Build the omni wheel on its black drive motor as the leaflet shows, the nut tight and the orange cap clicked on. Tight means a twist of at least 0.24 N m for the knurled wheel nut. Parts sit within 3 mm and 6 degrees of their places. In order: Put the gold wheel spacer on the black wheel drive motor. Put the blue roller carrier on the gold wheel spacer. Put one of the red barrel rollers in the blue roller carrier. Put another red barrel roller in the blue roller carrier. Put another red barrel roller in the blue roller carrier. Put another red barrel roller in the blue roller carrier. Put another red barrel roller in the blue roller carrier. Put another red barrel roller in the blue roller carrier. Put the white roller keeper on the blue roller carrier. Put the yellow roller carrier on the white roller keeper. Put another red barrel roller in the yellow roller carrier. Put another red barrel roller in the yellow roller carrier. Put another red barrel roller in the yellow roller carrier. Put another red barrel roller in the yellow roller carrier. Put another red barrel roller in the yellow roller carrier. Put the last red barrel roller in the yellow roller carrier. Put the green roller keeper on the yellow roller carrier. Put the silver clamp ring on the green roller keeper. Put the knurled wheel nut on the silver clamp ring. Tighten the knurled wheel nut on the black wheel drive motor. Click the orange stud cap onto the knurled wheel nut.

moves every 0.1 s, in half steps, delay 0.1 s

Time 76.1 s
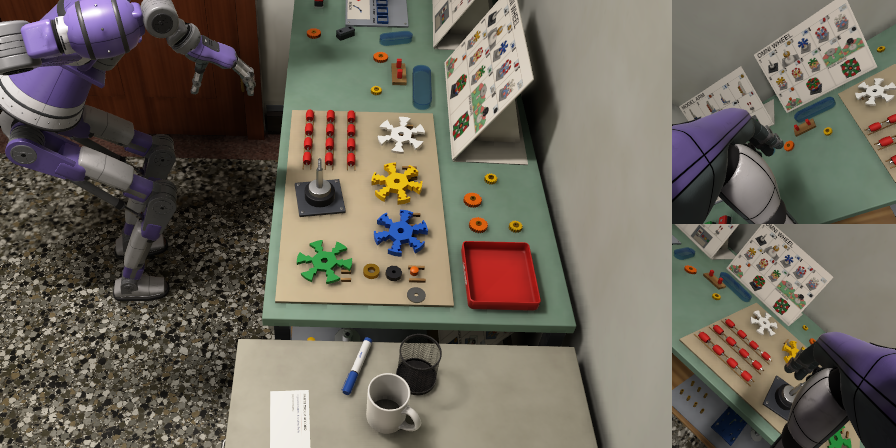C547 R446756583500600500599500517096t515488623i521606624m504606625r487607622e351715557 L464744680500600500401500483096t515512623i521394624m504394625r487393622e424724744

hold
R500496500 L500496500
R500486500e504502489 L500486500e506502495
R498474501e506498481 L497472499e511498490
R499462498e506488481 L497462499e508488489
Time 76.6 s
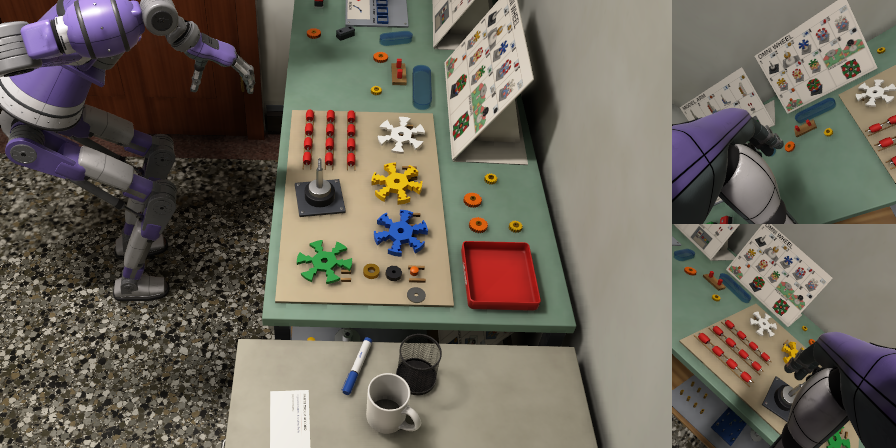C547 R446753583500600500599500517096t515488623i521606624m504606625r487607622e351715557 L464742680500600500401500483096t515512623i521394624m504394625r487393622e424724744

R499454498e508480485 L500454500e504480487
R500450500e507478487 L500452500e503476487
R501460502e506476490 L500460500e502476490
R500464500500500500500e504474491 L500462500501500497500e499474494
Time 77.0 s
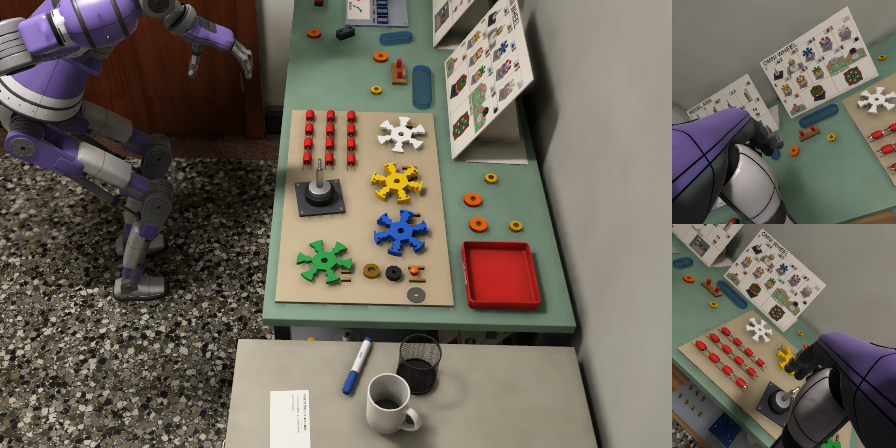C547 R446743583500600500599500517096t515488623i521606624m504606625r487607622e353711553 L464732680500600500401500483096t515512623i521394624m504394625r487393622e425720741

R500462500e503472492 L500460500e497468495
R500462500e503472492 L499462498500500500500e496466496
R500464500e503472492 L500464500e496468497
R500460500e503472492 L500462500e496466497
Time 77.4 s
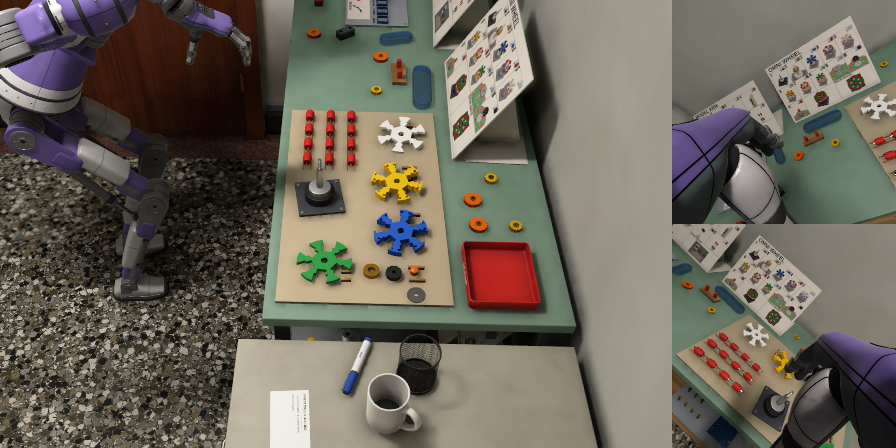C547 R446735583500600500599500517096t515488623i521606624m504606625r487607622e354705551 L463723680501600500401501483096t515512623i521394624m504394625r487393622e425713740

R500462500e503472492 L500462500e496466497
R500462500499500498500e503470492 L500460500e495464498
R500458500e503468492 L500458500e495460498
R500456500e505466493 L500456500e494460496
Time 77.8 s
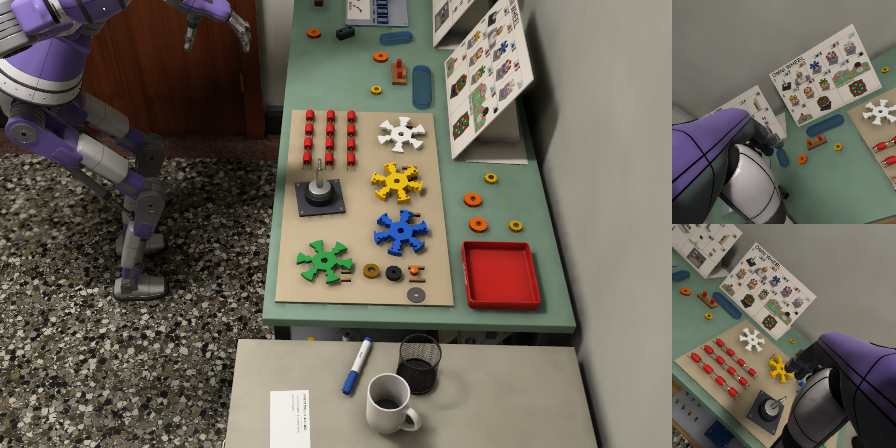C547 R446727583501600500599499517096t515488623i521606624m504606625r487607622e355699550 L463714680501600500401501483096t515512623i521394624m504394625r487393622e424706739

R500458500e505468493 L500460500e496464496
R500462500e507468492 L500462500e496466496
R500464500e506466490 L500464500e494466496
R503470501501500502500e506466490 L503470501e493468499
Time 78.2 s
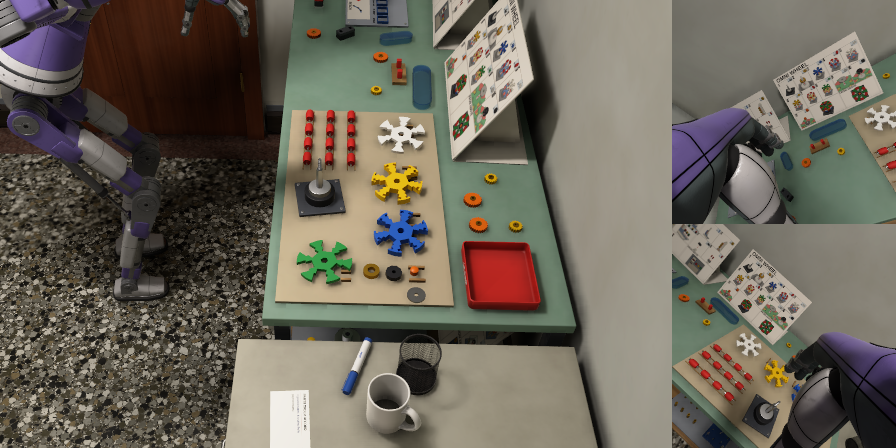C547 R446718583501600500599499517096t515488623i521606624m504606625r487607622e356692548 L463706680501600500401501483096t515512623i521394624m504394625r487393622e423697738

R503480501e507474492 L503482501e494478501
R503494501e506492495 L503498501
hold
R500500500 L500500500501500502500
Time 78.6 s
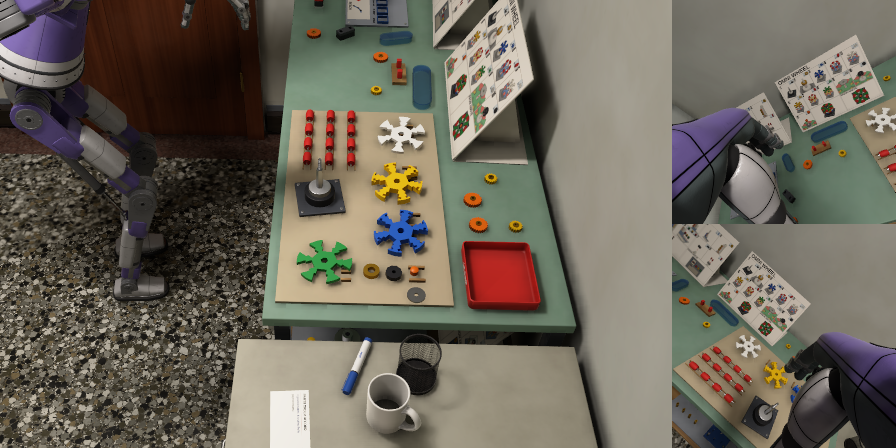C547 R446715583500600500599500517096t515488623i521606624m504606625r487607622e358687546 L464703680500600500401500483096t515512623i521394624m504394625r487393622e422693739

hold
hold
hold
B500499500
B501497499
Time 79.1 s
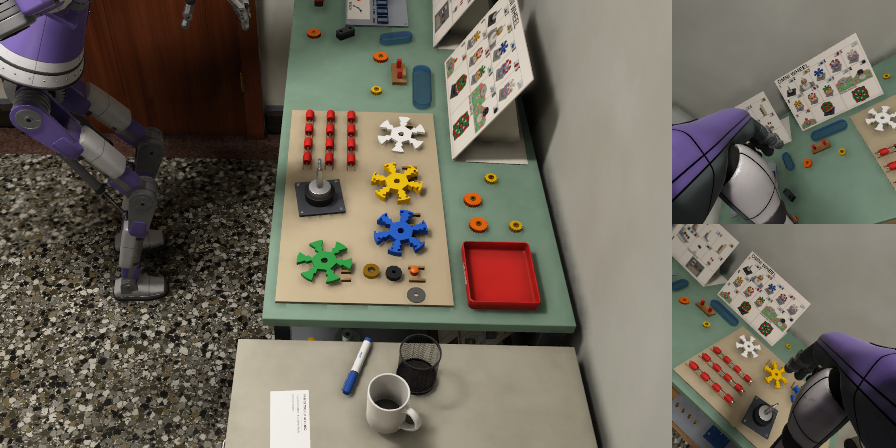C547 R446714583500600500599500517096t515488623i521606624m504606625r487607622e358687546 L464703680500600500401500483096t515512623i521394624m504394625r487393622e422693738

B502495498
B502493497
B503491496
B504489496
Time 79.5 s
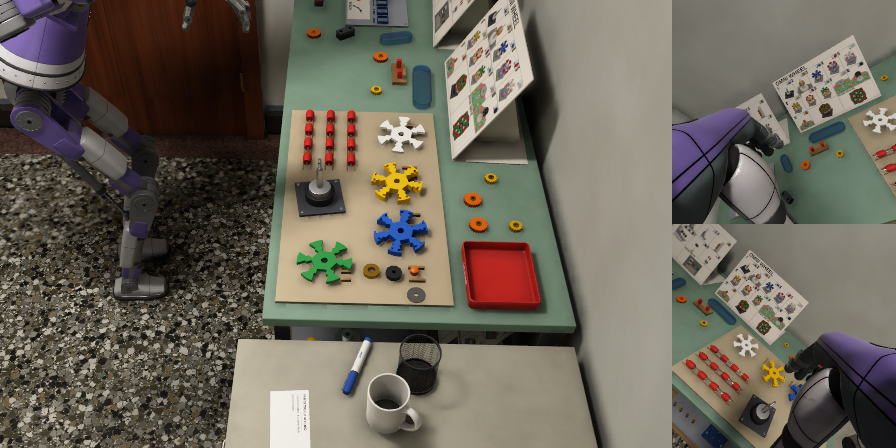C547 R447714580500600500599500516096t515488623i521606624m504606625r487607622e358687544 L465703677500600500401500484096t515512623i521394624m504394625r487393622e423693736

B505486495
B505484494
B505482493
R499500498 B506481493
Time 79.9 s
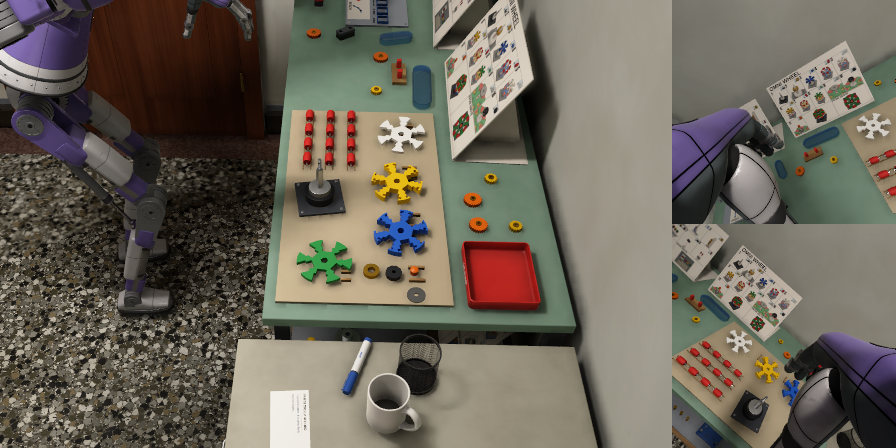C547 R449714572500600500599500515096t515488623i521606624m504606625r487607622e359687539 L469703669500600500401500485096t515512623i521394624m504394625r487393622e427693729

B507479492
B508477491
B508475490
B508474490
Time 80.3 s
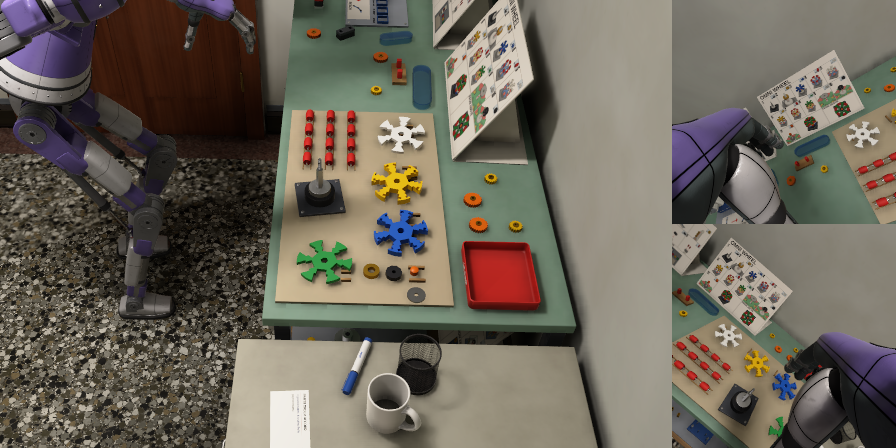C547 R451714561500600500599500512096t515488623i521606624m504606625r487607622e360687530 L473703657500600500401500488096t515512623i521394624m504394625r487393622e433693719

B509471490
B510470489
B510469488
B510467487
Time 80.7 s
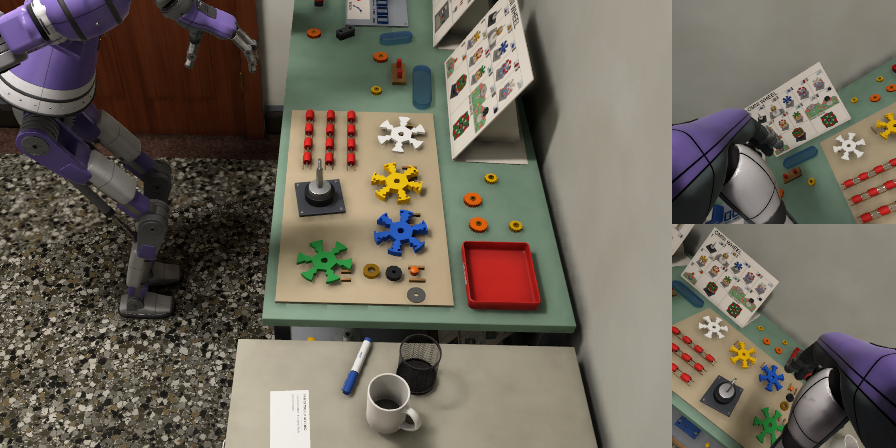C547 R453714546500600500600500509096t515488623i521606624m504606625r487607622e362687518 L479703642500600500400500491096t515512623i521394624m504394625r487393622e441693705

B511466487
B511465487
B511464486
B512463486
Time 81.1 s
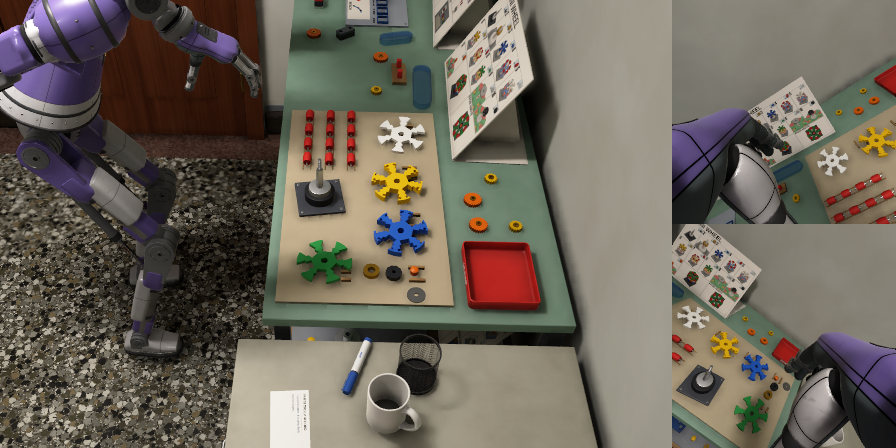C547 R456714525500600500600500504096t515488623i521606624m504606625r487607622e363687500 L486703620500600500400500496096t515512623i521394624m504394625r487393622e451693682

B512462486
B512462486
B512461485
B513461485
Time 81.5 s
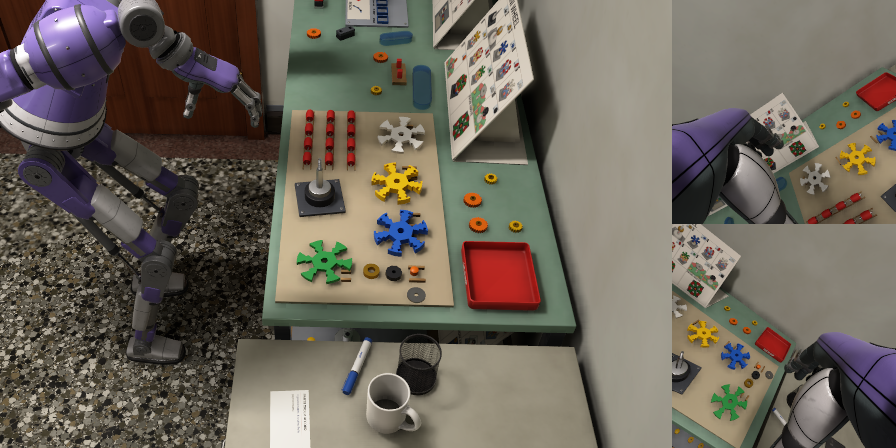C547 R457714508500600500600500501096t515488623i521606624m504606625r487607622e364687488 L491703601500600501400500499096t515512623i521394624m504394625r487393622e458693667

B513459484
B513459484
B513459485
B513459485
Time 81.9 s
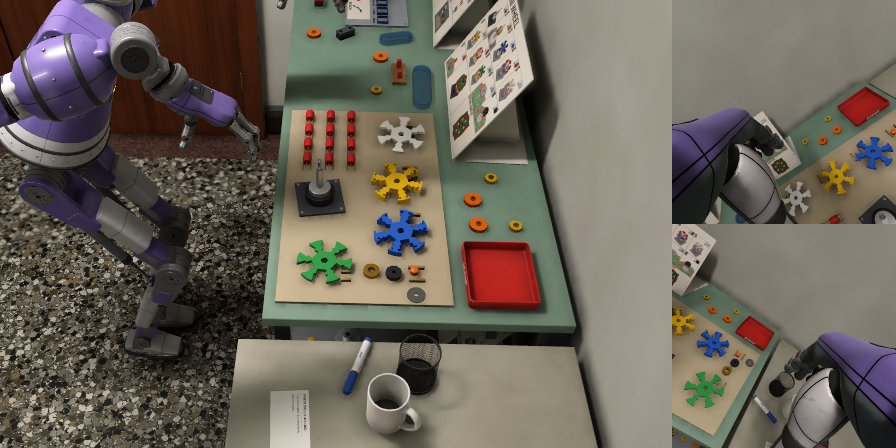C547 R458714486500600500600500496096t515488623i521606624m504606625r487607622e364687471 L496703577500600501400500504096t515512623i521394624m504394625r487393622e466693646

B513459484
B512460484
B512459485
B513460485
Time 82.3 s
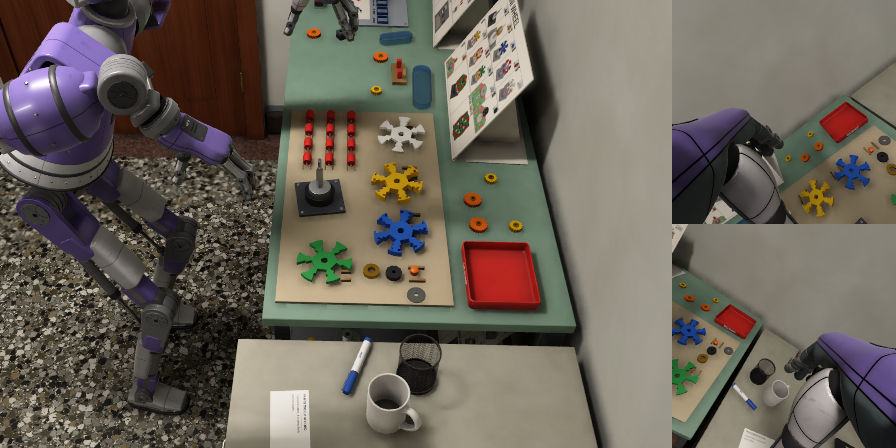C547 R458714464500600500600500491096t515488623i521606624m504606625r487607622e363687454 L500703554500600501400500509096t515512623i521394624m504394625r487393622e473693623

B513461485
B512461485
B512462486
B512463486
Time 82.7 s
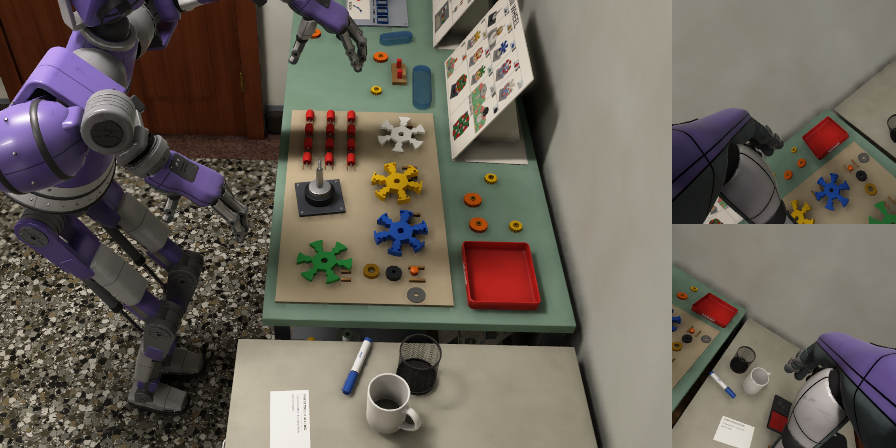C547 R457714443500600500599500487096t515488623i521606624m504606625r487607622e362687437 L503703530500600501401500513096t515512623i521394624m504394625r487393622e480693601

B511464486
B511464486
B511465487
B511467488
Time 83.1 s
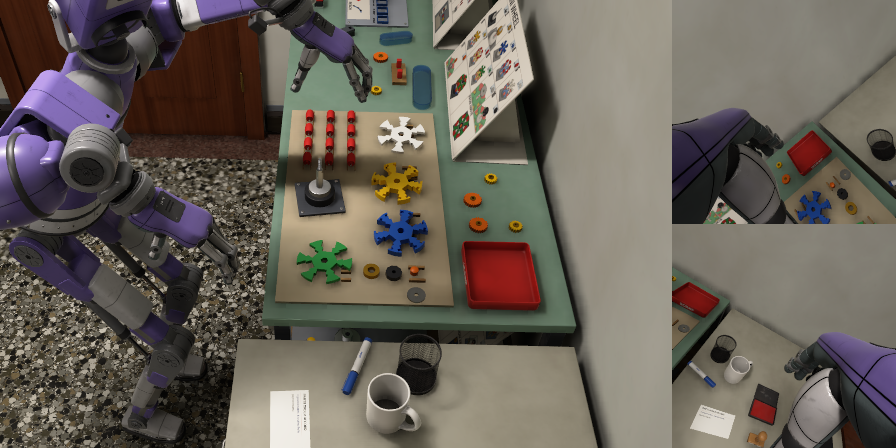C547 R455714424500600500598500483096t515488623i521606624m504606625r487607622e360687421 L504703509500600501402500517096t515512623i521394624m504394625r487393622e484693581

B510468488
B510470488
B509471489
B509472490
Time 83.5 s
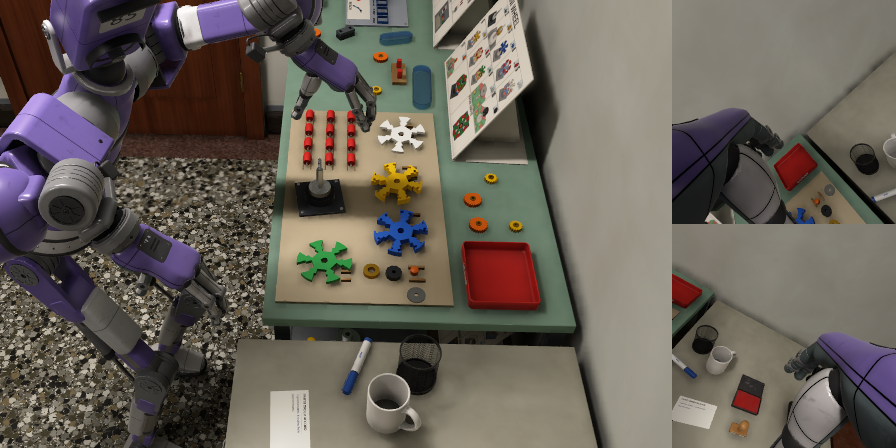C547 R453714407500600500598500479096t515488623i521606624m504606625r487607622e357687408 L505703491500600501402500521096t515512623i521394624m504394625r487393622e488693563

B508474490
B508477491
B507478491
B506480492
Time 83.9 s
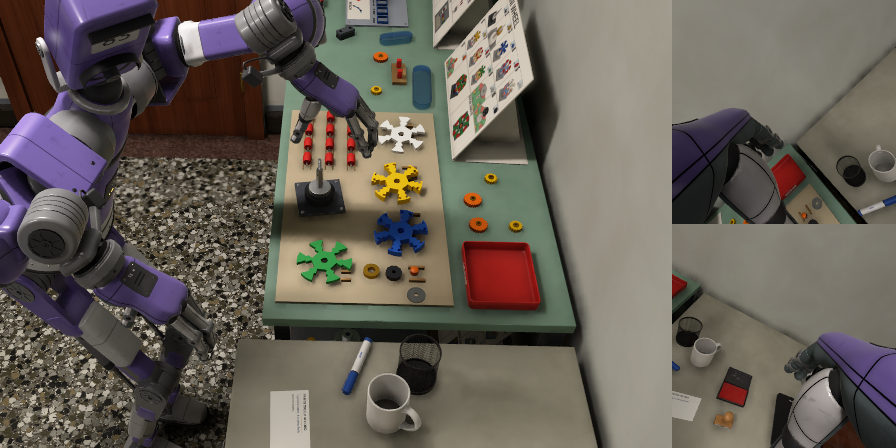C547 R450714394500600500597500476096t515488623i521606624m504606625r487607622e355687397 L505703476500600501403500524096t515512623i521394624m504394625r487393622e490693548

B506482493
B506484494
B505485495
B504488496
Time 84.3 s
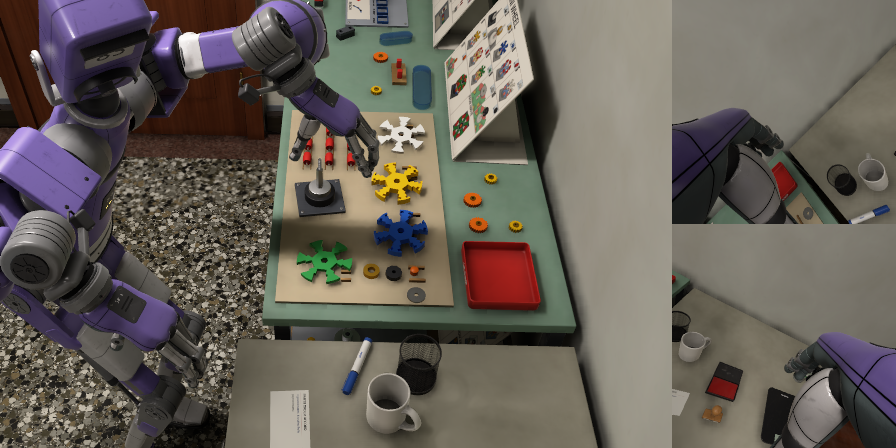C547 R449714385500600500597500474096t515488623i521606624m504606625r487607622e353687389 L505703466500600501403500526096t515512623i521394624m504394625r487393622e491693537

B503490496
B502492497
B502494498
B501496499
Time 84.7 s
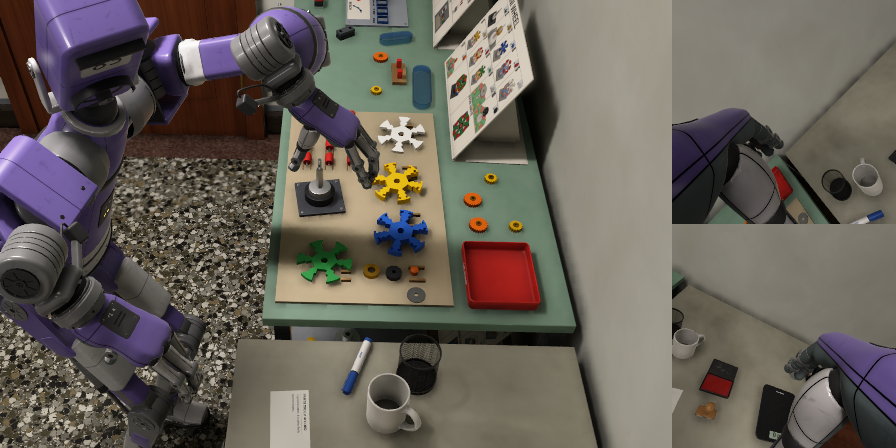C547 R447714380500600500596500473096t515488623i521606624m504606625r487607622e352687385 L505703460500600501404500527096t515512623i521394624m504394625r487393622e492693531

hold
hold
hold
hold
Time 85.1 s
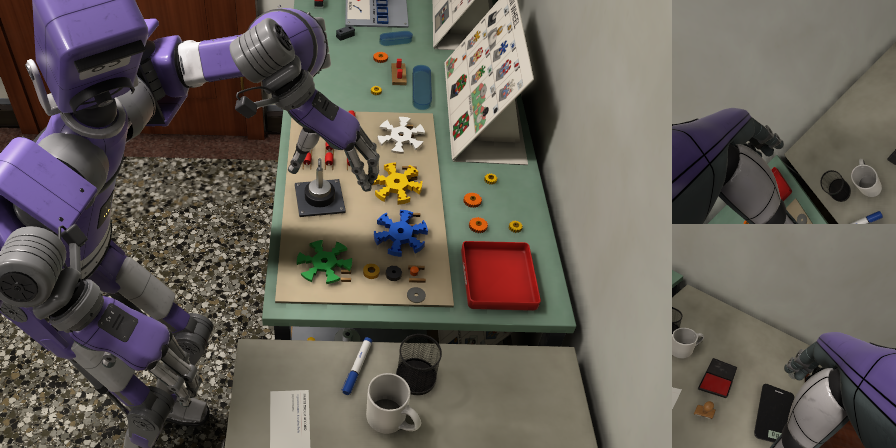C547 R447714379500600500596500473096t515488623i521606624m504606625r487607622e352687384 L505703459500600501404500527096t515512623i521394624m504394625r487393622e492693530

hold
hold
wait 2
Li499500500m500505500r500501500
Li497500500m500529496r500518501
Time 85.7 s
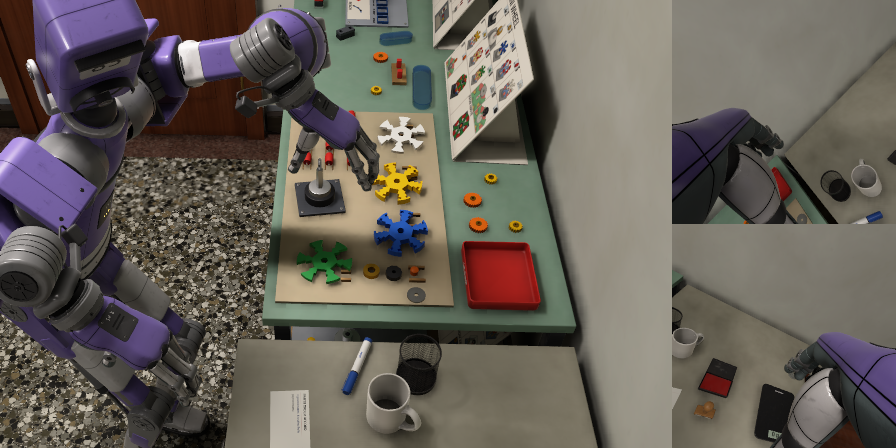C547 R447714379500600500596500473096t515488623i521606624m504606625r487607622e352687384 L505703459500600500404500527096t515512623i521394624m504394625r487393622e492693530

Li495500500m501554477r500547490
Li495500500m502554460r502563461
Lm502533455r503546449
Lm501511470r502520456
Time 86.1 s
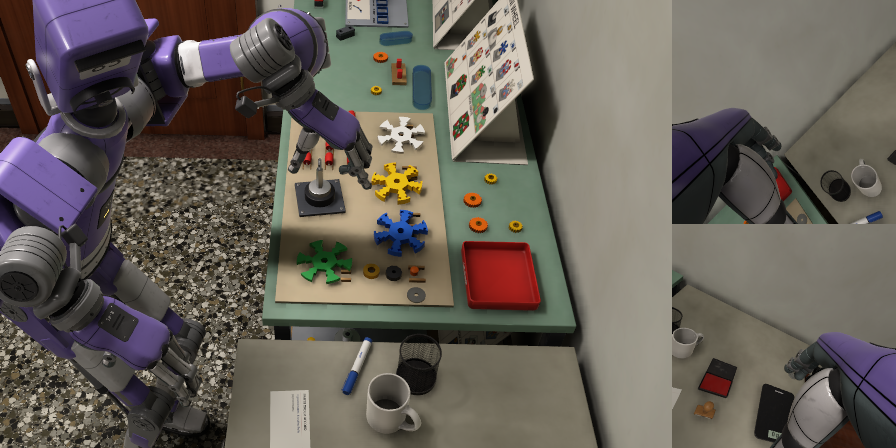C547 R447714379500600500596500473096t515488623i521606624m504606625r487607622e352687384 L505703459500600500404500527077t515512623i517395624m505445605r488440611e492693530

hold
Lr500500492
hold
hold
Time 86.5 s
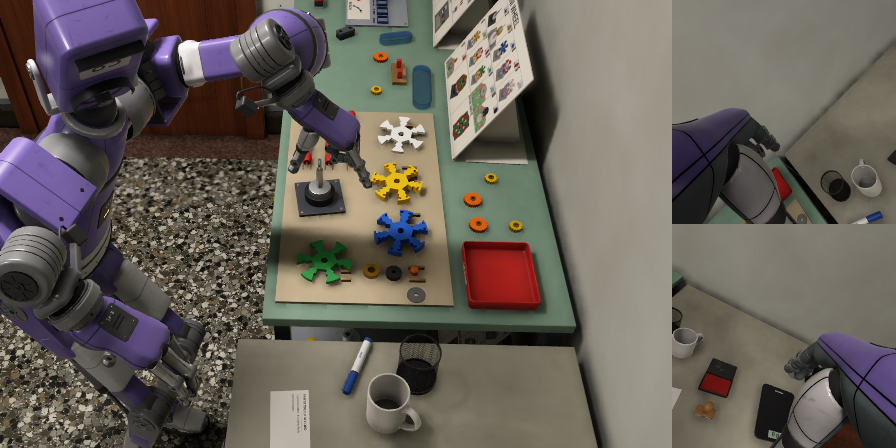C547 R447714379500600500596500473096t515488623i521606624m504606625r487607622e352687384 L505703459500600500404500527072t515512623i515395624m506456575r490460567e492693530

hold
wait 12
L507512514498506501500t500496501i500509502e504504530
L516528532496514502500t500491502i500515502e508510565
L531552563493526504500t500489501i500516501e510540609
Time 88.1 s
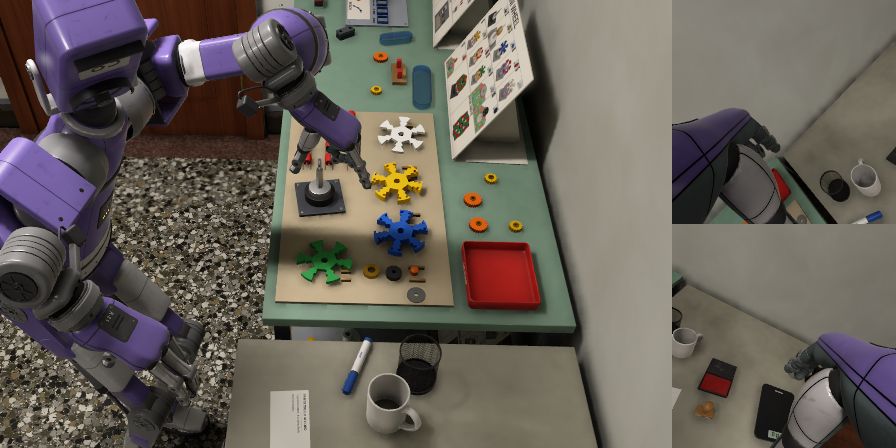C547 R447714379500600500596500473096t515488623i521606624m504606625r487607622e352687384 L506704461500600500405500530068t515510624i515399625m506456575r490460566e492693532

L543574586491538504500t500487500i500512500e505574636
L547584599489544505500t500489500i500511500
L550592605488546508500t500489500i500510500
L551588602488546508500t500488500i500505500
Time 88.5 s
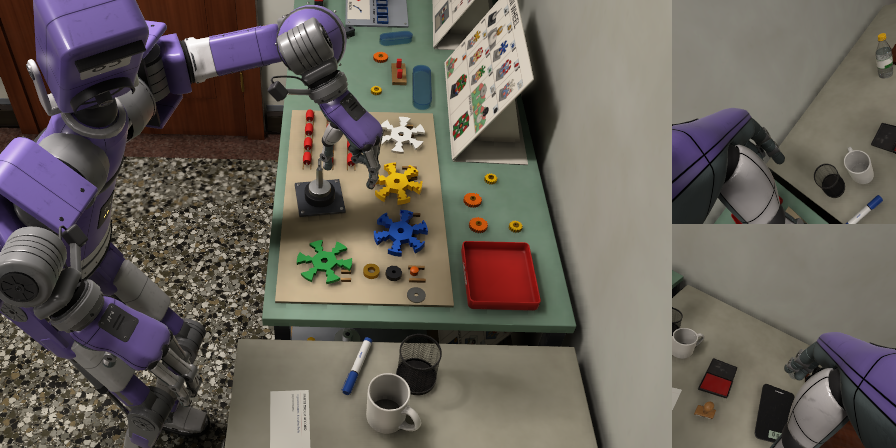C547 R447714379500600500596500473096t515488623i521606624m504606625r487607622e352687384 L515721479496600494417500555044t515495624i515417626m506456575r490460566e493707558

L551592602491546509500t500494500i500500499
L549590598491544509500t500493499i500508499m500500498r500500499
L548592592493542508500t500501500i500502500m500500499r500501500
L537592571495532507500t500499500i500502500
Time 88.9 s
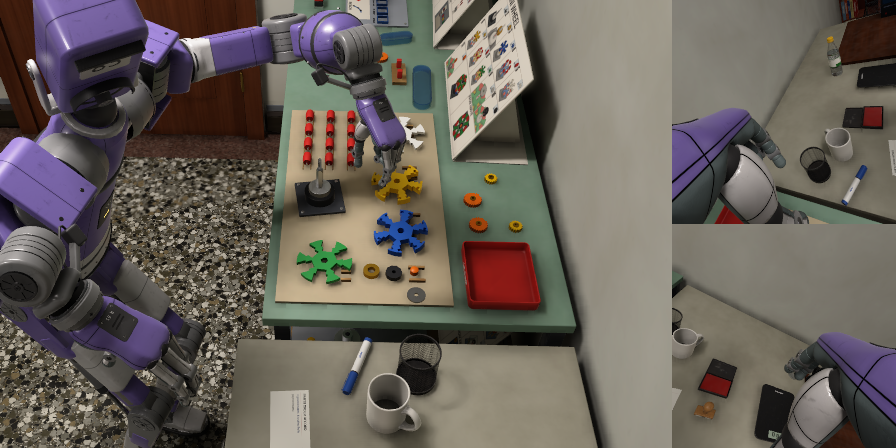C547 R447714379500600500596500473096t515488623i521606624m504606625r487607622e352687384 L525740501486598489440500580031t515486624i515423625m506456574r490460566e483723581

L522592545497520504500t500488499i501511499m500500499r500500499e478530520
L511592521501510502500t500498500i500499500m500500501r500499500e482526513
L504590507
L500590500r500500501
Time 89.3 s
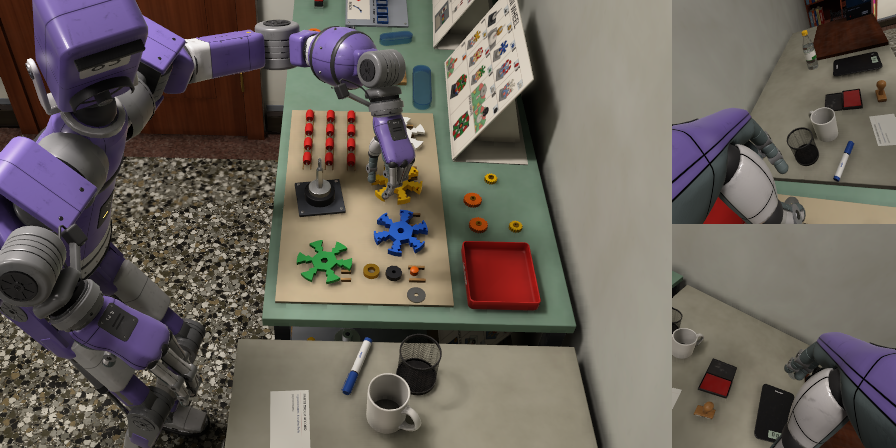C547 R447714379500600500596500473096t515488623i521606624m504606625r487607622e352687384 L529760509482598490451500587024t515480624i516427625m506456574r490460565e477730586

L500588500t500502500
L499590498
L500592500
L500590500
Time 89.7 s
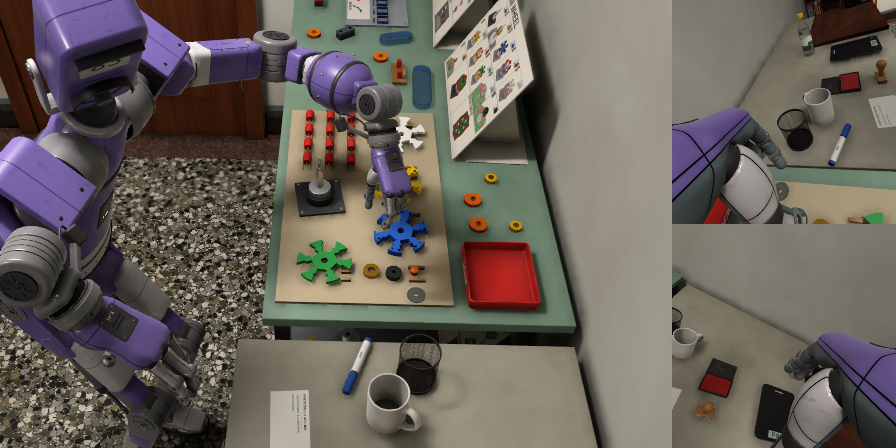C547 R447714379500600500596500473096t515488623i521606624m504606625r487607622e352687384 L529779509481598490451500587030t515484624i515422625m506456575r490460566e475738586

L500590500e493528495
L500588500
L500588500
L499588498
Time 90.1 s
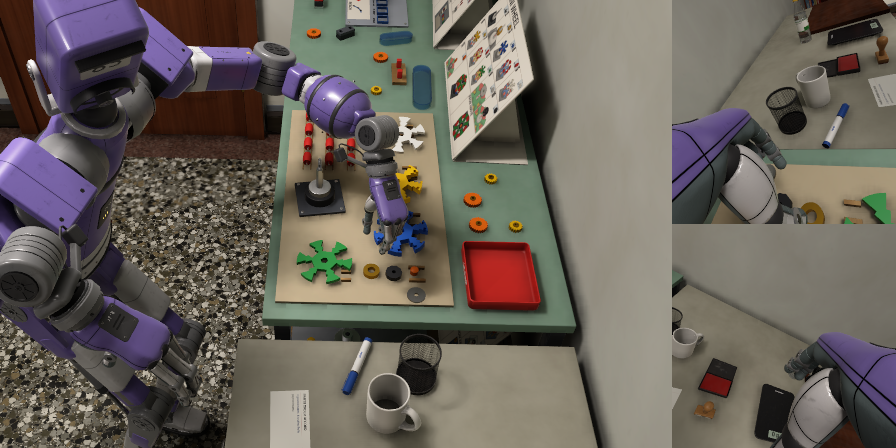C547 R447714379500600500596500473096t515488623i521606624m504606625r487607622e352687384 L529799509481598490451500587030t515484624i515422625m506456575r490460566e473744585

L500582500
L500560500
L500536500499500498500
L500518500
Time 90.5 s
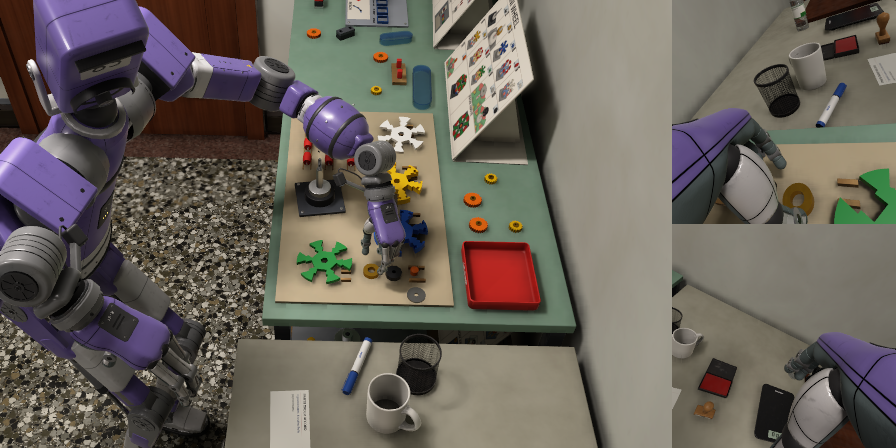C547 R447714379500600500596500473096t515488623i521606624m504606625r487607622e352687384 L529814509481598490451500587030t515484624i515422625m506456575r490460566e472752581

L500506500
hold
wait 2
L500504500
L498508501
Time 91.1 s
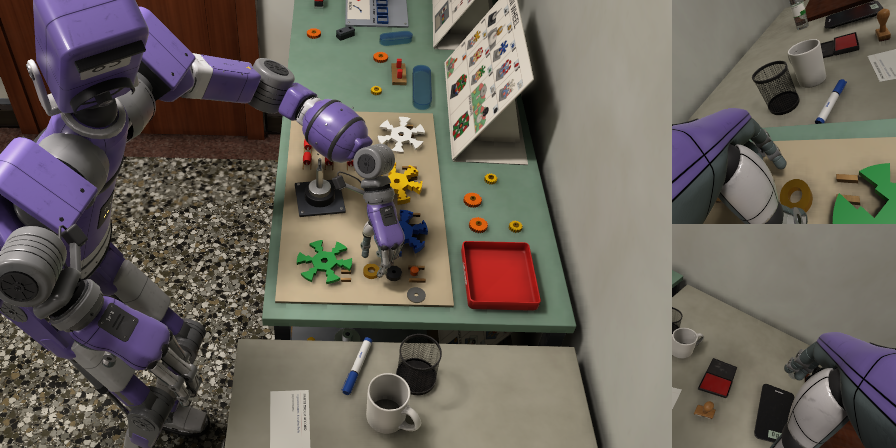C547 R447714379500600500596500473096t515488623i521606624m504606625r487607622e352687384 L529816509482598490451500587030t515484624i515422625m506456575r490460566e471753580

L498512501
L500512500
L500512500
L500510500
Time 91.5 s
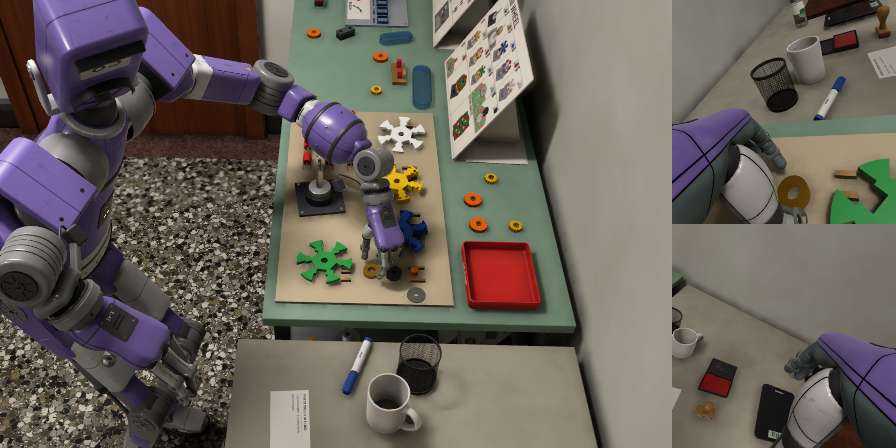C547 R447714379500600500596500473096t515488623i521606624m504606625r487607622e352687384 L529818509482598490451500587030t515484624i515422625m506456575r490460566e471754580

L500510500
L500508500
L500506500
L500506500
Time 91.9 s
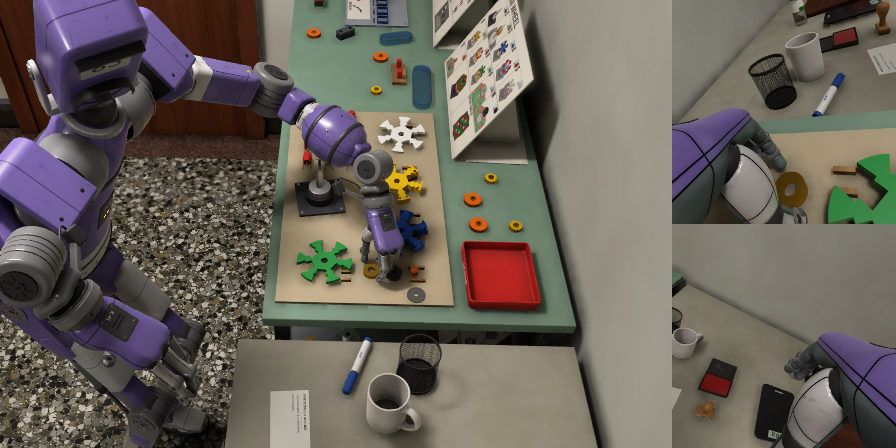C547 R447714379500600500596500473096t515488623i521606624m504606625r487607622e352687384 L529820509482598490451500587030t515484624i515422625m506456575r490460566e471755579

L500508500
L500508500
L500500500
hold
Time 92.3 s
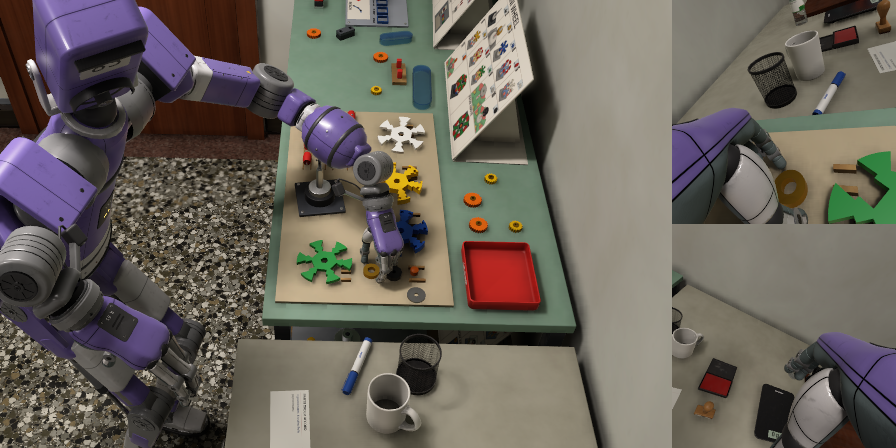C547 R447714379500600500596500473096t515488623i521606624m504606625r487607622e352687384 L529821509482598490451500587030t516484624i515422625m506456575r490460566e471755579

hold
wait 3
Lt500496500i500503500
Lt500495500i500504500
Lt500495500i500504500
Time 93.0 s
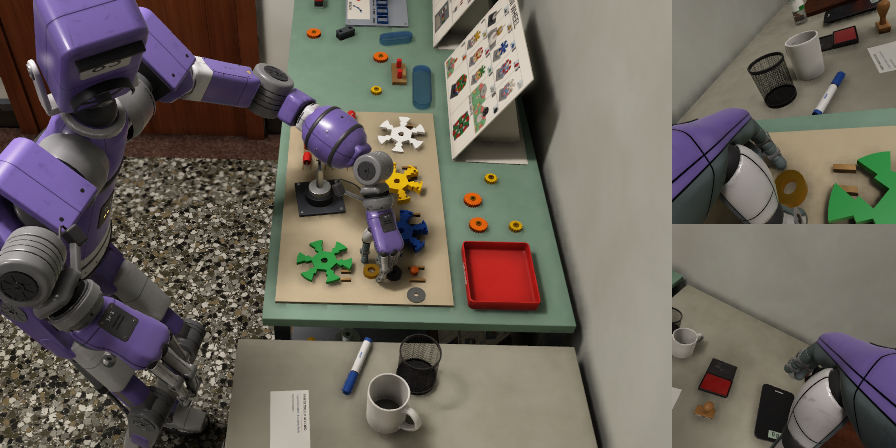C547 R447714379500600500596500473096t515488623i521606624m504606625r487607622e352687384 L529821509482598490451500587028t515483624i515423625m506456575r490460566e471755579

Lt500496500i500504500
Lt500496500i500504500
Li499504500
Lt499496500i499504500
Lt499496500i499504500
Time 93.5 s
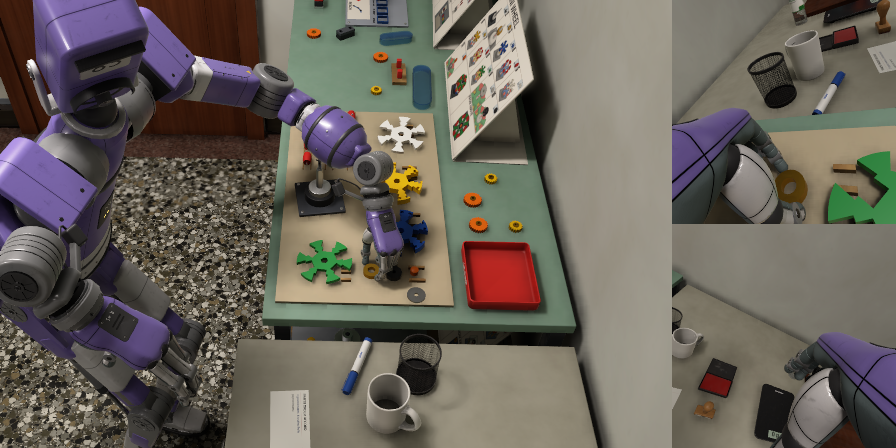C547 R447714379500600500596500473096t515488623i521606624m504606625r487607622e352687384 L529821509482598490451500587021t516478624i515428625m506456574r490460566e471755579

Lt499499500i500499500
Lt500496499i501504499m500500499r500500499
Lt500492498i501508498m500500497r500500497
Lt501489497i502512497
Li501511498m500500497r500500497
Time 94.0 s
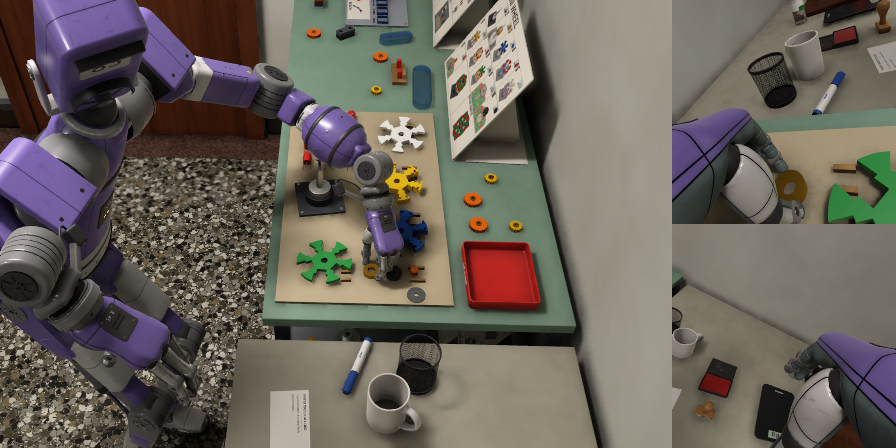C547 R447714379500600500596500473096t515488623i521606624m504606625r487607622e352687384 L529821509482598490451500587019t515477624i515430625m506456573r490460565e471755579

Lm500500497r500500497
L500496500m500500497
L500484500m500500497r500500497
L497466504m500500497r500499497
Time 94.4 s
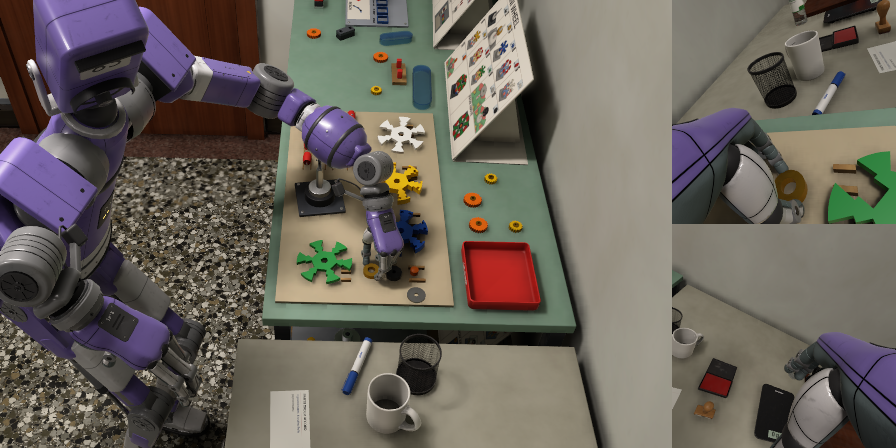C547 R447714379500600500596500473096t515488623i521606624m504606625r487607622e352687384 L529821509482598490451500587018t516476624i515431625m506456569r490460561e471755579

L491442518500498500500
L482422540500496500500m500500497r500499497
L467410568500492500500
L455408589501488502500m500500497r500499498
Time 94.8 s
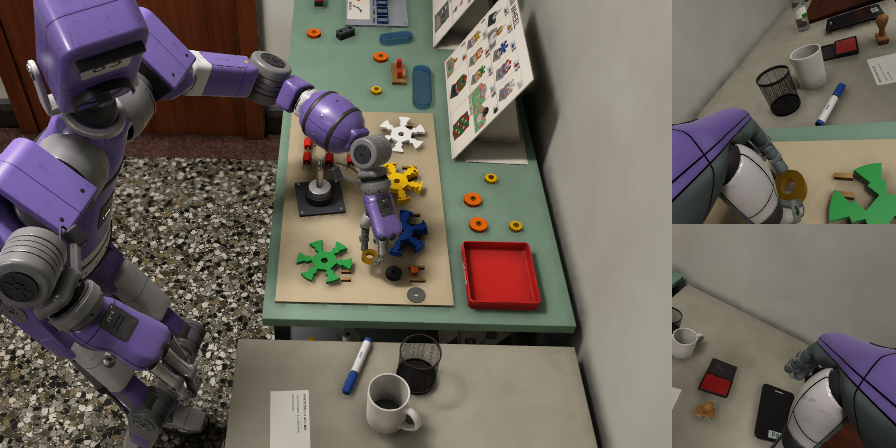C547 R447714379500600500596500473096t515488623i521606624m504606625r487607622e352687384 L527809513483598490450500586018t516476624i515431625m506456566r490459558e469749586

L449408599499486503500
L447412605499488503500
L446430603499488503500m500499499r500499499
L446448603499486503500
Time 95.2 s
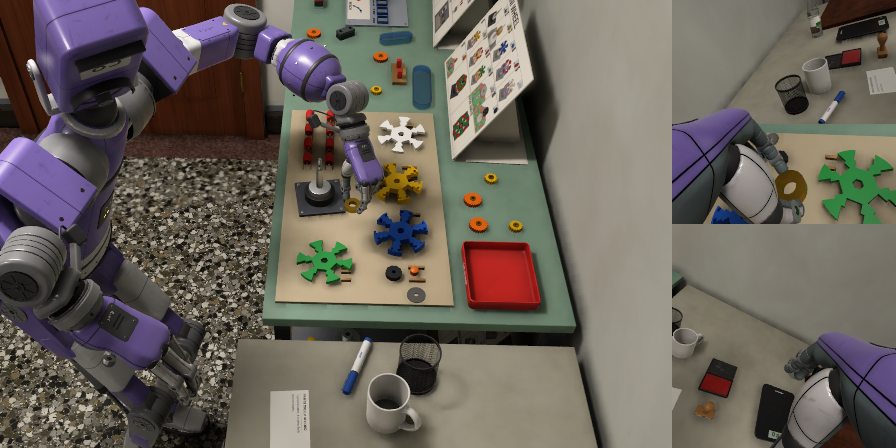C547 R447714379500600500596500473096t515488623i521606624m504606625r487607622e352687384 L517789534484598488442500581018t516476624i515431625m506456563r490458556e455731605

L447472605500486500500
L450490601500488500500e434402520
L457502588499488503500
L468508570499490503500
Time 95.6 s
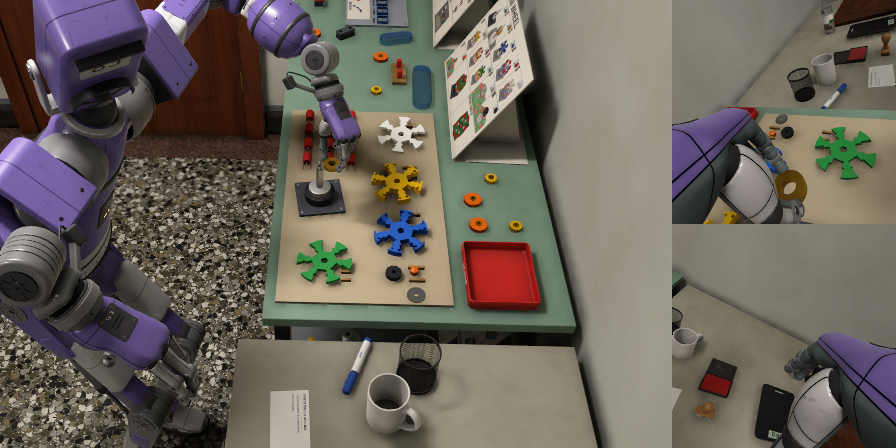C547 R447714379500600500596500473096t515488623i521606624m504606625r487607622e352687384 L504782558485598486433500574018t516476624i515431625m506455563r490457555e436704614

L480520541
L493522517
L498514505
hold
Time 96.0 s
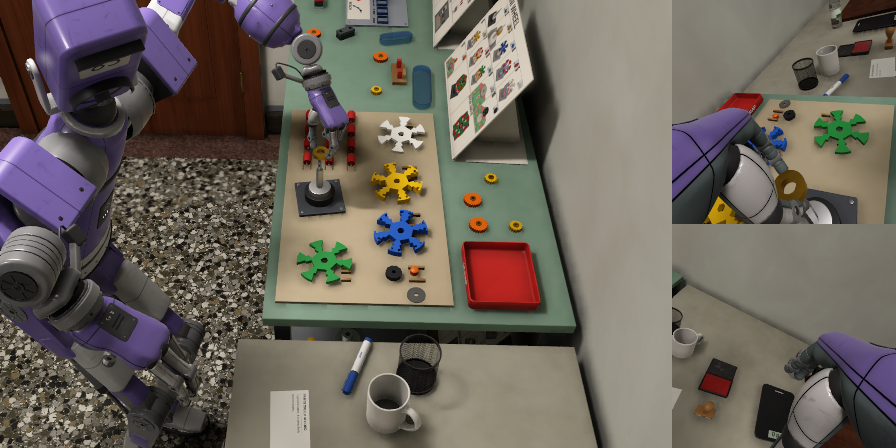C547 R447714379500600500596500473096t515488623i521606624m504606625r487607622e352687384 L501786565485598485431500572018t516476624i515431625m506455563r490457555e434702614

hold
L496506497499498498500
L496512497498498496500
L497520499
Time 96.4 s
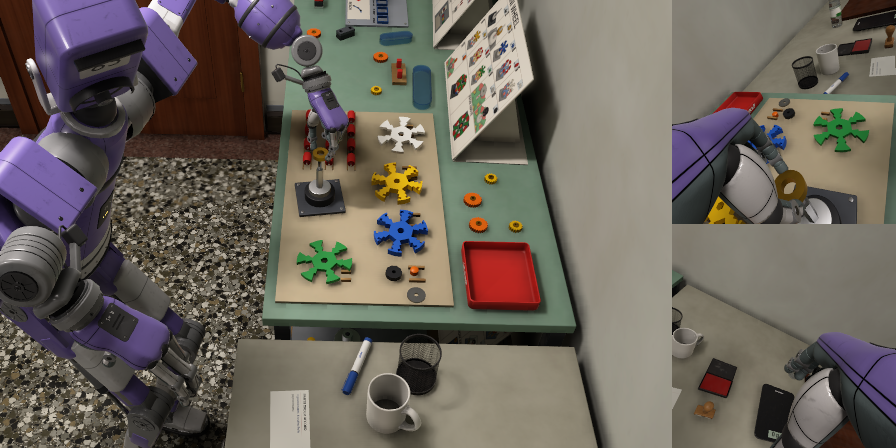C547 R447714379500600500596500473096t515488623i521606624m504606625r487607622e352687384 L500787565485598485430501572018t516476624i515431625m506455563r490457555e434702615

L499528498499500498500
L500534500
L500534500
L500530500
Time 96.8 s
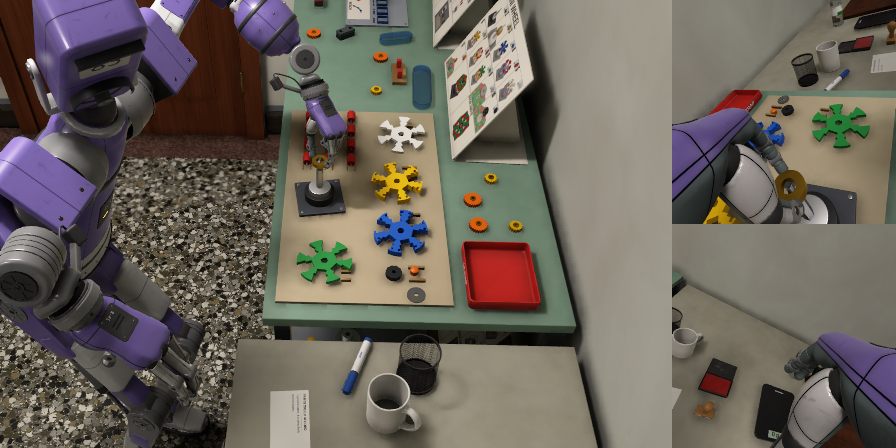C547 R447714379500600500596500473096t515488623i521606624m504606625r487607622e352687384 L500792565487598484430502572018t516476624i515431625m506455563r490457555e435705615

L500526500
L500530500
L500534500
L500538500
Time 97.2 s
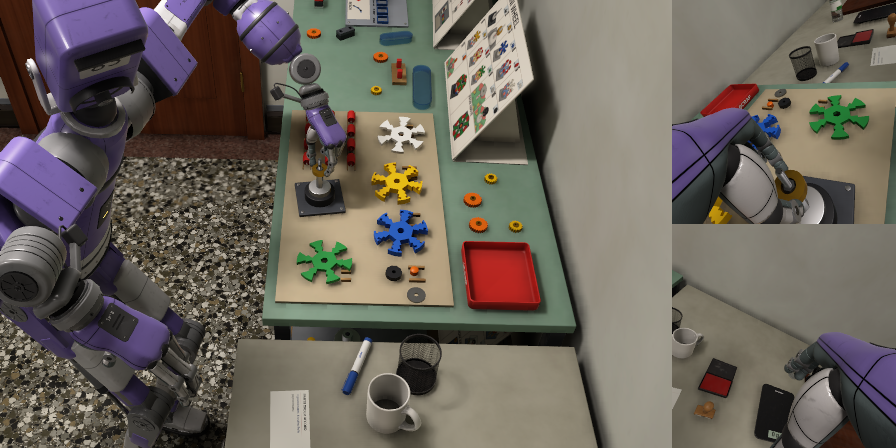C547 R447714379500600500596500473096t515488623i521606624m504606625r487607622e352687384 L500800565487598484430502572018t516476624i515431625m506455563r490457555e438710614

L500540500
L500534500
L500524500
L500514500
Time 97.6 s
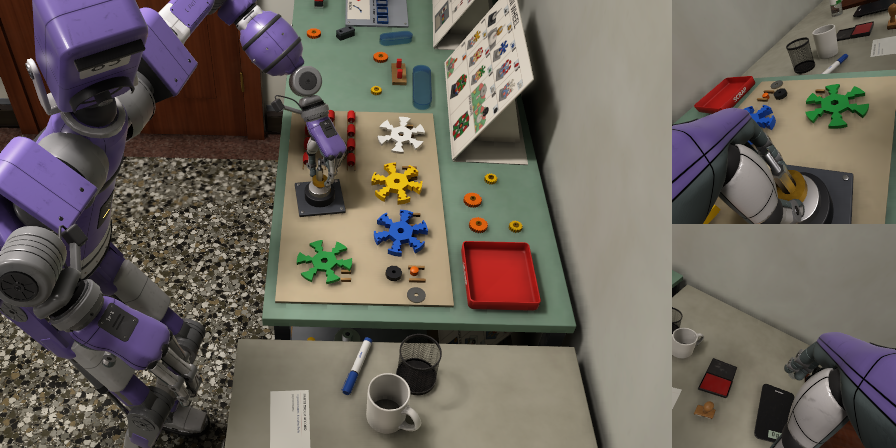C547 R447714379500600500596500473096t515488623i521606624m504606625r487607622e352687384 L500807565487598484430502572018t516476624i515431625m506455563r490457555e440713614

L500508500
L500506500
L500504500
L500502500
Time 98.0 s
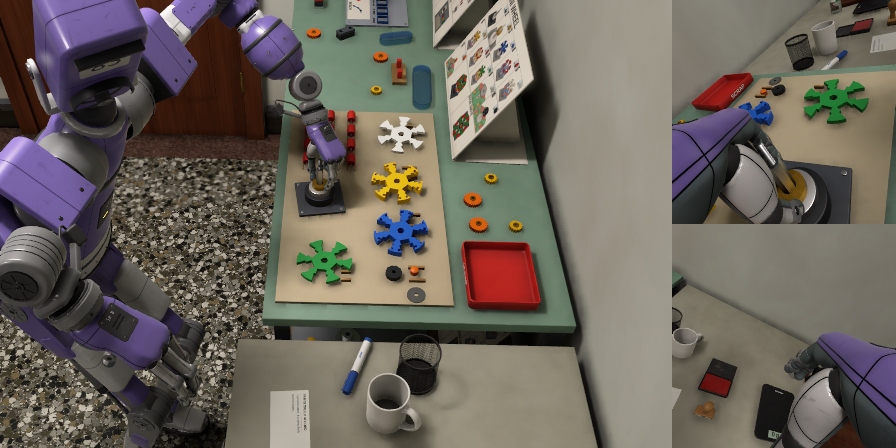C547 R447714379500600500596500473096t515488623i521606624m504606625r487607622e352687384 L500809565487598484430502572018t516476624i515431625m506455563r490457555e441715613

hold
hold
Lt500493499i501508498
Lt500498500i500503500
Lt500501500i500499500
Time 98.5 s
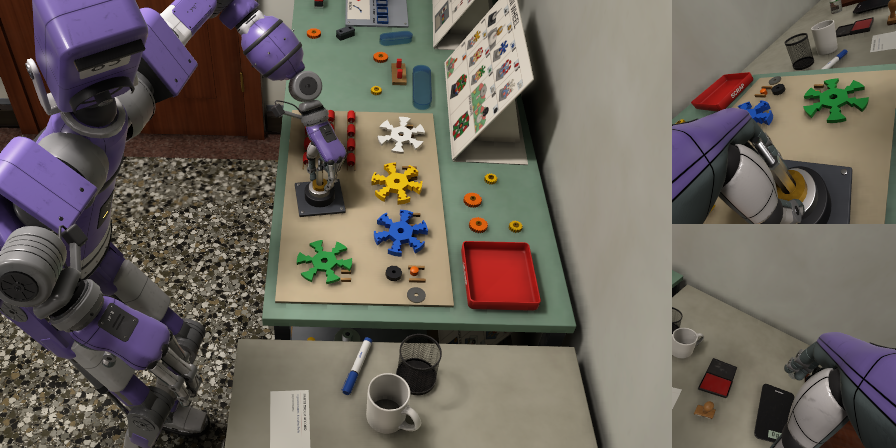C547 R447714379500600500596500473096t515488623i521606624m504606625r487607622e352687384 L500810565487598484430502572018t516476624i515431625m506455563r490457555e441715613

Lt500501500i500498500
Lt500502500i500498500
Lt500502500i500498500
Lt500506500i500494500m500500502r500501502
Lt500511500i500489500m500501506r500501505
Li500489500r500501505
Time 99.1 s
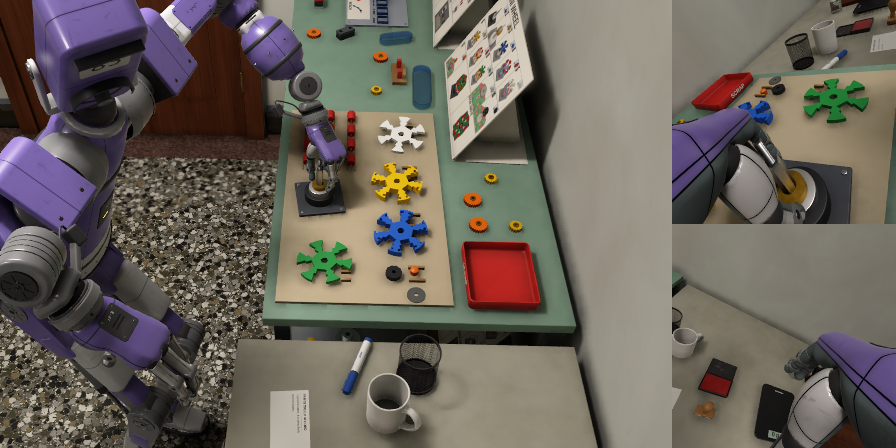C547 R447714379500600500596500473096t515488623i521606624m504606625r487607622e352687384 L500810565487598484430502571026t516481624i515425625m506455564r490457556e441715613

Lt499507500m500500506r500501505
Lm500500506r500501505
Lr500501505
Lr500501504
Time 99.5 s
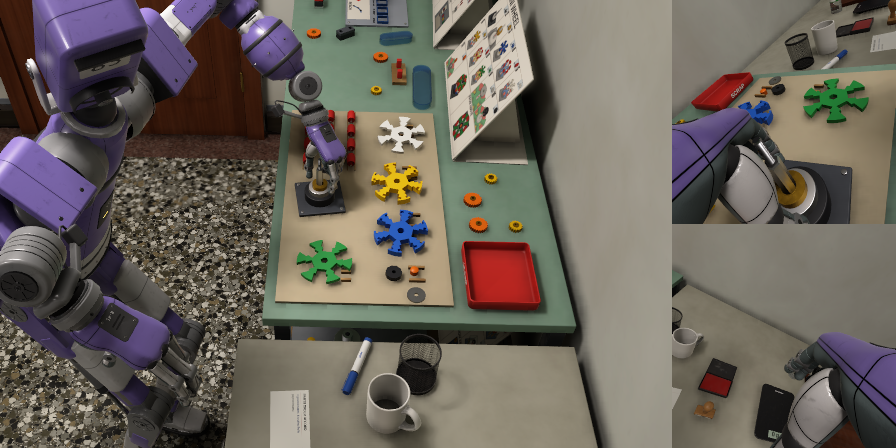C547 R447714379500600500596500473096t515488623i521606624m504606625r487607622e352687384 L500810565487598484430502571039t515490624i515416625m506456572r490459563e441715613

Lm500500502
Lm500500501
hold
L500498500
L500488500
L500472500
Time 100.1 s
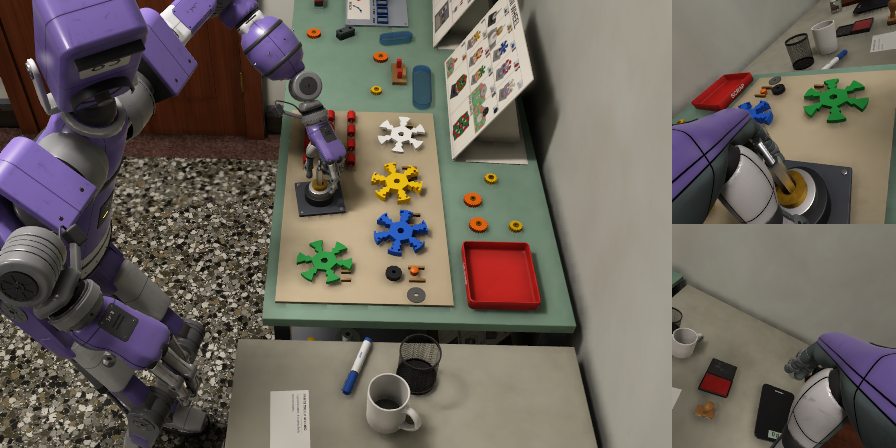C547 R447714379500600500596500473096t515488623i521606624m504606625r487607622e352687384 L500810565487598484430502571039t515490624i515416625m506456574r490460566e441715613

L500446500
L500424500
L502416499
L506422495500498500500
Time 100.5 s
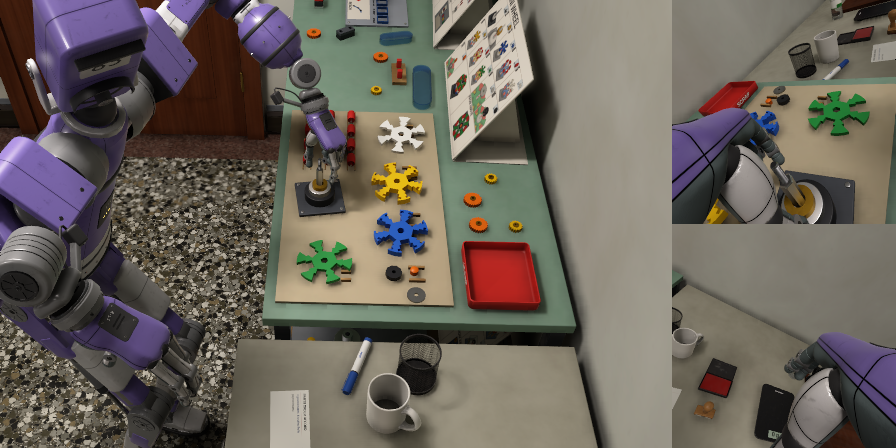C547 R447714379500600500596500473096t515488623i521606624m504606625r487607622e352687384 L500799565487598484430502571039t515490624i515416625m506456574r490460566e437708614

L527438482500492500500
L551462468502484499500
L574484452502476499500
L589500440504472498500
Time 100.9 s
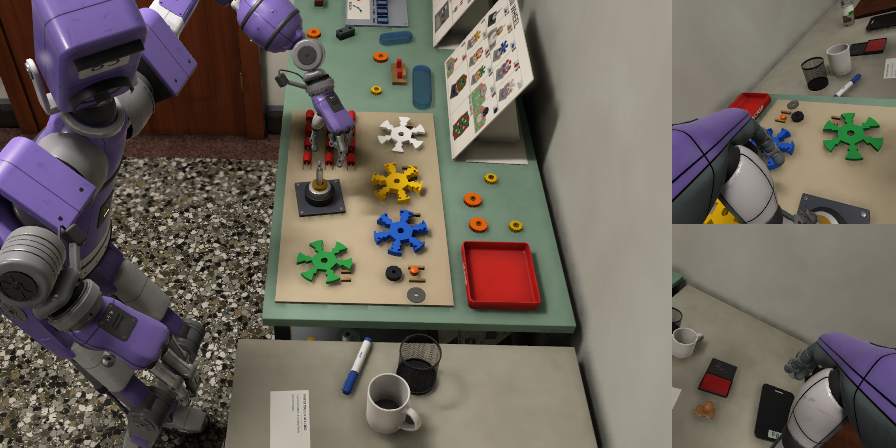C547 R447714379500600500596500473096t515488623i521606624m504606625r487607622e352687384 L506785562488598485426502567039t515490624i515416625m506456574r490460566e436704614

L594520438505468497500
L600540437504466496500
L600564437504466496500
L595582439505468497500
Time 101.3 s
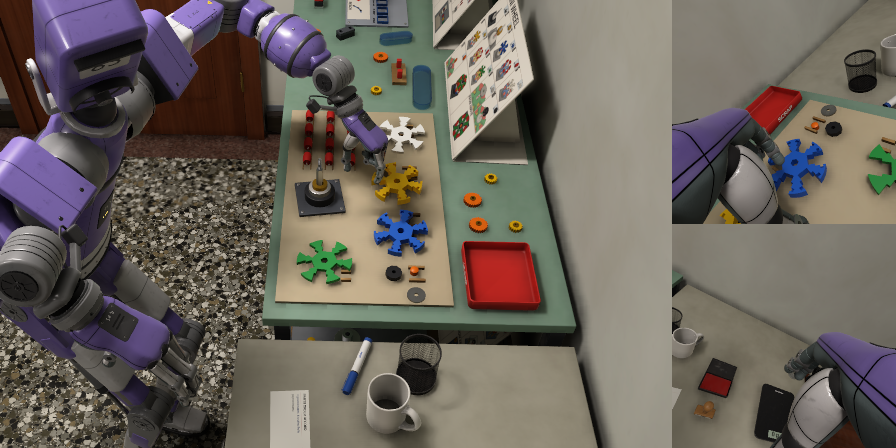C547 R447714379500600500596500473096t515488623i521606624m504606625r487607622e352687384 L526789549493599485413501549039t515490624i515416625m506456574r490460566e449725609

L584590445505472497500e563598424
L564584455505478497500
L538564472
L516542488501496497500
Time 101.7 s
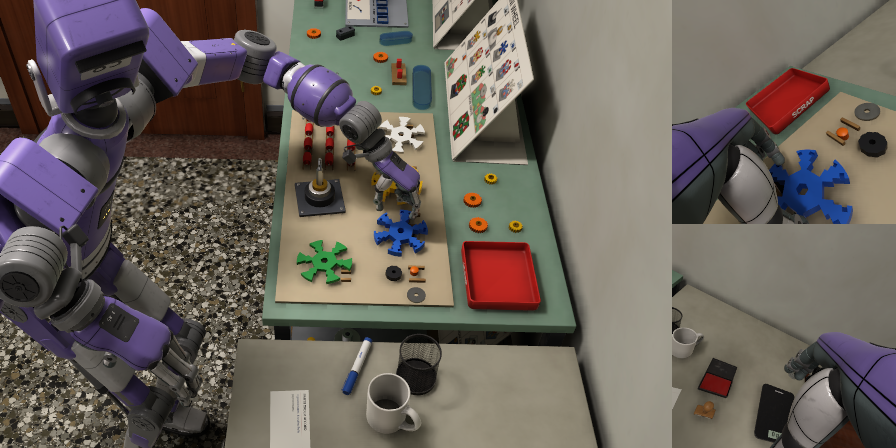C547 R447714379500600500596500473096t515488623i521606624m504606625r487607622e352687384 L544807537496599487405500530039t515490624i515416625m506456574r490460566e463747594

L504522498501498497500
L499510498
hold
hold
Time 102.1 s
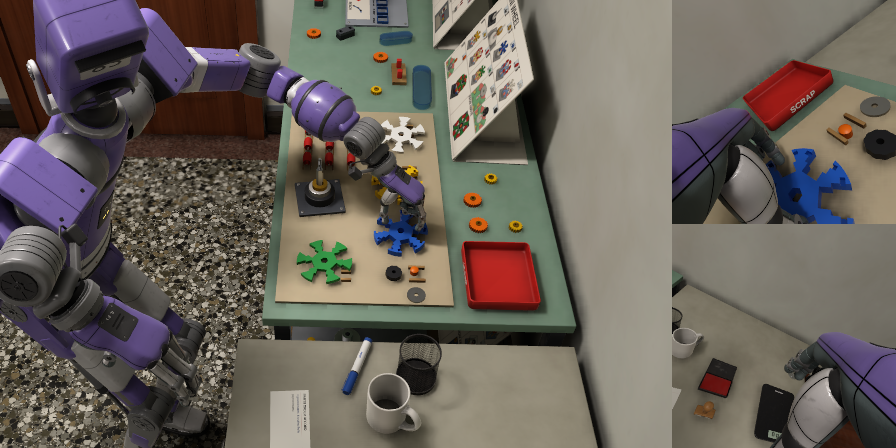C547 R447714379500600500596500473096t515488623i521606624m504606625r487607622e352687384 L546813536498599488404501528039t515490624i515416625m506456574r490460566e464750591

L500508500
L500516500
L500522500
L501524502
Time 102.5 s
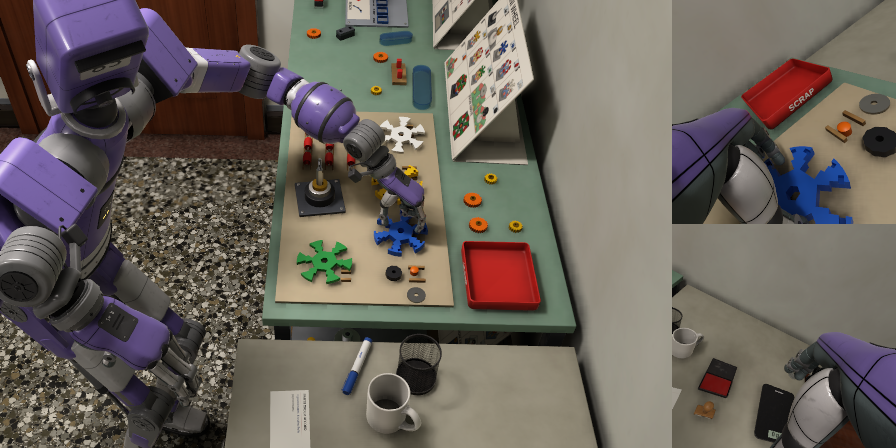C547 R447714379500600500596500473096t515488623i521606624m504606625r487607622e352687384 L546814536498599488404501528039t515490624i515416625m506456574r490460566e464751590

L501520502
L500514500
L501508502
L501504502
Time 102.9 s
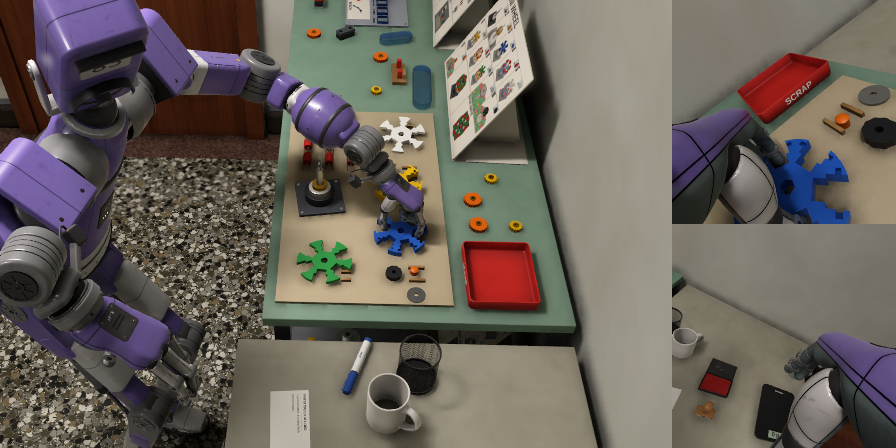C547 R447714379500600500596500473096t515488623i521606624m504606625r487607622e352687384 L546819536498599488404501528039t515490624i515416625m506456574r490460566e464753589

hold
hold
Lt500495500i500505500
hold
Li500505500
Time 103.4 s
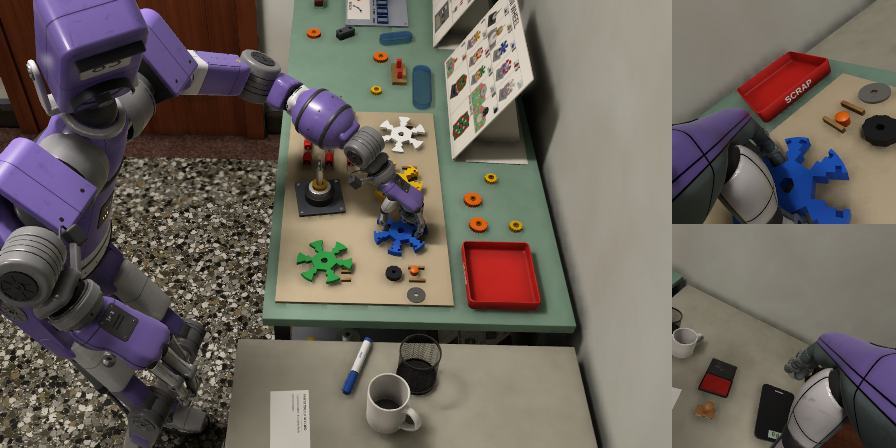C547 R447714379500600500596500473096t515488623i521606624m504606625r487607622e352687384 L547819536498599488404501528036t515488624i515418625m506456574r490460566e464753589

Lt500496500i500505500
Lt500501500i500505500
Lt501500500i500501500
Lt501495500i501504500m500500499r500500499
Lt501489499i501508499m500500497r500500497
Lt500487499i501511499
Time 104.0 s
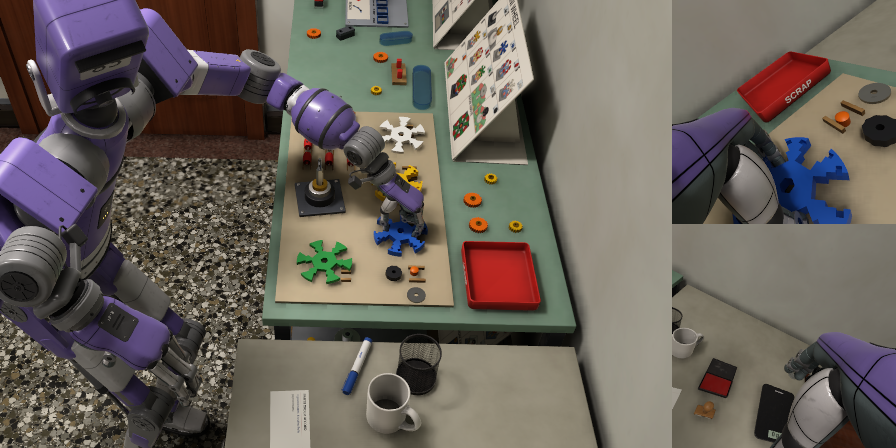C547 R447714379500600500596500473096t515488623i521606624m504606625r487607622e352687384 L547819536498599488404501528033t515487624i515422625m506456574r490460566e464753589

Lt500489499m500500497r500500497
Lt500487498i501513498m500500497r500500497
Lm500500497
Lm500500497r500500497
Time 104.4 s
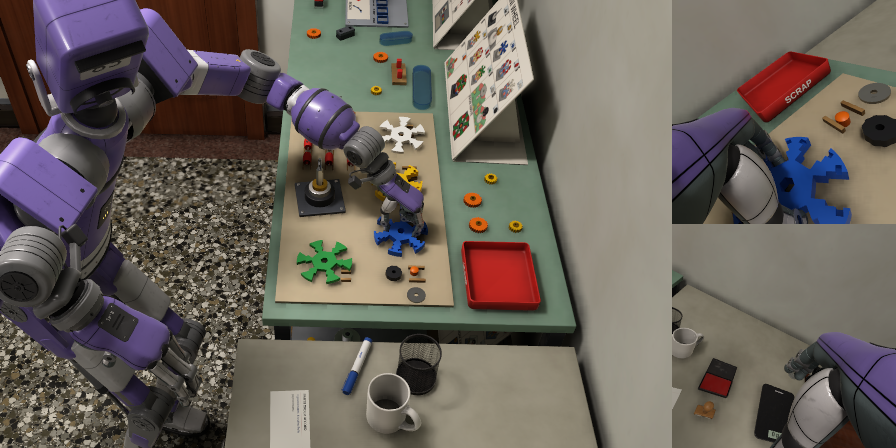C547 R447714379500600500596500473096t515488623i521606624m504606625r487607622e352687384 L547819536498599488404501528031t515485624i515423626m506456570r490460562e464753589

Lt500488499m500500497r500499497
L500494500
L497480499m500500497r500499497
L487456506500504500500
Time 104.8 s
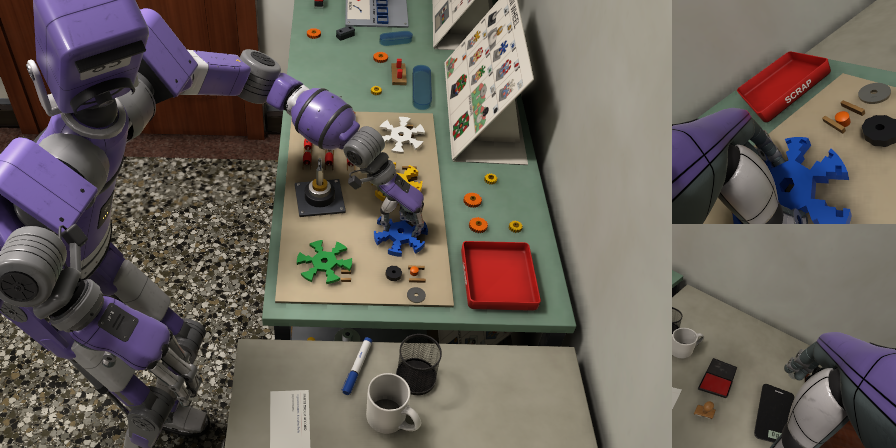C547 R447714379500600500596500473096t515488623i521606624m504606625r487607622e352687384 L546818536498599488404501528031t515485624i515423625m506456566r490459558e464752589

L470432520498512501500t501487498m500500497r500499498
L444414537497522504500
L420408551497532504500
L405404561495538503500m500499499r500499499
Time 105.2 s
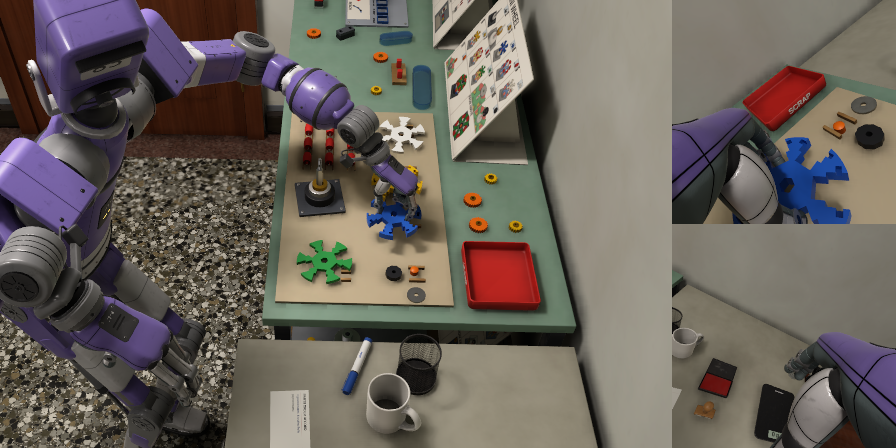C547 R447714379500600500596500473096t515488623i521606624m504606625r487607622e352687384 L540806540496599488407501536031t515485624i515423625m506456563r490458556e460744598

L400408563494540505500
L401420562494540505500
L401440562495540507500
L410464558496536506500e446408513
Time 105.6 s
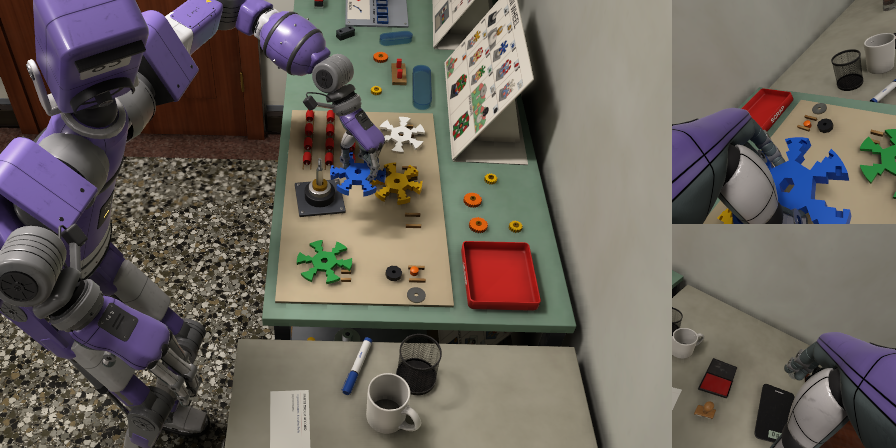C547 R447714379500600500596500473096t515488623i521606624m504606625r487607622e352687384 L519787553490599487421501561031t515485624i515423625m506455562r490457555e445717612

L422488550496532504500
L443508537496524504500
L469522522497514504500
L488522508
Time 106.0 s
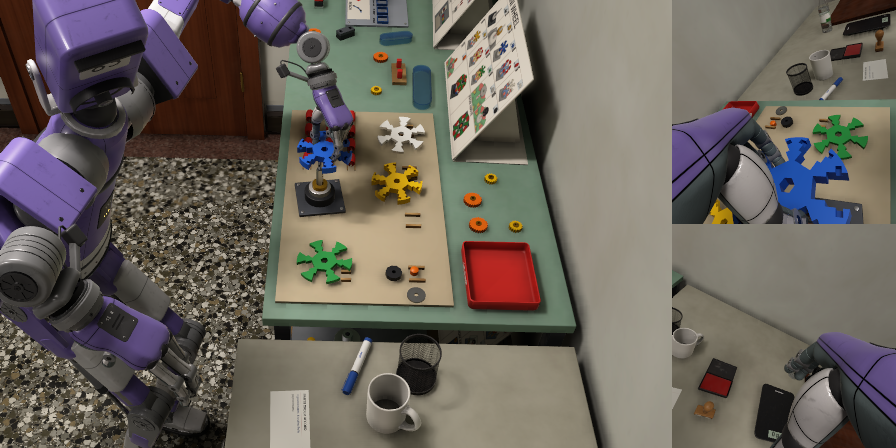C547 R447714379500600500596500473096t515488623i521606624m504606625r487607622e352687384 L501783564484598487438500578031t515485624i515423625m506455562r490457555e435702614

L496512502
hold
hold
L501506502
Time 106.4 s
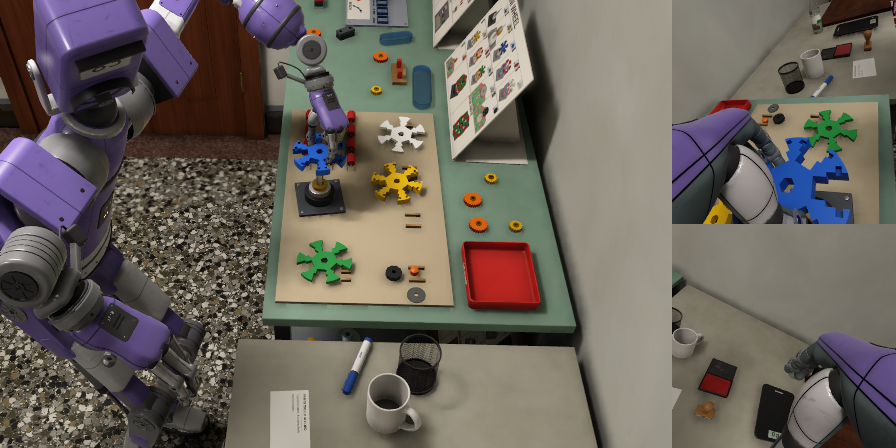C547 R447714379500600500596500473096t515488623i521606624m504606625r487607622e352687384 L500786565484598487439500579031t515485624i515423625m506455562r490457555e435703614

L501512502499498503500
L500522500
L500528500
L500532500
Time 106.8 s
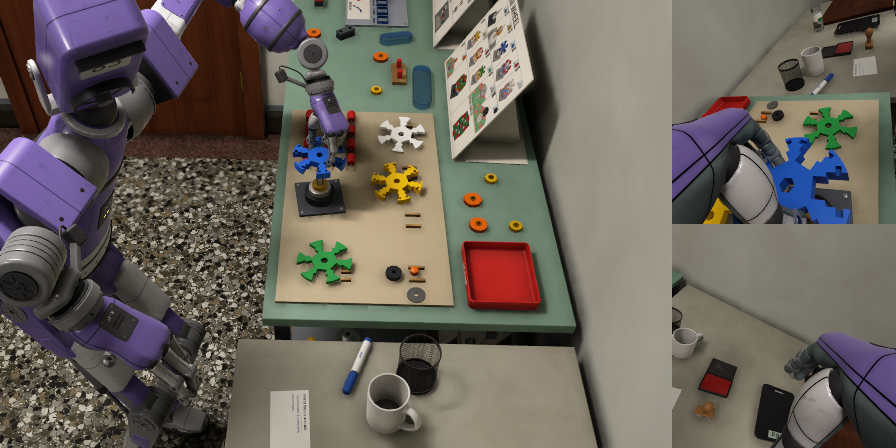C547 R447714379500600500596500473096t515488623i521606624m504606625r487607622e352687384 L500789565482597486438500578031t515485624i515423625m506455562r490457555e436705614

L500532500
L500528500
L500528500
L500530500
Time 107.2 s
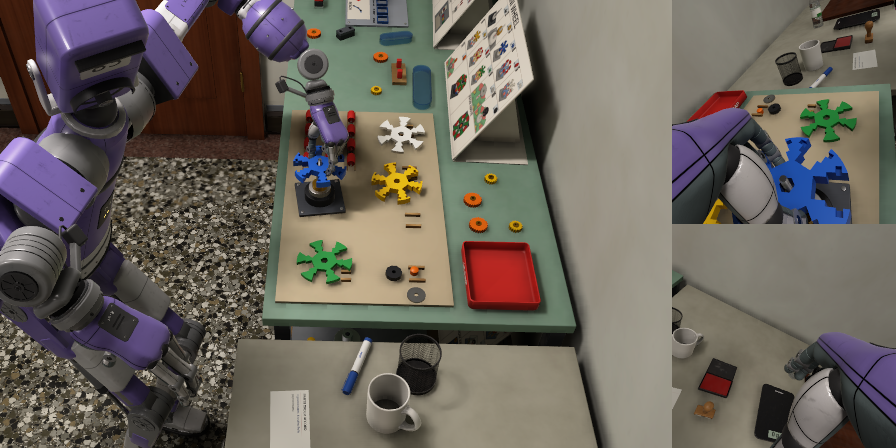C547 R447714379500600500596500473096t515488623i521606624m504606625r487607622e352687384 L500797565482597486438500578031t515485624i515423625m506455562r490457555e439709614

L500532500
L500532500
L500530500
L500524500
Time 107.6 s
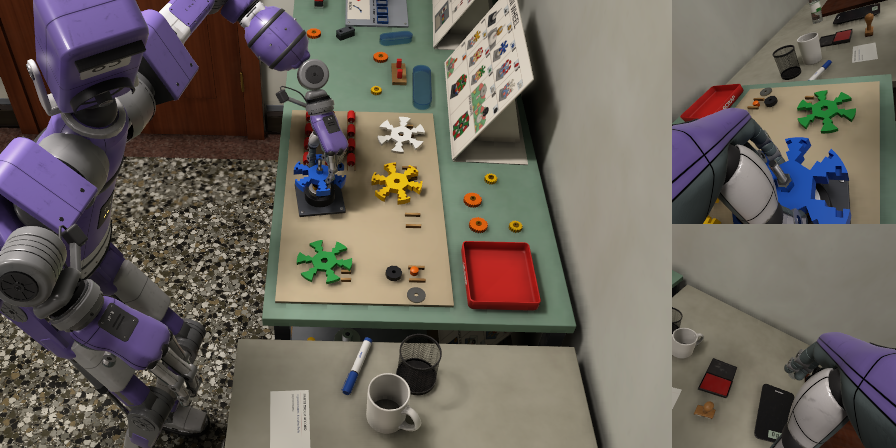C547 R447714379500600500596500473096t515488623i521606624m504606625r487607622e352687384 L500804565482597486438500578031t515485624i515423625m506455562r490457555e441713613

L500516500
L500510500
L500506500
L500504500
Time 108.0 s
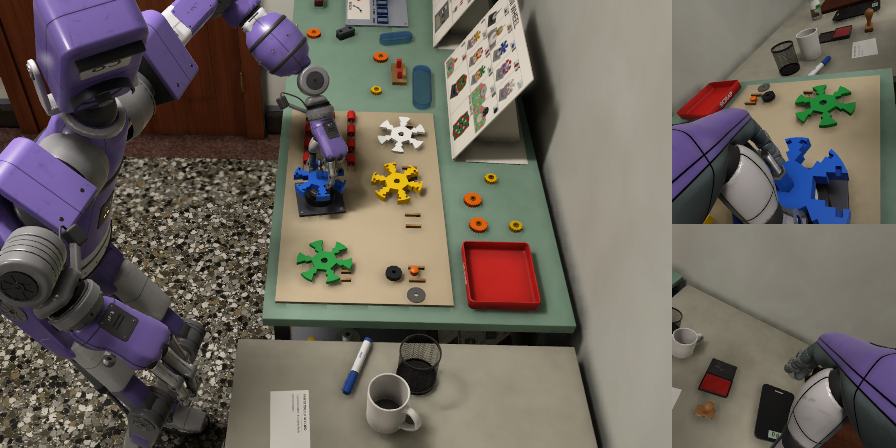C547 R447714379500600500596500473096t515488623i521606624m504606625r487607622e352687384 L500806565482598486438500578031t515485624i515423625m506455562r490457555e442715613

hold
hold
L498500501
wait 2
L500500500t500491499i501509499
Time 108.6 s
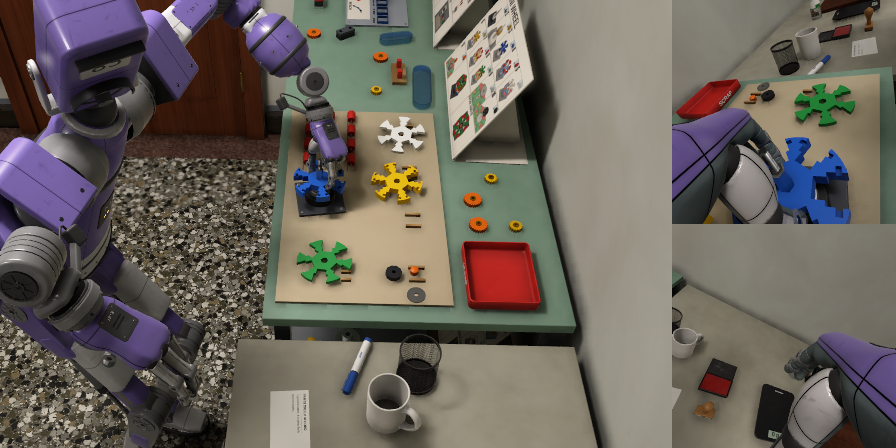C547 R447714379500600500596500473096t515488623i521606624m504606625r487607622e352687384 L500807565483598486438500578033t514487624i515422626m506455562r490457555e442715613

Lt500497500i500503500
Lt500501500i500499500
Lt500501500i500499500
Lt500502500i500498500
Lt500502500i500498500
Lt500505500i500494500m500500502r500501502
Lt500503500i500495500m500501506r500501505
Li500497500m500502507r500501506
Lm500501507r500501505
Lm500500506r500501505
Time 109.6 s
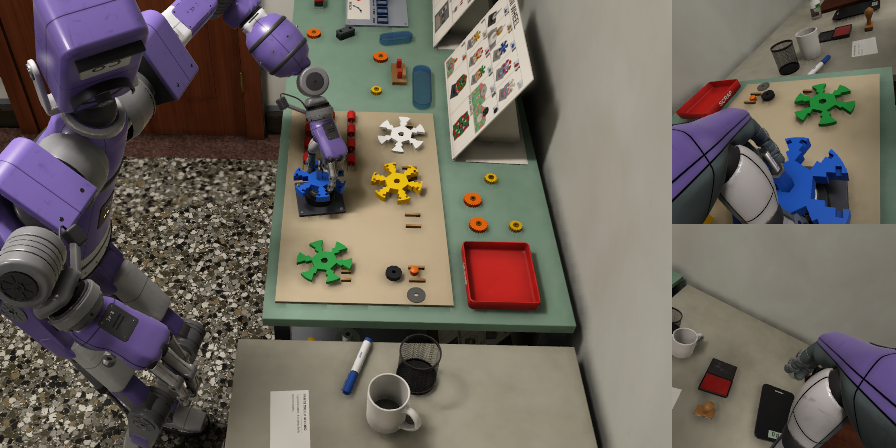C547 R447714379500600500596500473096t515488623i521606624m504606625r487607622e352687384 L500807565483598486438500578040t514491624i515416626m506456568r490458560e442715613

Lr500501504
Lm500500503r500501504
L500494500
L500484500
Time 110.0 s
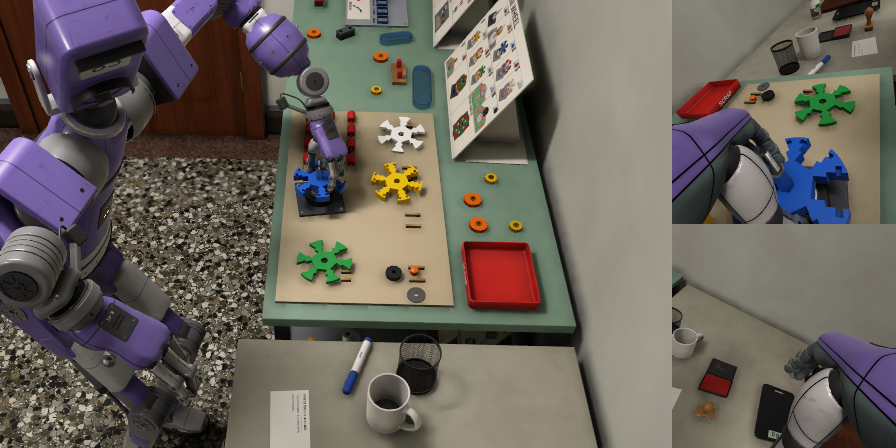C547 R447714379500600500596500473096t515488623i521606624m504606625r487607622e352687384 L500807565483598486438500578040t515491624i515416626m506457573r490459565e442715613

L500470500
L500458500
L500454500
L500452500
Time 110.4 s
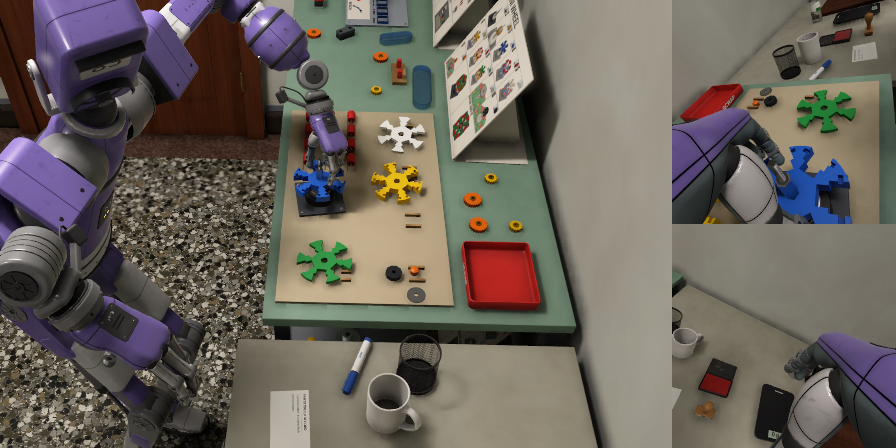C547 R447714379500600500596500473096t515488623i521606624m504606625r487607622e352687384 L500800565483598487438500578040t515491624i515416626m506457574r490460566e439710614

L500450500
L500454500
L500466500
L502478499
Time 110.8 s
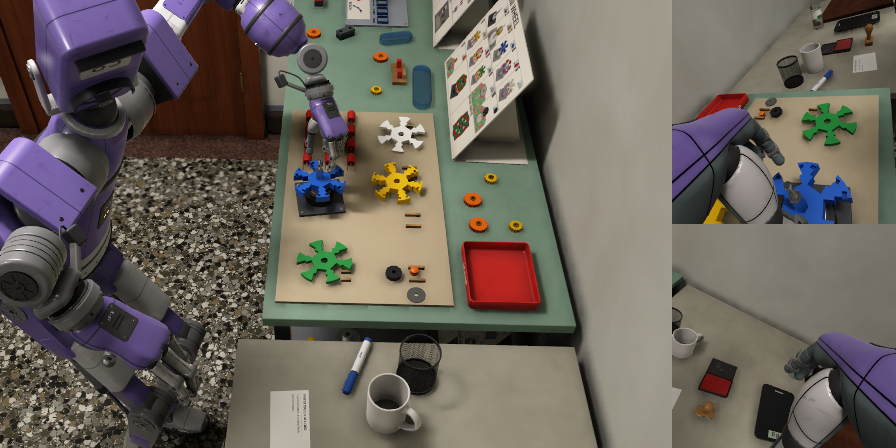C547 R447714379500600500596500473096t515488623i521606624m504606625r487607622e352687384 L500791565483598487438500578040t514491624i515416626m506457574r490460566e437705614

hold
L500498500
hold
hold
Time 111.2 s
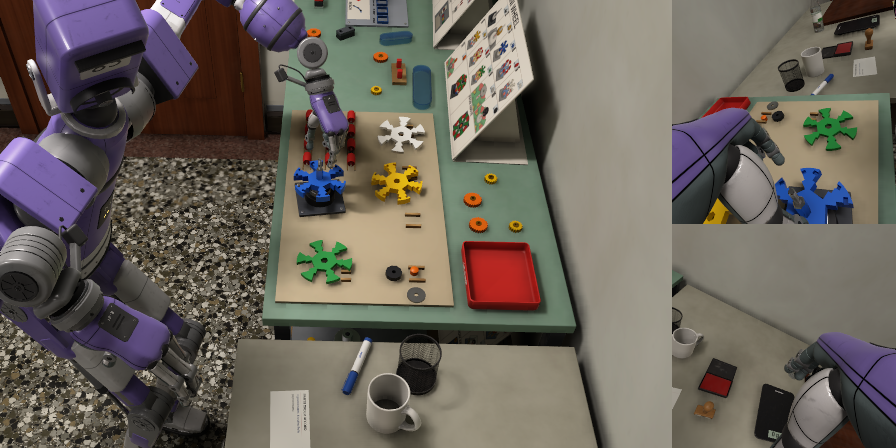C547 R447714379500600500596500473096t515488623i521606624m504606625r487607622e352687384 L500788565482598486438500578040t514491624i515416626m506457574r490460566e436704614

hold
Le493512504
Le491520504
Le491520504
Le493518504
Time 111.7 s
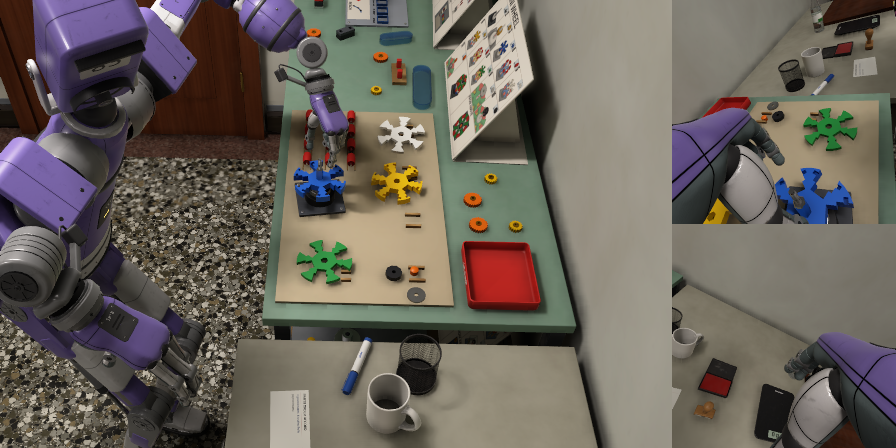C547 R447714379500600500596500473096t515488623i521606624m504606625r487607622e352687384 L500788565483598486438500578040t514491624i515416626m506457574r490460566e435707615

Le493518504
Le488518504
hold
Le493516504
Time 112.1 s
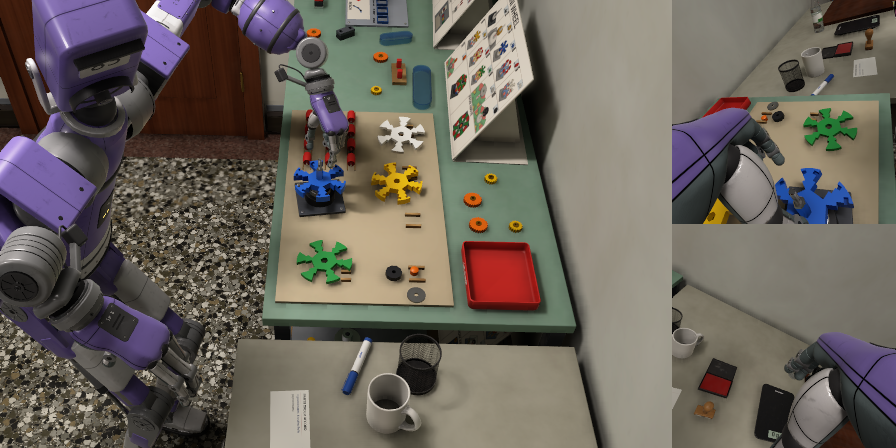C547 R447714379500600500596500473096t515488623i521606624m504606625r487607622e352687384 L500788565483598486438500578040t514491624i515416626m506457574r490460566e433710615

Le491520504
hold
Re500502500 Le492516502
Le490520503
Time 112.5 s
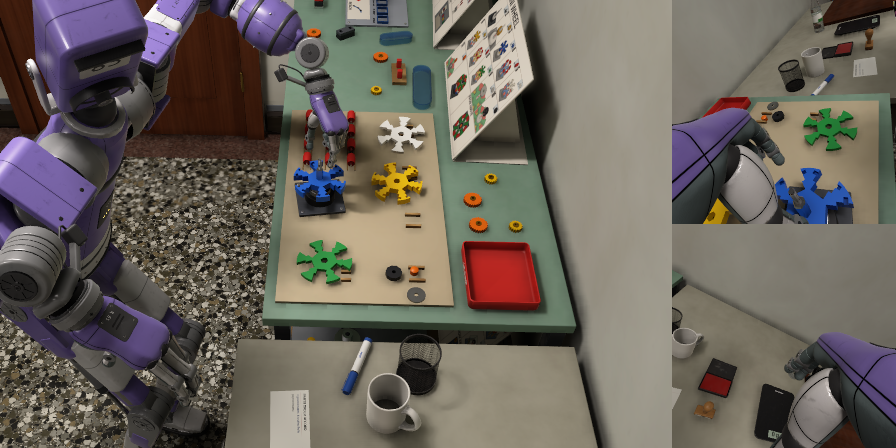C547 R447714379500600500596500473096t515488623i521606624m504606625r487607622e352687384 L500788565483598486438500578040t514491624i515416626m506457574r490460566e432713616

Re500504500 Le489522501
hold
Re499498498 Le491520500
L500502500500500500500e493524499
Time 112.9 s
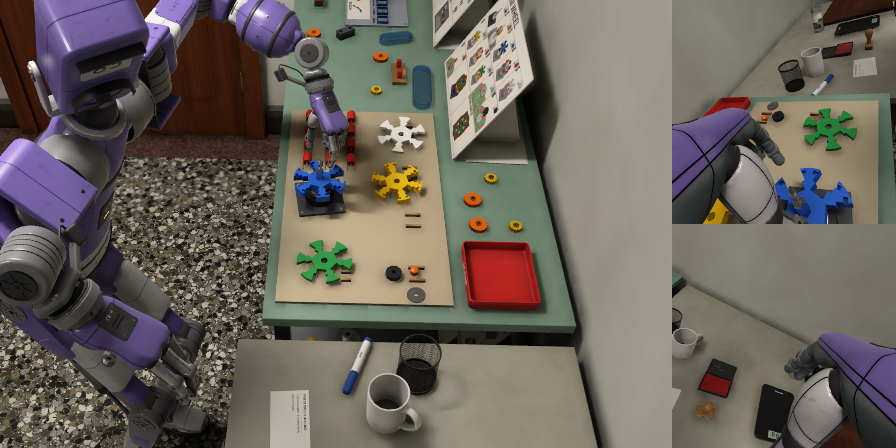C547 R447714379500600500596500473096t515488623i521606624m504606625r487607622e352688384 L500788565483598487438500578040t514491624i515416626m506457574r490460566e430719616

Le490526498
Le490530498
Le490528498
Le487534497
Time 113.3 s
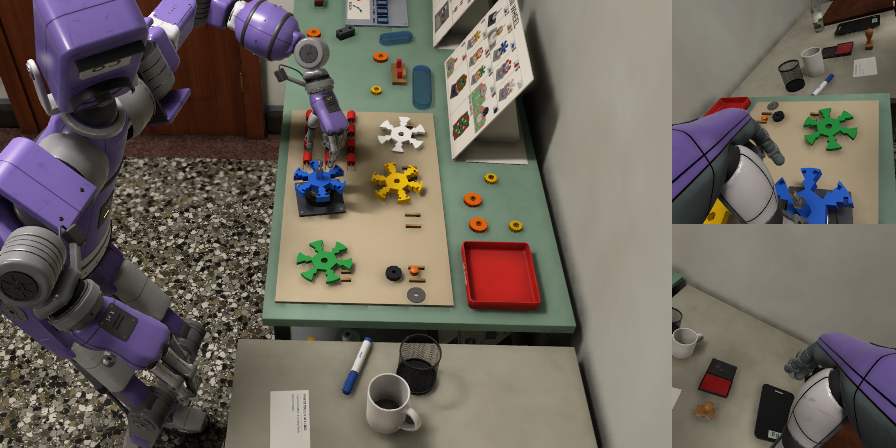C547 R447714379500600500596500473096t515488623i521606624m504606625r487607622e352688384 L500788565483598486438500578040t514491624i515416626m506457574r490460566e428725616

Le493538495
Le490540494
Le491544491
Le489552487
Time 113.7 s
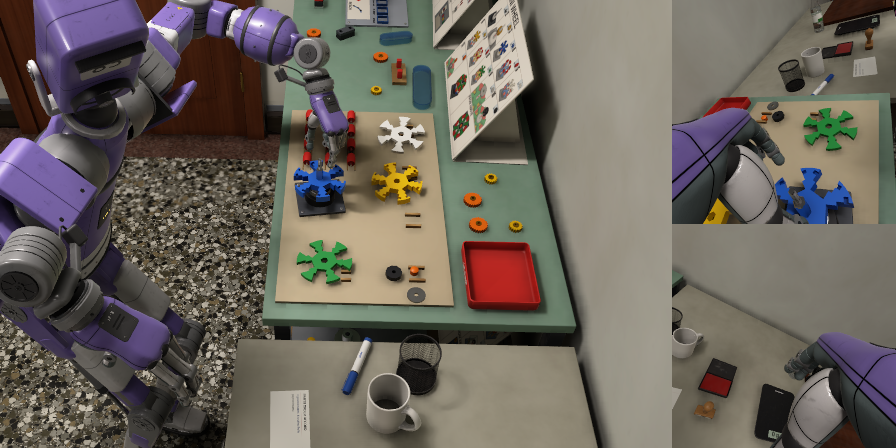C547 R447714379500600500596500473096t515488623i521606624m504606625r487607622e352688384 L500788565483598486438500578040t514491624i515416626m506457574r490460566e426731615

Le492556484
Le496542487
hold
hold
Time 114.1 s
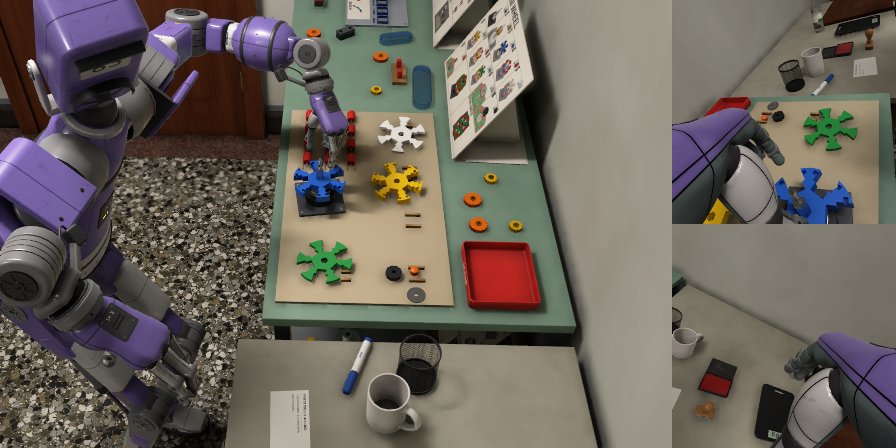C547 R447714379500600500596500473096t515488623i521606624m504606625r487607622e352688384 L500788565483598486438500578040t514491624i515416626m506457574r490460566e425741612

hold
L501490511501492497500t500496500i500504500e490492503
L504484525503482496500t500490500i500509500e477484507
L504494545506466495500t500488500i500512500e462478510
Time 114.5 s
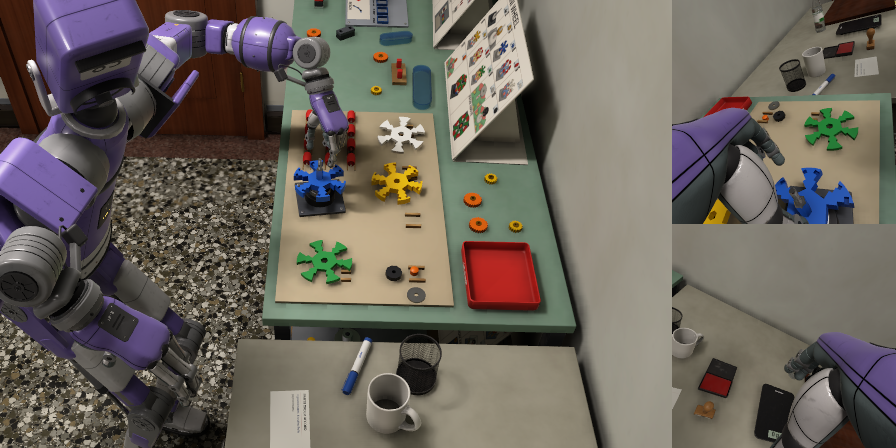C547 R447714379500600500596500473096t515488623i521606624m504606625r487607622e352688384 L500787566484598486436500577039t515490624i515417626m506457574r490460566e424741612

L506510562510452493500t500489500i500512500e449476510
L508532574512442492500t500492500i500506500e445468510
L511554580513438491500t500498500i500504500e460462509
L511572581516436492500t500497500
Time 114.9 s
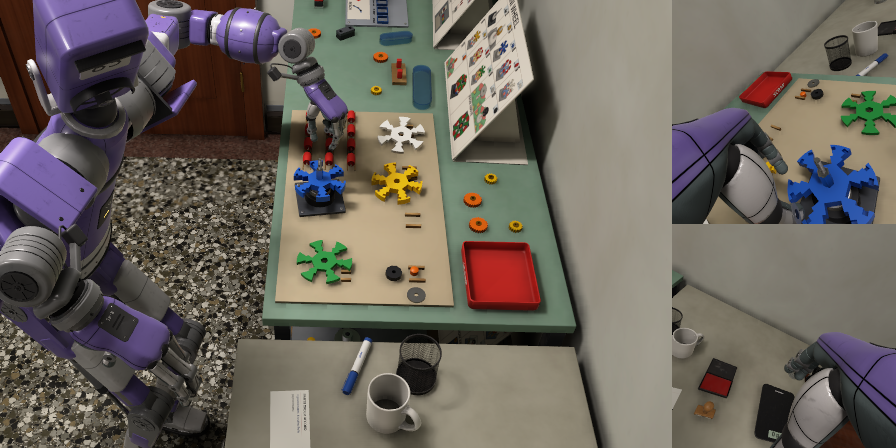C547 R447714379500600500596500473096t515488623i521606624m504606625r487607622e352688384 L502789578493599488415500552019t514478624i515430626m506457574r490460566e414736614

L511578577515440495500t501498499i501506499r500500499
L510578564513450496500t500499500i500501500r501500500
L508572547510462497500t500499500r501500500e513510498
L506552526506478499500r500500501e518504500
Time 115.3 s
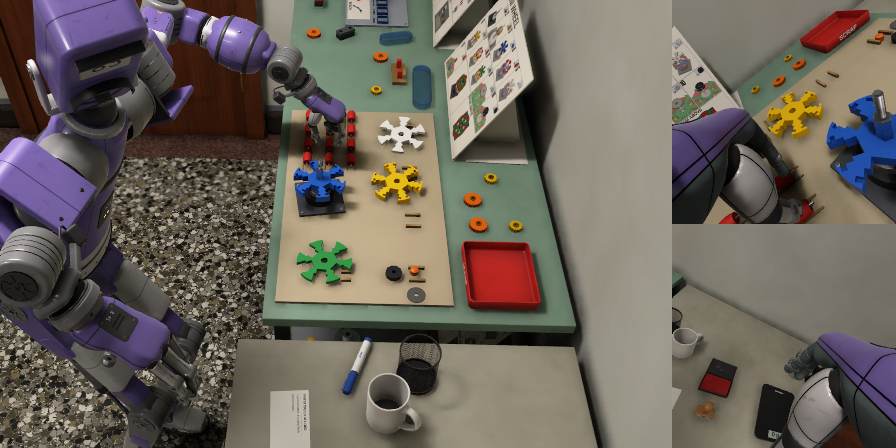C547 R447714379500600500596500473096t515488623i521606624m504606625r487607622e352688384 L504805595499600497401500512015t515475624i515433625m506457574r490460566e412734614

L501532511504490500500r499500500e512500501
L499516503e507498501
L500506500e504500500
hold
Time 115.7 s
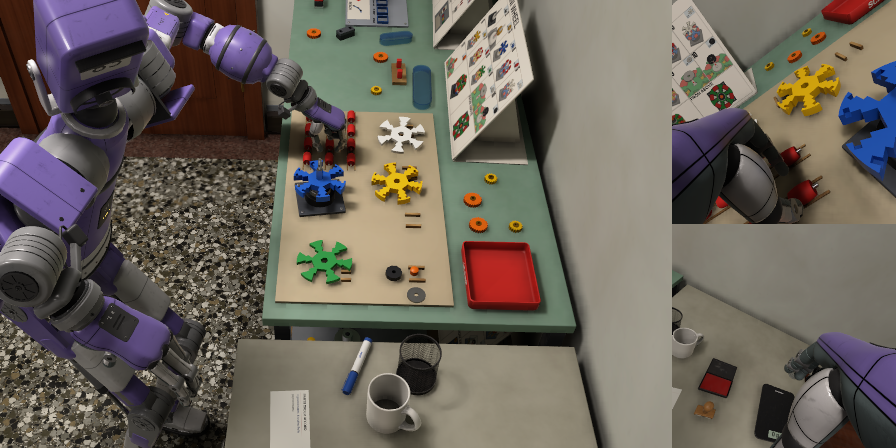C547 R447714379500600500596500473096t515488623i521606624m504606625r487607622e352688384 L505813598500600500400500501016t515475624i515431626m506457574r490460566e414734615

hold
L502508499e513490503
L504516498500502500500e523476506
L503522501502502499500e535466507
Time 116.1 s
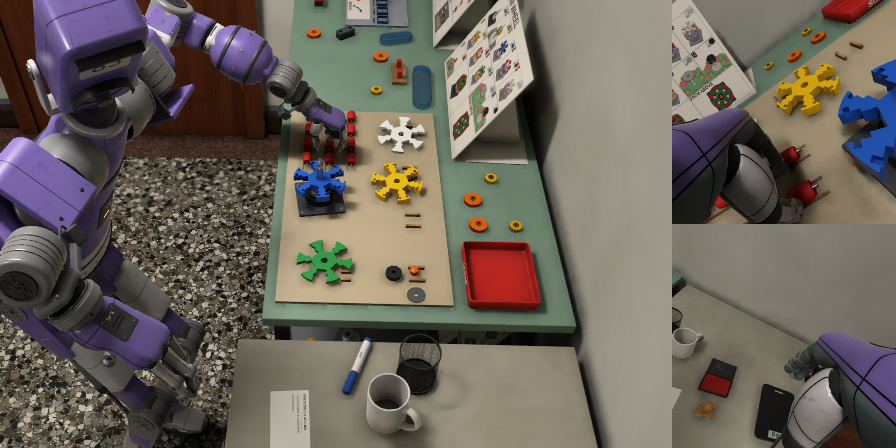C547 R447714379500600500596500473096t515488623i521606624m504606625r487607622e352688384 L506814598500600500400500502016t515475624i515431626m506457574r490460566e417731615

L500524500500500500500e546458506
L499520498e538466504
L499514498e527484500
L499508498e513492500
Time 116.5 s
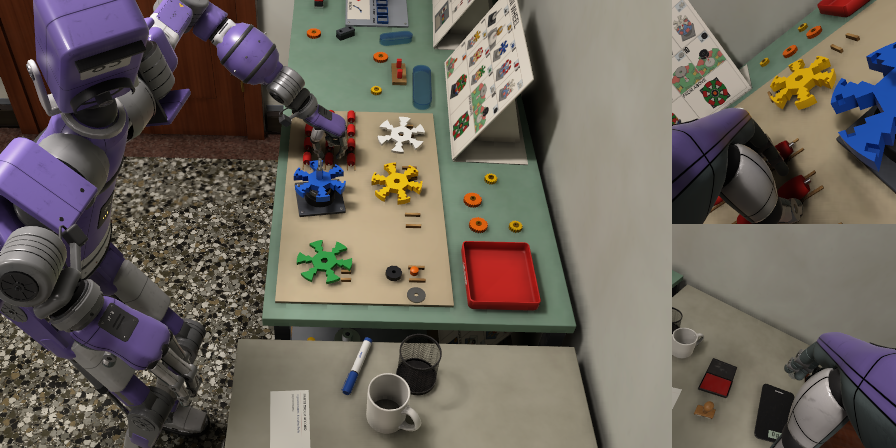C547 R447714379500600500596500473096t515488623i521606624m504606625r487607622e352688384 L506818598500600500400500502016t515475624i515431626m506457574r490460566e424725616

L500504500e509494500
hold
L500500500
hold
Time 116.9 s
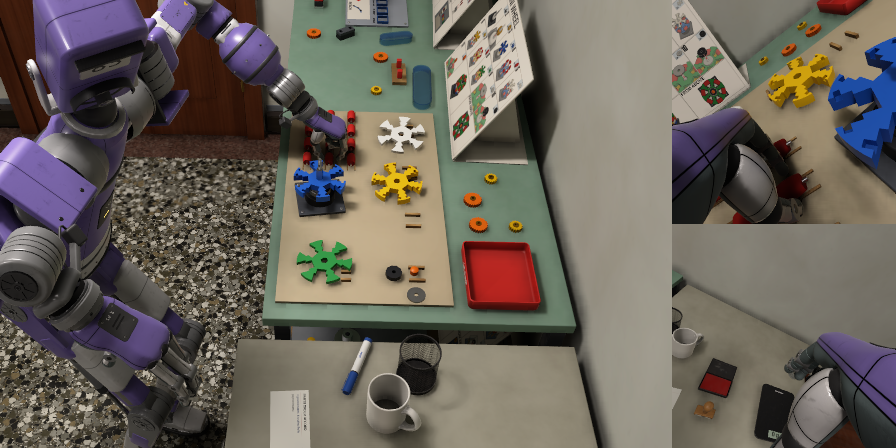C547 R447714379500600500596500473096t515488623i521606624m504606625r487607622e352688384 L506819598500600500400500502016t515475624i515431626m506457574r490460566e426724616

hold
Lt500497500i500504500
Lt500495500i500506500
Li500507500
Lt500496500i500507500
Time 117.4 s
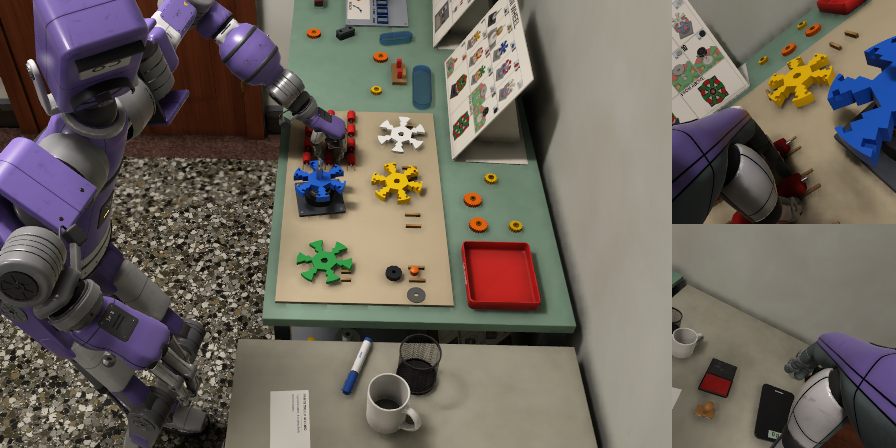C547 R447714379500600500596500473096t515488623i521606624m504606625r487607622e352688384 L505819598500600500400500502012t515472624i515434626m506457574r490460566e426724616

Lt500496500i500503500
Lt500497499i501505498
Lt501492498i502509497m500500497r500500497
Lt501492497i502510496
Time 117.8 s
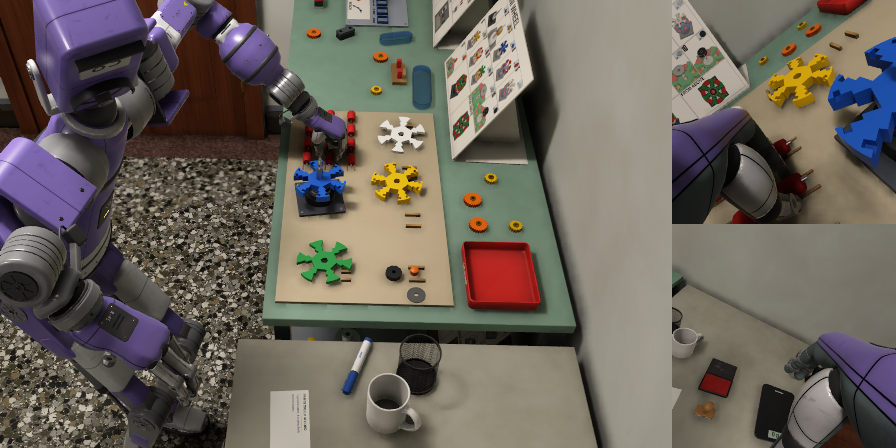C547 R447714379500600500596500473096t515488623i521606624m504606625r487607622e352688384 L506819598500600500400500502008t515470625i515437626m506457574r490460566e426724616

Lt501490497i501509497m500500497r500500497
Lm500500497r500500497e507490501
Lm500500497
Lt501491498m500500497r500500497
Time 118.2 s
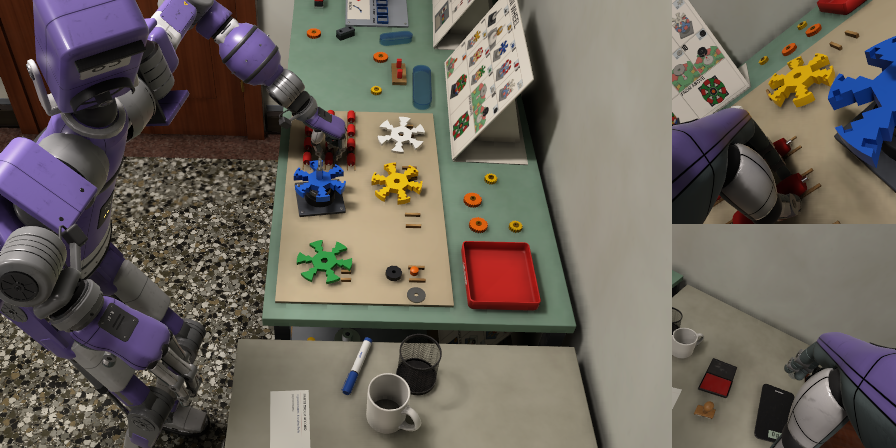C547 R447714379500600500596500473096t515488623i521606624m504606625r487607622e352688384 L506819598500600500400500502008t515470624i515439625m506457571r490460562e426723616

L502498499
L500488500m500500497r500499497e501488502
L499474498500502500500e493482504
Re500500500 L497452495501510502500e484468504
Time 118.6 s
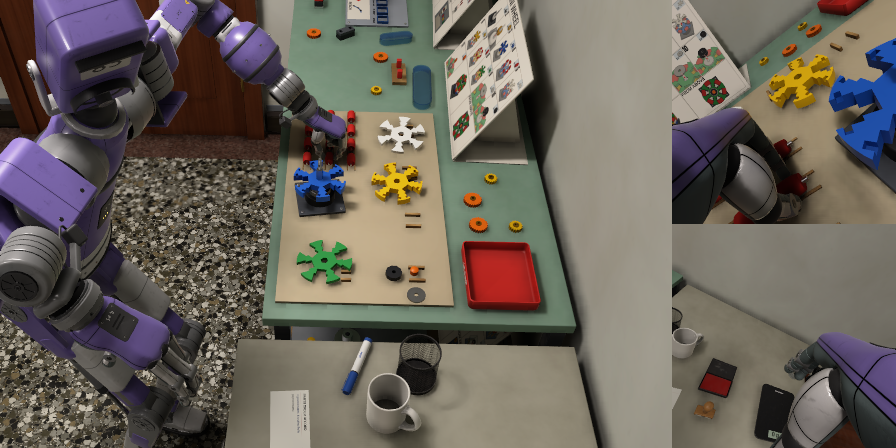C547 R447714379500600500596500473096t515488623i521606624m504606625r487607622e352688384 L506818598500600500400500502008t515471624i515439625m506456568r490459559e427722616

L496430493503520501500t501490498i501508498m500500497r500499498
L491426487504536503500
L488434481504548503500
L490446476505556502500i501509498m500499498r500499499
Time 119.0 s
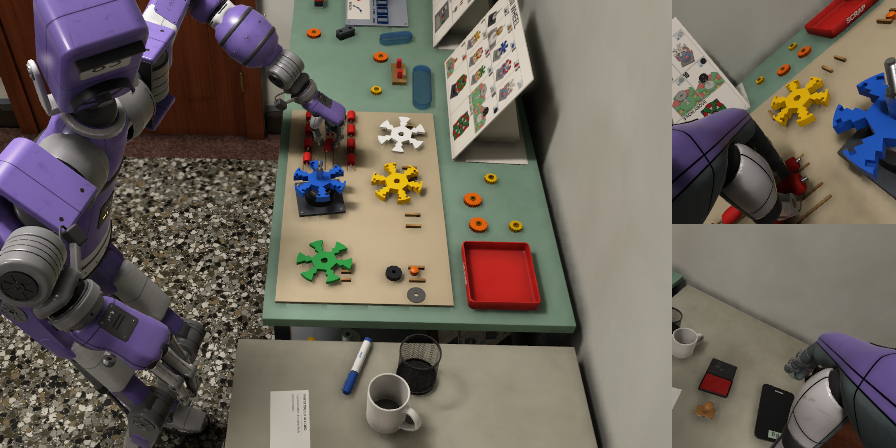C547 R447714379500600500596500473096t515488623i521606624m504606625r487607622e352688384 L504805596499600502401499517008t515470624i515438625m506456564r490458557e423714617

L489462474505560502500
L486478471505564502500
L485490470507568501500
L485498470507572501500
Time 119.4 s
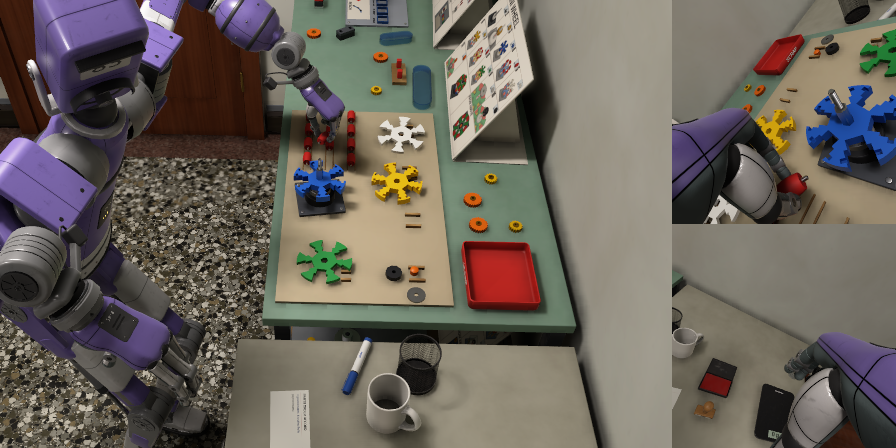C547 R447714379500600500596500473096t515488623i521606624m504606625r487607622e352688384 L501796590500600507422496562008t515470624i515438626m507455562r490457556e422710617

L483500470506572499500
L483500470507572496500
L481502471507572496500
L482502473507572496500
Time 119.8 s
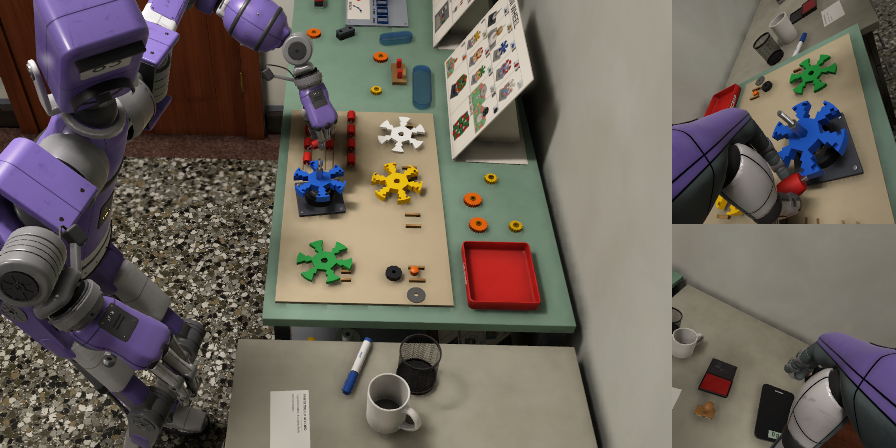C547 R447714379500600500596500473096t515488623i521606624m504606625r487607622e352688384 L498796585506599511459492591008t515470624i515438626m507455562r490457556e425713617

L484500472506574495500
L484500472504572496500
L481500471504572494500
L482502473504572494500
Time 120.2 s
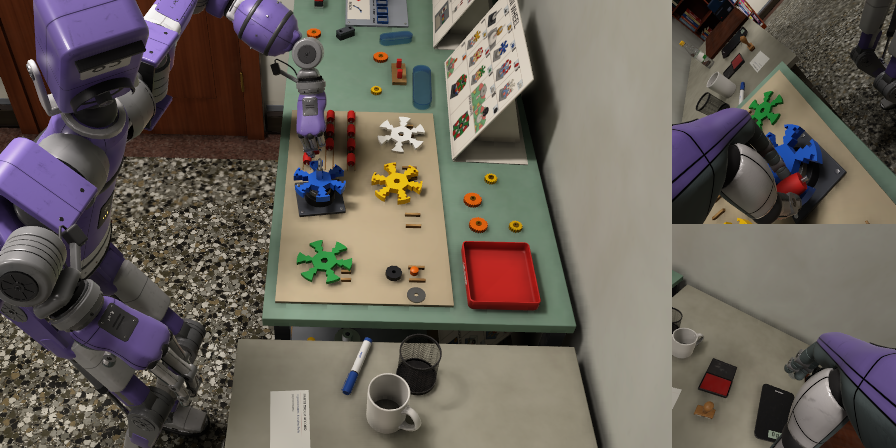C547 R447714379500600500596500473096t515488623i521606624m504606625r487607622e352688384 L494796578517598509517488598008t515470624i515438626m507455562r490457556e432714616

L482502473504572494500
L482500473501570493500
L483500475501570493500
L483500475499570494500
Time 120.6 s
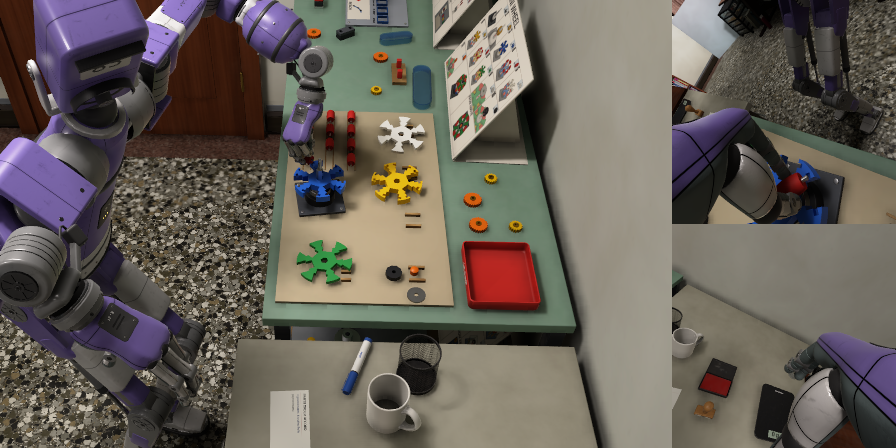C547 R447714379500600500596500473096t515488623i521606624m504606625r487607622e352688384 L491796572524597500560485579008t515470624i515438626m507455562r490457556e436715615

L483500475499570494500
L486502476498568492500
L489506479497556495500
L493512486496542497500
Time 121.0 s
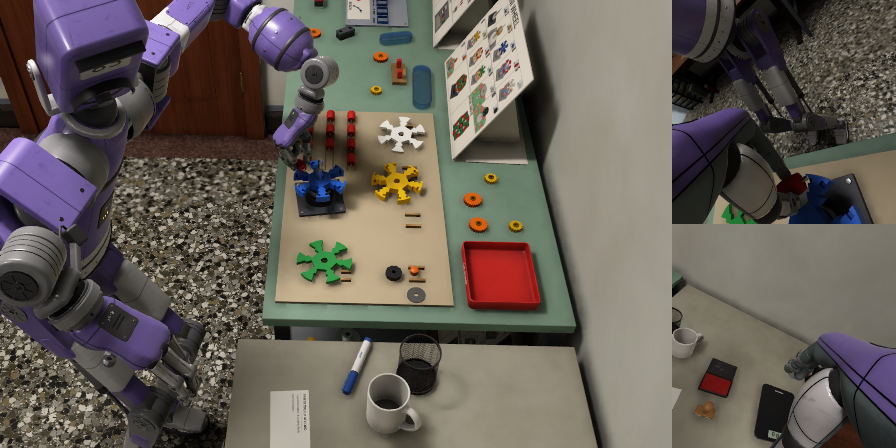C547 R447714379500600500596500473096t515488623i521606624m504606625r487607622e352688384 L488796566526595486590481538008t515470624i515438626m507455562r490457556e442716613

L496520491497524499500
L496522497500510500500
hold
hold
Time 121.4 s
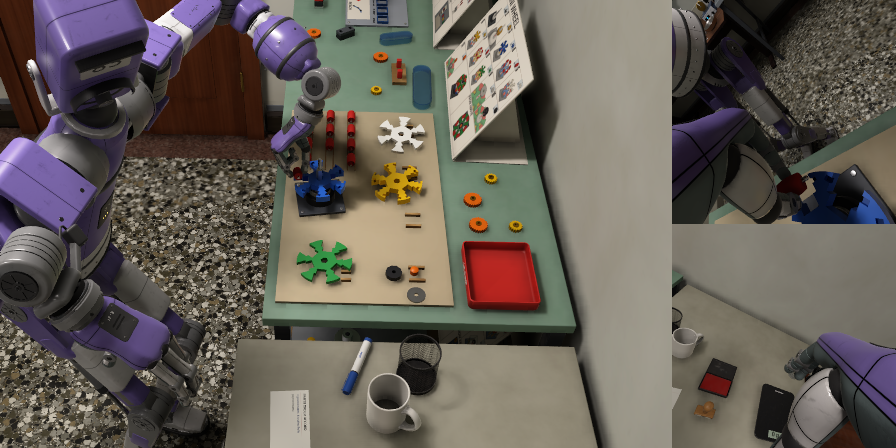C547 R447714379500600500596500473096t515488623i521606624m504606625r487607622e352688384 L486800564524595479596480518008t515470624i515438626m507455562r490457556e445718612

hold
L500502500
L500506500
L501510497
L501512497
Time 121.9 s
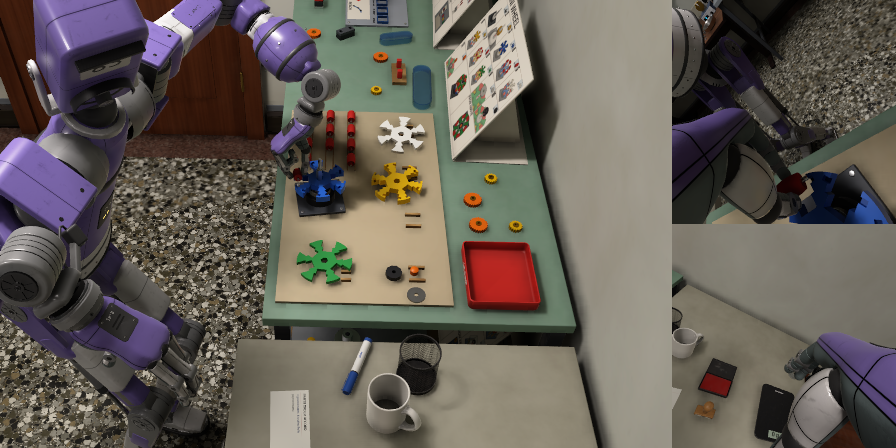C547 R447714379500600500596500473096t515488623i521606624m504606625r487607622e352688384 L486801564524595479596480519008t515470624i515438626m507455562r490457556e446718612

L500510500
L499506503502502499500
L500504500509502500500
L500504496520502504500
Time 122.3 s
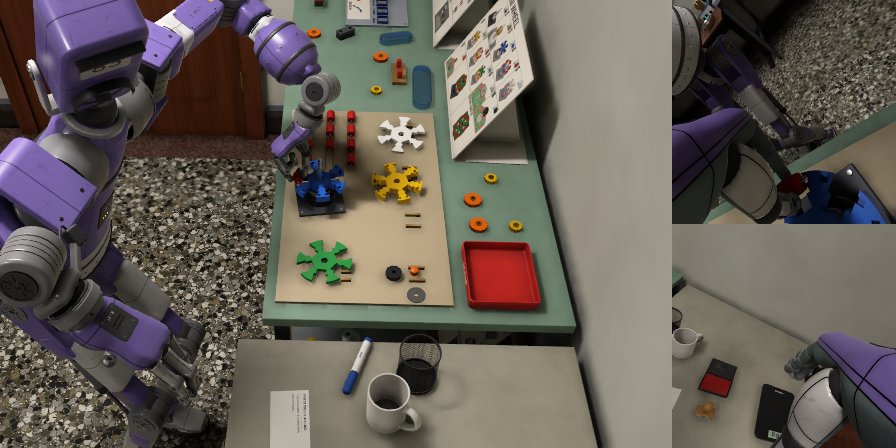C547 R447714379500600500596500473096t515488623i521606624m504606625r487607622e352688384 L486803564524595480596480518008t515470624i515438626m507455562r490457556e447718611

L501504493527500505500
L503506492530498503500
L503508492526498503500
L500510496516498501500
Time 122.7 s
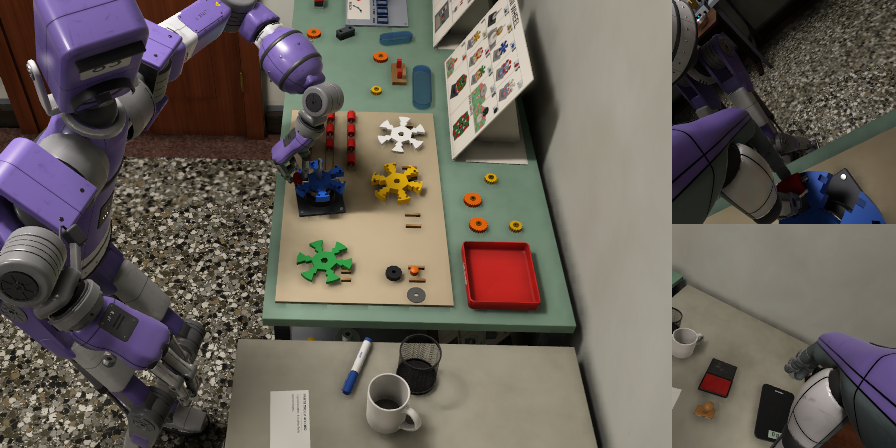C547 R447714379500600500596500473096t515488623i521606624m504606625r487607622e352688384 L486804563522598497597479514008t515470624i515438626m507455562r490457556e452721609

L499508498507500501500
hold
hold
hold
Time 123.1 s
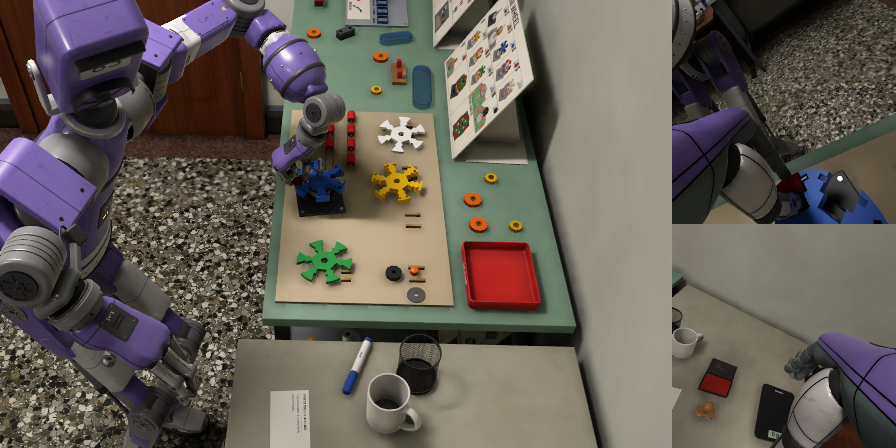C547 R447714379500600500596500473096t515488623i521606624m504606625r487607622e352688384 L486806563521598504597479513008t515470624i515438626m507455562r490457556e456722607

hold
Le493508504
Le492518502
hold
Le494516501
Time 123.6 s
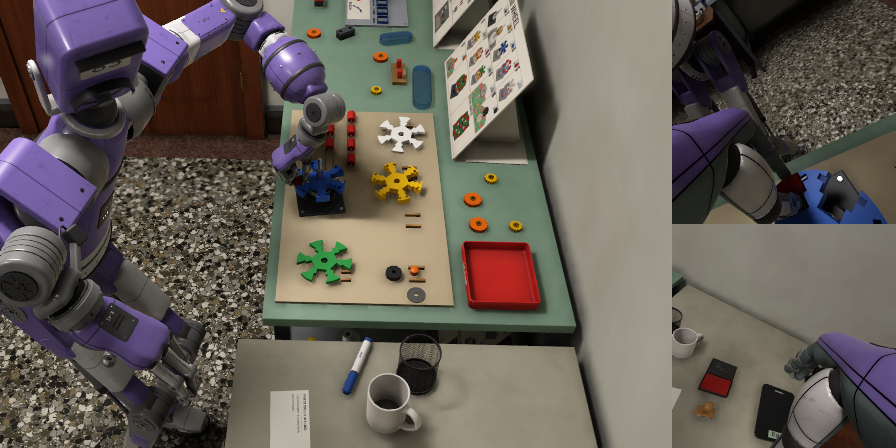C547 R447714379500600500596500473096t515488623i521606624m504606625r487607622e352688384 L486806563521598504597479513008t515470624i515438626m507455562r490457556e455724607

Le490520503
Le491522500
Le491520500
Le491520500
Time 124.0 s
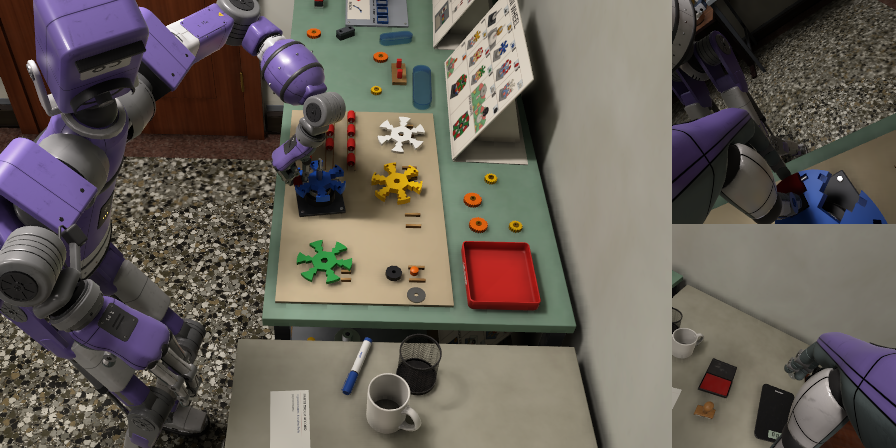C547 R447714379500600500596500473096t515488623i521606624m504606625r487607622e352688384 L486805563521598504597479513008t515470624i515438626m507455562r490457556e452729607

L500502500e491522500
Le490524498
L500500500e487526500
Le487532497
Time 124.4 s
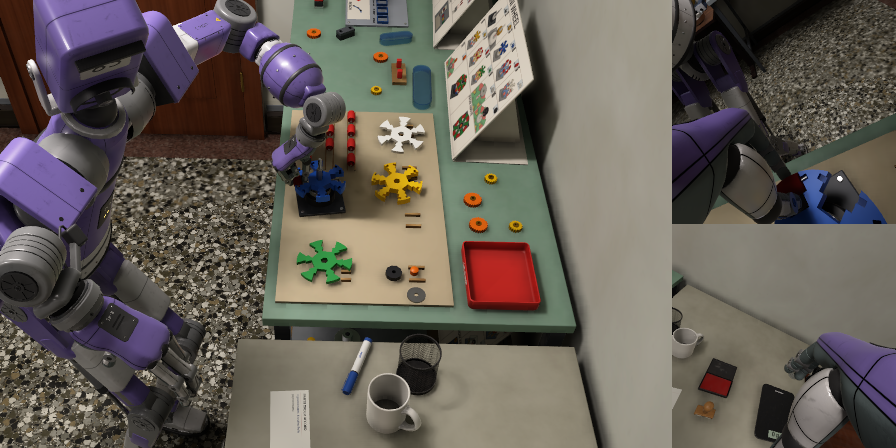C547 R447714379500600500596500473096t515488623i521606624m504606625r487607622e352688384 L486806563521598504597479513008t515470624i515438626m507455562r490457556e451732607

Le485536496
Le483542493
Le481550489
Le480556483
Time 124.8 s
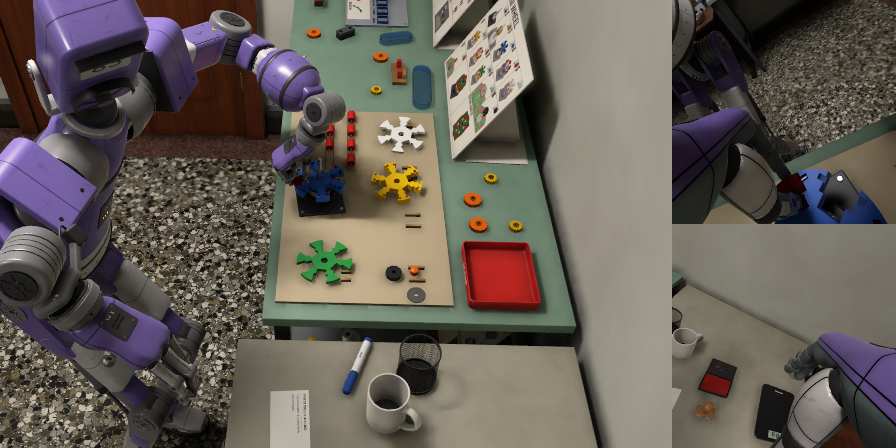C547 R447714379500600500596500473096t515488623i521606624m504606625r487607622e352688384 L486806563521598504597479513008t515470624i515438626m507455562r490457556e448740606

Le478564478
Le478566473
Le485546479
hold
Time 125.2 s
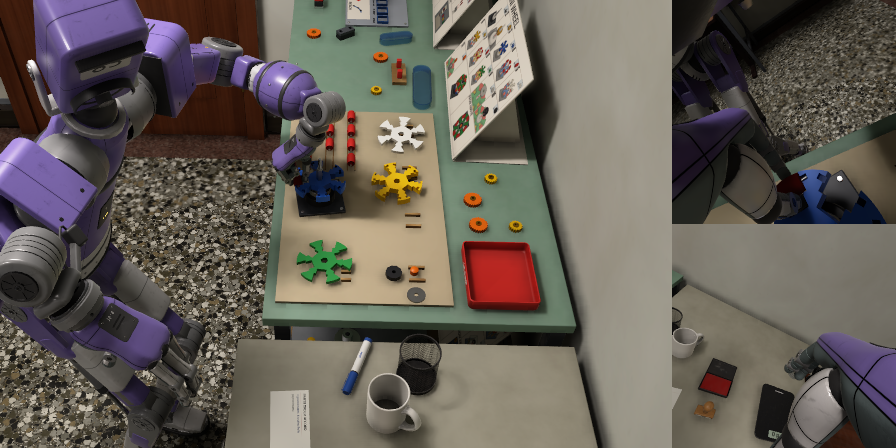C547 R447714379500600500596500473096t515488623i521606624m504606625r487607622e352688384 L486806563521598504597479513008t515470624i515438626m507455562r490457556e442755601

hold
hold
hold
Lt501496499i501505499
Lt499500500i500501500e504492504
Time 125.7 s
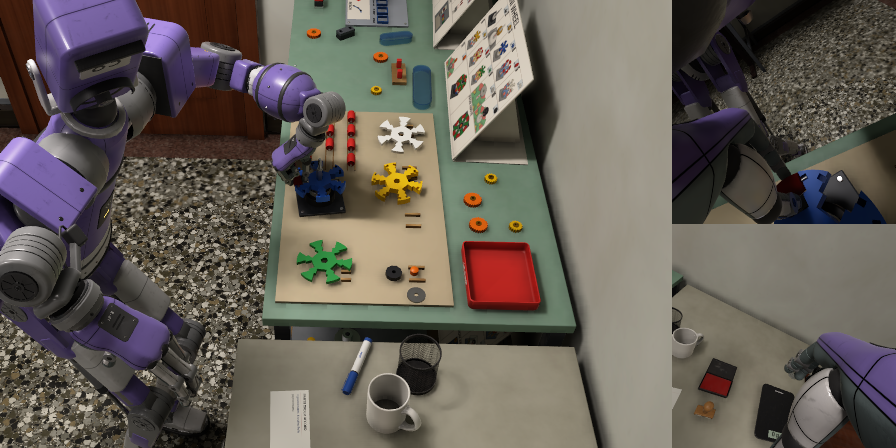C547 R447714379500600500596500473096t515488623i521606624m504606625r487607622e352688384 L486806563521598504597479513008t515470624i515438626m507455562r490457556e442755601

Lt500501500i500499500
Lt500502500i500498500
Lt500502500i500498500
Lt500503500i499497500
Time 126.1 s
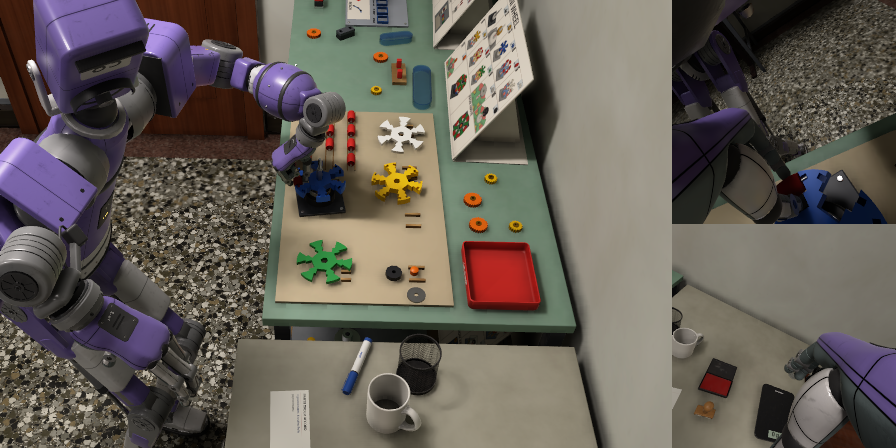C547 R447714379500600500596500473096t515488623i521606624m504606625r487607622e352688384 L486806563521598504597479513011t515472625i515436626m507455562r490457556e443754601

Lt500504500i499495500m500501504r500501504
Lt500504500i500496499r500501505
Lt500504500m500501508r500501505
Lm500500505r500501505
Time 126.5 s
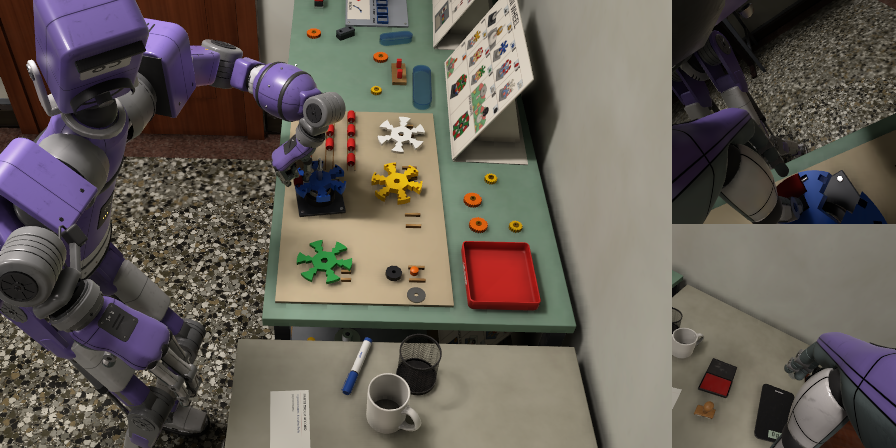C547 R447714379500600500596500473096t515488623i521606624m504606625r487607622e352688384 L486806563521598504597479513015t515474624i515432626m507456566r490458560e442754601

Lt500504500r500501505
Lm500500502r500501504
L500494500t500504500i500501500m500500502e503488505
L497482499m500500502e507470514
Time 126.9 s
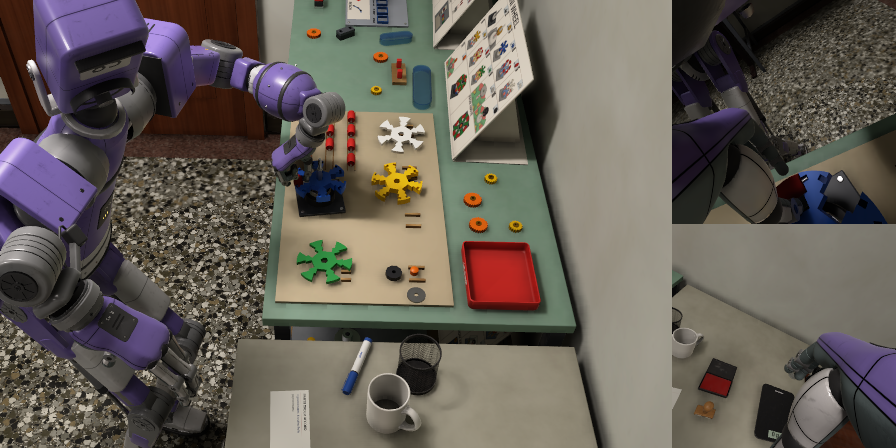C547 R447714379500600500596500473096t515488623i521606624m504606625r487607622e352688384 L486805563521598504597479513017t515475624i515431625m507457571r490459565e443753602

L496466502500494500500t500503501m500500502r500500501e511452521
L496452506499486503500t500499500m500500502e512436528
L499454512499472503500t500497500m500500502e509420531
L504474518497452504500e499420530
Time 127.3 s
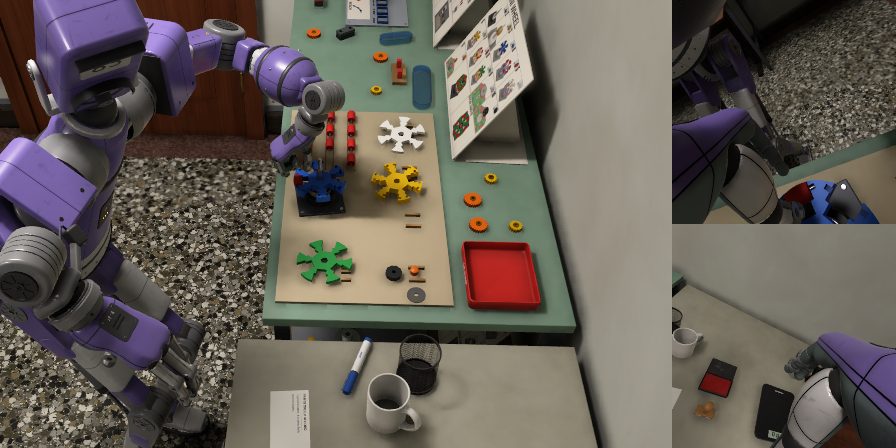C547 R447714379500600500596500473096t515488623i521606624m504606625r487607622e352688384 L486797564520598506596480520018t515478624i515432625m507457573r490459566e444744606

L505488524497436504500e487426527
L507496528497432504500e477448521
L509500527496430504500e465486515
L507500528496426504500
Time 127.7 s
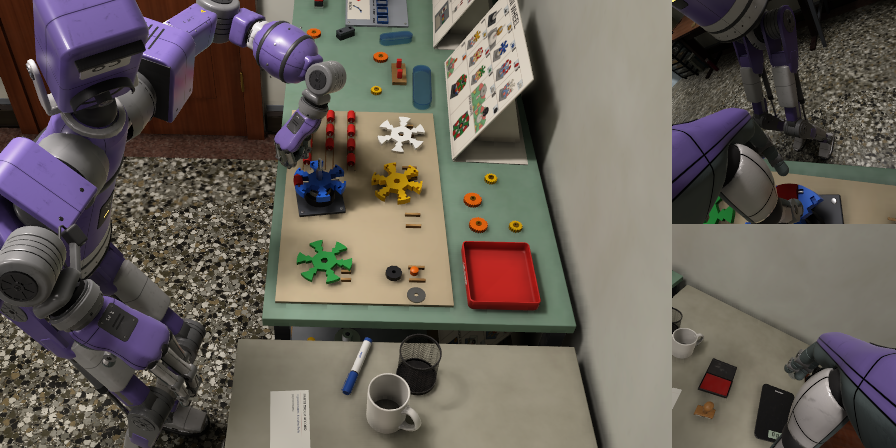C547 R447714379500600500596500473096t515488623i521606624m504606625r487607622e352688384 L487795569513598512577482561016t515475624i515432625m507457574r490459566e442729611

L506500530495426503500
L508500534496426502500
L507500532496428502500
L506500530496430500500
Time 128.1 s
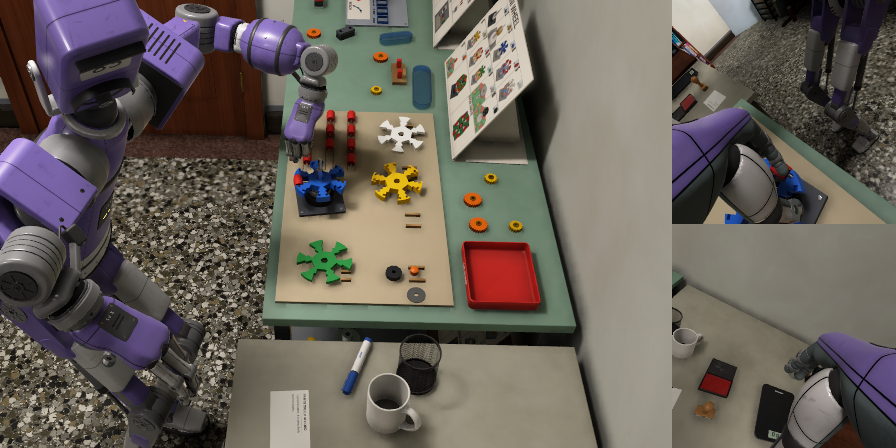C547 R447714379500600500596500473096t515488623i521606624m504606625r487607622e352688384 L488795576503599513532487594016t515475624i515432625m507457574r490459566e430738612

L506500530496428500500
L506500530496428500500
L505500529496428497500
L505500529496428497500e444524486
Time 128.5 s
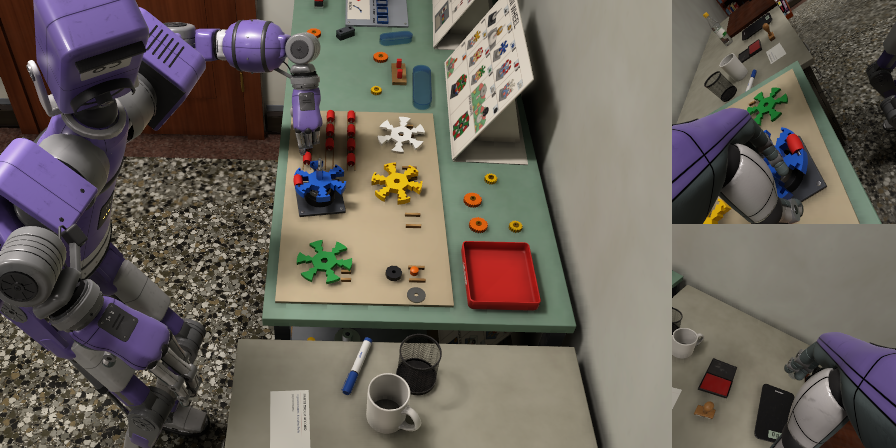C547 R447714379500600500596500473096t515488623i521606624m504606625r487607622e352688384 L489795582497600509479491597016t515475624i515432625m507457574r490459566e418748610

L504500531496428497500
L504500531496430497500
L504502531496428497500
L505502529497428495500
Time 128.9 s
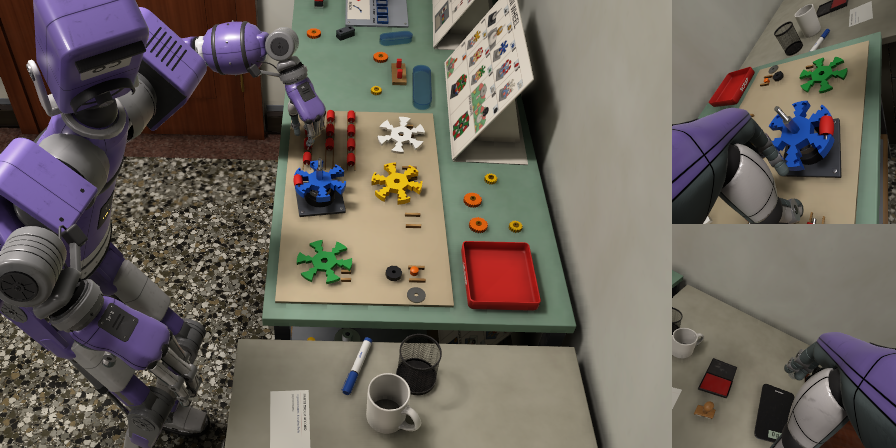C547 R447714379500600500596500473096t515488623i521606624m504606625r487607622e352688384 L490795589495600504431494572016t515475624i515432625m507457574r490459566e406753606

L505514529499428494500
L504534530499428494500
L504554527498434496500
L504570521498444496500
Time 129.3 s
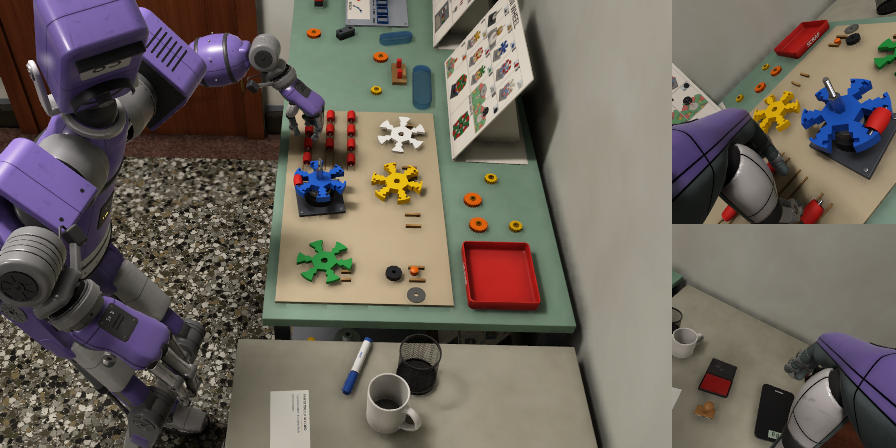C547 R447714379500600500596500473096t515488623i521606624m504606625r487607622e352688384 L491800595498600500403498526016t515475624i515432625m507457574r490459566e397759600

L503570514501460497500
L501552506502480499500
L501530502502494499500
hold
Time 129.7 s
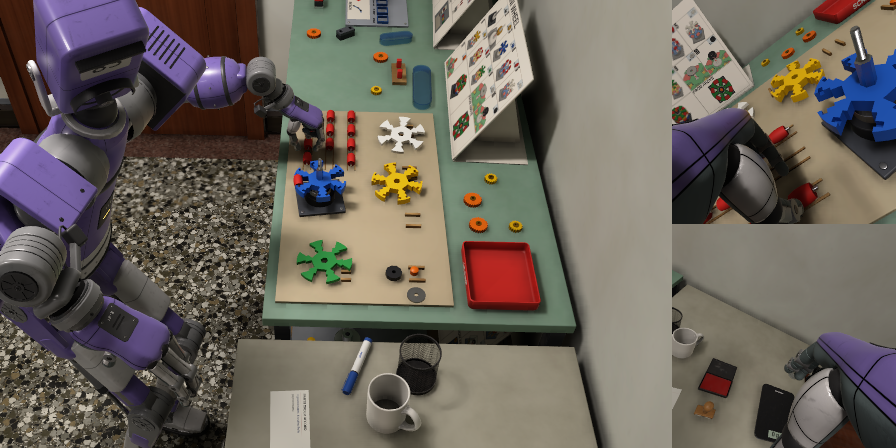C547 R447714379500600500596500473096t515488623i521606624m504606625r487607622e352688384 L492812598500600500400500502016t515475624i515432625m507457574r490459566e394767592

hold
hold
L499508498
L499516498
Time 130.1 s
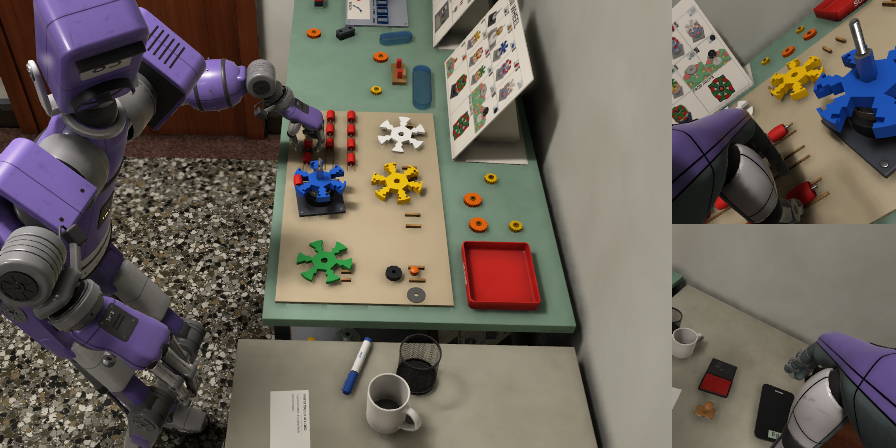C547 R447714379500600500596500473096t515488623i521606624m504606625r487607622e352688384 L492813598500600500400500502016t515475624i515432625m507457574r490459566e394768591

L500522500
L500524500
L500522500
L500514500
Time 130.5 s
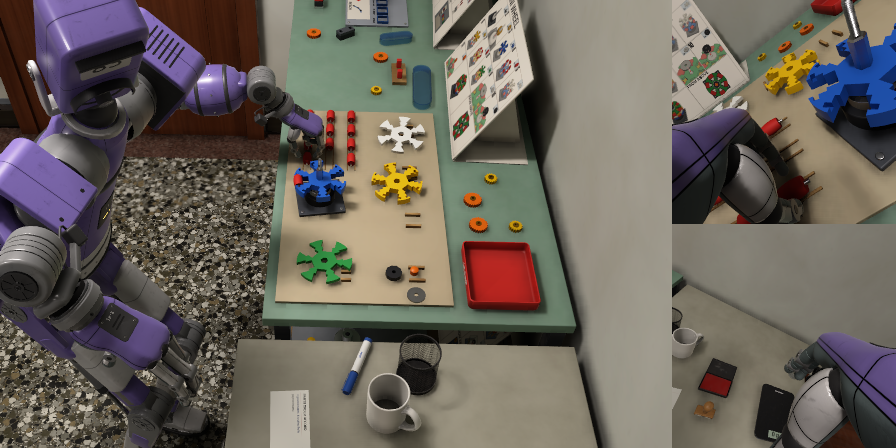C547 R447714379500600500596500473096t515488623i521606624m504606625r487607622e352688384 L492818598500600500400500502016t515475624i515432625m507457574r490459566e394769590

L500508500
hold
hold
L500500500
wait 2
Lt500496500i500505500
hold
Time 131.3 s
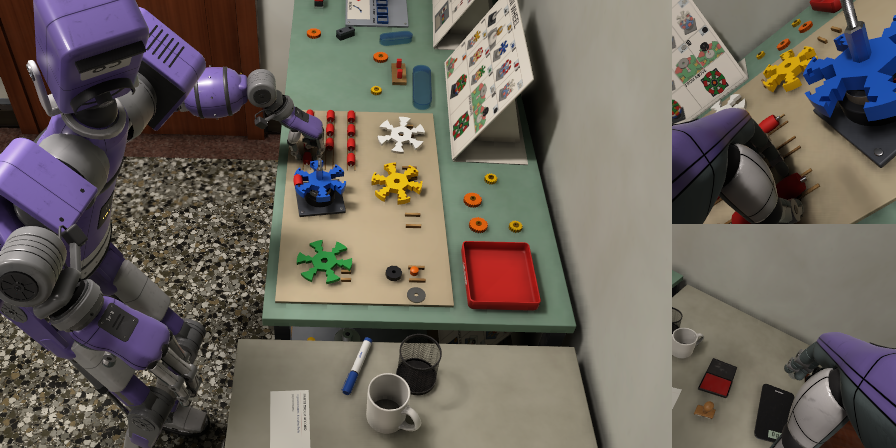C547 R447714379500600500596500473096t515488623i521606624m504606625r487607622e352688384 L492819598500600500400500502016t515475624i515432625m507457574r490459566e394769590

Lt500496500i500505500
Lt500496500i500505500
Lt500496500i500505500
Lt500499500i500502500
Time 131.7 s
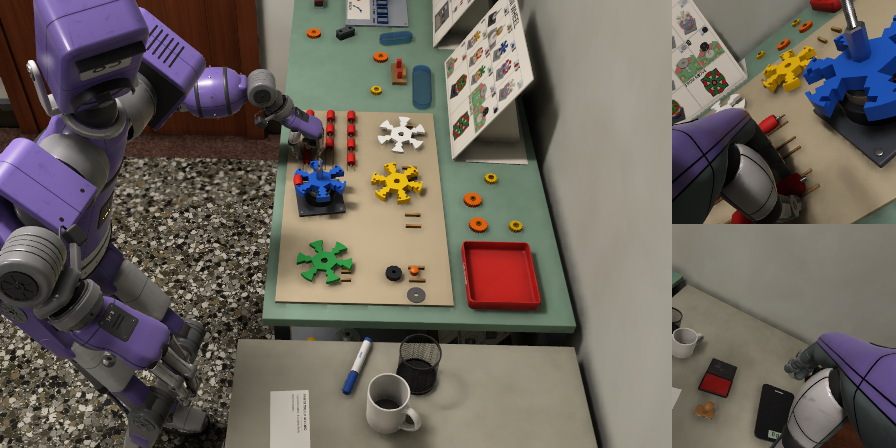C547 R447714379500600500596500473096t515488623i521606624m504606625r487607622e352688384 L492819598500600500400500502009t515471624i515436626m507457574r490459566e394769590

Lt501496499i501506498m500500499r500500499
Lt501492498i502509497m500500497r500500497
hold
Lt500490497i501509497m500500497r500500497
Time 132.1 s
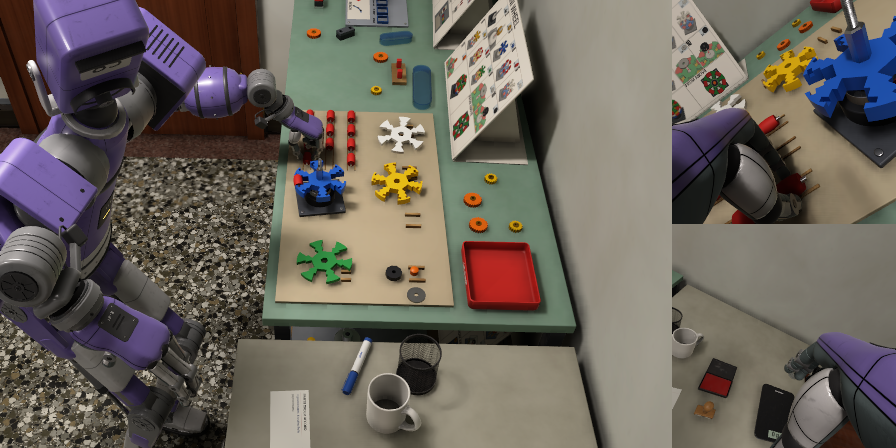C547 R447714379500600500596500473096t515488623i521606624m504606625r487607622e352688384 L492819598500600500400500502008t515470624i515438626m507457573r490459565e394769590

Lm500500497r500500497
Lm500500497
L500494500t501492498m500500497r500500497
L500482500
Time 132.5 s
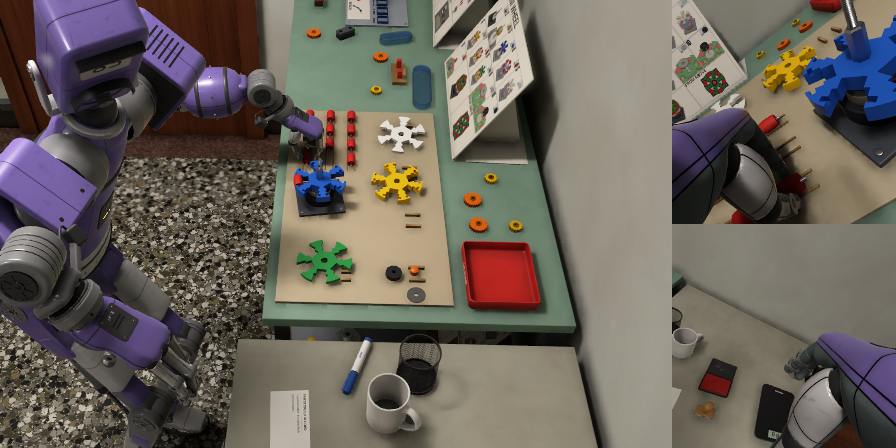C547 R447714379500600500596500473096t515488623i521606624m504606625r487607622e352688384 L492819598500600500400500502007t515470624i515438625m507457569r490459561e394769590

L500460496500506500500m500500497r500499497e500490509
L501436488503514501500
L503420474504532503500
L502414459507550505500t501491498m500499497r500499498
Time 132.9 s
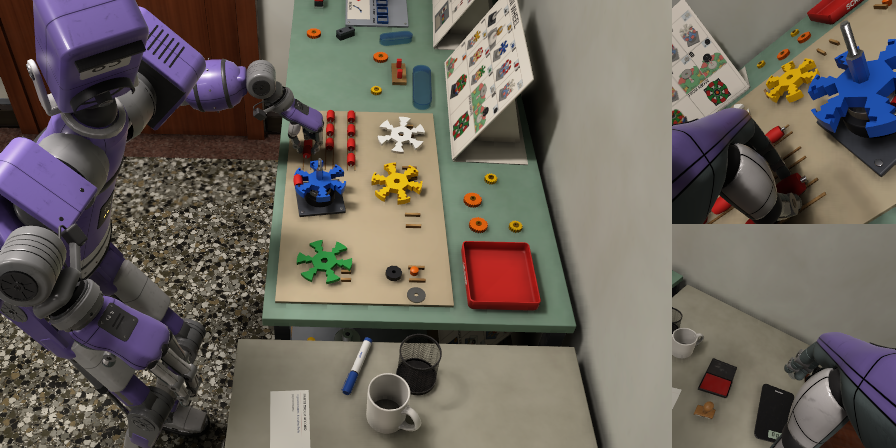C547 R447714379500600500596500473096t515488623i521606624m504606625r487607622e352688384 L492809596500600502400500510008t515470624i515438625m507456566r490458558e395764595

L503412447509562504500
L504412440511570504500
L503420438511574504500
L503436438512574501500
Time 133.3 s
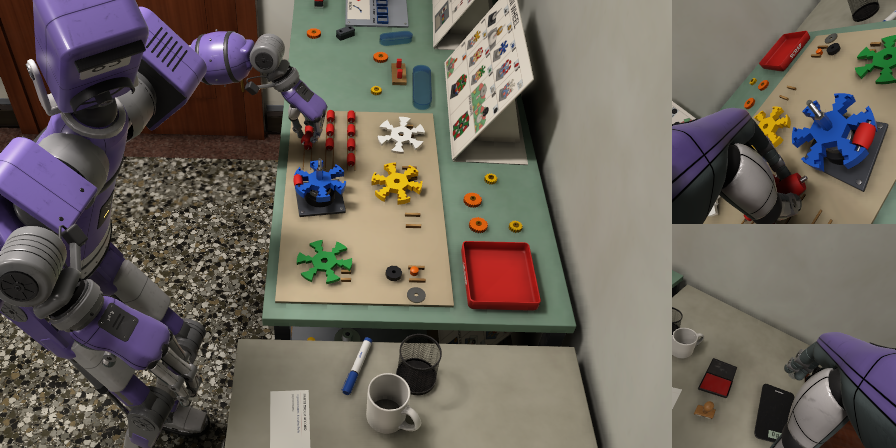C547 R447714379500600500596500473096t515488623i521606624m504606625r487607622e352688384 L492792586499600509412495548008t515470624i515438625m507455563r490458556e401755603

L503456438511574499500
L503478438511572499500
L501494439510572497500
L501502439509572496500
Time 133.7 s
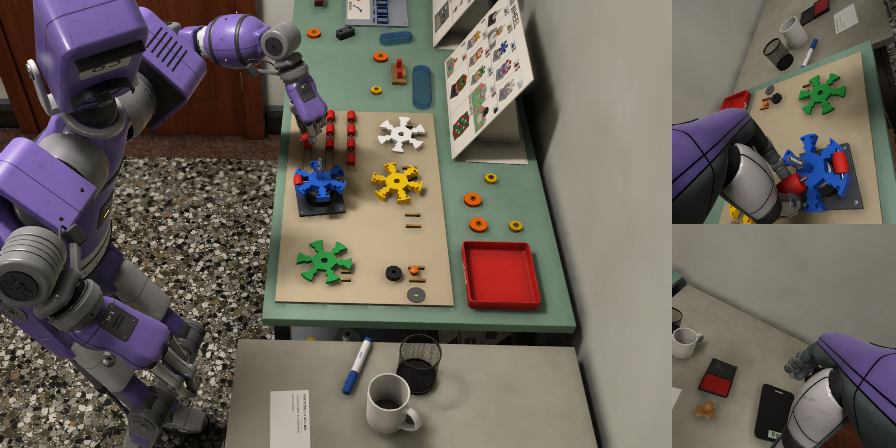C547 R447714379500600500596500473096t515488623i521606624m504606625r487607622e352688384 L493782573507598517450489586008t515470624i515438625m507455563r490458556e413746610

L502516441510574493500
L502536441509574491500
L500558446504566491500
L499572453503558492500
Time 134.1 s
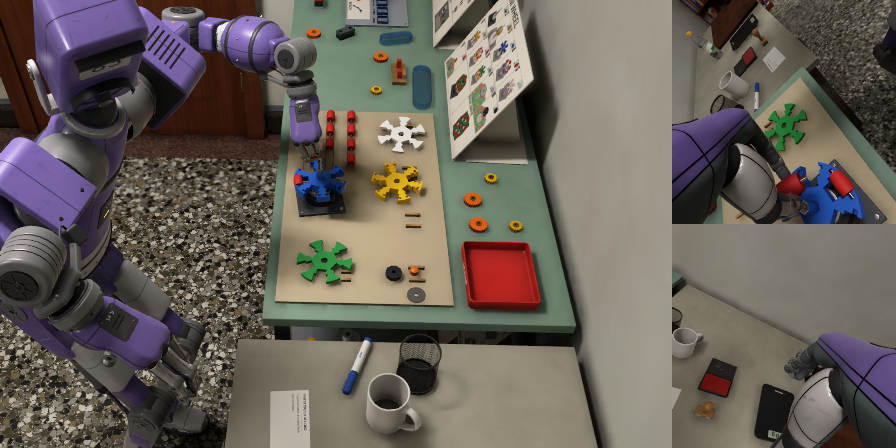C547 R447714379500600500596500473096t515488623i521606624m504606625r487607622e352688384 L494786560521596517502482598008t515470624i515438625m507455563r490458556e425739613

L500568469502540495500
L502548486500520496500
L500528496499508498500
L499512498
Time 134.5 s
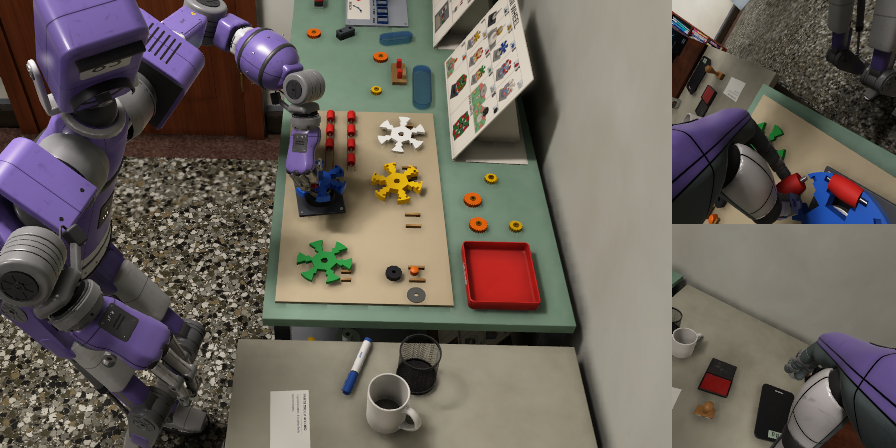C547 R447714379500600500596500473096t515488623i521606624m504606625r487607622e352688384 L494799553529595511531479593008t515470624i515438625m507455563r490458556e435732613

hold
hold
hold
L500502500
L500506500
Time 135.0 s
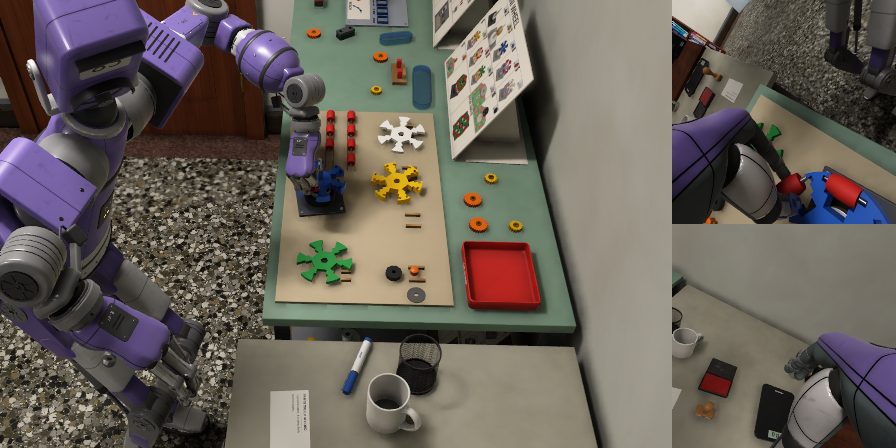C547 R447714379500600500596500473096t515488623i521606624m504606625r487607622e352688384 L494800553529595511532480593008t515470624i515438625m507455563r490458556e435732613

L500510500499500498500
L500510500
L498508501500500500500
L498506501502500504500
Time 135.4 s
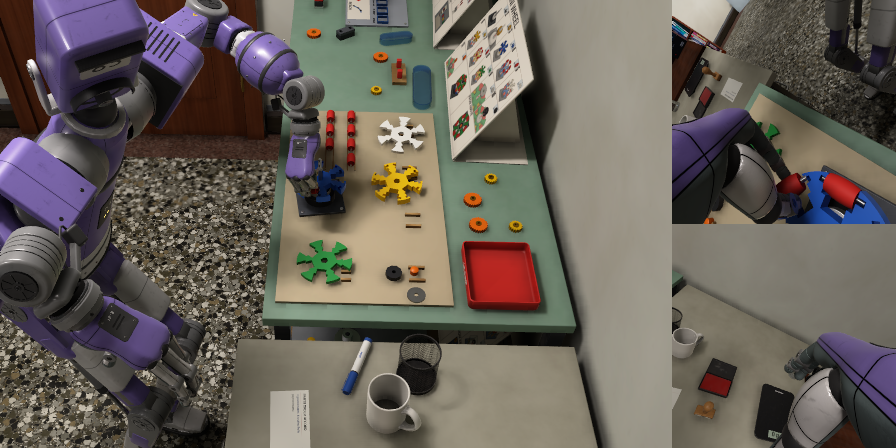C547 R447714379500600500596500473096t515488623i521606624m504606625r487607622e352688384 L494802553530595510532480593008t515470624i515438625m507455563r490458556e435733613

L502506499504500509500e522494496
L504504500506500517500e533504490
L506502499509500522500
L507504496511500526500
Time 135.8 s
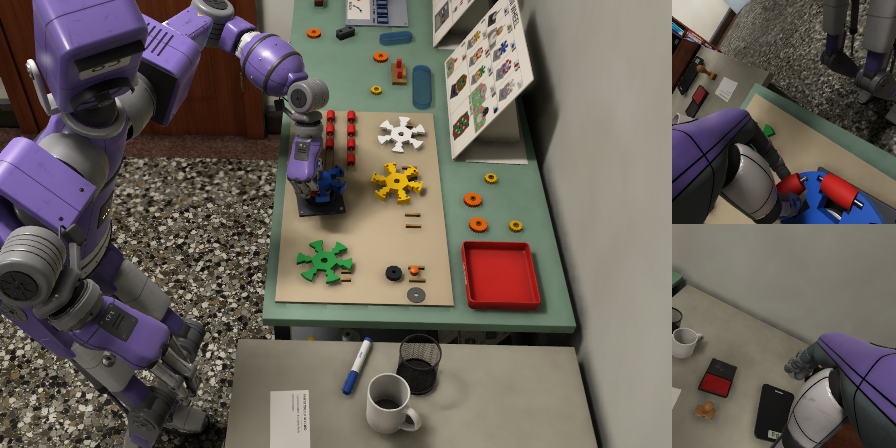C547 R447714379500600500596500473096t515488623i521606624m504606625r487607622e352688384 L494804553523596513533479592008t515470624i515438625m507455563r490458556e439733612

L507508496510500524500
L504510496505498515500
L503508496504498507500
hold
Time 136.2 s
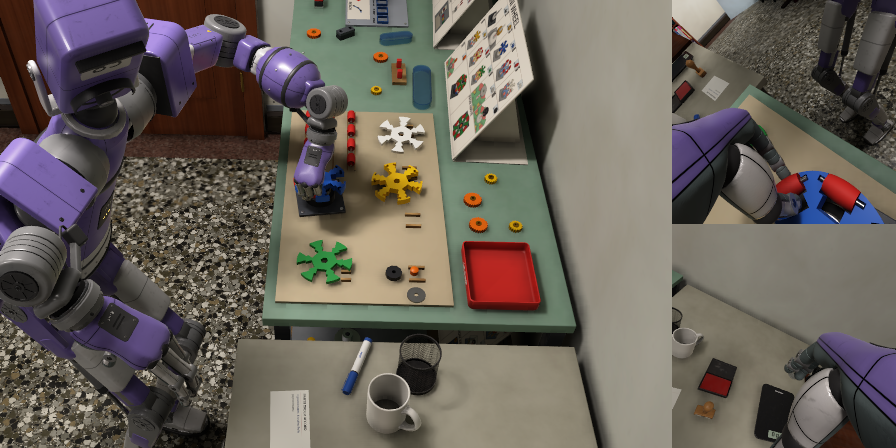C547 R447714379500600500596500473096t515488623i521606624m504606625r487607622e352688384 L495805553508598519536479591008t515470624i515438625m507455563r490458556e445743606

hold
Li501508498r500499499
Lt500496499i500504499
Lt500501500i500499500r500501500
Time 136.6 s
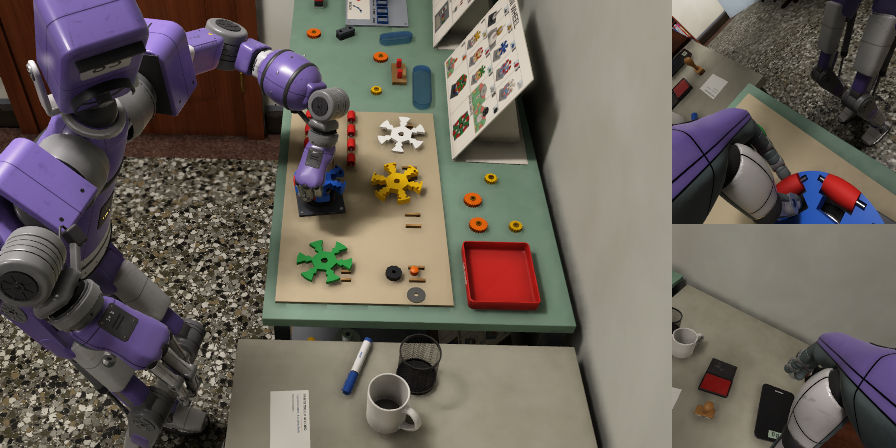C547 R447714379500600500596500473096t515488623i521606624m504606625r487607622e352688384 L495806552506598520536479591008t515470624i515438625m507455563r490457556e445744606

Lr500501501
Lt500502500i500499500
Lt500502500i500498500
Lt500504500i500497500
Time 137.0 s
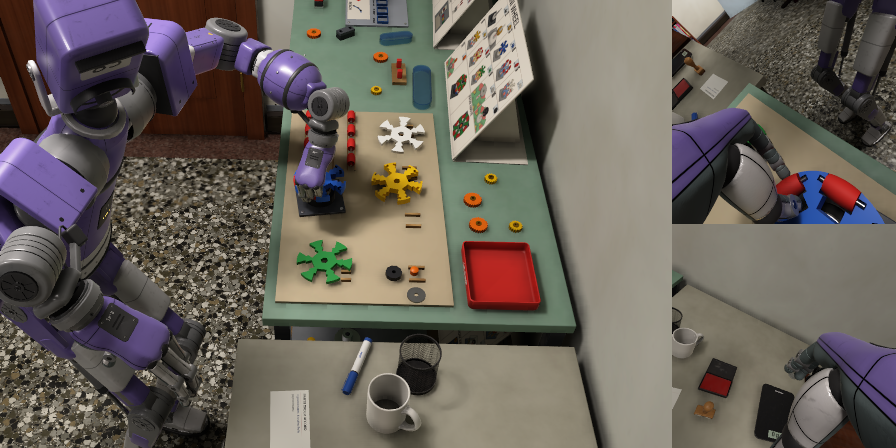C547 R447714379500600500596500473096t515488623i521606624m504606625r487607622e352688384 L495806552507598520536479591011t515472624i515437625m507455563r490458556e445744606

Lt500503500i500496500m500500501r500500501
Lm500501505r500501504
hold
hold
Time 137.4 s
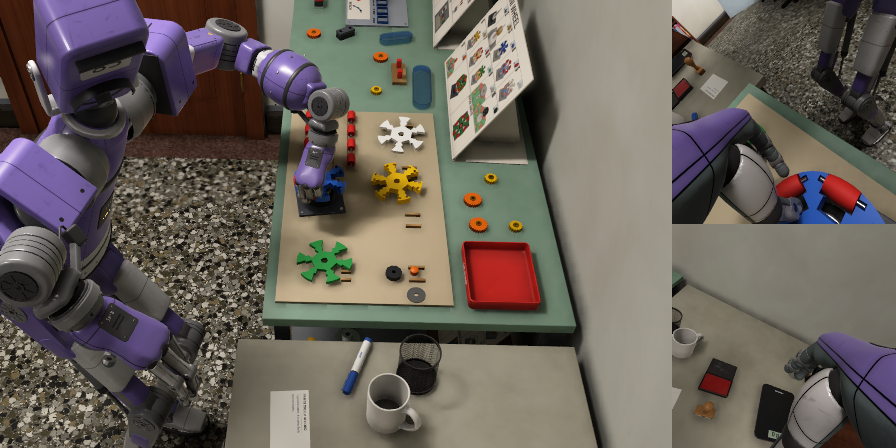C547 R447714379500600500596500473096t515488623i521606624m504606625r487607622e352688384 L495806552507598520536479591015t515474624i515433625m507456564r490458558e445744606

L500494500
L499482498
L498460496m500500502r500501502
L498438496m499501503r500501503
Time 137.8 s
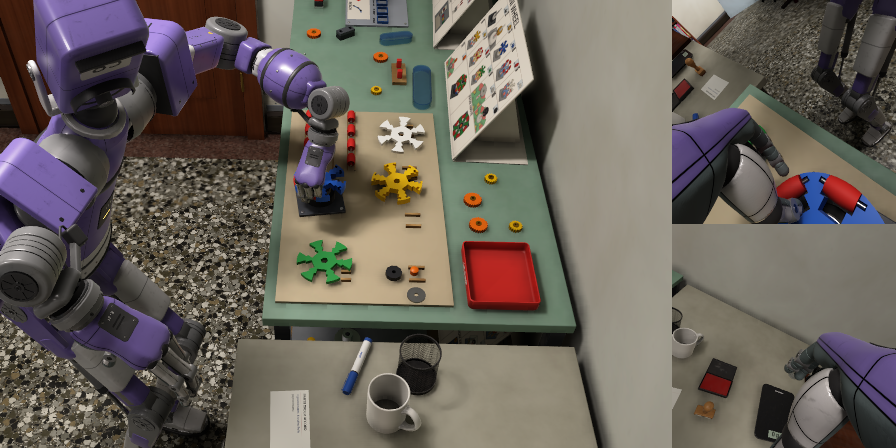C547 R447714379500600500596500473096t515488623i521606624m504606625r487607622e352688384 L495804552507598520536479591015t515475624i515432626m507457568r490459560e445743606

L499424498m499501503r500501504
L501424502501498502500m500501503r500500503
L506440513498486501500m500500502r500500503
L512464525496470502500m500500502
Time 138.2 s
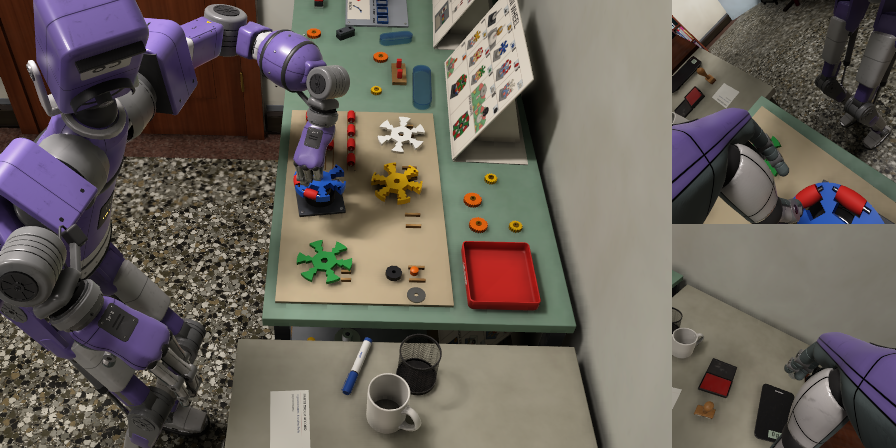C547 R447714379500600500596500473096t515488623i521606624m504606625r487607622e352688384 L495789552507598520536479591015t515475624i515432626m506458571r490460564e447735608

L519482533495460503500m500499502e480446519
L521494534494458501500e474488511
L521500534496458500500e467530505
L522500540496452500500m500499501e461550502
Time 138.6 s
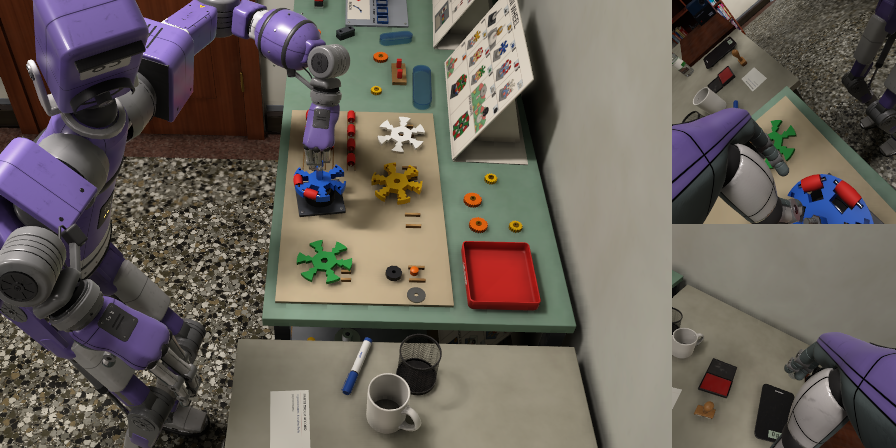C547 R447714379500600500596500473096t515488623i521606624m504606625r487607622e352688384 L498784558501598518511482598016t515475624i515432626m507457573r490460566e442727612

L527500549495442498500
L530500556495434498500
L532500560494428496500
L532502560496428496500
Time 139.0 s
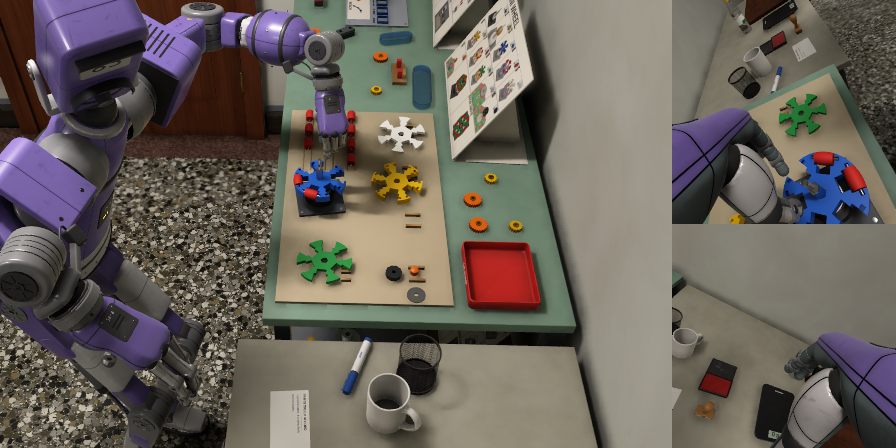C547 R447714379500600500596500473096t515488623i521606624m504606625r487607622e352688384 L503784568495599512470487594016t515475624i515432626m507456574r490460566e433738612

L529506559496430496500
L531516558495430494500
L531538558496430493500
L532560560498428492500
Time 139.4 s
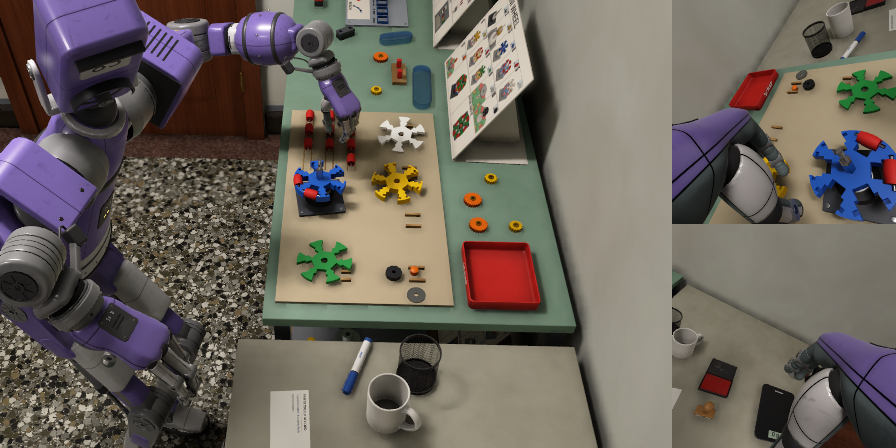C547 R447714379500600500596500473096t515488623i521606624m504606625r487607622e352688384 L510785581493600504425492566016t515475624i515432626m507456574r490460566e425746610

L532576556500430491500
L529584550501436493500
L523586542501444493500
L520574530501460493500
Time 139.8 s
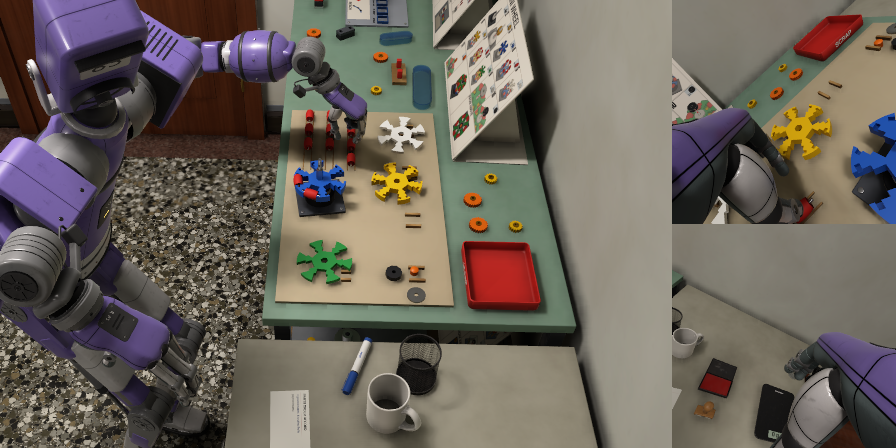C547 R447714379500600500596500473096t515488623i521606624m504606625r487607622e352688384 L516801593497600500402497520016t515475624i515432626m507456574r490460566e421755606

L512554514502478495500
L506532504
L502512499
hold
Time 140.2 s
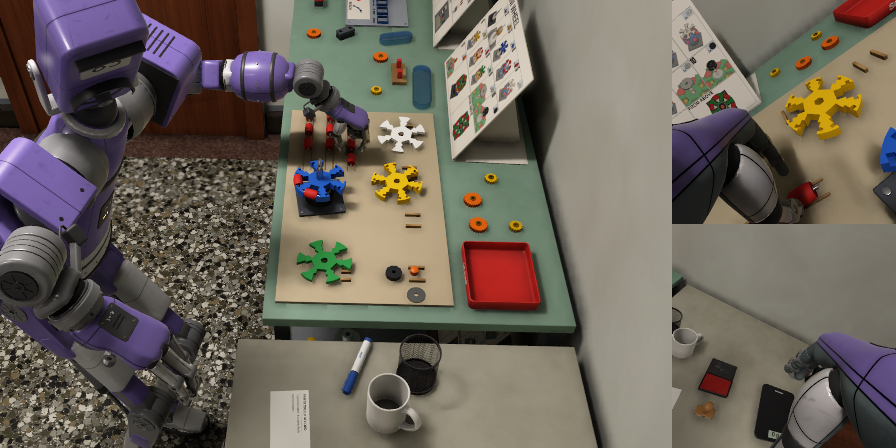C547 R447714379500600500596500473096t515488623i521606624m504606625r487607622e352688384 L519812598500600500400500500016t515475624i515432626m507456574r490460566e421761601

L499500498500500500500
hold
L502504499
L502510499
L502518499
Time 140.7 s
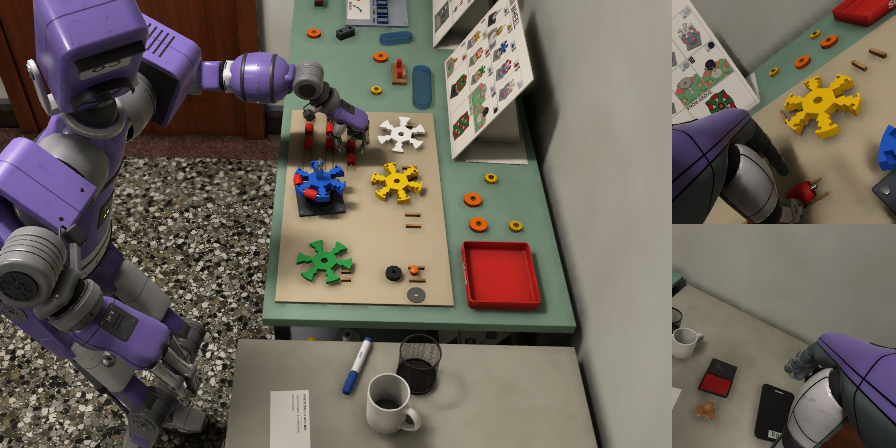C547 R447714379500600500596500473096t515488623i521606624m504606625r487607622e352688384 L519813597500600500400500500016t515475624i515432626m507456574r490460566e421762601

L500524500
L499524498
L500518500
L500512500
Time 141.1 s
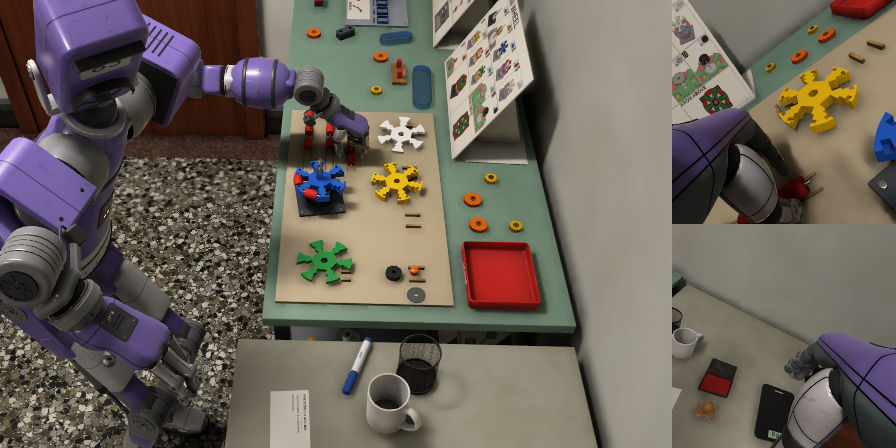C547 R447714379500600500596500473096t515488623i521606624m504606625r487607622e352688384 L519818597500600500400500500016t515475624i515432626m507456574r490460566e421763600

L500508500
hold
hold
hold
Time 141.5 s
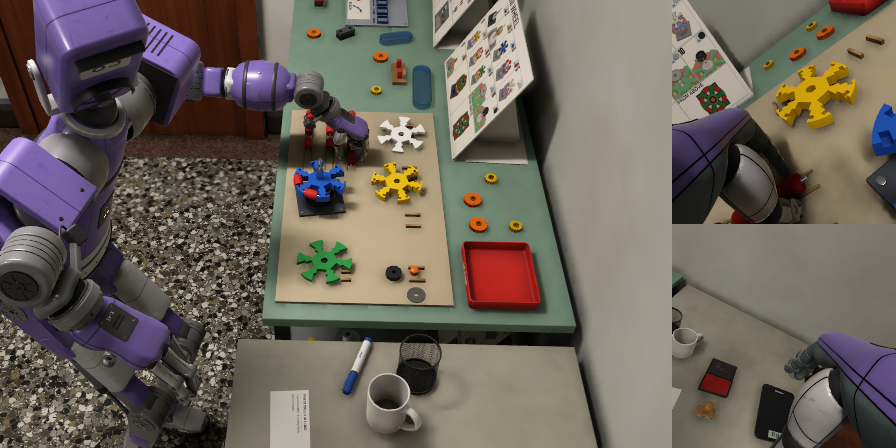C547 R447714379500600500596500473096t515488623i521606624m504606625r487607622e352688384 L519819597500600500400500500016t515475624i515432626m507456574r490460566e421764600

Lt500495500i500505500
hold
Lt500495500i500505500
Lt500496500i500506500
Lt500501500i500502500
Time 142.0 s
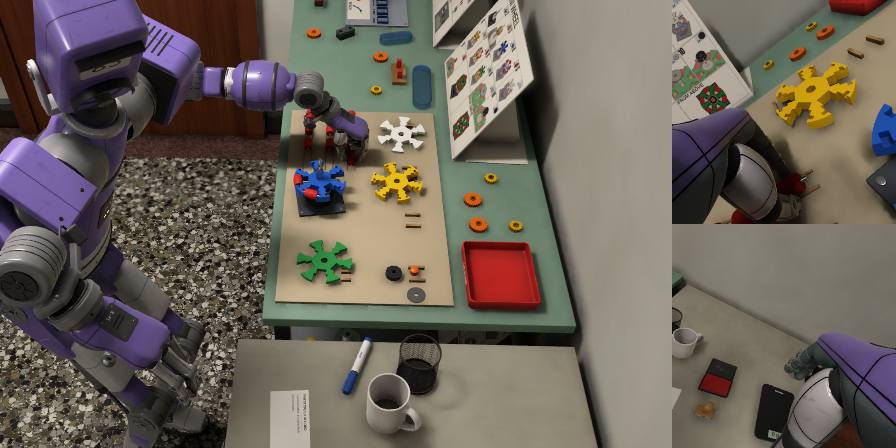C547 R447714379500600500596500473096t515488623i521606624m504606625r487607622e352688384 L519819597500600500400500500009t515471625i515437626m507456574r490460566e421764600

Lt501496499i501505498m500500499r500500499
Lt501491498i502509497m500500497r500500497
Lt501490497i501508497
Lm500500497r500500497
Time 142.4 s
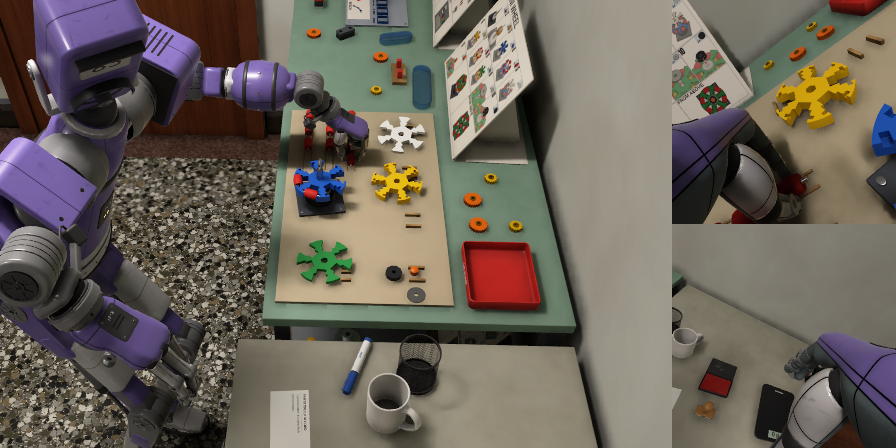C547 R447714379500600500596500473096t515488623i521606624m504606625r487607622e352688384 L519819597500600500400500500008t515470624i516438625m507456572r490460564e421764600

Li501508498m500500497r500500497
Lm500500497
Lm500500497r500500497
L500496500
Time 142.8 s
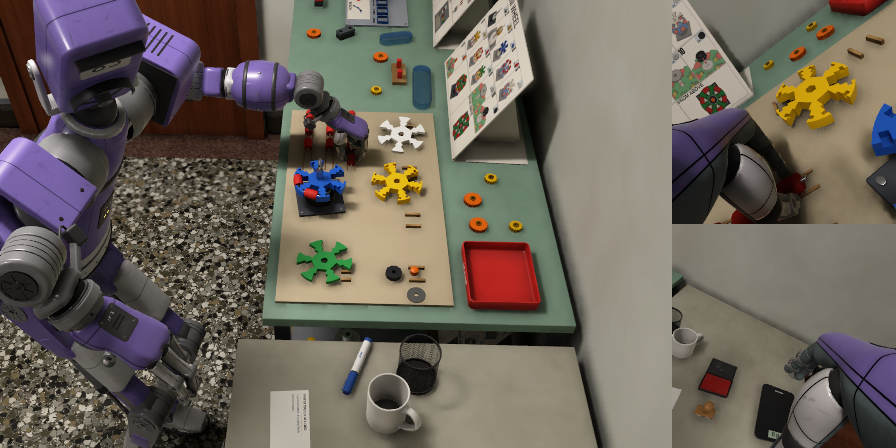C547 R447714379500600500596500473096t515488623i521606624m504606625r487607622e352688384 L519819597500600500400500500008t515470624i516438625m507456569r490460561e421764600

L500486500m500500497r500499497
L497468495501504502500
L496446482504510503500
L491428464506520504500m500500497r500499498
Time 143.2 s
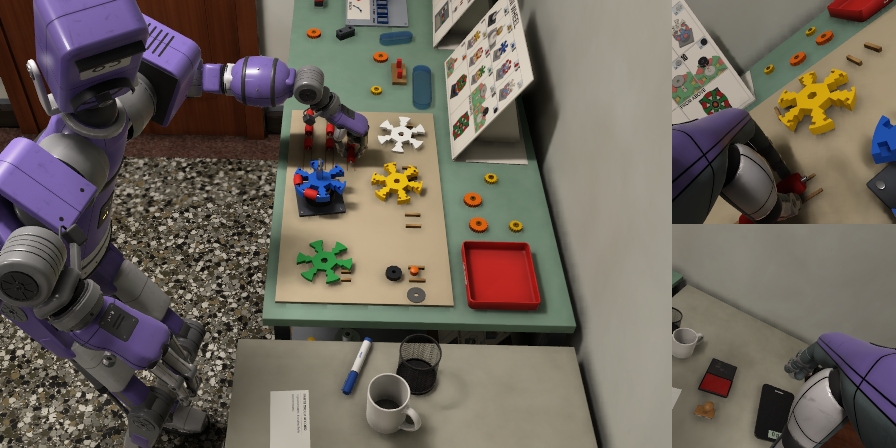C547 R447714379500600500596500473096t515488623i521606624m504606625r487607622e352688384 L519814596499600501400499502008t515470624i516438625m507456566r490459558e421762601

L484420436511536508500
L479416412516550510500
L476420398520558508500
L473436393520560508500
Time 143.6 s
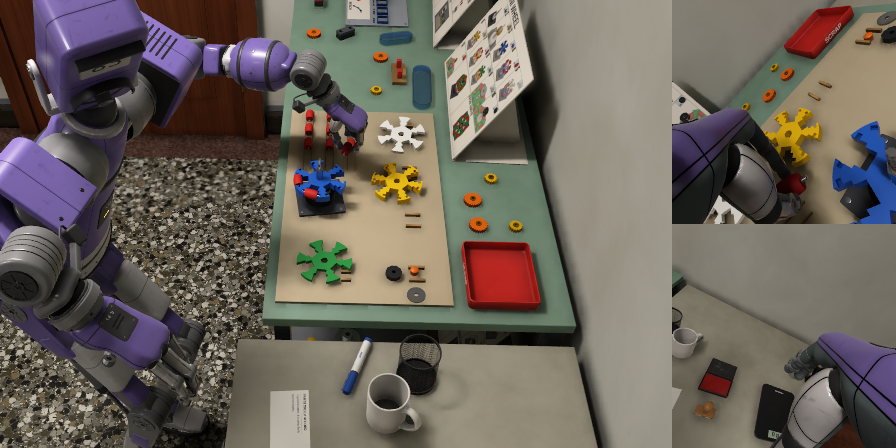C547 R447714379500600500596500473096t515488623i521606624m504606625r487607622e352688384 L515797582497599511405493530008t515470624i516438625m507456563r490458556e423753606

L470464390521562505500
L472498398520558504500
L474534417517548503500
L480552438512534501500
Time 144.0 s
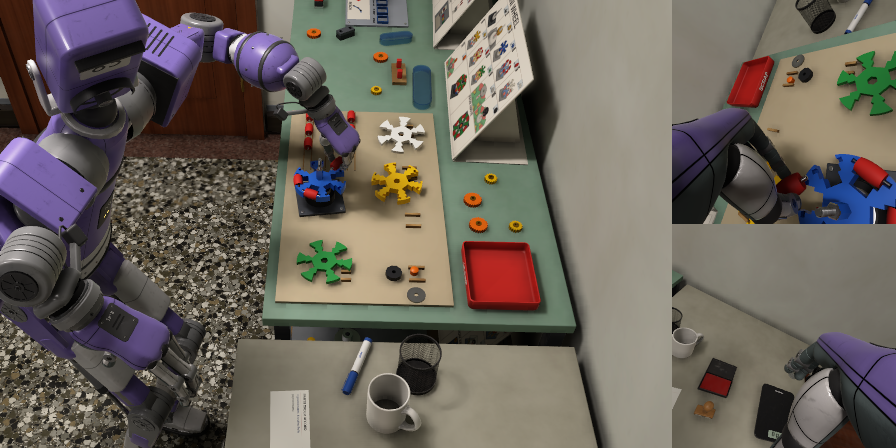C547 R447714379500600500596500473096t515488623i521606624m504606625r487607622e352688384 L509794559503596529429481568008t515470624i516438625m507456563r490458556e435741610

L489546465504520500500
L496530484500510500500
L500512496
hold
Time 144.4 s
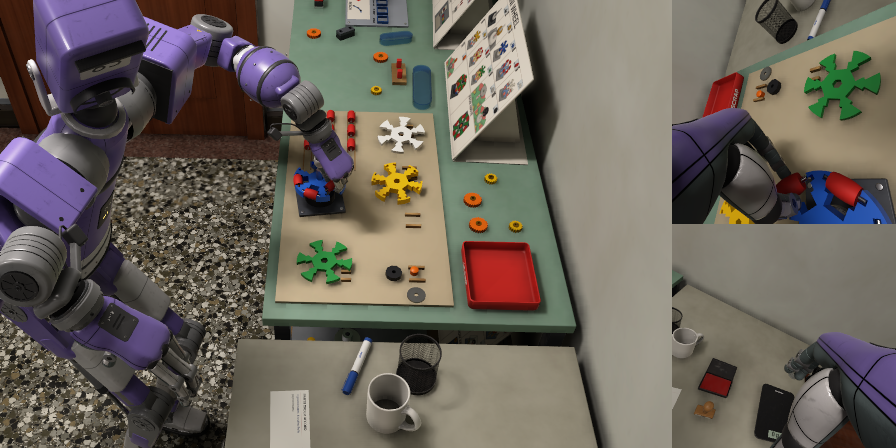C547 R447714379500600500596500473096t515488623i521606624m504606625r487607622e352688384 L507800554505595531436479574008t515470624i516438625m507456563r490458556e437744609

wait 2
L500502500
L500508500499500498500
L500510500
L500510500
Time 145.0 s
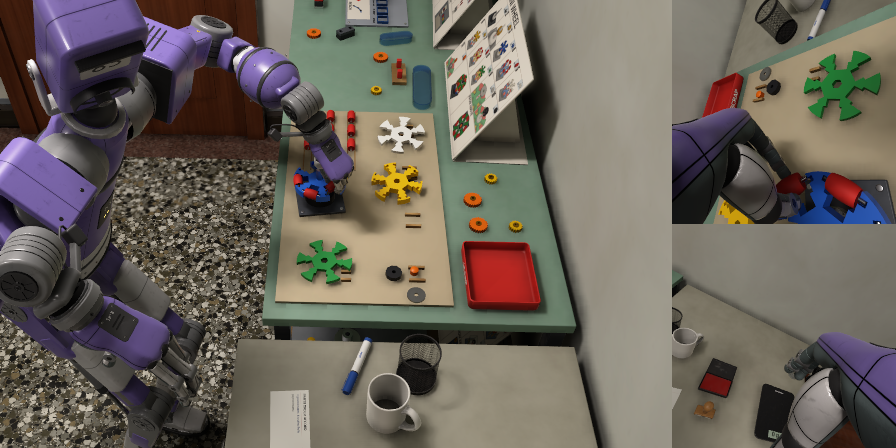C547 R447714379500600500596500473096t515488623i521606624m504606625r487607622e352688384 L507801554506595531436480574008t515470624i516438625m507456563r490458556e437744609

L500510500
L500508500499502503500
L500504500495502507500
L504504503487500515500
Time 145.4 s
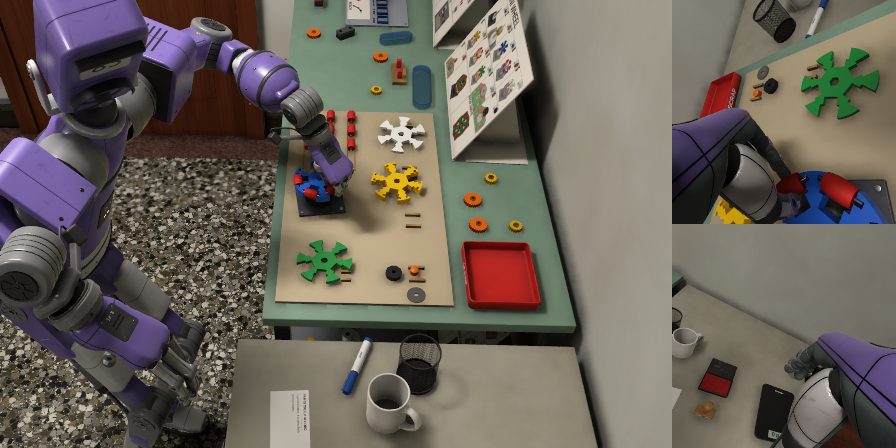C547 R447714379500600500596500473096t515488623i521606624m504606625r487607622e352688384 L507803554506595530436480574008t515470624i516438625m507456563r490458556e436745608

L507506505484500521500
L507506505483500524500
L504508504486498521500
L504508503490498512500
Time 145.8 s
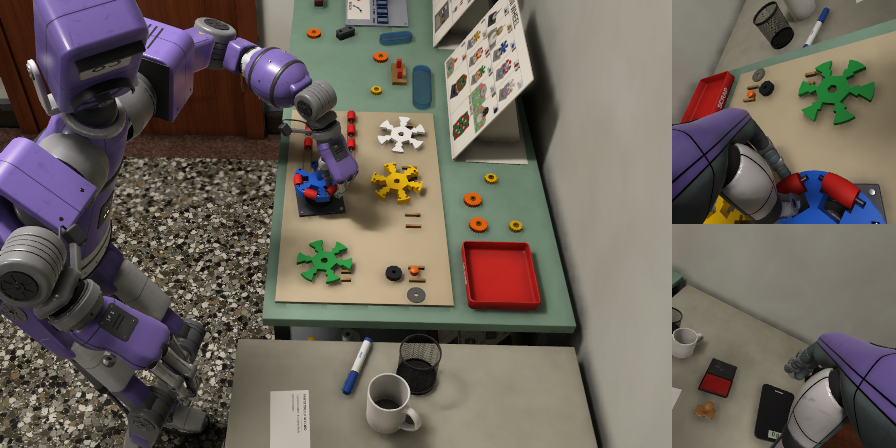C547 R447714379500600500596500473096t515488623i521606624m504606625r487607622e352688384 L508804554492598520439479577008t515470624i516438626m507456563r490458556e439745607

L502506499496500504500
L500504500
hold
hold
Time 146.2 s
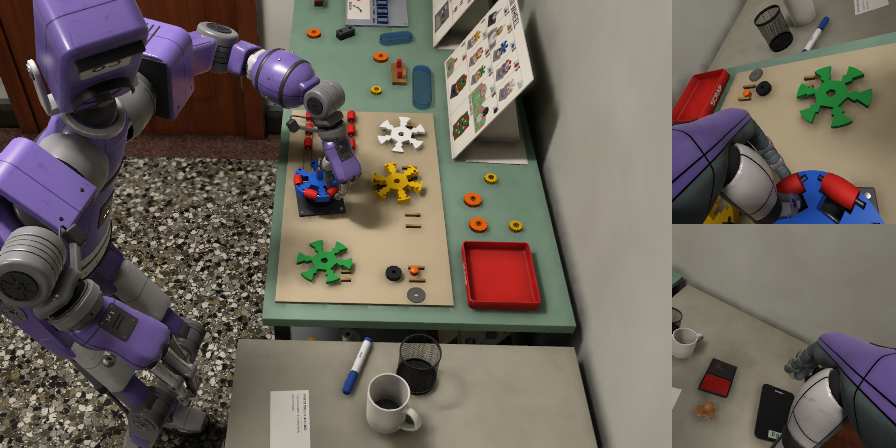C547 R447714379500600500596500473096t515488623i521606624m504606625r487607622e352688384 L508806554486598516440479577008t515470624i516438626m507456563r490458556e440746606

Lt501493499i501508498m500499499r500499500
Lt500497499i500503499m500499500
Lt500501500i500499500m500501500r500501500
Lm500501501r500501500
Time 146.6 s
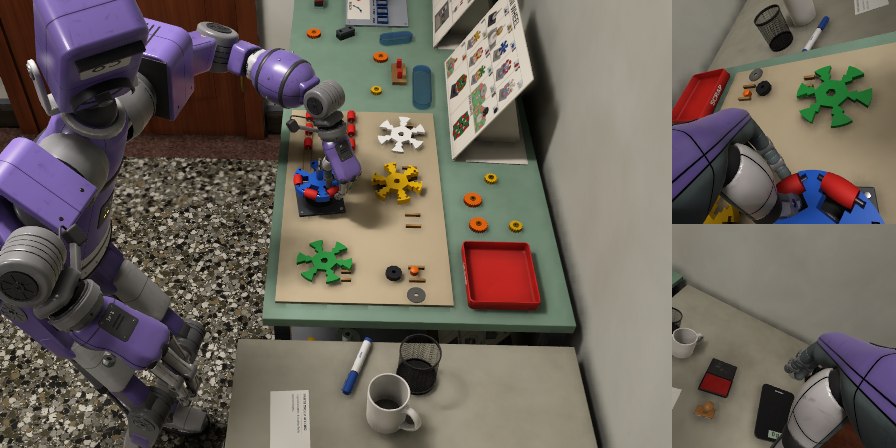C547 R447714379500600500596500473096t515488623i521606624m504606625r487607622e352688384 L508806554486598516440479577008t515470624i516438626m507455563r490457556e440746606

Lt500502500i500498500
Lt500502500i500498500
Lt500503500i500497500
Li500496500m500500502r500500502
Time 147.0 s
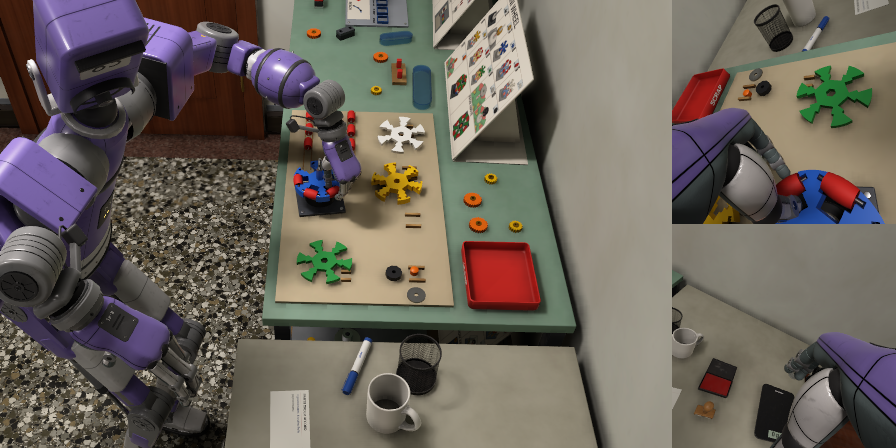C547 R447714379500600500596500473096t515488623i521606624m504606625r487607622e352688384 L508806554486598516440479577011t515472624i516435626m507456564r490458556e440746606

hold
Lt500502500
hold
L502492499t500503500
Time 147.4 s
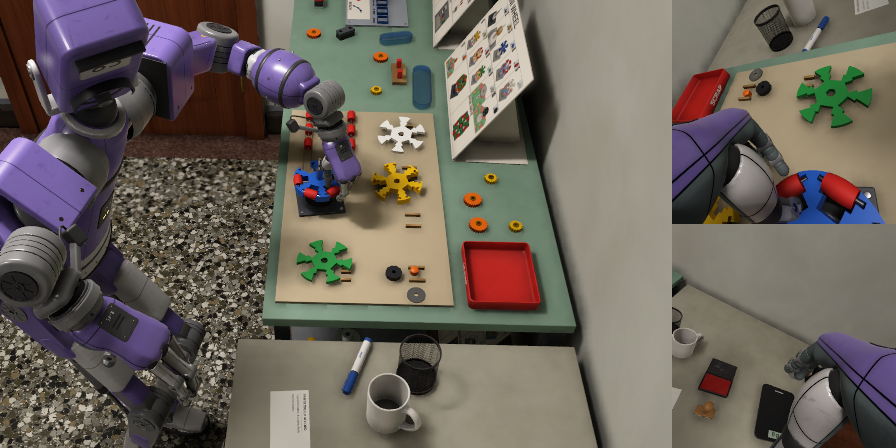C547 R447714379500600500596500473096t515488623i521606624m504606625r487607622e352688384 L508806554486598516440479577014t515473624i516432626m507456565r490458558e440746606

L503480496
L503458496t501501501m500500502r500501502
L502436499t500499501m500500505r500501505
L501424515499492498500m499500506r500501506
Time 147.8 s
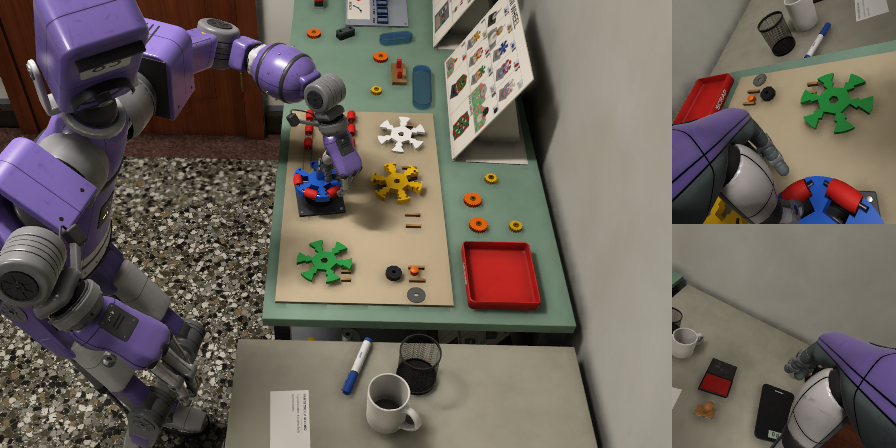C547 R447714379500600500596500473096t515488623i521606624m504606625r487607622e352688384 L508799554486598516440479577017t515476624i516432626m507456566r490459559e441744607

L498426532497486499500t500499500m499500506r500501505e484454521
L498444555494476496500m500500502r500500503e457500512
L497464580495466494500m500500502r500500502e434542502
L494486599495458494500m500500502
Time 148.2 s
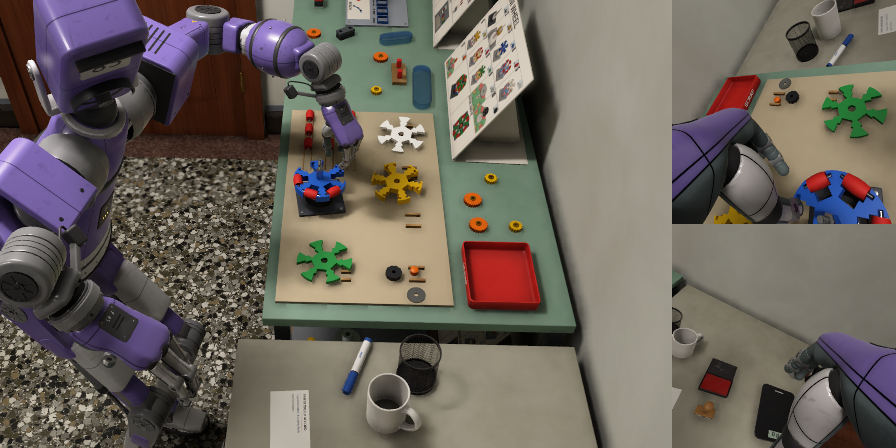C547 R447714379500600500596500473096t515488623i521606624m504606625r487607622e352688384 L508785562487599511429483569015t515474625i516431626m506457572r490460565e437738611

L494502606496454493500
L493526611496452491500
L492550614497450490500
L492570609499452489500
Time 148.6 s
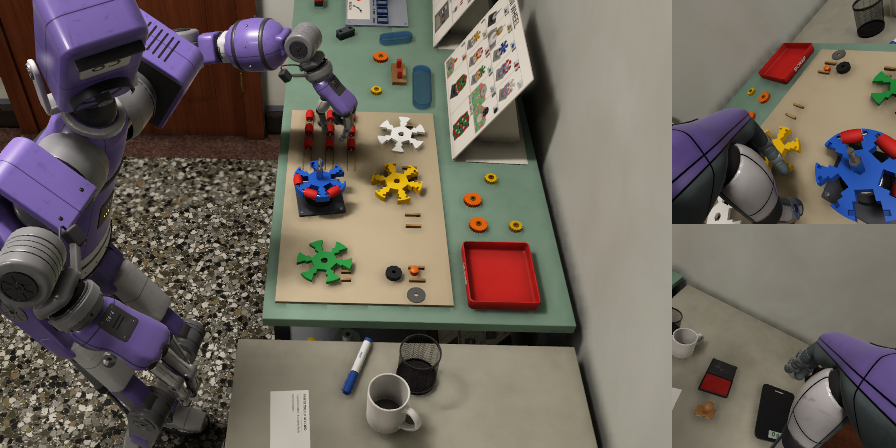C547 R447714379500600500596500473096t515488623i521606624m504606625r487607622e352688384 L507787585491600502409491541015t515474624i516431626m506457574r490460566e421750608

L493584611499452489500
L494586597500458491500
L495584576501464493500
L497568548502476495500
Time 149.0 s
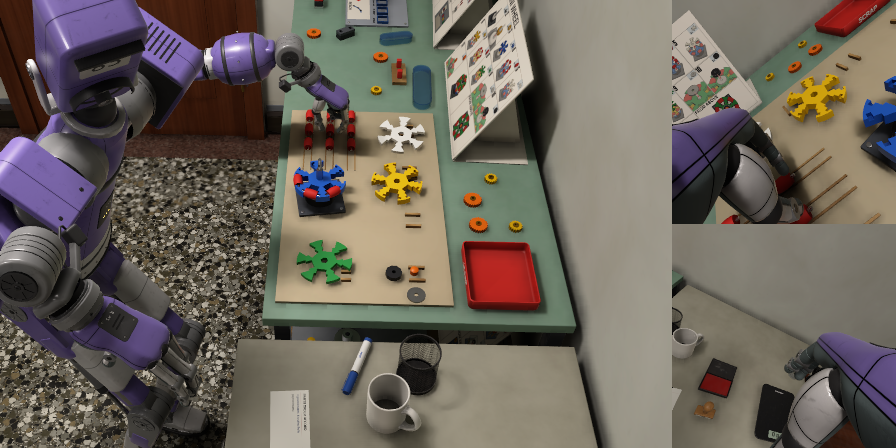C547 R447714379500600500596500473096t515488623i521606624m504606625r487607622e352688384 L506806609498600499400498507015t515474624i516431626m506457574r490460566e410761601

L498548523503488496500
L499528507
hold
hold
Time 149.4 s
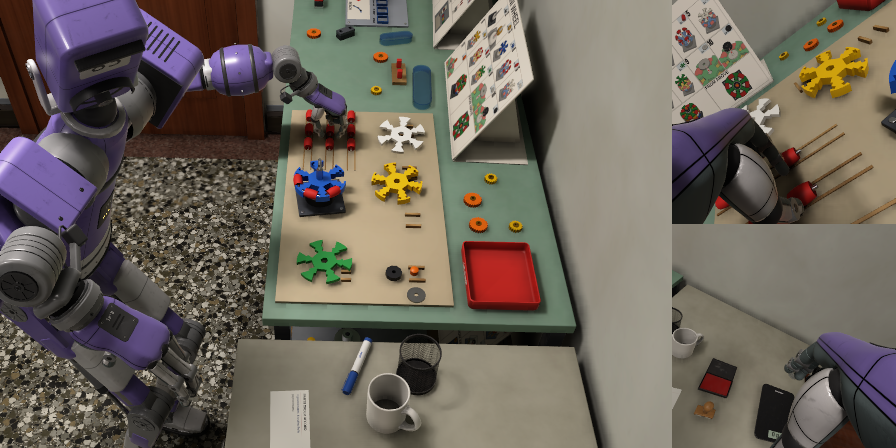C547 R447714379500600500596500473096t515488623i521606624m504606625r487607622e352688384 L506813612500600500400500501015t515474624i516431626m506457574r490460566e409764599

hold
L501508497
L501516497
L501524497
L500526500
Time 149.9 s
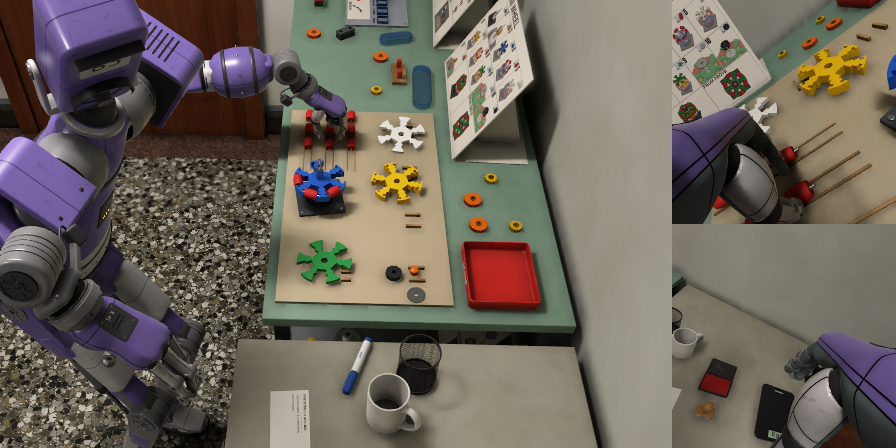C547 R447714379500600500596500473096t515488623i521606624m504606625r487607622e352688384 L506815612500600500400500502015t515474624i516431626m506457574r490460566e409764598

L500522500
L500514500
L501506502
L500504500
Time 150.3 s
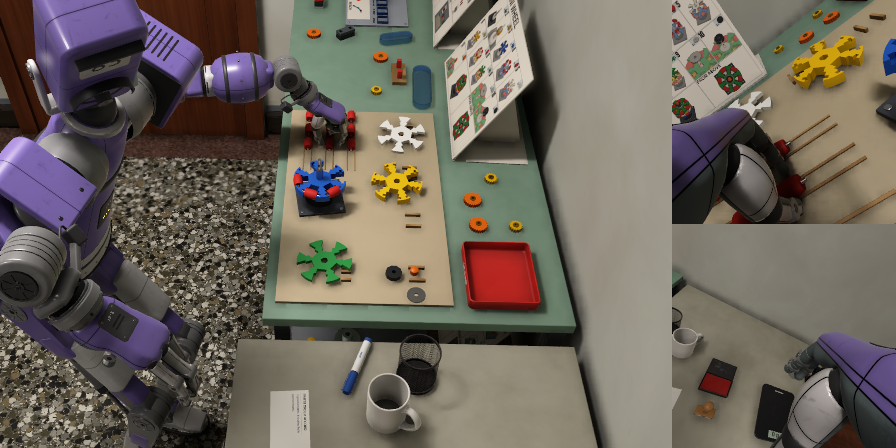C547 R447714379500600500596500473096t515488623i521606624m504606625r487607622e352688384 L506819611500600500400500502015t515474624i516431626m506457574r490460566e410766597

L500502500
hold
hold
Lt500495500i500506500
hold
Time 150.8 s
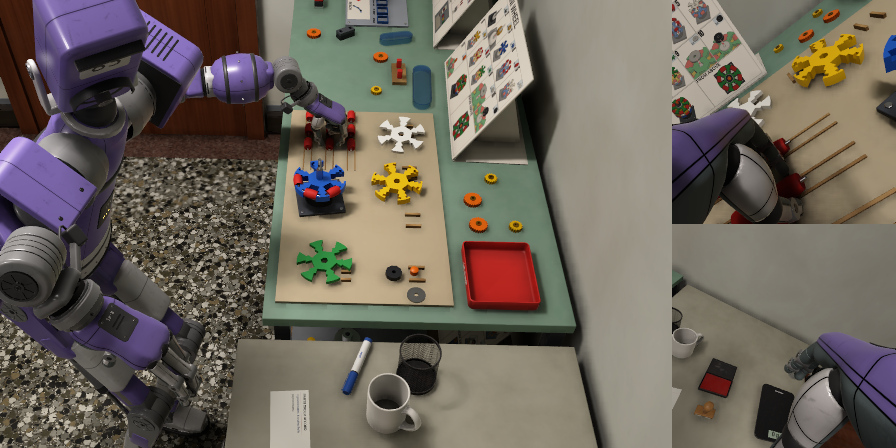C547 R447714379500600500596500473096t515488623i521606624m504606625r487607622e352688384 L506820612500600500400500502015t515474624i516431626m506457574r490460566e410766597

Lt500495500i500506500
Lt500495500i500506500
Lt500497499i500504499
Lt501493498i501508497m500500498r500500498
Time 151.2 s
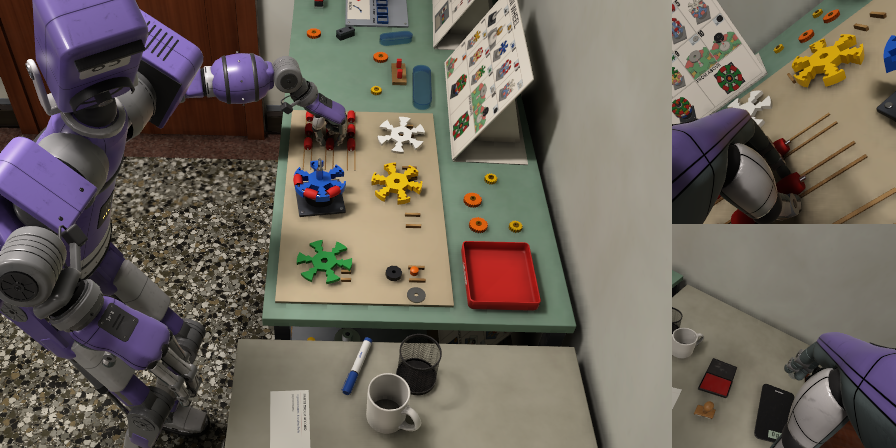C547 R447714379500600500596500473096t515488623i521606624m504606625r487607622e352688384 L506819612500600500400500502009t515470625i516436626m506457574r490460566e410766597

Lt500492497i501509496m500500497r500500497
Lt500490497i501510497
Li501509498m500500497r500500497
Lm500500497r500500497
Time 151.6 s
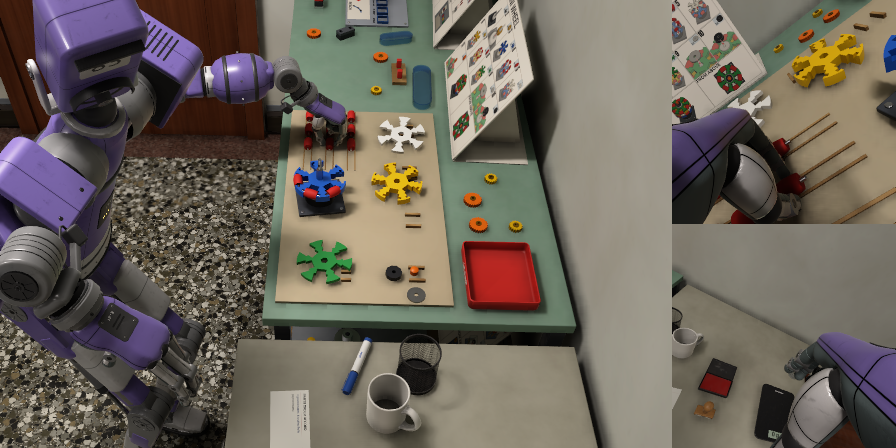C547 R447714379500600500596500473096t515488623i521606624m504606625r487607622e352688384 L506820612500600500400500502008t515470624i515438625m506456572r490460563e410766597

Lt501490498m500500497
Lm500500497r500499497
L500492500
L500482500m500500497r500499497
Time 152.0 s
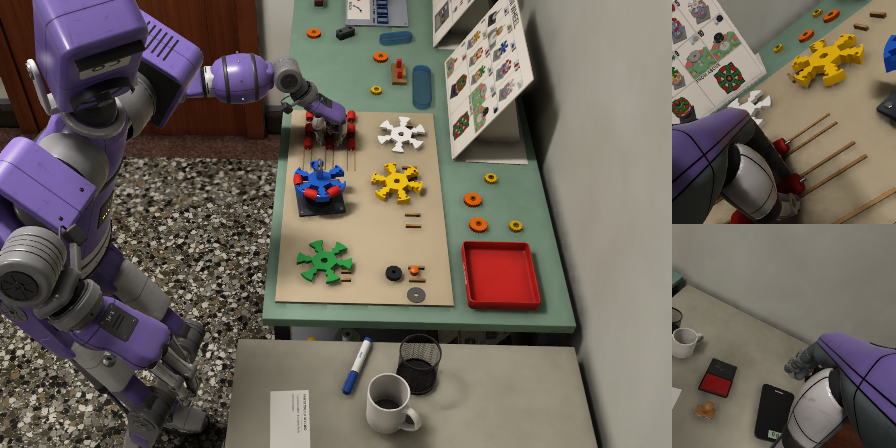C547 R447714379500600500596500473096t515488623i521606624m504606625r487607622e352688384 L506819612500600500400500502008t515470624i515438626m506456568r490459559e410766597

L501464493
L503440479504498503500m500500497r500499498
L509426455508494507500
L514420426510492511500
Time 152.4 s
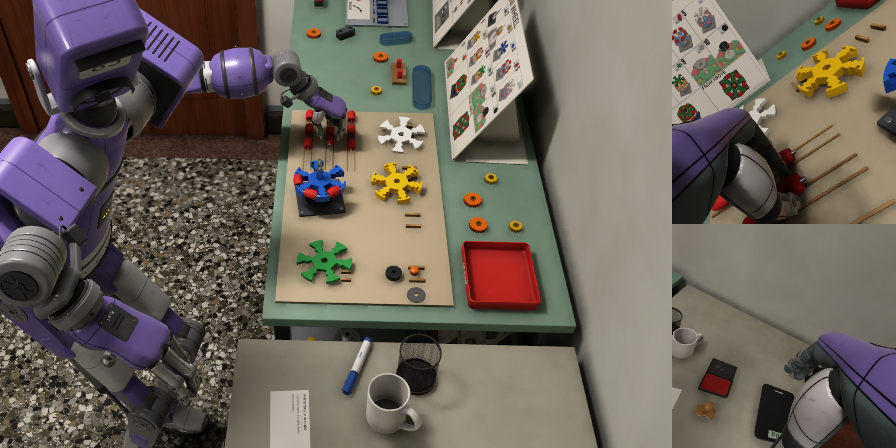C547 R447714379500600500596500473096t515488623i521606624m504606625r487607622e352688384 L506812610499600501400499501008t515470625i515438626m507456565r490458557e409764599

L518434402513490513500m500499498r500499499
L521456394514490515500
L522476391514490515500
L521490389514488515500
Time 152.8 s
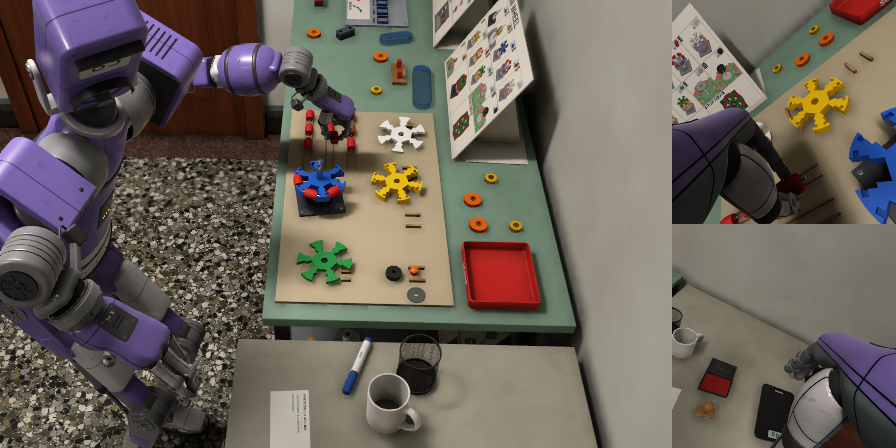C547 R447714379500600500596500473096t515488623i521606624m504606625r487607622e352688384 L509798591490599510401491494008t515470625i515438626m507455563r490457556e418761602

L519500399513488513500
L514506417511492513500
L511514441507496510500
L506522468503498505500
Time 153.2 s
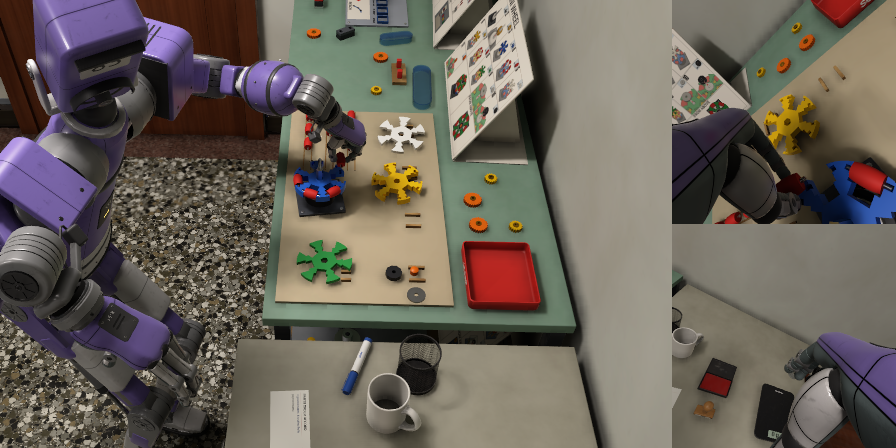C547 R447714379500600500596500473096t515488623i521606624m504606625r487607622e352688384 L513797570479596520403482484008t515470625i515438626m507455563r490457556e438761598

L502520486
hold
L500502500
hold
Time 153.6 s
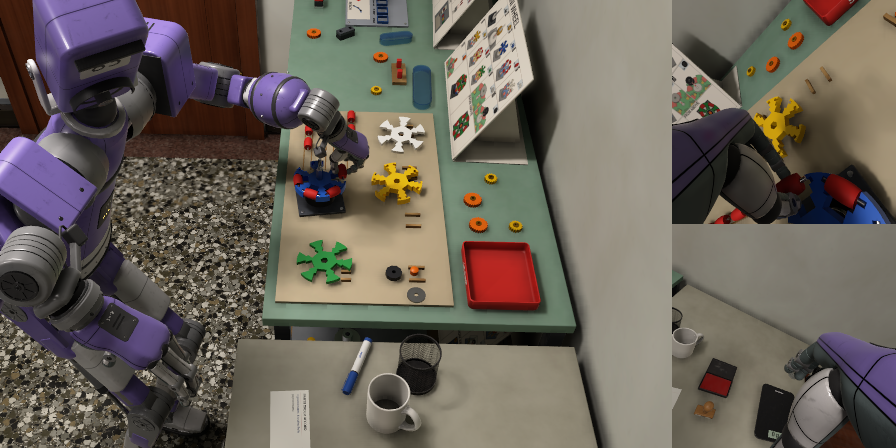C547 R447714379500600500596500473096t515488623i521606624m504606625r487607622e352688384 L513800566476595521404480483008t515470625i515438626m507455563r490457556e441763595

hold
L498502501
L499508503500498500500
L501510502
L500512500
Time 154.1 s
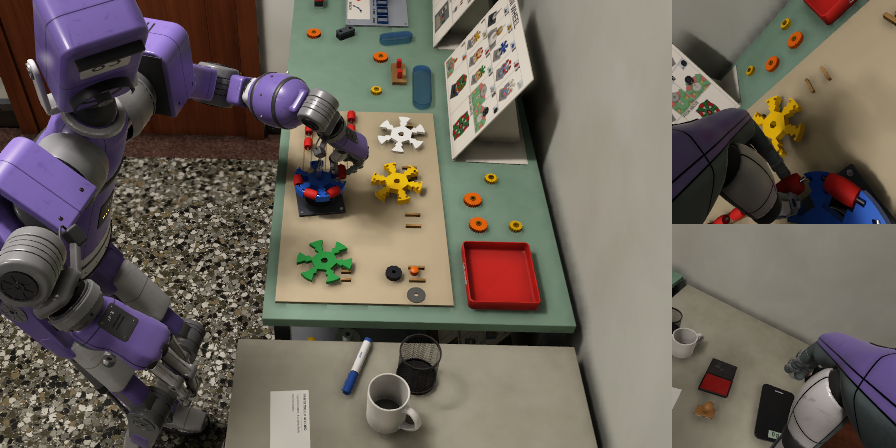C547 R447714379500600500596500473096t515488623i521606624m504606625r487607622e352688384 L513801566476595520404480482008t515470625i515438626m507455563r490457556e440764595

L499510498
L499506498497500499500
L500504500490502498500
L500504504479500497500
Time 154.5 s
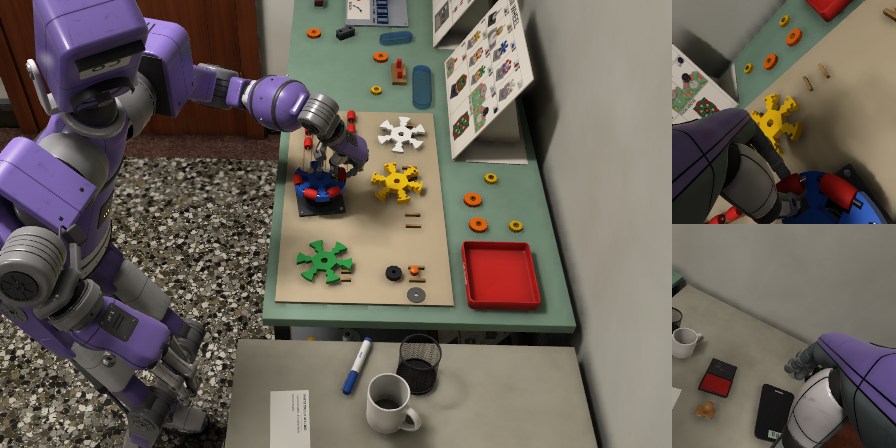C547 R447714379500600500596500473096t515488623i521606624m504606625r487607622e352688384 L513803566476595520404480482008t515470625i515438626m507455563r490457556e440764594

L499506507471500496500
L499508507471500496500
L499508507476498496500
L500508504486498498500
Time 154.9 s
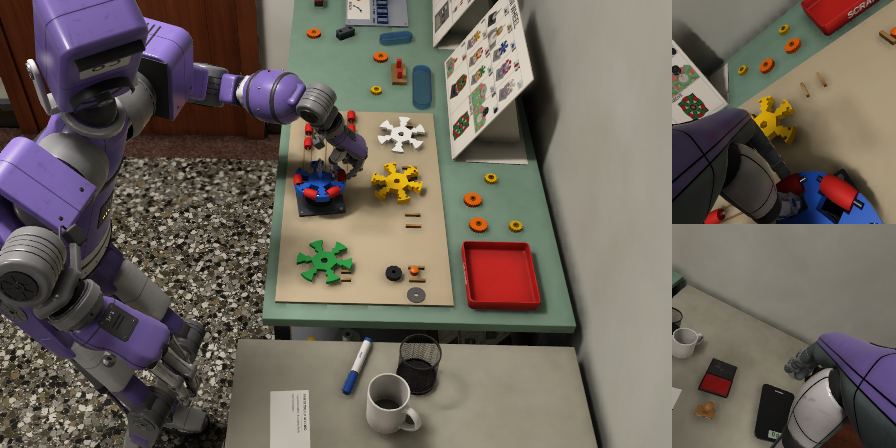C547 R447714379500600500596500473096t515488623i521606624m504606625r487607622e352688384 L513805566478598502403479486008t515470625i515438626m507455563r490457556e434765596

L499508503495498498500
hold
L500500500500500500500
hold
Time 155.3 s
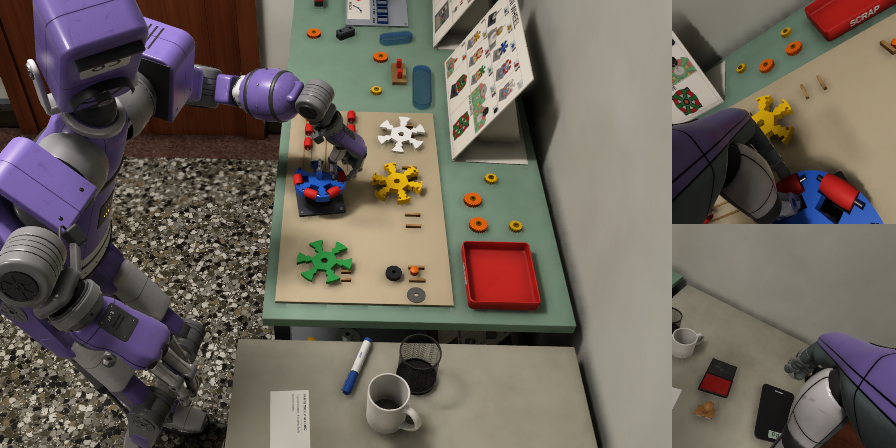C547 R447714379500600500596500473096t515488623i521606624m504606625r487607622e352688384 L513806567480598495403480486008t515470625i515438626m507455563r490457556e431766596

hold
Lt501495499i501505499
Lt500499500i500501500
Lt500501500i500499500
Lt500502500i500499500
Lt500502500i500498500
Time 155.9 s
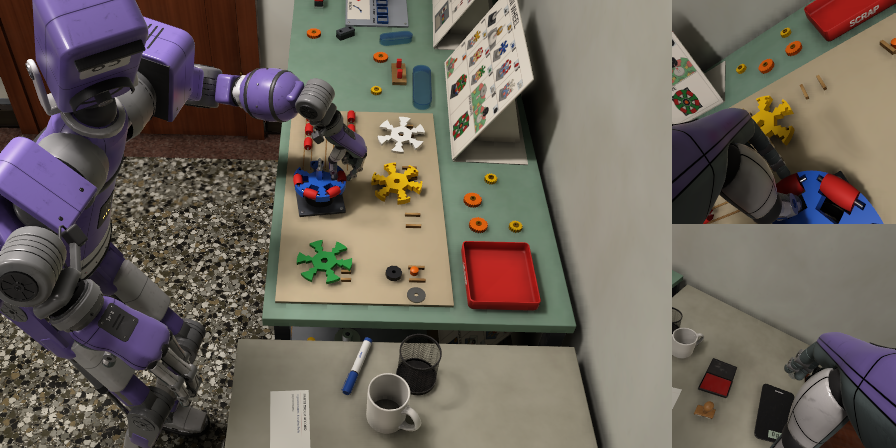C547 R447714379500600500596500473096t515488623i521606624m504606625r487607622e352688384 L513806567480598495403479487010t515471625i515437626m507455563r490457556e431765596

Lt500503500i500497500
Lt500504500i499495500m500500502r500501503
Lm500501507r500503506
Lt501504500m500501505r500503507
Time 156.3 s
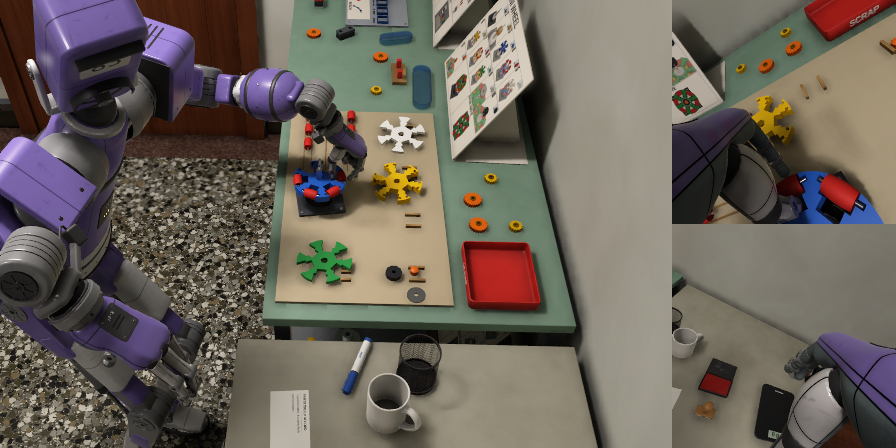C547 R447714379500600500596500473096t515488623i521606624m504606625r487607622e352688384 L513806567480598495403479487015t515473624i515432626m507456565r490458558e431765596

Lt501504500m500503505r500502506
Lt501504500i501501500m500500505r500500504
Lt500504500m500500505r500500503
L500494500t500504500i500501499
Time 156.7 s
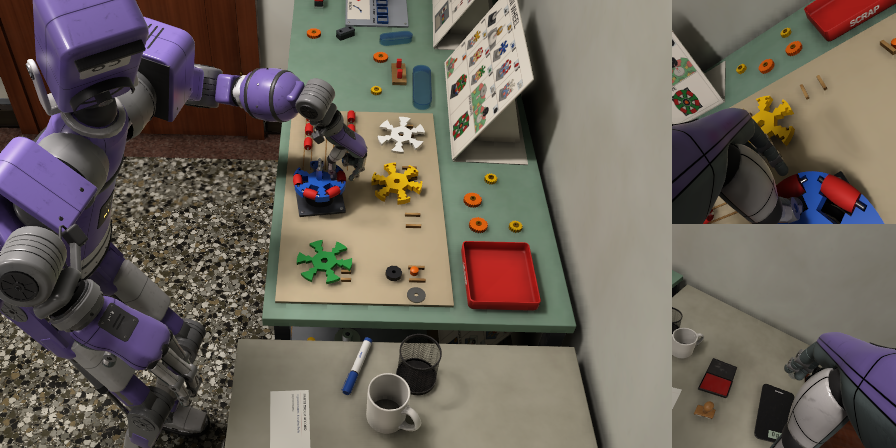C547 R447714379500600500596500473096t515488623i521606624m504606625r487607622e352688384 L513806567480598495403479487015t515474624i515431626m507457571r490460564e431765596

L503482501t500505500
L501472506m500500501
L494466519501502497500t500499500
L483470542502504495500t500497500
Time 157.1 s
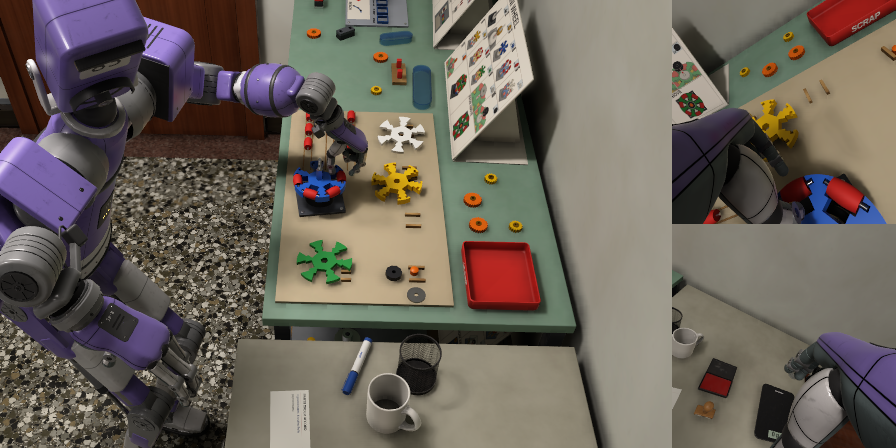C547 R447714379500600500596500473096t515488623i521606624m504606625r487607622e352688384 L513801569480598496403480487019t515478624i515432625m507457574r490460566e431763598

L467484568500508491500e436492519
L453496590501510488500
L446500603503510487500
L447504605504510487500
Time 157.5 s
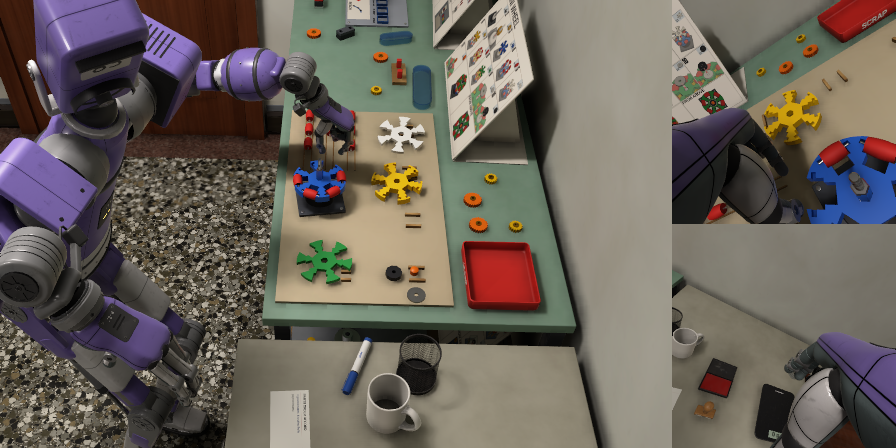C547 R447714379500600500596500473096t515488623i521606624m504606625r487607622e352688384 L506798584487599497401487493016t515475624i515432625m507457574r490460566e419762601

L446516607503510487500
L451532598503510487500
L459554583501508488500
L470564562503506492500
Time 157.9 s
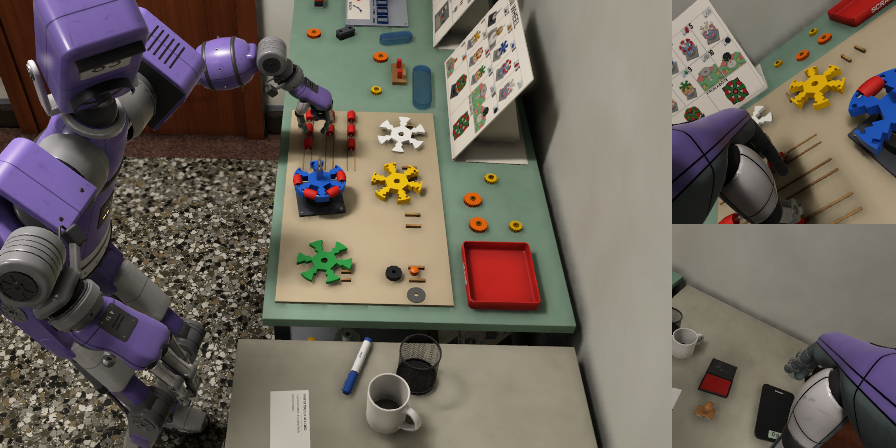C547 R447714379500600500596500473096t515488623i521606624m504606625r487607622e352688384 L495803605497600499400497500016t515475624i515432625m507457574r490460566e401761599

L483552533
L493532513
L499514503500500500500
hold
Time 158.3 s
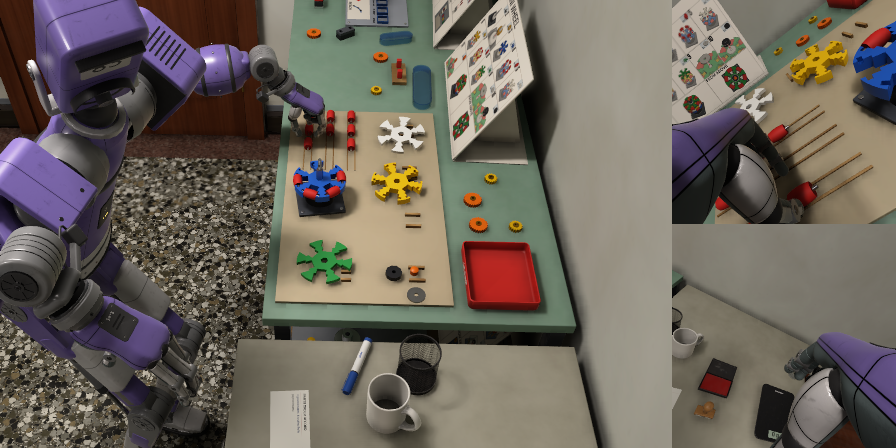C547 R447714379500600500596500473096t515488623i521606624m504606625r487607622e352688384 L492813612500600500400500502016t515475624i515432625m507457574r490460566e397763597

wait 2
L499508498
L499516498
L500522500
L500524500
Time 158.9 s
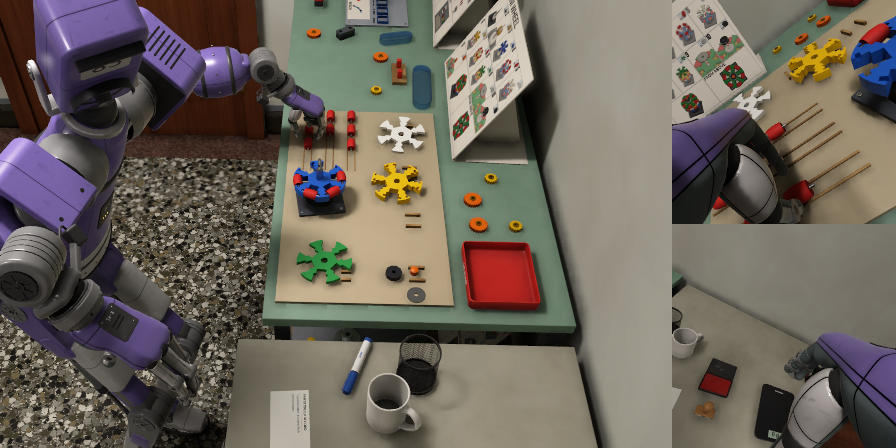C547 R447714379500600500596500473096t515488623i521606624m504606625r487607622e352688384 L492815612499600500400499502016t515475624i515432625m507457574r490460566e397764596

L500520500
L500514500
L500508500
L500504500
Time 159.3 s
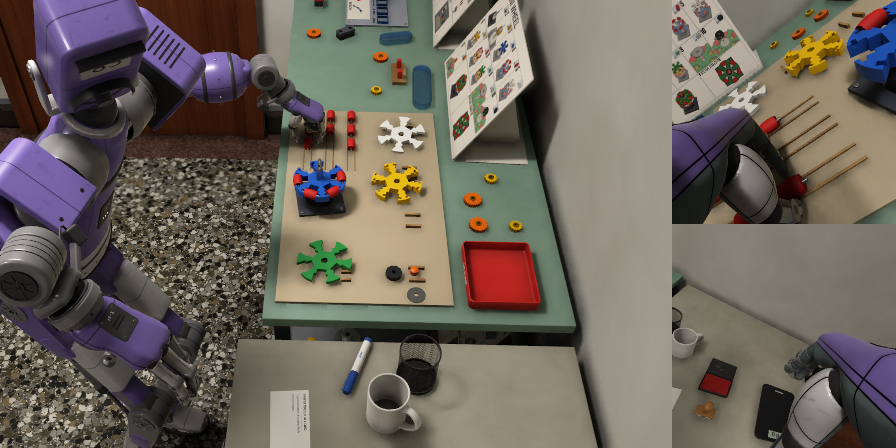C547 R447714379500600500596500473096t515488623i521606624m504606625r487607622e352688384 L492819612499600500400499502016t515475624i515432625m507457574r490460566e397765595

hold
hold
Lt500496500i500504500
hold
Li500504500
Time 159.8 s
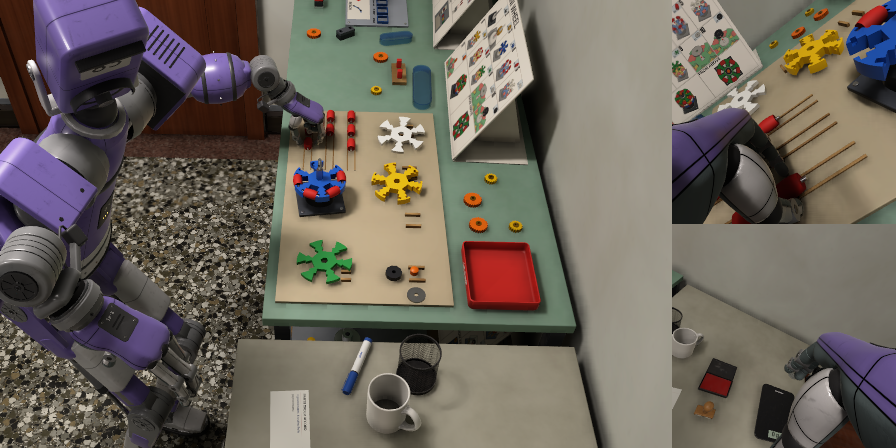C547 R447714379500600500596500473096t515488623i521606624m504606625r487607622e352688384 L492819612500600500400500502014t515474624i515433625m507457574r490460566e397765595

Lt500497500i501504500
Lt500497500i501504500
Li501504500
Lt499500500i500501500
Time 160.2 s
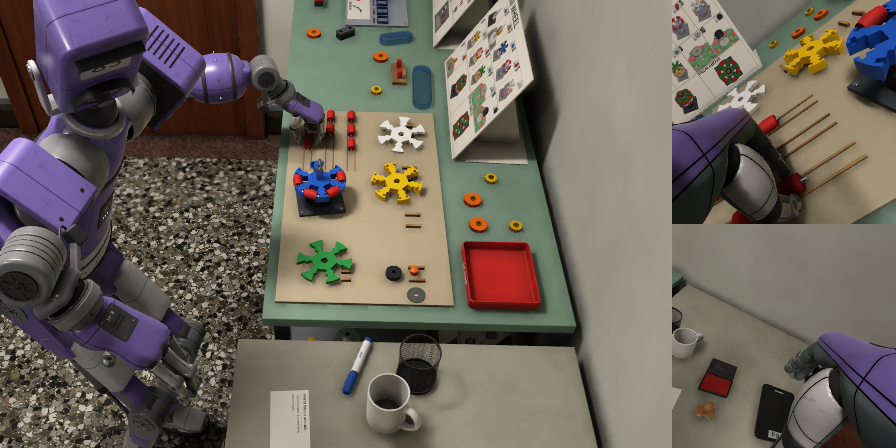C547 R447714379500600500596500473096t515488623i521606624m504606625r487607622e352688384 L492819612500600500400500502009t515471624i516437626m507457574r490460566e397765595

Lt500496499i500505498m500500499r500500499
Lt501493498i501508497m500500497r500500497
Lt501492498
L500494500t501492498m500500497r500500497
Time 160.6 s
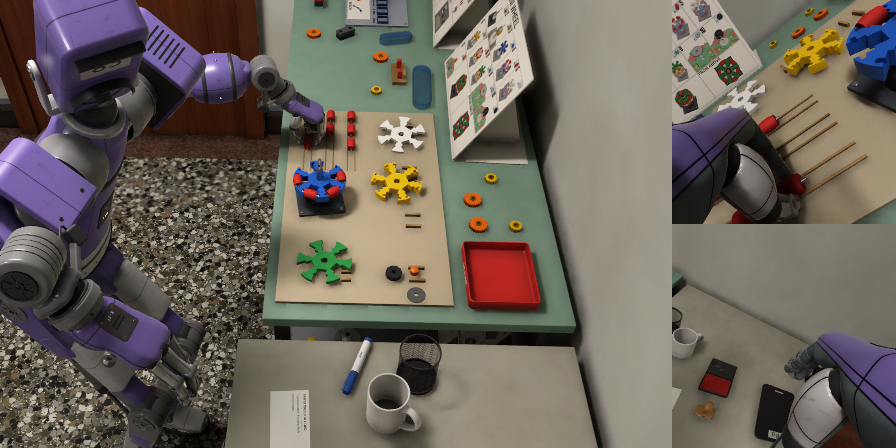C547 R447714379500600500596500473096t515488623i521606624m504606625r487607622e352688384 L492819612500600500400500502008t515470624i516438625m507457572r490460564e397765595

L500484500m500500497r500500497
L501464497501504497500m500500497
L503442492501512497500m500500497r500499497
L505430484504526498500
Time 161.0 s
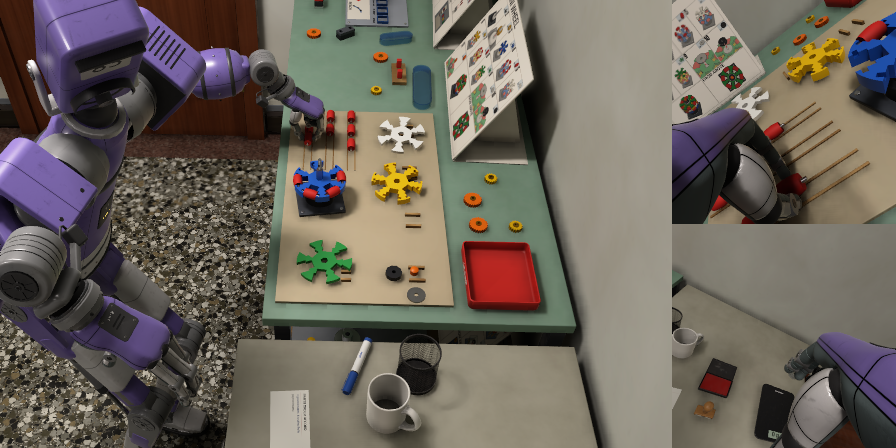C547 R447714379500600500596500473096t515488623i521606624m504606625r487607622e352688384 L492814611501600500400501504007t515470624i516438625m507457568r490460561e396764596

L509430473504544496500m500500497r500499497
L511446463505556493500e515476521
L512468461504564491500m500500497r500499498
L512484461502566490500
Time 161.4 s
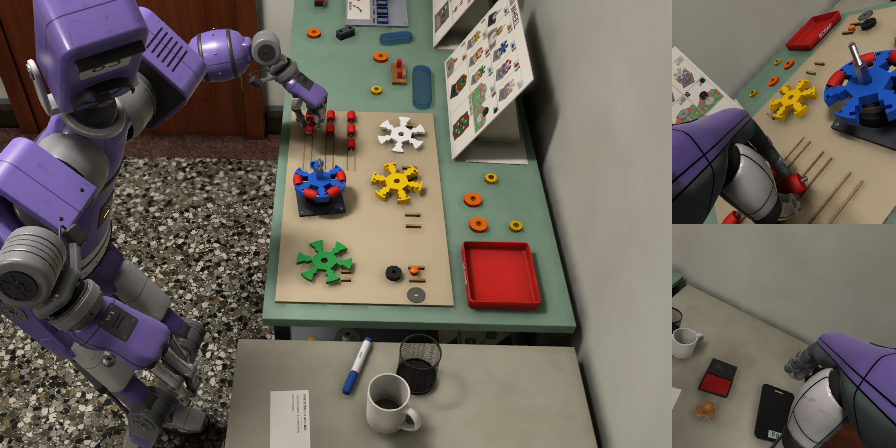C547 R447714379500600500596500473096t515488623i521606624m504606625r487607622e352688384 L494800605506600504408504538008t515470624i516438625m507457565r490459557e398758601

L513494460502568490500
L513500460502568490500m500499499r500499499
L513500460499568489500
L513500460497568490500
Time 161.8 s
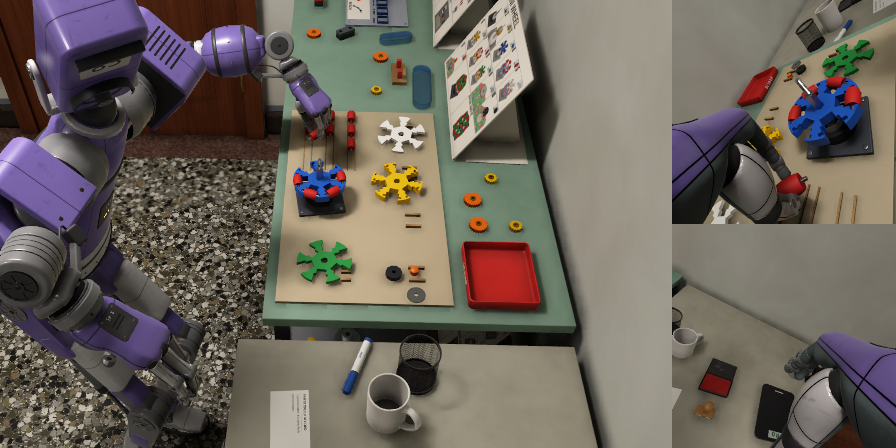C547 R447714379500600500596500473096t515488623i521606624m504606625r487607622e352688384 L497799596514599500438509578008t515470624i516438625m507456564r490458556e405755604

L514500462496568488500
L515500463496566488500
L514500462496568491500
L514500462494568492500
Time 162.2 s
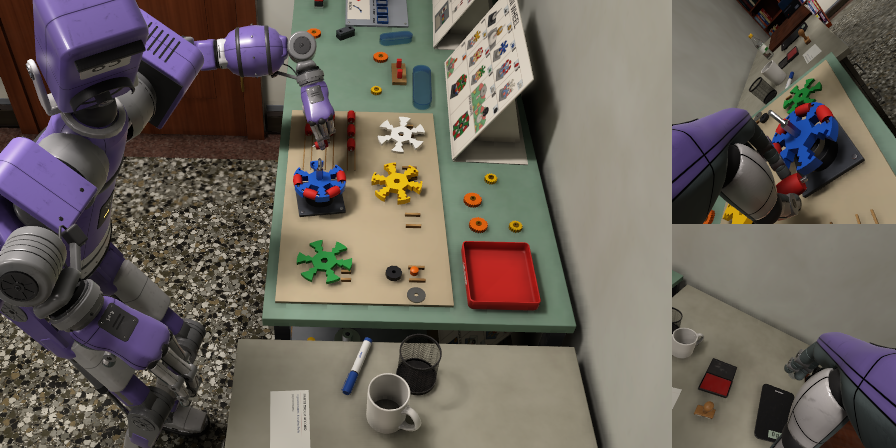C547 R447714379500600500596500473096t515488623i521606624m504606625r487607622e352688384 L500799587520597489485514598008t515470624i516438625m507456563r490457556e417754606

L515502463492566493500
L514500466493560495500
L513498471495550494500
L509502482496534496500
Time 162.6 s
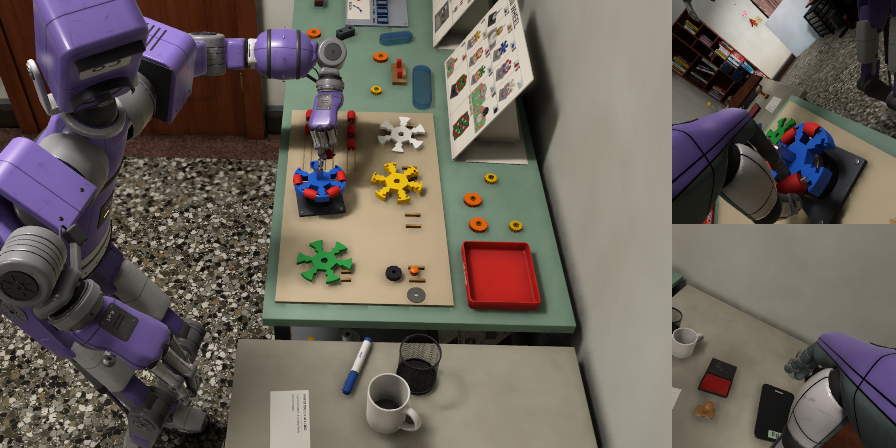C547 R447714379500600500596500473096t515488623i521606624m504606625r487607622e352688384 L504799578515595474536519591008t515470624i516438625m507456563r490457556e437750605

L503506492497516499500
L501508497
hold
L499502498500500500500
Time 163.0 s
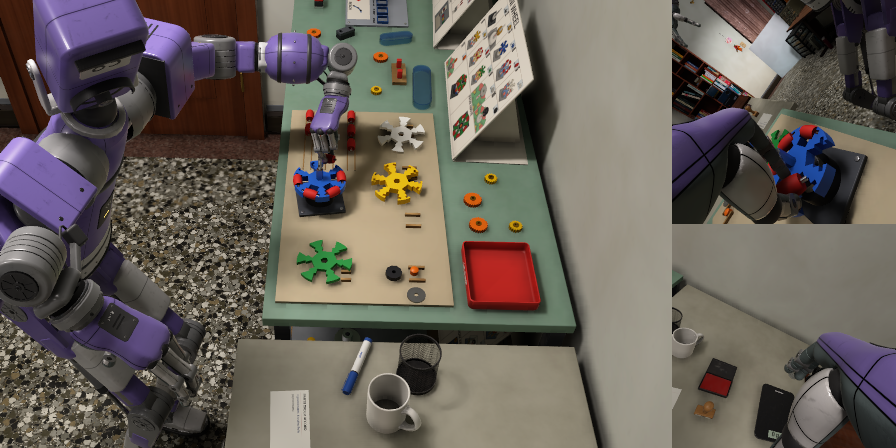C547 R447714379500600500596500473096t515488623i521606624m504606625r487607622e352688384 L504800577514595472543520588008t515470624i516438625m507456563r490457556e440751604

hold
L500500500
L500502500500498500500
L500506500501496502500
L500510500499496503500
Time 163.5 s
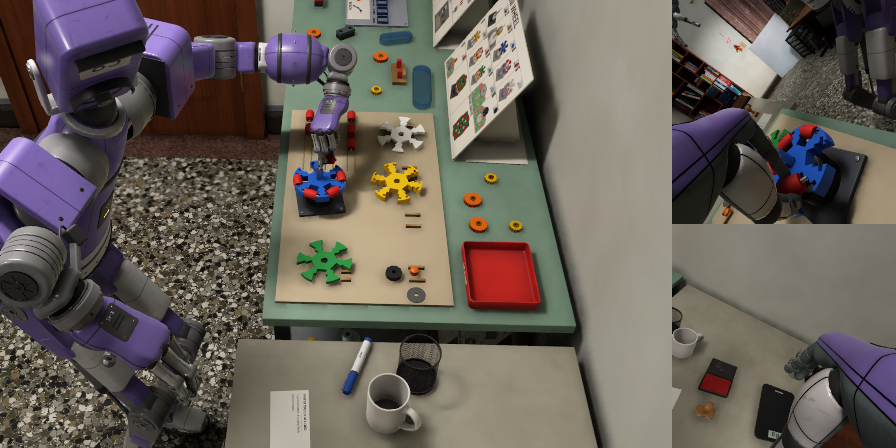C547 R447714379500600500596500473096t515488623i521606624m504606625r487607622e352688384 L504800577514595472543520588008t515470624i516438625m507456563r490457556e440751604

L500510500t502492498m499499499
L500510500500498500500
L498506501503498501500
L500504500504498509500
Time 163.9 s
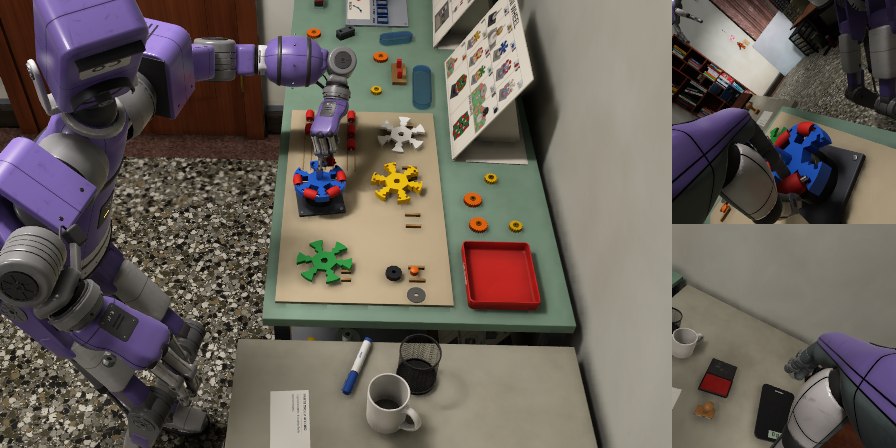C547 R447714379500600500596500473096t515488623i521606624m504606625r487607622e352688384 L504803577514595472540521589008t516470624i516438625m506455562r490457556e440752603

L504504498508500521500
L508504498512500528500
L508506498512500528500
L505508497508502521500
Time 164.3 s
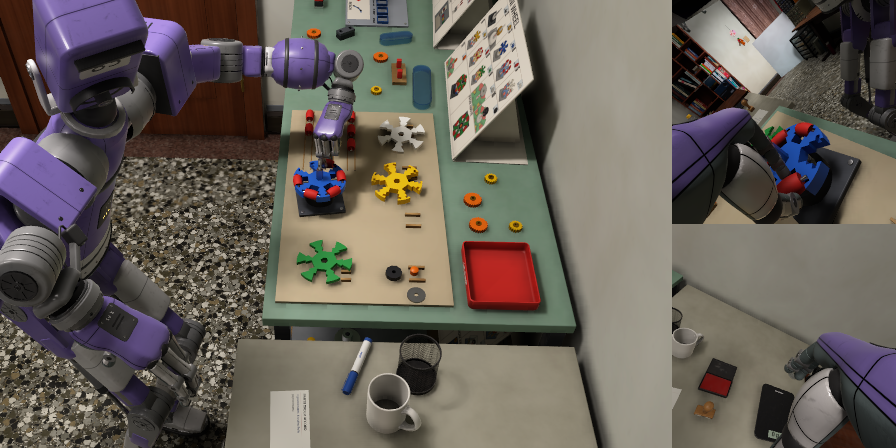C547 R447714379500600500596500473096t515488623i521606624m504606625r487607622e352688384 L504804577501597477537521590008t516470624i516438625m506455562r490457556e446752601

L504508498505502511500
L502508499
L502504499501500502500
hold
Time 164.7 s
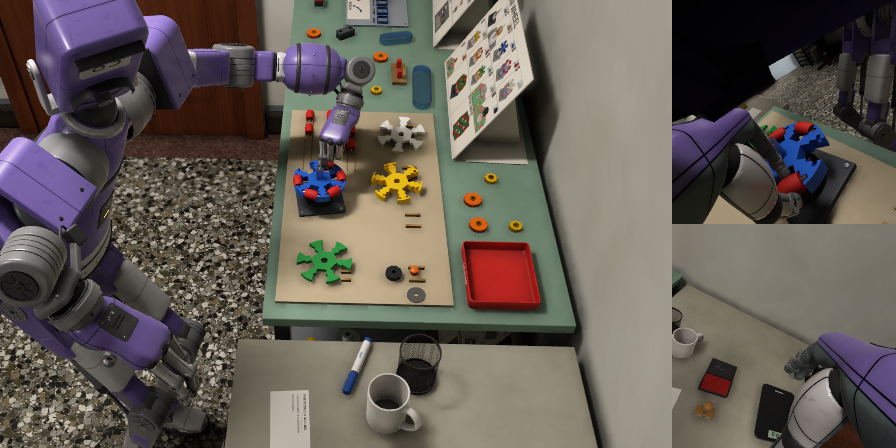C547 R447714379500600500596500473096t515488623i521606624m504606625r487607622e352688384 L505805577491598481536521591008t516470624i516438625m506455562r490457556e451752598

hold
hold
Lt500496499i500503499
Lt500499500i500500501
Lt500501500i500499500
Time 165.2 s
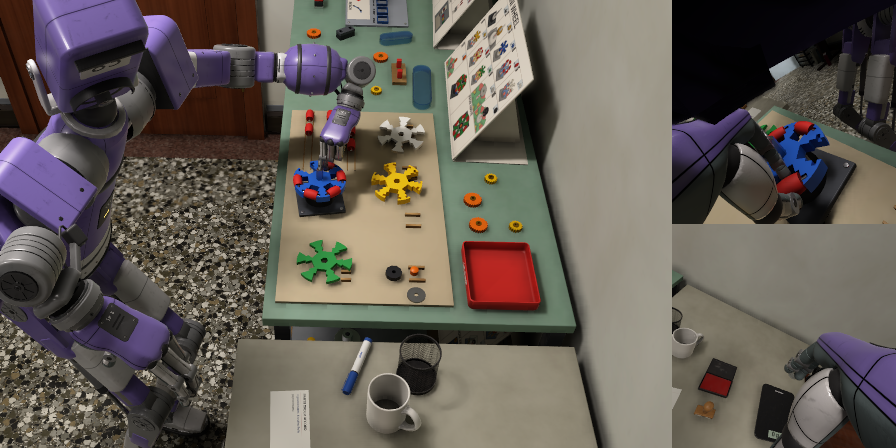C547 R447714379500600500596500473096t515488623i521606624m504606625r487607622e352688384 L505806577490598481536521591009t516470624i516438625m506455562r490457556e451753598

Lt500502500i500499500
Lt500503500i500498499
hold
Li500498500m500500501r500500501
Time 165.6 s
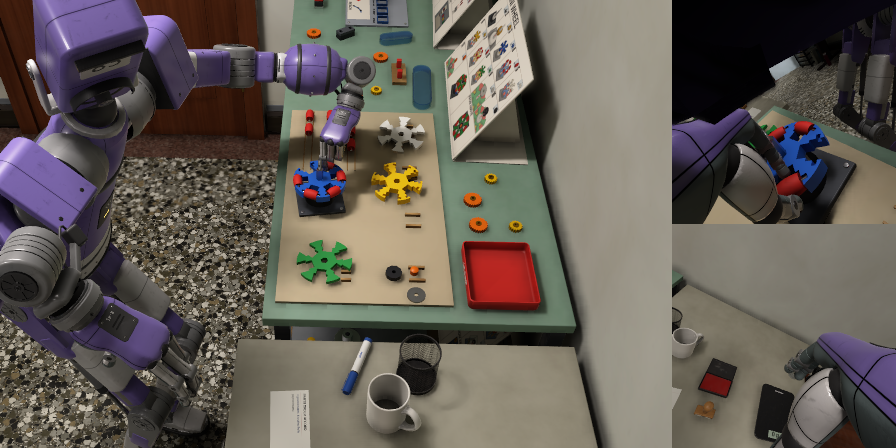C547 R447714379500600500596500473096t515488623i521606624m504606625r487607622e352688384 L505806577490598481536521591012t516472624i516436625m506455562r490457556e451753598

Lt500501500i500498500m500501505r500501505
L501492502t499501500i499498500m500501506r500503506
L502480504i499498500r500502507e499484512
L502470508502494499500t499501500m500502505r500501505e495472522
L504466512502486499500m500502504e486468525
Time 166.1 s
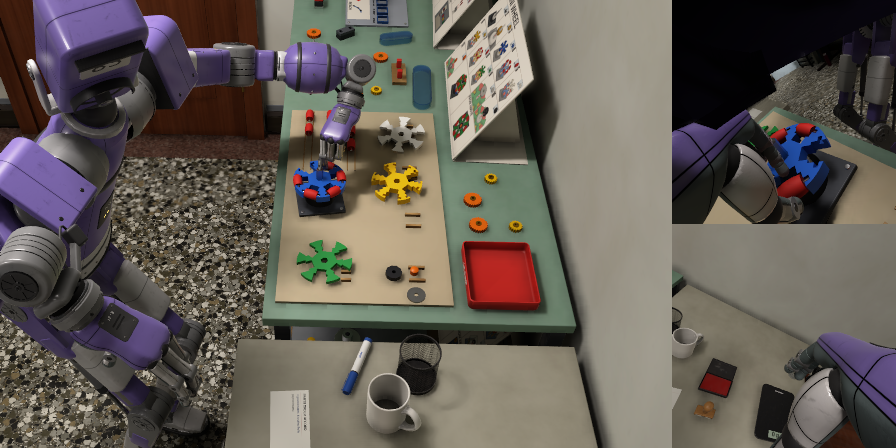C547 R447714379500600500596500473096t515488623i521606624m504606625r487607622e352688384 L505804577490598482536521591015t515474624i515433625m506456568r490460562e451751599

L508472521502470499500m500501504r500500502e474470529
L511486530504450498500
L514496538506436499500e444482532
L517498543508430498500m500499502e437490527
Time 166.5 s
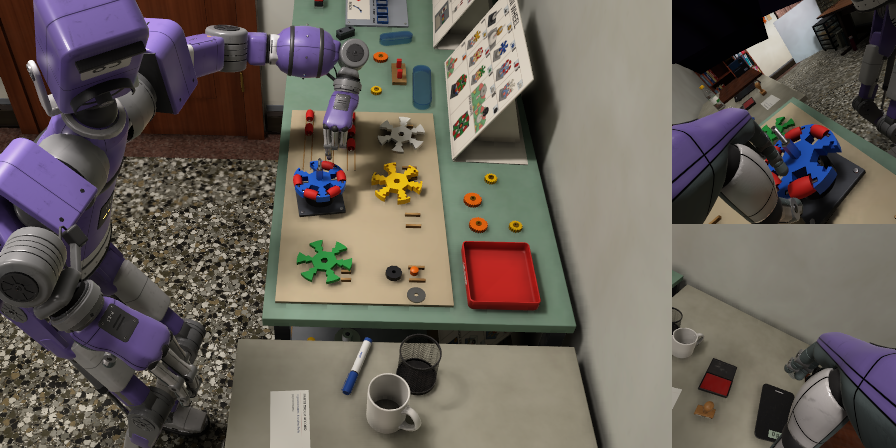C547 R447714379500600500596500473096t515488623i521606624m504606625r487607622e352688384 L507798583496598483509517598015t515474624i515432625m506458572r490460565e442744607

L518500545508426498500
L518500545507424501500
L518500545508424503500m500499501
L518502545508426503500
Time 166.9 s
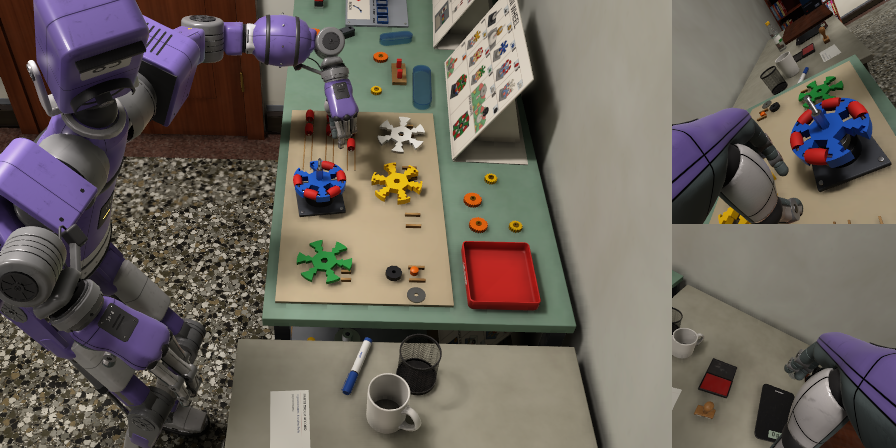C547 R447714379500600500596500473096t515488623i521606624m504606625r487607622e352688384 L511798592504599489455511589015t515474624i515432625m506457573r490460566e429744611

L518500545508426503500
L520500544506426504500
L520508544505426506500
L520520544504426507500e490482507
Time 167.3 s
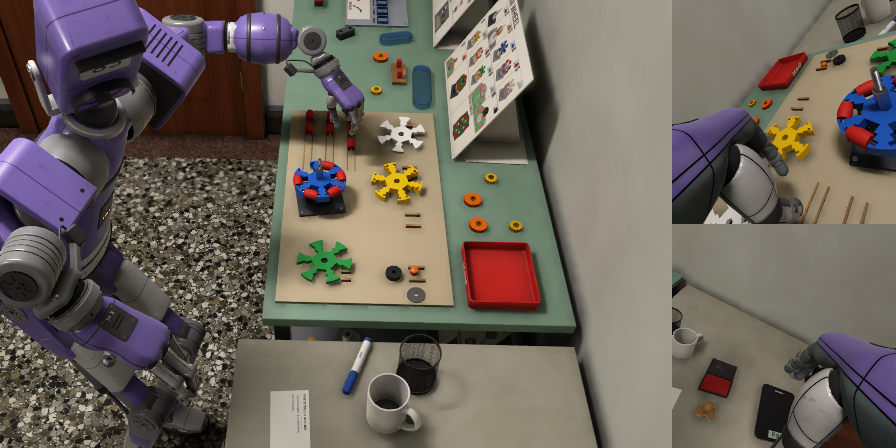C547 R447714379500600500596500473096t515488623i521606624m504606625r487607622e352688384 L515798601505600496419506558015t515474624i515432625m506457574r490460566e422744611

L518538540503432505500
L515560535503442505500
L512564523503460505500
L506552513504478503500
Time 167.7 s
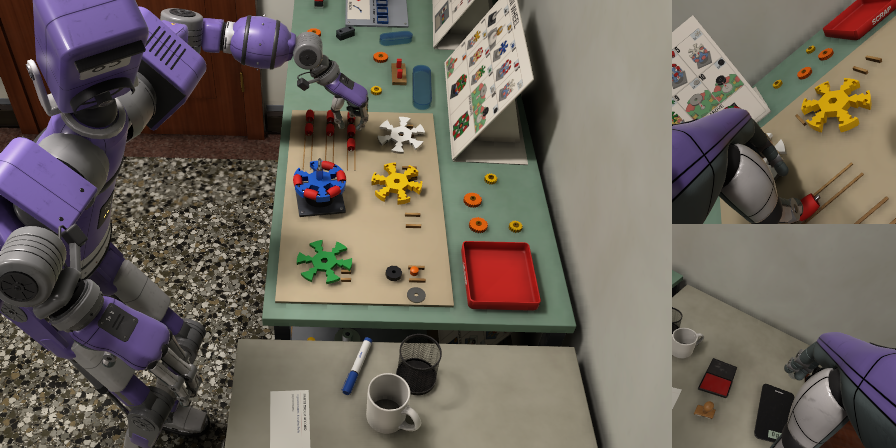C547 R447714379500600500596500473096t515488623i521606624m504606625r487607622e352688384 L519805610501600499401501512015t515474624i515432625m506457574r490460566e422741612

L502532504
L498514501500498500500
hold
hold
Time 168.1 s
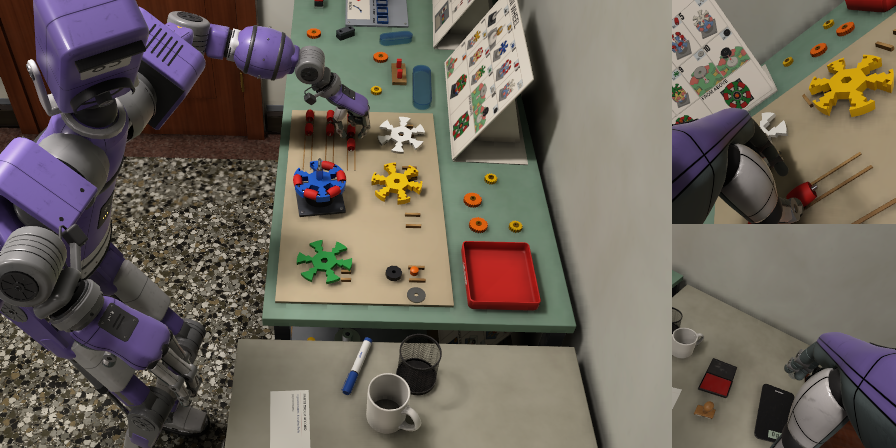C547 R447714379500600500596500473096t515488623i521606624m504606625r487607622e352688384 L519813611500600500400500502015t515474624i515432625m506457574r490460566e424743611

hold
L500508500
L502516499
L502522499500498500500
L500524500
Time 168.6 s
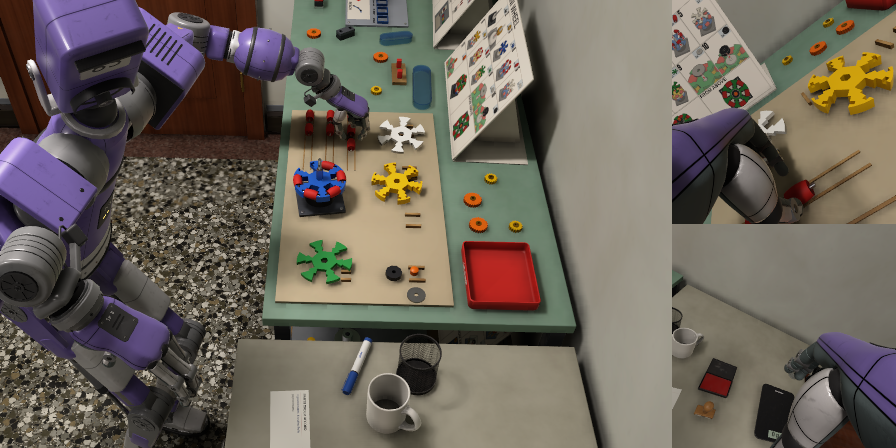C547 R447714379500600500596500473096t515488623i521606624m504606625r487607622e352688384 L520815611500600500400500502015t515474624i515432625m506457574r490460566e425744611

L500522500
L500514500
L500508500
hold
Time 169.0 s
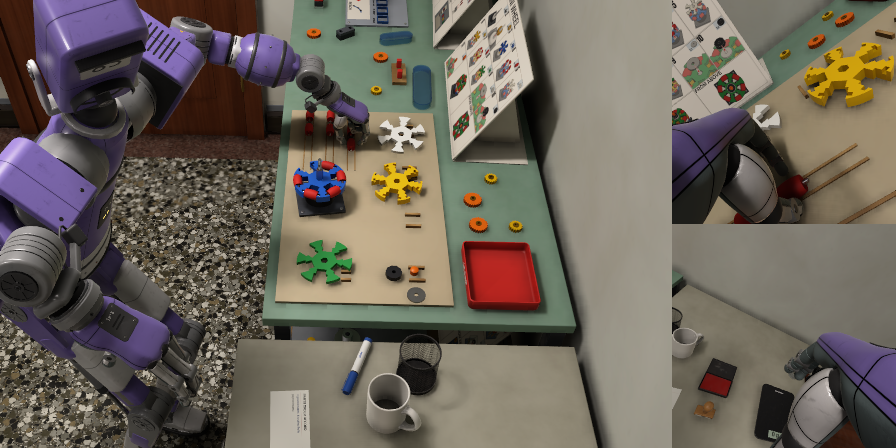C547 R447714379500600500596500473096t515488623i521606624m504606625r487607622e352688384 L520819611500600500400500501015t515474624i515432625m506457574r490460566e426746610

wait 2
Lt500496500i500503500
hold
Li500503500
Lt500496500i500503500
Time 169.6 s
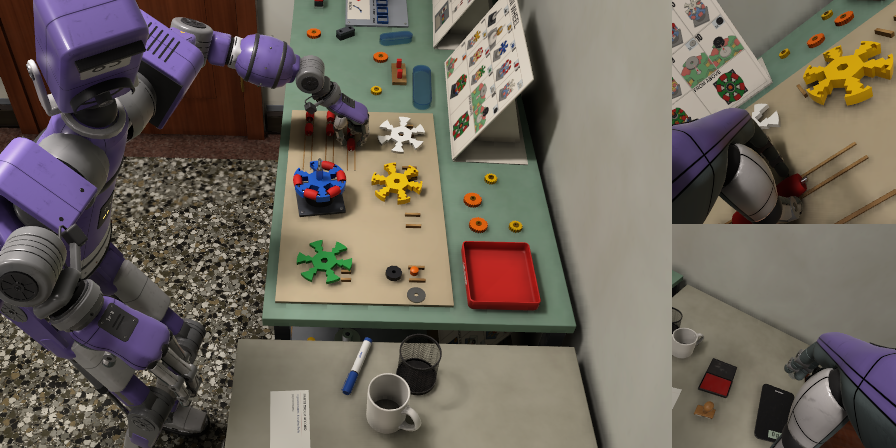C547 R447714379500600500596500473096t515488623i521606624m504606625r487607622e352688384 L520819611500600500400500501012t515472624i515434625m506457574r490460566e426746610

Li500503500
Lt500499500i500504500
Lt500502500i500504500
Lt500498500i500501500
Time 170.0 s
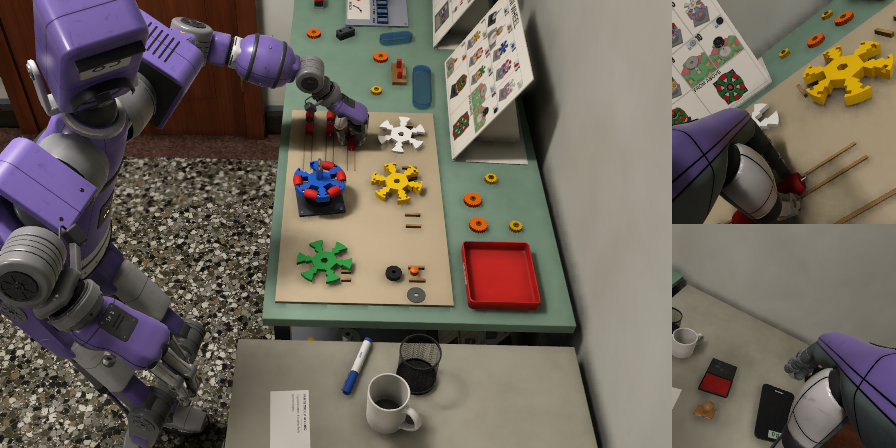C547 R447714379500600500596500473096t515488623i521606624m504606625r487607622e352688384 L519819611500600500400500501009t515470624i515436625m506456574r490460566e426746610

Lt501492498i501504498m500500498r500500499
Lt501489497i501506498m500500497r500500497
hold
Li501507498m500500497r500500497
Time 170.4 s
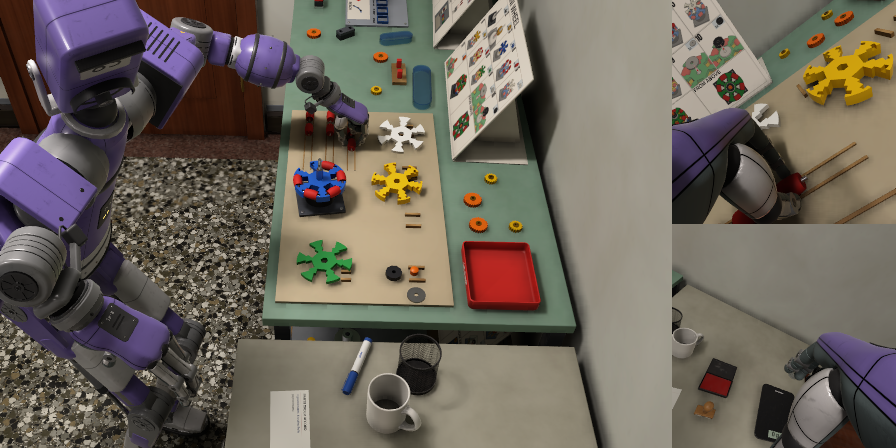C547 R447714379500600500596500473096t515488623i521606624m504606625r487607622e352688384 L519819611500600500400500501007t515469624i515437625m506456572r490460564e426746610

Lt500492498m500500497r500500497
Li501508498m500500497
L500494500m500500497r500499497
L500482500
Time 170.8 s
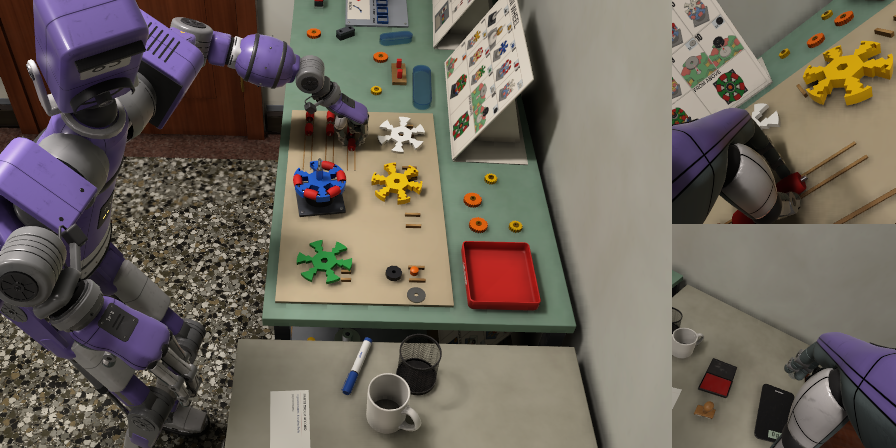C547 R447714379500600500596500473096t515488623i521606624m504606625r487607622e352688384 L519819611500600500400500501007t515469624i516437625m506456569r490460561e426746610

L495464494502504499500t501492498m500500497r500499497
L488440484504512498500
L472426462506526495500m500500497r500499498
L454424440510542488500
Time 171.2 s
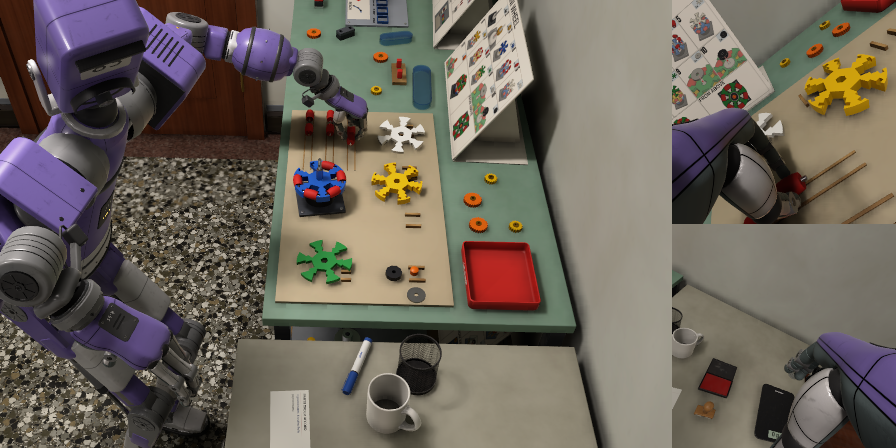C547 R447714379500600500596500473096t515488623i521606624m504606625r487607622e352688384 L518811610501600501400501505007t515468624i515437625m507456566r490458558e422743612

L438434426511556486500
L431452416510562484500m500499498r500499499
L430474414508564480500
L430492412505566479500
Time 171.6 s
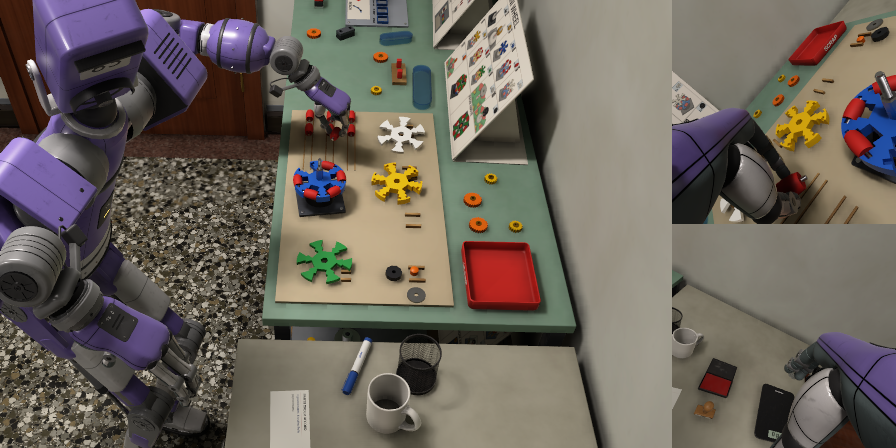C547 R447714379500600500596500473096t515488623i521606624m504606625r487607622e352688384 L507797595513599507410509542007t515468624i515437625m507456563r490457556e407741612

L436502420502560481500
L446508433501550484500
L463516453499534489500
L480524474497520495500
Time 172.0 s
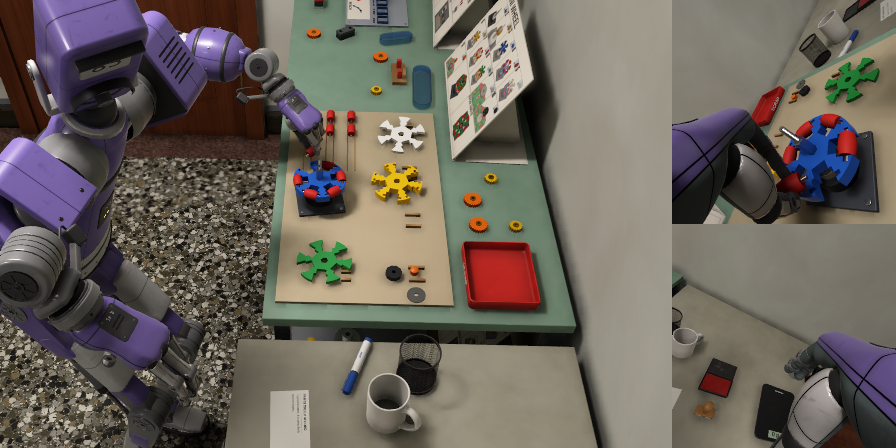C547 R447714379500600500596500473096t515488623i521606624m504606625r487607622e352688384 L494797578529596502437518576007t515468624i515437625m507455562r490457556e395744608

L493520490e499504498
L497510499
hold
L500500500
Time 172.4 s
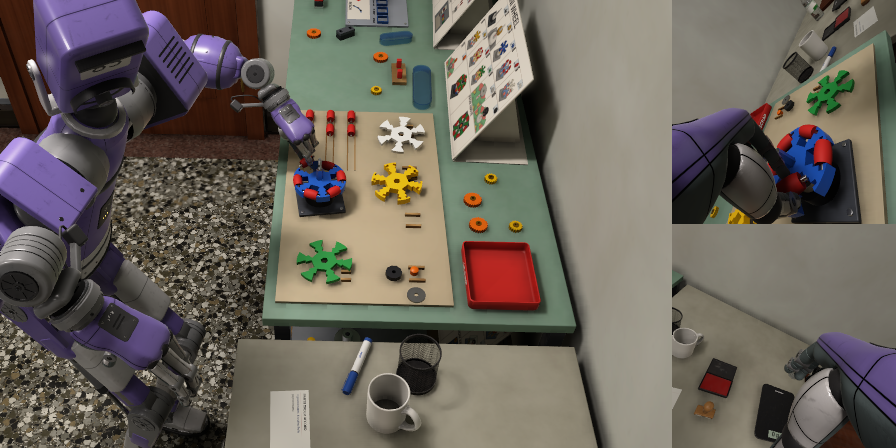C547 R447714379500600500596500473096t515488623i521606624m504606625r487607622e352688384 L491800575531595498445520581007t515468624i515437625m507455562r490457556e394745607

hold
L500502500
L500506500500496500500
L500510500
L499512498
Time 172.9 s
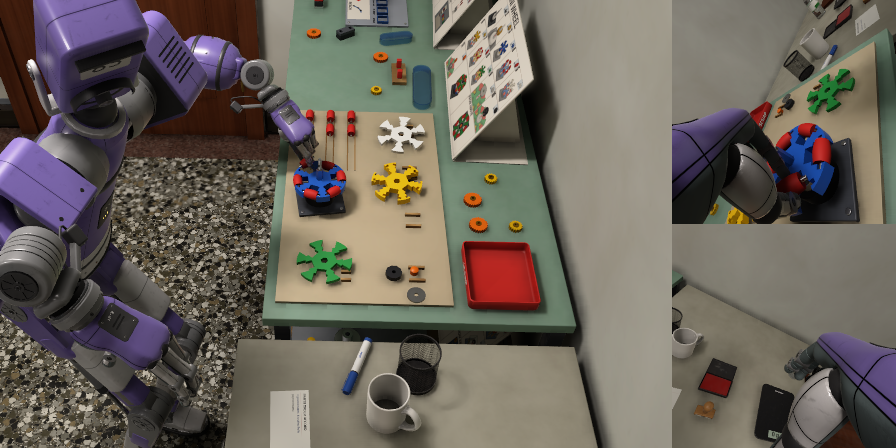C547 R447714379500600500596500473096t515488623i521606624m504606625r487607622e352688384 L491801575531595499443520580007t515468624i515437625m507455562r490457556e393746607

L499510498498498501500
L500506500
L501504502495498507500
L504504503487500518500
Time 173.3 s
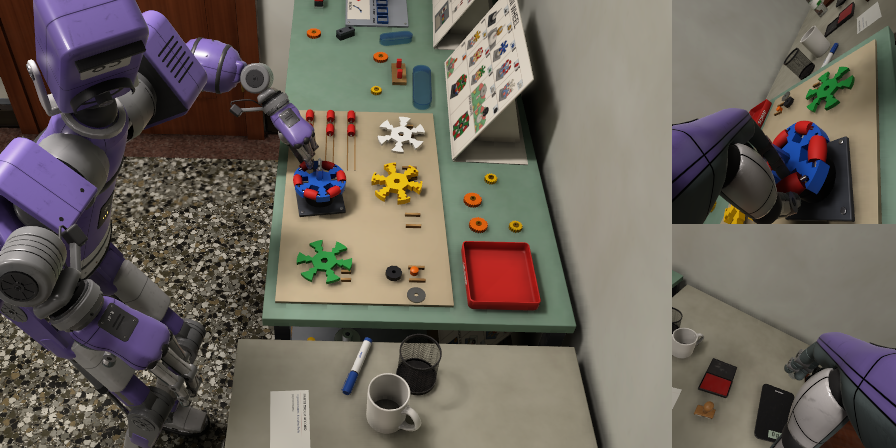C547 R447714379500600500596500473096t515488623i521606624m504606625r487607622e352688384 L491803575530595498442520579007t515468624i515437625m507455562r490457556e393746606

L506506504482502522500
L507508505482502522500
L504508504485500519500
L504508503490500512500
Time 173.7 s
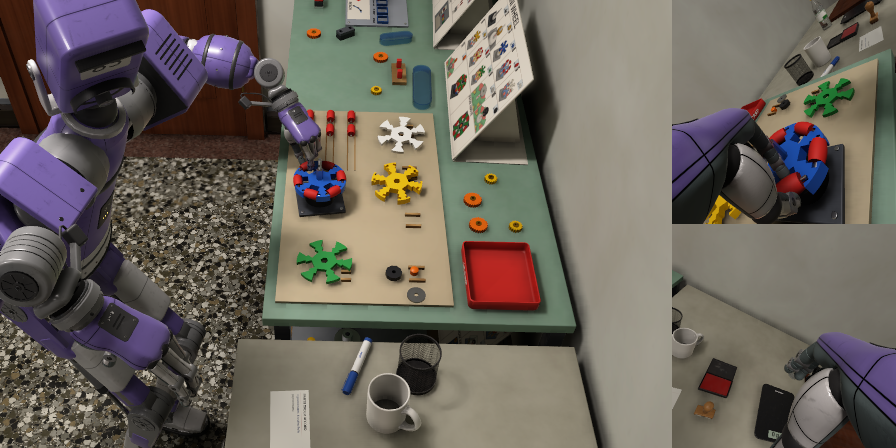C547 R447714379500600500596500473096t515488623i521606624m504606625r487607622e352688384 L492805575514598484439521577007t515468624i515437625m507455562r490457556e401746609

L503508501
L500500500500500500500
L499500498502500499500
hold
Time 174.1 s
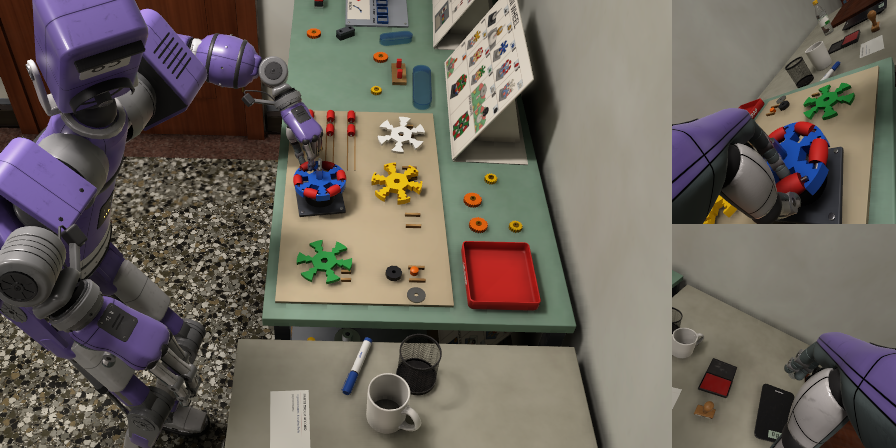C547 R447714379500600500596500473096t515488623i521606624m504606625r487607622e352688384 L492805575512598483439521576007t515469624i515437625m507455562r490457556e402746609

L500500500
hold
hold
hold
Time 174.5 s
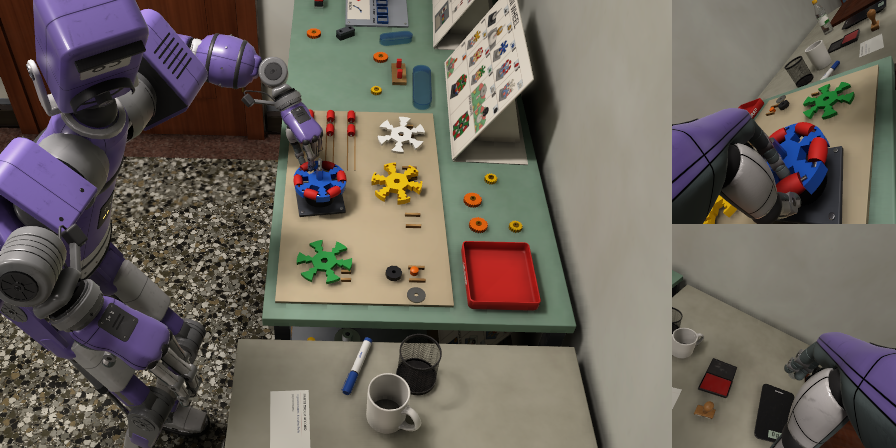C547 R447714379500600500596500473096t515488623i521606624m504606625r487607622e352688384 L492805575512598483439521576007t515469624i515437625m507455562r490457556e402746609

L498504501499500503500
L498506501497500504500
L502504499497500504500
L504502498
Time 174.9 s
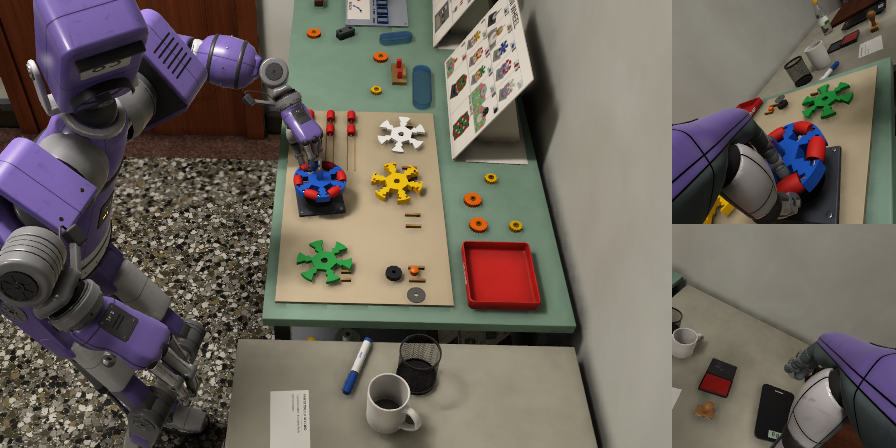C547 R447714379500600500596500473096t515488623i521606624m504606625r487607622e352688384 L491806575511598482439521576007t515469624i515437625m507455562r490457556e403746609

hold
L500500500
hold
hold
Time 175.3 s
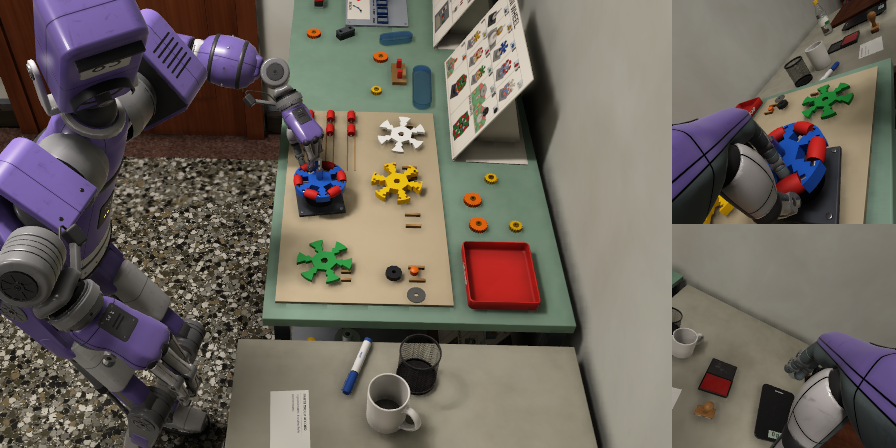C547 R447714379500600500596500473096t515488623i521606624m504606625r487607622e352688384 L492806575510598482438521576008t515469624i515437625m507455562r490457556e403746609

Lt501494499i501505499
Lt500498500i500502500
Lt500501500i500499500
Lt500501500i500499500
Lt500502500i500498500
Lt500502500i500497500
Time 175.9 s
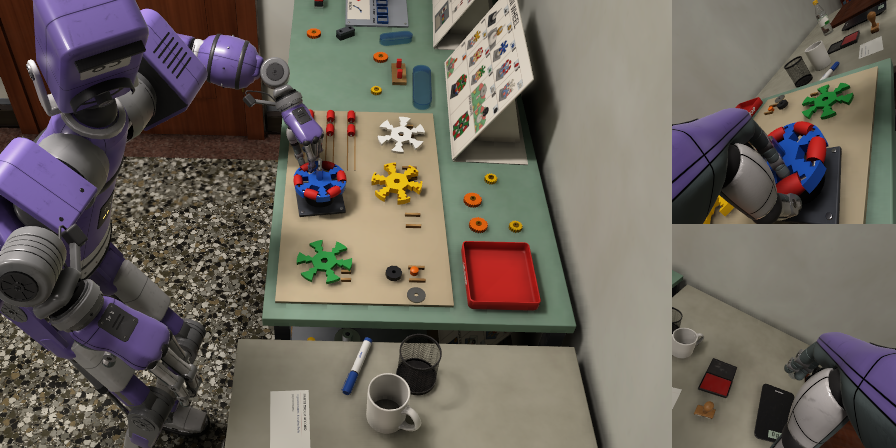C547 R447714379500600500596500473096t515488623i521606624m504606625r487607622e352688384 L492806575510598482438521576010t515470624i515436625m507455562r490457556e403746609

Lt500502500
Lt500502500i500499500m500500501
Li500499500m500501502r500501502
hold
hold
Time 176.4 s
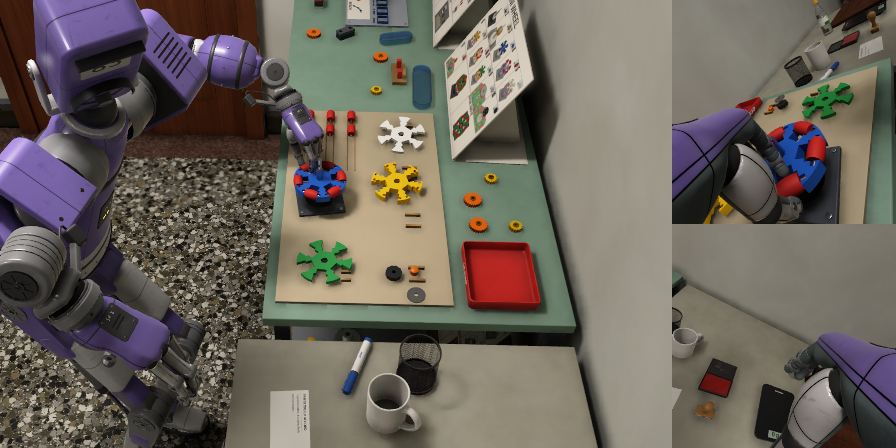C547 R447714379500600500596500473096t515488623i521606624m504606625r487607622e352688384 L492806575510598482438521576013t515473624i515434625m507456563r490457557e403746609

L498492501m500500501
L497484504
L497480504t500501500m500500504r500501503
L497482504m500500506r500501505
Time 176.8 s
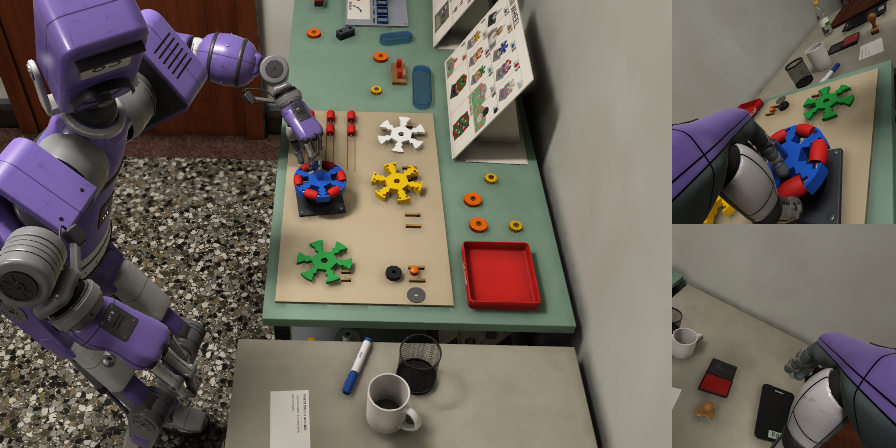C547 R447714379500600500596500473096t515488623i521606624m504606625r487607622e352688384 L491803576510598482438521576013t515473624i515433625m507456565r490458558e402746609

L498490501m500500503r500501506
L500496500i499499500m500502504r500501505
Lm500501504
Li500499500m500500505
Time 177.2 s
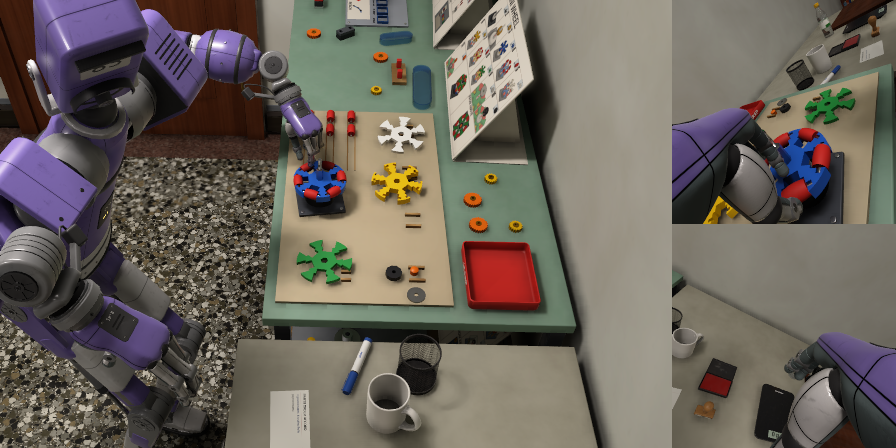C547 R447714379500600500596500473096t515488623i521606624m504606625r487607622e352688384 L491801576510598482438521576014t515474624i515433625m507457570r490459564e402745609

L501498502500498500500t500503500i500497500r500500501
L512490510500490500500t500509500i500492500
L529482522500476500500t500514500i500487500
L554486540499456503500t500514500i500487500
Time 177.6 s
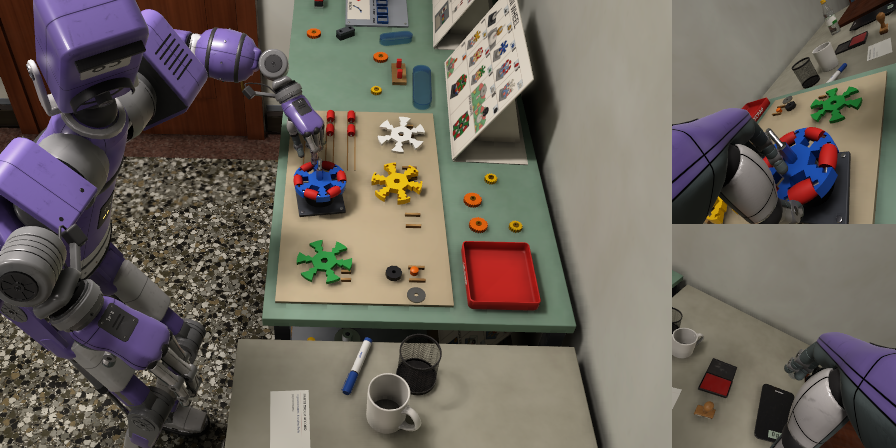C547 R447714379500600500596500473096t515488623i521606624m504606625r487607622e352688384 L493800577511598482434521573022t515479624i515427625m507457574r490460566e402745609

L575492556500438504500i500491500e528474515
L585498563500430504500
L588500565502426504500
L591500566500426504500e555504504
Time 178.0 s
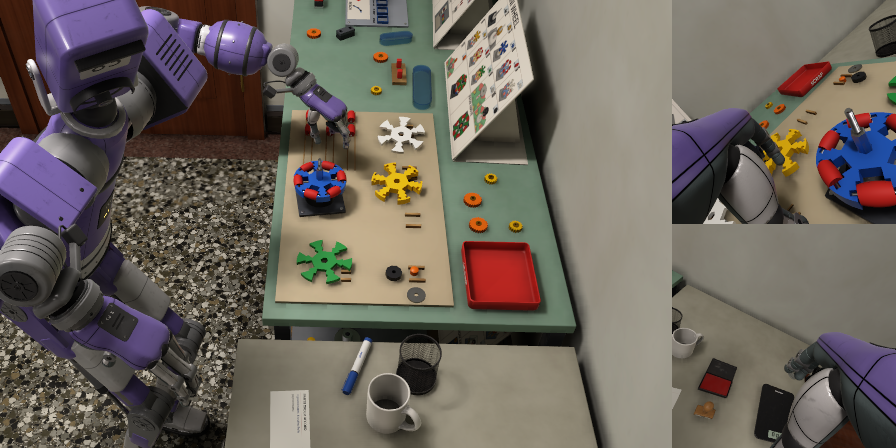C547 R447714379500600500596500473096t515488623i521606624m504606625r487607622e352688384 L509799590514598488408518536039t514490624i515416625m507457574r490460566e408740612

L590498565499426503500e560534490
L595498569499422503500e571536485
L592500568499424503500
L588506564499428503500
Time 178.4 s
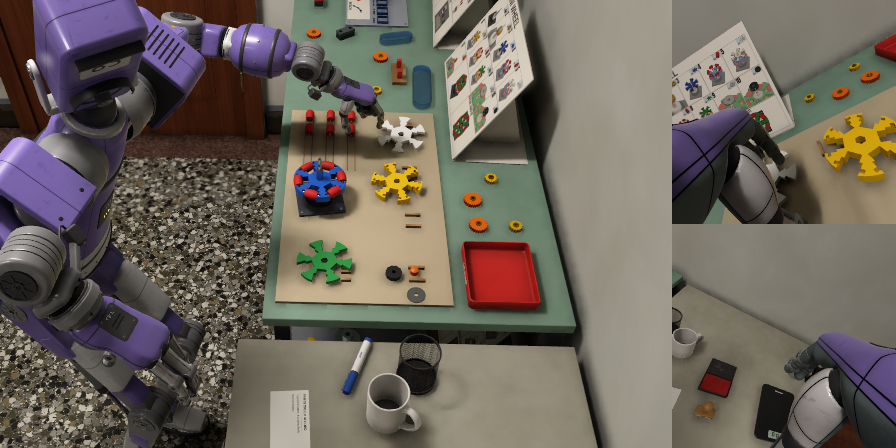C547 R447714379500600500596500473096t515488623i521606624m504606625r487607622e352688384 L529799604515599494403514482039t515491624i515416625m507457574r490460566e421743612

L578512557500434500500
L570526555500440500500
L568550551500444500500
L557564539500454500500
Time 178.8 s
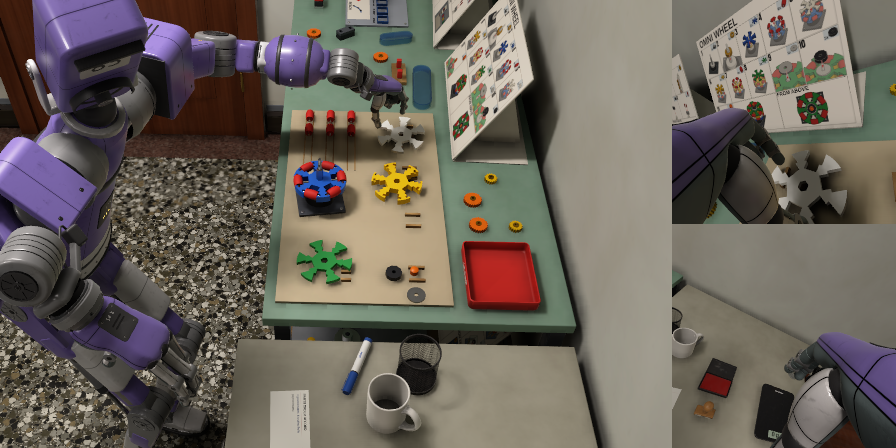C547 R447714379500600500596500473096t515488623i521606624m504606625r487607622e352688384 L545803617515599500422512439039t515491624i515416625m507457574r490460566e440749605

L534554519500474500500
L514536506503488501500
L503516501
hold
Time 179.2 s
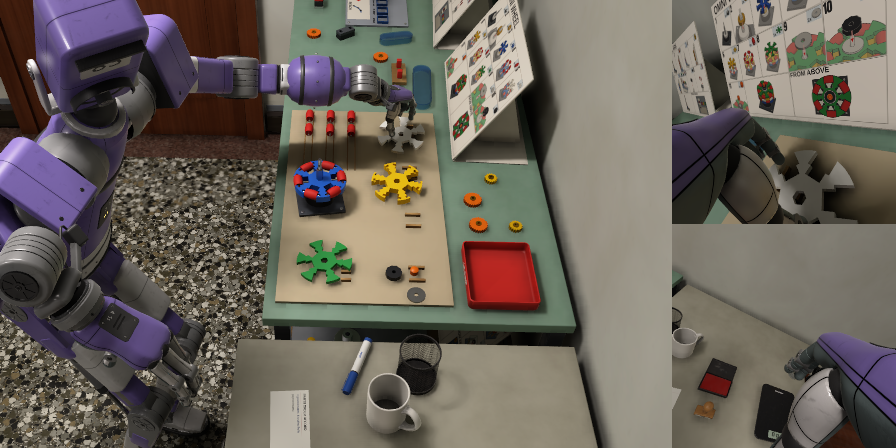C547 R447714379500600500596500473096t515488623i521606624m504606625r487607622e352688384 L551813621514599503434511426039t515491624i515416625m507457574r490460566e453757593

hold
L500508500
L500516500
L500522500
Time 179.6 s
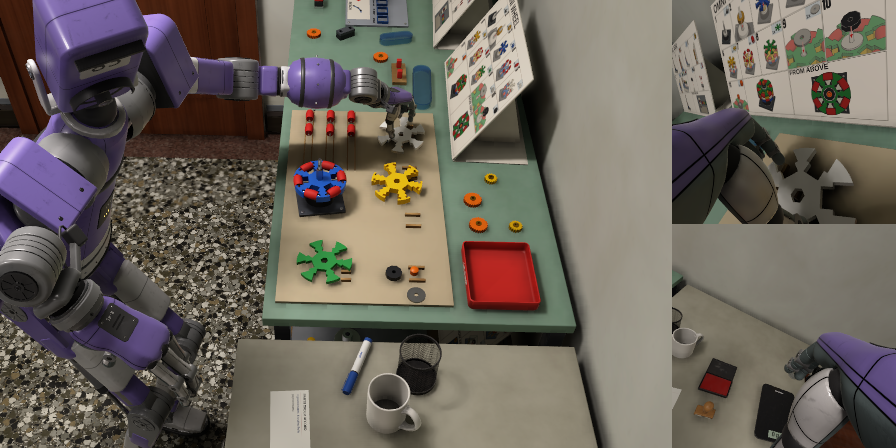C547 R447714379500600500596500473096t515488623i521606624m504606625r487607622e352688384 L551814621514599503434512426039t515491624i515416625m507457574r490460566e453758593

L501526502
L501522502
L501514502
L501508502
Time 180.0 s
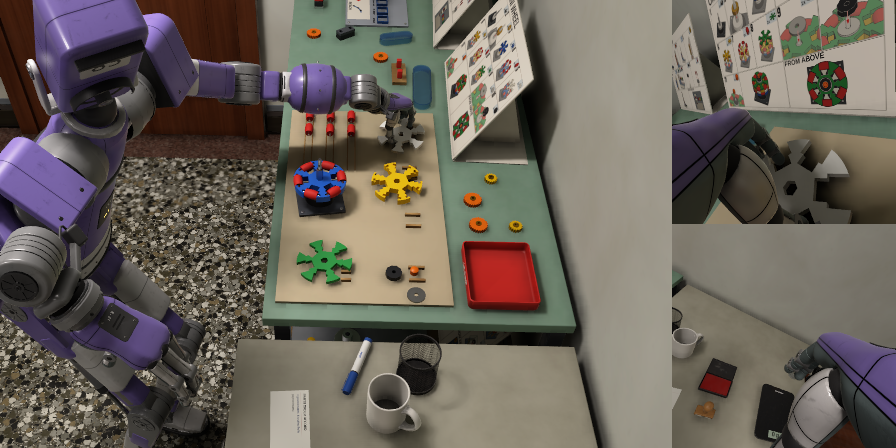C547 R447714379500600500596500473096t515488623i521606624m504606625r487607622e352688384 L552819621514599503433512426039t515491624i515416625m507457574r490460566e455759591

hold
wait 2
Lt500494500i500505500
hold
Li500505500
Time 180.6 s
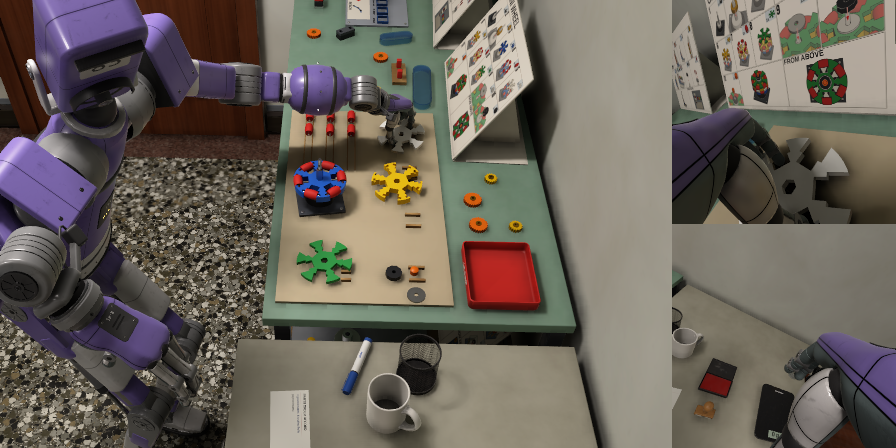C547 R447714379500600500596500473096t515488623i521606624m504606625r487607622e352688384 L552819622514599503434512426036t514488624i515418625m507457574r490460566e455760590

Lt500496500i500505500
Lt500501500i500505500
Lt501498500i501503500
Lt501494499i501505499m500500497r500500497
hold
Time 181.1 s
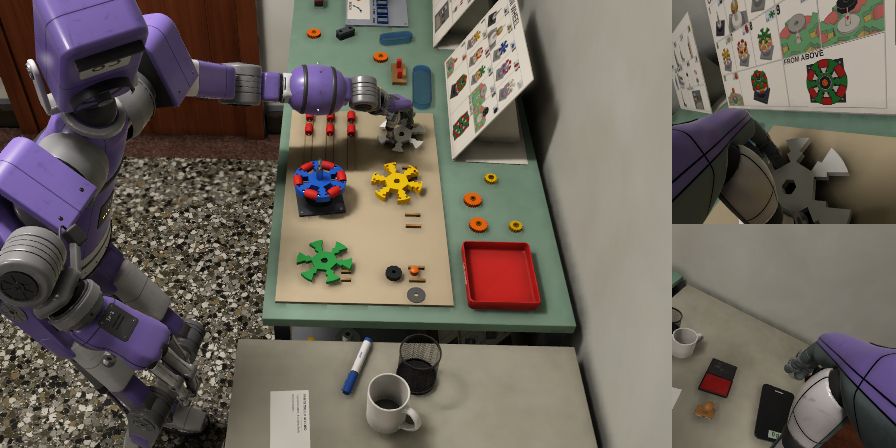C547 R447714379500600500596500473096t515488623i521606624m504606625r487607622e352688384 L552819622514599503434512426032t515487625i515422626m507457574r490460566e455760590

Lt500492499i500506499m500500497
Lm500500497r500500497
Lm500500497
Lm500500497r500500497
L499492498m500500497r500499498
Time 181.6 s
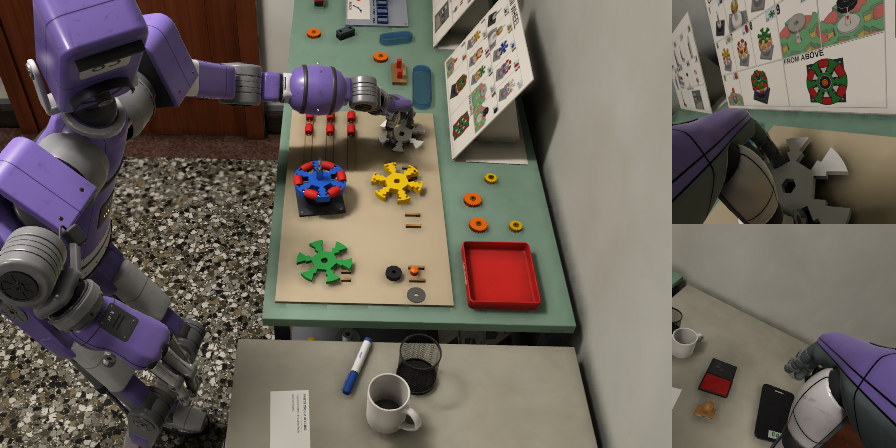C547 R447714379500600500596500473096t515488623i521606624m504606625r487607622e352688384 L552819622514599503434512426031t515485624i515422625m507456569r490460561e455760590

L498480496
L491460491498510501500
L476436478498524501500m500499499r500499499
L458418461496540502500
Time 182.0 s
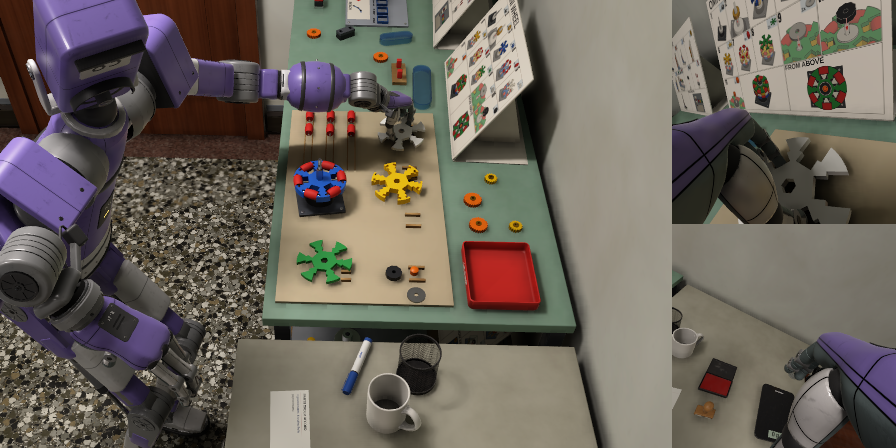C547 R447714379500600500596500473096t515488623i521606624m504606625r487607622e352688384 L551815621514599502431511428031t515485624i515422625m507456566r490459559e453758593

L442412437495556503500e416444573
L432412422496568504500e416462551
L427410416496574504500e422468537
L425416417496576504500e434470528
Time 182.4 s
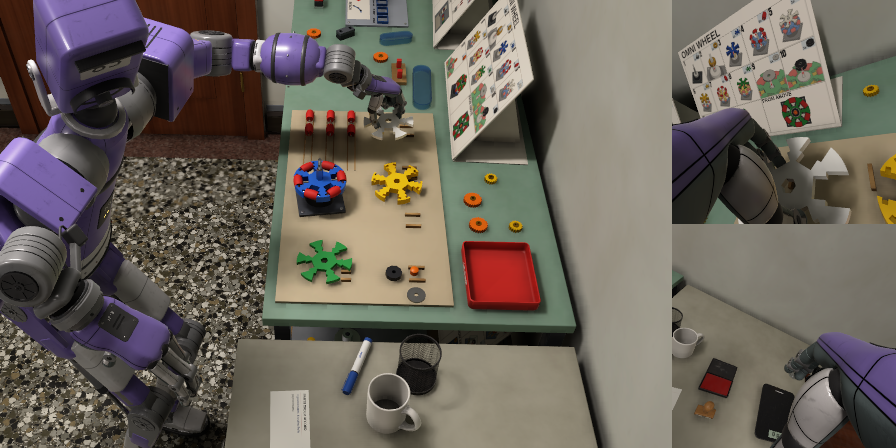C547 R447714379500600500596500473096t515488623i521606624m504606625r487607622e352688384 L537794606512599494407509465031t515485624i515422625m507456566r490458558e432748608

L425440417496576506500e451482518
L424460415499578507500
L428480418499576507500
L427494416499576507500
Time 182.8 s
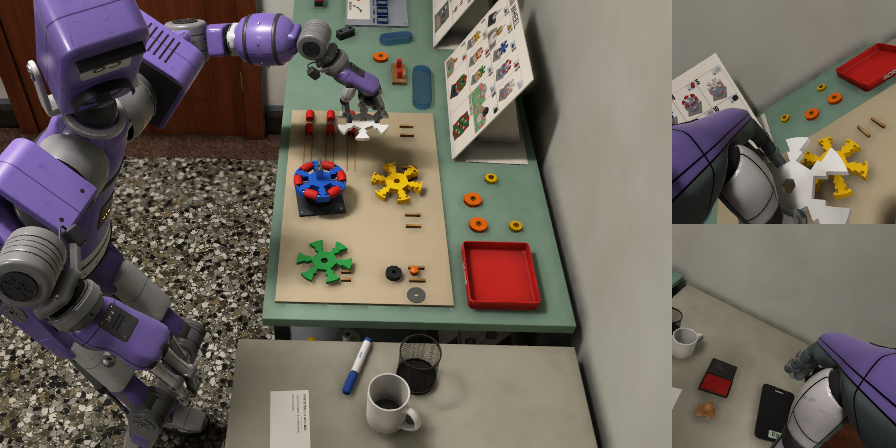C547 R447714379500600500596500473096t515488623i521606624m504606625r487607622e352688384 L523783590505599490401506513031t515485624i515422625m507456566r490458558e424745610

L427500416498576505500
L429502419498574505500
L438504430499562507500
L454512447500546504500
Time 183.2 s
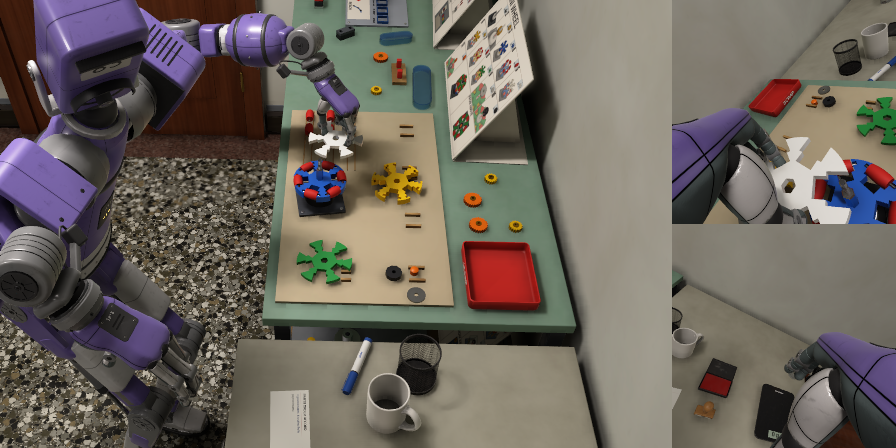C547 R447714379500600500596500473096t515488623i521606624m504606625r487607622e352688384 L507783572495599490422502563031t515485624i515422625m507456566r490458558e421746611

L475520472499526503500
L489520487499512503500
L496510497
hold
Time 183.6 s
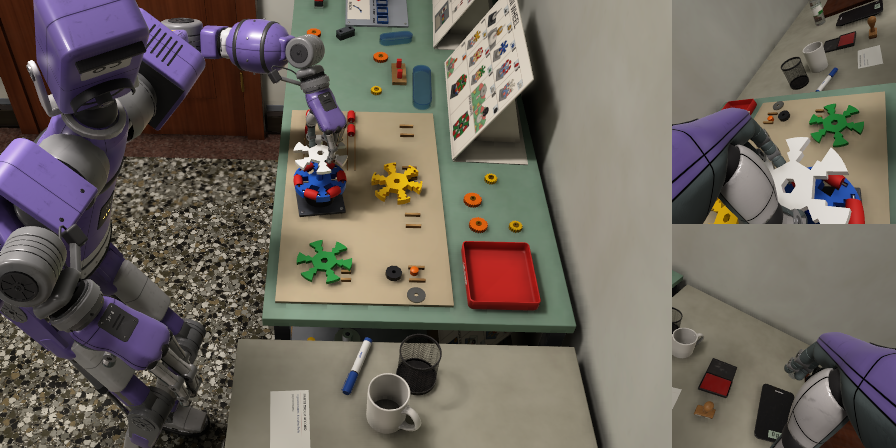C547 R447714379500600500596500473096t515488623i521606624m504606625r487607622e352688384 L500786565491599493439500579031t515485624i515422625m507456566r490458558e422745611

hold
L501506502498502501500
L501512502497504504500
L501522502
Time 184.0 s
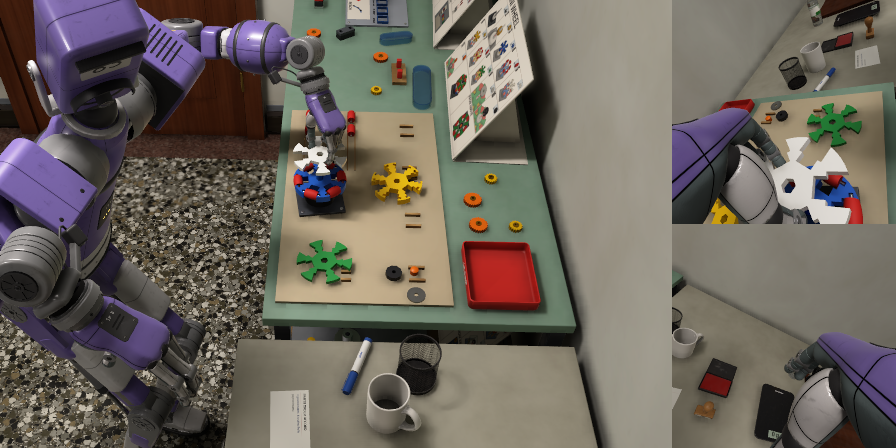C547 R447714379500600500596500473096t515488623i521606624m504606625r487607622e352688384 L500787565491599492439501580031t515485624i515422625m507456566r490458558e422745611

L500530500
L500532500
L500532500
L500530500
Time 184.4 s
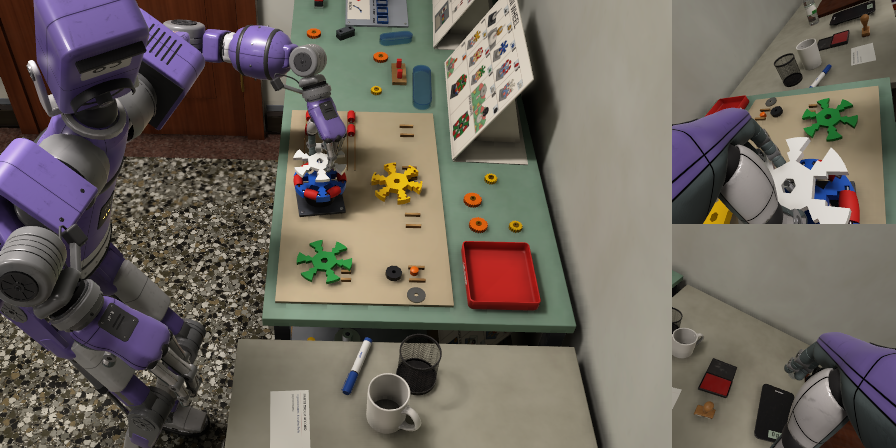C547 R447714379500600500596500473096t515488623i521606624m504606625r487607622e352688384 L500794565489599492440500580031t515485624i515422625m507456566r490458558e423747610

L500526500
L500524500
L500524500
L500520500
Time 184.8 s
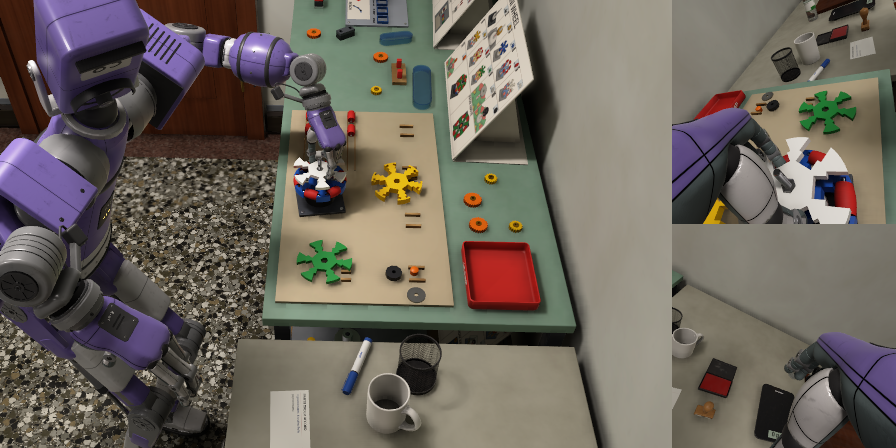C547 R447714379500600500596500473096t515488623i521606624m504606625r487607622e352688384 L500800565489599491440500580031t515485624i515422625m507456566r490458558e423749609

L500514500
L500510500
L500506500
hold
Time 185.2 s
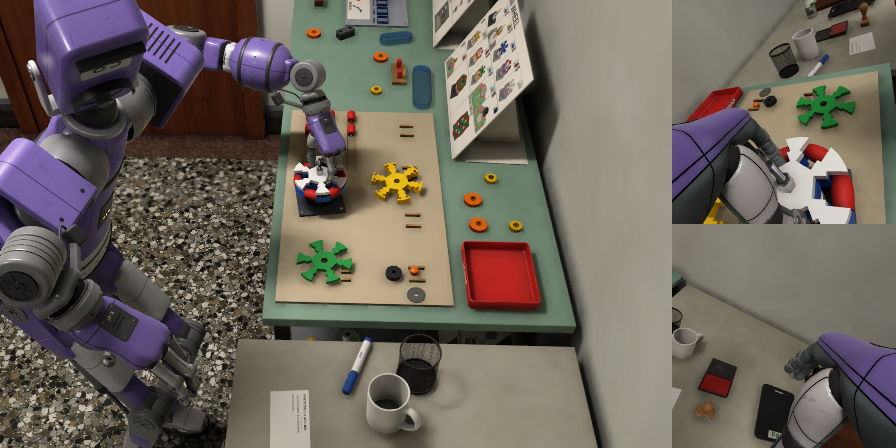C547 R447714379500600500596500473096t515488623i521606624m504606625r487607622e352688384 L500803565489599492440500580031t515485624i515422625m507456566r490458558e423749609

L500502500
L500502500500488500500
L500502500500476500500
L498502501500474500500
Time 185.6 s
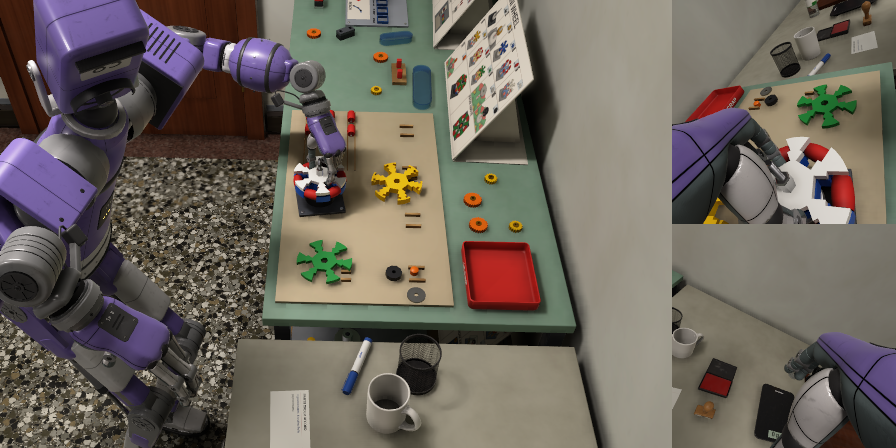C547 R447714379500600500596500473096t515488623i521606624m504606625r487607622e352688384 L500803565490599491436500576031t514485624i515422625m507456566r490458558e420750608

L498502501500480500500e482500500
hold
hold
L502502499502508499500
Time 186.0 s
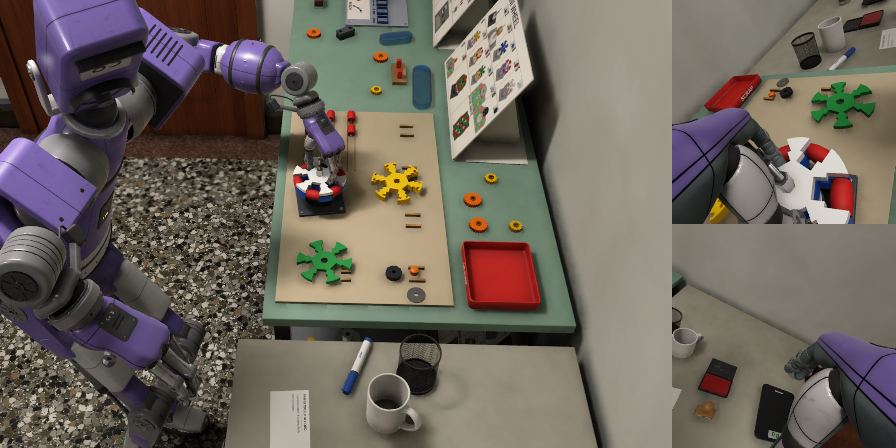C547 R447714379500600500596500473096t515488623i521606624m504606625r487607622e352688384 L500803565491599490427500569031t514485624i515422625m507456566r490458558e418750608

L502502499502518499500
L500504500500522500500
L500504500498520501500
L502502499500512500500
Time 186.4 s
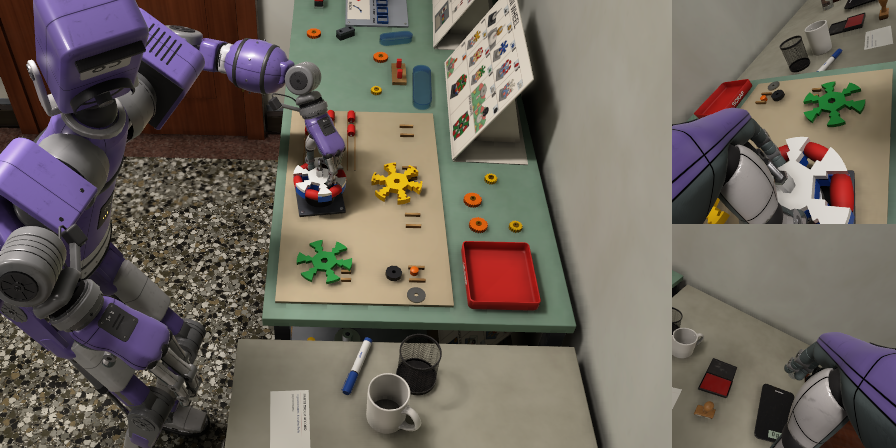C547 R447714379500600500596500473096t515488623i521606624m504606625r487607622e352688384 L500804565490599491435500576031t514485624i515422625m507456566r490458558e421749609

L500500500
hold
hold
hold
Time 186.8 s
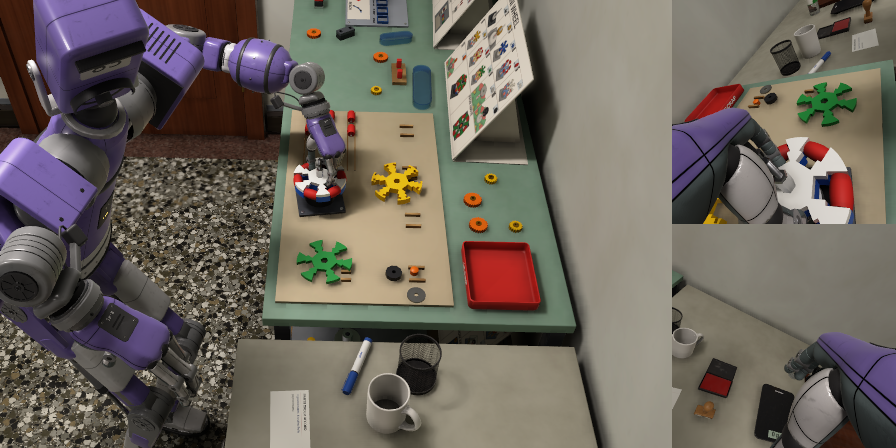C547 R447714379500600500596500473096t515488623i521606624m504606625r487607622e352688384 L500804565489599492439500579031t515485624i515422625m507456566r490458558e422749609

Lt501495500i501505500
Lt500498500i500502500
Lt500501500i500499500
Lt500501500i500499500
Lt500502500i500498500
Lt500503500i500498500
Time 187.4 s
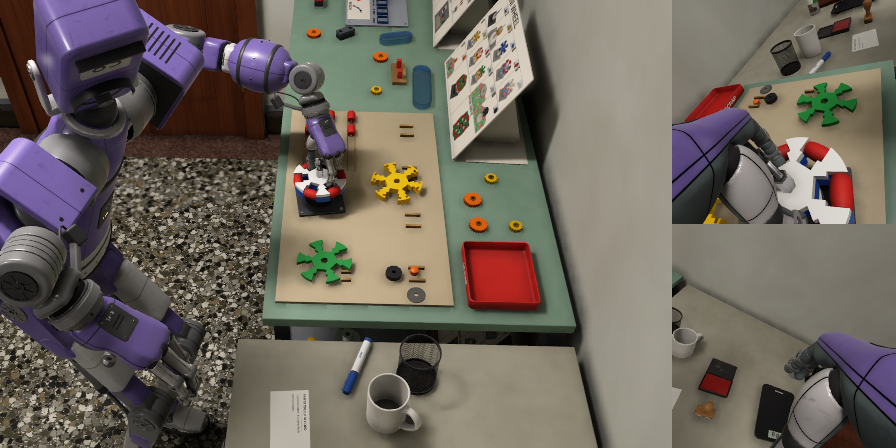C547 R447714379500600500596500473096t515488623i521606624m504606625r487607622e352688384 L500804565489599492439500579034t515487624i515420625m507456566r490458558e422749609

Lt500504500i500496500
Lm500501503r500501503
Lm500501505r500501504
Lt500502500i500499500
Lt500502500m500500502
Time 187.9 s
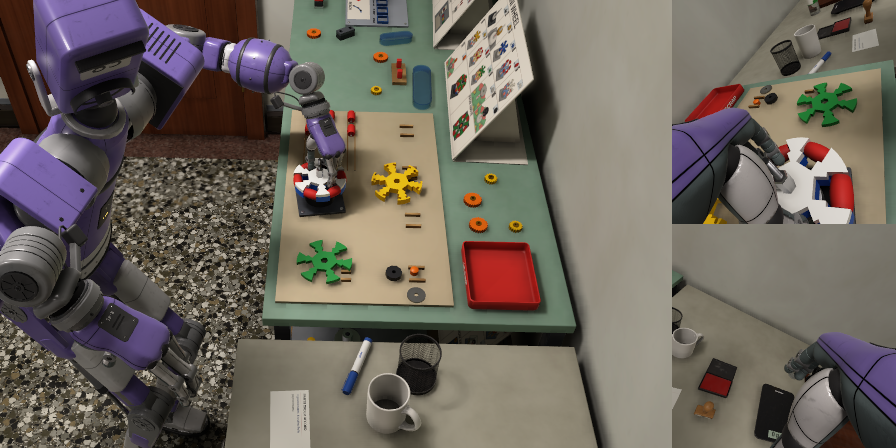C547 R447714379500600500596500473096t515488623i521606624m504606625r487607622e352688384 L500804565489599492439500579038t515489624i515417625m507457569r490459561e422749609

Lt500502500
L500500500t500502500
L500490500i500499500
L500476500t501503500
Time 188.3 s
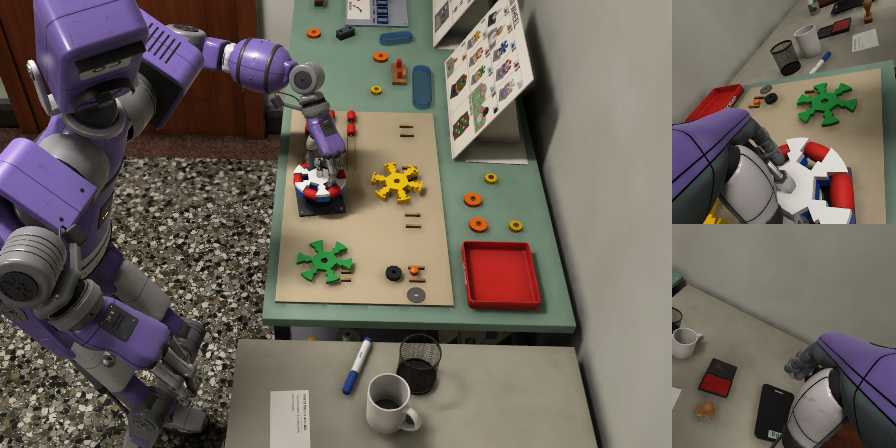C547 R447714379500600500596500473096t515488623i521606624m504606625r487607622e352688384 L500803565489599492439500579039t515490624i515416625m507456570r490459562e422749609

L500454500t500501500m500500501r500501501
L500436500m500500502r500501502
L505430502500496500500t500499500m500500503r500501503
L515440504498490501500
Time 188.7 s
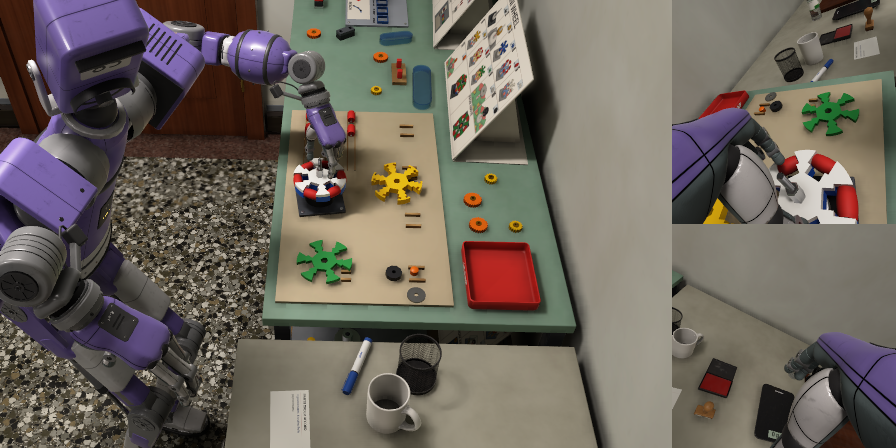C547 R447714379500600500596500473096t515488623i521606624m504606625r487607622e352688384 L500794565490599492439500579041t515492624i515416625m507457571r490460563e422746610

L536458509497474499500
L559480515497458499500m500500501
L580496521497444499500r500500501
L589510523496436497500
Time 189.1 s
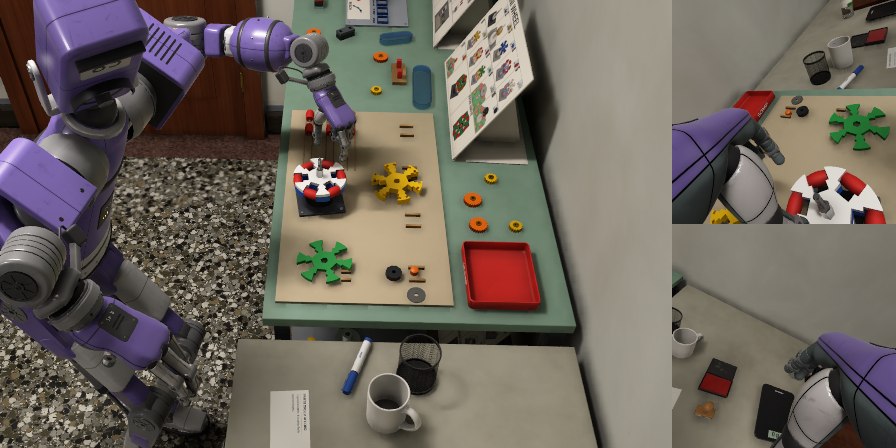C547 R447714379500600500596500473096t515488623i521606624m504606625r487607622e352688384 L508785567492599489425501566040t515491624i515416625m507457573r490460565e425744611

L594532523497432495500
L594554523497430495500
L593572525499430494500
L590580524499432494500
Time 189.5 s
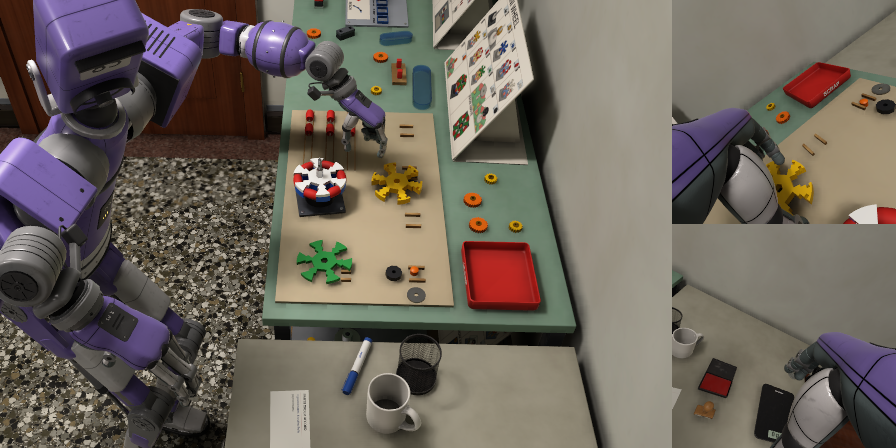C547 R447714379500600500596500473096t515488623i521606624m504606625r487607622e352688384 L528791572500599484403503523040t515491624i515416625m507457574r490460566e434740611

L578582517499444494500
L557574507500460496500
L533560504503474496500
L513536500
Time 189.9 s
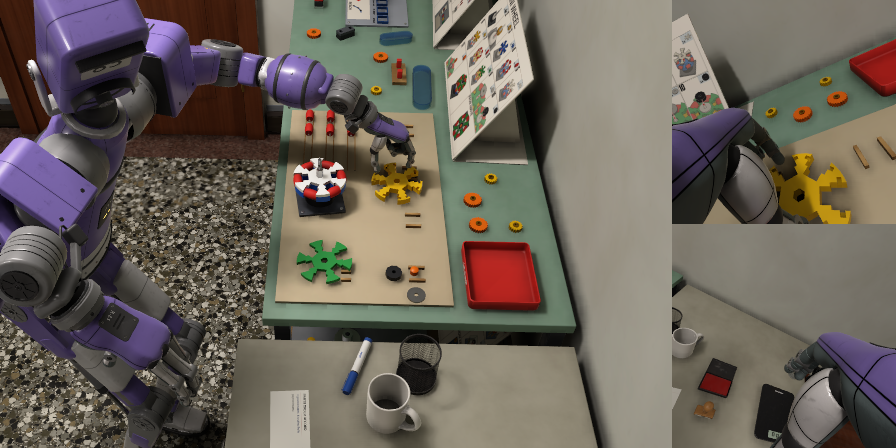C547 R447714379500600500596500473096t515488623i521606624m504606625r487607622e352688384 L545809576509598485402506480040t515491624i515416625m507457574r490460566e445758598

L504518498502496499500
hold
L500502500
hold
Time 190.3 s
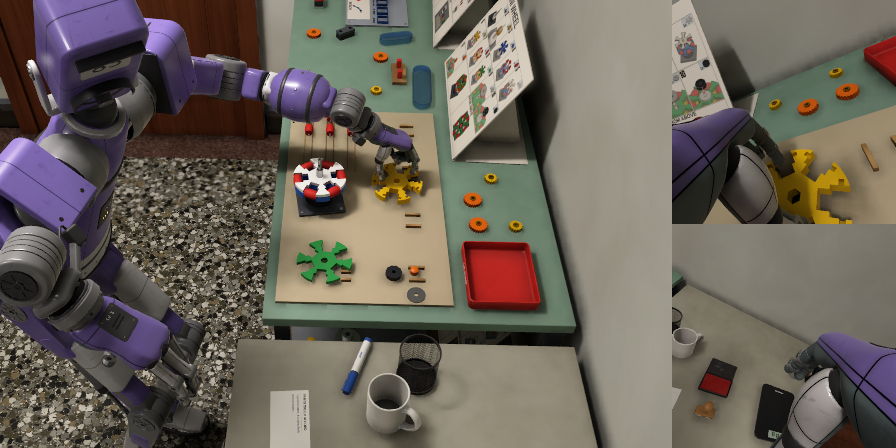C547 R447714379500600500596500473096t515488623i521606624m504606625r487607622e352688384 L546813576510599486403507477040t515491624i515416625m507457574r490460566e445759596

L500502500
L500508500
L501516502
L501522502
L501524502
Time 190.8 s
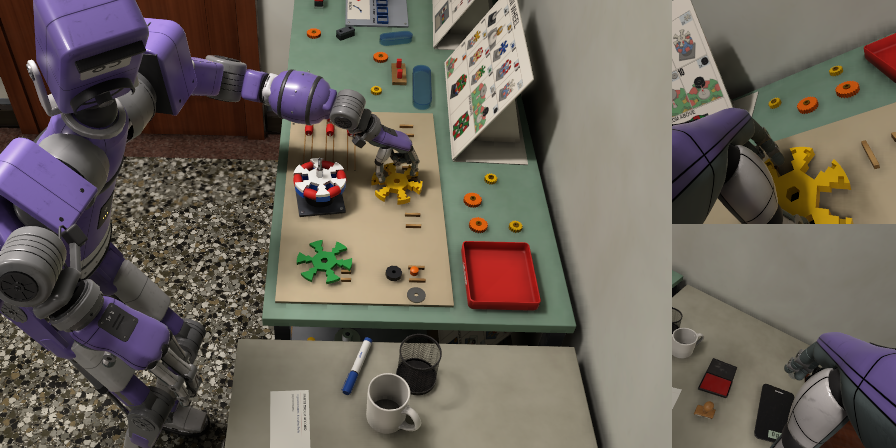C547 R447714379500600500596500473096t515488623i521606624m504606625r487607622e352688384 L546814576510599486403507477040t515491624i515416625m507457574r490460566e445760596

L501520502
L500514500
L500508500
hold
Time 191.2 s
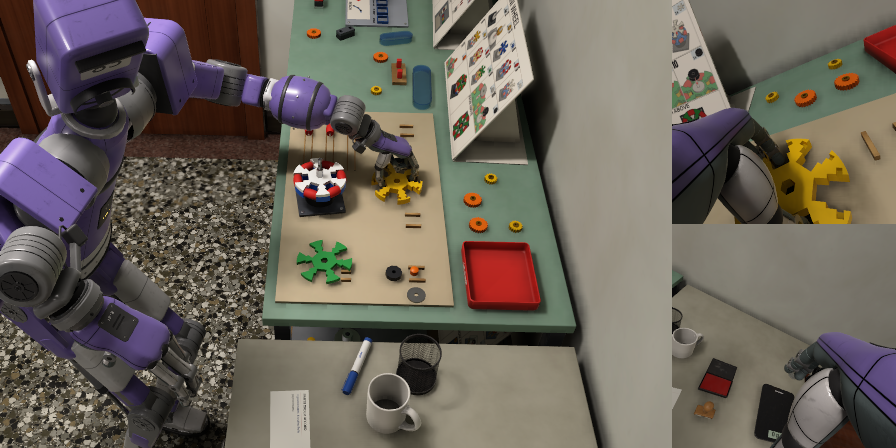C547 R447714379500600500596500473096t515488623i521606624m504606625r487607622e352688384 L546819576510599486403507477040t515491624i515416625m507457574r490460566e445762594

hold
Lt500497500i500503500
Lt500495500i500505500
Li500505500
L500502500t500496500i500505500
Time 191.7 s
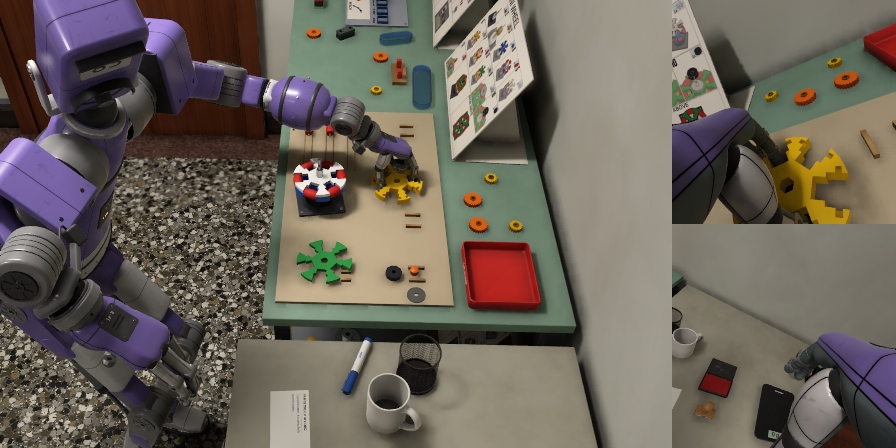C547 R447714379500600500596500473096t515488623i521606624m504606625r487607622e352688384 L546819576510599486403507477035t515488624i515419625m507457574r490460566e445762594

Lt500496500i500505500
L500500500t500501500i500505500
Lt500498500i500502500
Lt501493499i501506499m500500498r500500498
Lt501487499i501509499m500500497r500500497
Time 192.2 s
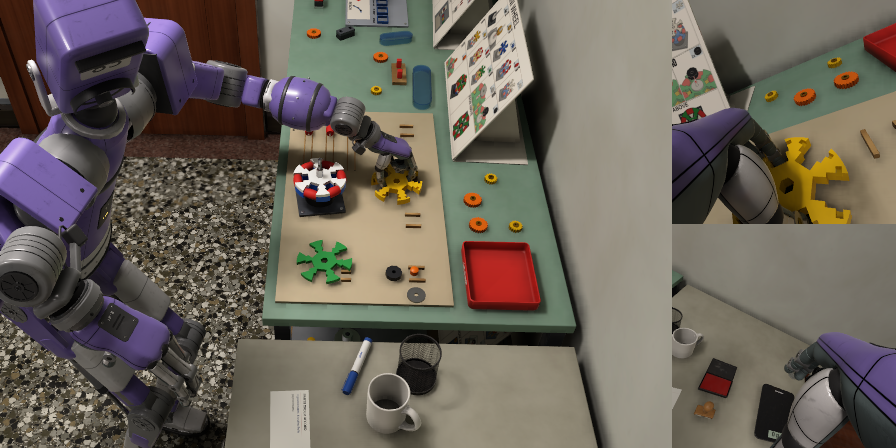C547 R447714379500600500596500473096t515488623i521606624m504606625r487607622e352688384 L546819576510599486403507477033t515488624i515423625m507457574r490460566e445762594

Li501510499m500500497
Lt500487499i501512499m500500497r500500497
Lm500500497r500500497
Lm500500497
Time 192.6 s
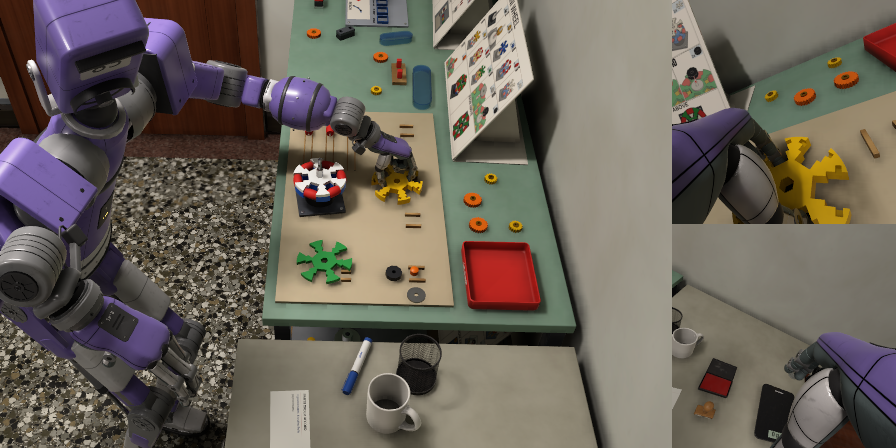C547 R447714379500600500596500473096t515488623i521606624m504606625r487607622e352688384 L546819576510599486403507477031t515485624i515423626m507456570r490460563e445762594

Li501512498m500500497r500500497
L500498500
L500488500m500500497r500499497
L499472498
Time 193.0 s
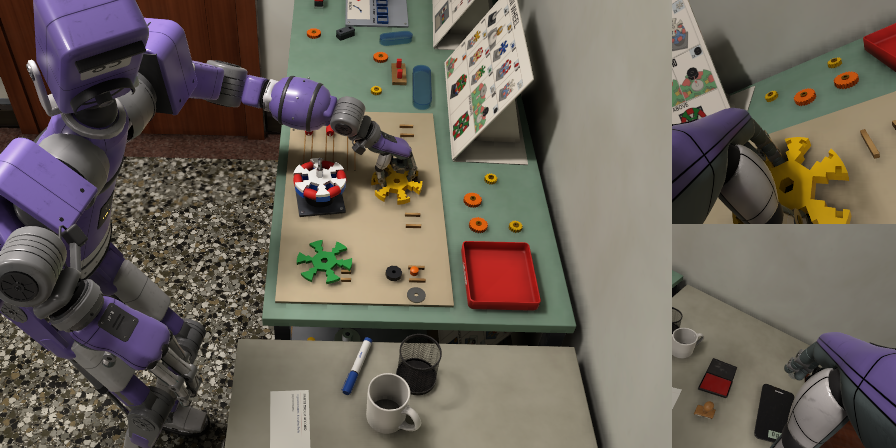C547 R447714379500600500596500473096t515488623i521606624m504606625r487607622e352688384 L546819576510599486403507477031t515486624i515424625m507456567r490460559e445762594

L499448498m500500497r500499498
L498426501500502500500
L488412499500506500500m500499498r500499499
L473408495498510501500
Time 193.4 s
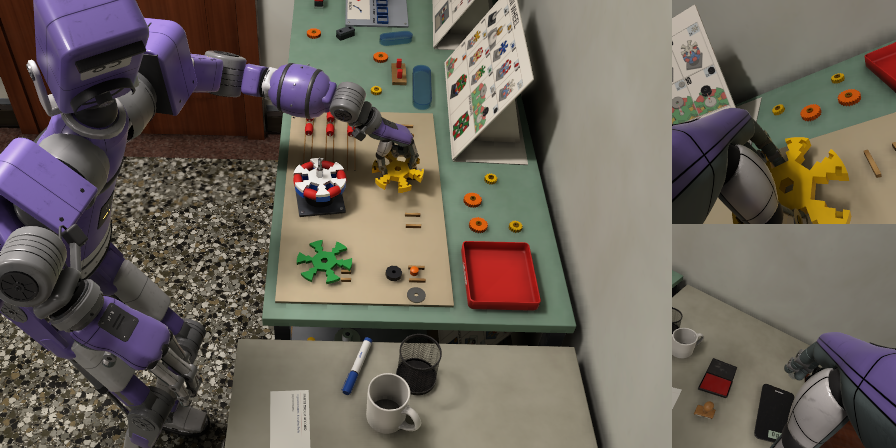C547 R447714379500600500596500473096t515488623i521606624m504606625r487607622e352688384 L545804576510599486403507479031t515486624i515424625m507456563r490459557e444755600

L446412491496520502500
L422416483496530504500r500499499e449424554
L407430475496538506500e436452538
L399446472496542506500
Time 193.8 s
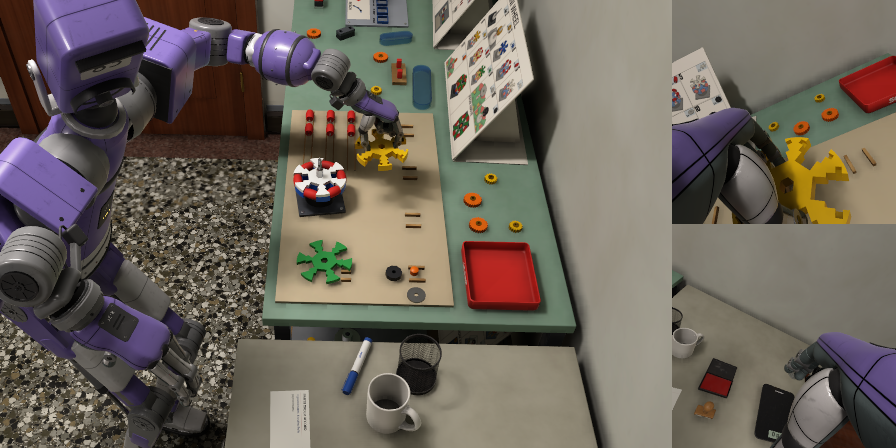C547 R447714379500600500596500473096t515488623i521606624m504606625r487607622e352688384 L533787573506598483400506495031t515486624i515424625m507455563r490458556e438744608

L395468474496542506500
L393488477496542506500
L403500479496538506500
L420508482496532506500
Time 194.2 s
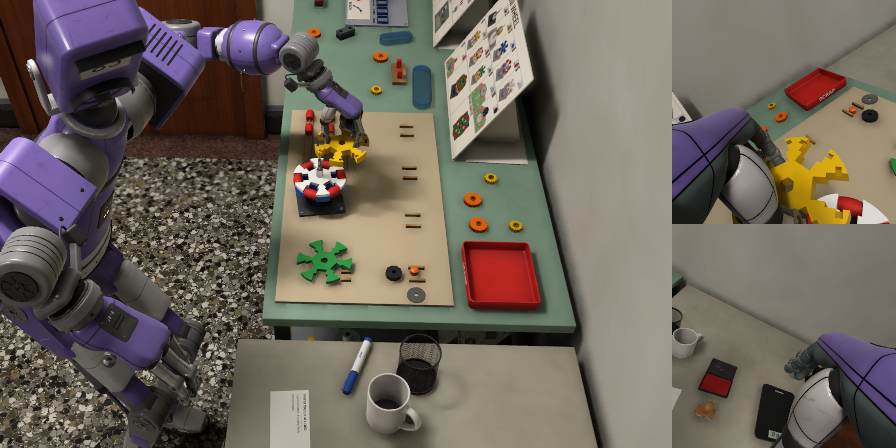C547 R447714379500600500596500473096t515488623i521606624m504606625r487607622e352688384 L508782567497598481404502528031t515486624i515424625m507455563r490457556e417747610

L447516488498522505500
L475522495499510503500
L490518498499504503500
L498508501
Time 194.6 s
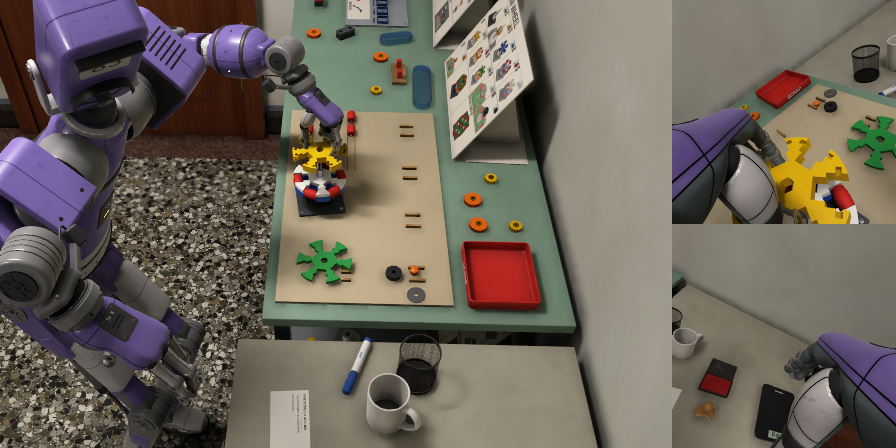C547 R447714379500600500596500473096t515488623i521606624m504606625r487607622e352688384 L500785565493598481407500537031t515486624i515424625m507455563r490457556e412749609

hold
hold
L502506499500498500500
L502514499
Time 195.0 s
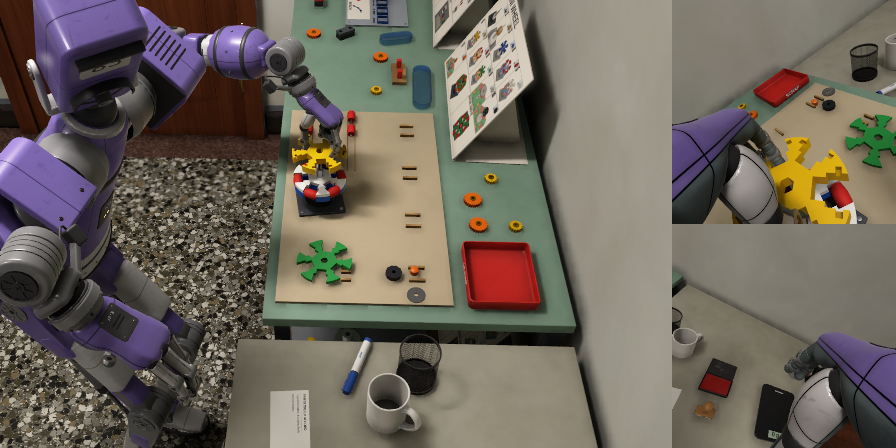C547 R447714379500600500596500473096t515488623i521606624m504606625r487607622e352688384 L500786565492598480407500538031t515486624i515424625m507455563r490457556e412749609

L502522499
L500528500
L500532500
L500532500
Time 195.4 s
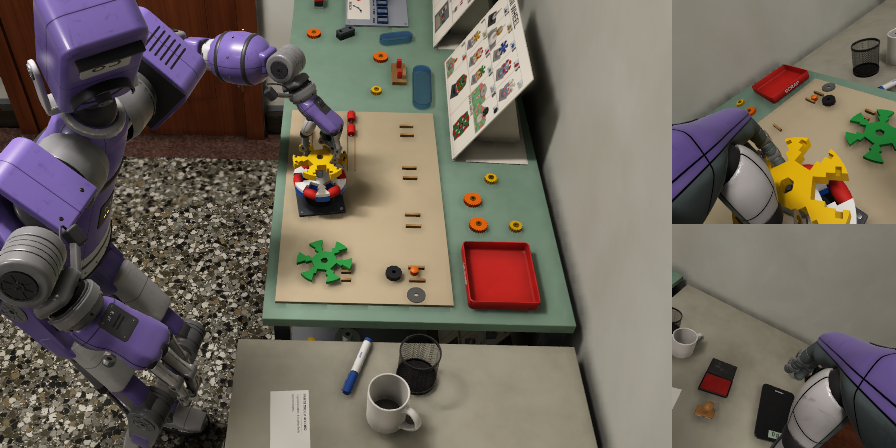C547 R447714379500600500596500473096t515488623i521606624m504606625r487607622e352688384 L500791565492598480407500537031t515486624i515424625m507455563r490457556e412750608

L500528500
L500526500
L500524500
L500520500
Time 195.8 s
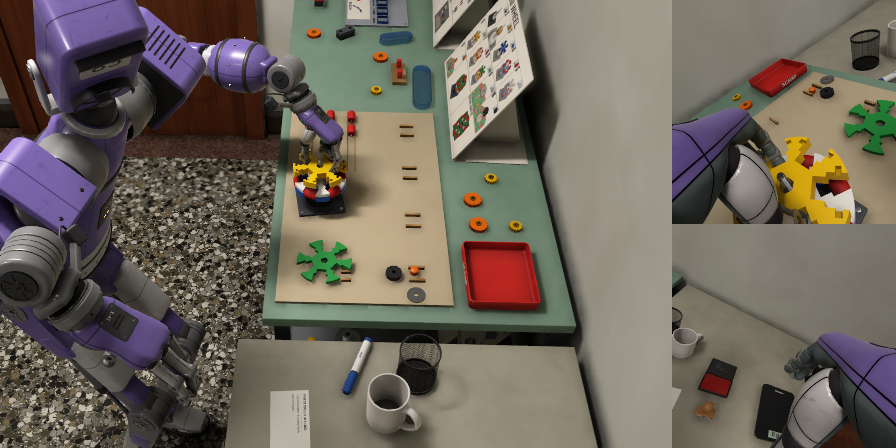C547 R447714379500600500596500473096t515488623i521606624m504606625r487607622e352688384 L500798565492598480407500537031t515486624i515424625m507455563r490457556e412752607

L500514500
L500510500
L500506500
L500504500
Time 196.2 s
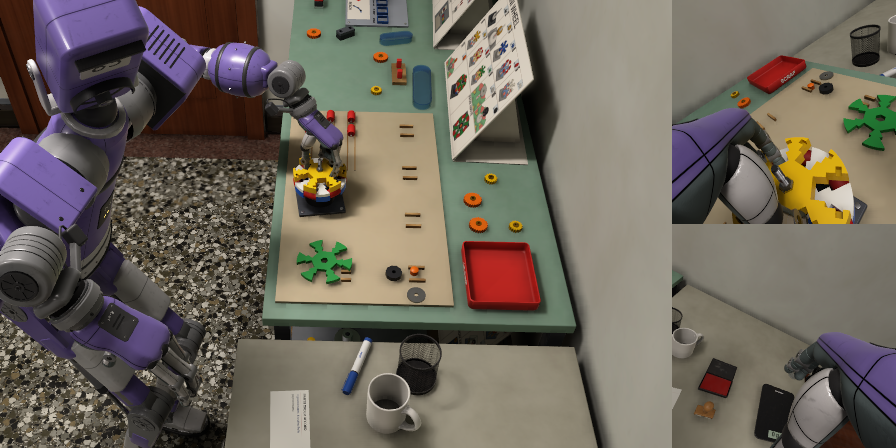C547 R447714379500600500596500473096t515488623i521606624m504606625r487607622e352688384 L500801565492598480407500537031t515486624i515424625m507455563r490457556e411753607

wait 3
L500502500t501494499i501506499
Lt500501500i500501500
Li500499500
Lt500501500i500498500
Lt500502500i500498500
Lt500503500i500497500
Lt500505500i500495500m500501504r500501504
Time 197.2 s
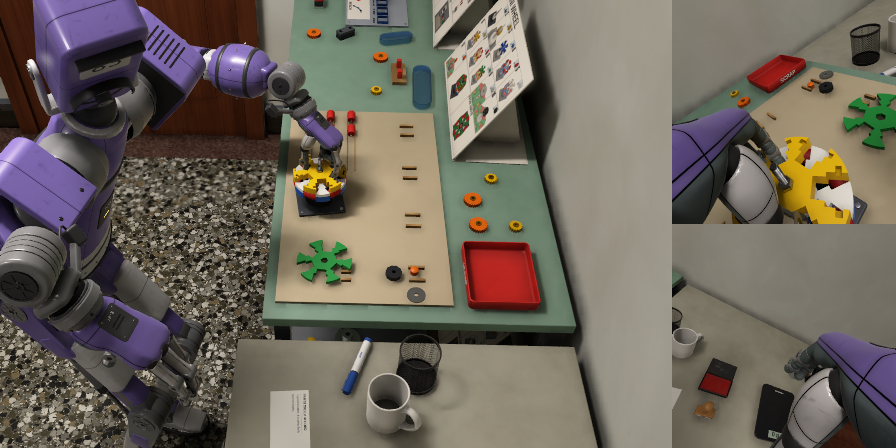C547 R447714379500600500596500473096t515488623i521606624m504606625r487607622e352688384 L500801565492598480407500537035t515488624i515421625m507455563r490457556e411753607

Lt500504500m500502507r500502506
Lm500502507r500502508
Lt501500500m500500506
Lt500499500m500499505r500501504
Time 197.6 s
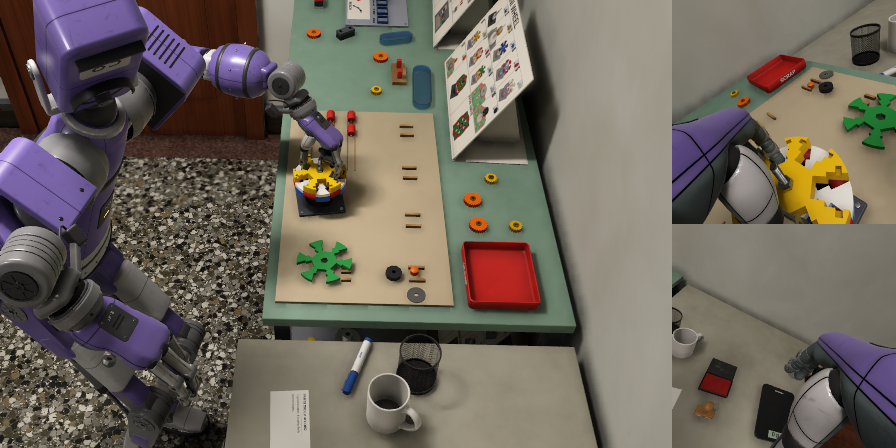C547 R447714379500600500596500473096t515488623i521606624m504606625r487607622e352688384 L500801565492598480407500537040t515492624i515417625m507458570r490459563e411753607

hold
L500494500t500498500
L500488500r500500501
L500478500t500499500
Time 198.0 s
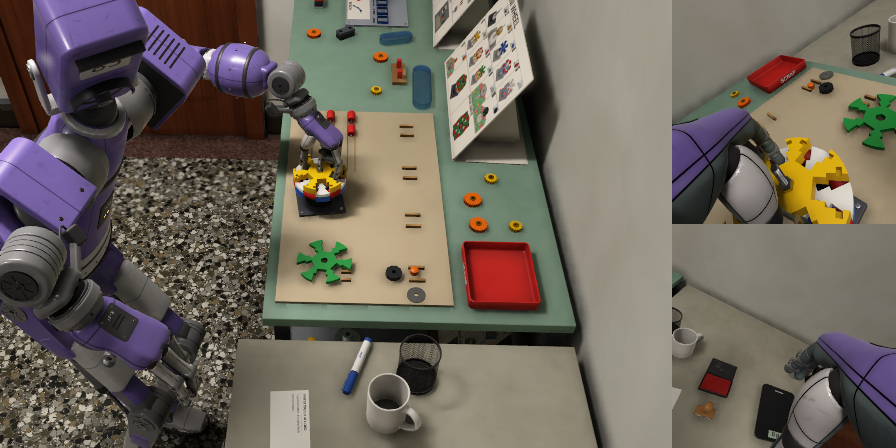C547 R447714379500600500596500473096t515488623i521606624m504606625r487607622e352688384 L500800565492598480407500537039t515491624i515417625m507456574r490460565e411753607

L500466500
L500458500
L500458500
L500464500
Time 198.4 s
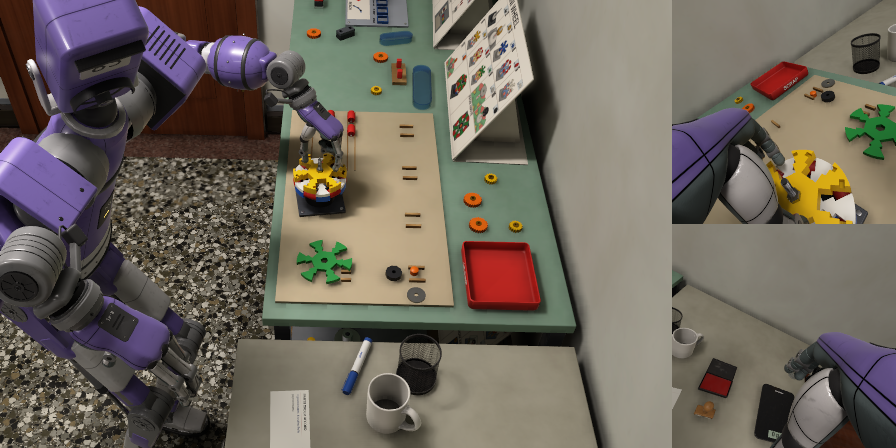C547 R447714379500600500596500473096t515488623i521606624m504606625r487607622e352688384 L500792565492598480407500537039t515490624i515416625m507456574r490460566e412751608

L500472500
L500484500
hold
L500498500
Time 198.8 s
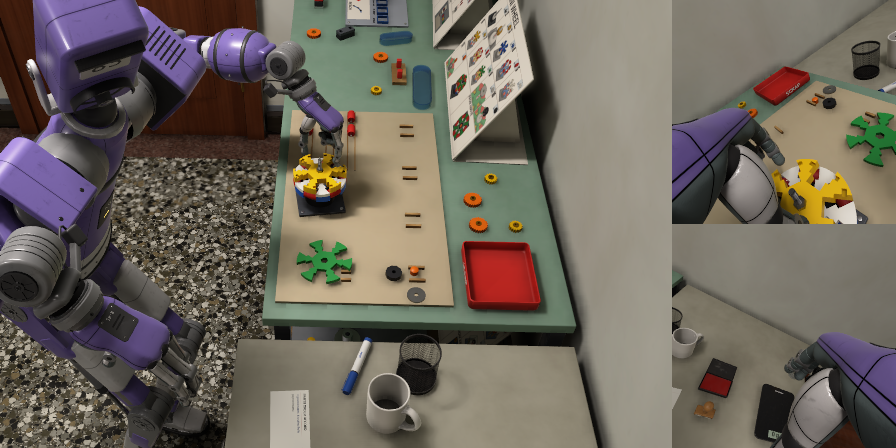C547 R447714379500600500596500473096t515488623i521606624m504606625r487607622e352688384 L500788565492598480407500537039t515490624i515416625m507456574r490460566e412750608

hold
hold
L501500515502496499500t500495500i500506500
L502500535504494498500t500489500i500511500
L505502564505488497500t500489500i500512500
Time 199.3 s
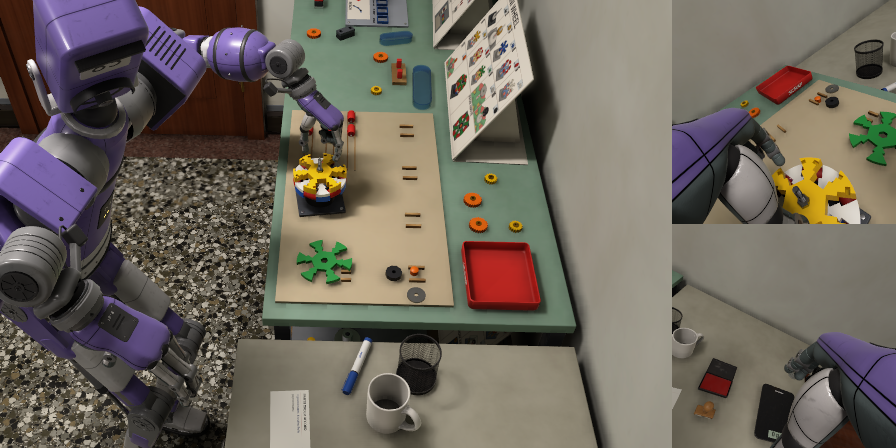C547 R447714379500600500596500473096t515488623i521606624m504606625r487607622e352688384 L500788567493598481406500535035t515488624i515419625m507456574r490460566e412750608

L508500592508484498500t500490500i500507500
L510500605510482497500t500496500i500505500
L511502611512482496500t500498500i500504500
L509514612513480498500i500501500
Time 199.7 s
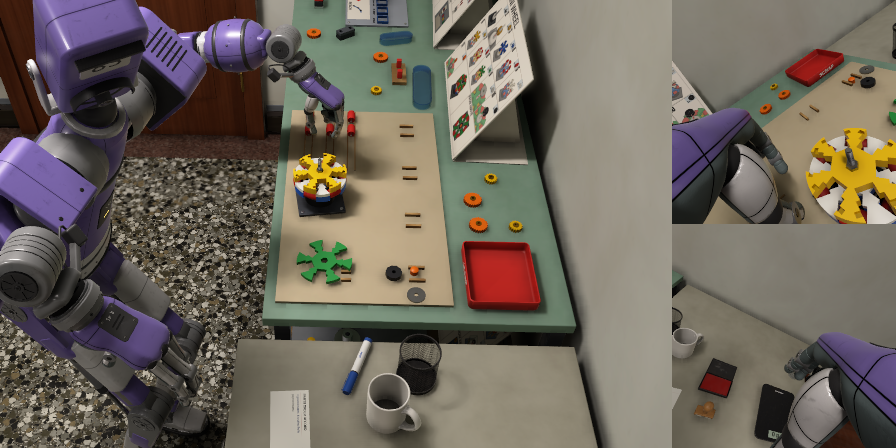C547 R447714379500600500596500473096t515488623i521606624m504606625r487607622e352688384 L502788587497599486403500524020t515478625i515429625m507456574r490460566e408750608

L509530612513480498500t500496499i500505499r500500499
L511556611513480498500t500498500i500501500r501500500e503500501
L511576608513482498500t500498500i500503500
L510584596513484498500t500494499i501506499m500500498r500500499
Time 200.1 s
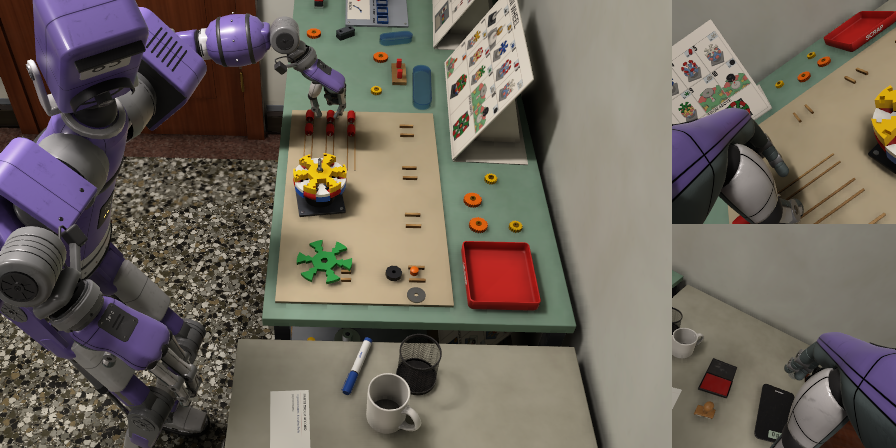C547 R447714379500600500596500473096t515488623i521606624m504606625r487607622e352688384 L505797612499600494400500510016t515475624i515432625m507456574r490460566e408750608

L509578572511486499500t500499500i500499500m499500501r499500500
L504562545i500498500
L502538517t500503501r500500501
L500520504
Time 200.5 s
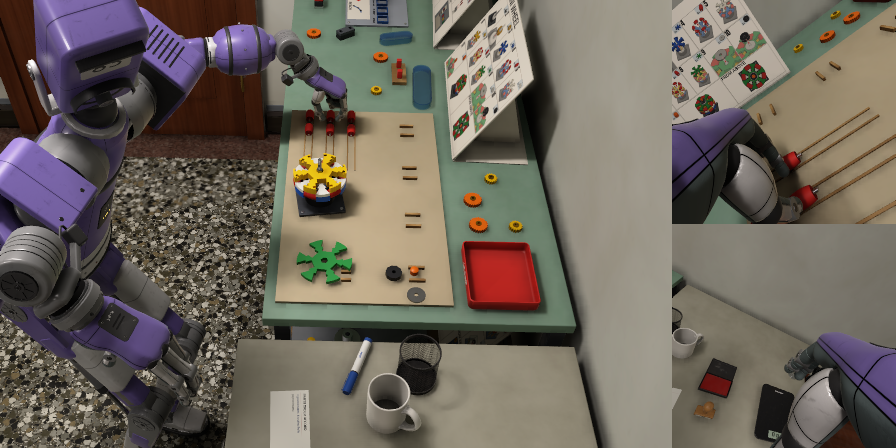C547 R447714379500600500596500473096t515488623i521606624m504606625r487607622e352688384 L506811626500600499400500502014t515473624i515433625m506456574r490460566e412753607

L501506502502498499500t500501500
hold
hold
L501508497
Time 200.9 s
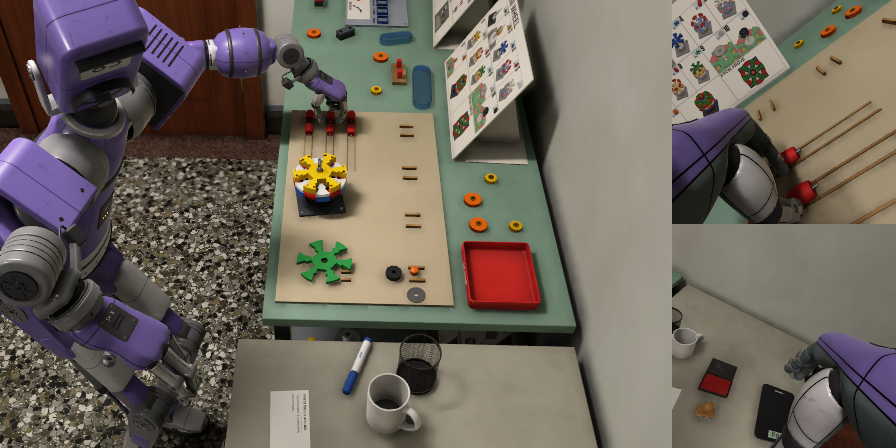C547 R447714379500600500596500473096t515488623i521606624m504606625r487607622e352688384 L506813626500600500400500501015t515475624i515432625m506456575r490460566e412754606

L501516497
L501524497
L502526499
L500522500
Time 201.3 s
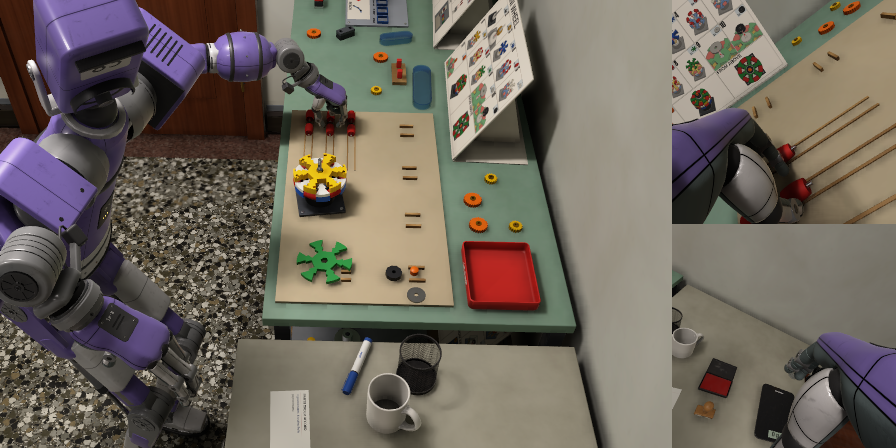C547 R447714379500600500596500473096t515488623i521606624m504606625r487607622e352688384 L506818626500600500400500501016t515475624i515432625m506456575r490460566e413756605

L500512500
L500508500
hold
hold
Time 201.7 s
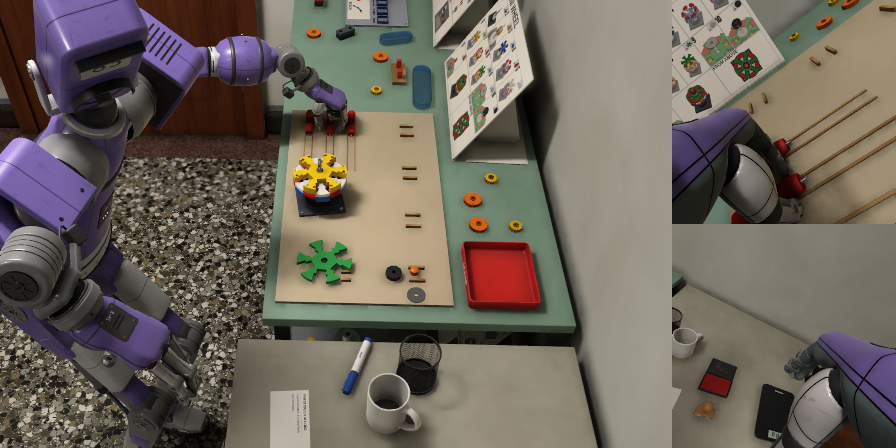C547 R447714379500600500596500473096t515488623i521606624m504606625r487607622e352688384 L506820626500600500400500501016t515475624i515432625m506456575r490460566e414756605

hold
Lt500495500i500504500
hold
Li500504500
Lt500496500i500504500
Lt500501500i500504500
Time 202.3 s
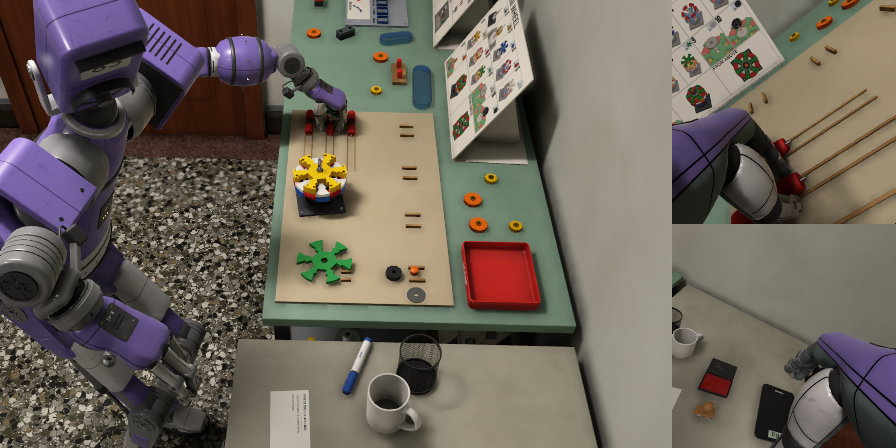C547 R447714379500600500596500473096t515488623i521606624m504606625r487607622e352688384 L506819626500600500400500501010t515471624i516436625m506456575r490460566e414756605

Lt500499500i500501500
Lt500495499i500504499m500500499r500500499
Lt501490497i501507497m500500497r500500497
hold
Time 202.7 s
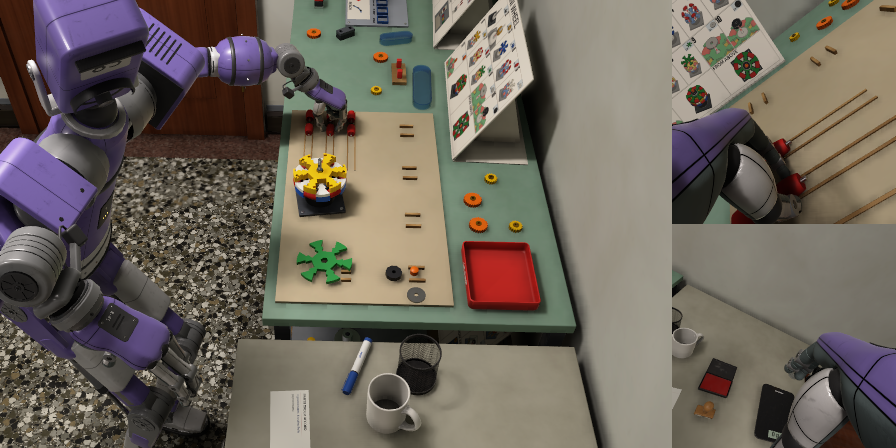C547 R447714379500600500596500473096t515488623i521606624m504606625r487607622e352688384 L506819626500600500400500501009t515470625i515437626m506456574r490460566e414756605

Lt501490498i501509498m500500497r500500497
Lt501491498m500500497r500500497
Lm500500497
L500494500m500500497r500500497
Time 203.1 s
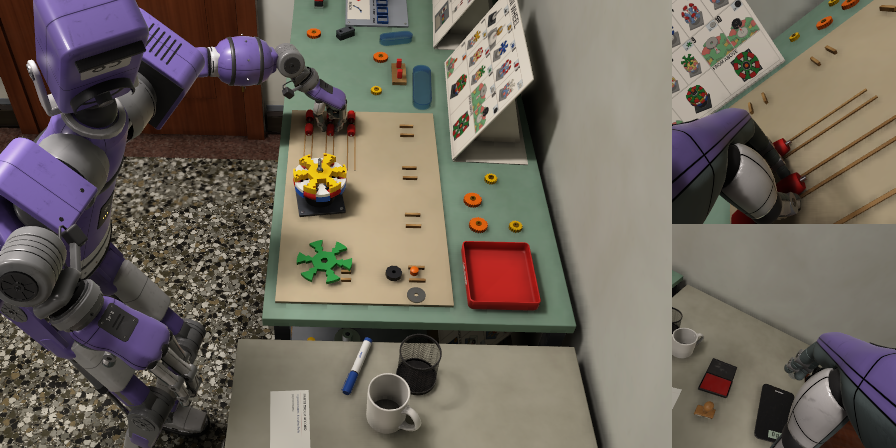C547 R447714379500600500596500473096t515488623i521606624m504606625r487607622e352688384 L506819626500600500400500501007t515469624i515438626m506456570r490460562e414756605

L500482500
L499460494500506500500m500500497r500499497
L495438485503516501500
L491422469504530503500m500500497r500499498
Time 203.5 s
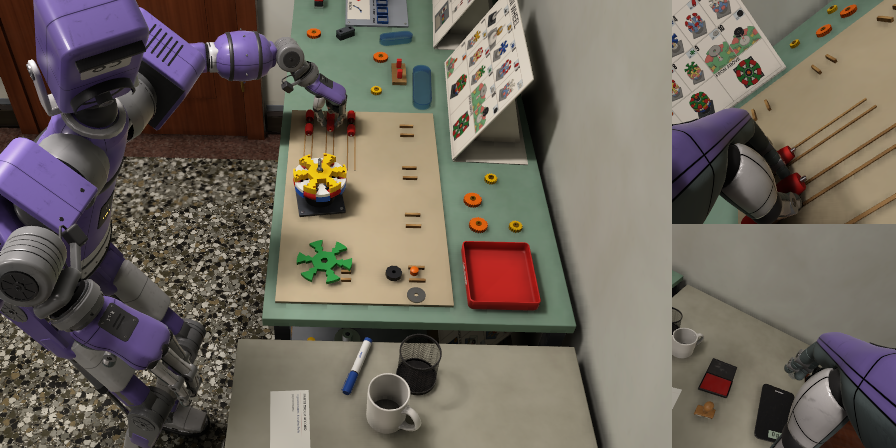C547 R447714379500600500596500473096t515488623i521606624m504606625r487607622e352688384 L506813625500600500400500505008t515469624i515438626m506456567r490459558e413755606

L488414450506550504500
L487412437506564504500t500491498m500500497r500499498
L483418430509572504500
L481436427508574503500
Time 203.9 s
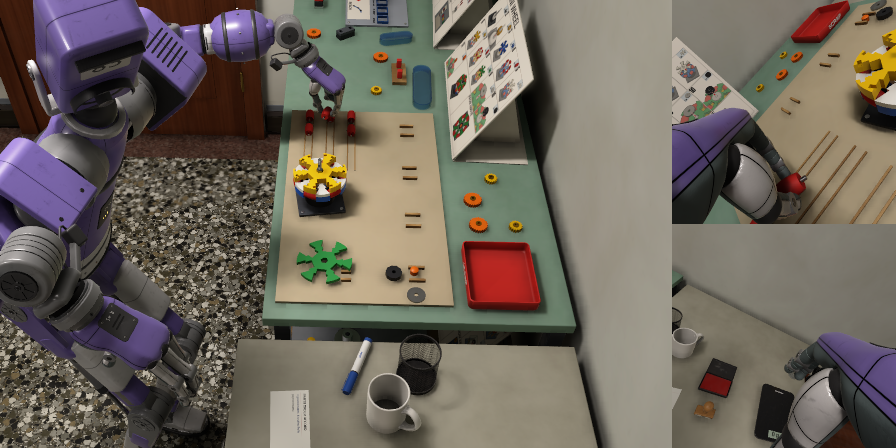C547 R447714379500600500596500473096t515488623i521606624m504606625r487607622e352688384 L503795614499600506409497541008t515469624i515438626m506456564r490458556e410748609

L481460427508574503500m500499499r500499500
L482480428507572501500
L482492428508572498500
L482498428508572498500
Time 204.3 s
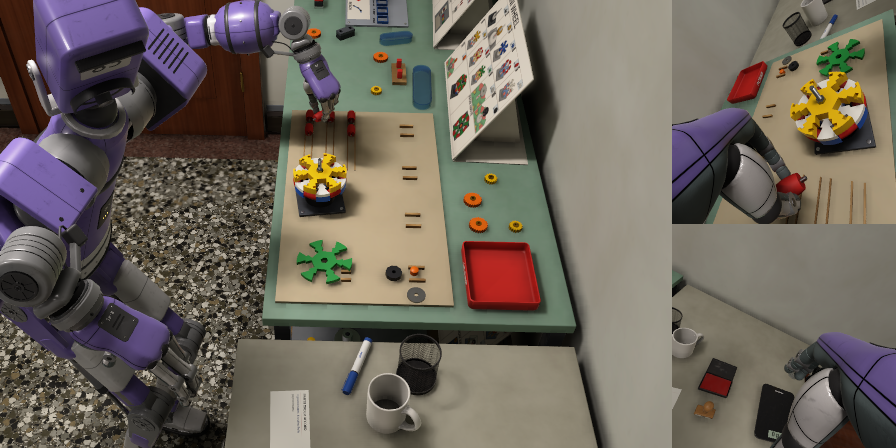C547 R447714379500600500596500473096t515488623i521606624m504606625r487607622e352688384 L499787599504599512444492582008t515469624i515438626m506455563r490457556e413743611

L480502428508574498500e524480508
L480502429507574496500e527476509
L480502429506572495500e530476507
L479500430504572494500
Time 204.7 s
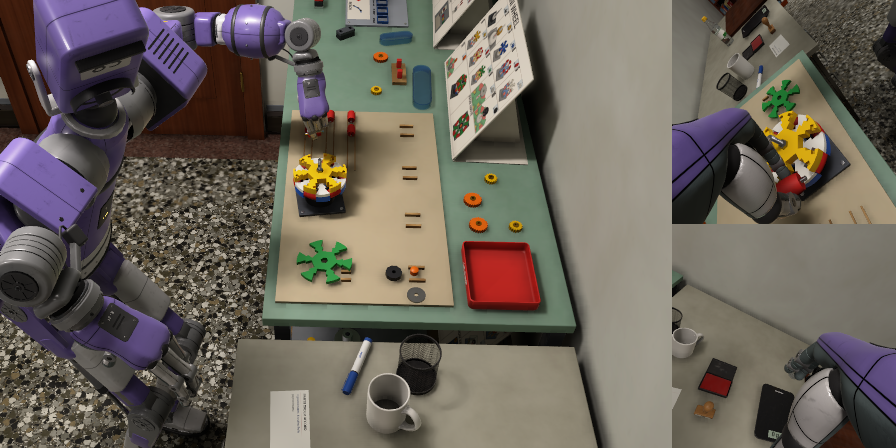C547 R447714379500600500596500473096t515488623i521606624m504606625r487607622e352688384 L495788581516598514501486599008t515469624i515438626m506455563r490457556e420738613

L480500432503572492500
L480500434503572492500
L482500433501570493500
L482510437501566493500
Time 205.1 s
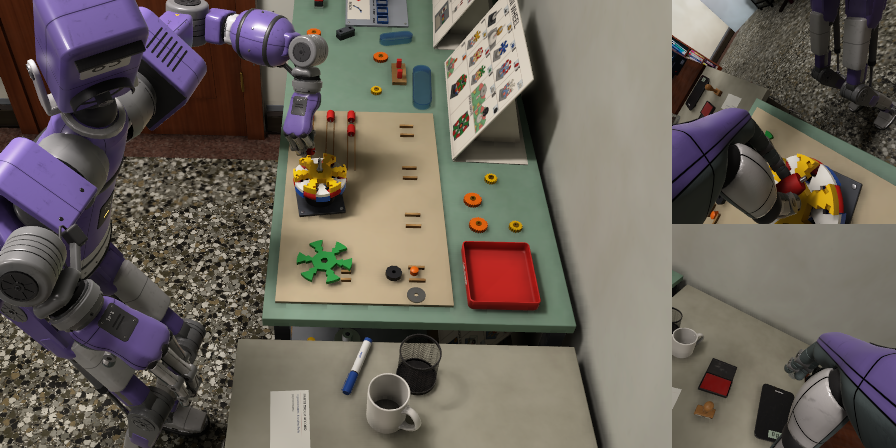C547 R447714379500600500596500473096t515488623i521606624m504606625r487607622e352688384 L491787568526596506546482587008t515469624i515438626m506455563r490457556e426735614

L485524447499556494500
L489532465498538496500
L496532482498520496500
L499522494499508498500
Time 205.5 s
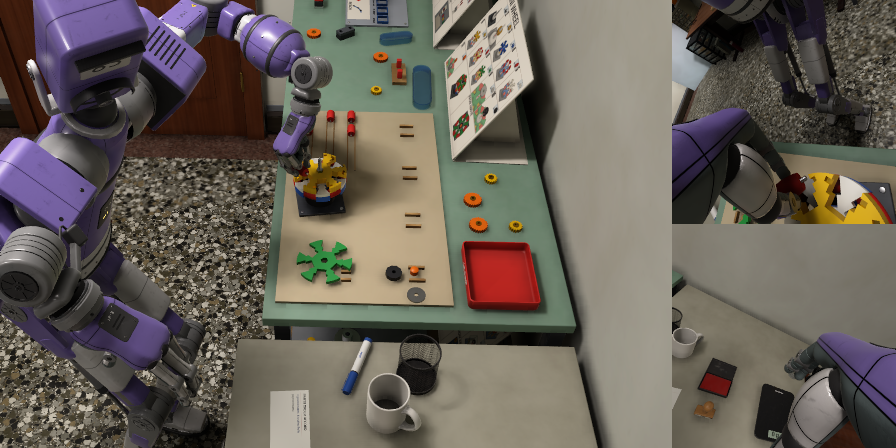C547 R447714379500600500596500473096t515488623i521606624m504606625r487607622e352688384 L489793558530595496573480565008t515469624i515438626m506455563r490457556e436727614

L499510498
hold
hold
L500502500
L501508502497498499500
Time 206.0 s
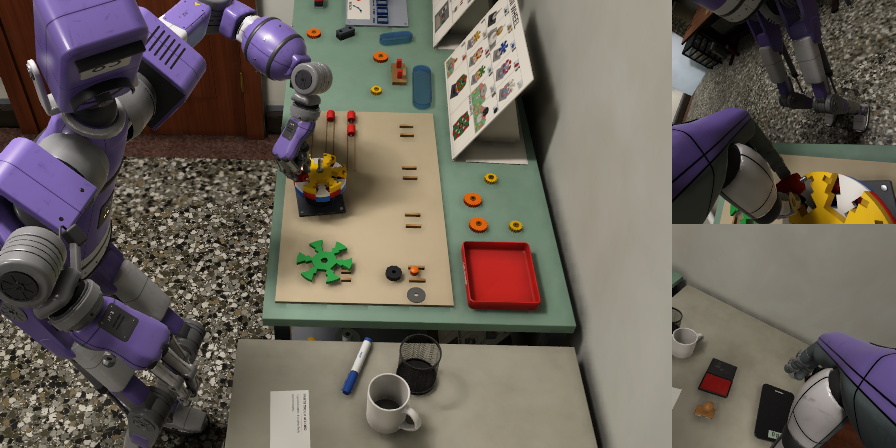C547 R447714379500600500596500473096t515488623i521606624m504606625r487607622e352688384 L489795557531595495574480564008t515469624i515438626m506455563r490457556e438725614

L501510502
L498510501
L498508501
L500506500501500502500
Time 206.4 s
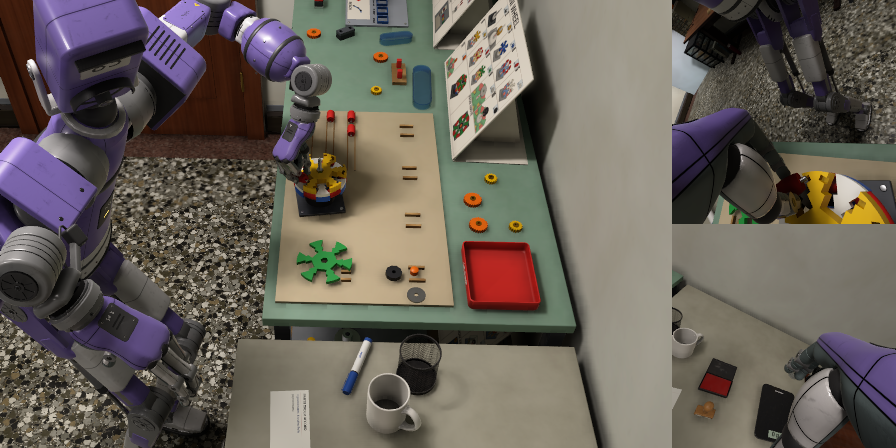C547 R447714379500600500596500473096t515488623i521606624m504606625r487607622e352688384 L489797557531595494574480565008t515469624i515438626m506455563r490457556e437725614

L502504499508500507500
L503504496518500513500e577414480
L504506496522500518500e598396463
L504508496525498519500
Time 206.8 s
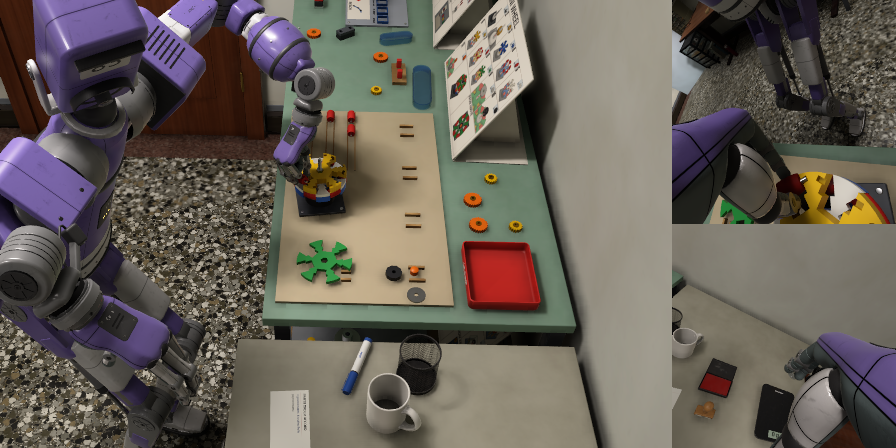C547 R447714379500600500596500473096t515488623i521606624m504606625r487607622e352688384 L489798557526597500575480563008t514469624i515438626m506455563r490457556e446716612

L504510494518498513500
L503510496508500507500
L499498503497500499500
hold
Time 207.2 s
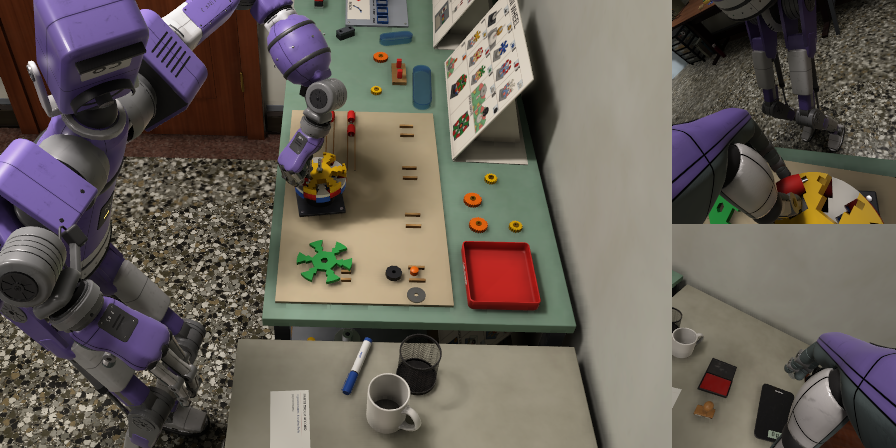C547 R447714379500600500596500473096t515488623i521606624m504606625r487607622e352688384 L489799557516598513576479561009t515470625i515439625m506455563r490457556e461703603

hold
hold
hold
hold
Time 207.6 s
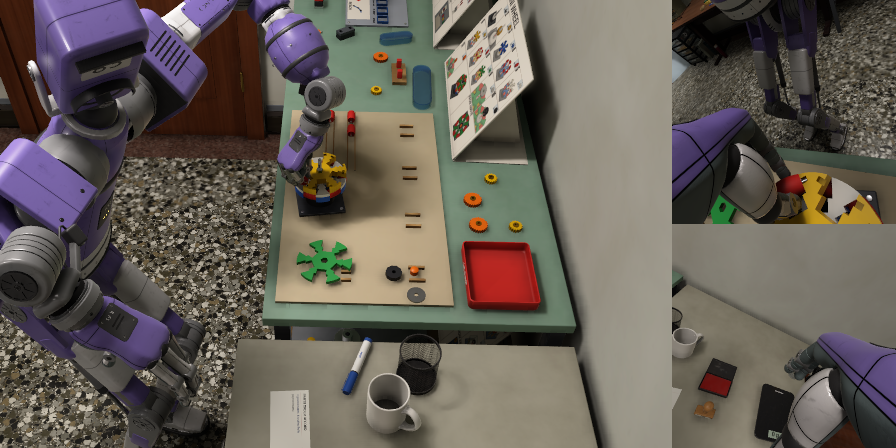C547 R447714379500600500596500473096t515488623i521606624m504606625r487607622e352688384 L489799557517598511576479562008t515470625i515438626m506455563r490457556e458705605

L501492502490500494500
L500484504479502484500
L497484504475502481500
L496488502481500485500
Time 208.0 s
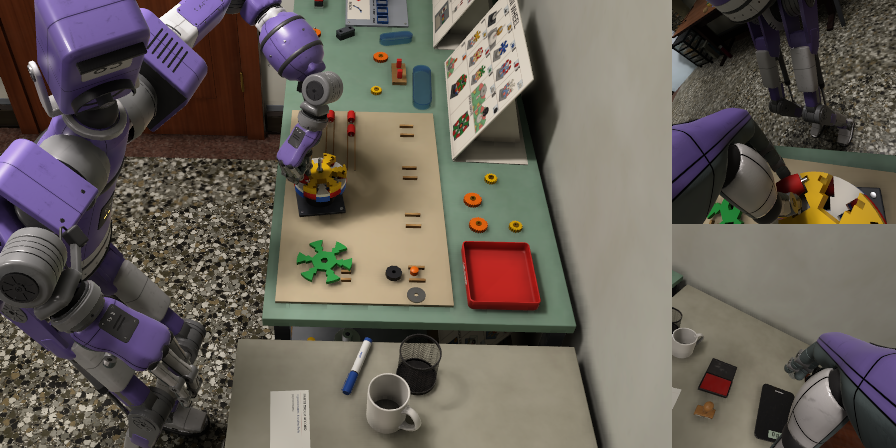C547 R448714379500600500596500473096t515488623i521606624m504606625r487607622e352688384 L489797557523597504575480563008t515470625i515438626m506455563r490457556e450711610

L498492501491500491500
hold
L500500500500500500500
L500500500
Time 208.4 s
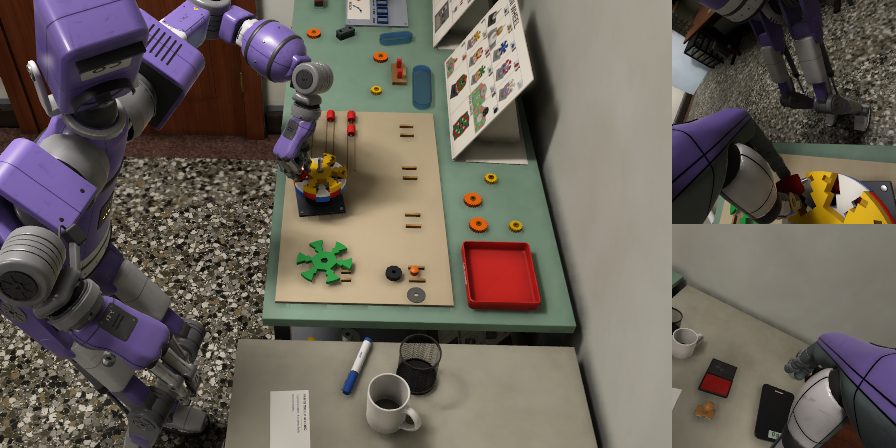C547 R447714379500600500596500473096t515488623i521606624m504606625r487607622e352688384 L489795557530595495574480564008t515470625i515438626m506455563r490457556e437729613

L500500500501500502500
L501498497504498504500
L501494497511498508500
L502494499515496513500
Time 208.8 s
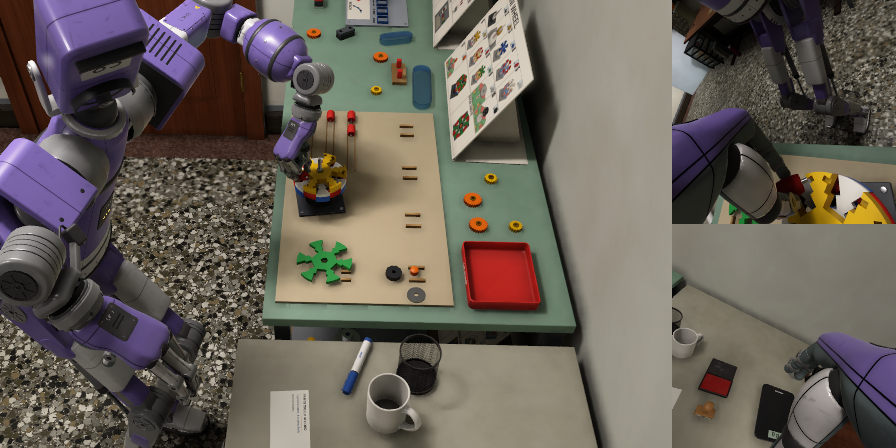C547 R447714379500600500596500473096t515488623i521606624m504606625r487607622e352688384 L489795557528596497574480565008t515470625i515438626m506455563r490457556e441723613

L504498498517494516500e581384471
L504502498513496513500
L501506497505498506500
hold
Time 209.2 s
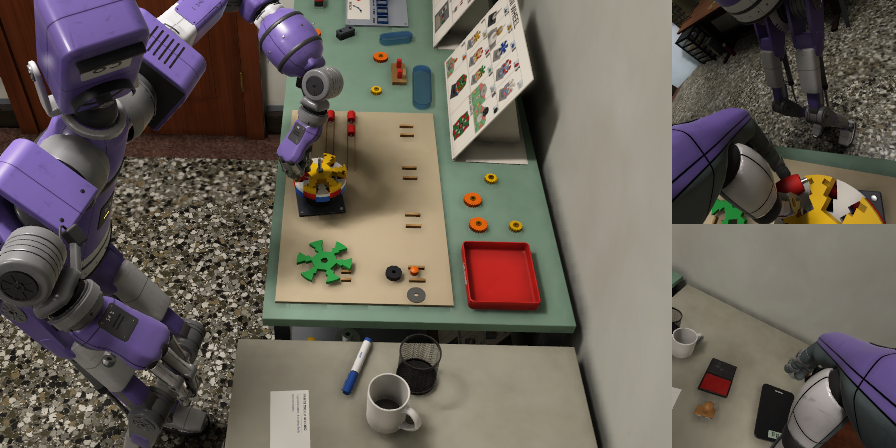C547 R447714379500600500596500473096t515488623i521606624m504606625r487607622e352688384 L489794557519598508574480565008t515470625i515438626m506455563r490457556e453707608

L498500501500500500500
hold
hold
hold
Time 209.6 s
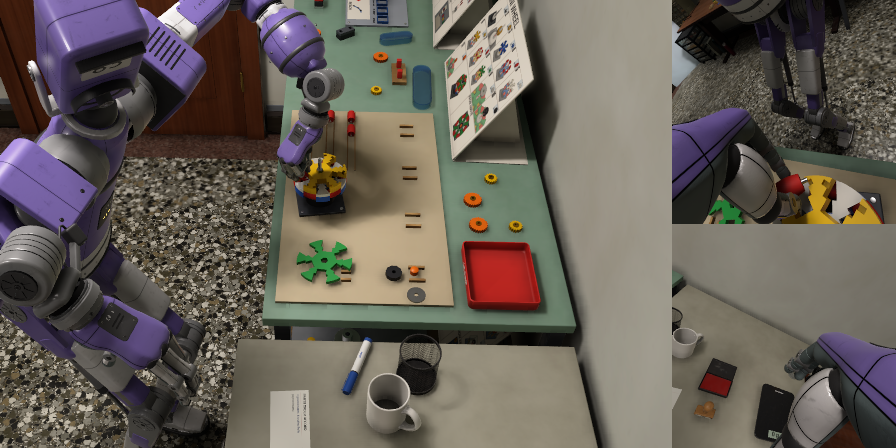C547 R447714379500600500596500473096t515488623i521606624m504606625r487607622e352688384 L489795557518598509574480565008t515470625i515438626m506455563r490457556e454706608

L500504500
L500510500
L501510502503500501500
L501510502
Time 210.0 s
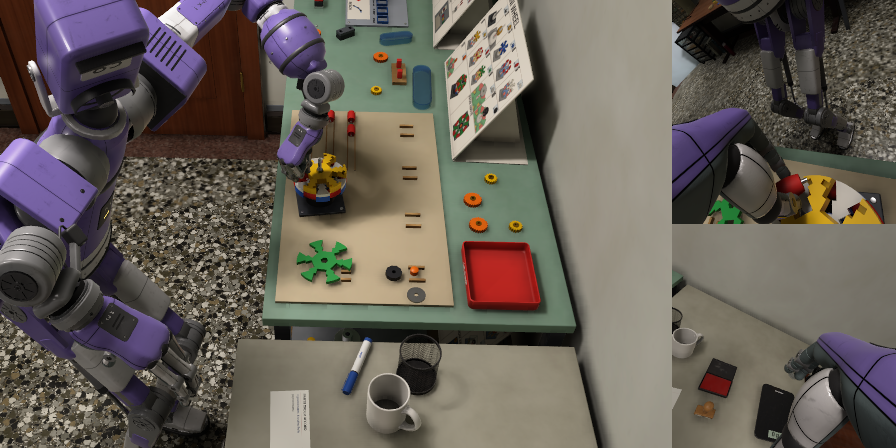C547 R447714379500600500596500473096t515488623i521606624m504606625r487607622e352688384 L489796557518598509574481565008t515470625i515438626m506455563r490457556e455706607

L500508500501502502500
L500504500504502503500
L502504499513500509500
L503504496521500516500
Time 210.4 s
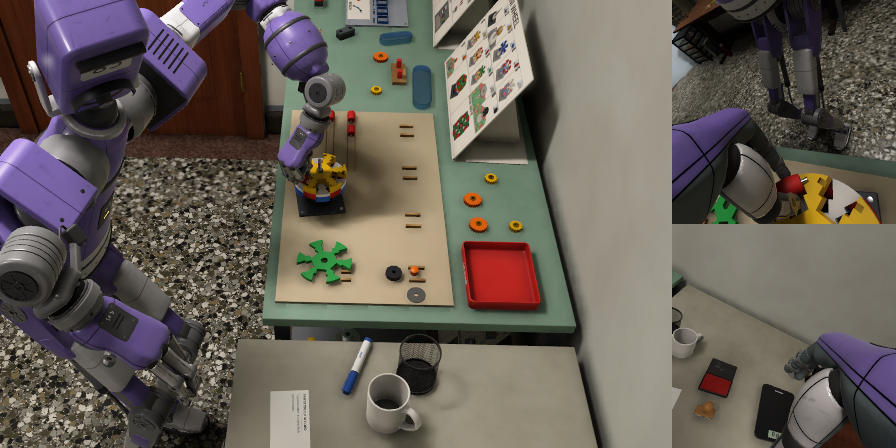C547 R447714379500600500596500473096t515488623i521606624m504606625r487607622e352688384 L489797557517598511575480564008t515470625i515438626m506455563r490457556e457704605

L505508493522500518500t502491497
L505510493521498516500
L503510496514498511500
L501508497507500505500
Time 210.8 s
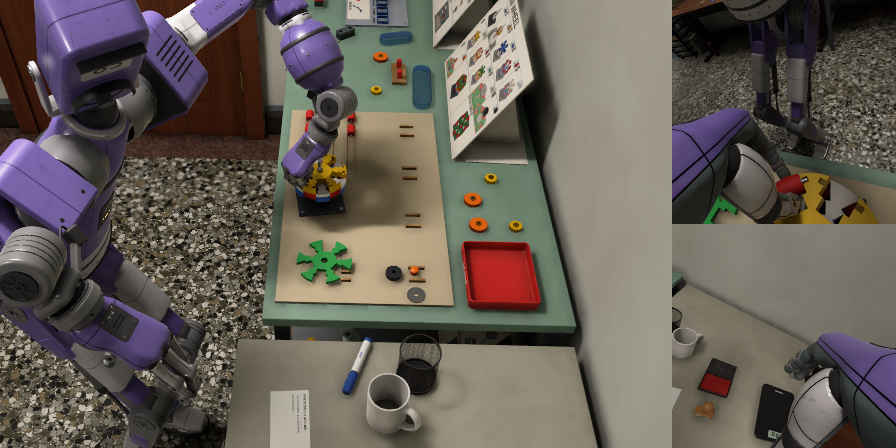C547 R447714379500600500596500473096t515488623i521606624m504606625r487607622e352688384 L489799557504596528577479561008t516470624i515438626m506455563r490457556e472699592

hold
L500502500
hold
hold
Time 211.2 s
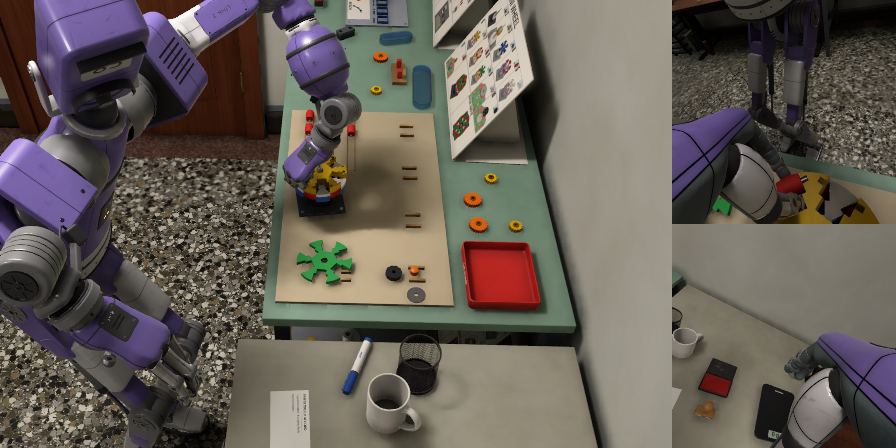C547 R447714379500600500596500473096t515488623i521606624m504606625r487607622e352688384 L489800557502595530577479560008t516470624i515438626m506455563r490457556e473699591

Le496508506
Le487524520
Le481538529
Re500500500 Le480544528
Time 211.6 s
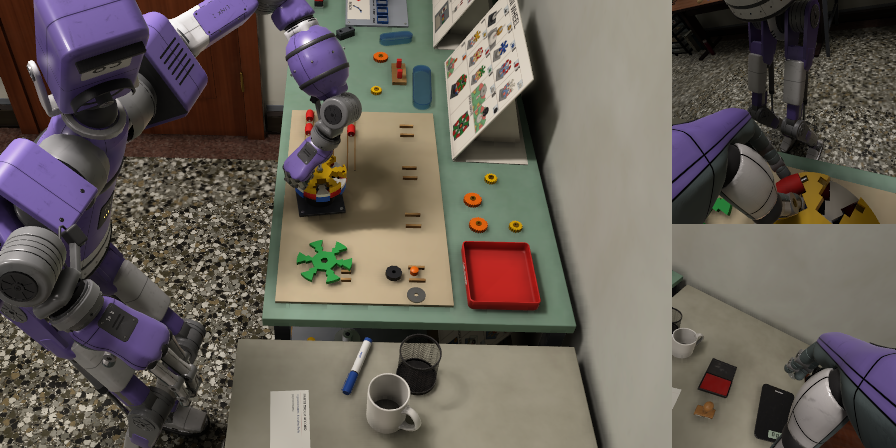C547 R447714379500600500596500473096t515488623i521606624m504606625r487607622e352688384 L489800557503595530577479560008t516470624i515438626m506455563r490457556e472701593

Le480540523
Le484536517
Le485538514
Lt500491498e485532514
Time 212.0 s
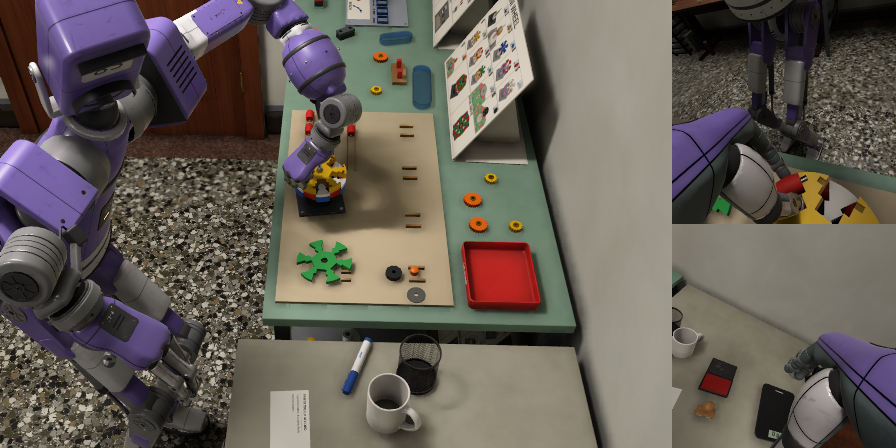C547 R447714379500600500596500473096t515488623i521606624m504606625r487607622e352689384 L489800557502595530577479560008t516470624i515438626m506455563r490457556e468710598

Le487530511
Le490530507
hold
hold
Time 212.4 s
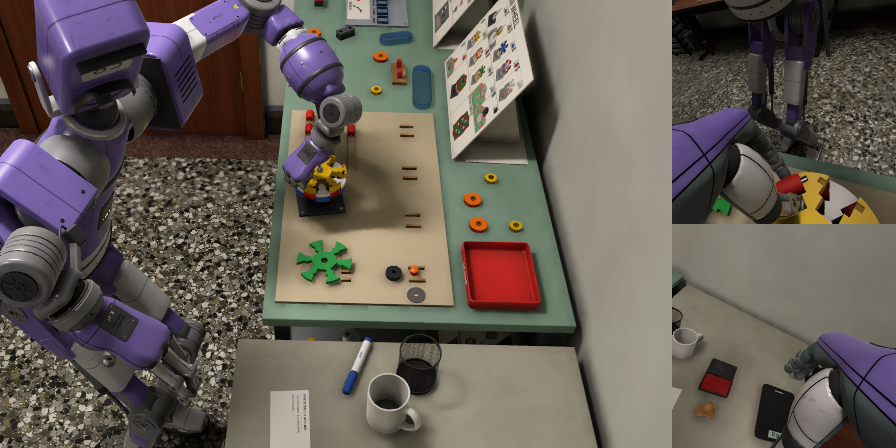C547 R447714379500600500596500473096t515488623i521606624m504606625r487607622e352688384 L489800557502595530577479560008t515470624i515438626m506455563r490457556e465716601

Le498508501
hold
hold
Lt500492498i501508497
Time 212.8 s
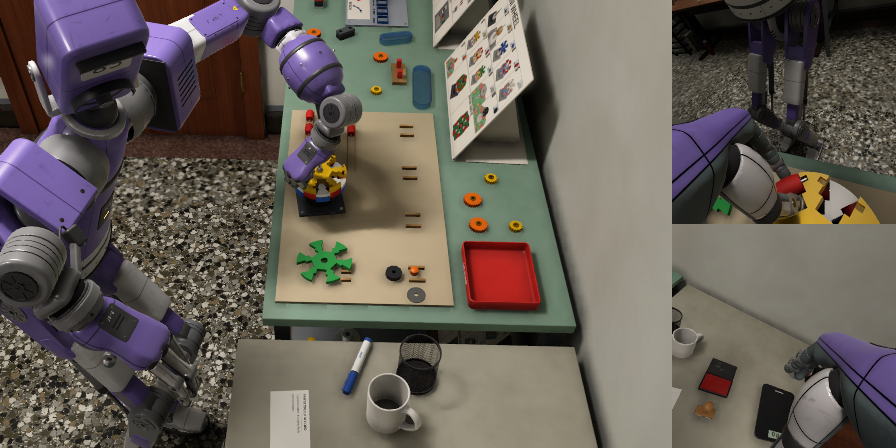C547 R447714379500600500596500473096t515488623i521606624m504606625r487607622e352688384 L489800557502595530577479560008t515470624i515438626m506455563r490457556e465718601

Lt500497499i501504499
Lt500501500i500499500
hold
Lt500501500i499498500
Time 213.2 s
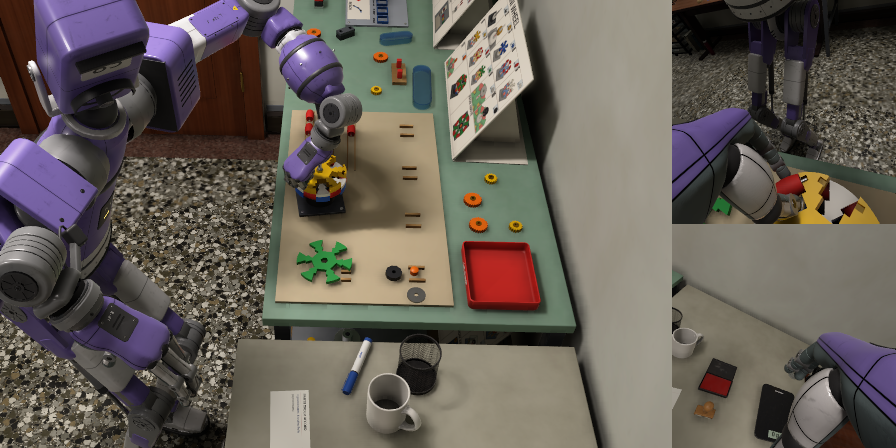C547 R447714379500600500596500473096t515488623i521606624m504606625r487607622e352688384 L489800557502595530577479560010t515471624i515437626m506455563r490457556e465718601

Lt500502500i499498500
Lt500504500i499496500
Lt500505500i500496500m500501505r500502504
Lt500506500m500501504r500503506
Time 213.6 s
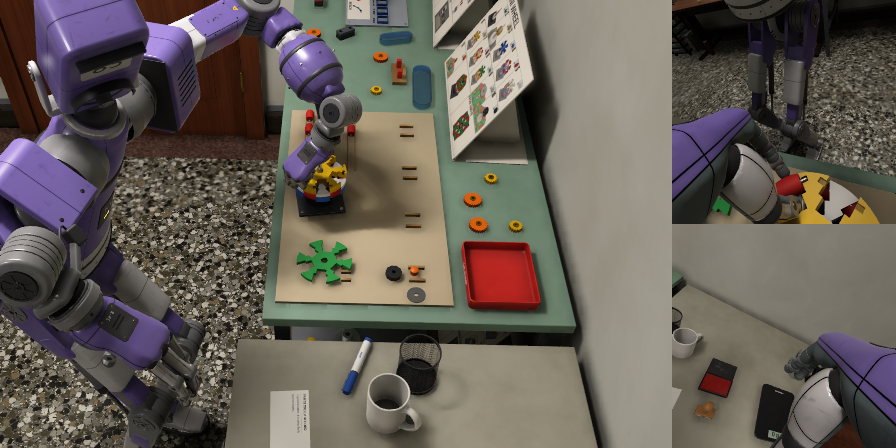C547 R447714379500600500596500473096t515488623i521606624m504606625r487607622e352688384 L489800557502595530577479560013t515472624i515434626m506455563r490457556e465718601

Lm500501508r500502508
Lt500506501m500500505
L500492500r500500504
L499478498t501506501m500500502e496484504
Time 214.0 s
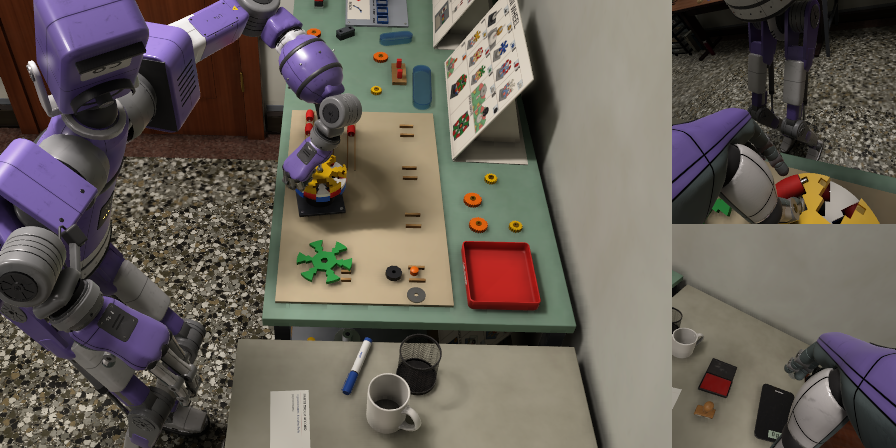C547 R447714379500600500596500473096t515488623i521606624m504606625r487607622e352688384 L489800556502595530577479560015t515474624i515431626m506457570r490460564e465718601

L498462505500494500500m500500502e490478507
L498450514498484501500t500499500m500500502e472476521
L501458533496466500500t500496500m500500502e455484531
L503476552494448501500m500500502
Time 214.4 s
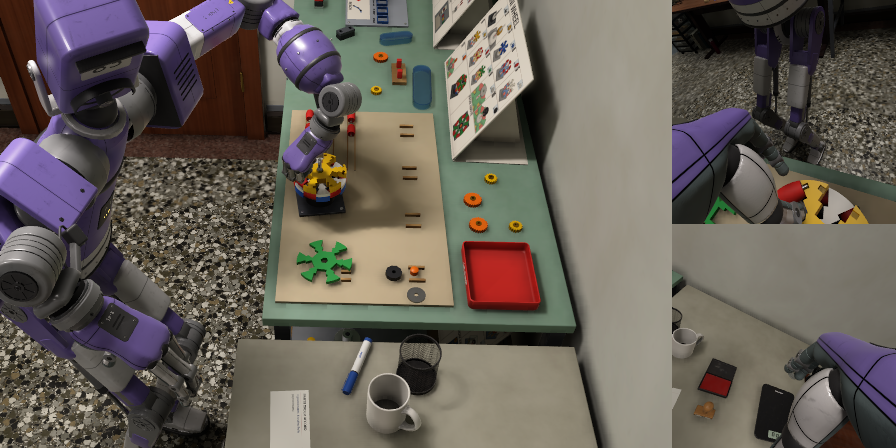C547 R447714379500600500596500473096t515488623i521606624m504606625r487607622e352688384 L489793558501596529574479564020t516479625i515431626m506457572r490460566e461714603

L506492566491436500500
L505498573492428497500
L505500573494428496500
L504500576493428495500e412528526
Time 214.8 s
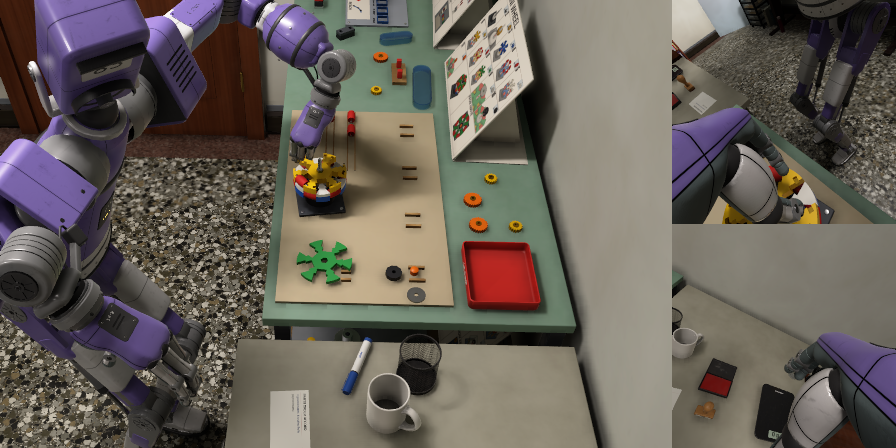C547 R447714379500600500596500473096t515488623i521606624m504606625r487607622e352688384 L490789571490597521538484591016t516475625i515431626m506457574r490460566e445717612

L503500574493430495500
L503502574495428494500
L504500576496426493500
L502500575498428492500
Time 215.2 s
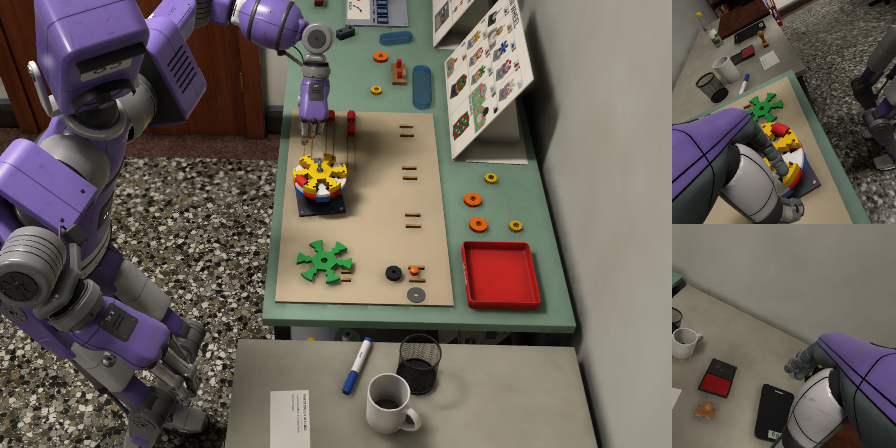C547 R447714379500600500596500473096t515488623i521606624m504606625r487607622e352688384 L490789588486599508477489597016t516475625i515431626m506457574r490460566e422725616

L502500575498428492500
L503502572500428491500e430512495
L503506572502428490500
L503516572502428490500
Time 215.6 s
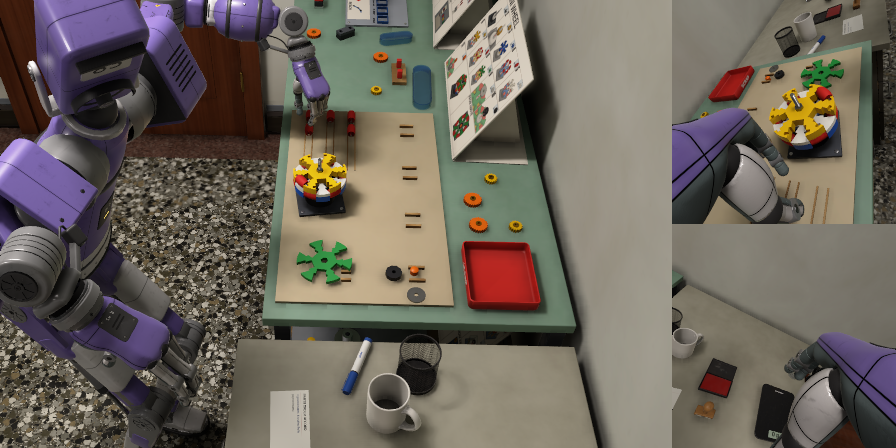C547 R447714379500600500596500473096t515488623i521606624m504606625r487607622e352688384 L491790602489599500434493575016t516475625i515431626m506457574r490460566e411728616

L501540573504426489500
L502564571504428491500e467508492
L503580564505434493500e487508496
L503582550505448493500e502506499
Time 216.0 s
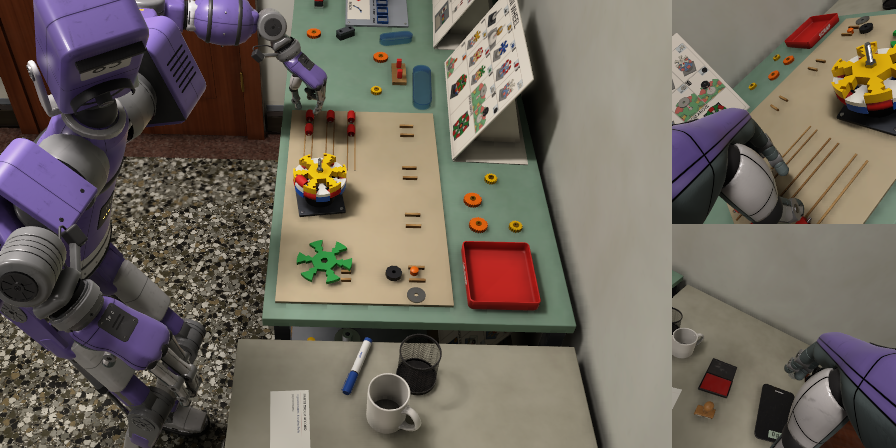C547 R447714379500600500596500473096t515488623i521606624m504606625r487607622e352688384 L492798618496600497404497529016t516475625i515431626m506457574r490460566e401731614

L502570535504466496500e509508500
L499546516504484498500
L500526504
hold
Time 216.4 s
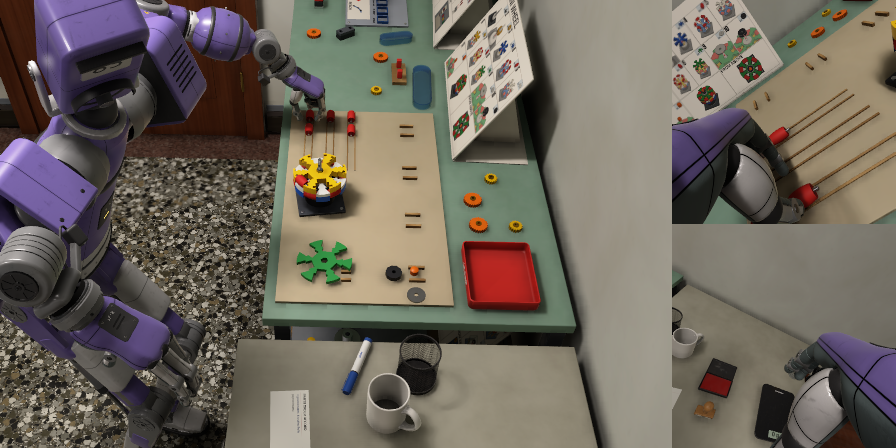C547 R447714379500600500596500473096t515488623i521606624m504606625r487607622e352688384 L492812626500600499400500502016t516475625i515431626m506457574r490460566e403733613

hold
L501508497
L501516497
L500522500
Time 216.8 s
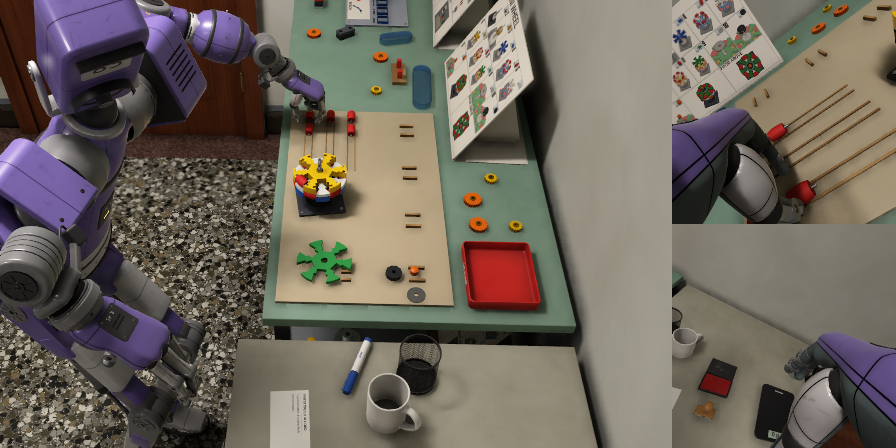C547 R447714379500600500596500473096t515488623i521606624m504606625r487607622e352688384 L492814626500600500400500502016t516475625i515431626m506457574r490460566e403733613

L501524502
L500520500502500499500
L500514500
L500508500
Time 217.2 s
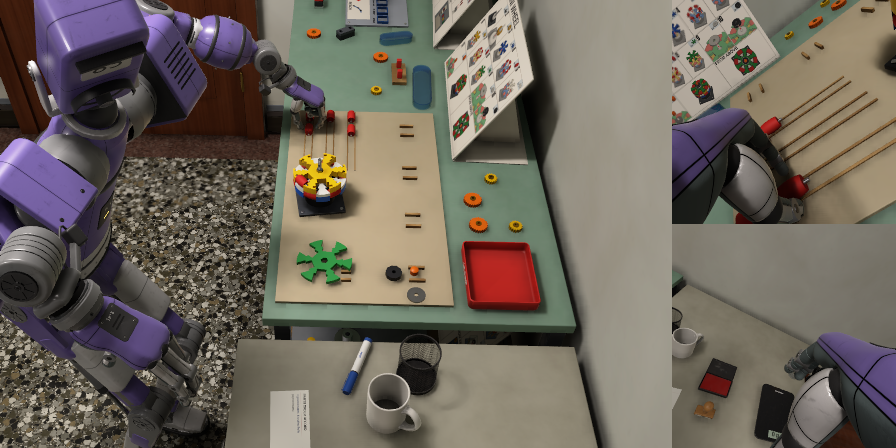C547 R447714379500600500596500473096t515488623i521606624m504606625r487607622e352688384 L492818626500600500400500502016t516475625i515431626m506457574r490460566e405735613

L500504500
hold
hold
Lt499497500i500504500
Lt499494500i500506500
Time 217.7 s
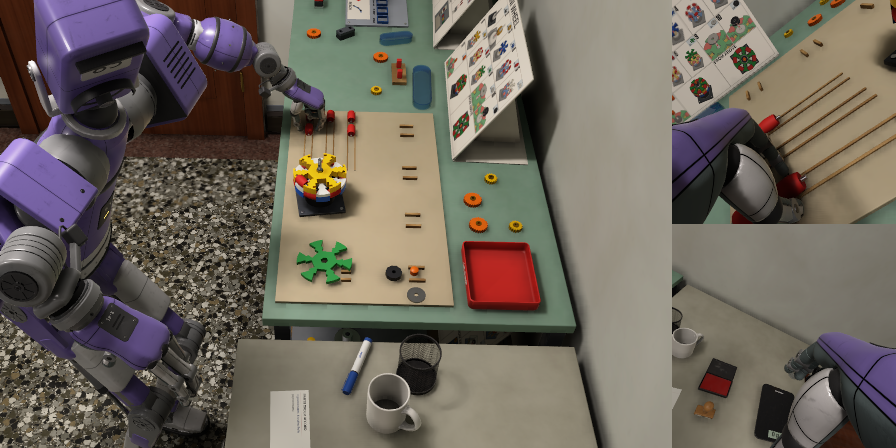C547 R447714379500600500596500473096t515488623i521606624m504606625r487607622e352688384 L492820626500600501400500502016t516475625i515431626m506457574r490460566e405736613

Li500506500
Lt500495500i500507500
Lt500499499i500503499
Lt501494498i501507498m500500499
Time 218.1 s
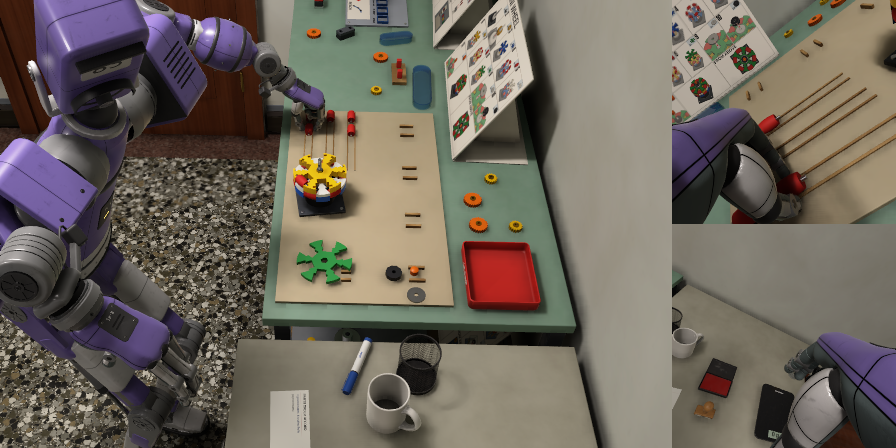C547 R447714379500600500596500473096t515488623i521606624m504606625r487607622e352688384 L492819626500600500400500502009t515470625i515437626m506457574r490460566e405736613

Lt501490497i502510497m500500497r500500497
hold
Lm500500497r500500497
Lm500500497r500500497
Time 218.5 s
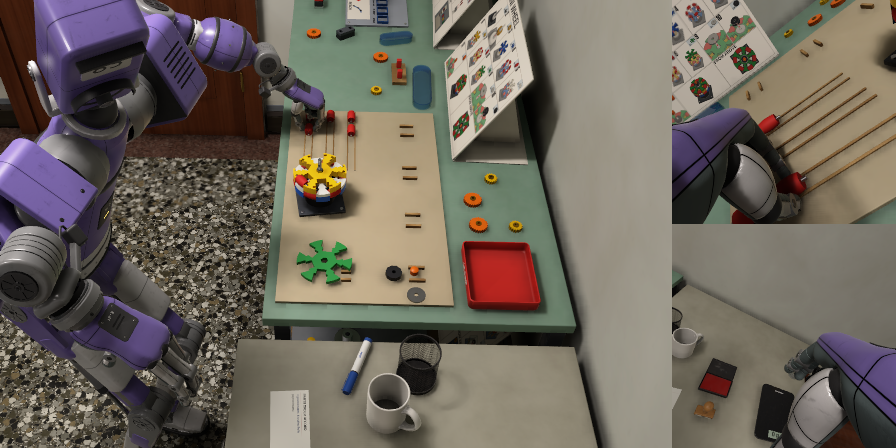C547 R447714379500600500596500473096t515488623i521606624m504606625r487607622e352688384 L492820626500600500400500502008t515470624i516438626m506456572r490460563e405736613

Lm500500497
hold
L500498500i501509497m500500497r500499497
L500486500
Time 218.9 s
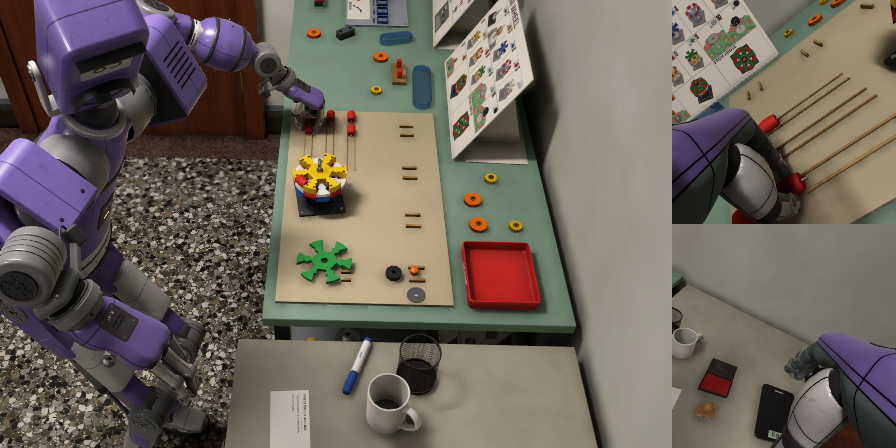C547 R447714379500600500596500473096t515488623i521606624m504606625r487607622e352688384 L492819626500600500400500502008t515470624i516438626m507456568r490460561e405736613

L501472497500502500500
L503448483501510502500m500500497r500499498
L504426462504518503500
L508414431506534504500e486476503
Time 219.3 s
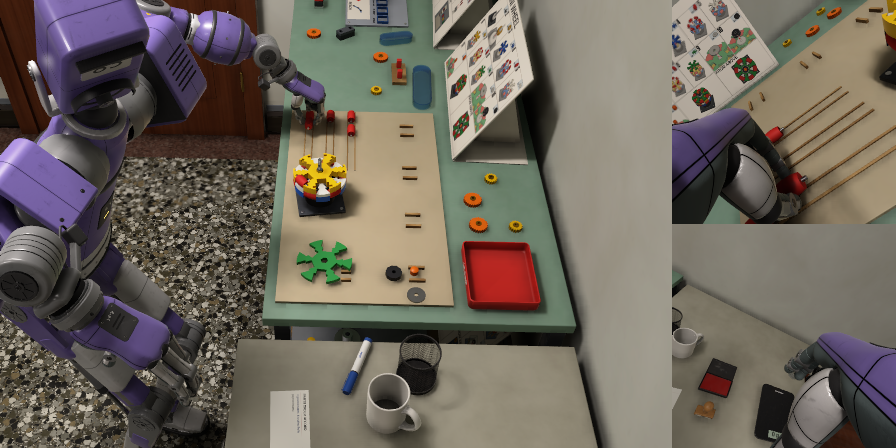C547 R447714379500600500596500473096t515488623i521606624m504606625r487607622e352688384 L493811624500600501400499507008t515470624i516438626m507456565r490458557e403734613

L513410404510550506500m500499498r500499499e499486503
L515410392512558505500e507504501
L515412383513562504500e524504504
L513428382513564504500e538488510
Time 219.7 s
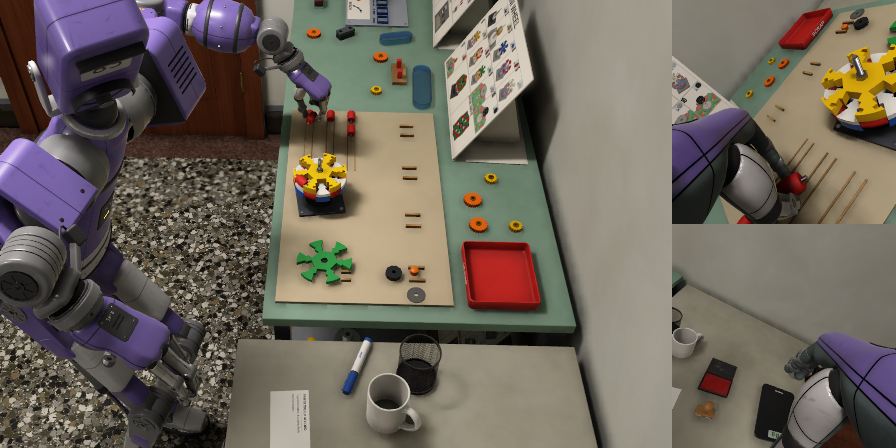C547 R447714379500600500596500473096t515488623i521606624m504606625r487607622e352688384 L495792604498600510409495541008t515470624i516438625m507455563r490457556e402730614

L515446381513564503500e555480513
L514472384513562500500e568476511
L513492382513562498500
L512506380512564496500
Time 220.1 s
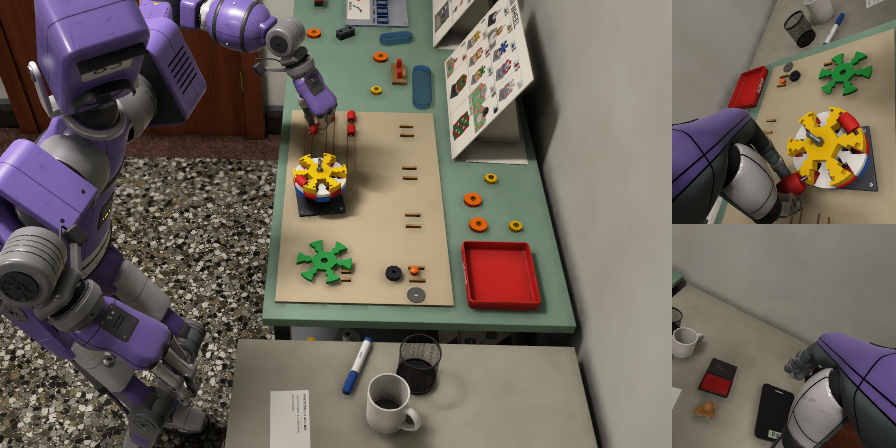C547 R447714379500600500596500473096t515488623i521606624m504606625r487607622e352688384 L498782579505598521438487577008t515470624i516438625m507455563r490457556e412727616

L512516389512560496500
L507538403509552496500
L506554421506542495500
L504550453503526496500
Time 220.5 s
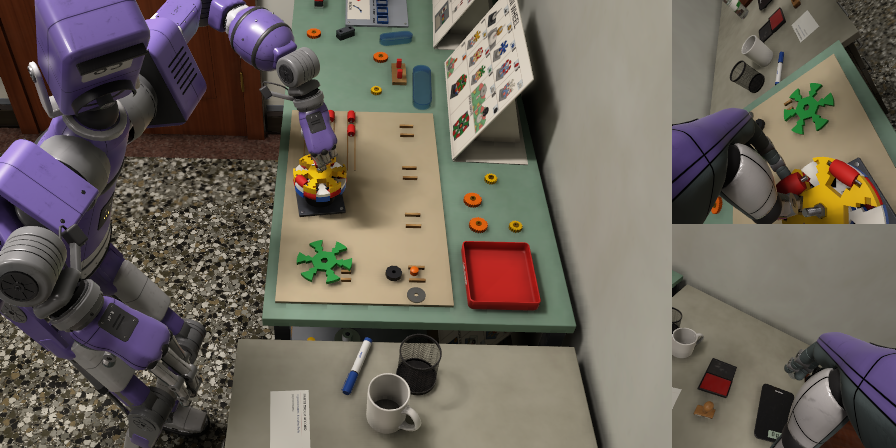C547 R447714379500600500596500473096t515488623i521606624m504606625r487607622e352688384 L501788556517595524474481595008t515470624i516438625m507455563r490457556e432721615

L501534479501512497500
L502518495
hold
hold
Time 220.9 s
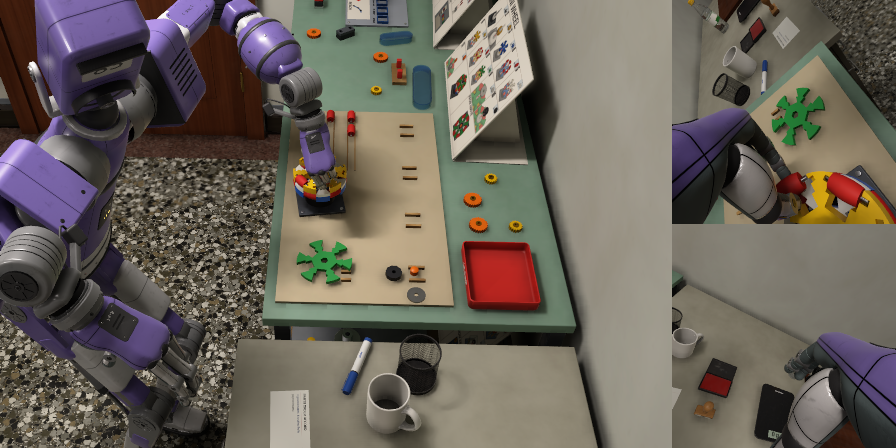C547 R447714379500600500596500473096t515488623i521606624m504606625r487607622e352688384 L501794551521595524482480596008t515470624i516438625m507455563r490457556e441719613

L500500500
hold
L498504501
L498510501499498498500
L501512502
L500510500
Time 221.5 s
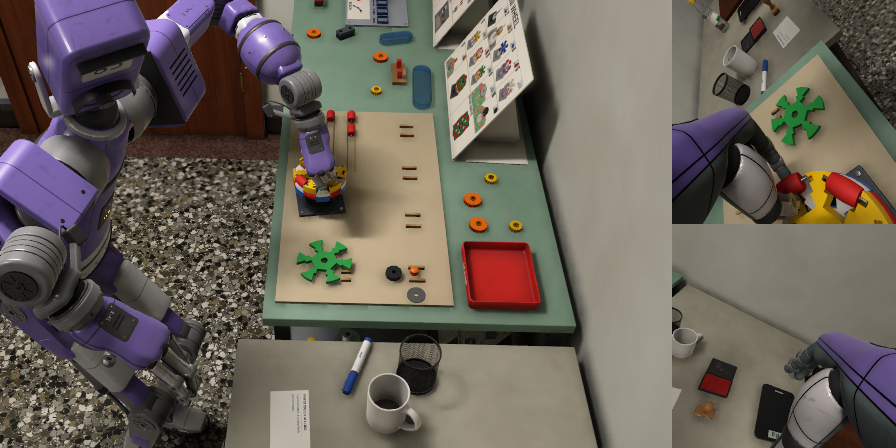C547 R447714379500600500596500473096t515488623i521606624m504606625r487607622e352688384 L501796552521595524481480596008t515470624i516438625m507455563r490457556e441719613

L498508501501500502500
L498506501500500504500
L503504501497500517500
L506504499495500527500
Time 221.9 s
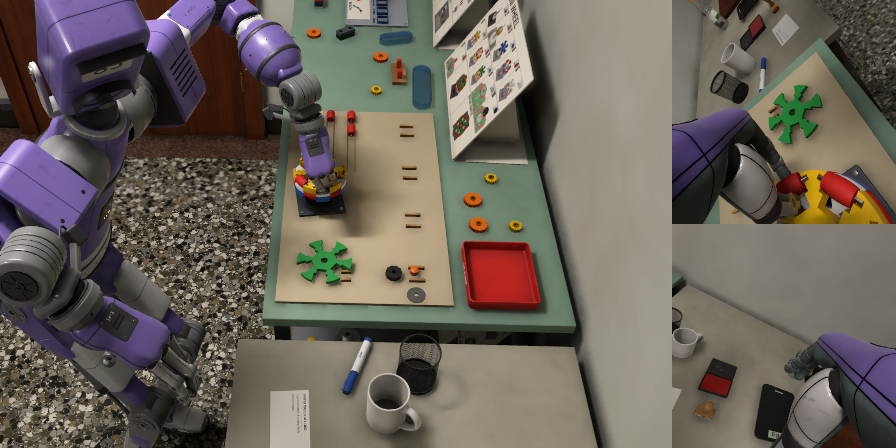C547 R447714379500600500596500473096t515488623i521606624m504606625r487607622e352688384 L501798552518595523482480596008t515470624i516438625m507455563r490457556e443719613

L509506500496500529500
L507508501497500526500
L504508500498498519500
L503508501498498510500
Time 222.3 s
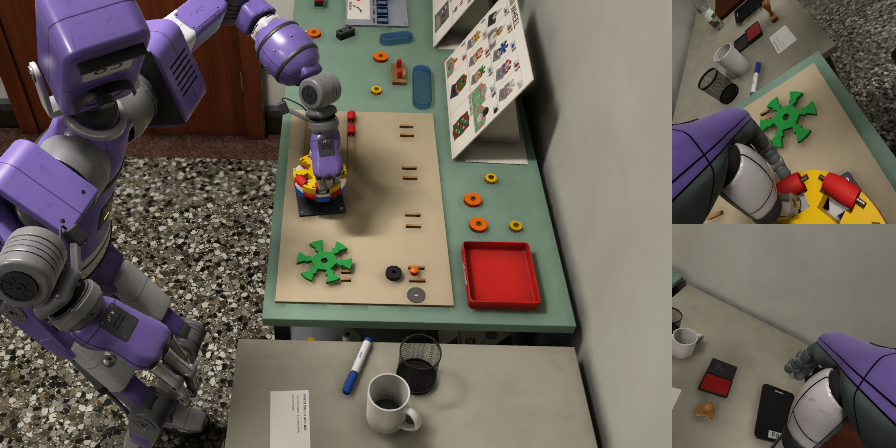C547 R447714379500600500596500473096t515488623i521606624m504606625r487607622e352688384 L502799552501598521485479597008t515470624i516438625m507455563r490457556e450716610

Lt502491498
L500502500
hold
hold
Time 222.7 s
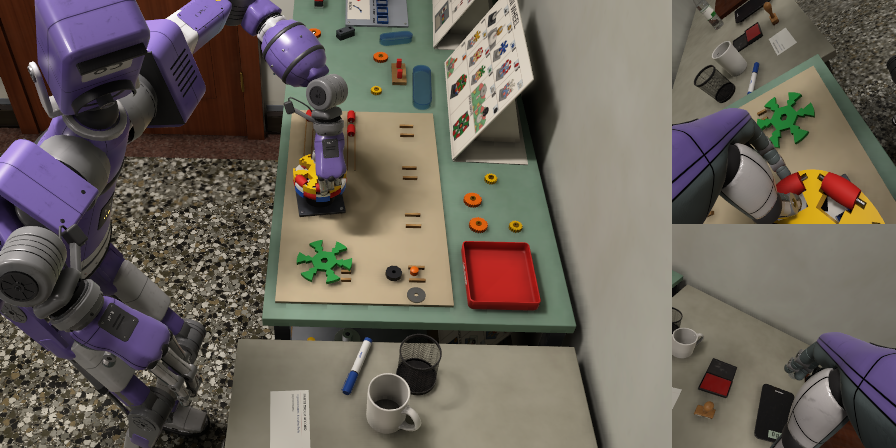C547 R447714379500600500596500473096t515488623i521606624m504606625r487607622e352688384 L502800552496598520485480597008t515470624i516438625m507455563r490457556e452716609

Lt501493498i501506498
Lt500498499i500502499
Lt500501500i500499500
Lt500502500i500499500
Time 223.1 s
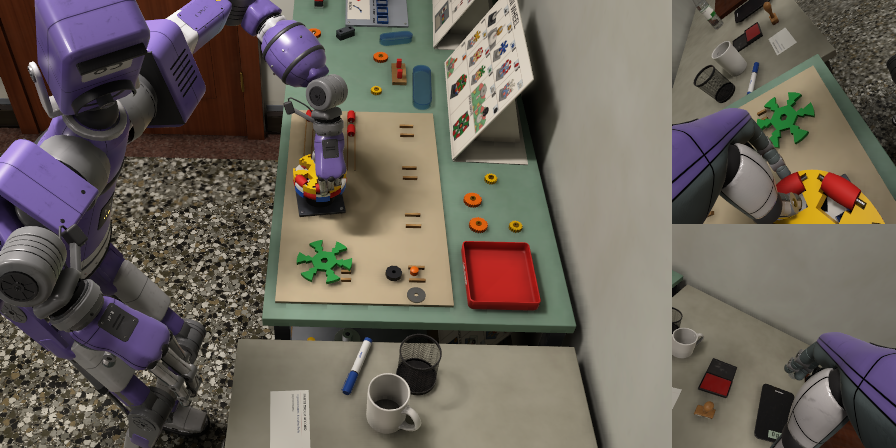C547 R447714379500600500596500473096t515488623i521606624m504606625r487607622e352688384 L502800552496598520485479597009t515470624i515437625m507455563r490457556e452716609

Lt500502500i500498500
Lt500502500i500498500
Lt500504500i500496500
Lt500505500i500497500
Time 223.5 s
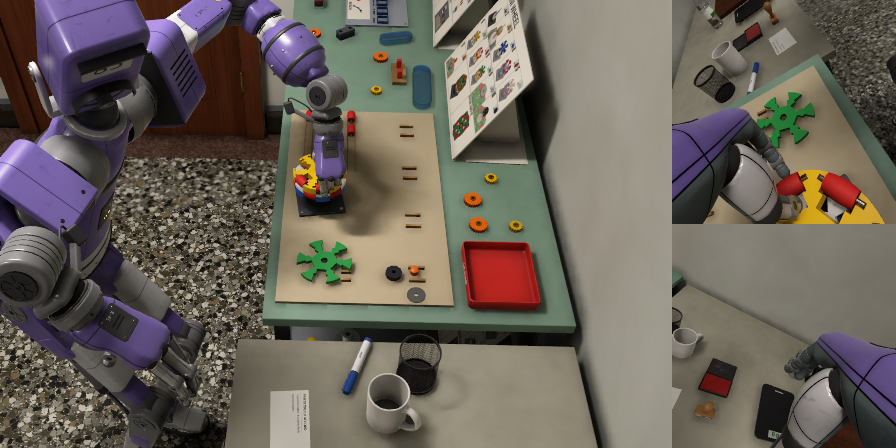C547 R447714379500600500596500473096t515488623i521606624m504606625r487607622e352688384 L502800552496598520485479597012t515472624i515435625m507455563r490457556e452716609

Lt500505500
Lt500505501
L500498500t500505501
L501488497t500506501
L502472499
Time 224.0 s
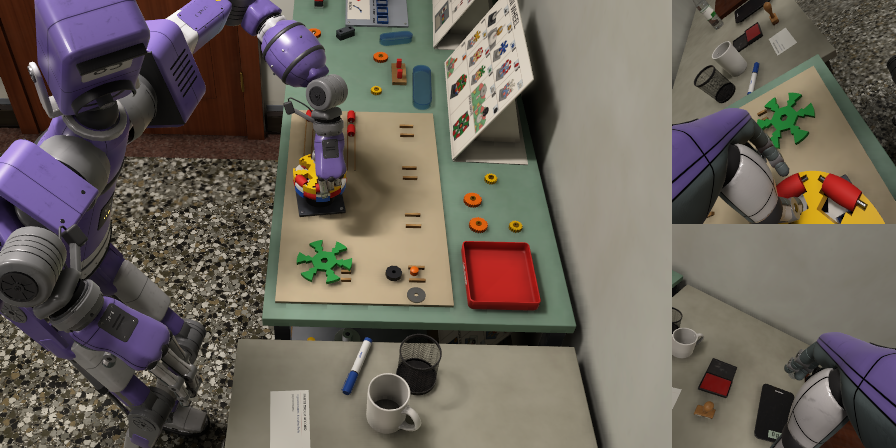C547 R447714379500600500596500473096t515488623i521606624m504606625r487607622e352688384 L502799551496598520486479597016t515475624i515432625m507455563r490457556e452716609

L504448513500492500500t500503500
L509432531497482499500t500498500m500501505r500501504
L516440564495466498500t500496500m500502507r500502506
L524460593493450499500m500501509r500503507
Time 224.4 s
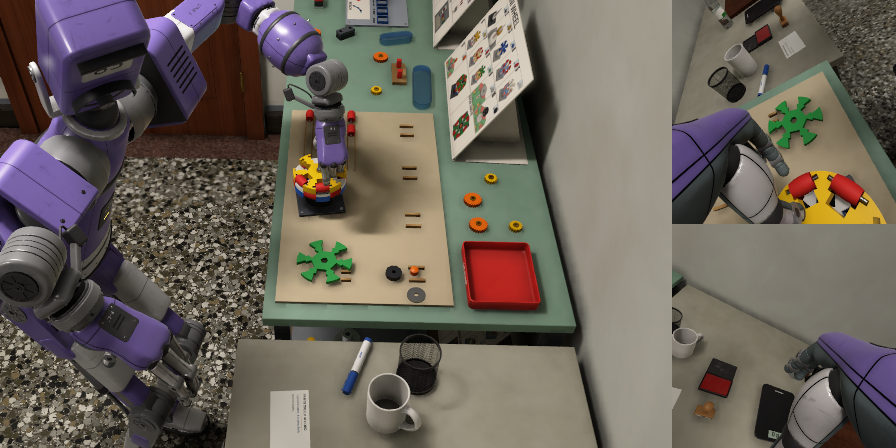C547 R447714379500600500596500473096t515488623i521606624m504606625r487607622e352688384 L503788556496598518476481595019t515478625i515432625m507456565r490458558e443718613

L526482610492442497500m500500503r500501505
L528494614493440495500m500500502r500500504
L528500618493436495500m500500502e445522507
L529506617495436494500e462514504
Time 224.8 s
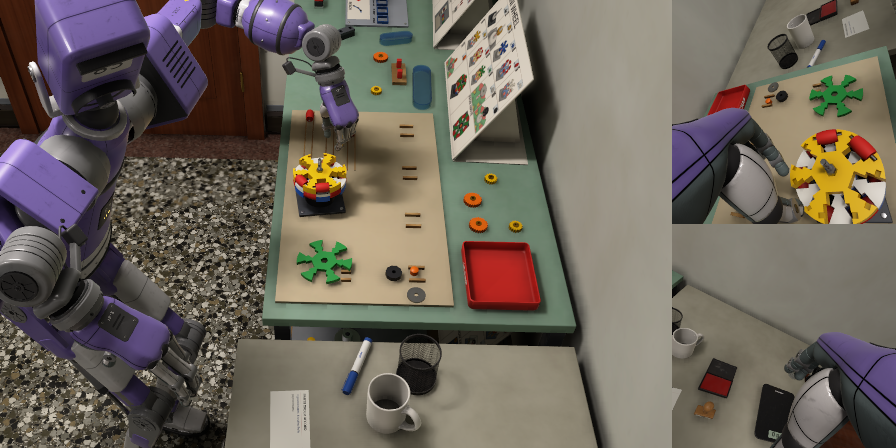C547 R447714379500600500596500473096t515488623i521606624m504606625r487607622e352688384 L508784576492599510442487580016t515475625i516432625m507457570r490460564e431724615

L527524616496438493500e470512502
L527544616498438492500m499499502e480510501
L527566616498438492500
L527584612499440489500
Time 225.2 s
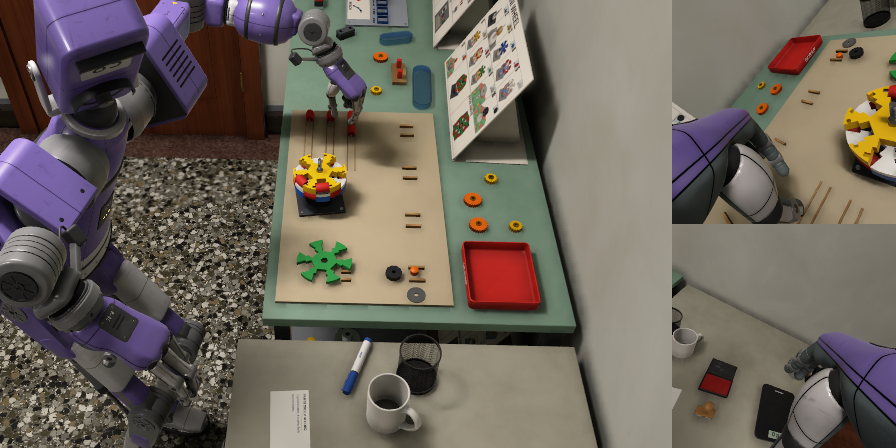C547 R447714379500600500596500473096t515488623i521606624m504606625r487607622e352688384 L514789601493600502411493545016t515475625i516432625m507457573r490459566e424726616

L525590599500446491500
L520586577501458493500
L513566549502474495500
L506542526503488496500e533488495
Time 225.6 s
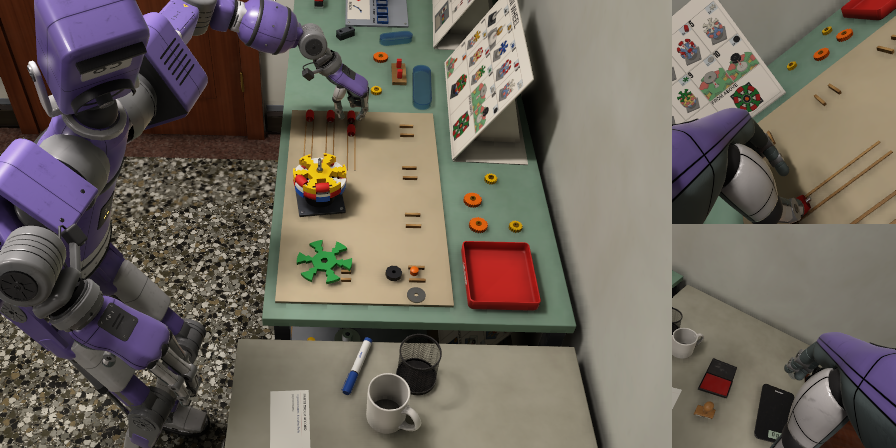C547 R447714379500600500596500473096t515488623i521606624m504606625r487607622e352688384 L519807622498600499400498508016t515475625i516432625m506456574r490459566e430727615

L503520510504496498500
hold
hold
hold
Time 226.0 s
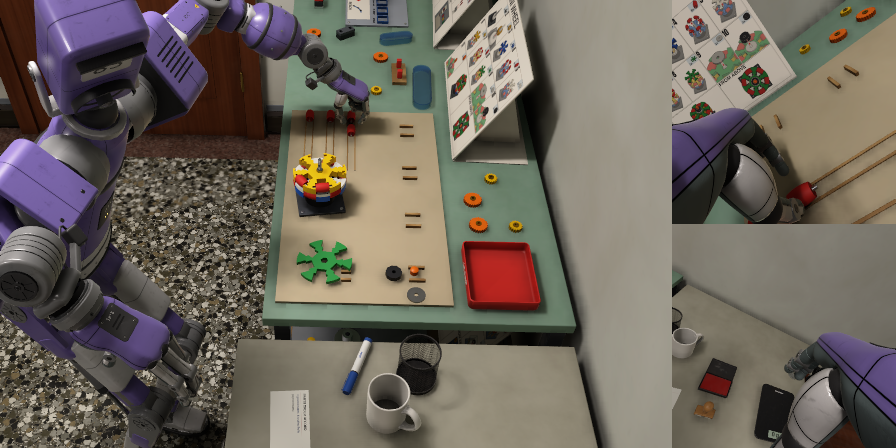C547 R447714379500600500596500473096t515488623i521606624m504606625r487607622e352688384 L520813625500600500400500502016t515475625i516432625m506456574r490459566e435725614

L501508497
L499516498
L500522500
L501526502e508512494
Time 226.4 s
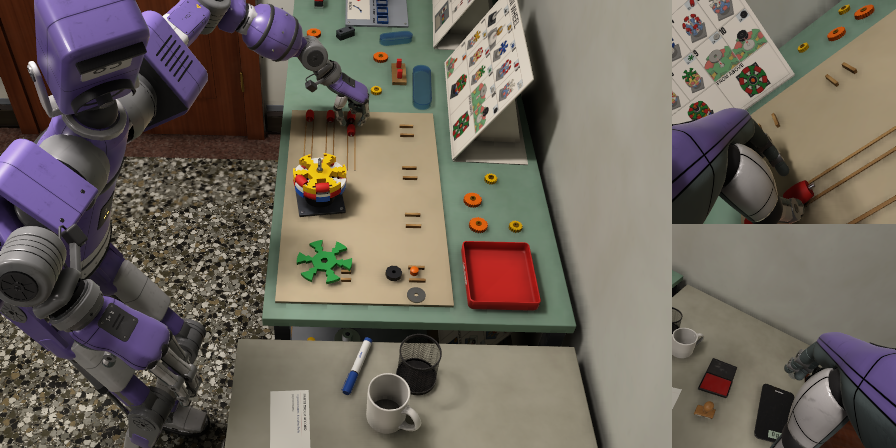C547 R447714379500600500596500473096t515488623i521606624m504606625r487607622e352688384 L520815625500600500400500502016t515475625i516432625m506456574r490459566e436725614

L501520502e503522496
L500514500e496518497
L500508500
L500504500
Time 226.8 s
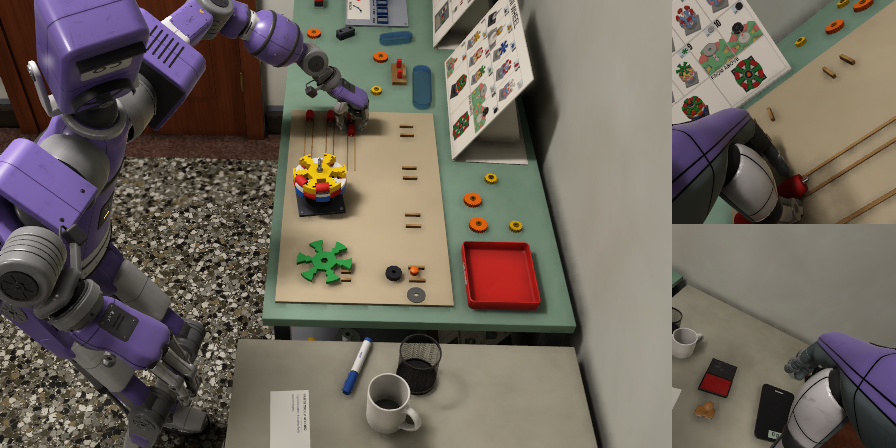C547 R447714379500600500596500473096t515488623i521606624m504606625r487607622e352688384 L520819625500600500400500502016t515475625i516432625m506456574r490459566e437728613

L500502500
hold
hold
Lt500496500i500503500
Lt500494500i500505500
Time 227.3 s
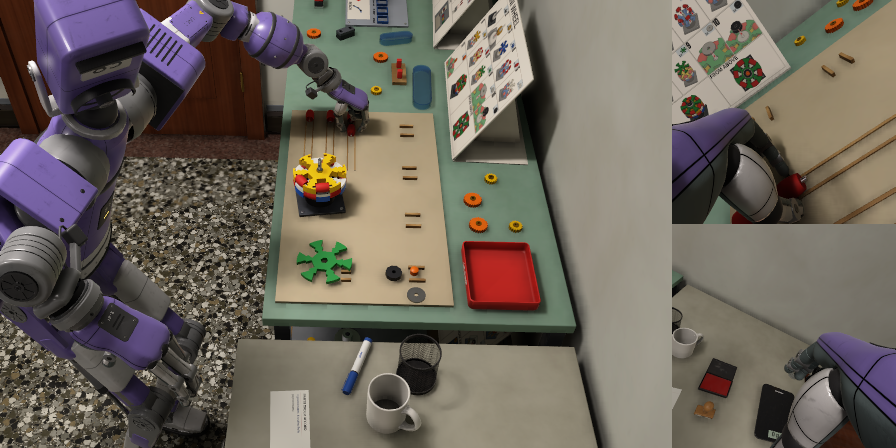C547 R447714379500600500596500473096t515488623i521606624m504606625r487607622e352688384 L520819625500600500400500502016t515475625i516432625m506456574r490459566e437729613

hold
Lt500495500i500505500
Lt500499500i500506500
Lt500497499i500502499
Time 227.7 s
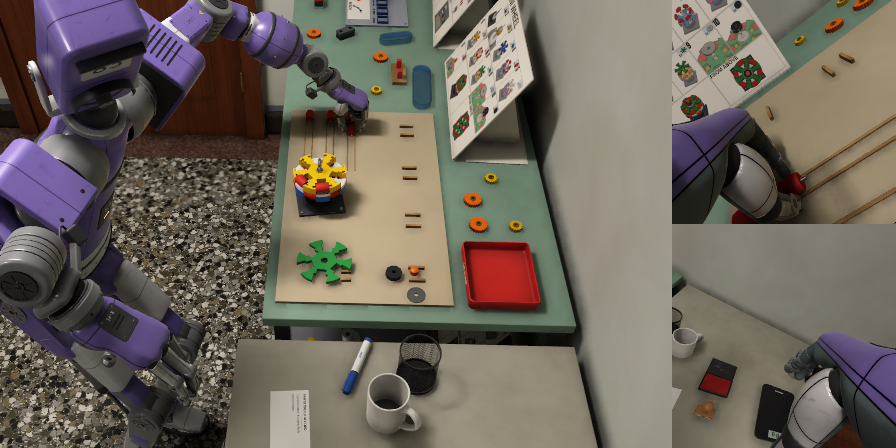C547 R447714379500600500596500473096t515488623i521606624m504606625r487607622e352688384 L520819625500600500400500502009t515470625i516436626m506456574r490459566e437729613

Lt500493498i500506498m500500499r500500499
Lt501489497i501508497m500500497r500500497
hold
Lm500500497r500500497
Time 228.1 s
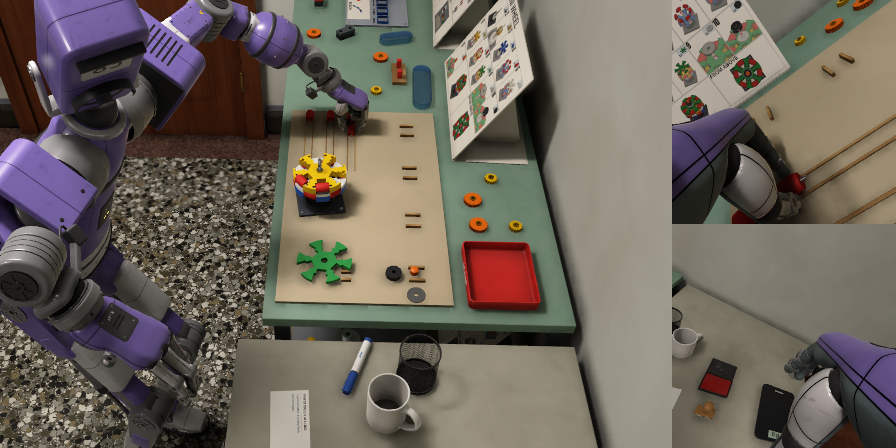C547 R447714379500600500596500473096t515488623i521606624m504606625r487607622e352688384 L520819625500600500400500502008t515469625i515438625m506456573r490459564e437729613

Li501509498m500500497r500500497
Lm500500497
L500498500m500500497r500500497
L499488503
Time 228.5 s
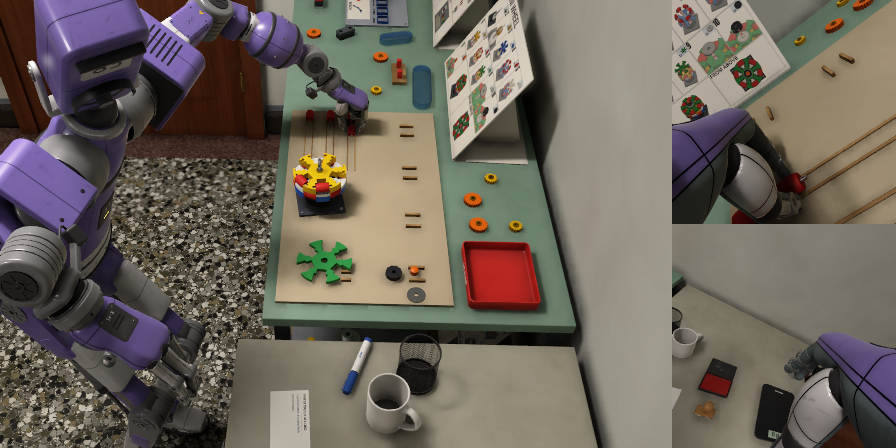C547 R447714379500600500596500473096t515488623i521606624m504606625r487607622e352688384 L520819625500600500400500502008t515469625i515438626m506456569r490459560e437729613

L500478500t500490497m500500497r500499497
L500470491
L500462482500502500500
L497462481501502502500m500500497r500499498
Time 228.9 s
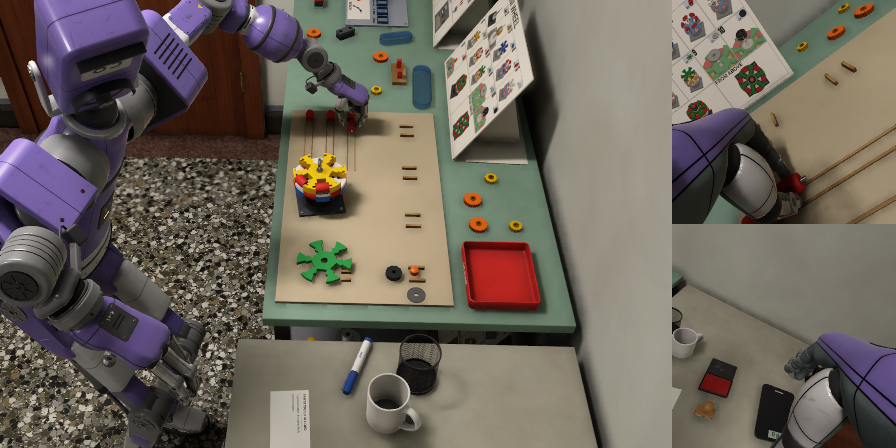C547 R447714379500600500596500473096t515488623i521606624m504606625r487607622e352688384 L520814624500600500400500502008t515469624i515438626m506456566r490458557e437725614

L496452473504504503500
L495436445505508506500
L492422417510512506500
L492424403513514507500
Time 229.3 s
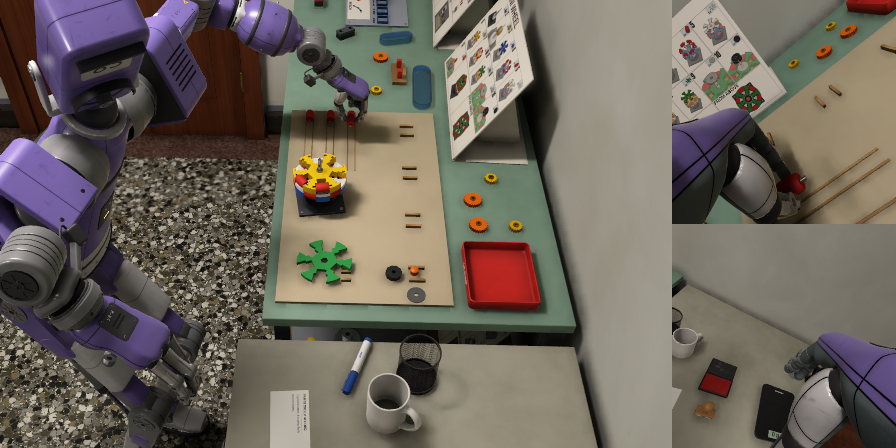C547 R447714379500600500596500473096t515488623i521606624m504606625r487607622e352688384 L519802615497600504400497507008t515469624i515438626m506455564r490458556e429724616

L490438395513516507500
L489462392511518508500
L488482390512518510500
L490492391513516509500
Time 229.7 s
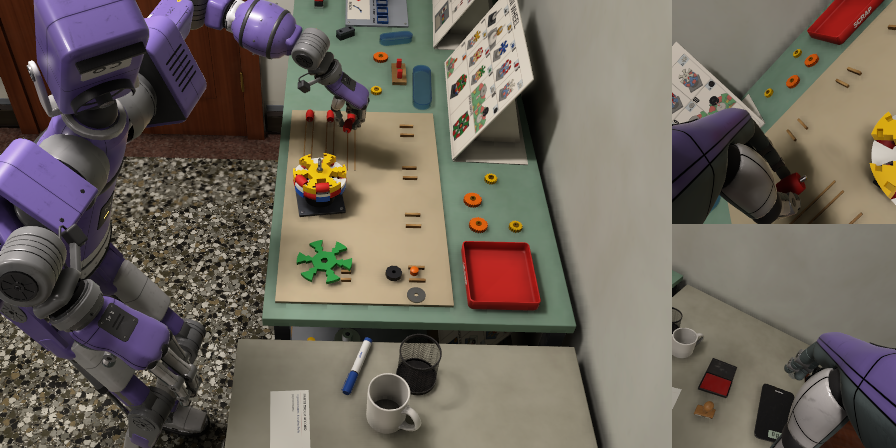C547 R447714379500600500596500473096t515488623i521606624m504606625r487607622e352688384 L516791593493599514402491518008t515469624i515438626m506456563r490458556e426724616

L489498389513516507500
L488500390513516507500
L488504399512516505500
L491508419509514504500
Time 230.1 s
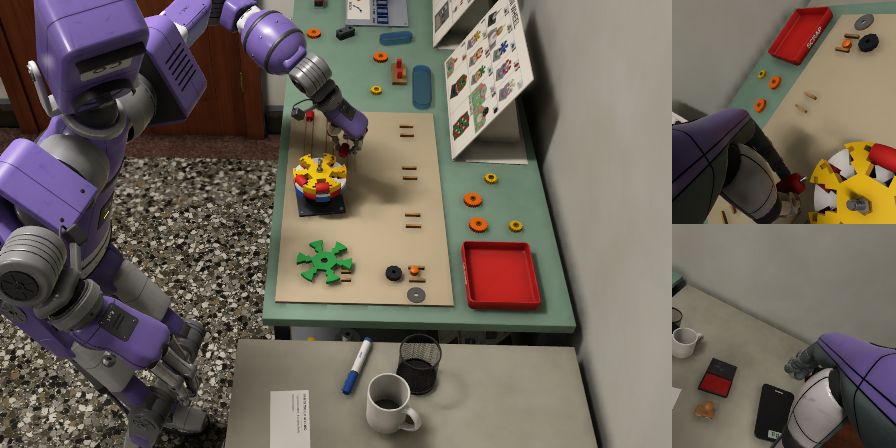C547 R447714379500600500596500473096t515488623i521606624m504606625r487607622e352688384 L513790570490596525405483528008t515469624i515438626m506456563r490458556e439719614

L493514441506510504500
L495520467
L497520486501502502500
hold
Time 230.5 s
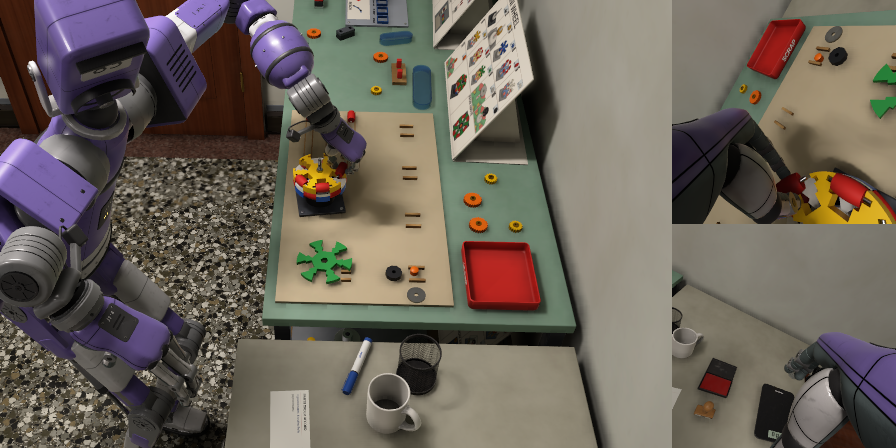C547 R447714379500600500596500473096t515488623i521606624m504606625r487607622e352688384 L512794559490595530408480533008t515469624i515438626m506456563r490458556e451715609

hold
hold
hold
Lt501491498m500499499r500499500
L500504500
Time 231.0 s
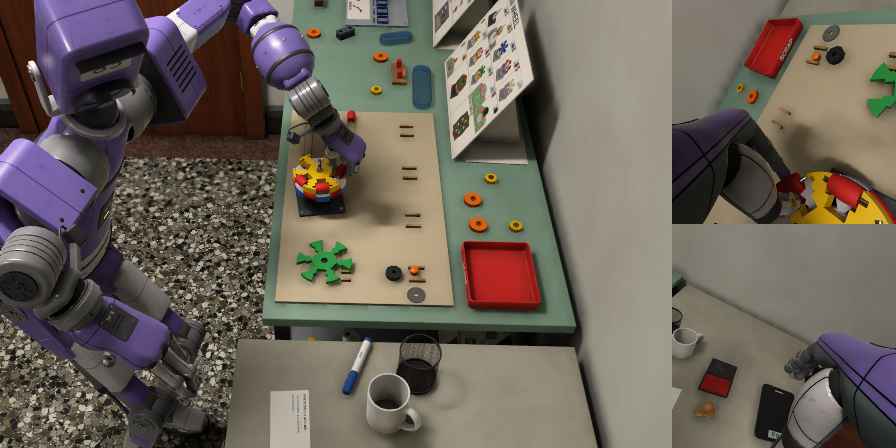C547 R447714379500600500596500473096t515488623i521606624m504606625r487607622e352688384 L512794559490595530408480533008t515469624i515438626m506455563r490458556e452715609

L500508500
L498512501
L500512500
L499508498497500499500
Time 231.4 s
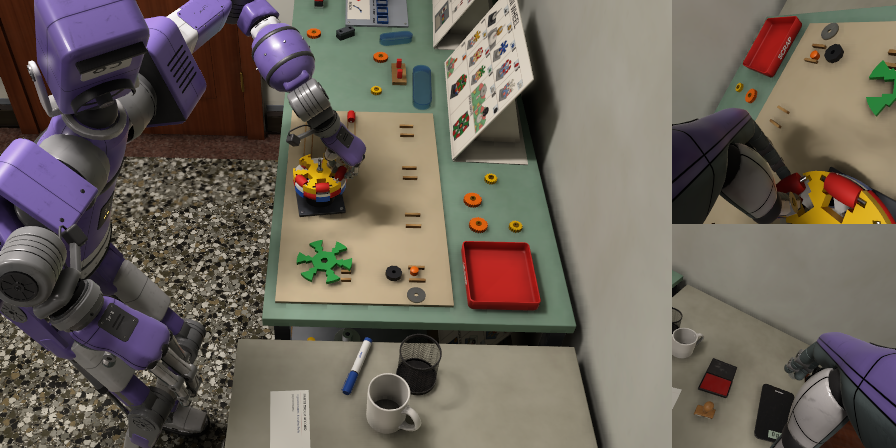C547 R447714379500600500596500473096t515488623i521606624m504606625r487607622e352688384 L512797559490595530408480533008t515469624i515438626m506455563r490457556e453715608

L499506498496500500500
L499504503489500505500
L500504504479500511500
L504506507472500512500
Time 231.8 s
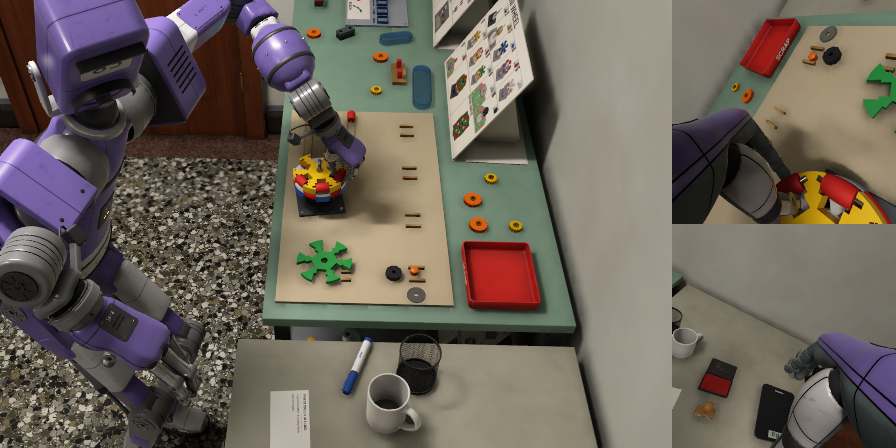C547 R447714379500600500596500473096t515488623i521606624m504606625r487607622e352688384 L512798559487596524408479534008t515469624i515438626m506455563r490457556e452715609

L504508507472500512500
L503508505479498508500
L502508504490498503500
L501506502496500502500
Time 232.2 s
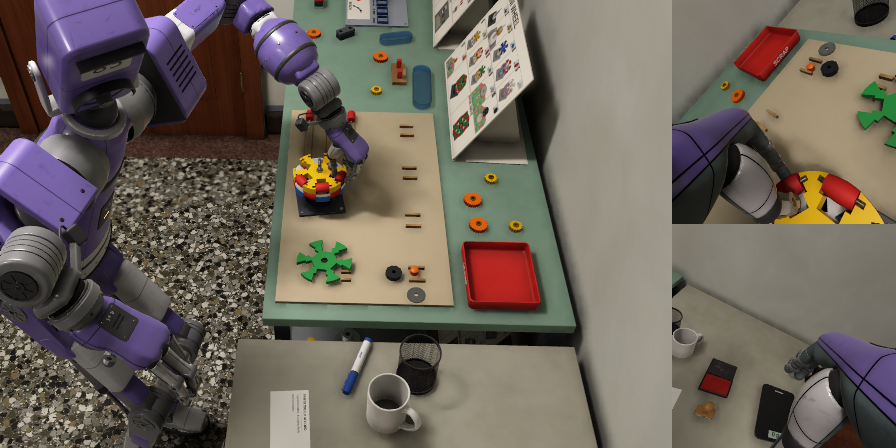C547 R447714379500600500596500473096t515488623i521606624m504606625r487607622e352688384 L512799560481598507410479537008t515469624i515438626m506455563r490457556e448716611

L500502500498500501500
hold
hold
Lt501494499i501506498
Lt500499500i500501500
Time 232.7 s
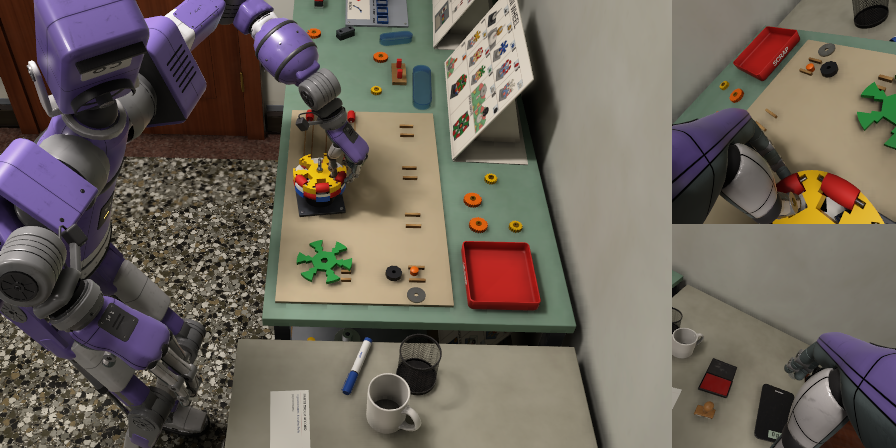C547 R447714379500600500596500473096t515488623i521606624m504606625r487607622e352688384 L512800560480598506410479537008t515469624i515438626m506455563r490457556e448717611

Lt500501500i500499500
Lt500501500i500498500
Lt500502500i500498500
Lt500502500i499497500
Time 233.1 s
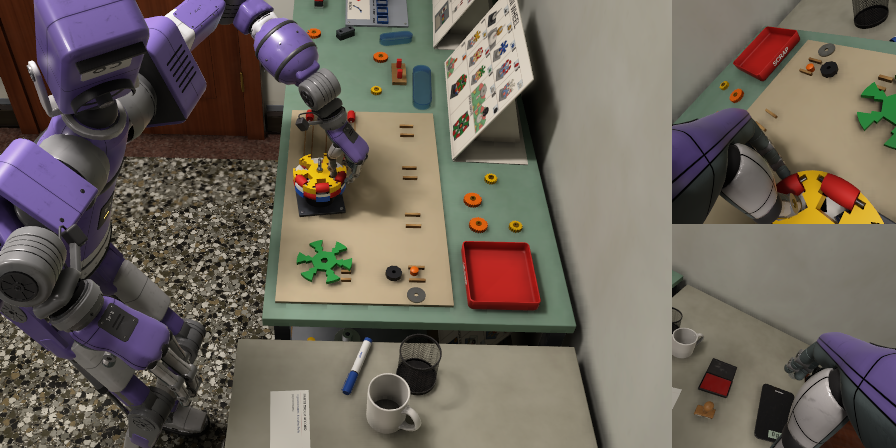C547 R447714379500600500596500473096t515488623i521606624m504606625r487607622e352688384 L512800560480598506410479537011t515471625i515436626m506455563r490457556e448717611

Lt500505500i499495500m500500502r500501502
Li500496500m500502506r500501505
Lm500501504r500501505
Lt500504500m500501507r500501505
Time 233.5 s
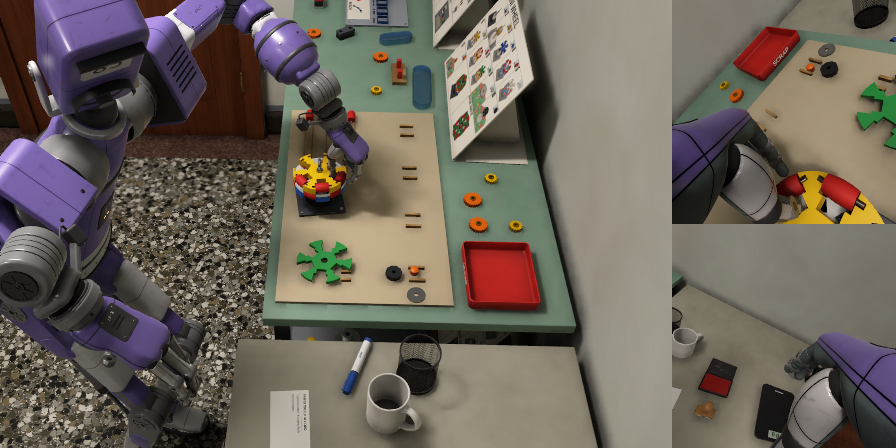C547 R447714379500600500596500473096t515488623i521606624m504606625r487607622e352688384 L512800560480598506410479537015t515473625i515432626m506455565r490458558e448717611

Lt501504500i500501500r500501505
Lm500499504r500501504
L500498500t501504500i500501499m500500502r500501503
L502488499t501505500m500500502r500501502
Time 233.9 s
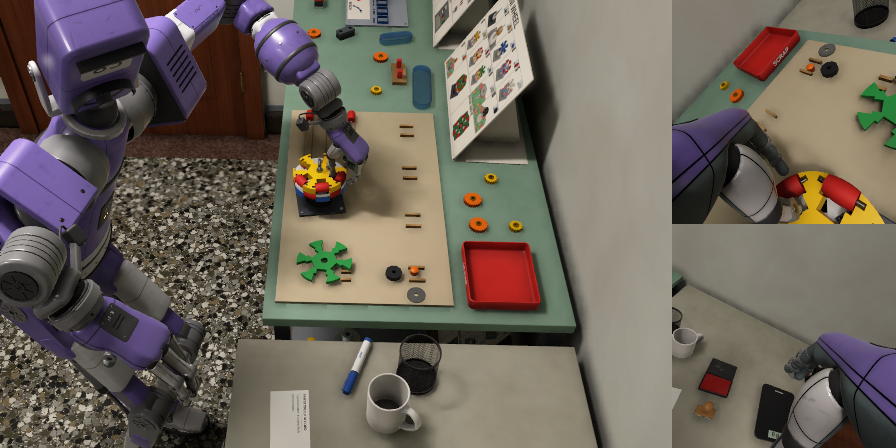C547 R447714379500600500596500473096t515488623i521606624m504606625r487607622e352688384 L512800560480598506410479537015t515474624i515431626m506456571r490459564e448717611

L504472503
L502456513499498498500t500501500m500500502
L500452531499496498500t499497500
L496466560500492496500
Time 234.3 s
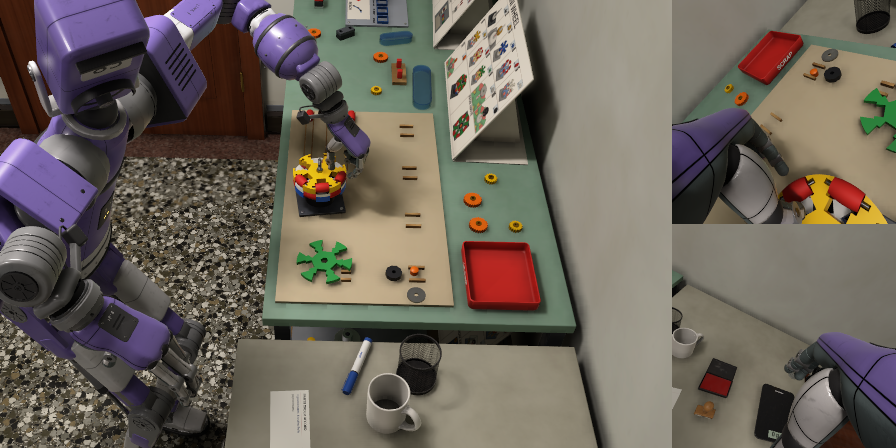C547 R447714379500600500596500473096t515488623i521606624m504606625r487607622e352688384 L513794561481598506409480537019t516478624i515432625m506456573r490460566e445717612

L493482584499488494500
L490494601499486494500e422534514
L489500608498486492500e430528508
L490502610498486492500
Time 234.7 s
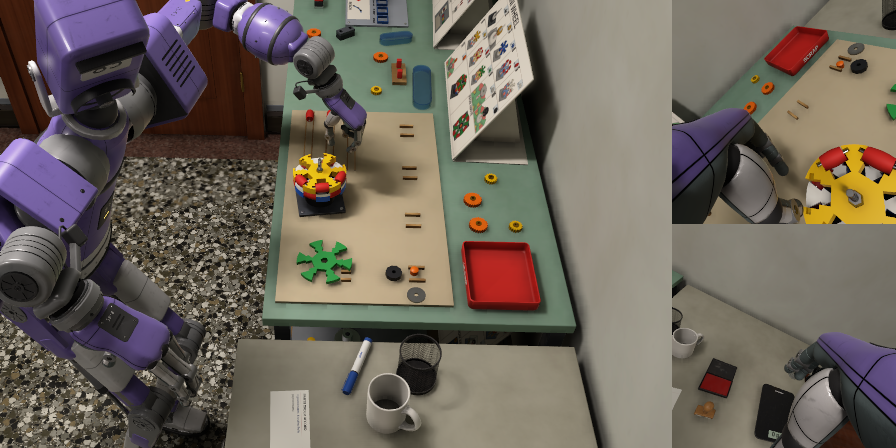C547 R447714379500600500596500473096t515488623i521606624m504606625r487607622e352688384 L512789577484599503406484530016t515475624i515431625m506456574r490460566e430724615

L489500613499486494500
L490498610501486493500
L489504608500486491500
L490516610500484491500
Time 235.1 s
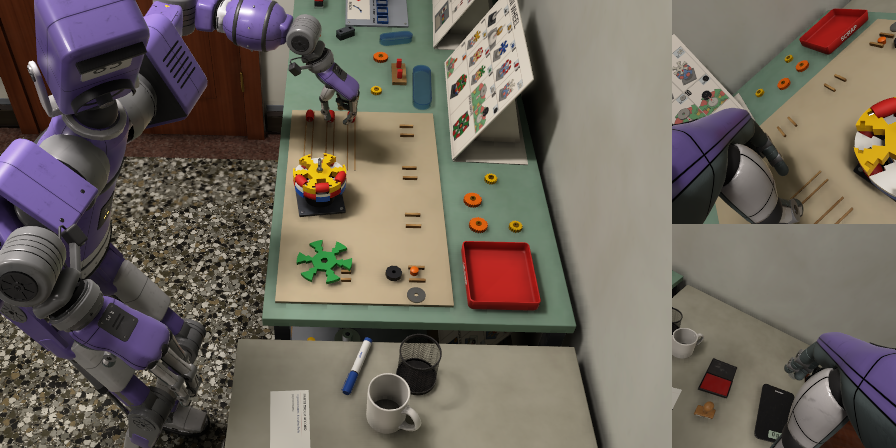C547 R447714379500600500596500473096t515488623i521606624m504606625r487607622e352688384 L509789601490599501403490520016t515475624i515431625m506456574r490460566e418729616

L492534609501484493500e487510497
L490558610501486493500e498512496
L491572603500486491500e511524495
L492580587501488493500e518532491
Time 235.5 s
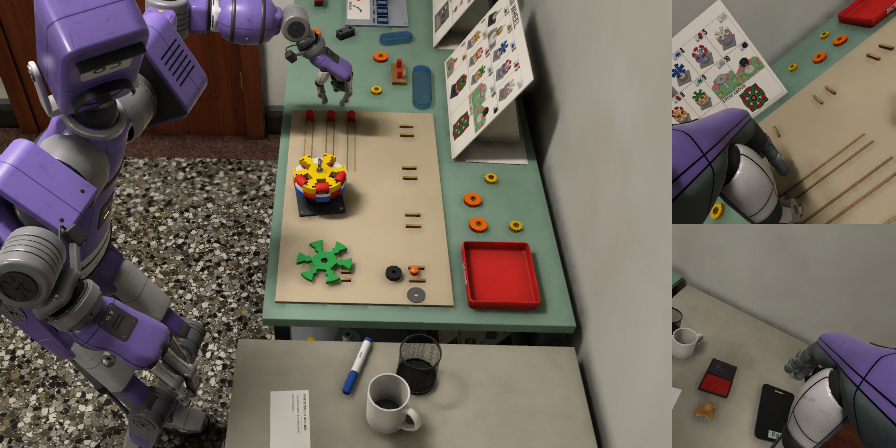C547 R447714379500600500596500473096t515488623i521606624m504606625r487607622e352688384 L507796625496600499400496509016t515475624i515431625m506456574r490460566e415733615

L495572563504492494500e522530491
L498554537
L499530512502498499500
L501514502
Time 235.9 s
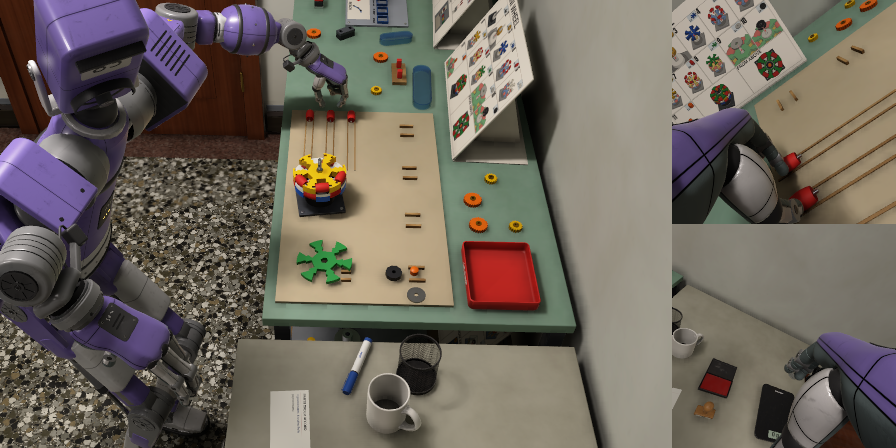C547 R447714379500600500596500473096t515488623i521606624m504606625r487607622e352688384 L506811639500600500400500503016t515475624i515431625m506456574r490460566e419739613

hold
hold
L500508500
L500516500
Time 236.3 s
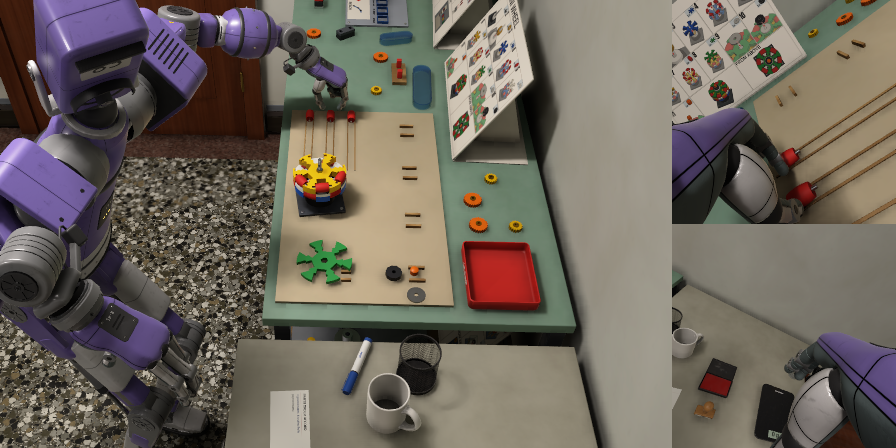C547 R447714379500600500596500473096t515488623i521606624m504606625r487607622e352688384 L506813640500600500400500502016t515475624i515431625m506456574r490460566e420740613

L500522500
L499526498
L500520500
L500514500
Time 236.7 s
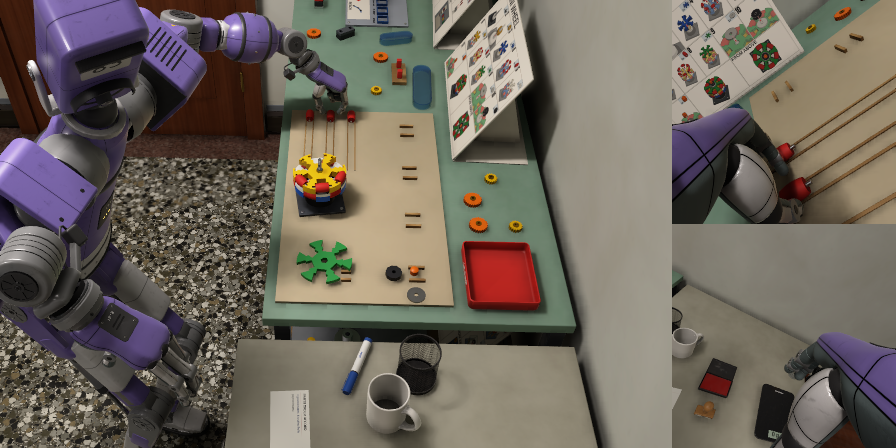C547 R447714379500600500596500473096t515488623i521606624m504606625r487607622e352688384 L506817640500600500400500502016t515475624i515431625m506456574r490460566e421742612

L500508500
L500504500
hold
hold
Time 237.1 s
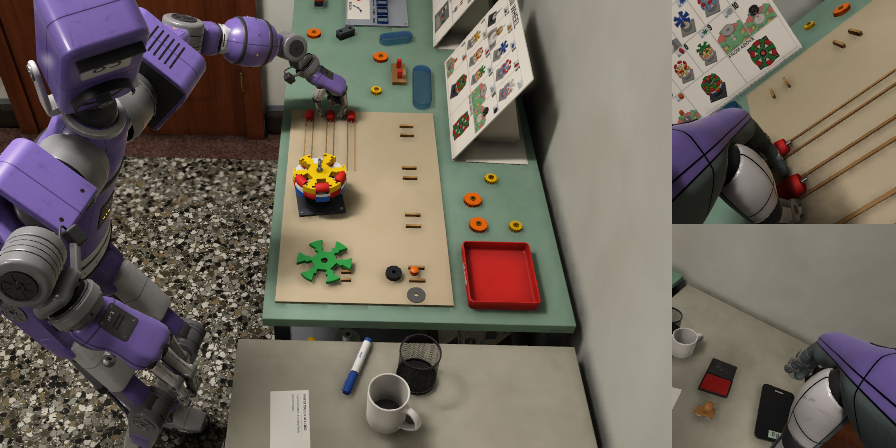C547 R447714379500600500596500473096t515488623i521606624m504606625r487607622e352688384 L506819640500600500400500502016t515475624i515431625m506456574r490460566e422744611

hold
Lt500496500i500504500
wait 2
Lt500497500i500504500
Lt500497500i500504500
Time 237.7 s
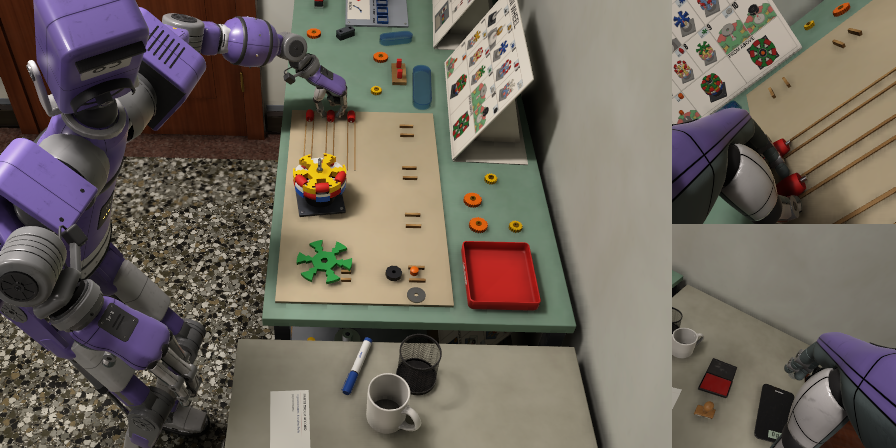C547 R447714379500600500596500473096t515488623i521606624m504606625r487607622e352688384 L506819640500600500400500502011t515471624i515435625m506456574r490460566e422744611

Lt500497500
Lt500499500i500501500
Lt501495498i501505498m500500499r500500498
Lt501493498i501508498m500500497r500500497
hold
Lt500492498m500500497r500500497
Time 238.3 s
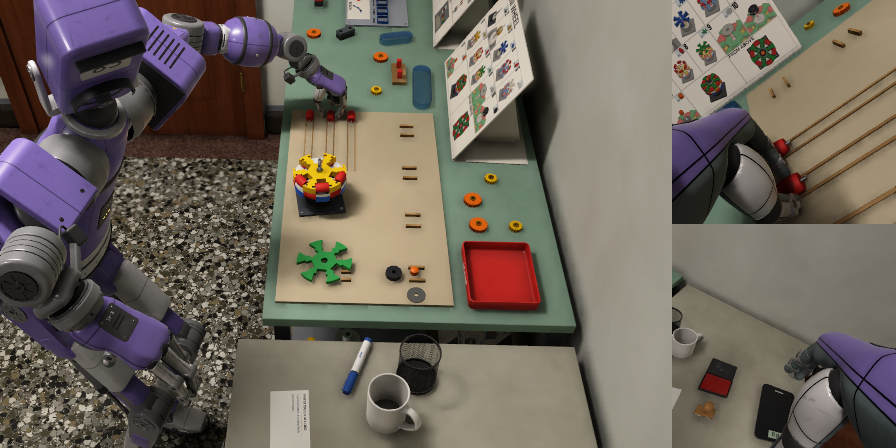C547 R447714379500600500596500473096t515488623i521606624m504606625r487607622e352688384 L506819640500600500400500502008t515470624i516438625m506456573r490460564e422744611

Li501507498m500500497r500500497
Lm500500497
Lm500500497r500500497
L500494500
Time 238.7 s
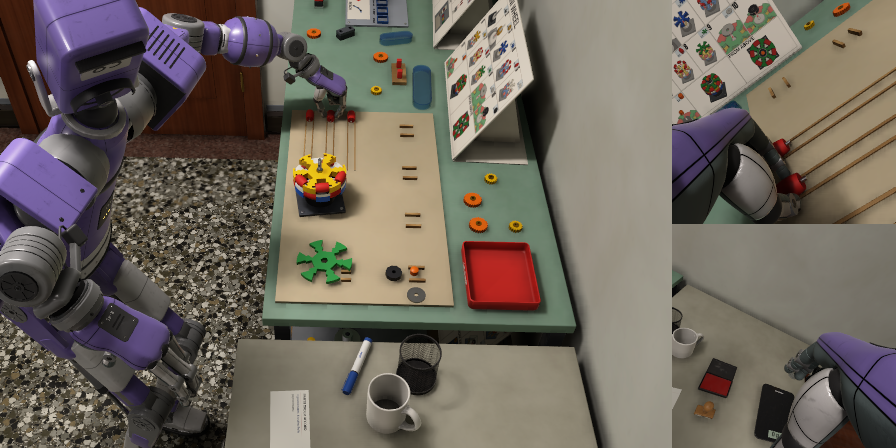C547 R447714379500600500596500473096t515488623i521606624m504606625r487607622e352688384 L506819640500600500400500502008t515470624i515438625m507456569r490460561e422744611

L500484500t501492498m500500497r500499497
L500464496500498500500
L502442481501494502500
L504428458504488504500m500500497r500499498
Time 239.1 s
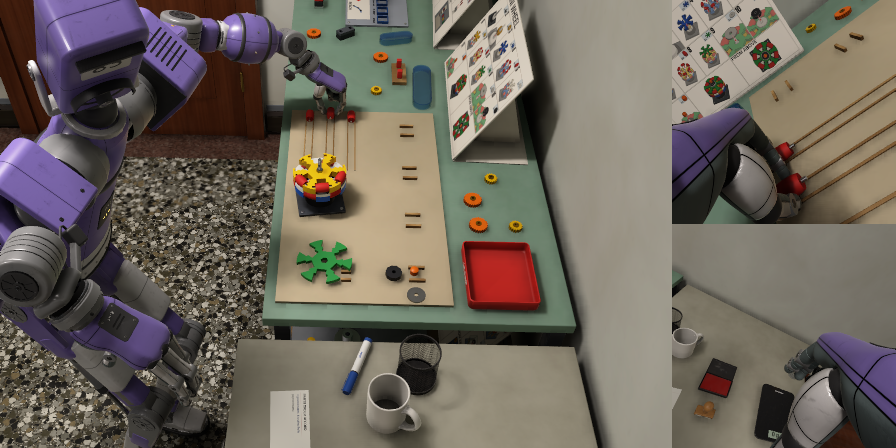C547 R447714379500600500596500473096t515488623i521606624m504606625r487607622e352688384 L506815639500600500400500501008t515470624i515438625m507456566r490459558e420741612

L506424432506482508500
L508422409507476510500
L509428397507470510500
L510442394510466511500
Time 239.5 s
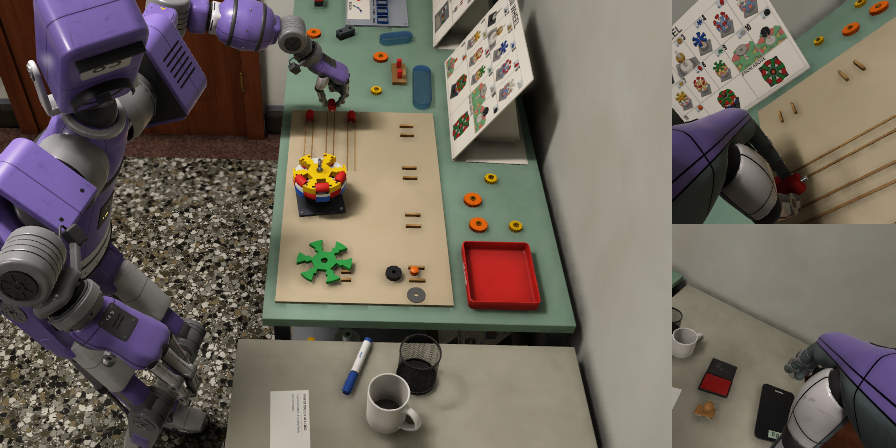C547 R447714379500600500596500473096t515488623i521606624m504606625r487607622e352688384 L507797623494600505401495486008t515470624i515438625m507456563r490458556e414729616

L510464394508466512500
L511484396506468513500
L511496396507468514500
L511498392507468514500
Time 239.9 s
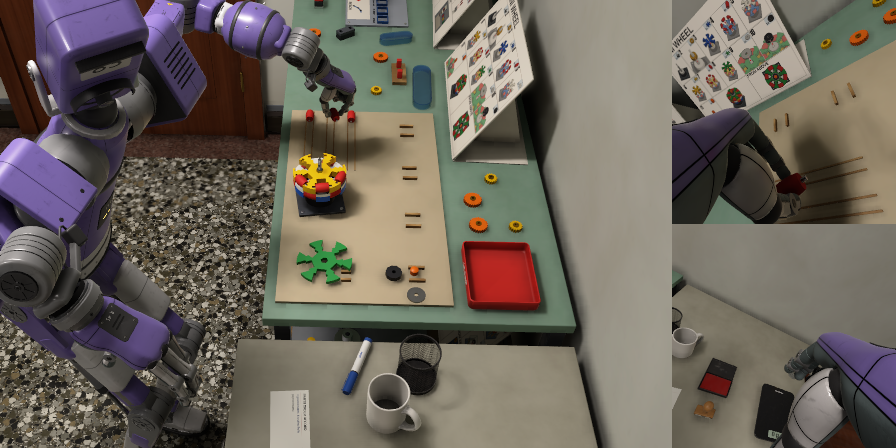C547 R447714379500600500596500473096t515488623i521606624m504606625r487607622e352688384 L509791603486599508407489465008t515470624i515438625m507456563r490458556e423727616

L510500394504468513500
L508502404503470514500m500499500r500499500
L507506420502476513500e602456454
L505514442502482508500
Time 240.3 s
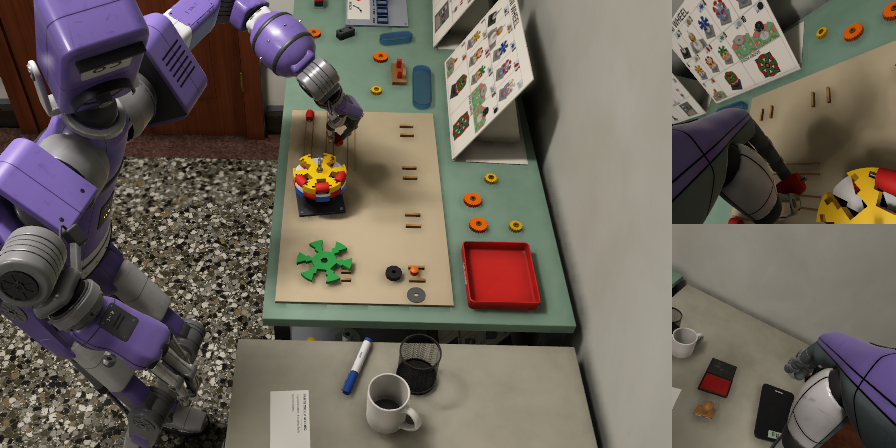C547 R447714379500600500596500473096t515488623i521606624m504606625r487607622e352688384 L510791581474596508419483444008t515470624i515438625m507456563r490458556e448715611

L503520470500490504500
L502518490
hold
hold
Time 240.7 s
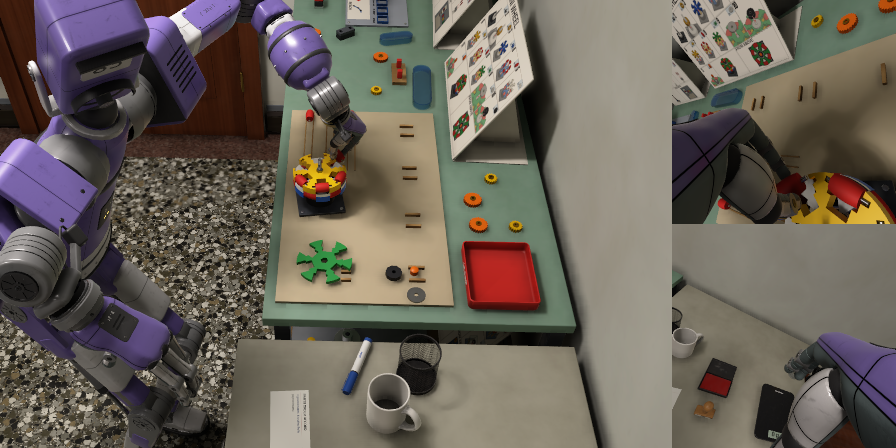C547 R447714379500600500596500473096t515488623i521606624m504606625r487607622e352688384 L511794573469595507425480437008t515470624i515438625m507455563r490457556e460712605

hold
hold
L502500499
L501504497
L499508498503500501500
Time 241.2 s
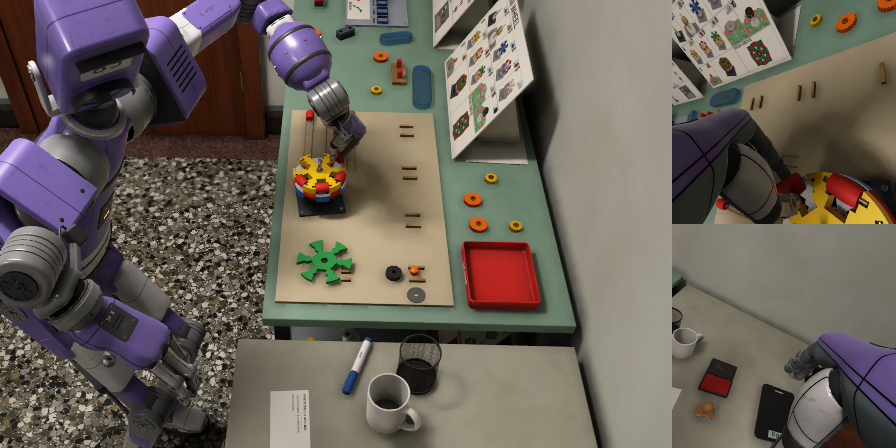C547 R447714379500600500596500473096t515488623i521606624m504606625r487607622e352688384 L511795573469595506425480437008t515470624i515438625m507455563r490457556e460712605

L500510500
L500510500
L500508500499500498500
L500506500496502497500
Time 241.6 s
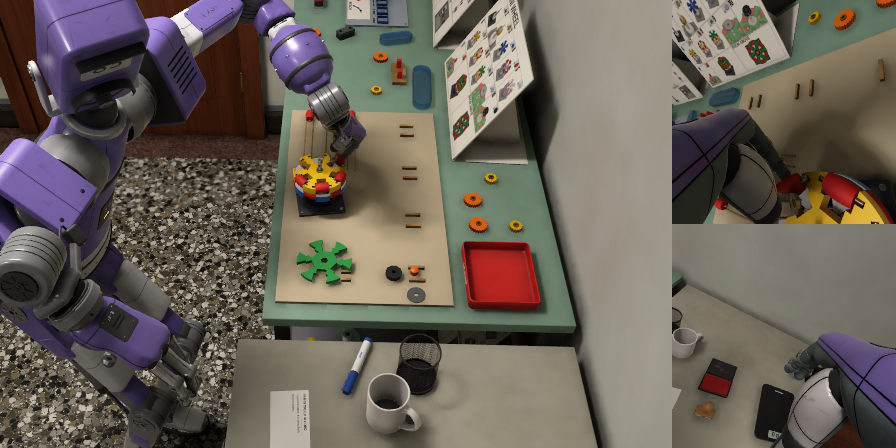C547 R447714379500600500596500473096t515488623i521606624m504606625r487607622e352688384 L511797572469595507425480437008t515470624i515438625m507455563r490457556e461712604

L498504501487502491500
L497504504479500484500
L495506507476498483500
L495508507479498484500
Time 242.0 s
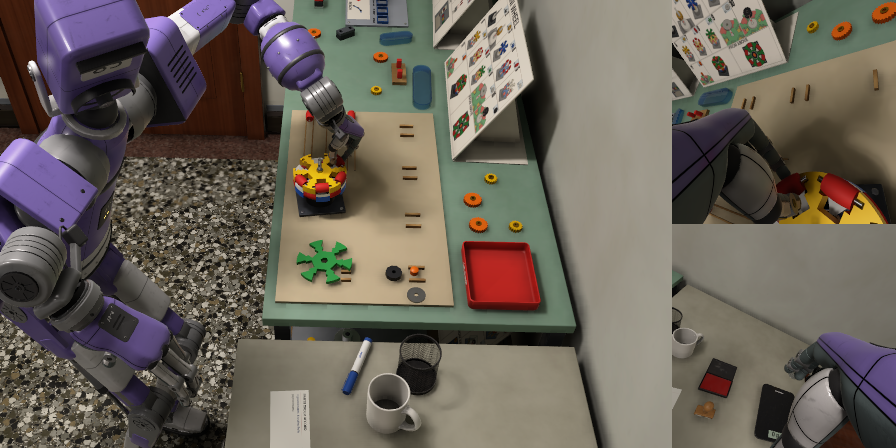C547 R447714379500600500596500473096t515488623i521606624m504606625r487607622e352688384 L511798572477597497423480440008t515470624i515438625m507455563r490457556e455714607

L496510504485500487500
L499510503492500493500
hold
hold
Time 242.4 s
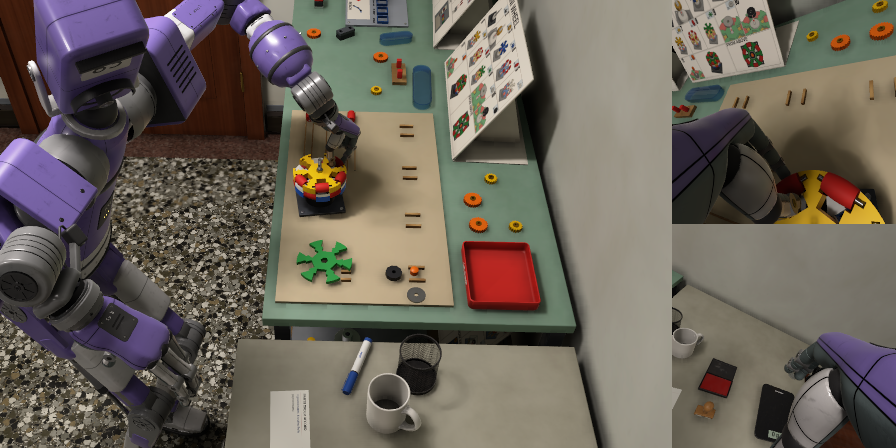C547 R447714379500600500596500473096t515488623i521606624m504606625r487607622e352688384 L510800573484598487422480441008t515470624i515438625m507455563r490457556e447717611

hold
Lt501496499i501504499
Lt500499500i500501500
Lt500501500i500499500
Lt500502500i500498500
Lt500502500i500498500
Lt500503500i500497500
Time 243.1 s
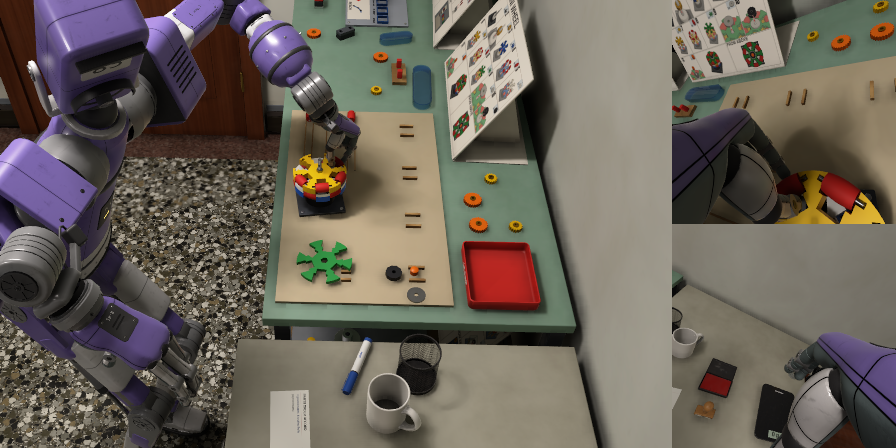C547 R447714379500600500596500473096t515488623i521606624m504606625r487607622e352688384 L511800573484598487422480441011t515471624i516437625m507455563r490457556e447717611

hold
Li500497500m500501504r500501504
Lm500501505r500501505
Lm500501505r500502504
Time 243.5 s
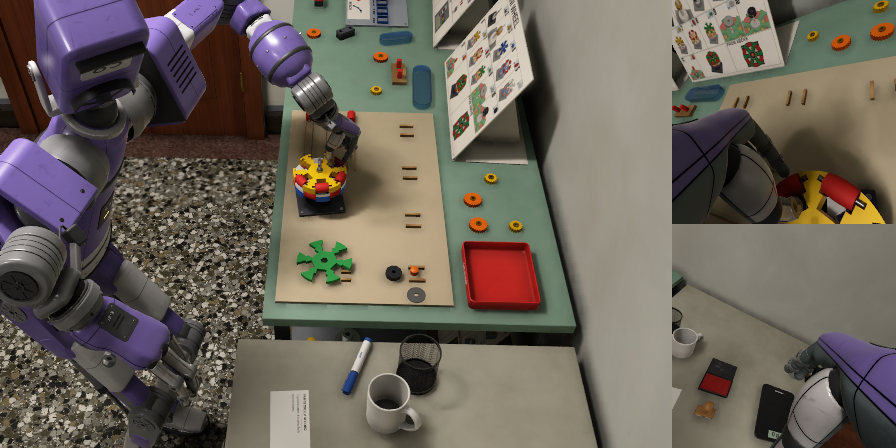C547 R447714379500600500596500473096t515488623i521606624m504606625r487607622e352688384 L511800573484598487422480441014t515473624i516433625m507455564r490457556e447717611

L500494500r500501502
L501484502
L502474508m500500501r500500501
L499466516500504500500m500500502r500500503
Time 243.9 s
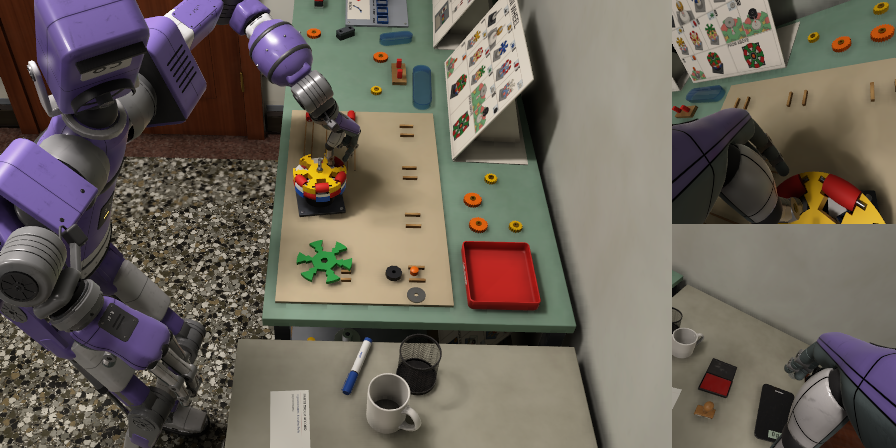C547 R447714379500600500596500473096t515488623i521606624m504606625r487607622e352688384 L511798573484598487422480441015t515474624i516432625m507456568r490459561e446717612

L492468538501510497500m500501503r500501504
L483482564502520495500i499500500m499501503r500501504
L474496587504526494500m499500502e397538518
L471502599505528493500m500500502e394534511
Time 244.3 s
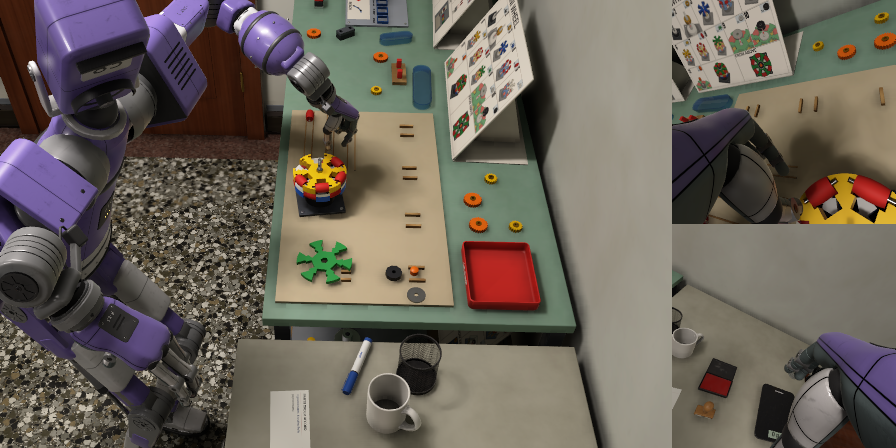C547 R447714379500600500596500473096t515488623i521606624m504606625r487607622e352688384 L509792581485598489417482447015t515474624i515432625m507457571r490460564e434722615

L468502605506530490500e398528502
L468500605504530491500m500499502e409520496
L469502603504530491500e428508494
L468508607504532491500e437512491
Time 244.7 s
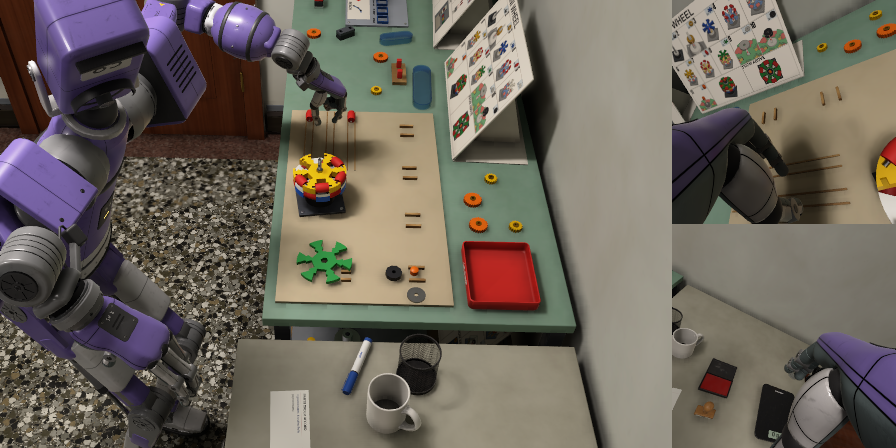C547 R447714379500600500596500473096t515488623i521606624m504606625r487607622e352688384 L503792604490599495407489466015t515474624i515432625m507457573r490460566e413728616

L469522605504530491500e456526488
L468546607502530490500e472528489
L471564595502530490500e494528492
L476576581503524492500
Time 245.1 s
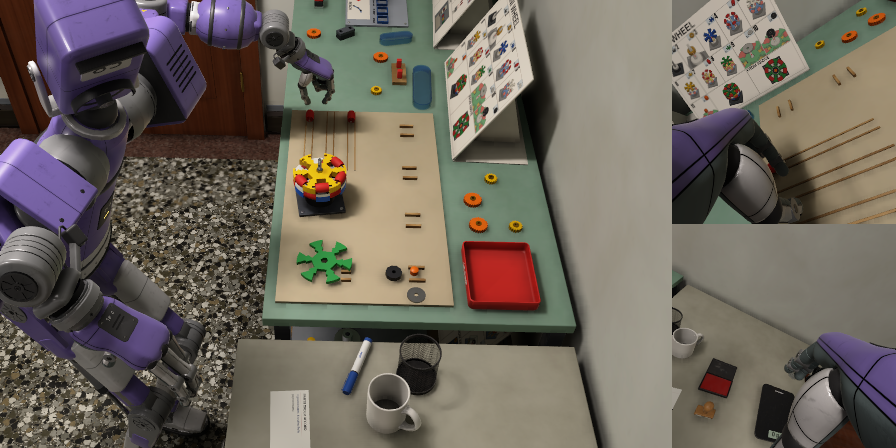C547 R447714379500600500596500473096t515488623i521606624m504606625r487607622e352688384 L496798627496600499401496488015t515474624i515432625m506456574r490460566e403732614

L484568557502516495500
L490550529501510497500
L497528508
L499512503
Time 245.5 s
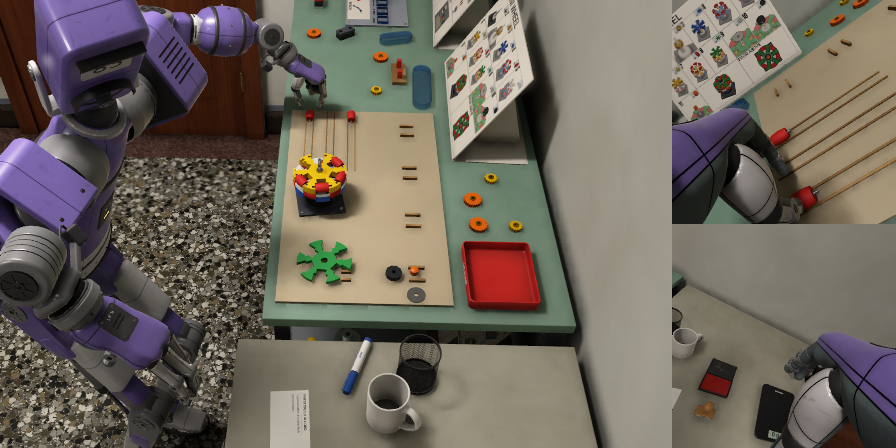C547 R447714379500600500596500473096t515488623i521606624m504606625r487607622e352688384 L492812640500600499400500501015t515474624i515432625m506456574r490460566e406741612

hold
hold
hold
L500508500
L500516500
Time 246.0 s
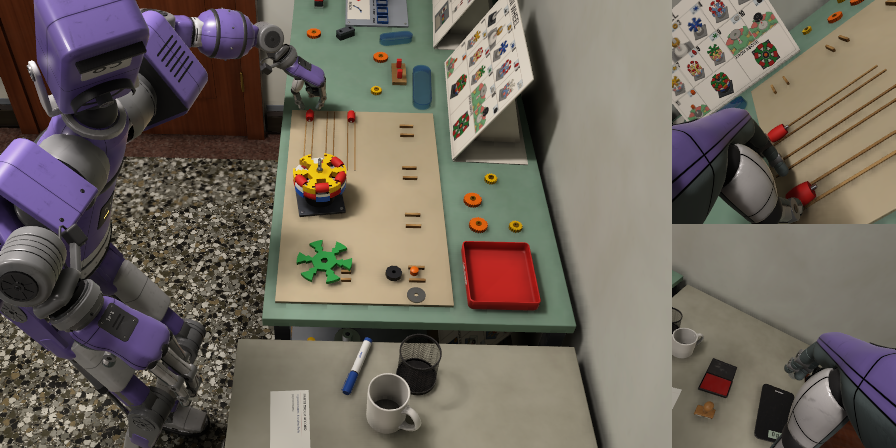C547 R447714379500600500596500473096t515488623i521606624m504606625r487607622e352688384 L492813640500600500400500501015t515474624i515432625m506456574r490460566e406741612

L500522500
L500524500502500499500
L500522500
L500514500
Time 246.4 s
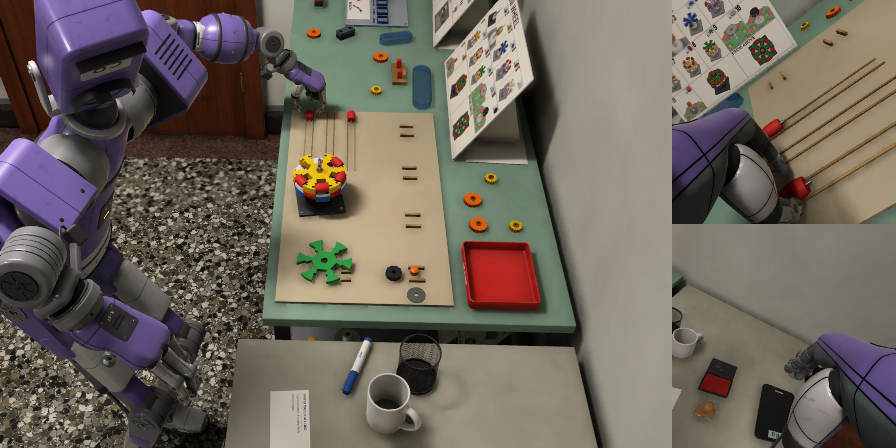C547 R447714379500600500596500473096t515488623i521606624m504606625r487607622e352688384 L492818640500600500400500501015t515474624i515432625m506456574r490460566e407744611

L500508500
hold
hold
hold
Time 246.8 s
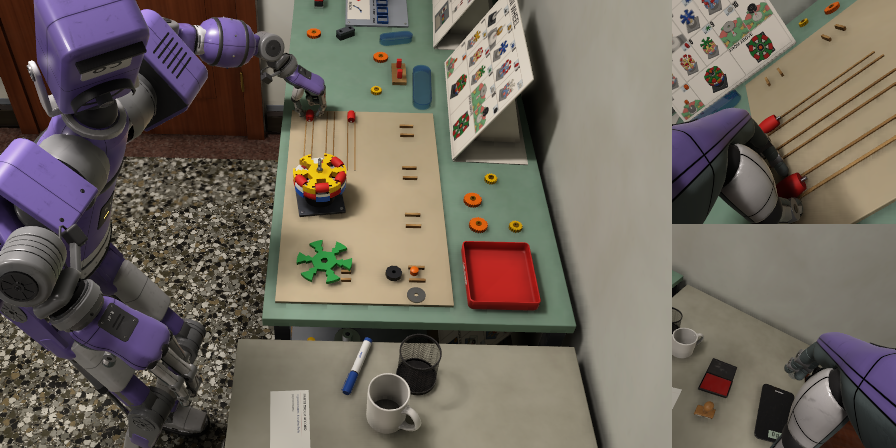C547 R447714379500600500596500473096t515488623i521606624m504606625r487607622e352688384 L492819640500600500400500501015t515474624i515432625m506456574r490460566e408745611

Lt500496500i500505500
hold
Li500506500
Lt500496500i501506500
Li500502500
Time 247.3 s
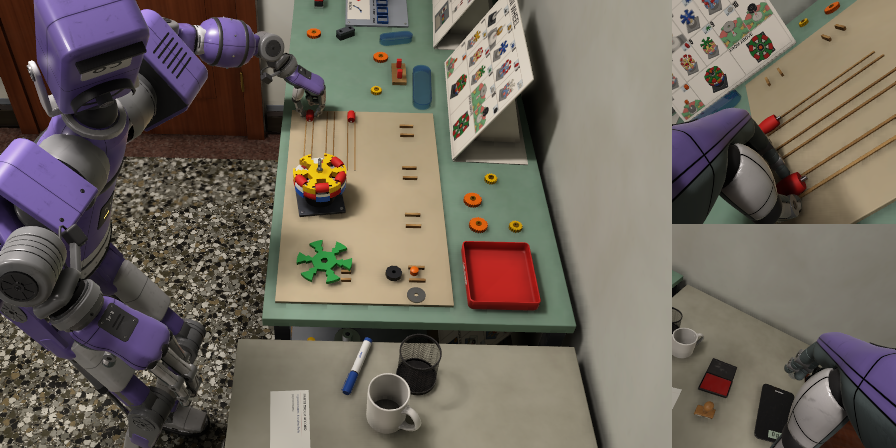C547 R447714379500600500596500473096t515488623i521606624m504606625r487607622e352688384 L492819640500600500400500501010t515471624i515436626m506456574r490460566e408745611

Lt500498500i500504499
Lt500494498i501508497m500500498r500499498
Lt501493498i502510497m500500497r500500497
Lt501491497i502510497m500500497
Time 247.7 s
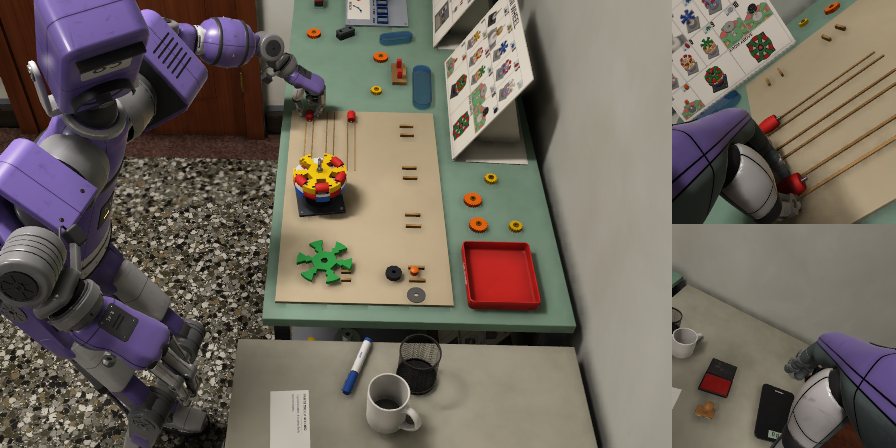C547 R447714379500600500596500473096t515488623i521606624m504606625r487607622e352688384 L492819640500600500400500501008t515470624i515438625m506456573r490460565e408744611

Lt501491498m500500497r500500497
Lm500500497r500500497
Lm500500497
L499494498m500500497r500500497
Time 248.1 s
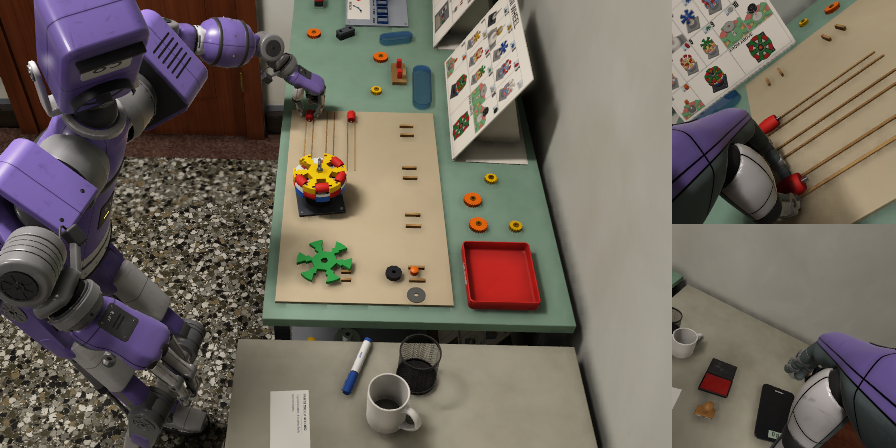C547 R447714379500600500596500473096t515488623i521606624m504606625r487607622e352688384 L492819640500600500400500501008t515470624i516438625m506456569r490460561e408744611

L499484498
L501464493500506500500m500500497r500499497
L503442483502512499500
L505424460504526496500e475466508
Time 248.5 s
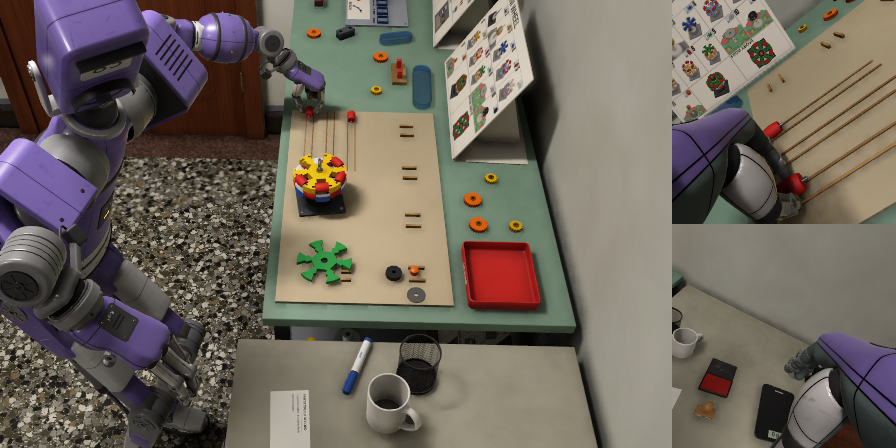C547 R447714379500600500596500473096t515488623i521606624m504606625r487607622e352688384 L492814639500600501400500504008t515470624i516438625m506456566r490459558e406743611

L505418433505544493500m500500497r500499499
L505424415506556490500
L504438404505564488500
L505460402504566487500t502491498i501509498m500499499r500499499
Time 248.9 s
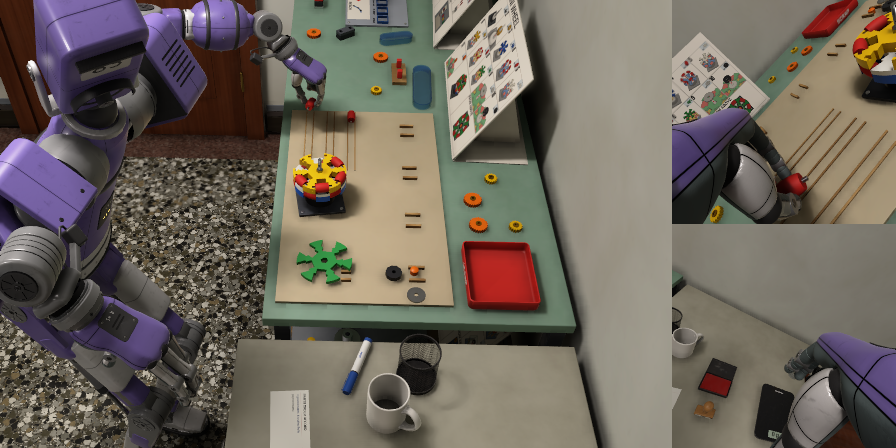C547 R447714379500600500596500473096t515488623i521606624m504606625r487607622e352688384 L494797624507600505407505537008t515470624i516438625m507456563r490458556e400738612

L507478398502570486500
L508494400500570487500e520516499
L508500400499568485500e528512502
L507502403497568486500e535510503
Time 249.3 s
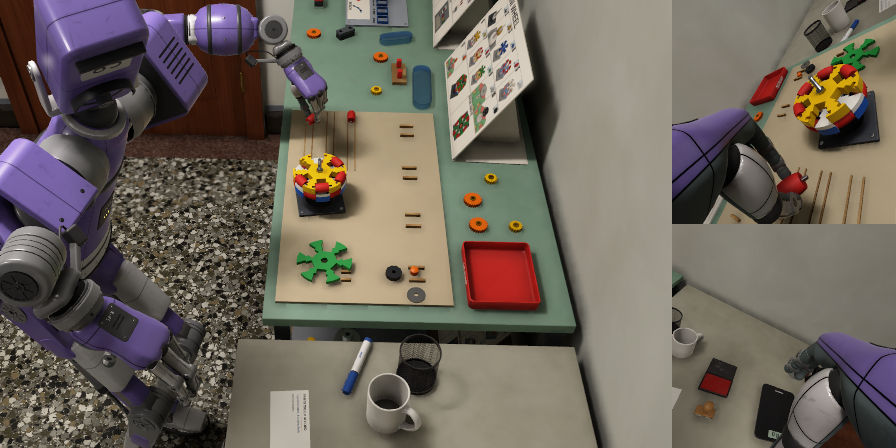C547 R447714379500600500596500473096t515488623i521606624m504606625r487607622e352688384 L495793603519598501438512577008t516470624i516438626m507455562r490457556e401740611

L507500403496568487500e547510504
L507500411494562487500e549506505
L506500428493550490500
L505502451495534494500
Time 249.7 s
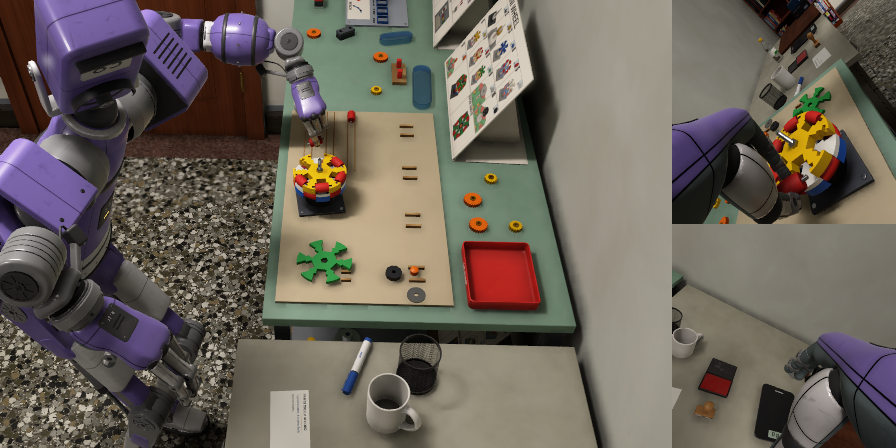C547 R447714379500600500596500473096t515488623i521606624m504606625r487607622e352688384 L497793583526596487480518596008t516470624i516438626m507455562r490457556e410742612

L502506477496518497500
L501508493
hold
L500500500500500500500
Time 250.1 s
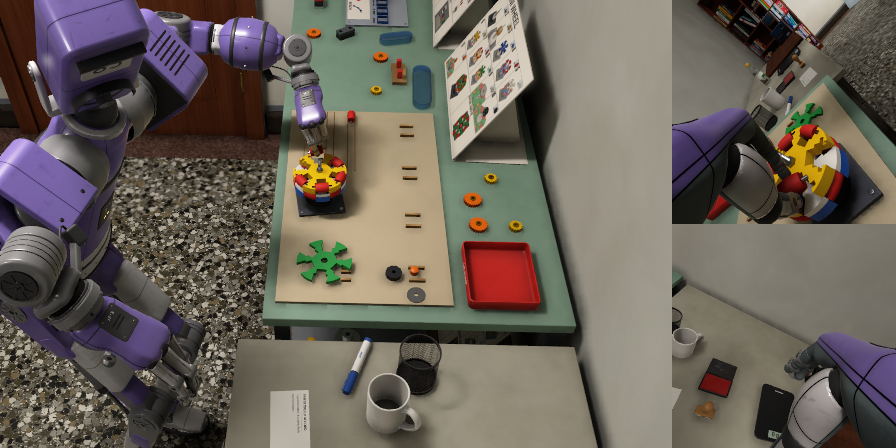C547 R447714379500600500596500473096t515488623i521606624m504606625r487607622e352688384 L497794578526595482493520598008t516470624i516438626m507455562r490457556e415743612

hold
hold
L500504500501502497500
L502506499501504497500
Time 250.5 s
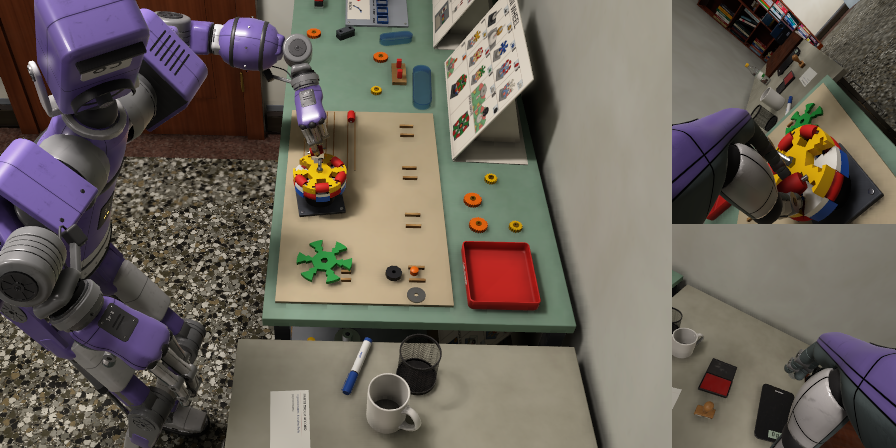C547 R447714379500600500596500473096t515488623i521606624m504606625r487607622e352688384 L497795578527595482493520598008t516470624i516438626m507455562r490457556e415743612

L503508501501502497500
L503510501501502497500
L500510500500500500500
L497506499499498503500
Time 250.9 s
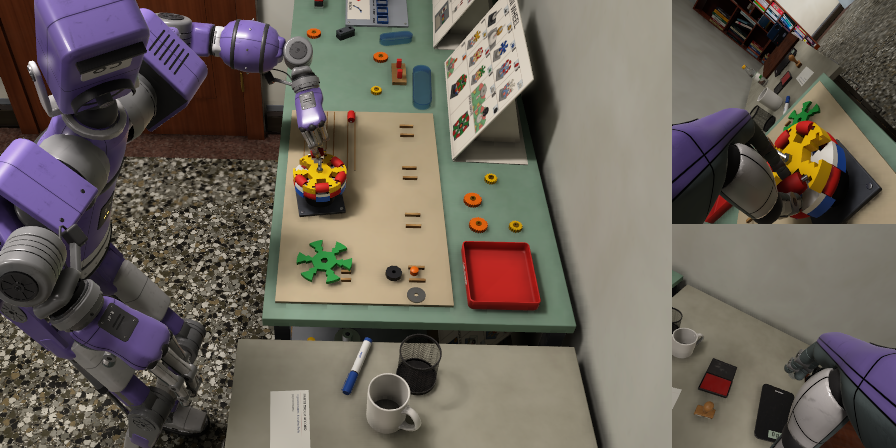C547 R447714379500600500596500473096t515488623i521606624m504606625r487607622e352688384 L498796578528594482495520598008t516470624i516438626m507455562r490457556e415743612

L500504500498498510500
L504504500497500521500
L507506501496502529500
L509508500497502530500
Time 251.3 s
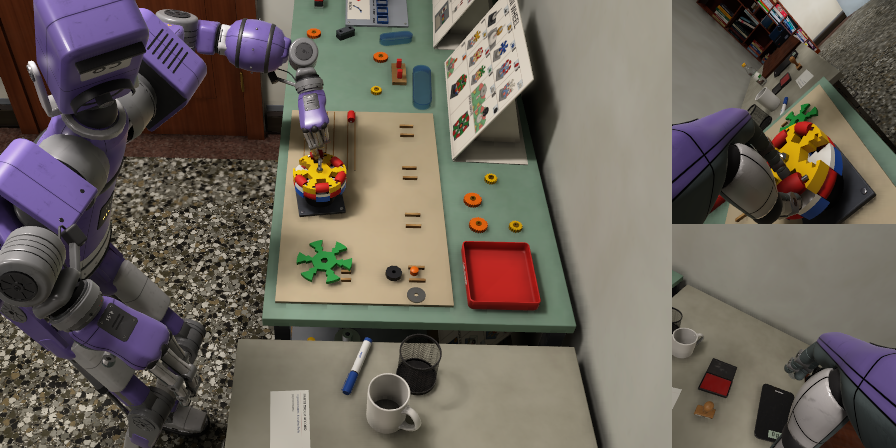C547 R447714379500600500596500473096t515488623i521606624m504606625r487607622e352688384 L498797578517597481492521598008t516470624i516438626m507455562r490457556e419742612

L507508501498500523500e549470505
L505508502500500513500
L501506502
L500502500t500491498
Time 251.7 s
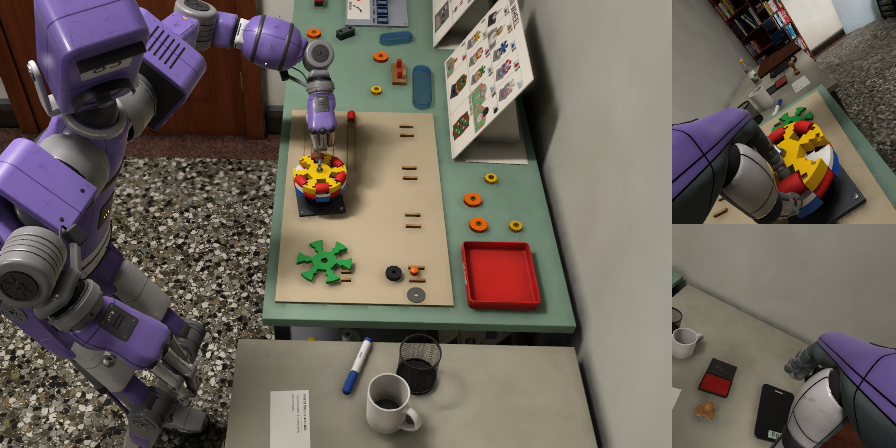C547 R447714379500600500596500473096t515488623i521606624m504606625r487607622e352688384 L499799578503598480490520597008t516470624i516438626m507455562r490457556e429736613

L500502500500500500500
L500500500
hold
Lt500496499i500505499
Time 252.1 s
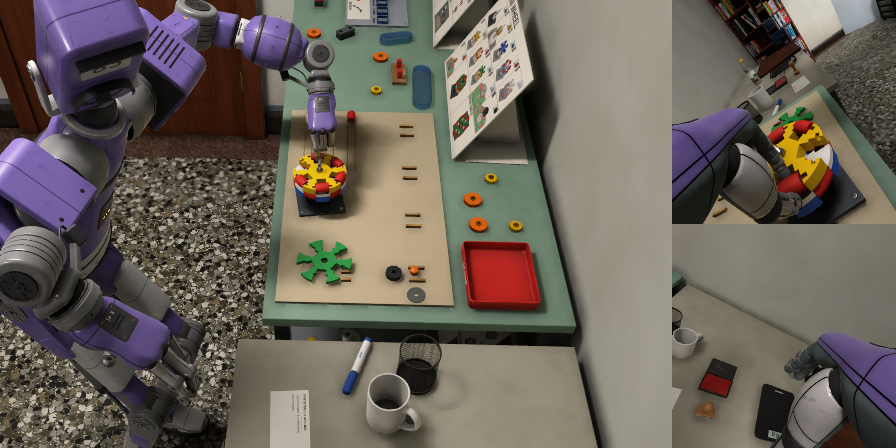C547 R447714379500600500596500473096t515488623i521606624m504606625r487607622e352688384 L499799578503598480490520597008t516470624i516438626m507455562r490457556e429736613

Lt501500500i500501500
Lt500501500i500499500
Lt500502500i500499500
Lt500502500i500498500
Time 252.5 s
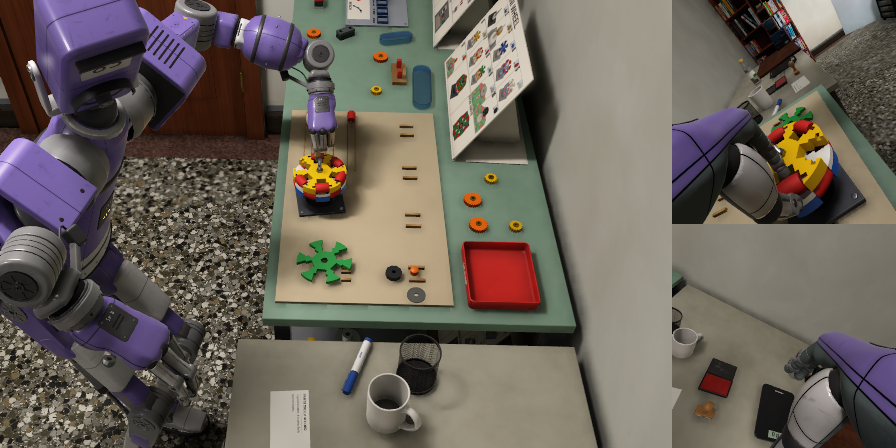C547 R447714379500600500596500473096t515488623i521606624m504606625r487607622e352688384 L499799578503598480490520597010t516471625i516437626m507455562r490457556e429736613

Lt500503500i500497500
Lt500504500i500494499m500501504r500501504
Lt500502500i500496499r500503506
Lm500501508r500502508
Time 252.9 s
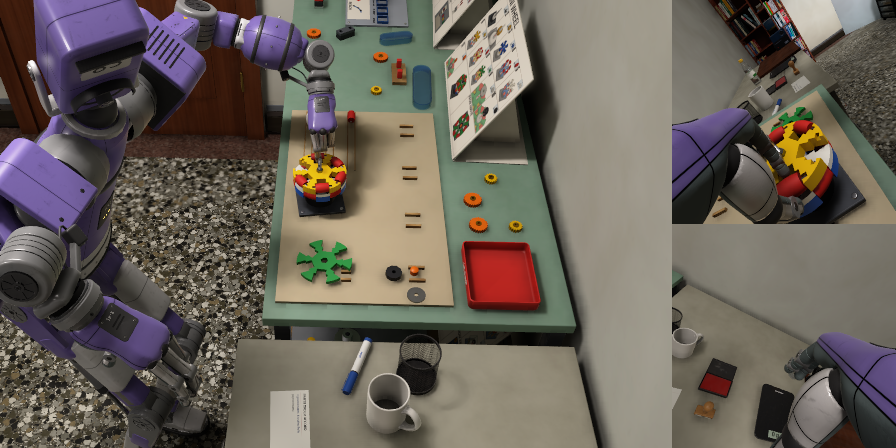C547 R447714379500600500596500473096t515488623i521606624m504606625r487607622e352688384 L499800578503598480490520597015t516475625i516433625m507456565r490459559e429736613

Lt499500500i499498500m500501507
L500494500i499498500m500500506r500500504
L499484503m500501503
L500474509500496500500m500500502r500500502
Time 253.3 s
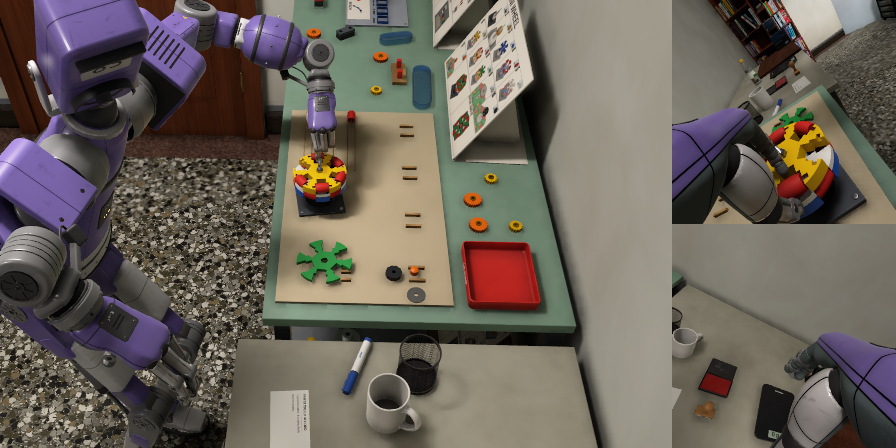C547 R447714379500600500596500473096t515488623i521606624m504606625r487607622e352688384 L499799578503598480490520597016t515475625i515431625m507457572r490460565e429736613

L504466518500490500500i500501500
L511472535503478501500
L520484557505460502500
L528494578506446504500e472500503
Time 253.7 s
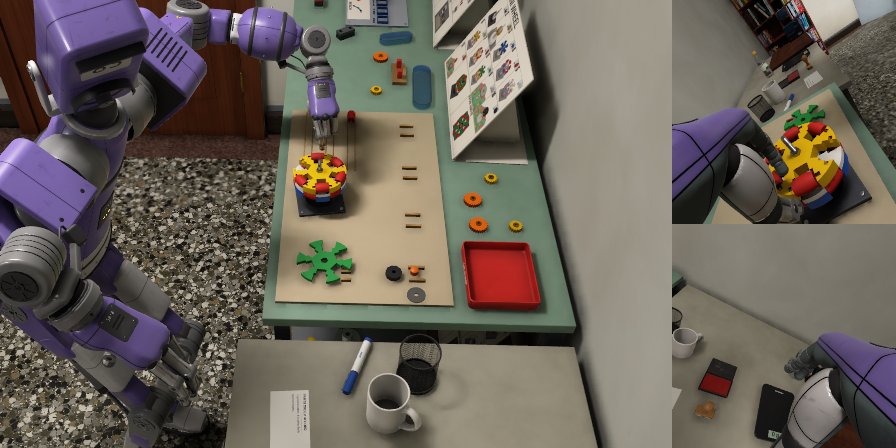C547 R447714379500600500596500473096t515488623i521606624m504606625r487607622e352688384 L500792584505598482478519596016t515475625i515431625m507457573r490460566e426736614

L532500591509438504500
L535502597510432506500
L536500598508432507500
L536504596507432505500
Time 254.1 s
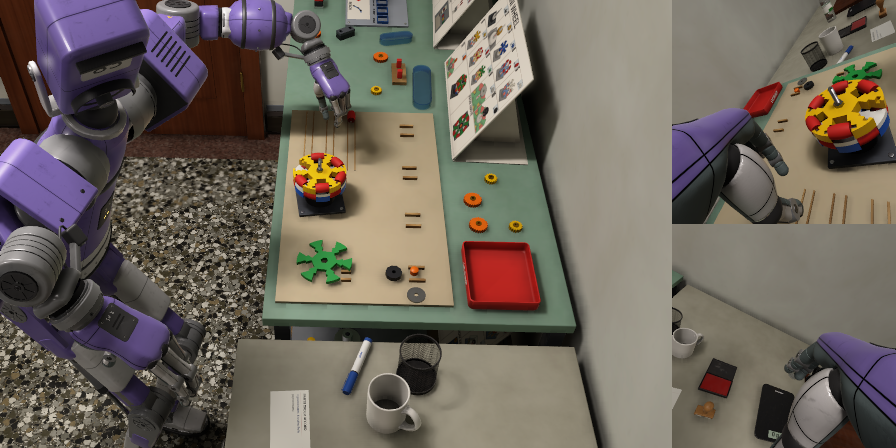C547 R447714379500600500596500473096t515488623i521606624m504606625r487607622e352688384 L508792607507599491431511572016t515475625i515432625m507457573r490460566e420736614

L537512598508430507500e509484504
L537530598506432508500e522476505
L538552595504434509500e543478501
L533564584504440509500e553482498
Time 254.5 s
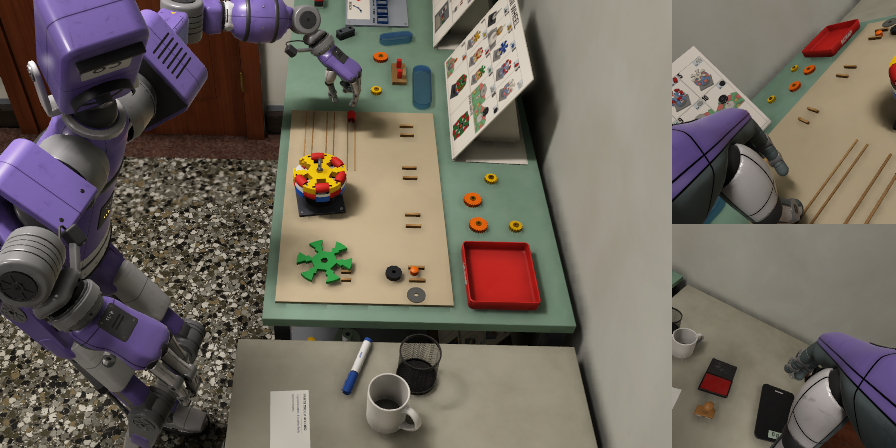C547 R447714379500600500596500473096t515488623i521606624m504606625r487607622e352688384 L516799628503600497404504529016t515475625i515432625m507457573r490460566e426732615

L526560561504456504500
L517558547504468503500
L512544532503480501500
L506532517503490501500
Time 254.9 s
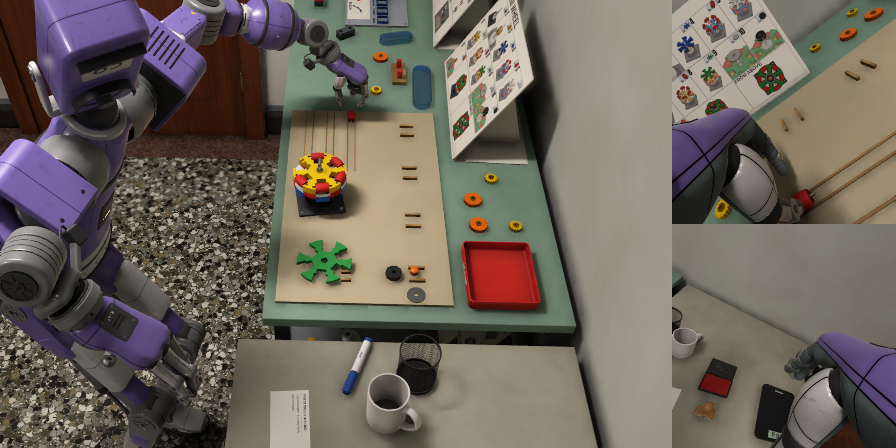C547 R447714379500600500596500473096t515488623i521606624m504606625r487607622e352688384 L519810638500600499400500505016t515475625i515432625m507457573r490460566e434732614

L503520505
hold
hold
L500508500
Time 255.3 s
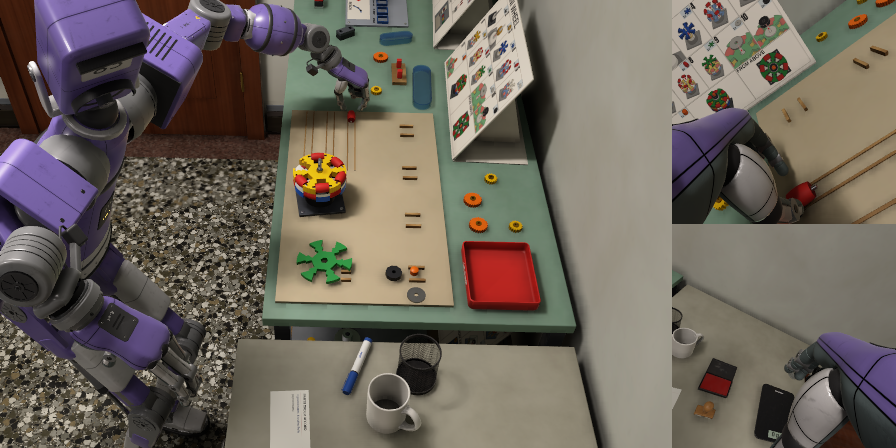C547 R447714379500600500596500473096t515488623i521606624m504606625r487607622e352688384 L520813639500600500400500502016t515475625i515432625m507457573r490460566e436734612

L502516499
L500524500
L500524500
L501520497
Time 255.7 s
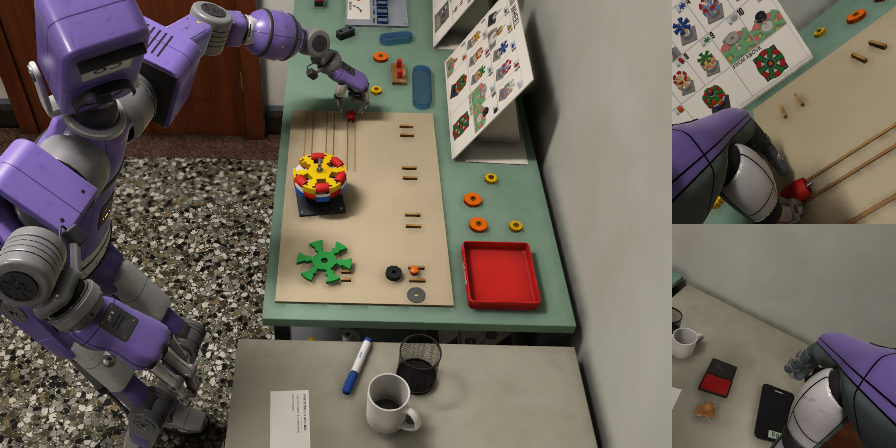C547 R447714379500600500596500473096t515488623i521606624m504606625r487607622e352688384 L520817639500600500400500502016t515475625i515432625m507457573r490460566e437737611

L502514499
L500508500
L498504501
hold
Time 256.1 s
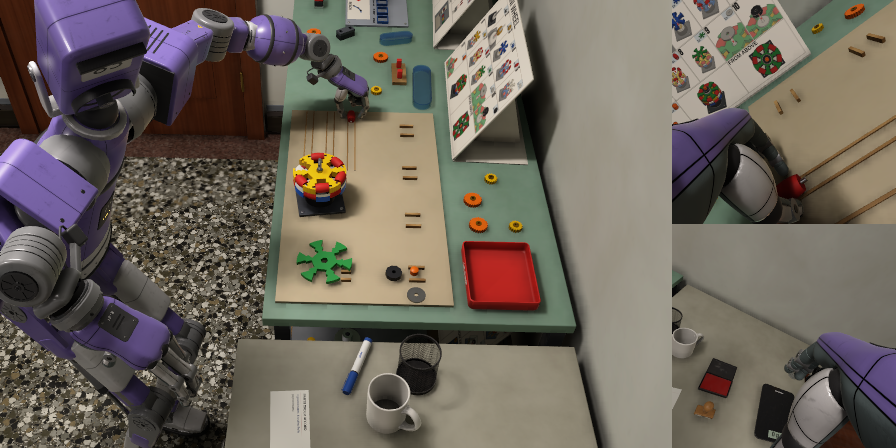C547 R447714379500600500596500473096t515488623i521606624m504606625r487607622e352688384 L520819639500600500400500502016t515475625i515432625m507457573r490460566e438741610

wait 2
Lt500494500i500504500
hold
Lt500494500i500504500
Lt500494500i500504500
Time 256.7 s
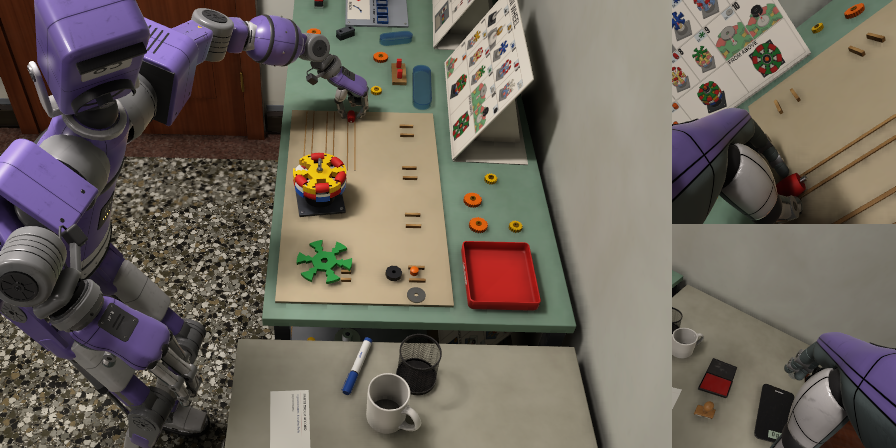C547 R447714379500600500596500473096t515488623i521606624m504606625r487607622e352688384 L520819639500600500400500502011t515471625i515434625m507457573r490460566e438741610

Lt500500499i500504500
Lt500498499i500501500
Lt501493498i501504499r500500499
Lt501488497i501508497m500500497r500500497
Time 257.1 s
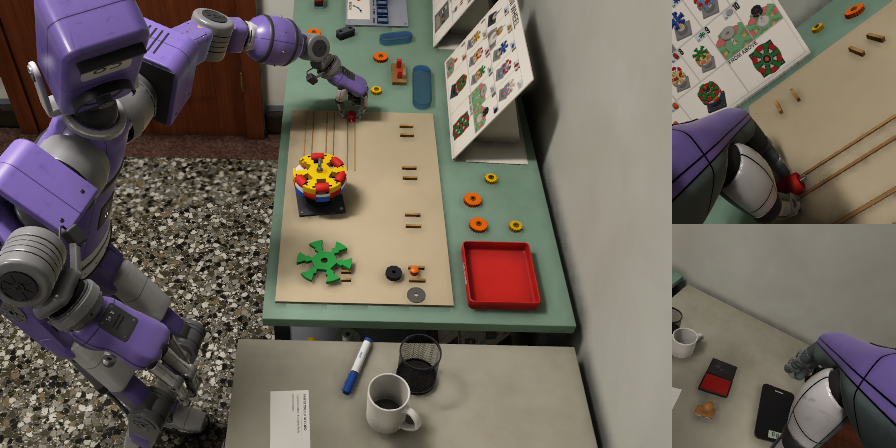C547 R447714379500600500596500473096t515488623i521606624m504606625r487607622e352688384 L520819639500600500400500502009t515470624i515436626m507457574r490460566e438741610

hold
Lm500500497r500500497
Lt501491498m500500497r500500497
Lm500500497
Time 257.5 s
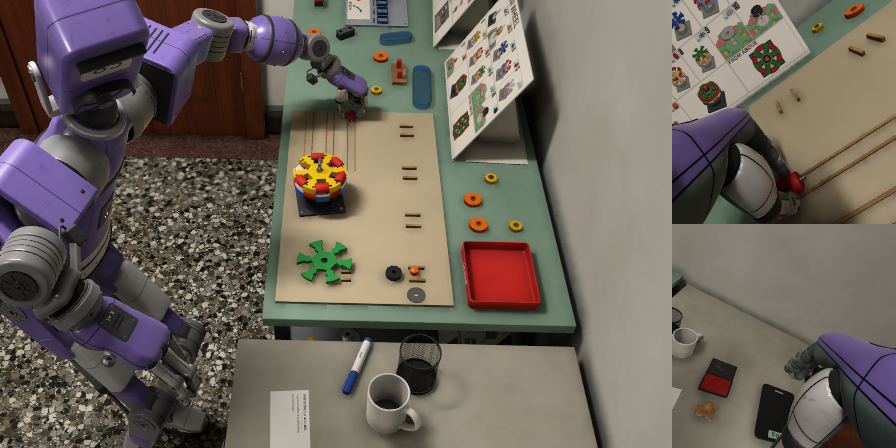C547 R447714379500600500596500473096t515488623i521606624m504606625r487607622e352688384 L520819639500600500400500502007t515468624i515436625m507457571r490459563e438741610

L500492500m500500497r500500497
L500480500m500500497r500499497
L498468496502500499500
L494458487502502499500m500500497r500499497
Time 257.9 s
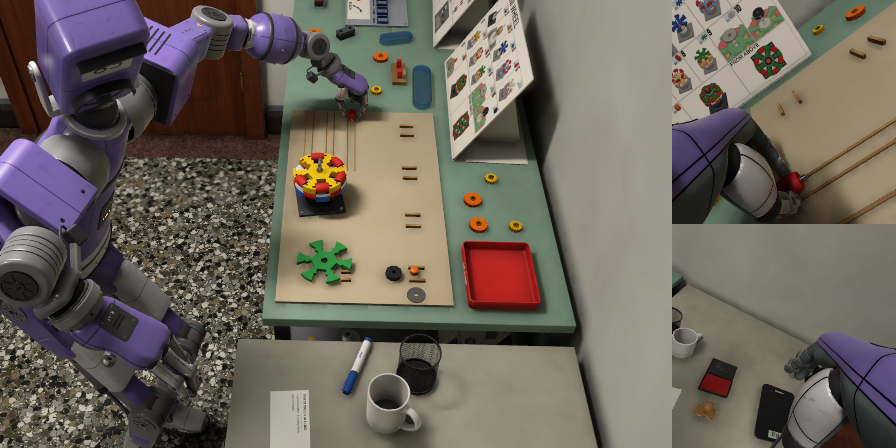C547 R447714379500600500596500473096t515488623i521606624m504606625r487607622e352688384 L520817639500600500400500502007t515468624i515436625m507456567r490459559e437739611

L491454478502504499500e470458517
L489452470502506499500e457480512
L478446455503508496500m500499498r500499499e434502511
L471440441504510496500e419506507
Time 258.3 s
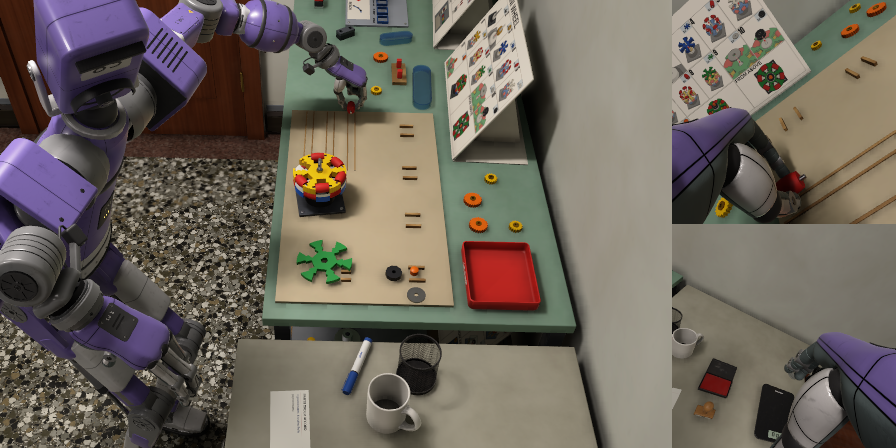C547 R447714379500600500596500473096t515488623i521606624m504606625r487607622e352688384 L519808635501600502400501505007t515468624i515436625m507456564r490458557e430731614

L466434432505512493500e421504503
L458438416507514492500e417500499
L452448399509516491500
L449472393508518489500
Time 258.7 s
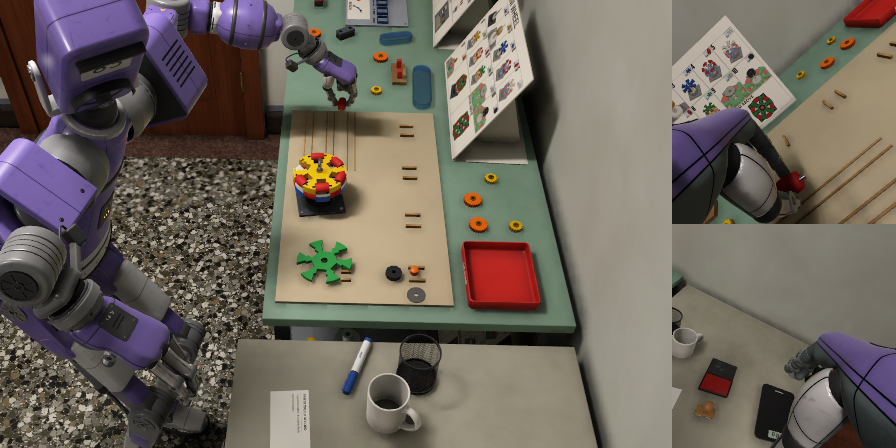C547 R447714379500600500596500473096t515488623i521606624m504606625r487607622e352688384 L511794620507600506401506514007t515468624i515436625m507455563r490457556e413731615

L451490393506520490500
L449500389506520490500
L447502390506518490500
L448502392505518488500
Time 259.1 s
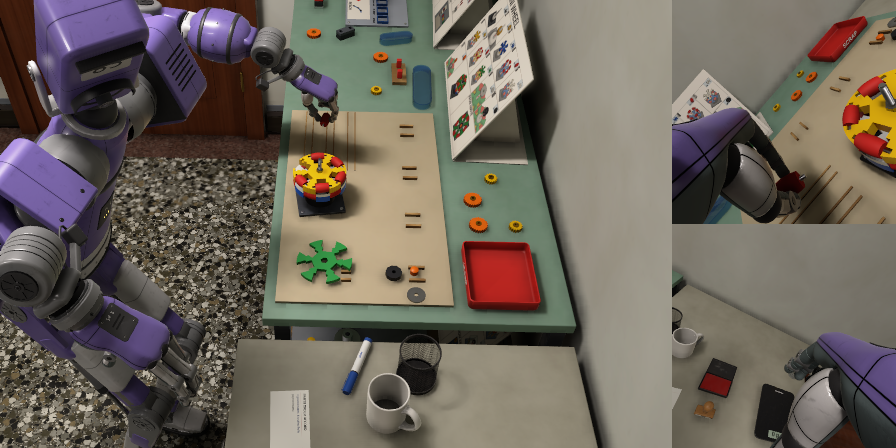C547 R447714379500600500596500473096t515488623i521606624m504606625r487607622e352688384 L501791597516598512405512527007t515468624i515436625m507455563r490457556e398735612

L449502393504520489500
L457504405504518489500
L466510427503514492500
L480520454
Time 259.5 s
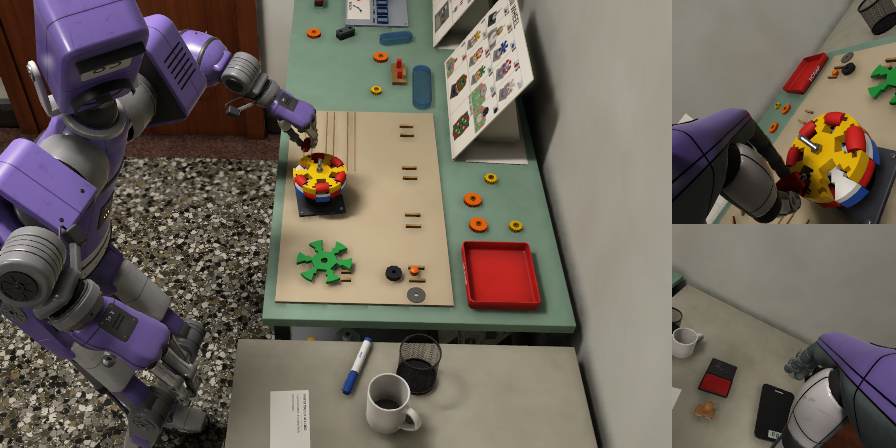C547 R447714379500600500596500473096t515488623i521606624m504606625r487607622e352688384 L490791575526596514410518540007t515468624i515436625m507455563r490457556e388742606

L490524480499504498500
L496516493
hold
hold
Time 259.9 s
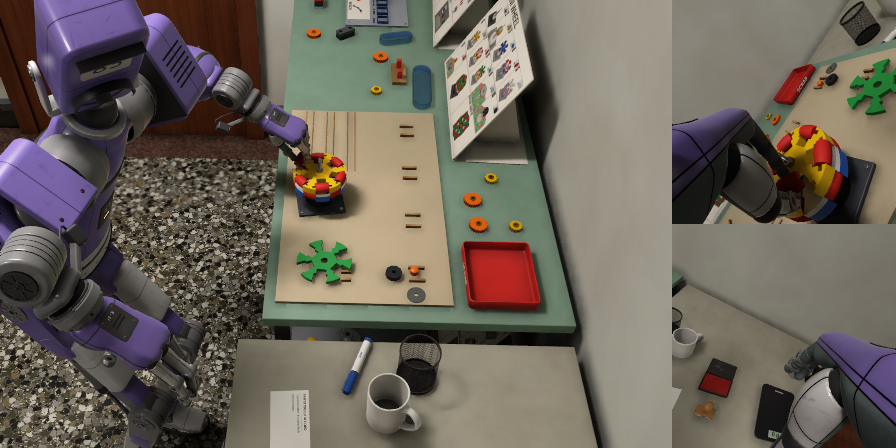C547 R447714379500600500596500473096t515488623i521606624m504606625r487607622e352688384 L488795569529595513412520544007t515468624i515436625m507455563r490457556e385745603

hold
L501502502
L499508503
L498512501502498499500
L500510500
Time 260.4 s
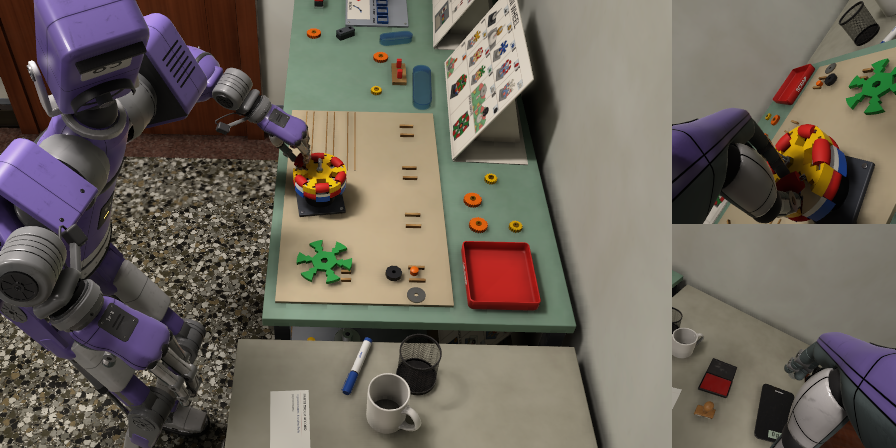C547 R447714379500600500596500473096t515488623i521606624m504606625r487607622e352688384 L487795569528595513412520544007t515468624i515436625m507455563r490457556e385745603

L500508500
L500506500496498502500
L500504500491498504500
L501504502480500510500
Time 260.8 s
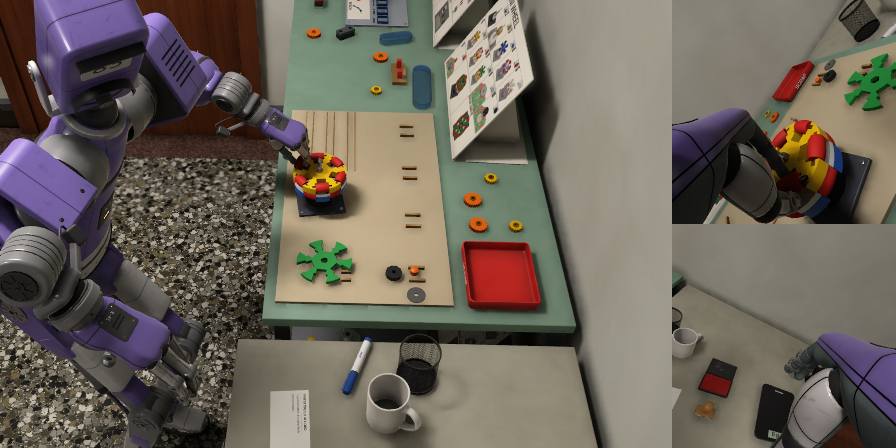C547 R447714379500600500596500473096t515488623i521606624m504606625r487607622e352688384 L487797569528595513412520542007t515468624i515436625m507455563r490457556e385747602

L503506505474502511500
L504508507474502511500
L501508506478500509500
L503508505487500506500
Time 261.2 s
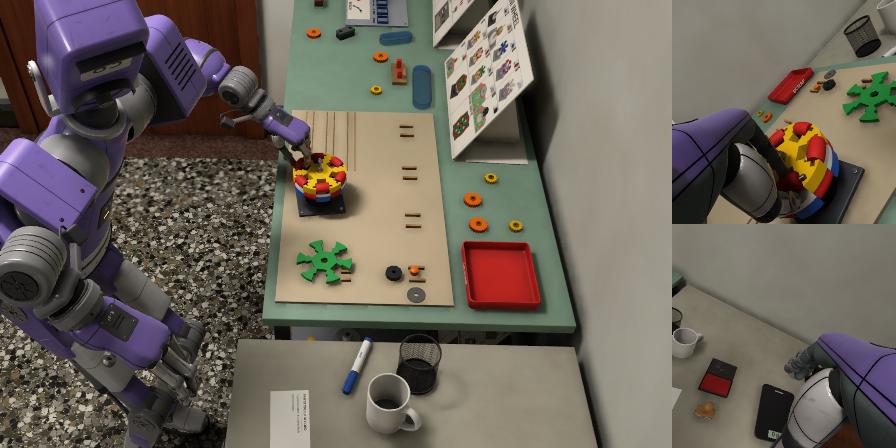C547 R447714379500600500596500473096t515488623i521606624m504606625r487607622e352688384 L488799570521598497411521540007t515468624i515436625m507455563r490457556e389739608

L502510504495500503500
L499496498502500499500
hold
hold
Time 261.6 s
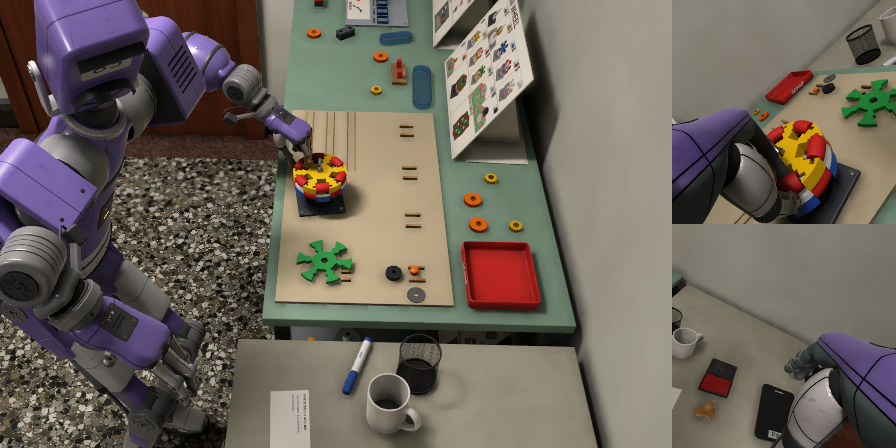C547 R447714379500600500596500473096t515488623i521606624m504606625r487607622e352688384 L488799570519598491410521539007t515468625i515436625m507455563r490457556e391736609

hold
hold
hold
L499504503496500500500
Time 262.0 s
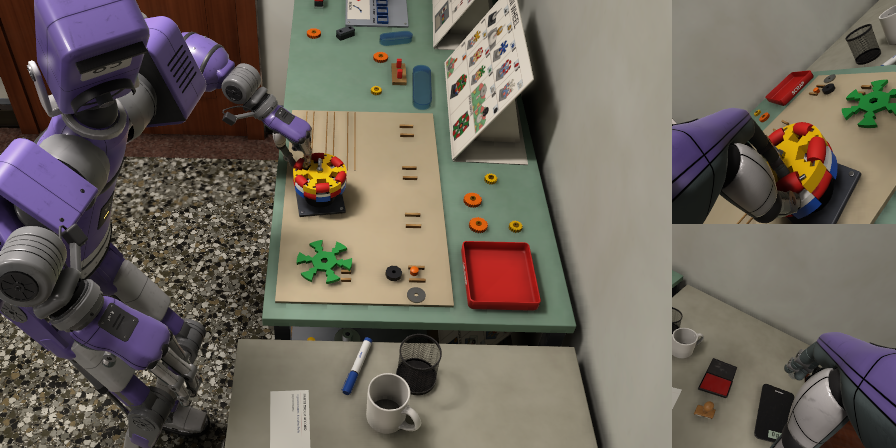C547 R447714379500600500596500473096t515488623i521606624m504606625r487607622e352688384 L487799570519598492410520539007t515468625i515436625m507455563r490457556e390736609

L500508504492500502500
L504506503
hold
L502500499
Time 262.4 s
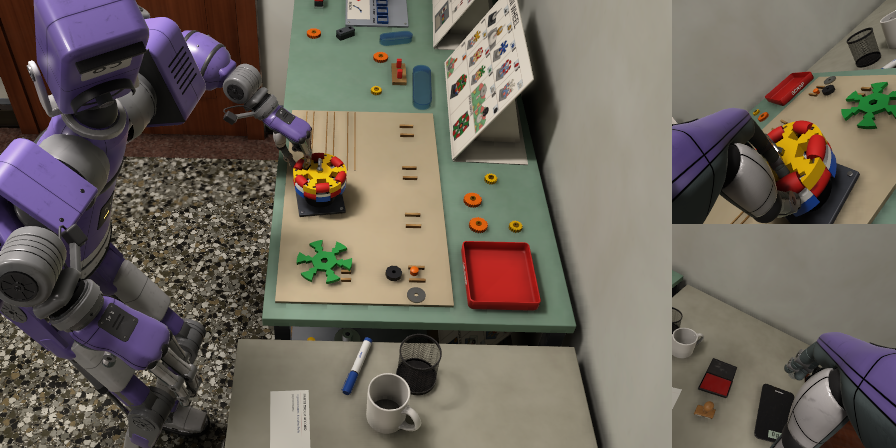C547 R447714379500600500596500473096t515488623i521606624m504606625r487607622e352688384 L488800570518598489410521538007t515468625i515436625m507455563r490457556e392735610

L500500500
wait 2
Lt500495499i501504499
Lt500499500i500500501
Lt500501500i500499500
L500500500t500502500i500498500
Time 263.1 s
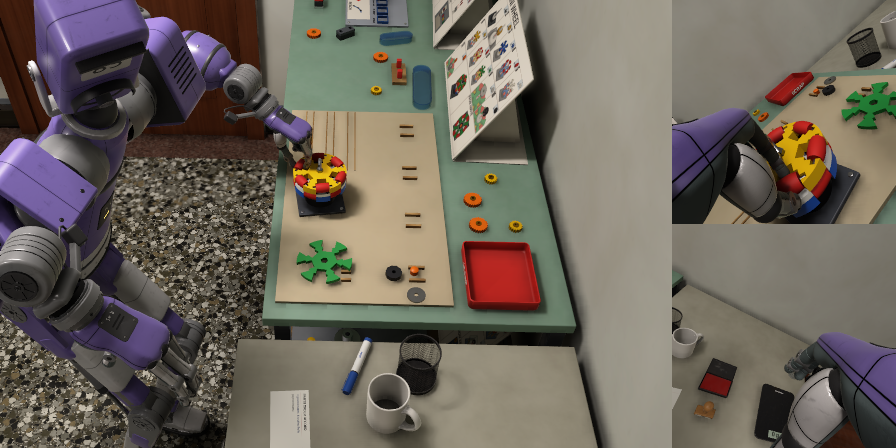C547 R447714379500600500596500473096t515488623i521606624m504606625r487607622e352688384 L488800570518598489410521538009t515469625i515435626m507455563r490457556e392735610

Lt500502499i500498499
Lt500503500i500497500
Li500498500m500500501
Lt500503500i500499500m500501505r500501504
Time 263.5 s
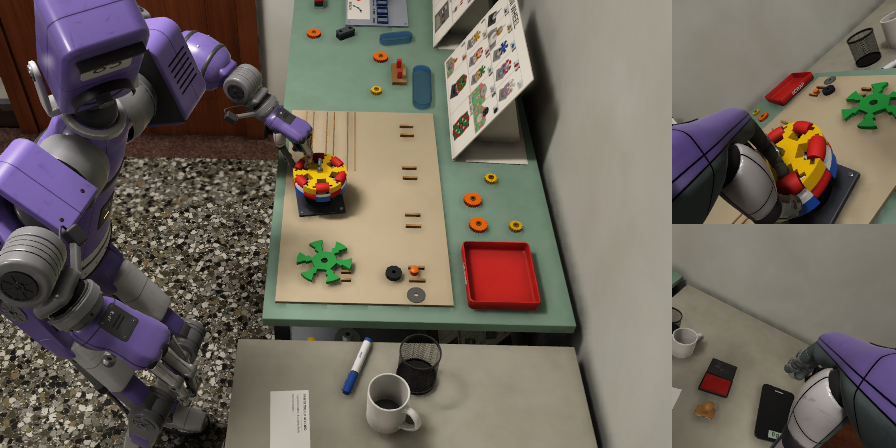C547 R447714379500600500596500473096t515488623i521606624m504606625r487607622e352688384 L488800570518598489410521538013t515472625i515434625m507455563r490457556e392735610

L500496500
L498488501t500502500
L496482502m500500503r500501503
L494480501r500501504
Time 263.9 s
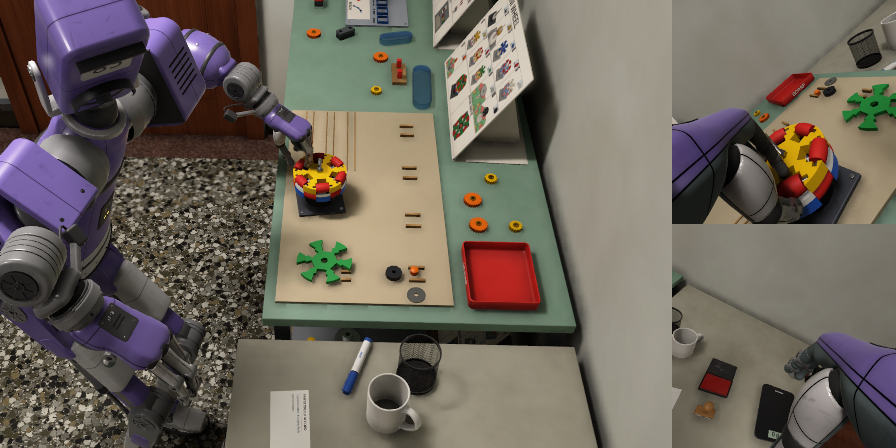C547 R447714379500600500596500473096t515488623i521606624m504606625r487607622e352688384 L487798570518598489410521538015t515475625i515433625m507457568r490459560e391733610

L496484502m499499504r500501505
Li500500501
L500498500m499500502
Lm500500502r500500501
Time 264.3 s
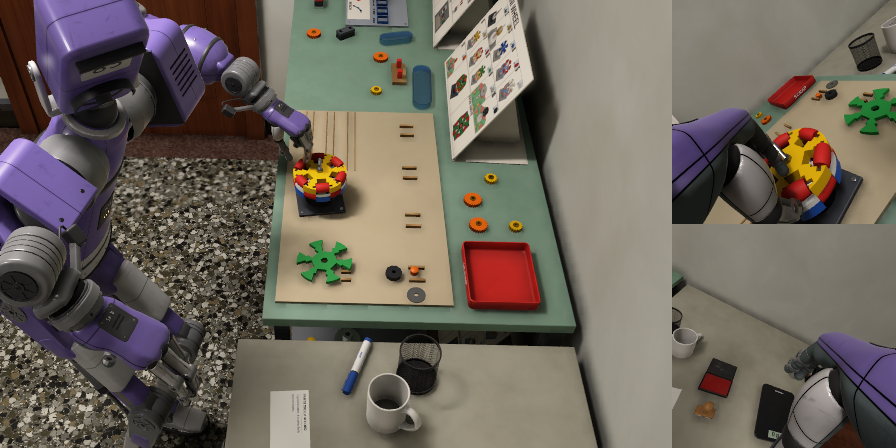C547 R447714379500600500596500473096t515488623i521606624m504606625r487607622e352688384 L487795571518598489410521538016t515475625i515432626m506456572r490460565e390732610

Lm500500502
L500494500t500504500i499495500m500500502r500500501
L501482497500502500500t500510500i499490500e499500498
L504466487501510502500t501515500i500485500m500500501e505500502
L510452471502522504500t500512500e521504507
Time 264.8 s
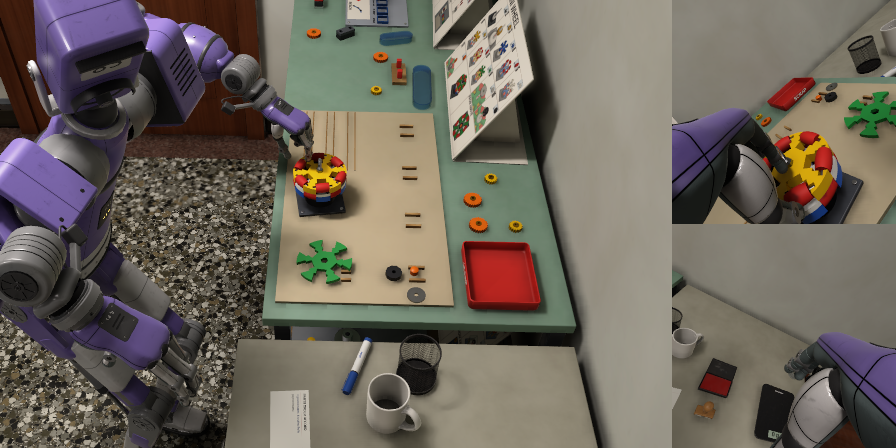C547 R447714379500600500596500473096t515488623i521606624m504606625r487607622e352688384 L487793570518598488410521539025t515481625i515425626m506456574r490460566e390732610

L517454445504538504500e552500519
L525468420506556504500e597490528
L530488407509566504500e631474531
L531500400509570504500e657462520
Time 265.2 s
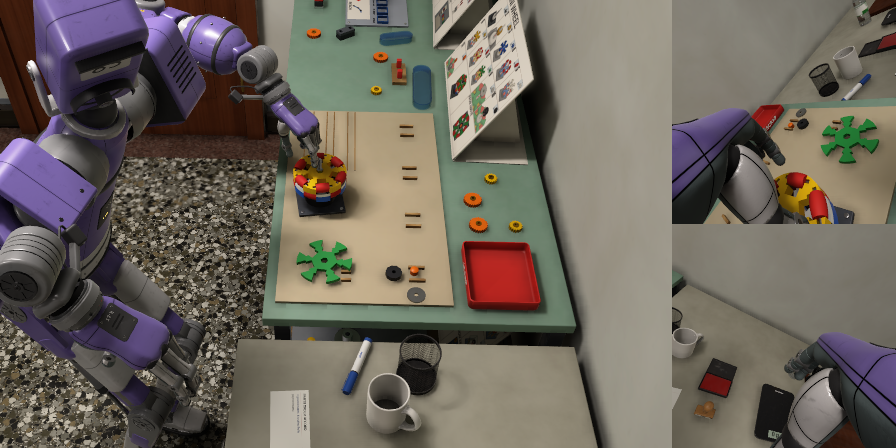C547 R447714379500600500596500473096t515488623i521606624m504606625r487607622e352688384 L491785556511599488428516567039t515490625i515417626m506456574r490460566e401731614

L529520401511568504500e669448503
L530542403510568502500e685434477
L527564402509568500500e696432445
L527574406510566497500e687446414
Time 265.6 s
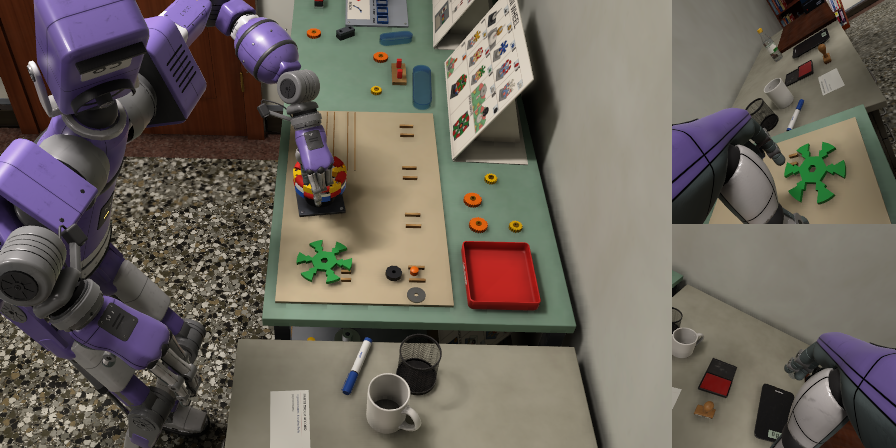C547 R447714379500600500596500473096t515488623i521606624m504606625r487607622e352688384 L497793533503600493477507597039t515490625i515416626m506456574r490460566e449716610

L525582411510562497500e667472392
L522582422507552496500e628504394
L515572441504538496500e586524413
L506552468501522497500e544526449
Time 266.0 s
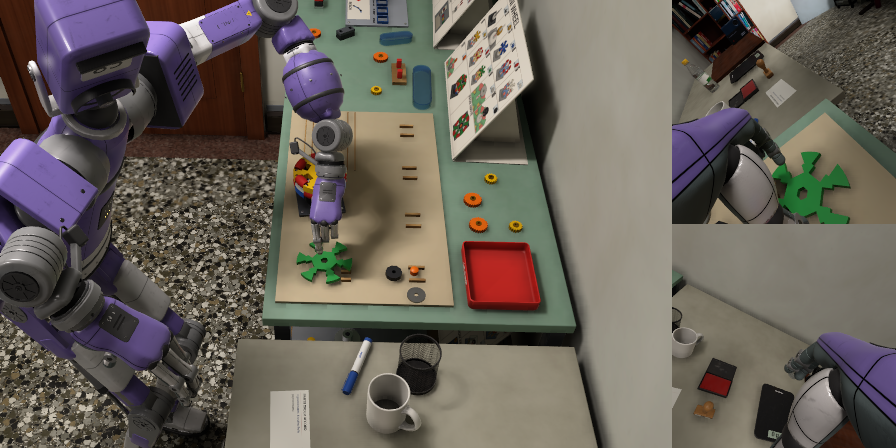C547 R447714379500600500596500473096t515488623i521606624m504606625r487607622e352688384 L502808517502600498513502599039t515490625i515416626m506456574r490460566e474714593

L502530490e516514479
L502514499499502498500e505504493
L500504500e500502500
hold
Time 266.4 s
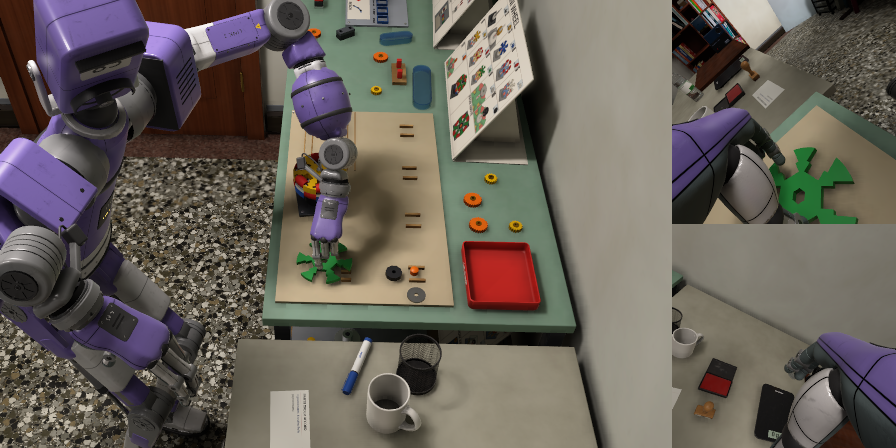C547 R447714379500600500596500473096t515488623i521606624m504606625r487607622e352688384 L502814515503600498520501598039t515490625i515416626m506456574r490460566e480717586

hold
L501508502
L501516502
L502522499
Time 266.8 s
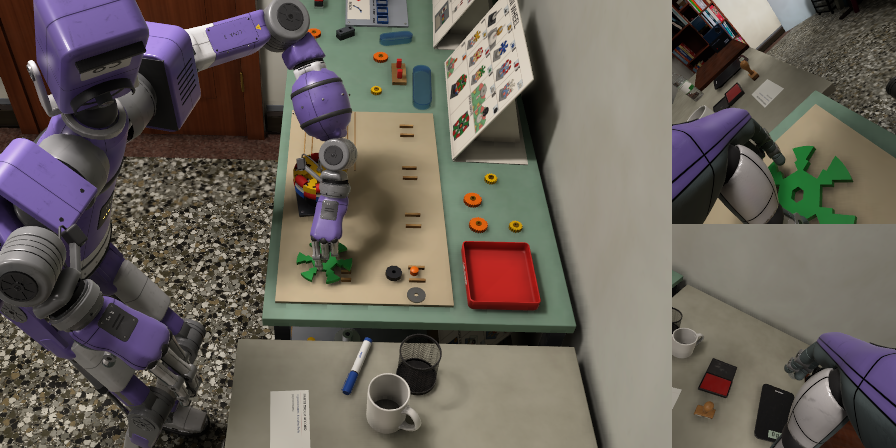C547 R447714379500600500596500473096t515488623i521606624m504606625r487607622e352688384 L502815515503600498520501598039t515490625i515416626m506456574r490460566e480718586

L502524499502498499500
L502518499
L501514502500500500500
L500508500
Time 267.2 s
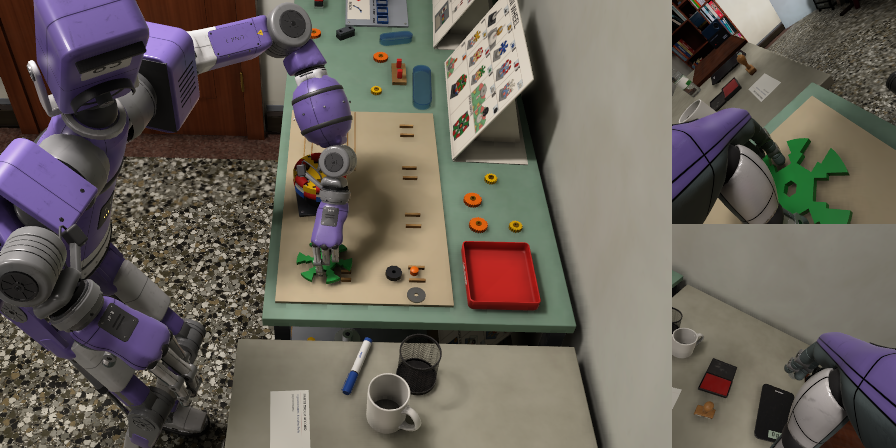C547 R447714379500600500596500473096t515488623i521606624m504606625r487607622e352688383 L503819515503600499519501598039t515490625i515416626m506456574r490460566e481721584

L500504500
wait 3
Lt500496500i500503500
hold
Li500503500
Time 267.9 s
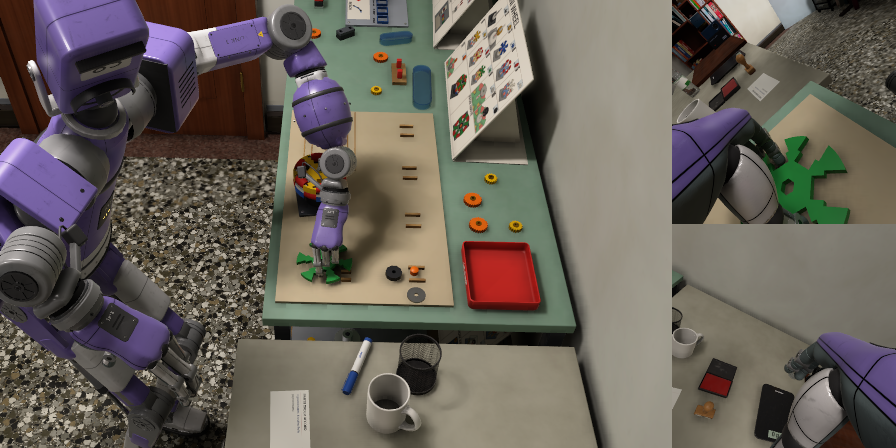C547 R447714379500600500596500473096t515488623i521606624m504606625r487607622e352688383 L503820515503600498519501598039t515490625i515417626m506456574r490460566e481721584

Lt501497500i500504500
Lt501497500i500505500
Lt500496500i500505500
Lt500499499i500502499
Lt500495499i500505499m500500499r500500499
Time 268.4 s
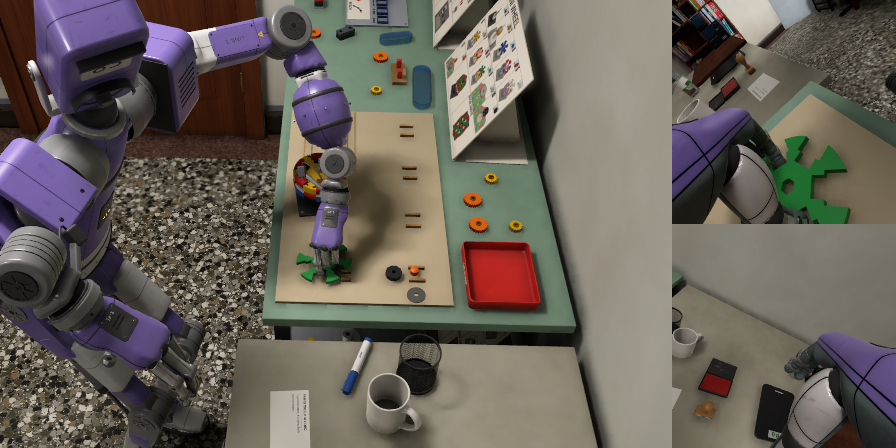C547 R447714379500600500596500473096t515488623i521606624m504606625r487607622e352688383 L503820515503600498519501598032t515486624i515422626m506456574r490460566e481721584

Lt500492499i500508499m500500497r500500497
hold
Lt500491499i501508499m500500497r500500497
Li501509499m500500497r500500497
Lm500500497
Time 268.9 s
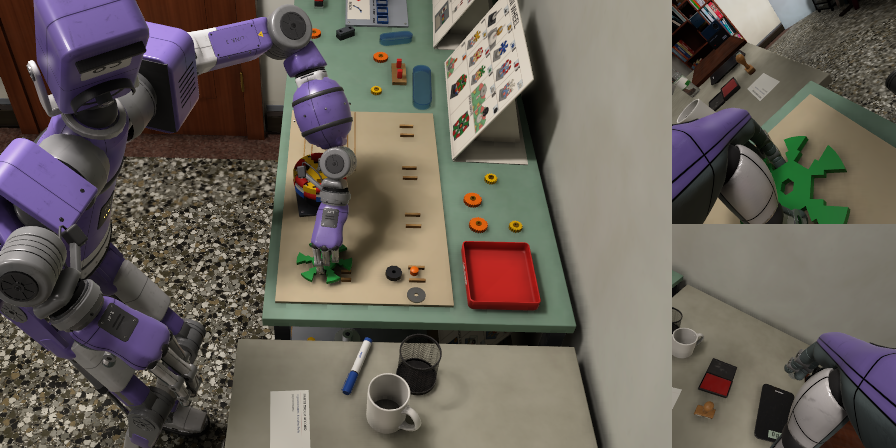C547 R447714379500600500596500473096t515488623i521606624m504606625r487607622e352688384 L503820515503600498519501598031t515485624i515423625m506456571r490459563e481721584

Lm500500497r500500497
L500492500
L500480500m500500497r500499497e501480502
L500458500e498466505
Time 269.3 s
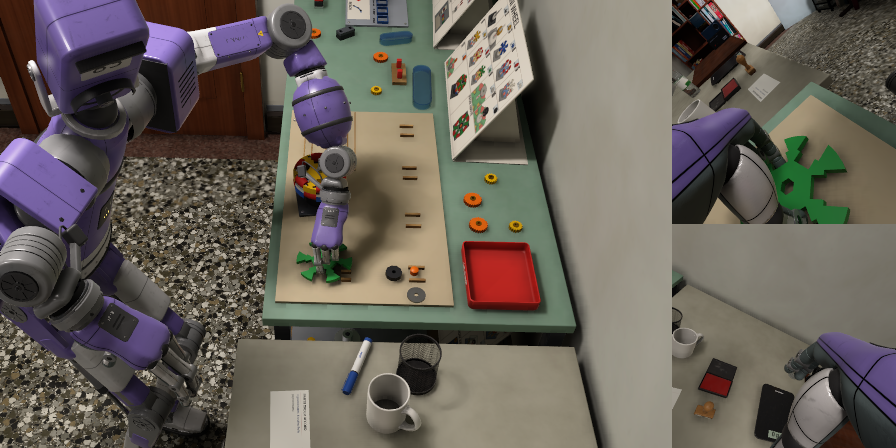C547 R447714379500600500596500473096t515488623i521606624m504606625r487607622e352688383 L503819515503600498519501598031t515485624i515423625m506456567r490459559e481721584

L497434499e493450513
L499416507501498502500m500499498r500499499
L499408521501496502500
L498404546501492502500
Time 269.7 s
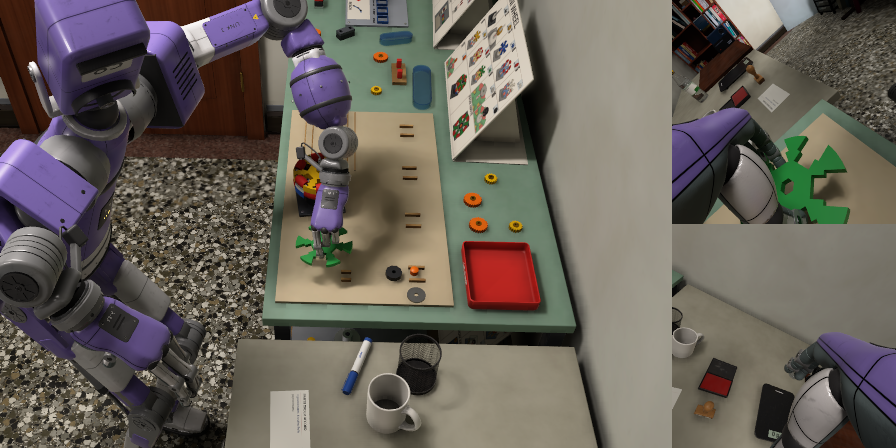C547 R447714379500600500596500473096t515488623i521606624m504606625r487607622e352689384 L503801517503600498518501598031t515485624i515423625m506455564r490458557e477708589

L496410578502486504500
L494422601501480506500
L494440613501478506500
L494464617501478506500
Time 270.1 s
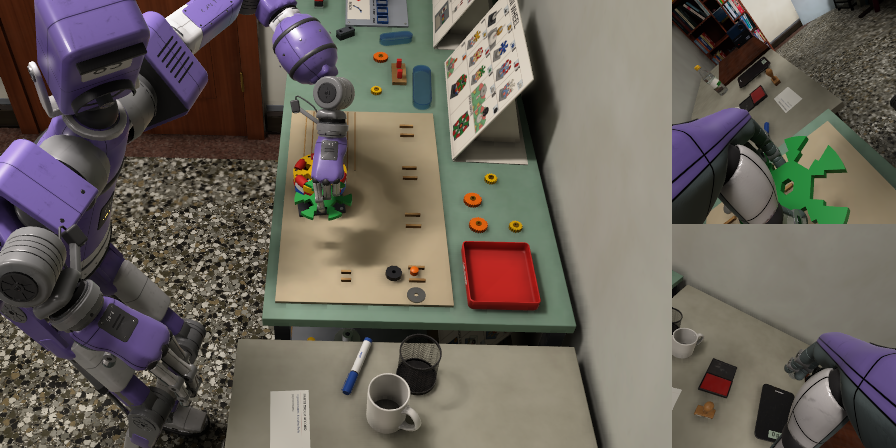C547 R447714379500600500596500473096t515488623i521606624m504606625r487607622e352689384 L502784537501600499504501600031t515485624i515423625m506455564r490458557e455708607

L495486616503478505500
L495500607503480505500e417584526
L495506594503484505500e438562511
L496514573503488505500
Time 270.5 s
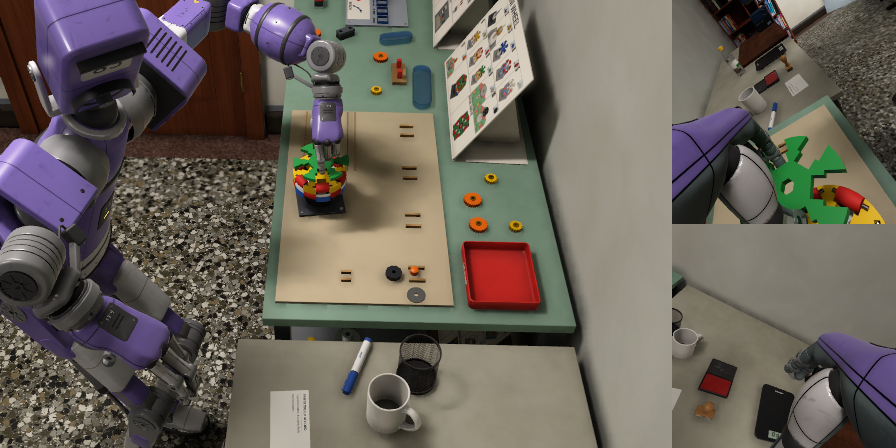C547 R447714379500600500596500473096t515488623i521606624m504606625r487607622e352688384 L500783559498600499490501599031t515485624i515423625m506455564r490458557e436726614

L498524541502492504500
L500522518
hold
L501502502
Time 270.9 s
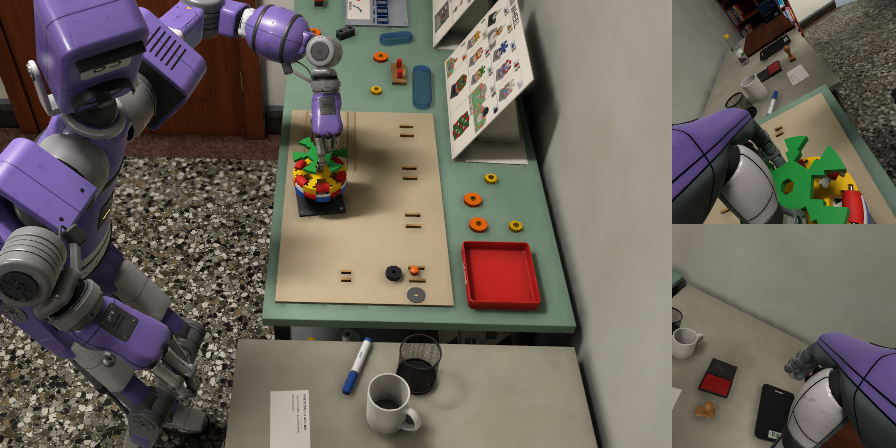C547 R447714379500600500596500473096t515488623i521606624m504606625r487607622e352688383 L500786565497600499486501599031t515485624i515423625m506455564r490458557e434729614

hold
hold
L500504500500504500500
L498510501500510500500
L498520501
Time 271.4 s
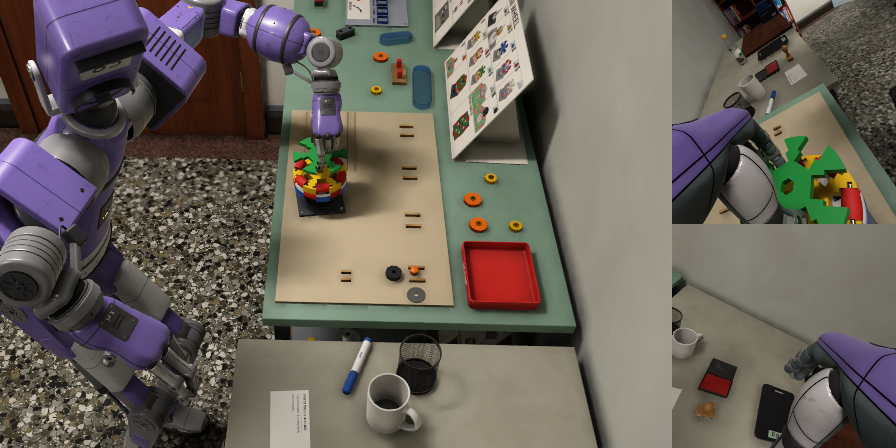C547 R447714379500600500596500473096t515488623i521606624m504606625r487607622e352688383 L500787565496600499489500599031t515485624i515423625m506455564r490458557e434728614

L500528500
L500530500
L500530500
L500524500
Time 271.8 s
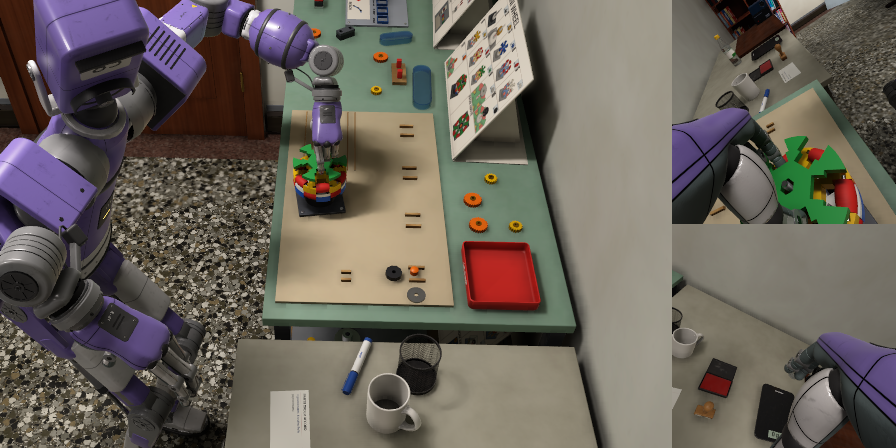C547 R447714379500600500596500473096t515488623i521606624m504606625r487607622e352688383 L500793565496600500491500600031t515485624i515423625m506455564r490458557e436727614

L500516500
L500510500
L500506500
L500504500
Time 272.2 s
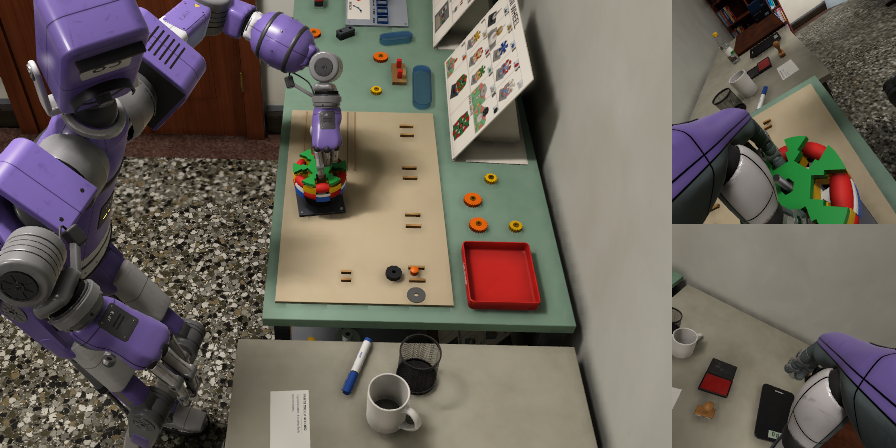C547 R447714379500600500596500473096t515488623i521606624m504606625r487607622e352688383 L500797565496600500491500600031t515485624i515423625m506455564r490458557e438726614

L500502500500498500500
L500502500500486500500
L500502500500472500500
L500502500500472500500
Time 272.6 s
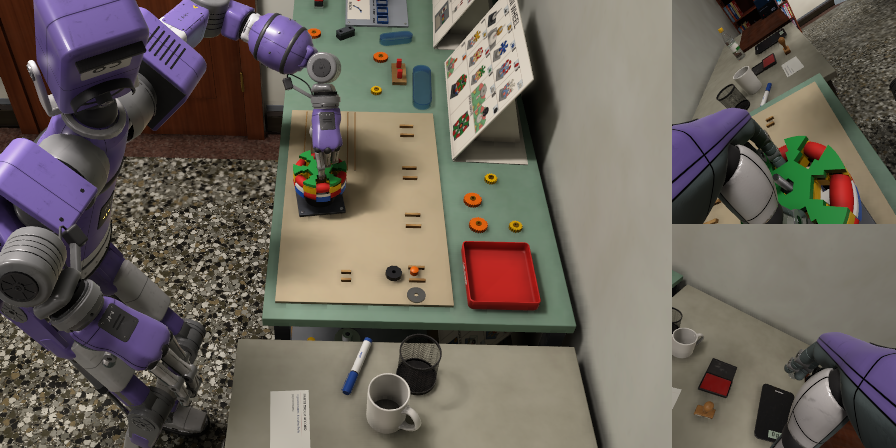C547 R447714379500600500596500473096t515488623i521606624m504606625r487607622e352688383 L500797565496600499484500599031t515485624i515423625m506455564r490458557e436727614

L500500500500480500500e481508503
L500500500500488500500
L500500500500498500500
L500500500500510500500
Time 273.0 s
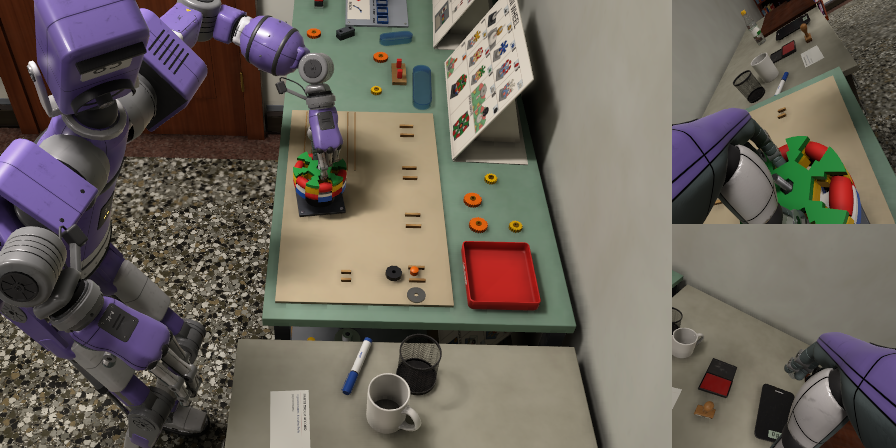C547 R447714379500600500596500473096t515488623i521606624m504606625r487607622e352688383 L500797565496600499471500596031t514485624i515423625m506455564r490458557e431730614

L500502500500518500500
L500504500500520500500
L500504500500520500500
hold
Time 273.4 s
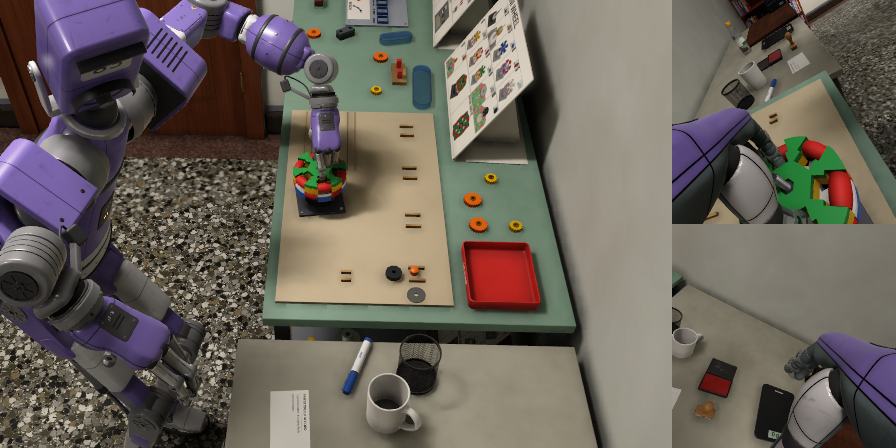C547 R447714379500600500596500473096t515488623i521606624m504606625r487607622e352688384 L500798565496600499483500599031t515485624i515423625m506455564r490458557e435728614

L500500500500504500500
hold
hold
hold
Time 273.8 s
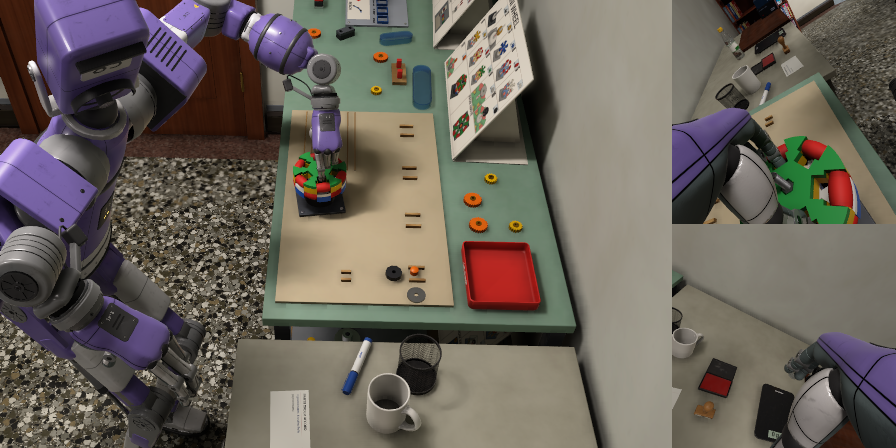C547 R447714379500600500596500473096t515488623i521606624m504606625r487607622e352688384 L500798565496600499487500599031t515485624i515423625m506455564r490458557e437726614

hold
hold
Lt500496500i501504500
Lt501500500i500501500
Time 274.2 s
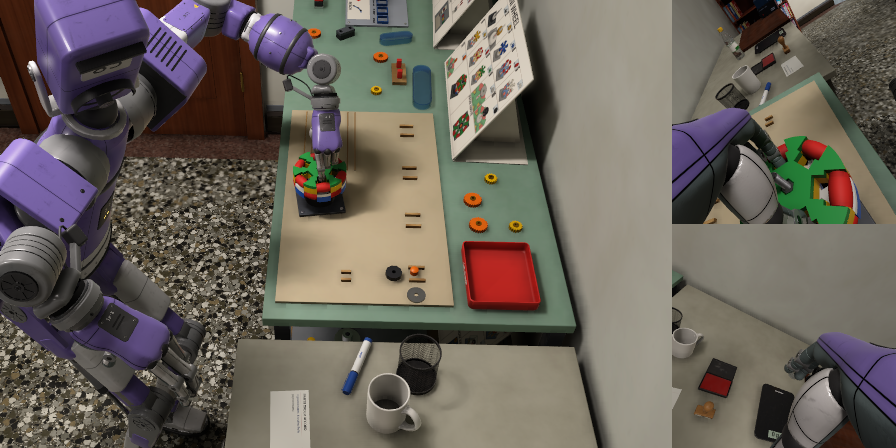C547 R447714379500600500596500473096t515488623i521606624m504606625r487607622e352688384 L500798565496600499487500599032t515486624i515422626m506455564r490458557e437726614

Lt500501500i500499500
Lt500502500i500498500
Lt500502500i500498500
Lt500503500i500497500
Li500496500m500500502r500501501
Lm500501505r500501505
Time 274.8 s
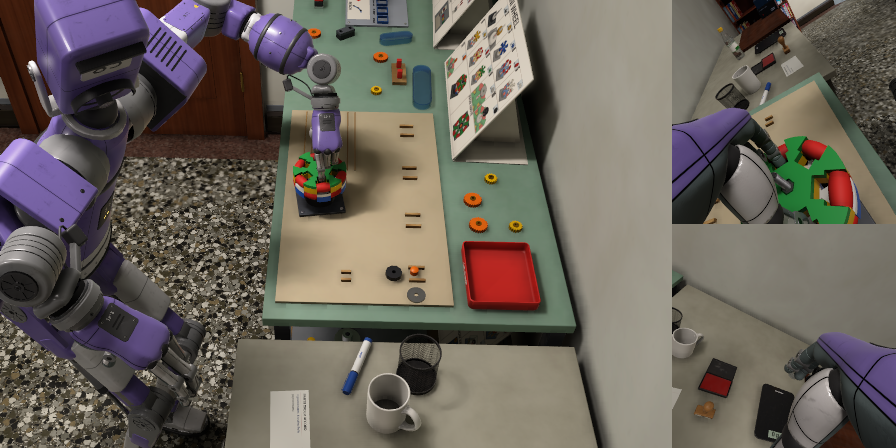C547 R447714379500600500596500473096t515488623i521606624m504606625r487607622e352688384 L500798565496600499487500599036t515488624i515420626m506455564r490458557e437726614

Lm500501505r500501505
Lm500501504r500501504
hold
hold
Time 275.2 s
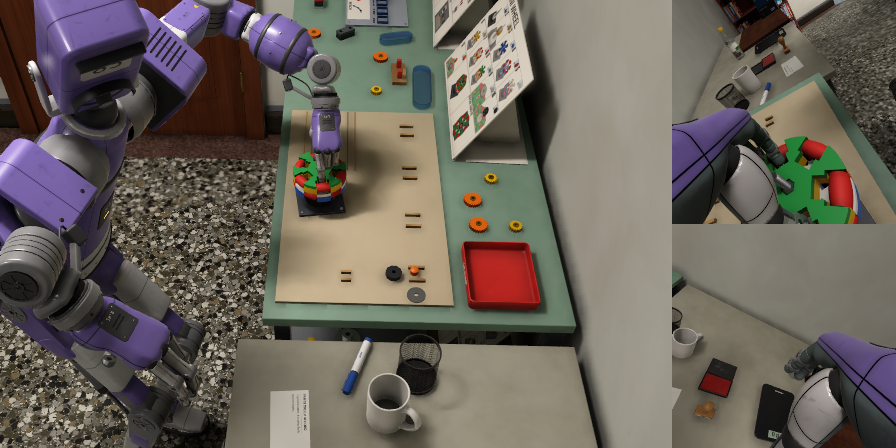C547 R447714379500600500596500473096t515488623i521606624m504606625r487607622e352688384 L500798565496600499487500599038t515489624i515417626m506456569r490459562e437726614

L500496500i500499500
L500486500t499501500
L500472500m500500502r500500501
L500462500m500500503r500500502
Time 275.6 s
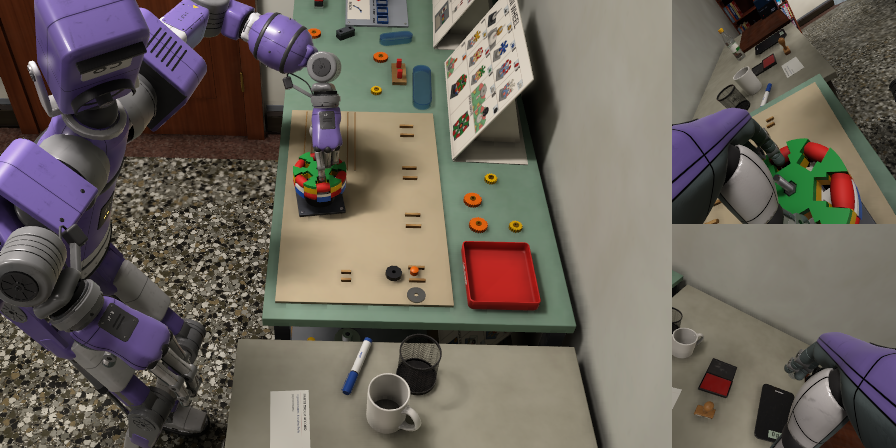C547 R447714379500600500596500473096t515488623i521606624m504606625r487607622e352688384 L500796565496600499487500599039t515490624i515417626m506456570r490460562e436727614

L500462500m500500503r500500503
L500468500m500500502
L500478500m500500502
Lr500500501
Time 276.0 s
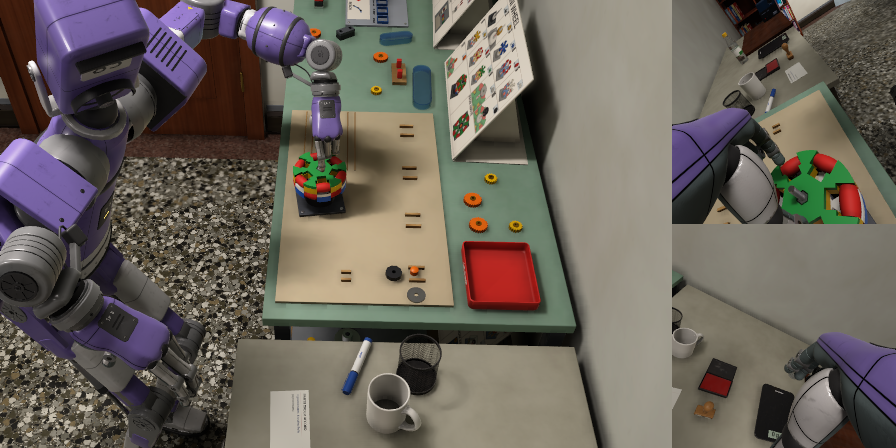C547 R447714379500600500596500473096t515488623i521606624m504606625r487607622e352688384 L500788565497600499487500599039t514490624i515417626m506457573r490460565e434729614

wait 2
Li500499500
Lt500505501i500493501
Lt500513501i500486500
Lt501518499i501482498
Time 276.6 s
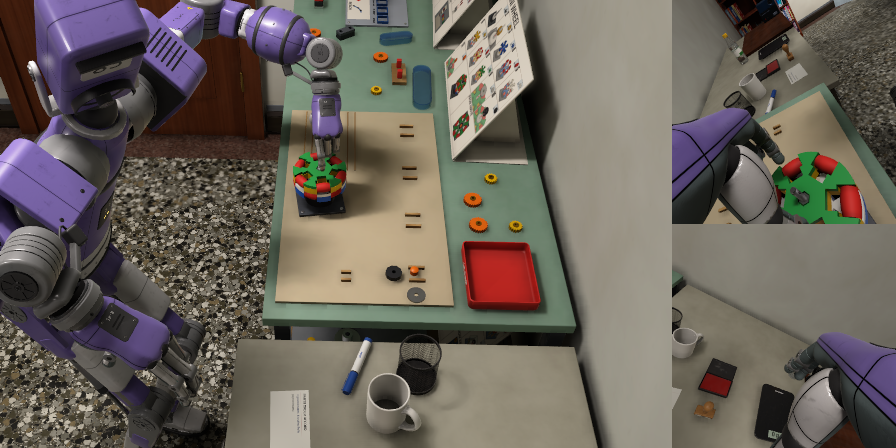C547 R447714379500600500596500473096t515488623i521606624m504606625r487607622e352688384 L500788565496600499487500599044t514493625i515412626m506456574r490460566e434729614

Lt501517498i501485497
hold
hold
hold
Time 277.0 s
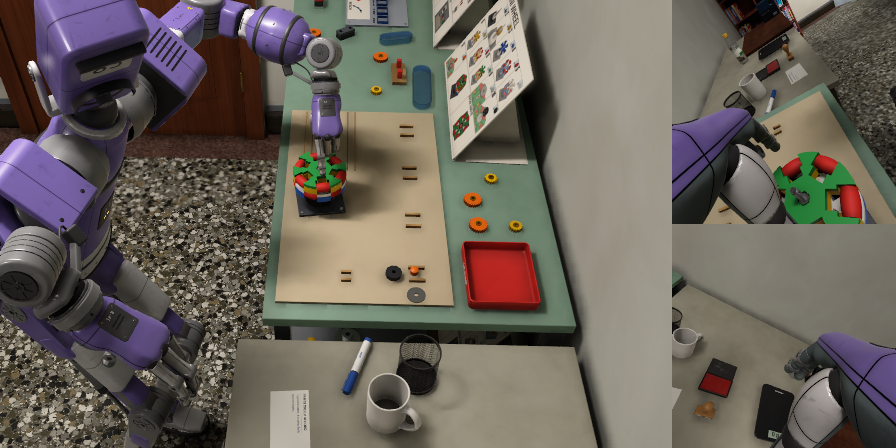C547 R447714379500600500596500473096t515488623i521606624m504606625r487607622e352688384 L500788565496600499487500599072t515512623i516395623m506456574r490460566e434729614

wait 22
Le496526496
Le493548490
Le490562485
Le493564481
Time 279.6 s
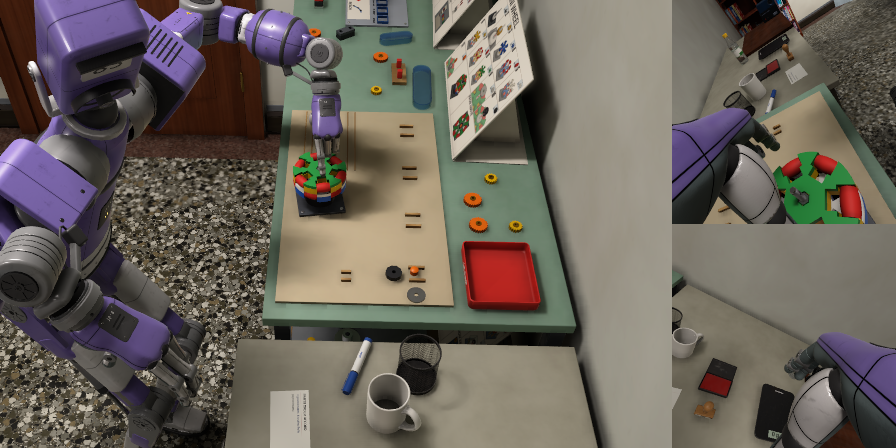C547 R447714379500600500596500473096t515488623i521606624m504606625r487607622e352688384 L500788565496600499487500599072t515512623i516394623m506456574r490460566e433734613

Le496568475
Le498570470
Le503568465
Le506570459
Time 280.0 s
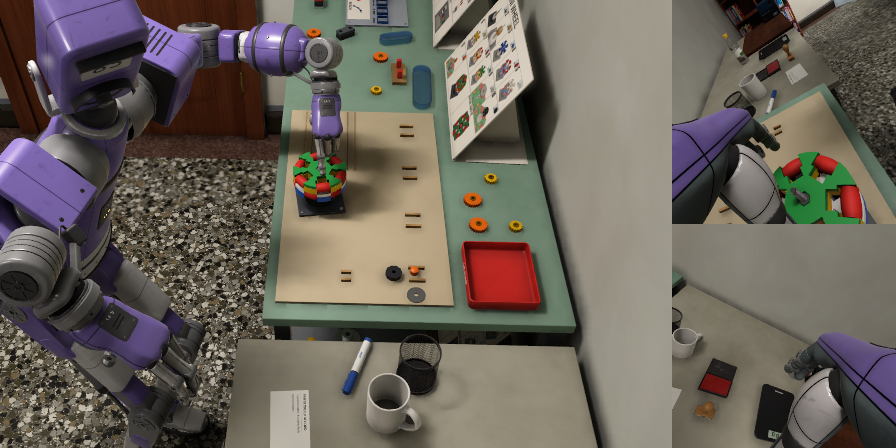C547 R447714379500600500596500473096t515488623i521606624m504606625r487607622e352688384 L500788565497600499487500599072t515512623i516394623m506456574r490460566e432749608

Le507554465
hold
hold
hold
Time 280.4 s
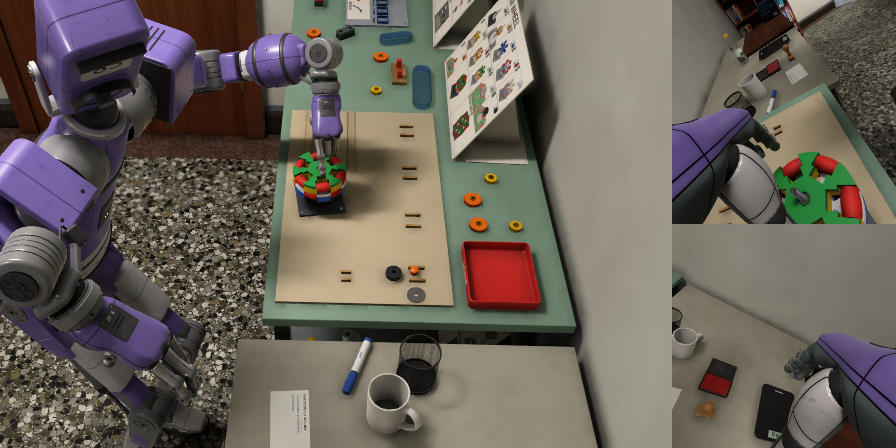C547 R447714379500600500596500473096t515488623i521606624m504606625r487607622e352688383 L500788565496600499487500599072t515512623i516394623m506456574r490460566e433759601

hold
hold
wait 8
L511500486500494500500t500491501i500511502
L522500469499486503500t500486502i500517500
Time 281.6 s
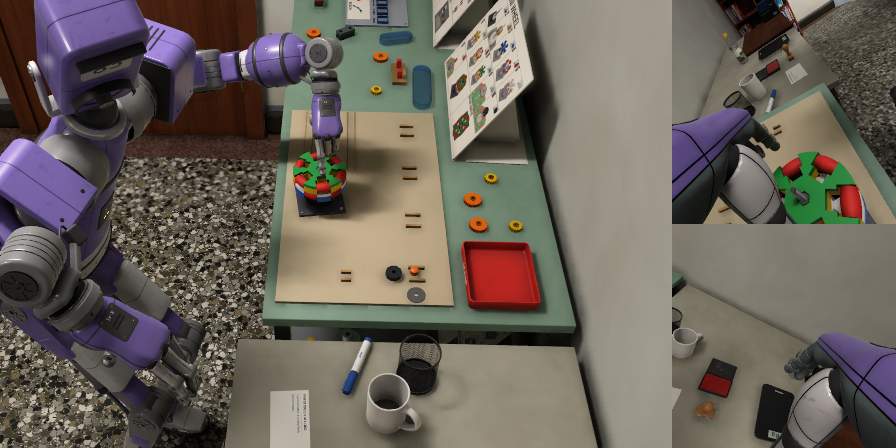C547 R447714379500600500596500473096t515488623i521606624m504606625r487607622e352688384 L501788564496600499485500599069t515511623i516396624m506456574r490460566e434759601

L541500444498474505500t500485500i500517496
L556500425498464505500t500488494i500513488e546516471
L567500411498458505500t500489488i500510485e554522460
L569498405497456504500t500489484i499504492e557524454
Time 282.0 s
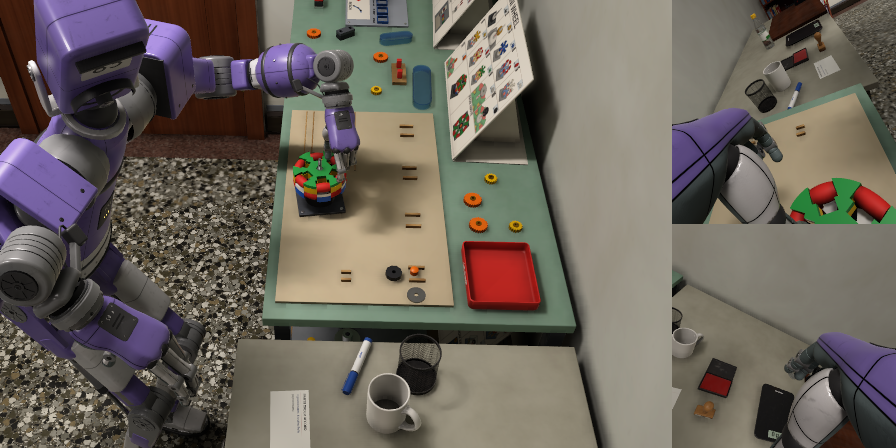C547 R447714379500600500596500473096t515488623i521606624m504606625r487607622e352688384 L510788551493600498466500594042t516494622i516417617m506456574r490460566e440761598

L571500404497456504500t500494491i500501497e560526446
L571500404496456504500t499496498i500504498m500500499r500500499
L572502402495454503500t500499498i501502497m500499500r500501500
L570510403495454503500t500499499i500501500m500500499r500500499
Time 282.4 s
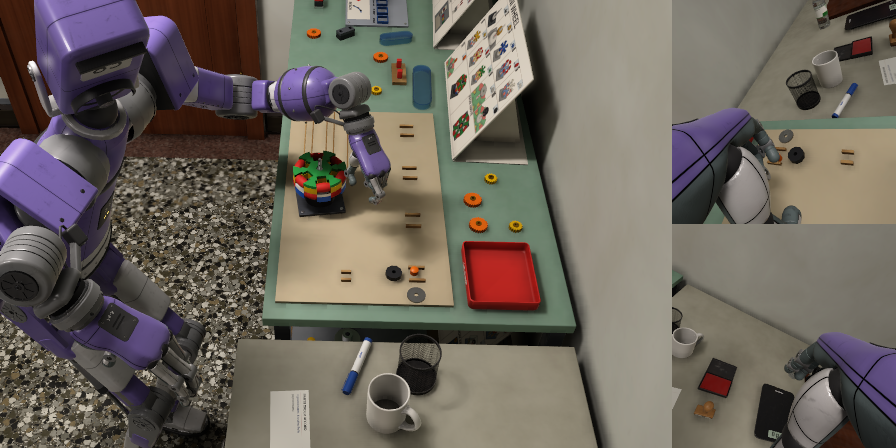C547 R447714379500600500596500473096t515488623i521606624m504606625r487607622e352688383 L525788531490599493437499578031t515485611i516422610m506456574r490460566e453766587

L569530405495454503500t500496498i500502501m500500498r500500498
L571554404495454503500t500500498i500499499m500501500r500500501
L569576405494456501500m500500501r500500501
L565590407494456501500
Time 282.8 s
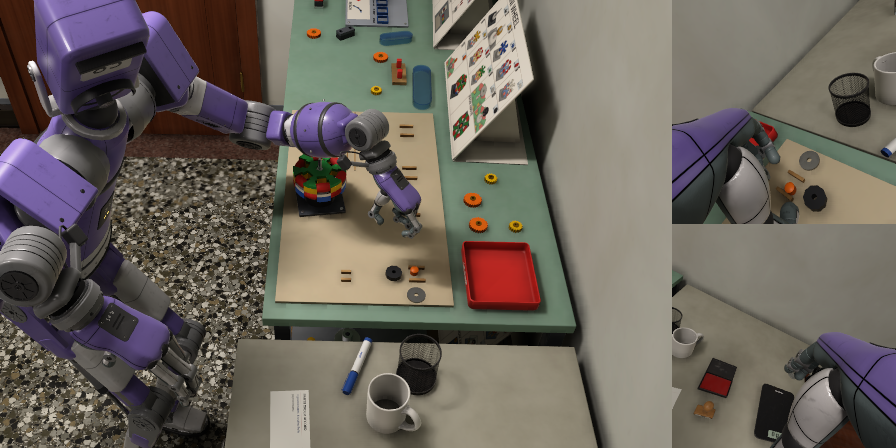C547 R447714379500600500596500473096t515488623i521606624m504606625r487607622e352688384 L540796510490598486415499553029t515483608i516423609m506457573r490460565e463771569

L557592418496462500500
L545586433497470499500
L527568460497480499500
L511544481499490498500
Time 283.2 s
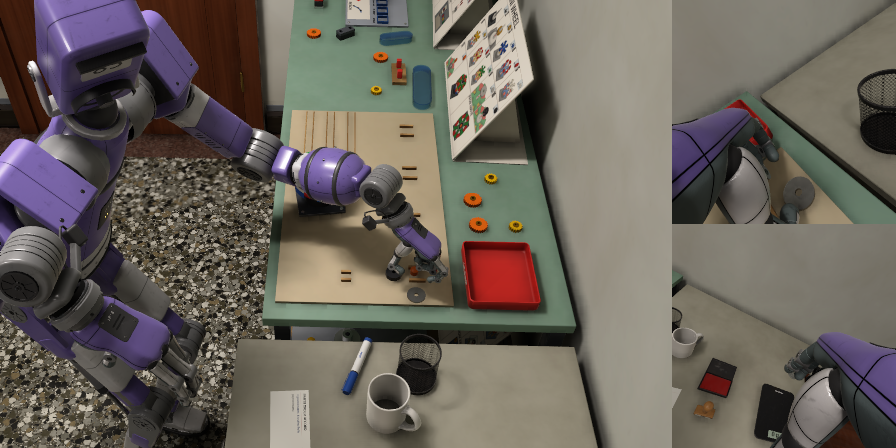C547 R447714379500600500596500473096t515488623i521606624m504606625r487607622e352688384 L551814494492598480405499530031t515485607i516421608m506456574r490460566e467775549

L503522496
hold
hold
hold
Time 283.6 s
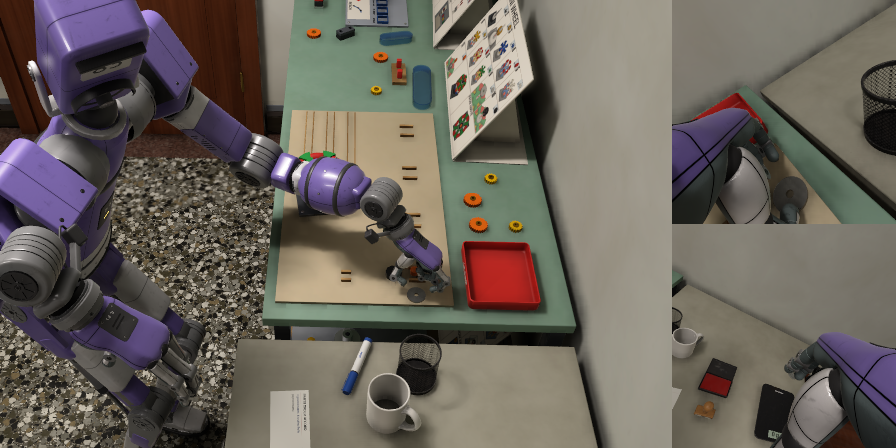C547 R447714379500600500596500473096t515488623i521606624m504606625r487607622e352688384 L552818493494598480404500528031t515485607i516421608m506456574r490460566e466776545

hold
L500506500
L501510502
L501512502
L500512500
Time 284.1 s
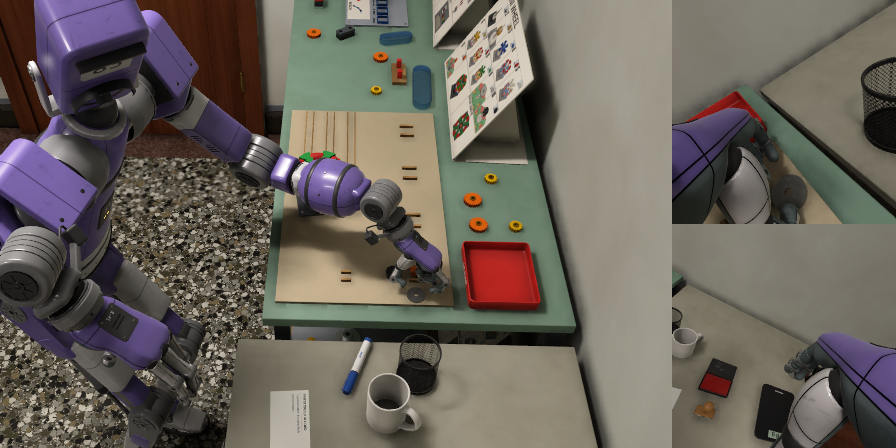C547 R447714379500600500596500473096t515488623i521606624m504606625r487607622e352688384 L552820493494598480404500528031t515485607i516421608m506456574r490460566e466776545

L500512500
L500512500
L500510500
L500510500
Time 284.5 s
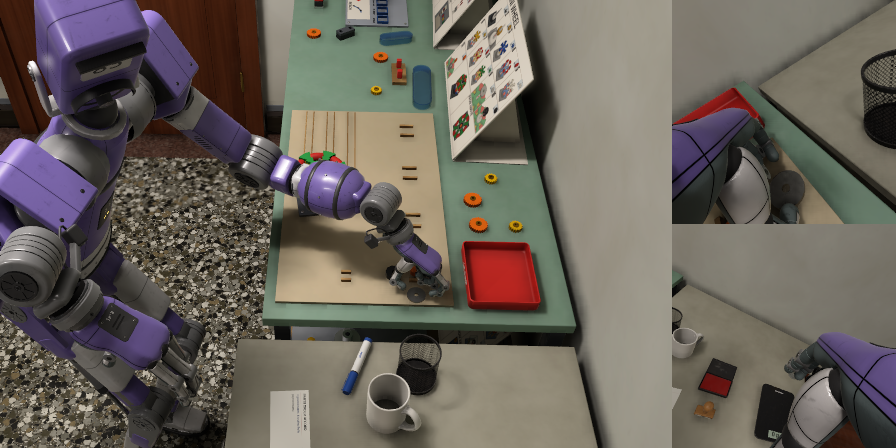C547 R447714379500600500596500473096t515488623i521606624m504606625r487607622e352688384 L552822493494598480404500528031t515485607i516421608m506456574r490460566e466776545

L500510500
L500508500
L500508500
L500506500
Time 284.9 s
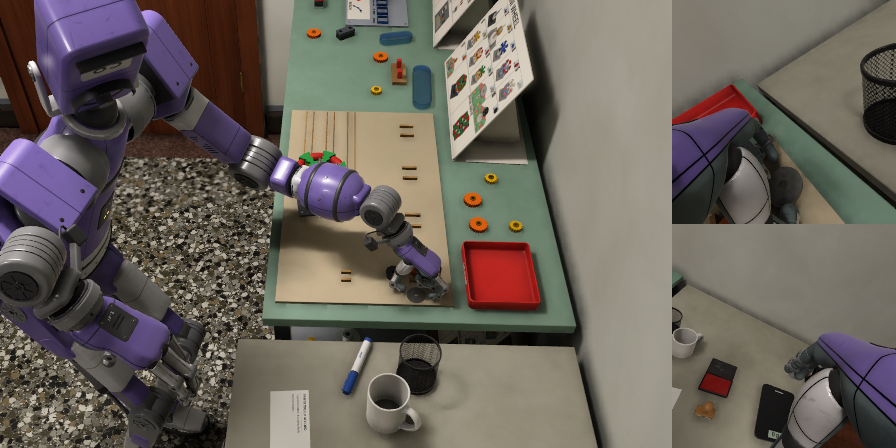C547 R447714379500600500596500473096t515488623i521606624m504606625r487607622e352688384 L552824493494598480404500528031t515485607i516421608m506456574r490460566e466776544

L500506500
L500508500
hold
L500500500
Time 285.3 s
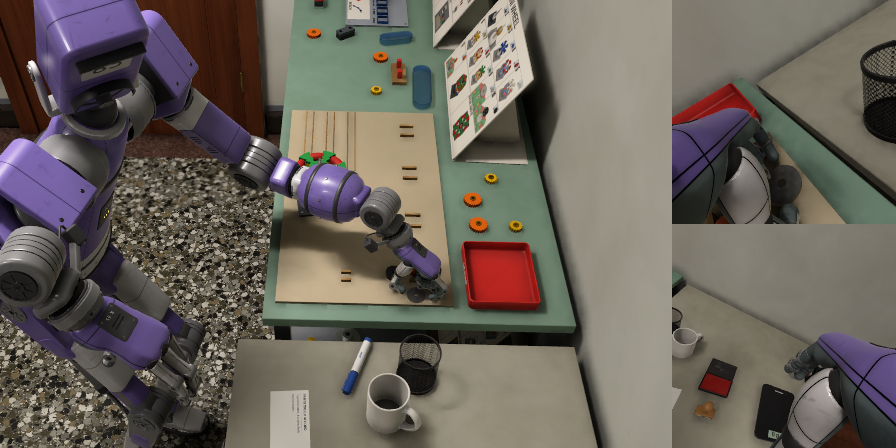C547 R447714379500600500596500473096t515488623i521606624m504606625r487607622e352688384 L552825493494598480404500528031t516485607i516421608m506456574r490460566e466776544

hold
Lt500501501
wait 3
Lt501497499i501505500
Lt501496499
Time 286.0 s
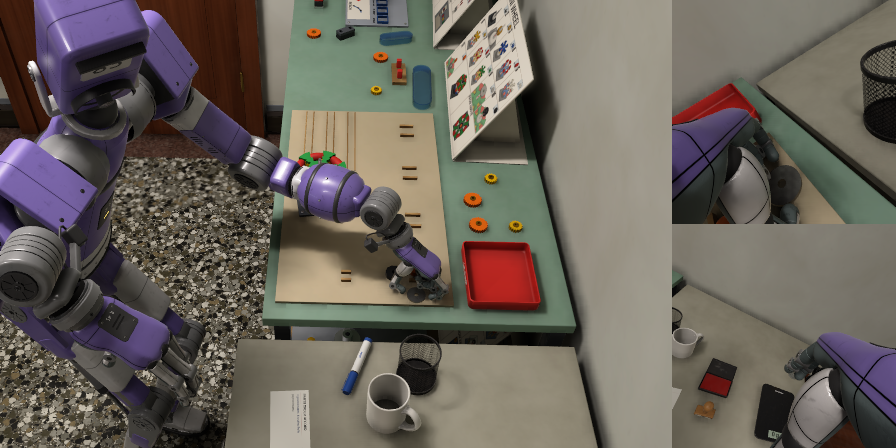C547 R447714379500600500596500473096t515488623i521606624m504606625r487607622e352688384 L552825493494598480404500528031t515485608i516421608m506456574r490460566e466776544

Lt501496499
Lt500496499i500505499
Lt500496500i500505500
Li500505500
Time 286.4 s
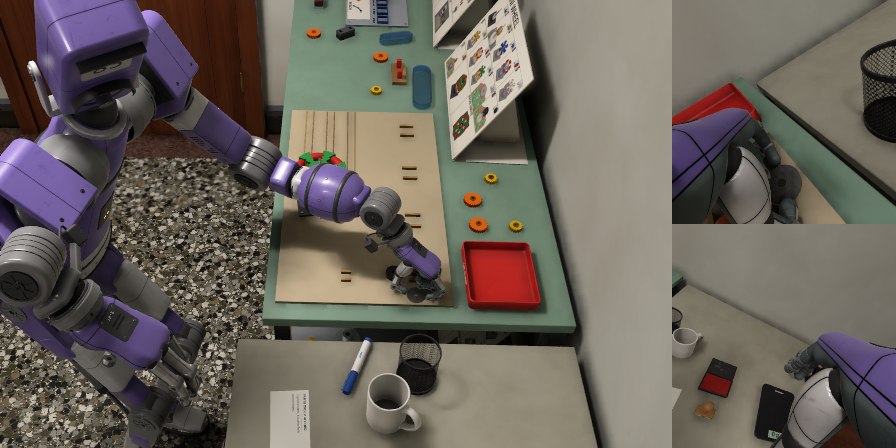C547 R447714379500600500596500473096t515488623i521606624m504606625r487607622e352688384 L552825493494598480404500528023t516480606i517428607m506456574r490460566e466776544

Lt501497500i501505500
Lt500502500i500501500
Lt500500499i500503499m500500499r500500499
L500502500t500498498m500500497r500500497
L500504500t500497499i501505499
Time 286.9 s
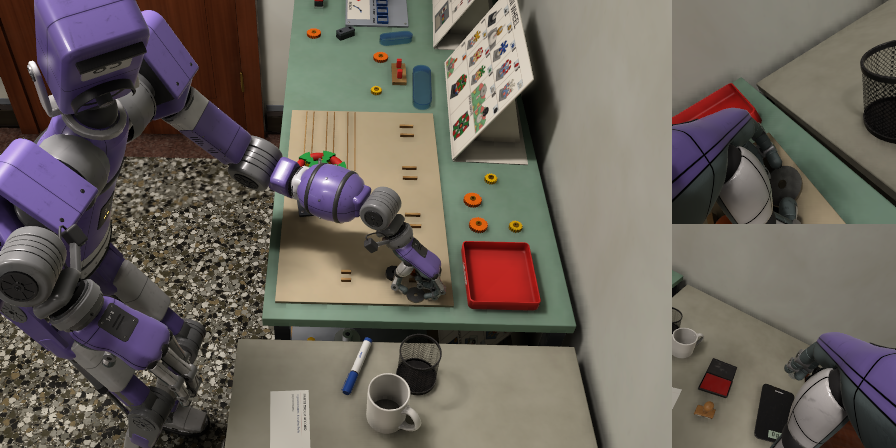C547 R447714379500600500596500473096t515488623i521606624m504606625r487607622e352688384 L552825493494598480404500528021t516480607i517431608m506456574r490460566e466776544

Lt501496499m500500497r500500497
L500504500t500496499m500500497r500500497
Lm500500497
Lm500500497r500500497
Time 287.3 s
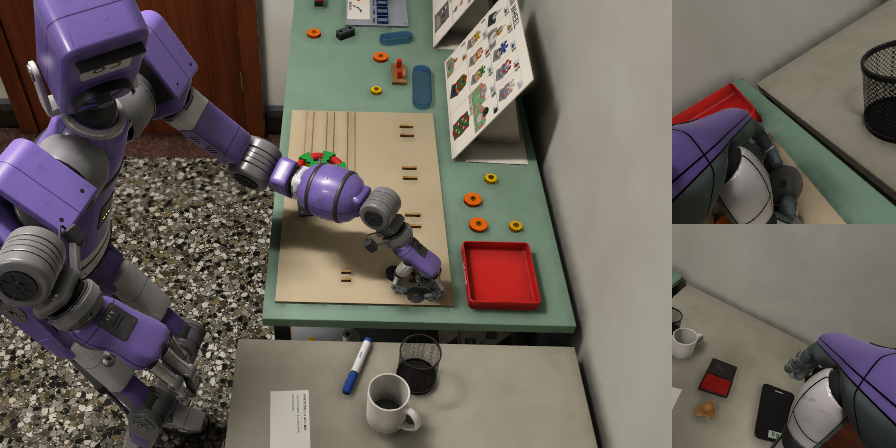C547 R447714379500600500596500473096t515488623i521606624m504606625r487607622e352688384 L552825493494598480404500528021t517479607i517431608m506456570r490460561e466776544

hold
L500504500m500500497r500499498
hold
hold
L500500500m500499498r500499499
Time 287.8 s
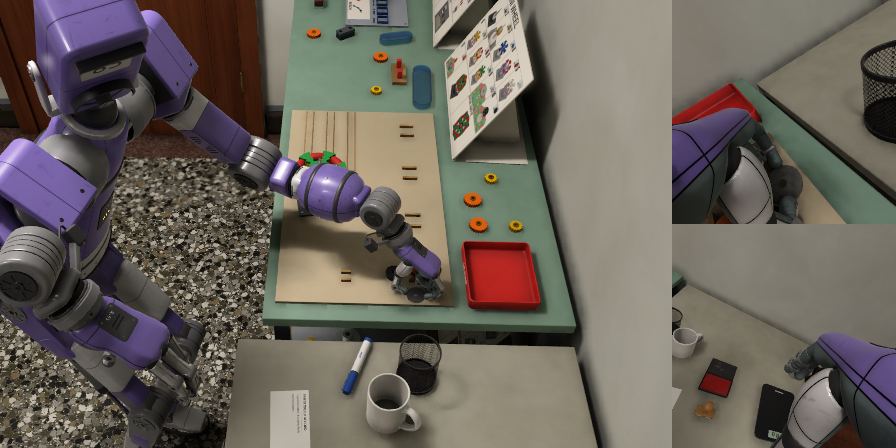C547 R447714379500600500596500473096t515488623i521606624m504606625r487607622e352688383 L552825493494598480404500528020t517479607i517431608m506456566r490459559e466776544

L500498500
L500490500
L498482501
L491476513
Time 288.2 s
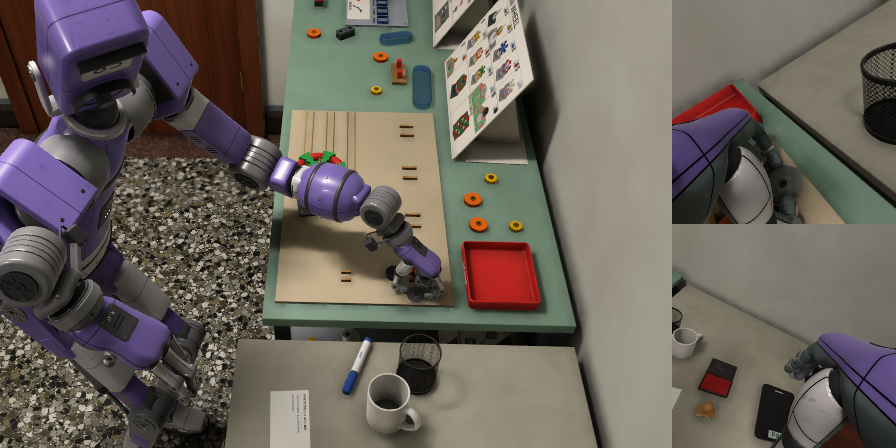C547 R447714379500600500596500473096t515488623i521606624m504606625r487607622e352688383 L552824493494598480404500528021t517478607i517430609m506455564r490458558e466776544

L478468529500502500500
L461446553500506500500
L444424577500508500500
L435414588498510501500
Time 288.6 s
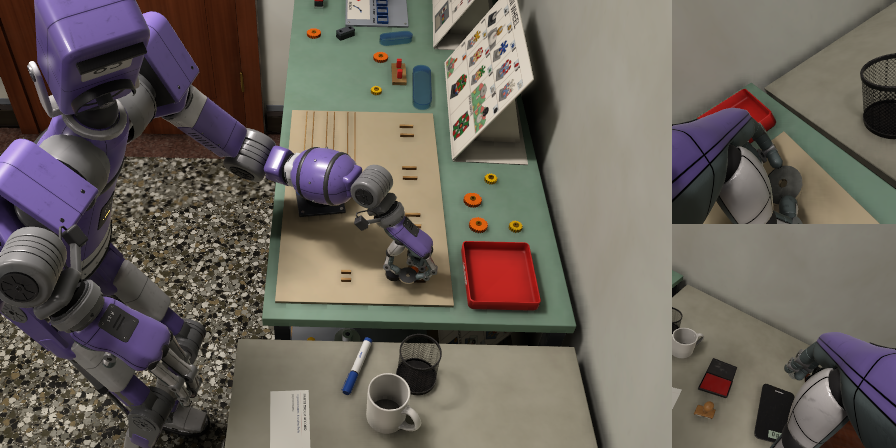C547 R447714379500600500596500473096t515488623i521606624m504606625r487607622e352688383 L546814502494598480405500530021t517478607i517430609m506455564r490458558e462778552

L432410592498510501500
L430408593501510502500
L430414593501512502500
L430436593499512503500
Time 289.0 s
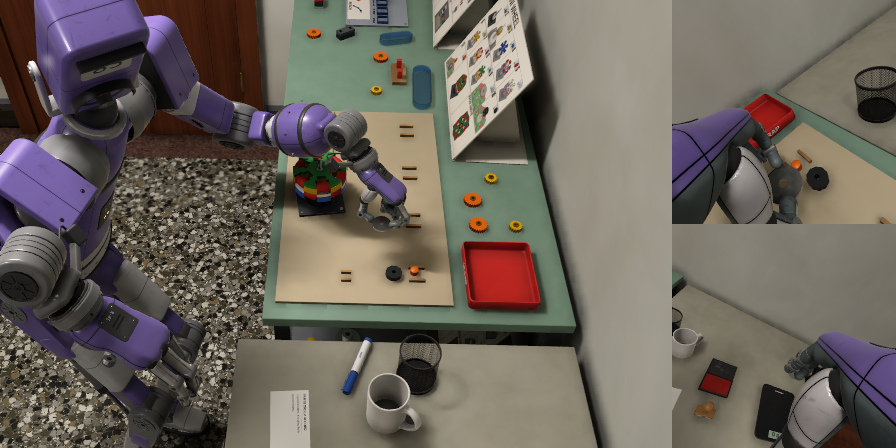C547 R447714379500600500596500473096t515488623i521606624m504606625r487607622e352688383 L531795522494598481407501536021t517478607i517430609m506455564r490458558e453775573

L429456596499512503500
L431478595499510503500e427476568
L431492595499510503500e419482552
L431500595501510502500e415486540
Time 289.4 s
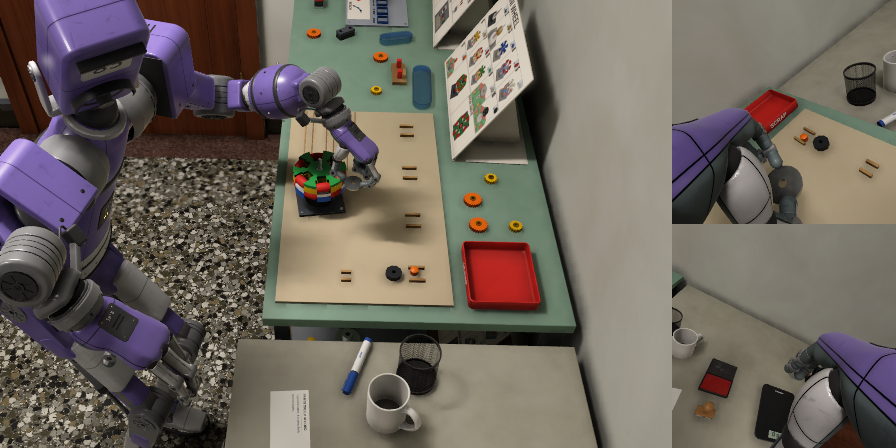C547 R447714379500600500596500473096t515488623i521606624m504606625r487607622e352689383 L516787542492598481410501544021t517478607i517430609m506455564r490458558e440769591

L434500591501510502500e418488528
L440504581501510502500
L451508567501508502500
L468518543
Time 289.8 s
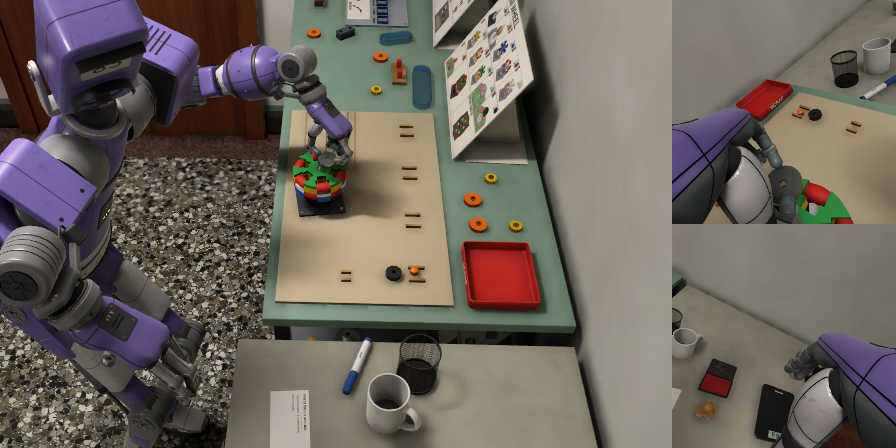C547 R447714379500600500596500473096t515488623i521606624m504606625r487607622e352688384 L503787560491598482413501550021t517478607i517430609m506455564r490458558e422767597

L486524521
L497518508
hold
L500500500
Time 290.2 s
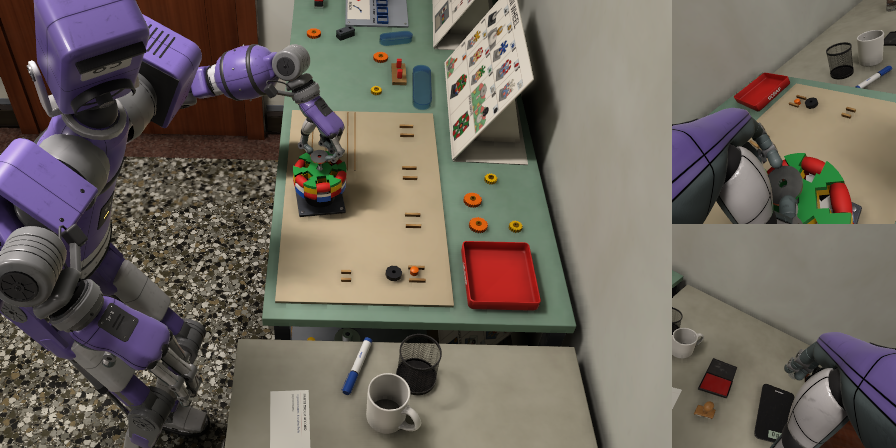C547 R447714379500600500596500473096t515488623i521606624m504606625r487607622e352688383 L500791564490598482414500551021t517478607i517430609m506455564r490458558e416767597

hold
L500502500498500501500
L501506502490502503500
L501508502482502504500
L501510502487500504500
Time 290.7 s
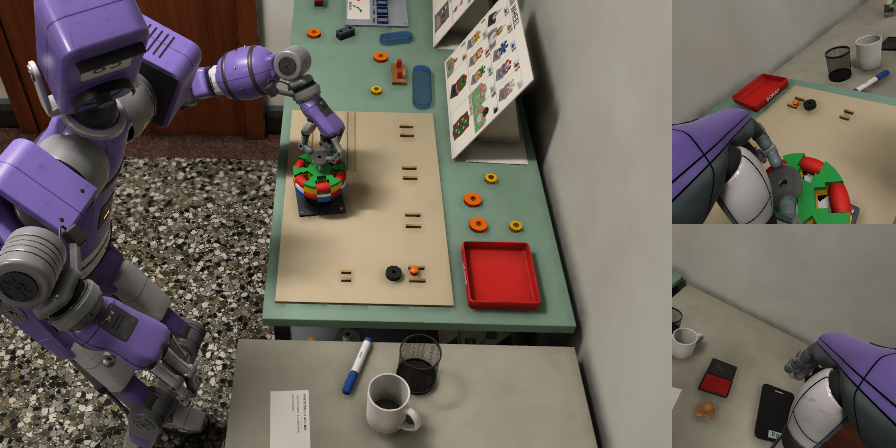C547 R447714379500600500596500473096t515488623i521606624m504606625r487607622e352688383 L500791564488597477414501551021t517478607i517430609m506455564r490458558e416768596

L500510500
L500510500500500500500
L498512501
L498512501
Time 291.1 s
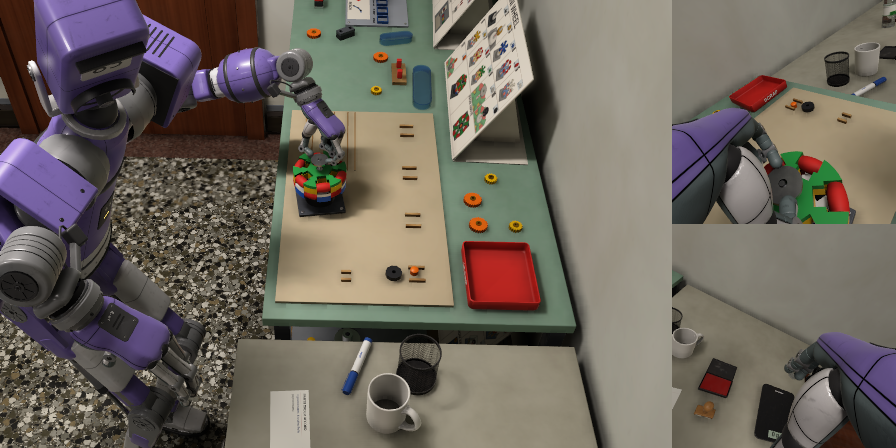C547 R447714379500600500596500473096t515488623i521606624m504606625r487607622e352688384 L500794564487596474414502551021t517478607i517430609m506455564r490458558e416769595

L500510500
L500510500t499498499i501506497
L500510500
L500510500
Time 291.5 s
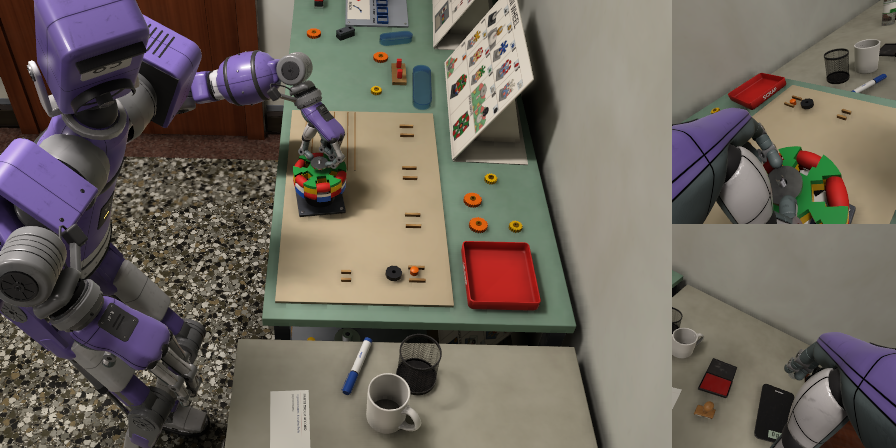C547 R447714379500600500596500473096t515488623i521606624m504606625r487607622e352688383 L500796564487596474414502551021t517478607i517430608m506455564r490458558e415769595

L500510500
L500510500
L500510500
L500510500
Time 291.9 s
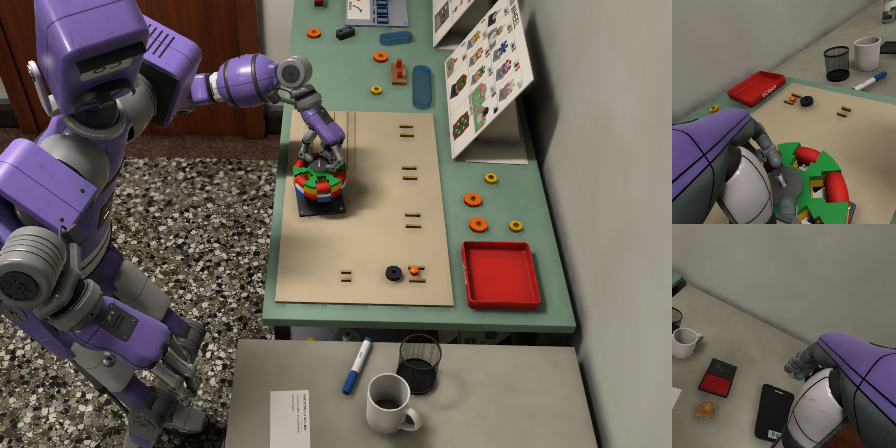C547 R447714379500600500596500473096t515488623i521606624m504606625r487607622e352688383 L500798564487596474414502551021t516478607i517430608m506455564r490458558e415770594

L499508498
hold
L500502500
L500500500
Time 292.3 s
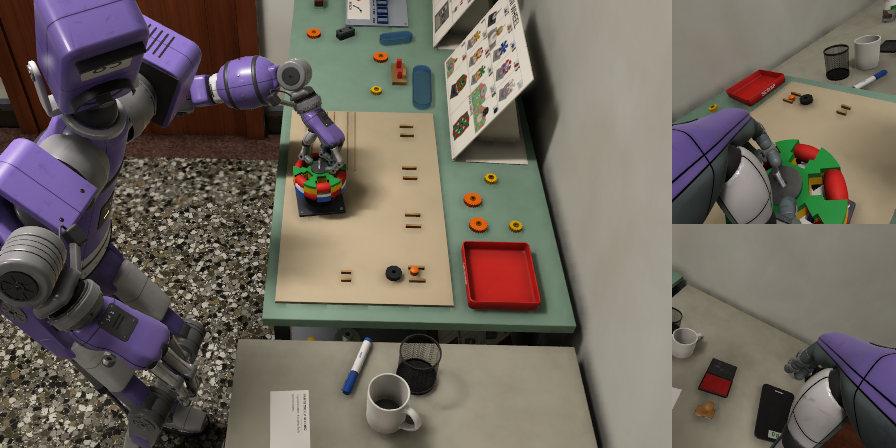C547 R447714379500600500596500473096t515488623i521606624m504606625r487607622e352688384 L500799564487596474414502551021t516478607i517430608m506455564r490458558e415770594

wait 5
Li501504498
Lt500499500i500502500
Lt500501500i500499500
Lt500502500
Lt500503500i500497500
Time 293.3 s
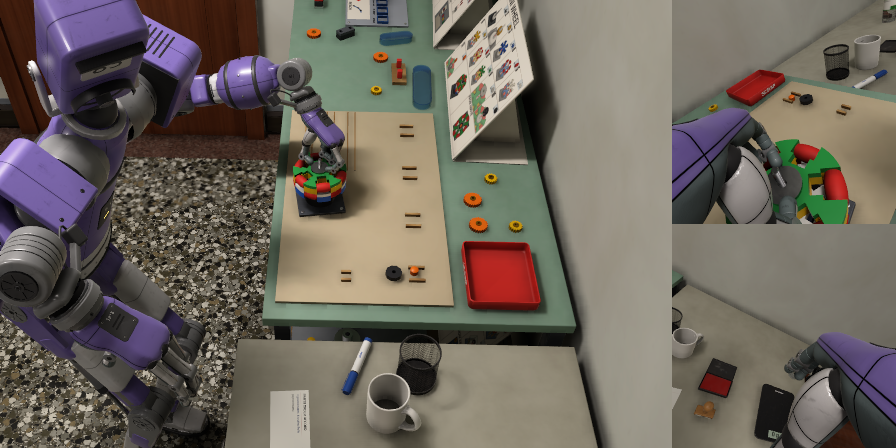C547 R447714379500600500596500473096t515488623i521606624m504606625r487607622e352688383 L500799564487596474414502551021t516479607i517430608m506455564r490458558e415770594

Lt499505500i499494500m500501503r500501502
Lt499503500m500501506r500501505
Lt500501499i499496499m500500506r500501506
Lm500500506r500501505
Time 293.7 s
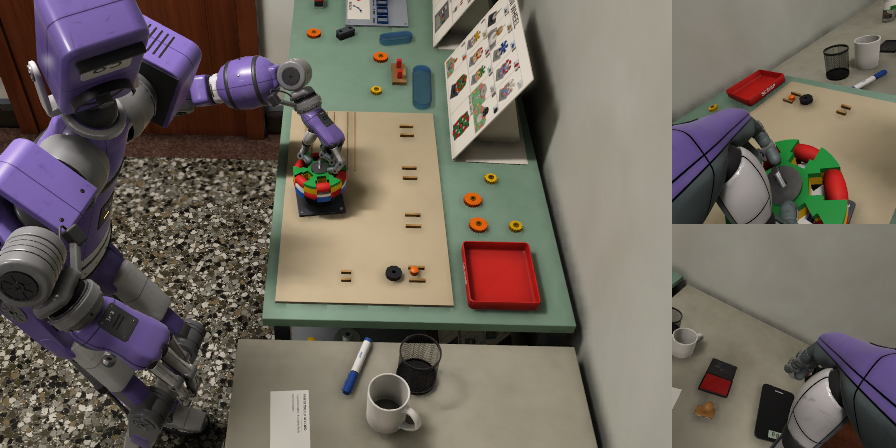C547 R447714379500600500596500473096t515488623i521606624m504606625r487607622e352688383 L500799564487596474414502551028t516483607i516424608m506456568r490459561e415770594

Lm500500505r500501504
hold
L500492500
L500484500
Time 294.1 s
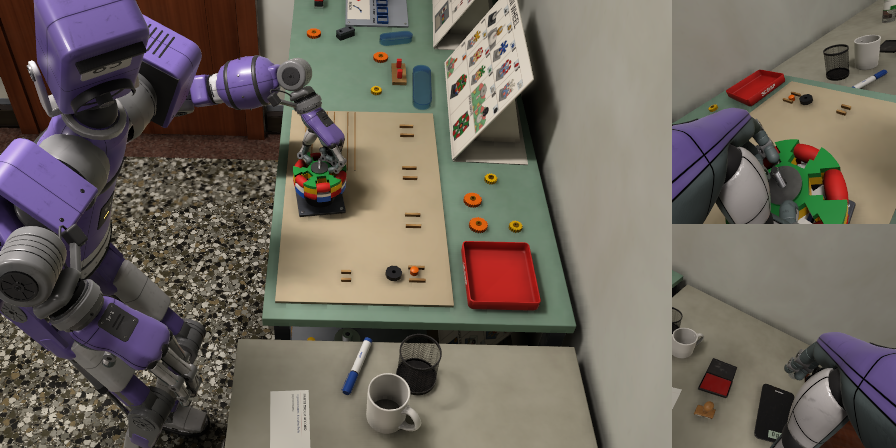C547 R447714379500600500596500473096t515488623i521606624m504606625r487607622e352688383 L500799564487596474414502551028t516482606i516423607m506456573r490460566e415770594

L500474500
L500466500
L500460500
L500460500
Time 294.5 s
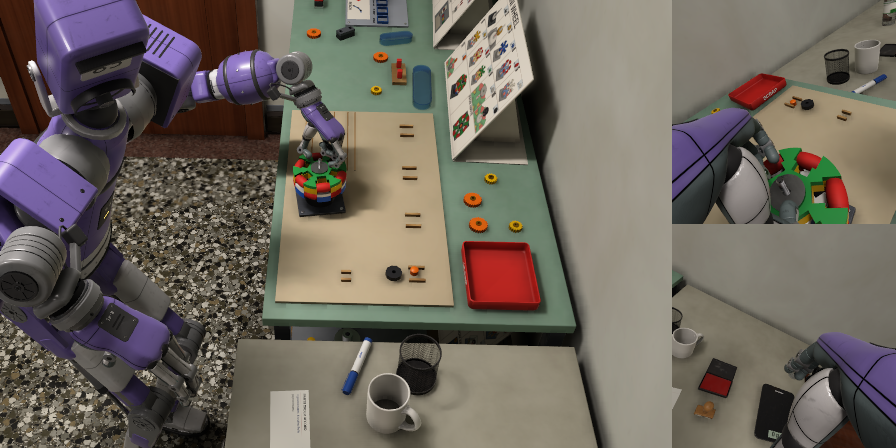C547 R447714379500600500596500473096t515488623i521606624m504606625r487607622e352688383 L500793564487596474414502551028t516482606i516423607m506456574r490460566e416768596

L500468500
L500478500
hold
hold
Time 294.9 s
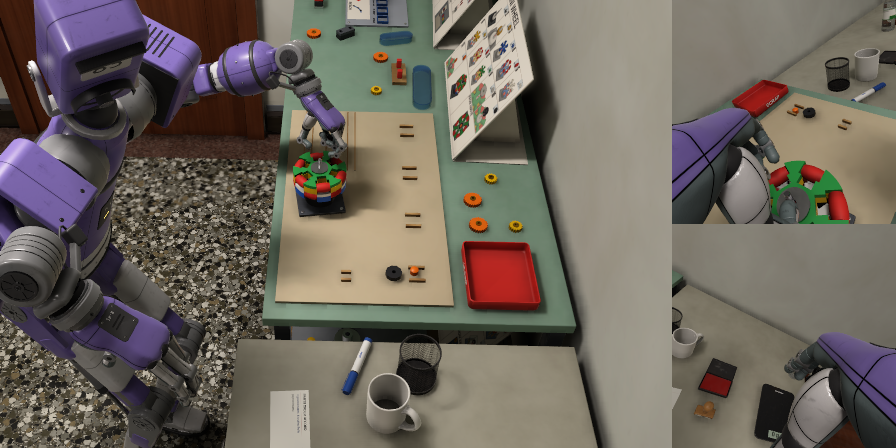C547 R447714379500600500596500473096t515488623i521606624m504606625r487607622e352688383 L500787564487596474414502551028t516482606i516423607m506456574r490460566e417767597

hold
L500500500t500501501i500499502m500500501
Lt501505509i500493511m499500512
Lt503514515i501482517m499490532
Lt498523516i505474514m499462547
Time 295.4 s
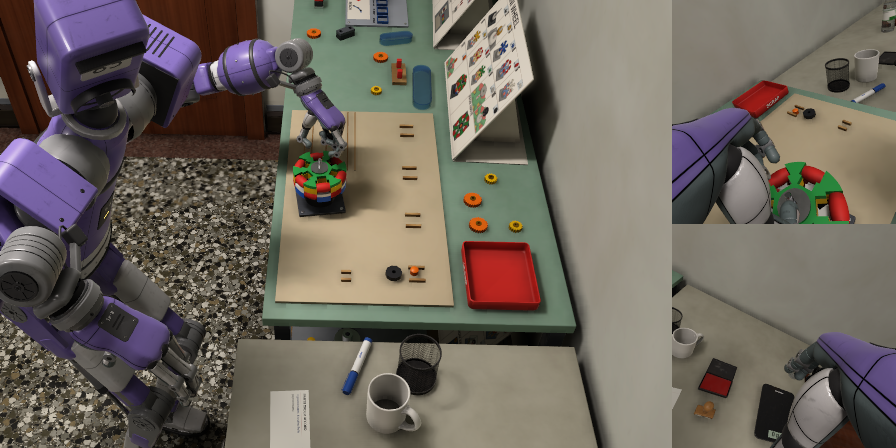C547 R447714379500600500596500473096t515488623i521606624m504606625r487607622e352688383 L500787564487596474414502551030t517484609i516421611m506457577r490460566e417767597

Lt497523508i506482506m501440538
Lt498515502i505491500m501447519
Lt499507499i504498500
Lt500503499
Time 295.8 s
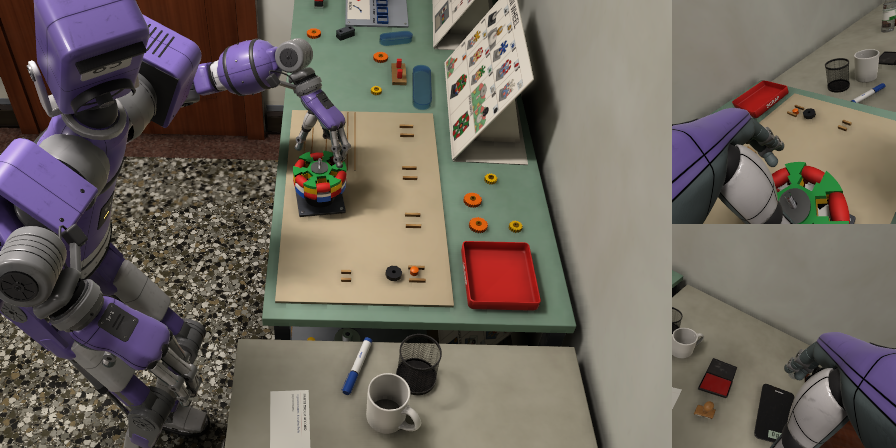C547 R447714379500600500596500473096t515488623i521606624m504606625r487607622e352688383 L500787564487596474414502551093t515509624i521398626m506404626r490460566e417767597

Lm500497500
hold
L504494494500502500500t500493502i500508501m500506500
L513486482502504499500t500487502i500514501m500512500
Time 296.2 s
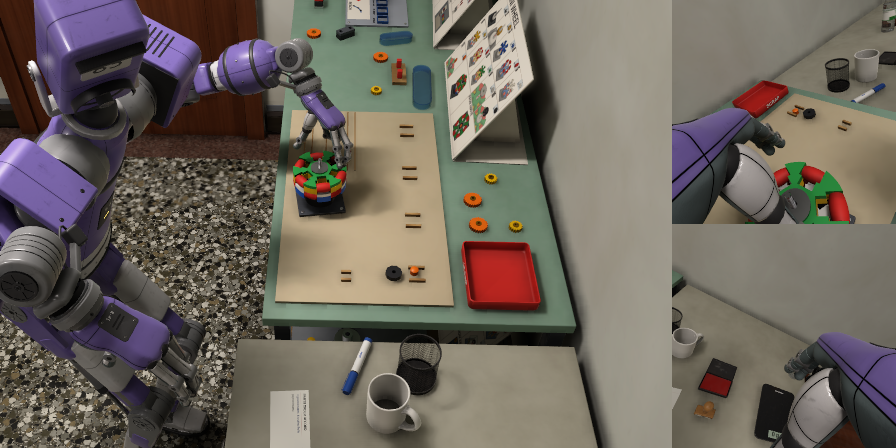C547 R447714379500600500596500473096t515488623i521606624m504606625r487607622e352688383 L500787564487596474414502551096t515512623i524394624m506394625r490460566e417767597

L528482462505510497500t500486502i500514501
L545488437508516494500t500490500i500512500m500512500
L556494419510520493500i500512500m500512500
L561498412510522493500i500511500m500512500e592486488
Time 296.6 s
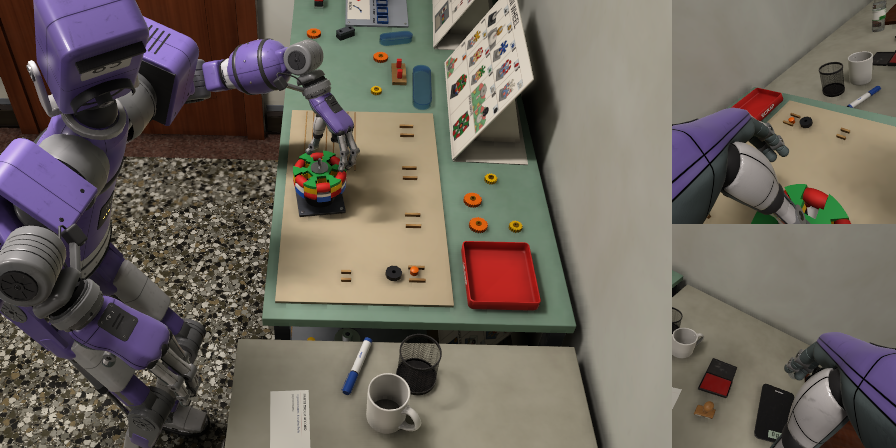C547 R447714379500600500596500473096t515488623i521606624m504606625r487607622e352688384 L505784556487597478418502558075t515498626i524410626m506406625r490460566e426764599

L565502410509522491500t500513498i500504500m500512500e598494472
L565508410511524490500i500505500m500505500e594504455
L565524405510524488500m500505500
L564546408508522489500t500491500i500502499m500499499r500500499
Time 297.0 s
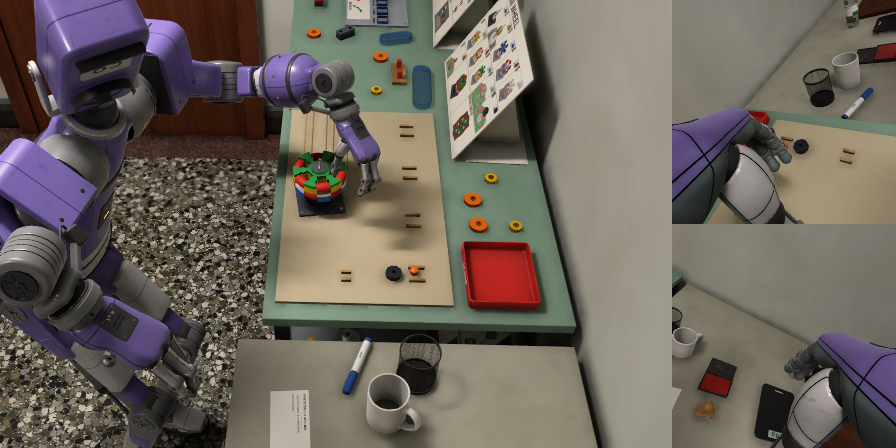C547 R447714379500600500596500473096t515488623i521606624m504606625r487607622e352688383 L519785537489599489430500571071t515506625i524420626m506420625r490460566e447762593

L566570404508524489500t500498500i500501500m500502500r500499500
L566582404507524487500t500494500
L559586412507522487500t500493499r500500501
L547584428505518488500t500490500
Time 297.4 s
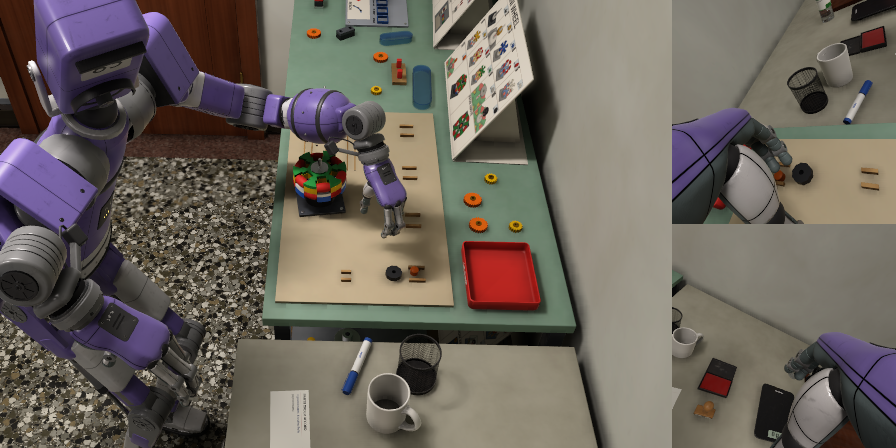C547 R447714379500600500596500473096t515488623i521606624m504606625r487607622e352688384 L533798518495600496443500582066t515503625i524422625m506422625r490459566e462767576

L531568451503512492500t500490500
L516550474502506495500t500489500
L506526490t500498500i500502500m500502500r500500499
L498512496t500495499i500504499m500504499r500500497
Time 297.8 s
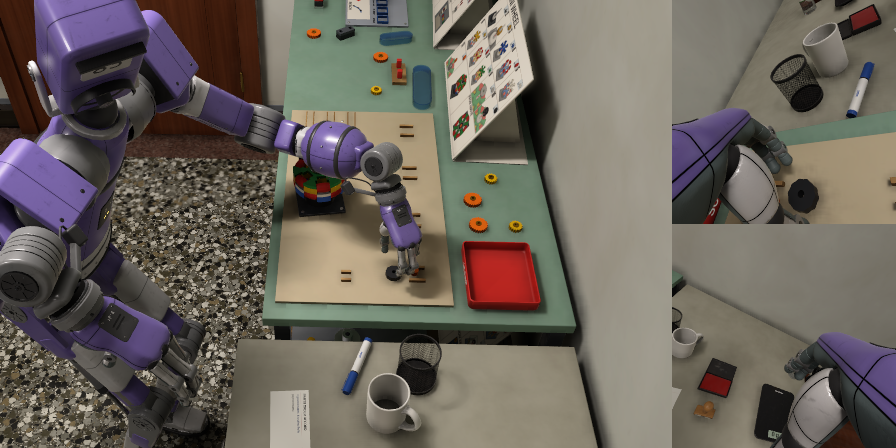C547 R447714379500600500596500473096t515488623i521606624m504606625r487607622e352688384 L541813507500600500451500587053t515491625i524423626m506422625r490460566e467770564

Lt500497500i500499500m501500500r500500499
Lt500497500i500499500m501500500
Lt500497500m500498500r500500502
L502504499i500499500
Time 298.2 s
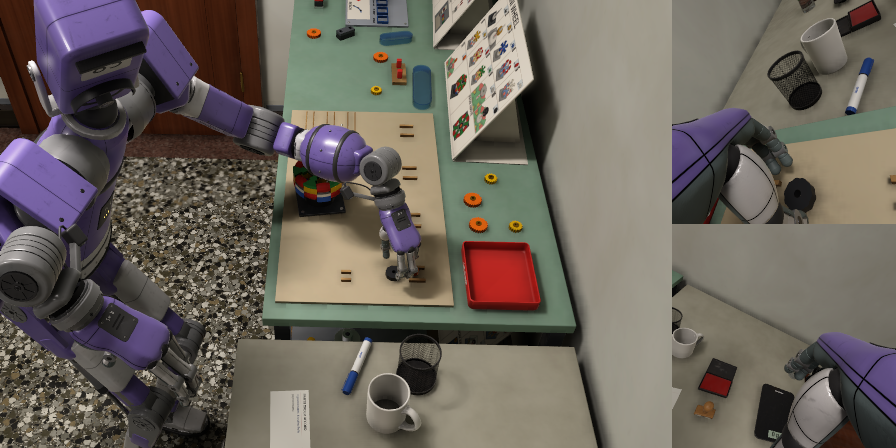C547 R447714379500600500596500473096t515488623i521606624m504606625r487607622e352688384 L541814507500600500451500587047t515486624i524423625m507424625r490460565e467770564

L502512499
L500520500m500499500
L498526501
L500522500
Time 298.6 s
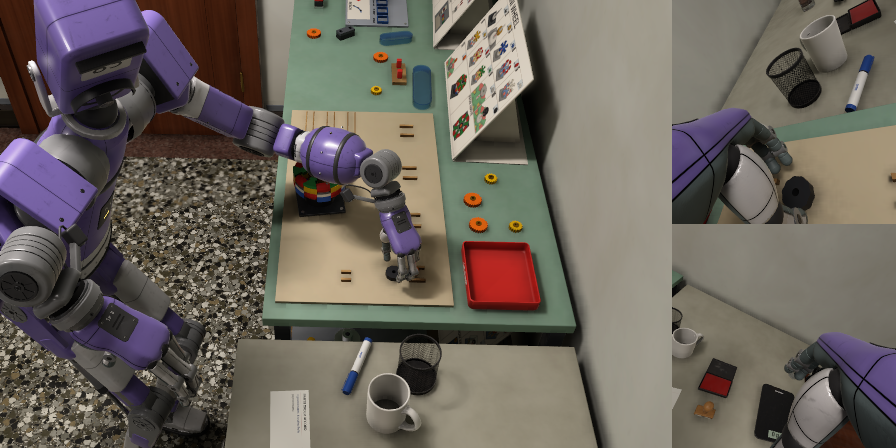C547 R447714379500600500596500473096t515488623i521606624m504606625r487607622e352688383 L541817507500600500451500587046t515484624i524423625m506423625r490460566e466771563

L501516502
L500512500
hold
L500502500
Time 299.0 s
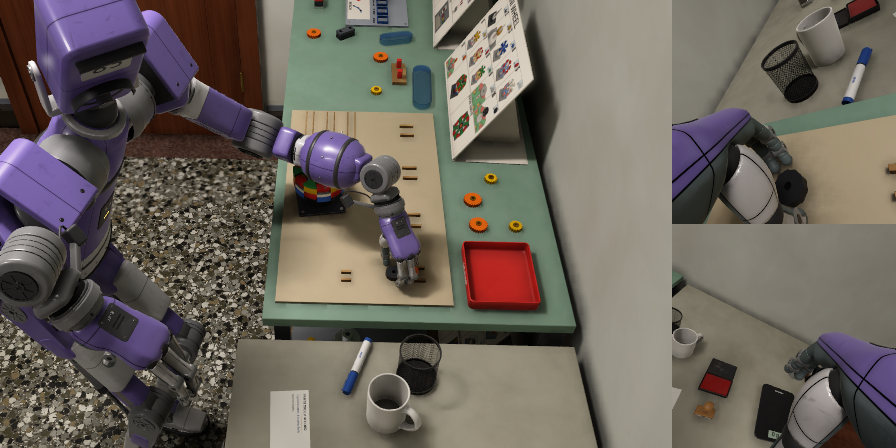C547 R447714379500600500596500473096t515488623i521606624m504606625r487607622e352688383 L541820507500600500451500587047t515484624i524423625m506423625r490460566e466772562

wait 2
Lt500495500i500505500m500504500
hold
Lt500495500i500505500m500504500
Lt500496500i500505500m500504500
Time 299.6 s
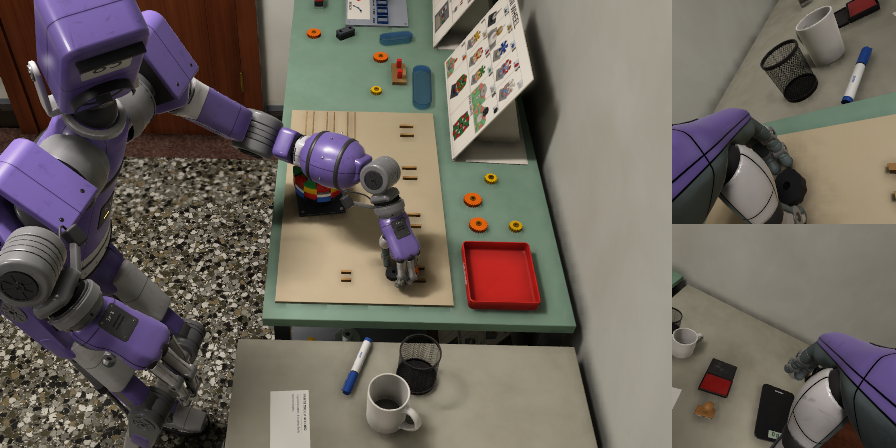C547 R447714379500600500596500473096t515488623i521606624m504606625r487607622e352688383 L541821507500600500451500587040t515481624i524426625m506425625r490460566e466772562

Lt500496500i500505500m500504500
Li500505500m500504500
Lt500496500i500505500m500504500
Lt500501500i500499500m500504500
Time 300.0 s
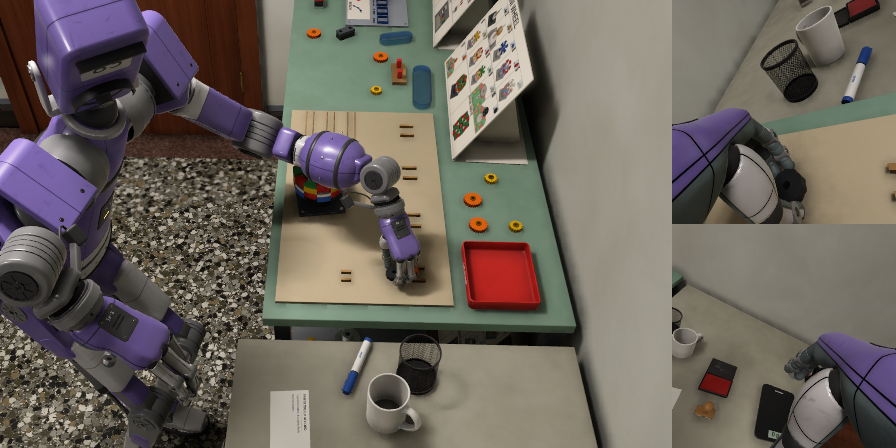C547 R447714379500600500596500473096t515488623i521606624m504606625r487607622e352688383 L541821507500600500451500587032t515478624i524431626m506430625r490460566e466772562

Li500499500m500504500
Lt500498499i500503499m501500500
Lt500491498i499506499m500501499r500500499
Lt500489498m500501499r500500497
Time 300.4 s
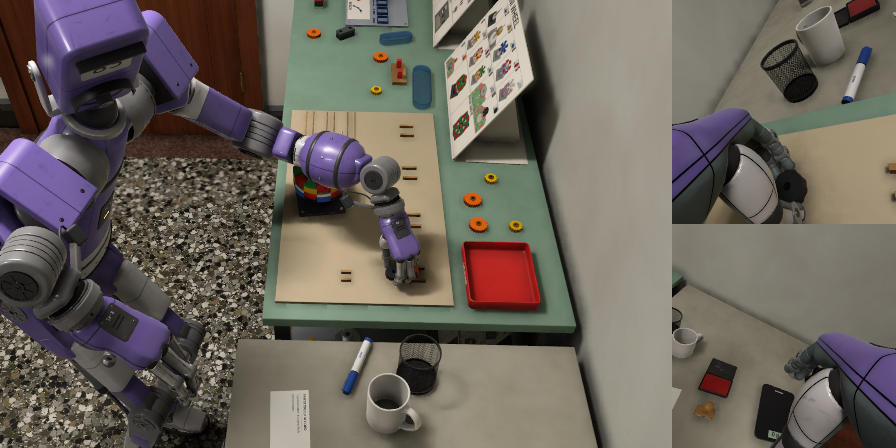C547 R447714379500600500596500473096t515488623i521606624m504606625r487607622e352688383 L541821507500600500451500587031t515478624i524432625m507432625r490460566e466772562

Lt500492499
Lt501492499m500503499r500500497
L500494500t502491499i499506499m500504499r500500497
L500482500r500500497
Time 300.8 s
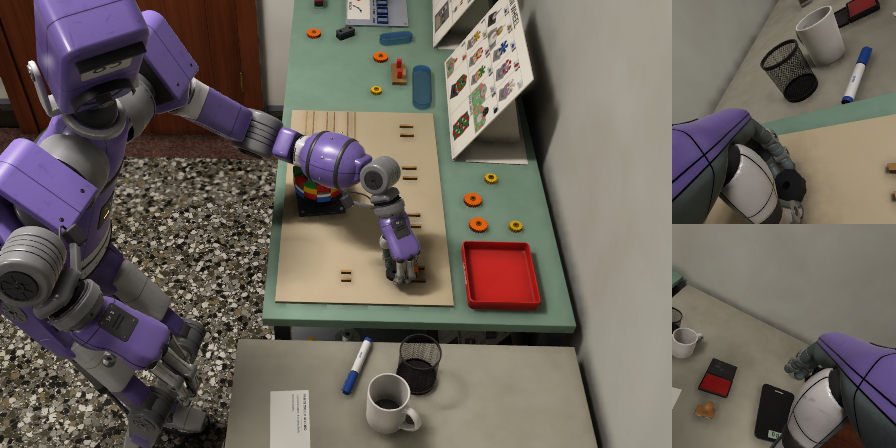C547 R447714379500600500596500473096t515488623i521606624m504606625r487607622e352688383 L541820507500600500451500587029t515476624i524432626m506432625r490460563e466772562

L496462506t502490498r500500497
L488440517i499507498r500500497
L474424538500496500500
L457416562500492500500t501489498m500504499r500499497
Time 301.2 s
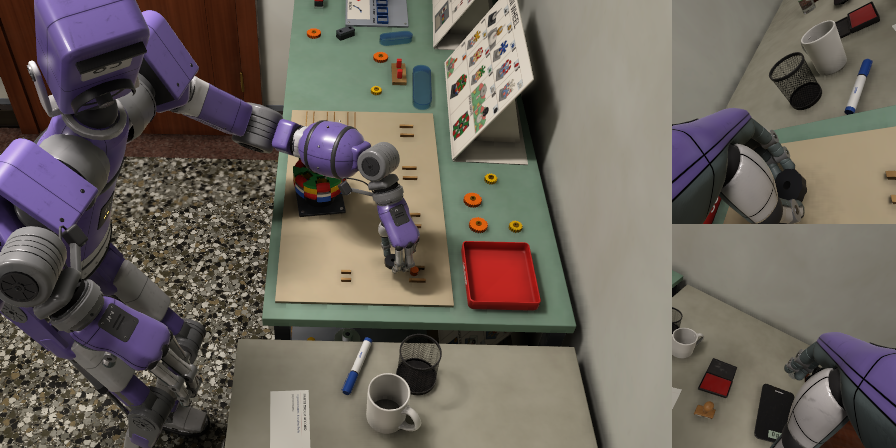C547 R447714379500600500596500473096t515488623i521606624m504606625r487607622e352688383 L539811509501600500451500587029t515476624i524432626m506433625r490460559e466770566

L444410581500490500500t501487497i499508498m500505498
L437412589499488503500
L437420589499488503500r500499499
L435430590501488502500e438460582
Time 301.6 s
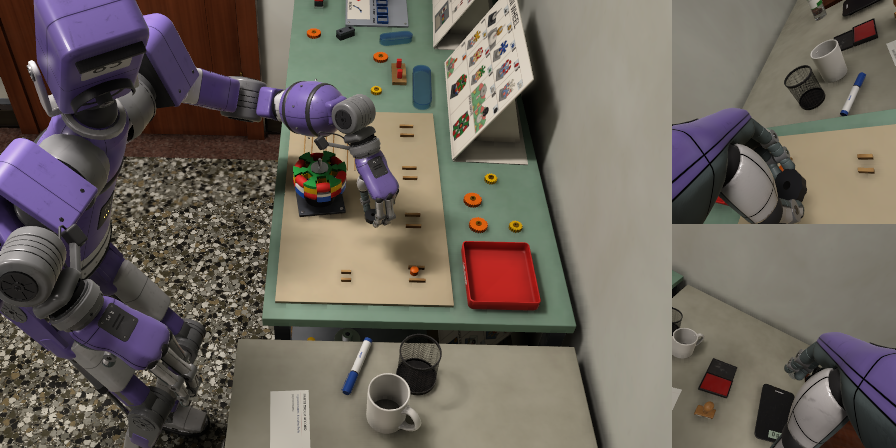C547 R447714379500600500596500473096t515488623i521606624m504606625r487607622e352688383 L527791527501600500444501583029t515476624i524432625m506433625r490459557e457765584

L435450590501490502500r500498499e429462573
L436470592499490503500e416468564
L437488589499488503500e409484545
L436498592501488502500e402502527
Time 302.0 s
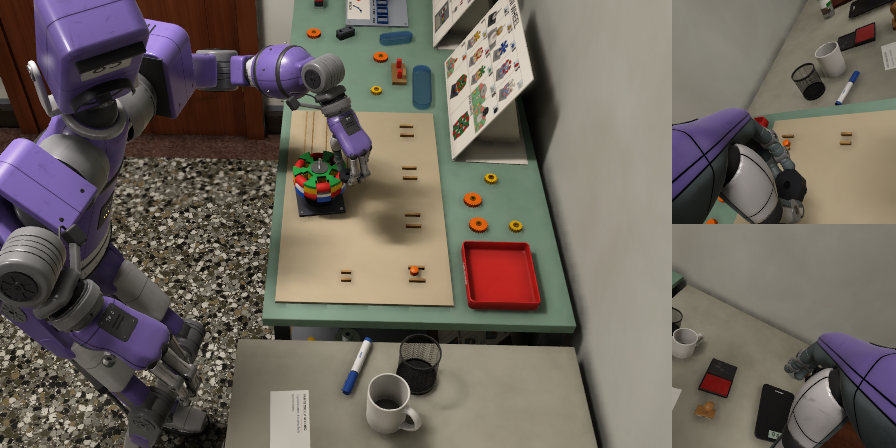C547 R447714379500600500596500473096t515488623i521606624m504606625r487607622e352688383 L513782546501600499437501578029t515476624i524432625m506433625r490457556e442757600

L442504585501490502500e411514509
L452508571501490502500
L467516550
L481522529501496502500
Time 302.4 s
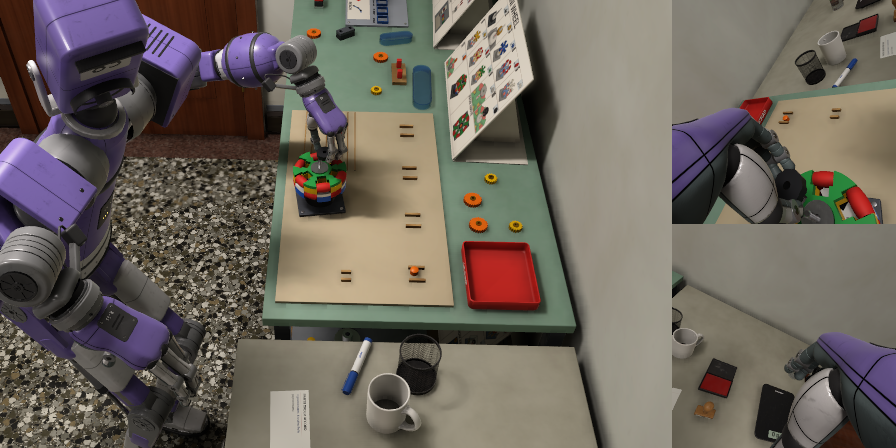C547 R447714379500600500596500473096t515488623i521606624m504606625r487607622e352688383 L502783563501600499431501573029t515476624i524432625m506433625r490457556e422759603

L493520513
hold
hold
hold
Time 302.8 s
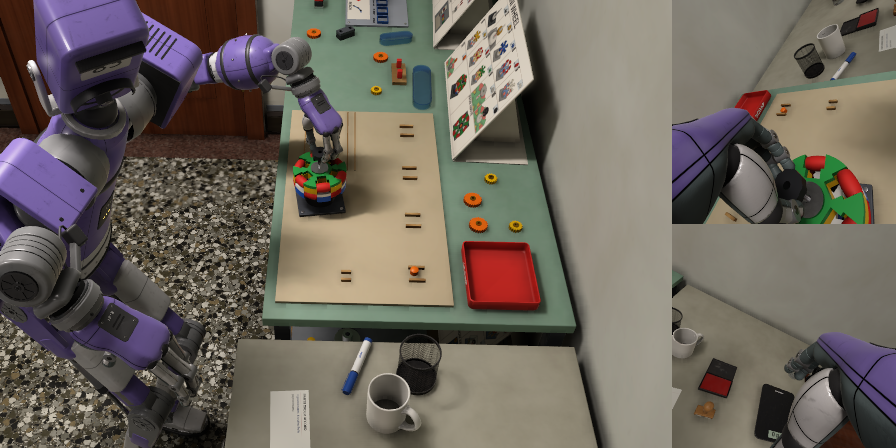C547 R447714379500600500596500473096t515488623i521606624m504606625r487607622e352688383 L500786565500600500430501572029t515476624i524432625m506433625r490457556e418761602

L501504502499500503500
L501506502495500507500
L501508502495500507500
L502510499
L502510499
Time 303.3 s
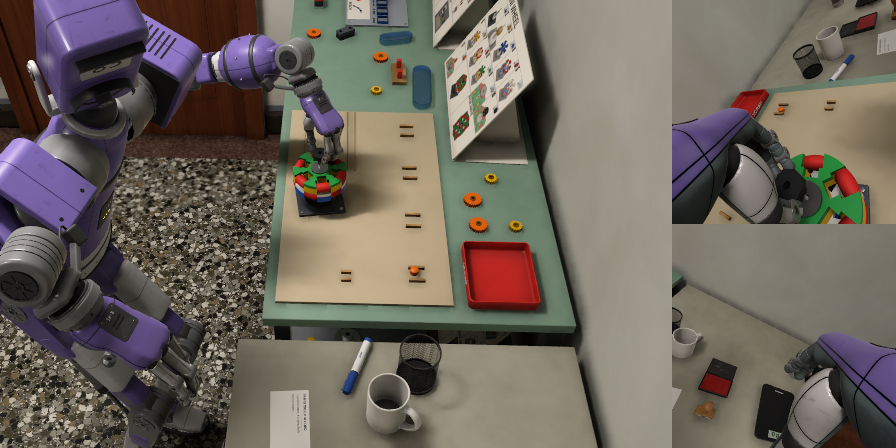C547 R447714379500600500596500473096t515488623i521606624m504606625r487607622e352688383 L500787565497600497430500572029t515476624i524432625m506433625r490457556e419761602

L500510500
L500510500
L500510500
L500510500
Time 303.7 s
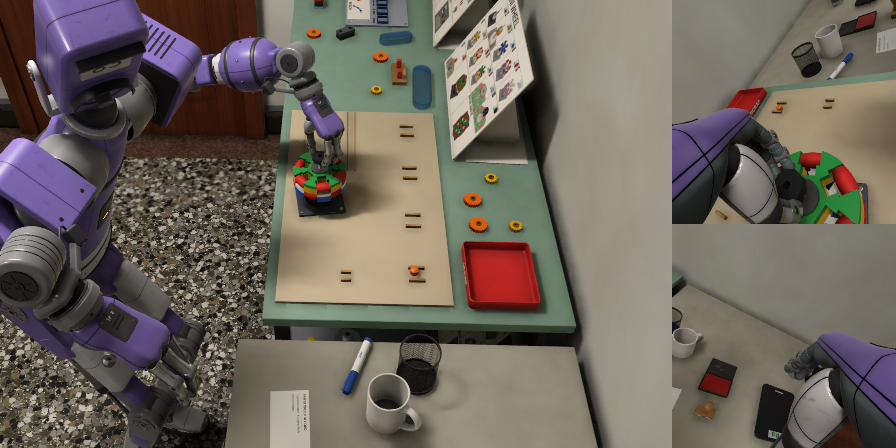C547 R447714379500600500596500473096t515488623i521606624m504606625r487607622e352688383 L500789565496600497430500572029t515476624i524432625m506433625r490457556e418761602

L500510500
L500510500
L501510502
L501510502
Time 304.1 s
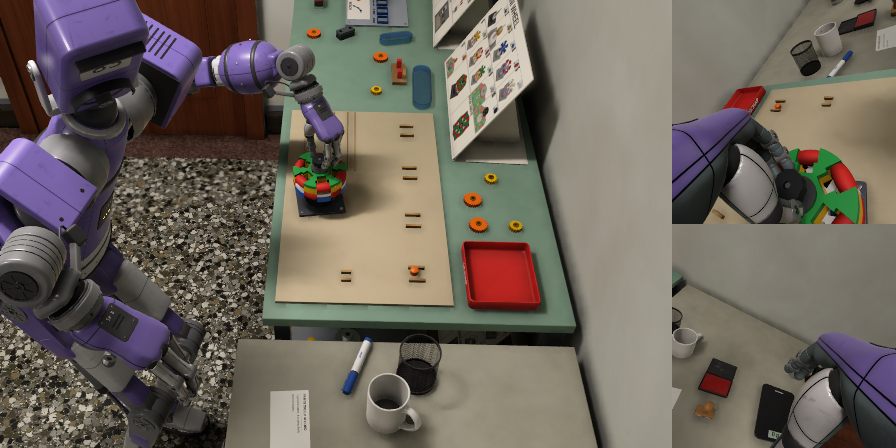C547 R447714379500600500596500473096t515488623i521606624m504606625r487607622e352688383 L500791565496600497430500572029t515476624i524432625m506433625r490457556e418762601

L500510500
L500508500
L500500500
hold
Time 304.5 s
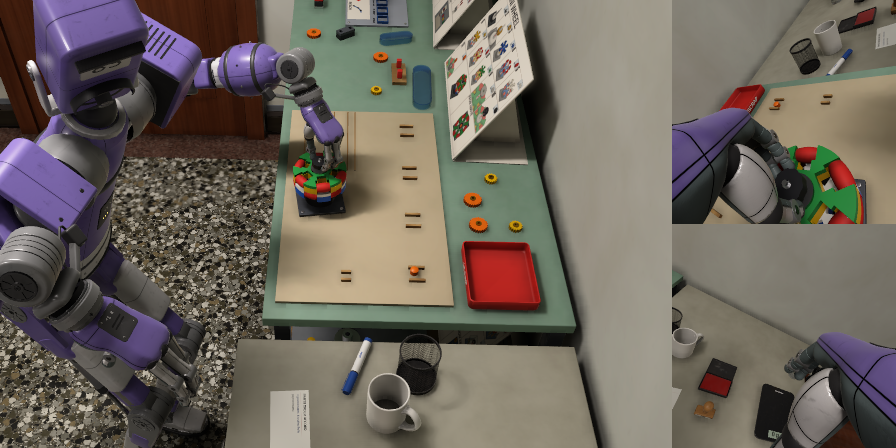C547 R447714379500600500596500473096t515488623i521606624m504606625r487607622e352688383 L500793565497600497430500572028t516476624i524432625m506433624r490457556e417762601

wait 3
Lm499503499
L501500502500502500500
L501500502500522500500
L500500500500550500500
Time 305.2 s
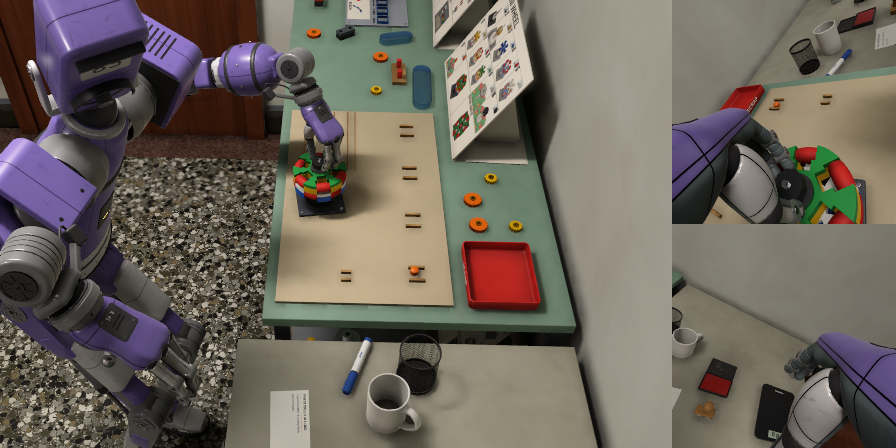C547 R447714379500600500596500473096t515488623i521606624m504606625r487607622e352688383 L500793565497600497431500572028t516476624i524432625m506433624r490457556e418762601

L502502499500578500500
L502502499500596500500e582458517
L500500500500604500500
L500500500500608500500t499487497i500509498e596464495
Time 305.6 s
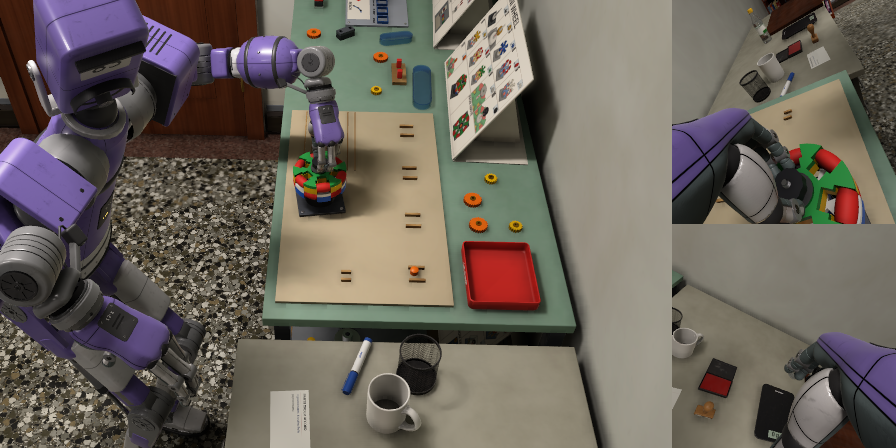C547 R447714379500600500596500473096t515488623i521606624m504606625r487607622e352688383 L500793565496600499477500597028t516476624i524432626m505433624r490457556e430755605

L500502500500610500500
L500500500500610500500e589472476
L500500500500608500500e581462478
L500500500502606499500e570460479
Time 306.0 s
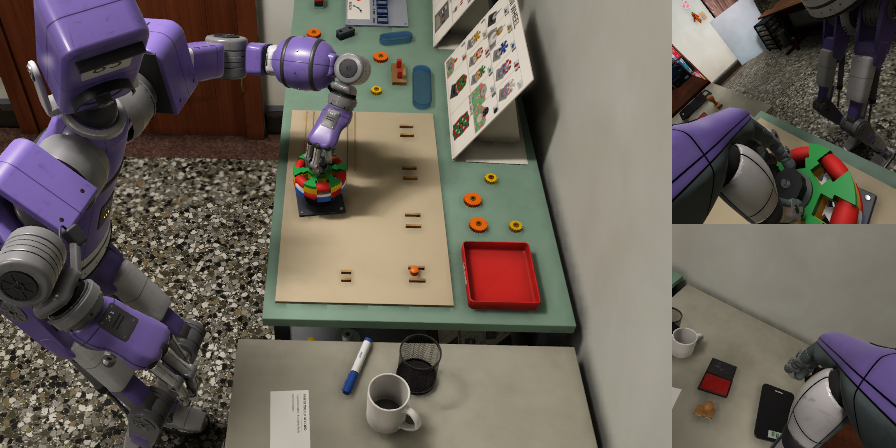C547 R447714379500600500596500473096t515488623i521606624m504606625r487607622e352688383 L500793565497600502555500583028t516475624i525432626m505433624r490457556e449748602

L499500503502604499500e559464480
L499500503500600500500e550458484
L500500500500598500500e542446490
L498502501502602499500e536446491
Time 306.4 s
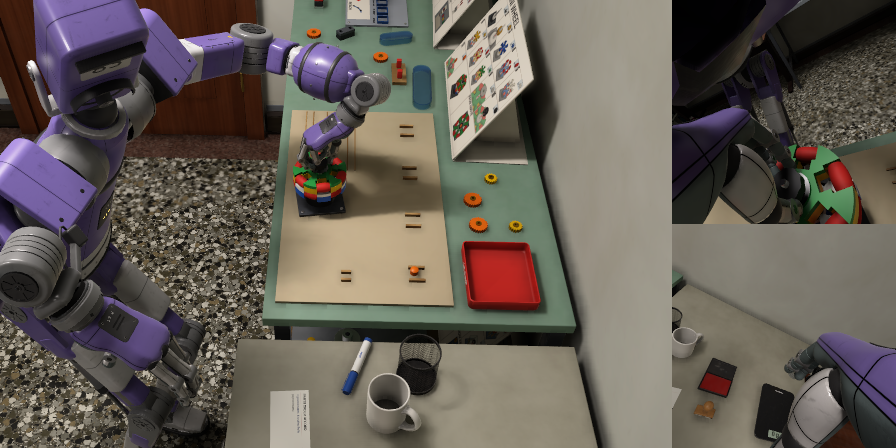C547 R447714379500600500596500473096t515488623i521606624m504606625r487607622e352688383 L500793565499600504598500521028t514475624i525432626m505432625r490457556e462740598

L499502503502596499500e527458491
L501500502500580500500e515472495
L501500502500554500500
L499500503500526500500
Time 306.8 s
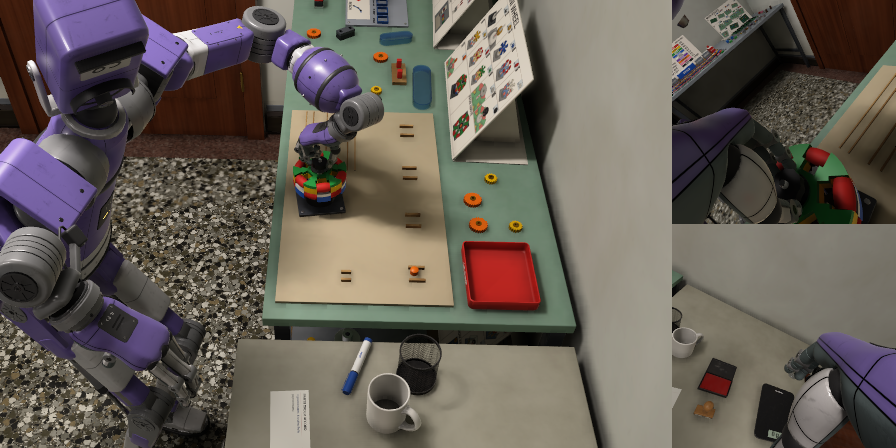C547 R447714379500600500596500473096t515488623i521606624m504606625r487607622e352688383 L500793565502600504586500449028t513475624i525433626m505432625r490457556e468730596

Lt504488498i498508498m501505499
hold
hold
L500500500500500500500
hold
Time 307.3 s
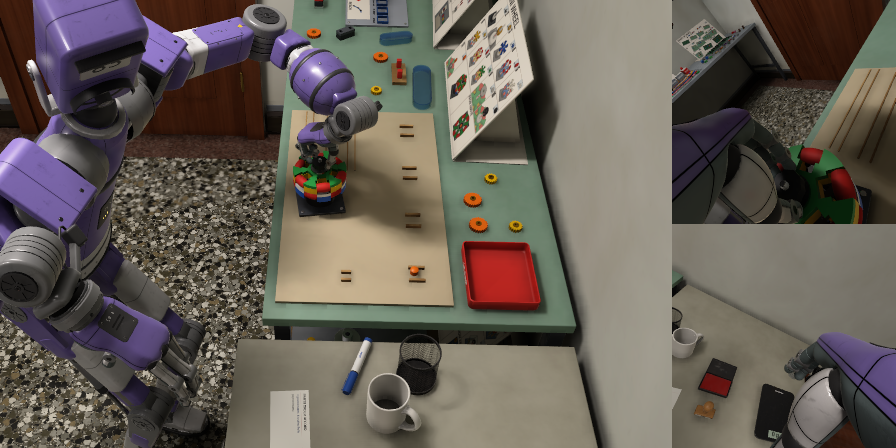C547 R447714379500600500596500473096t515488623i521606624m504606625r487607622e352688383 L500793565502600503582500443028t514476624i525434625m506433625r490457556e468730596

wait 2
Lt502492499i499504499m500503500
L501502502t500499500i500501500m500501500
Lt500501500i500499500m500499500
Lt500501500i500498500m500498500
Lt501502500i500498500m500498500
L500502500500498500500t501502500i500497500m500497500
Lt501506500i500492500m500493500r500501503
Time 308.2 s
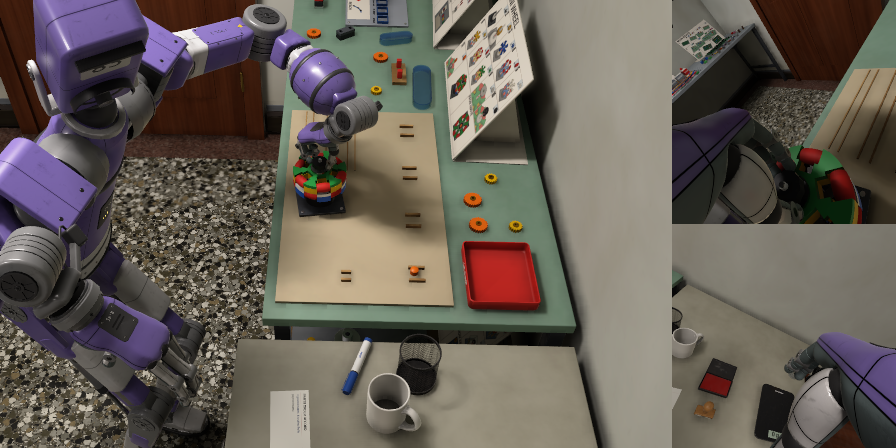C547 R447714379500600500596500473096t515488623i521606624m504606625r487607622e352688383 L500793565502600503582500443032t513478625i525432626m505430625r490457556e468730596

Lt501505500i499493500m501494500r500503506
Lt501503500m501496500r500503507
Lt501500500r500502506
L501500497500490500500r500500505e501490502
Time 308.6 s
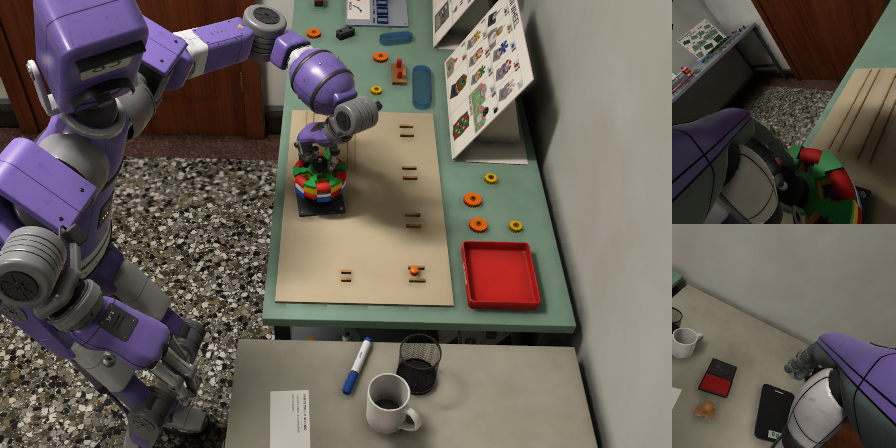C547 R447714379500600500596500473096t515488623i521606624m504606625r487607622e352688383 L500793565502600503583500444044t515483625i524424626m506424625r490460562e468730596

L501500497498464501500e503486501
L500500500496436502500
L500500500496412500500
L500500500496396500500
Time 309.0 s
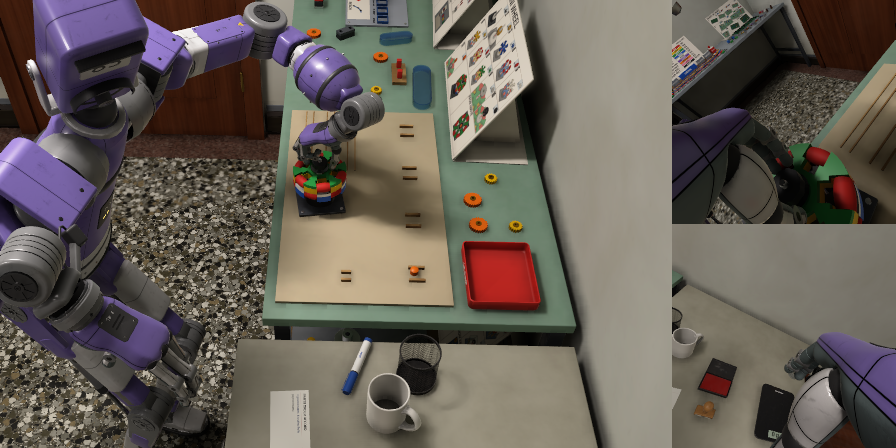C547 R447714379500600500596500473096t515488623i521606624m504606625r487607622e352688383 L500793565501600503594500467044t515483625i524424626m506424625r490460566e468729596

L500500500496390500500
L500500500496390500500
L500498500497390499500
L500498500499388498500
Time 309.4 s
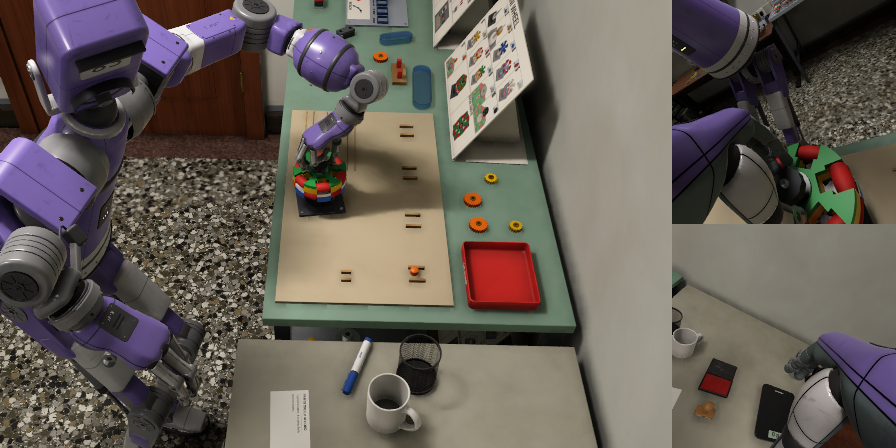C547 R447714379500600500596500473096t515488623i521606624m504606625r487607622e352688383 L500793565500600500585500552044t515482625i524424626m506424625r490459566e458726604

L500500500499388498500
L500500500497392499500
L501498502497390499500
L500498500499390498500
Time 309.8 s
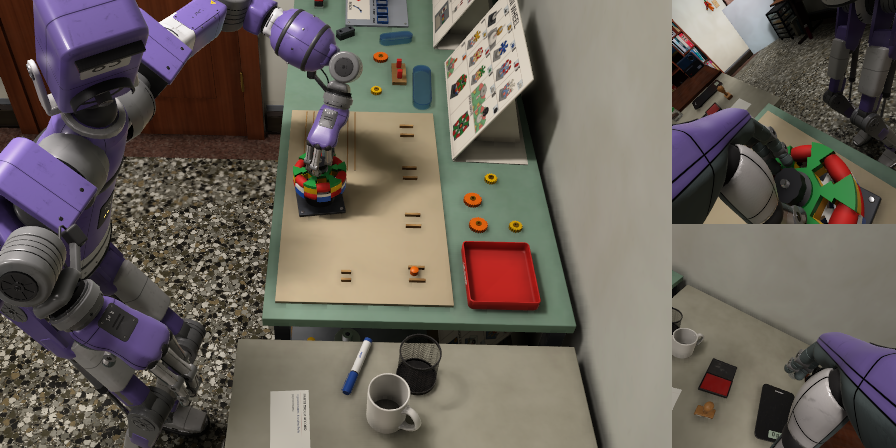C547 R447714379500600500596500473096t515488623i521606624m504606625r487607622e352688383 L500793565500600501529499596044t515482625i524424626m506424625r490459566e447719611

L498500501500394500500e434452520
L498500501500402500500
L499498498498426496500
L498500496498448496500
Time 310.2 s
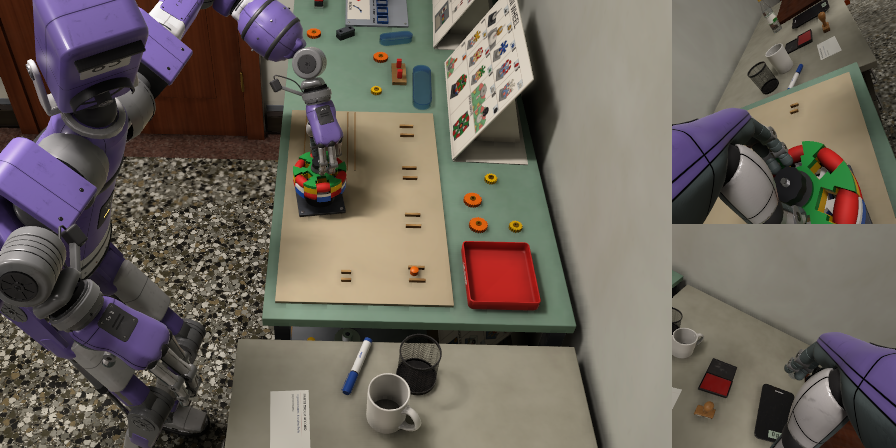C547 R447714379500600500596500473096t515488623i521606624m504606625r487607622e352688383 L500793565499600501452498588044t515482625i524424626m506424625r490459566e434709615

L499500498499456498500
L499500498500456500500
L499498498500454500500e487500502
L499498498498452501500
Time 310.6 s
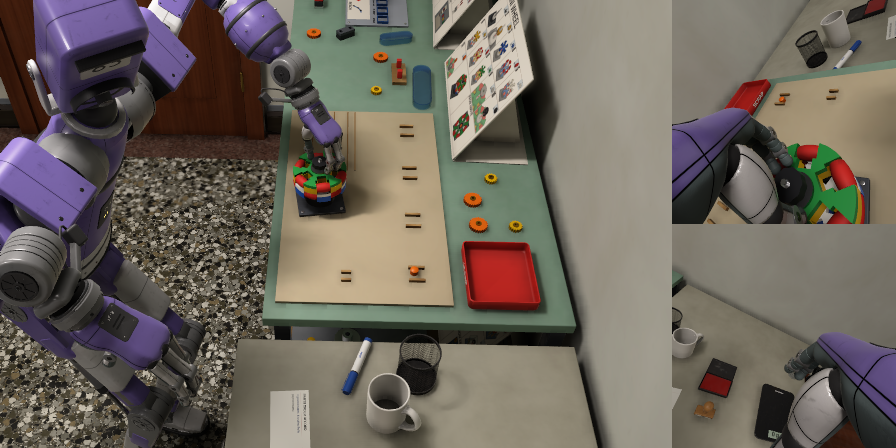C547 R447714379500600500596500473096t515488623i521606624m504606625r487607622e352688383 L500793565500600501424499565044t515482625i524424626m506424625r490459566e432703615

L500500500499450498500e479528506
L500502500500448500500e483534506
L504498498500444500500e493540504
L502500499500424500500
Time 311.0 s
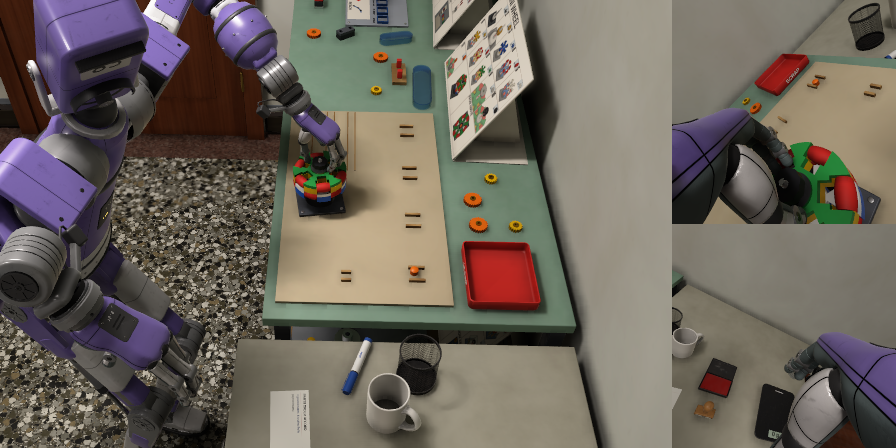C547 R447714379500600500596500473096t515488623i521606624m504606625r487607622e352688383 L500793565499600500406499533044t515482625i524424626m506424625r490459566e428709616

L501500502502404499500
L501500502502394499500
L500500500500388500500
L500500500500390500500
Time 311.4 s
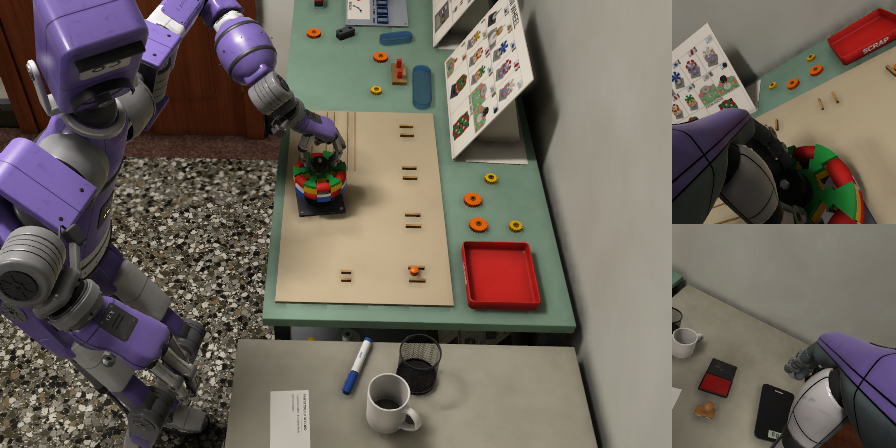C547 R447714379500600500596500473096t515488623i521606624m504606625r487607622e352688383 L500793565500600499405500468044t515482625i524424626m506424625r490459566e436715615

L500500500501390502500
L499502498502390504500e600522446
L497502499502392504500
L499500498502406504500
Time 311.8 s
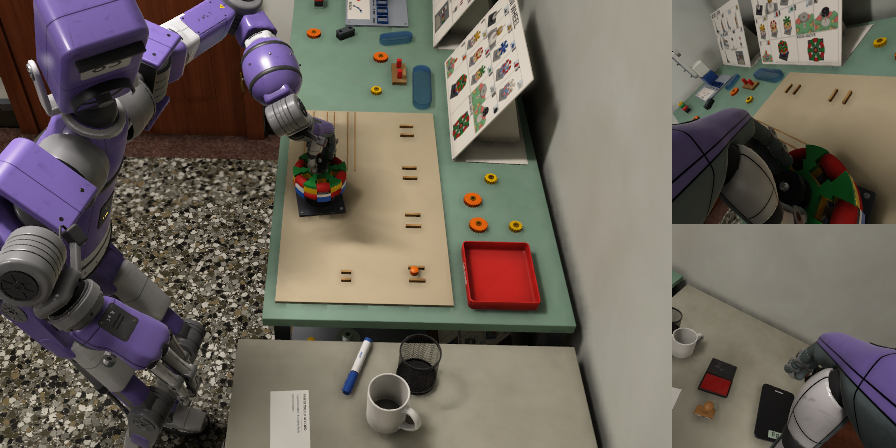C547 R447714379500600500596500473096t515488623i521606624m504606625r487607622e352688383 L500793565501600499459499409044t515482625i524424626m506424625r490459566e457721606

L497502499502426504500
L497502499501456502500
hold
hold
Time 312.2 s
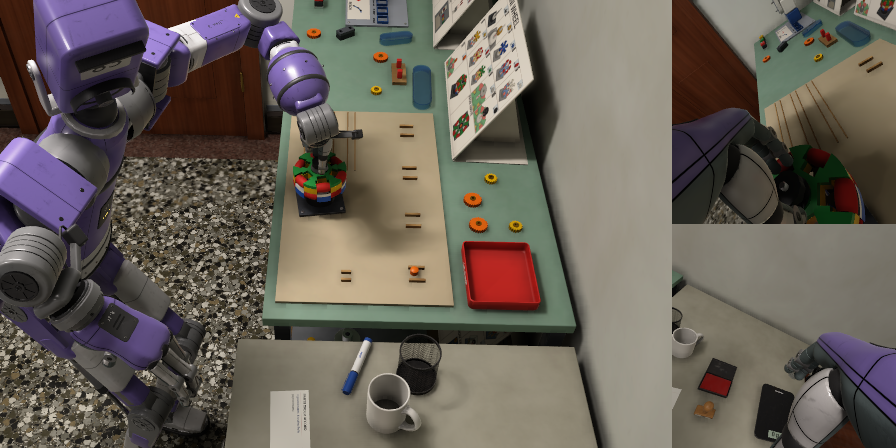C547 R447714379500600500596500473096t515488623i521606624m504606625r487607622e352688383 L500793565501600500513500401044t515482625i524424626m506424625r490459566e466724600

Lt500497500i500503500m500502500
Lt500494500i500506500m500505500
Lm500505500
Lt500494500i500506500m500505500
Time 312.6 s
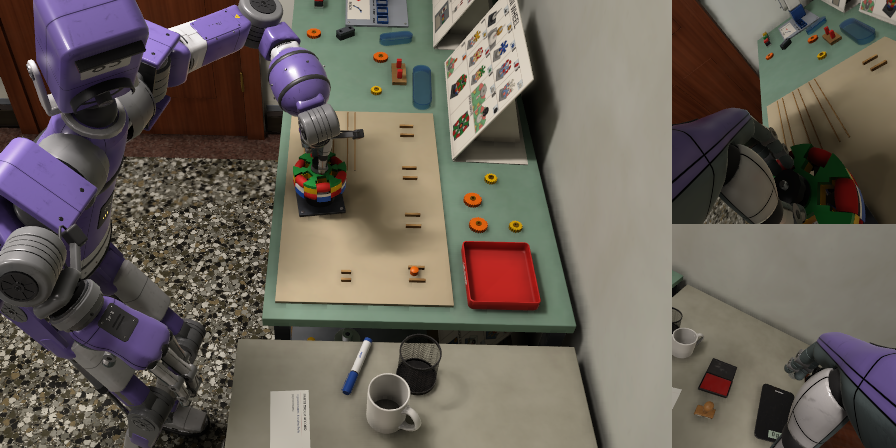C547 R447714379500600500596500473096t515488623i521606624m504606625r487607622e352688383 L500793565500600500514500401037t515479625i524428626m506427625r490459566e466724599

Lt500495500i500506500m500505500
Lt500500499i500506500m500505500
Li500504500m500502500
Lt500493498i499503499m500502499
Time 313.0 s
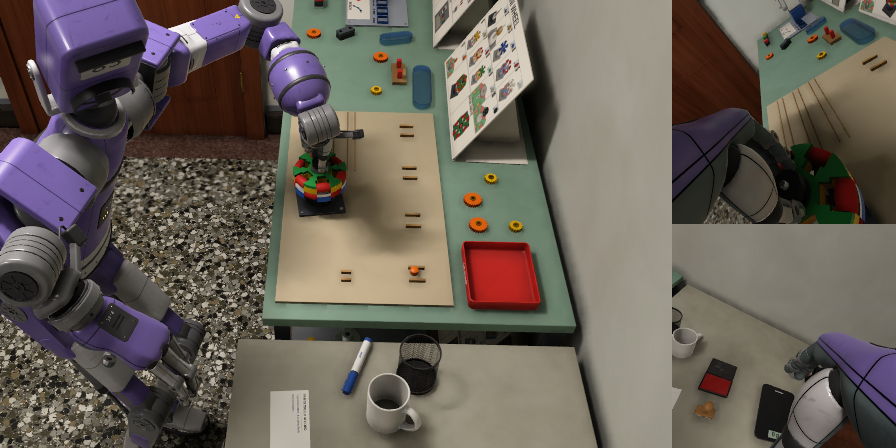C547 R447714379500600500596500473096t515488623i521606624m504606625r487607622e352688383 L500793565500600500514500401031t515478625i524433626m506432626r490459566e466724599

Lt501486497i499504498m500503498r500500497
Lt501483497i499505498m500505498
Li499506498r500500497
Lr500500497
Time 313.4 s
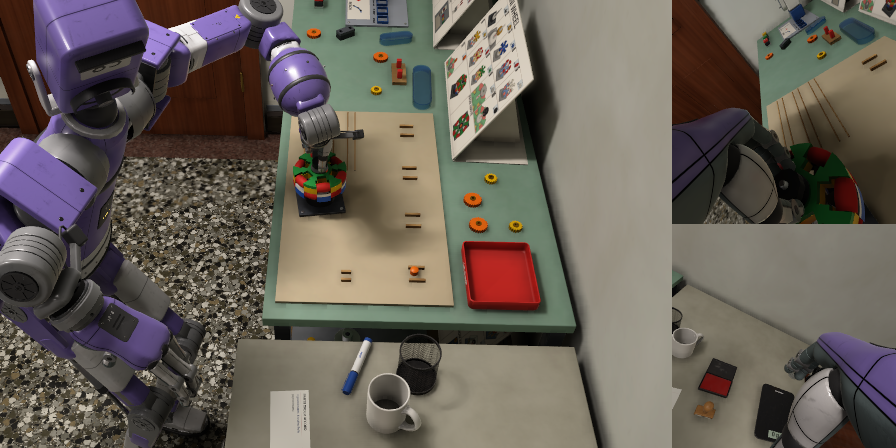C547 R447714379500600500596500473096t515488623i521606624m504606625r487607622e352688383 L500793565500600500513500401028t515475624i524433625m507431625r490459563e466724599

L500500500500502500500i499507498m499506498
L500500500500524500500r500500497
L500500500500552500500
L501500502500580500500t500486497m500506498r500499497e461484530
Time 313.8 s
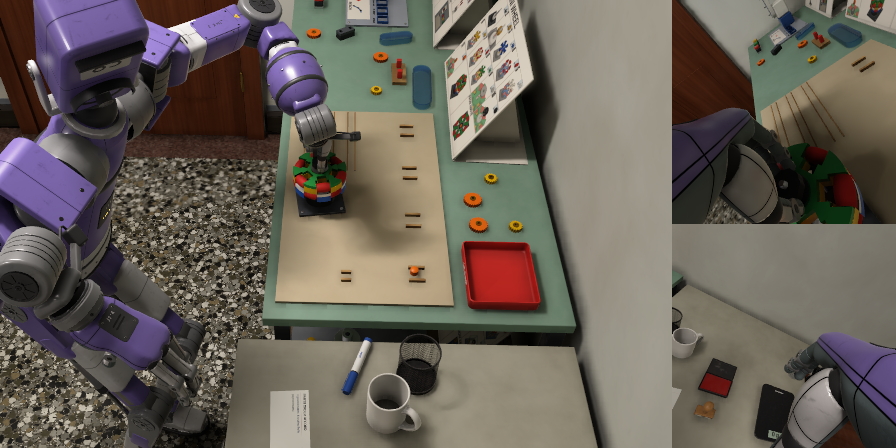C547 R447714379500600500596500473096t515488623i521606624m504606625r487607622e352688383 L500793565500600500495500400028t516475624i524433625m506432625r490459560e464723601

L501500502500600500500
L500500500498608501500
L500500500498608501500i499506499r500499498
L501500502499610498500
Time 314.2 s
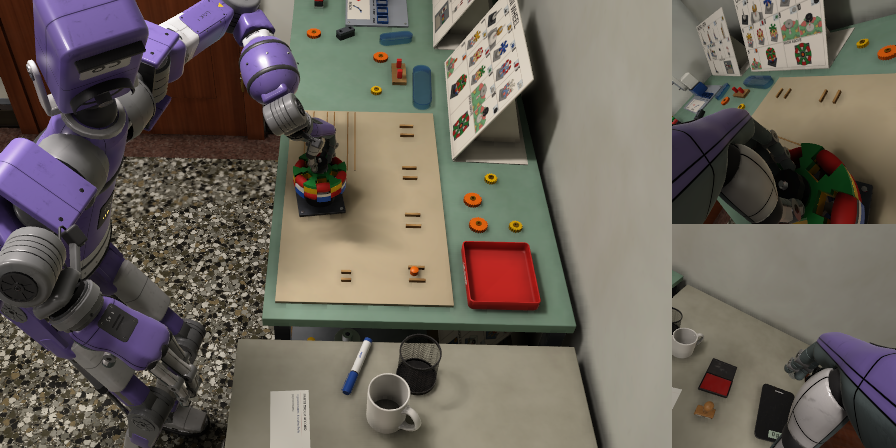C547 R447714379500600500596500473096t515488623i521606624m504606625r487607622e352688383 L500793565499600499434499425028t516476625i524433625m506432625r490458558e453720608

L500500500499612498500
L498502501499612498500e401474525
L498502501497610499500
L501500502497592499500
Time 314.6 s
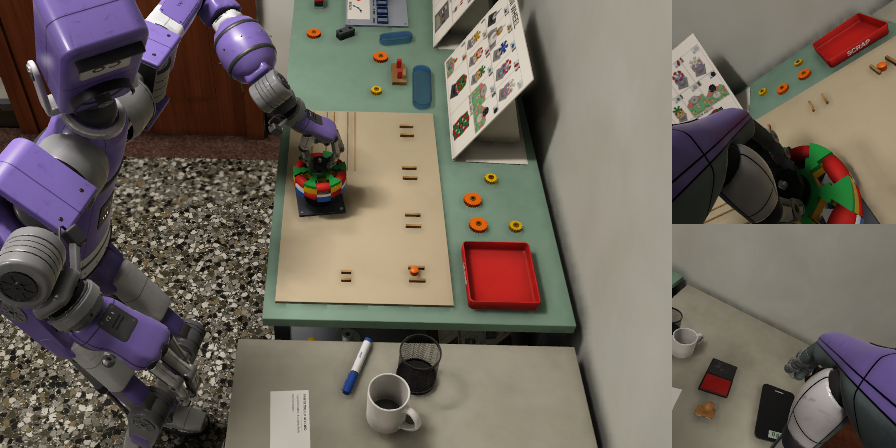C547 R447714379500600500596500473096t515488623i521606624m504606625r487607622e352688383 L500793565499600501400499498028t516475625i524433625m506432625r490458556e432714616

L501500502497570499500
L501502502497556499500
L501502502497554499500
L501500502498554501500
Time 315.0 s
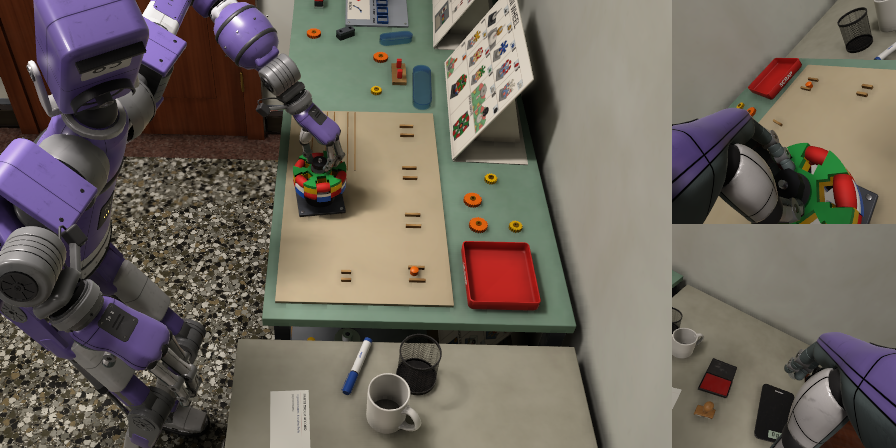C547 R447714379500600500596500473096t515488623i521606624m504606625r487607622e352688383 L500793565499600500412499548028t516475625i524433626m506432625r490458556e427709616

L503502501500550500500
L503502501500550500500t498487497r499499500
L503500501498552501500
L503502501498564501500
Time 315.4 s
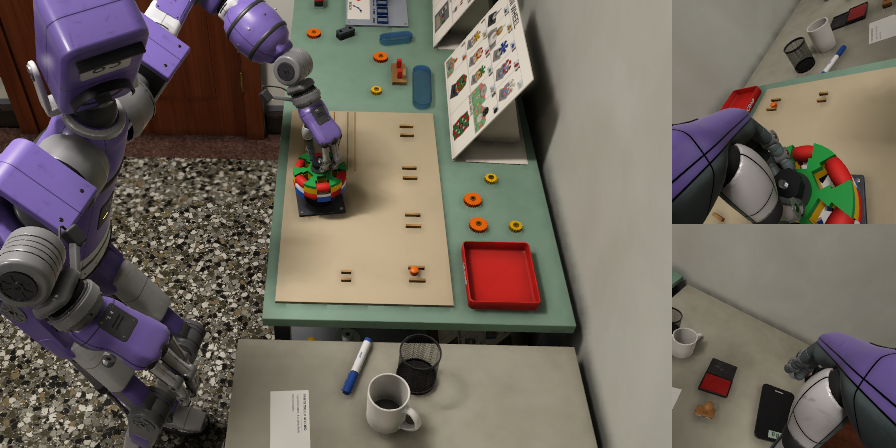C547 R447714379500600500596500473096t515488623i521606624m504606625r487607622e352688383 L500793565499600501441499581028t516475625i524433626m506432625r489457556e431709616

L503502501498580501500
L502500499498596501500
L504500498498604501500
L504500498498606501500
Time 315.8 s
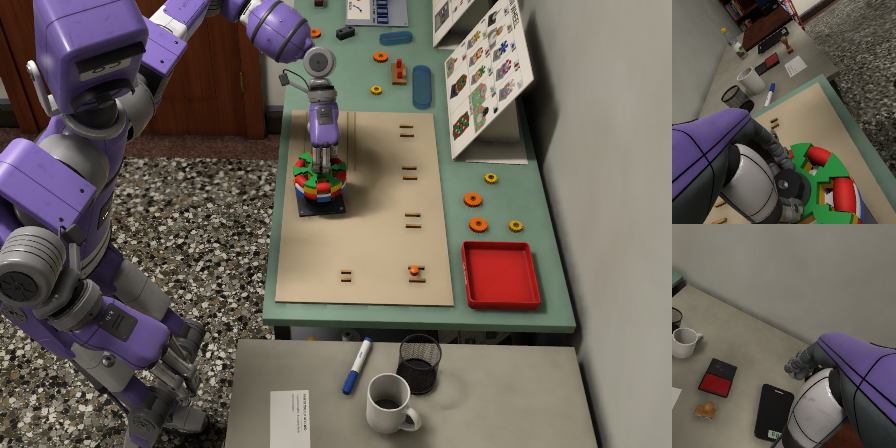C547 R447714379500600500596500473096t515488623i521606624m504606625r487607622e352688383 L499793565500600500495500600028t515475625i524433626m506431625r489457556e438714614

L502500499500608500500
L502500499500610500500e582530459
L501502497501612502500
L501500497501610502500
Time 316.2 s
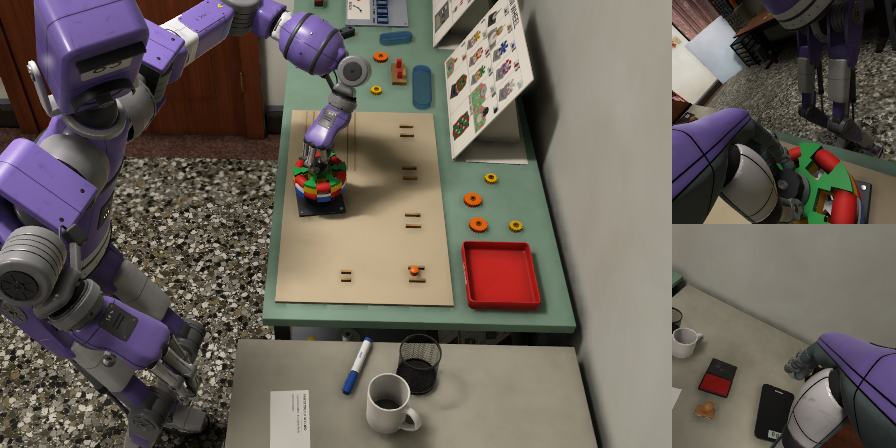C547 R447714379500600500596500473096t515488623i521606624m504606625r487607622e352688383 L500793565500600499568500573028t515475625i524433626m506431625r489457556e454721608

L501500497501614502500
L501500497503612501500
L501500497502610499500e536504469
L501500497500606500500
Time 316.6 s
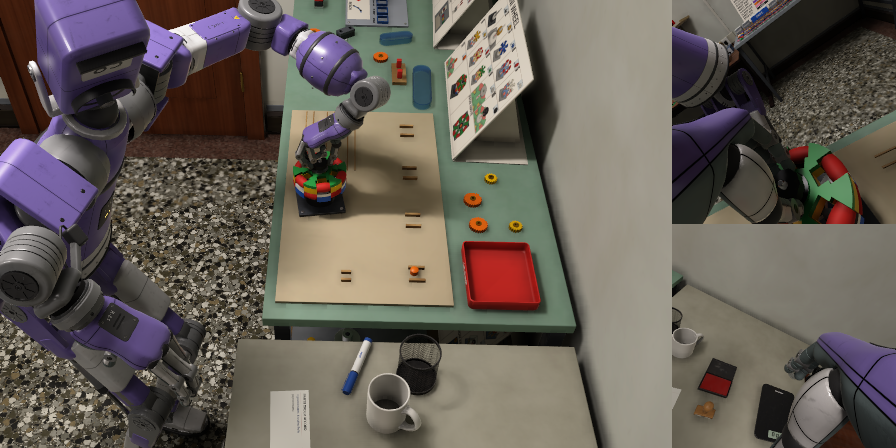C547 R447714379500600500596500473096t515488623i521606624m504606625r487607622e352689383 L500793565500600500600500499028t515475625i524433626m506432625r489457556e466725599

L499500498501590502500
L499500498503562501500
L499500498502532499500
hold
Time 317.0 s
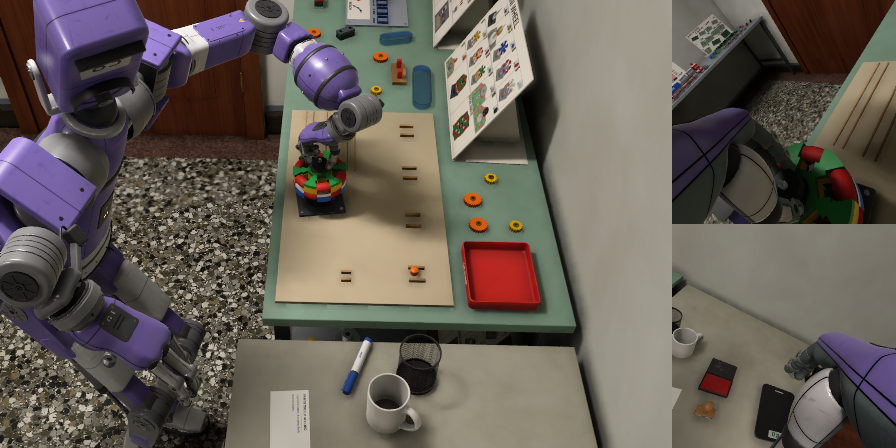C547 R447714379500600500596500473096t515488623i521606624m504606625r487607622e352688383 L500793565500600500584500445028t515475625i524433626m506432625r489457556e469725596

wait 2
Lt499492498i500504499m500503499
Lt500499500i500501500m500501500
Lt500501500i500499500m500499500
Lt500501500i500498500m500498500
Lt500502500i500497500m500498500
Lt500502500i500497500m500497500
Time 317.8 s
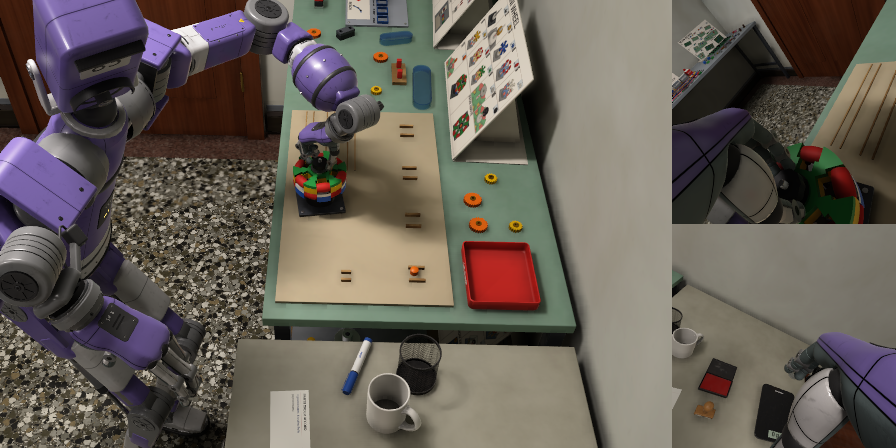C547 R447714379500600500596500473096t515488623i521606624m504606625r487607622e352688383 L500793565500600500583500444032t515477625i524431626m506430625r489457556e469725596

Lt500506500i500493500m500494500r500501503
Lt500505500m500495500r500501505
Lt500503500r500501505
Lr501501505
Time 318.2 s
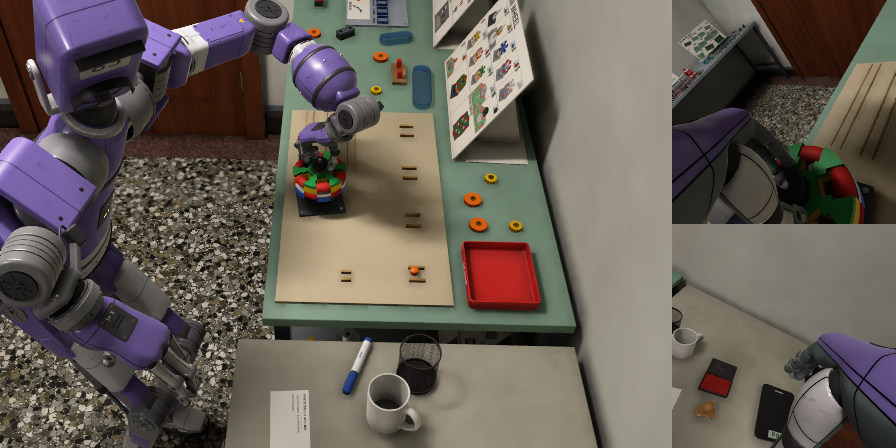C547 R447714379500600500596500473096t515488623i521606624m504606625r487607622e352688383 L500793565500600500583500444043t515482625i524425626m506424625r489458560e469725596

L500500500500492500500r501501504
L500500500500470500500r501502504
L500500500500448500500r500501503
L500500500500428500500
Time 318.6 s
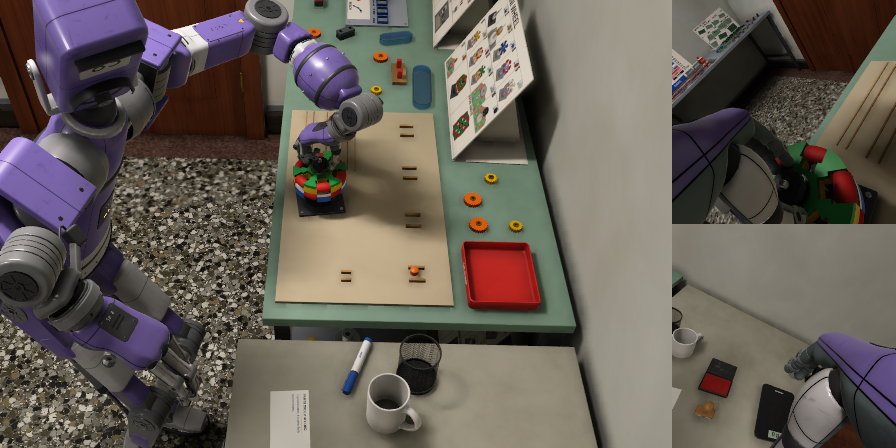C547 R447714379500600500596500473096t515488623i521606624m504606625r487607622e352688383 L500793565500600500590500457044t515483625i524424626m506424625r490460565e469726596

L500500500500416500500e487492513
L500500500498410501500
L500500500498412501500
L500500500500412500500
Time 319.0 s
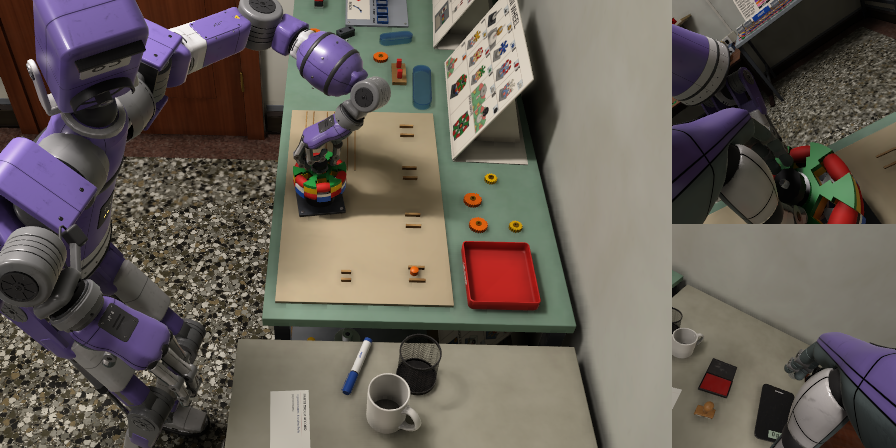C547 R447714379500600500596500473096t515488623i521606624m504606625r487607622e352688383 L500793565500600500598500518044t515483625i524424626m506424625r490460566e466725599

L500500500500410500500
L500500500500410500500
L500500500500416500500
L500500500499432498500
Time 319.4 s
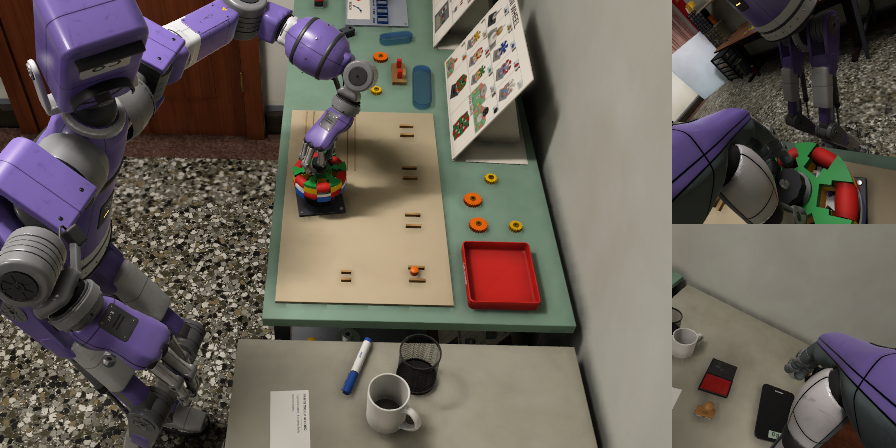C547 R447714379500600500596500473096t515488623i521606624m504606625r487607622e352688383 L500794565499600501566500575044t515483625i524424626m506424625r490460566e457723605

L500500500499452498500
L500500500499476498500
hold
L499500498498500501500
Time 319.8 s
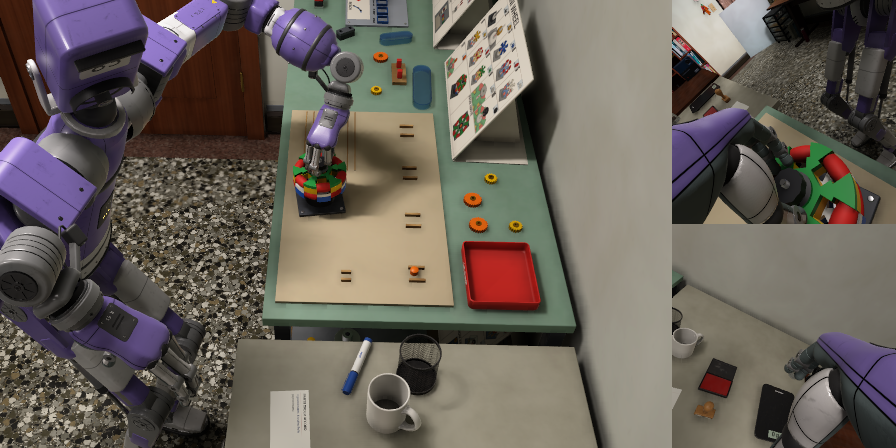C547 R447714379500600500596500473096t515488623i521606624m504606625r487607622e352688383 L500793565500600500541500591044t515483625i524424626m506424625r490460566e450720610

hold
L500500500500500500500
Lt500494500i500506500m500504500
Lm500505500
Lt500494500i500506500
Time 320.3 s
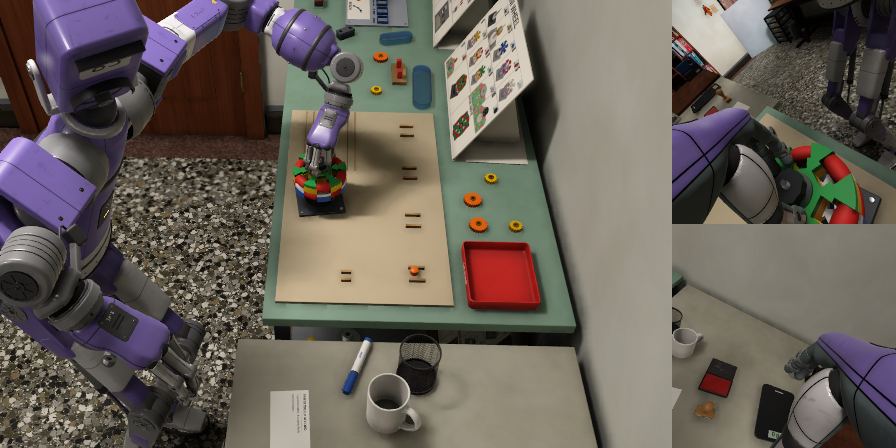C547 R447714379500600500596500473096t515488623i521606624m504606625r487607622e352688383 L500793565499600500541500591042t515482625i524425626m506425625r490460566e450720610

Lt500499500i500506500m500505500
Li500506500m500505500
Li500507500m500505500
Li499501499m500505500
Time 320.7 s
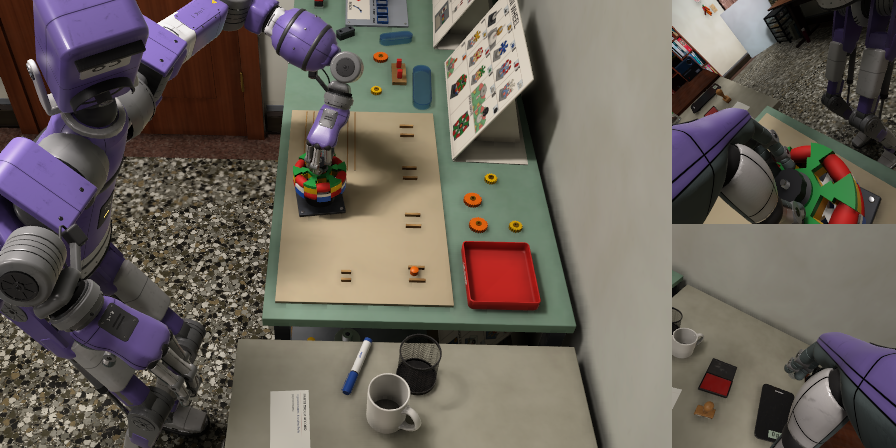C547 R447714379500600500596500473096t515488623i521606624m504606625r487607622e352688383 L500793565499600500541500591032t515479625i524432626m506431625r490460566e450720610

Lm500505500
Lt500490498i499507498m500503499
Lt501480495i499512497m500506497r500500497
L501502502500508500500t501478494i499513497m500508496
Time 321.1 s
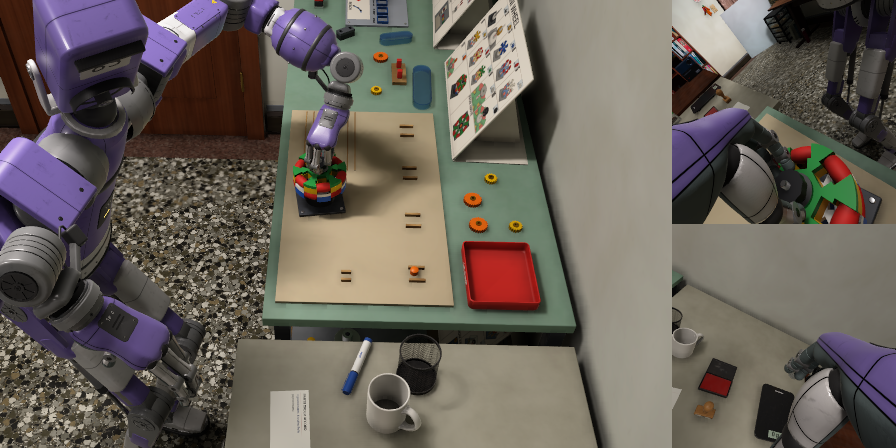C547 R447714379500600500596500473096t515488623i521606624m504606625r487607622e352688383 L500793564499600500541500591030t515478625i524434625m506434626r490460566e450720610

L498500501500530500500r500500497
L498500501500554500500t501481495r500500497
L500500500500572500500r500500497e547516472
L500500500500586500500t502481495
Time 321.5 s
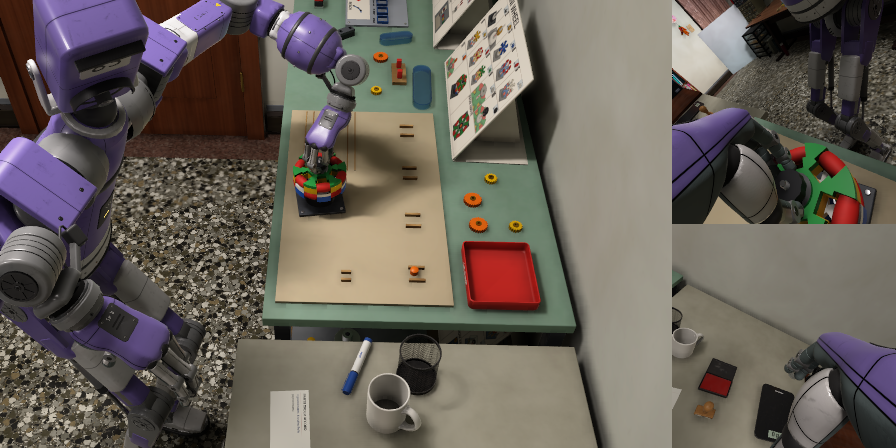C547 R447714379500600500596500473096t515488623i521606624m504606625r487607622e352688383 L500793565500600500559500581028t515477624i525434626m506434625r490460562e454722607

L500500500502590499500t502479495i498513497m500509497r500500497
L501500502502588499500t503477494i497514496m500510496e543506470
L501500502502590499500t503474492i497515495m500511495r500499497
L501500502500584500500t503473492i497516495m499512495
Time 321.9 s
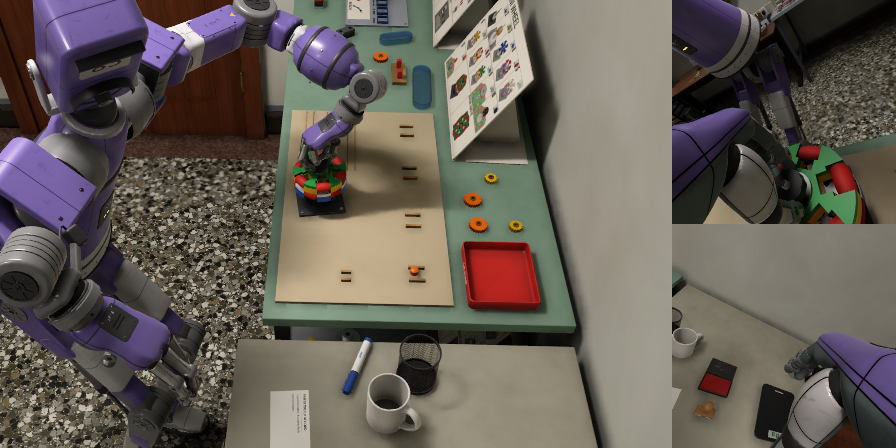C547 R447715379500600500596500473096t515488623i521606624m504606625r487607622e352688383 L499793565500600500598500520028t515477624i524434626m506434625r490459559e466725599

L501500502500572500500r500499498
L500500500502552499500t503475493m500511496r500499499
L500500500502526499500r500499499
Lr500499499
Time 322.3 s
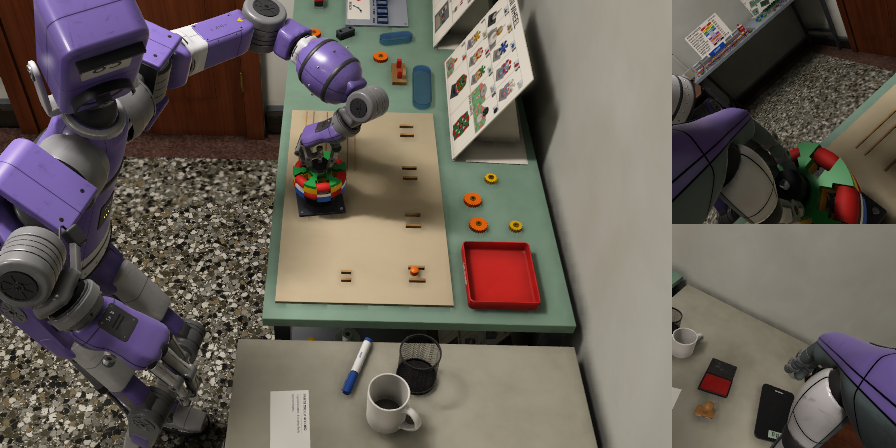C547 R447714379500600500596500473096t515488623i521606624m504606625r487607622e352688383 L499793565500600500597500475028t515477625i524434626m506434625r490458557e468725597

Lt503474492i498515495
Lt503473492i498516495m499512495
Lt502483496i499510497m499507497
Lt500497500i499502500m500501500
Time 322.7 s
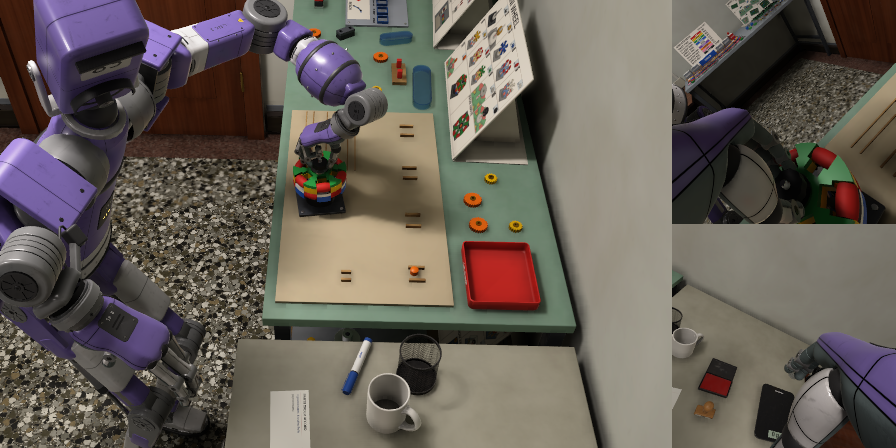C547 R447714379500600500596500473096t515488623i521606624m504606625r487607622e352688383 L499793565500600501596500472029t515477625i525434626m506434625r490457556e469726597

Lt500501500i499499500m501499500
Lt500502500i499498500m501499500
Lt500502500i500498500m500498500
Lt500502500i500498500m500498500
Lt500506500i500491500m500492500r500501503
Lt500503499i500492499r500501505
Lr500501505
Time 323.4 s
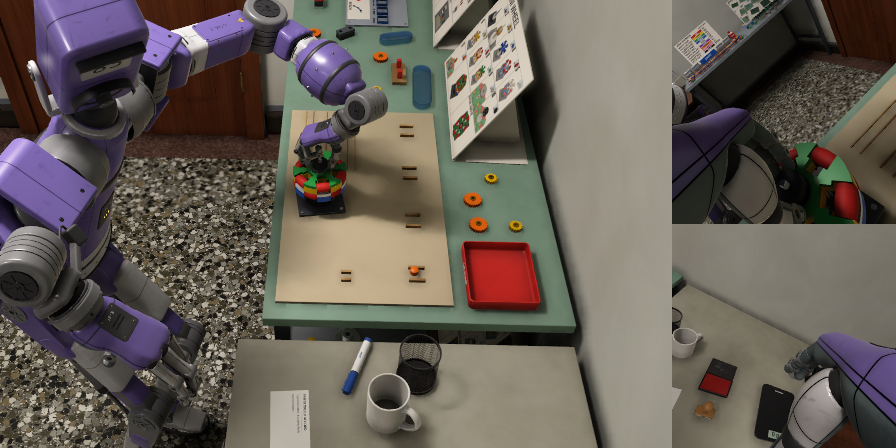C547 R447714379500600500596500473096t515488623i521606624m504606625r487607622e352688383 L500793565500600500596500473037t515481625i524429626m507430626r490457556e469725597

Lt500499500i500499500r500501506
L500502500500490500500r500501505
L500500500500466500500i500501500r500501504
L500500500500436500500r500501503
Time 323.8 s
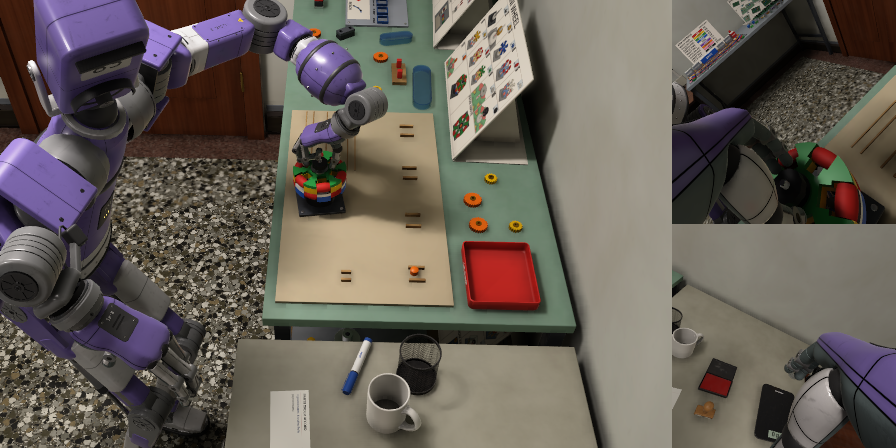C547 R447714379500600500596500473096t515488623i521606624m504606625r487607622e352688383 L500794565500600501597500475044t515483624i524424626m507424626r490459563e469726597

L500500500500412500500
L501500502497396499500r500500501
L500500500497390499500e452480537
L500500500500388500500
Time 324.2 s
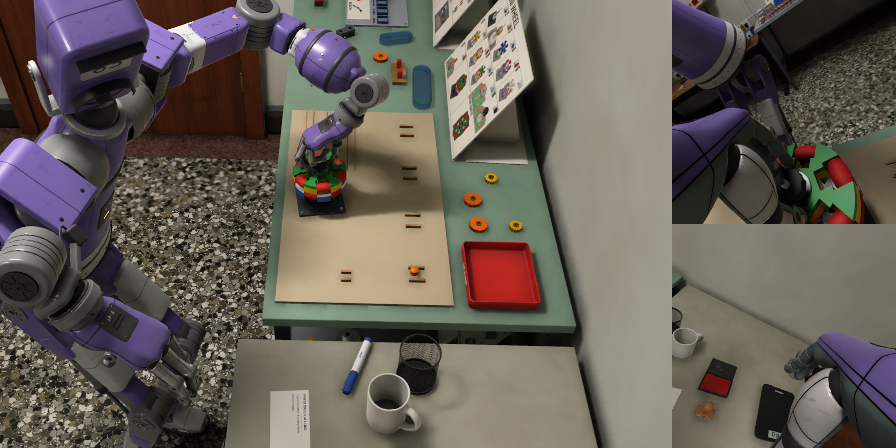C547 R447714379500600500596500473096t515488623i521606624m504606625r487607622e352688383 L500794565500600500594500534043t515482625i524425625m507424626r490460566e463725601

L502500499500388500500
L500500500497390499500
L501498502499390498500
L500498500499392498500
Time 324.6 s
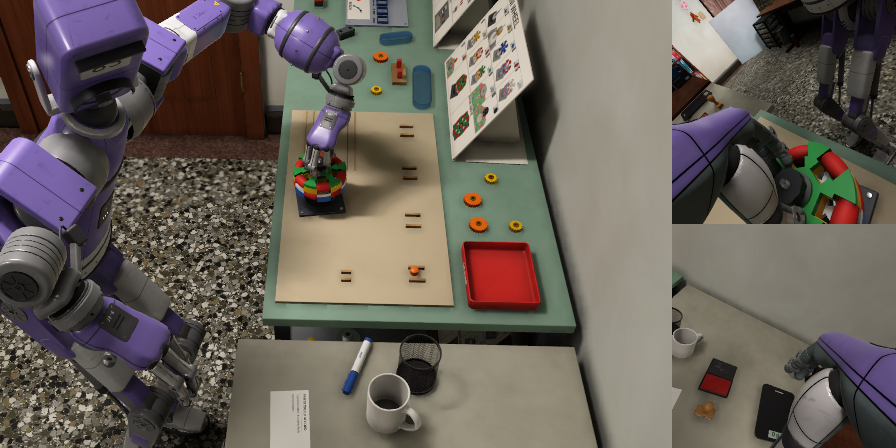C547 R447714379500600500596500473096t515488623i521606624m504606625r487607622e352688383 L500794565500600501537500593043t515482625i524425625m507424626r490460566e450719610

L500500500499392498500
L498500501499400498500
L498500501499422498500
L499498498499442498500
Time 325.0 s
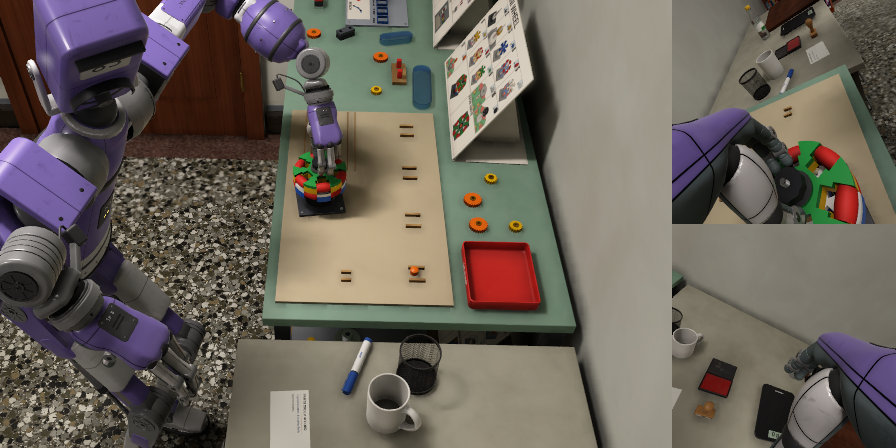C547 R447714379500600500596500473096t515488623i521606624m504606625r487607622e352688383 L500794565499600501460499592043t515482625i524425625m507424626r490460566e435711615

L499500498499450498500e481482503
L499500498499450498500
L499498498499450498500e483498502
L499500498498452501500
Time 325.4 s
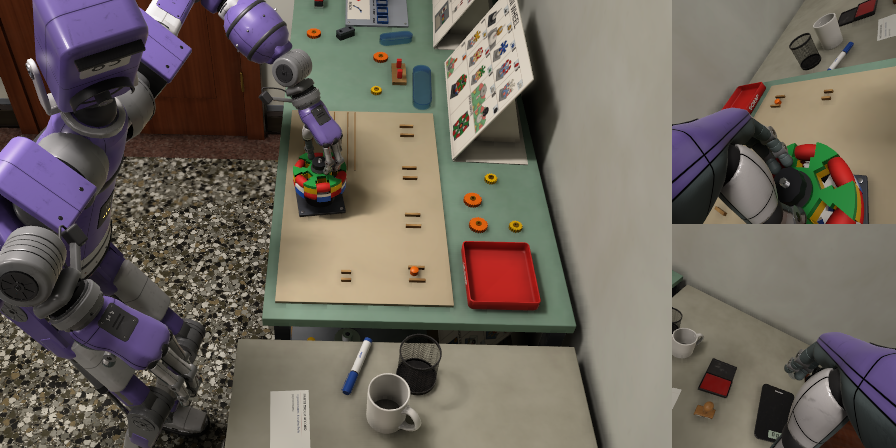C547 R447714379500600500596500473096t515488623i521606624m504606625r487607622e352688383 L500794565500600501427499568043t515482625i524425625m507424626r490460566e430707616

L500498500500452500500e482520504
L500500500500452500500e484530504
L502500499500442500500e492538502
L500502500500420500500
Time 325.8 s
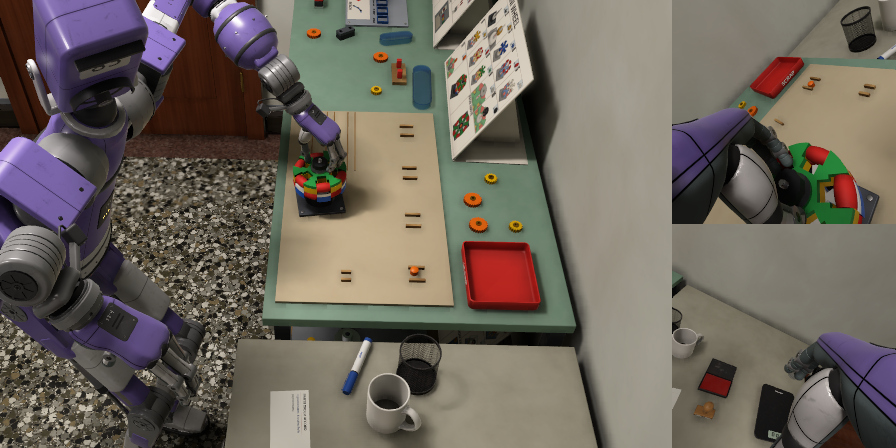C547 R447714379500600500596500473096t515488623i521606624m504606625r487607622e352688383 L500794565499600500407499538043t515482625i524425625m507424626r490460566e427710616

L503498501501404497500
L503498501501394497500
L503500501500392500500
L500500500501390502500
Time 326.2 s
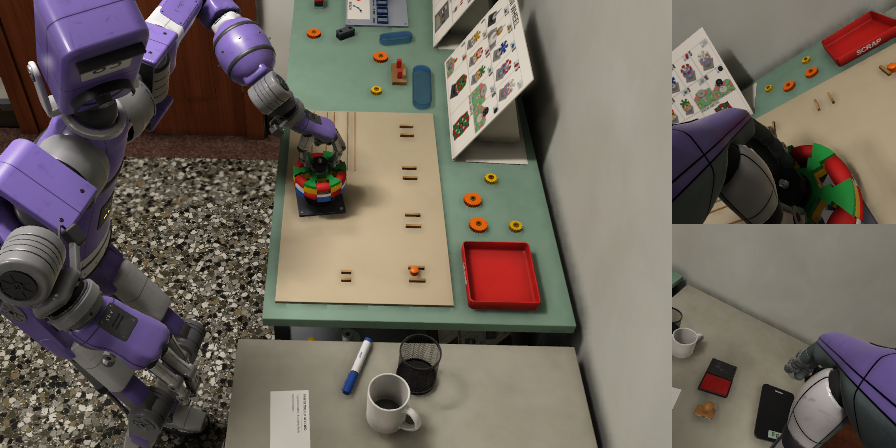C547 R447714379500600500596500473096t515488623i521606624m504606625r487607622e352689383 L500794565500600499404500472043t515482625i524425625m507424626r490460566e435716615

L500500500503388501500e619510452
L497502499503388501500
L500500500504394503500
L497504499500412504500e562502458
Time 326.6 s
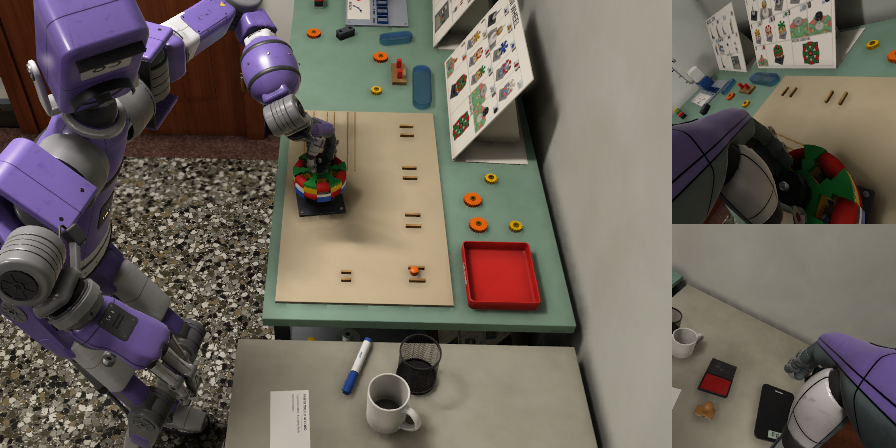C547 R447714379500600500596500473096t515488623i521606624m504606625r487607622e352688383 L500793565502600499455500410043t515482625i524425625m507424626r490460566e457719606

L497502499499434503500
L497500499501464502500
hold
hold
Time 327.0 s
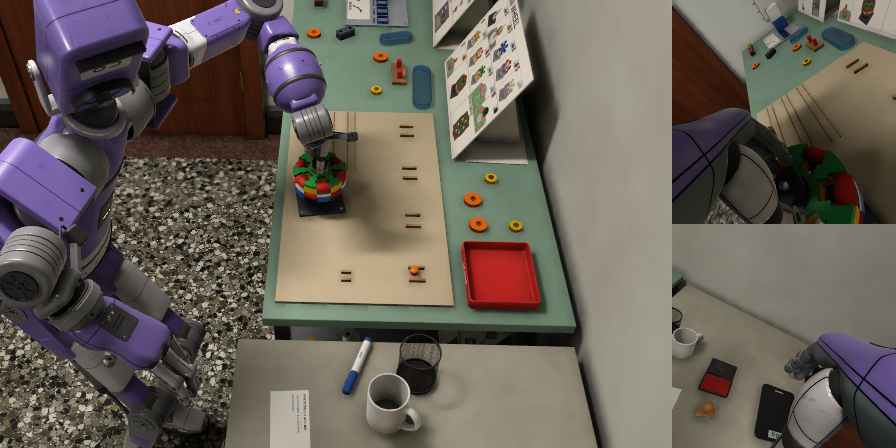C547 R447714379500600500596500473096t515488623i521606624m504606625r487607622e352688383 L500793565501600500503500400043t515482625i524425625m507424626r490460566e466720600

Lt500498500i500501500m500502500
Lt500494500i500505500m500506500
hold
Lt500495500i500505500m500506500
Lt500500499i500505500m500506500
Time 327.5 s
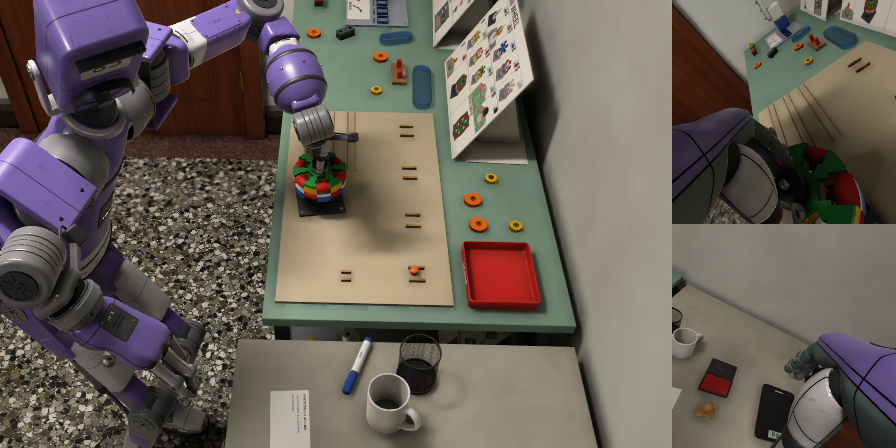C547 R447714379500600500596500473096t515488623i521606624m504606625r487607622e352688383 L500793565500600500503500400035t515479625i524428625m507429626r490460566e466720600

Lt500501500i500505500m500506500
Li500505500m500501500
Lt500497500i500501500m500502499
Lt501491498i499501499m500503498r500500499
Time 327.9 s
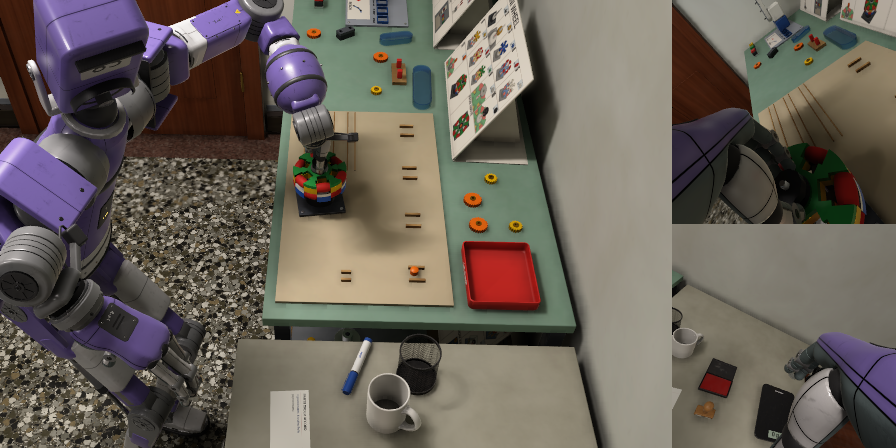C547 R447714379500600500596500473096t515488623i521606624m504606625r487607622e352688383 L500793565500600500503500400032t515480625i524433626m507433626r490460566e466720600

L502500499500518500500t501488498i499503499m499505498r500500497
L502500499500546500500t501490498
L500500500500576500500i500505499m500506498r500500497
L500500500498596501500t500491498r500500497
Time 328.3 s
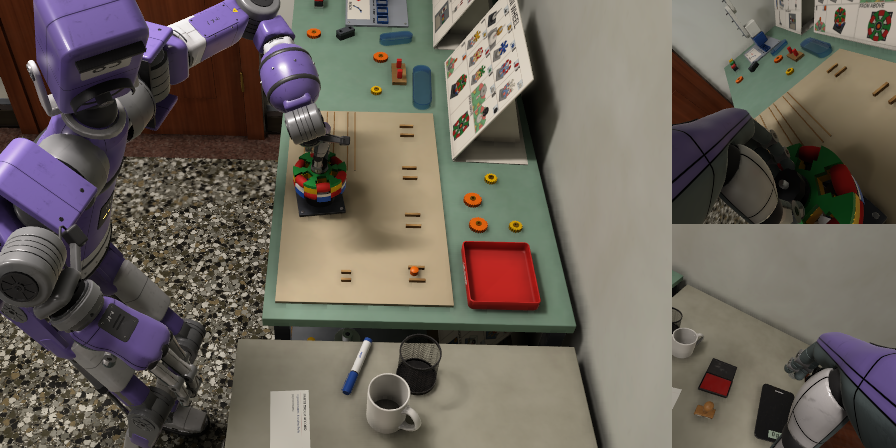C547 R447714379500600500596500473096t515488623i521606624m504606625r487607622e352688383 L500794565500600500480500402030t515477624i523432625m506433625r490460564e464720601

L500500500498608501500t500490498
L500500500499610498500t500489498i499506499m500506498r500500497
L500500500499610498500t500487497m500507498r500500497
L499500498499612498500e385486535
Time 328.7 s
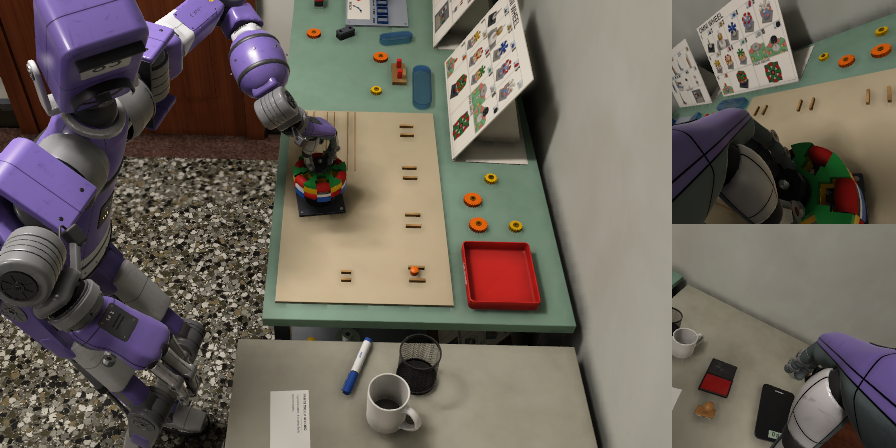C547 R447714379500600500596500473096t515488623i521606624m504606625r487607622e352688383 L500794565500600500416500446029t515477624i524433625m506433625r490460560e447718611

L499502498498604501500r500499497
L499502498498596501500i499506498
L498502501497584499500
L498500501497570499500r500499499
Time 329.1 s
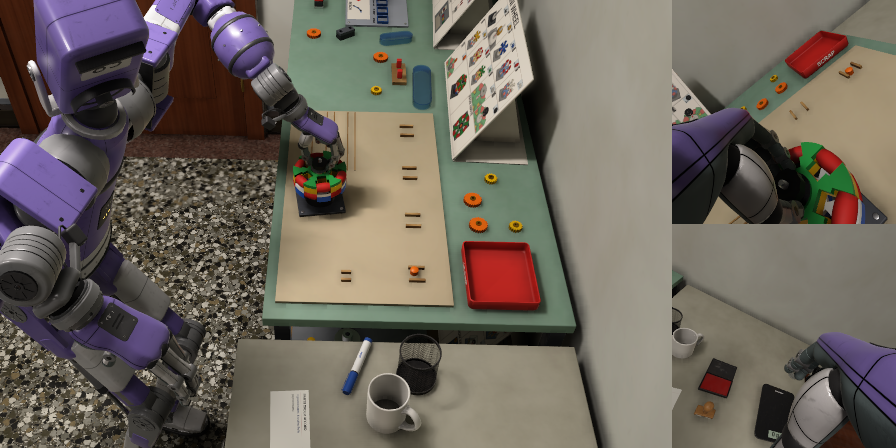C547 R447714379500600500596500473096t515488623i521606624m504606625r487607622e352689383 L500794565499600501402499518029t515477624i524433625m507433625r490459557e427715616

L500500500498558501500e500486500
L500500500498556501500
L500500500498556501500r500499499
L500502500500556500500
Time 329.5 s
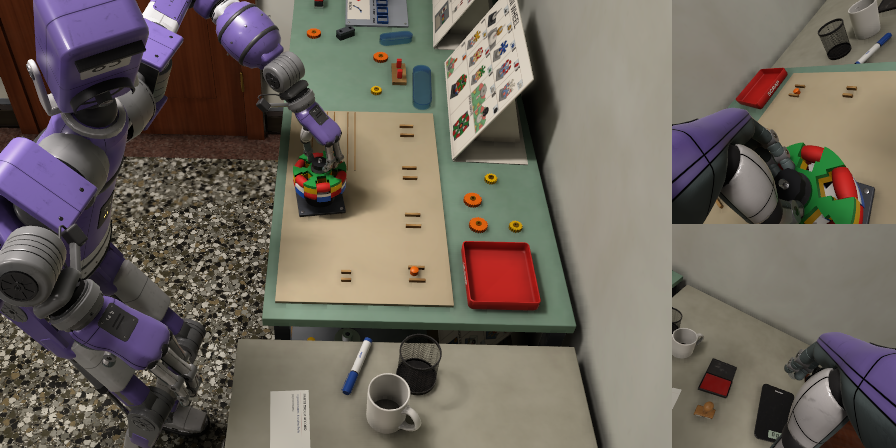C547 R447714379500600500596500473096t515488623i521606624m504606625r487607622e352688383 L500794565500600500419500559029t515477624i524433625m507433625r490458556e426711617

L500500500500558500500
L500500500500558500500
L500502500500570500500
L499500498500590500500
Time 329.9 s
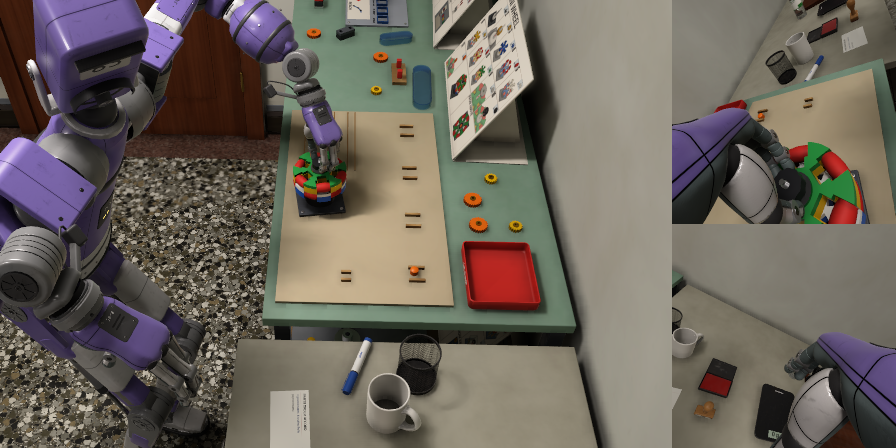C547 R447714379500600500596500473096t515488623i521606624m504606625r487607622e352688383 L500794565500600500452500588029t515477624i524433625m507433625r490457555e431712616

L497500499500604500500
L500500500500610500500
L500500500500610500500
L498500501500610500500
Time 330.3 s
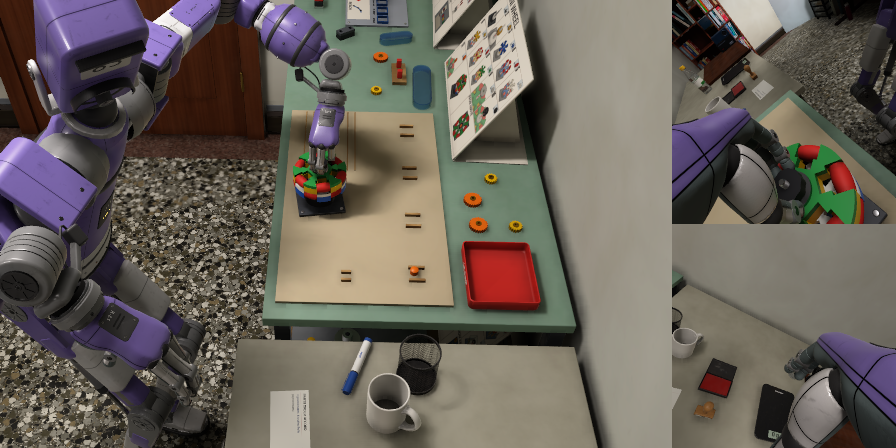C547 R447714379500600500596500473096t515488623i521606624m504606625r487607622e352688383 L500794565500600499527501596029t516477624i524433625m507433625r490457555e445717612

L498500501502612499500t498488498e577518457
L498500501503612501500
L500500500503610501500e562506458
L501502502502610499500
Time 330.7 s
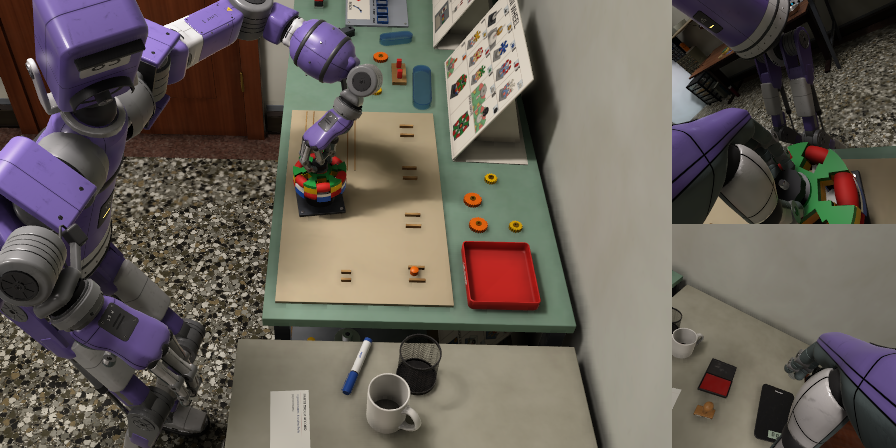C547 R447714379500600500596500473096t515488623i521606624m504606625r487607622e352688383 L499794565499600499589501546029t515477624i524433625m507434625r490457555e461721603

L501500502504610498500
L501500502504612498500e530498474
L501500502502602499500
L502500499502588499500
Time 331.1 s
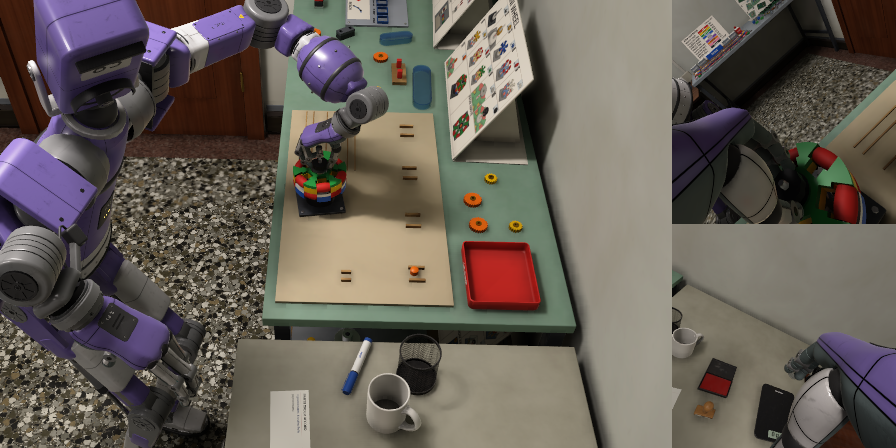C547 R447714379500600500596500473096t515488623i521606624m504606625r487607622e352688383 L500794565500600500594500466029t514477624i524433625m507433626r490457555e469722597

L500500500502558499500
L500500500500528500500
Lt501487497
hold
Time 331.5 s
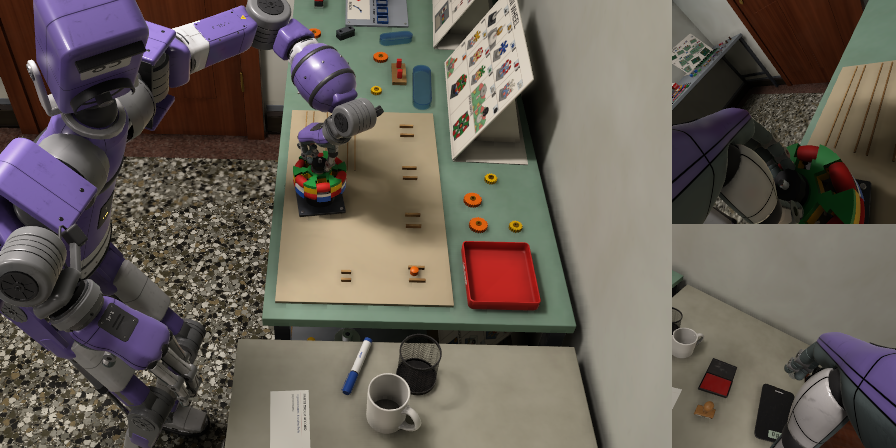C547 R447714379500600500596500473096t515488623i521606624m504606625r487607622e352688383 L500794565500600500576500435029t514477624i524433625m507433626r490457555e471722596

hold
Lt500493499i500503500m500504499
Lt500499500i500501500m500501500
Lt500501500i500499500m500499500
Lt500502500i500498500m500498500
Lt500502500i500498500m500498500
Lt500502500i500497500m500497500
Lt500505500i500494500m500492500r500501503
Lt501503500r500502506
Li500496500m500495500r500502508
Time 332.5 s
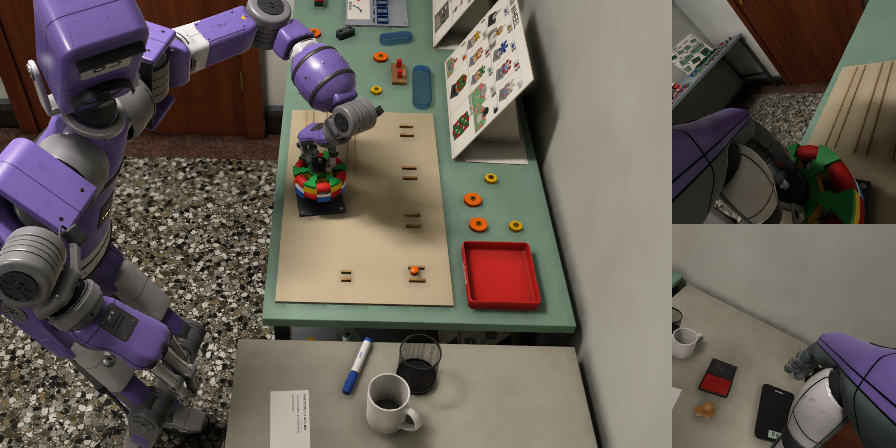C547 R447714379500600500596500473096t515488623i521606624m504606625r487607622e352688383 L500794565500600500577500436037t514481625i524429625m507429626r490457556e471722596

Lt501500500r500502506
L500500500500490500500r500501505
L500500500500468500500
L500500500500442500500
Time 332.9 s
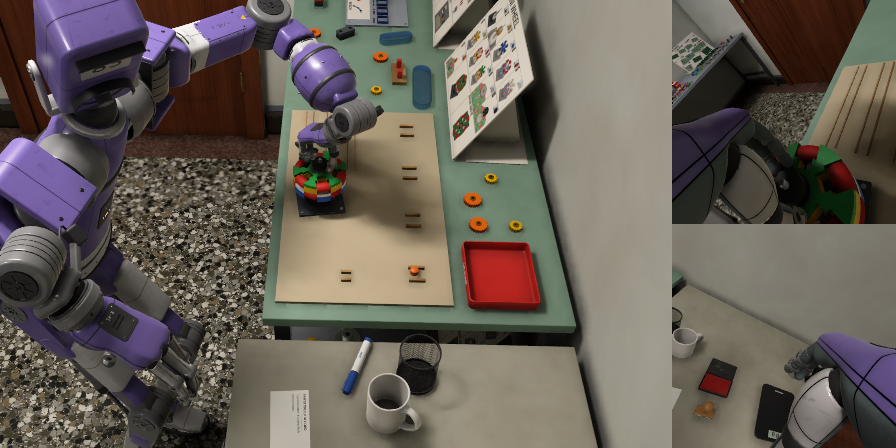C547 R447714379500600500596500473096t515488623i521606624m504606625r487607622e352688383 L500794565500600500578500438044t515483625i524425625m507424626r490460564e471722596

L500500500500422500500m500501499e491494509
L500500500500410500500
L502500499499404498500
L500500500499408498500
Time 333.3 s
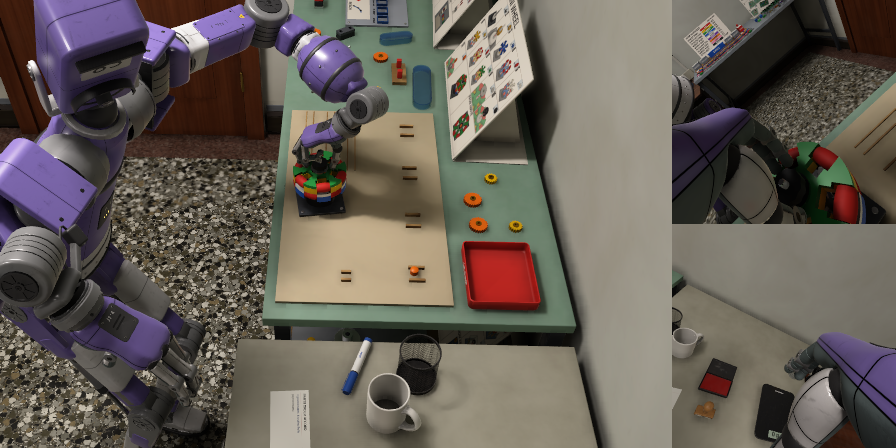C547 R447714379500600500596500473096t515488623i521606624m504606625r487607622e352688383 L500794565500600500600500496043t515483625i524425625m507425625r490460566e468722598

L500498500500408500500
L500500500498406501500
L500500500497404499500
L500500500499412498500
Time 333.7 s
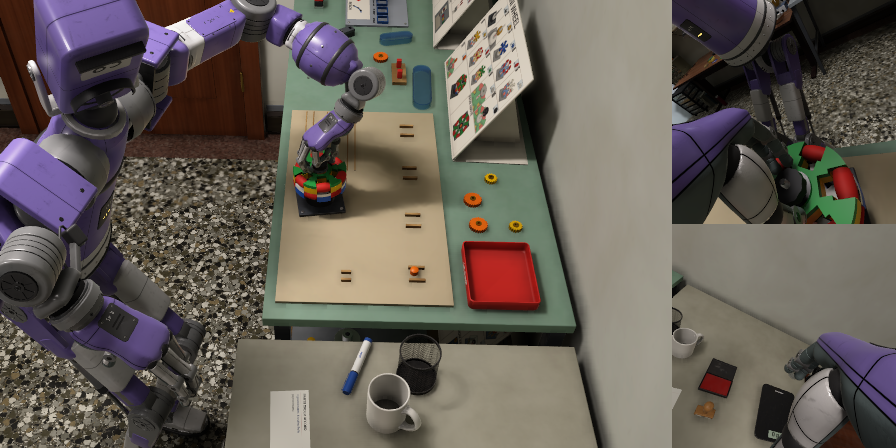C547 R447714379500600500596500473096t515488623i521606624m504606625r487607622e352688383 L500794565500600500584500554043t515483625i524425625m507425625r490460566e461722603

L500500500500428500500
L500500500498452501500
L500500500497476499500
hold
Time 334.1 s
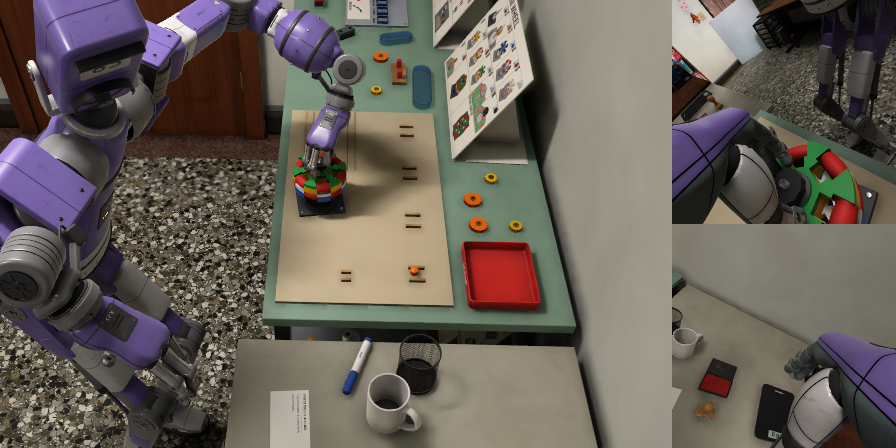C547 R447714379500600500596500473096t515488623i521606624m504606625r487607622e352688383 L500794565499600500544500590043t515483625i524425625m507425625r490460566e451719609

hold
Lt500497500i500502500m500502500
Lt500494500i500505500m500504500
Li500505500m500504500
Lt500495500i500505500m500504500
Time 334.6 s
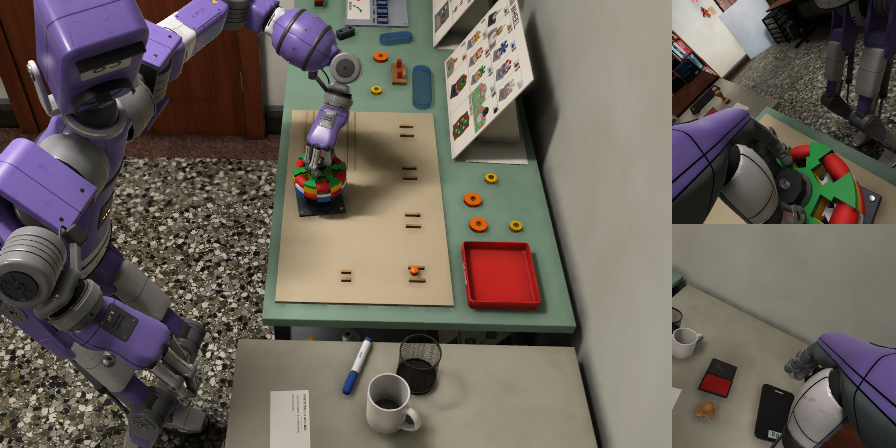C547 R447714379500600500596500473096t515488623i521606624m504606625r487607622e352688383 L500794565500600500542500591039t515480625i524427625m507426625r490460566e450719610

Lt500500499i500505500m500504500
Lt500501500i500505500m500504501
Li500505500m500504500
Li499500500m500505500
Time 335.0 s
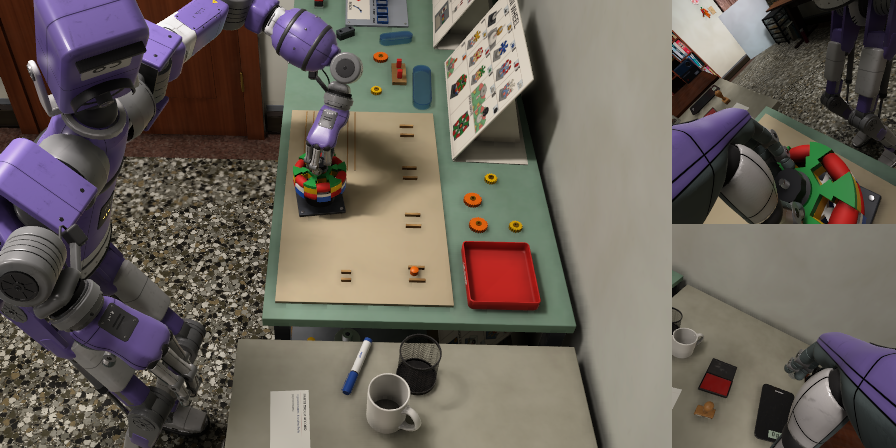C547 R447714379500600500596500473096t515488623i521606624m504606625r487607622e352688383 L500794565500600499542500591032t515479624i524432626m507431625r490460566e450719610

Li500499500m500506500
Lt500495499i499504499m500502499
Lt501485497i499509498m499505497r500499498
Lt502477494i499513496m499509495r500500497
L501500502500502500500t502481495i499511497
L500500500500522500500t502482496m500509497r500500497
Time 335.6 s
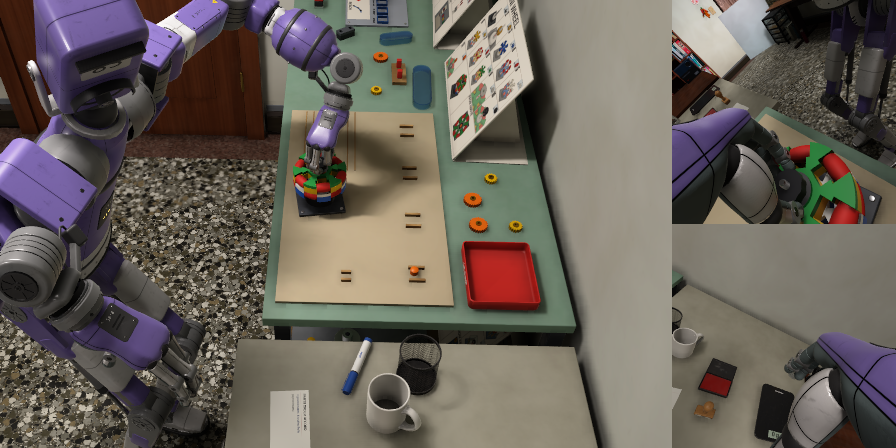C547 R447714379500600500596500473096t515488623i521606624m504606625r487607622e352688383 L500794565500600499542500591028t514477624i524434625m506434625r490460564e451719609

L500500500502548499500t502483496r500500497
L498500501502574499500m500508497e555506471
L499500503501590502500r500500497
L501500502501598502500t502481495i498511497
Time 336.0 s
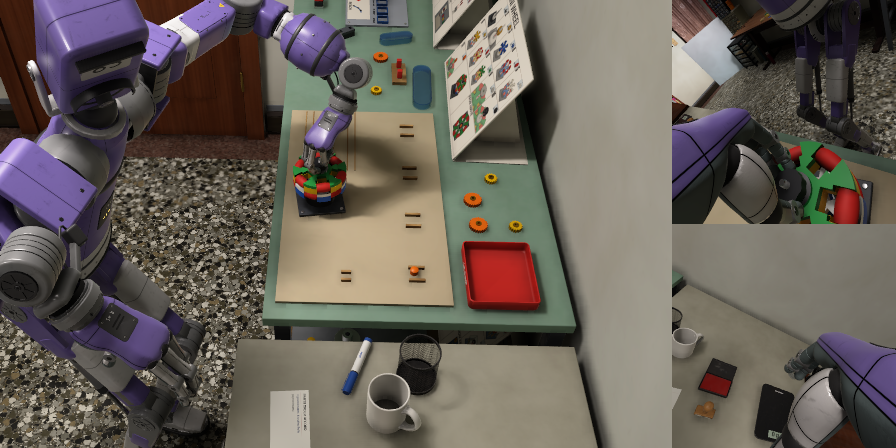C547 R447714379500600500596500473096t515488623i521606624m504606625r487607622e352689383 L500794564501600500569500572028t515477624i524434625m506435625r490460561e457720606

L501500502502600499500t502479494i498513496m499510496r500499497
L501500502502602499500t502476493i498514496m499511496
L501500502502600499500t502475493i498515496r500499498
L503500501500584500500m500512496r500499499e523496479
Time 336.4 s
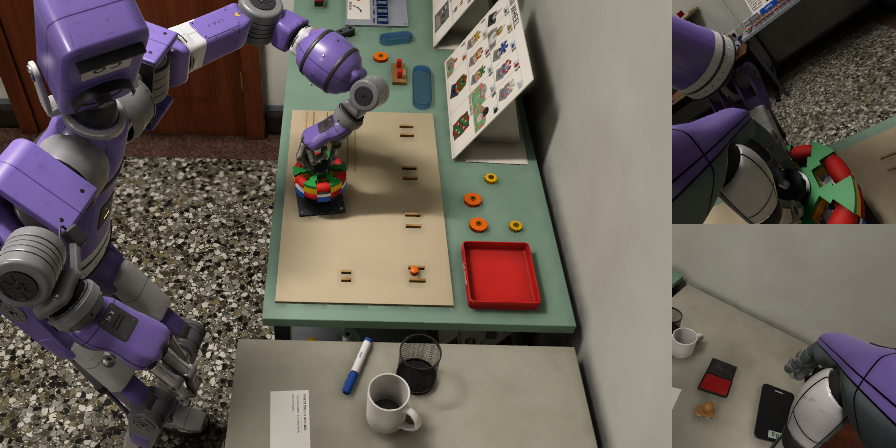C547 R447714379500600500596500473096t515488623i521606624m504606625r487607622e352689383 L499794565500600500600500496027t514476624i524434626m506434625r490459557e469723597

L503500501500566500500r500499499
L503500501502538499500
hold
hold
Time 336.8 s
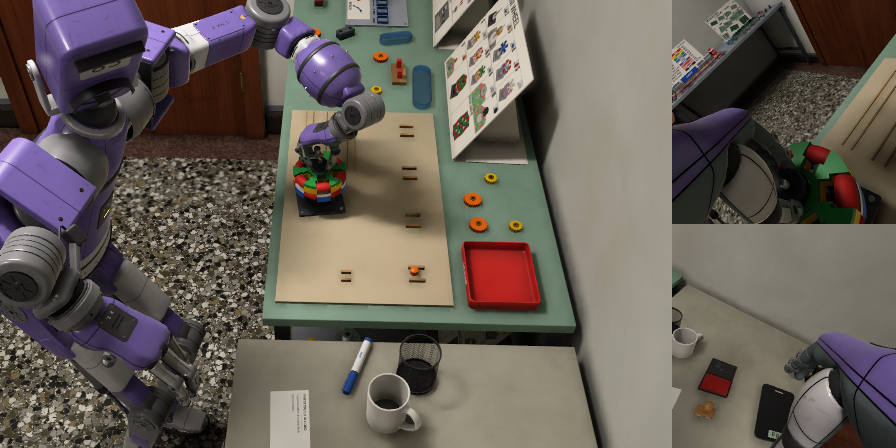C547 R447714379500600500596500473096t515488623i521606624m504606625r487607622e352688383 L500794565500600500591501458027t514476624i524434626m506434625r490458556e471722596

L500500500500500500500
hold
hold
hold
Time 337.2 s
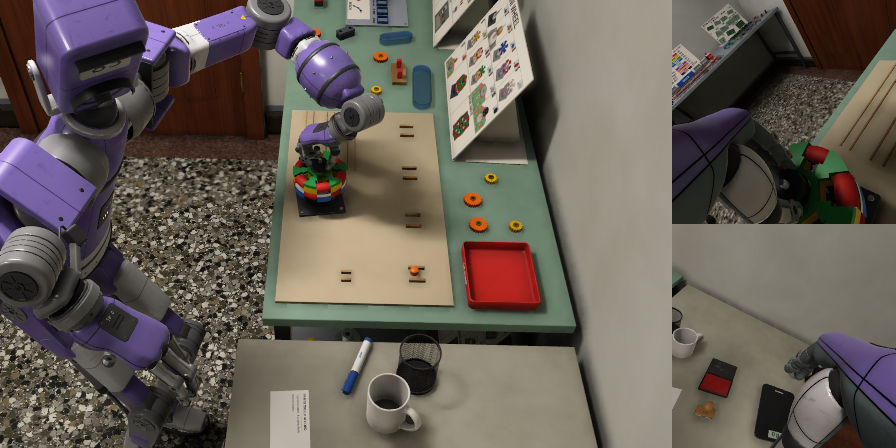C547 R447714379500600500596500473096t515488623i521606624m504606625r487607622e352688383 L499794565499600501590501456027t514476624i524434626m506434625r490458556e471722595

L500500500500500500500
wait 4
Lt502487497i499508498m500506498
L503500501499498498500t500499500i499500500m500501500
Lt500501500i500499500m500499500
Lt500501500i500498500m500499500
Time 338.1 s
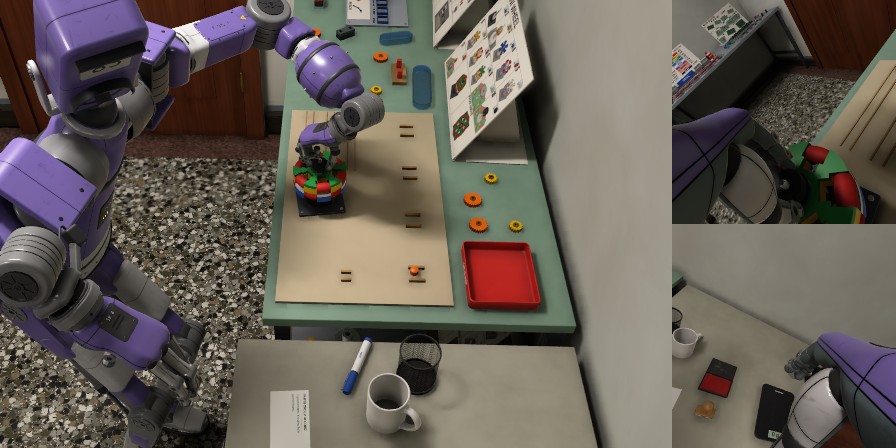C547 R447714379500600500596500473096t515488623i521606624m504606625r487607622e352688383 L499794565500600501590501457029t514477624i523433626m506433626r490458556e471722596

Lt500502500i500498500m500498500
Lt500503500i500498500m500498500
Lt501507500i500492499m500491499r500501504
Lt501504500i500493499m500491499r500501505
Lt501502500i500495499m500494499r500500506
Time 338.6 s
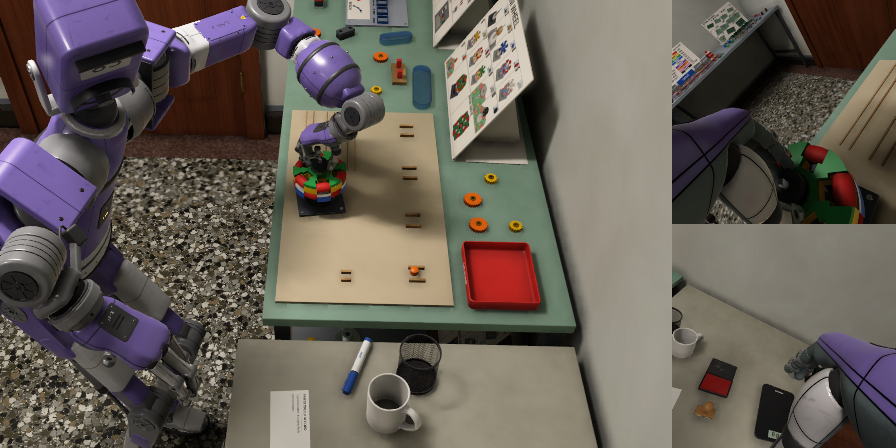C547 R447714379500600500596500473096t515488623i521606624m504606625r487607622e352688383 L500794565500600500590500457040t514482624i524427626m506427625r490459558e471722596

Li500499500m500499500r500501506
L499500498500486500500
L499500498500460500500r500501503
L498500501499432498500
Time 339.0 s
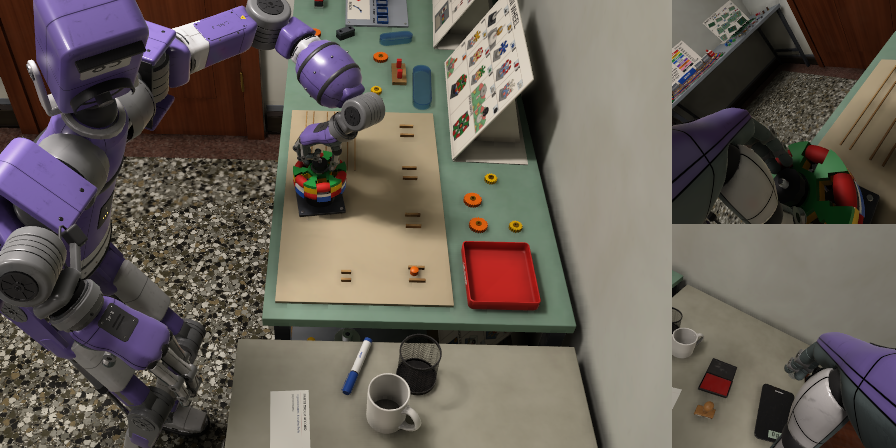C547 R447714379500600500596500473096t515488623i521606624m504606625r487607622e352688383 L500794565500600500592500460044t515483624i524424625m506424625r490460564e471722596

L499500503499410498500r500500501
L500500500498398501500
L500500500498394501500t500499500
L500500500499394498500
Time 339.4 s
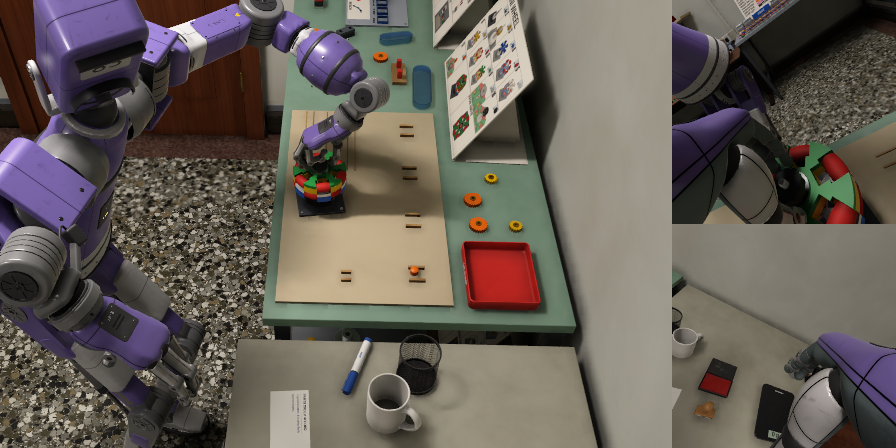C547 R447714379500600500596500473096t515488623i521606624m504606625r487607622e352688383 L500794565500600500598500521044t515483624i524424625m506424625r490460566e466723600

L500500500499392498500
L500500500497394499500
L500500500497394499500
L500498500498392501500
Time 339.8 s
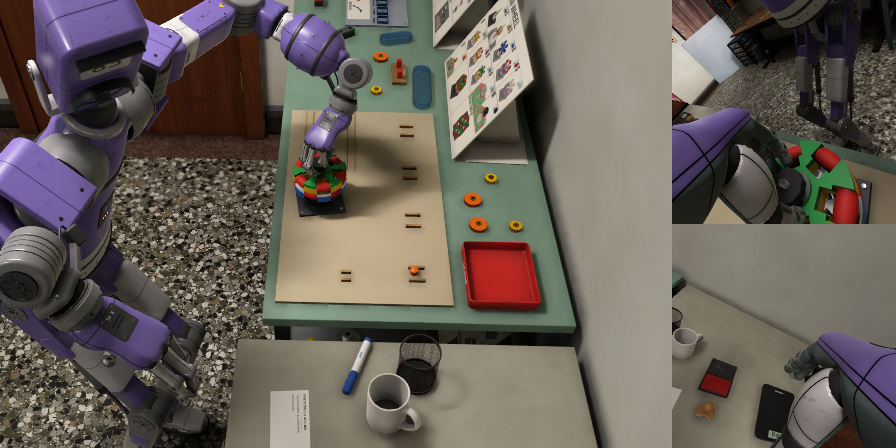C547 R447714379500600500596500473096t515488623i521606624m504606625r487607622e352688383 L500794565500600501554499584043t515482624i524424625m506424625r490460566e453720608

L500498500500394500500
Re500500500 L500500500499400498500e423478525
L498500501499404498500
L500500500499414498500
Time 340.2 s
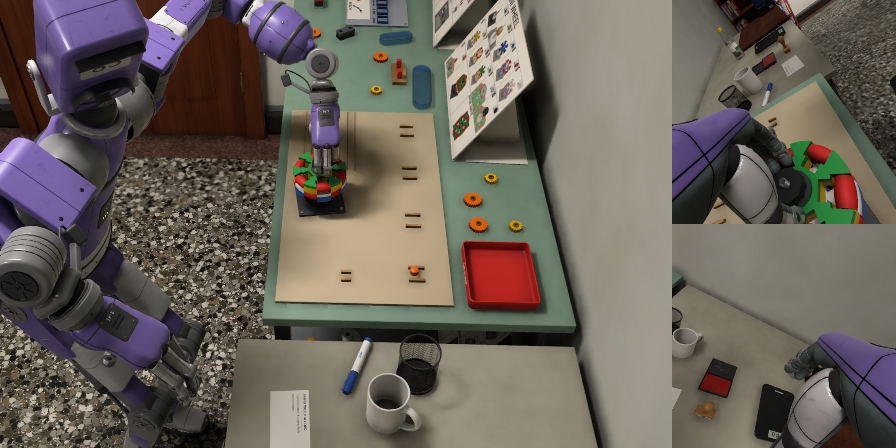C547 R447714379500600500596500473096t515488623i521606624m504606625r487607622e352688383 L500794565499600501478499598043t515482624i524424625m506424625r490460566e437715615

L499500498499430498500
L499498498498444496500
L499500498499448498500
L498500496498448501500
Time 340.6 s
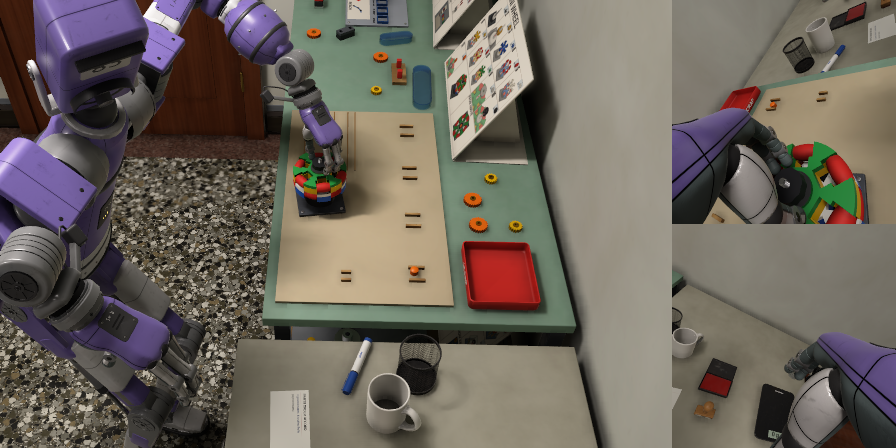C547 R447714379500600500596500473096t515488623i521606624m504606625r487607622e352688383 L500794565500600501427500568043t515482624i524424625m506424625r490460566e428710616

L499500498498444501500e481518503
L500500500500440500500
L502498499501436497500
L501498502502428499500
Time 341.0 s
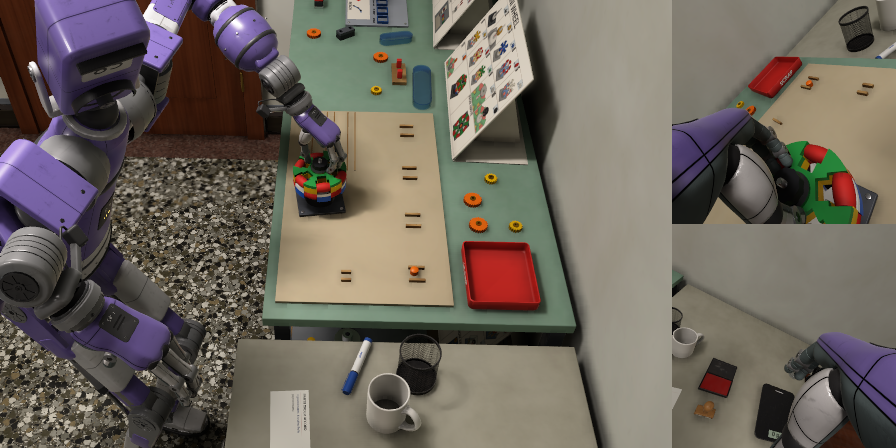C547 R447714379500600500596500473096t515488623i521606624m504606625r487607622e352689383 L500794565499600500405499532043t515482624i524424625m506424625r490460566e426713617

L503500501500412500500
L503500501499400498500
L502500499499394498500
L500500500500392500500e615516465
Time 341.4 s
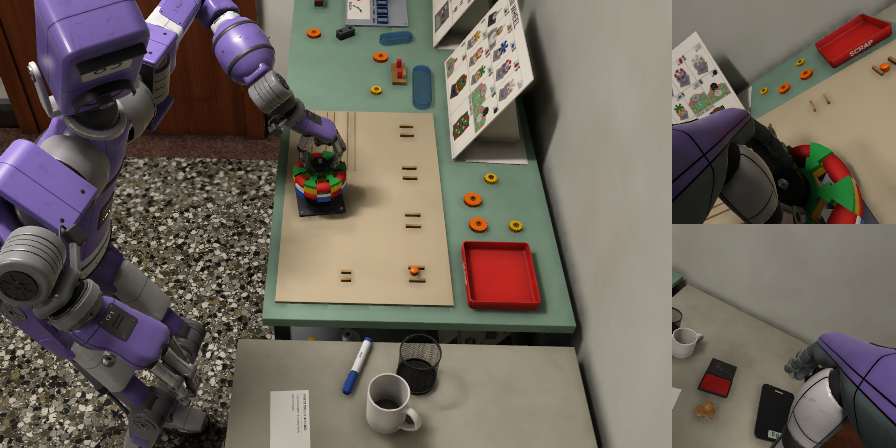C547 R447714379500600500596500473096t515488623i521606624m504606625r487607622e352689383 L500794565500600499403500477043t515482624i524424625m506424625r490460566e433716615

L500500500501392502500
L501500502504394503500e610502447
L497504499502394504500
L500500500502402504500
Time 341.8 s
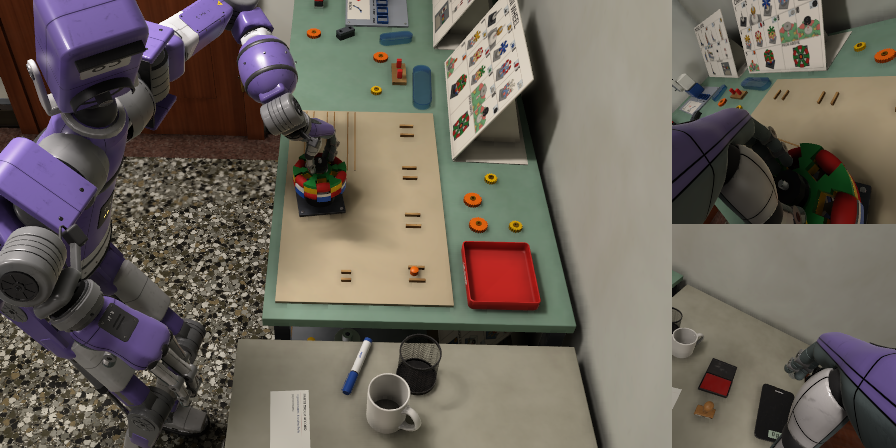C547 R447714379500600500596500473096t515488623i521606624m504606625r487607622e352688383 L500794565501600499458500409043t515482624i524424625m506424625r490460566e460719604

L497502499502420504500e551500463
L497500499501444502500
L499500498
L497502499499494503500
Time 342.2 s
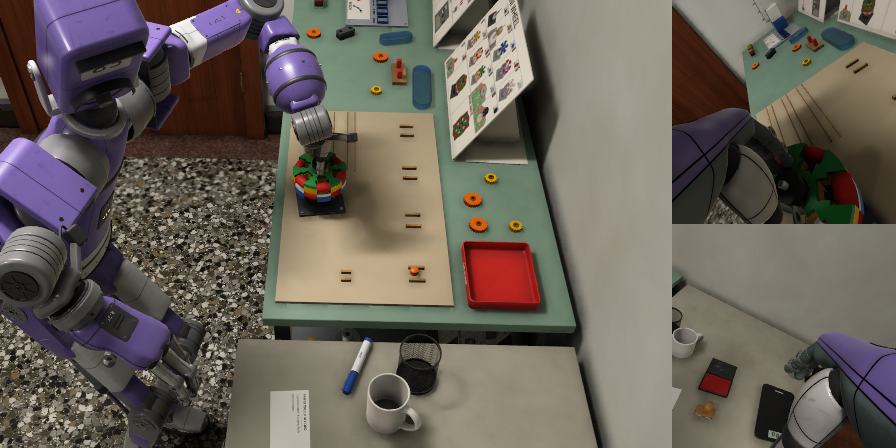C547 R447714379500600500596500473096t515488623i521606624m504606625r487607622e352688383 L500794565501600500505500400043t515482624i524424625m506424625r490460566e467719599

hold
L500500500
Lt500495500i500505500m500505500
hold
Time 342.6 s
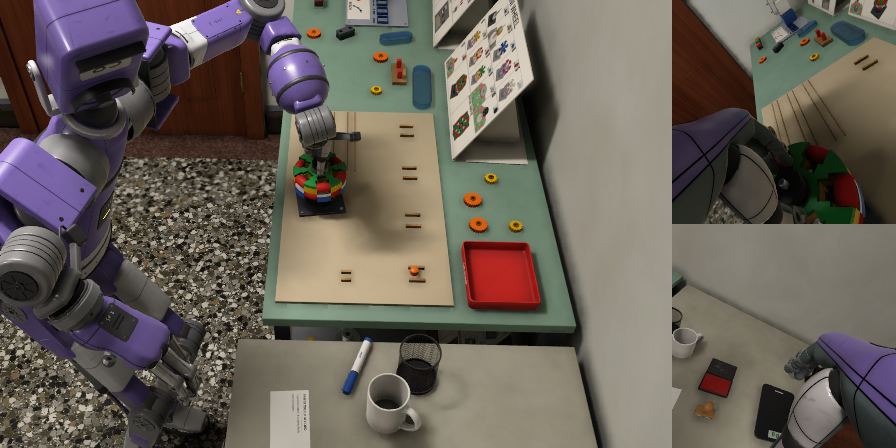C547 R447714379500600500596500473096t515488623i521606624m504606625r487607622e352688383 L500794565500600500508500400043t515482624i524424625m506424625r490460566e467719599

Lt500495500i500505500m500505500
Lt500496500i500505500m500505500
Lt500501500i500505500m500505500
Lt500501500i500505500m500505500
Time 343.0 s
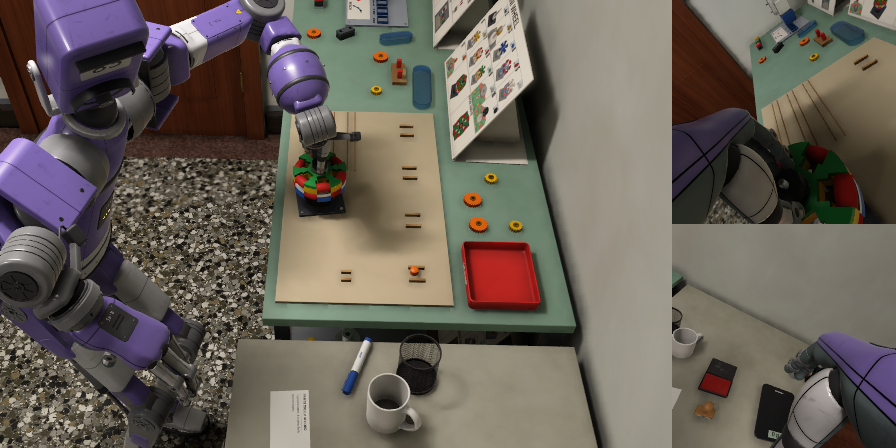C547 R447714379500600500596500473096t515488623i521606624m504606625r487607622e352688383 L500794565500600500508500400032t515478625i524431625m506431625r490460566e467719599

Lt500499500i500501500m500501500
Lt501493499i500502499m500502499r500500499
Lt501487497i499504498m500504498r500500497
Lt501485497i499506499m500506498
Lt501487497i499506499m500506498r500500497
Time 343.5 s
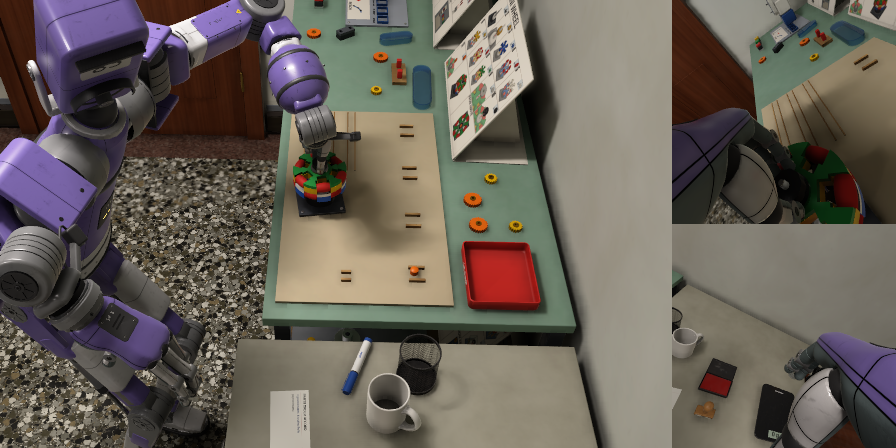C547 R447714379500600500596500473096t515488623i521606624m504606625r487607622e352688383 L500794565500600500508500400029t515476624i524433625m506432625r490460564e467719599

L500500500i499507499m500507498r500500497
L500500500500514500500
L500500500500540500500r500500497
L500500500500570500500
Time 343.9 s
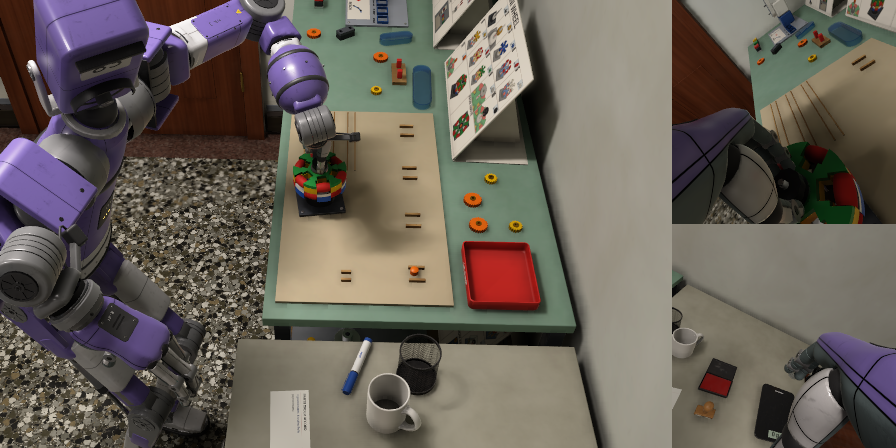C547 R447714379500600500596500473096t515488623i521606624m504606625r487607622e352688383 L500794565500600500504500400029t515476624i524433625m506432625r490460561e467719599

L500500500500594500500t500487497m500506498r500499497
L500500500500606500500
L500500500500610500500
L500500500497610499500r500499498
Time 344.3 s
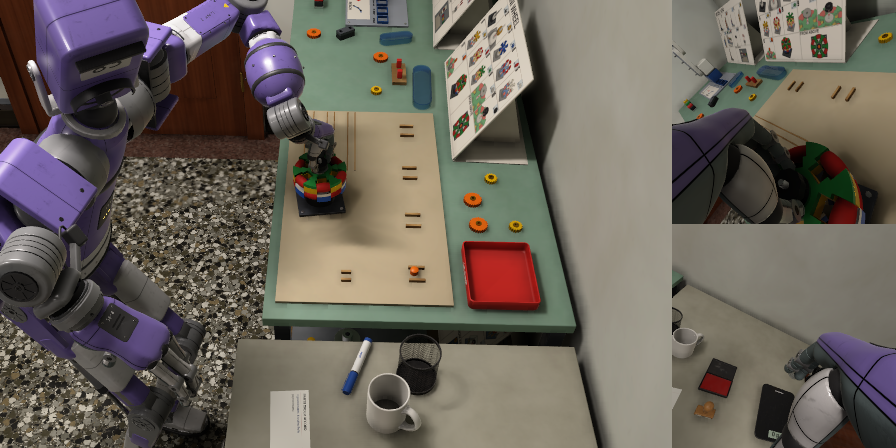C547 R447714379500600500596500473096t515488623i521606624m504606625r487607622e352689383 L500794565500600500444500417029t516476624i523433625m506433625r490459558e455719607

L500500500497612499500
L499500498499608498500e392490529
L499502498500602500500
L500502500498590501500
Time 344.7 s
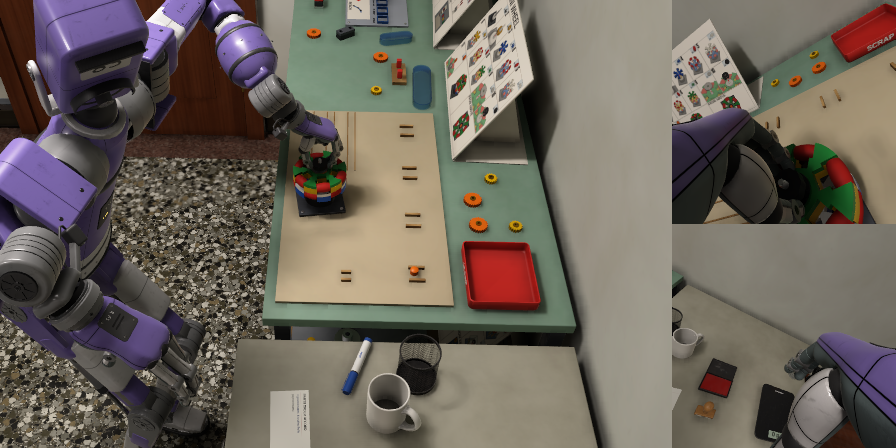C547 R447714379500600500596500473096t515488623i521606624m504606625r487607622e352689383 L500794565499600501401500485028t515476624i523433625m506433625r490458556e432717616

L498500501496576500500
L498500501497562499500
L500502500498556501500
L500502500498554501500e511494499
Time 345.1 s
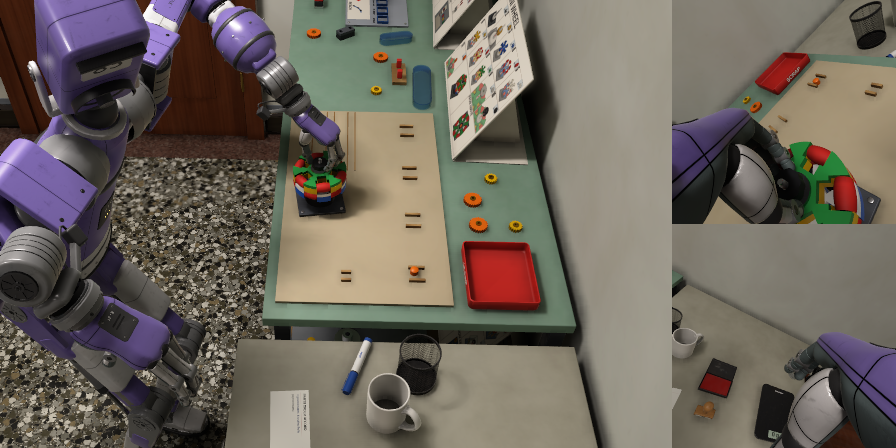C547 R447714379500600500596500473096t515488623i521606624m504606625r487607622e352689383 L500794565500600500409500542028t515476624i524433626m506432625r490458556e425713617

L500500500500556500500
L500500500500556500500
L500502500500558500500
L500502500500566500500t499488497r500499500
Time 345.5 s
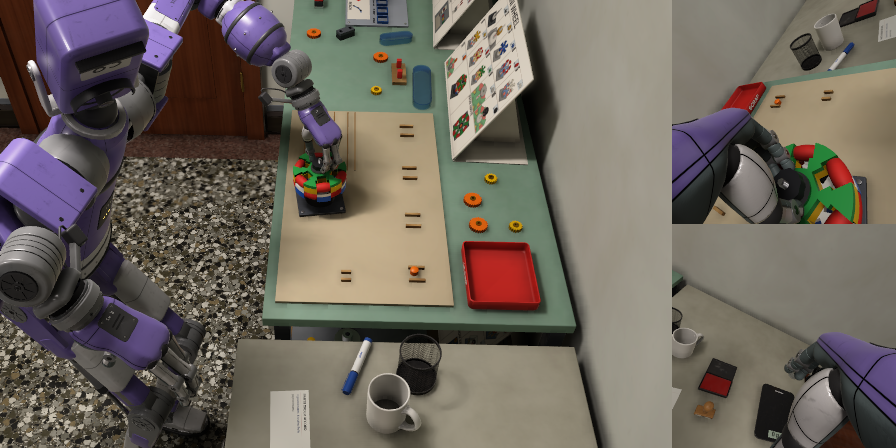C547 R447714379500600500596500473096t515488623i521606624m504606625r487607622e352689383 L500794565499600500433500575028t515476624i524433626m506432625r490458556e428712616

L500500500500584500500
L500500500500600500500
L500500500500608500500
L500500500500610500500
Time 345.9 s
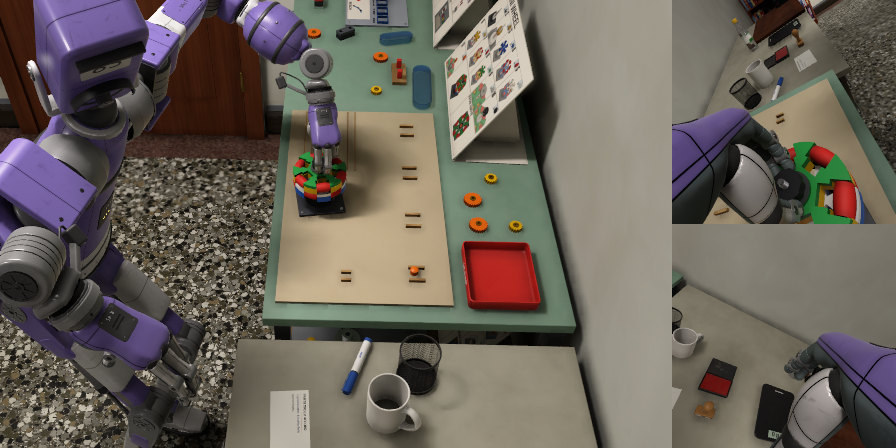C547 R447714379500600500596500473096t515488623i521606624m504606625r487607622e352689383 L500794565500600500487500599028t515476624i524433626m506432625r490457556e438716614

L500500500500612500500
L500500500502610499500e580516458
L500500500502612499500
L500502500503610501500e567506455
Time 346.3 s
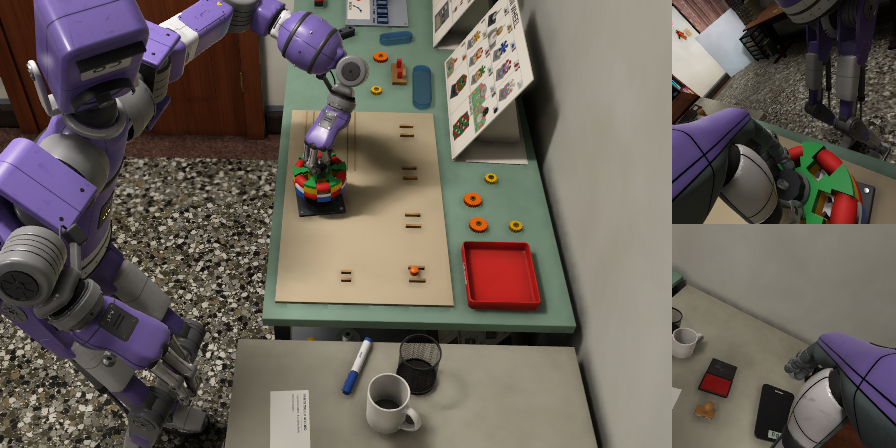C547 R447714379500600500596500473096t515488623i521606624m504606625r487607622e352688383 L499794565500600499564501577029t515476624i523433626m506433625r490457556e456720607

L500502500504612500500
L502500499504610498500
L502500499502608499500
L500500500502608499500e525496479
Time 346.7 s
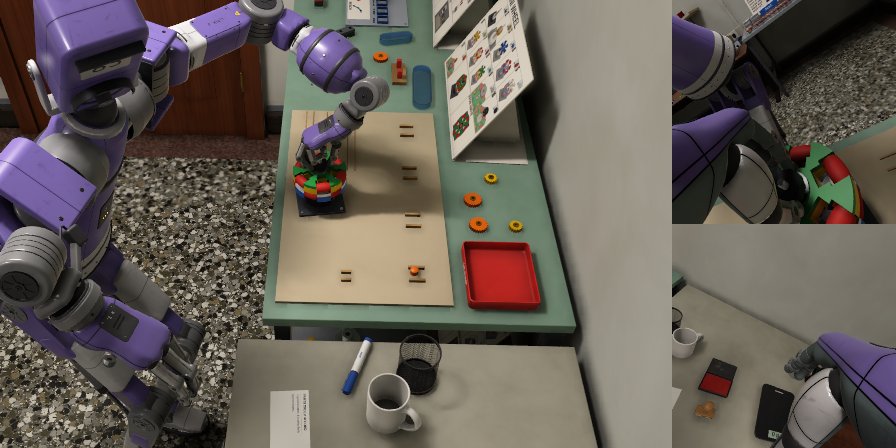C547 R447714379500600500596500473096t515488623i521606624m504606625r487607622e352688383 L499794565500600500600500506029t515477624i524434625m506433625r490457556e467722599

L500500500502588499500
L502500499502566499500
L502500499502536499500
hold
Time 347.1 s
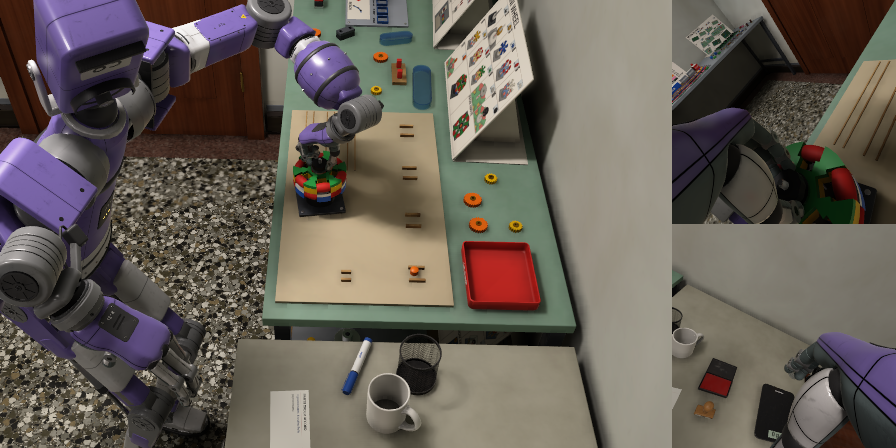C547 R447714379500600500596500473096t515488623i521606624m504606625r487607622e352688383 L500794565499600500583500444029t515477624i524434625m506433625r490457556e471721595

hold
Lt500491499i500504499m500504499
Lt500498500i500501500m500501500
Lt500501500i500499500m500499500
Lt500502500i500499500m500499500
L500502500t500502500i500498500m500498500
Lt500503500i500498500m500498500
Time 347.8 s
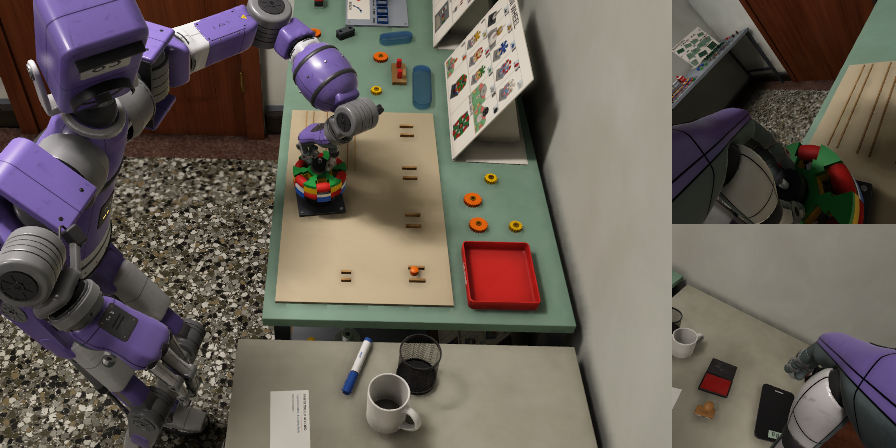C547 R447714379500600500596500473096t515488623i521606624m504606625r487607622e352688383 L500794565500600500580500440033t515479624i524431626m506431626r490457556e471721595

Lt500505500i499492500m500493500r500501502
Lt500503500i500493500r500501505
Lm500496500r500501505
Li500499500r500501505
Lr500501505
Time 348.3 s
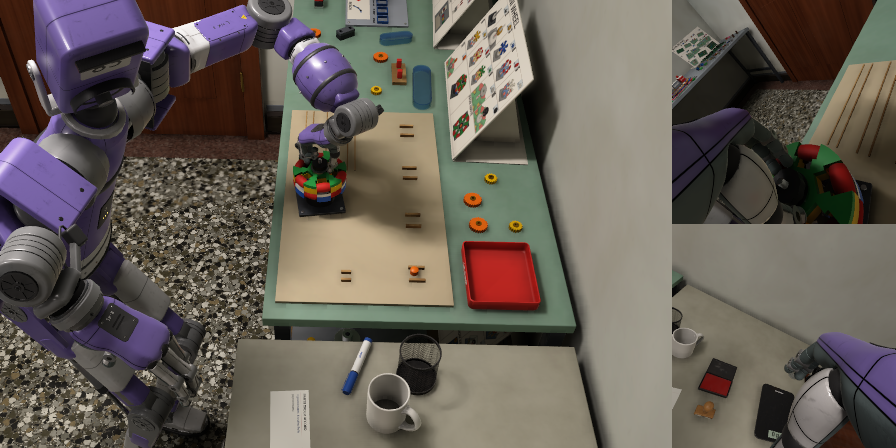C547 R447714379500600500596500473096t515488623i521606624m504606625r487607622e352688383 L500794565500600500580500440043t515482624i524424626m506424626r490458560e471721595

Lr500501504
L500500500500494500500r500501503
L500500500500474500500
L500500500499448498500
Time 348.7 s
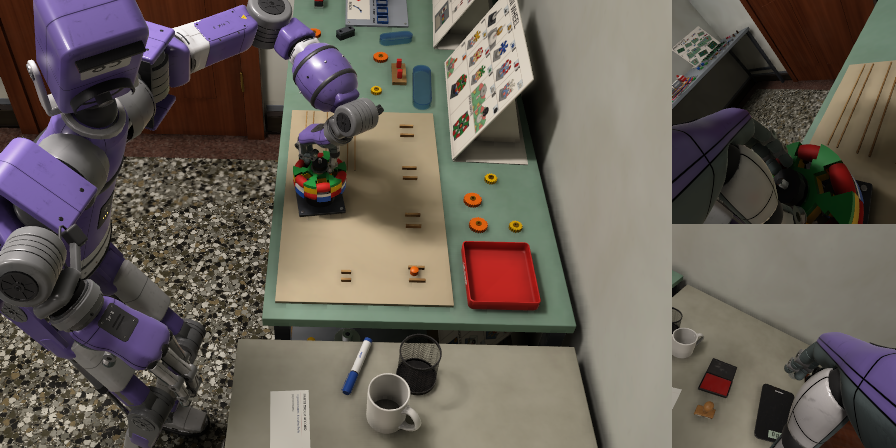C547 R447714379500600500596500473096t515488623i521606624m504606625r487607622e352688383 L500794565500600500581500441043t515482624i523424626m506424626r490459565e471721595

L500500500499426498500
L500498500500414500500e485494514
L500498500498410501500
L502500499497410499500
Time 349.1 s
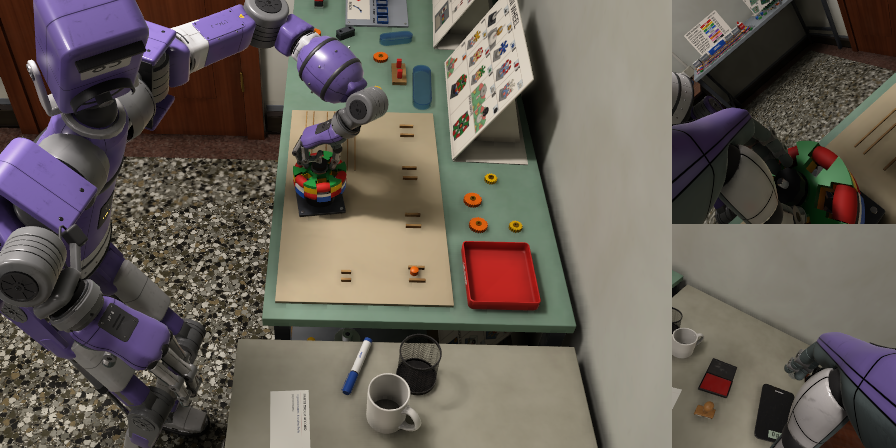C547 R447714379500600500596500473096t515488623i521606624m504606625r487607622e352688383 L500794565500600501600500496043t515482624i523424626m506424626r490460566e468721598

L500500500500406500500
L500500500500406500500
L500500500497408499500
L500500500497410499500
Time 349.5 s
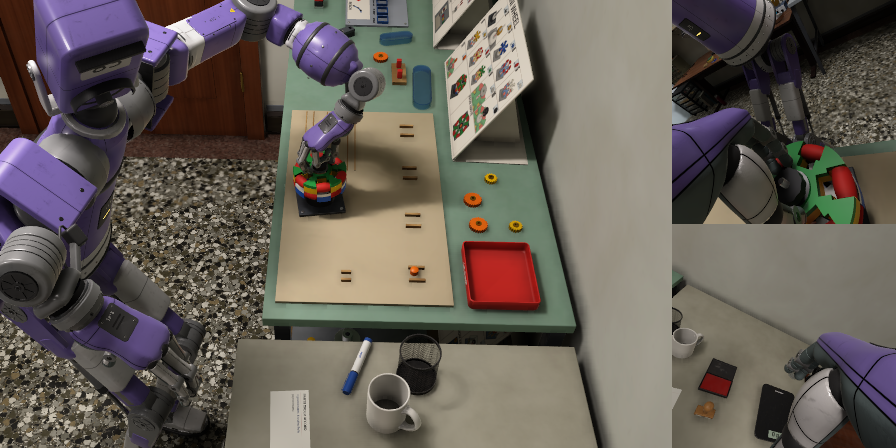C547 R447714379500600500596500473096t515488623i521606624m504606625r487607622e352688383 L500794565500600501584500554043t515482624i523424626m506424626r490460566e462721603

L498498501497424499500
L500498500499446498500
L500500500500472500500
hold
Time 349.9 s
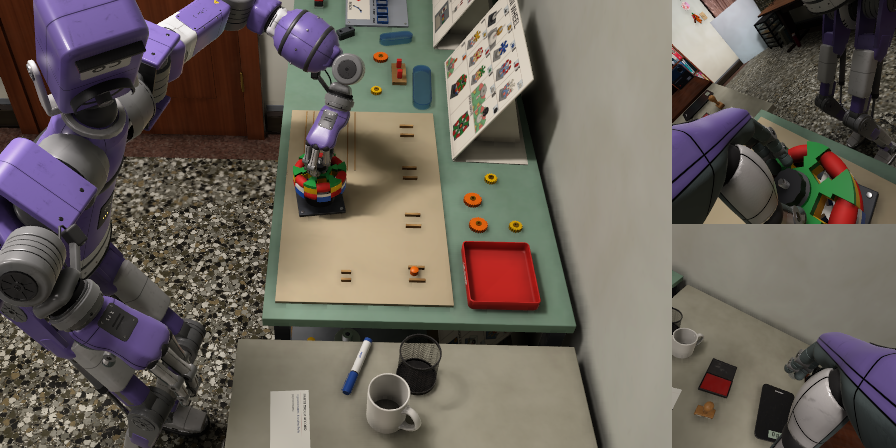C547 R447714379500600500596500473096t515488623i521606624m504606625r487607622e352688383 L500794565500600500543500590043t515482624i523424626m506424626r490460566e451719609

hold
Lt500496500i500505500m500505500
Lt500495500i500506500m500506500
Lt500495500i500506500m500506500
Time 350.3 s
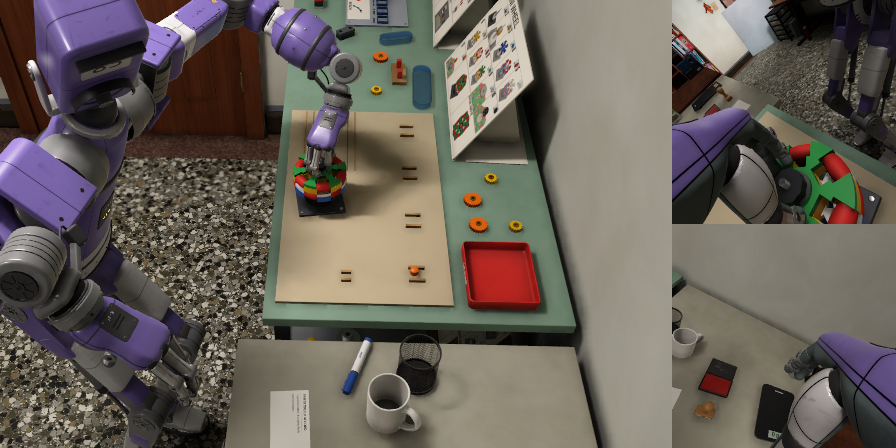C547 R447714379500600500596500473096t515488623i521606624m504606625r487607622e352688383 L500794565500600500540500592042t515482624i523425626m506425626r490460566e450719610

Lt500495500i500507500m500506500
Lt500501500i500506500m500506500
Lt500501500m500506500
Lt501492498i500504498m500503498
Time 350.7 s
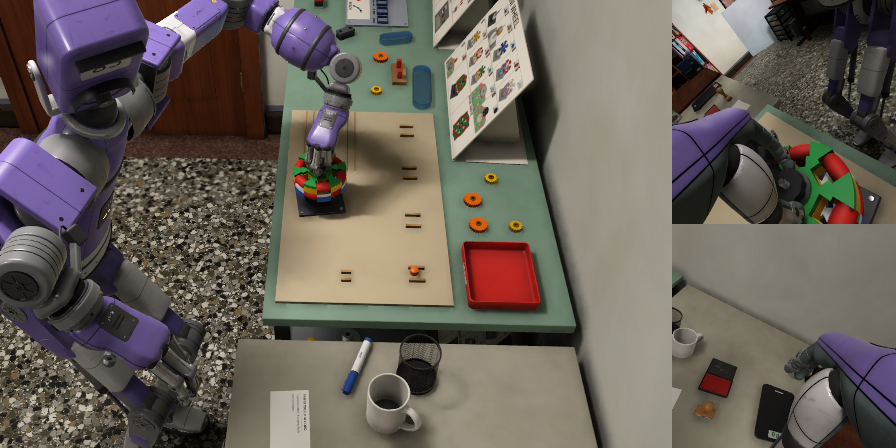C547 R447714379500600500596500473096t515488623i521606624m504606625r487607622e352688383 L500794565500600500540500592031t515478625i524432626m506432626r490460566e450719610

Lt502481495i499508497m500506496r500500498
Lt502472492i498512496m499510495r500500497
Li498513496m499512495
Lr500500497
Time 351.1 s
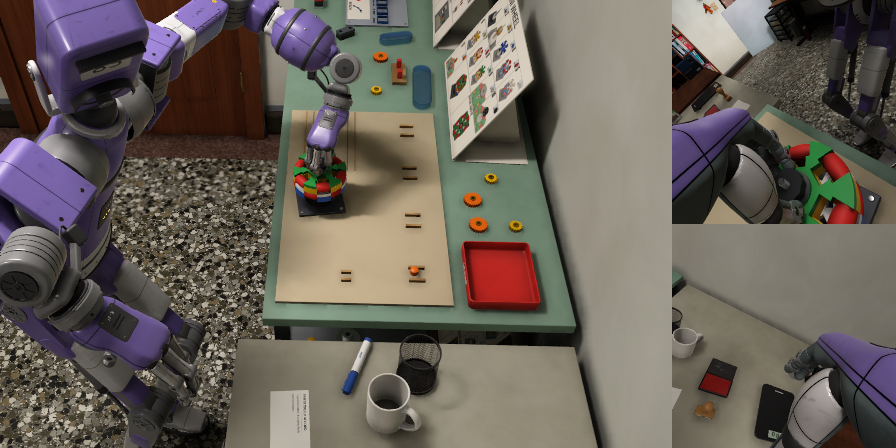C547 R447714379500600500596500473096t515488623i521606624m504606625r487607622e352688383 L500794565500600500540500592028t515476624i524433625m507433625r490460564e450719610

Lr500500497
hold
Lr500500497
L499500498500508500500
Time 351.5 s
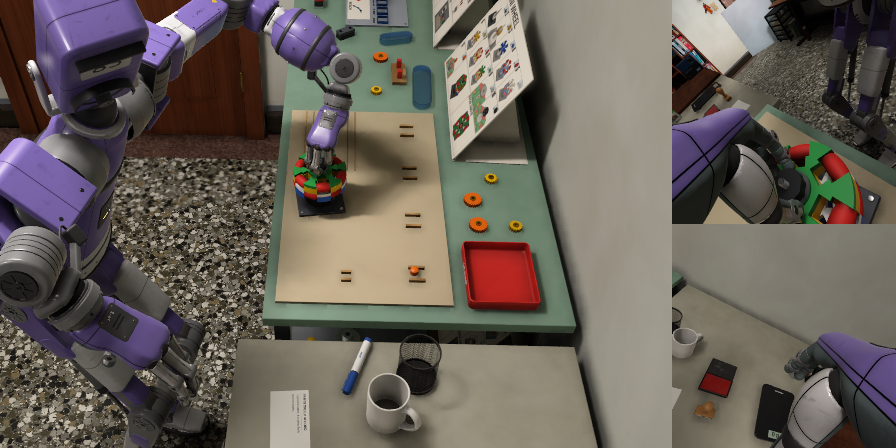C547 R447714379500600500596500473096t515488623i521606624m504606625r487607622e352688383 L500794565500600500540500592028t515476624i524433625m506433625r490460561e450719610

L499500498500530500500r500499497
L500500500500554500500
L500500500500576500500e550506471
L500500500500592500500m500511496r500499499
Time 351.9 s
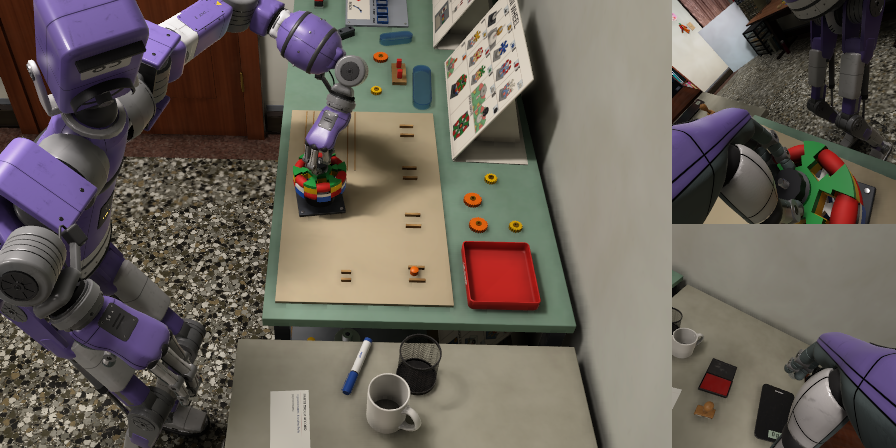C547 R447714379500600500596500473096t515488623i521606624m504606625r487607622e352688383 L500794565500600500564500577028t515476624i524433625m506434625r490459557e457720606

L500500500502598499500
L500500500502600499500e547502465
L500500500502600499500r499499499
L500500500503594501500
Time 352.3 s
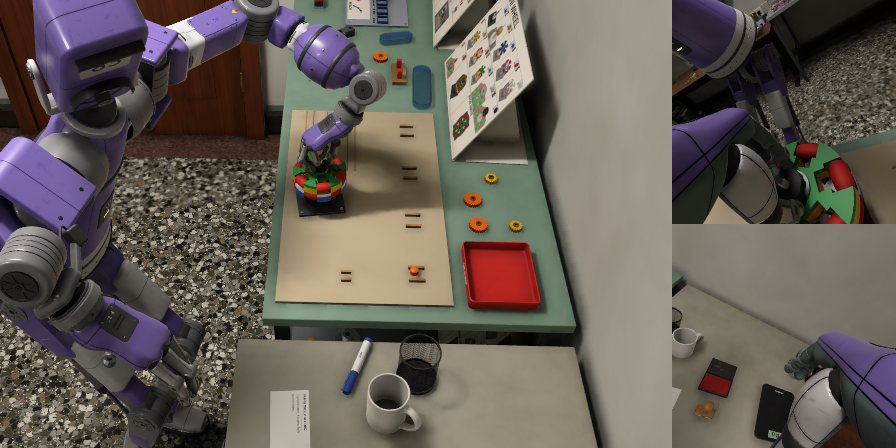C547 R447714379500600500596500473096t515488623i521606624m504606625r487607622e352688383 L500794565501600500597499524028t515476624i524433625m506433625r490458557e465721600

L500500500501578502500
L501500502500558500500
L500500500502530499500
hold
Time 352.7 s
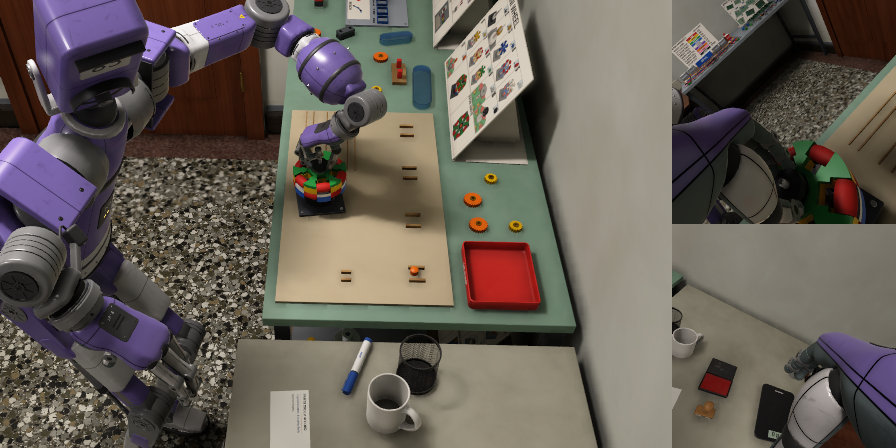C547 R447714379500600500596500473096t515488623i521606624m504606625r487607622e352688383 L500794565500600499594499466028t515476624i524433625m506433625r489457556e470722596

hold
Lt502477493m500510496
Lt501490498i499506499m500505499
Lt500501500i500499500m500499500
Lt500501500i500499500
Lt500501500i500498500m500498500
Lt500502500i500498500m500498500
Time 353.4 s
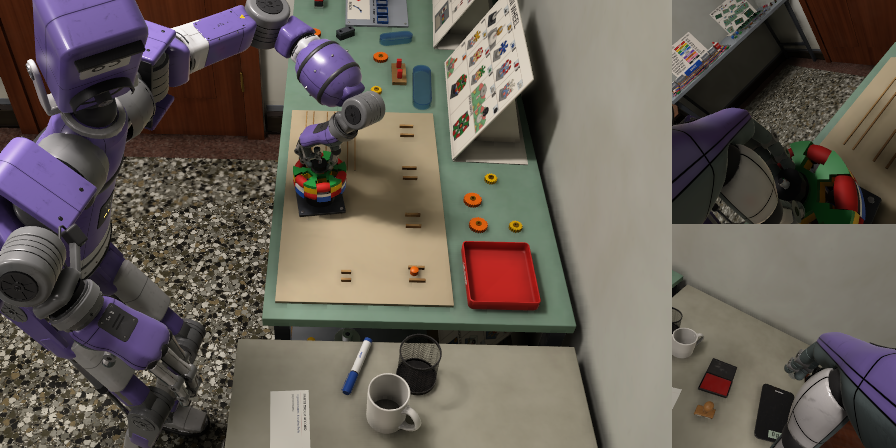C547 R447714379500600500596500473096t515488623i521606624m504606625r487607622e352688383 L500794565501600500593499463032t515478624i524431626m506432625r489457556e470722596

Lt500504500i500496500m500496500
Lt500506500i500494500m500493500r500502504
Lt500503500r501503506
Lr501503507
Lm500499500r501501506
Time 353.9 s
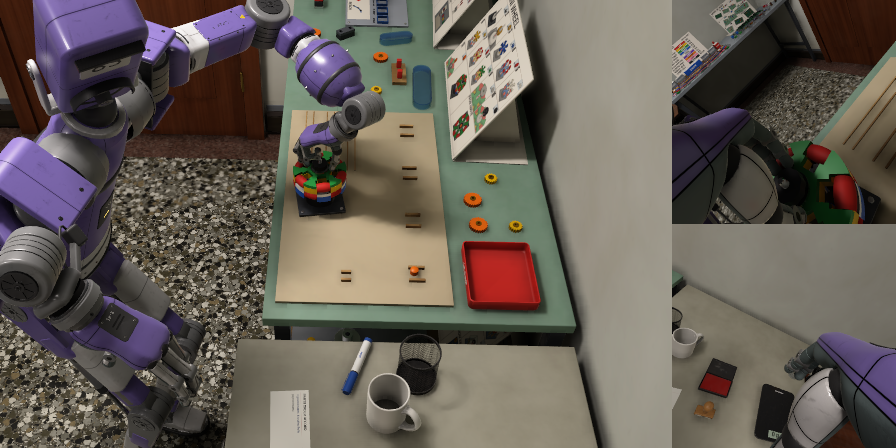C547 R447714379500600500596500473096t515488623i521606624m504606625r487607622e352688383 L500794565501600500593499463043t515483624i524425626m506425625r490459559e470722596

hold
Lr500499503
L500500500500480500500
L500500500498454501500
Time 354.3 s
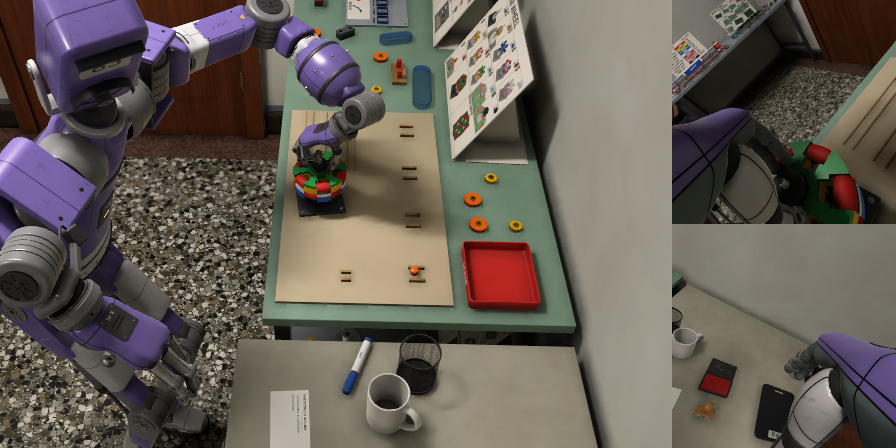C547 R447714379500600500596500473096t515488623i521606624m504606625r487607622e352688383 L500794565501600500593499463043t515483624i524424626m506424625r490460565e470722596

L500500500498426501500e487494513
L501500502500406500500
L501500502500394500500
L500500500498394501500
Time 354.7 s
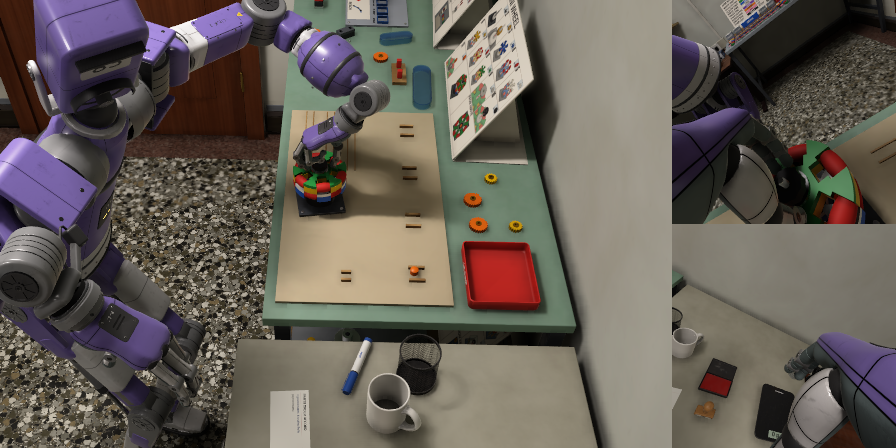C547 R447714379500600500596500473096t515488623i521606624m504606625r487607622e352688383 L500794565500600500599499513043t515483624i524424626m506424625r490460566e467721599

L500500500497392499500
L500500500499390498500
L500500500500390500500
L500498500498392501500
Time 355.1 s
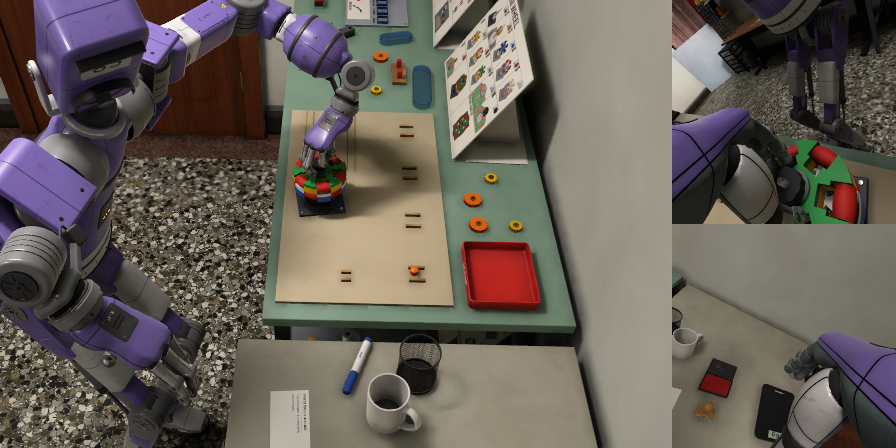C547 R447714379500600500596500473096t515488623i521606624m504606625r487607622e352688383 L500794565500600501559499581043t515483624i524424626m506424625r490460566e455720607

L500498500497394499500
L500500500499392498500
L498500501499404498500e426480521
L497498499499418498500
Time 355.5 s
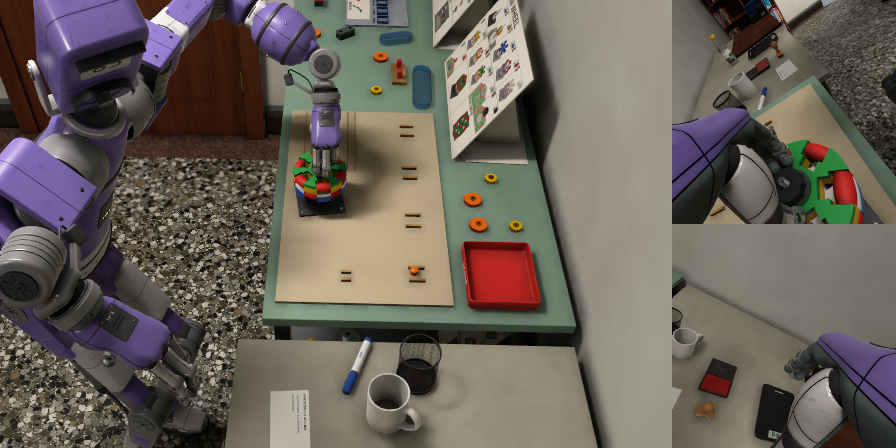C547 R447714379500600500596500473096t515488623i521606624m504606625r487607622e352688383 L500795565499600501483499598043t515483624i524424626m506424625r490460566e438715614

L499498498499428498500
L500500500499436498500
L499500498499442498500
L499500498499448498500
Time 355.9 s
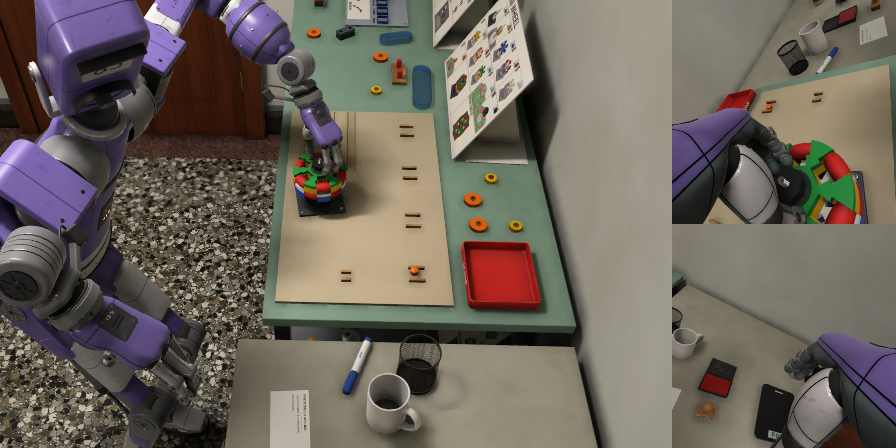C547 R447714379500600500596500473096t515488623i521606624m504606625r487607622e352689383 L500795565500600501429499571043t515483624i524424626m506424625r490460566e428710616

L501498497497448499500
L500500500498446501500
L500500500500438500500
L503500501502432499500
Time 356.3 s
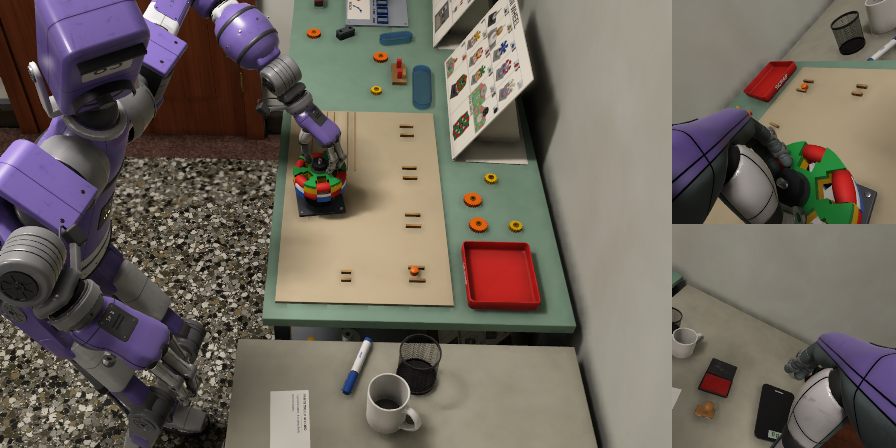C547 R447714379500600500596500473096t515488623i521606624m504606625r487607622e352689383 L500794565500600500410500543043t515483624i524424626m506424625r490460566e427710616

L503498501500424500500
L503500501500410500500
L502500499500396500500
L502500499502392499500
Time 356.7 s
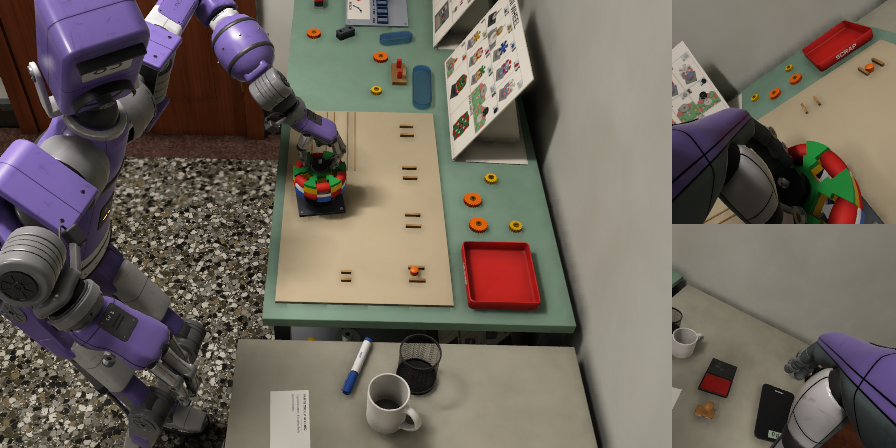C547 R447714379500600500596500473096t515488623i521606624m504606625r487607622e352689383 L500794565500600499403500476043t515483624i524424626m506424625r490460566e437716615

L500502500503392501500e610524461
L498502501501390502500
L498500501501398502500e593510449
L497502499502414504500
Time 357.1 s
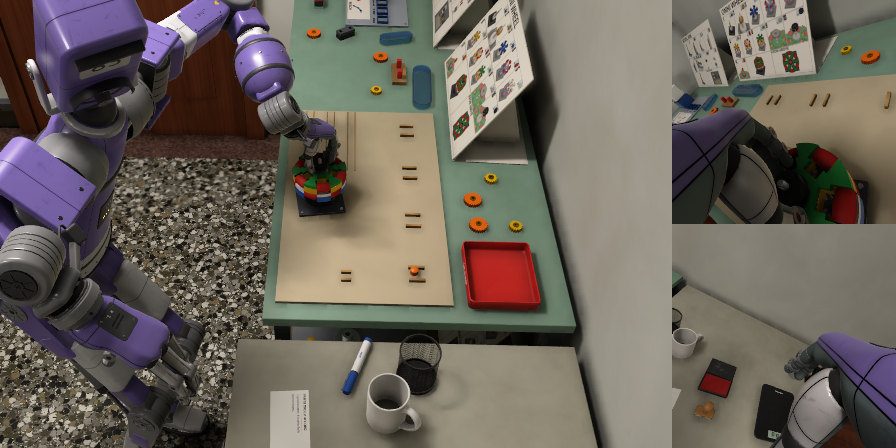C547 R447714379500600500596500473096t515488623i521606624m504606625r487607622e352688383 L500794565501600498450499414043t515483624i524424626m506424625r490460566e457720606

L500498500504438503500
L497502499502468504500
hold
L500500500
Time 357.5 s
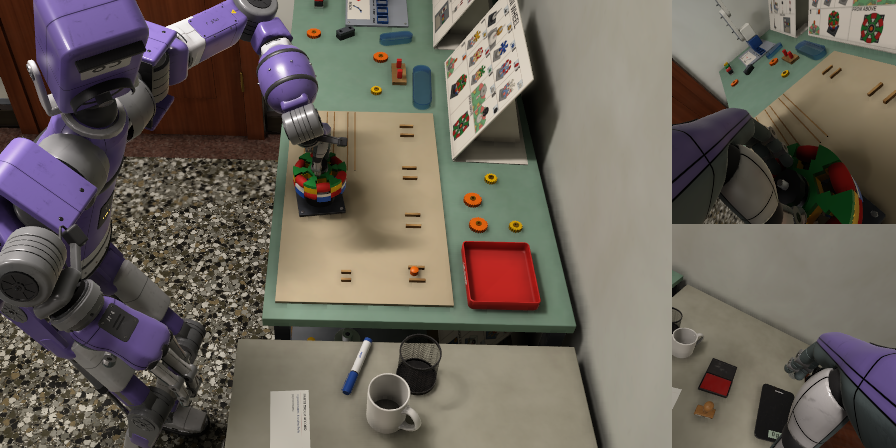C547 R447714379500600500596500473096t515488623i521606624m504606625r487607622e352688383 L500794565501600500484500401043t515483624i524424626m506424625r490460566e463721602

hold
Lt500496500i500505500m500505500
Lt500495500i500506500
Li500506500m500505500
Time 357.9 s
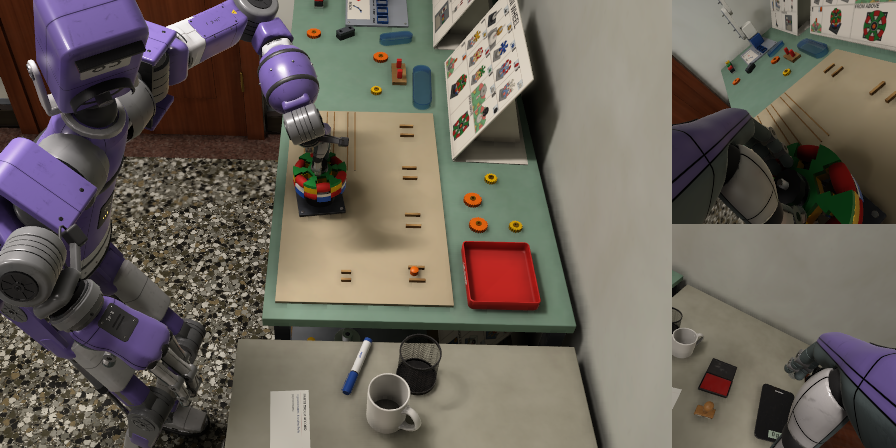C547 R447714379500600500596500473096t515488623i521606624m504606625r487607622e352688383 L500794565500600500485500401040t515481624i524427626m506426625r490460566e463721602

Lt500496500i500506500m500505500
Lt500501500i500506500m500505500
Li500506500m500505500
Li500501500m500502500
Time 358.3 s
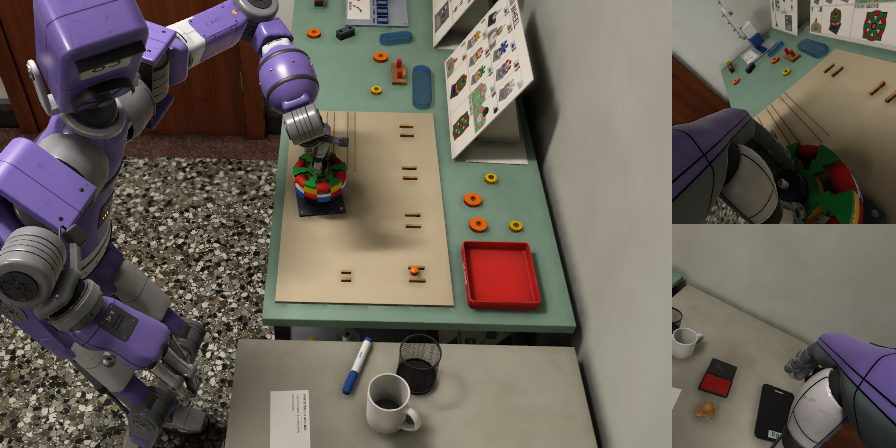C547 R447714379500600500596500473096t515488623i521606624m504606625r487607622e352688383 L500794565500600500485500401032t515480624i524433626m506432626r490460566e463721602

Lt500491498i499505498m500503498r500500499
L499502498500510500500t501480496i498509497m500507497r500500497
L499500498500534500500t502473493i498514496m500512495
L500500500500560500500i498514496r500500497
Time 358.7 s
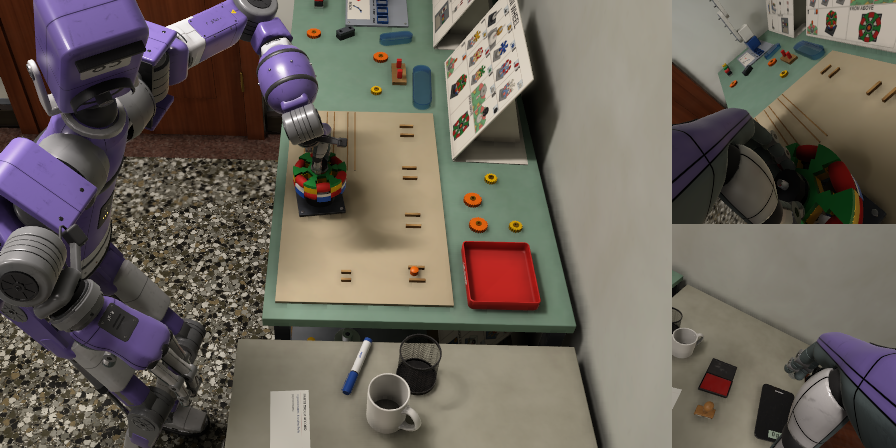C547 R447714379500600500596500473096t515488623i521606624m504606625r487607622e352688383 L500794565500600500474500404028t515476624i524433626m506433625r490460564e462721603

L500500500499582498500t502477494r500500497
L500500500499596498500t501482496i499512497m499509497
L500500500500604500500t502479494i499513496m499510496r500500497
L500500500500604500500t502476493i498514496m499511496r500500497
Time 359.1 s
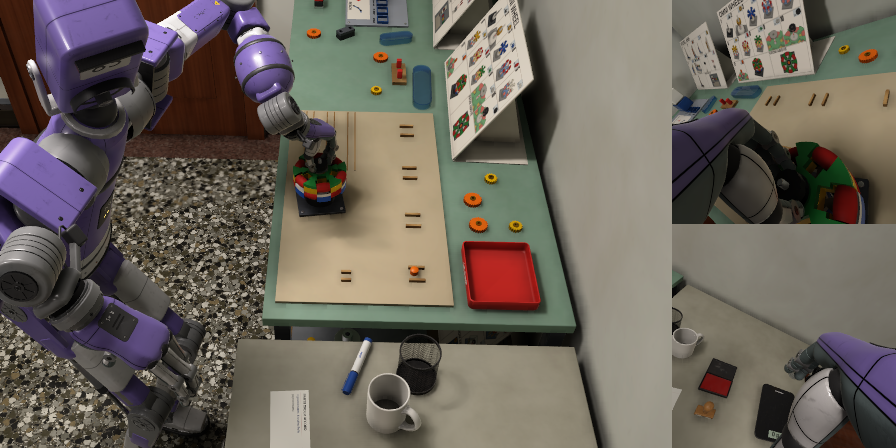C547 R447714379500600500596500473096t515488623i521606624m504606625r487607622e352688383 L500794565500600500425500434028t515477624i524434626m506434625r490459561e451719609

L499500498498602501500t502475493e402478531
L499500498498602501500r500499497
L497502499497596499500
L498500501497590499500
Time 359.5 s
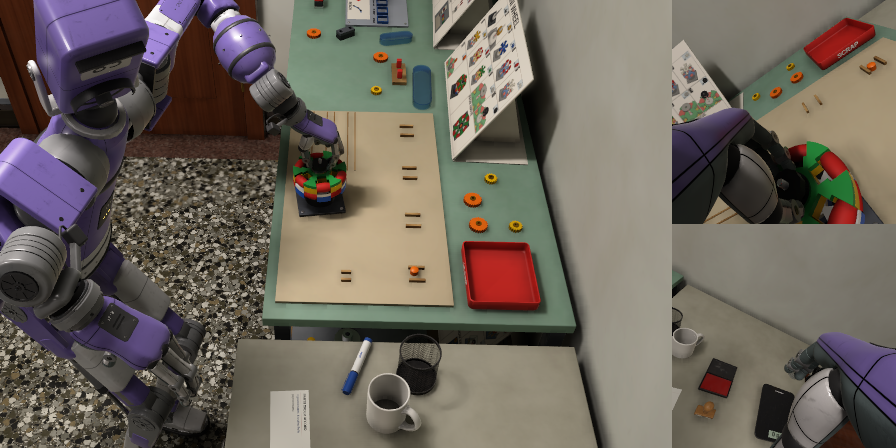C547 R447714379500600500596500473096t515488623i521606624m504606625r487607622e352689383 L500794565499600501400499504027t515476624i524434626m506434625r490459557e431715616

L498500501498570501500i498515495r499499499e496464500
L500500500497554499500
L500500500498546501500e520468495
L500500500500542500500
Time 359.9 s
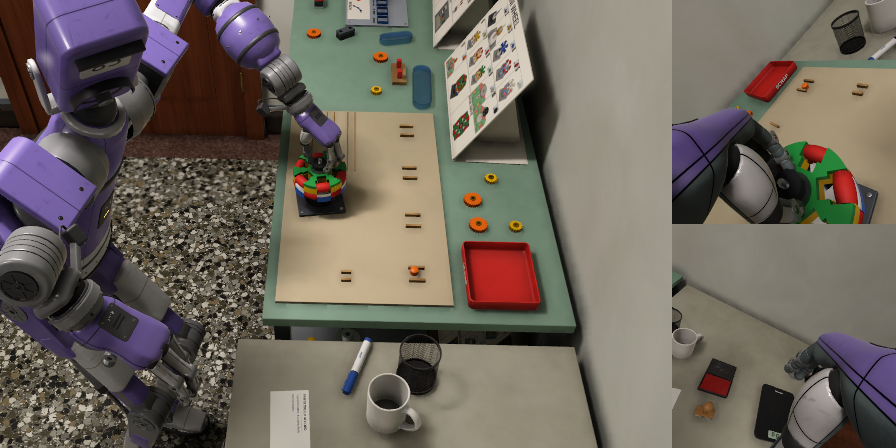C547 R447714379500600500596500473096t515488623i521606624m504606625r487607622e352688383 L500794565500600500414500551027t516476624i523433626m505434625r489458556e428708616

L500500500500542500500t499482495i499513496m500508497r500499499
L500500500500546500500t499480494i499514496m500509497
L498500501500550500500t499477493i499515495m500510496r500499500
L498500501500550500500t499476492i498516495m500511496
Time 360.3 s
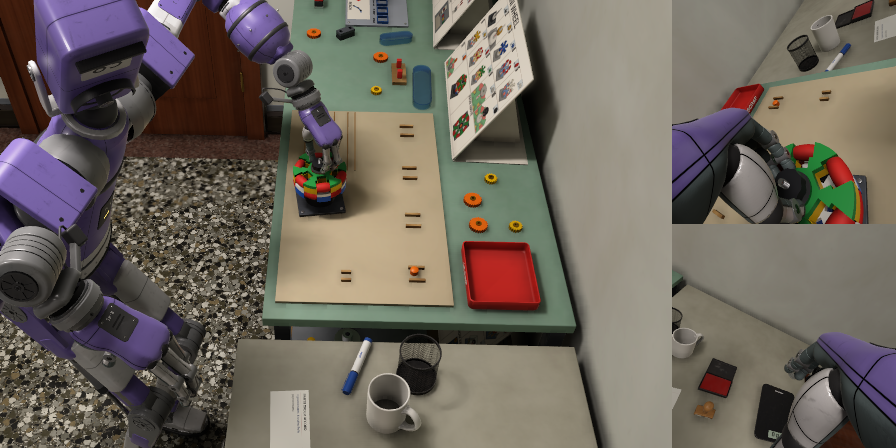C547 R447714379500600500596500473096t515488623i521606624m504606625r487607622e352689383 L500794565500600500435500576027t517476624i524433626m505434625r489457555e432706615

L500500500500556500500
L497500499500576500500
L497500499500594500500t498476493
L498500501500604500500
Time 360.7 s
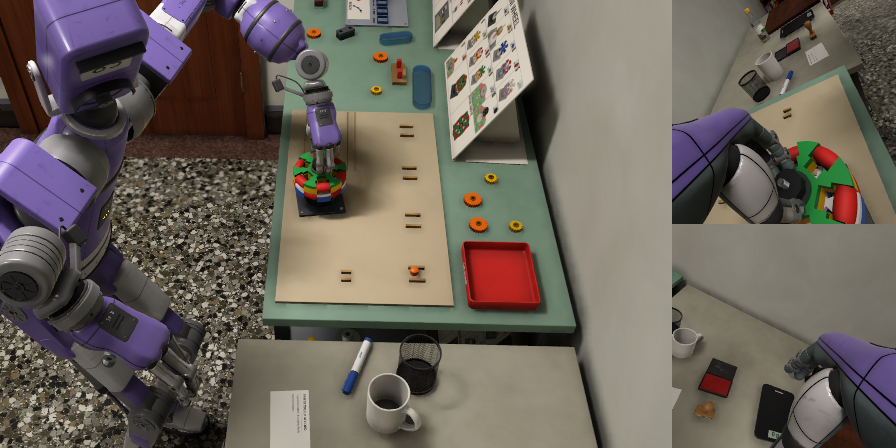C547 R447714379500600500596500473096t515488623i521606624m504606625r487607622e352689383 L500794565500600500487500599027t517476624i524433626m505435625r489457556e439714614

L498500501500606500500t497480495i498514496m501508497
L498500501500606500500t497477493i498515495m501509496
L498500501503598501500t496476492i498516495m501510496
L498500501503586501500
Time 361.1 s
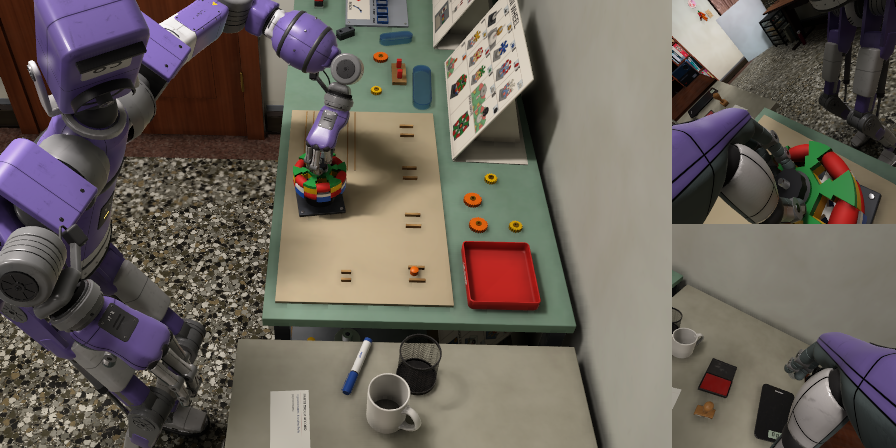C547 R447714379500600500596500473096t515488623i521606624m504606625r487607622e352689383 L500794565500600499559500581027t518476624i524433626m506435625r489457556e454723608

L499498503503564501500
L497498504501536502500
hold
Lt494477492m500509496
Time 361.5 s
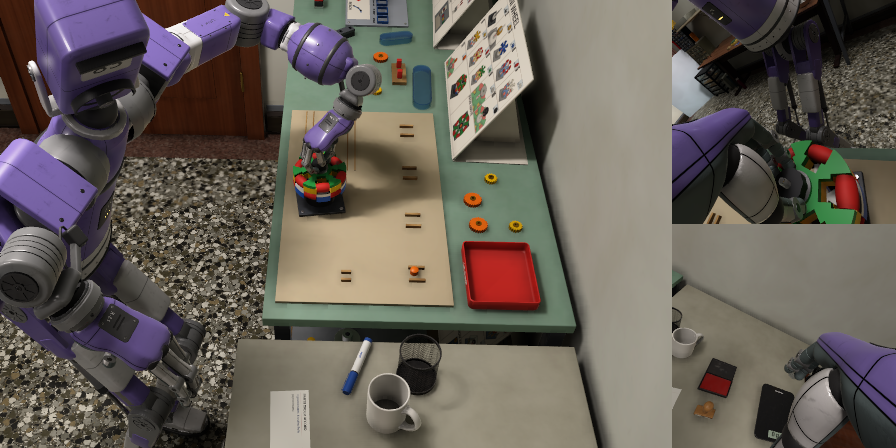C547 R447714379500600500596500473096t515488623i521606624m504606625r487607622e352689383 L500794564500600499580501560026t518476624i524433626m506435625r489457556e459726604

hold
L499500503502506499500
L499500503502520499500
L499498503500534500500t493477493
L499498503500542500500e520500486
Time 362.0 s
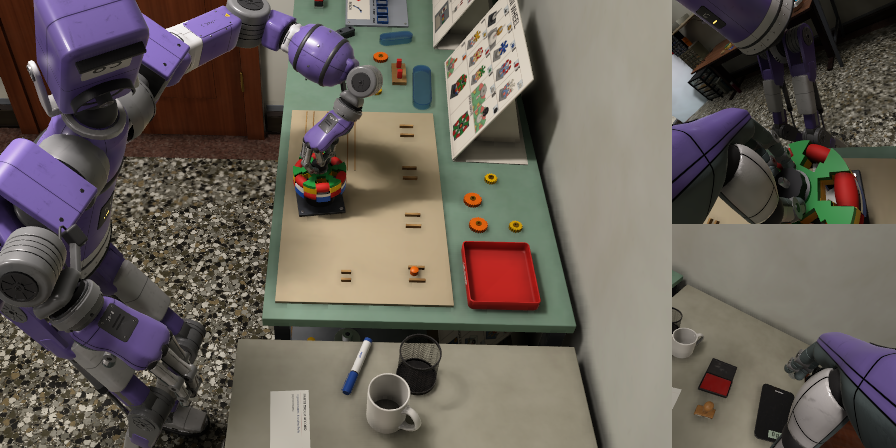C547 R447714379500600500596500473096t515488623i521606624m504606625r487607622e352689383 L500794565500600500584500554026t518475624i524433626m505435625r489457556e460727603

L499498503502540499500
L499498503502524499500t492477492
hold
hold
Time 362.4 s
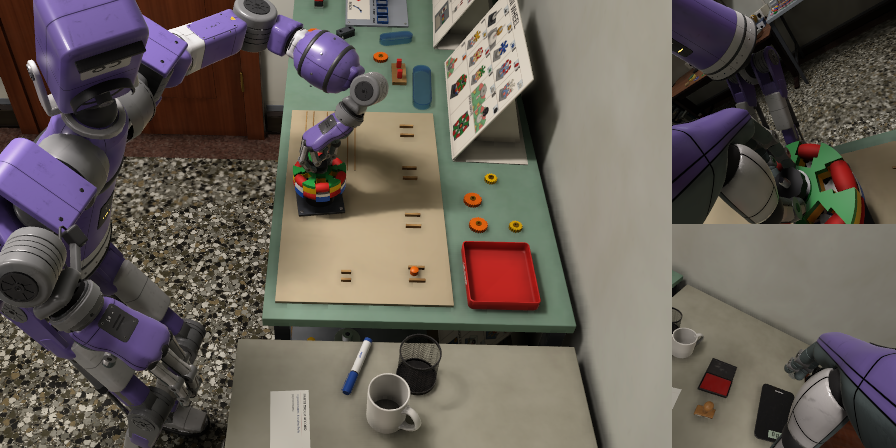C547 R447714379500600500596500473096t515488623i521606624m504606625r487607622e352688383 L500794565500600500595500532026t518475624i524433626m505435625r489457556e463727601

L500500500500500500500
Lt491477493
hold
hold
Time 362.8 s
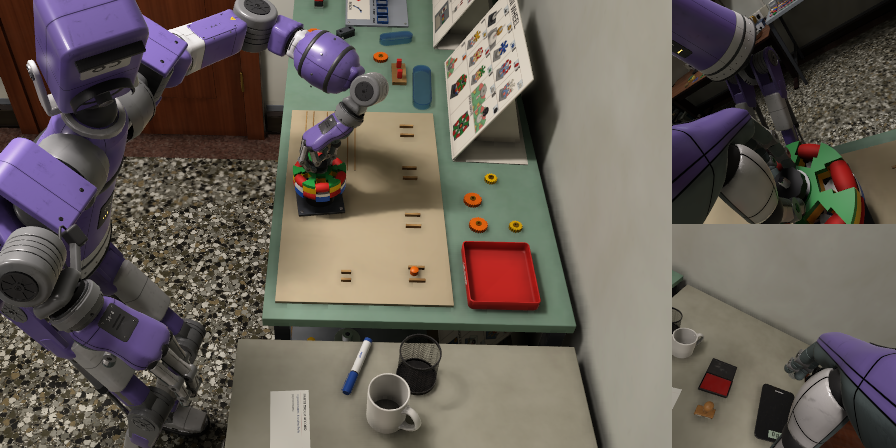C547 R447714379500600500596500473096t515488623i521606624m504606625r487607622e352688383 L500794565500600500595500532026t517475624i524433626m505435625r489457556e463727601

L500500500500500500500
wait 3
Lt497480494i498515496m501508497
L500500500500504500500t496490498i499507499m501504499
L499500503t500501500i500499500m500499500
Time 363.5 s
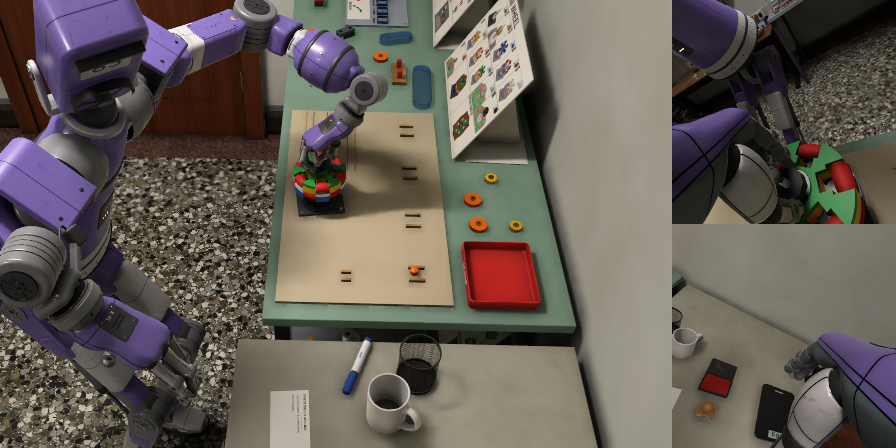C547 R447714379500600500596500473096t515488623i521606624m504606625r487607622e352688383 L500794565500600500594500533027t516476624i525433626m505435625r489457556e463727601

L499498503500504500500
Lt499502500i500498500m500498500
L501500502t499502500i500498500m500498500
Lt499503500i500496500m500497500
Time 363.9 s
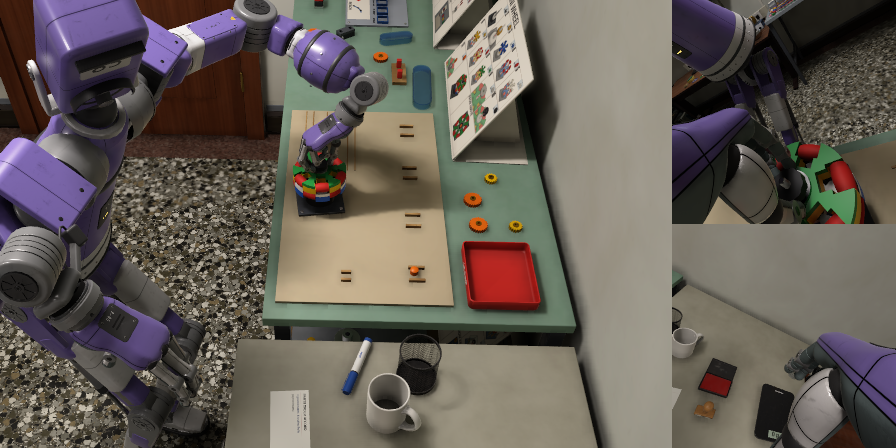C547 R447714379500600500596500473096t515488623i521606624m504606625r487607622e352688383 L500794565500600500595500532032t516478624i525430626m504432625r489457556e463727601

Lt500506500i499493500m501491500r500502504
Lt500503500m502490500r501503506
Li499497499m502494500r501502507
Lm501499500r500501506
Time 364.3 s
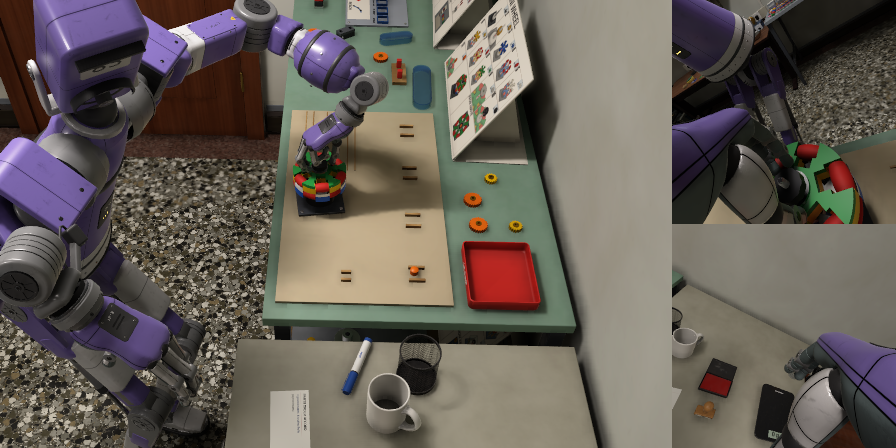C547 R447714379500600500596500473096t515488623i521606624m504606625r487607622e352688383 L500794565500600500595500531044t515483624i524424626m506423625r490459560e463727601

Lr500500504
hold
L500496500r500500502
L500488500
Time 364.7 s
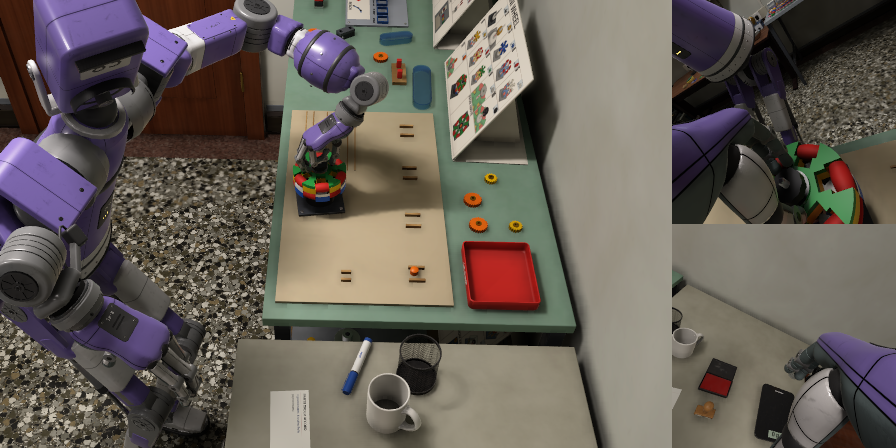C547 R447714379500600500596500473096t515488623i521606624m504606625r487607622e352688383 L500794565500600500595500531043t515482624i524424625m506424625r490459565e463727601

L500480500
L500476500
L498476501
L498482501
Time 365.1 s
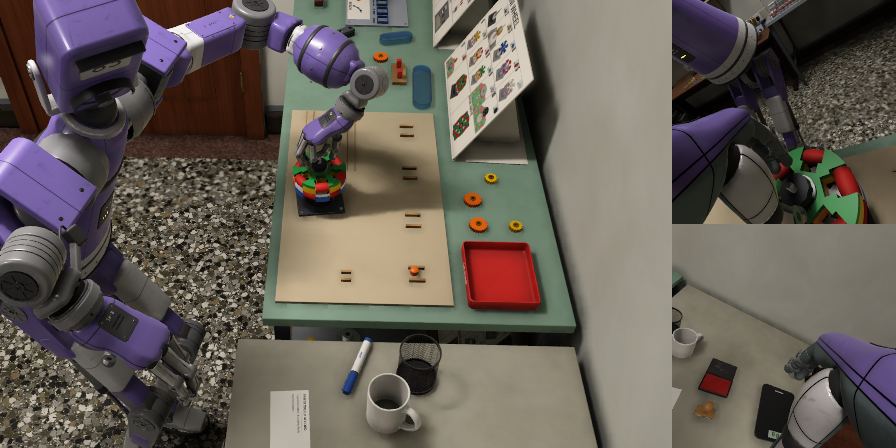C547 R447714379500600500596500473096t515488623i521606624m504606625r487607622e352688383 L500790565500600500595500531043t515482624i524424625m506424625r490459566e463726601

L500488500
hold
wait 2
Lt500502500i500497501m500502499
Lt499509501i498489502m499514492
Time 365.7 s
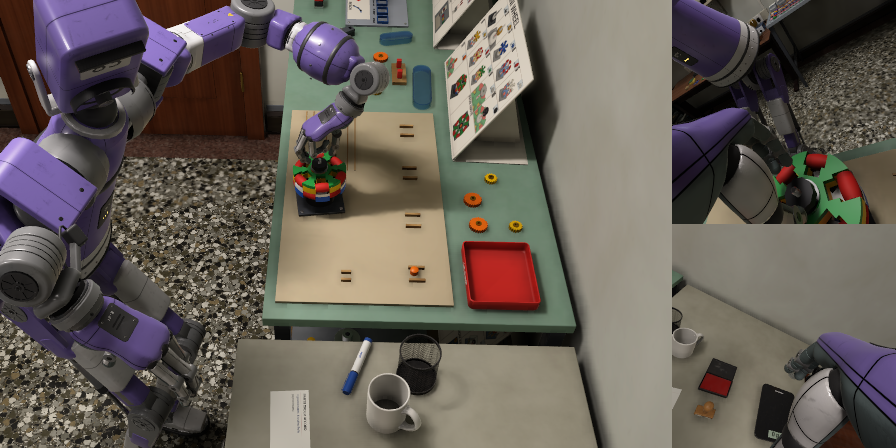C547 R447714379500600500596500473096t515488623i521606624m504606625r487607622e352688383 L500788565500600500595500531043t515482624i524424625m506424625r490459566e462725602

Lt499520501i495482501m499525476
Lt500522500i495476499m500529460
Lt500521498i494481497m500517461
Li498488497m500507477
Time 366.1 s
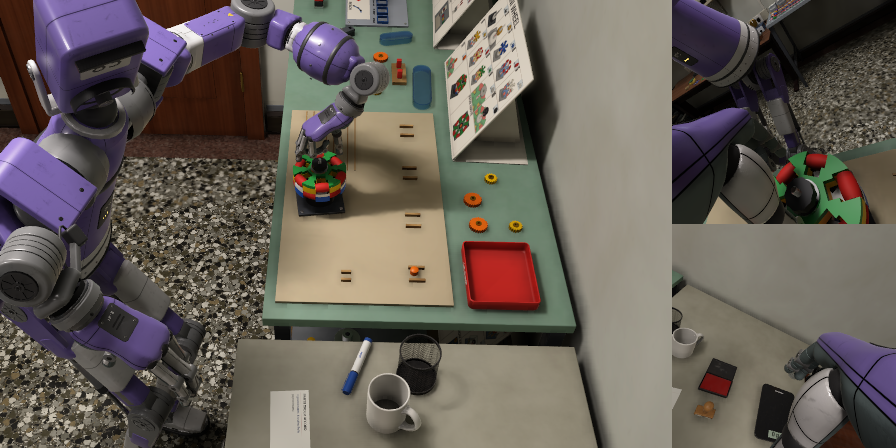C547 R447714379500600500596500473096t515488623i521606624m504606625r487607622e352688383 L500788565500600500595500531060t515503625i519402626m505453593r490459566e462725602

Li497496498m501501489
Lm501501495
Lt500501500
hold
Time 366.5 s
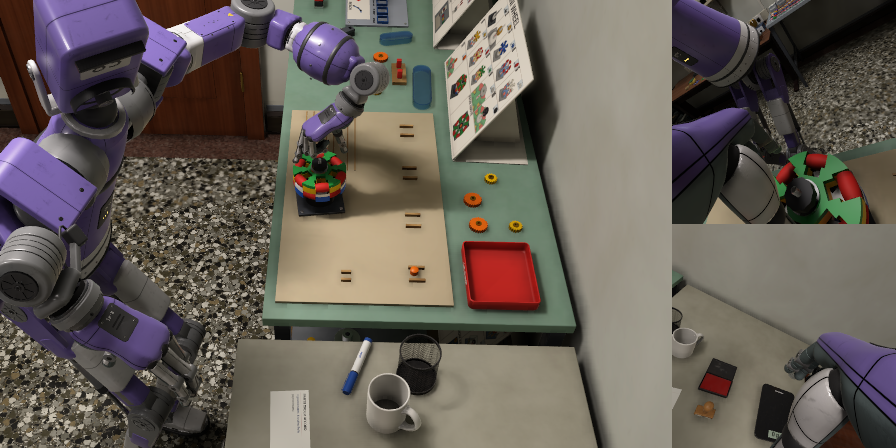C547 R447714379500600500596500473096t515488623i521606624m504606625r487607622e352688383 L500788565500600500595500531069t515511623i516399625m506456576r490459566e462725602

Lm500500499
Lt501499500i499500500
L506500495500494500500t500494501i499506500
L512500487500482500500t500489501i500511500
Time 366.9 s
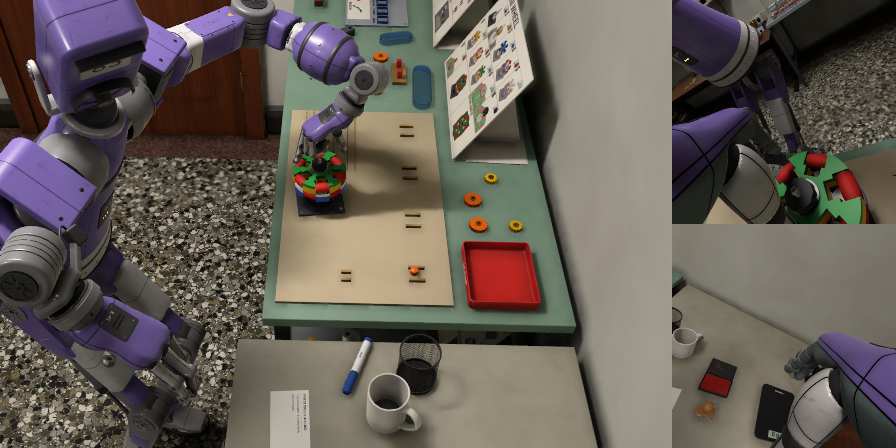C547 R447714379500600500596500473096t515488623i521606624m504606625r487607622e352688383 L500788565500600500594500533067t515510623i515400626m506456574r490459566e463726602

L525500474500464500500t500485501i501511500
L537500462500446500500t500487501i500510500
L544500454500434500500t500488500i500512500
L547500450499428498500t500488500i500511500
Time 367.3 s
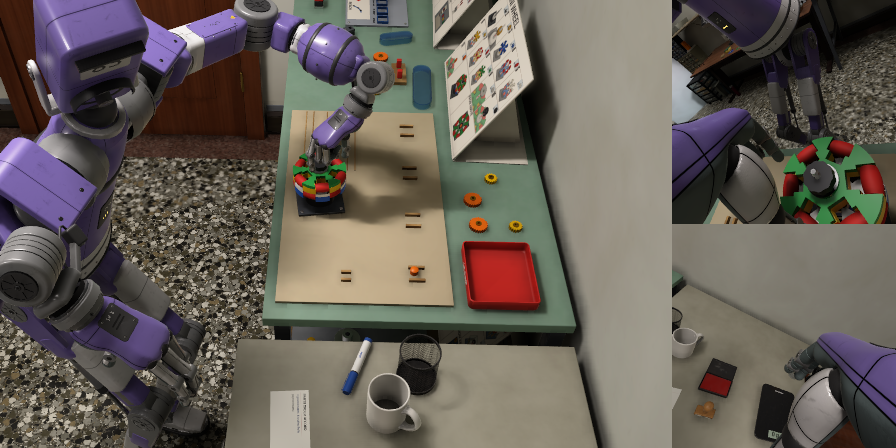C547 R447714379500600500596500473096t515488623i521606624m504606625r487607622e352688383 L506788558499600500580500560046t515495625i515413626m506456574r490459566e464727600

L548500447499426498500t500490500i500511500
L548500447499426498500t500490500i500512500e501494502
L549500446499426498500t500491500i500505500
L548500449499428498500t500491500i500506500
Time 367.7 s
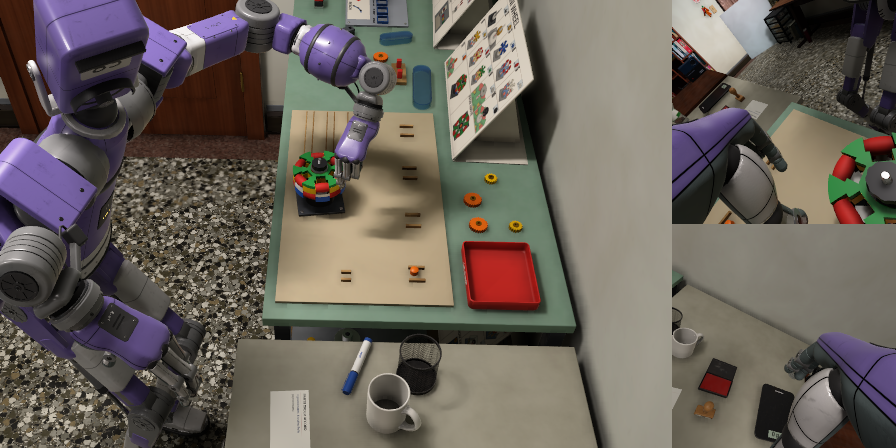C547 R447714379500600500596500473096t515488623i521606624m504606625r487607622e352689383 L516788547500600501537500593026t515483625i515428626m506456574r490459566e465727600

L548500449499428498500t500499499i500505499
L548500449499426498500t500501500i500501500
L549500446499424498500t500500499i500501500
L548500447499424498500t501489498i501509498m500500499r500500498
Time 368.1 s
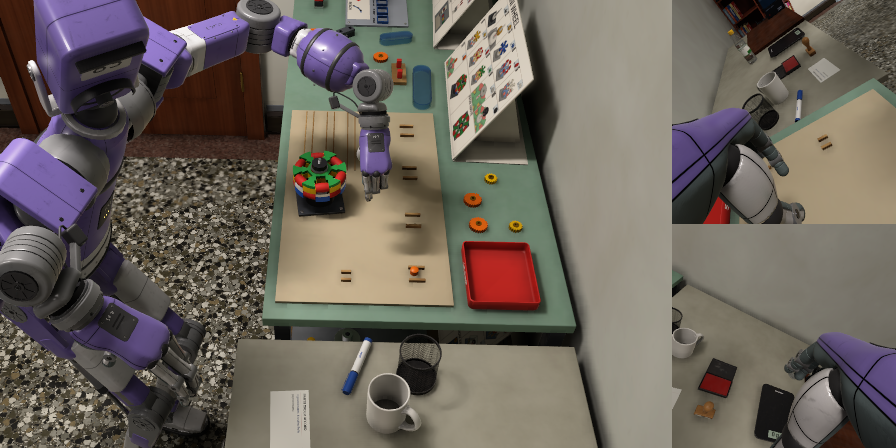C547 R447714379500600500596500473096t515488623i521606624m504606625r487607622e352689383 L527788536499600501483499598021t515479624i515431625m507456574r490459566e465727599

L548500447499426498500t500497500i500501500m499500500r500501500
L549500446499426498500t500496500i500505499
L549512446501426497500t499502501i499495501m500500501r500500501e536506464
L548528447501428497500
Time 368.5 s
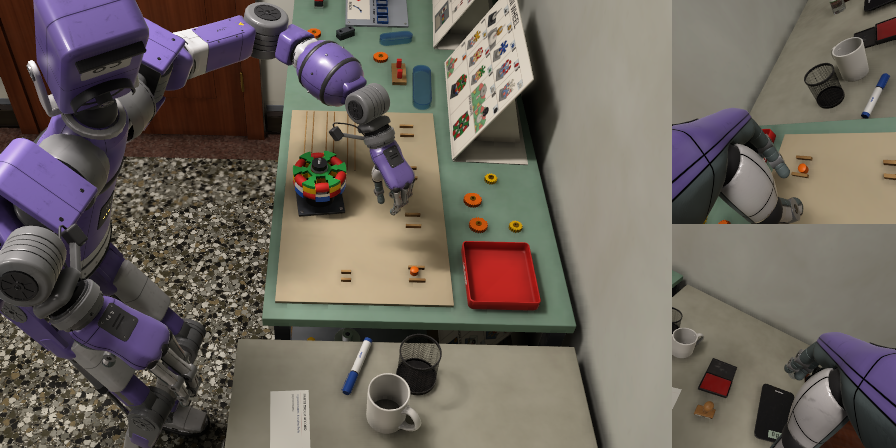C547 R447714379500600500596500473096t515488623i521606624m504606625r487607622e352689383 L538788525499600500433499575013t515474624i516435625m506456574r490460566e470728595

L548550445500426496500
L549574446501424497500
L546584453501434497500
L538586459501444497500
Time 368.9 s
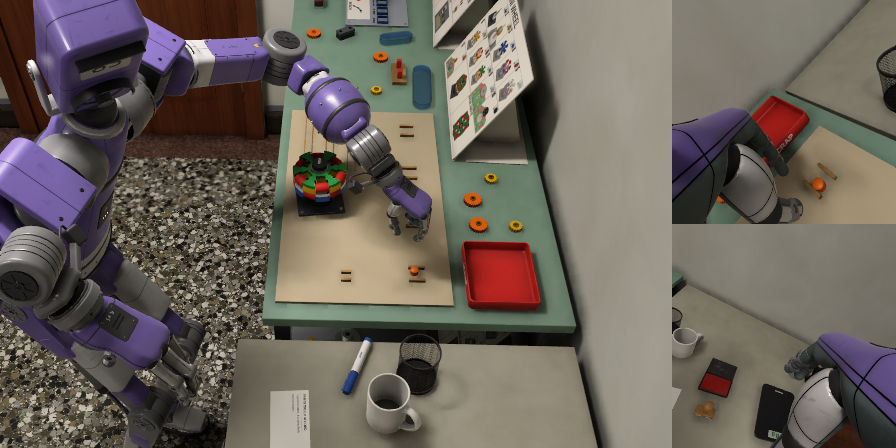C547 R447714379500600500596500473096t515488623i521606624m504606625r487607622e352688383 L549803512499600500403499525015t515475624i515432625m506456575r490460566e481739578

L523570475501462497500
L510548488501482497500
L503526496
hold
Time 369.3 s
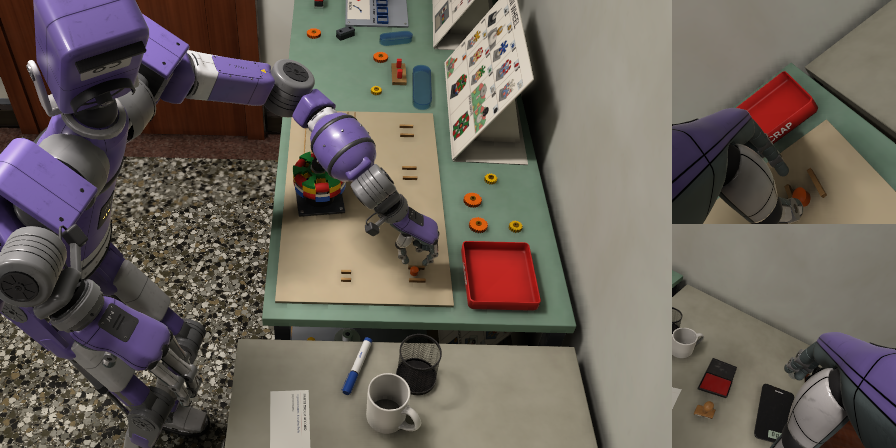C547 R447714379500600500596500473096t515488623i521606624m504606625r487607622e352688383 L552813509499600500400499507016t515475624i515432625m506456575r490460566e483746569

L500502500
hold
hold
L500506500
L501514502
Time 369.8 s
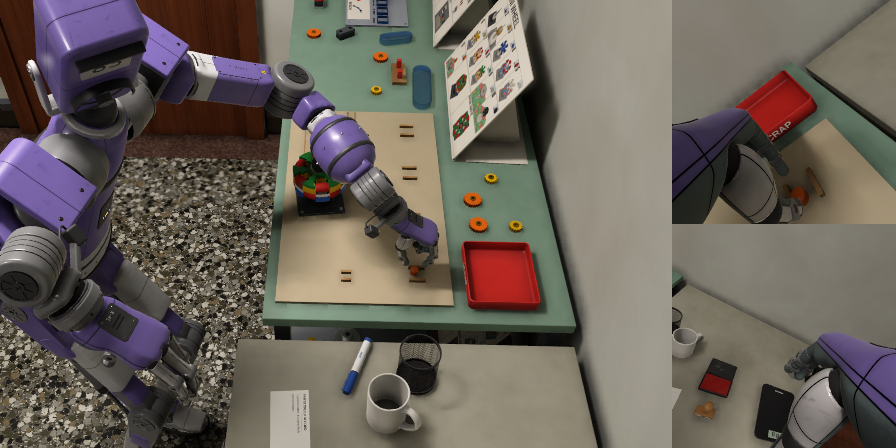C547 R447714379500600500596500473096t515488623i521606624m504606625r487607622e352689383 L552814509500600500400500507015t515475624i515432625m506456575r490460566e482746568

L501520502e501502493
L501524502e501504493
L501522502
L498518501
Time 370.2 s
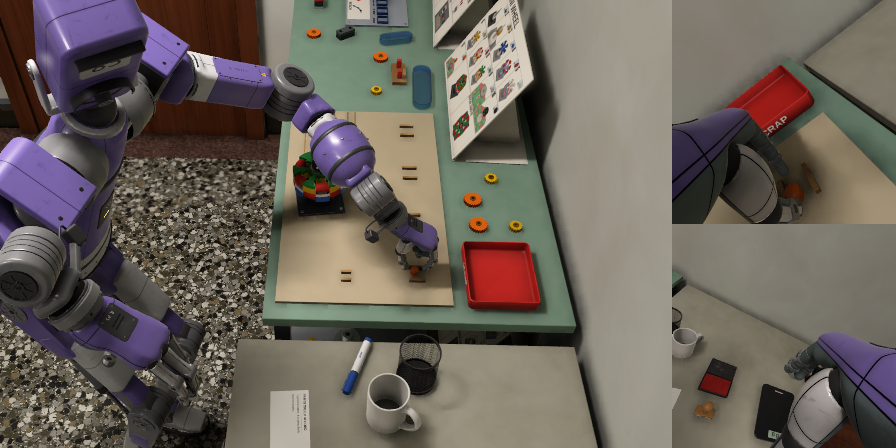C547 R447714379500600500596500473096t515488623i521606624m504606625r487607622e352688383 L552819509500600500400500507016t515475624i515432625m506456575r490460566e482747567

L500508500
hold
L500502500
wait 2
Lt500499500i500501500
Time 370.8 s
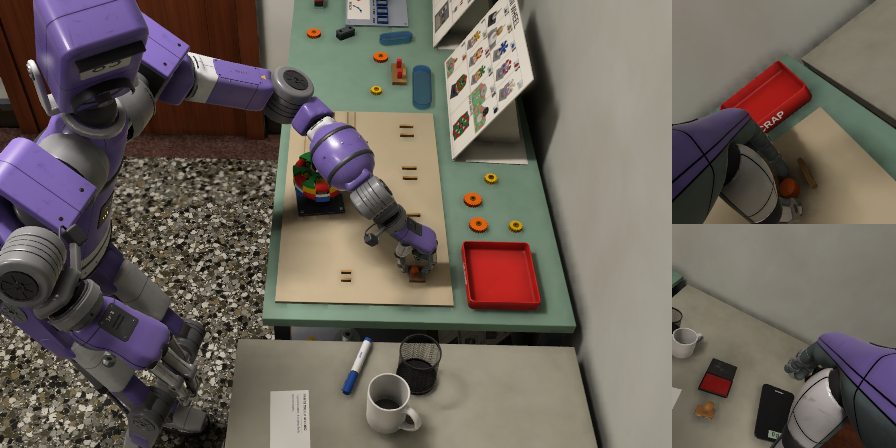C547 R447714379500600500596500473096t515488623i521606624m504606625r487607622e352688383 L552820509500600500400500507015t515474624i515432625m506456575r490460566e482748567

Lt500495500i500505500
hold
Lt500495500i500505500
Lt500496500i500505500
Lt500497500i500505500
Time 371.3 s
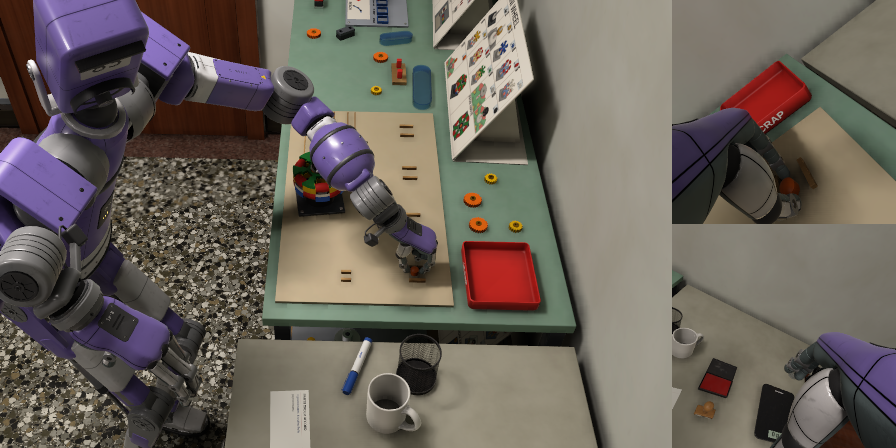C547 R447714379500600500596500473096t515488623i521606624m504606625r487607622e352688383 L552820509500600500400500507008t515469624i515437625m506456574r490460566e482748567

Lt500496500
Lt501497499i501504499m500500499r500500499
Lt501492497i502509497m500500497r500500497
Lt501488496i502513495
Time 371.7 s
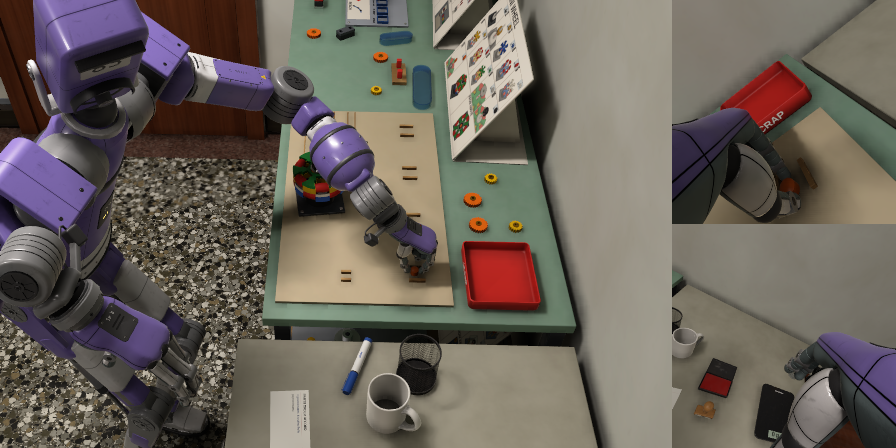C547 R447714379500600500596500473096t515488623i521606624m504606625r487607622e352688383 L552820509500600500400500507006t515469625i515439626m506456574r490460566e482748567

Lm500500497r500500497
Lt501487496m500500497r500500497
Lm500500497
L500490500m500500497r500500497
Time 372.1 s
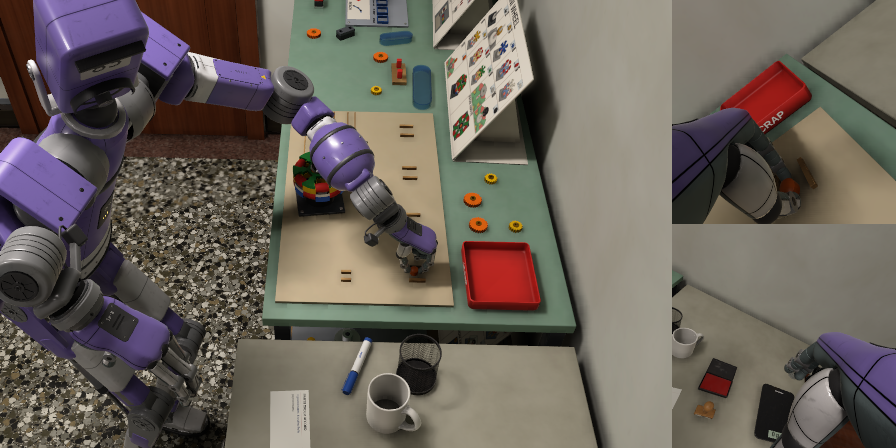C547 R447714379500600500596500473096t515488623i521606624m504606625r487607622e352688383 L552820509500600500400500507005t515468624i516440625m507456570r490460562e482748567

L499476498
L492452506500502500500m500500497r500499497
L479428521500508500500
L460412545500516500500
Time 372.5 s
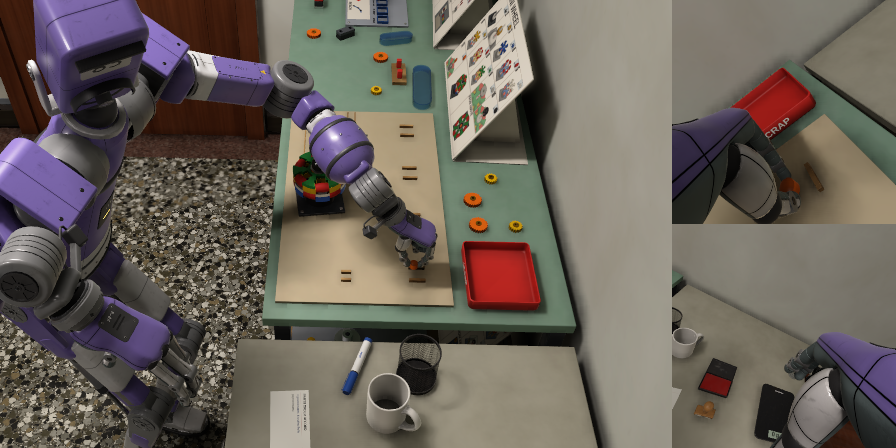C547 R447714379500600500596500473096t515488623i521606624m504606625r487607622e352688383 L551813510500600500400500509005t515468624i516440625m507456567r490459559e482746569

L437408567501524502500m500500497r500499498e459436605
L427410581501530502500e440428613
L420412587501532502500e423426610
L419432585499534503500m500499498r500499499
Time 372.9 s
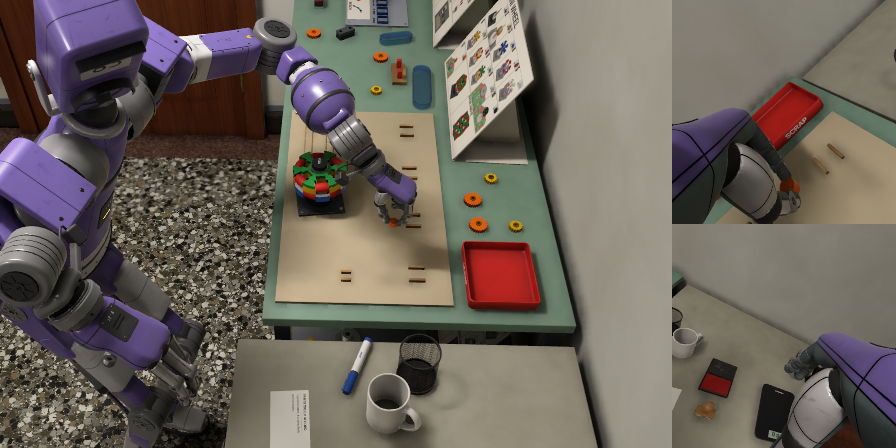C547 R447714379500600500596500473096t515488623i521606624m504606625r487607622e352689383 L536791527501600501404501529005t515468624i516440625m507456564r490458556e469730595

L416454587499534503500
L418476586499532503500
L418490588499532503500
L420498587499534503500
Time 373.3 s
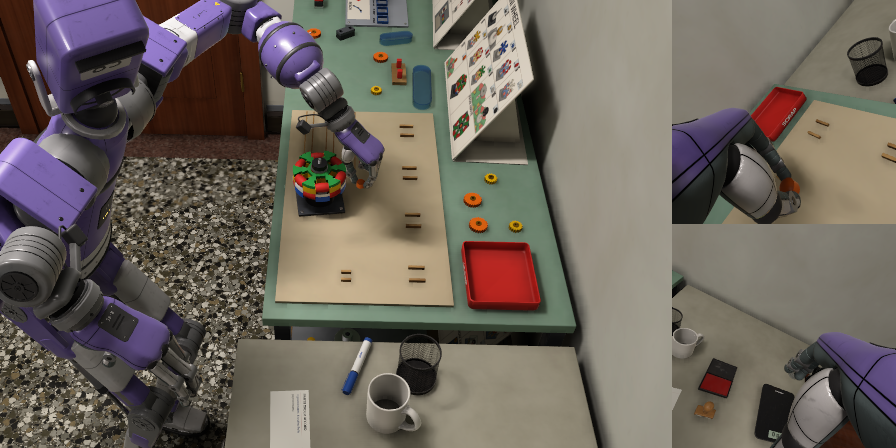C547 R447714379500600500596500473096t515488623i521606624m504606625r487607622e352689383 L520785543501600500413500549005t515468624i516440625m507455562r490457556e453721608

L418502588501534502500
L427502579500530500500
L439500566498524501500
L461502546498516501500
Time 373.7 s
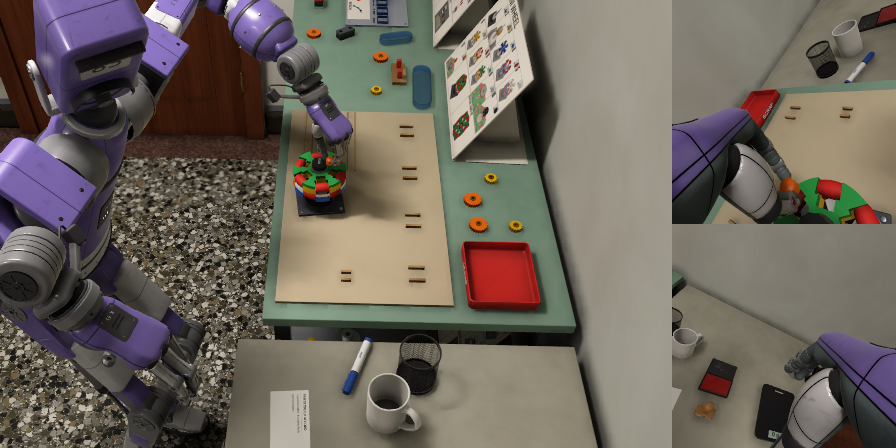C547 R447714379500600500596500473096t515488623i521606624m504606625r487607622e352689383 L504785560501600500426500568005t515468624i516440625m507455562r490457556e432709615

L480508523501508502500
L493508508
hold
hold
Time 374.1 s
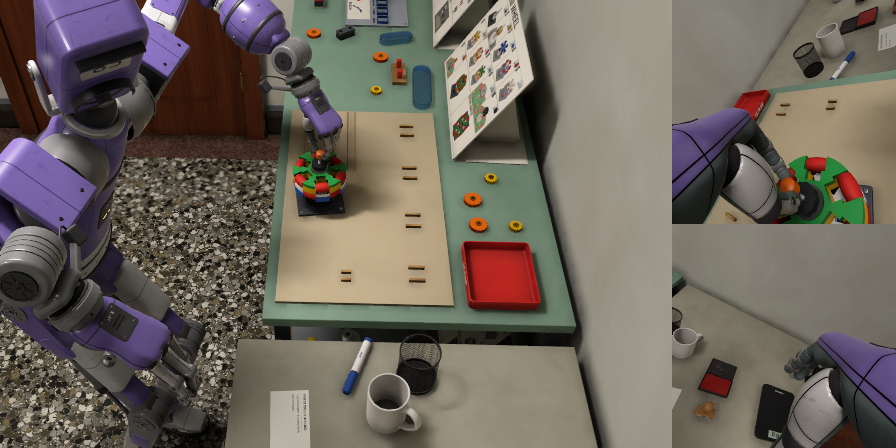C547 R447714379500600500596500473096t515488623i521606624m504606625r487607622e352689383 L500786565500600501430500572005t515468624i516440625m507455562r490457556e427706616

hold
L500502500
L499504503
L499506503
L499508503
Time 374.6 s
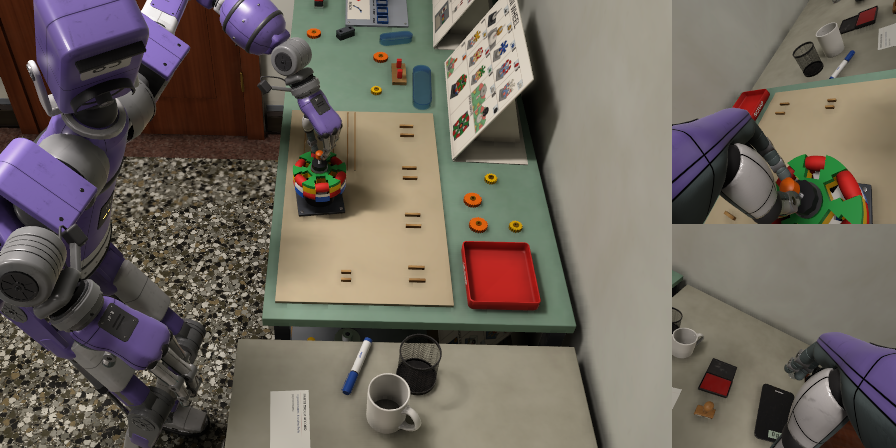C547 R447714379500600500596500473096t515488623i521606624m504606625r487607622e352689383 L500786565500600501430499572005t515468624i516440625m507455562r490457556e427706616

L500510500
L500510500
L500508500
L500508500
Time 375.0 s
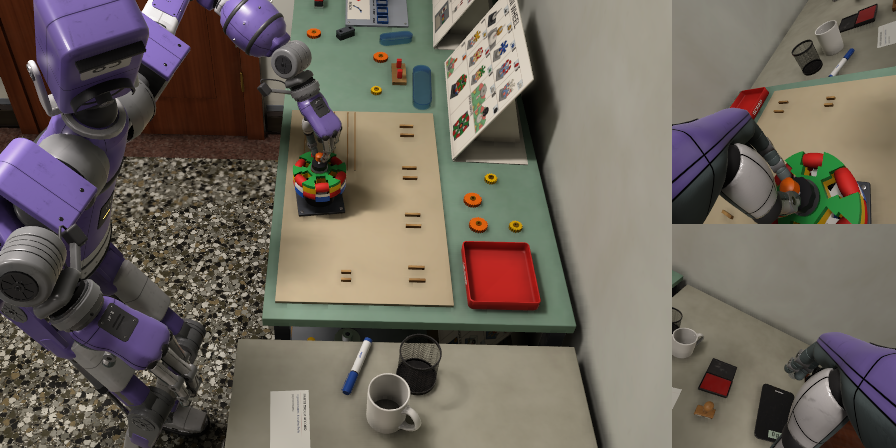C547 R447714379500600500596500473096t515488623i521606624m504606625r487607622e352689383 L500789565500600501430499572005t515468624i516440625m507455562r490457556e427706616

L500508500
L500506500
hold
L500502500
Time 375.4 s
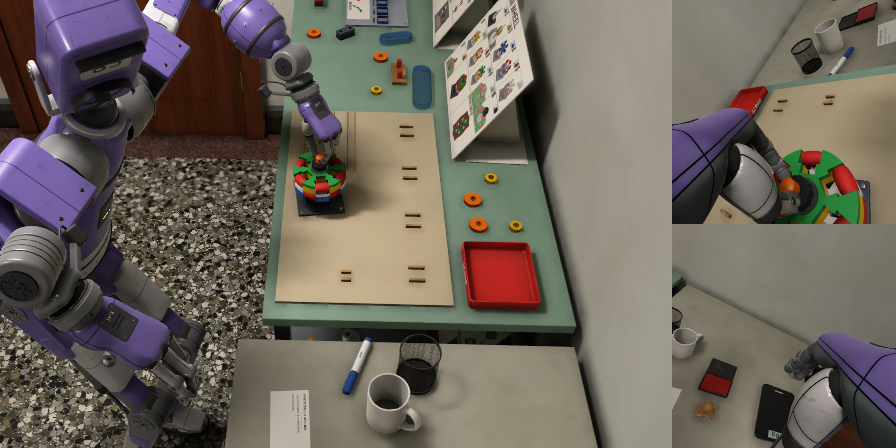C547 R447714379500600500596500473096t515488623i521606624m504606625r487607622e352689383 L500790565500600501430499572005t515468624i516440625m507455562r490457556e428707616

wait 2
Lt501485495i502515495
L500504500497502499500t502483495i503516495
L500506500
L500508500500500500500i503516494
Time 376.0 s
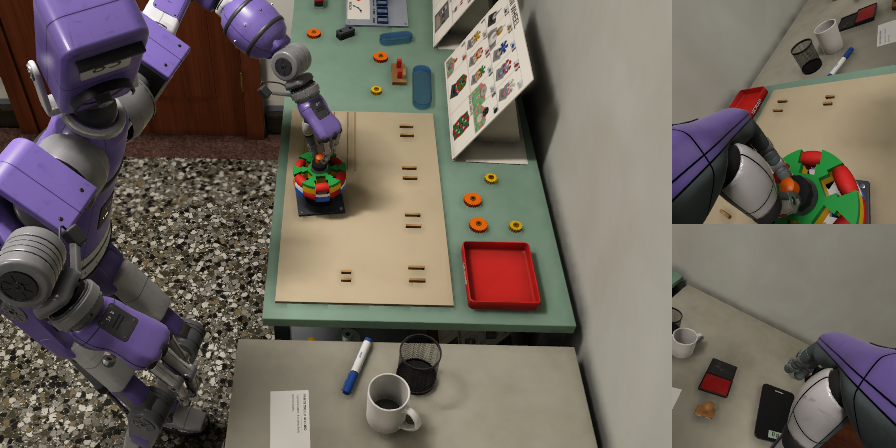C547 R447714379500600500596500473096t515488623i521606624m504606625r487607622e352689383 L500790565500600500431500572005t515468624i516440625m507455562r490457556e428707616

L500510500
L500512500
L500514500
hold
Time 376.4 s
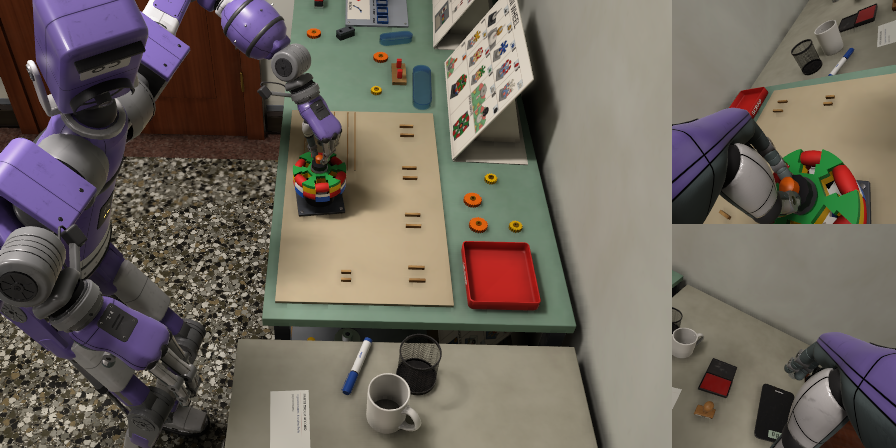C547 R447714379500600500596500473096t515488623i521606624m504606625r487607622e352689383 L500790565500600500430501572005t515468624i516441625m507455562r490457556e428707616

hold
L500500500
hold
L500502500
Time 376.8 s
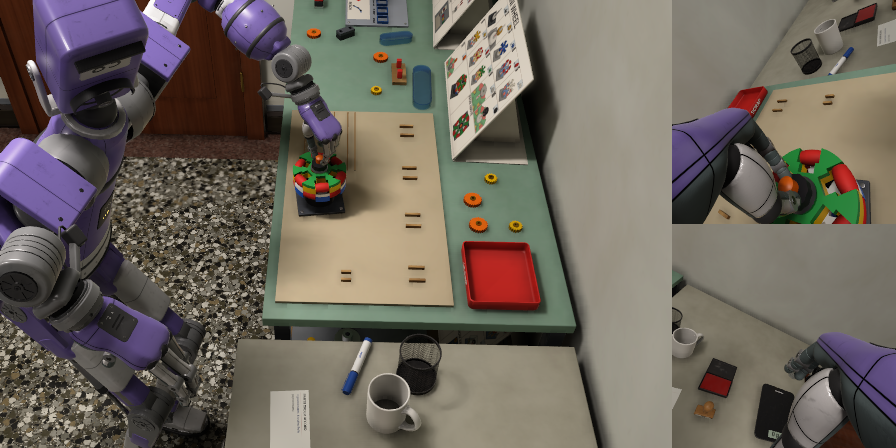C547 R447714379500600500596500473096t515488623i521606624m504606625r487607622e352689383 L500791565500600500430500572005t515468624i516441625m507455562r490457556e428707616

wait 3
Lt501491498i501508498
Lt499500500i500500501
Lt500501500i500499500
Lt500502500i500499500
Lt500502500i500498499
Lt500502500i500497500
Lt500508500i499489500m500501504r500501504
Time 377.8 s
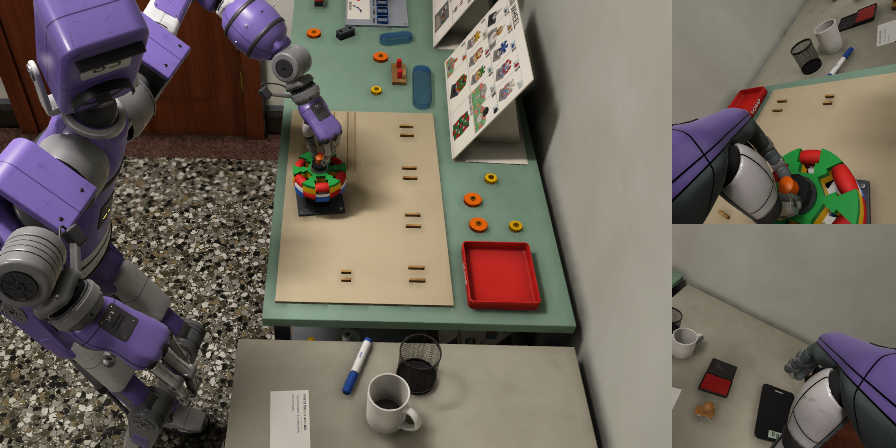C547 R447714379500600500596500473096t515488623i521606624m504606625r487607622e352689383 L500791565500600500431500572009t515470624i516439625m507455562r490457556e428707616

Lt500513500i499482500r500501505
Lt500517500i499476499m500502508r500501505
Lt500518500i500481500m500501507r500501505
Lt500519500i500484500m499500506r500501505
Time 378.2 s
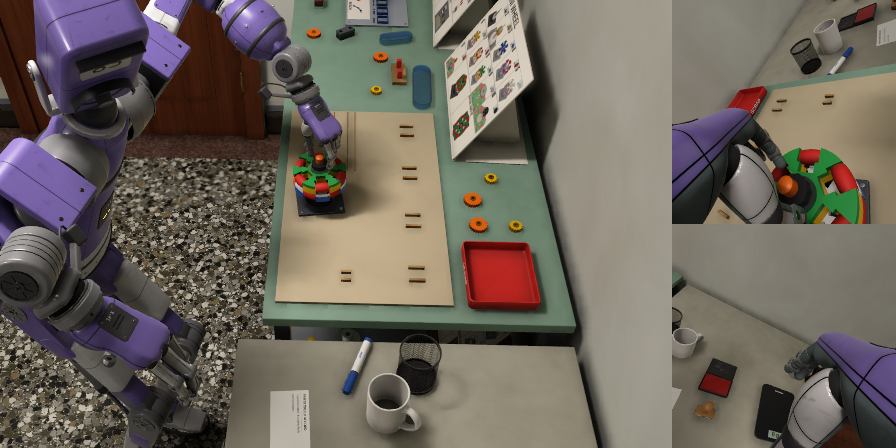C547 R447714379500600500596500473096t515488623i521606624m504606625r487607622e352689383 L500791565500600500431500572032t515485625i515418625m507457569r490458561e428707616

Lm499499504r500501504
hold
hold
hold
Lr500500501
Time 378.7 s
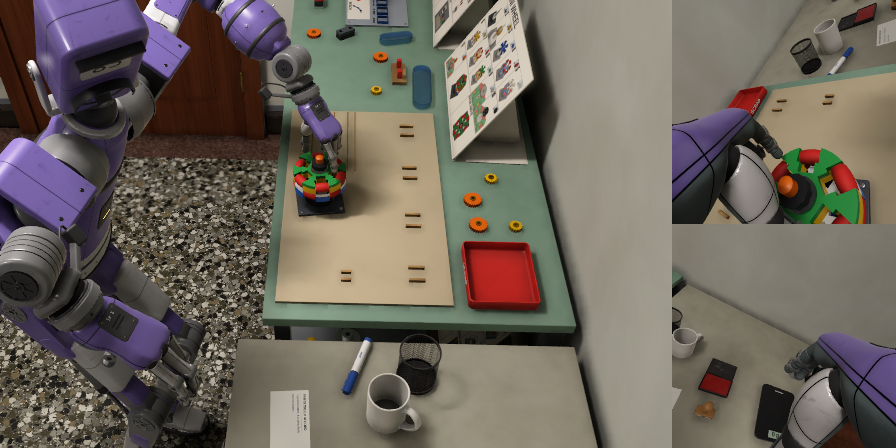C547 R447714379500600500596500473096t515488623i521606624m504606625r487607622e352689383 L500791565500600500431500572055t515501625i515406625m506456574r490459565e429707616

L500492500
L500478500
L496454506
L489430519
L480414541
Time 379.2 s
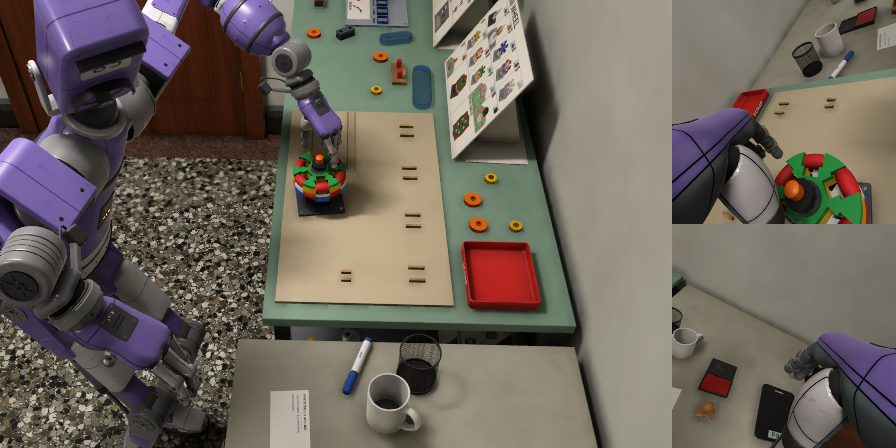C547 R447714379500600500596500473096t515488623i521606624m504606625r487607622e352689383 L499784566500600500431500572055t515501625i515406625m506456574r490459566e423704616

L470410566
L469422569
L477444552
L487470529
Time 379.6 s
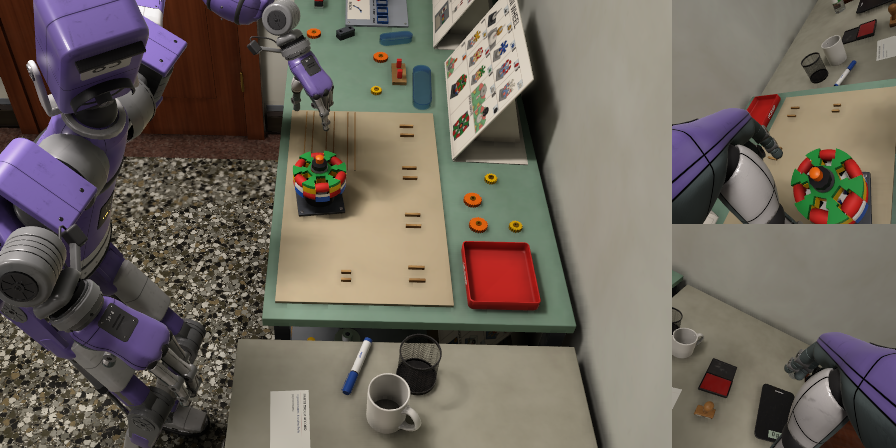C547 R447714379500600500596500473096t515488623i521606624m504606625r487607622e352689383 L494767577501600500431501572055t515501625i515406625m506456574r490459566e411699615

L496488511
hold
hold
L500502500
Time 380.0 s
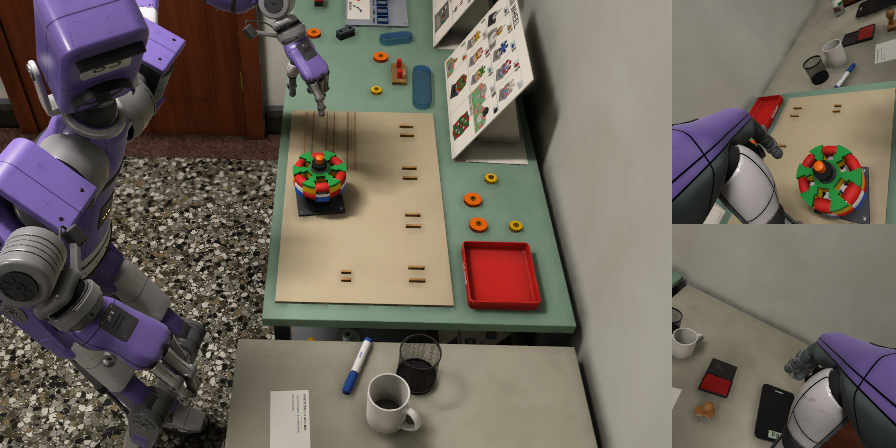C547 R447714379500600500596500473096t515488623i521606624m504606625r487607622e352689383 L493763581500600500431500572055t515501625i515406625m506456574r490459566e407699615

hold
hold
hold
hold
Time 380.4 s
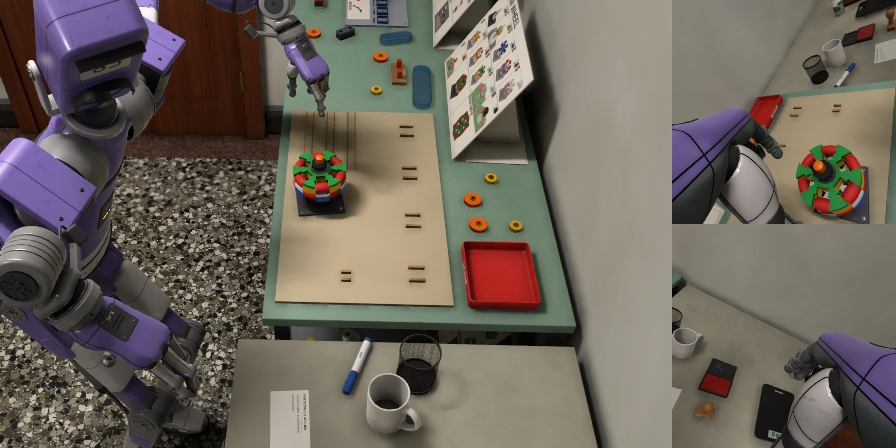C547 R447714379500600500596500473096t515488623i521606624m504606625r487607622e352689383 L492763581500600500431500572055t515501625i515406625m506456574r490459566e408699615

hold
hold
hold
hold
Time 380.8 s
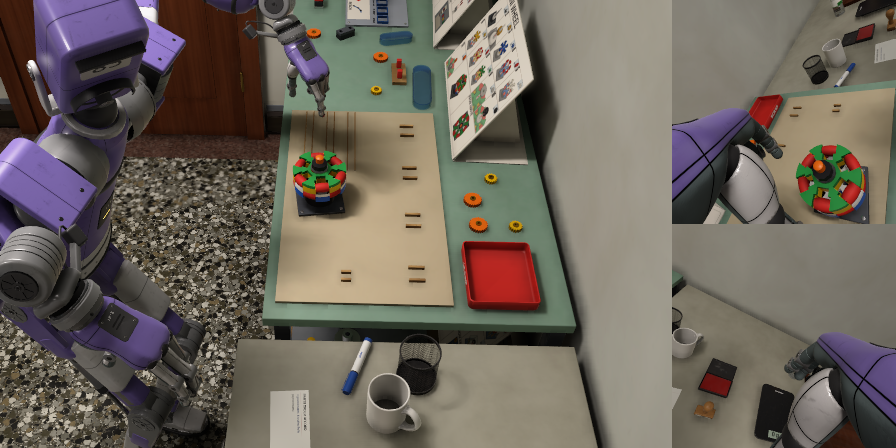C547 R447714379500600500596500473096t515488623i521606624m504606625r487607622e352689383 L492763581500600500431500572055t515501625i515406625m506456574r490459566e408699615

done
